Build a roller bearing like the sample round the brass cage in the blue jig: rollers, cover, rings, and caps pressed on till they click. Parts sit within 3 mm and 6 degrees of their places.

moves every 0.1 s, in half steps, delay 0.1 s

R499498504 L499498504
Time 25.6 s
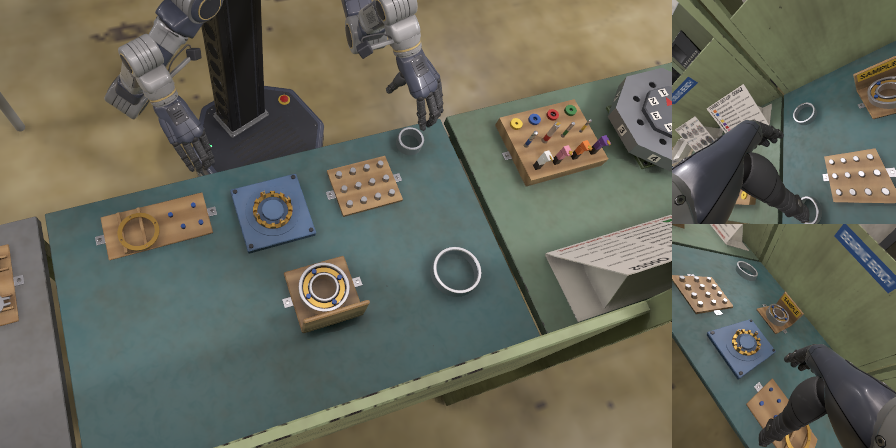C567 R440792416500600500564500423096t515488623i521606624m504606625r487607622l472604602e395808459 L560767432500600500436500577096t515512623i521394624m504394625r487393622l472396602e539780495

E510500
E536499
R501498502 L501500502 E567498
E589498
E590498
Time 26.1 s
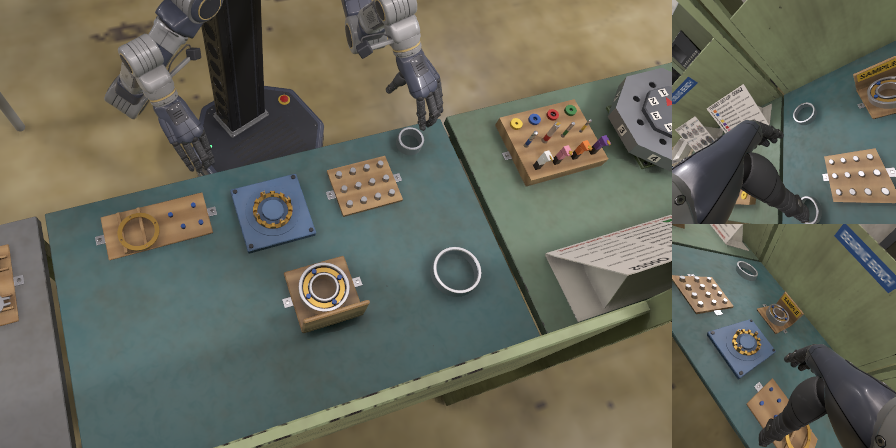C567 R440792416500600500564500423096t515488623i521606624m504606625r487607622l472604602e395808459 L560767432500600500436500577096t515512623i521394624m504394625r487393622l472396602e539780495

E570498
hold
hold
hold
hold
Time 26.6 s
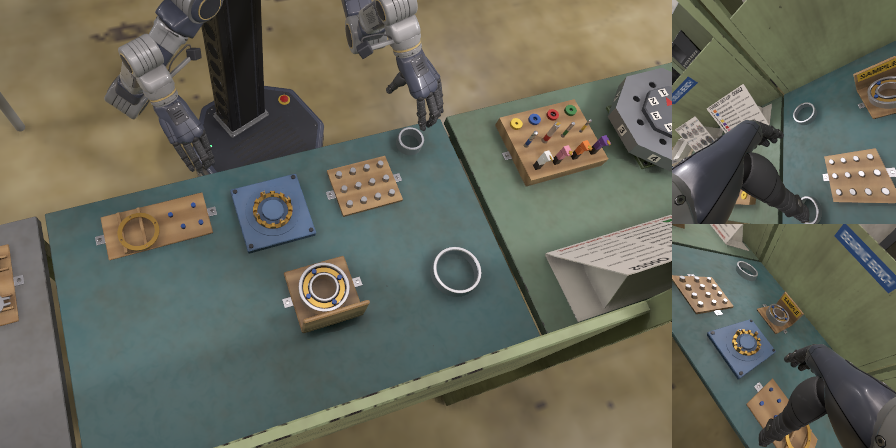C567 R440792416500600500564500423096t515488623i521606624m504606625r487607622l472604602e395808459 L560768432500600500436500577096t515512623i521394624m504394625r487393622l472396602e539780495

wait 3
Lm500501500
Li498500500m500515500r500508501l500501501
Li496500500m500547485r500538496l502520507
Li495500500m501555465r502563471l505552498
Lm502543453r502555450l507563471
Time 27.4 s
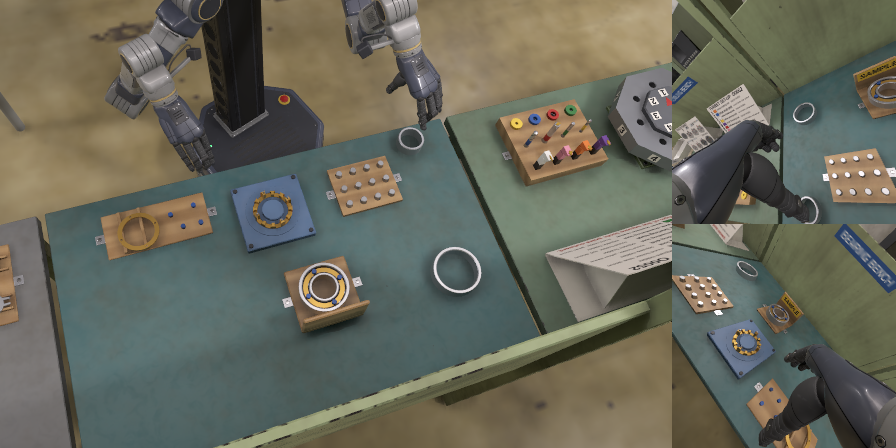C567 R440792416500600500564500423096t515488623i521606624m504606625r487607622l472604602e395808459 L560768432500600500436500577081t515512623i517394624m504438611r487432616l474419609e539780495

Li498500500m502519464r502528451l505543452
Lr501505472l502514460
Lm501501494l500500482
Lm500500498r501499497
Rm500499500 Lr500500498l501500498
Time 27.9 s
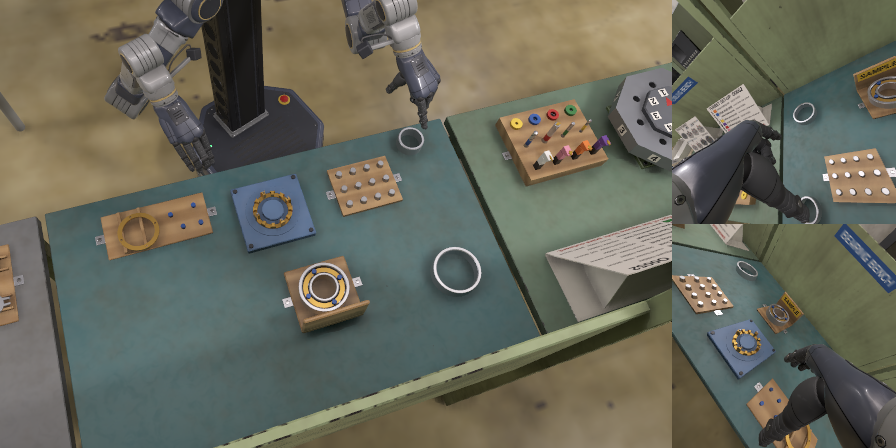C567 R440792416500600500564500423096t515488623i521606624m504606625r487607622l472604602e395808459 L560768432500600500436500577072t515512623i516395624m506456575r490460567l478462561e539780495

Ri498500500m500485500r500492501l500499501
Ri496500500m500453485r500462496l502480507
Ri495500500m501445465r502437471l505448498
Rm502457453r502446450l507437471
Ri498500500m502481463r502472451l505457452
Rr501495472l502486460
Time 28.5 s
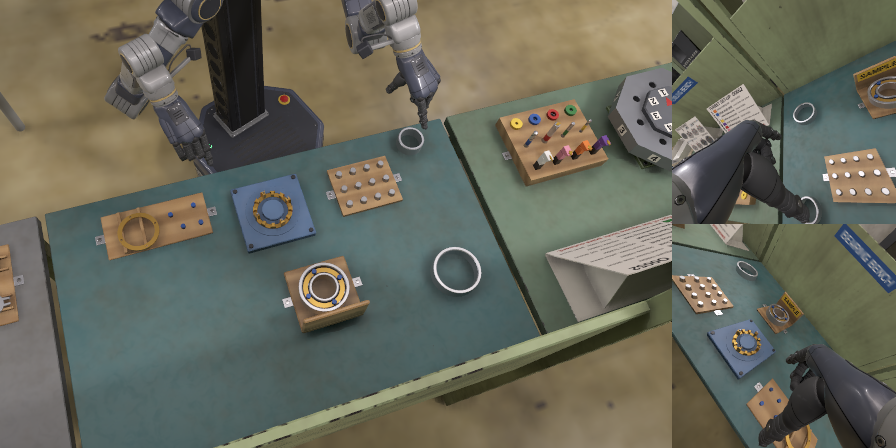C567 R440792416500600500564500423073t515488623i516604624m505546585r489541584l478543590e395808459 L560768432500600500436500577072t515512623i516395624m506456575r490460566l479461560e539780495

Rm501499494l500500482
Rr500501497l500501496
R507500501t500508501i499492501r500500498l501500498 Lt500492501i499508501
R517502498500498500500t500512501i499489501e489492501 Lt500488501i499511501
R538508492500494500500t500513501i500488501e479480501 Lt500488501i500512501
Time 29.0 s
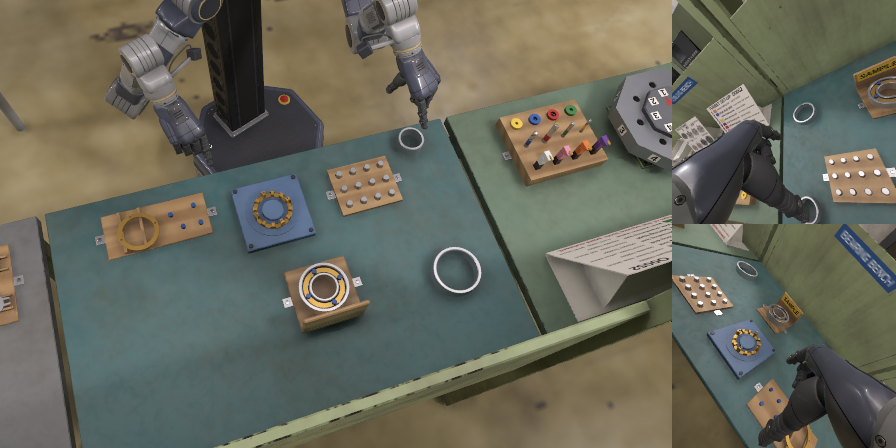C567 R441792416500600500564500423065t515492624i515600625m506544574r490540566l479539560e394807459 L560767432500600500436500577065t515508624i515400625m506456575r490460566l479461560e539780495

R561512486500490500500t500511498i500487492e476468491 Lt500488500i500513500
R582518483500486500500t500511492i500487487e492470475 Lt500487500i500513500
R596522478498484499500t501513483i501488483e518482460 Lt500487500i500513500
R603522476498484499500t500510485i501490489 Lt500487500i500513500
R603522476498484499500t501510489i502490495 Lt500489500i500512500
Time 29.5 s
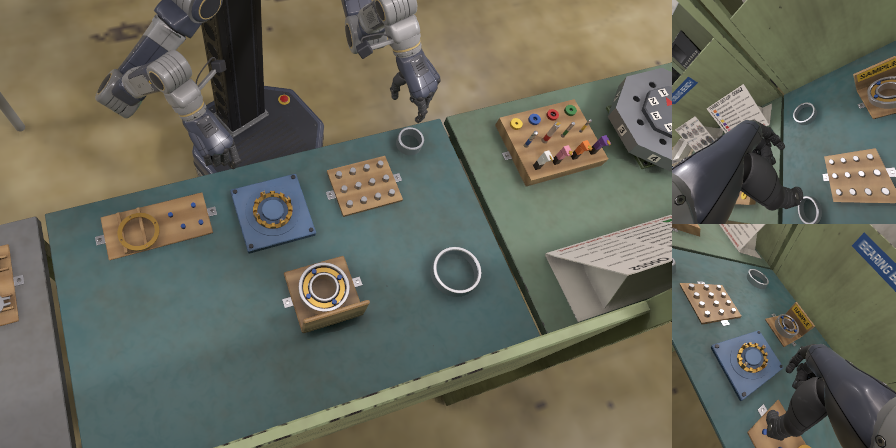C567 R461797410500600500573500431034t517513613i516579610m506544574r490540566l479539560e395801451 L560768432500600500436500577036t515488624i515420625m506456575r490460566l479461560e539780495

R597520477498484499500t500511496i501490499 Lt500491500i500512500
R590518479498484499500t501510499i501490500 Lt500492500i500505500
R572516485498488499500t501510500i501495500 Lt500492500i500505500
R549510491498492499500t500503500i500499500 Lt500497499i500505499
R527504496t500500498i501495497m500500499r500500499l500501499 L499498504t501485496i502519495m500500497r500500498l500499498
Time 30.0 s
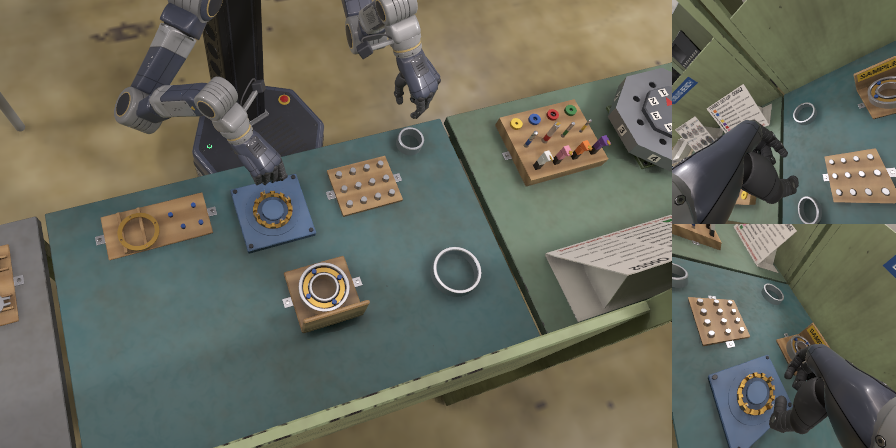C567 R484803404500600500581500441013t517527607i518566608m507544574r490540566l479539560e407799441 L560768432500600500436500577016t515475624i515432625m506457574r490460566l479461560e539780495

Rt500497500i500498500m499500500r500500501l500501500 Lt500497499i500504499m500500499r500499500l500499500
Rt501502500r500500501 Lt501483496i502513496m500500498r500500498l500500498
R500498503m500500501r500500501l500500501 Lt499505502i498491503m500500502r500500501l500500501
Rt500505498i501495498m500500499r500500499l500500499 Lt500497500i500503500m500499500r500500499l500500499
Rt501512495i502487494m500500497r500500497l500500497 Lt499510503i498490503m500500502r500500502l500500501
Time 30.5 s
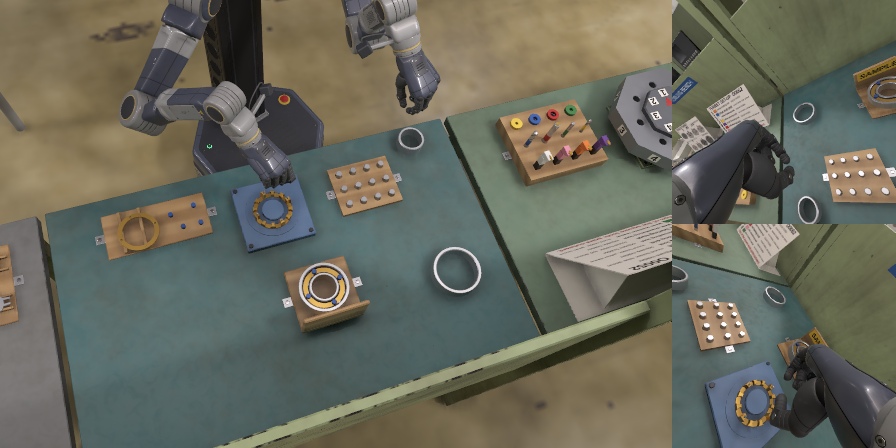C567 R486803404500600500582500442010t518529606i518564608m506544574r490540566l479539560e408799441 L559767432500600500436500577001t515465623i516442624m506457573r490460565l478461559e539780495

Rt500501500i500501500m500500501r500500499l501500500 Li499494501r500500501
R501498506t500498502m500500501r500500501 L501498506
Rm500500502l500500501e497492497
Rl500500501 L501498506
R499496504
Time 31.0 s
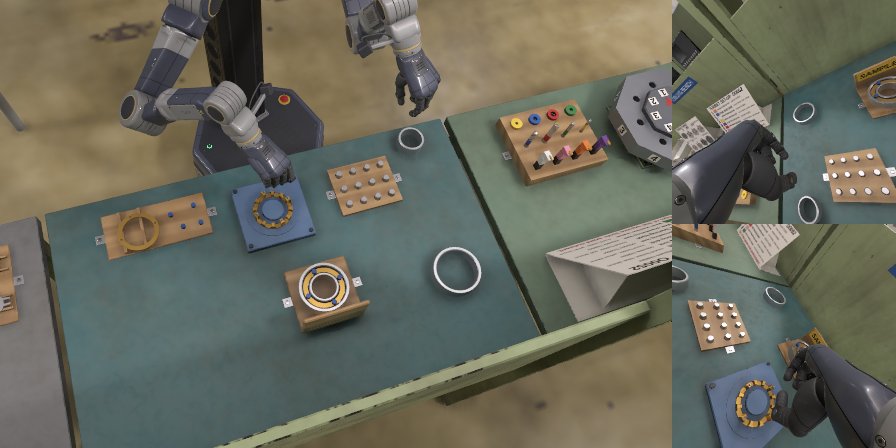C567 R486803404500600500582500442008t518531606i518564607m506543574r490540566l479539559e407799441 L560767432500600500436500577012t515472625i515435625m506456575r490460566l478461559e539780495

hold
R500498503
B500493495
B501482487
B501469479
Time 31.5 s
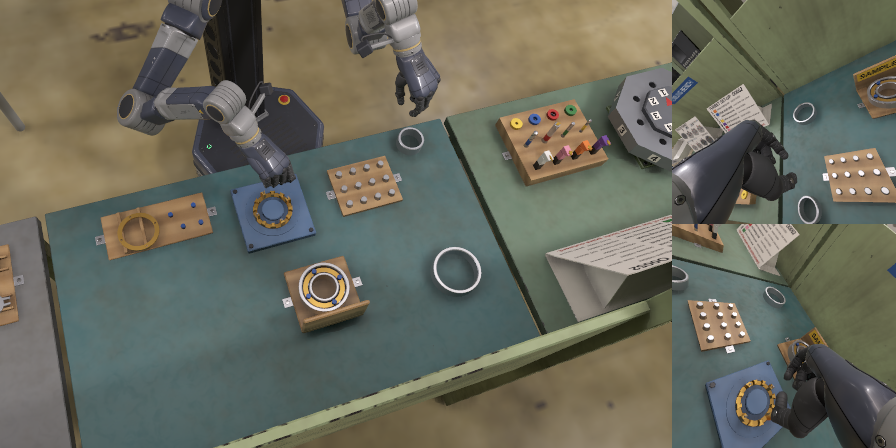C567 R484803403500600499581500441009t518530607i518564607m506543574r490540566l479539560e402799440 L558767431500600500437500577012t515472625i515435625m506456575r490460566l478461559e536780491

B501459472
B501451466
B502446463
B501446462
B501449464
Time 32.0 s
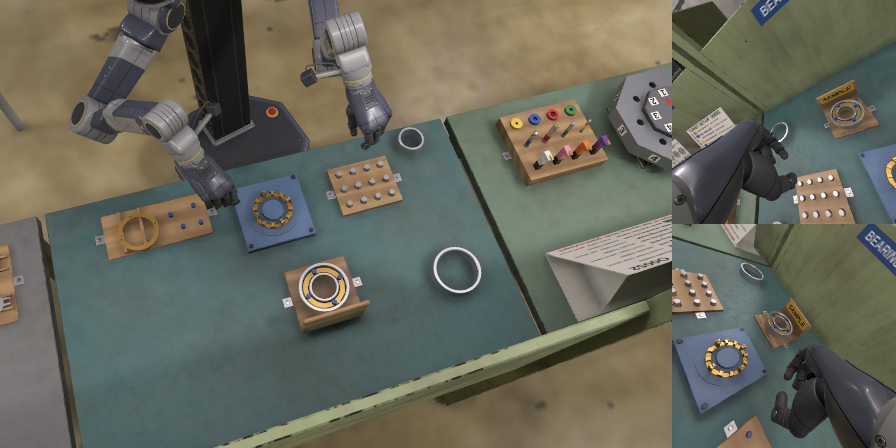C567 R447803385500600500574500432009t518530607i518564607m506543574r490540566l479539560e369799432 L523767404500600500446500584012t515472625i515435625m506456575r490460566l478461559e508780466

B501454468
B501463474
B501474482
B501487491
hold
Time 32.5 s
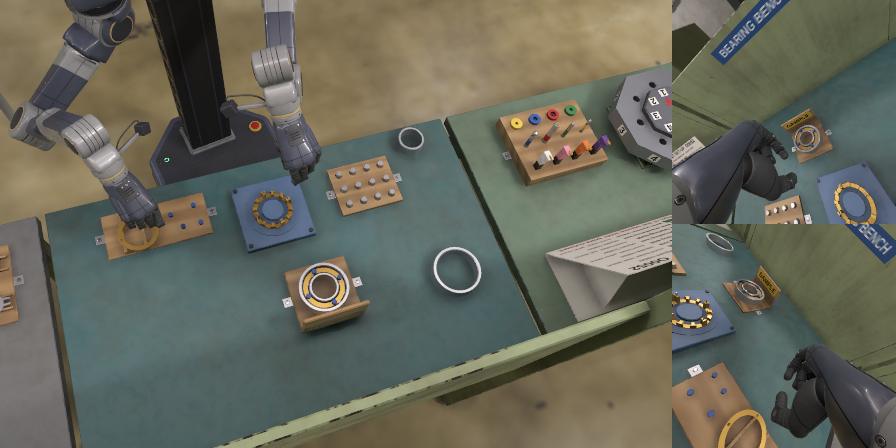C567 R415803375501600500567499425009t518530607i518564607m506543574r490540566l479539560e347798428 L493767386501600500455500589012t515472625i515435625m506456575r490460566l478461559e488780451

hold
hold
hold
hold
hold
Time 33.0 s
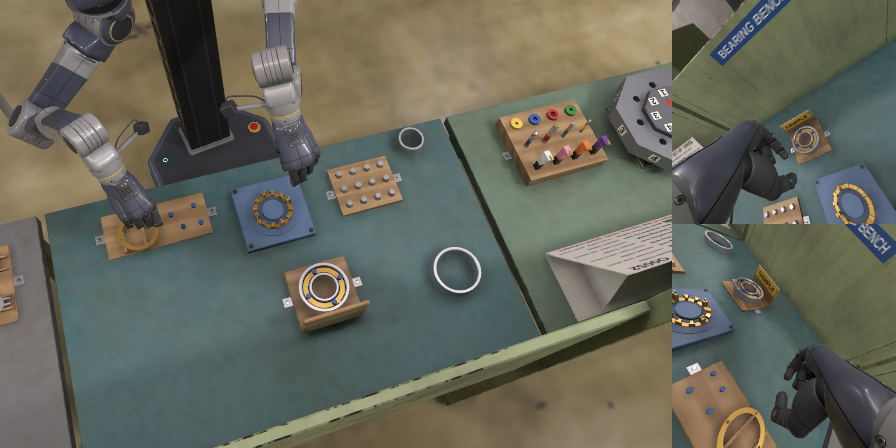C567 R416803375500600500567500425009t518530607i518564607m506543574r490540566l479539560e347799429 L494767386500600500455500589012t515472625i515435625m506456575r490460566l478461559e488780452

hold
hold
hold
L504498502
L513498502496498498500
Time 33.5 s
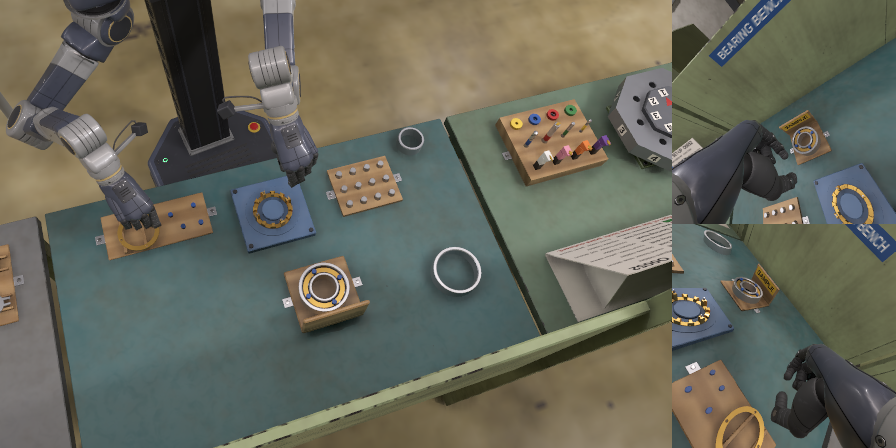C567 R416803375500600500567500425009t518530607i518564607m506543574r490540566l479539560e347799429 L494767386500600500455500589012t515472625i515435625m506456575r490460566l478461559e488780452

L528498503494494495500e529508505
R501498503 L544498506492492494500e547510508
L556498508490492493500e556512513
L563502512488490489500e564518519
L567506514488490487500e571520527
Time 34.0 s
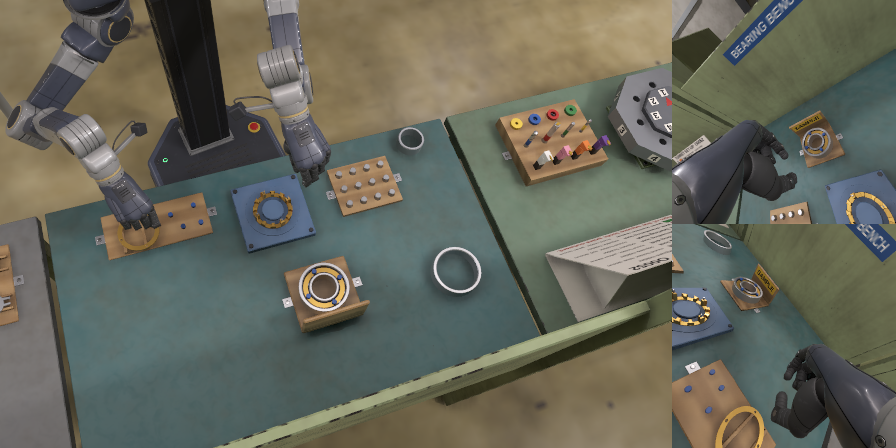C567 R416803375500600500567500425009t518530607i518564607m506543574r490540566l479539560e347799429 L505767386506600494450509586012t515472625i515435625m506456575r490460566l478461559e501783455

L570514517488492487500e579522535
L571522524488492487500e585524545
L568532530492494489500e588524553
L563542534496496489500e583524562
L558554540499498493500e579524571
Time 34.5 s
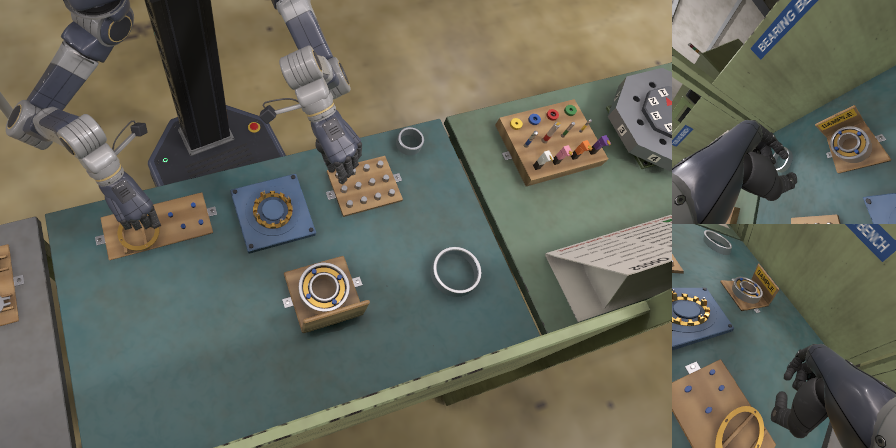C567 R416803375500600500567500425009t518530607i518564607m506543574r490540566l479539560e347799429 L523773391519597485446523581012t515472625i515435625m506456575r490460566l478461559e523789468

L547566548502500496500e574524580
L537576555504500500500e565524584
L527582558507502504500e555522586
L519584561508502506500e546520586
L508584564510502512500e536520583
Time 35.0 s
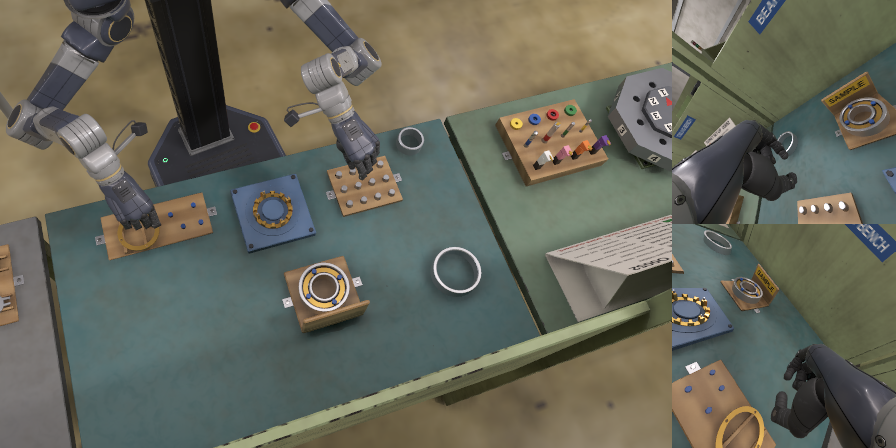C567 R416803375500600500567500425009t518530607i518564607m506543574r490540566l479539560e347799429 L534793405520597489446521582012t515472625i515435625m506456575r490460566l478461559e540796491

L499580564511504514500e528518579
L491574563510504516500e519514572
L485566557510502516500e512512564
L483554552508500515500e507510553
L483542543507500513500e503508542
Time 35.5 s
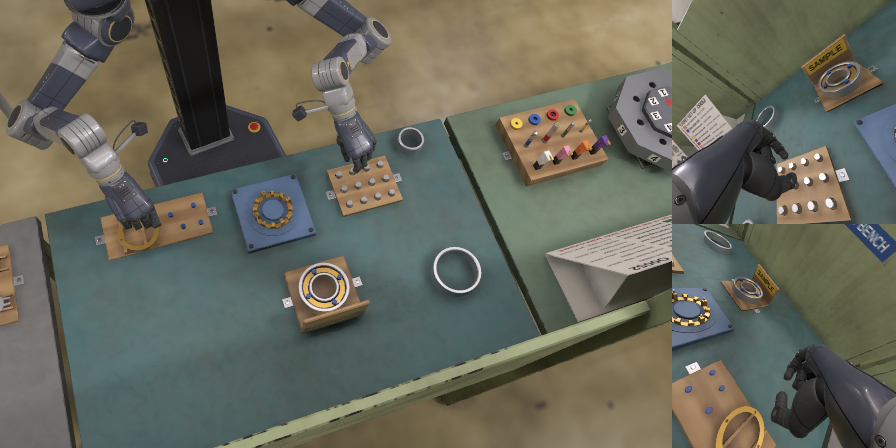C567 R416803375500600500567500425009t518530607i518564607m506543574r490540566l479539560e347799429 L532814421507600497446506584012t515472625i515435625m506456575r490460566l478461559e545800510

L486532533505500512500e502506532
L489520521503500508500e501504521
R499500502 L494510513e500502509
hold
hold
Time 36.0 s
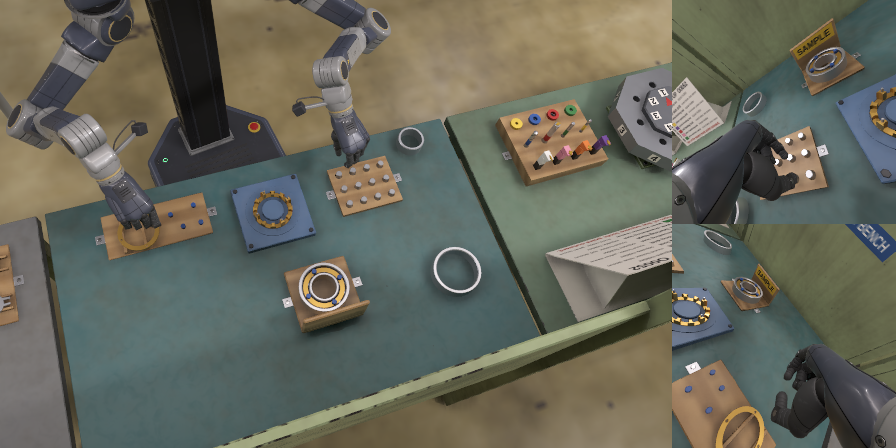C567 R416803375500600500567500425009t518530607i518564607m506543574r490540566l479539560e347799429 L528820428500600500446500584012t515472625i515435625m506456575r490460566l478461559e545801516

hold
hold
hold
L499498502
L497498501
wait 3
L501506503
L501518503
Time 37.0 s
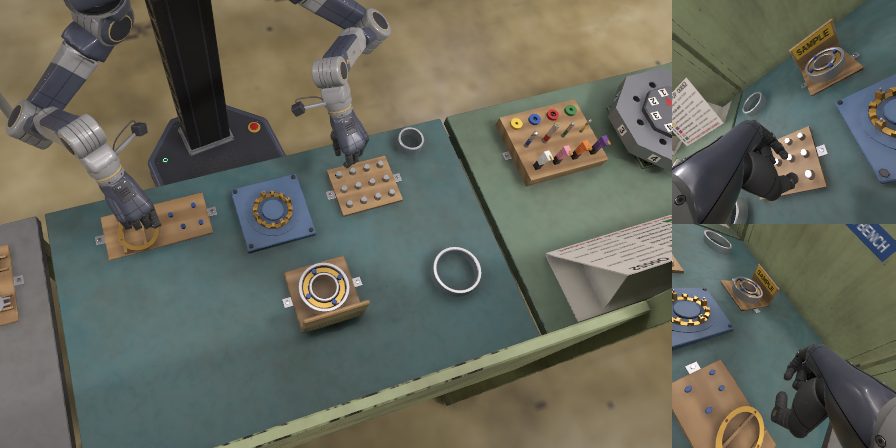C567 R416803375500600500567500425009t518530607i518564607m506543574r490540566l479539560e347799429 L528820427500600500446500584012t515472625i515435625m506456575r490460566l478461559e544802515

L499536502
L499550502
L501556503
L501554503500502500500e487518518
L499540502
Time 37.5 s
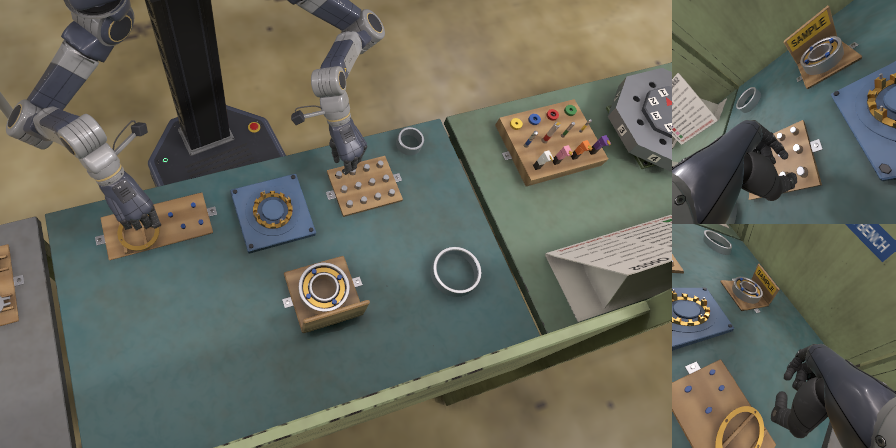C567 R416803375500600500567500425009t518530607i518564607m506543574r490540566l479539560e347799429 L528832427500600500446500584012t515472625i515435625m506456575r490460566l478461559e540808520

L499524502500500500500
L501510503
L499502502
hold
hold
hold
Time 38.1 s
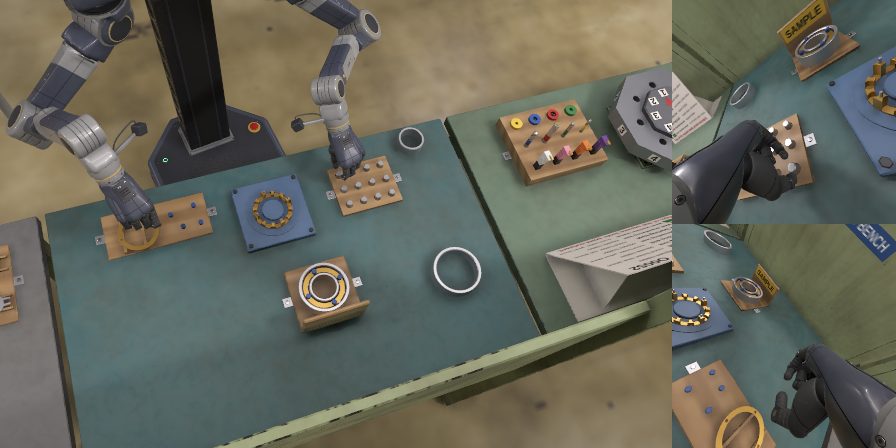C567 R416803375500600500567500425009t518530607i518564607m506543574r490540566l479539560e347799429 L528837427500600500447500585012t515472625i515435625m506456575r490460566l478461559e539809521

hold
hold
hold
R497498501
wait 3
L501506503
L502512501
L502516501
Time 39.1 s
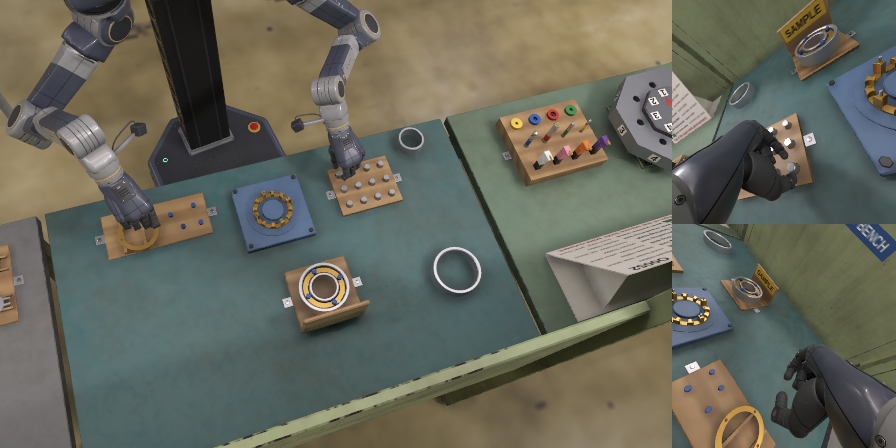C567 R416803375500600500566500425009t518530607i518564607m506543574r490540566l479539560e347799429 L528838427500600500447500585012t515472625i515435625m506456575r490460566l478461559e539809522

L501514503t500494500i500504500
L501508503t500493500
L501504503i500505500
Li500505500
Lt500500499i500505500
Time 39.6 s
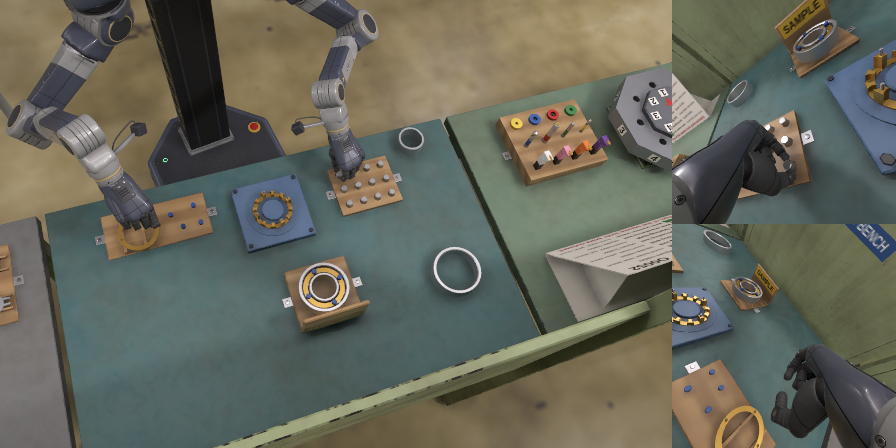C567 R416803375500600500567500425009t518530607i518564607m506543574r490540566l479539560e347799429 L529841428500600500447500585005t515467625i515439626m506457575r490460566l478461559e538810523

R501500503 Lt501495499i501503499m500500499
Lt501490497i501506497m500500497r500500498l501500498
Lt501488497i501506497r500500497
Li501508498m500500497l501499497
Li501508498m500500497r500500497
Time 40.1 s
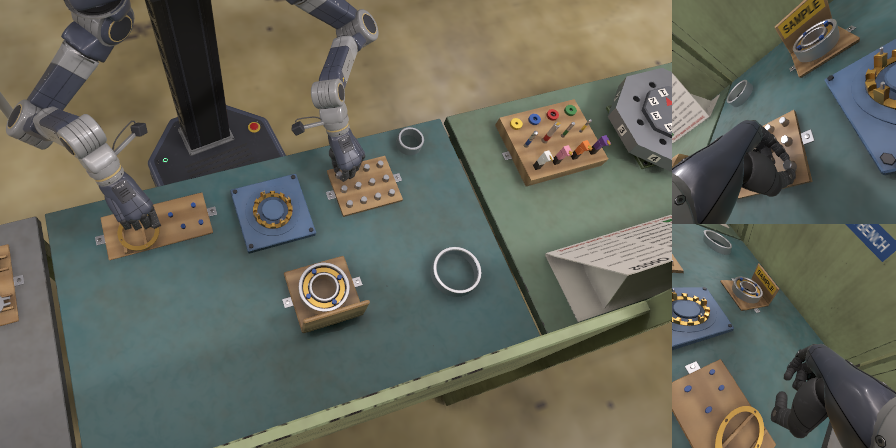C567 R416803375500600500567500425009t518530607i518564607m506543574r490540566l479539560e347799429 L529841428500600500447500585003t515466624i516440625m506456572r490460563l479461557e538810523

Lm500500497r500500497l501500498
L500498500m500500497l500500498
L500492500m500500497r500500497l500500498
L499484502
L499474502m500500497r500499497l500499498
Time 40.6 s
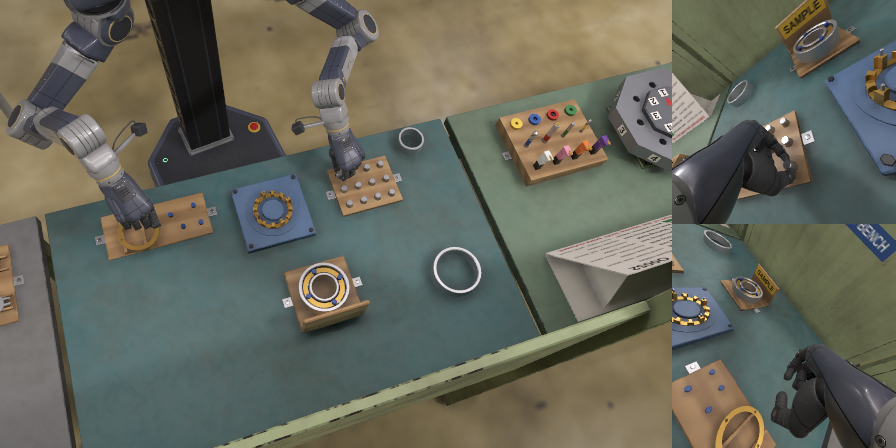C567 R416803375500600500567500425009t518530607i518564607m506543574r490540566l479539560e347799429 L528839427500600500447500585003t515466624i516440626m506456567r490460559l479460554e538810522

L499466502
L496462500m500500497l500499498
L490460497
L477466493m500499498r500499499l500499499e511482470
L463474488e506484461
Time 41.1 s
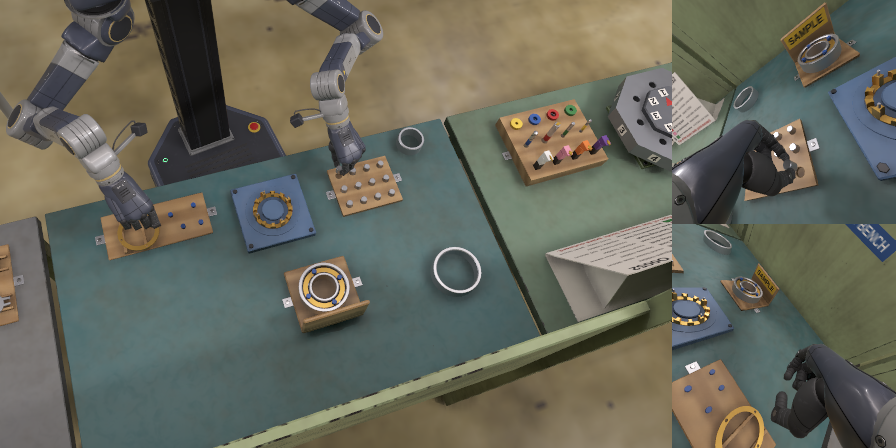C567 R416803375500600500566500425009t518530607i518564607m506543574r490540566l479539560e347799429 L526830426500600500447500585003t515466624i516440626m507456564r490459557l478459552e541806517

L447482480e499490448
L435488474r499499499e493494438
L427492472e487492433
L427492472e482492433
L429492473e478492433
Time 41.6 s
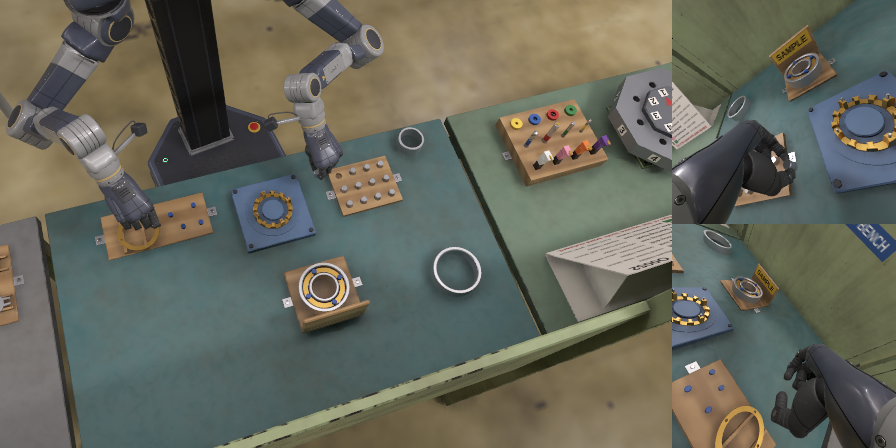C567 R416803375500600500566500425009t518530607i518564607m506543574r490540566l479539560e347799429 L509827419500600500447500585004t515466624i516440626m507455563r490458556l478458551e539804501

L429494473e473492433
L429494473e471490434
L429492473e465488436
L429492473e463486436
L429494473e460486442
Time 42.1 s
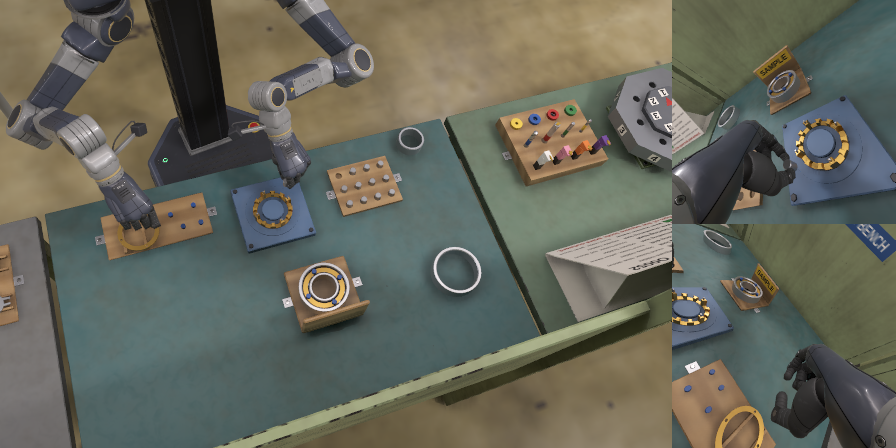C567 R416803375500600500566500425009t518530607i518564607m506543574r490540566l479539560e347799429 L489825411500600500446500584004t515466624i516440626m507455563r490458556l478458551e530801483

L437496475e461488449
L445500479e464492460
L465508489e476498477
L482512495
L496510500
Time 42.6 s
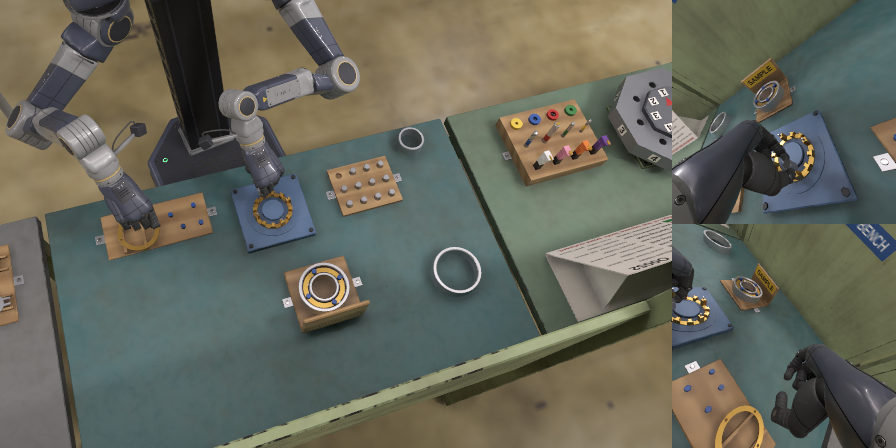C567 R415803375500600500566500425009t518530607i518564607m506543574r490540566l479539560e347799429 L477827406500600500447500584004t515466624i516440626m507455563r490458556l478458551e522799474

hold
hold
hold
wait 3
L499508506496500498500
L498518508493500496500
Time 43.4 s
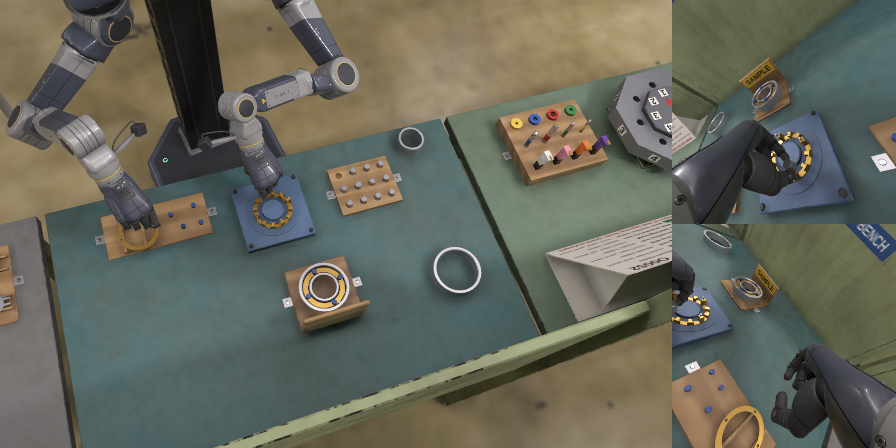C567 R416803375500600500566500425009t518530607i518564607m506543574r490540566l479539560e347799429 L477827406500600500447500585004t515466624i516440626m507455563r490458556l478458551e522800474

L499524506
L500528504
L500528504498498499500
L501524503t501493498i501507498
L501512503t500498499i500502499
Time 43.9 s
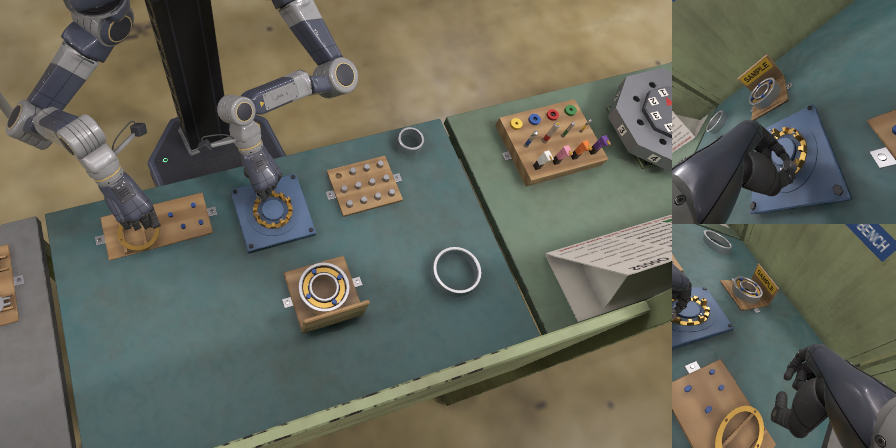C567 R416803375500600500567500425009t518530607i518564607m506543574r490540566l479539560e347799429 L476834407502600497446504584004t515466624i515440626m507455563r490458556l478458551e522804477

L501504503t500501500i500499500
L501500503t500502500i500498500
Lt500503500i499497500
Lt500504500i499496500
Lt500504500m500502503r500500503l500502503
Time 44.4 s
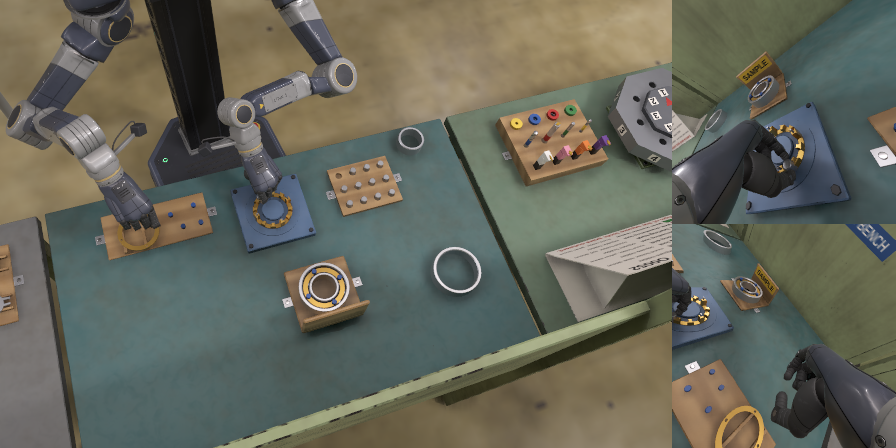C567 R416803375500600500567500425009t518530607i518564607m506543574r490540566l479539560e347799429 L477836407502600497446504584008t515469624i515437626m507455563r490458556l478458551e522804478

Li500498500m500501504r500501504l500501503
Lm500501508r500500505l500501504
Lr500500504
L501488503m500500503r500500504l501502504
L504476502m500500502r500500502
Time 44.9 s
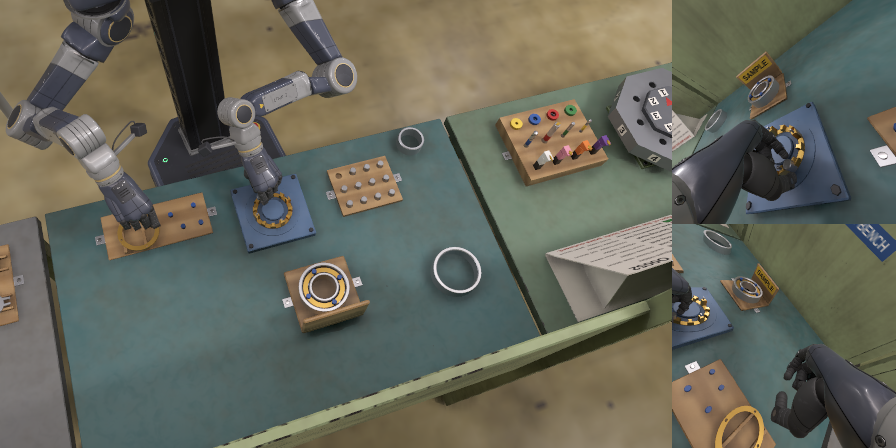C567 R416803375500600500567500425009t518530607i518564607m506543574r490540566l479539560e347799429 L477836407502600497446504584012t514472624i515434626m507457571r490458562l478460556e522804478

L521468506m500500502r500500502l501501503e518484500
L546466512502500501500
L572476516m499500502
L593492520r500501501
L599502521502500501500e551504568
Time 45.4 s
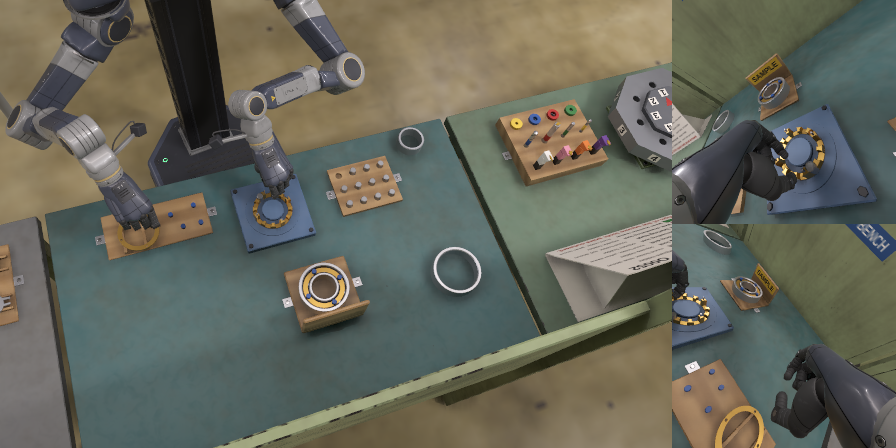C567 R415803375500600500567500425009t518530607i518564607m506543574r490540566l479539560e347799429 L488829409502600497446503584012t514472624i515434626m506457573r490458564l479461559e530803485

L599504521e546500568
L600502519502500501500r500501501e540500567
L599502521e532502565
L599502521502500501500e527500563
L596506519e520498557
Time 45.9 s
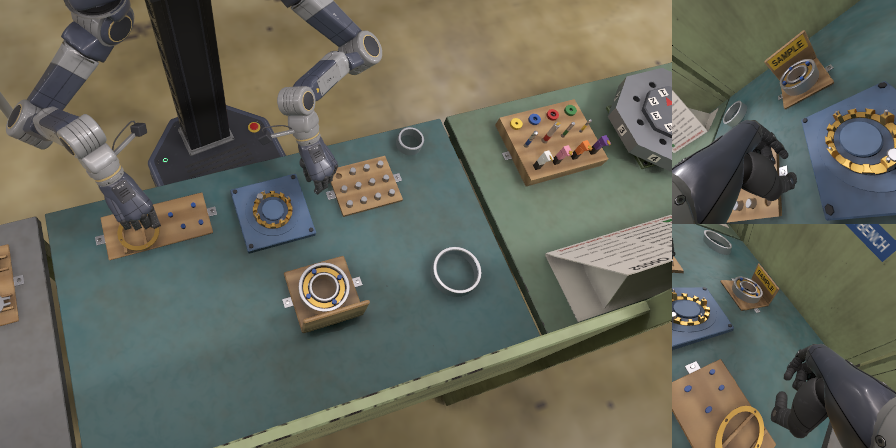C567 R416803375500600500567500425009t518530607i518564607m506543574r490540566l479539560e347799429 L515830414501600499446501584012t514472624i515434626m506457574r490460566l479461559e541803503

L581518516e512504551
L563530514500500500500e504510540
L534532508e496512525
L512526504e495510511
L499514502
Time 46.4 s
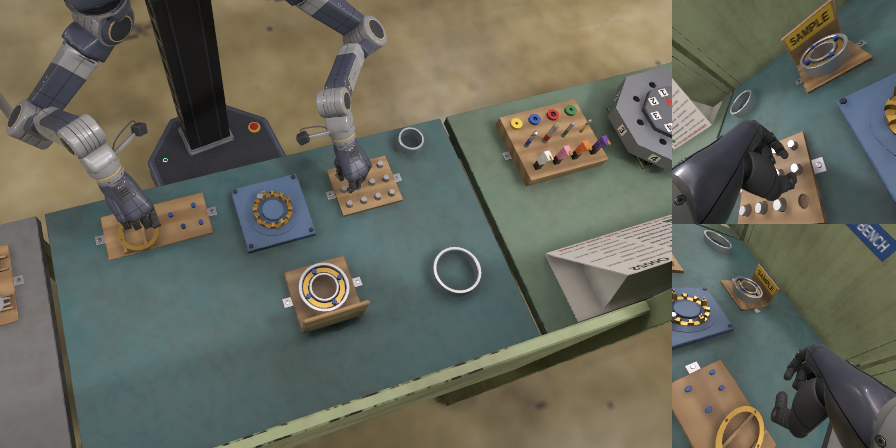C567 R416803375500600500567500425009t518530607i518564607m506543574r490540566l479539560e347799429 L532836417500600500446500584012t514472624i515434626m506457574r490460566l479461559e542805513

hold
hold
hold
hold
L501504503
L502512501
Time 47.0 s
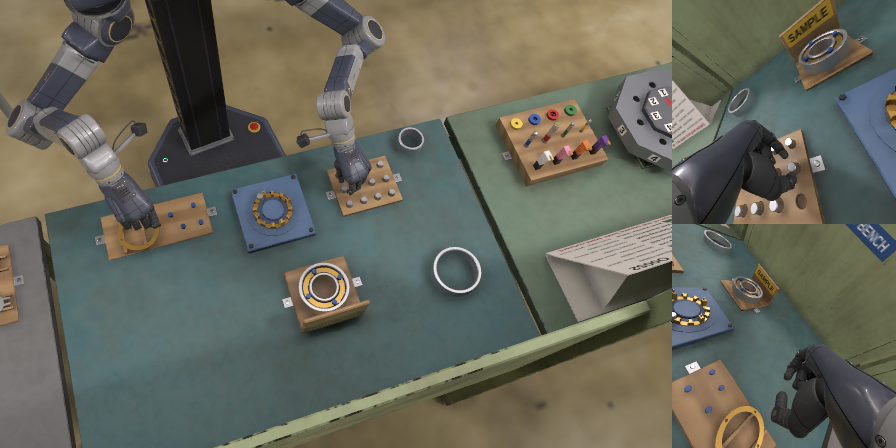C567 R416803375500600500567500425009t518530607i518564607m506543574r490540566l479539560e347799429 L532838417500600499446501584012t514472624i515434626m506457574r490460566l479461559e541806513

L500514500
L500512500502500501500t500495500i500505500
L499508502i500506500
L499504502t500495500i500506500
Lt501495500i501506500
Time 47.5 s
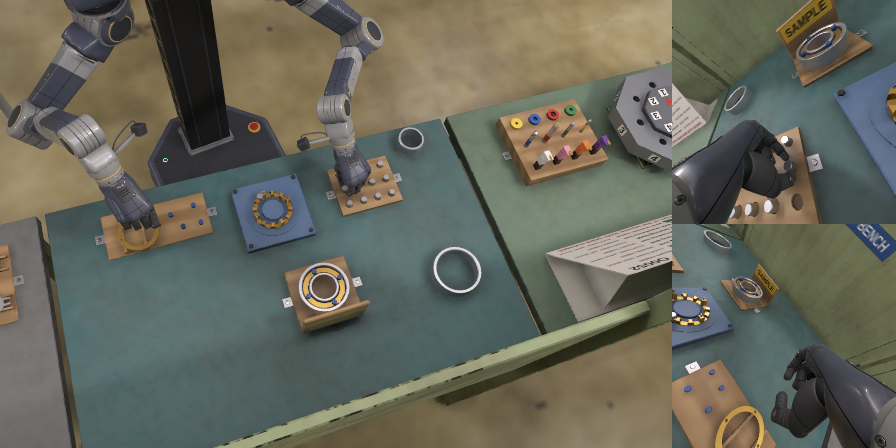C567 R416803375500600500567500425009t518530607i518564607m506543574r490540566l479539560e347799429 L532841417500600500446500584006t514468625i515439626m506457574r490460566l479461559e540807513

Lt501500500i501506500
Lt501496499i501505499
Lt501492497i501508496m500500498r500500497l500500498
Lt501489497m501500497l501500497
Lt500488497i501509497r500500497
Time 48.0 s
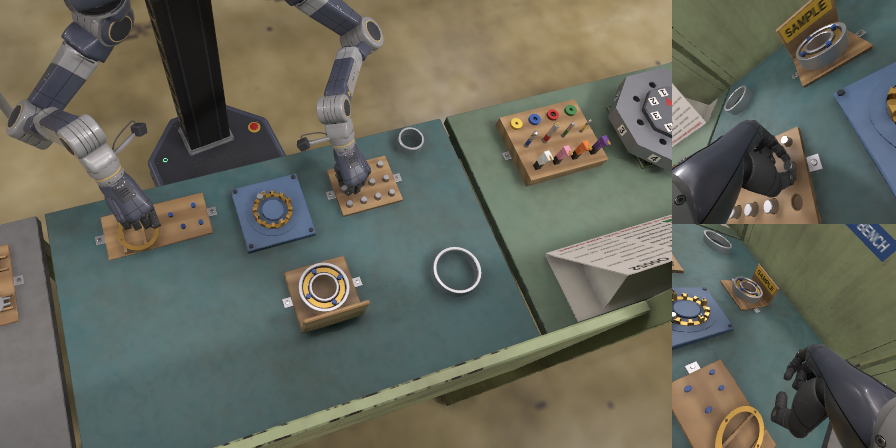C567 R416803375500600500567500425009t518530607i518564607m506543574r490540566l479539560e347799429 L532841417500600500446500584004t515467624i516441625m506457572r490460564l478461558e540807513

Lm500500497r500500497l501499497
Lt501490498m500500497r500500497
Li502510497m500500497l501499498
L501492503m500500497r500499497l500500498
L501484503
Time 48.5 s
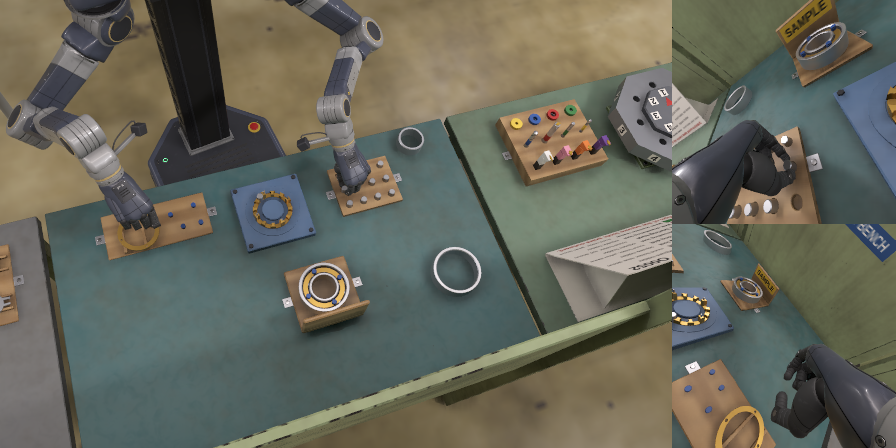C567 R416803375500600500567500425009t518530607i518564607m506543574r490540566l479539560e347799429 L532840417500600500446500584003t515467625i516441626m507457568r490460560l479460554e541807513

L499474502m500500497r500499497l500500498
L497468501
L496462498
L493460496m500499498r500499499l500499499e511478483
L480466490e508478475
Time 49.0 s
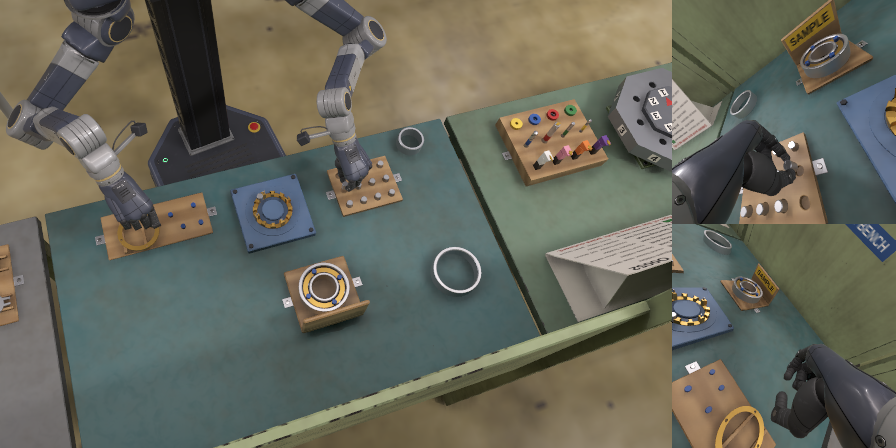C567 R416803375500600500566500425009t518530607i518564607m506543574r490540566l479539560e347799429 L531832416500600500446500584004t515467625i516441626m507456565r490459557l479460552e543803510

L469474482e503484463
L454482472m500499499r500499499l500499499e494488450
R499498502 L443486462e488488440
L437488460e483486436
L437490460e479486436
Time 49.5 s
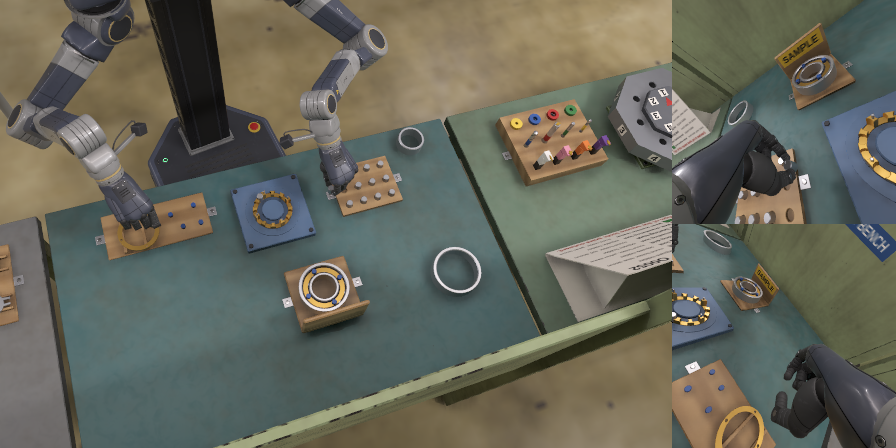C567 R416803375500600500567500425009t518530607i518564607m506543574r490540566l479539560e347799429 L518827408500600500446500584004t515467625i516441626m507455563r490457556l478458551e541799496

L437490460e475486438
L435490460e471486438
L435490460e468484439
L437492461e466484443
L444496465497500501500e466486452
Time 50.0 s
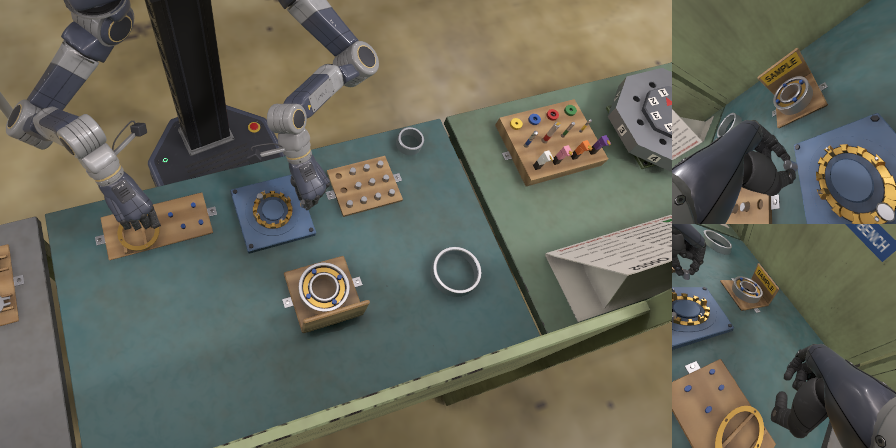C567 R416803375500600500566500425009t518530607i518564607m506543574r490540566l479539560e347799429 L501825396500600501446499584004t515467625i516441626m507455563r490457556l478458551e532795479

L453500469
L469506482
L486512493
L496510500
hold
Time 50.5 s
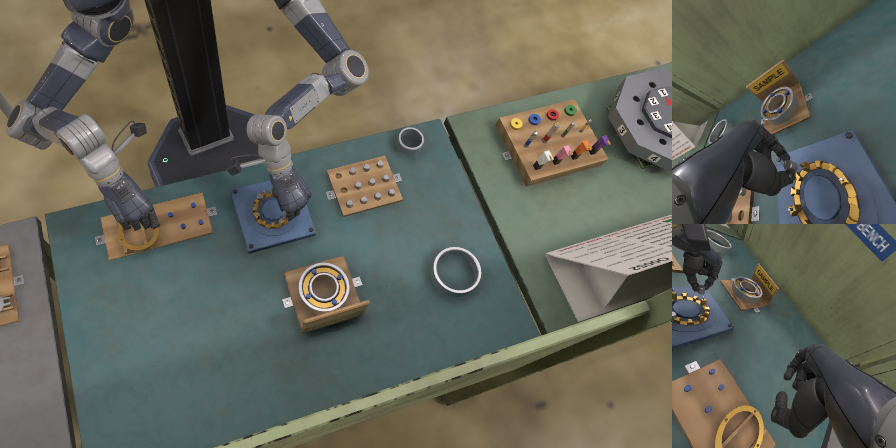C567 R415803375500600500566500425009t518530607i518564607m506543574r490540566l479539560e347799429 L494827391500600500446500584004t515467625i516441626m507455563r490457556l478458551e527794474

hold
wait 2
Lt503490497i501510497
hold
hold
L503510504502500501500
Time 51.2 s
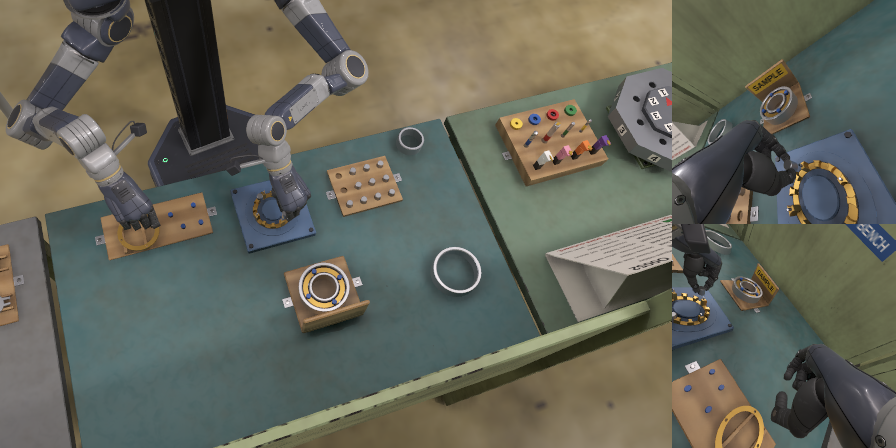C567 R415803375500600500567500425009t518530607i518564607m506543574r490540566l479539560e347799429 L493827391500600500446500584004t516466625i516440626m507455563r490457556l478458551e527794474

L504520506504500502500t500491497
L502526505
L503528504
L501526503
L501522503t500493498i501508498
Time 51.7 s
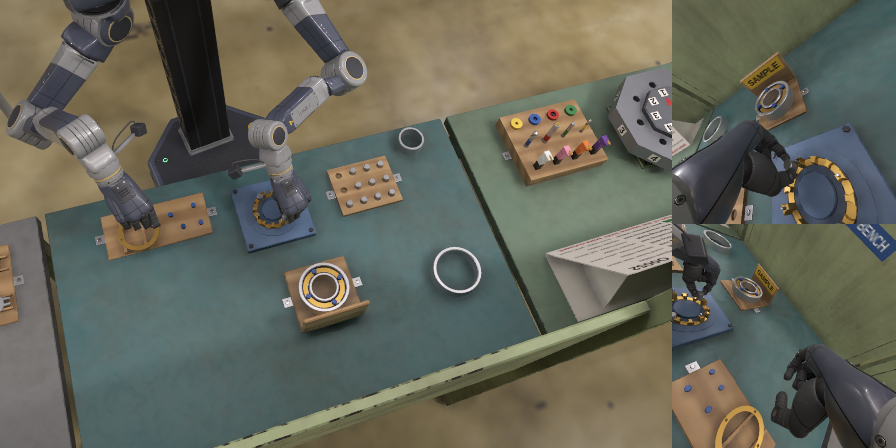C567 R415803375500600500567500425009t518530607i518564607m506543574r490540566l479539560e347799429 L494833392499600501446498584004t516467625i516441626m507455563r490457556l478458551e527797476

L501514503t500498499i500503499
Lt500501500i500499500
L501500503t500502500i500498500
Lt500503500i500496500
Lt500504500i499496500
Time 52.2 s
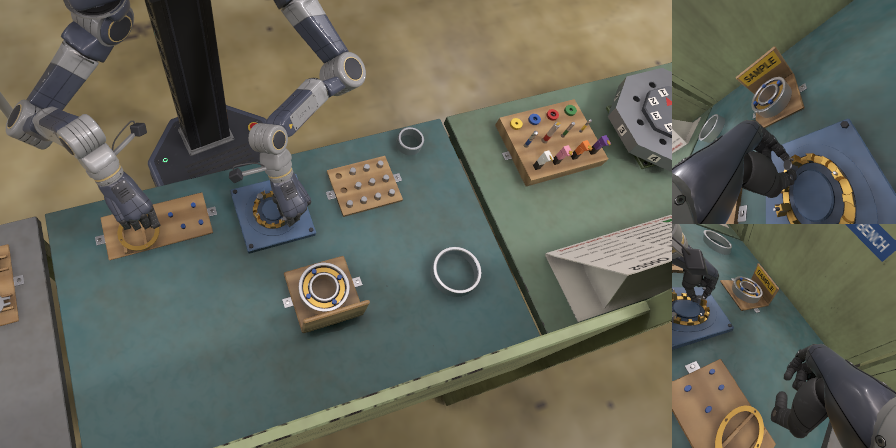C567 R415803375500600500567500425009t518530607i518564607m506543574r490540566l479539560e347799429 L494836392499600501446498584007t516469625i516439626m507455563r490457556l478458551e526798476

Lt500504500i499495500m500502503r500500503l500502504
Lt500502500m500501503r500501504l500501503
Lm500501507r500502507l501502506
L501496503m500500504r500501504
L501488503i500501499r499499504l500500503
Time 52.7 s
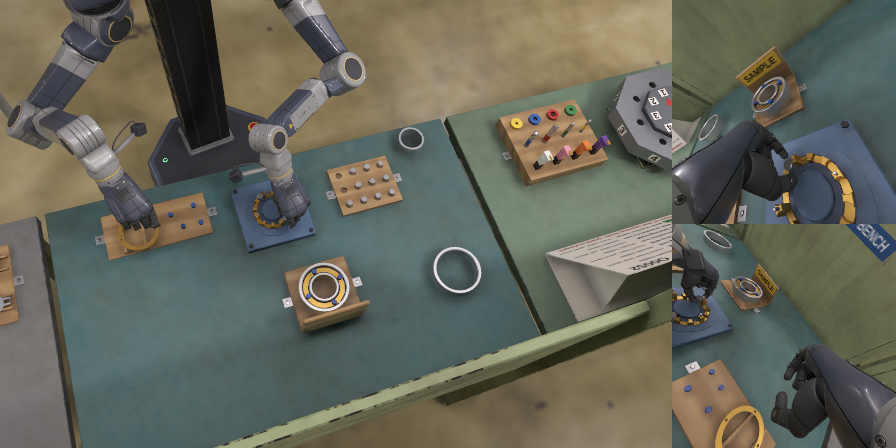C567 R415803375500600500567500425009t518530607i518564607m506543574r490540566l479539560e347799429 L494836392499600501446498584013t516472625i515433626m507456568r490459562l478460556e526798476

L503478504m500500502r500500502l500500502e507486495
L520468510500504500500r500500502l500500502
L544464515500508500500m499500502
L568476525500510500500m499500502r500501501
L587492532498514499500m500500502r500501501e547504562
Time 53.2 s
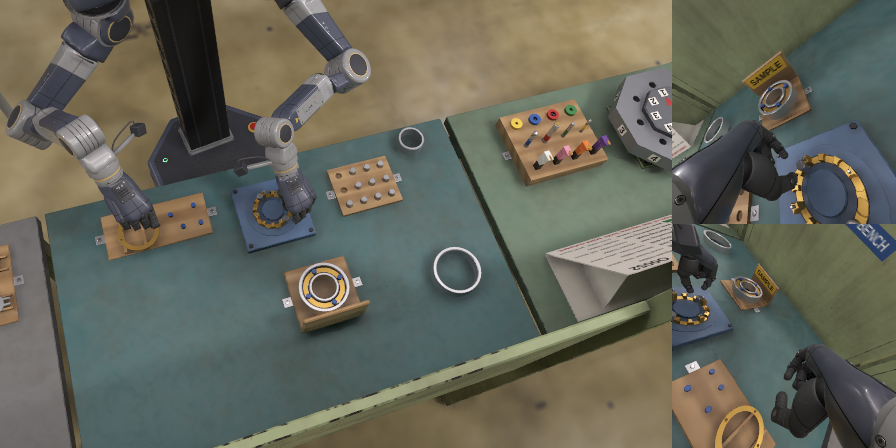C567 R415803375500600500567500425009t518530607i518564607m506543574r490540566l479539560e347799429 L500829394499600501450499586012t516472625i515434625m506457571r490459565l478461559e533796481

L595502534498516499500m500500502e547506571
L595504534500516500500m500500502e540506572
L594504536500516500500m500500502e533506568
L590506534498516499500e526506564
L578518528498512499500e517510555
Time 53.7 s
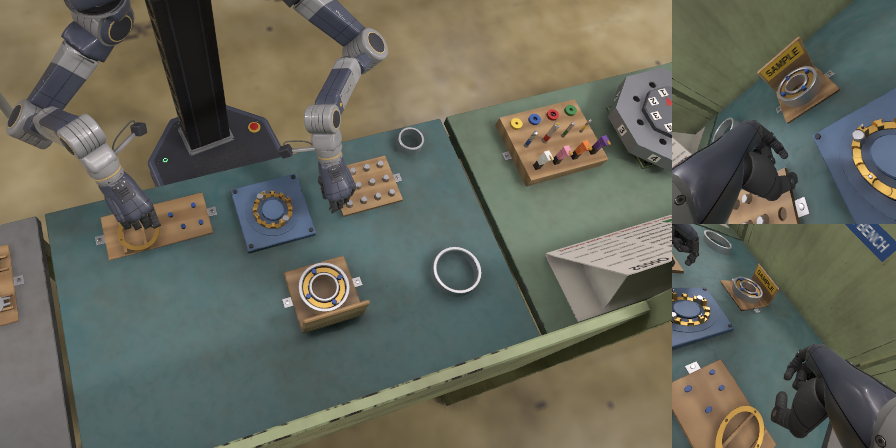C567 R416803375500600500567500425009t518530607i518564607m506543574r490540566l479539560e347799429 L525830403500600501463499593012t516472625i515434625m506457574r490460566l478461559e543798500

L559530521500508500500e506512541
L531534513500506500500e499512524
L511526505
L501514503
hold
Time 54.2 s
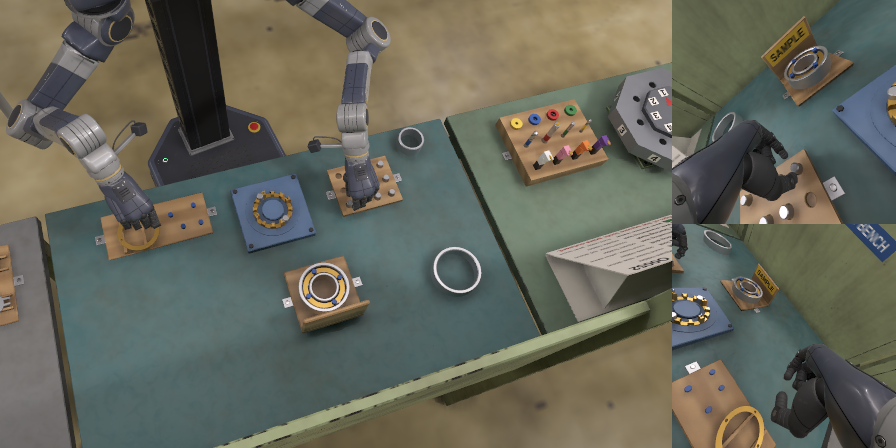C567 R416803375500600500567500425009t518530607i518564607m506543574r490540566l479539560e347799429 L536837406500600500469500595012t516472625i515434625m507457574r490460566l478461559e543801507

hold
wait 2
L499504502
L497510501
L496514503
L496514503t499495500i500503500
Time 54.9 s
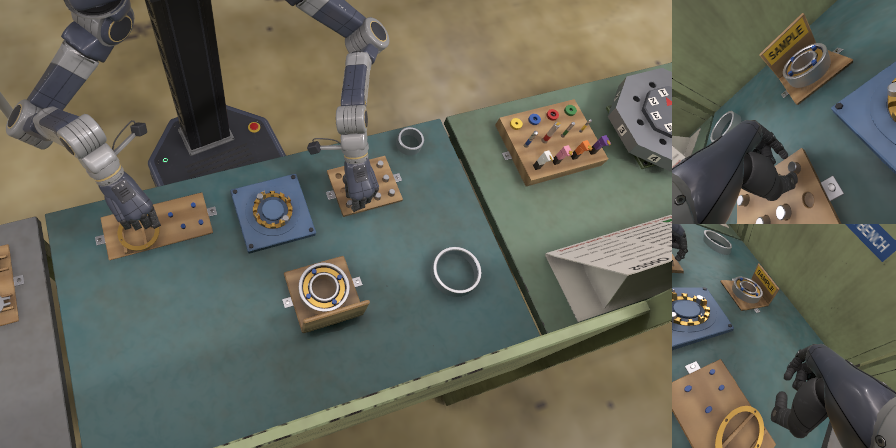C567 R416803375500600500567500425009t518530607i518564607m506543574r490540566l479539560e347799429 L536839406500600500469500595012t516472625i515434625m507457574r490460566l478461559e543802507

L499510502i500504500
L499504502t500495500
Lt500495500i500504500
Lt500500499i500504500
Li500505500
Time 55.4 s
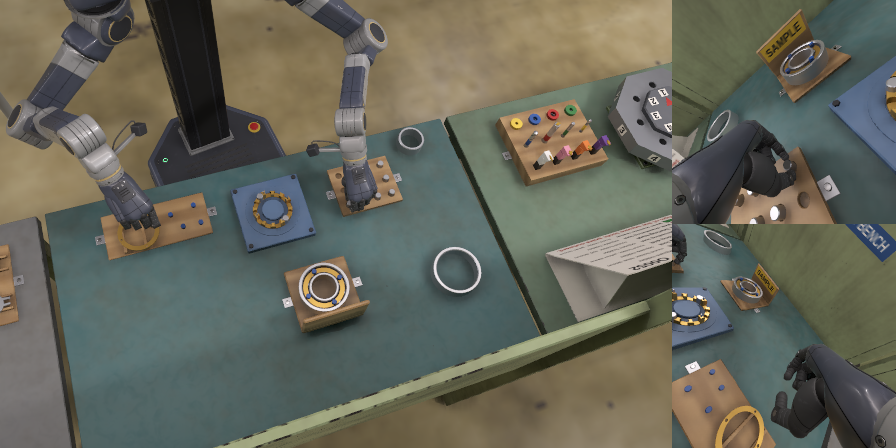C567 R416803375500600500567500425009t518530607i518564607m506543574r490540566l479539560e347799429 L535841406500600500468500595005t515467625i515438625m506457574r490460566l478461559e542803507

Lt500496499i500502499
Lt501490498i501505498m500500498r500500498l501500499
Lt501488498i501506498m500500497r500500497l501500497
Li501507498
Lt501491498m500500497r500500497
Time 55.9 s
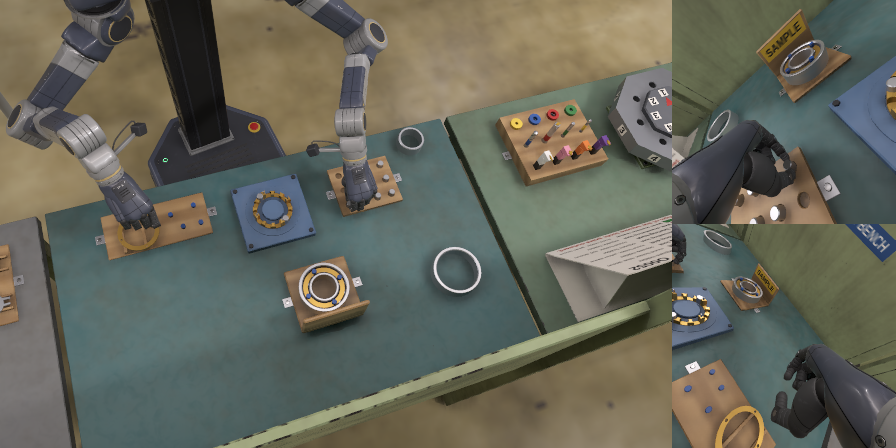C567 R416803375500600500567500425009t518530607i518564607m506543574r490540566l479539560e347799429 L535841406500600500468500595003t515466624i516439625m507457572r490460564l479461557e542803507

Lm500500497r500500497l500500498
L500492500m500500497l500500498
L499484502m500500497r500500497l500499498
L499472502
L499464502m500500497r500499497l500499498
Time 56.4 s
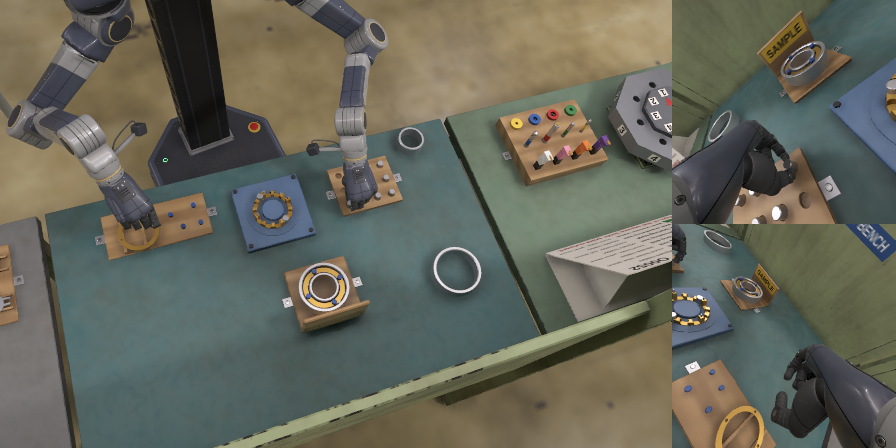C567 R416803375500600500567500425009t518530607i518564607m506543574r490540566l479539560e347799429 L535839406500600500468500595003t515466625i515439625m507456568r490460560l479460554e543801507

L494460499
L487460498m500500497l500499498
L475466492e505482478
L458474486i501508497m500499498r499499499e500482469
L440484481e493488461
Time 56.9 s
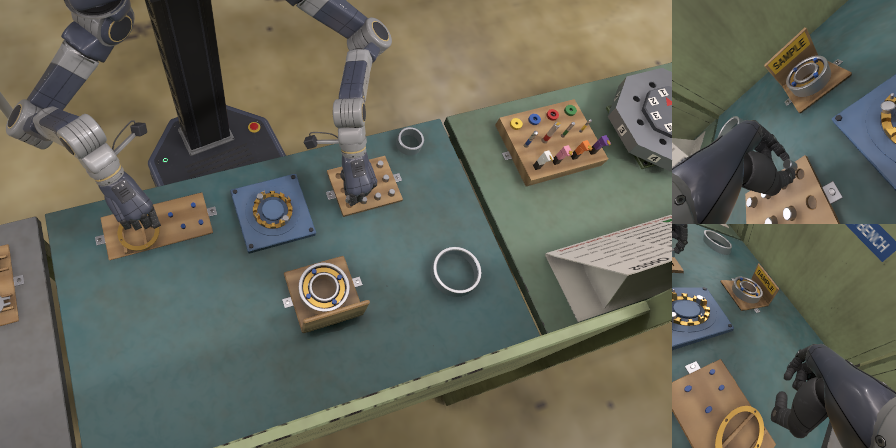C567 R416803375500600500566500425009t518530607i518564607m506543574r490540566l479539560e347799429 L531829404500600500468500595003t515466625i515439625m507456564r490459557l478459552e544797502

L429488476e486492453
L424490473i501508498r500498499e480494447
L424490473e478492446
L426492474e475490447
L426492474e472490445
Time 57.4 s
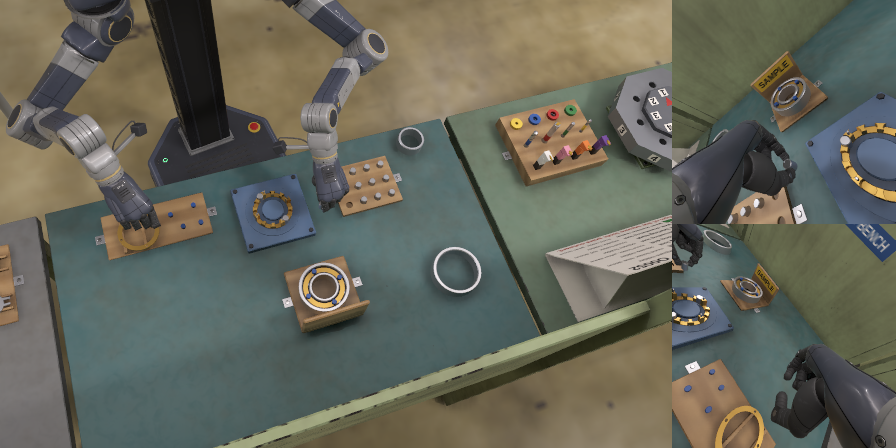C567 R416803375500600500566500425009t518530607i518564607m506543574r490540566l479539560e347799429 L512826397500600500468500595004t515465625i515439625m507455563r490457556l478458551e539795488

L427492472e469488446
L426492474e466488447
L431494477e465490453
L441498479e468492461
L462506487
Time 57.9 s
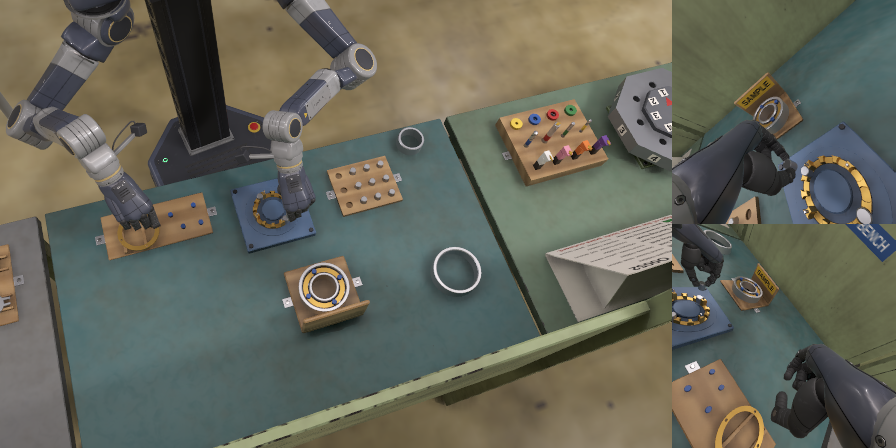C567 R415803375500600500566500425009t518530607i518564607m506543574r490540566l479539560e347799429 L493825389500600500468500595004t515465625i515439625m507455563r490457556l478458551e530792475

L482514495
L496512500
L499504502497500501500
hold
hold
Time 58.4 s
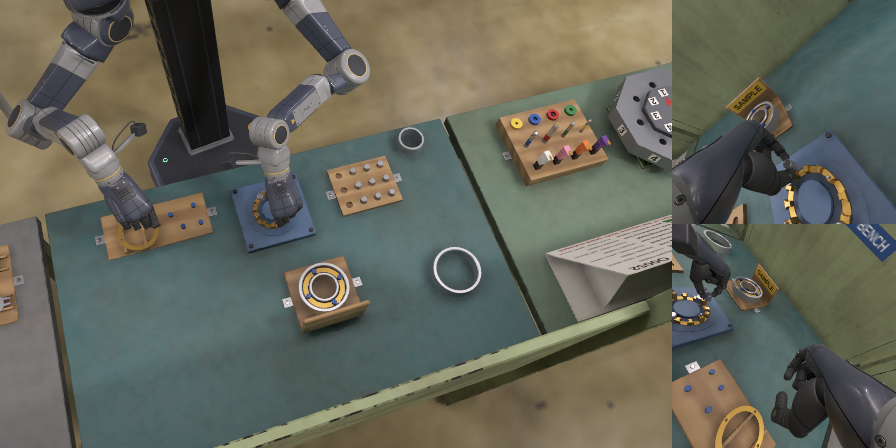C567 R416803375500600500567500425009t518530607i518564607m506543574r490540566l479539560e347799429 L489827388500600500468500595004t515465625i515439625m507455563r490457556l478458551e528793474

hold
hold
hold
L501508507498500499500
L502518510496500500500
L503524508
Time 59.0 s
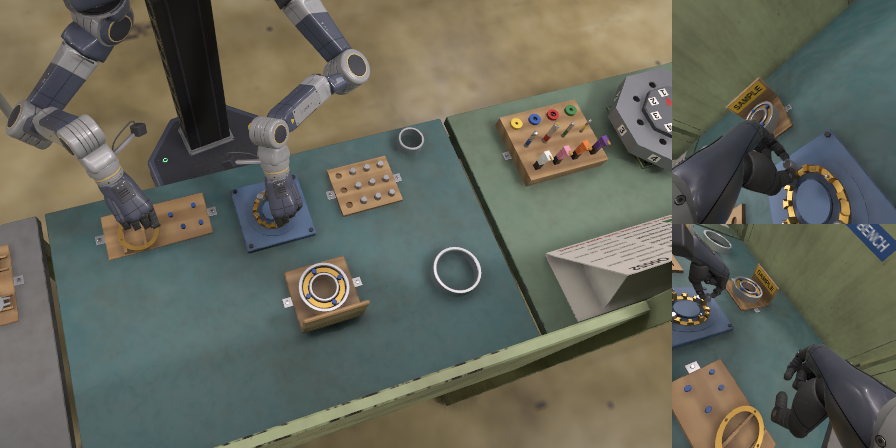C567 R415803375500600500567500425009t518530607i518564607m506543574r490540566l479539560e347799429 L489829388500600498468502595004t515465625i515439625m507455563r490457556l478458551e529795476

L502526505497500501500
L500526504
L500522504t500494498i501506498
L501514503t500498499i500502499
Lt500501500i500499500
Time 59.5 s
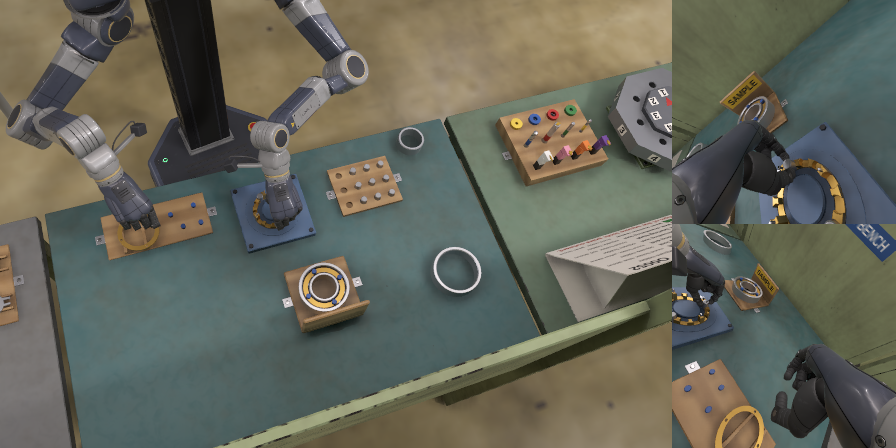C567 R415803375500600500567500425009t518530607i518564607m506543574r490540566l479539560e347799429 L489836389500600497468503595004t515466624i515439625m507455563r490457556l478458551e528798478

Lt500502500i500498500
Lt500503500i500497500
Lt500504500i500496500
Lt500505500m500500501r500501501l500500501
Li500499500m500500502r500503503
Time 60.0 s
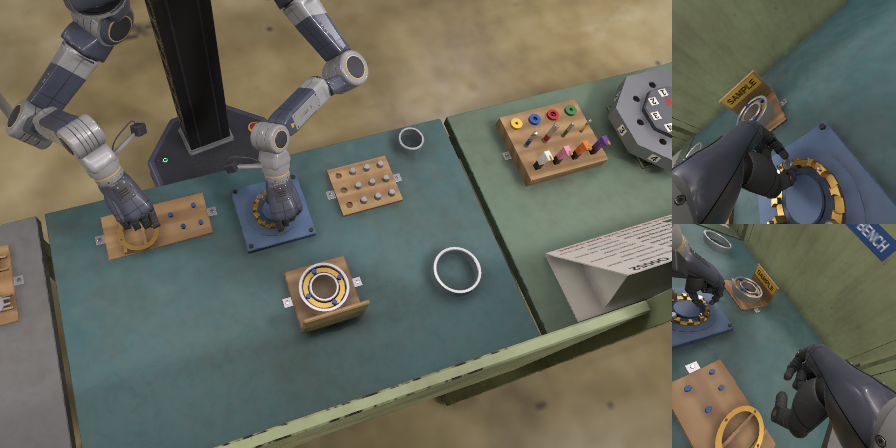C567 R415803375500600500567500425009t518530607i518564607m506543574r490540566l479539560e347799429 L489836389500600497468503595011t515470624i515434625m507455564r490457556l478458552e528798478

Lm500502507r500503504l501502505
Lm500502505r500501506l500501504
L499486502m500502505r500500504
L504472504m500501503r500500503l500500502e507484495
L523466521500502500500m499500502r500500502e523486512
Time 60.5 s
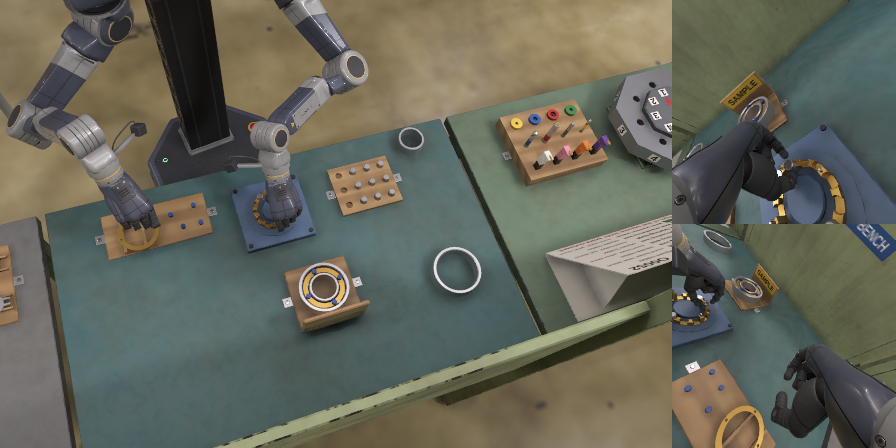C567 R415803375500600500567500425009t518530607i518564607m506543574r490540566l479539560e347799429 L489833389500600497468503595012t515472624i515434625m507458571r490460563l478460556e529797477

L546468541500504500500m499500502r500500502l500500502e537496537
L569480559502504501500r500500502l500500502e546508564
L581494570502506501500m500499502r500500502e548514582
L584502574503508499500e544516591
L584502574503508499500l501501501e536514594
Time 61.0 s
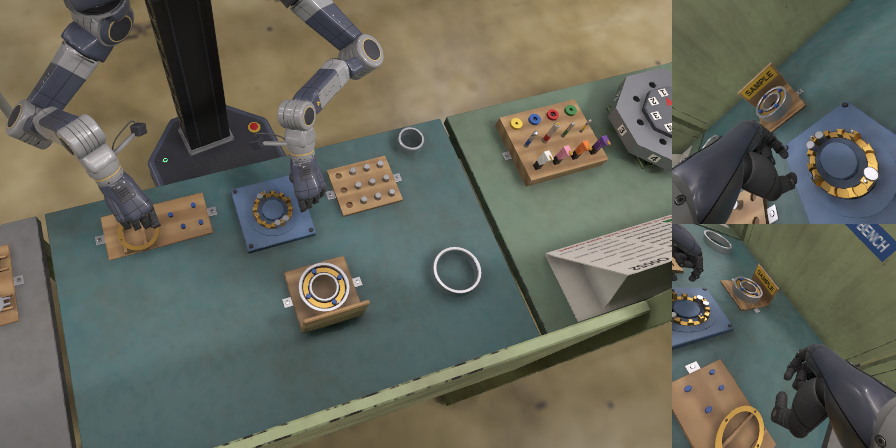C567 R416803375500600500567500425009t518530607i518564607m506543574r490540566l479539560e347799429 L507829404500600498473502596012t515472624i515434625m506457573r490460566l478460559e540799496

L584502574502506501500m500499501e528510595
L584502574502506501500m500499501e521508596
L584502574503506499500e514504592
L581504570503506499500e507502589
L573516564502506501500e498506580
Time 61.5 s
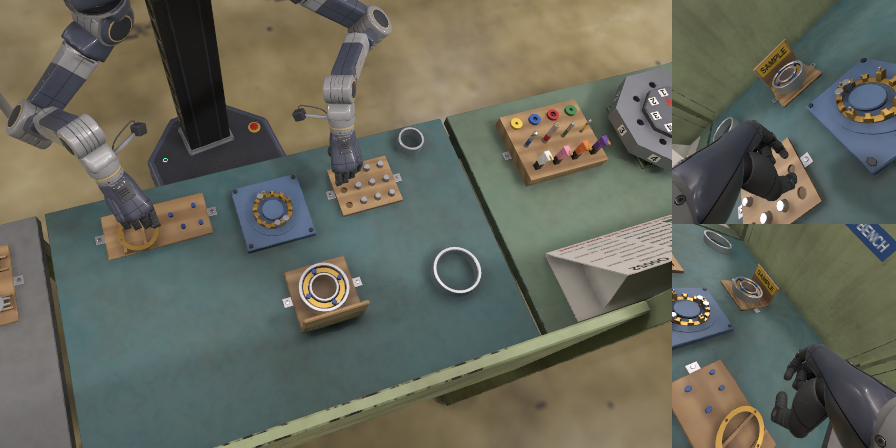C567 R416803375500600500567500425009t518530607i518564607m506543574r490540566l479539560e347799429 L530830424500600499479501598013t515472624i515434625m506456574r490460566l479461560e545801522

L559528552502506501500
L536532531
L512530513
L501518503
hold
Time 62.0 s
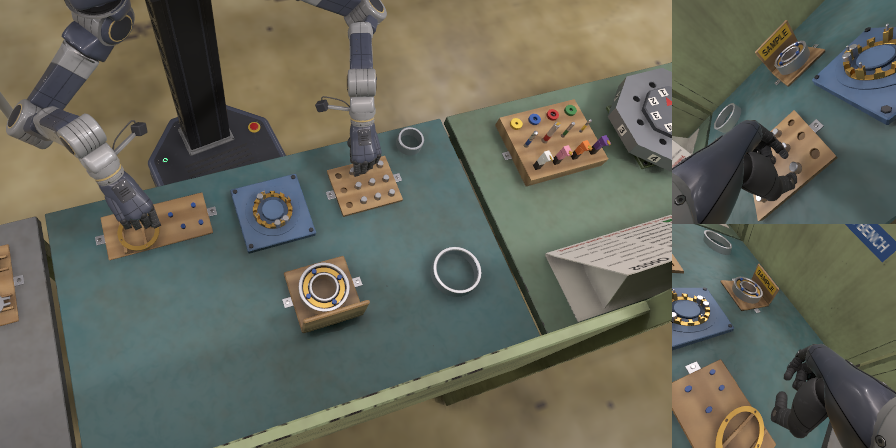C567 R416803375500600500567500425009t518530607i518564607m506543574r490540566l479539560e347799429 L538837431500600500481500598013t515472624i515434625m506456574r490460566l479461560e542804532

hold
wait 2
L499506502
L498512499
L498514499
L497514501500502500500t500496500i500504500
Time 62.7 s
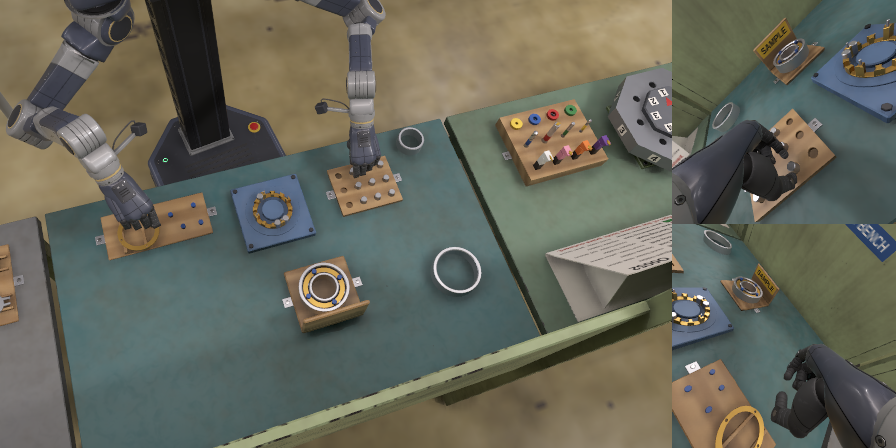C567 R416803375500600500567500425009t518530607i518564607m506543574r490540566l479539560e347799429 L538839430500600500481500598013t515472624i515434625m506456574r490460566l479461560e542805532

L499510502t500495500i500505500
Lt500495500i500505500
Lt500495500i500505500
L499500502t500500499i500505500
Lt500501500
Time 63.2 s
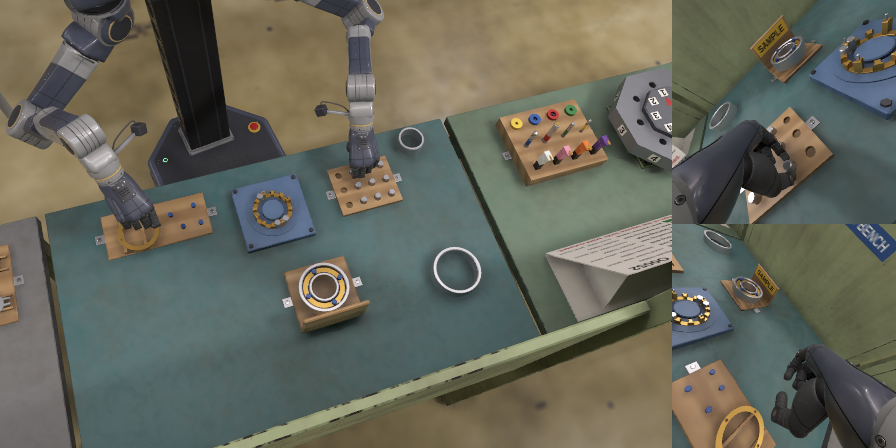C567 R416803375500600500567500425009t518530607i518564607m506543574r490540566l479539560e347799429 L538841430500600500482500598005t515468625i515439626m506456574r490460566l479461560e541806532

Lt501495498i501504498m500500499
Lt501489497i501507497m500500497r500500497l500500497
Lt501488497l501500497
Lt501490498m500500497r500500497
Lm500500497r500500497l501499498
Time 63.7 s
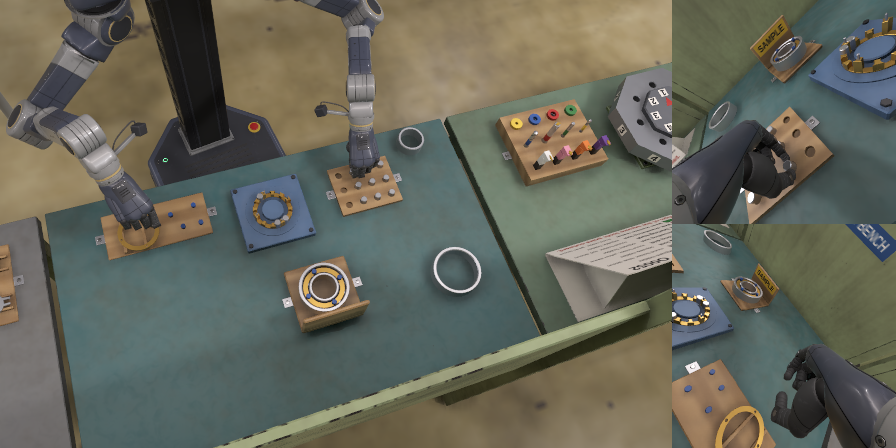C567 R416803375500600500567500425009t518530607i518564607m506543574r490540566l479539560e347799429 L538841430500600500482500598004t515467624i516441625m506456572r490460563l479461557e541806532

Lt500492498i501508498m500500497l500500498
L499490502m500500497r500500497l500500498
L499482502m500500497r500500497l500500498
L500472500
L499464502t501492498m500500497r500499497l500499498
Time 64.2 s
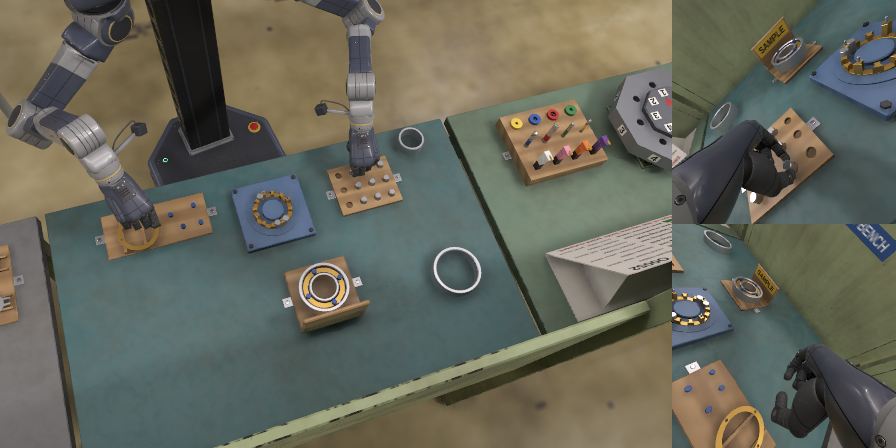C567 R416803375500600500567500425009t518530607i518564607m506543574r490540566l479539560e347799429 L538838430500600500482500598004t515467624i516440626m506456567r490460559l479460554e542805532

L493460501e517478488
L486460497
L471468490m500499498r499499499l500499499
L454476484
L439484478
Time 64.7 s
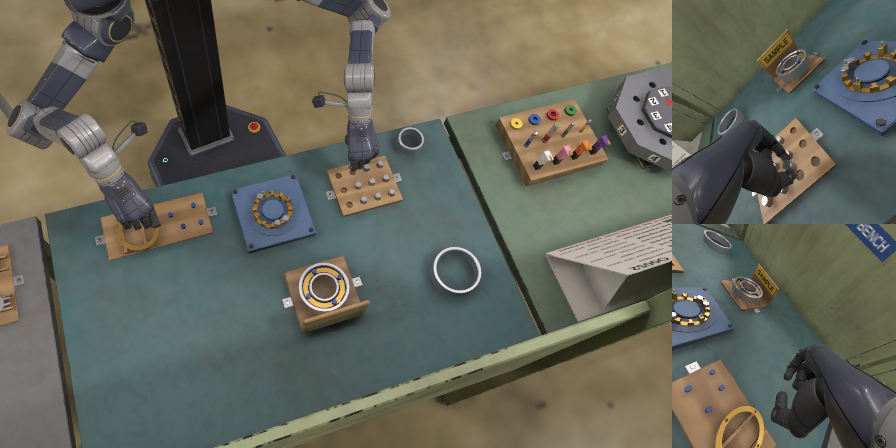C567 R416803375500600500567500425009t518530607i518564607m506543574r490540566l479539560e347799429 L533829429500600500482500598004t515467624i516440626m507455564r490459557l478459552e545801527

L428490475m500500499r500498499
L423492475e500496442
L421492474e497494438
L424494473e492496436
L424494473e487496433
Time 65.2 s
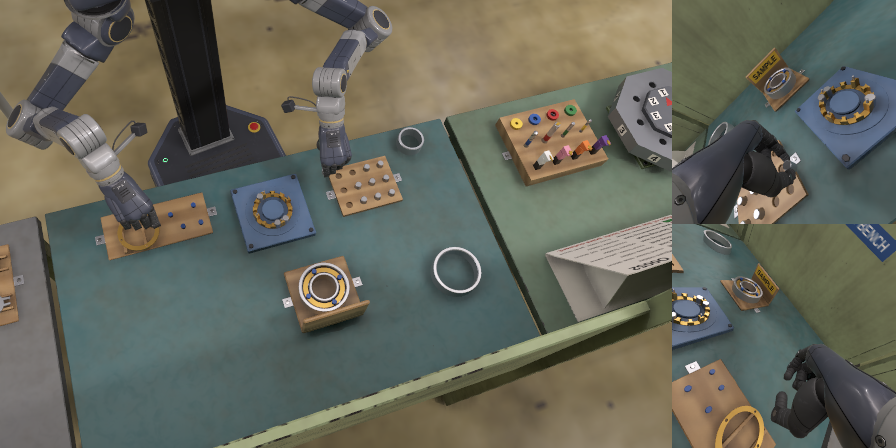C567 R416803375500600500566500425009t518530607i518564607m506543574r490540566l479539560e347799429 L513827421500600500482500598004t515467624i516440626m507455563r490457556l478459552e545800511

L424492473e483494431
L423492475e480494429
L423494475e475492429
L426494474e472492432
L431496477e469492437
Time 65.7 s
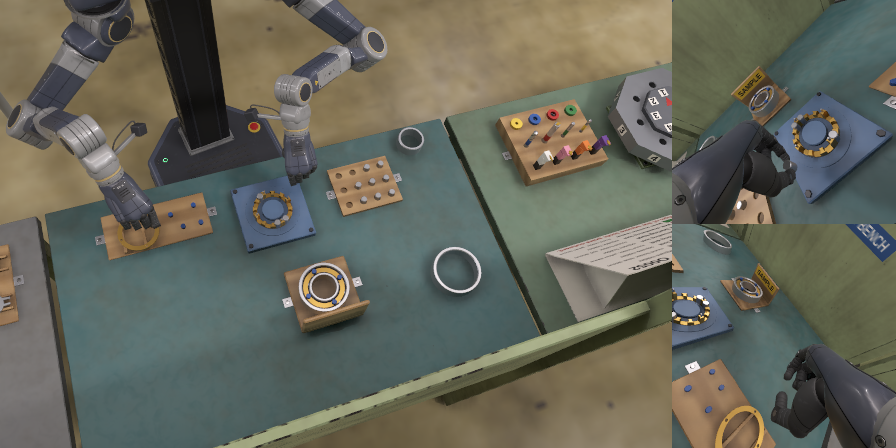C567 R416803375500600500566500425009t518530607i518564607m506543574r490540566l479539560e347799429 L493825413500600500482500598004t515467624i516440626m507455563r490457556l478459552e539799492

L440500481e471494447
L459508488
L480514495
L494510499
hold
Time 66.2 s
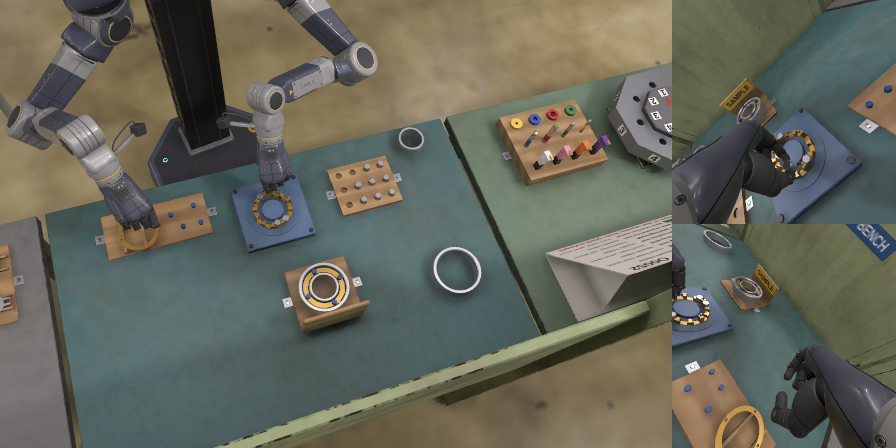C567 R415803375500600500567500425009t518530607i518564607m506543574r490540566l479539560e347799429 L481827409500600500482500598004t515467624i516440626m507455563r490457556l478459552e534799485

hold
hold
hold
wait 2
L502510505498500499500
L504520506496500500500
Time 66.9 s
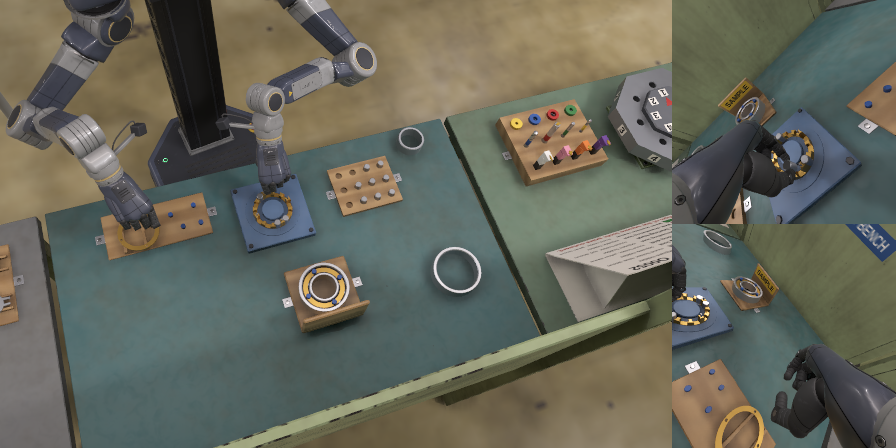C567 R415803375500600500567500425009t518530607i518564607m506543574r490540566l479539560e347799429 L481828409500600500482500598004t515467624i516440626m507455563r490457556l478459552e534799485

L502526505
L500528504
L501526503
L501522503t501494498i501506498
L501512503t500498499i500502499
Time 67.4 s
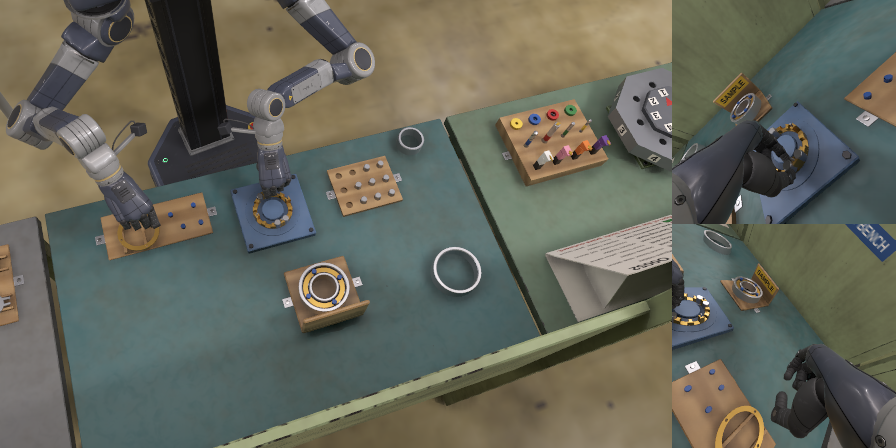C567 R416803375500600500567500425009t518530607i518564607m506543574r490540566l479539560e347799429 L481835410500600498482502598004t515467624i516440626m507455563r490457556l478459552e533803489

L501504503t500501500i500499500
Lt500502500i500498500
Lt500503500i500497500
Lt500504500i499496500
Li499496500m500502503r500502503l500500502
Lm500501503r500503504l500500503
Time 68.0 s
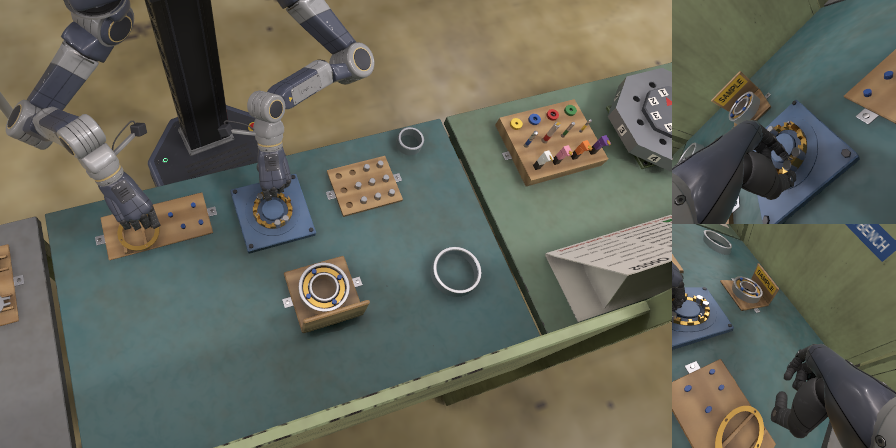C567 R416803375500600500567500425009t518530607i518564607m506543574r490540566l479539560e347799429 L482836410500600498482502598011t515471624i515436626m507455563r490457556l478459552e533804489

Lm500501507r500502507l500501503
L499496502m500499505l501503504
L499486502m500500504r500501503l501502504
L505476503m500500502r500500502l501501504
L528468507500504500500m499500502r500500502l500500502e521480508
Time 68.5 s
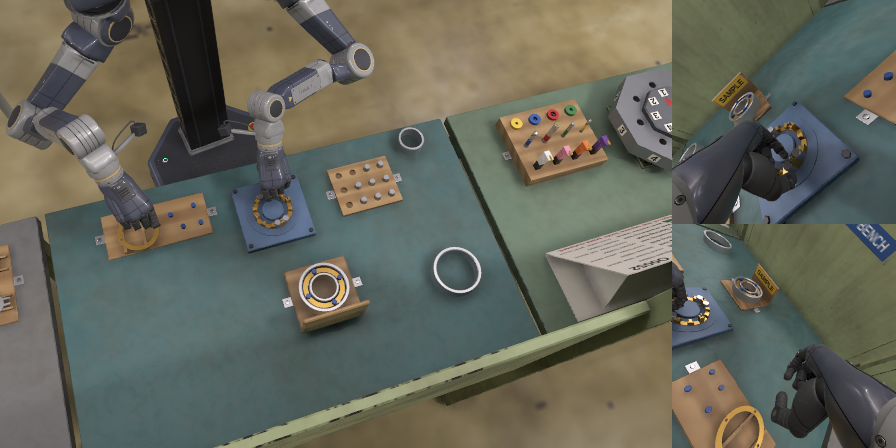C567 R416803375500600500567500425009t518530607i518564607m506543574r490540566l479539560e347799429 L482834410500600498482502598012t515472624i515434626m507456570r490460563l479461557e533803489

L555466512500510500500m499500502r500500502l500500502e537476530
L581478516500514500500m500500502l500500501e544484556
L597494520500518500500m500500502r500500501e541492574
L604502521502520501500m500500502
L606502520502518501500m500500502
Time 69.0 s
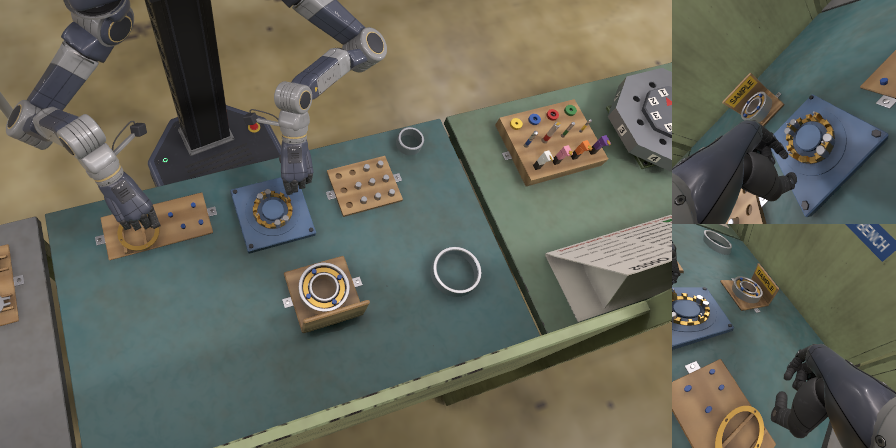C567 R416803375500600500567500425009t518530607i518564607m506543574r490540566l479539560e347799429 L500829413500600499494501600012t515472624i515434626m506457573r490460566l478461560e544799504

L605500519500518500500
L605500519501520498500e521482556
L605502519501520498500e519480547
L603504518500518500500e512484538
L589516518500516500500e504494527
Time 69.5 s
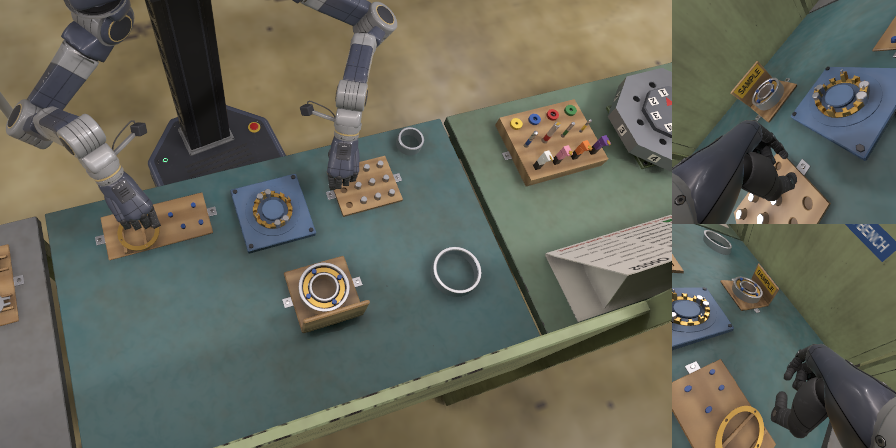C567 R416803375500600500566500425009t518530607i518564607m506543574r490540566l479539560e347799429 L529830418500600500512500599012t515472624i515434626m506457574r490460566l478461560e549795519

L571530515500514500500e500504518
L538534508
L512528504
L499516502
hold
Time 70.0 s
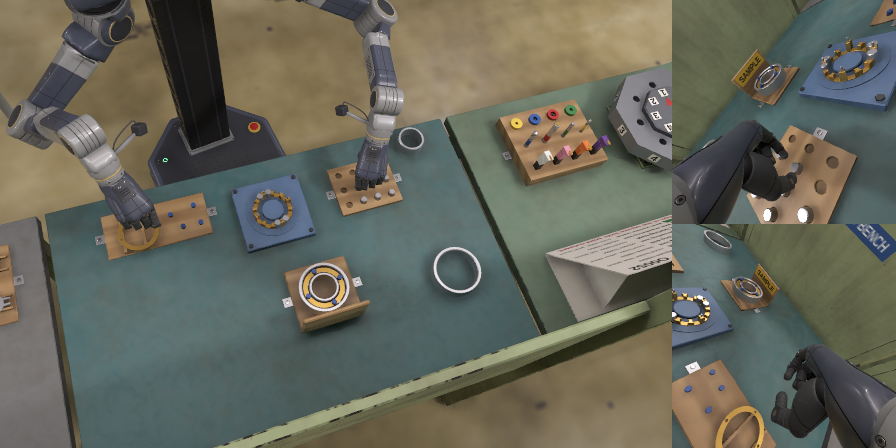C567 R416803375500600500567500425009t518530607i518564607m506543574r490540566l479539560e347799429 L542837420499600500520500598012t515472624i515434626m506457574r490460566l478461560e548797522

hold
hold
hold
L499504502
L497510501501502498500
L497514501
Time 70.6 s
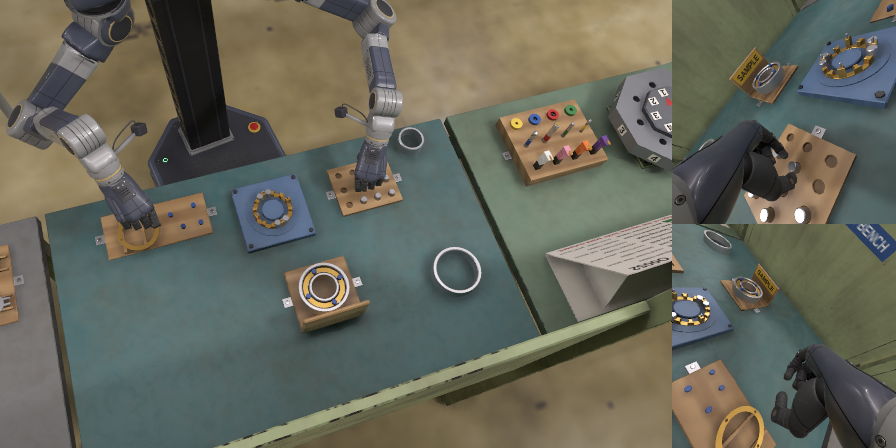C567 R416803375500600500567500425009t518530607i518564607m506543574r490540566l479539560e347799429 L542838420500600500520500598012t515472624i515434626m506457574r490460566l478461560e548798522

L497514501t501496500i501505500
Lt501495500i501506500
L499504502t500495500i500506500
Lt500496500i501506500
Lt500501500i500503500
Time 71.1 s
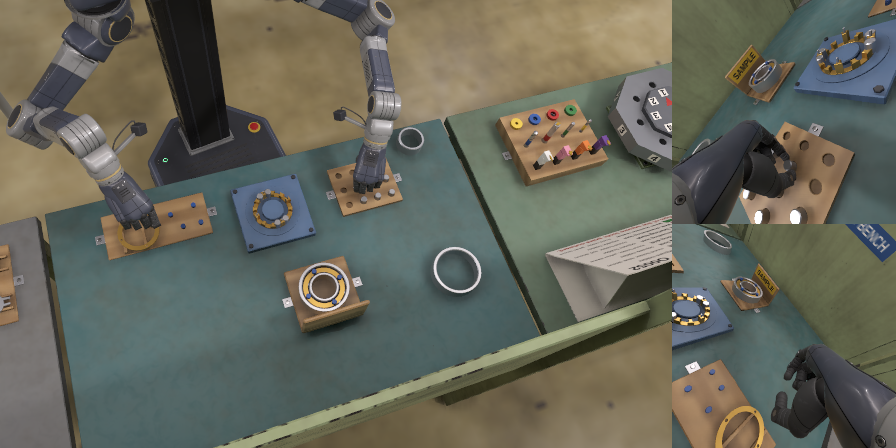C567 R416803375500600500567500425009t518530607i518564607m506543574r490540566l479539560e347799429 L541841420501600500520500598005t515468624i515439626m506457574r490460566l478461560e547799522

Lt500496499i501506498m500500499r500500499l500500499
Lt501492497i501509496m500500497r500500497l501500497
Lt501491497i501507497
Lt501490498i501508498m500500497r500500497
Lm500500497r500500497l501499497
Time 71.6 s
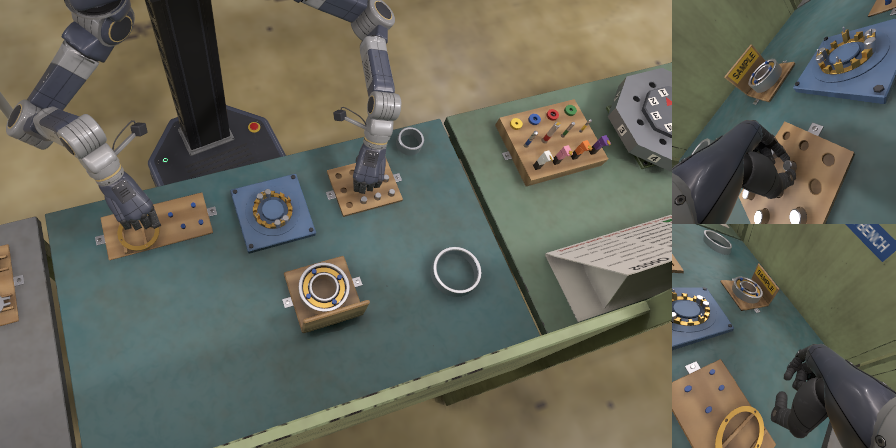C567 R416803375500600500567500425009t518530607i518564607m506543574r490540566l479539560e347799429 L541841420501600500520500598004t515467624i516441625m507457571r490460563l479461557e547799522

Lm500500497
L499496502m500500497r500500497
L499492502m500500497r500500497l500500498
L500484500
L499474502m500500497r500499498l500500498
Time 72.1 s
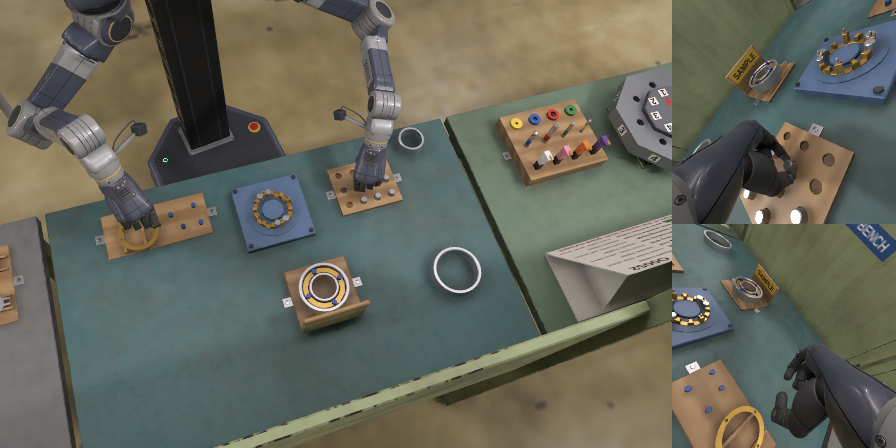C567 R416803375500600500567500425009t518530607i518564607m506543574r490540566l479539560e347799429 L541839420501600500520499598004t515467625i516441626m507456567r490460559l479460553e547798521

L497466501
L495462502
L489462499m500499498r499499499l500499499e510480494
L477466497e509482491
L462474495e506488487
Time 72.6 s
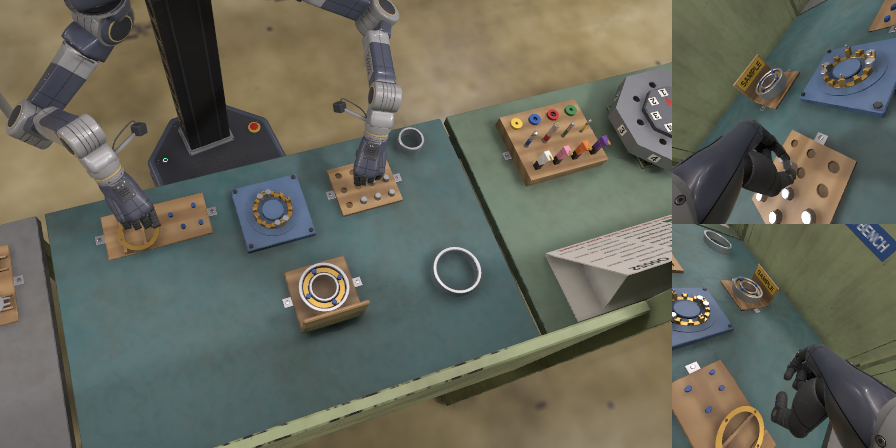C567 R416803375500600500566500425009t518530607i518564607m506543574r490540566l479539560e347799429 L539830419501600500520500598004t515467625i516441626m507455564r490459557l479459552e550794520

L444482492r500499499l500499499e501496480
L429488489e498500477
L423492488e496500471
L423494488e496500469
L425494489e494500463
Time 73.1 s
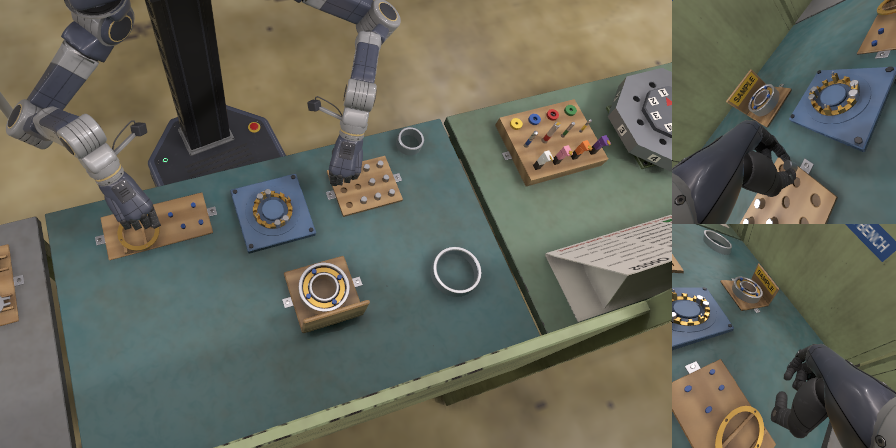C567 R416803375500600500566500425009t518530607i518564607m506543574r490540566l479539560e347799429 L521827416501600500520500598004t515467625i516441626m507455564r490458556l478458551e549793514

L425492489e493502461
L423492488e490500457
L424492486e489498454
L423494488e488498453
L425494489
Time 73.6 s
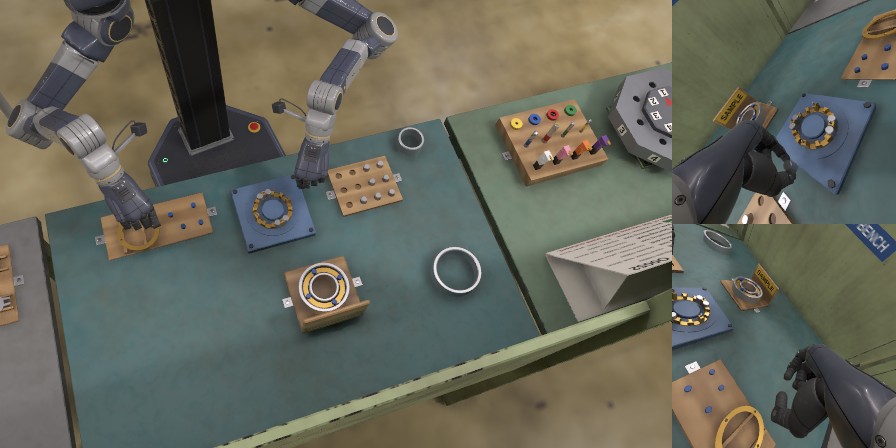C567 R416803375500600500566500425009t518530607i518564607m506543574r490540566l479539560e347799429 L500825412501600500520499598004t515467625i516441626m507455564r490458556l478458551e546793502

L432496488
L444500492
L463510497
L480514499
L493510501497500501500
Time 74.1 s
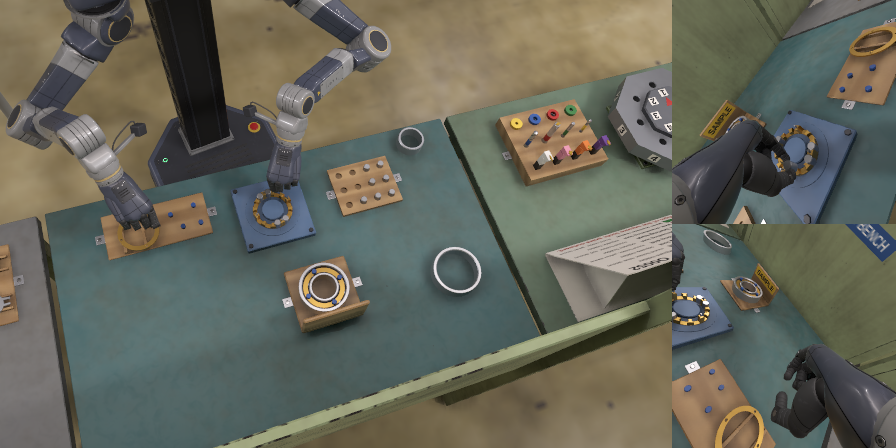C567 R415803375500600500567500425009t518530607i518564607m506543574r490540566l479539560e347799429 L487827410501600501520499598004t515467625i516441626m507455564r490458556l478458551e542794493

hold
hold
hold
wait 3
L504508502
L505518503
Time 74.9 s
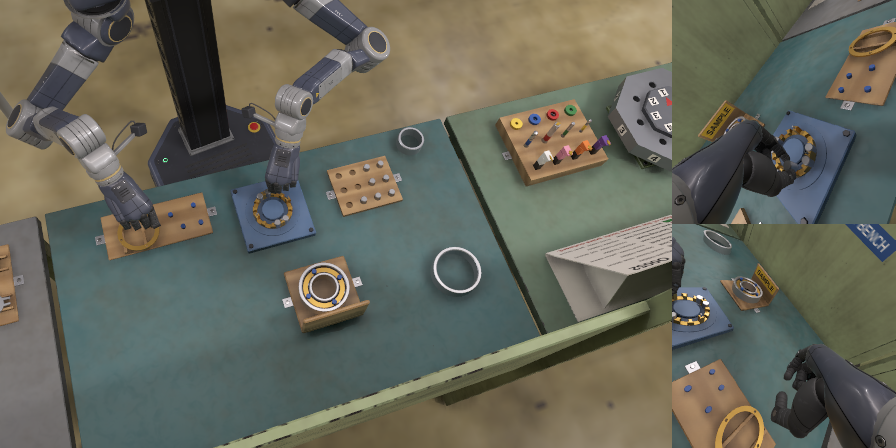C567 R416803375500600500567500425009t518530607i518564607m506543574r490540566l479539560e347799429 L487828410500600499520500598004t515467625i516441626m507455564r490458556l478458551e542795494

L504524502
L501526503e497506505
L501526503
L499522502500500500500t500494498i501507498r500499500
L499514502t500498499i500502499r500499500
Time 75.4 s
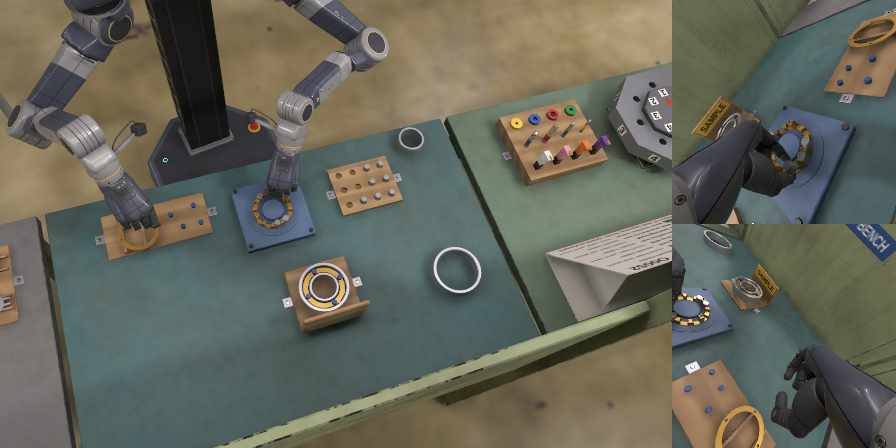C567 R416803375500600500566500425009t518530607i518564607m506543574r490540566l479539560e347799429 L488834410500600500520500598004t515467625i516441626m507455564r490458556l478458551e541798496

Lt500501500i500499500r500501500
Lt500502500i500498500r500501500
Lt500503500i499496500
Lt500504500i499496500
Lt500504500i499495500m500500502r500500503l500501504
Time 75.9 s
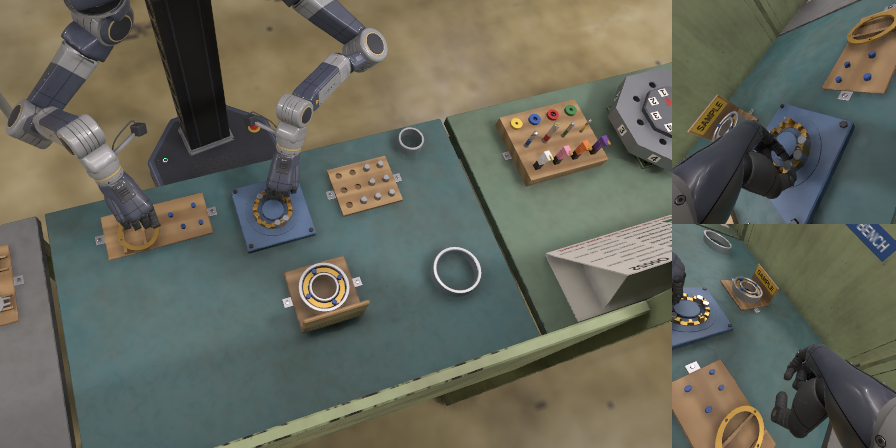C567 R416803375500600500567500425009t518530607i518564607m506543574r490540566l479539560e347799429 L487836410500600500520500598010t515471625i515437626m507455564r490458556l478458551e541798496

Lt500502500m500501507r500501504l500501503
Lm500500505r500501508l501502506
L501498503m500500503l500501503
L501488503m499500502l500500503
L505476503r500500502l500500502
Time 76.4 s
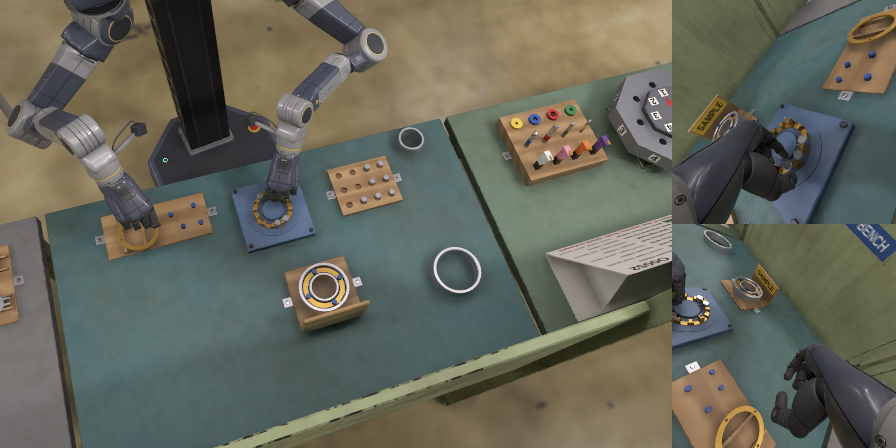C567 R416803375500600500567500425009t518530607i518564607m506543574r490540566l479539560e347799429 L488835410500600500520500598014t515473625i515433626m507456569r490459564l478460557e541798496

L523468503
L548466502m500500502
L575478502m500500502r500500501l501500501
L594494500m500500502e523486539
L603500500m500500502e520488539
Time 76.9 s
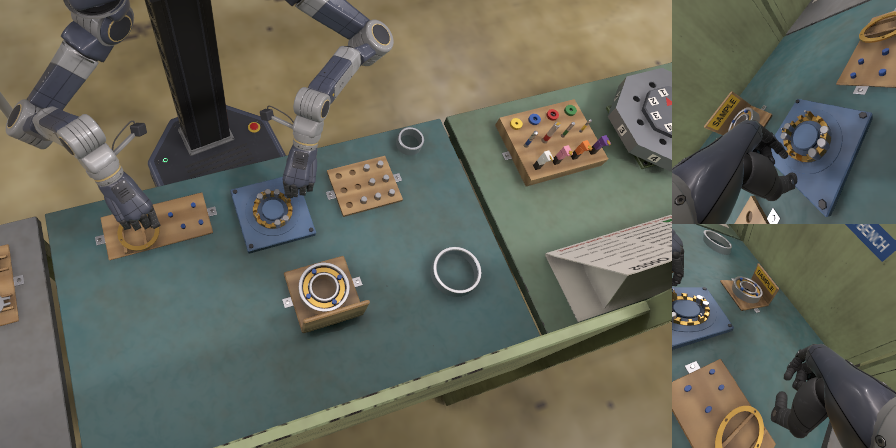C567 R416803375500600500567500425009t518530607i518564607m506543574r490540566l479539560e347799429 L503829409500600500520500598013t515473625i515433626m506456572r490460566l479460559e546794502

L603500500m500500502l500501501e516490535
L600502501m500500502e512492529
L600502501e511492523
L603502500e508492515
L600504501e506492510
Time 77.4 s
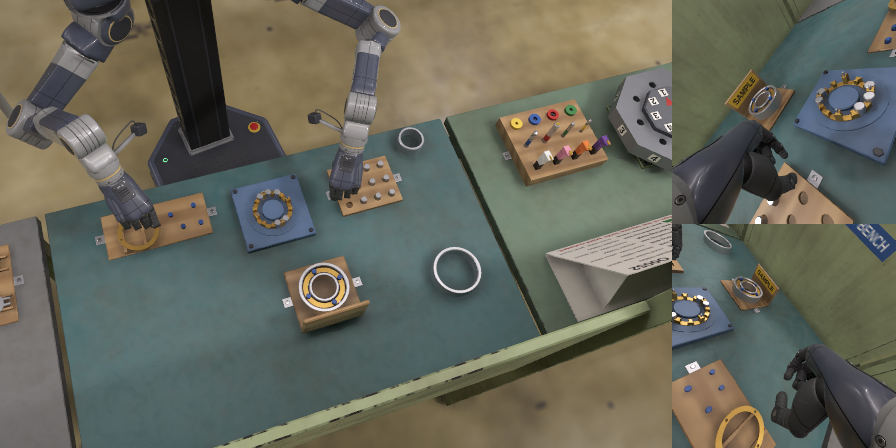C567 R416803375500600500567500425009t518530607i518564607m506543574r490540566l479539560e347799429 L531830409500600500520500598013t515473625i515433626m506457574r490460566l479461560e549792510

L584518502e502498505
L566530502
L535532502
L511526501
L499514502
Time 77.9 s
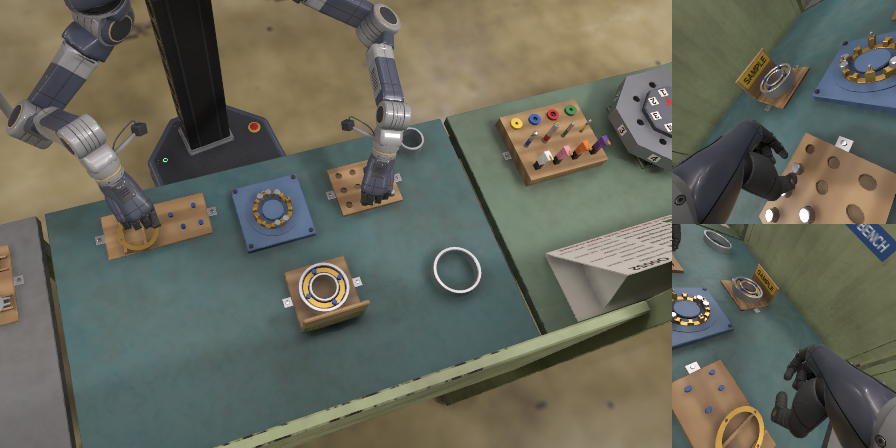C567 R416803375500600500567500425009t518530607i518564607m506543574r490540566l479539560e347799429 L545836409500600500520500598013t515473625i515433626m506457574r490460566l479461560e549793511

hold
hold
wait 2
L499506502
L497512501500498500500
L496516503
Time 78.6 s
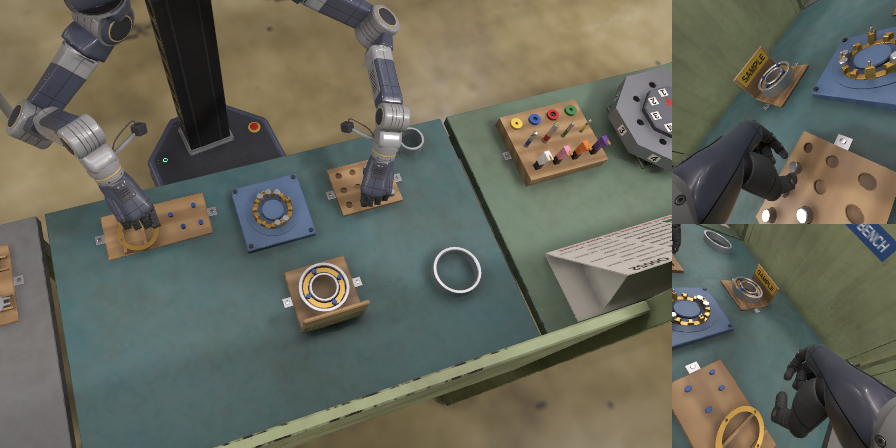C567 R416803375500600500567500425009t518530607i518564607m506543574r490540566l479539560e347799429 L545838409500600500520500598013t515473625i515433626m506457574r490460566l479461560e548794511

L496514503t500495500i501507500
L499510502i501508500
L499504502t500495500i501508500
Lt500495500i501508500
Lt500498500i501504499
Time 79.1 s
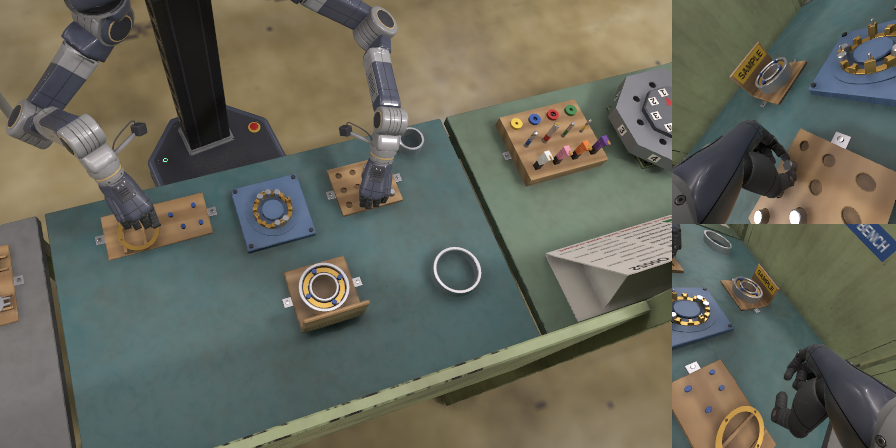C567 R416803375500600500567500425009t518530607i518564607m506543574r490540566l479539560e347799429 L545841409500600500519500598006t515469625i516440626m506457574r490460566l479461560e548796511

Lt500494498i501508497m500500499r500500498l500499499
Lt501491497i502510496m500500497r500500497l501500497
hold
Lt501489497i501510497m500500497r500500497l501499497
Lm500500497r500500497l501500497
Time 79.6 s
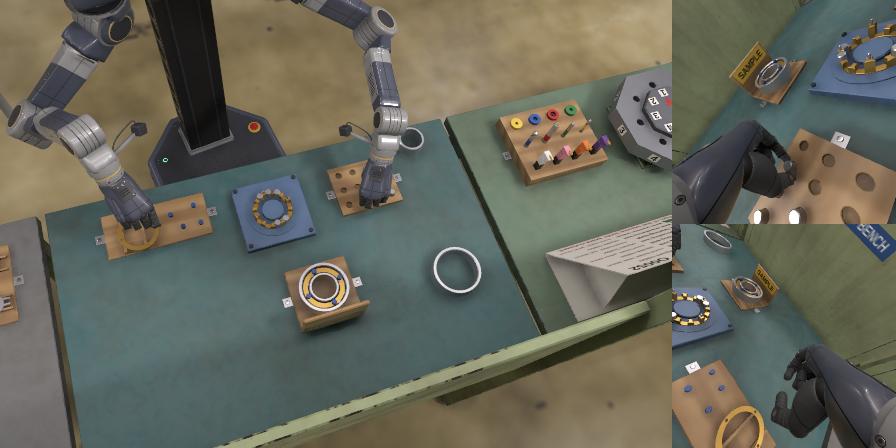C567 R416803375500600500567500425009t518530607i518564607m506543574r490540566l479539560e347799429 L545841409500600500519500598004t515468624i516442626m506456572r490460564l479461557e548796511

Lm500500497
Lm500500497r500500497l500500498
L499492502
L499484502m500500497r500500497l500499498
L499472502
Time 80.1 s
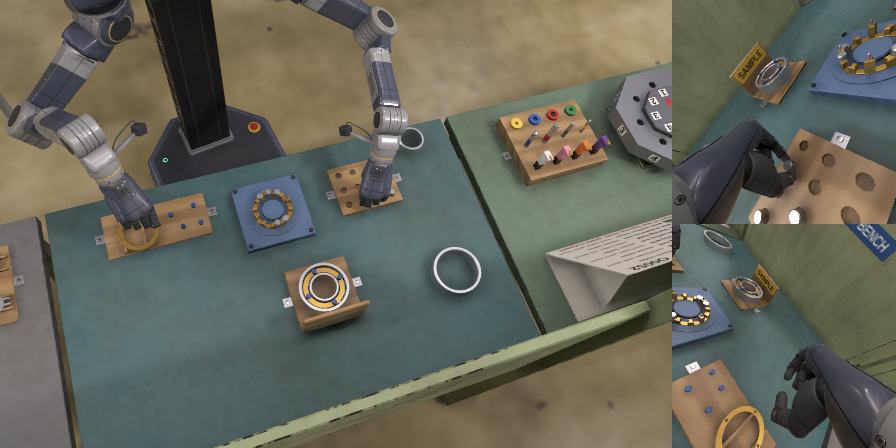C567 R416803375500600500567500425009t518530607i518564607m506543574r490540566l479539560e347799429 L545840409500600500519500598004t515468625i516442626m506456568r490460560l479460554e548795511

L499464502
L496460500m500500497r499499499l500499499
L487462498e510476489
L475466492
L460474486m500499499r500499499l500499499
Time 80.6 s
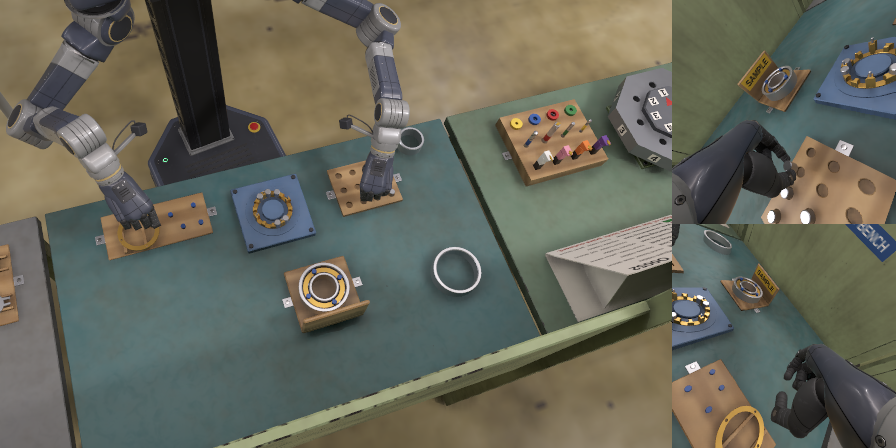C567 R416803375500600500567500425009t518530607i518564607m506543574r490540566l479539560e347799429 L543831408500600500519500598004t515468625i516442626m506456564r490459557l479459552e550790510

L442484482
L430490478
L427492477r500498499
L425492476e491492460
L425494476e490490457
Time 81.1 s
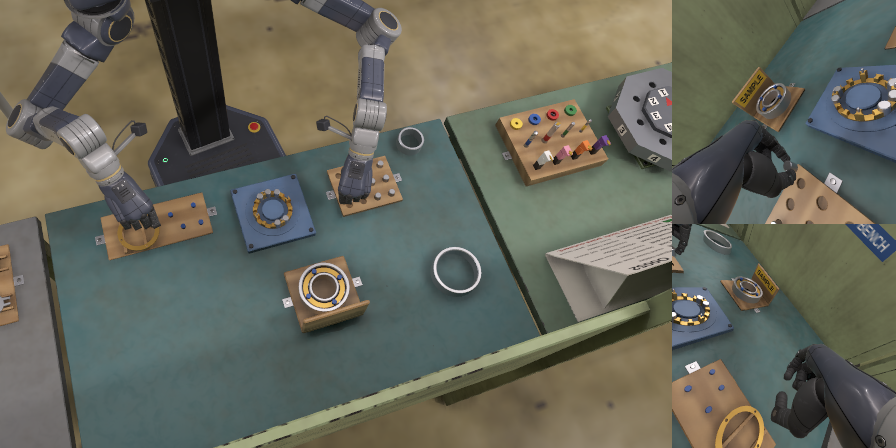C567 R416803375500600500566500425009t518530607i518564607m506543574r490540566l479539560e347799429 L526827402500600500519500598005t515468625i516442626m506455563r490457556l478458551e548789502

L425494476e487492455
L424492477e483494453
L425492476e481492453
L427494477
L427494477
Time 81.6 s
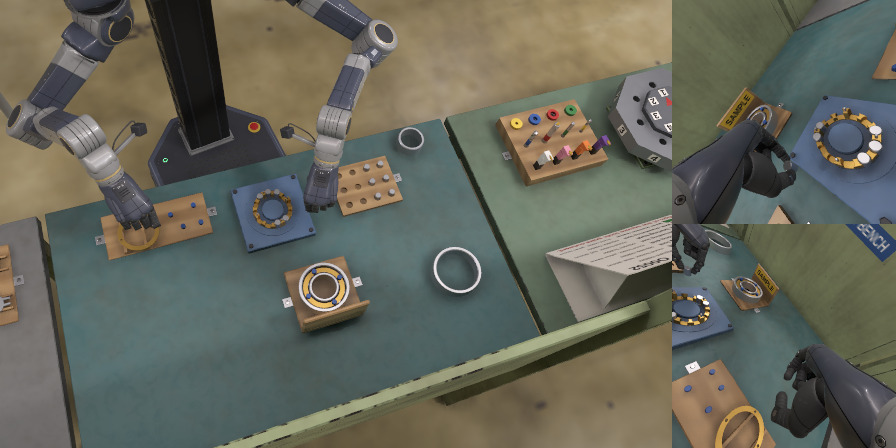C567 R416803375500600500567500425009t518530607i518564607m506543574r490540566l479539560e347799429 L506826395500600500519500598005t515468625i516442626m506455563r490457556l478458551e544787489

L427494477
L427494477
L432496479e470488453
L444500483
L462508490
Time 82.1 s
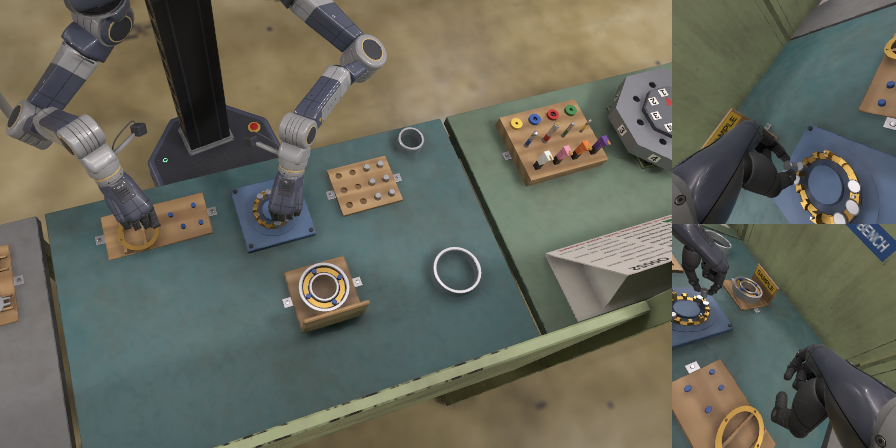C567 R415803375500600500566500425009t518530607i518564607m506543574r490540566l479539560e347799429 L486825388501600500519500598005t515468624i516442626m506455563r490457556l478458551e536785477

L481514497
L495510502
L499502502
hold
hold
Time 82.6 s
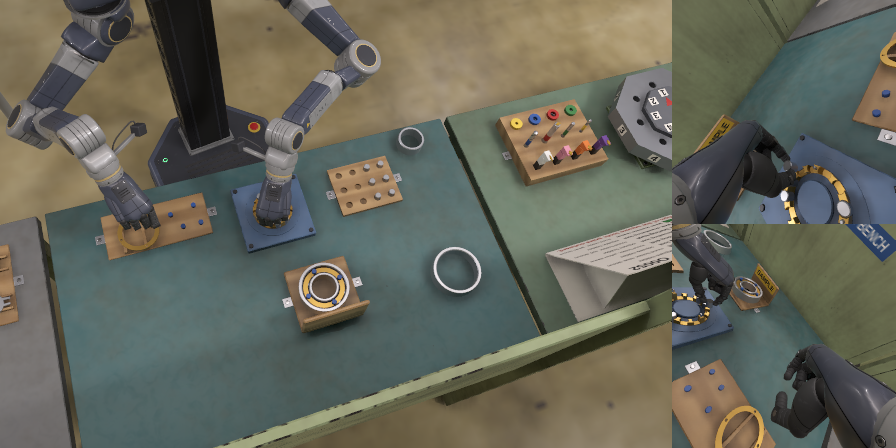C567 R415803375500600500567500425009t518530607i518564607m506543574r490540566l479539560e347799429 L482827387500600500519500598005t515468624i516442626m506455563r490457556l478458551e534786476

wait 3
L503508504502500501500
L504520504
L502526505
L503528504
L501526503
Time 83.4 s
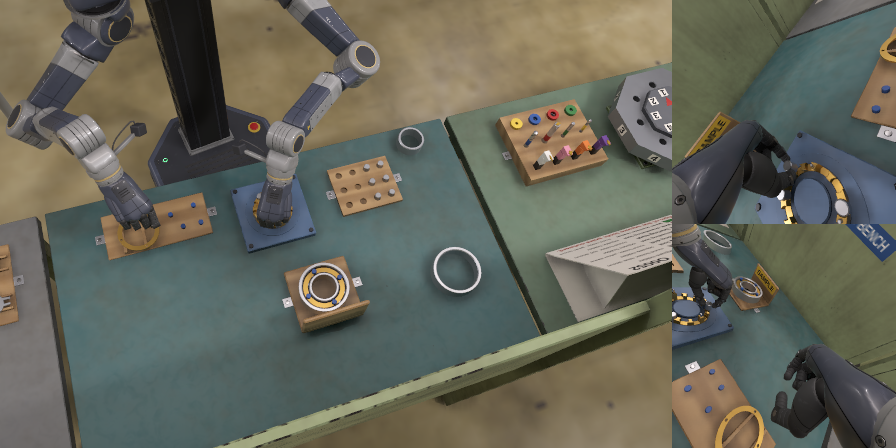C567 R416803375500600500567500425009t518530607i518564607m506543574r490540566l479539560e347799429 L483832388500600501519499598005t515468624i516442626m506455563r490457556l478458551e534789477

L501522503t501492498i501508498
L501512503t500497499i500503499
L501504503t500501500i500499500
Lt500502500i500498500
Lt500503500i500497500
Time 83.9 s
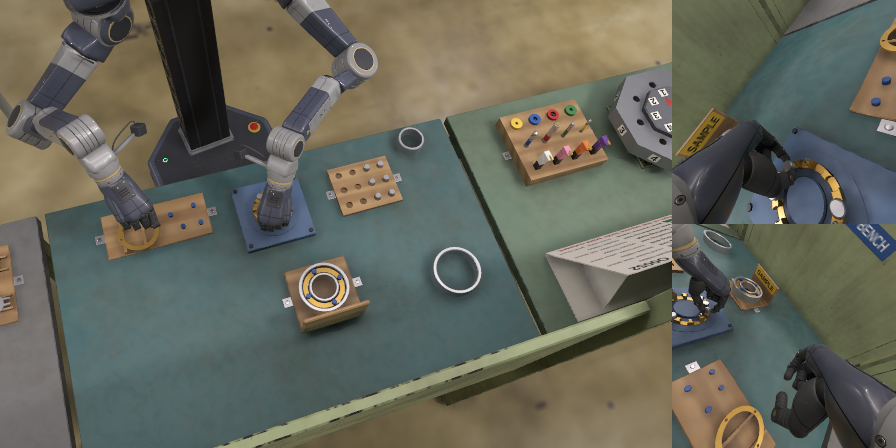C567 R415803375500600500566500425009t518530607i518564607m506543574r490540566l479539560e347799429 L483836387500600501519499598007t515469625i516441626m506455563r490457556l478458551e533791477

Lt500504500i499496500
Lt500504500i499493499m500502503r500502503l501502502
Lt500501500i499495499m500501504r500501503l501503503
Lm500501508r500502506l500501504
L499496502r500501504l500501503
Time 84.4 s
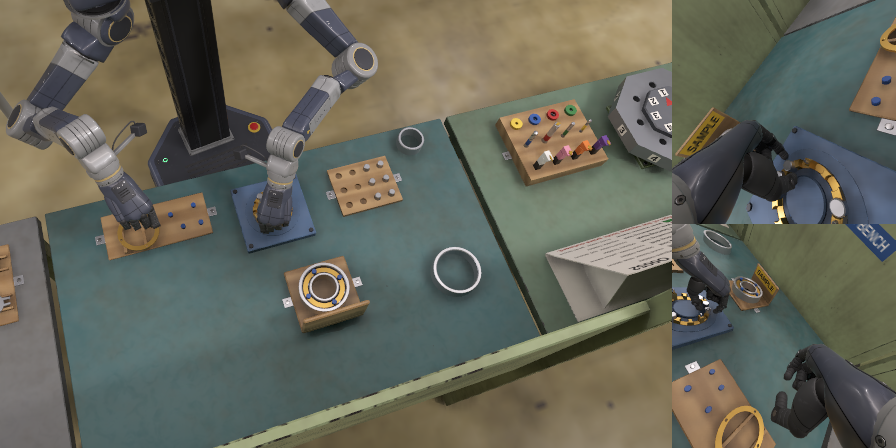C567 R416803375500600500567500425009t518530607i518564607m506543574r490540566l479539560e347799429 L483836387500600501519499598013t515473625i515434625m507456566r490458559l479461553e533791477

L499488502i500501500m500500503
L504476504m500500502r500500502l500500502e506484496
L519466516500504500500m500500502r500500502l500500502e520482510
L538464531500510500500e531486527
L562476547500514500500m500500502r500500502l501500502e541498552
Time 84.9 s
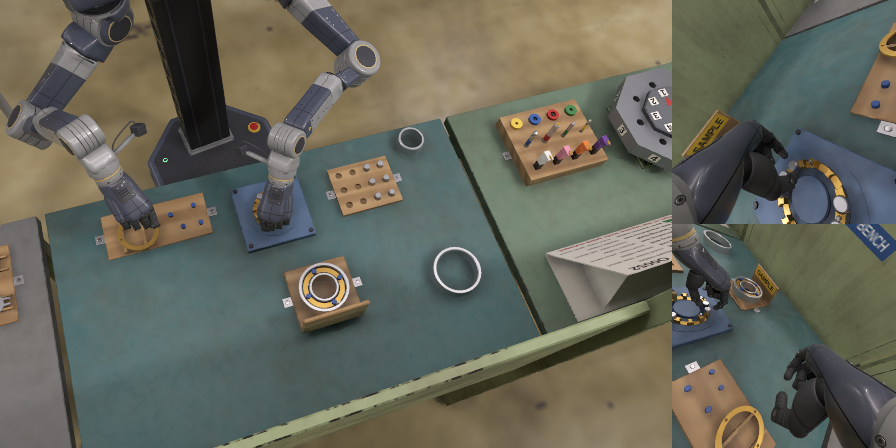C567 R415803375500600500567500425009t518530607i518564607m506543574r490540566l479539560e347799429 L485831389500600501522499598012t515472625i515434625m507457572r490459563l478461557e537788480

L578492555500518500500r500500502e544508569
L584500560500520500500l500500502e540512576
L583502562500520500500m499499501r500501501l500500501e535510578
L583502562502520501500e528508574
L581502561502520501500e520510571
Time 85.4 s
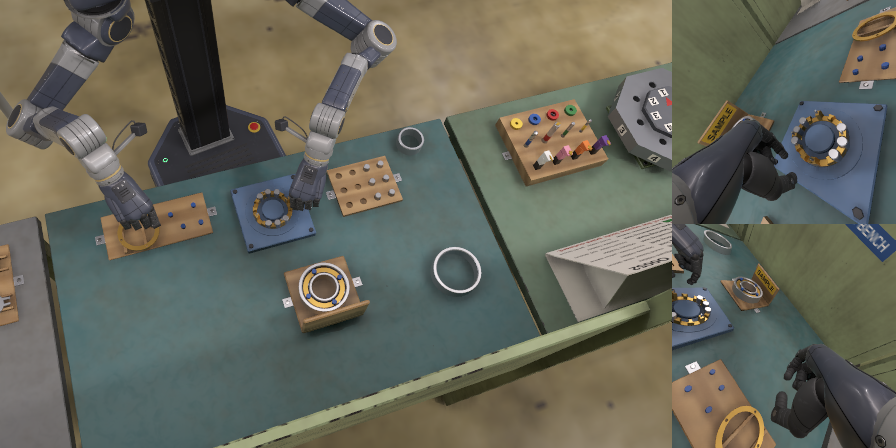C567 R416803375500600500567500425009t518530607i518564607m506543574r490540566l479539560e347799429 L507829404501600500538500593012t515472625i515434625m506457574r490460566l478461559e547790501

L582500559500520500500e516508566
L582500559500520500500e511506562
L584500560502520501500e508502555
L583502562502520501500e507500548
L581502561500520500500e505498543
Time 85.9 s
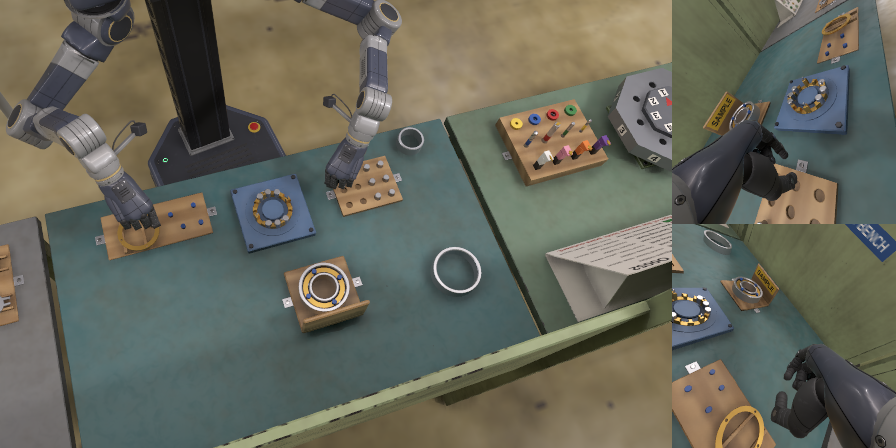C567 R416803375500600500567500425009t518530607i518564607m506543574r490540566l479539560e347799429 L529829420500600500554500584013t515472625i515434625m506456574r490460566l479461559e550792518

L580506558500518500500e504496536
L569518550500516500500
L552530539500512500500
L529532522501508498500
L510526507
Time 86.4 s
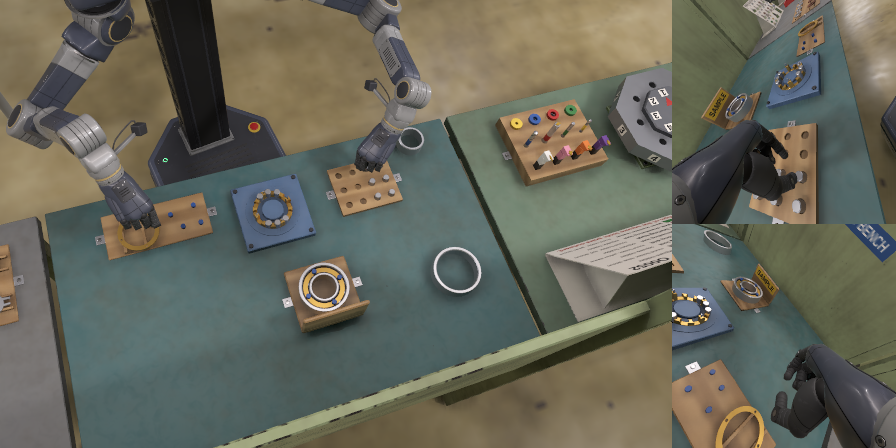C567 R416803375500600500567500425009t518530607i518564607m506543574r490540566l479539560e347799429 L547834433499600500566501575013t515472625i515434625m506456574r490460566l479461559e550794525

L499514502
hold
hold
hold
hold
L497506501
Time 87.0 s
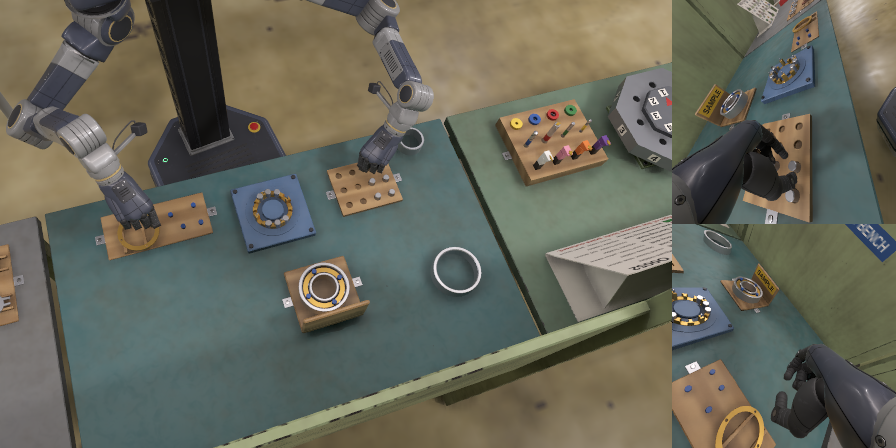C567 R416803375500600500567500425009t518530607i518564607m506543574r490540566l479539560e347799429 L548837434500600500566500575013t515472625i515434625m506456574r490460566l479461559e550794525

L497512501
L495514502
L495512502t500495500i500504500
L497508501i500505500
L499504502t500495500i501505500
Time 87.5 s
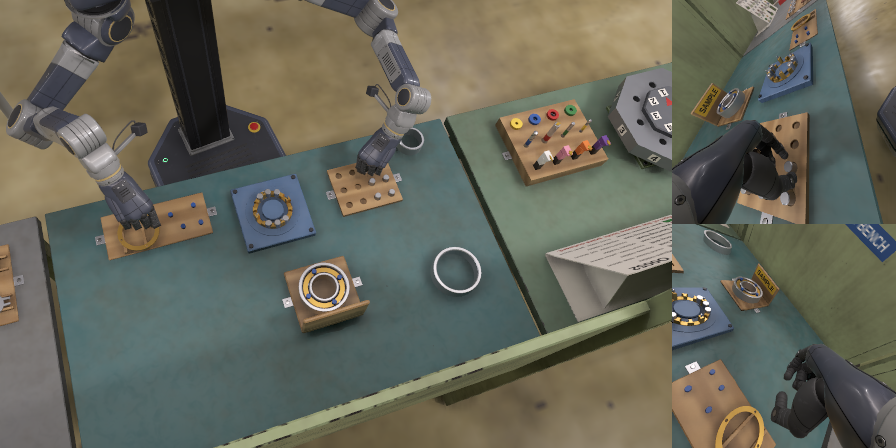C567 R416803375500600500567500425009t518530607i518564607m506543574r490540566l479539560e347799429 L547840434500600500566500575008t515469625i515437626m506456574r490460566l479461559e549796525

L499502502t500495500i501505500
Lt500500499i501505500
Lt500499500i500502500
Lt500494498i500505498m500500499
Lt501489497i501507497m500500497r500500497l501500497
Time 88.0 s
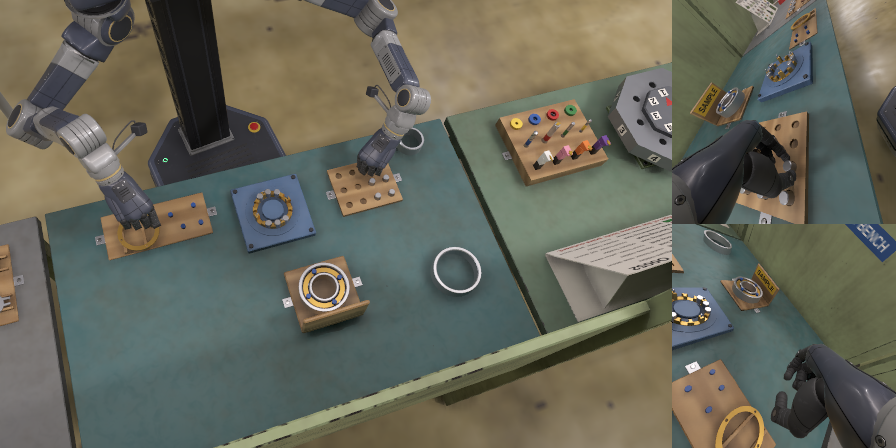C567 R416803375500600500567500425009t518530607i518564607m506543574r490540566l479539560e347799429 L547841434500600500566500575005t515468625i516441626m506456574r490460566l479461559e549796525

hold
Li501508498m500500497r500500497
Lm500500497r500500497l500500498
Lm500500497r500500497l500500498
Lm500500497l500500498
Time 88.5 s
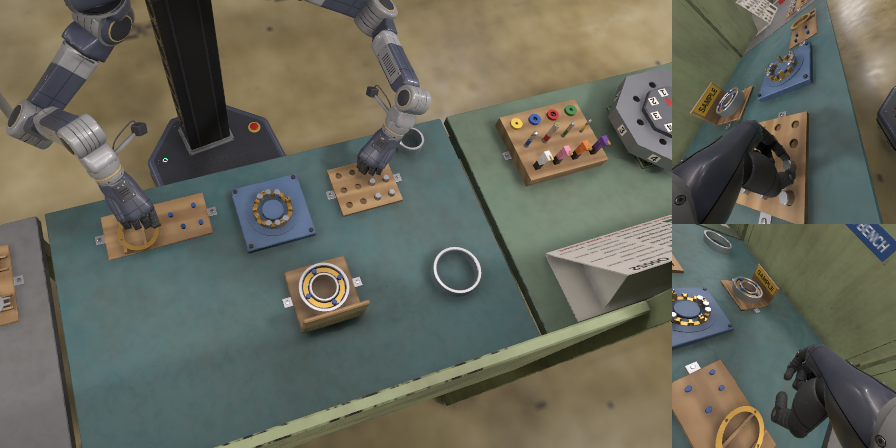C567 R416803375500600500567500425009t518530607i518564607m506543574r490540566l479539560e347799429 L547841434500600500566500575004t515467624i516440626m506456570r490460561l479461555e549796525

L499494502m500500497r500500497l501499498
L499486502
L499476502m500500497r500499498l500499498
L499466502e509482500
L496460500m500500497r499499498l500499498e511478496
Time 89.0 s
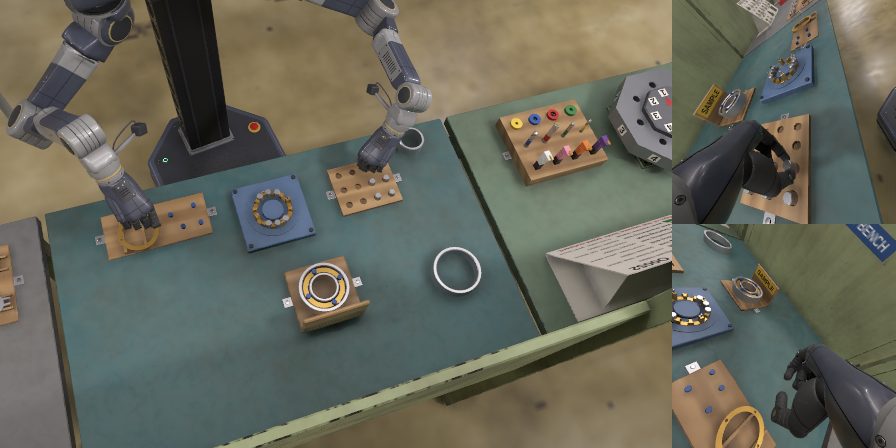C567 R416803375500600500567500425009t518530607i518564607m506543574r490540566l479539560e347799429 L547836434500600500566500575004t515467624i516440626m506455566r491460558l479460553e550794525

L491458496499500502500e510480494
L478464487
L460472478m500500499r500498499l500499500
L445482468
L435490460
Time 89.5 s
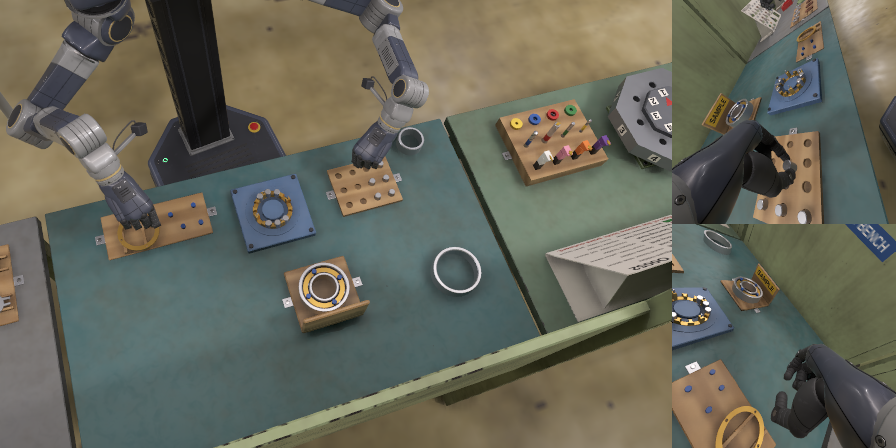C567 R416803375500600500567500425009t518530607i518564607m506543574r490540566l479539560e347799429 L539828429500600500566500575004t515467624i516440626m506455563r490458556l478458551e551791521

L427494459e500494460
L427494459
L429492458
L428494457
L428494457e491492446
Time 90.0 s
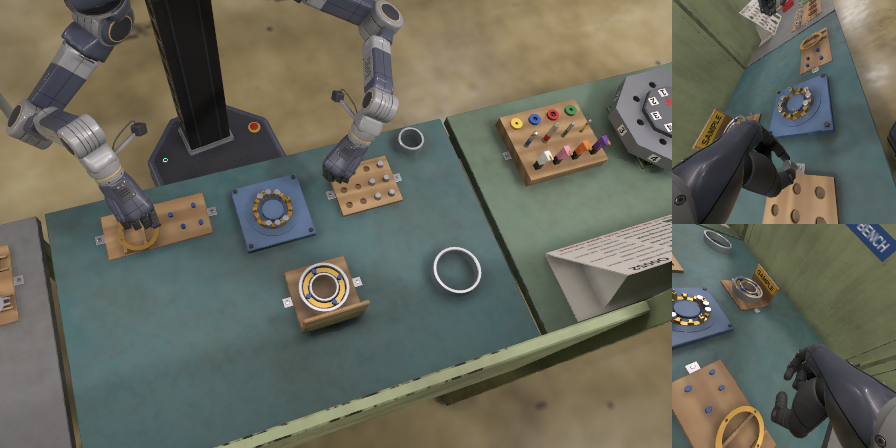C567 R416803375500600500567500425009t518530607i518564607m506543574r490540566l479539560e347799429 L520827416500600500566500575004t515467624i516440626m506455563r490458556l478458551e550790509

L427494459e489488445
L429494460e486490444
L429494458e482492442
L429494458e479490440
L428492457
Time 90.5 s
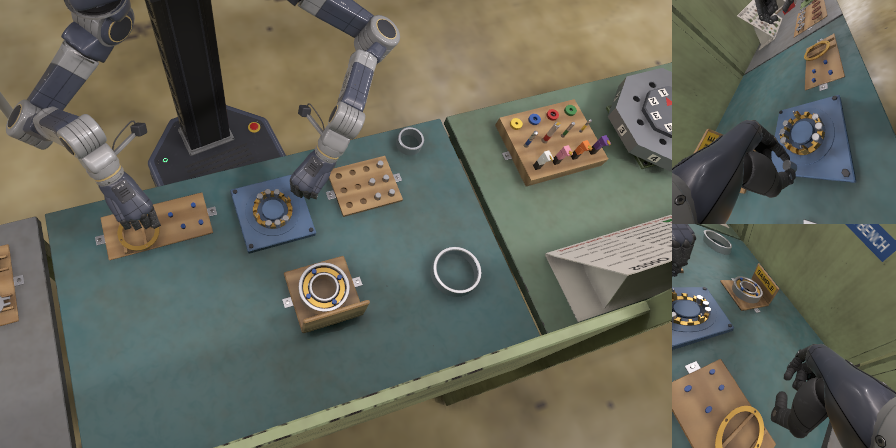C567 R416803375500600500567500425009t518530607i518564607m506543574r490540566l479539560e347799429 L500826404500600500566500575004t515467624i516440626m506455563r490458556l478458551e546787493

L429494458
L427494459
L430494460e466486443
L437498464e466484447
L454504472
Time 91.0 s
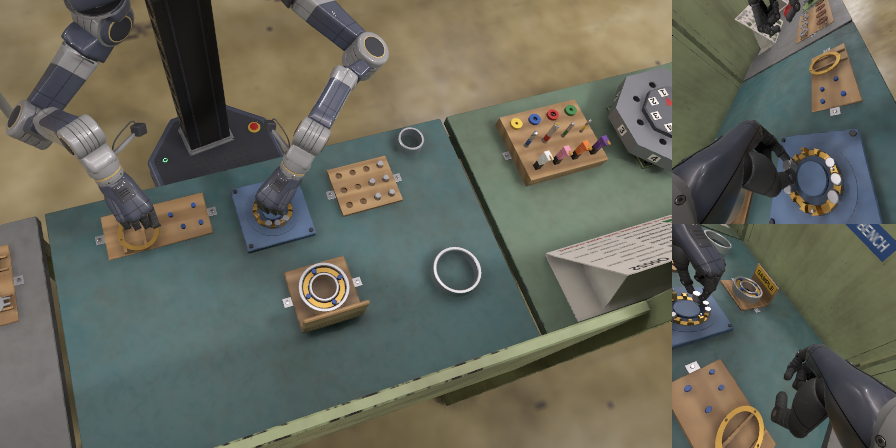C567 R415803375500600500567500425009t518530607i518564607m506543574r490540566l479539560e347799429 L481825392500600500567500575004t515467624i516440626m506455563r490458556l478458551e537784477

L471512486
L488512496
L497506501
Lt501492498i502509497
hold
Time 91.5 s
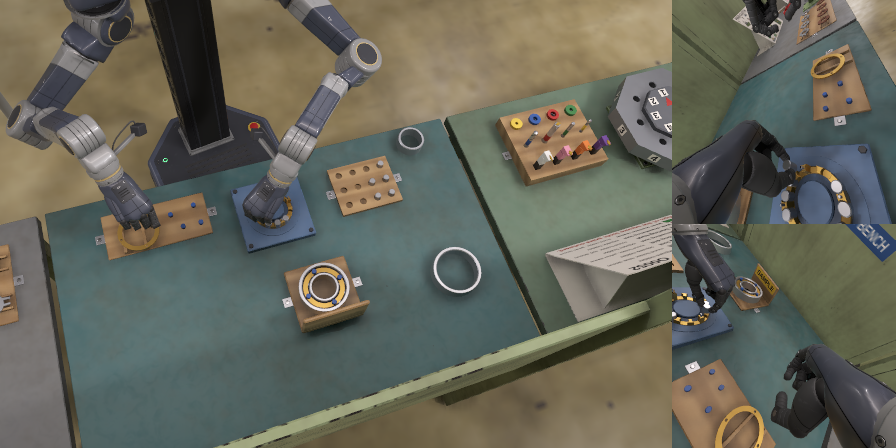C567 R416803375500600500567500425009t518530607i518564607m506543574r490540566l479539560e347799429 L477827390500600500566500575004t515467624i516440626m506455563r490458556l478458551e534784475

hold
hold
hold
hold
L504510506
L505520507498500504500
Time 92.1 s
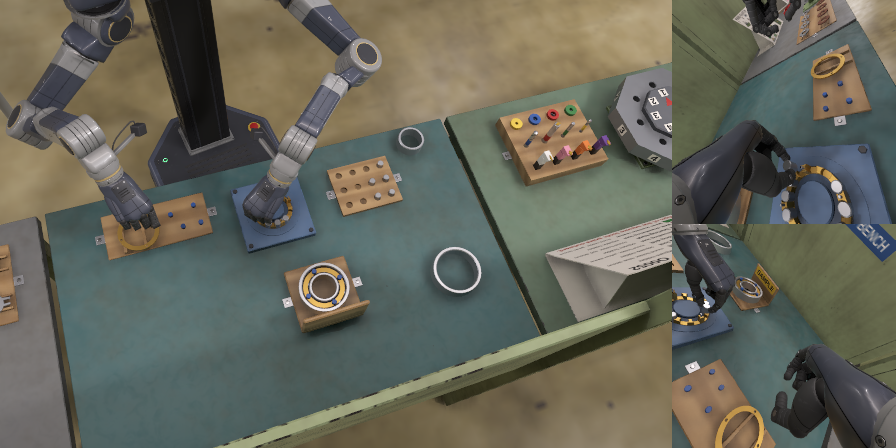C567 R415803375500600500567500425009t518530607i518564607m506543574r490540566l479539560e347799429 L477828390500600500566500575004t515467624i516441626m506455563r490458556l478458551e535785475

L504526506
L501528503
L501526503
L500522504t501493499i500506498
L501514503t500498499i500502499
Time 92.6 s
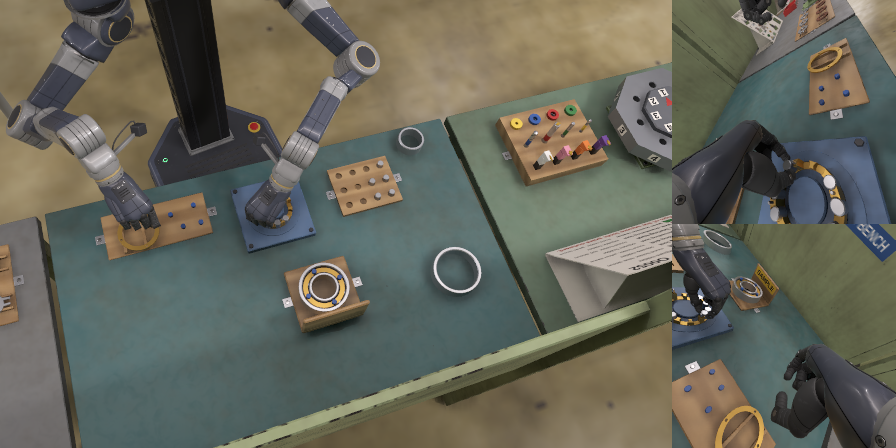C567 R415803375500600500567500425009t518530607i518564607m506543574r490540566l479539560e347799429 L478835391498600499566502575004t515467624i516441626m506455563r490458556l478458551e534790477

L501506503t500501500i500499500
Lt500502500i500498500
Lt500503500i500497500
Lt500504500i500496500
Li499496500m500500502r500501502l500502503
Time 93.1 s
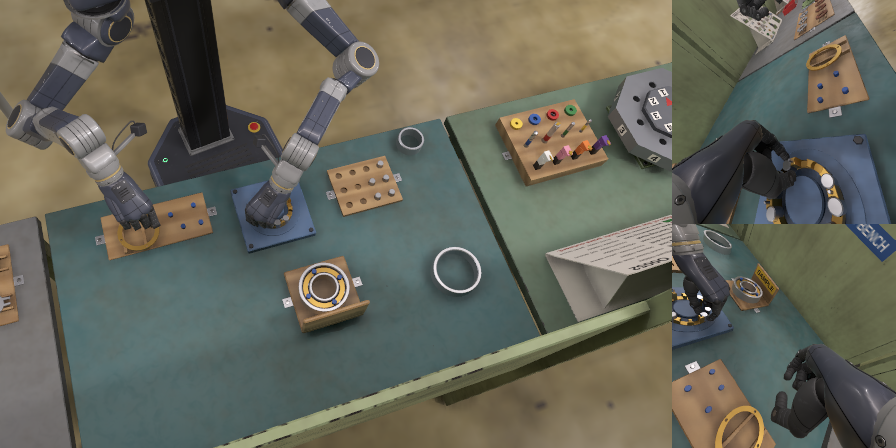C567 R415803375500600500567500425009t518530607i518564607m506543574r490540566l479539560e347799429 L478836391498600499566502575009t515470624i516437626m506455563r490458556l478458551e534790477

Lm500501507r500502506l500501503
Lm500501505r500500505l500501504
L501496503r500501503
L501488503m500501504r500500502l501502504
L503476504r500500502
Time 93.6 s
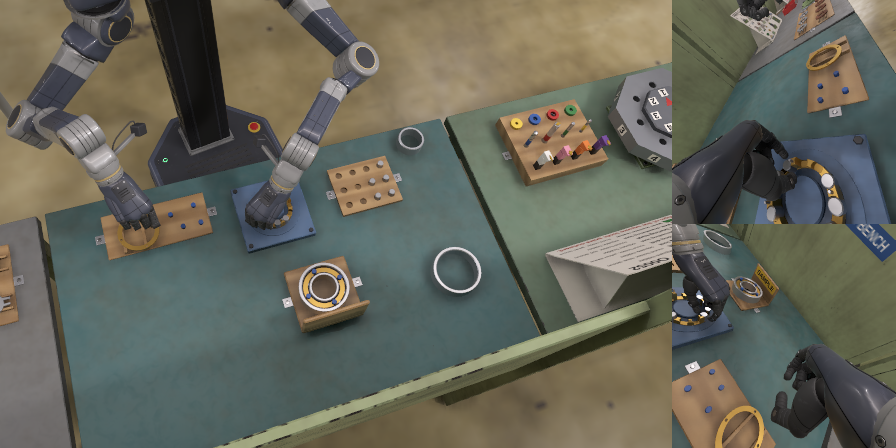C567 R416803375500600500567500425009t518530607i518564607m506543574r490540566l479539560e347799429 L478835391498600499566502575012t515472624i515434626m506457569r490459562l478460556e534790477

L521466513r500500502l501501503e518482509
L545464522m500500502r500500502l500500502
L571478533m500499502r500500502
L587492541500500500500r500500502
L595500543r500501501e534506557
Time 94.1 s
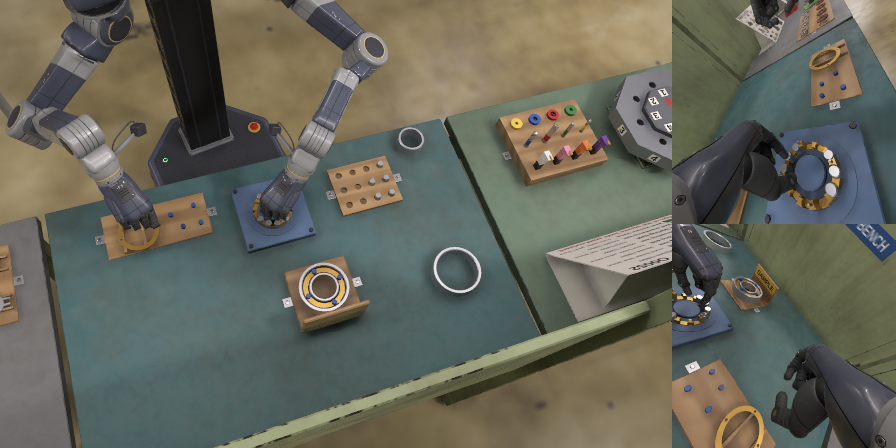C567 R415803375500600500567500425009t518530607i518564607m506543574r490540566l479539560e347799429 L492829397498600499566502575012t514472624i515434626m506457573r490459565l479461560e541789486

L595502543501500498500m500499501e530502556
L592500544e526502556
L592500544e520506553
L593500542e518502549
L593502542e516500544
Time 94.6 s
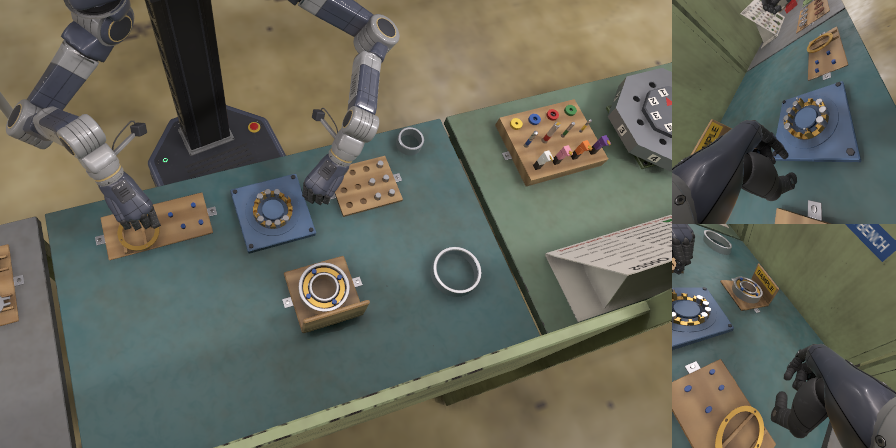C567 R416803375500600500566500425009t518530607i518564607m506543574r490540566l479539560e347799429 L517829408499600499566502575013t514472624i515434626m506456574r490460566l479461560e548790502

L593500542501500498500e513498540
L593500542e511498537
L592502544501500498500e509494531
L590506543e507494526
L578518537e504500520
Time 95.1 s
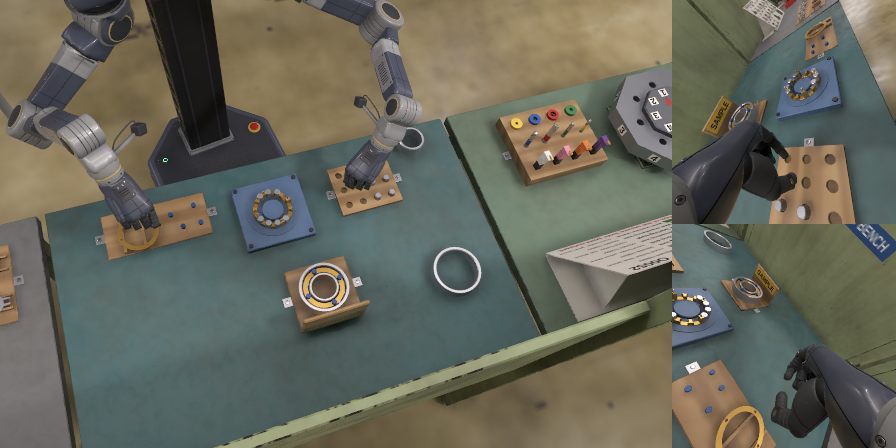C567 R416803375500600500566500425009t518530607i518564607m506543574r490540566l479539560e347799429 L542830420500600499566501575013t514472624i515434626m506456574r490460566l479461560e551789513

L560530528
L532532516
L511526505
L501514503501500498500
hold
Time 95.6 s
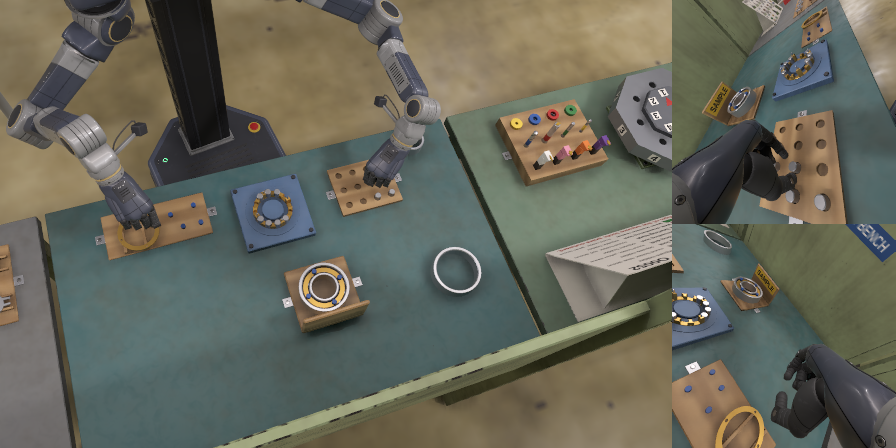C567 R416803375500600500567500425009t518530607i518564607m506543574r490540566l479539560e347799429 L551837423500600500566500575013t514472624i515434626m506456574r490460566l479461560e550791514

hold
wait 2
L497506501
L496512498
L496514498
L497514501t500495500i500505500
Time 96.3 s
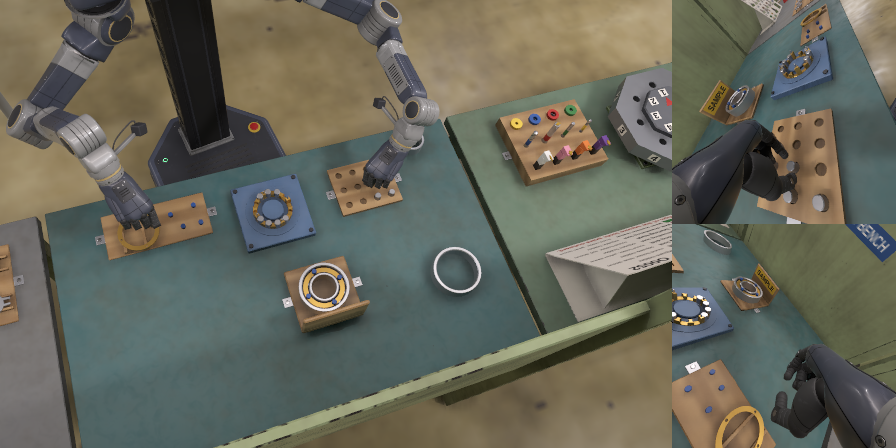C567 R416803375500600500567500425009t518530607i518564607m506543574r490540566l479539560e347799429 L551839423500600500566500575013t514472624i515434626m506456574r490460566l479461560e550792514

L497510501i500506500
Lt500495500i500506500
Lt501495500i501506500
Lt501500500i501506500
Lt501497499i501504499
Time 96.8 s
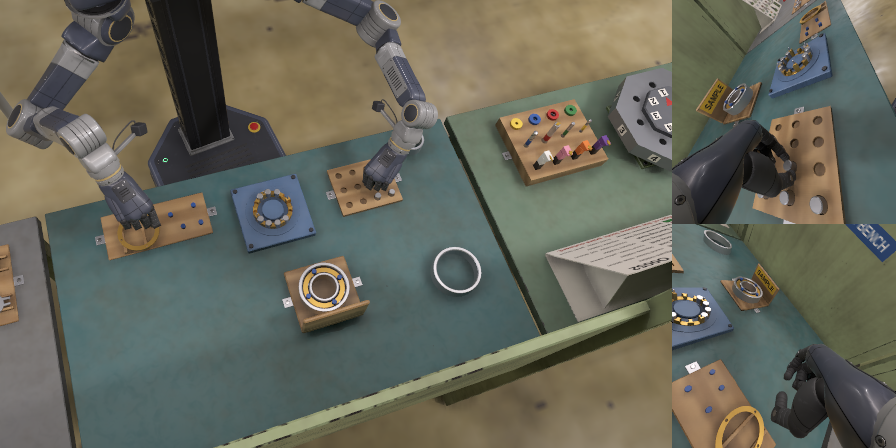C567 R416803375500600500567500425009t518530607i518564607m506543574r490540566l479539560e347799429 L551841423500600500566500575005t515468625i516440626m506456574r490460566l479461560e549793514

L499500502t500492497i501508497m500500497r500499498l500500498
Lt500489497i501508497r500500497l501500497
Lt500489497i501509497m500500497
Lt501489497m500500497r500500497l501499497
Lt501490498m500500497r500500497
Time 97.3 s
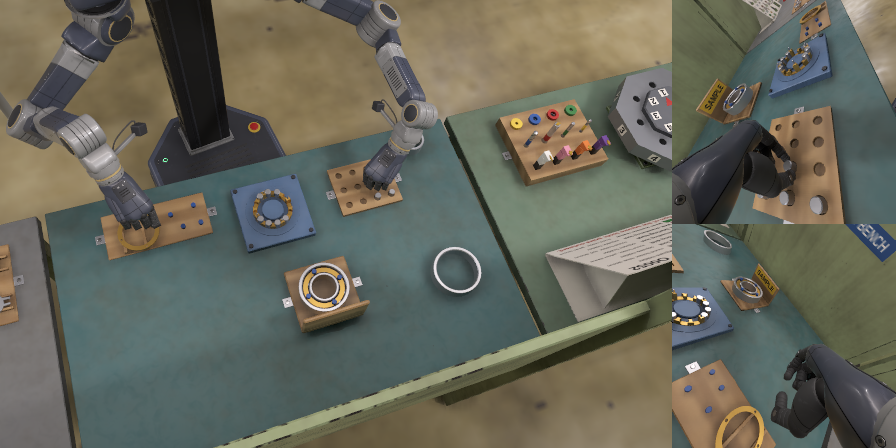C567 R416803375500600500567500425009t518530607i518564607m506543574r490540566l479539560e347799429 L551841423500600500566500575004t514468624i516441626m506456571r490460563l479461557e549793514

L499498502m500500497l500500498
L499490502m500500497r500500497l500500498
L499482502
L499472502t502490497m500500497r500499497l500499498
L496464503
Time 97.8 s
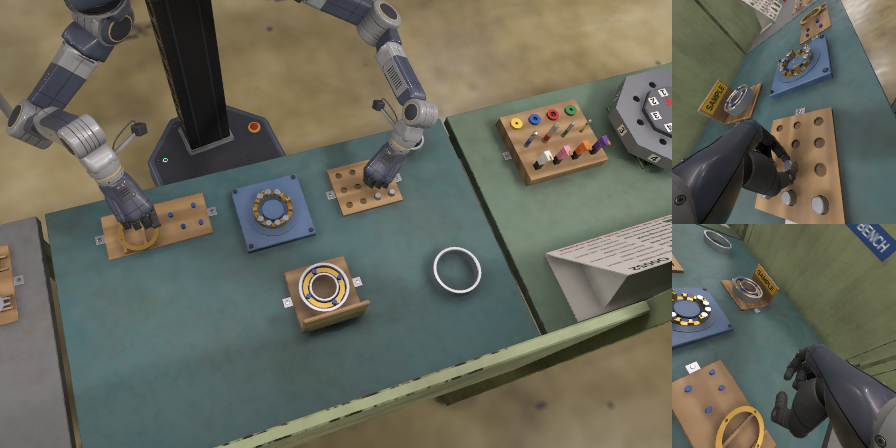C567 R416803375500600500567500425009t518530607i518564607m506543574r490540566l479539560e347799429 L551838423500600500566500575004t514467625i516441626m507456567r490460559l479460554e550792514

L493460501m500500497l500499498e510478498
L486460497r499499499
L470468494
L452476489
L437484484m500499499r500498499l500499499
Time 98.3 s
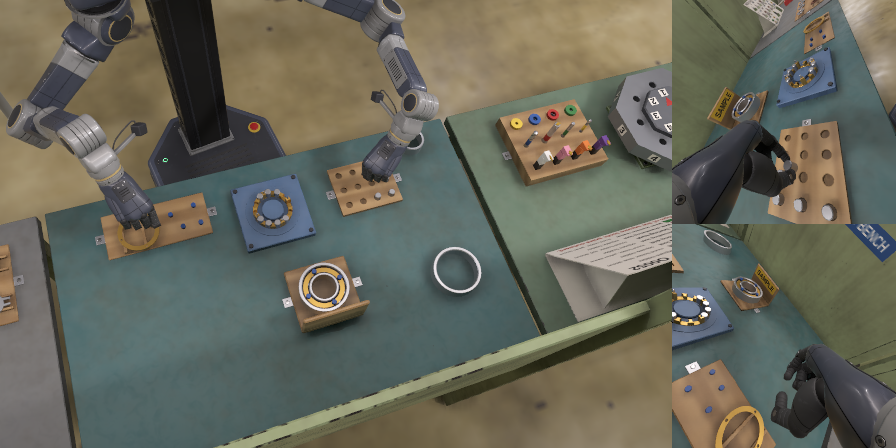C567 R416803375500600500567500425009t518530607i518564607m506543574r490540566l479539560e347799429 L546829422500600500566500575004t515467625i516441626m507456564r490458557l478459552e552788514

L424490482e497500483
L420492480e496500480
L420492480e496500476
L420494480
L422492481
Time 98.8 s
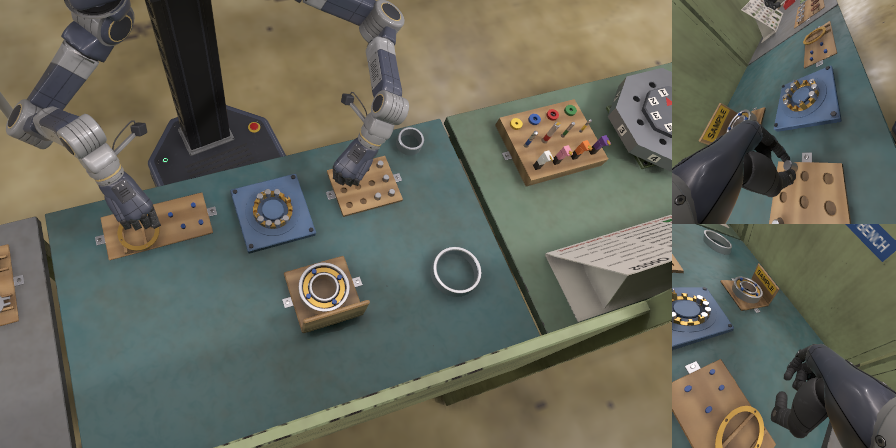C567 R416803375500600500567500425009t518530607i518564607m506543574r490540566l479539560e347799429 L525827416501600500566500575005t515467625i516441626m507455563r490457556l478458551e551789508

L420492480
L420492480e490494462
L420494482e490492462
L422494481e488494458
L428496482e485496459
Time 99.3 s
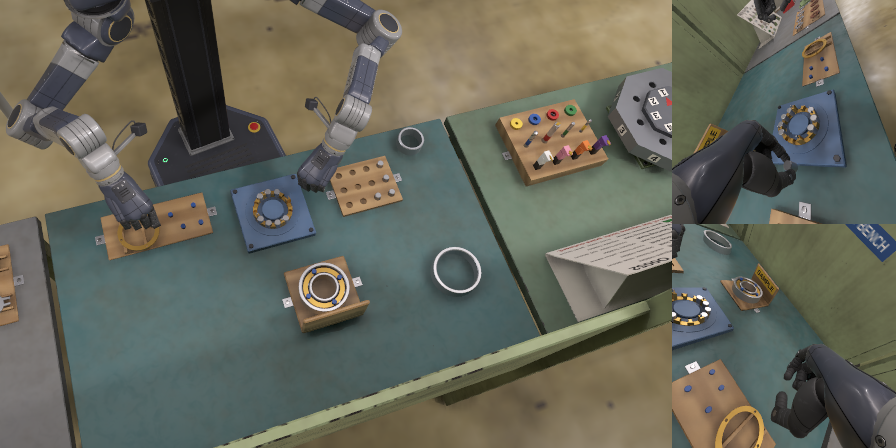C567 R416803375500600500566500425009t518530607i518564607m506543574r490540566l479539560e347799429 L504825410501600500566500575005t515467625i516441626m507455563r490457556l478458551e548788498

L438500485499500502500e485498463
L459508493
L479514498
L493510501
hold
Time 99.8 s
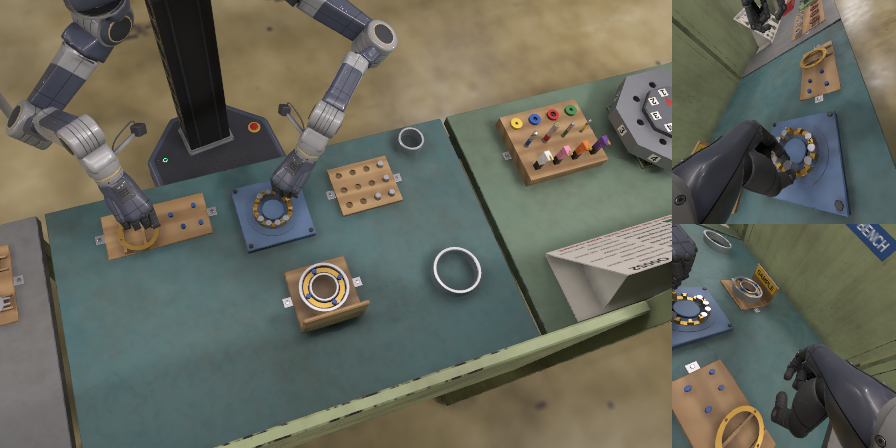C567 R416803375500600500567500425009t518530607i518564607m506543574r490540566l479539560e347799429 L492827407500600500566500575005t515467625i516441626m507455563r490457556l478458551e545788493

hold
hold
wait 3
L501508503
L503520504
L503526504
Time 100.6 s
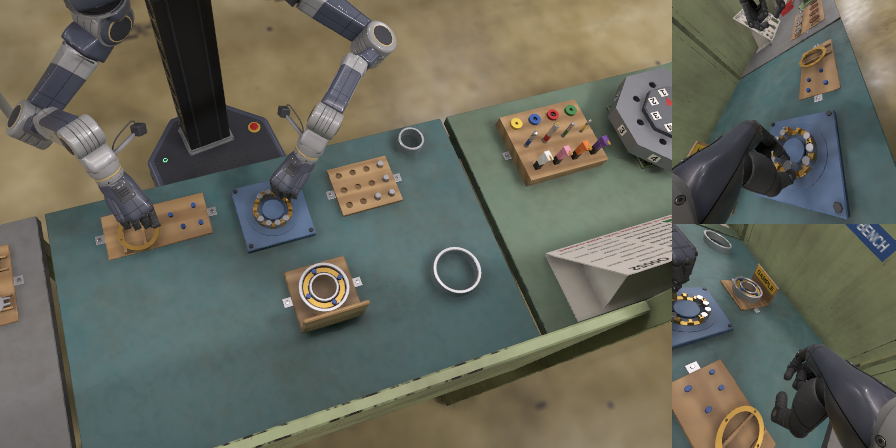C567 R416803375500600500567500425009t518530607i518564607m506543574r490540566l479539560e347799429 L492829407500600500566500575005t515467625i516441626m507455563r490457556l478458551e545790494

L503528504
L501526503
L501522503t501493498i501507498
L501512503t500498499i500502499
L502504501t500501500i500499500
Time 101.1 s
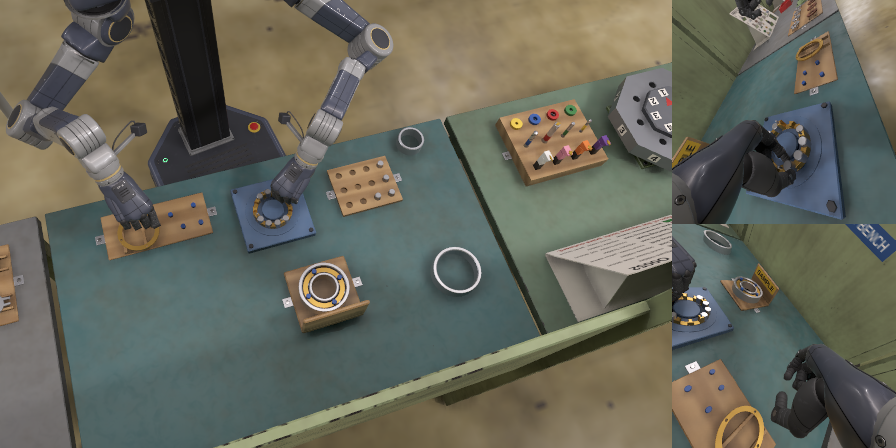C567 R416803375500600500567500425009t518530607i518564607m506543574r490540566l479539560e347799429 L493836407500600500566500575005t515468625i516441626m507455563r490457556l478458551e544793495

Lt500502500i500498500
Lt500503500i500497500
Lt500504500i499496500
Lt500504500i499494500m500502503r500502503l500502504
Lt500502500i499496500m500501503r500501503l500501503
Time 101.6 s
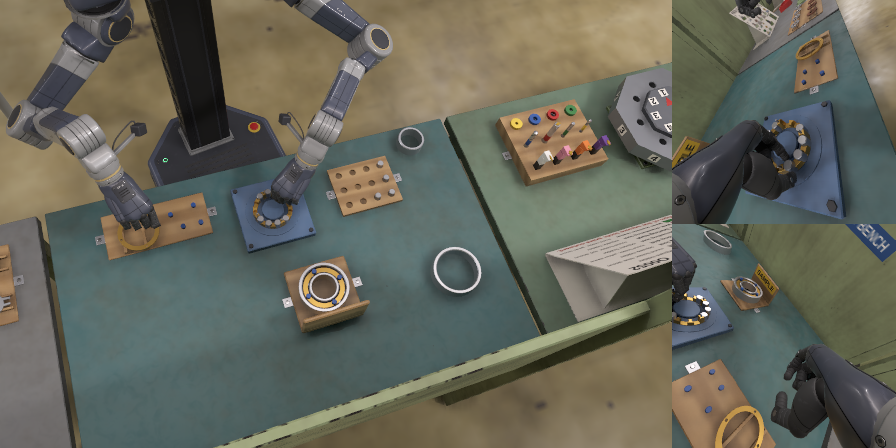C567 R416803375500600500567500425009t518530607i518564607m506543574r490540566l479539560e347799429 L493836407500600500566500575012t515472625i515436626m507455564r490457557l478458551e544793495

Lm500501507r500502506l501502506
L498496504t500499500m500500504
L498486504l500500503
L505476503m500500502r500500502l500500502
L528466503r500500502l500500502
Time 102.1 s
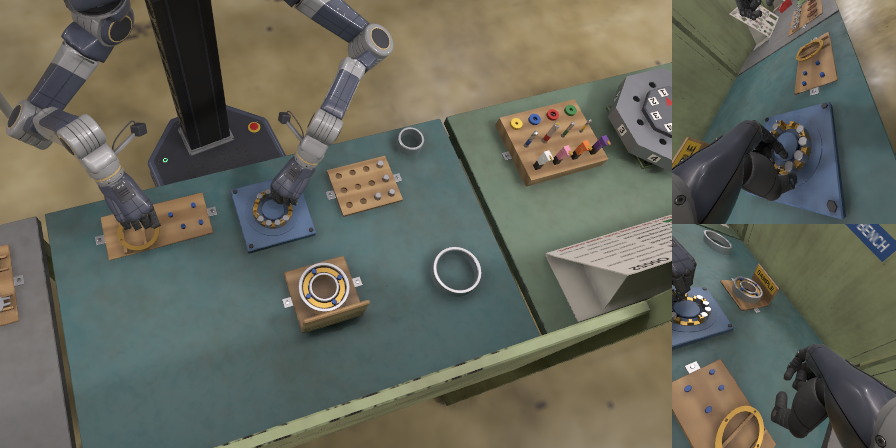C567 R416803375500600500567500425009t518530607i518564607m506543574r490540566l479539560e347799429 L493833407500600500566500575013t515472625i515434626m507456569r490459563l478460557e544792495

L555464507m499500502r500500502e517478515
L582478510m499500502r500500502e519484525
L600494510500502500500m500500502e516492530
L606502511m500500502r500501501l501501501e512496526
L606502511500502500500m500500502e510494521
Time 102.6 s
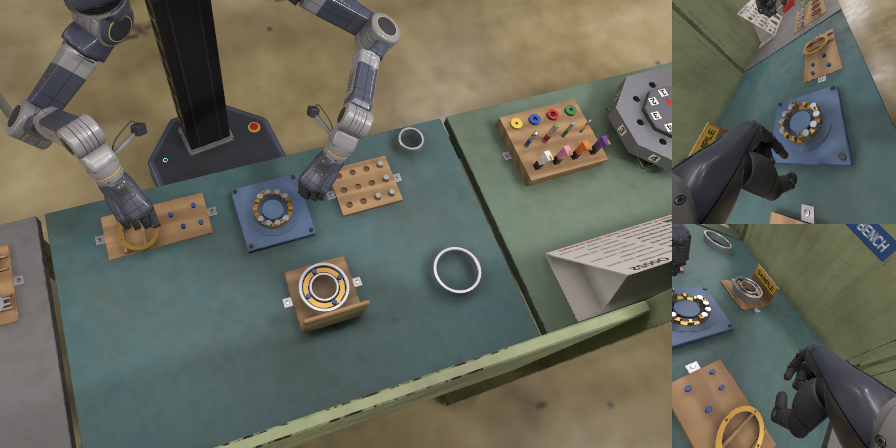C567 R416803375500600500567500425009t518530607i518564607m506543574r490540566l479539560e347799429 L515829409500600500567500574012t515472625i515434626m506457572r490459565l478461559e548789502

L606500511e509492513
L606500511501502498500e506488505
L606500511e505484498
L604504512500502500500e504484491
L591518510e501490485
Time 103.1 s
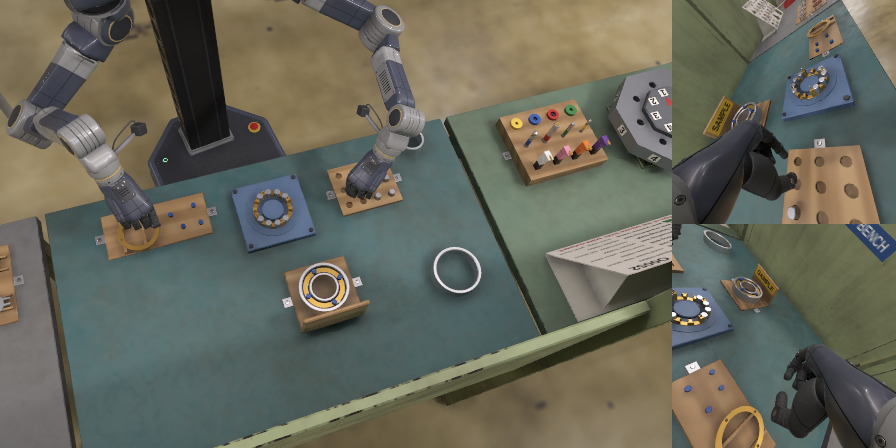C567 R416803375500600500566500425009t518530607i518564607m506543574r490540566l479539560e347799429 L544830412500600500568500573012t515472625i515434626m506457574r490460566l479461560e550786503

L572530507501502498500
L542532505
L514526503
L499516502
hold
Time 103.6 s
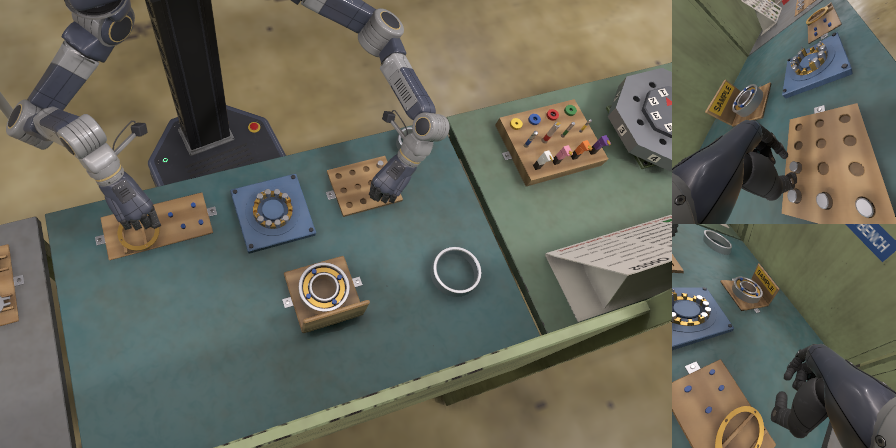C567 R416803375500600500567500425009t518530607i518564607m506543574r490540566l479539560e347799429 L555837412500600500569500573012t515472625i515434626m506457574r490460566l479461560e549787501

hold
L501498503
hold
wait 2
L497504501
L497512501
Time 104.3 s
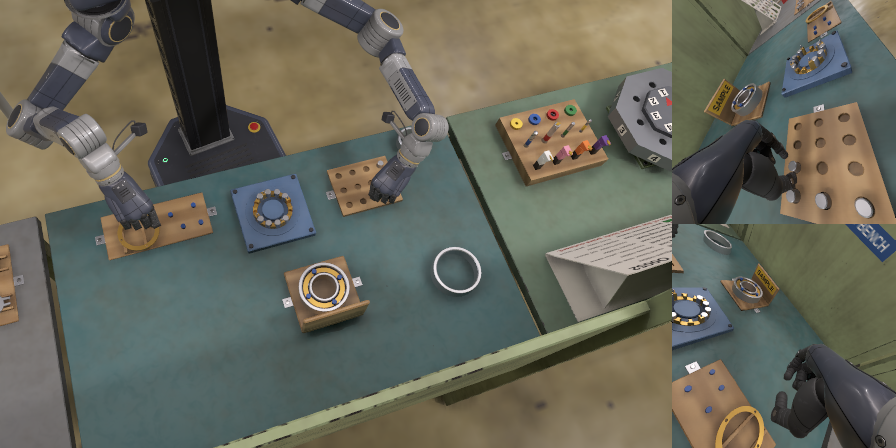C567 R416803375500600500567500425009t518530607i518564607m506543574r490540566l479539560e347799429 L555837412500600500569499573012t515472625i515434626m506457574r490460566l479461560e549787501

L497516501
L497514501t500495500i501506500
L497508501497500501500t500494500i501507500
L499504502t500494500i501507500
Lt500494500i501507500
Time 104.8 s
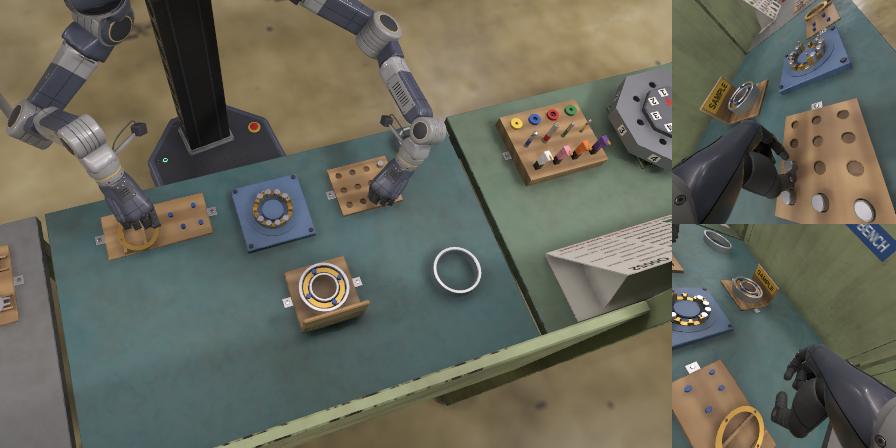C567 R416803375500600500567500425009t518530607i518564607m506543574r490540566l479539560e347799429 L554841412500600500569500573006t515468625i516439626m506457574r490460566l479461560e548789501

Lt500497499i500504499
Lt501494498i501508497m500500499r500499499l500499498
Lt501491497i501510496m500500497r500500497l501500497
hold
Lt501489497i502510497m500500497r500500497l501500497
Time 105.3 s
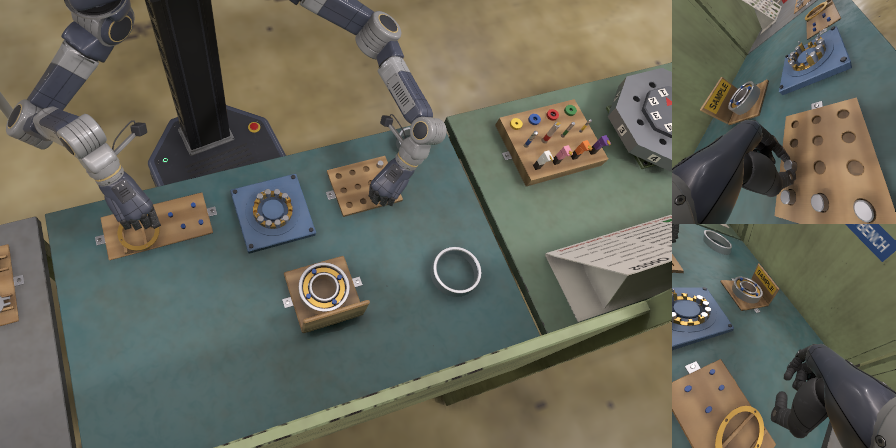C567 R416803375500600500567500425009t518530607i518564607m506543574r490540566l479539560e347799429 L554841412500600499569500573004t515467625i516441626m506457572r490460564l479461558e548789501

Lm500500497r500500497
Lt501490497m500500497l500500497
Li501510497m500500497r500500497l500500498
L499490502
L499482502m500500497r500499497l500499498
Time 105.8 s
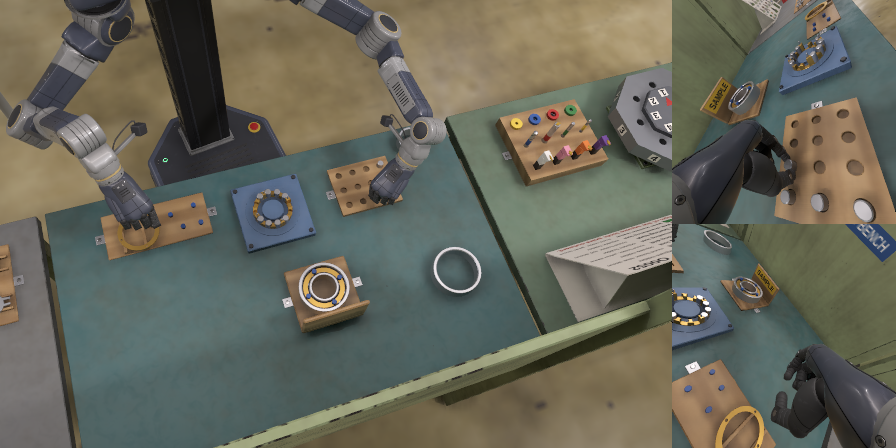C567 R416803375500600500567500425009t518530607i518564607m506543574r490540566l479539560e347799429 L554841412500600499569500573004t515467624i516441626m506456568r490460560l479461554e548789501

L499472502
L496464503
L492460503m500499498r499499499l500499499
L487460500500502500500e508478497
L470466496500506500500
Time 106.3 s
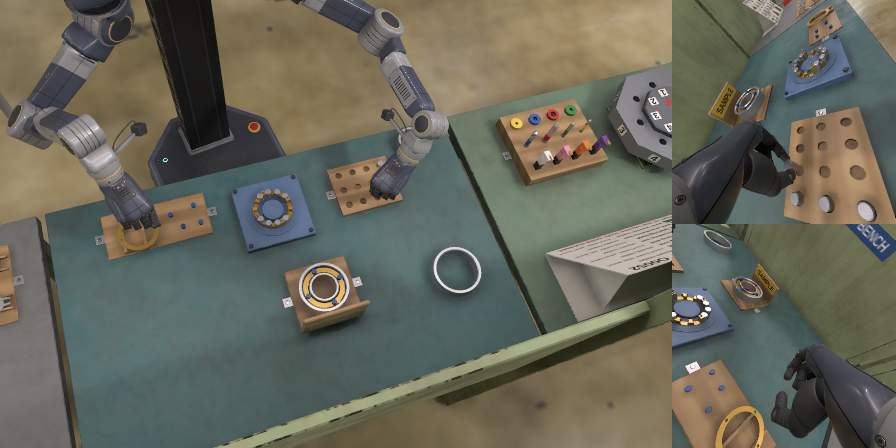C567 R416803375500600500567500425009t518530607i518564607m506543574r490540566l479539560e347799429 L553832412500600499569500573004t515467624i516441626m506456565r490459557l479459552e550785502

L454476495500508500500m500500499r500499499l500499499
L435484492502510501500
L425490489502514501500
L419492488500514500500e493502483
L419492488500514500500e492500480
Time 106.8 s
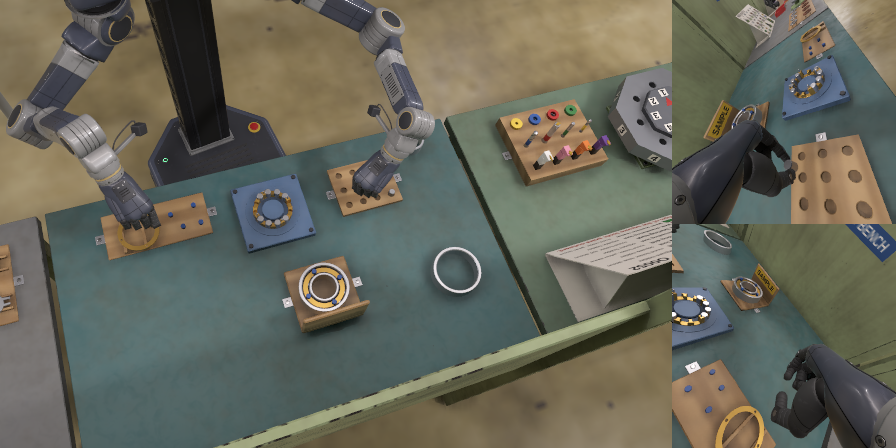C567 R416803375500600500567500425009t518530607i518564607m506543574r490540566l479539560e347799429 L538827409500600500576500565004t515467624i516441626m506455564r490458556l478458551e549785499

L420492489500514500500e491498478
L419492488500514500500
L420492489499514502500
L420494489499514502500
L420494489500512500500
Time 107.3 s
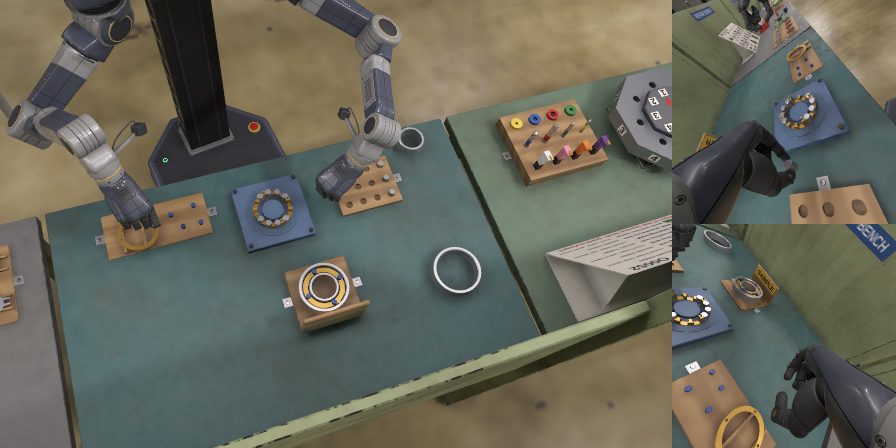C567 R416803375500600500567500425009t518530607i518564607m506543574r490540566l479539560e347799429 L516826406500600500584500555004t515467624i516441626m506455564r490458556l478458551e546785492

L420492489500512500500e484494465
L427496490500512500500e483492467
L437500493497512501500e483498471
L457508496
L480514499500504500500
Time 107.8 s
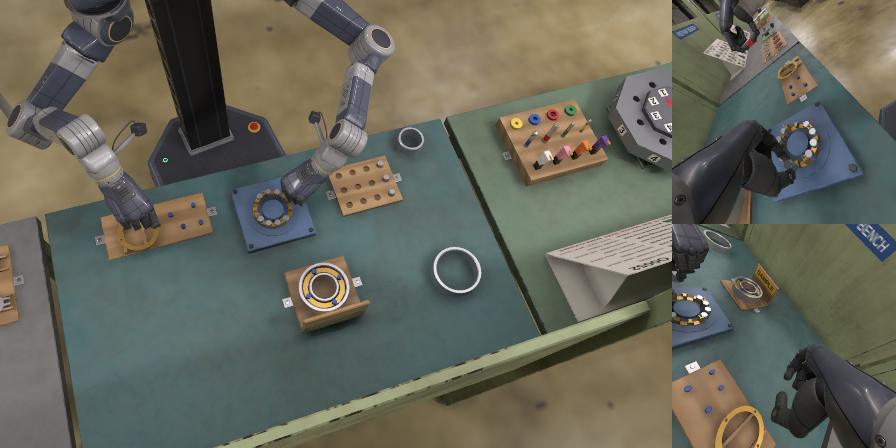C567 R415803375500600500566500425009t518530607i518564607m506543574r490540566l479539560e347799429 L497825402500600499589500545004t515467624i516441626m506455564r490458556l478458551e542785485

L493508501
hold
L501500503
hold
hold
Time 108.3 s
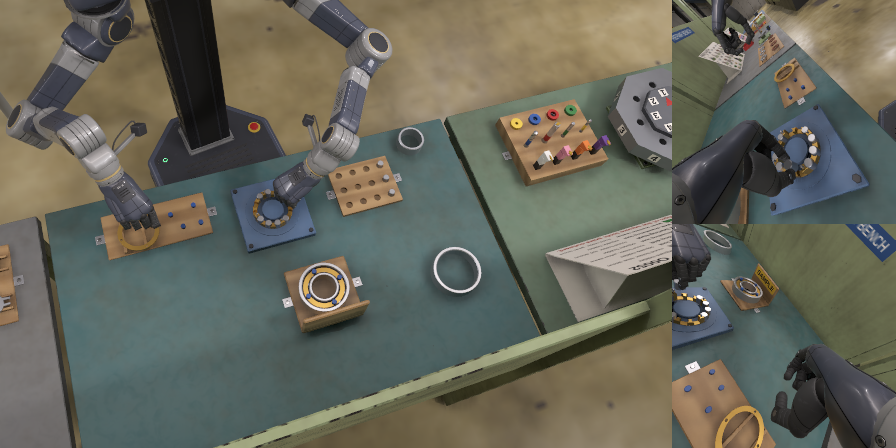C567 R416803375500600500567500425009t518530607i518564607m506543574r490540566l479539560e347799429 L495827402500600500590500544004t515467624i516441626m506455564r490458556l478458551e541785484

hold
hold
L504508502499500502500
L505520503498500504500
L504526502
L502528501
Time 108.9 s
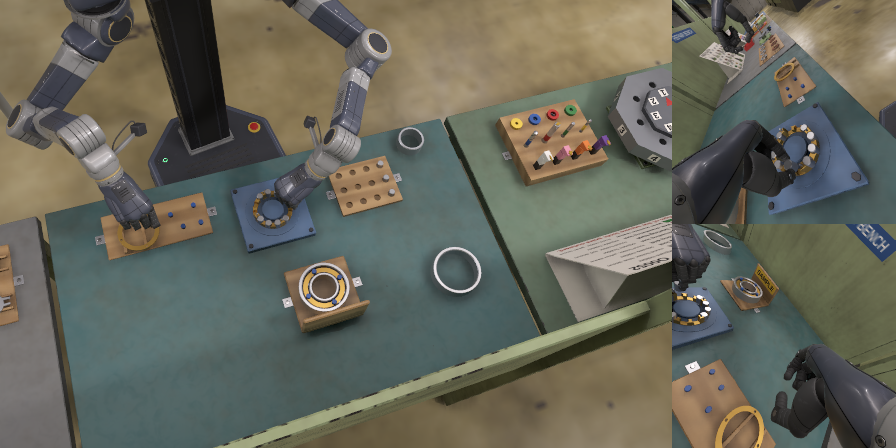C567 R416803375500600500567500425009t518530607i518564607m506543574r490540566l479539560e347799429 L496830402498600499590502545004t515467624i516441626m506455564r490458556l478458551e541788485

L501526503
L501522503t500493498i501508498r500499500
L501512503t500498499i500503499r500499500
L499504502t500501500i500499500r500501500
Lt500502500i500498500r500501500
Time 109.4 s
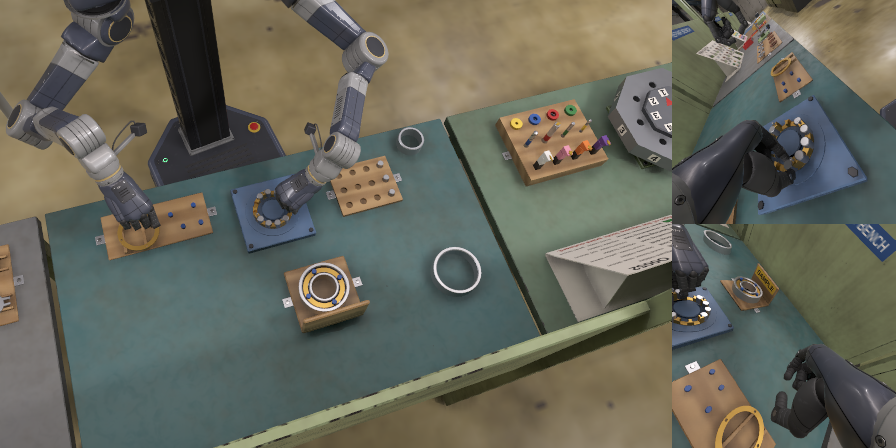C567 R416803375500600500567500425009t518530607i518564607m506543574r490540566l479539560e347799429 L496836402498600499590502544005t515468624i516441626m506455564r490457556l478458551e540791485

L501500503t500503500i500497500
Lt500504500i499496500
Lt500504500i499495500m500500502r500500503l500502504
Lt500502500m500501507r500501504l500501503
Li500498499r500501508l501502506
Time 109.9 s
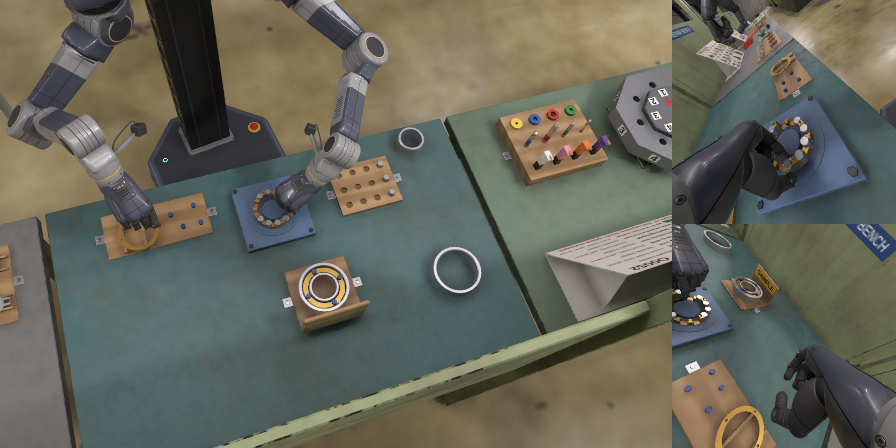C567 R416803375500600500567500425009t518530607i518564607m506543574r490540566l479539560e347799429 L496836402499600499590502544012t515472625i515435626m507455565r490459558l478459553e540791486

L499496502m500500503
L499486502m500500502l500500503
L502476505500498500500m500500502r500500502l500500502
L521468515500494500500l500500502e517486515
L545466527500488500500m500500502r500500501e528486534
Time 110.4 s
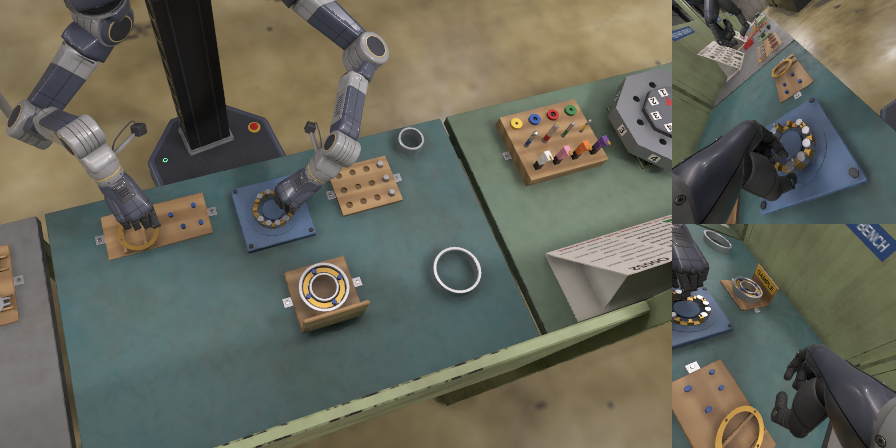C567 R416803375500600500567500425009t518530607i518564607m506543574r490540566l479539560e347799429 L496833403499600499589502545013t515473624i515434625m507457571r490460565l478460558e542789487

L567476540500482500500m500500502e531496554
L582492550500478500500m500500502e530508569
L589502554500478500500m499500502e526512573
L589502554500478500500e521508573
L589502554503476499500
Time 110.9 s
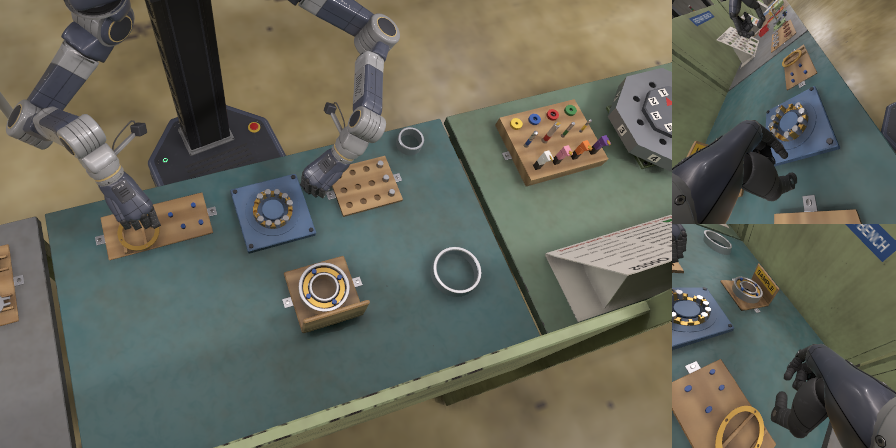C567 R416803375500600500567500425009t518530607i518564607m506543574r490540566l479539560e347799429 L517829414499600499579502561013t515473624i515434625m506457574r490459566l479461559e549790506

L589502554503476499500
L588502551500476500500
L588500551500476500500e506500559
L588502553501476498500e506494555
L586506552501478498500e501498552
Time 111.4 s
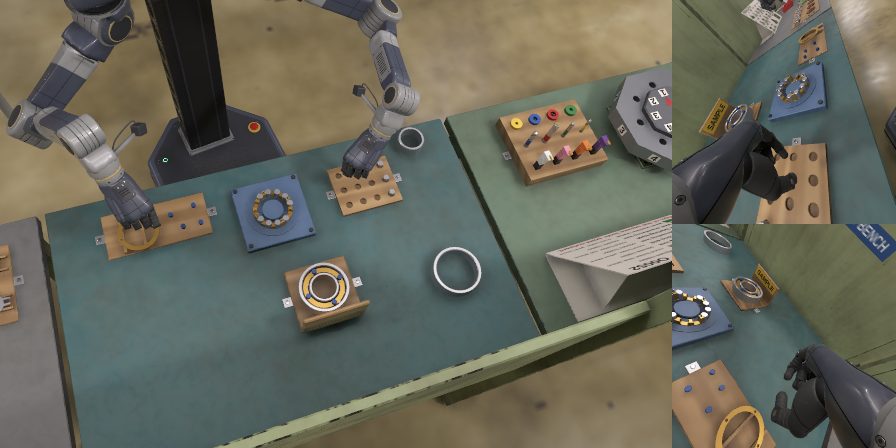C567 R416803375500600500567500425009t518530607i518564607m506543574r490540566l479539560e347799429 L541830428499600499563501577013t515473624i515434625m506457574r490459566l479461559e551791523

L574518544501480498500
L558530536503484499500
L532532521
L512526508500498500500
L499514502
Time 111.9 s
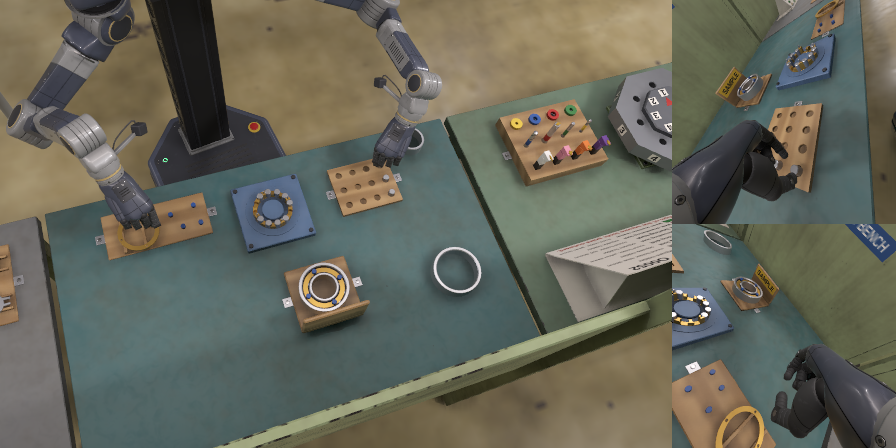C567 R416803375500600500567500425009t518530607i518564607m506543574r490540566l479539560e347799429 L557836437500600500552500585013t515473624i515434625m506457574r490459566l479461559e549794530

L499504502
hold
hold
hold
L498504499
L498510499
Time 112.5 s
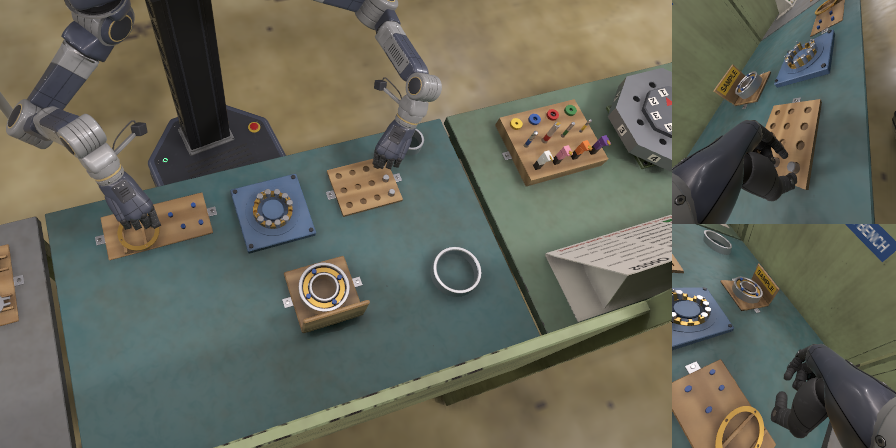C567 R416803375500600500567500425009t518530607i518564607m506543574r490540566l479539560e347799429 L557838437500600500552500585013t515473624i515434625m506457574r490459566l479461559e549795530

L498514499
L498512499501500498500t500495500i500503500
L497508501i500504500
L499504502t500495500i500504500
Lt500495500i500504500
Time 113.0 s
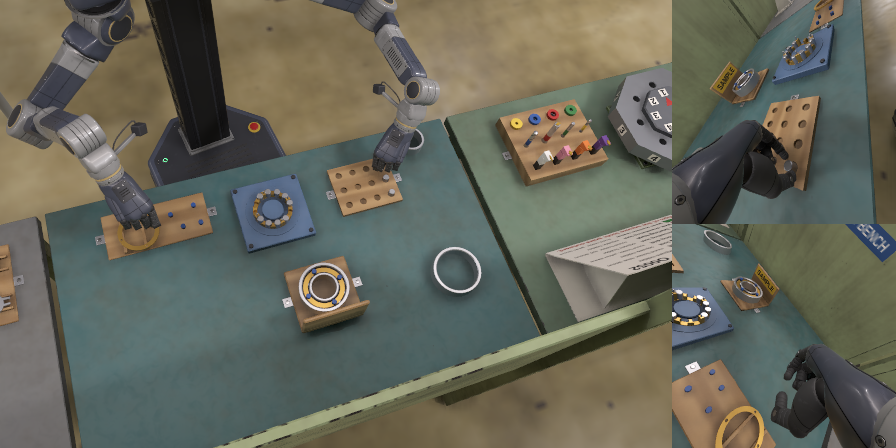C567 R416803375500600500567500425009t518530607i518564607m506543574r490540566l479539560e347799429 L557841437500600500552499585007t515468625i515437625m506457574r490459566l479461559e548796529

Lt501500500i500504500
Lt500501500i500504500
Lt500497499i500501499
Lt501491498i501504499m500500499r500500499l500500499
Lt501488497i501506498m501500497r500500497l501500497
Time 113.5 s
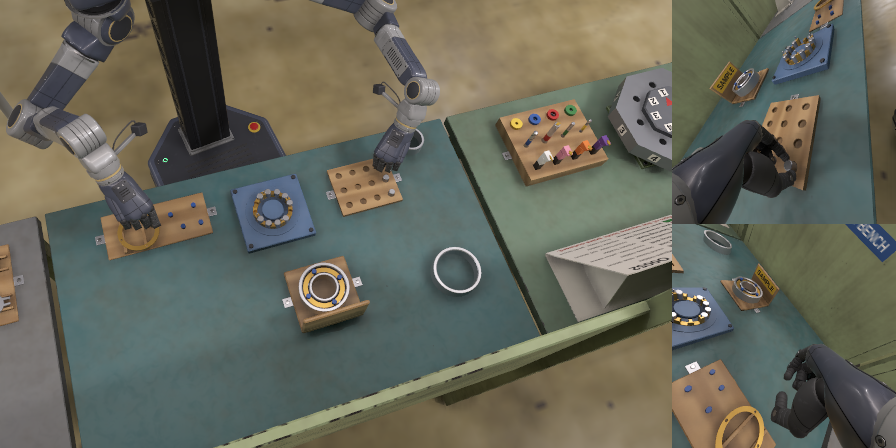C567 R416803375500600500567500425009t518530607i518564607m506543574r490540566l479539560e347799429 L557841437500600500552500585004t515467624i516439625m506457574r490459566l478461559e548796529

Li501507498
Lm500500497r500500497
Lt501492498i501508498m500500497r500500497l500500498
Lm500500497l500500498
L497498501m500500497r500500497l500499498
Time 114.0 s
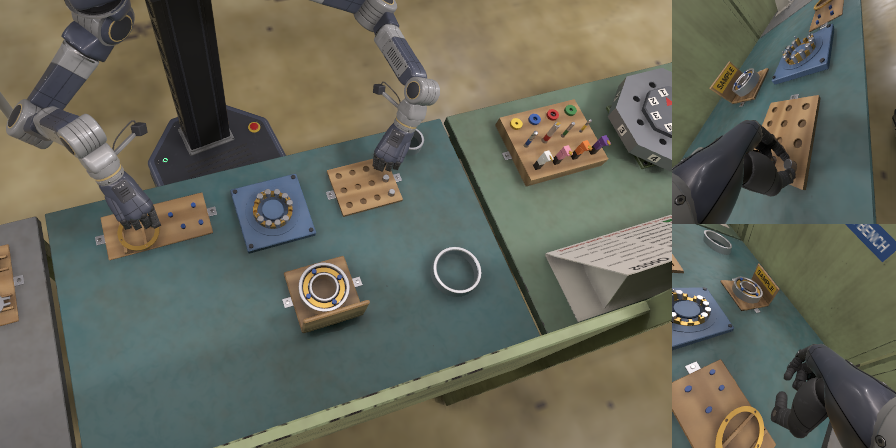C567 R416803375500600500567500425009t518530607i518564607m506543574r490540566l479539560e347799429 L557841437500600500552500585003t515466624i516440625m507456569r490460561l479461555e548796529

hold
L497500501t501491497m500500497r500499497l500499498
hold
hold
Lm500500497r499499498l500499498
L497494501
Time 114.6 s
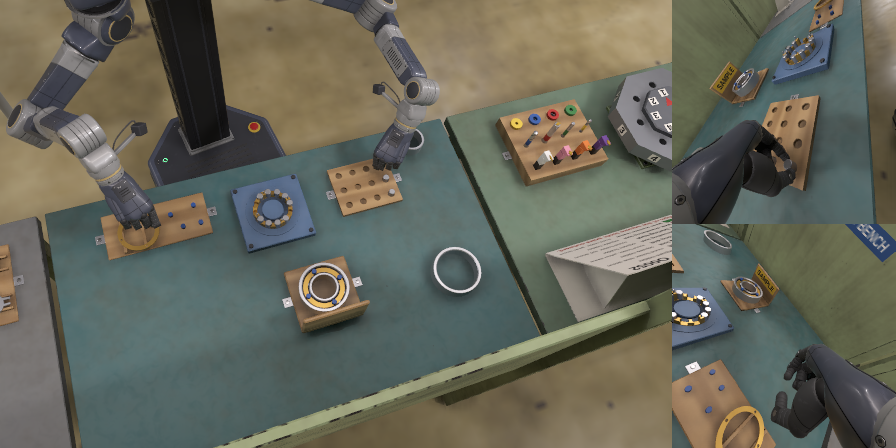C567 R416803375500600500567500425009t518530607i518564607m506543574r490540566l479539560e347799429 L557841437501600500552499585003t515466624i516440625m507456566r490459558l479459553e548796529

L497488501
L497478501
L499468502e509482500
L497462501e512478499
L494460499
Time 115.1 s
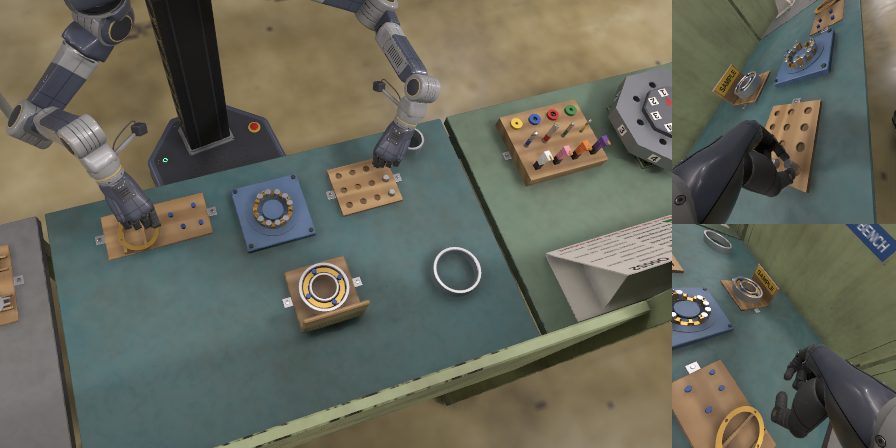C567 R416803375500600500566500425009t518530607i518564607m506543574r490540566l479539560e347799429 L556836436501600500552499585003t515466624i516440626m507456563r490458556l478458551e550793530

L481464493500504500500
L468472484500508500500
L452480476500512500500
L438488471500516500500
L431492468500516500500e503494463
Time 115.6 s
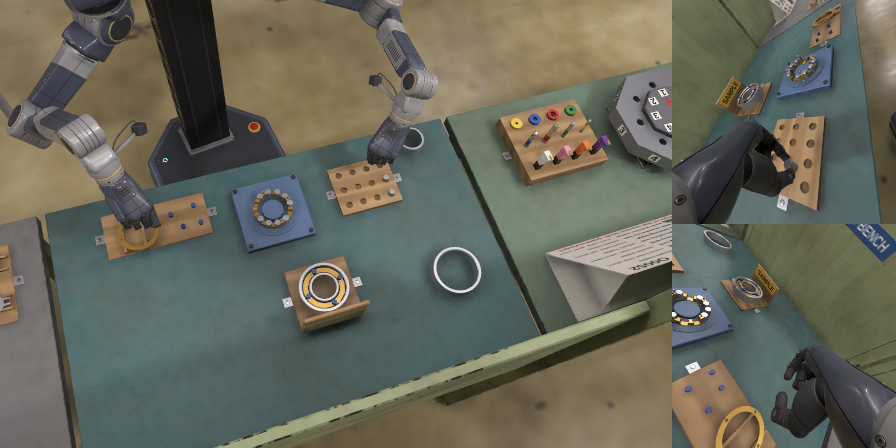C567 R416803375500600500567500425009t518530607i518564607m506543574r490540566l479539560e347799429 L548828432501600500558499581003t515466624i516440626m507456563r490458556l478458551e551791524

L428494466500516500500e502494461
L429496467500518500500e499496457
L428496466499518502500e497496452
L428494466499516502500e496496451
L428494466498516499500e494496450
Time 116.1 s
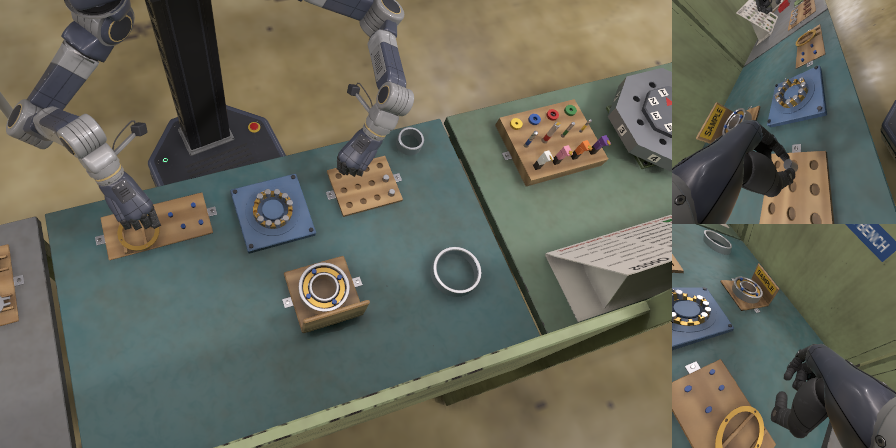C567 R416803375500600500567500425009t518530607i518564607m506543574r490540566l479539560e347799429 L529827422500600500571500571003t515466624i516440626m507456563r490458556l478458551e551789513

L429494467498518499500e491494446
L429496467500518500500e488494445
L429496467499516502500e484494443
L429494467499516502500e482492442
L429494467500518500500e479492440
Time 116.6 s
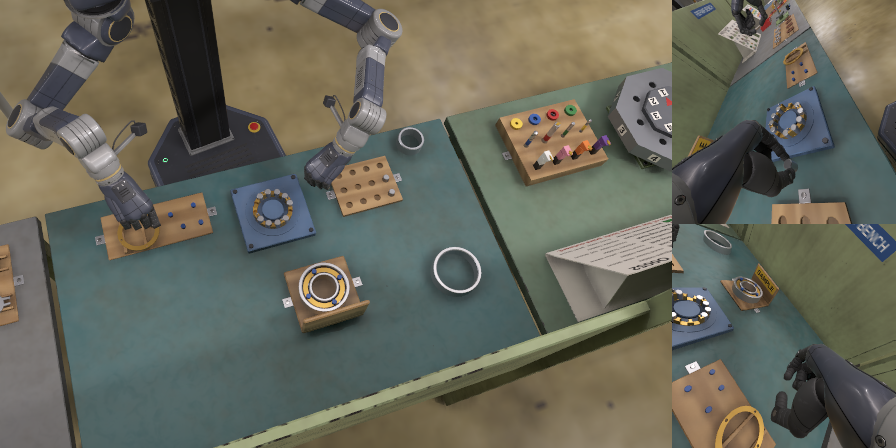C567 R416803375500600500566500425009t518530607i518564607m506543574r490540566l479539560e347799429 L509826413500600500581500559003t515466624i516440626m507456563r490458556l478458551e548787498

L429496467500518500500e475490438
L429496467498516499500
L429494467498516499500
L429494467499518502500
L429494467499518502500
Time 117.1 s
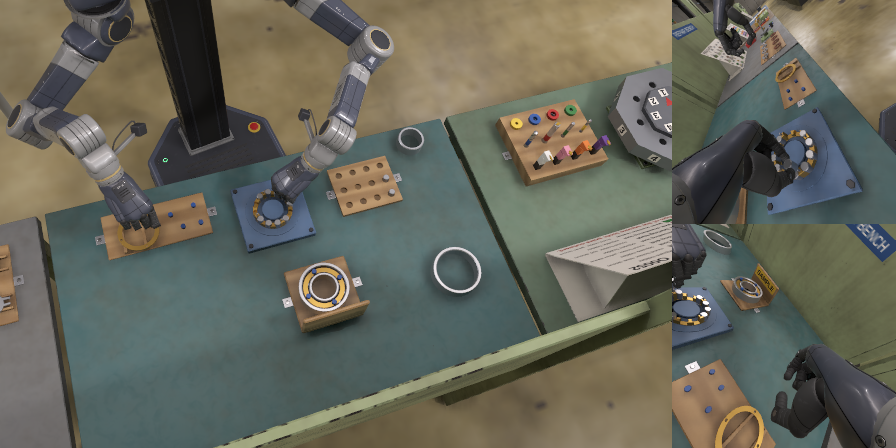C567 R416803375500600500566500425009t518530607i518564607m506543574r490540566l479539560e347799429 L490825403501600500590499545003t515466624i516440626m507456563r490458556l478458551e539785481

L433496469500516500500e459484444
L440500472498514499500e462484452
L454506479498510499500
L473512491499506502500
L490512497
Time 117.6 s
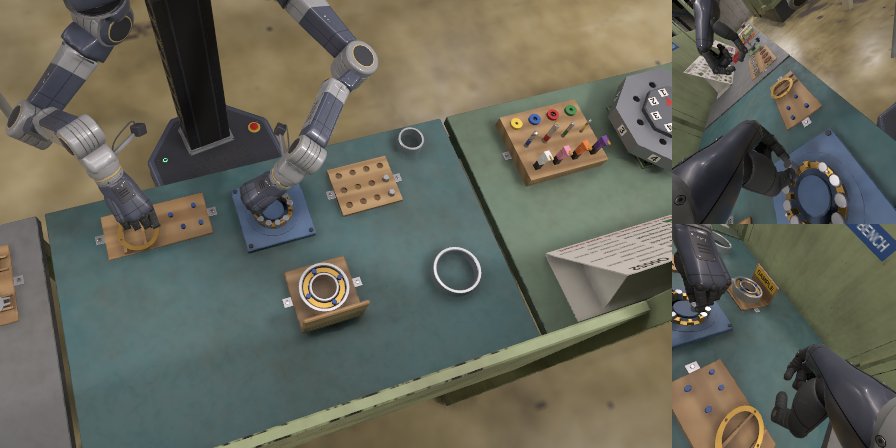C567 R415803375500600500566500425009t518530607i518564607m506543574r490540566l479539560e347799429 L474826395501600500595499533003t515466624i516440626m507456563r490458556l478458551e530783470

L499506502
hold
hold
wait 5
Lt501492498i501508497m500499500r500499500
L503498504
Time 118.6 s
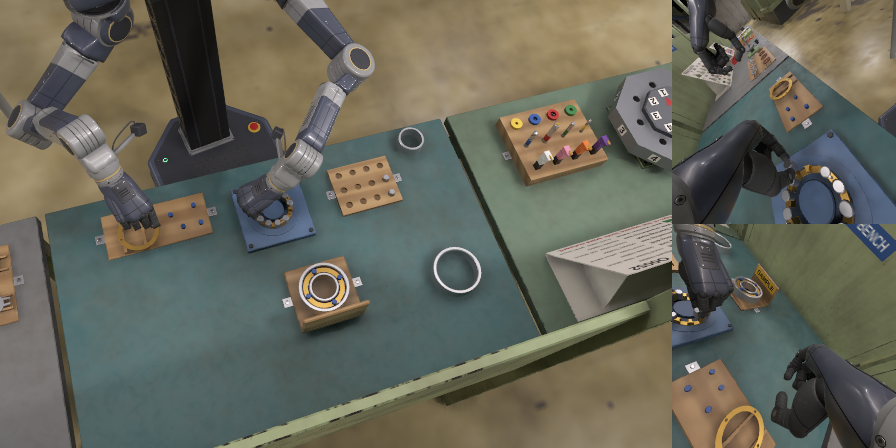C567 R415803375500600500567500425009t518530607i518564607m506543574r490540566l479539560e347799429 L474827394500600500595500532003t515466624i516440626m507456563r490458556l478458551e530783470

hold
hold
hold
L502502505501500503500
L506506505500500504500
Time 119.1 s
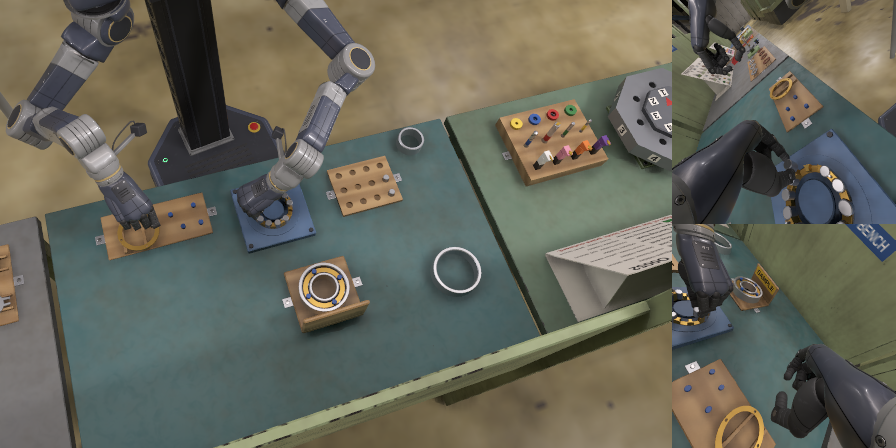C567 R415803375500600500567500425009t518530607i518564607m506543574r490540566l479539560e347799429 L474828395499600500595501532004t515466624i516440625m507455563r490457556l478458551e530784470

L508514506501500507500
L506518505502500510500
L504522504
L503524504
L501522503
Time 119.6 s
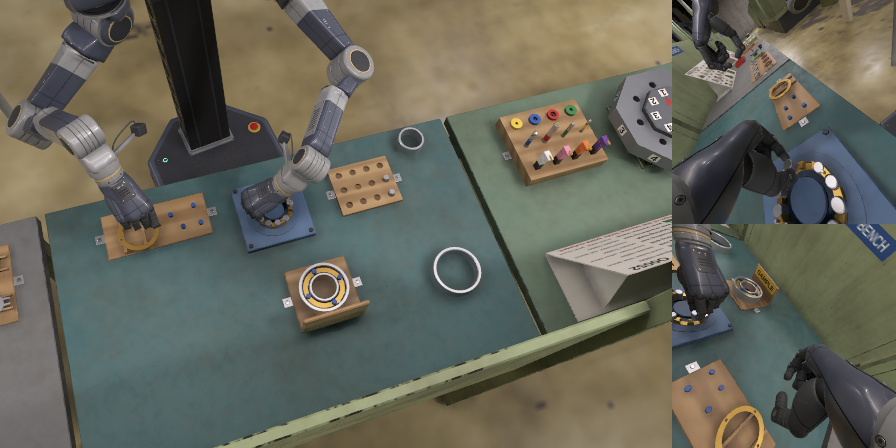C567 R416803375500600500567500425009t518530607i518564607m506543574r490540566l479539560e347799429 L475833395494600501595505532004t515466624i516440625m507455563r490457556l478458551e530788472

L499518502t501494498i501506498
L501514503t500498500i500502500
Lt501502500i500499500
L501500503t500506501i499494501
Lt500507501i499494501
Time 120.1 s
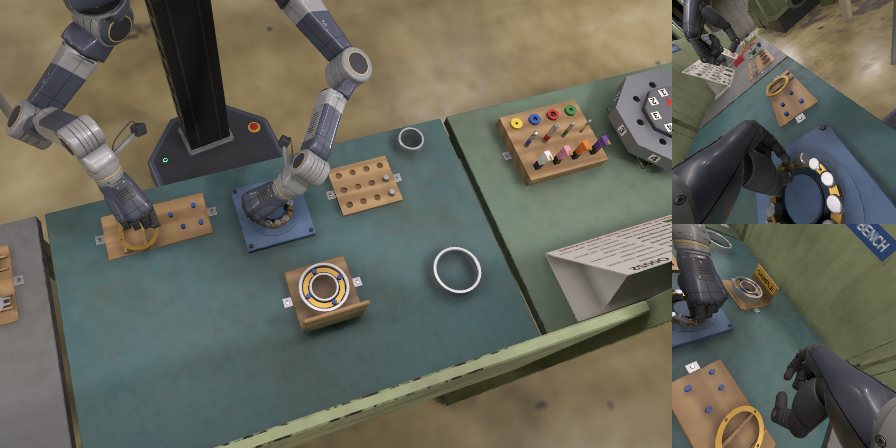C567 R415803375500600500567500425009t518530607i518564607m506543574r490540566l479539560e347799429 L475836395494600501595505532004t515466624i516440625m507455563r490457556l478458551e529790472

Lt500506500i500495500m500500501
Li500497500m500501505r500502504l500502504
Li500498500m500501504r500501504l500501503
Lt500501500m499501507r500503504l501502506
L501496503r500501505
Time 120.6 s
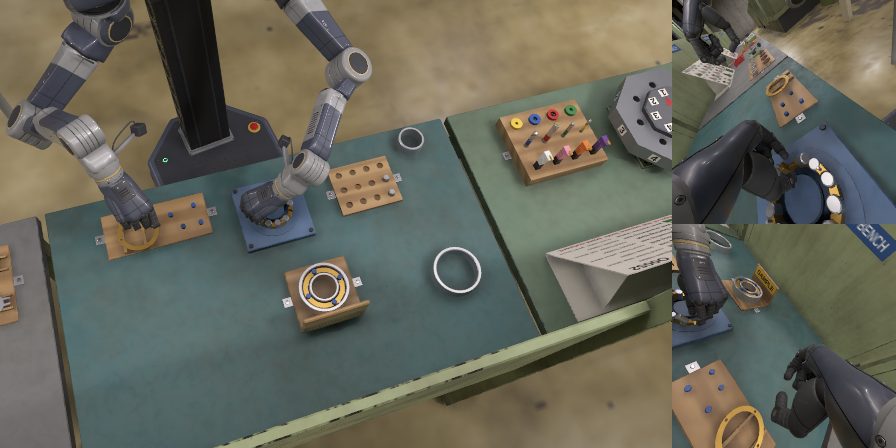C567 R415803375500600500567500425009t518530607i518564607m506543574r490540566l479539560e347799429 L475836395494600501595505532011t515472624i515435625m507457568r490459560l478460555e529790472

L501486503m500500505l501501504
L500474504498502499500i499499500r500499503
L499468506495504497500m500500502r500500502l500500502e512484504
L501470512487508495500m500500502r500500502e518486509
L499482520479512494500
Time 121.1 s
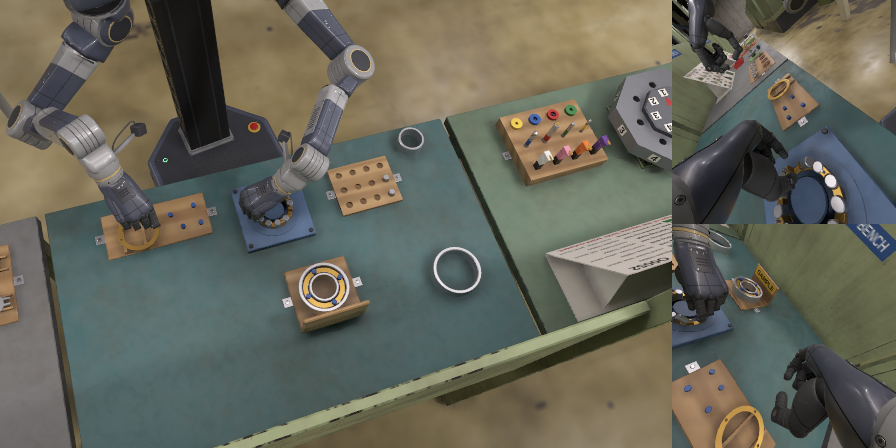C567 R415803375500600500567500425009t518530607i518564607m506543574r490540566l479539560e347799429 L475830396496600497596505529012t515472624i515434625m506457573r490460565l479461559e532787473

L499494524473516491500
L500500527471520492500
L500502527469520491500
L500502527468520493500
L502500528469520495500
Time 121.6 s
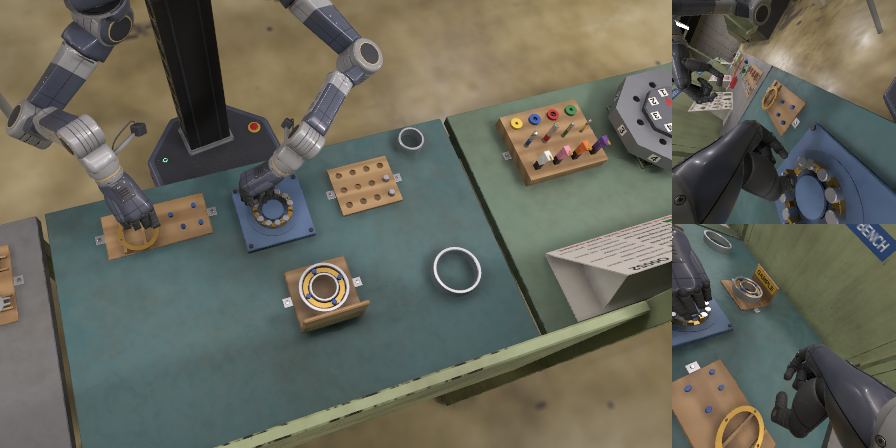C567 R415803375500600500567500425009t518530607i518564607m506543574r490540566l479539560e347799429 L475829401501595469599503511012t515472624i515434625m507457574r490460566l479461560e537792483

L502502528469520495500e515526546
L502502528468520497500e512526547
L503502526467522499500e508530551
L501504525469520500500
L501504521473518500500
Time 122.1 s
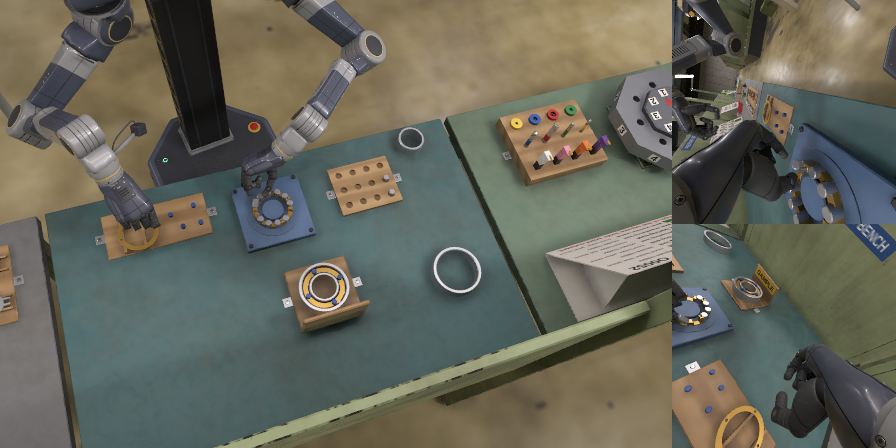C567 R416803375500600500567500425009t518530607i518564607m506543574r490540566l479539560e347799429 L475830407494581442600500491012t515472624i515434625m507457574r490460566l479461560e540800497

L502506514478514500500
L499512502486510502500
L497518492
L499512493
hold
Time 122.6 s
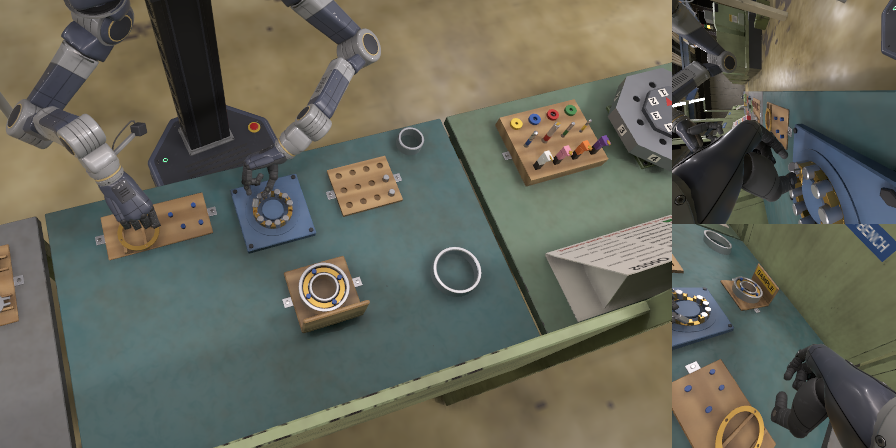C567 R416803375500600500566500425009t518530607i518564607m506543574r490540566l479539560e347799429 L475833407489574434599500483012t515472624i515434625m507457574r490460566l479461560e538805501

hold
hold
hold
L499500502
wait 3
L497504496
L496508491
L496510489
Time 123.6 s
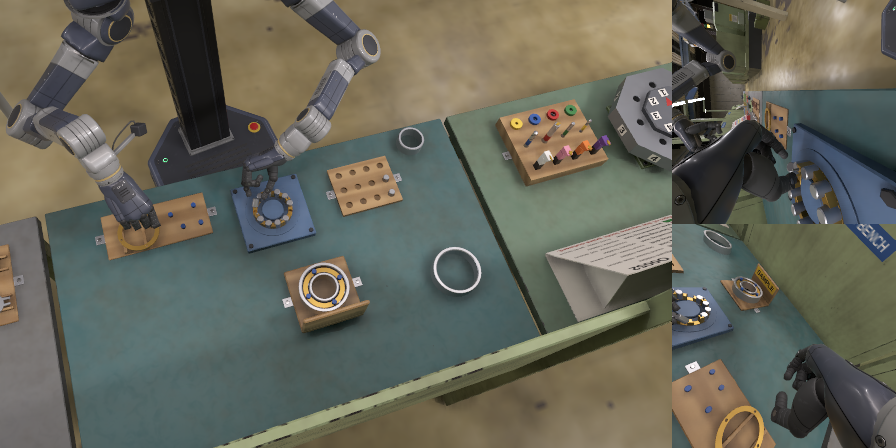C567 R416803375500600500567500425009t518530607i518564607m506543574r490540566l479539560e347799429 L474833406489575434599500483012t515472624i515434625m507457574r490460566l479461560e537805500

L498510490498500499500
L498506495
L500502500
hold
Lt500496500i500504500
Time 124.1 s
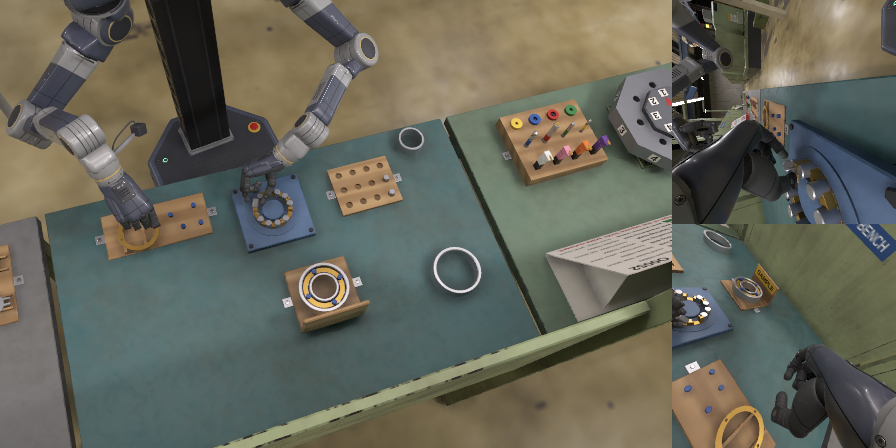C567 R416803375500600500567500425009t518530607i518564607m506543574r490540566l479539560e347799429 L474835404489574434599499483012t515472624i515434625m507457574r490460566l479461560e536806499

Li500505500
Lt500496500i501505500
Lt500496500i501505500
Lt500496500i501505500
Lt500501500i500505500
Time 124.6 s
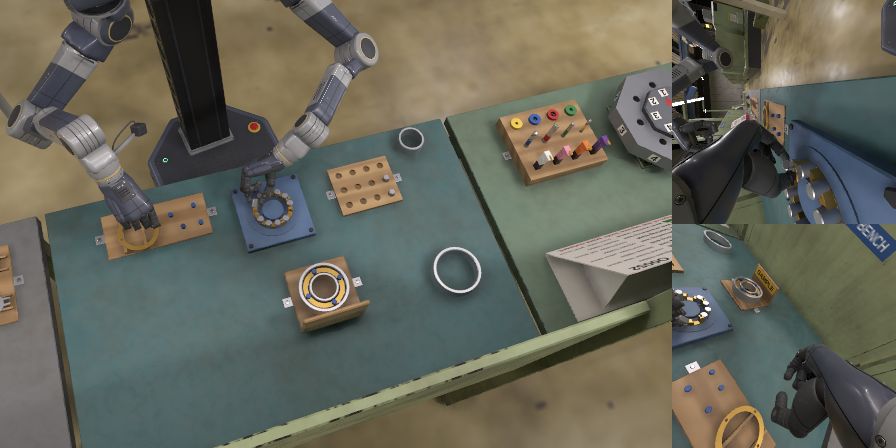C567 R416803375500600500567500425009t518530607i518564607m506543574r490540566l479539560e347799429 L474835404489574434599499483005t515468625i516440626m507457574r490460566l479461560e536806499

Lt500497499i500503499
Lt501492497i501507497m500500497r500499498l500500498
Lt501490497r500500497l501500497
Lt501490498i501507498m500500497
Li501508498m500500497r500500497l501499497
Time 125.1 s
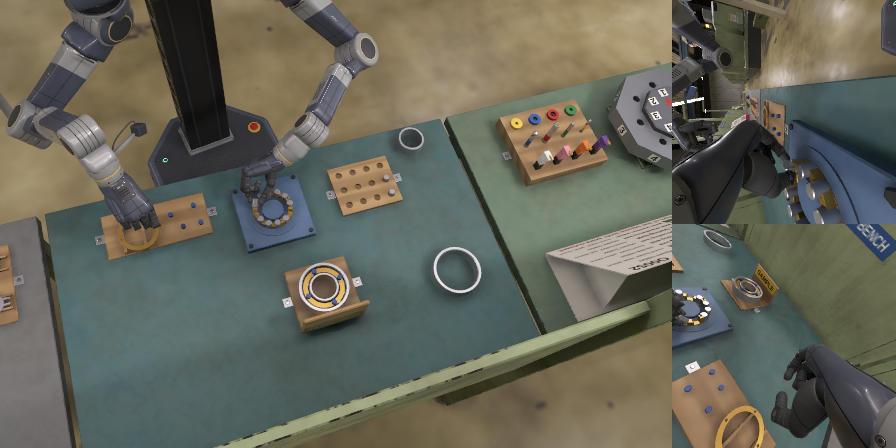C567 R416803375500600500567500425009t518530607i518564607m506543574r490540566l479539560e347799429 L474835404489574434599499483004t515467624i516441625m507457572r490460563l479461557e536806499

Lm500500497r500500497
Lm500500497l500500498
Lm500500497r500500497l500500498
hold
Lm500500497r500499497l500499498
hold
Lm500500497l500499498
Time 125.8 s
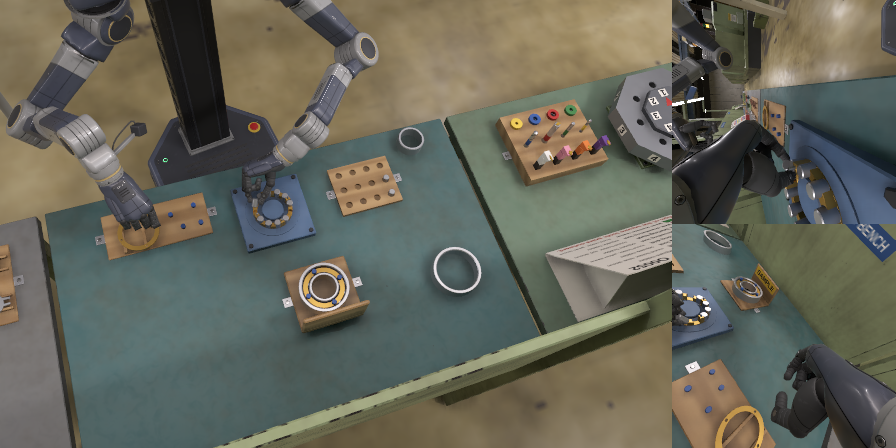C567 R416803375500600500567500425009t518530607i518564607m506543574r490540566l479539560e347799429 L474835404489574434599499483004t515467624i516441626m507456565r490459558l479459553e536806499

hold
L501498503m500499498r500499499l500499499
L501492503
L499484502502500501500
L499482502507498499500r499499499
L500484500510496498500
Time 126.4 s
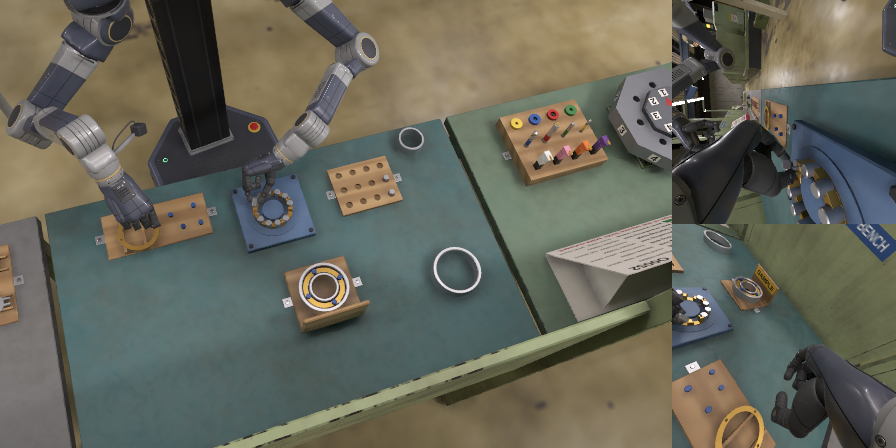C567 R416803375500600500566500425009t518530607i518564607m506543574r490540566l479539560e347799429 L474833404490576436599500484004t515467624i516441626m507455563r490458557l478458551e537804498

L500486500513494497500
L500486500516494499500
L500486500516494499500
L498488499514494498500
L499490497514494498500e504472470
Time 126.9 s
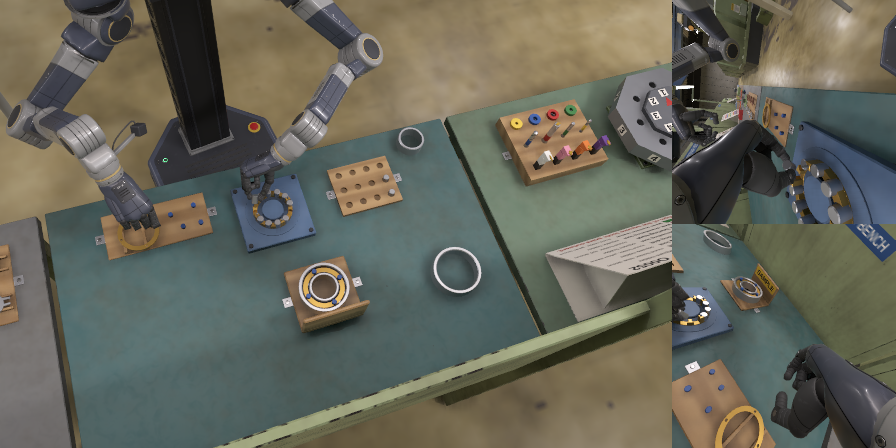C567 R416803375500600500566500425009t518530607i518564607m506543574r490540566l479539560e347799429 L474830404494584446599500489004t515467624i516441626m507455563r490458556l478458551e538799491

L500490496516494499500
L498492495519490498500
L499494493521488499500
L500494491521488499500
L501494489521488499500
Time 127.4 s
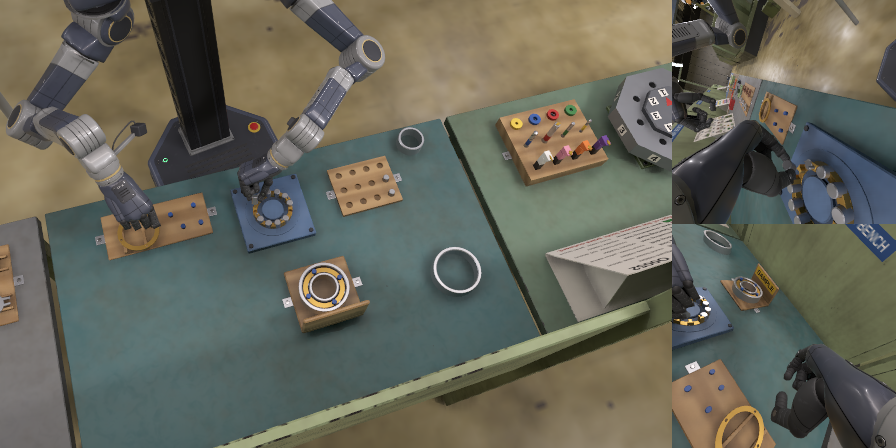C567 R416803375500600500567500425009t518530607i518564607m506543574r490540566l479539560e347799429 L474829402500593462600500498004t515467624i516441626m507455563r490458556l478458551e538792483

L499494488522486500500
L501496489522486500500
L501496489521488502500
L501496489521488502500
L501496489521486502500
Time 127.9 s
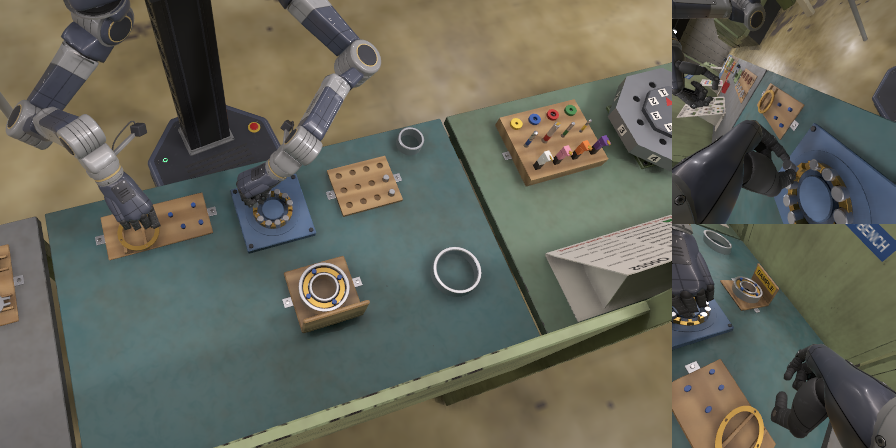C567 R416803375500600500566500425009t518530607i518564607m506543574r490540566l479539560e347799429 L474828399502599483599500511004t515467624i516441626m507455563r490458556l478458551e533787475

L501496489521486504500
L501496489521488504500
L501496489521488504500
L503496490521488504500
L502498492520488505500e480484477
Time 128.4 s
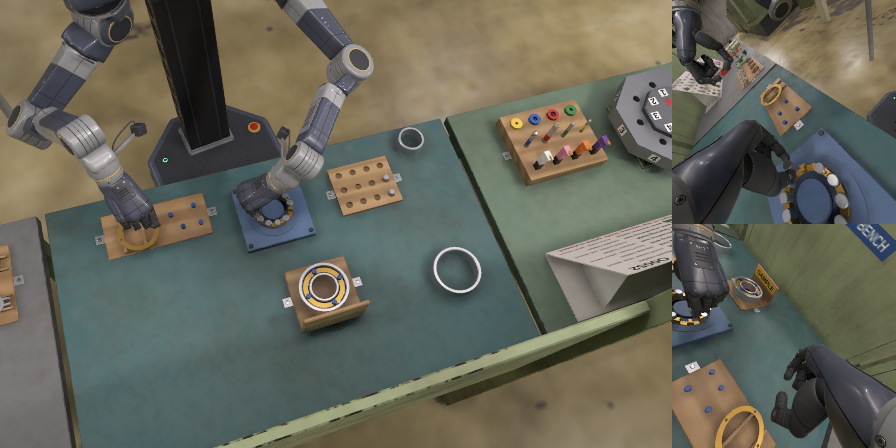C567 R415803375500600500566500425009t518530607i518564607m506543574r490540566l479539560e347799429 L474828396500600503597500522004t515467624i516441626m507455563r490458556l478458551e528783468

L501498494513490505500
L502498496508494502500
hold
L501498503
L501498503500500500500
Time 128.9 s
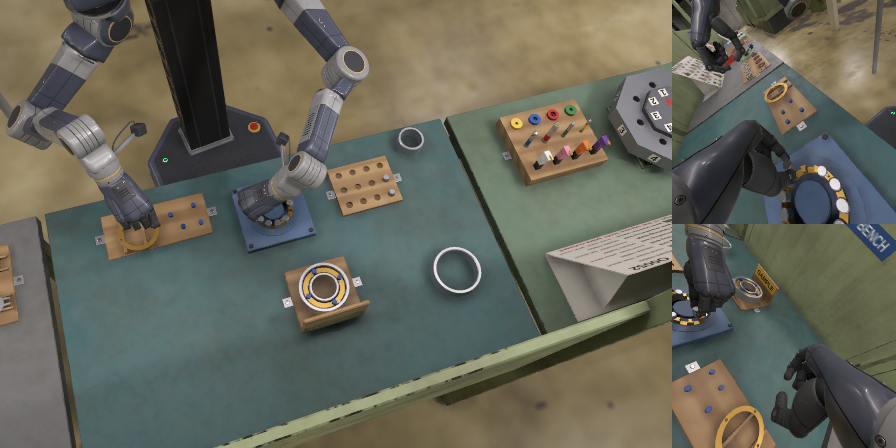C567 R415803375500600500567500425009t518530607i518564607m506543574r490540566l479539560e347799429 L474828395497599511596500527004t515467624i516441626m507455563r490458556l478458551e526781466

hold
hold
hold
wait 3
L501504503504500502500
L501510503505500503500
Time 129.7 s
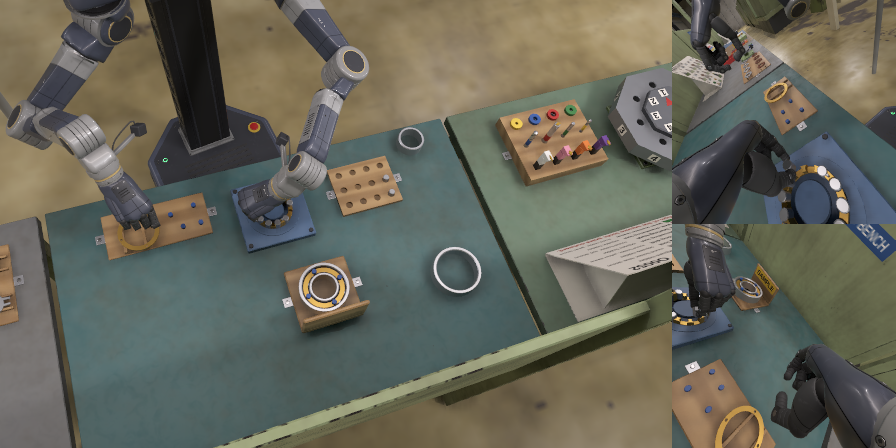C567 R415803375500600500567500425009t518530607i518564607m506543574r490540566l479539560e347799429 L474828395497599512596500527004t515467624i516441626m507455563r490458556l478458551e525781466

L501518503505500503500
L503522504505500503500
L503522504t500492497
L501520503
L501518503
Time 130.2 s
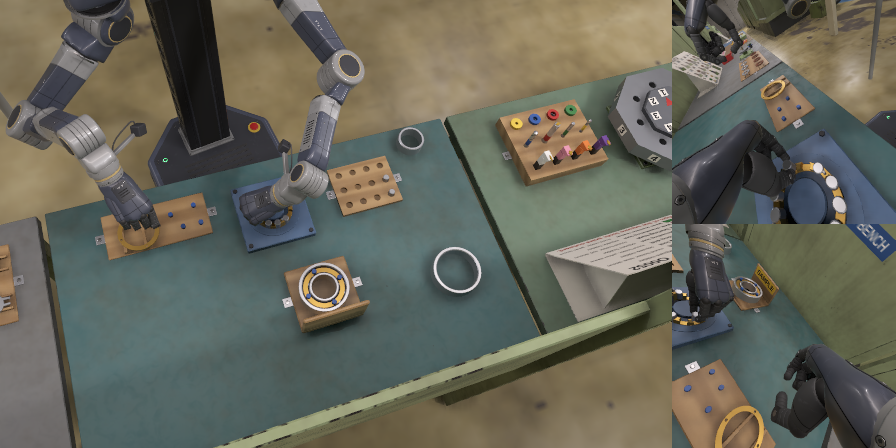C567 R415803375500600500567500425009t518530607i518564607m506543574r490540566l479539560e347799429 L474834395495599516596501527004t515467624i516441626m507455563r490458556l478458551e523784465

L500516504t500494499i501507498
L501510503t500498500i500502500
L501504503t500501500i500499500
L501500503t501502500i500498500
Lt501503500i500497500
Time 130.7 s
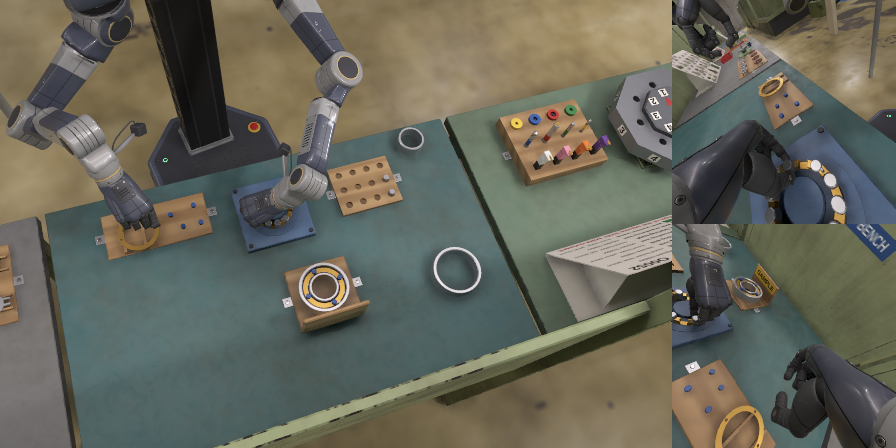C567 R415803375500600500567500425009t518530607i518564607m506543574r490540566l479539560e347799429 L474836395495599516596501527007t514469624i516439626m507455563r490458556l478458551e523785465

Lt500504500i499495500
Lt500505500i499495500m500500502r500501502l500501501
Lm500501507r500502506l501503503
Lt501504500m500501505r500500505l501502505
L501498503r500501503l501501503
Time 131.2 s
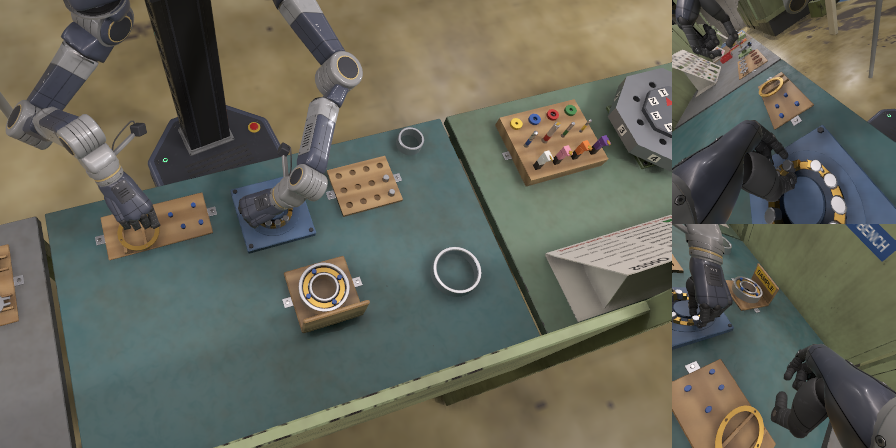C567 R415803375500600500566500425009t518530607i518564607m506543574r490540566l479539560e347799429 L474836395495599516596501527013t515473624i515433626m507456568r490459561l479461554e523785465

L501488503m499501504r500500502l500500502
L504476504i500501499r500500502l500500502
L521464511498496499500t499498500r500500502
L542460519498492499500m500500502r500500502e539486524
L569474528496488498500t500498500m500499502r500500502l501500502e554494540
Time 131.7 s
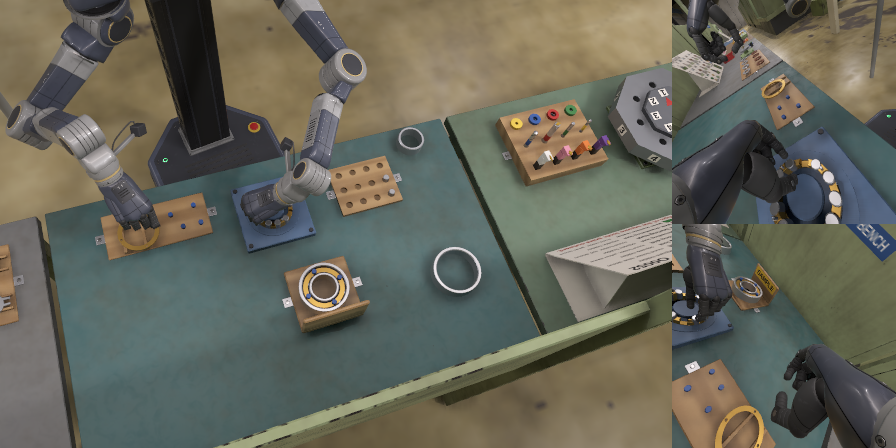C567 R415803375500600500567500425009t518530607i518564607m506543574r490540566l479539560e347799429 L479830397495599515595500530013t515473624i515434625m506458572r490459564l478461557e528783468

L589492536496486500500e559506556
L598500541496484500500e555512564
L597500538496484498500r500501501l500500501e547510562
L596500537495484497500e541510561
L595500539495484497500e537508561
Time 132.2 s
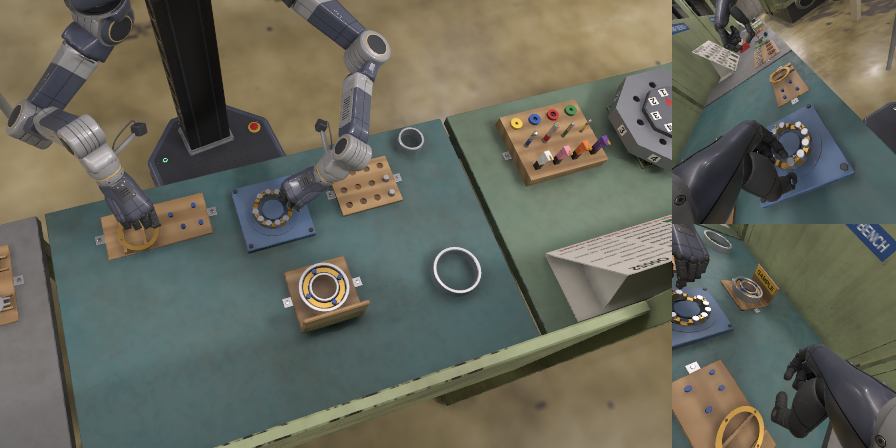C567 R416803375500600500567500425009t518530607i518564607m506543574r490540566l479539560e347799429 L504829406495599509590501544013t515473624i515434625m506457574r490460566l479461559e542785485

L596500540497484496500e531504558
L597502538497486496500e525502553
L596502537495486497500e521502551
L596500537495484497500e520500550
L596500537497484496500e516498544
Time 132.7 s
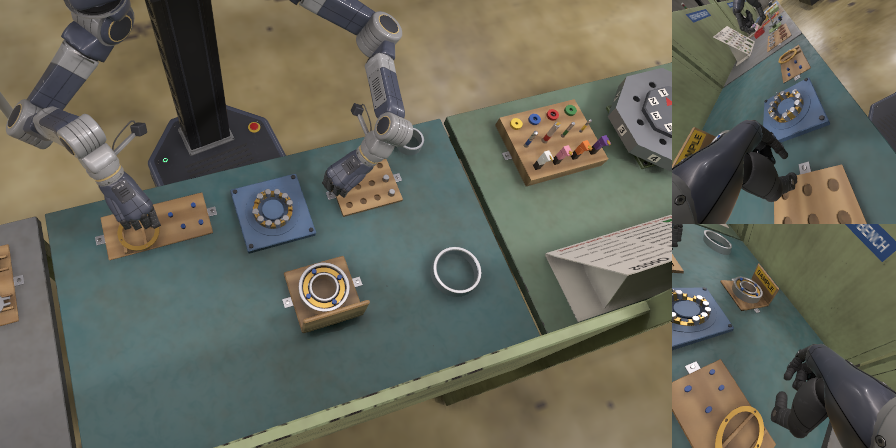C567 R416803375500600500567500425009t518530607i518564607m506543574r490540566l479539560e347799429 L531830416496600504582501557013t515473624i515434625m506457574r490460566l478461560e549786501

L596500537497484496500e513498540
L594500536496484496500e511496537
L591504537496484496500e509496531
L580518532497486496500e504502522
L563530525499490497500e499506515
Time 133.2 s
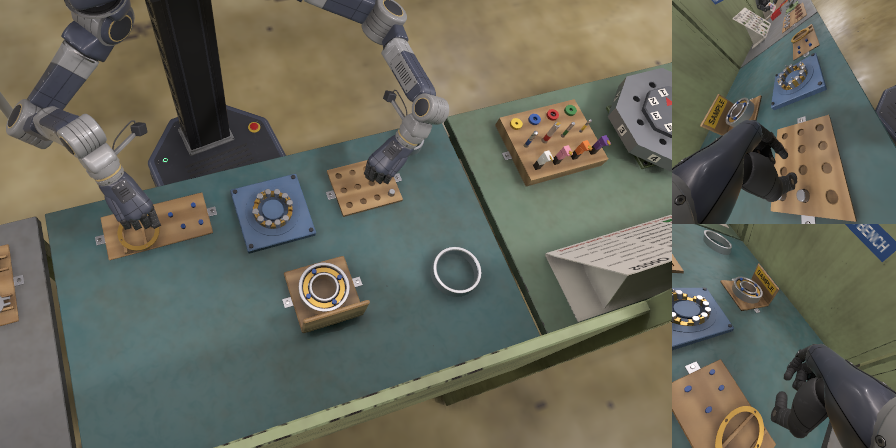C567 R416803375500600500566500425009t518530607i518564607m506543574r490540566l479539560e347799429 L556832425499600500573500568013t515473624i515434625m506457574r490460566l478461560e552786512

L533532514499494497500
L511526505
L499514502
hold
hold
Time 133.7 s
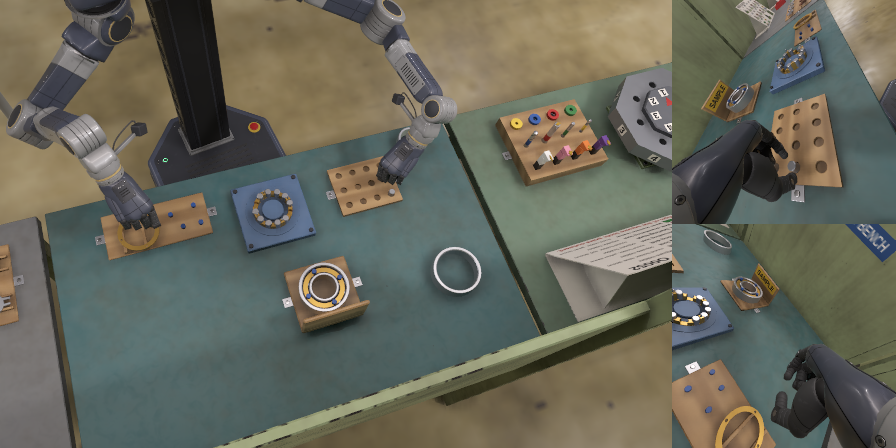C567 R416803375500600500566500425009t518530607i518564607m506543574r490540566l479539560e347799429 L560837426500600500571500570013t515473624i515434625m506457574r490460566l478461560e552788512

hold
L499500502
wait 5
L497498501
hold
hold
hold
L497504501
L497510501
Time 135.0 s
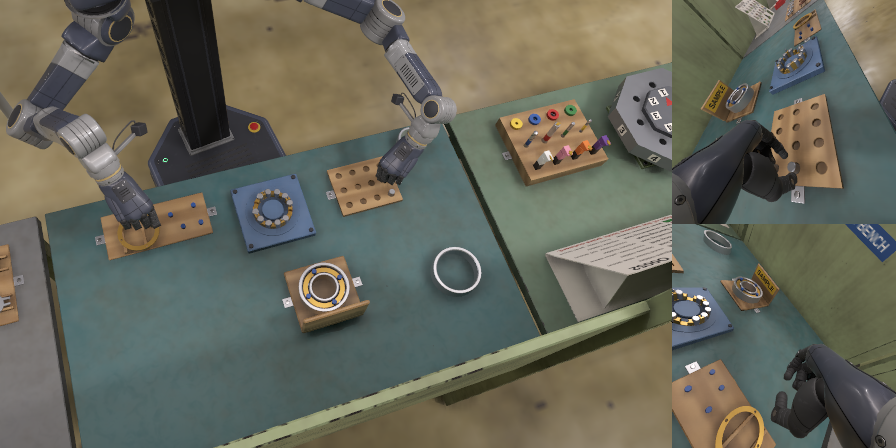C567 R416803375500600500567500425009t518530607i518564607m506543574r490540566l479539560e347799429 L560838426500600500571500570013t515473624i515434625m506457574r490460566l478461560e551789512

L497514501
L498512499t500497500i500503500
L498508499t500496500i500504500
Lt500496500
Lt500496500i501504500
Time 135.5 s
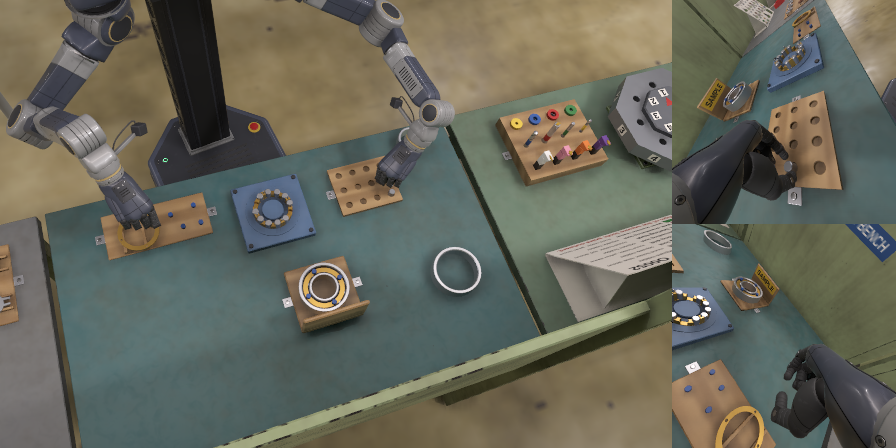C567 R416803375500600500567500425009t518530607i518564607m506543574r490540566l479539560e347799429 L560841426500600500571500570008t515470624i515437625m506457574r490460566l478461560e551790512

Lt500501500i501504500
hold
Li500504500
L499500502i500504500
Li500504500
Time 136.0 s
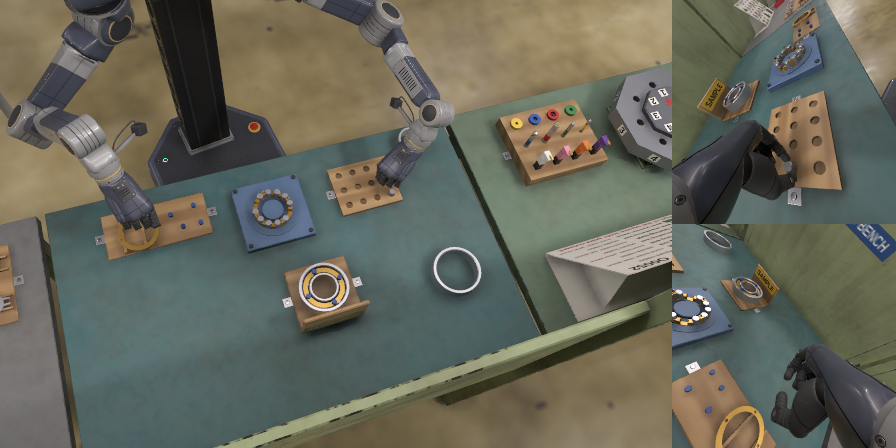C567 R416803375500600500567500425009t518530607i518564607m506543574r490540566l479539560e347799429 L560841426500600500571500570007t515471624i516442626m506457574r490460566l478461560e551790512

Lt500496499i500502499
Lt501491498i501505498m500500498r500500497l500500498
L498498504t501490498i501506498m500500497l501500497
L499490502i501507498r500500497
L499482502m500500497r500500497l501499497
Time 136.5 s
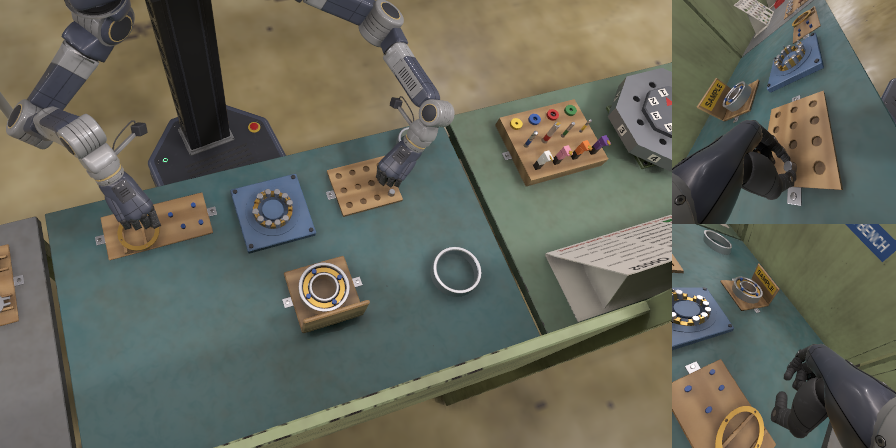C567 R416803375500600500567500425009t518530607i518564607m506543574r490540566l479539560e347799429 L560840426500600500571500570005t515469624i516442625m506457571r490460563l479461557e551790512

L497472501i501508497m500500497r500500497
L496462503m500500497l501499498
L493458501500502500500m500500497r500499497l500500498
L486460497500504500500
L466468492500508500500m500500497r500499497l500500498e504484491
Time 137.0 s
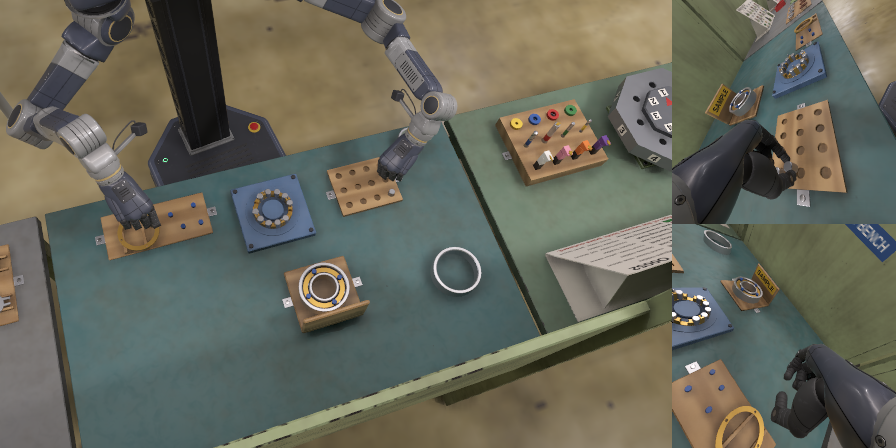C567 R416803375500600500567500425009t518530607i518564607m506543574r490540566l479539560e347799429 L558831426500600500572500569005t515469624i516443625m506456567r490459559l479460554e552787512

L448476487500512500500e502490487
L430486483499516502500m500500497r500499498l500499498e497498483
L423492479499518502500
L420494477500518500500
L419496479500518500500m500499499r500499499l500499499
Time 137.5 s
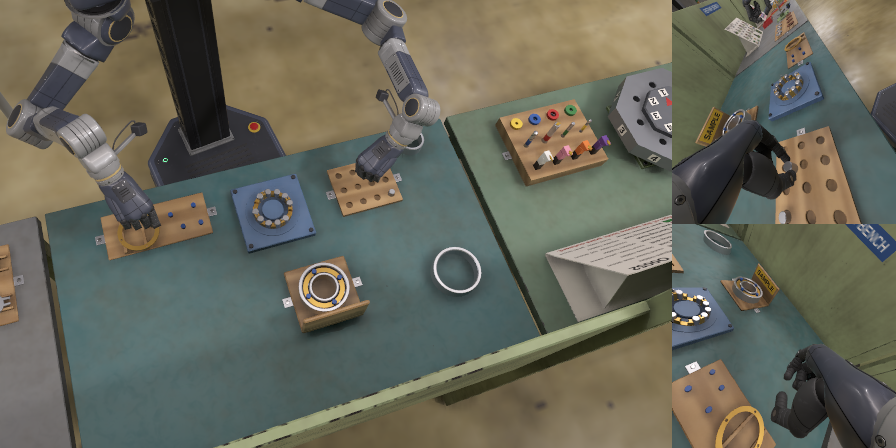C567 R416803375500600500566500425009t518530607i518564607m506543574r490540566l479539560e347799429 L540827420500600500582500558005t515469624i516443625m506456564r490458557l478459551e551786507

L419496479500518500500e490500466
L419494479500518500500e491496464
L420494480500518500500e488496461
L420494480499518502500e485498454
L420494477499520502500e481498453
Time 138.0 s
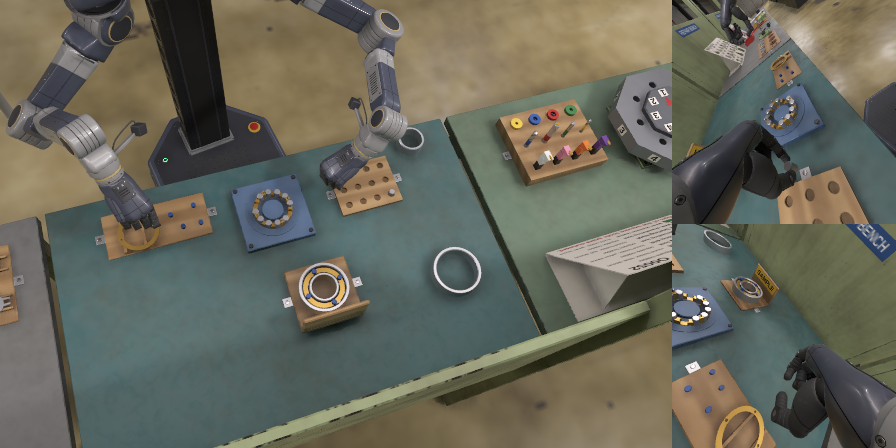C567 R416803375500600500566500425009t518530607i518564607m506543574r490540566l479539560e347799429 L518826414500600500590500543005t515469624i516443625m506455563r490458556l478458551e548786498

L420494477500520500500e480496452
L420494480500518500500e478494451
L420494480497518501500e475494452
L420494480497518501500
L420494480500518500500
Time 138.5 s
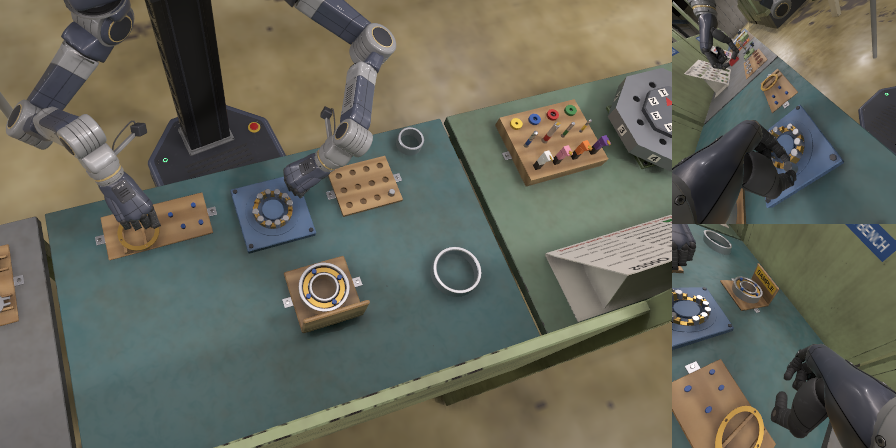C567 R416803375500600500566500425009t518530607i518564607m506543574r490540566l479539560e347799429 L497825408500600500597500526005t515469624i516443625m506455563r490458556l478458551e542784485

L421494478500518500500
L421496478500518500500
L427498481500516500500e460488451
L437500486497514501500e466490461
L460508491497510501500
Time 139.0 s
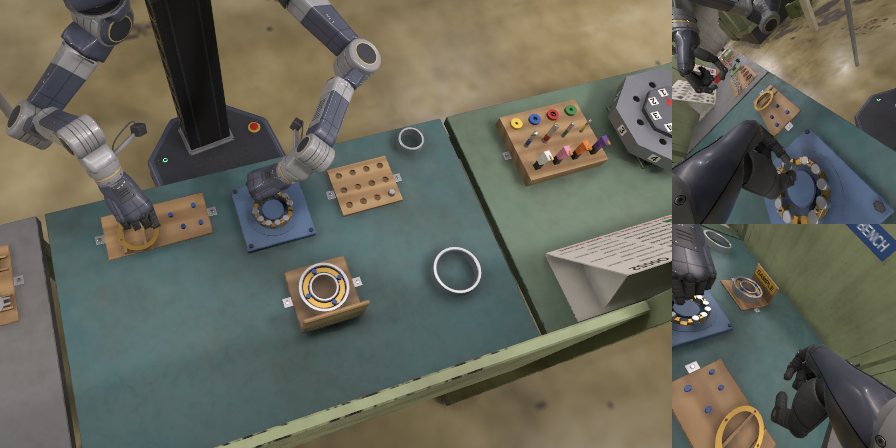C567 R415803375500600500566500425009t518530607i518564607m506543574r490540566l479539560e347799429 L476825402500600500599500510005t515469624i516443625m506455563r490458556l478458551e532782471

L479514496
L493510501500502500500
hold
hold
hold
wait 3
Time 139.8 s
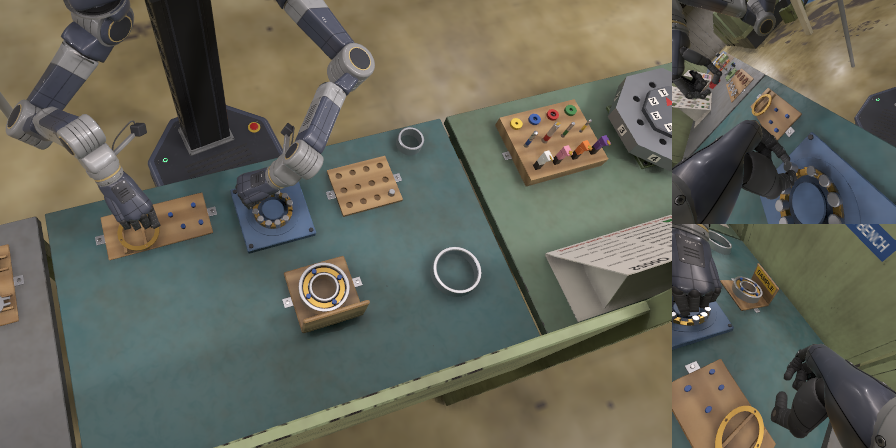C567 R415803375500600500567500425009t518530607i518564607m506543574r490540566l479539560e347799429 L474827401500600500600500508005t515469624i516443625m506455563r490458556l478458551e530783470

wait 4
L503500504
hold
hold
hold
L500508504
L498520504
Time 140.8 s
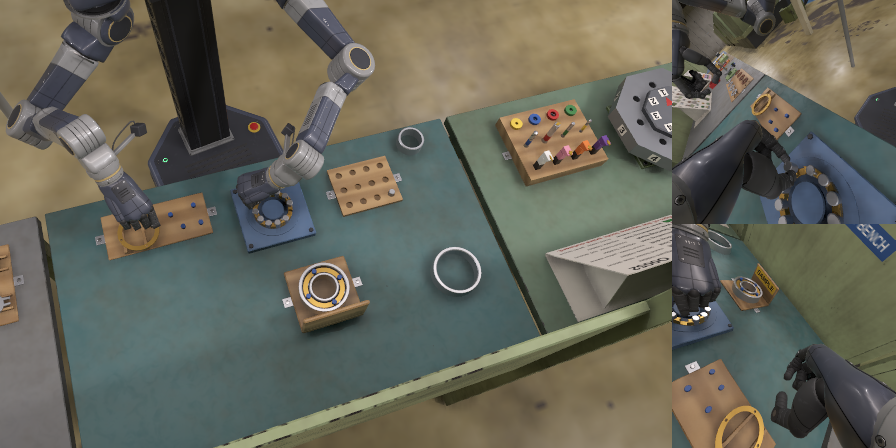C567 R415803375500600500567500425009t518530607i518564607m506543574r490540566l479539560e347799429 L474828401500600500600500508005t515469624i516443625m506455563r490458556l478458551e530783470

L500528504
L501528503
L501526503
L498522504t500494498i501505498
L501512503t500498500i500502500
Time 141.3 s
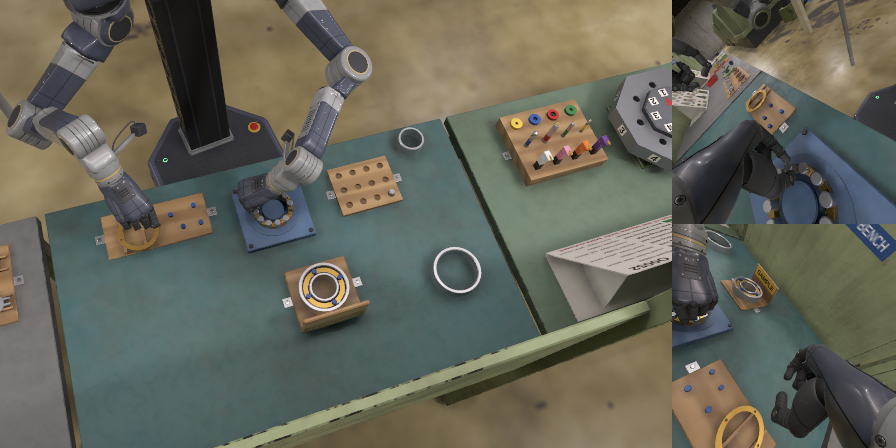C567 R415803375500600500567500425009t518530607i518564607m506543574r490540566l479539560e347799429 L473835401500600500600500508006t515469624i516442625m506455563r490458556l478458551e529787471

L501504503t500501500i500499500
Lt501502500i500498500
Lt501504500i500497500
Li499497500
Lt500502500i499495500m500500502r500501502l500501501
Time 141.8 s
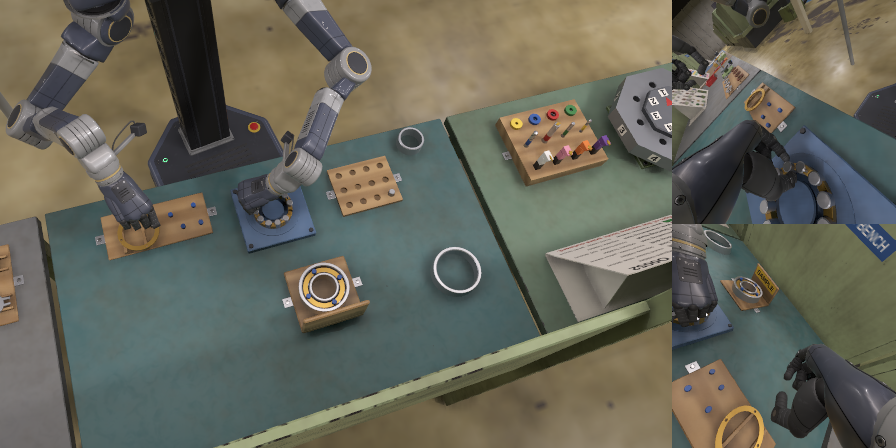C567 R415803375500600500567500425009t518530607i518564607m506543574r490540566l479539560e347799429 L473836401500600500600500508011t515473624i516439625m506455563r490458556l478458551e528787471

Lt499500500m500501505r500503503
Lt500499500i500497500m500501504r500502506l501502505
L501496503t500499500i500498500m500502505l501501504
L501486503m500502504l500500505
L507472504m500501504r500500502l500501504
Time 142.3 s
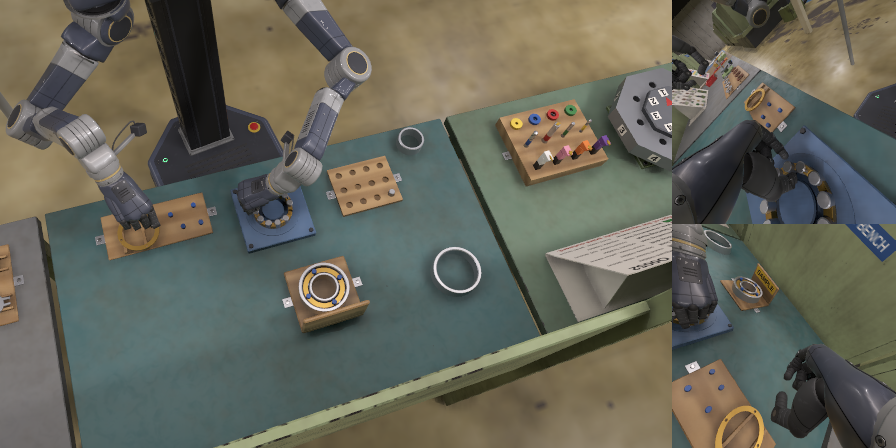C567 R415803375500600500567500425009t518530607i518564607m506543574r490540566l479539560e347799429 L473835401500600500600500508012t515472624i515434625m507458570r490460562l478460556e529787471

L532466507500494500500r500500502l501501504e522480509
L563466512500486500500m500500502r500500502
L590480516500480500500m500499502r500500502
L606494520500476500500r500500502
L611500520500476500500e542502555
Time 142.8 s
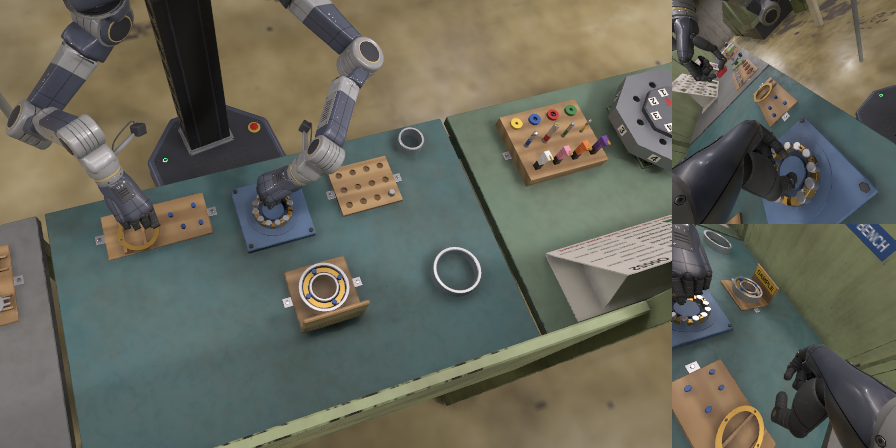C567 R416803375500600500567500425009t518530607i518564607m506543574r490540566l479539560e347799429 L492829404500600500598500522012t515472624i515434625m507457573r490460565l479461560e538785480

L611500520500476500500m499499501e537498550
L611500520500476500500e532498547
L611502520500476500500e525500544
L611500520500474500500e521498538
L609500519500474500500e519494534
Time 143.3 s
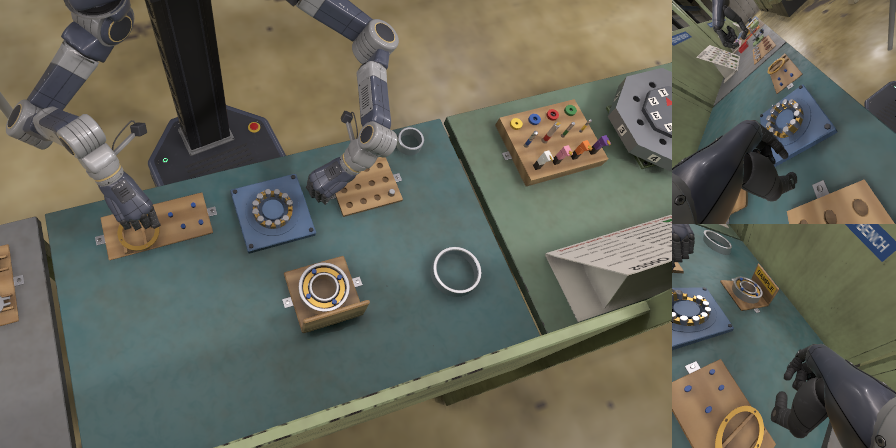C567 R416803375500600500566500425009t518530607i518564607m506543574r490540566l479539560e347799429 L522829409500600500590500544012t515472624i515434625m506457574r490460566l479461560e547785493

L609500519500476500500e515492528
L611500520501476498500e514488521
L611500520501476498500e511488514
L607502518500476500500e507488508
L597516517500478500500e504490502
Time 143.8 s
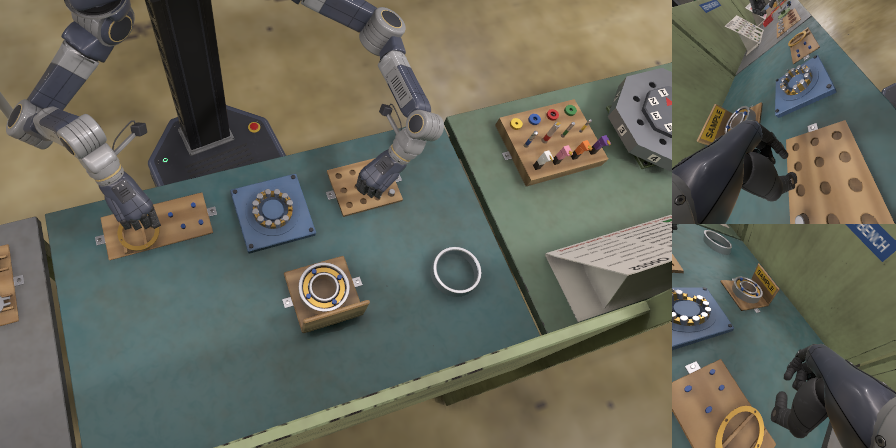C567 R416803375500600500567500425009t518530607i518564607m506543574r490540566l479539560e347799429 L552830414499600500577500563012t515472624i515434625m506457574r490460566l479461560e550783500

L580528514499482497500
L547532508499490497500
L516530504
L501516503
hold
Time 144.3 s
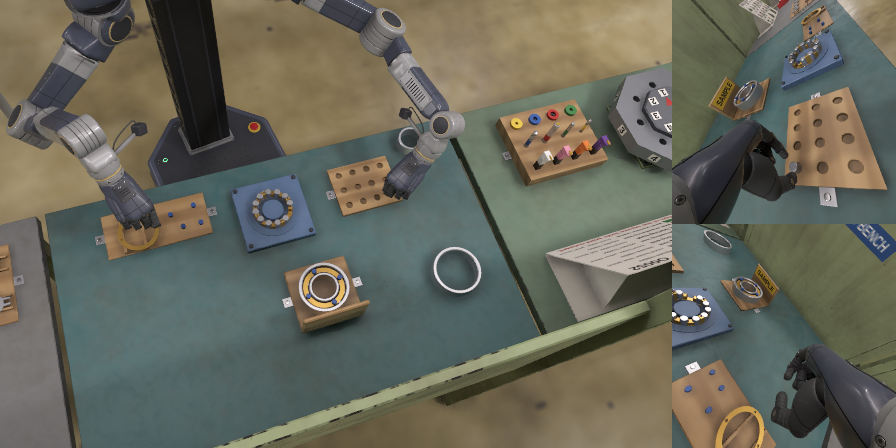C567 R416803375500600500567500425009t518530607i518564607m506543574r490540566l479539560e347799429 L564837415500600500572500570012t515472624i515434625m506457574r490460566l479461560e550784499

L498500504
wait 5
L497498501
hold
L497498501
hold
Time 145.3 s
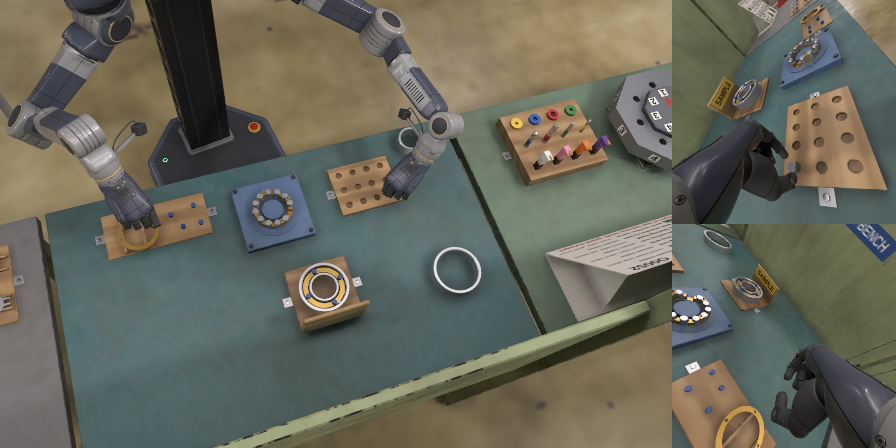C567 R416803375500600500567500425009t518530607i518564607m506543574r490540566l479539560e347799429 L564837415500600500572500570012t515472624i515434625m506457574r490460566l479461560e550784499

hold
L497504501500498500500
L496510503
L496514503
L499512502t500496500i500504500
L499508502t500495500
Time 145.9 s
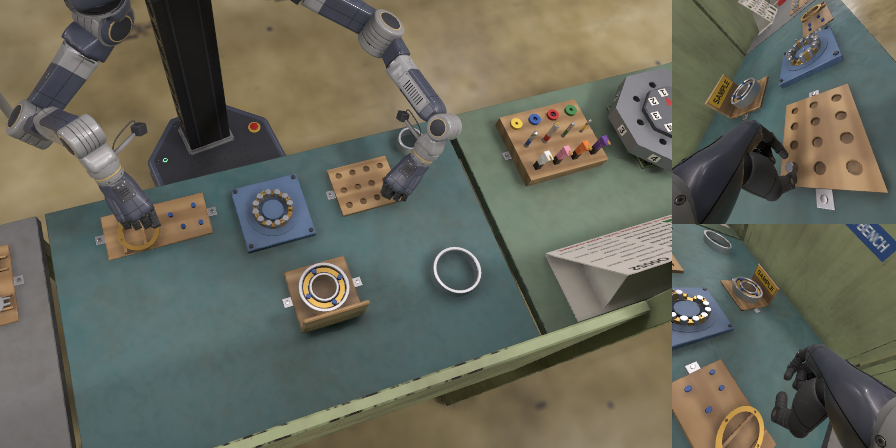C567 R416803375500600500567500425009t518530607i518564607m506543574r490540566l479539560e347799429 L563840415500600500571500570011t515471624i515434625m506457574r490460566l479461560e549785499

Li500505500
Lt500496500i500505500
Lt500501500i501505500
hold
L497500501t500495499i500504499
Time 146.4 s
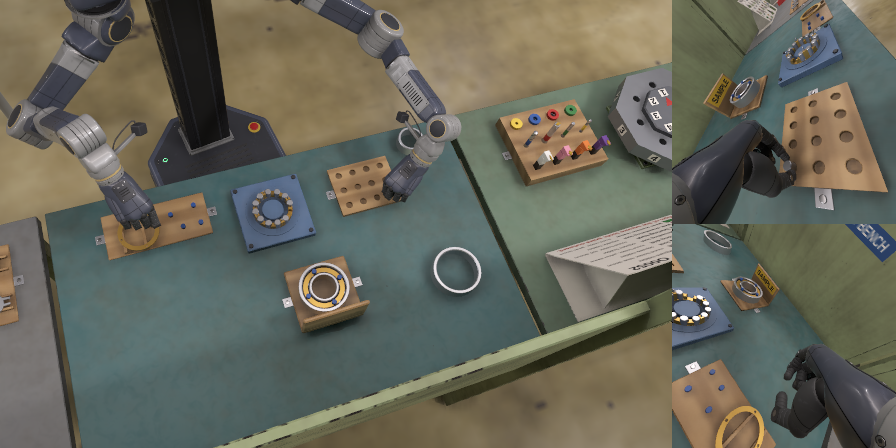C567 R416803375500600500567500425009t518530607i518564607m506543574r490540566l479539560e347799429 L563841415500600500571500570007t515470625i516441626m506456574r490460566l479461560e549785499

Lt501489497i501506497m501500497r500500497l500500498
hold
Lt501489497i501507498m500500497r500500497l501500497
L499498502t501491498m500500497r500500497l501500497
Li501508498m500500497r500500497
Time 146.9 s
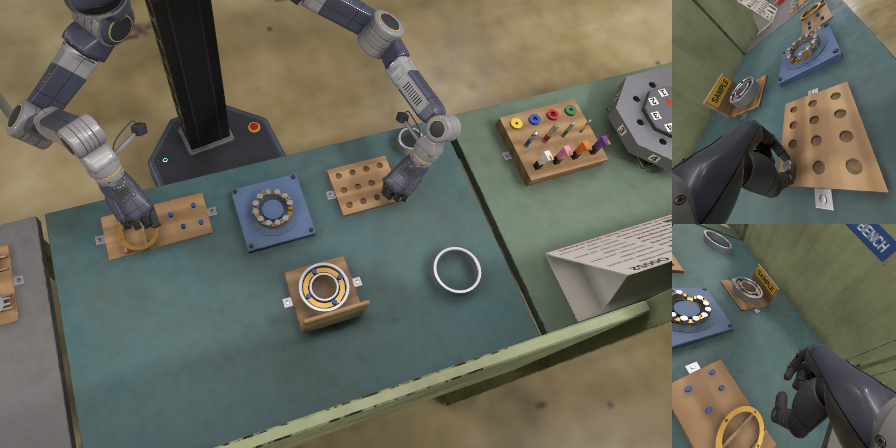C567 R416803375500600500567500425009t518530607i518564607m506543574r490540566l479539560e347799429 L563841415500600500571500570004t515467624i516440625m506456571r490460562l479461557e549785499

L497490501m500500497r500500497l500500498
L499482502m500500497r500500497l500500498
L499472502
L496464503m500500497r500499498l500499498
L493458501
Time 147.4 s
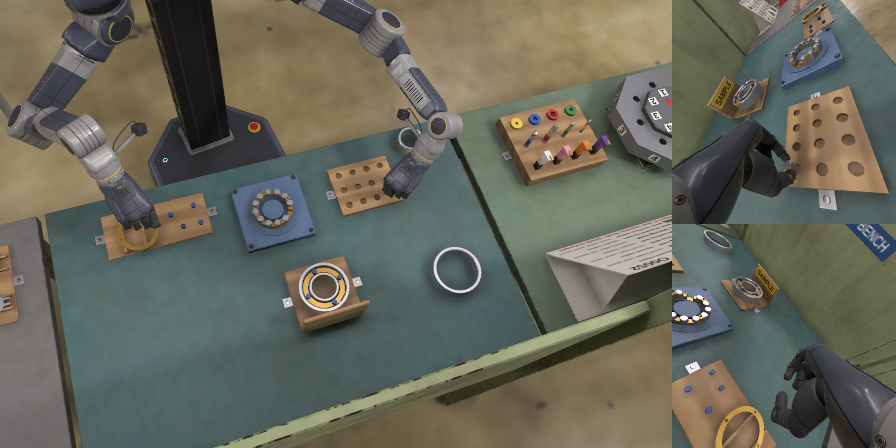C567 R416803375500600500566500425009t518530607i518564607m506543574r490540566l479539560e347799429 L563835415500600500571500570004t515467624i516441625m507456566r491460558l479461553e550784500

L485460499500504500500m500500497
L468468493502510501500m500499498r499499499l500499499e501482489
L450476488502514501500e498486486
L435484483500518500500e494496481
L425490480499522502500r500499499l500499499e489502477
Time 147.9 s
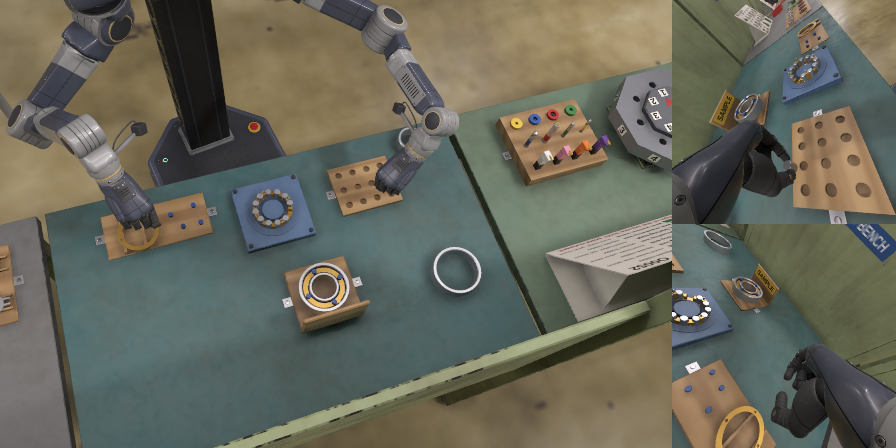C567 R416803375500600500566500425009t518530607i518564607m506543574r490540566l479539560e347799429 L553828412500600500578500563004t515467624i516441625m507455563r490459557l478459552e550781498

L420494480499524502500
L420494480500524500500
L420492480500524500500
L420492480500524500500
L420494480499524502500e481494461
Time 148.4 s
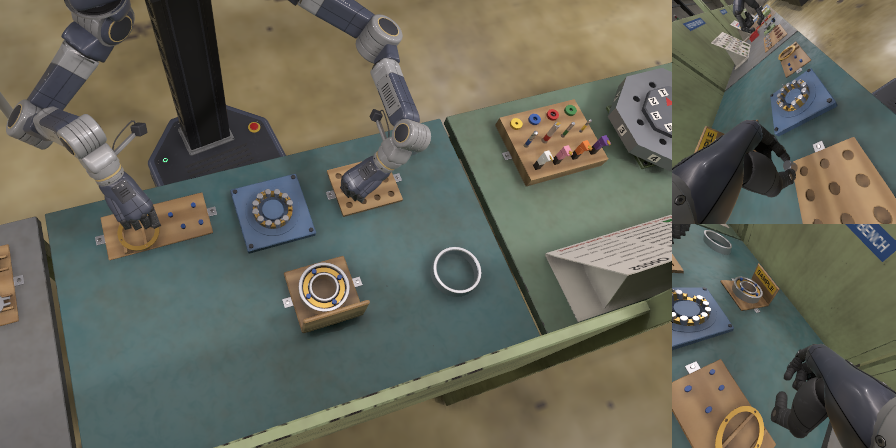C567 R416803375500600500567500425009t518530607i518564607m506543574r490540566l479539560e347799429 L532826406500600500590500544004t515467624i516441625m507455563r490458556l478458551e546782490

L420494482499524502500
L420492480500522500500
L420492480500522500500
L422494481500524500500t502491498r500499500
L422494481498524499500e465488453
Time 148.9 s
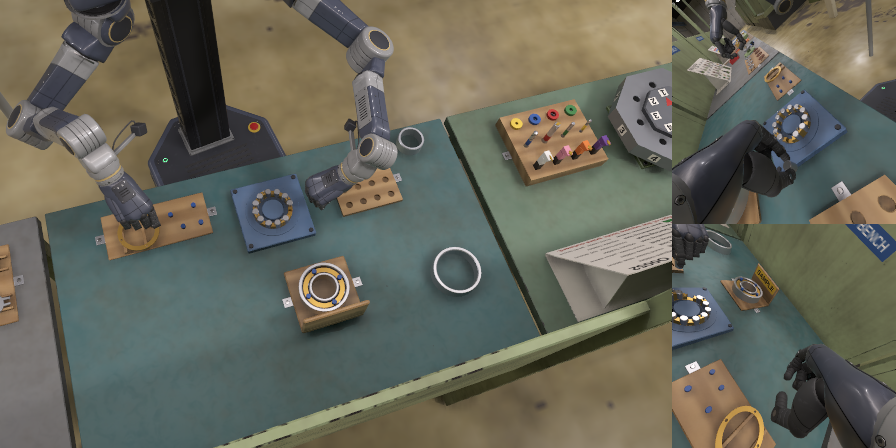C567 R416803375500600500567500425009t518530607i518564607m506543574r490540566l479539560e347799429 L510825400500600501597500523004t515467624i516441625m507455563r490458556l478458551e539781478

L428496482498520499500e466486456
L438500485499518502500
L457508492499512502500
L479514498500506500500
L495512502
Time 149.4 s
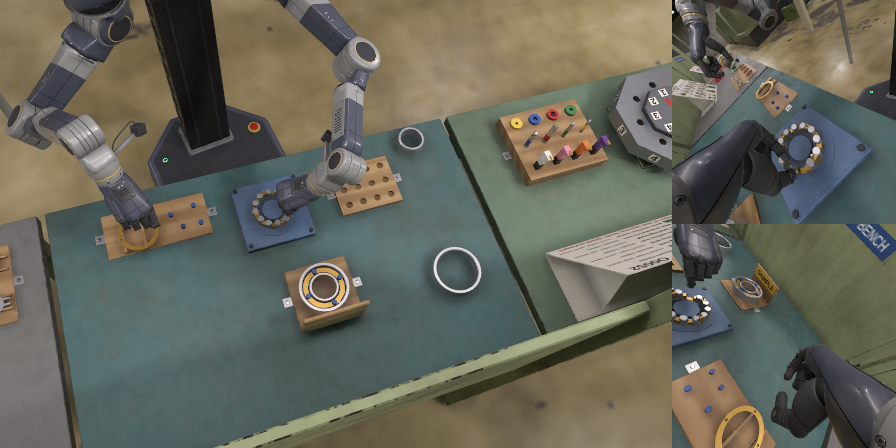C567 R415803375500600500566500425009t518530607i518564607m506543574r490540566l479539560e347799429 L496826396500600500600500509004t516467625i516440626m507455563r490457556l478458551e532779470

hold
hold
hold
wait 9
L502508505499500502500
L502520505498500504500
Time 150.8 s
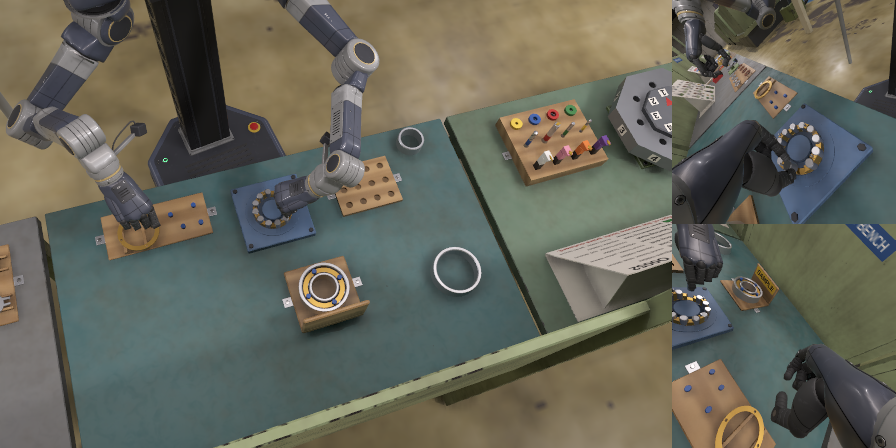C567 R416803375500600500567500425009t518530607i518564607m506543574r490540566l479539560e347799429 L496827396500600500600500509004t516467625i516441626m507455563r490457556l478458551e532780471

L502526505
L503528504
L501526503
L498522504t501493498i500506498
L500512504t500498499i500502499
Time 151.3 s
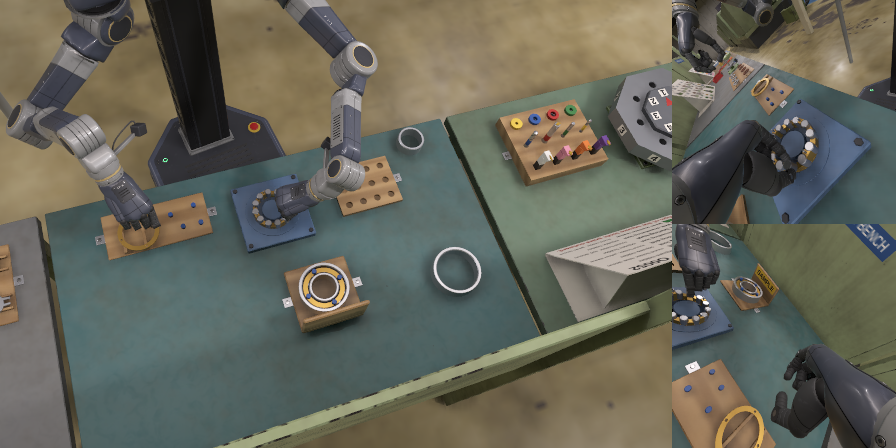C567 R416803375500600500567500425009t518530607i518564607m506543574r490540566l479539560e347799429 L496834397498600500600502509004t516467625i516440626m507455563r490457556l478458551e531784471

L501504503t500501500i500499500
Lt500502500i500498500
Lt500503500i500497500
Lt500504500i500496500
Lt500504500i500496500m500502503r500501502l501502502
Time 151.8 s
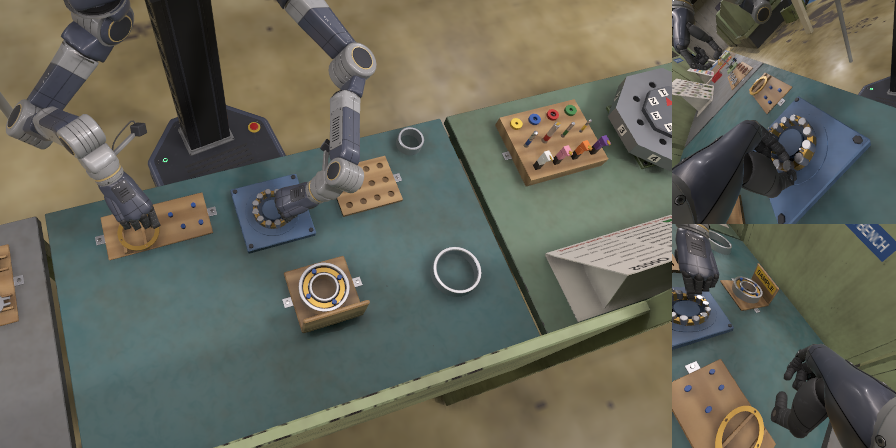C567 R415803375500600500567500425009t518530607i518564607m506543574r490540566l479539560e347799429 L496836397498600500600502509009t515469625i516437625m507455563r490457556l478458551e531784471

Lm500501504r500502506l501503503
Lt500501500m500501508r500502506l500502505
Lr500501503
L501490503r500501503l500500503
L501478503m500500502r500500502
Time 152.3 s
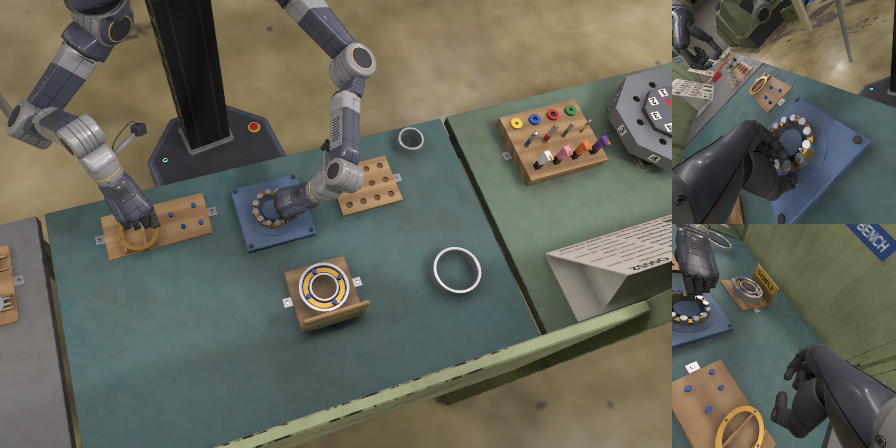C567 R416803375500600500567500425009t518530607i518564607m506543574r490540566l479539560e347799429 L496836397498600500600502509013t515473625i516434626m507457571r490460562l478461556e531784471

L501460503m500500502l501500502e508478497
L500450504m500500502r500500502
L500456504r500500502l500500502
L499472502
L499486502l500500501
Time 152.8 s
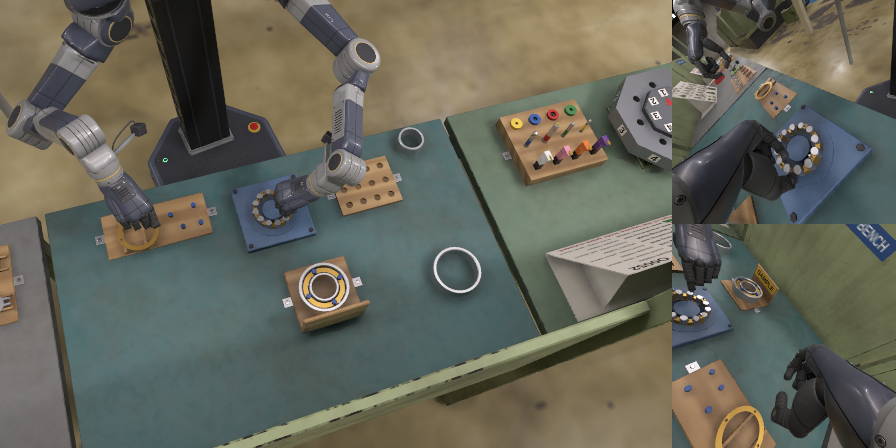C567 R416803375500600500567500425009t518530607i518564607m506543574r490540566l479539560e347799429 L496826397499600499600502509013t515473625i516434626m507457574r490460565l479461559e533779471

hold
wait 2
Lt500501500i499498500
Lt499509502i498489502
Lt500523502i499474502
Lt500533499i500467499
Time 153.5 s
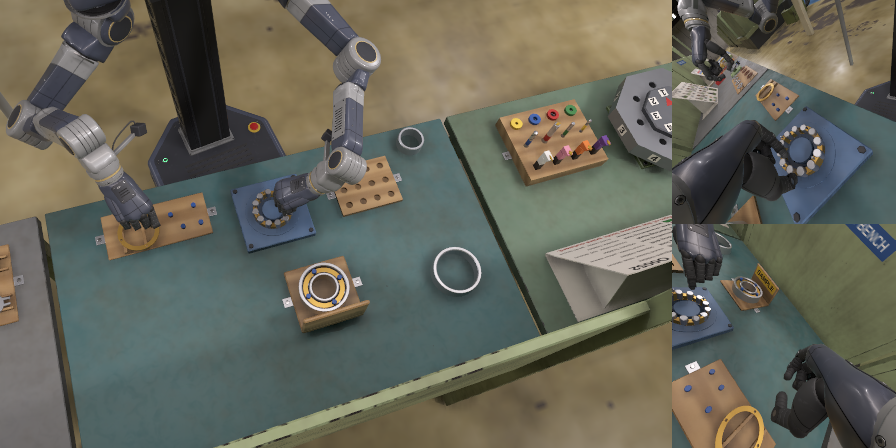C567 R416803375500600500567500425009t518530607i518564607m506543574r490540566l479539560e347799429 L496825397498600500600502509021t515477626i514427627m507457574r490460566l479461559e533779471

Lt500531497i501472496
Li501485496
Lt500509498
L501498503
hold
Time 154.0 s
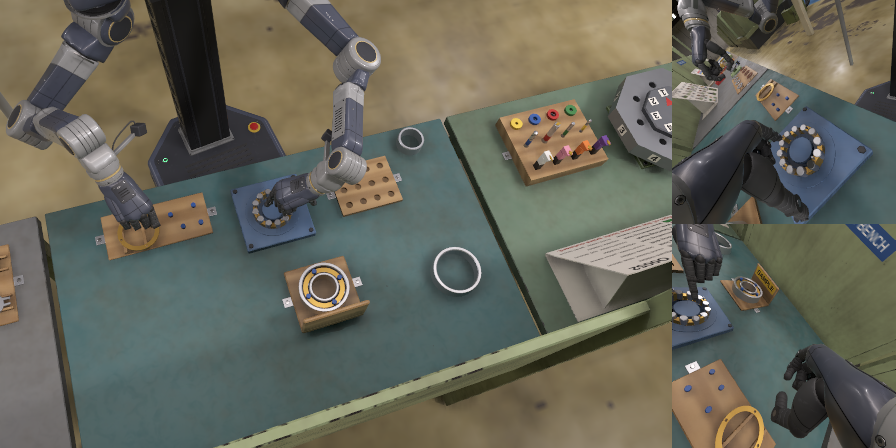C567 R416803375500600500567500425009t518530607i518564607m506543574r490540566l479539560e347799429 L496825397498600500600502509070t515512623i515398625m507457574r490460566l479461559e533779471

R498500504500498500500 L496498503t500492501i500508500
R496502504500494500500 L487500500t500489501i500512500
R489506504498486499500 L471500499499496502500t500486501
R480514504499478497500 L457500496499494502500t500488496i500511489
R475518505499472497500 L445502493499492502500t500488490i501512483
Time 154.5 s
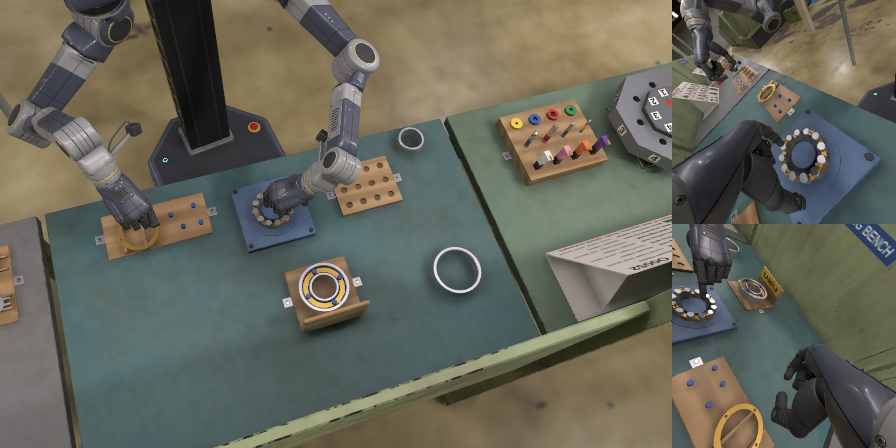C567 R413805375501600499574499432009t518530607i518564607m506543574r490540566l479539560e346801432 L490825396498600499599502511048t515497624i515412624m507457574r490460566l479461559e532781470

R472520506499466497500 L435502492499490502500t501487483i501511484e484504487
R470522505497464496500 L427502490499488502500i501509491e482502487
R469524504497464496500 L423502488498488504500t501489491i501510498e477506484
R470524507498464499500 L420504489498490504500t501490497i501512500e471508481
R470522507498464499500 L420504489498488504500t501490499i501505500e471506478
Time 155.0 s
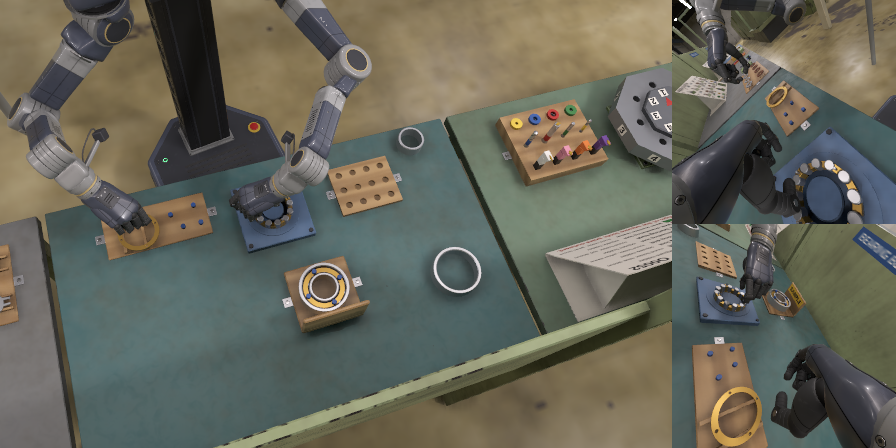C567 R405811376504600498592496460009t518530607i518564607m506543574r490540566l479539560e343804438 L470826392496600499598504521021t517479607i517431608m507457574r490460566l479461559e526782466

R470522505499462497500 L419502488498488504500t501491500i501505500
R470522505499462497500 L420502489498488504500t499502499i500501499
R470522505499464497500 L420502489498488504500t499504500i500503500
R469522504501464498500 L420502489498488504500t500500499i500501500
R469522504501464498500e494486490 L420502491498488504500t501497500e458496477
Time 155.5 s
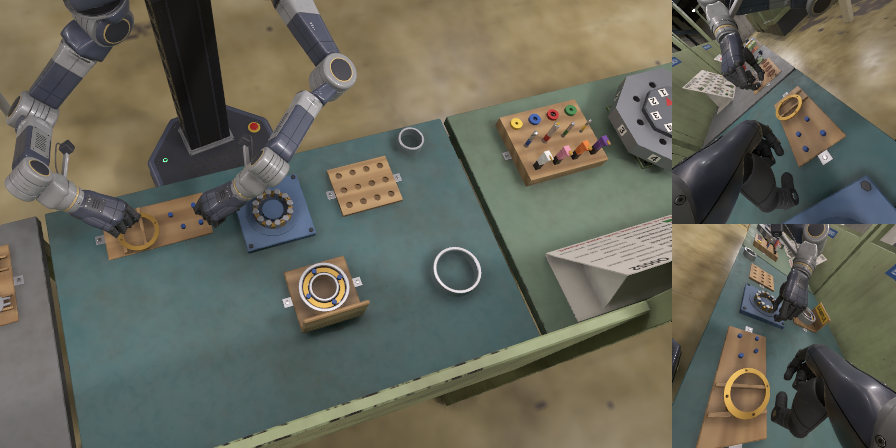C567 R397818377507600500600493494009t518530607i518564607m506543574r490540566l479539560e343804438 L448827388493600497595507532016t516476606i518436608m507457574r490460566l479461559e516783461

R470522505499464497500e495484488 L420504489498488504500t501496500e456492476
R470522505499464497500 L420504489498488504500
R470522505501464498500e497480483 L420508489498490504500t500498499i500503499r500500499l500500499
R472524506501464498500e491472482 L427516490499490502500t500497500i500501500r499500500l501500500
R472528506501462498500e489468481 L435526492497492501500t500499499i500502499
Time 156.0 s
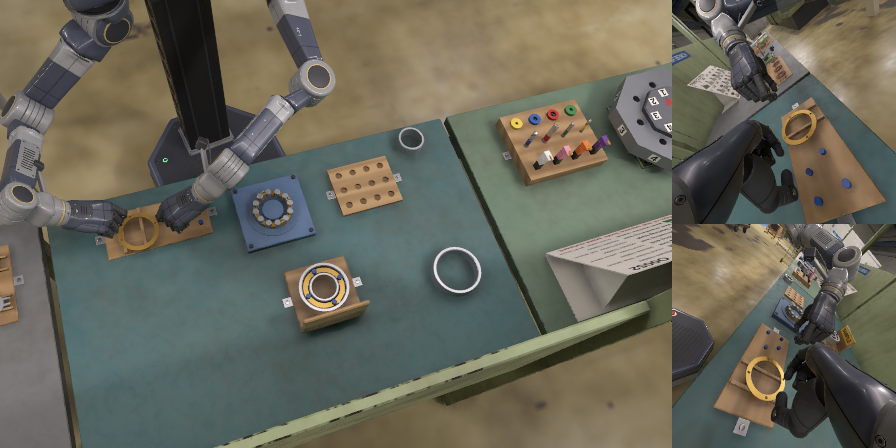C567 R388825378509600502596491528009t518530607i518564607m506543574r490540566l479539560e341799435 L426830384491600497591509541010t517471606i518437607m507457574r490460565l479461559e503782455

R484542505501468498500e493474483 L446532495497494501500t500499501i500499501r500500501l500500501
R504558506501478498500e503492490 L459534497
R516558508500488500500 L471532499499498502500
R517542506 L484526501
R511522505 L493516501
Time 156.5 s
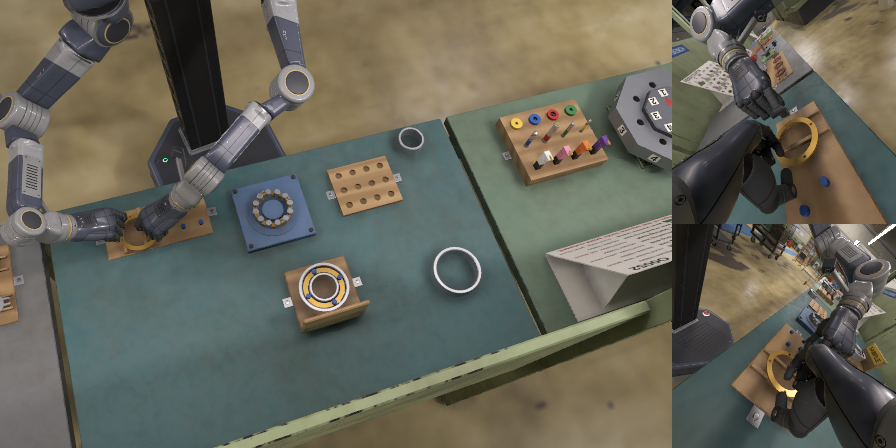C567 R389838379509599505589489545009t518530607i518564607m506543574r490540566l479539560e341798433 L416839383491599496589510544009t517470607i518436608m507457574r490460566l478461560e494785454

R504506504
R503498504 L500500504
hold
hold
hold
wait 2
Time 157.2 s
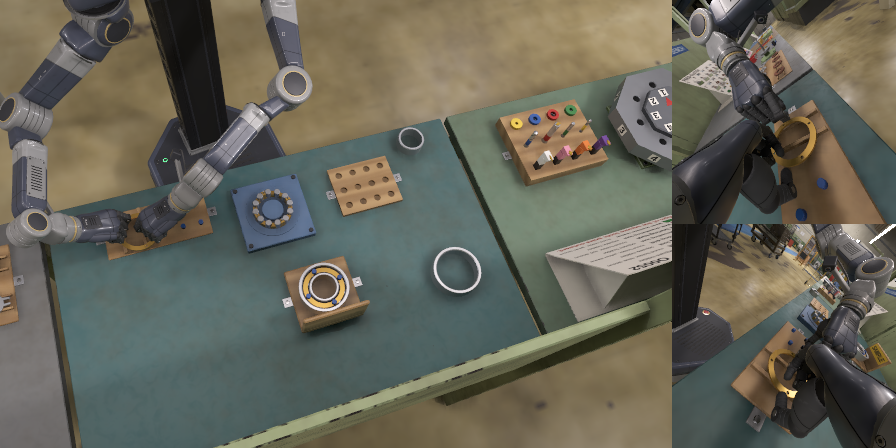C567 R389839379509599505589490544009t518530607i518564607m506543574r490540566l479539560e342798434 L415840383491599495589510544009t517470607i518436608m507457574r490460566l478461560e493786454

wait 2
R505504503 L495506502
R512508504 L488516501
R515514505 L489520504
R514518507 L496518504
R511518505 L500510504
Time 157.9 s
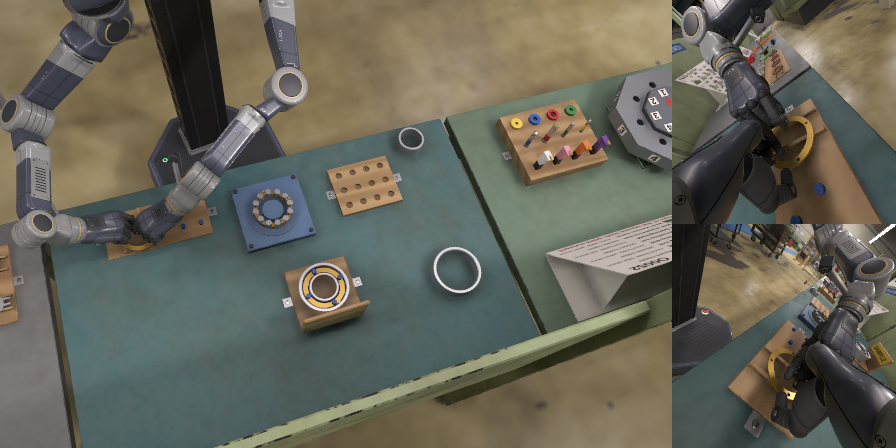C567 R392842380509599505589490544009t518530607i518564607m506543574r490540566l479539560e343800434 L413844383491599496589510544009t517470607i518436608m507457574r490460566l478461560e490787454

R505514503t500504500i500496501 L501504503t500496500i500505500
R501508503t500505500 Lt500495500
R501504503i500495500 Li500506500
Rt500499500i501494500 Li501506499
Rt500497500i501494500 Lt501503499i501506499
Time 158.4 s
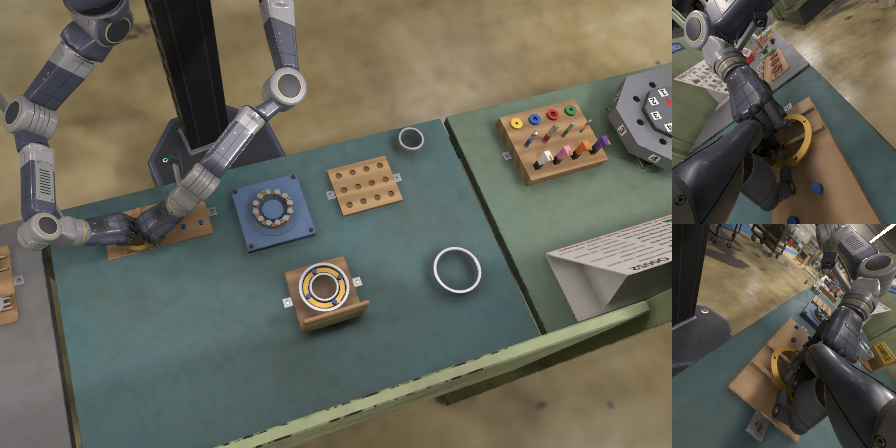C567 R392845379509599505589490544003t518534607i518559608m506543574r490540566l479539560e344801434 L413845383491599495589510544002t517467607i518442608m507457574r490460566l478461560e490788455

Ri501495500 L501500503t500502499i500501499
Rt500501499i500498498 L501500503t501498498i501503498r500500499l501500499
Rt501505498i501496496m500500498r500500498l500500498 Lt501494498i501505497m500500497r500500497l501500497
Rt501508497i501493495m500500497r500500497l501500497 Lt501496498i501504498
Rt500505498i501494496m500500497 Lt500497498m500500497r500500497l501500497
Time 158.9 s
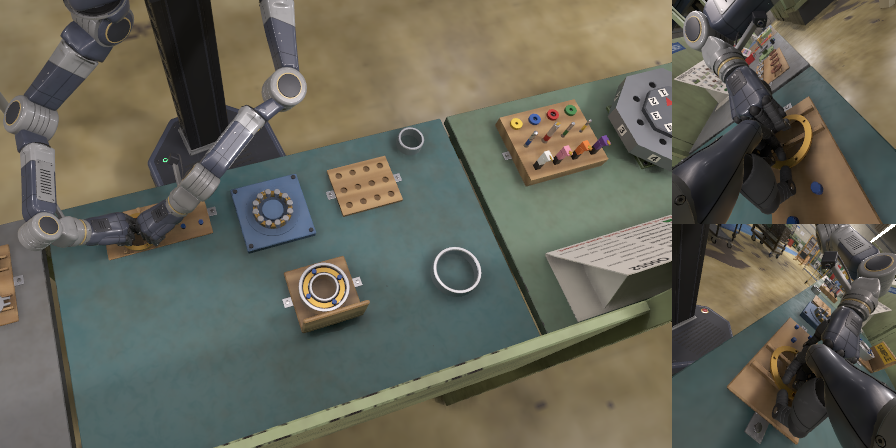C567 R393845380509599505589490544002t518534605i519557608m506543572r490540565l479539558e344801434 L413845383491599495589510544002t518467606i519443608m507457572r490460564l479461558e490788455

Rt500505498i501493496m500500497r500500497l501501497 Lt500496498i501505497m500500497r500500497l501500497
Rm500500497r500500497 L499498502t500495497i501506496m500500497r500500497
R499490502t500503498m500500497l500500498 L499490502i501507496m500500497r500500497l500500498
R499480502t500504498m500500497r500500497l500500498 L498480504t501494496i501508495m500500497r500500497l500500498
R499462502t500503498m500500497l500500498 L501462503m500500497l500500498
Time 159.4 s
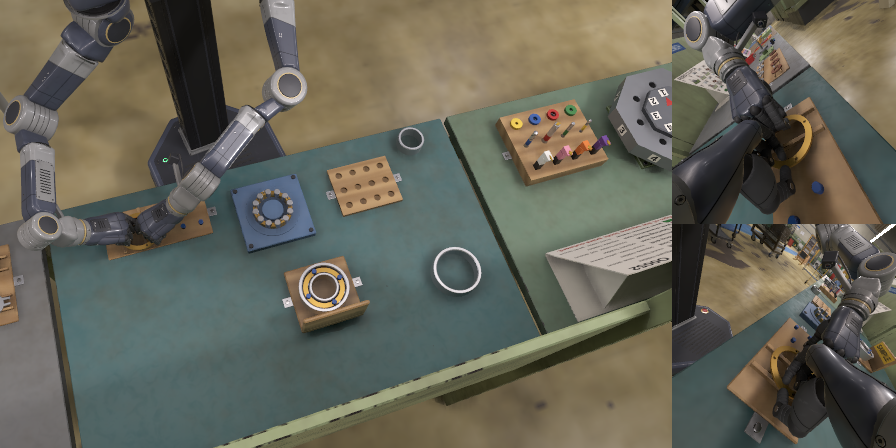C567 R392843379509599505589490544000t518535605i519556608m506543568r490540561l479540555e343801434 L413843383491599496589510544002t517466606i519443608m507456567r490460560l479461554e490787454

R504448504t500504499i501495498m500500497r500501497l500501498e490480493 L505448503m500500497r500499497l500499498e515472492
R522444509t500502500i501496499m500500497l500501498e494480490 L523442507
R545448514m500501498e505488487 L546450512m500499498
R563466516t500503499i501496498m500501500r500502499e514500485 L566468515500498500500
R576484518e521508486 L577484516r499499499l500499499
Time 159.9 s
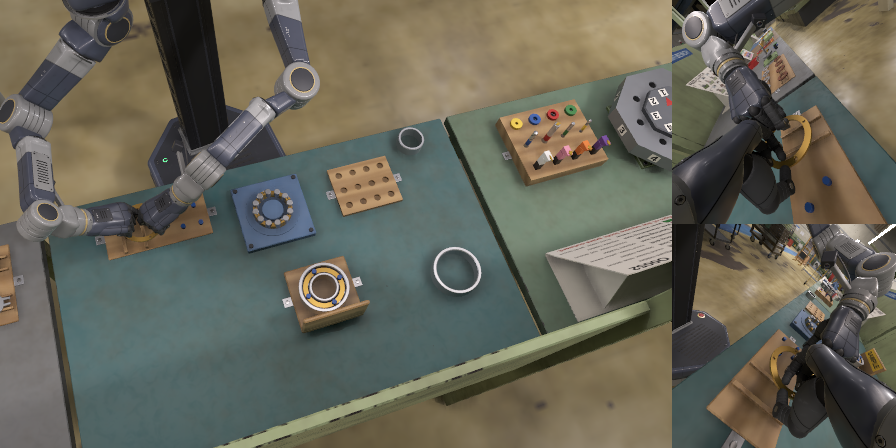C567 R400831381509599504589490544001t518534606i519556609m506544564r490541558l478541552e343798431 L421831384491599495589511544002t517466606i518443608m507456564r491459557l479460552e502782455

R580494520e523510485 L580494518
R578496519l500500501e526508484 L580496518
R578498519r500500501e529508483 L578498519m500499499r500498499l500499500
R580498520m500500501e530506481 L580498518
R580498520t500504498m500500502r500499502l501499501e530506480 L580498518
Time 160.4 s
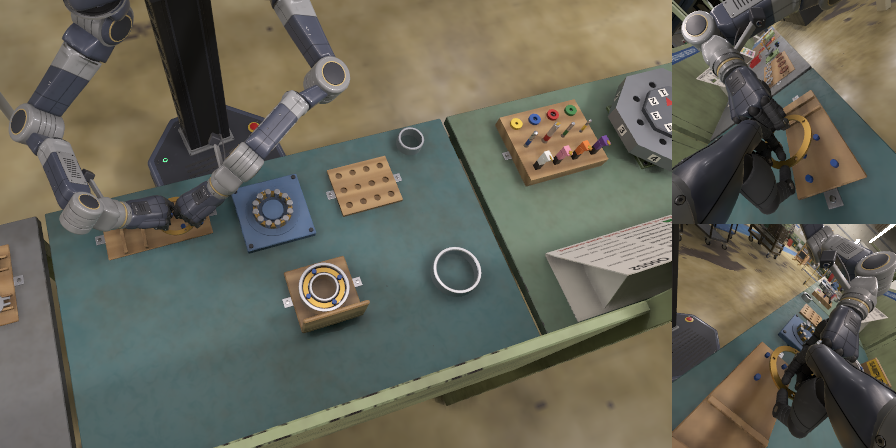C567 R422830386509599505589490544002t518534606i519556609m506544565r490542558l478541553e350800427 L442830389491599495589511544003t517466606i518443608m507455563r490457556l478458551e518785462

R578498519l501499501e533504479 L580496518
R578498519l501499501e536502478 L580496518
R578496519m500499501l500500501e539500477 L580498518
R578496519r500500501e541500476 L580498518
R578496519498500499500e541498476 L580496518
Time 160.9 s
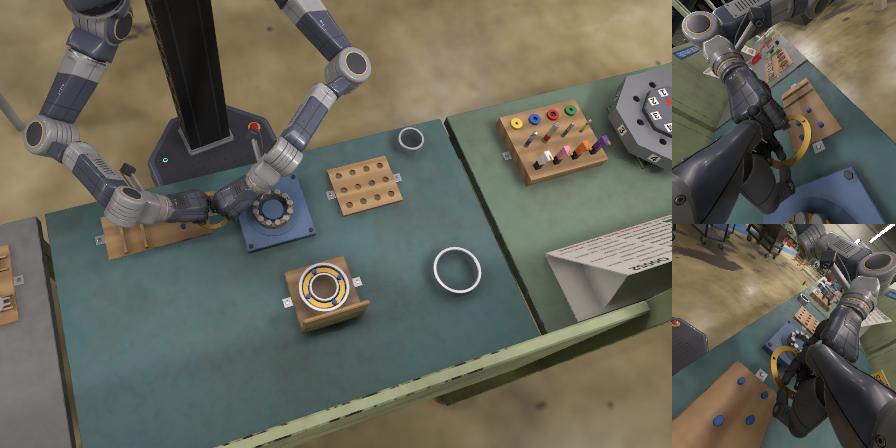C567 R443829390509599505589490544001t518534606i519556609m506544567r490541560l479540554e360800420 L463829393491599495589511544003t517466606i518443608m507454562r490457556l478458551e530787472

R578498519e544494475 L580496518
R578498519 L580496518
R578498519 L580498518
R579498517 L580498518
R577498516 L578498519
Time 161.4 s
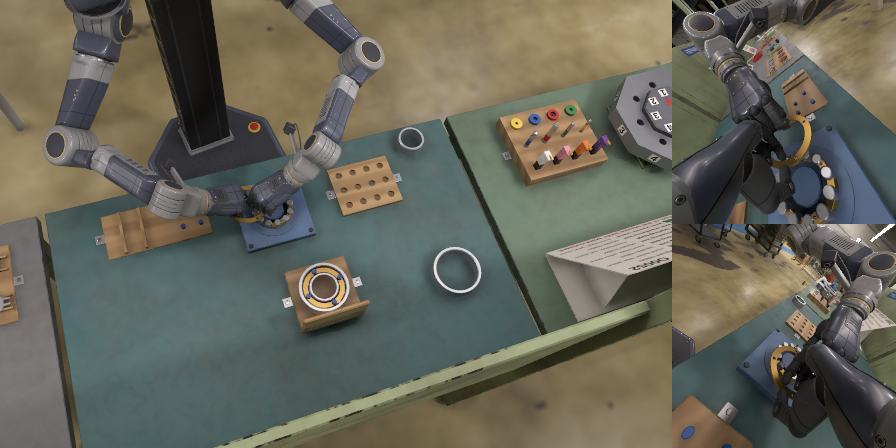C567 R464829395509599505589490544001t518534606i519556608m506543567r490541560l478540554e373798414 L485829398491599495589511544003t517466606i518443608m507454562r490457556l478458551e538789482

R568502516e549488482 L570502517e519498525
R546510512 L548510511
R523516507 L526516506
R505514503 L508512502
L502504501
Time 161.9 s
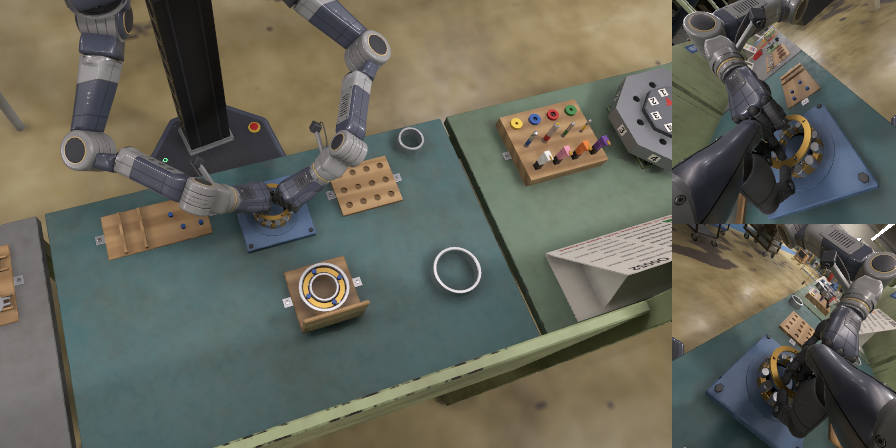C567 R475832397509599505589490544001t518534606i519556608m506543567r490541560l478540554e381798412 L496831400491599495589511544003t517466606i518443608m507454562r490457556l478458551e541790486

R497500501
hold
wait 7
R497504501 L499504502
R496510503498502499500 L498510499498502499500
R496514503 L498512499
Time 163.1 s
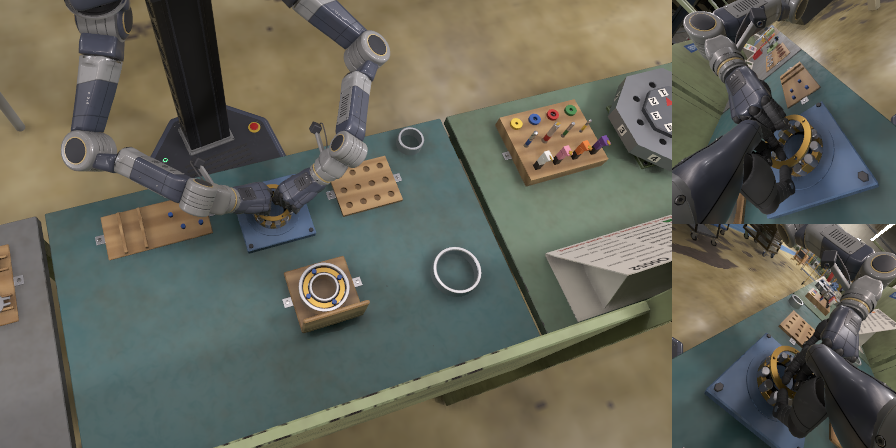C567 R475832397510599505589489544001t518534606i519556608m506543567r490541560l478540554e380799413 L496832400491599495589510544003t517466606i518443608m507454562r490457556l478458551e540790486

R496514503 L499512502
R499514502 L499512502
R499510502t500503499i500497498 L502510501t501496498i501506496
R499506502t500501500i500499500 L499506502t500499500i500502499
R499504502t500499500i500501500 L499502502t500501500i500499500
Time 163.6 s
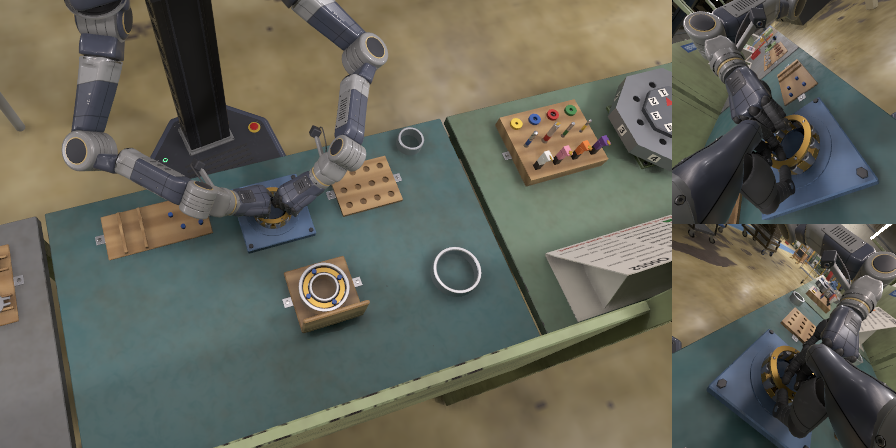C567 R475836397510599504589489543001t518534606i518557608m506543567r490541560l478540554e380800414 L496836400491599495590510543003t517466606i518443608m507454562r490457556l478458551e540792486

Rt500497500i500502500 Lt500503500i500498500
Rt500496500i500503499 Lt500504501i499496500
Rt500495500i500505500 Lt500504500i499493500m500501504r500502504l501502502
Rt500498500i499506500m500500503r500500502l500500502 Lt500502500m500501506r500501504l500501503
Ri499504500m500500505r500499504l500499504 Lr500502507l501502506
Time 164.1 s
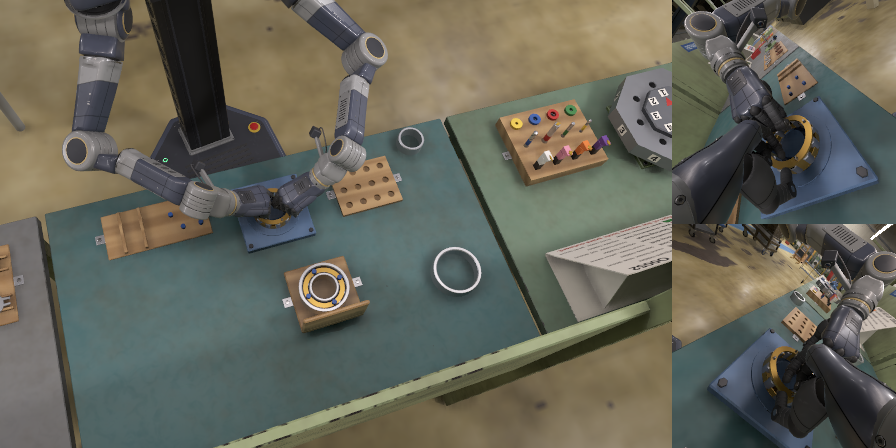C567 R475836397510599504589489544008t518529606i519561608m506543567r490541560l478540555e380800414 L496836400491599494590510543010t517471607i518438608m507455564r490458558l478459552e540792486

Rm500500505r500499505 Lm499500506l500500504
R499496502r500499503 Lm499500505r500500504l500500502
R499488502m500500503r500500502l501500501 L498488504t500499500i500500499m500501505r500500502l500500502
R499474502m500501503l501500501 L498474504r500500502
R499454502m500501503 L497450501
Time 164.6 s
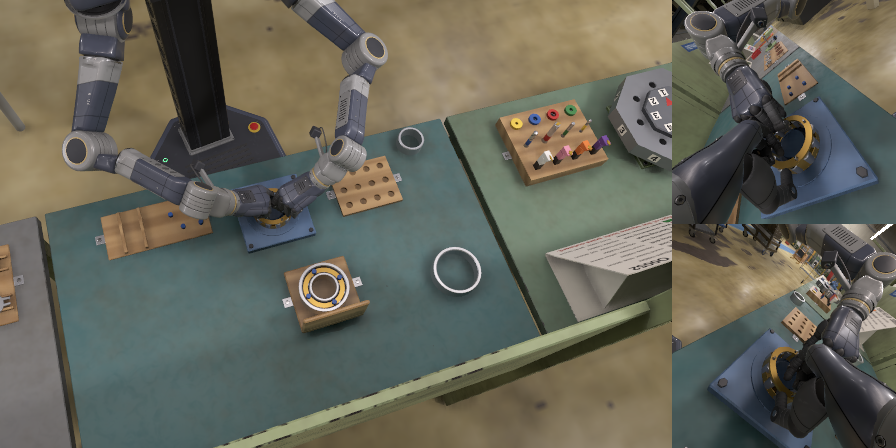C567 R475835397510599504589489544009t518530606i518564608m506543573r491540565l479539559e380799414 L496835400491599495589511543010t517471607i518436608m506456573r490459564l478460557e540791486

R502434501t500498500i500501499 L499430502m500500501r500501502l500500501e513462488
R507422499498500499500e508460475 L504414502e516452490
R517420497496500498500e515454474 L514410503497500496500t500502500i500498500
R536432491495500497500i500501500 L546432503491498496500l501501501
R557450484489500495500 L577460503486496493500
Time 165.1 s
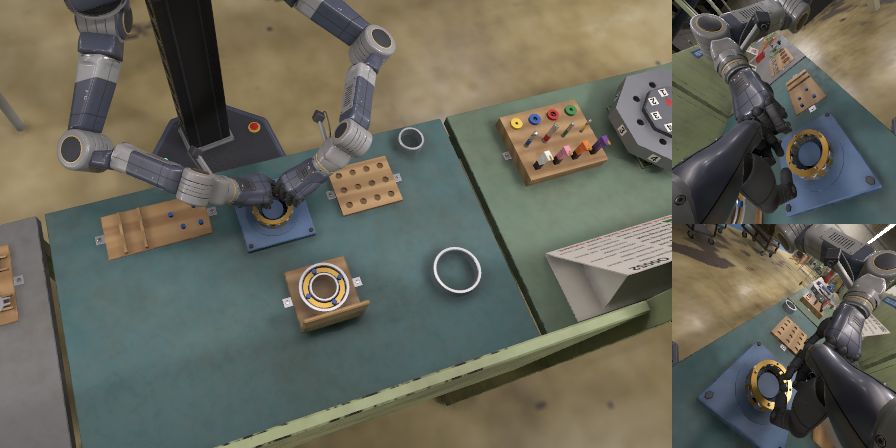C567 R477817396512599502589489544012t518528606i518565607m506544575r491540566l479539559e383790408 L499815399493599493589510544010t517471606i518436607m506457574r490460566l478460559e544781486

R575470480486500493500 L597482502484494492500
R584482475484498492500m500500499 L603490500482494491500
R587488474482498491500 L600494501482494491500e517496529
R585490473480500490500 L598494500482494491500e515494528
R583492472480500490500 L597492499483494489500e511496523
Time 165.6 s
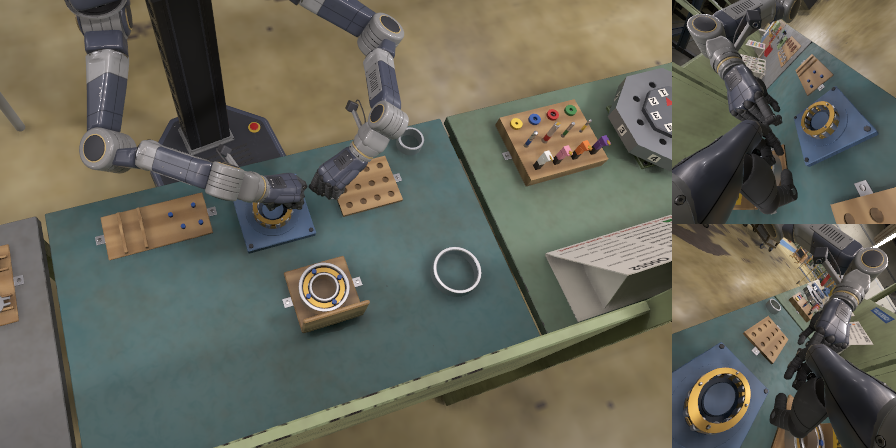C567 R499810389518598488588489547012t518528606i518566608m506544575r491540566l479539559e401783406 L525811399500597477588510547012t517472606i518434607m506457574r490460566l479461560e549780495

R581492473480498490500 L594492500485494490500e507496517
R574494477483498489500 L587494501484494492500
R564494480485500490500 L576494500486496493500
R546496485487500494500 L553496502492496494500
R527496491491500496500 L529496501496498496500
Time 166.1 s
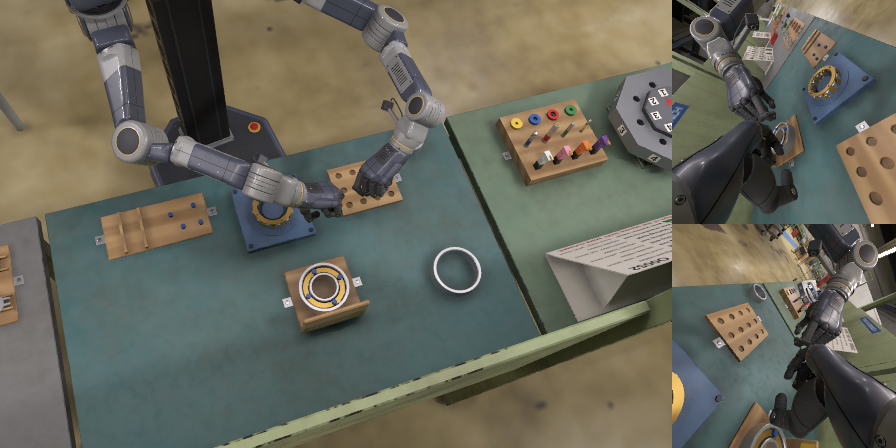C567 R520809382526593474586490549012t518528606i518566608m506544575r491540566l479539559e417777409 L550809398509593464586511550012t517472607i518434607m506457574r490460566l479461560e551780499

R509498496 L509498500
hold
hold
R496498503 L497498501
hold
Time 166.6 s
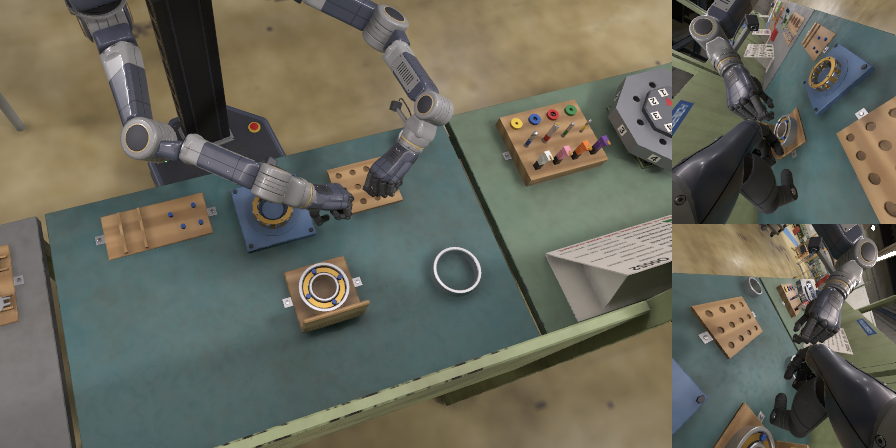C567 R523809381527592472586490549012t518528606i518566608m506544575r491540566l479539559e418777409 L552809398510592463586510550012t517472607i518434607m506457574r490460566l479461560e551780499

hold
L496498500
R495498502 L494498499
hold
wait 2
R497498501
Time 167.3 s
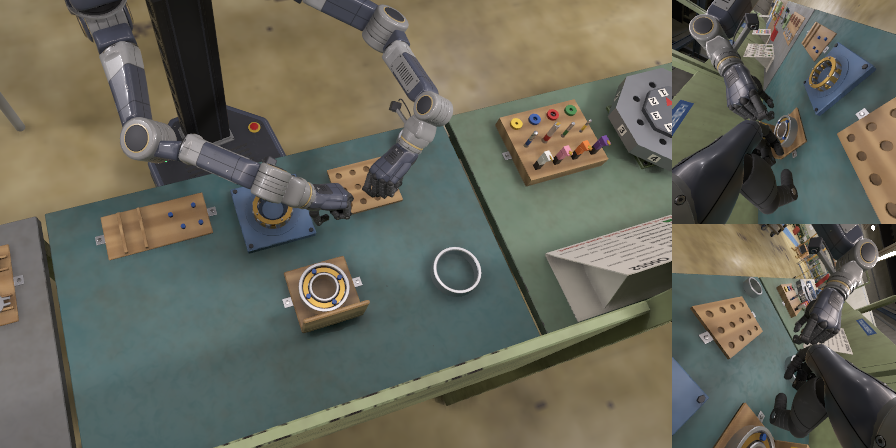C567 R522809381527592472586490549012t518528606i518566608m506544575r491540566l479539559e418777409 L552809398510592463586510550012t517472607i518434607m506457574r490460566l479461560e551780499

B505504500
B513510500
B522517500
B530524501
B537530502
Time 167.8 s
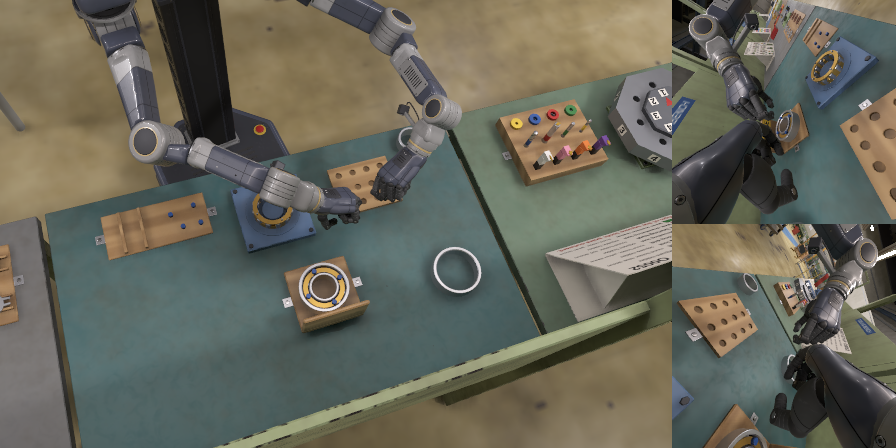C567 R532808376527592472586489549012t518528606i518566608m506544575r491540566l479539559e428777405 L561809393511592463586510550012t517472606i518434607m506457574r490460566l479461560e561780494

B543534502
B547537501
B549539501
B549540501
B548539502
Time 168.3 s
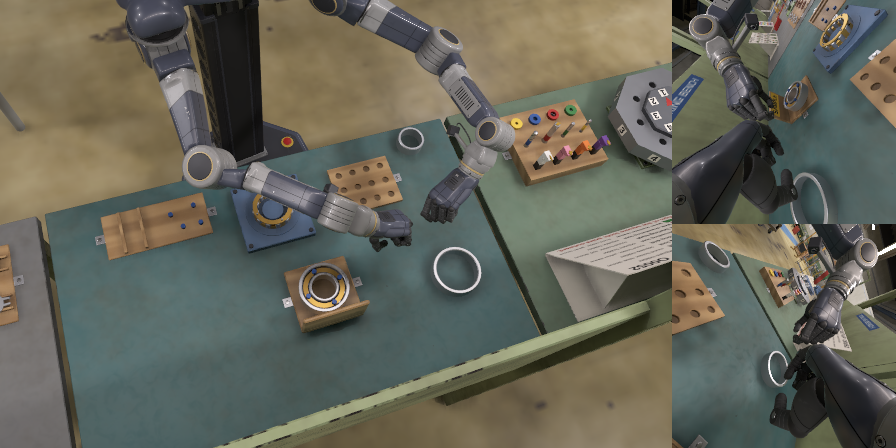C567 R563809363527592472586490550012t518528606i518566608m506544575r491540566l479539559e458777391 L592809380510592463586510550012t517472607i518434607m506457574r490460566l479461560e590780481

B545536502
B541532501
L492494503 B535527501
B528522501
B519515500
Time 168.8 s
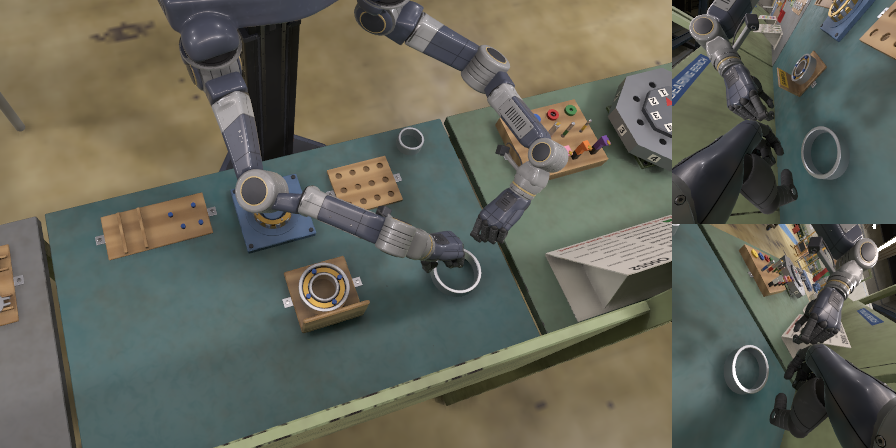C567 R588809352527592472586490550012t518528606i518566608m506544575r491540566l479539559e483777380 L617809370510592463585511551012t517472606i518434607m506457574r490460566l479461560e615780471

B510508500
hold
hold
hold
hold
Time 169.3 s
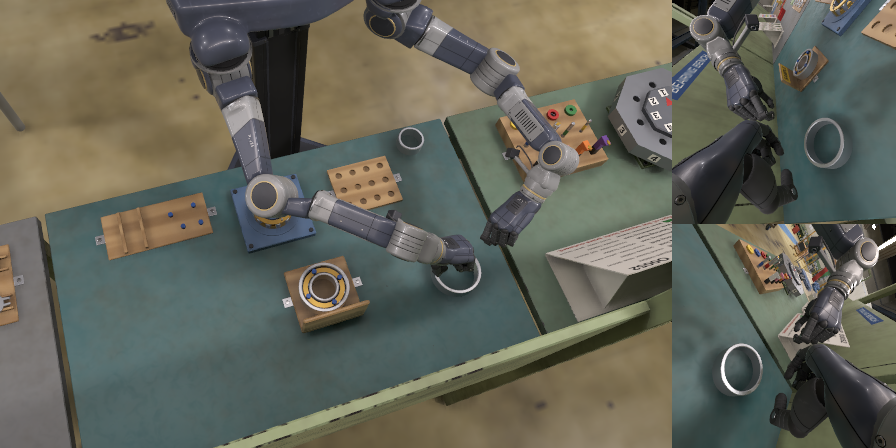C567 R590808352527592472586490550012t518528606i518566608m506544575r491540566l479539559e486777379 L619808369511592463586510551012t517472607i518434607m506457574r490460566l479461560e618780470

hold
hold
hold
hold
hold
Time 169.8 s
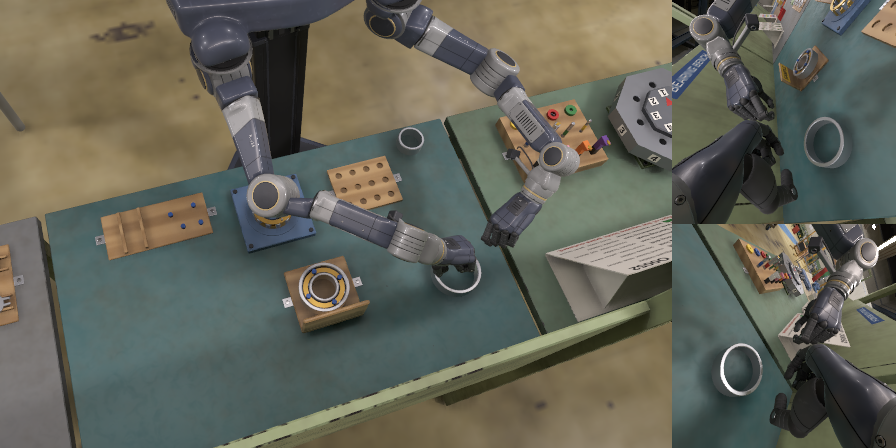C567 R591808351527592472586490550012t518528606i518566608m506544575r491540566l479539559e486777379 L620809369511592463585510551012t517472607i518434607m506457574r490460566l479461560e618780470

hold
R497508501 L497508501
R496520503 L496520500
R494540503 L494538499
R492558503 L492556498500502500500
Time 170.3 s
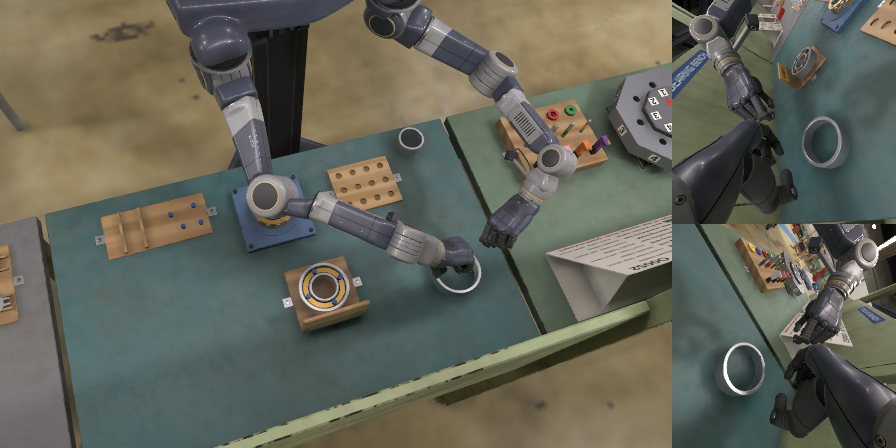C567 R590813352527592472586490550012t518528606i518566608m506544575r491540566l479539559e485780379 L619813369511592463586511551012t517472606i518434607m506457574r490460566l479461560e617782470

R493574501500502500500 L488574496
R496582503 L487582495498502499500e484534496
R501578507 L485578494
R504566509 L487564495
R505544507 L488544498
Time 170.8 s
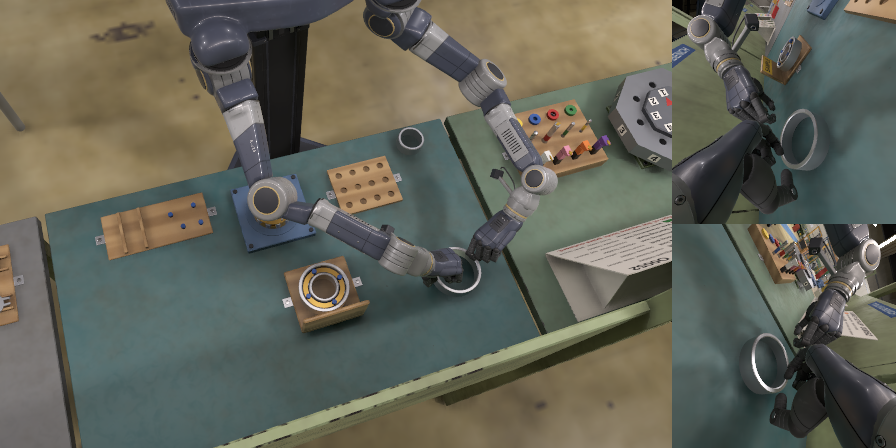C567 R591834352527592472586490550012t518528606i518566608m506544575r491540566l479539559e486789384 L617834367510592462586511549012t517472606i518434607m506457574r490460566l479461560e613792469

R502526505 L493526501
R499510502 L496510500
hold
hold
hold
L496498503
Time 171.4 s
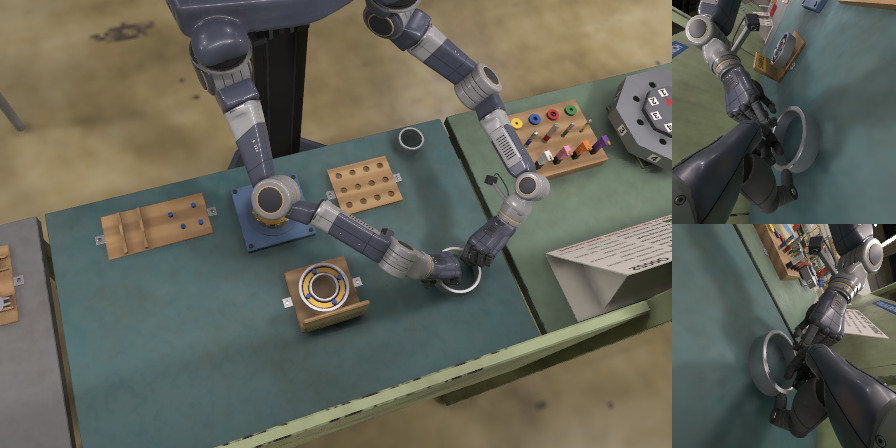C567 R591838353527592472586490550012t518528606i518566608m506544575r491540566l479539559e487791385 L616838367510592462586511549012t517472606i518434607m506457574r490460566l479461560e612793469

hold
hold
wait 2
R498508504 L496508500
R502520505501500498500 L496520500
R502524505 L495526502
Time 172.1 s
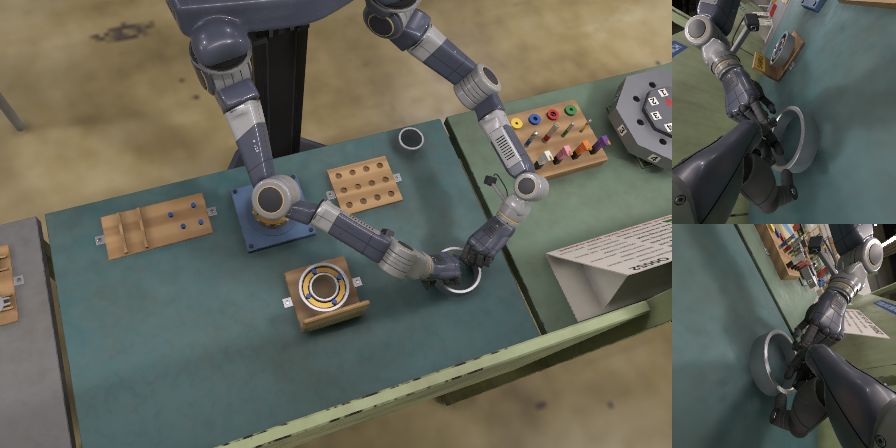C567 R592840353527592473586489550012t518528606i518566608m506544575r491540566l479539559e488792386 L616840367510592462586511549012t517472606i518434607m506457574r490460566l479461560e611794469

R499522502t499504500i500496500 L496524503t500496500i500504501
R497512501t499505500i500495500e502496501 L497514501t500495500
R496504503e501496498 L497504501i500505500
Rt500503500i500495500 Li501506500
Ri501495500
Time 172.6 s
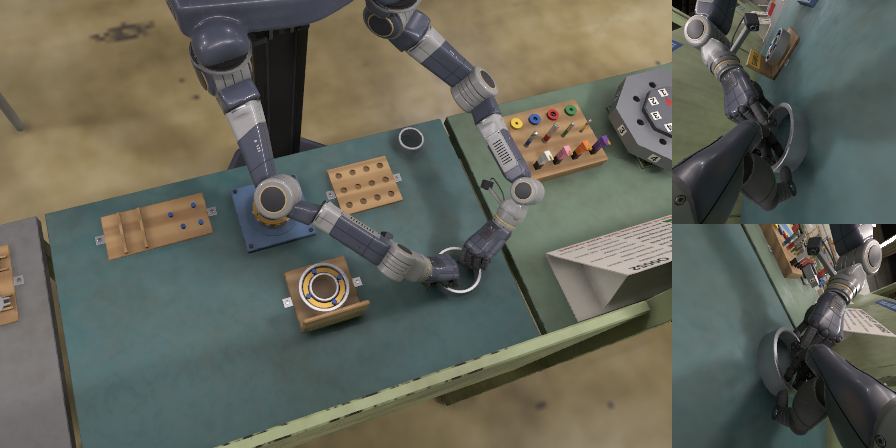C567 R592843353527592473586489549005t517533606i518561608m506544574r491540566l479539559e488792386 L616844367510592462586511549004t517467607i518439608m506457574r490460566l479461560e610796468

Rt501501500i501495500 Lt500499500i500505500
Rt501502500i501495500 Lt500498500i500505500
Rt500503500i500495500 Lt500497500i500505500
Rt500498500i500495500 Lt501497500i501505500
Rt500503498i500497498m500500499 Lt501497498i501504497r500500499
Rt502512493i503489492m500500497r499500498l500500498 Lt502488492i503512491m500500497r500500497l500500498
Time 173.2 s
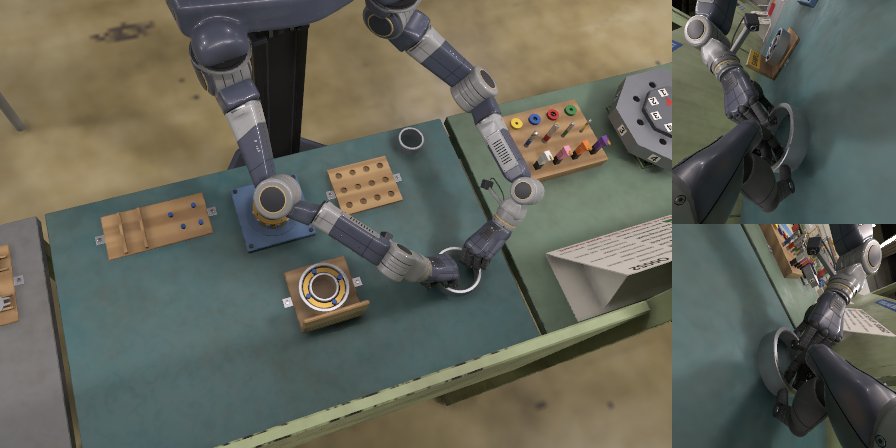C567 R592843353527592473586489550000t517533607i519554608m506544574r491540566l479539559e488792386 L615844367510592462586511549000t517465607i519446609m506457574r490460566l479461560e610796468

Rt503521487i504483486r500500497 L497498501503500499500t502481487i504518485
Rt503522486i505482485m500500497l500500497 Lt503479486i505520484m500500497r500500497l501500497
Rt503523486i505480485m500500497r500500497 L497496501500500500500t503477485i505521484m500500497r500500497l501499497
R497496501m500500497r500500497l501501498 Lm500500497r500500497
R497488501i505479484m500500497l501501498 L496488503m500500497r500500497l500500498
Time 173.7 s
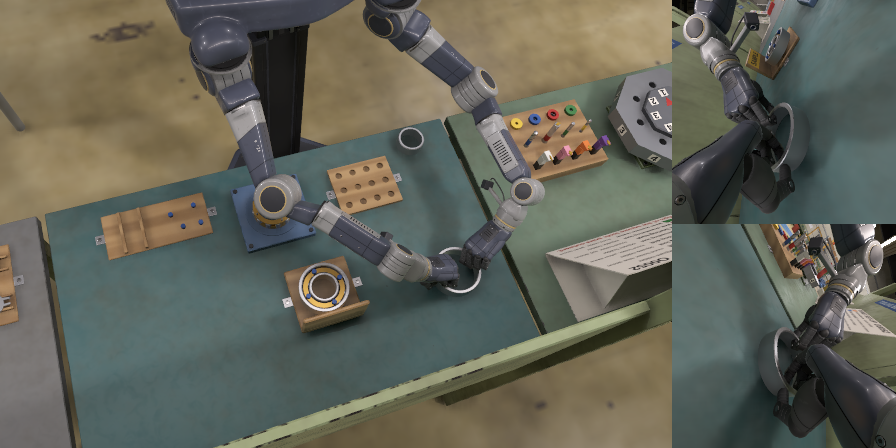C567 R592843353527592473586489550000t517536607i519554608m507544569r490540562l479540556e488792386 L616844367510592463586510549000t518465607i519446609m507456569r490460562l479460556e610796468

R497476501t503522485m500500497r500500497l501501498 L497476501i505521483m500500497r500500497l500500498
R497454501 L497454501e512478499
R494438503m500500497r500500497l500500498 L495436504m500500497r500499497l500499498e515472501
R485430508 L485428508500498500500e514476507
R475436509500498500500m500500497r500501498l500500498 L474434511500496500500m500500497l500499498e513484514
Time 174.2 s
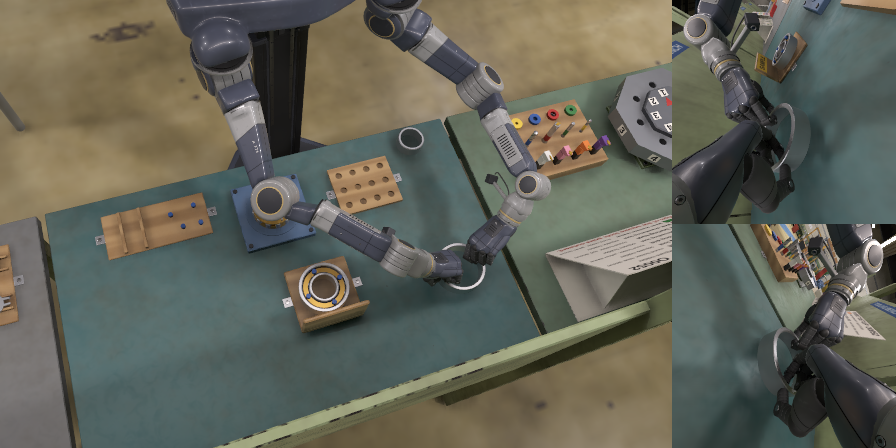C567 R591832353528592473586489550000t517536607i519554609m507544565r491540558l479540553e485789383 L615832367510592463586510550000t517464607i519446609m507456565r491460558l479460553e613791470

R458456512500494500500 L455454517500494500500e509498525
R443474515500492500500 L438474524500492500500m500499498r499499499l500499499e506510532
R434488518500490500500i505479482m500501499r499501499l500501499 L430486527500492500500e500516534
R434494520500490500500 L430492527500490500500e498518530
R434496518500490500500 L430496527500490500500m500499500r500498499e498516526
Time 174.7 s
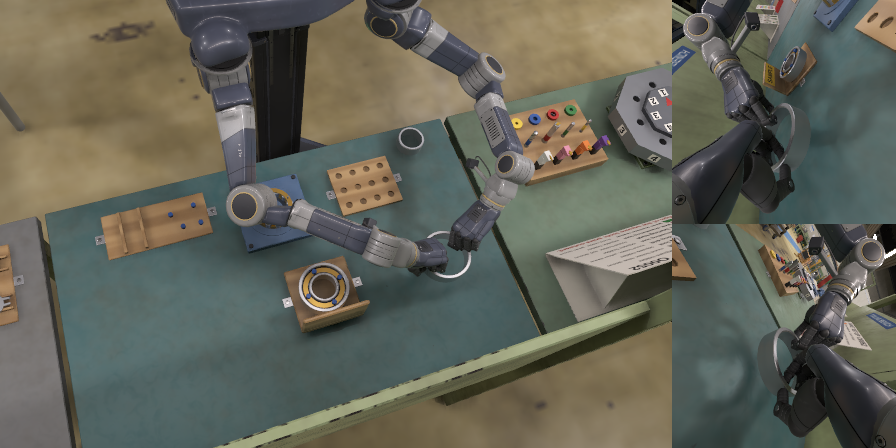C567 R577825357530592474582489556000t517536607i519554609m507545563r490542557l479541551e471792380 L600826372513592464582510557000t517464607i519446609m507455563r490459557l478459551e614794479

R436498519502490501500r500502499l500501500 L430496527500490500500e497514523
R436498519502490501500 L430494527500490500500e497512519
R435498521500490500500 L430494527500492500500e497510514
R435498521500490500500 L429496528499492502500e496510512
R436496519502490501500 L427494528499490502500
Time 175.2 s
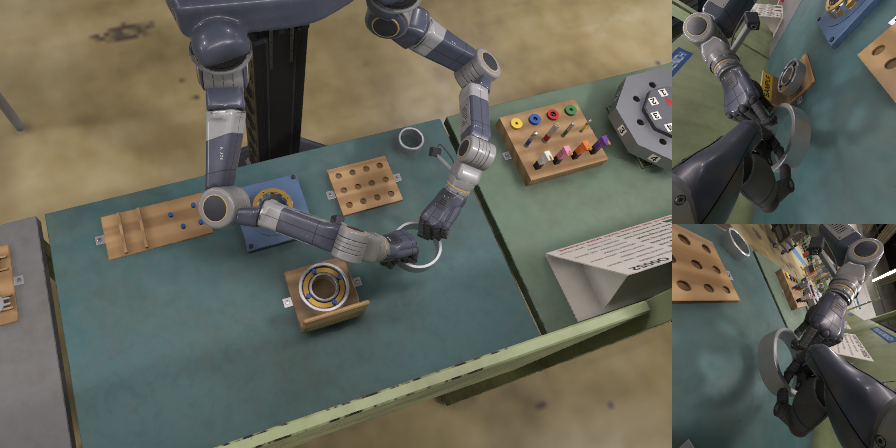C567 R560825362532592477576489564000t517536607i519554609m507545563r490543556l478542551e456797381 L581826379517592465577510564000t517464607i519446609m507455563r490457556l478459551e614797484

R436498519502490501500 L428496526500490500500
R436498519500490500500 L430496527500490500500
R437498521500490500500 L430496527500490500500
R437498521502490501500 L430496527502490501500
R437498521502490501500e458508516 L430494527502492501500
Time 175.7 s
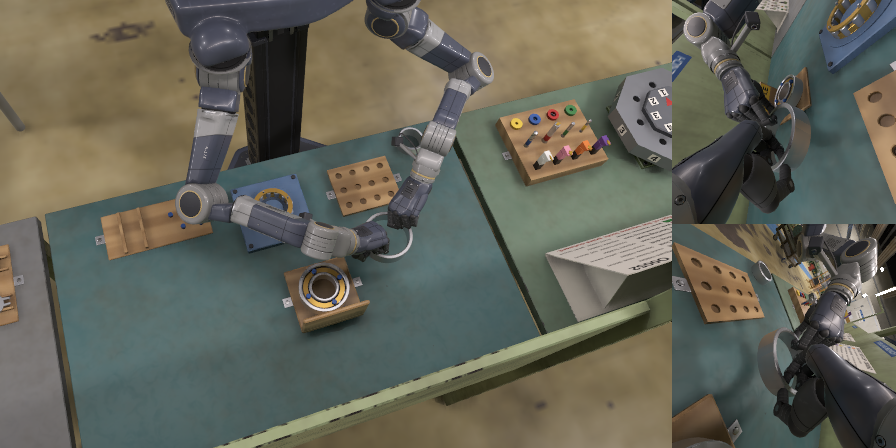C567 R544825367534592480570489570000t517536607i519554609m507545563r490543556l478542551e443803386 L563825386520592467570510571000t517464607i519446609m507455563r490457556l478459551e610802483

R437498521502490501500e457508518 L430496527500492500500
R438498520500490500500e460510520 L428496526500490500500
R438498520500490500500e462510521 L427496528500490500500
R437496521502490501500 L430494527500490500500
R439498522502490501500 L430496527500490500500
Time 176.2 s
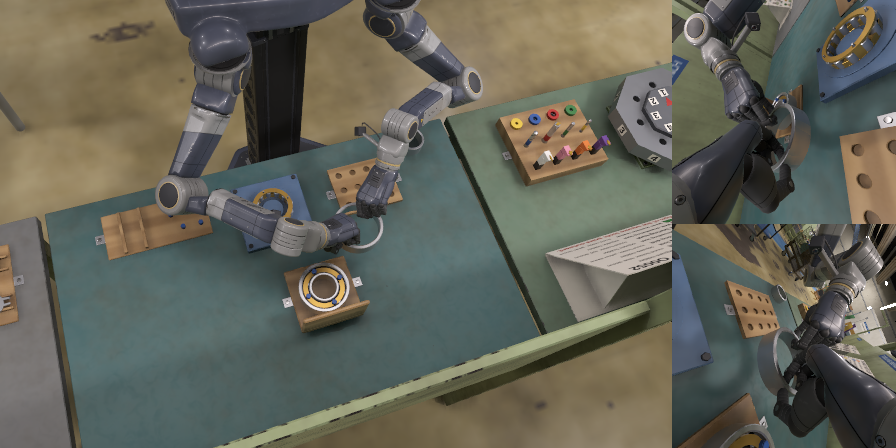C567 R527825372536592483564489576000t517536607i519554609m507545563r490543556l478542551e431805392 L544825393523592469563510577000t517464607i519446609m507455563r490457556l478459551e604808475

R440498521500490500500 L430496527500490500500
R440496521500490500500 L430496527500490500500
R439496522502488501500 L430496527500492500500
R439498522502488501500 L430496527500492500500
R440498521500490500500e467502528 L430496527500490500500
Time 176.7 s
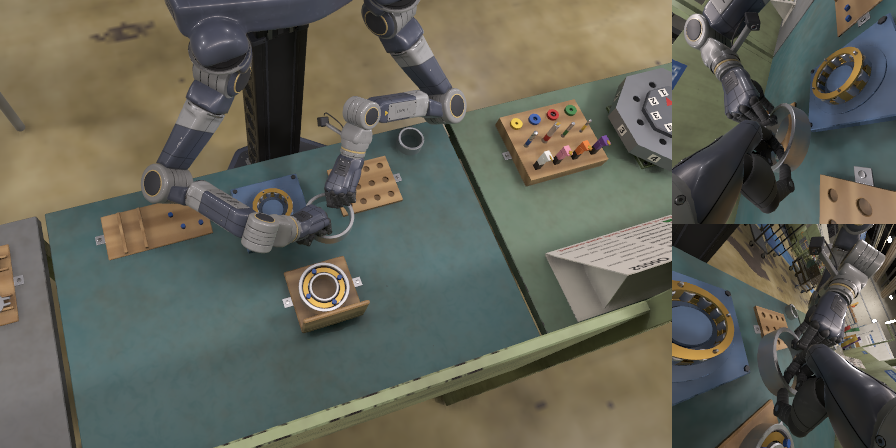C567 R510825377537592487556489582000t517536607i519554609m507545563r490543556l478542551e422808400 L525825399525592472556510582000t517464607i519446609m507455563r490457556l478459551e592813463

R442498522500490500500e467502528 L430496527500490500500
R441496523502490501500e471502530 L431496525498490499500
R441496523502490501500e473502531 L431496525498490499500
R441496523500490500500e469496529 L430494527499490502500
R441498523500490500500e456480524 L430494527499490502500
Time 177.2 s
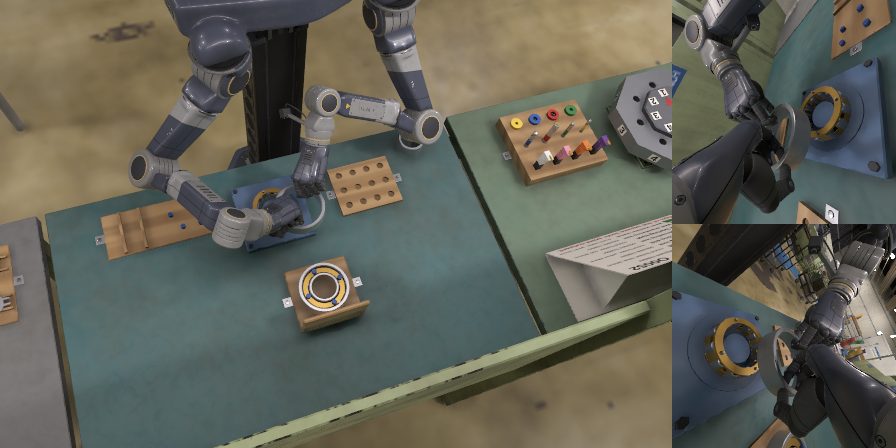C567 R493825382538592490548490587000t517535607i519554609m507545563r490543556l478542551e414809409 L506825406528592474548510587000t517464607i519446609m507455563r490457556l478459551e574813448

R442498522500490500500e444462521 L431496525500492500500
R444500521502490501500e444456521 L436498523500492500500
R459506517502492501500e461466518 L452506518500494500500
R477512513e477482513 L471512512500496500500
R494508508500498500500e490492506 L489508508
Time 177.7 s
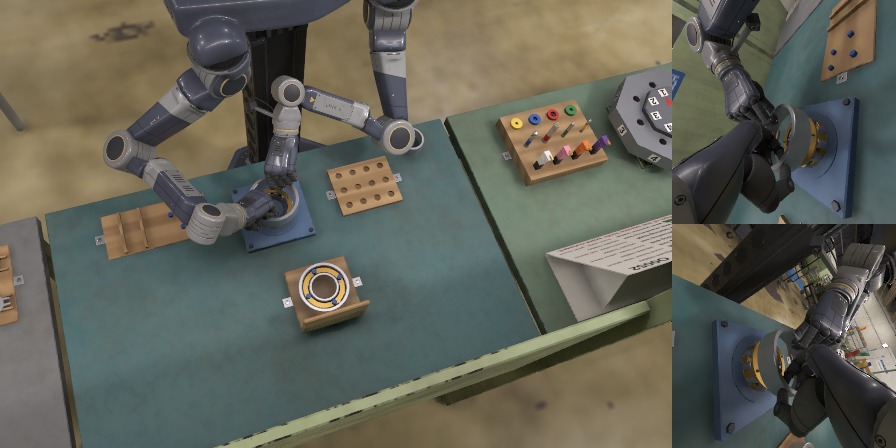C567 R480827386539592493542489590000t517535607i519554609m507545563r490543556l478542551e402801415 L492827411530592477541509591000t517465607i519446609m507455563r490457556l478459551e559812442

Re497496501
hold
hold
hold
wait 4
R504502505499500502500 L504504502498500504500
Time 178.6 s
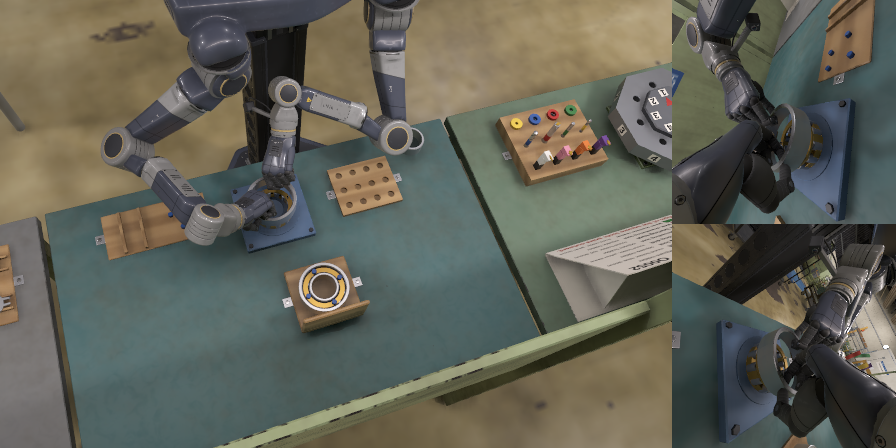C567 R480827386538592493541489590000t517535607i519554609m507545563r490543556l478542551e402800415 L491827411530592477541510591000t517465607i519446609m507455563r490457556l478459551e559812442

R505508503498500504500 L504510502497500505500
R507514504498500504500 L504514502
R504516505 L504516502
R503518504 L501520503
R501518503 L499518502
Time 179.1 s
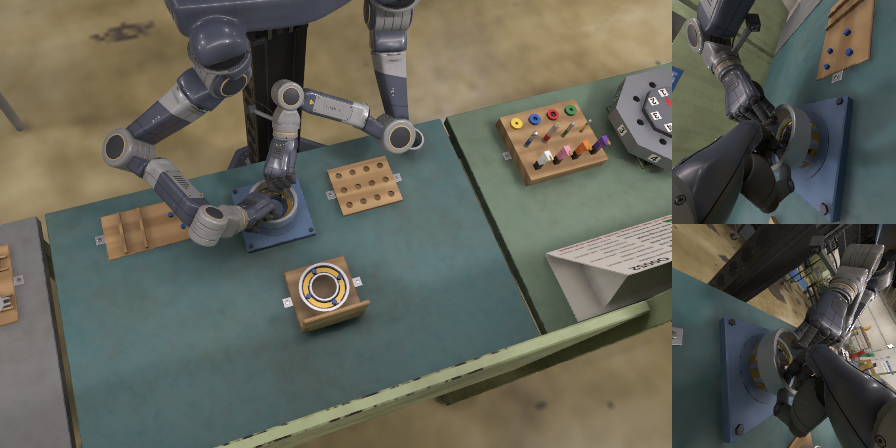C567 R481831386537593492541491591000t517535607i519554609m507545563r490543556l478542551e403802416 L492831411528593476541511591000t517465607i519446609m507455563r490457556l478459551e562815446

R502518505 L501516503
R503516504t503517490i504483487 L502516501t503482489i504517487
R503510504t501506497i501494496 L502510501t501494497i501506496
R503504504t500499500i500501500 Lt500501500i500499500
Rt500498500i500502500 Lt500502500i500498500
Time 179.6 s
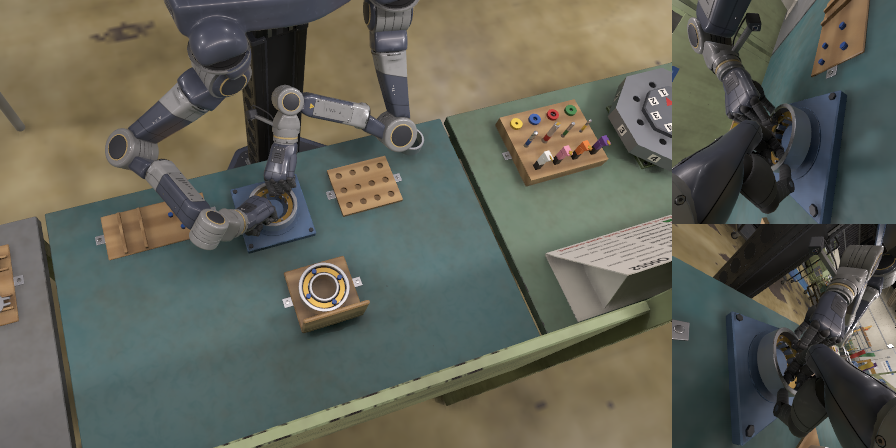C567 R481835386537593492541491591000t518535607i519553608m507545563r490543556l478542551e403803417 L492835411528593475541512591000t517465607i519446609m507455563r490457556l478459551e563816448

Rt500497500i500504501 L501502503t500503500i500496501
Rt500496499i499506501 Lt500505501i499495501
Rt499491500i498514501m500499505r500498503l501498503 Lt500509500i498486500m500501505r500502504l500501502
Rt500495499i498515500m500499506r500499503l500499503 Lt500505500i498485500m500502507r500501504l500502505
Rt500499500i498513500m500500506r500498506l500499504 Lt500501499i498487499m500502507r500502507l500501504
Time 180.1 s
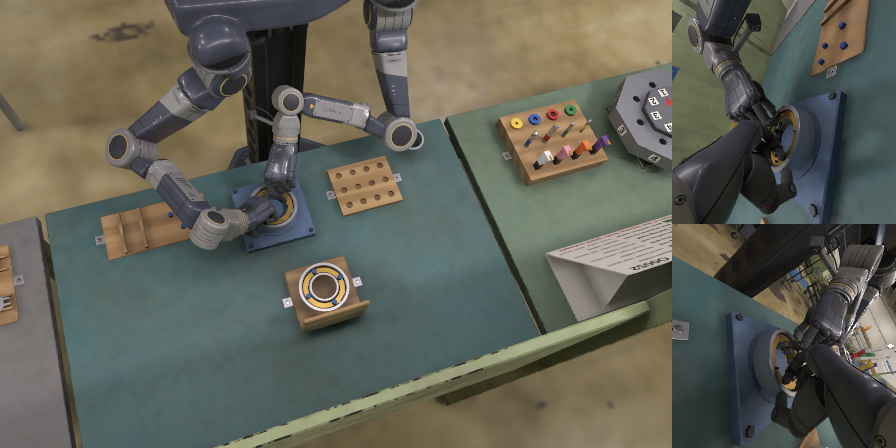C567 R481836386537593492541491591011t517527607i518562608m507544565r490542557l479541552e403803417 L492836411528593475541512591012t517473608i518437608m507456565r490458558l478459552e563817448

Ri499508500m500500506r500499503l500499502 Lt500498499i500497500m500500506
Rt500502500i499504500m500500505l501497504 Li500501500m500500505r500500504l501501503
R503492506m500499504r500500502l501498503 L500492500r500500502
R502480505i500501500 L500482500500500500500i500501500r500500502l501501503
R501460503499502502500i500500501r500500502l500500502e491480486 L499462502
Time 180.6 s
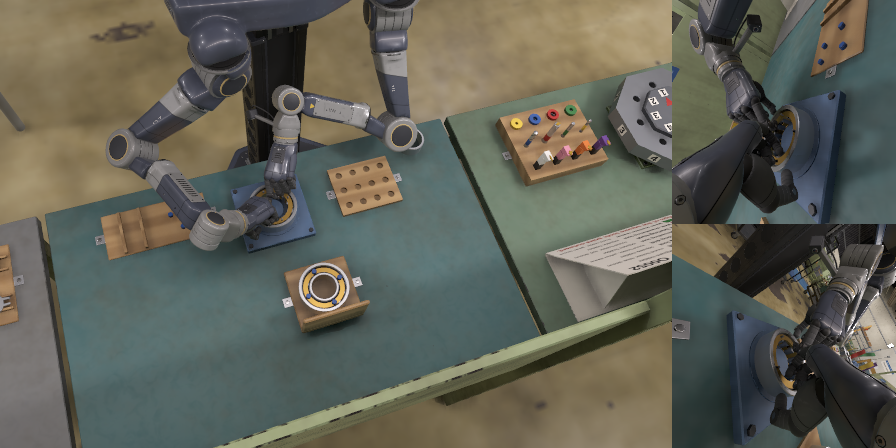C567 R481835386537593492542491590014t517528607i517570607m507543573r490541562l479538558e403803417 L492835411528593475541512590012t517472607i517434608m507457574r490459564l479461558e562816447

R503436499499506502500i500499501r500500502e489472478 L501436503r500500501
R504436493501516503500r500500502e490476484 L501414503i500501500r500500501l500500501
R504458484502526505500i500497500r500500502l500501501e492484494 L501400503i500501500
R504476479502532505500i500497500 L517408502502498501500e483448451
R504484479502534505500r500499501 L546428502503494504500e538414439
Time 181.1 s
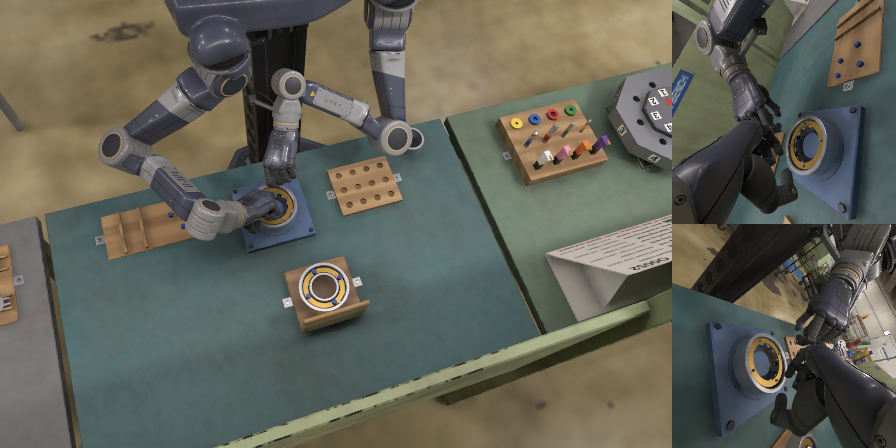C567 R481822383532594488554492584013t517528607i517568608m507543574r490541565l478539559e401798414 L492814411527593475541512590012t517472607i517434608m507457574r490460566l479461559e556807436

R504486479502534505500 L575452503504490505500e583402448
R505484478503534506500 L597478503504486505500e597446492
R505484478503536506500 L605492505506484505500e597496530
R505484478503536506500 L605496505505484507500e605496545
R505486478504536505500 L605494502505486507500e617470552
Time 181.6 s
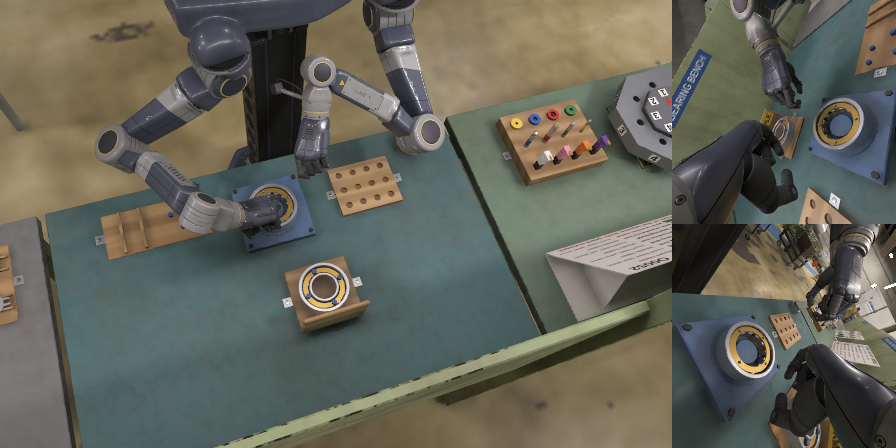C567 R482819376522596482579493561012t517528607i517566608m507543574r490540566l478539560e399796414 L515806411525595482530510595012t517472607i517434608m507457574r490460566l479461560e582795436

R505486478504536505500 L606496503505486507500e624454564
R504486475504536505500 L608496504505484507500e624448582
R504484475504536505500 L608496504505484507500e605468602
R505484478504536505500 L606496503505484507500e580502616
R505486478504534505500 L606496503504486509500e557518624
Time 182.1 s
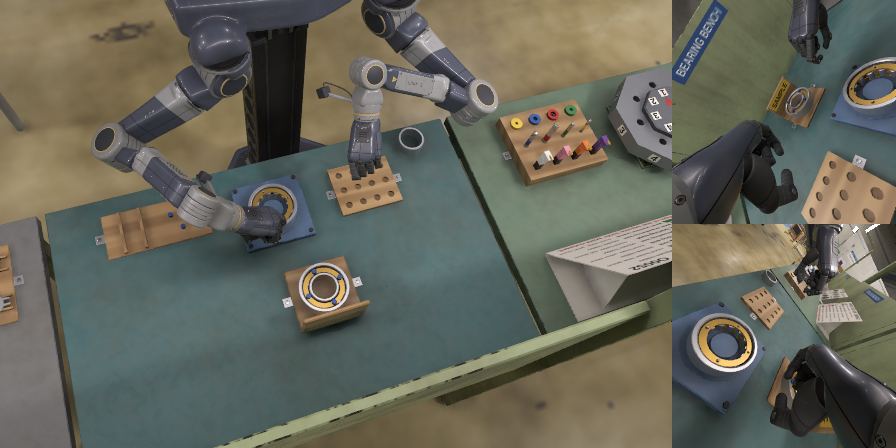C567 R482815369511598482595494531012t517528607i517566608m507543574r490540566l478539560e398793413 L544805412520597489516507598012t517472607i517434608m507457574r490460566l479461560e611787460

R503486477505534503500 L606494503504486509500e542518623
R502484474506536501500 L608494504503484508500
R502484474505536503500i500499499 L606496503503484508500
R504486475505536503500 L606496503503484508500
R503486477506536501500 L607496502503484508500
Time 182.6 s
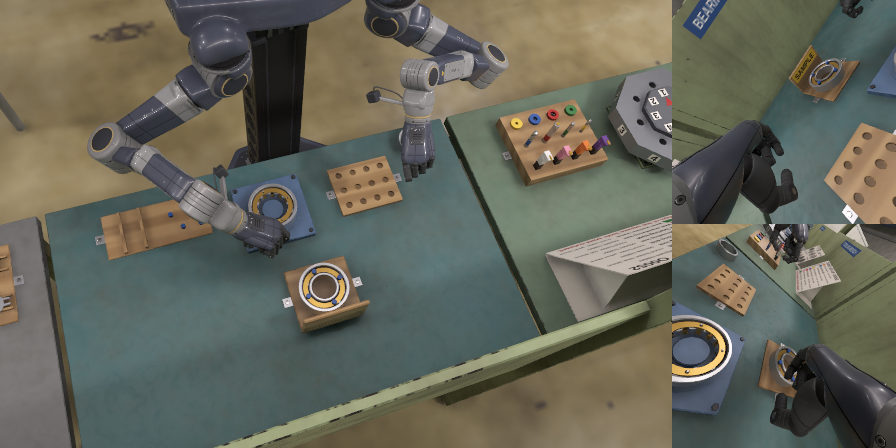C567 R483811362503599485600496497011t517528607i517566608m507543574r490540566l478539560e398789409 L572804413512599495501505600012t517472607i517434608m507457574r490460566l479461560e617792491

R502486474506536501500 L606496503503484508500
R502486474506536501500e499478484 L606496503503484508500
R501486476504536500500e498478486 L606496503503484508500
R501486476505536498500e504482484 L604496504500486509500
R501486476505536498500e507484481 L594496506501486507500
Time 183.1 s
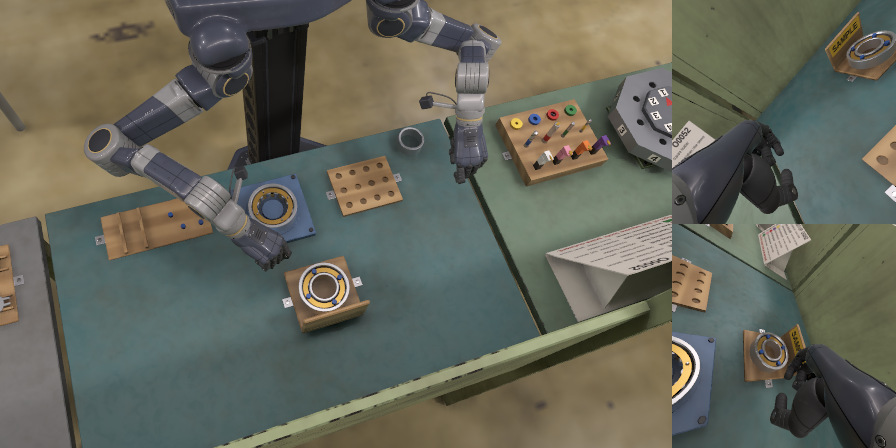C567 R484808355499600491593498464011t517528607i517566607m507543574r490540566l478539560e398784405 L601804413504600499486502599012t517472607i517434608m507457574r490460566l479461560e616794504

R500484473505536498500e505482482 L577496504500488504500
R500486473505536498500 L553496503501492503500
R501486476505534498500 L530498502499496502500
R499488479506532497500
R500488482504528497500 L501500503500498500500
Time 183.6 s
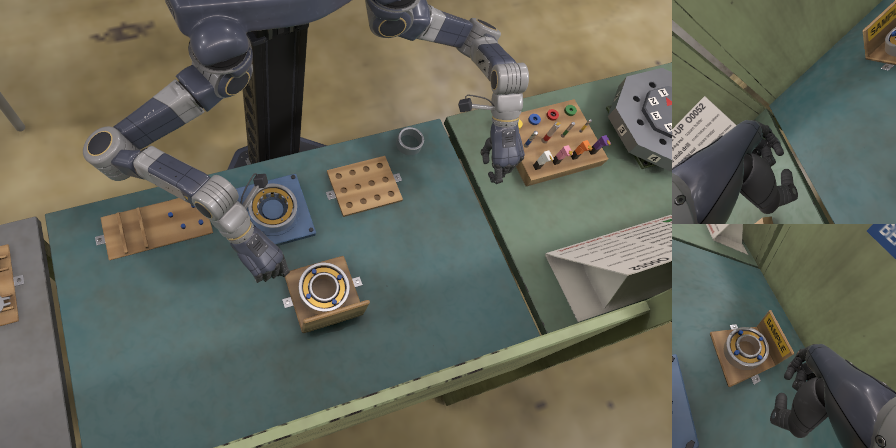C567 R484804347499600498576499435011t517528607i517566607m507543574r490540566l478539560e400780400 L617803414500600499479501598012t517472607i517434608m507457574r490460566l479461560e616793506

R499492488503518499500
R500496496501510498500
R498498499
hold
hold
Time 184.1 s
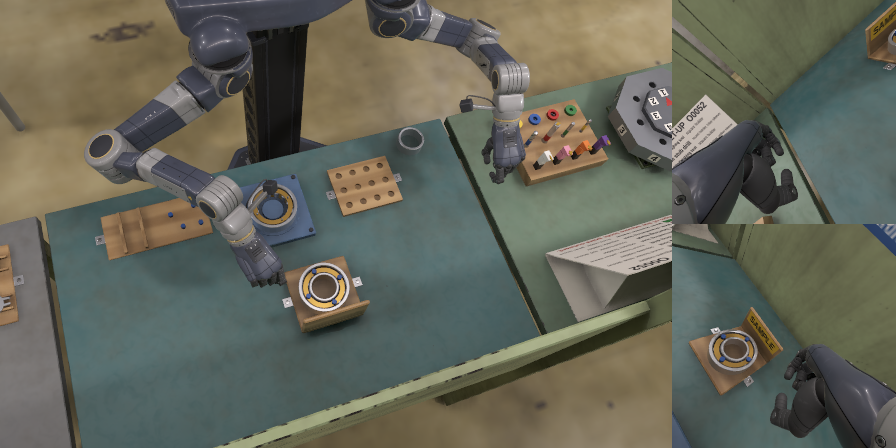C567 R484803345501600500567499426011t517528607i517566607m507543574r490540566l478539560e401779399 L617803414500600499478501598012t517472607i517434608m507457574r490460566l479461560e616793506

L499498502
hold
R501500503
R503500504 L501500503
hold
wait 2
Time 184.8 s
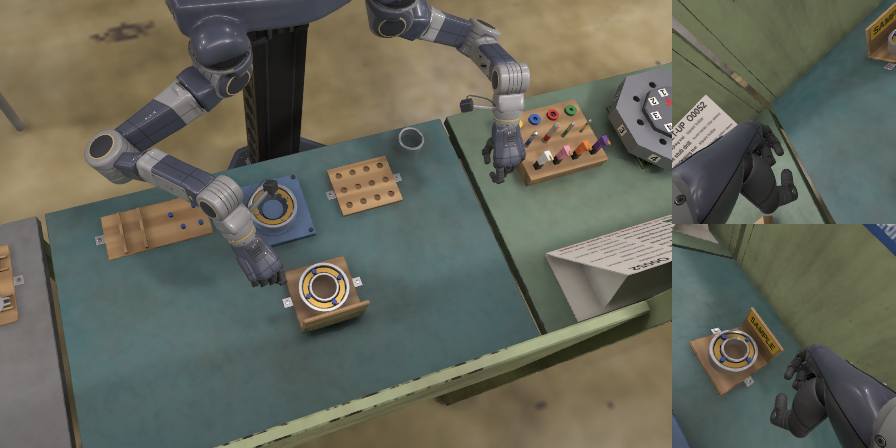C567 R485803345501600500568499426011t517528607i517566607m507543574r490540566l478539560e401779399 L617803414500600499478501598012t517472607i517434608m507457574r490460566l479461560e616793506

L499498502 B499499500
B496494500
L499498502 B490487500
R495498502500500500500 B483479501
R490498502 B477472501
B472465501
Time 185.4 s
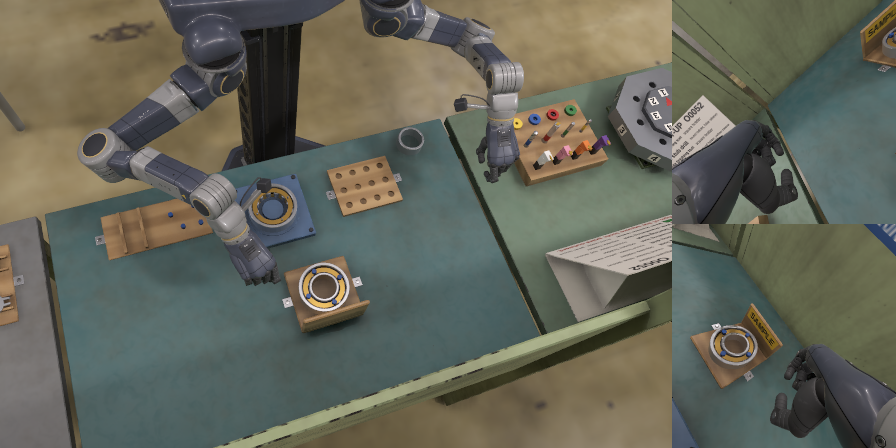C567 R477803347500600500568500426011t517528607i517566607m507543574r490540566l478539560e391779401 L610804416500600499478501598012t517472607i517434608m507457574r490460566l479461560e605793508

B468460500
B465455501
B462452501
B459449501
B457447501
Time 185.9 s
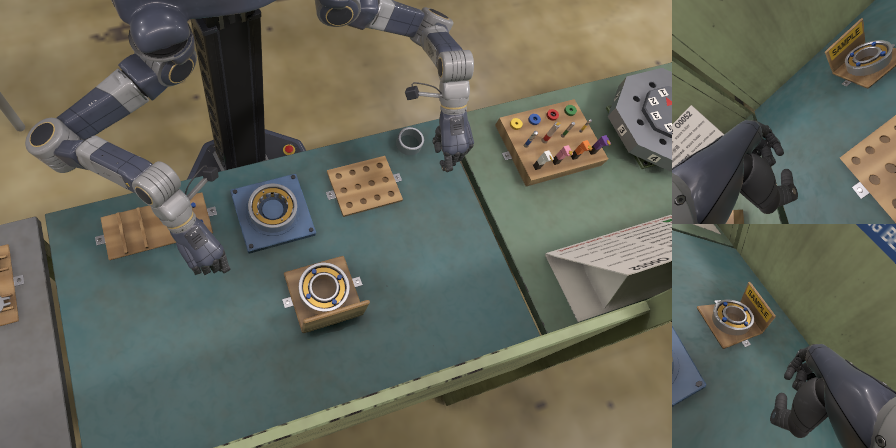C567 R448803352500600500568500427011t517528607i517566607m507543574r490540566l478539560e360779406 L580803422500600499478501597012t517472607i517434608m507457574r490460566l479461560e574793514

B457446501
B458447501
B460449501
B462452501
B465456501
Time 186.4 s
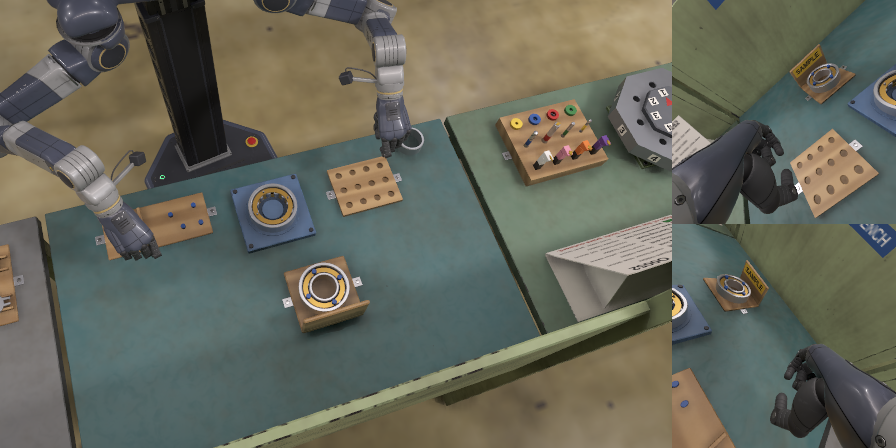C567 R411803359500600500568500427011t517528607i517566607m507543574r490540566l478539560e325779412 L543803429500600499477501597012t517472607i517434608m507457574r490460566l479461560e538793521

B469461501
B474467501
B479474500
B485481500
B491488500
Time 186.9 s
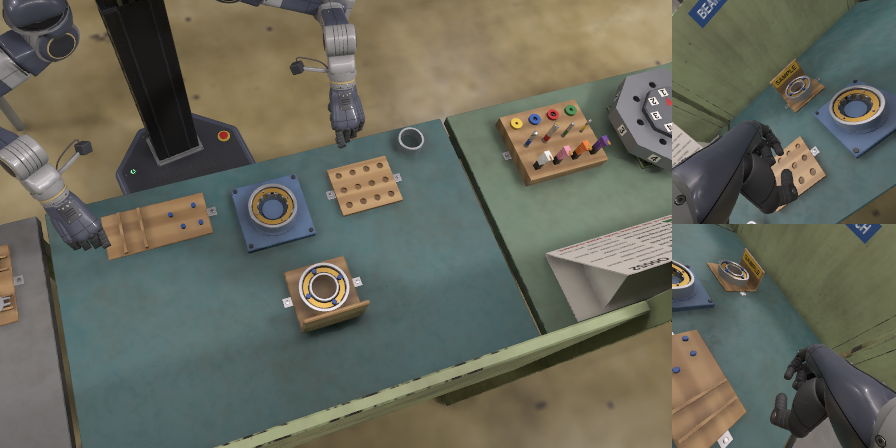C567 R388803363501600500568499427011t517528607i517566607m507543574r490540566l478539560e304779416 L520803433501600499477501597012t517472607i517434608m507457574r490460566l479461560e517793525

hold
hold
B500500500
Lt500501502i500498503m499500502
Lt501508510i500490512m499498514
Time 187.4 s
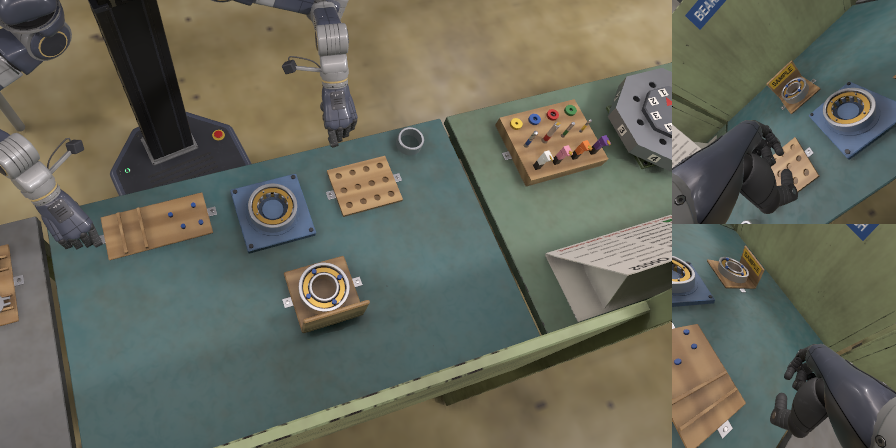C567 R387803364500600500568500427011t517528607i517566607m507543574r490540566l478539560e303779416 L519803434500600499477501597012t517472607i517434608m507457574r490460566l479461560e516793526

Lt500521517i500476517m498488534
Lt499533514i505469513m499458546
Lt500532506i505472504m501445535
Lt498521501i506485500m502450517
Lt498509499i503493499
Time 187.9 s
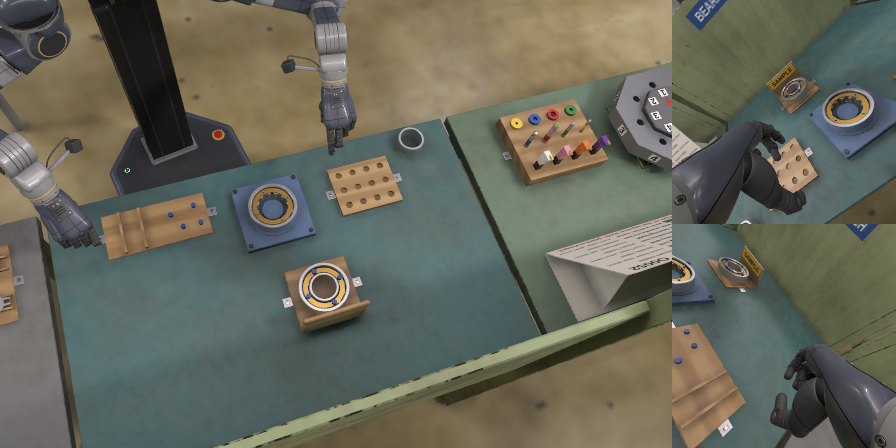C567 R386803364500600500568500427011t517528607i517566607m507543574r490540566l478539560e303779416 L518803434500600499477501597087t517507624i521398625m505412625r490460566l479461560e516793526

Lm500489500
hold
Lt500498500i500501500m500500499
L507502504t500493501i500505501m500505500
L518506509i500506501
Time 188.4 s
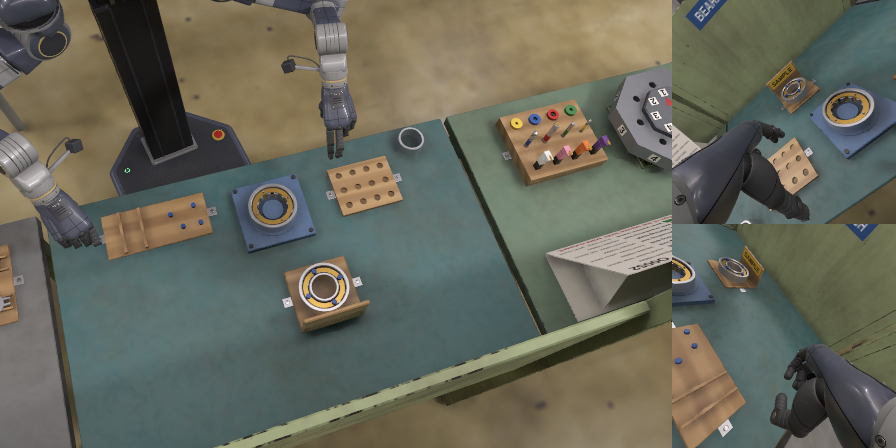C567 R386803364500600500568500427011t517528607i517566607m507543574r490540566l478539560e303779416 L519803434500600499477501597096t516509623i523396625m506396625r490460566l479461560e516793526

L539514516i500505501m500506500
L564522525500502500500t499494501m500502500
L582528533t499500500m500502500
L591534537500502500500i500501500e491504525
L596536537500504500500t500502500
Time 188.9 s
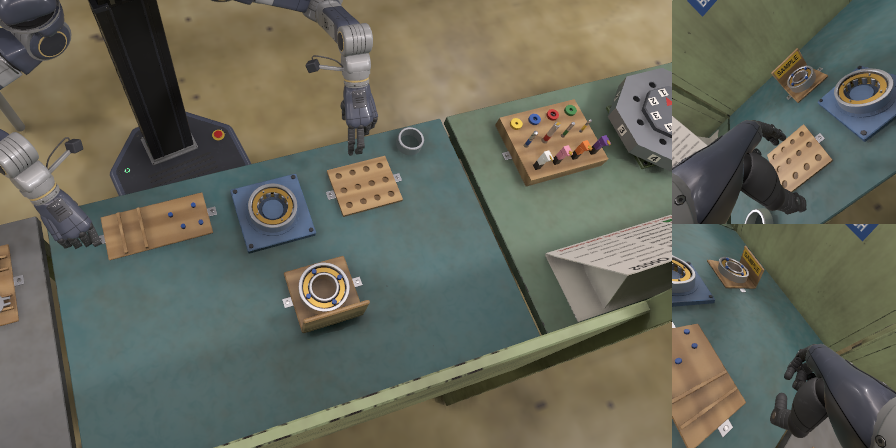C567 R386803364500600500568500427011t517528607i517566607m507543574r490540566l478539560e303779416 L537810441500600500479500598088t515504624i523401626m506401625r490460566l479461560e513795532

L597534538
L596534537
L596534537498502499500
L596534537499504497500e511484492
L595536539501504498500e516476486
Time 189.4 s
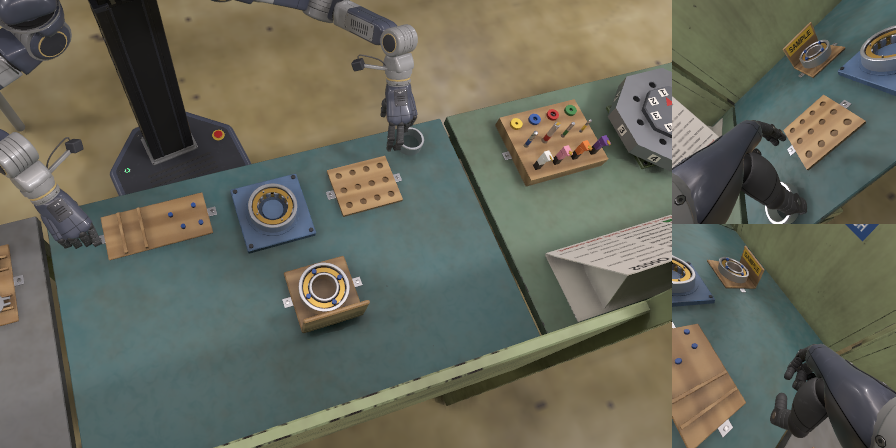C567 R387803364500600500568500427011t517528607i517566607m507543574r490540566l478539560e303779416 L563820451499600499482500598088t515505624i523402626m506401625r490460566l479461560e514794532

L586544534e514482478
L567554527e510494473
L542550518e504502480
L516540508e499510488
L502522501e498508495
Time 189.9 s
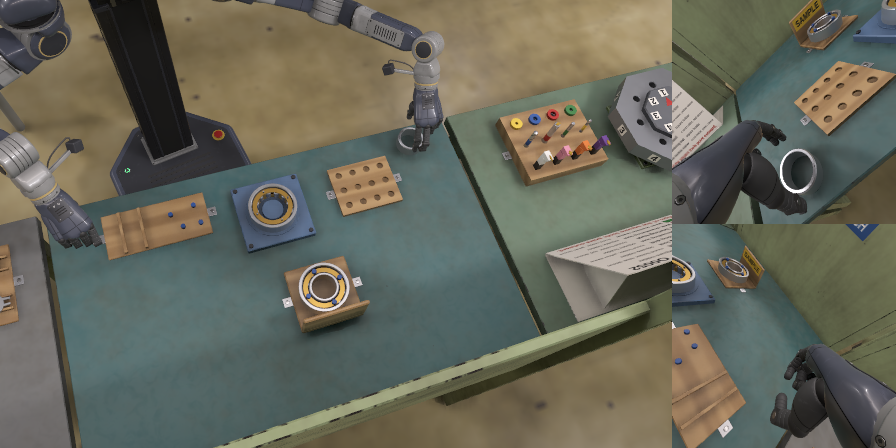C567 R387803364500600500568500427011t517528607i517566607m507543574r490540566l478539560e303779416 L579833457499600500483500598088t515505624i523402626m506401625r490460566l479461560e516792527

L497508501
hold
hold
hold
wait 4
L496508500500502500500
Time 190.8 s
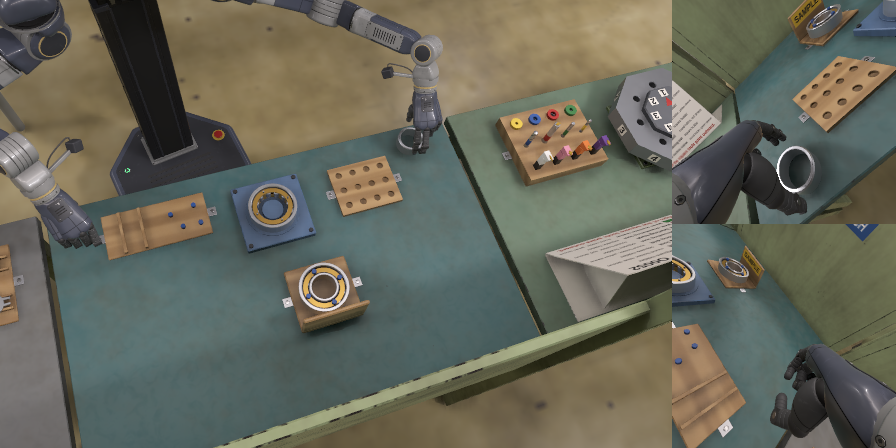C567 R387803364500600500568500427011t517528607i517566607m507543574r490540566l478539560e303779416 L579834456500600500482500598088t515505624i523402626m506401625r490460566l479461560e515793527

L496518498
L496522498
L497520501t500496500i500503500m500504500
L497512501i500504500m500505500
L499504502t500496500i500504500m500505500
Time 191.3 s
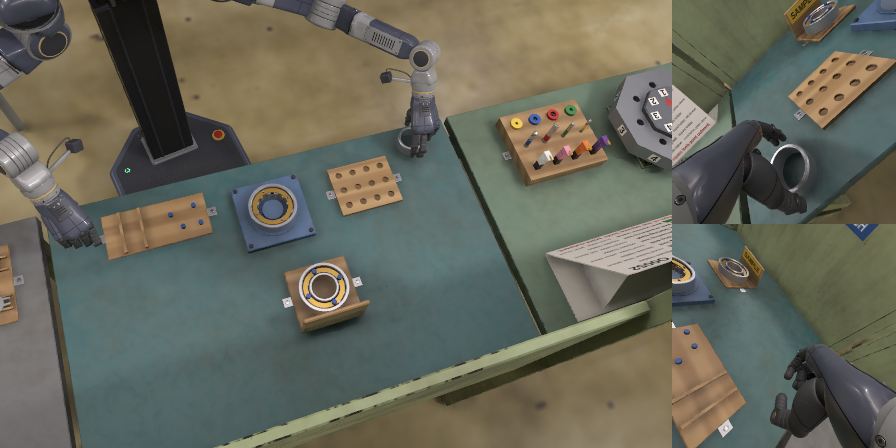C567 R387803364500600500568500427011t517528607i517566607m507543574r490540566l478539560e303779416 L578839456500600500483500599082t515502625i523405626m506405625r490460566l479461560e515795526

L499500502t500496500i500504500m500505500
Lt500496500i500504500m500505500
Lt500496500m500505500
Lt500496500i500504500m500505500
Lt500501500i500504500m500505500
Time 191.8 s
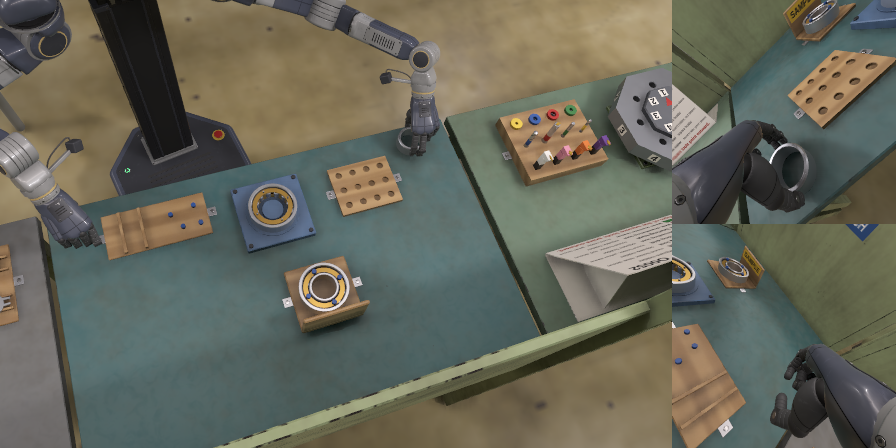C567 R387803364500600500568500427011t517528607i517566607m507543574r490540566l478539560e303779416 L579839456500600500483500599072t515497625i523410626m506412625r490460566l479461560e515795526

Lm500505500
Li500504500m501500500
Lm500499500
Li500499500
L499490502t501484500i500506500m500509499r500500499l500500499
L497482501t502467497i499515499m500517497r500500497l501500497
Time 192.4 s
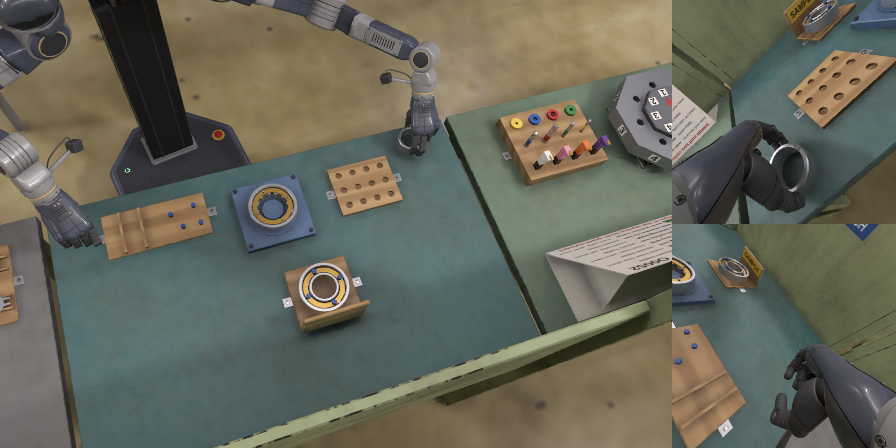C567 R387803364500600500568500427011t517528607i517566607m507543574r490540566l478539560e303779416 L579839456500600500483500599071t515499625i523413626m506412625r490460566l479461560e515795526

L497468501t503455492i499522497m500523494
L499452502r500500497
L499442502t502456491i498523497m500524494r500500497l501500497
L496440500
L485448494m499523495r500500497e508480506
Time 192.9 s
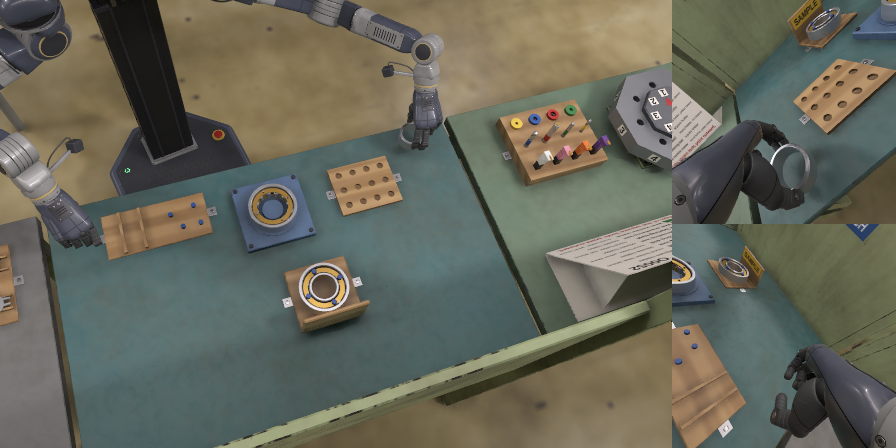C567 R387803364500600500568500427011t517528607i517566607m507543574r490540566l478539560e303779416 L579829456500600500483500599066t515495625i524415625m506415625r490460562l480461555e516791527

L472456485500502500500r500500497l500500498e504486509
L456468477
L444478468500504500500r500499497l500499498
L437488464
L434492463500502500500
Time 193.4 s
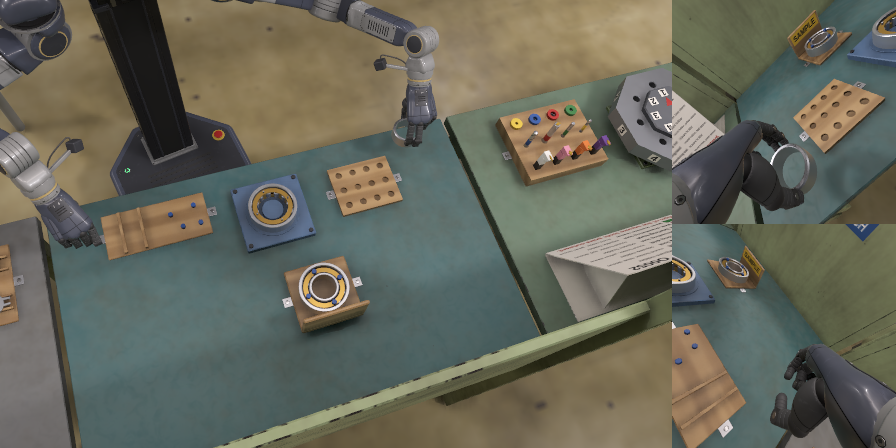C567 R387803364500600500568500427011t517528607i517566607m507543574r490540566l478539560e303779416 L569821450500600500485500599066t515495625i524415625m505415625r491459558l479461552e516792529

L434494463500504500500e492514498
L434496463r499499499l500499499e495510497
L434496463499504502500e495512493
L434496463e496512491
L434496463500504500500e498510487
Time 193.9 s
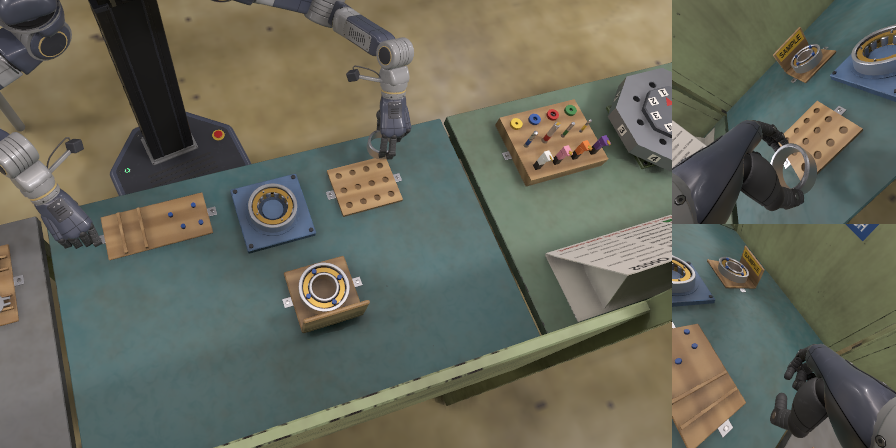C567 R387803364500600500568500427011t517528607i517566607m507543574r490540566l478539560e303779416 L551821439500600500488500599066t515495625i524415625m505415625r490458557l479459551e514796528

L436494463500504500500r500499499l500499500e499508486
L436494463e498508483
L436496463500502500500e499506481
L434496463500504500500e501504478
L434496463500504500500e502504476
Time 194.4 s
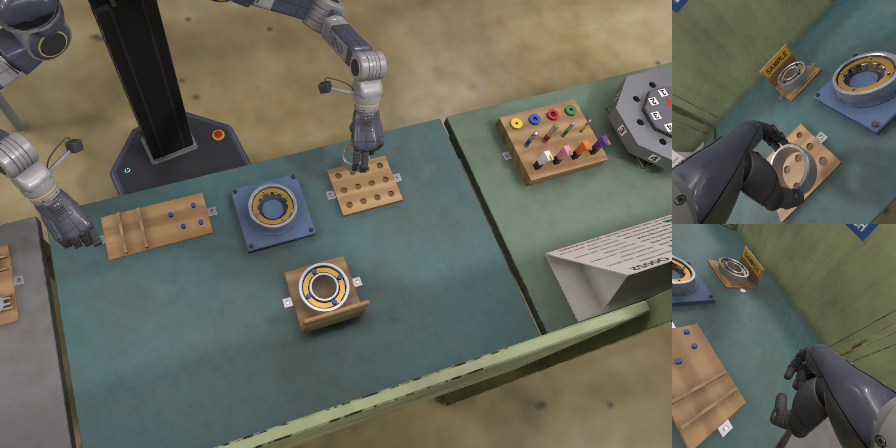C567 R387803364500600500568500427011t517528607i517566607m507543574r490540566l478539560e303779416 L534820429500600500491500600066t515495625i524415625m505415625r490457556l478458551e513798523

L434494463500504500500e502504471
L436494463500504500500e503502470
L436496463e503500470
L436496463497504501500e502500467
L436496463e502498462
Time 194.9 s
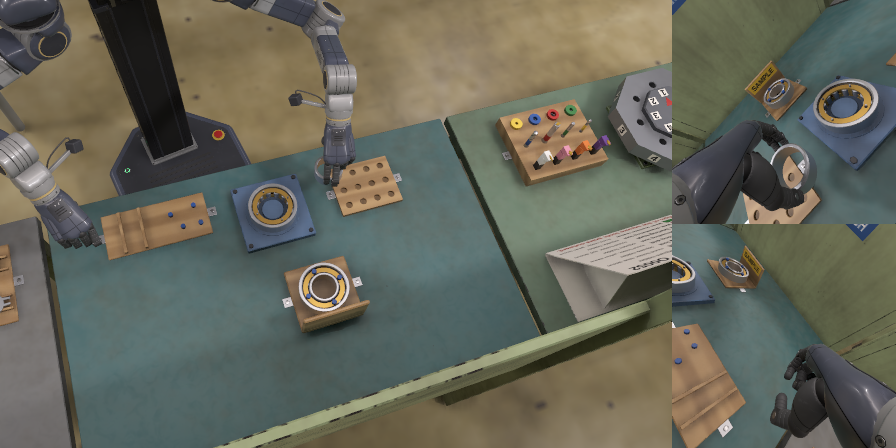C567 R387803364500600500568500427011t517528607i517566607m507543574r490540566l478539560e303779416 L516820418500600500494500600066t515495625i524415625m505415625r490457556l478458551e514799515

L435496465500504500500
L433494464
L436494463500502500500
L436496463500504500500
L436496463
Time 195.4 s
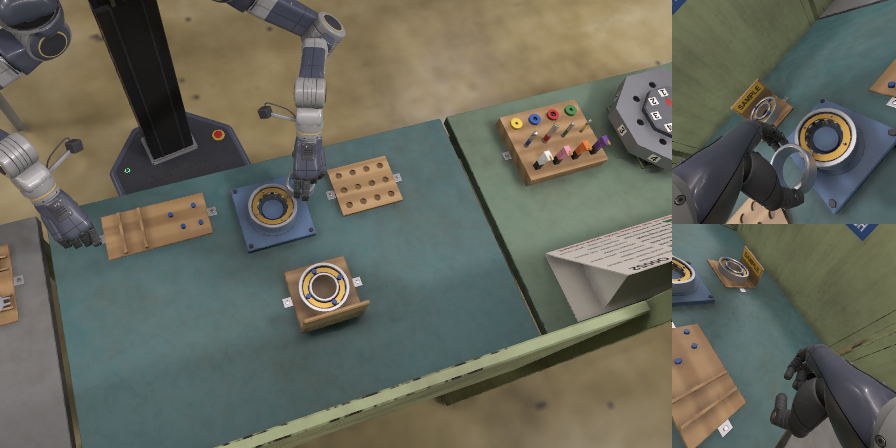C567 R386803364500600500568500427011t517528607i517566607m507543574r490540566l478539560e303779416 L499820408500600500497500600066t515495625i524415625m505415625r490457556l478458551e513798503

L439498465498504499500e495492454
L444502468e495492459
L461510479
L481514492
L494510499
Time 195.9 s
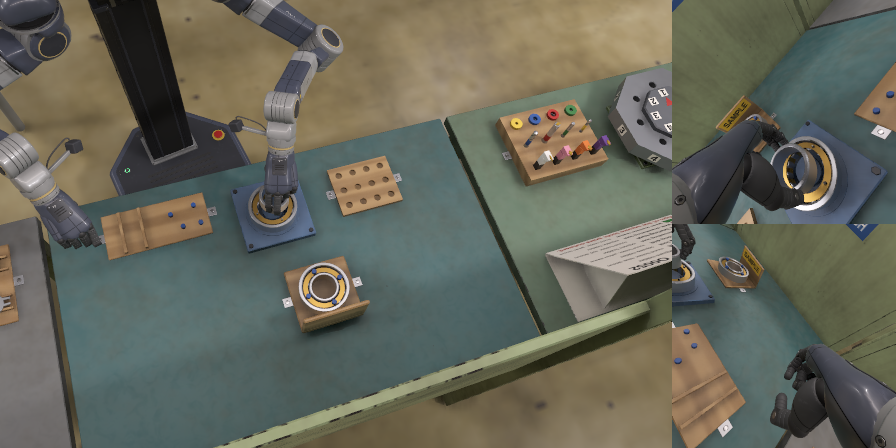C567 R386803364500600500568500427011t517528607i517566607m507543574r490540566l478539560e303779416 L485822399500600500499500600066t515495625i524415625m505415625r490457556l478458551e511798494

hold
hold
L500496504
hold
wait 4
L501504498502500501500
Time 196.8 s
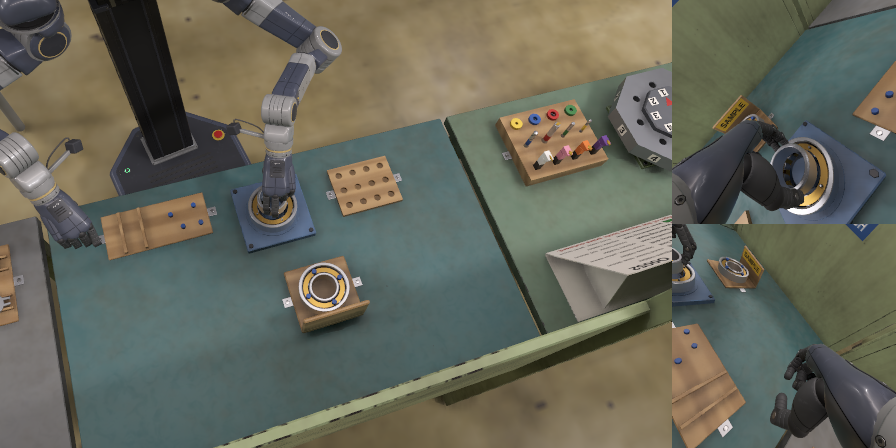C567 R386803364500600500568500427011t517528607i517566607m507543574r490540566l478539560e303779416 L485823399500600500499500600066t515495625i524415625m505415625r490457556l478458551e511798494

L502512496
L501516498502500501500
L500518500
L501520503
L501518503
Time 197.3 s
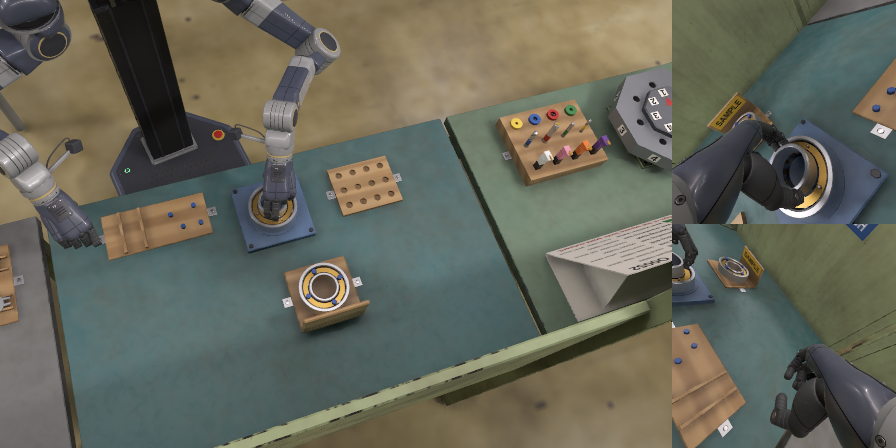C567 R386803364500600500568500427011t517528607i517566607m507543574r490540566l478539560e303779416 L485827398499600501499499600066t515495625i524415625m505415625r490457556l478458551e510800495

L501516503
L499516502t502466495i498517498m501517496
L499510502t500488500i499506500m501506499
Lt500501500i500499500m500499500
L498502504t500501500i500497500m499497500
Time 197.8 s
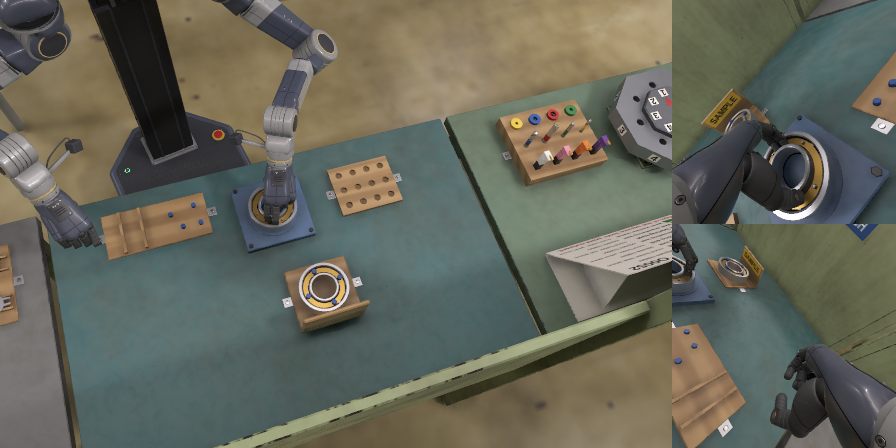C567 R386803364500600500568500427011t517528607i517566607m507543574r490540566l478539560e303779416 L485832398500600501499499600067t515497625i524415625m506415625r490457556l478458551e509802496

Lt500502500i500496500m499496500
Lt500503500i500495500m500495500
Lt500504500i500492500m501491501r500500503l500502504
Lt500501500i500492500m501491501r500501504l500501503
Li500496500m501491501r500502507l501502506
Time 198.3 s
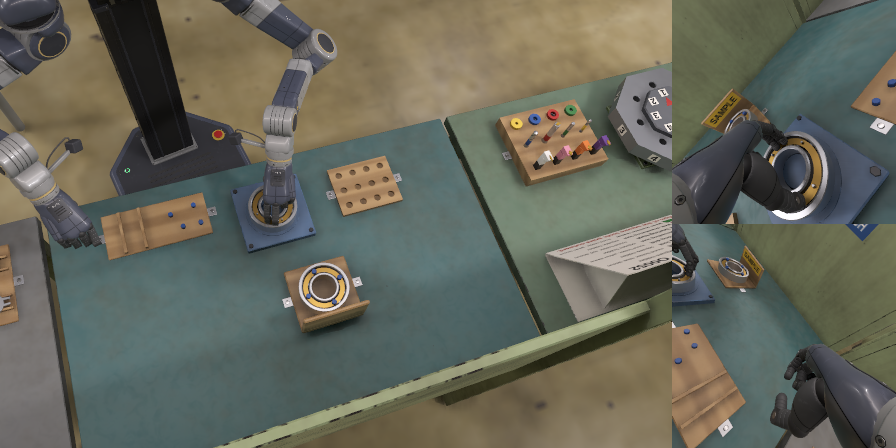C567 R386803364500600500568500427011t517528607i517566607m507543574r490540566l478539560e303779416 L485832398500600500499500600077t515501625i524408626m505410625r490458558l478459553e509802496

Li500496499m501493500r500501504l501501504
Lm501493500r500499503l500500503
L500502500r500500502l500500502
L500496500m501493500r500500502l500500502
L500488500i500497500
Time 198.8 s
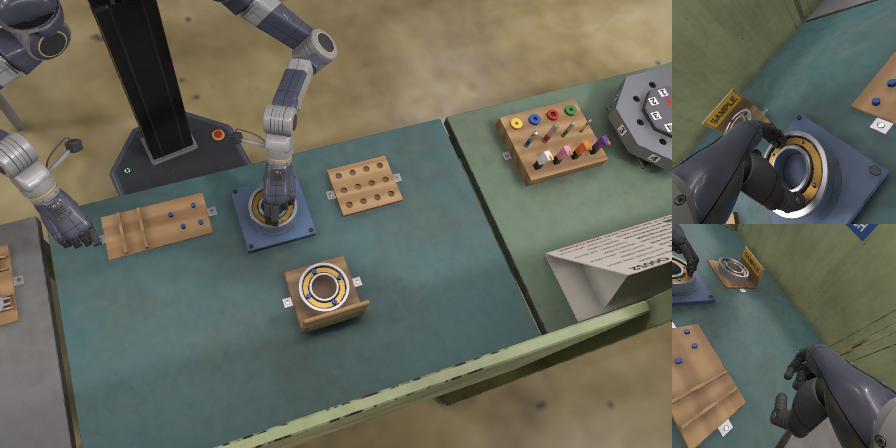C567 R386803364500600500568500427011t517528607i517566607m507543574r490540566l478539560e303779416 L485831399500600501499499600078t515499625i523406625m506407625r490459564l478461558e509802496

L500476500r500501501
L499468502i500499500r500501501e512478490
L499470502i500502500m500503500
L501480503i500503500m499505500r500500501
L501490503m499505500
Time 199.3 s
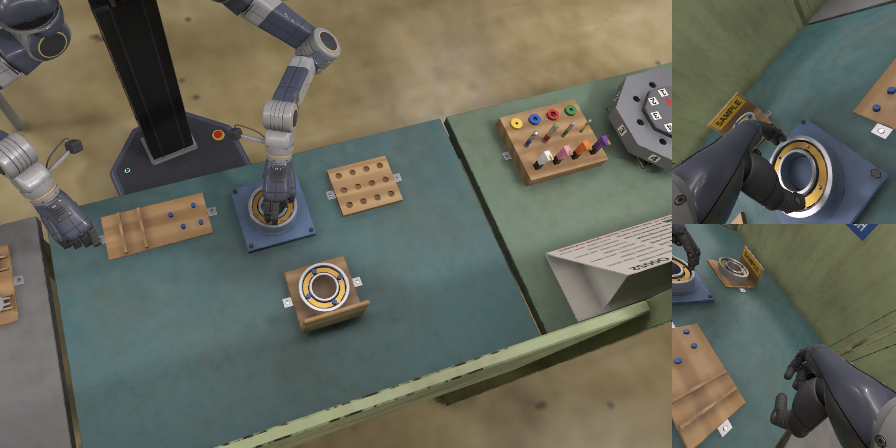C567 R386803364500600500568500427011t517528607i517566607m507543574r490540566l478539560e303779416 L485825398500600501499499600082t515500625i524405625m507402625r490460565l478461559e511798494

L501496503
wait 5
L501500503
hold
hold
hold
Li500499500m500501500
Lt500503500i498496501m499514497
Lt500507500i495492500m499539481
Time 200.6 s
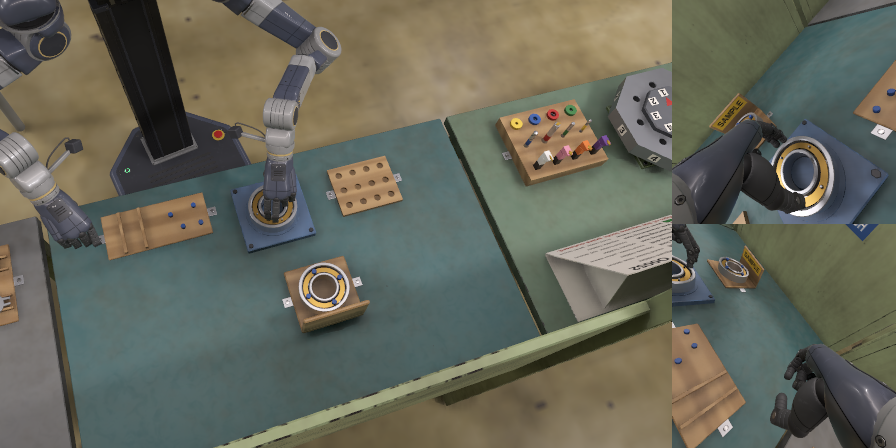C567 R386803364500600500568500427011t517528607i517566607m507543574r490540566l478539560e303779416 L485825398499600501499499600079t515500625i524406625m506406625r490460566l478461559e511798494

Lt500510499i493491499m500545463
Lt501509498i494493498m501532457
Lm501514471
Lt500503499
Lm500502493
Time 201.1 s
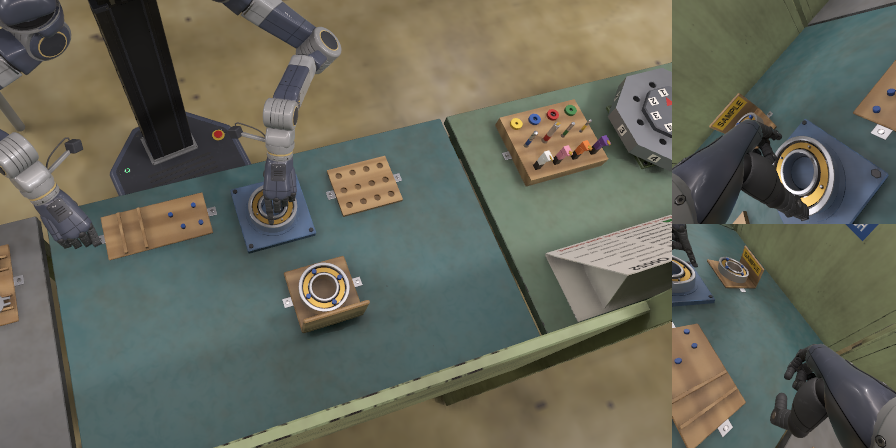C567 R386803364500600500568500427011t517528607i517566607m507543574r490540566l478539560e303779416 L485825398499600501499499600072t515512623i516395624m506455579r490460566l478461559e511798494

hold
L496500503t500489502i499505502m500500497
L484502500500498500500t500483502i499511502
L463504496500494500500t500484501i500511501
L437508491500488500500t500489500i500512500
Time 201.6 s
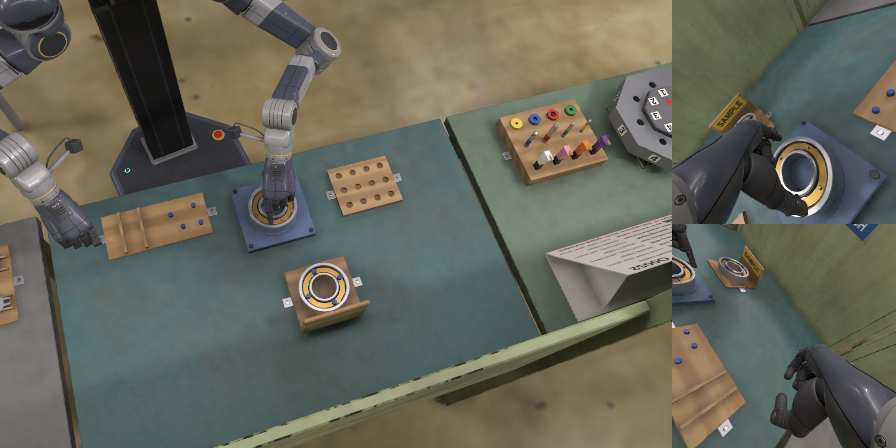C567 R386803364500600500568500427011t517528607i517566607m507543574r490540566l478539560e303779416 L483825398499600501498499600056t515500625i515403626m506457574r490460566l478461559e510799492

L414510486498484499500t500490500i500510500
L400514483498482499500t500486500i500512500e467506439
L392516481500480500500t500487500i500512500e458502430
L392514481500478500500t500490500i500511500e447502424
L396518483498480499500t500492500i500512500e443502429
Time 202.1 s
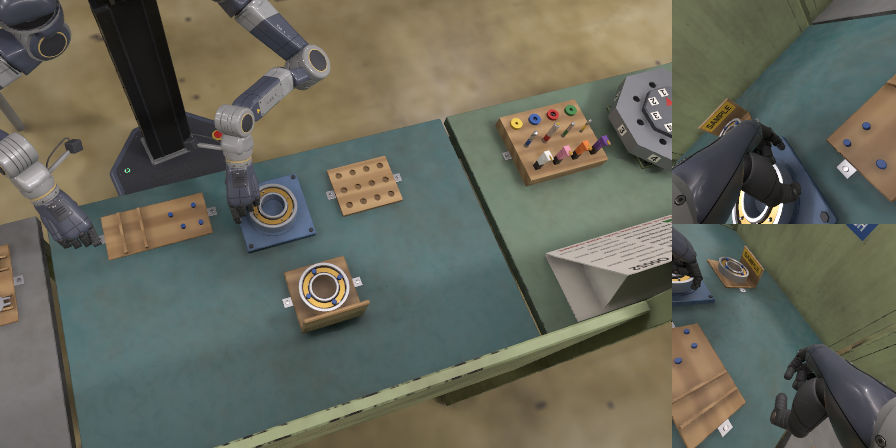C567 R386803364500600500568500427011t517528607i517566607m507543574r490540566l478539560e303779416 L458829393499600501482499598029t515482625i515421625m506456574r490460566l478461559e499801476

L410532486498484499500t500491500i500512500
L432540491498486499500t500496500i500507500
L465538497t501488497i501513497m500500498r500500499l501500499
L490528502t500496500i500504500m501500500r500501500l501500500
L503514504t501487497i502513497m500500499r500500499l500500499
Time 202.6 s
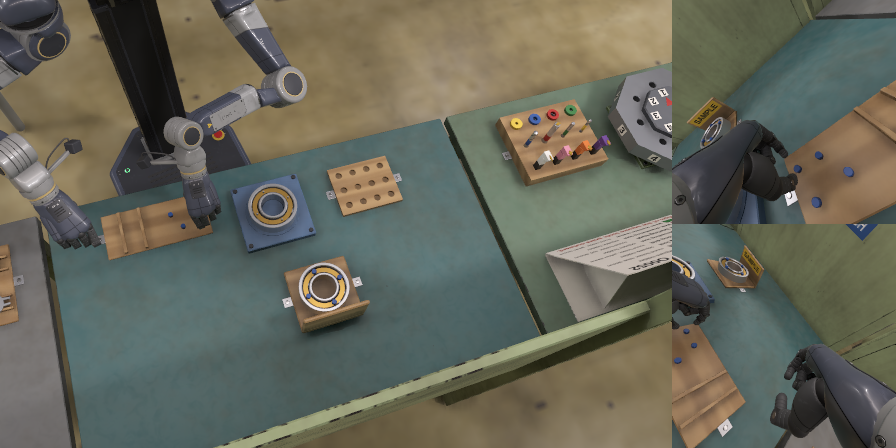C567 R386803364500600500568500427011t517528607i517566607m507543574r490540566l478539560e303779416 L440838390500600500470500595009t515470624i516437624m506457573r490460566l479461559e489804468

L503504504t499504501i499497501m500500501r500500501l500500501
Lt499503501i499498501
hold
hold
hold
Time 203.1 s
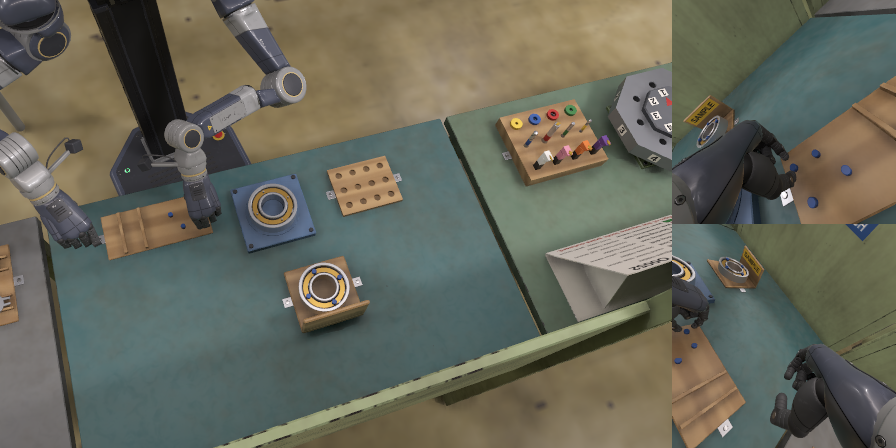C567 R386803364500600500568500427011t517528607i517566607m507543574r490540566l478539560e303779416 L440839390500600500470500595009t515471625i515437626m506457574r490460566l479461560e489804468

hold
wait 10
L502506501
L502514501
L501516503
L501514503t501494500i501505500
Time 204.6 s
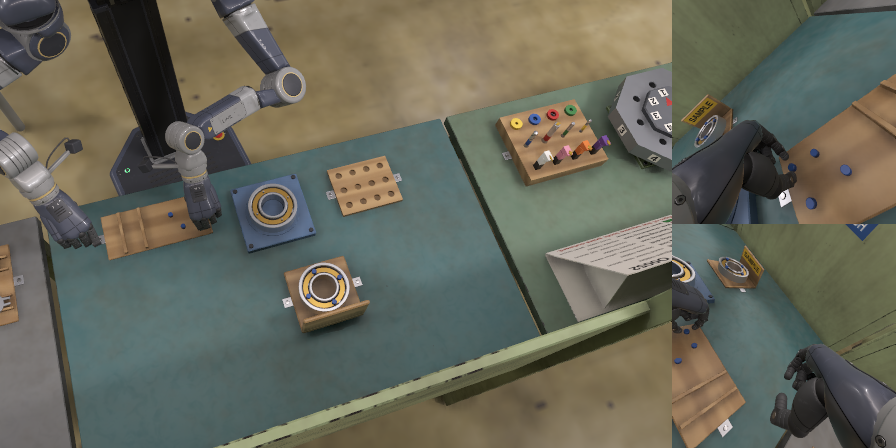C567 R386803364500600500568500427011t517528607i517566607m507543574r490540566l478539560e303779416 L440841390500600500470500596010t514471625i515437626m506457574r490460566l479461560e489805469

L501510503t501493500i501506500
Li501506500
Lt500494500i501507500
Lt500498499i501504499
Lt500496498i501506498m500500498r500500498l500500499
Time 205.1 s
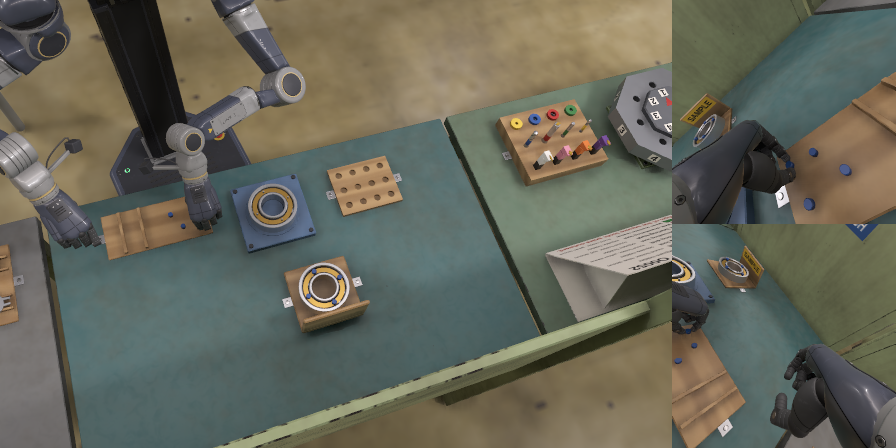C567 R386803364500600500568500427011t517528607i517566607m507543574r490540566l478539560e303779416 L440842390500600499470501595001t515465625i516441627m506457574r490460566l479461560e489806469

L500504504502500501500m500500497r500500497l500500497
Lm500500497
Lm500500497r500500497
hold
hold
L500496504
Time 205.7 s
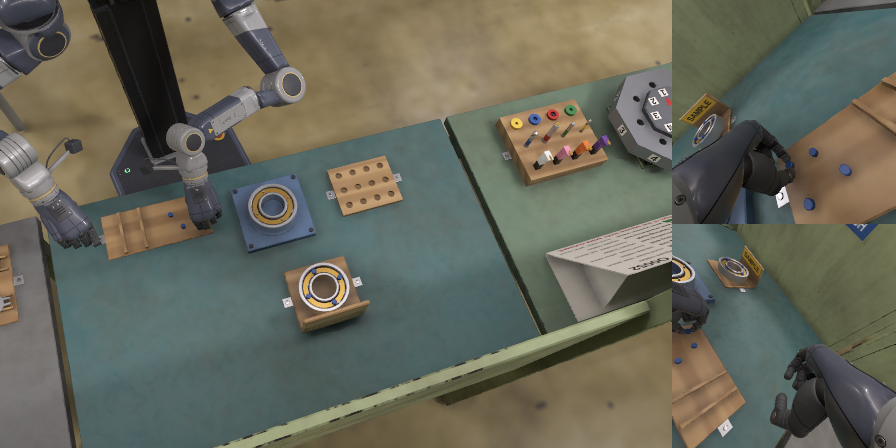C567 R386803364500600500568500427011t517528607i517566607m507543574r490540566l478539560e303779416 L440842390500600500470500595001t515465624i516441626m506456570r490460562l479461557e489806469

L500488504
L501474503e506484489
L501462503
L501452503
L503448504t501496499r500499499l500499499
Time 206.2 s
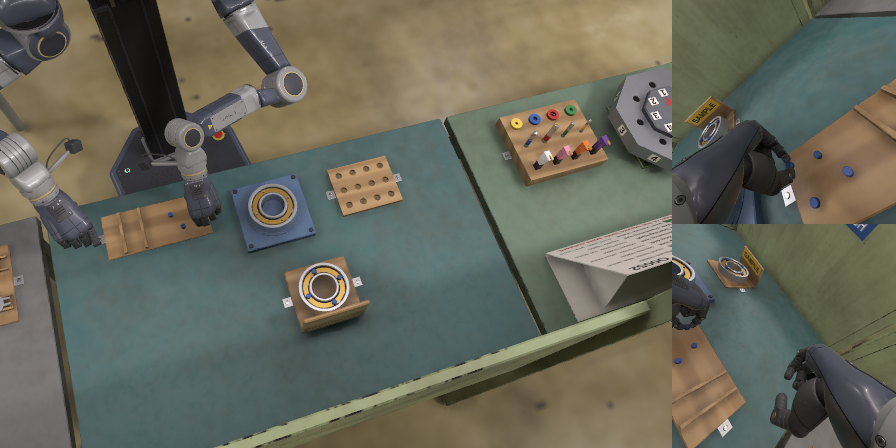C567 R386803364500600500568500427011t517528607i517566607m507543574r490540566l478539560e303779416 L440835390500600500470500595001t515465624i516442626m506456570r490460562l479461557e490802467

L515450506500498500500
L531458510500496500500
L552470517500492500500e529490518
L568484521500490500500e535498532
L578492523500488500500e535504541
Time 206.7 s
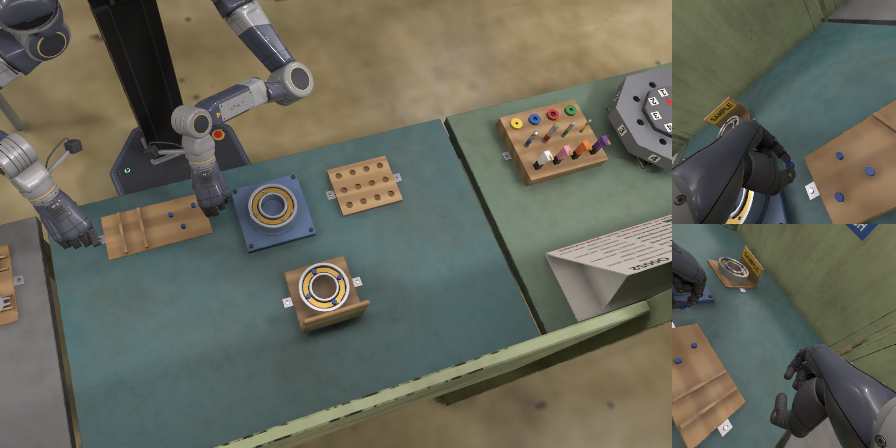C567 R386803364500600500568500427011t517528607i517566607m507543574r490540566l478539560e303779416 L451826393500600500465500594001t516465624i516442626m506456570r490459561l478460556e496800470

L579496526500488500500e533508545
L579498526500488500500e530508546
L578498523500488500500e527506546
L579496522500490500500
L580496524501490498500
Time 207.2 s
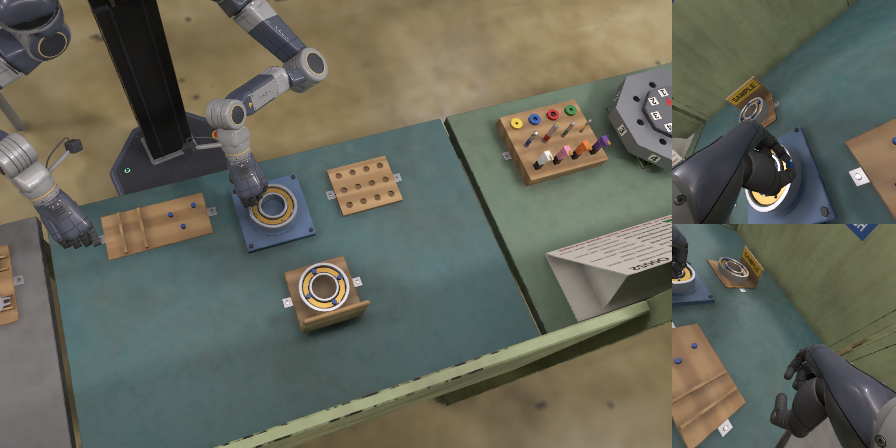C567 R386803364500600500568500427011t517528607i517566607m507543574r490540566l478539560e303779416 L472825399500600500455500589001t516465624i516442626m506456570r490459561l478460556e504802483

L580496524501488498500
L578496523500488500500e519500542
L575498522500488500500e518498539
L567500520500490500500e513500534
L544508515500494500500
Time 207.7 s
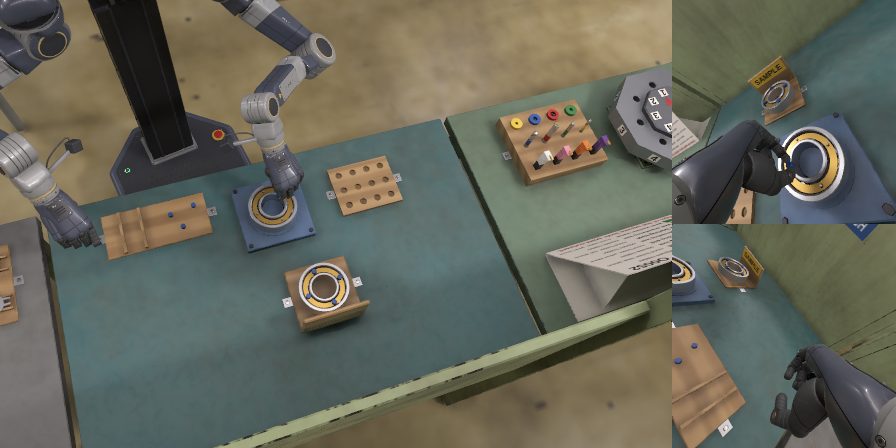C567 R386803364500600500568500427011t517528607i517566607m507543574r490540566l478539560e303779416 L493824404500600500446500584001t516465624i516442626m506456570r490459561l478460556e508802494

L522514510
L507510504
hold
hold
hold
hold
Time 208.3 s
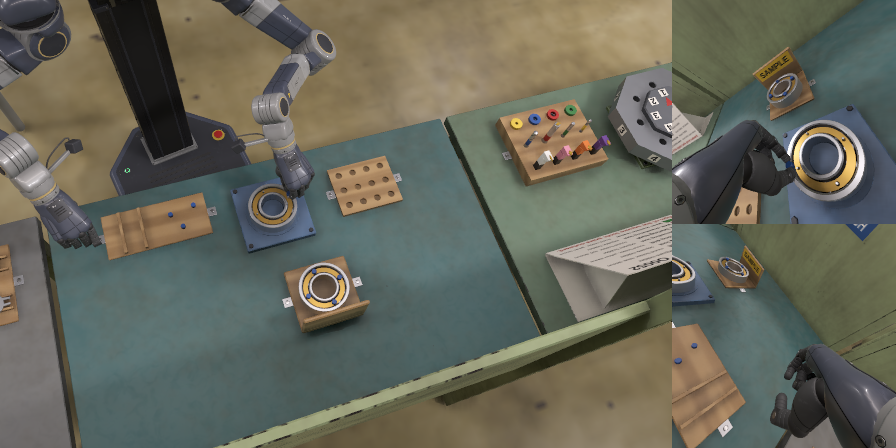C567 R386803364500600500568500427011t517528607i517566607m507543574r490540566l478539560e303779416 L495826405500600500445500584001t516465624i516442626m506456570r490459561l478460556e508803496

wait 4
L498504504498498499500
L498508504496498495500
L495510504494500494500
L495512504496500495500
L496512503497500496500
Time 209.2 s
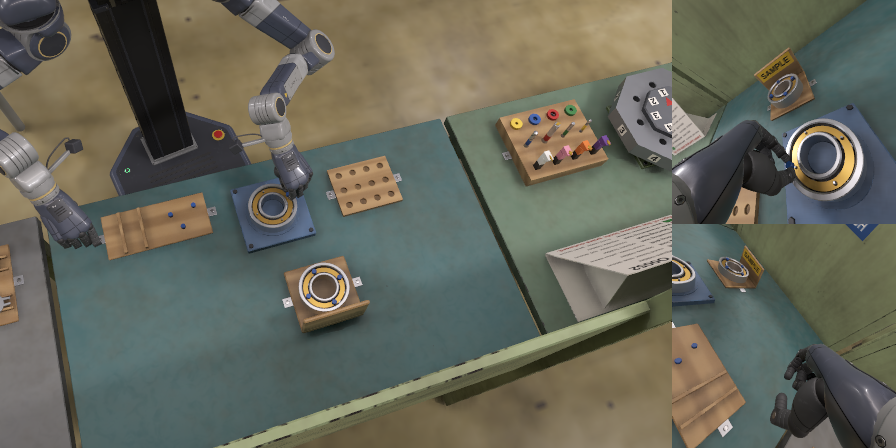C567 R386803364500600500568500427011t517528607i517566607m507543574r490540566l478539560e303779416 L495829406503600497445504583001t516465624i516442626m506456570r490459561l478460556e507806498

L499512502t500497500i500503499
L501508503t500499500i500501500
L501504503t500501500i500499500
Lt499503500i500498500
Lt499504500i500497500
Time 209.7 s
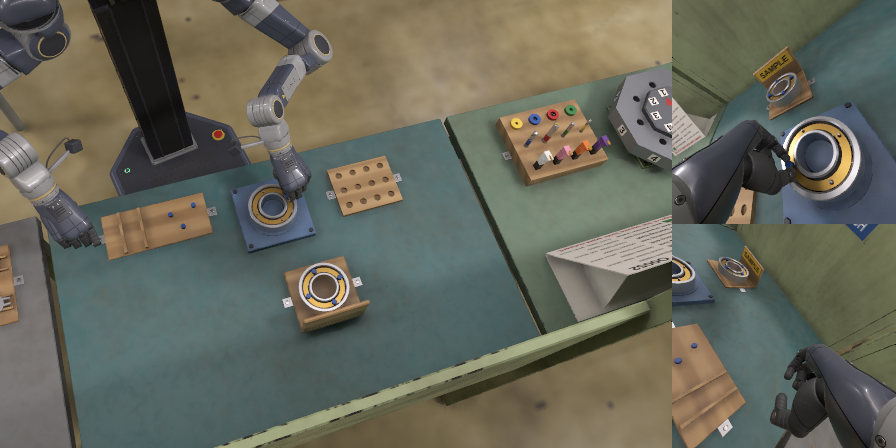C567 R386803364500600500568500427011t517528607i517566607m507543574r490540566l478539560e303779416 L495831405504600497445505583002t517465624i516440626m506456570r490459561l478460556e506807499

Lt499506500i500496500
L501500503t498507500i499496499m500500502r500500502l500500501
Lt497507500r500501503l500501503
Lt497507500m500500502l501501503
Lt496507501m500500502r500500502
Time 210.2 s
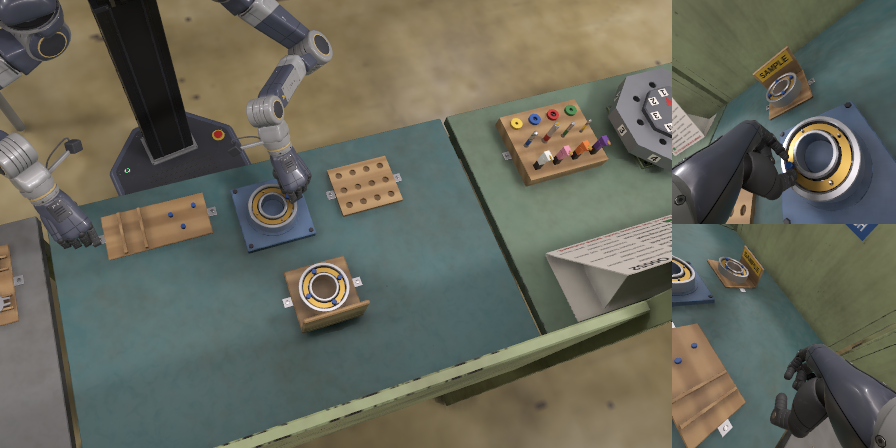C567 R386803364500600500568500427011t517528607i517566607m507543574r490540566l478539560e303779416 L495831405504600497445505583008t517469623i515437625m506456572r490460564l478461558e506807499

L501490503t497504501m500500503r500500502l501500501
L498478504t498499500i500502499m500500501r500500501
L476476503500506500500t499497500m500500498r500500499l500500499
L444482499502514501500m500500497r500500497l500500498e502490476
L417494494502518501500t500500501i499498501m500500501r500500501l500500501e495494468
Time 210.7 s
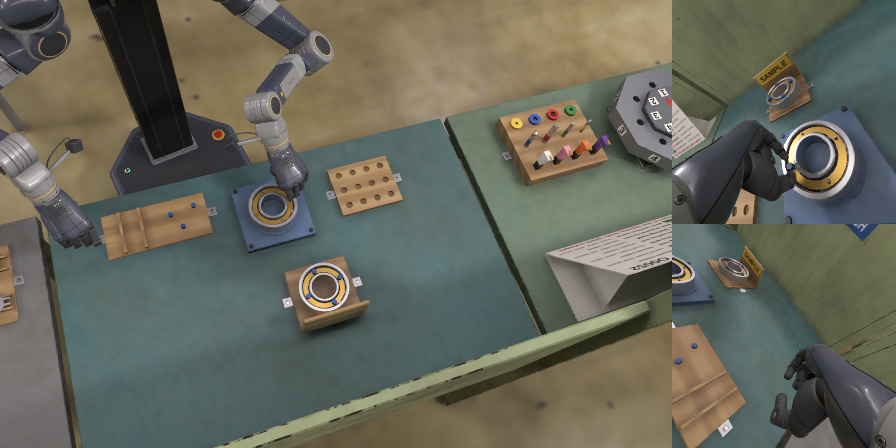C567 R386803364500600500568500427011t517528607i517566607m507543574r490540566l478539560e303779416 L489827405504600497449505586008t515470624i515438624m507456572r490460564l479461558e506805496

L401504495501520503500t500498500i500499501m500500502r500500501l500500501e486500463
L396508495501522503500t500501500i500498501r500500502l500500502e480504460
L396508495502522501500e478502456
L396510495502522501500e475502453
L396510495501522503500e473500452
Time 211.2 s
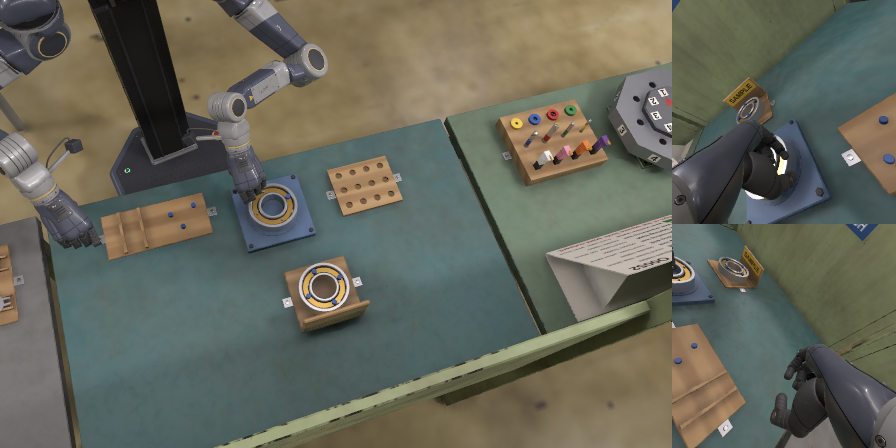C567 R386803364500600500568500427011t517528607i517566607m507543574r490540566l478539560e303779416 L461829403502600498467503594010t515470624i515436625m507456574r490460566l479461560e501805484

L396510495503522504500
L398510496504522502500
L411522498502520501500
L431534497499516502500
L462538500499510502500e484508496
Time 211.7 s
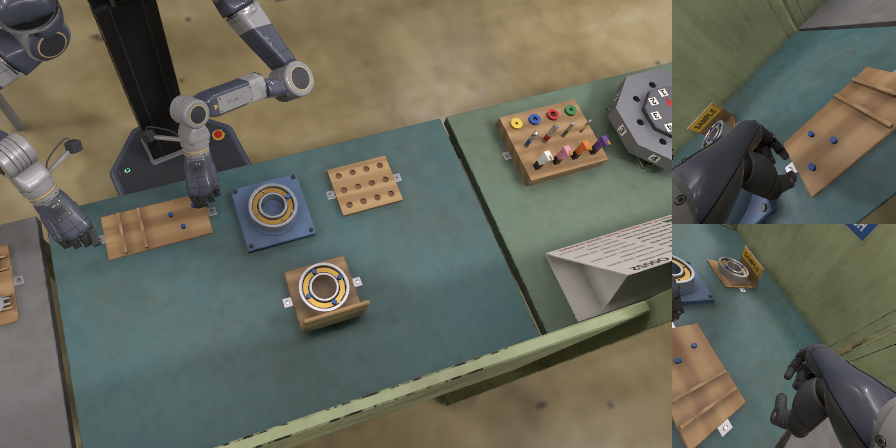C567 R386803364500600500568500427011t517528607i517566607m507543574r490540566l478539560e303779416 L436834401501600500485500599010t515470624i515436625m507456574r490460566l479461560e492807474

L487530502
L499518502
L501506503
hold
hold
hold
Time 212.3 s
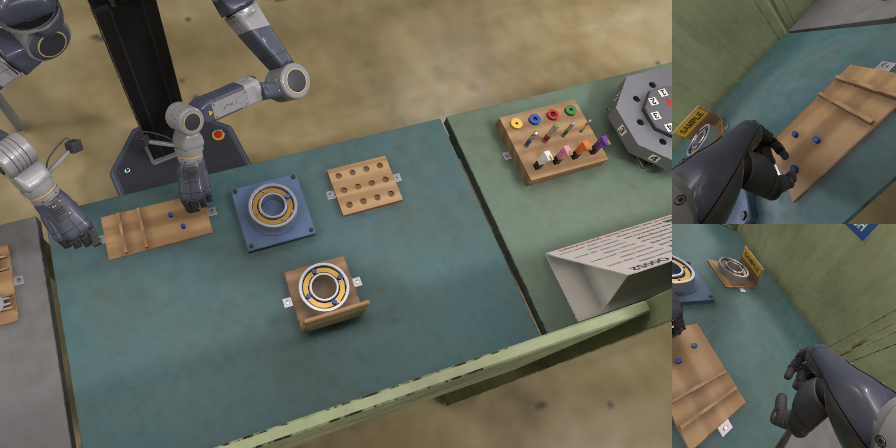C567 R386803364500600500568500427011t517528607i517566607m507543574r490540566l478539560e303779416 L434839401500600500487500599010t515470624i515436625m507456574r490460566l479461560e492808474

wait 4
L501506503
L502514505
L502516505
L500514504t500496500i500504500
L501510503t500495500i500505500
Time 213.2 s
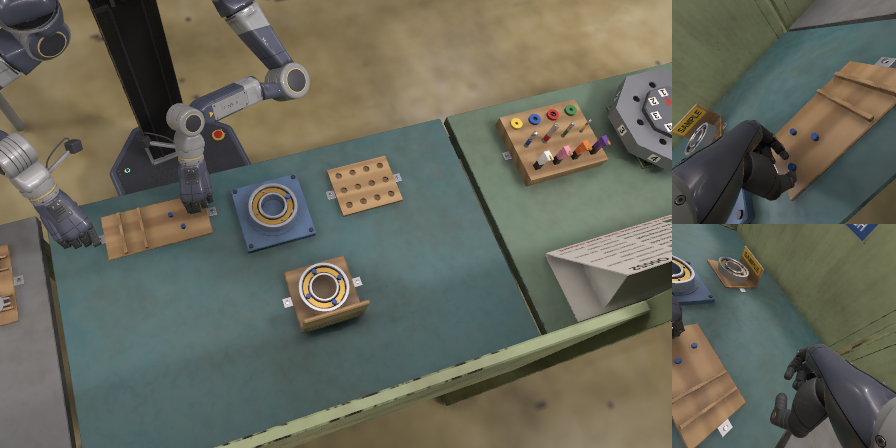C567 R386803364500600500568500427011t517528607i517566607m507543574r490540566l478539560e303779416 L434842402500600500487500599010t515470624i515436625m507456574r490460566l479461560e491809476

L501506503i500505500
Lt500496500i500505500
Lt500496500i501506500
Li501507499
Lt500499500i501504499
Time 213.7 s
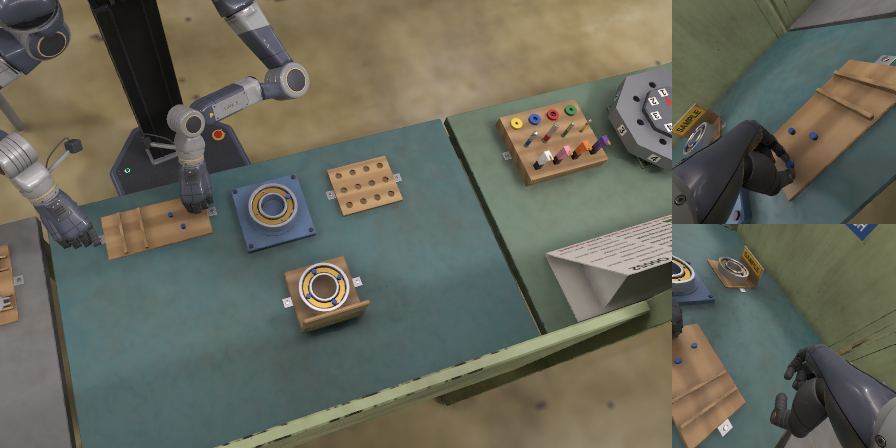C567 R386803364500600500568500427011t517528607i517566607m507543574r490540566l478539560e303779416 L434842401500600499487501599002t515465624i515440627m507456574r490460566l479461560e491809476

Lt501497499i501506498m500500499r500500499l500500498
L500504504m500500497r500500498
Lt501495498i501507498r500500497l500500497
Lt500495499m500500497
hold
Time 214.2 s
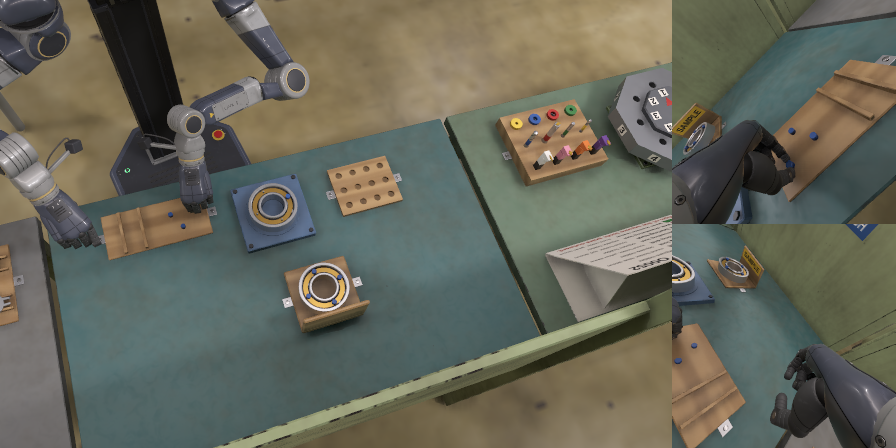C567 R386803364500600500568500427011t517528607i517566607m507543574r490540566l478539560e303779416 L434842401500600499486501599001t515464624i516441626m507456571r490460563l478461557e491809476

Lt500496499r499499499
L500502504
L500498504
L500490504
L501476503
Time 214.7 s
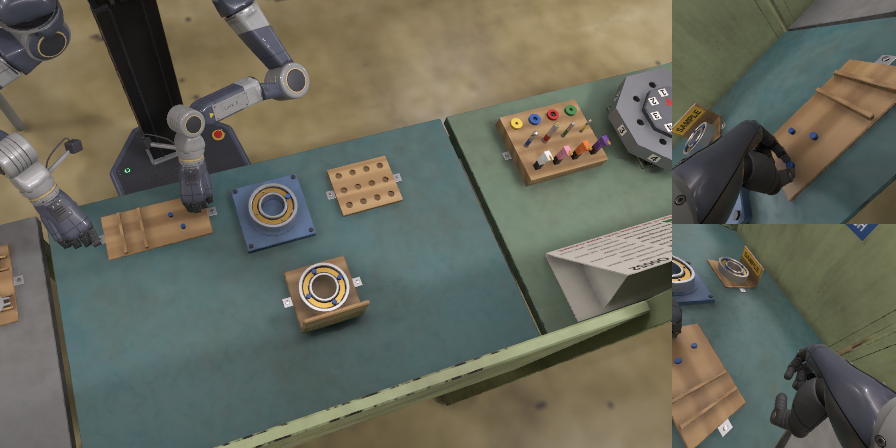C567 R386803364500600500568500427011t517528607i517566607m507543574r490540566l478539560e303779416 L434842402500600500487500599001t515465624i516442626m507456570r490459562l478461557e491809476

L501466503
L501458503e505478478
L502450501
L509450500500498500500
L521456500502494501500
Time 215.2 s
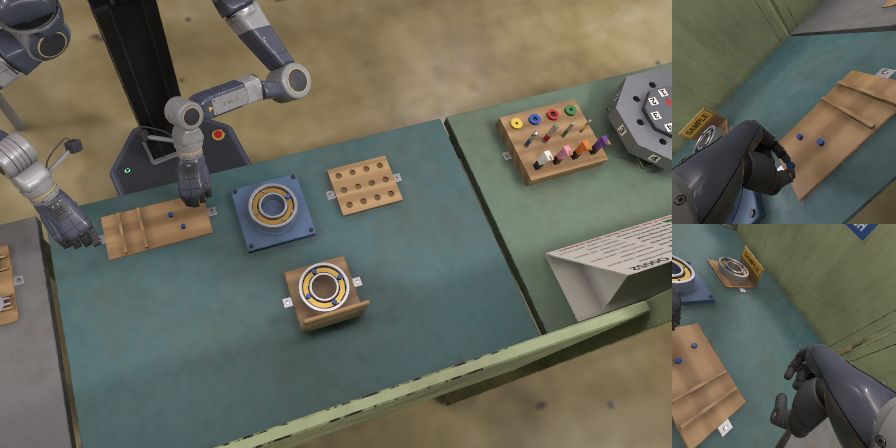C567 R386803364500600500568500427011t517528607i517566607m507543574r490540566l478539560e303779416 L435832402500600499486501599001t515465624i516442626m507456570r490459562l478461557e493805471

L541466495500488500500
L559478491500482500500
L570488487500478500500
L576494486500478500500t501495499i501504499m500500499r500500499l501499499e521492516
L577496487501476498500e521490516
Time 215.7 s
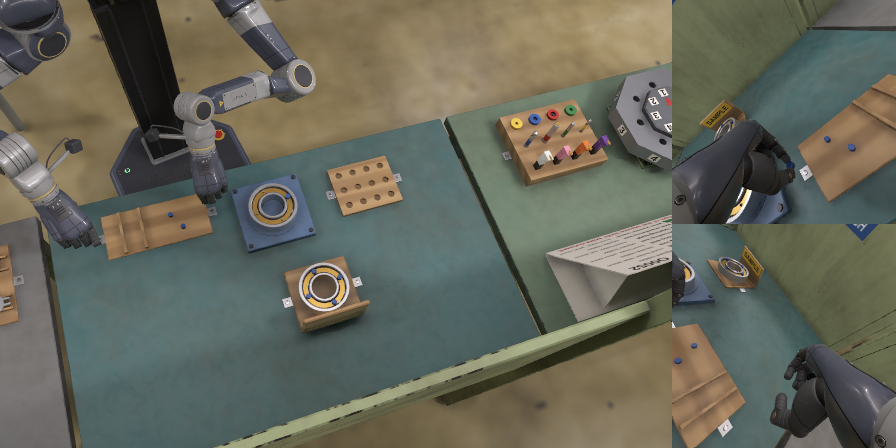C567 R386803364500600500568500427011t517528607i517566607m507543574r490540566l478539560e303779416 L448825399500600500472500596001t515465624i516442626m507456570r490459562l478461557e497802474

L576496489501476498500e517494516
L577496487500476500500e515496515
L576496486498478499500e516494513
L570496487498480499500
L562500490500480500500
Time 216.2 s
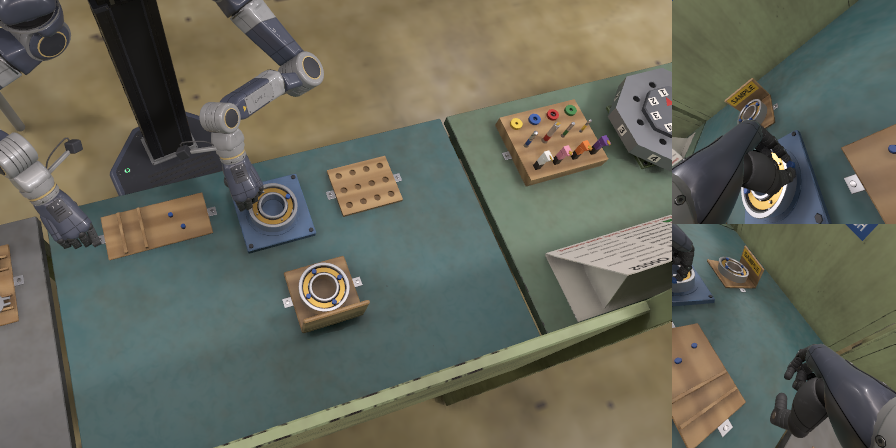C567 R386803364500600500568500427011t517528607i517566607m507543574r490540566l478539560e303779416 L469824395500600500452500588001t515465625i516442626m507456569r490459561l479460556e501801478

L541508495500486500500
L521512500
L506510501
hold
hold
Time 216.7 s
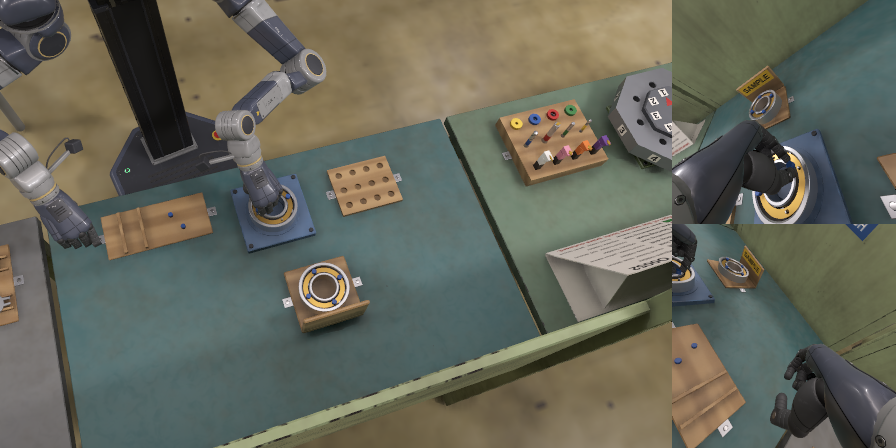C567 R386803364500600500568500427011t517528607i517566607m507543574r490540566l478539560e303779416 L477827393500600500445500584001t515465625i516442626m507456569r490459561l479460556e501801479

hold
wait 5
L498504504498498499500
L498510504496498498500
L498514504496500500500
L498514504496500500500
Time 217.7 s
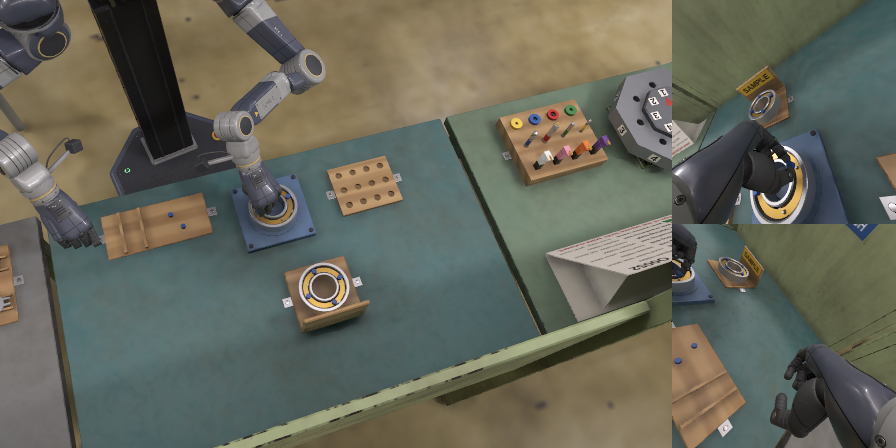C567 R386803364500600500568500427011t517528607i517566607m507543574r490540566l478539560e303779416 L476828393501600499444502583001t515465625i516442626m507456569r490459561l479460556e501803480

L499510502
L501508503t501496499i500504499
L501506503t500499500i500501500
L501504503t500501500i500499500
Lt500502500i500498500
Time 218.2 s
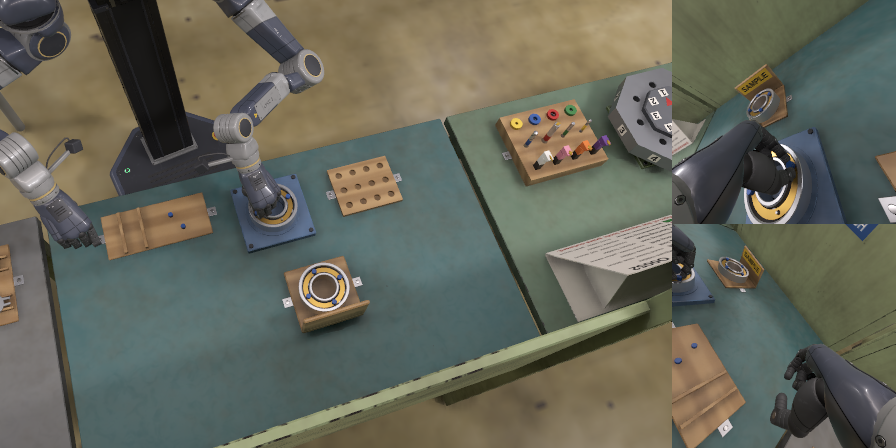C567 R386803364500600500568500427011t517528607i517566607m507543574r490540566l478539560e303779416 L476831393501600497445503583002t515465625i516441626m507456569r490459561l479460556e500804481

Lt500503500i500497500
Lt500505500i500496500
Li499495500m500500502r500500502l500500502
Li499497499m500501503r500501503
Lm500501503
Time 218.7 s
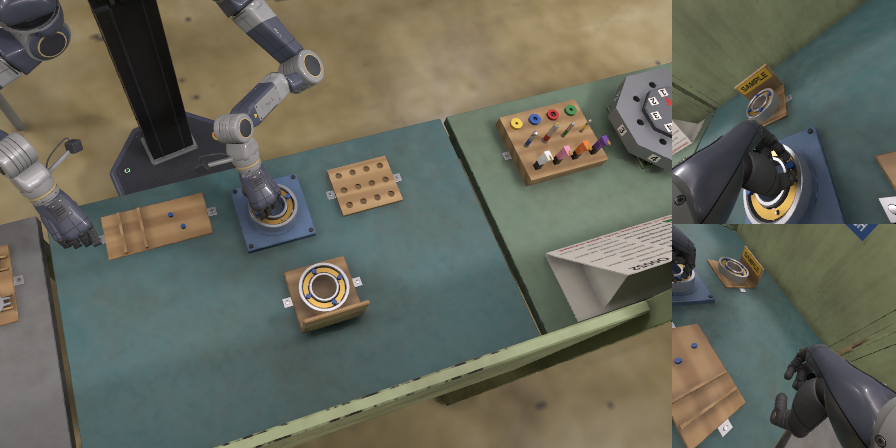C567 R386803364500600500568500427011t517528607i517566607m507543574r490540566l478539560e303779416 L476831393501600497444503583009t515470625i516436626m507456570r490459562l479460556e500804481

L501496503m500500502r500500502l500500501
L501486503m499500502r500500502l500501501
L499476502500502500500
L488476501500512500500t500499500e509484491
L476482498500524500500l501500501
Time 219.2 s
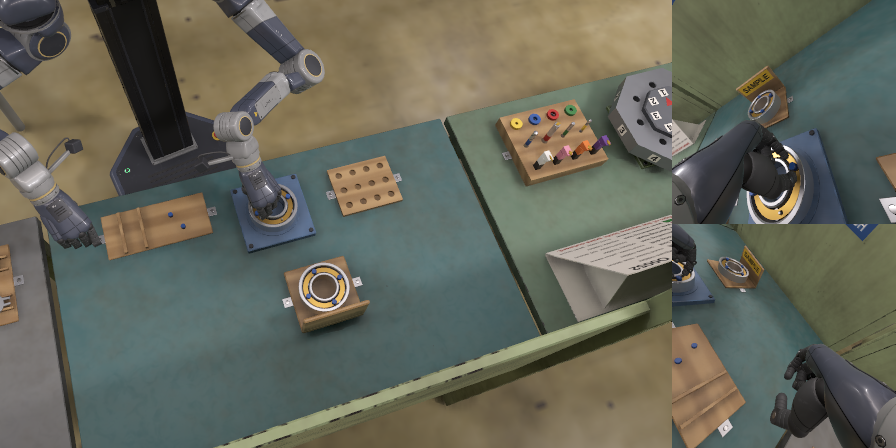C567 R386803364500600500568500427011t517528607i517566607m507543574r490540566l478539560e303779416 L476828393501600497446503584010t515471625i515436625m506457573r490460566l478461558e501802480

L469492499500532500500
L465500497500534500500
L463504496500536500500
L463504496500536500500
L462504498502536501500
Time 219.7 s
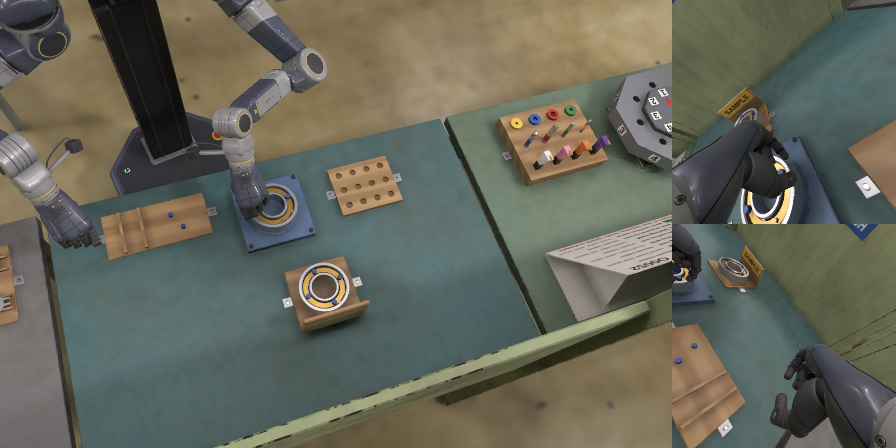C567 R386803364500600500568500427011t517528607i517566607m507543574r490540566l478539560e303779416 L467827392501600497474503597009t515470625i515436625m506457574r490460566l479461559e502802480

L462504498502536501500e505490496
L463502496500536500500
L463502496500536500500
L462504498500538500500
L463504496499536502500
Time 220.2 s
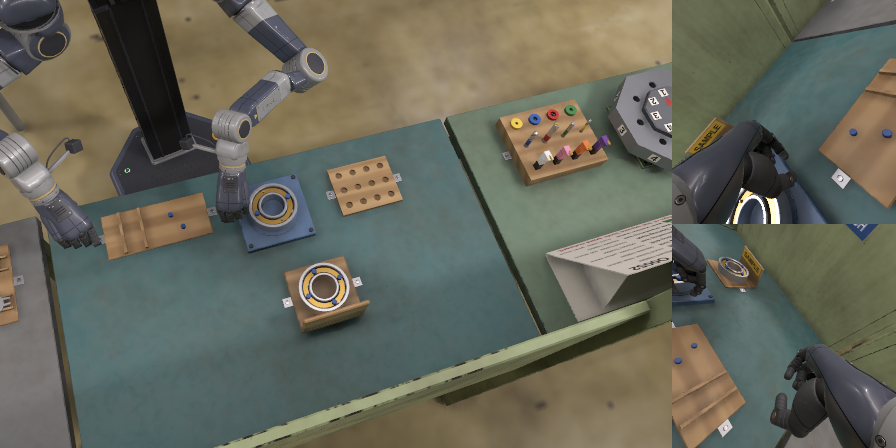C567 R386803364500600500568500427011t517528607i517566607m507543574r490540566l478539560e303779416 L456828390500600499508501600009t515470625i515436625m506457574r490460566l479461559e502800478

L463502496499536502500
L463502496500536500500
L463504496500536500500e497486480
L462504498500536500500
L462502498500536500500
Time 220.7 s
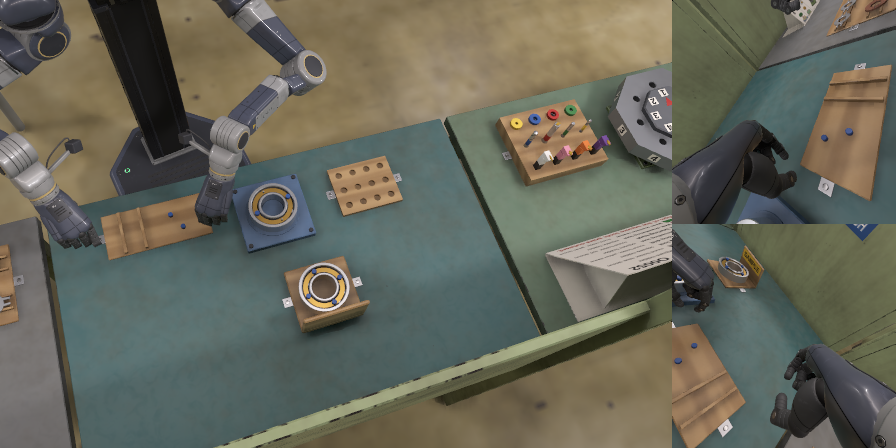C567 R386803364500600500568500427011t517528607i517566607m507543574r490540566l478539560e303779416 L446829389500600499542501591009t515470625i515436625m506457574r490460566l479461559e501797474

L463502496500536500500
L463504496500536500500
L463504496500536500500
L462504498500536500500
L465506497500536500500
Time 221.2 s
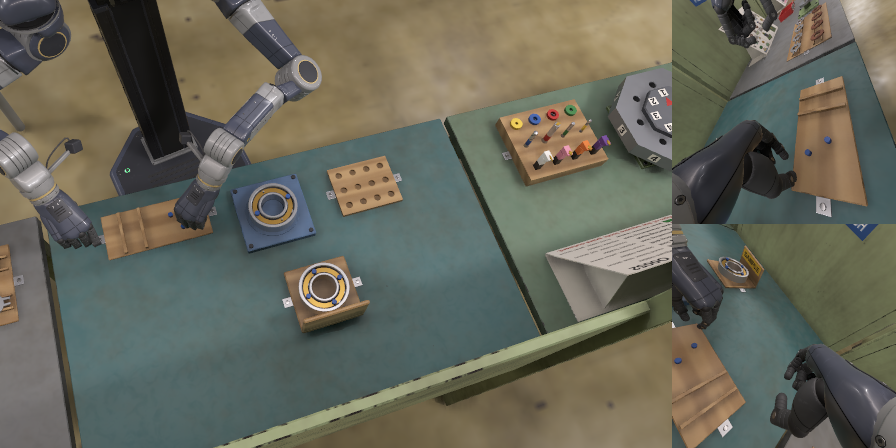C567 R386803364500600500568500427011t517528607i517566607m507543574r490540566l478539560e303779416 L436831387500600499570500571009t515470625i515436625m506457574r490460566l479461559e497795467

L470518497500532500500
L476532498500526500500e481502485
L486536501500514500500e488506493
L496530503
hold
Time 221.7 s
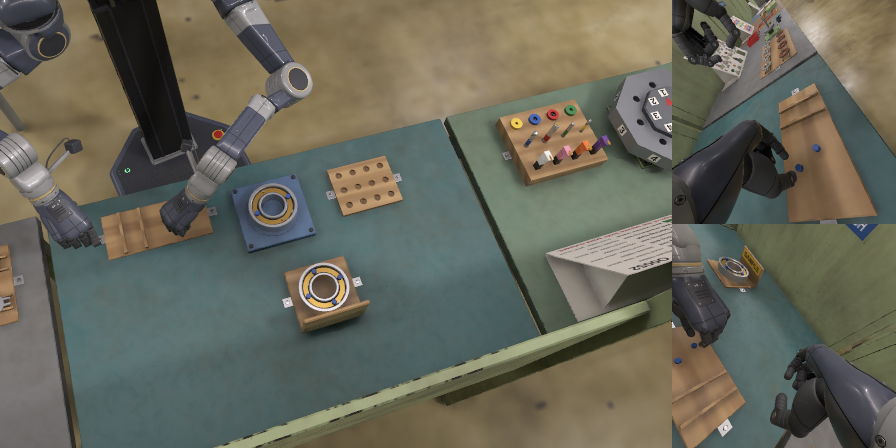C567 R386803364500600500568500427011t517528607i517566607m507543574r490540566l478539560e303779416 L429838386501600500584500554009t515470625i515436625m506457574r490460566l479461559e492796463

L503504504
hold
hold
hold
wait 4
L498504504
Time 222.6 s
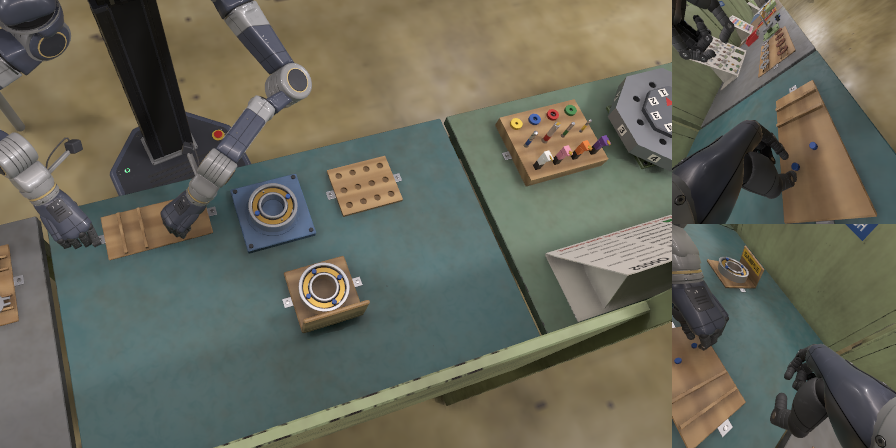C567 R386803364500600500568500427011t517528607i517566607m507543574r490540566l478539560e303779416 L429839386500600500584500554009t515470625i515436625m506457574r490460566l479461559e492796464

L496512507501502503500
L497516505
L501514503t500495500i500504500
L501510503t500494500
Lt500494500i500505500
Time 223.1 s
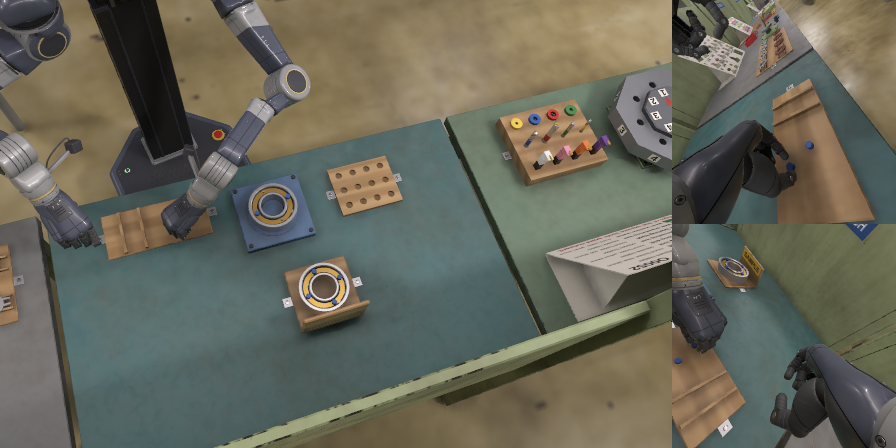C567 R386803364500600500568500427011t517528607i517566607m507543574r490540566l478539560e303779416 L429842387499600500584501554005t515467625i515438625m506457574r490460566l479461559e491798465

Lt500494499i501505500
Lt500493499i501505500
L499502502t500497499i500502499
Lt500495498i500504498m500500499r500500499l500500499
Lm500500498r500500497l500500498
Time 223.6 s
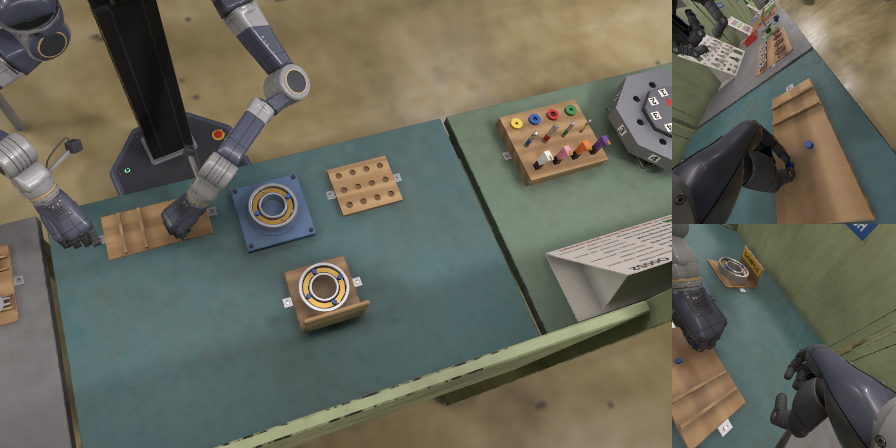C567 R386803364500600500568500427011t517528607i517566607m507543574r490540566l478539560e303779416 L429842387499600500584500554001t515465625i516441625m506457574r490460566l479461559e491798465

Lm500500497
Ll500500498
Li500503499m500500497r500499498
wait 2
L501494503
L501486503
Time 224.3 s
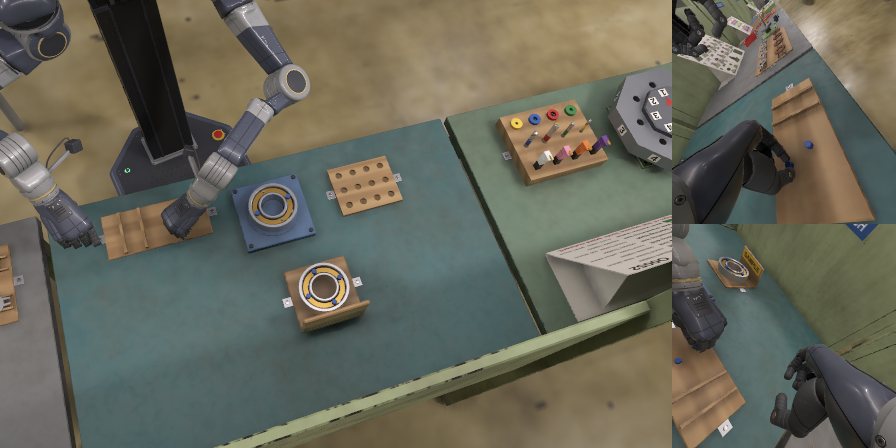C567 R386803364500600500568500427011t517528607i517566607m507543574r490540566l478539560e303779416 L429843387499600500584500554001t515464624i516441625m506456569r490459562l478460556e491798464

L501474503
L501464503
L501454503
L503448504
L512450504e513472493
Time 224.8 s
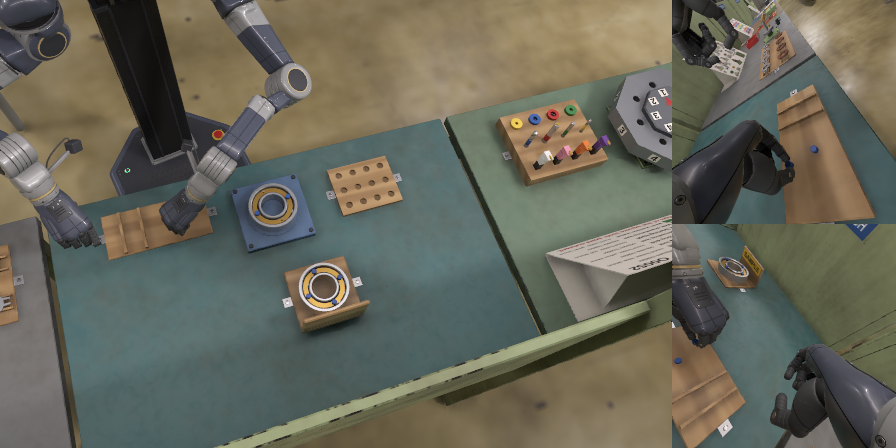C567 R386803364500600500568500427011t517528607i517566607m507543574r490540566l478539560e303779416 L429834387499600500584501554001t515464624i516441625m506456569r490459562l478460556e493795463

L526458502
L548470503
L565482505500500500500
L577490505
L580494504
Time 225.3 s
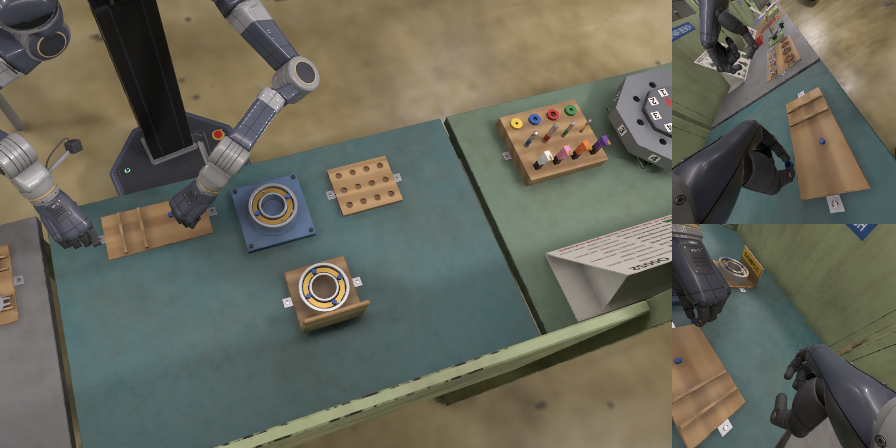C567 R386803364500600500568500427011t517528607i517566607m507543574r490540566l478539560e303779416 L440826387500600500584500554001t515464624i516441625m506456569r490459562l478460556e499791467

L580496504t501496499l501500499
L580498504500498500500e524492519
L580496504e524488519
L581496505
L581498505
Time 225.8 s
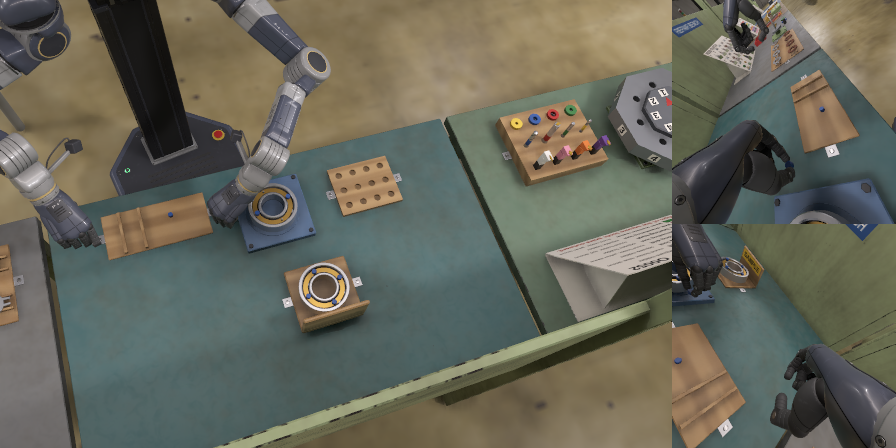C567 R386803364500600500568500427011t517528607i517566607m507543574r490540566l478539560e303779416 L462825387499600500584501554001t515464624i516441625m506456569r490459562l479460556e505790472

L580498504
L580496504501500498500
L579496506501498498500
L572498505
L563502504e509484500
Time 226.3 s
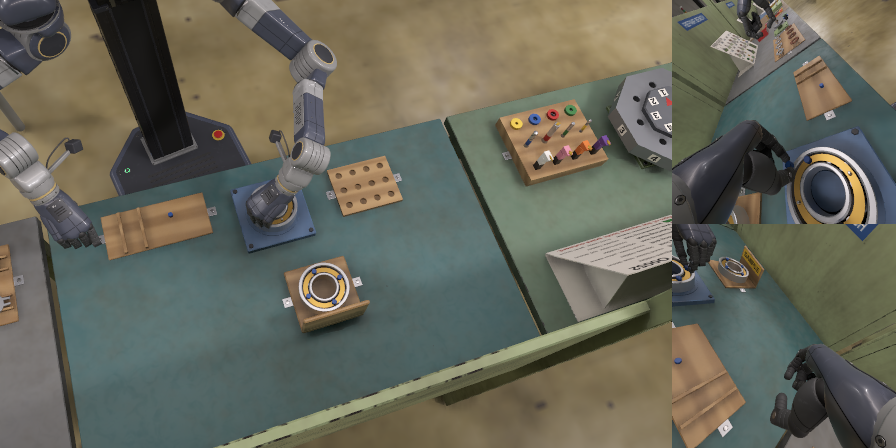C567 R386803364500600500568500427011t517528607i517566607m507543574r490540566l478539560e303779416 L484824388500600500583500555001t515464624i516441625m506456569r490459562l479460556e508788475

L544508503e506486501
L523512503
L507510504
L501504503
hold
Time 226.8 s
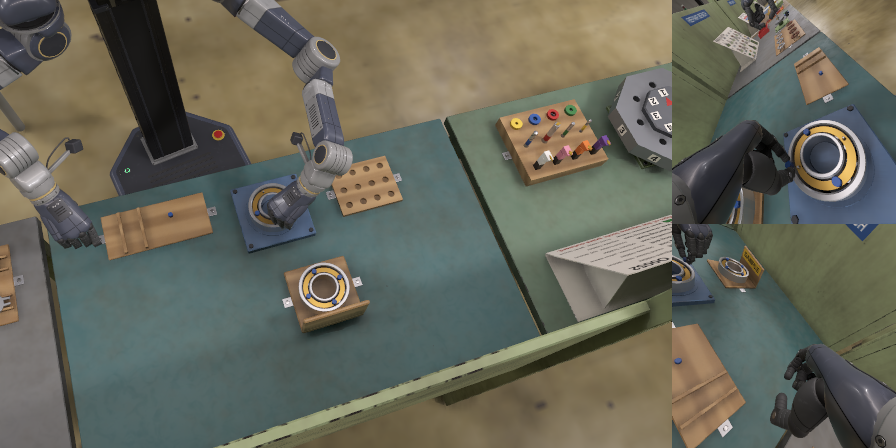C567 R386803364500600500568500427011t517528607i517566607m507543574r490540566l478539560e303779416 L492827388500600500583500555001t515464624i516441625m506456569r490459562l479460556e509786475

hold
hold
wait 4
L499504506497500501500
L498510508496500503500
L498512508
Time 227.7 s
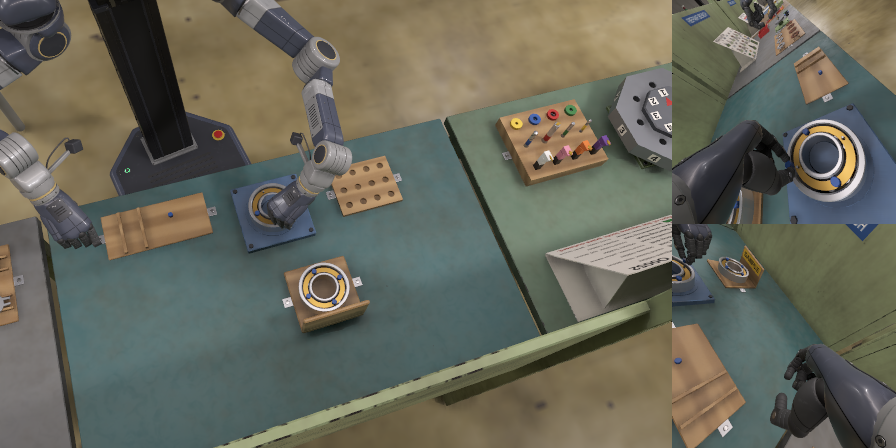C567 R386803364500600500568500427011t517528607i517566607m507543574r490540566l478539560e303779416 L492828389499600499583501555001t515464624i516441625m506456569r490459562l479460556e509788476

L499512506499500502500
L500512504
L499510502t501497499i500503499
L499506502t500499500i500501500
Lt500501500i500499500
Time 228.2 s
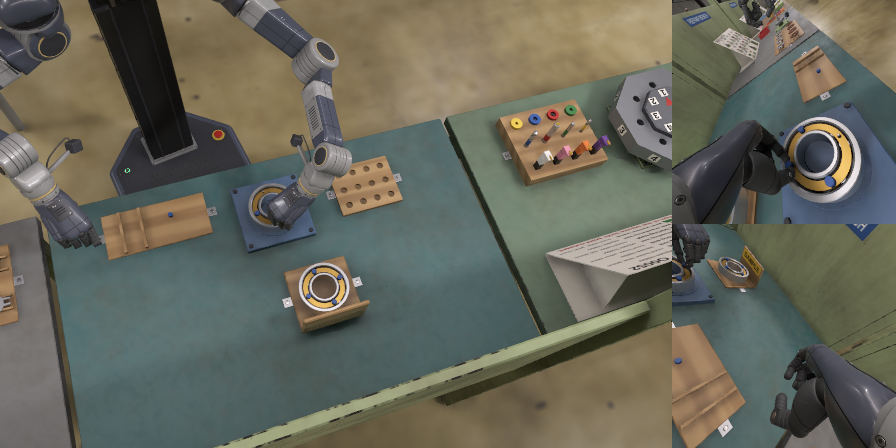C567 R386803364500600500568500427011t517528607i517566607m507543574r490540566l478539560e303779416 L491831389498600499583502555001t515465624i516441625m506456569r490459562l479460556e508789477

Lt500502500i500498500
Lt500504500i500496500
hold
Li499498500
Lt499503500
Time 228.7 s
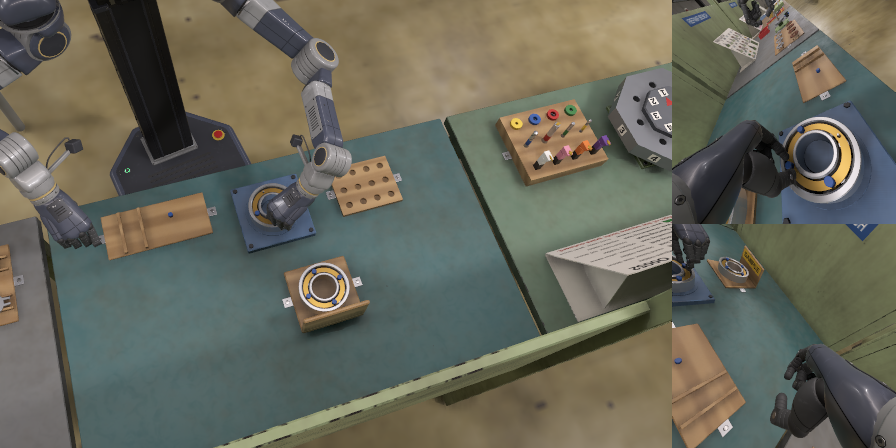C567 R386803364500600500568500427011t517528607i517566607m507543574r490540566l478539560e303779416 L491831389498600499583502555007t516468624i515437625m506457569r490459562l479460556e508790477

hold
L501498503
L501488503
L495478504
L468476505t499501500m500500501r500500501l500500501
L438482506i500499500m500500502r500500502l500500502
L412494508m500501503
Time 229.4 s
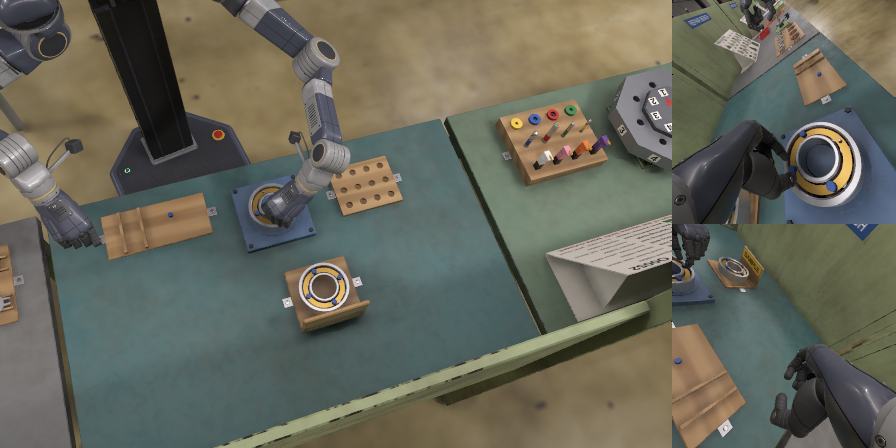C567 R386803364500600500568500427011t517528607i517566607m507543574r490540566l478539560e303779416 L487827390498600499583502555008t515470624i515437625m506457570r490459562l479460556e508790477

L400504508m500500502r500500502l500500502e488516496
L396508508500502500500m500500502r500500502l500500502e486514492
L396508508m500499502e482514486
L395508510e480514482
L397506511501500498500r500501501
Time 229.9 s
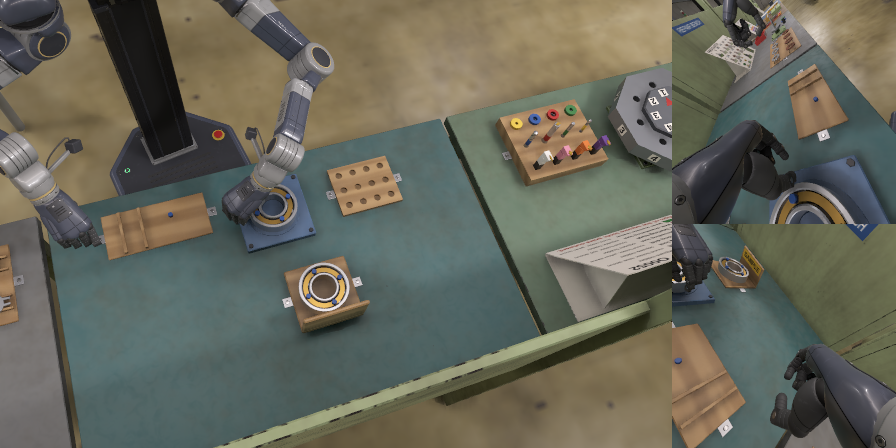C567 R386803364500600500568500427011t517528607i517566607m507543574r490540566l478539560e303779416 L460828391499600499584502554009t515470624i515436625m506457573r490459565l478461559e504794475

L397506511m500500501
L395508510
L396508508500502500500
L400510508e467500464
L417524508
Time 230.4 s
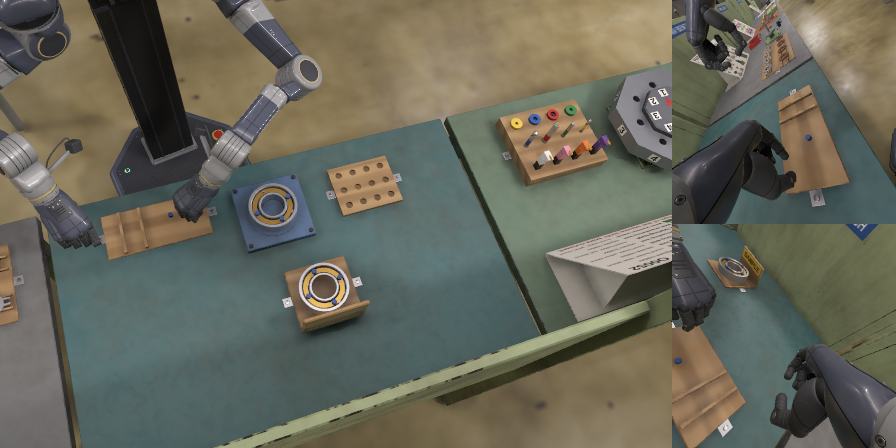C567 R386803364500600500568500427011t517528607i517566607m507543574r490540566l478539560e303779416 L431831393500600500584500554009t515470624i515436625m506457574r490460566l478461559e496796467

L437536507
L465536506
L489528503
hold
L503504504
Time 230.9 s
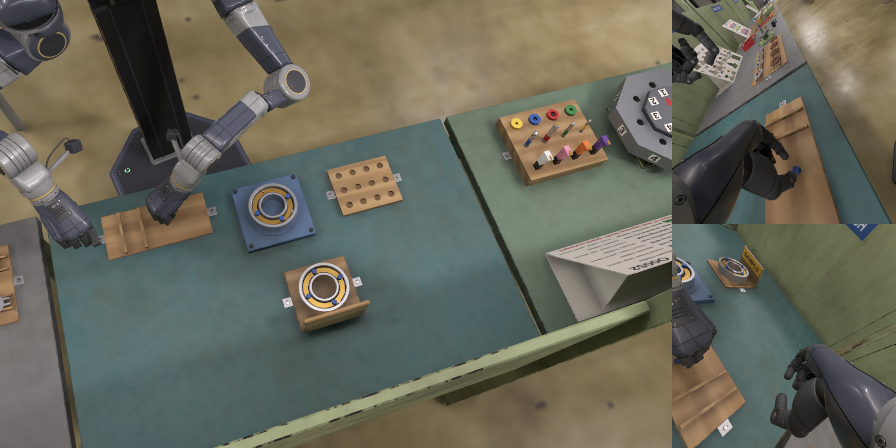C567 R386803364500600500568500427011t517528607i517566607m507543574r490540566l478539560e303779416 L420839394500600500584500554009t515470624i515436625m506457574r490460566l478461559e491799465

hold
hold
hold
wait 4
L501506503
L503512504
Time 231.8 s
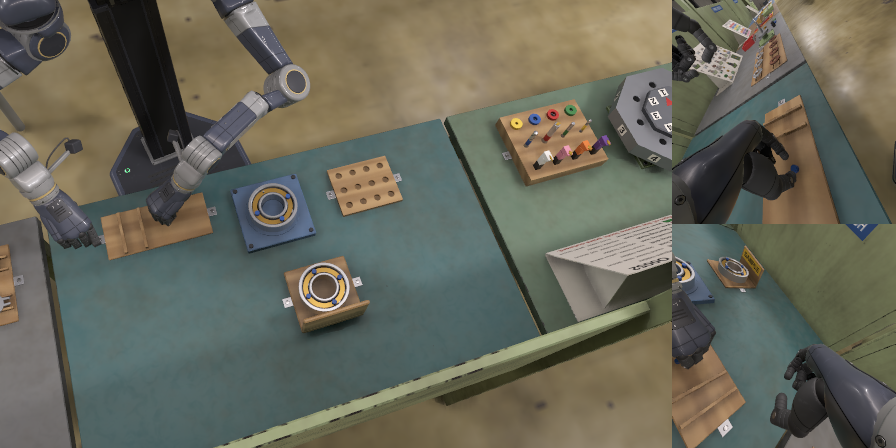C567 R386803364500600500568500427011t517528607i517566607m507543574r490540566l478539560e303779416 L420840394500600500584500554009t515470624i515436625m506457574r490460566l478461559e491800466

L503516504
L503514504t500496500i500504500
L501510503
Lt500496500i500505500
L501502503501500498500t500496500i500505500
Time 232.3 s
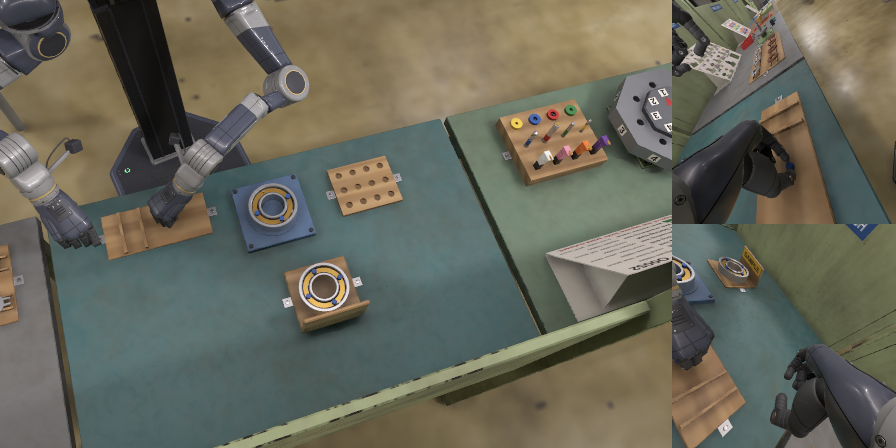C567 R386803364500600500568500427011t517528607i517566607m507543574r490540566l478539560e303779416 L420842394500600500584501554004t515467624i515439626m506457574r490460566l478461559e491801467

Lt500496500
Lt500496500i501506500
Lt501498499i501504498
Lt501497499i501505498m500500498r500499498l501500499
Lm500500497r500500497l501500498
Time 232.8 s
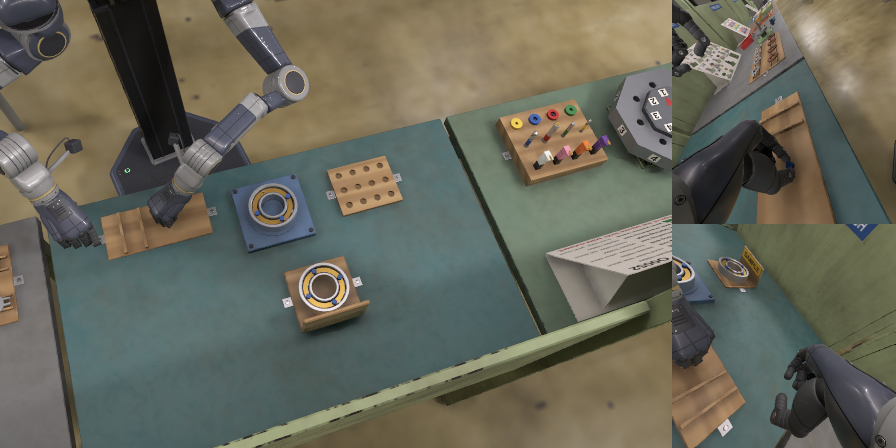C567 R386803364500600500568500427011t517528607i517566607m507543574r490540566l478539560e303779416 L420842394500600500584500554002t515465624i516442626m506457574r490460566l479461559e491801466

hold
Lm500500497r500500497l500500498
hold
hold
L503496504
L503488504
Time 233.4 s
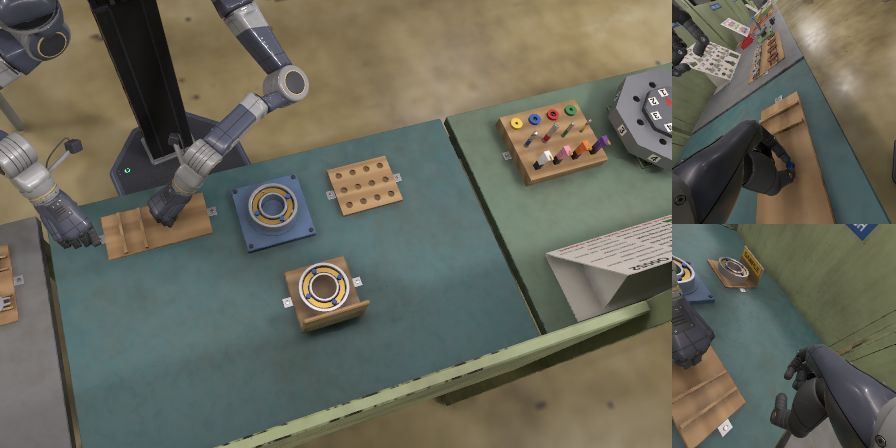C567 R386803364500600500568500427011t517528607i517566607m507543574r490540566l478539560e303779416 L420842394500600500584500554002t515465624i516442625m506456570r490460562l479460556e491801466

L502476501
L499466502e507480490
L498456504
L503450504
L511450506
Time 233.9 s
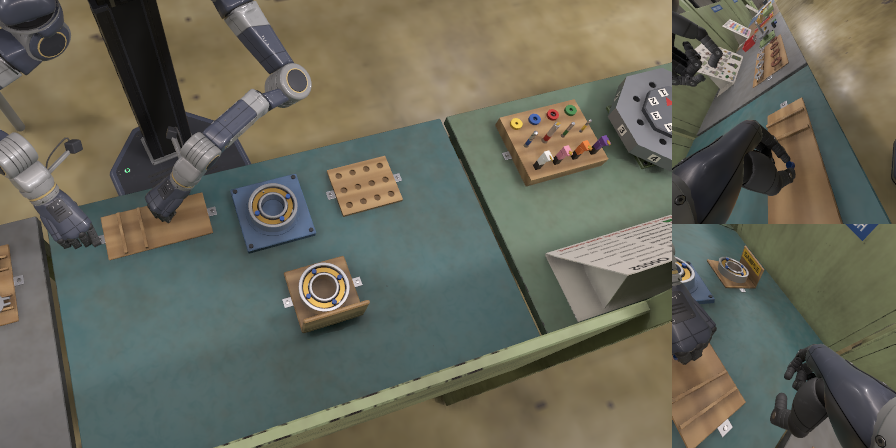C567 R386803364500600500568500427011t517528607i517566607m507543574r490540566l478539560e303779416 L420833394501600500584499554002t515465624i516442625m506456570r490460562l479460556e493796464

L521456507
L540468510
L558478515
L570488517e536498535
L576494520e536500539
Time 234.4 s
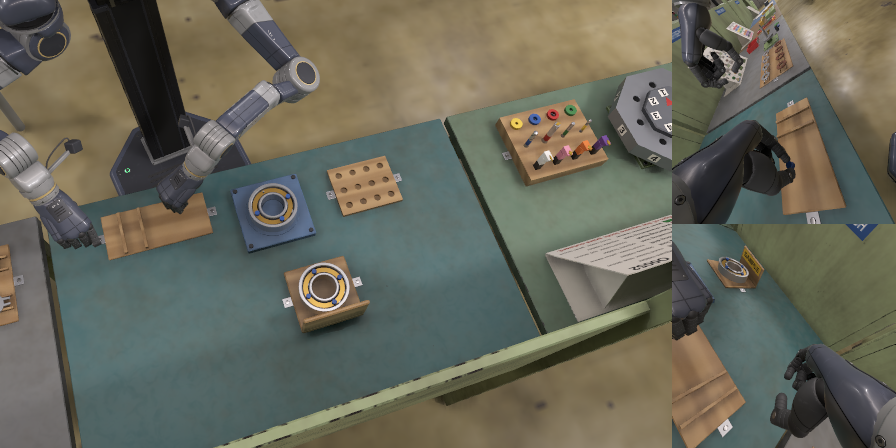C567 R386803364500600500568500427011t517528607i517566607m507543574r490540566l478539560e303779416 L432825397500600500584500554002t515465624i516442625m506456570r490460562l479460556e499794469

L576496520e530504541
L576498518500498500500e526506541
L576498518e525502538
L576496518e523500537
L576496518e521500534
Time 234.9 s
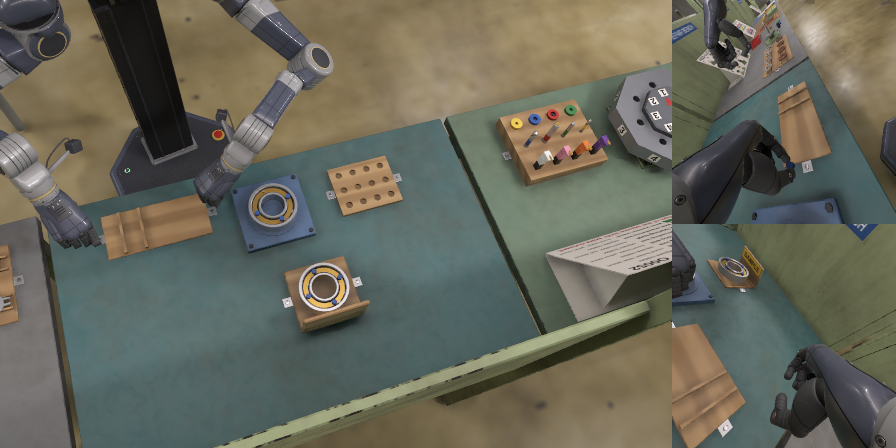C567 R386803364500600500568500427011t517528607i517566607m507543574r490540566l478539560e303779416 L453825401500600500584500555002t515465624i516442625m506456570r490460562l479460556e507795480

L576496518e519500533
L576496518e517498532
L574496519e515496531
L568498518e512496524
L560502514500498500500e509496521
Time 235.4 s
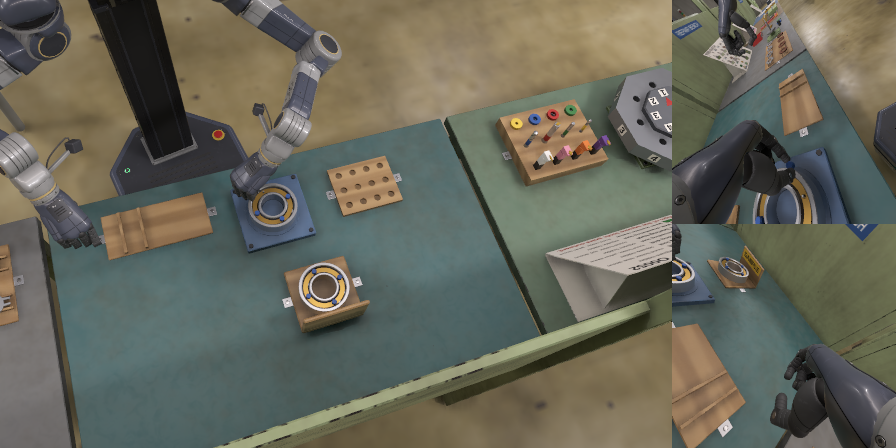C567 R386803364500600500568500427011t517528607i517566607m507543574r490540566l478539560e303779416 L473824406500600500584500555002t515465624i516442625m506456570r490460562l479460556e511795489

L540508510
L520514506
L507510504
hold
hold
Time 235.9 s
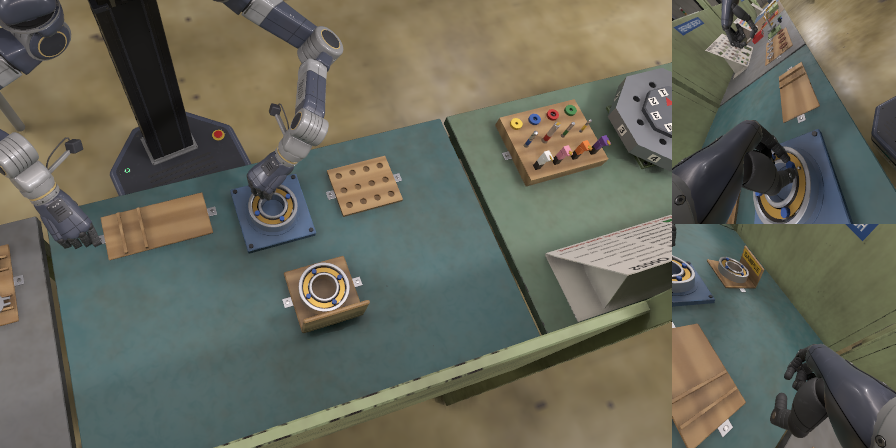C567 R386803364500600500568500427011t517528607i517566607m507543574r490540566l478539560e303779416 L479826407500600500583500555002t515465624i516442625m506456570r490460562l479460556e512796492

hold
hold
L499500502
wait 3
L497504505501500498500
L496510507500500496500
L499512506500500496500
L500512504
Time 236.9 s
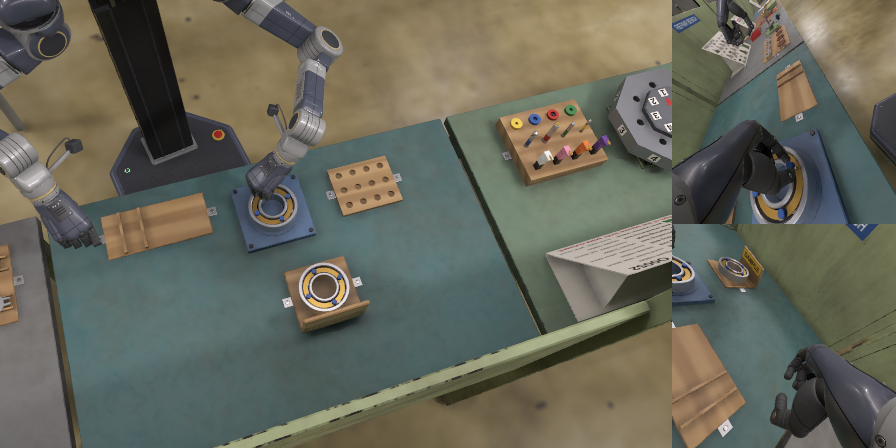C567 R386803364500600500568500427011t517528607i517566607m507543574r490540566l478539560e303779416 L479828408503600500583498555002t515465624i516442625m506456570r490460562l479460556e512796493

L500512504501500498500
L501510503t500497499i500502500
L499506502t500499500i500501500
L499504502t500501500i500499500
Lt500503500i500498499
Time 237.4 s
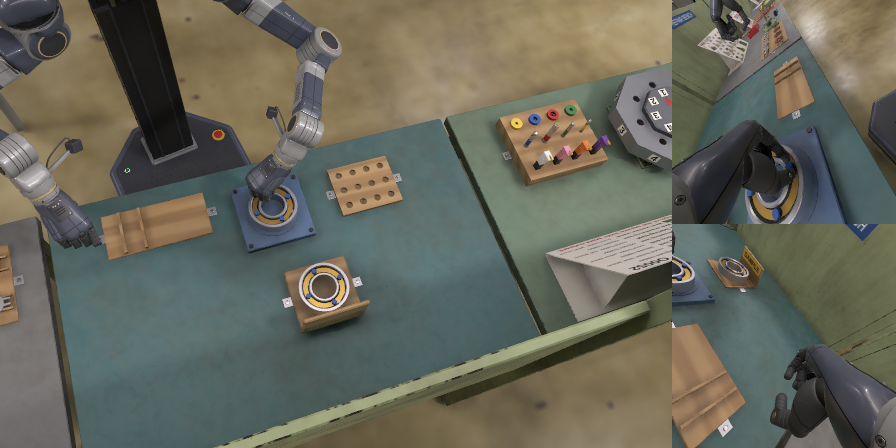C567 R386803364500600500568500427011t517528607i517566607m507543574r490540566l478539560e303779416 L479831408503600501583497555003t515466625i516441626m506456570r490460562l479460556e511797493

Lt500504500i500497500
Lt500504500i499496500
Li499496500m500500501r500500501l500500501
Lt500501500m500500502r500500502l500500502
Lm500500502
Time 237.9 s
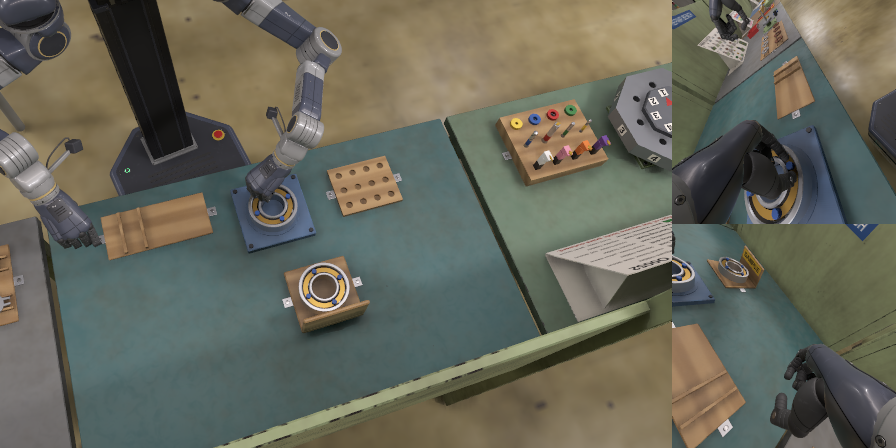C567 R386803364500600500568500427011t517528607i517566607m507543574r490540566l478539560e303779416 L479831408503600501583497555009t515470625i515437625m506456571r490460563l479461558e511797493

Lm500500502r500500502l500500502
L499492502m500500502r500500502
L499484502499500502500m500500502r500500502
L499472502498500504500
L499466502500500504500
L499470502
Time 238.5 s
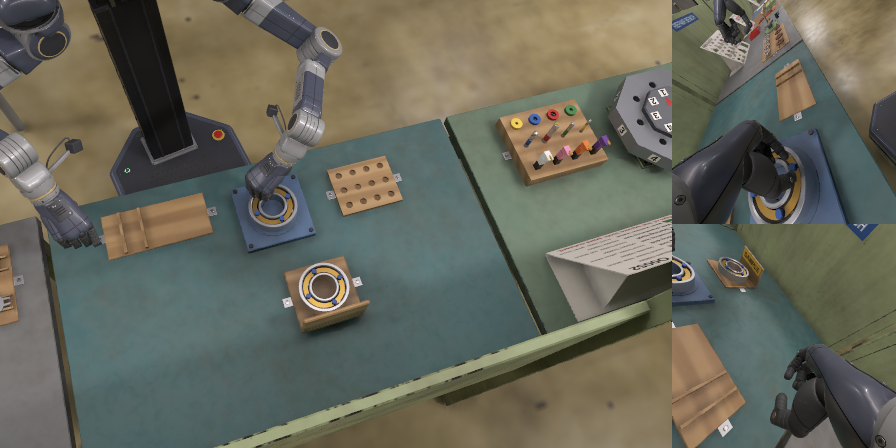C567 R386803364500600500568500427011t517528607i517566607m507543574r490540566l478539560e303779416 L479827408502600500583499555010t515470625i515436625m506456574r490460566l478461559e512796492

L499480502501500503500
L499488502
hold
L499498502
hold
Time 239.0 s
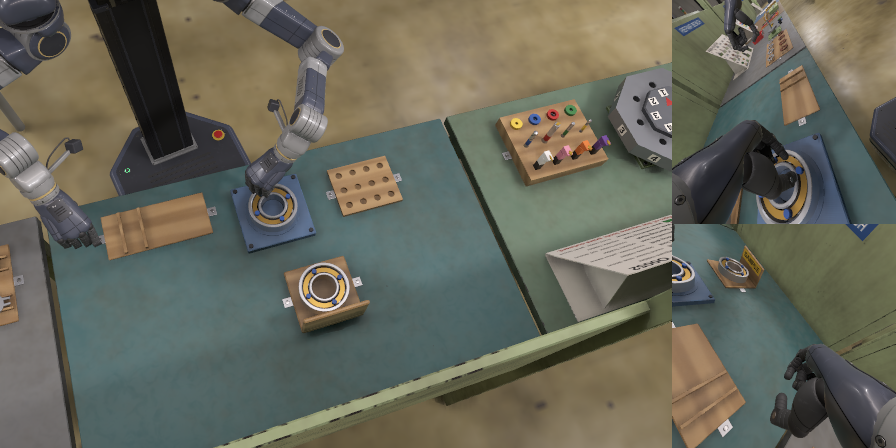C567 R386803364500600500568500427011t517528607i517566607m507543574r490540566l478539560e303779416 L478823408500600501583500555010t515470625i515436625m506456574r490460566l478460559e512795491

Li500499500
Lt515494500i500489501m499500505r500500501
Lt539477491i500461498m498489532r499500517l501501506
Lt549459476i503438485m496446551r496473549l497493530
Lt536446461i507439475m497402529r493422547l487459544
Lt505444455i509462478m500402495r493402517l480422523
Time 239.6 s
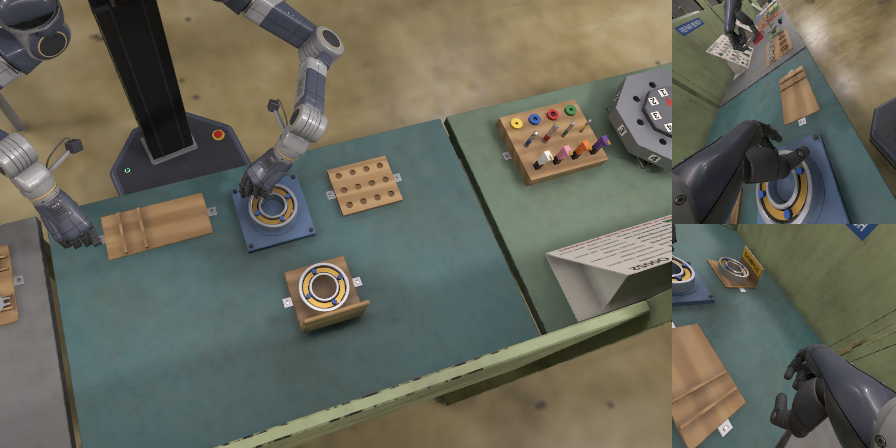C567 R386803364500600500568500427011t517528607i517566607m507543574r490540566l478539560e303779416 L478823408500600501583500555026t566434604i518378614m503408626r487436615l476454590e512795491

Lt488462469i508483487r496424488l483429501
Lt490483487i505493494m502487491l493463489
Lt495500502i499506506m500507506r500490491l498490492
Lt498515510i492537524m499545521r501520512l499504503
Lt489529513i491570527m500587502r504571513l507538512
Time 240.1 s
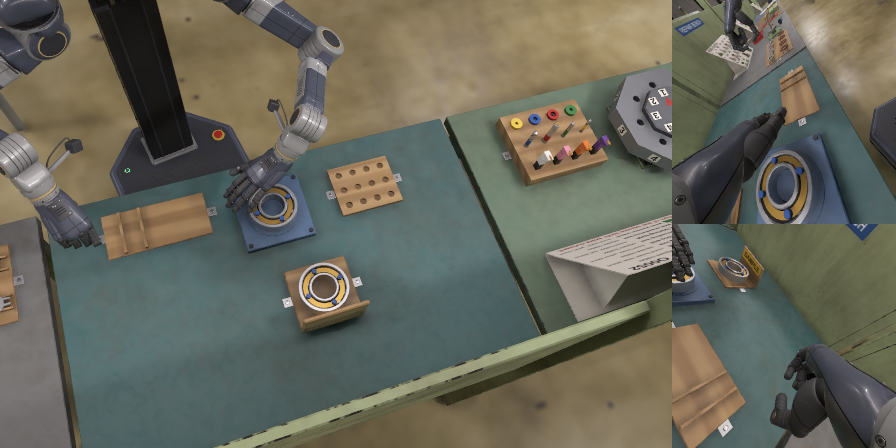C567 R386803364500600500568500427011t517528607i517566607m507543574r490540566l478539560e303779416 L478823408500600501583500555019t557401579i522370610m504364616r483363605l458385592e512795491

Lt478541508i495578515m502592465r507596480l516571493
Lt470543497i499553503m503559454r506575453l517567468
Lt477531494i502529495m502519467r504532452l507538459
Lt485516496i501512497r501505477l504509472
Lt495506498i500506499m500501494r500500492l504500489
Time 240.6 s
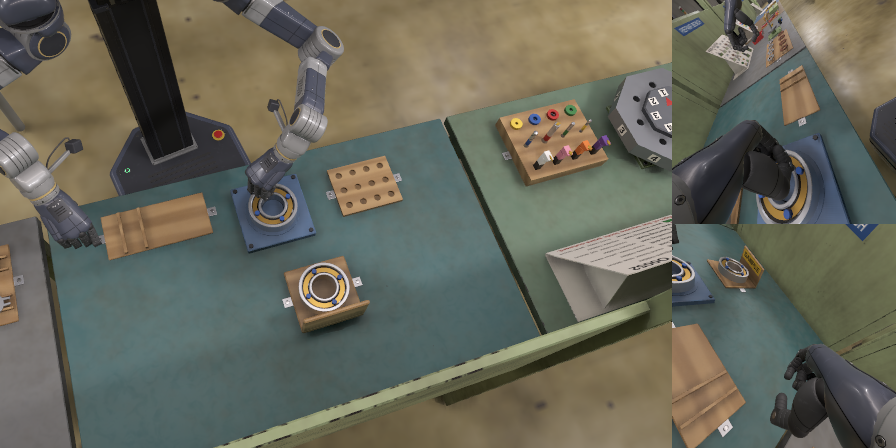C567 R386803364500600500568500427011t517528607i517566607m507543574r490540566l478539560e303779416 L478823408500600501583500555000t525452582i518450625m506456579r490460569l477461564e512795491

L499502502t496504498m500500495l501500495
L499512502t498502499m500500496l501500498
L501524503t499501499
L501532503t499500500e497510505
L501538503e496512507
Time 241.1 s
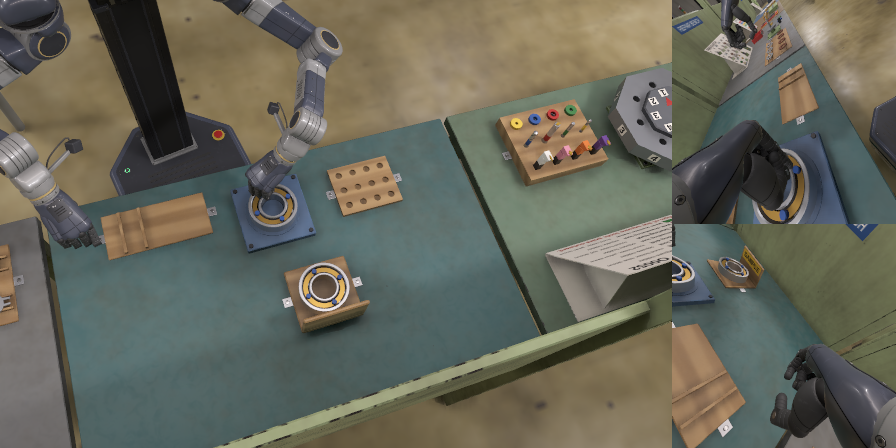C567 R386803364500600500568500427011t517528607i517566607m507543574r490540566l478539560e303779416 L478828408500600501583500555000t522456581i517453624m506456574r490460566l478461560e511797492

L501534503
L501526503
L503524504i500498501
L504522505
L504512505
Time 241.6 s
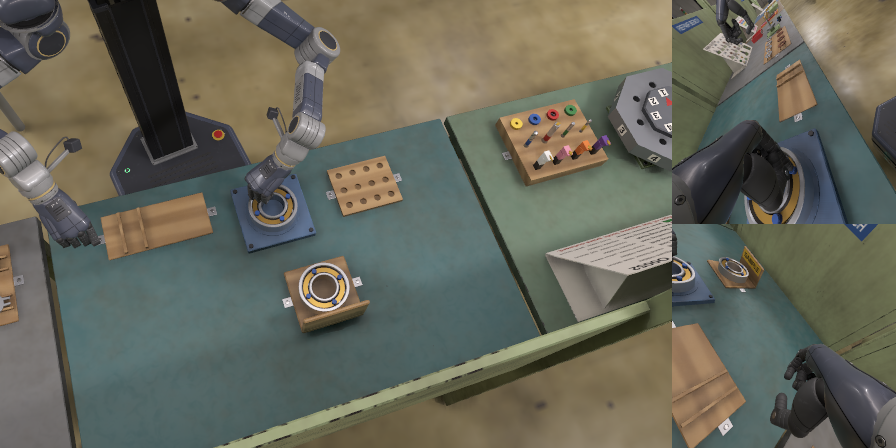C567 R386803364501600500568499427011t517528607i517566607m507543574r490540566l478539560e303779416 L478831407500600499583501555000t521456581i518457623m506456574r490460566l478461560e511798493

L504502505i499494502
L504484497i499494502
L500470484i499494502
L491472457i499497501
L486488436i500501500
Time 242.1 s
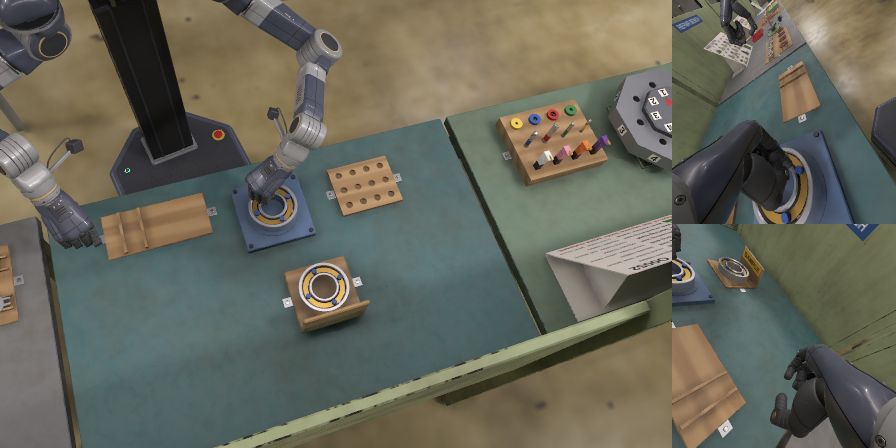C567 R387803364500600500568500427011t517528607i517566607m507543574r490540566l478539560e303779416 L478826402500600501583500555000t521456581i517450625m506456574r490460566l478461560e511795487

L487502439
L489512456e487484461
L495520479
L500526496i500501500
L501526503
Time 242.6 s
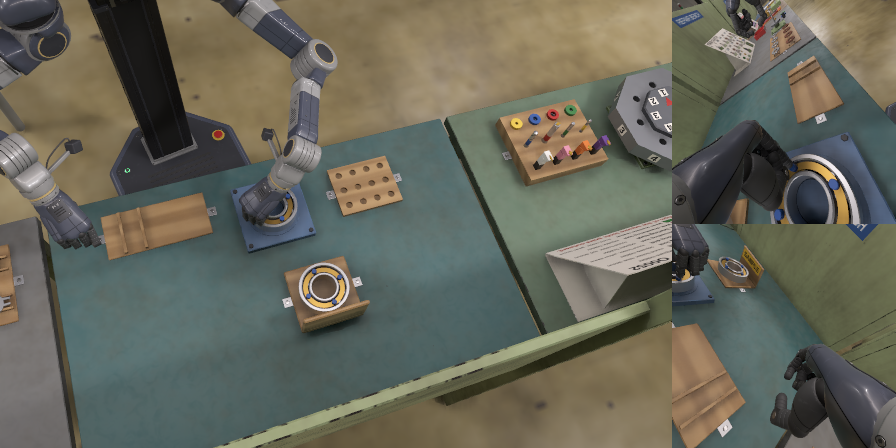C567 R386803364500600500568500427011t517528607i517566607m507543574r490540566l478539560e303779416 L475830392500600501583500555000t521456581i517452624m506456574r490460566l478461560e507792478

L503526504
L504524505
L505522507
L505510507
L507498508
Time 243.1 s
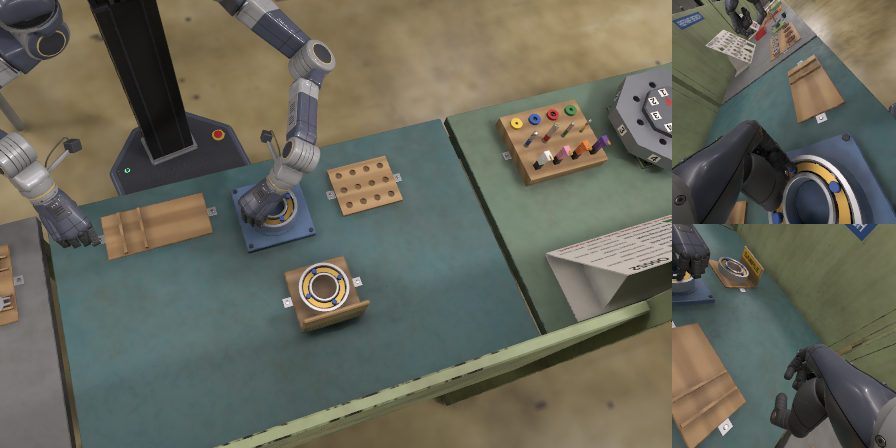C567 R386803364500600500568500427011t517528607i517566607m507543574r490540566l478539560e303779416 L475830391500600500583500555000t521456581i518455624m506456574r490460566l478461560e507793478

L518484514i499496501
L532472524i499496501
L555474541
L572488552i500498501e526496545
L571500549e521498545
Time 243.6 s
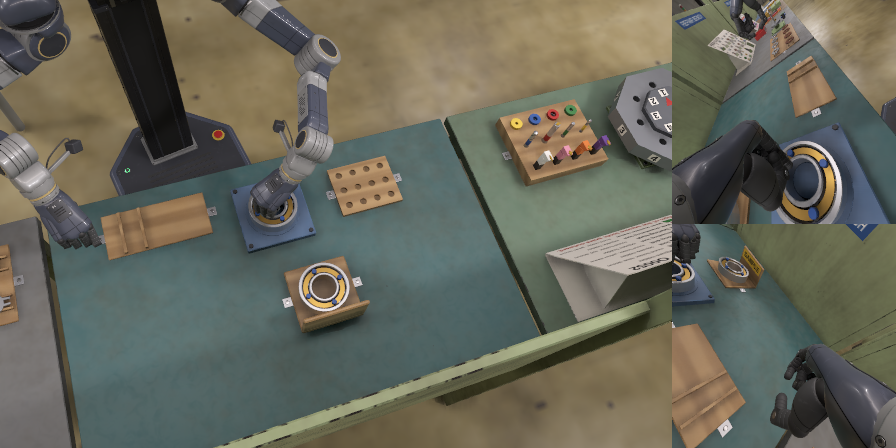C567 R386803364500600500568500427011t517528607i517566607m507543574r490540566l478539560e303779416 L486826399500600500583500555000t521456581i517453624m506456574r490460566l478461560e511792485

L558506540i500499500
L532518524
L510530510
L501532503i500501500
L501526503
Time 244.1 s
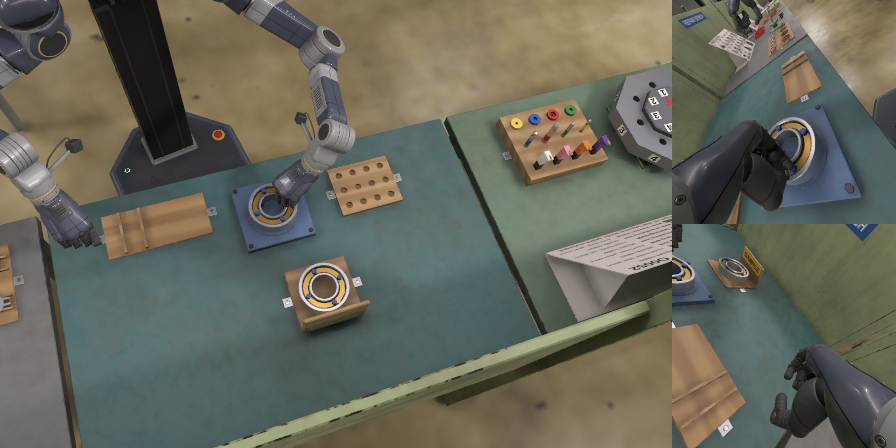C567 R386803364500600500568500427011t517528607i517566607m507543574r490540566l478539560e303779416 L494830404499600500583501555000t521456581i518454624m506456574r490460566l478461560e512794490

L503524504
Li499497501
L506514506i499495502
L506502506
L502486496i499495502
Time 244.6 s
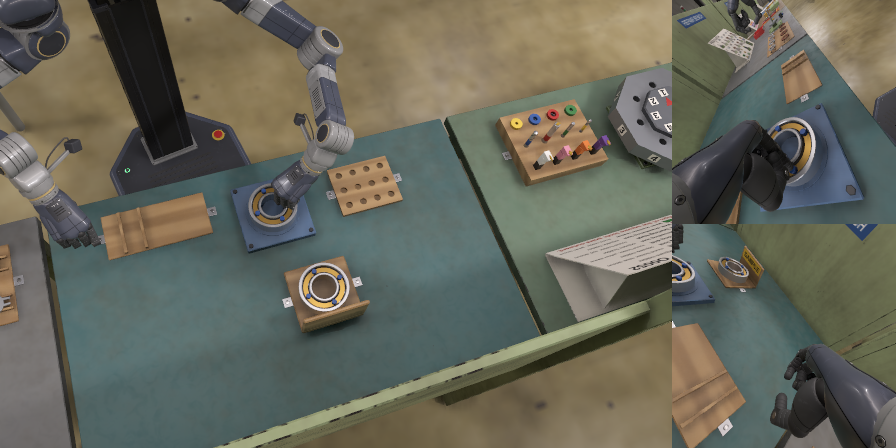C567 R386803364500600500568500427011t517528607i517566607m507543574r490540566l478539560e303779416 L494830404500600500583500555000t521456581i518454624m506456574r490460566l478461560e512794490

L496472482i499495502
L488474455i500497501
L482488436i500501500e487466439
L485502440
L489510456
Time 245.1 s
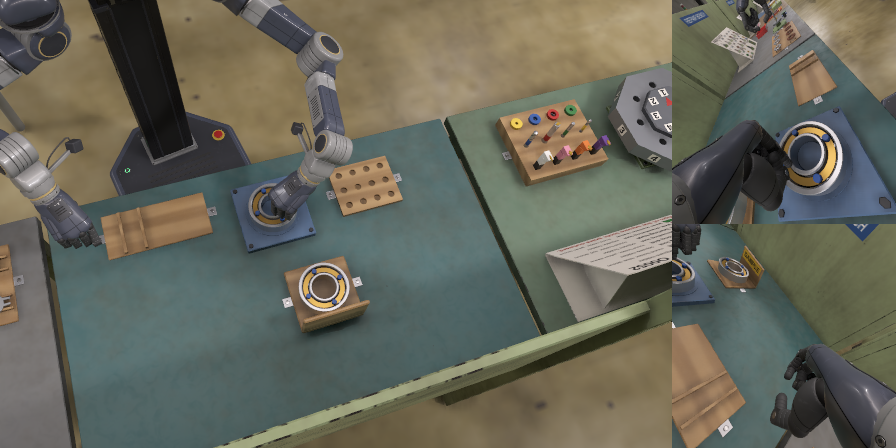C567 R386803364500600500568500427011t517528607i517566607m507543574r490540566l478539560e303779416 L491827392500600501583500555000t521456581i517451625m506456574r490460566l478461560e510787478

L494520477
L498526495
L500526504
L502526505
L503524506i500499500
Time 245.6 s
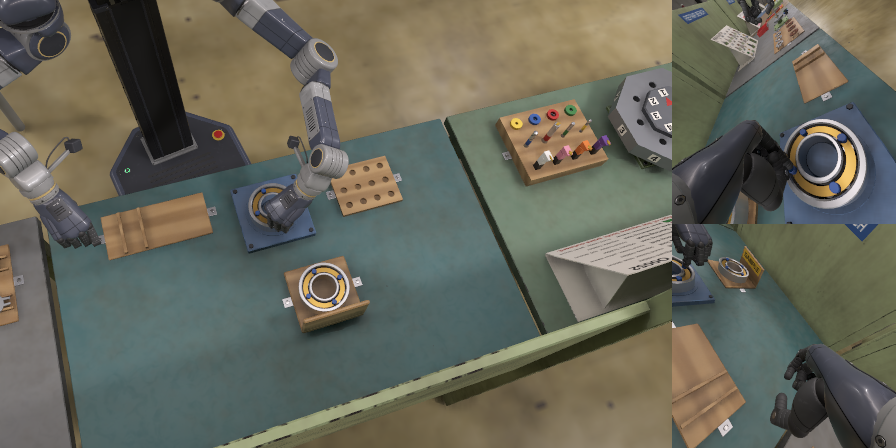C567 R386803364501600500568499427011t517528607i517566607m507543574r490540566l478539560e303779416 L490830388500600499583501555000t521456581i518455624m506456574r490460566l478461560e508788475

Li500498501
L508516506i500498501
L509508509
L507494508i499495502
L503482506i499494502
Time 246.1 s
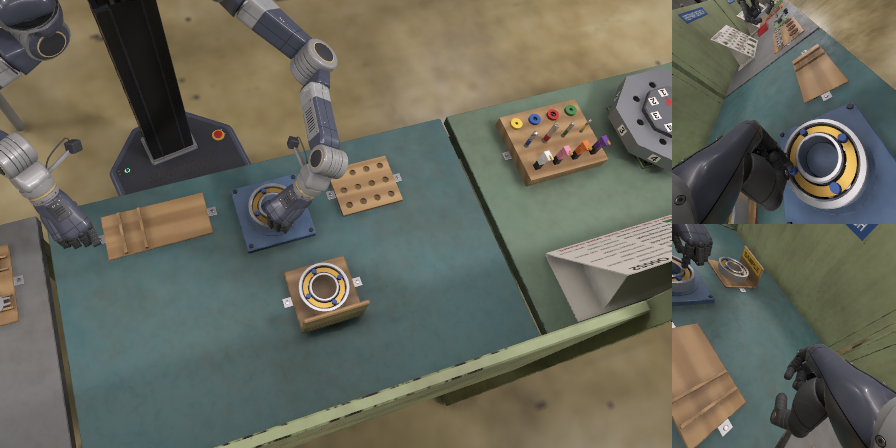C567 R386803364500600500568500427011t517528607i517566607m507543574r490540566l478539560e303779416 L491830388500600500583500555000t521456581i518454624m506456574r490460566l478461560e508788475

L500476504i499495501
L500478504i500499500
L500486504i500501500
Li500499500
Li500499500
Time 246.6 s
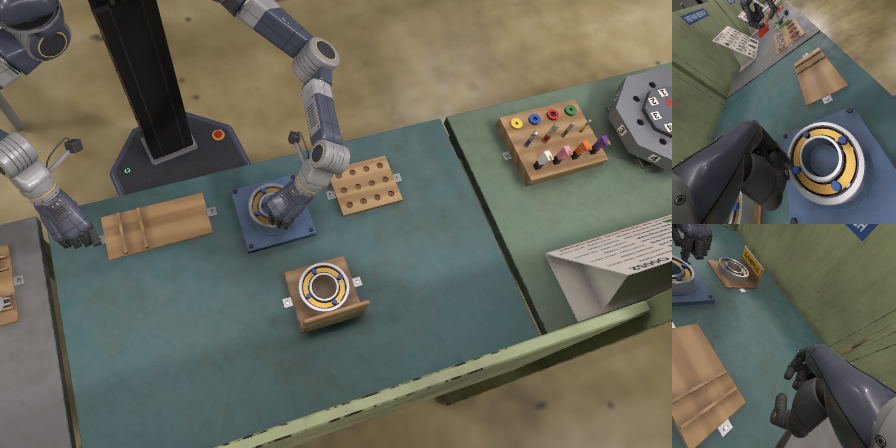C567 R386803364500600500568500427011t517528607i517566607m507543574r490540566l478539560e303779416 L491826389500600500583500555000t521456581i517453624m506456574r490460566l478461560e508787475

hold
L499500502
hold
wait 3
L502490508500496500500
L506480514500492500500
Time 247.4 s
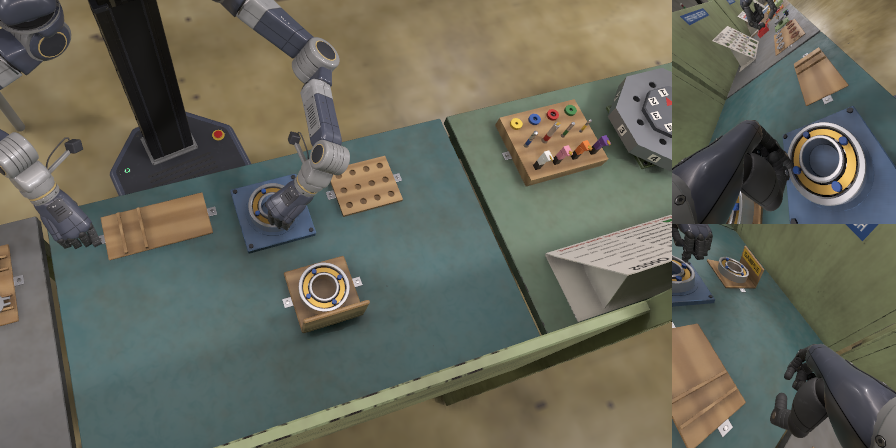C567 R386803364500600500568500427011t517528607i517566607m507543574r490540566l478539560e303779416 L491826389500600501583500556000t521456581i518452624m506456574r490460566l478461560e509787476

L514476525498482499500
L521476538498472499500e526506553
L527478546500466500500
L530476550499462502500
L529476552499460502500
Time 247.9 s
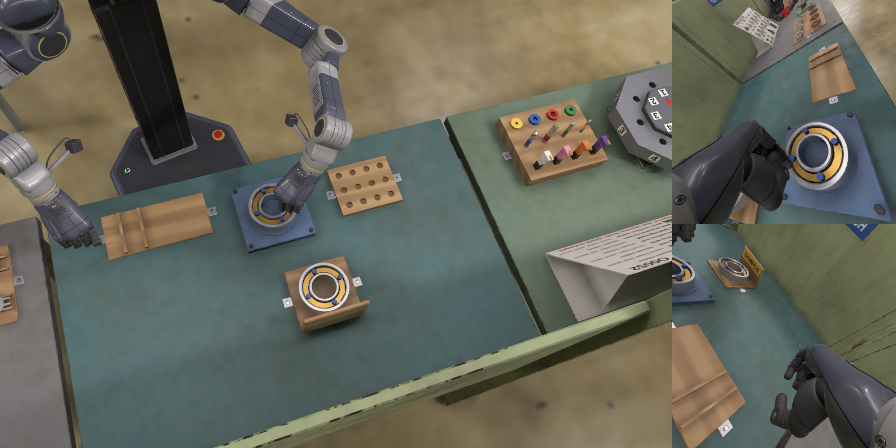C567 R386803364500600500568500427011t517528607i517566607m507543574r490540566l478539560e303779416 L497819399500600500565500576000t521456581i518452624m506456574r490460566l478461560e515789490

L527476551500462500500
L528476549502462501500
L528476549502462501500
L530476550500462500500e509498555
L529476552501462498500
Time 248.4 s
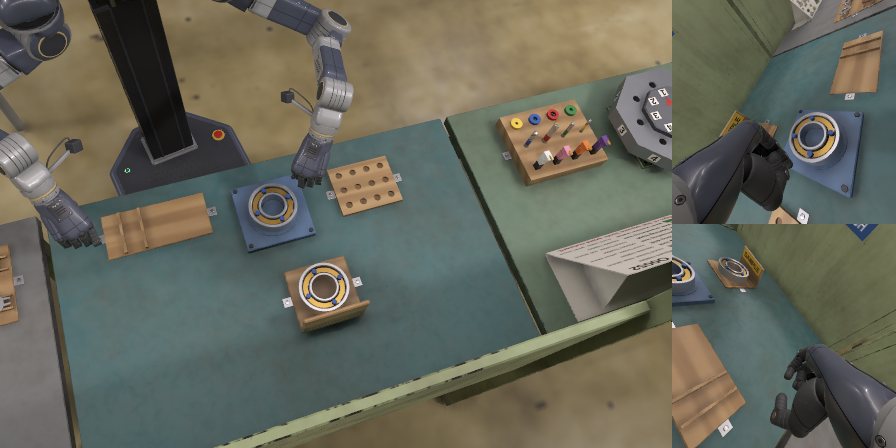C567 R386803364500600500568500427011t517528607i517566607m507543574r490540566l478539560e303779416 L505813412500600500534500594000t521456581i518452624m506456574r490460566l478461560e517792507

L527476551501462498500
L527476551500462500500
L528476549500462500500
L528476549502462501500
L525478547502464501500
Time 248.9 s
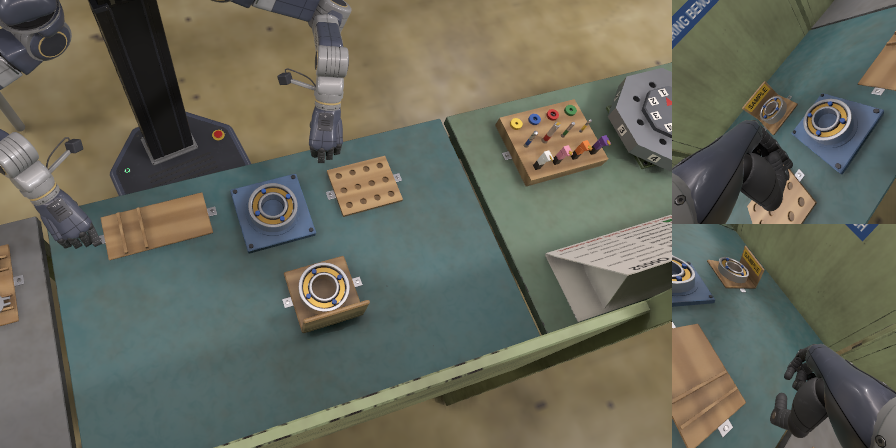C567 R386803364500600500568500427011t517528607i517566607m507543574r490540566l478539560e303779416 L512807425500600500498500600000t521456581i518452624m506456574r490460566l478461560e517792519

L523480542500468500500
L517484532500476500500
L510490519500486500500
L504496509501494498500
hold
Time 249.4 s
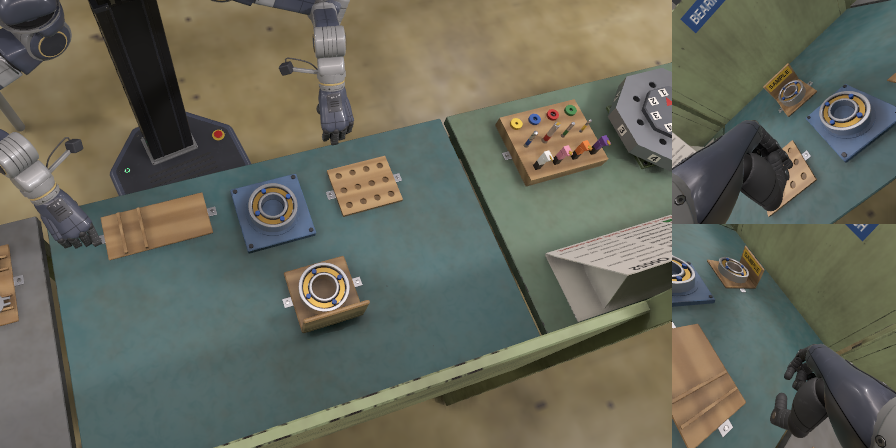C567 R386803364500600500568500427011t517528607i517566607m507543574r490540566l478539560e303779416 L517803432500600500478500598000t521456581i518452624m506456574r490460566l478461560e517792525

hold
L499498502
Le502492501
hold
hold
hold
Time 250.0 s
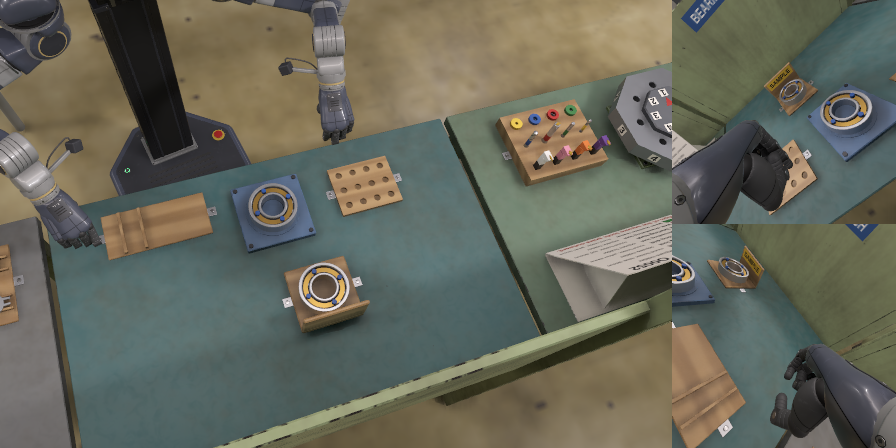C567 R386803364500600500568500427011t517528607i517566607m507543574r490540566l478539560e303779416 L517803432501600500478500598000t521456581i518452624m506456574r490460566l478461560e517791525

hold
hold
hold
hold
hold
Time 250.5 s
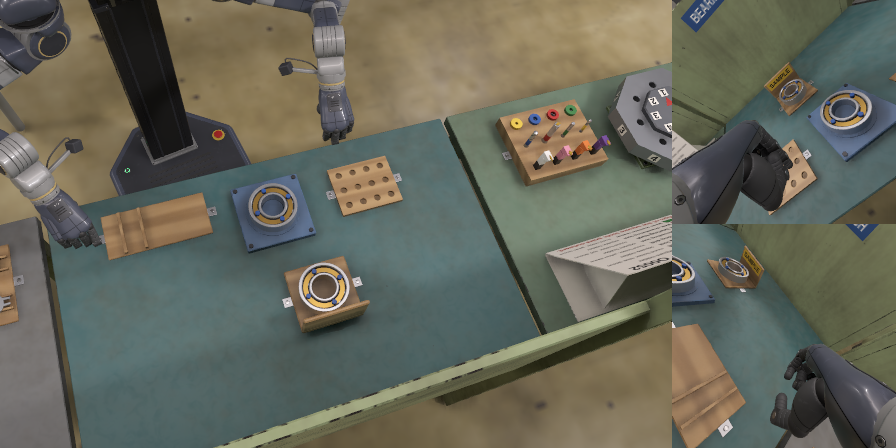C567 R386803364500600500568500427011t517528607i517566607m507543574r490540566l478539560e303779416 L517803432500600500479500598000t521456581i518452624m506456574r490460566l478461560e517791525

hold
hold
hold
hold
hold
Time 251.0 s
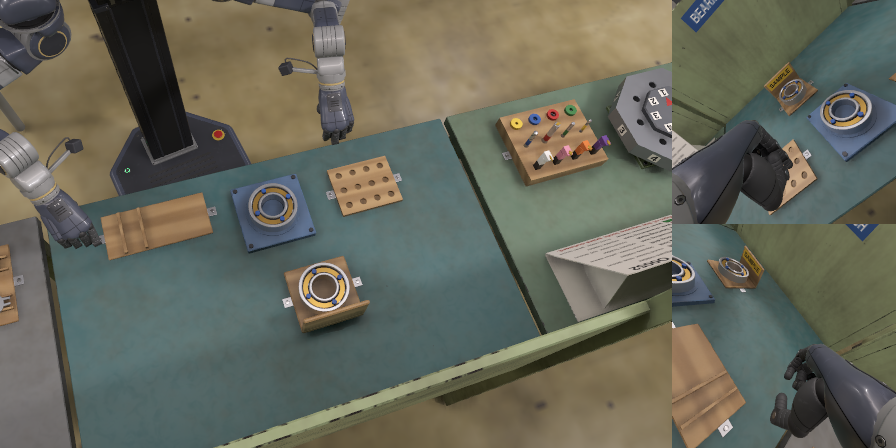C567 R386803364500600500568500427011t517528607i517566607m507543574r490540566l478539560e303779416 L517803432500600500479500598000t521456581i518452624m506456574r490460566l478461560e517791525

done
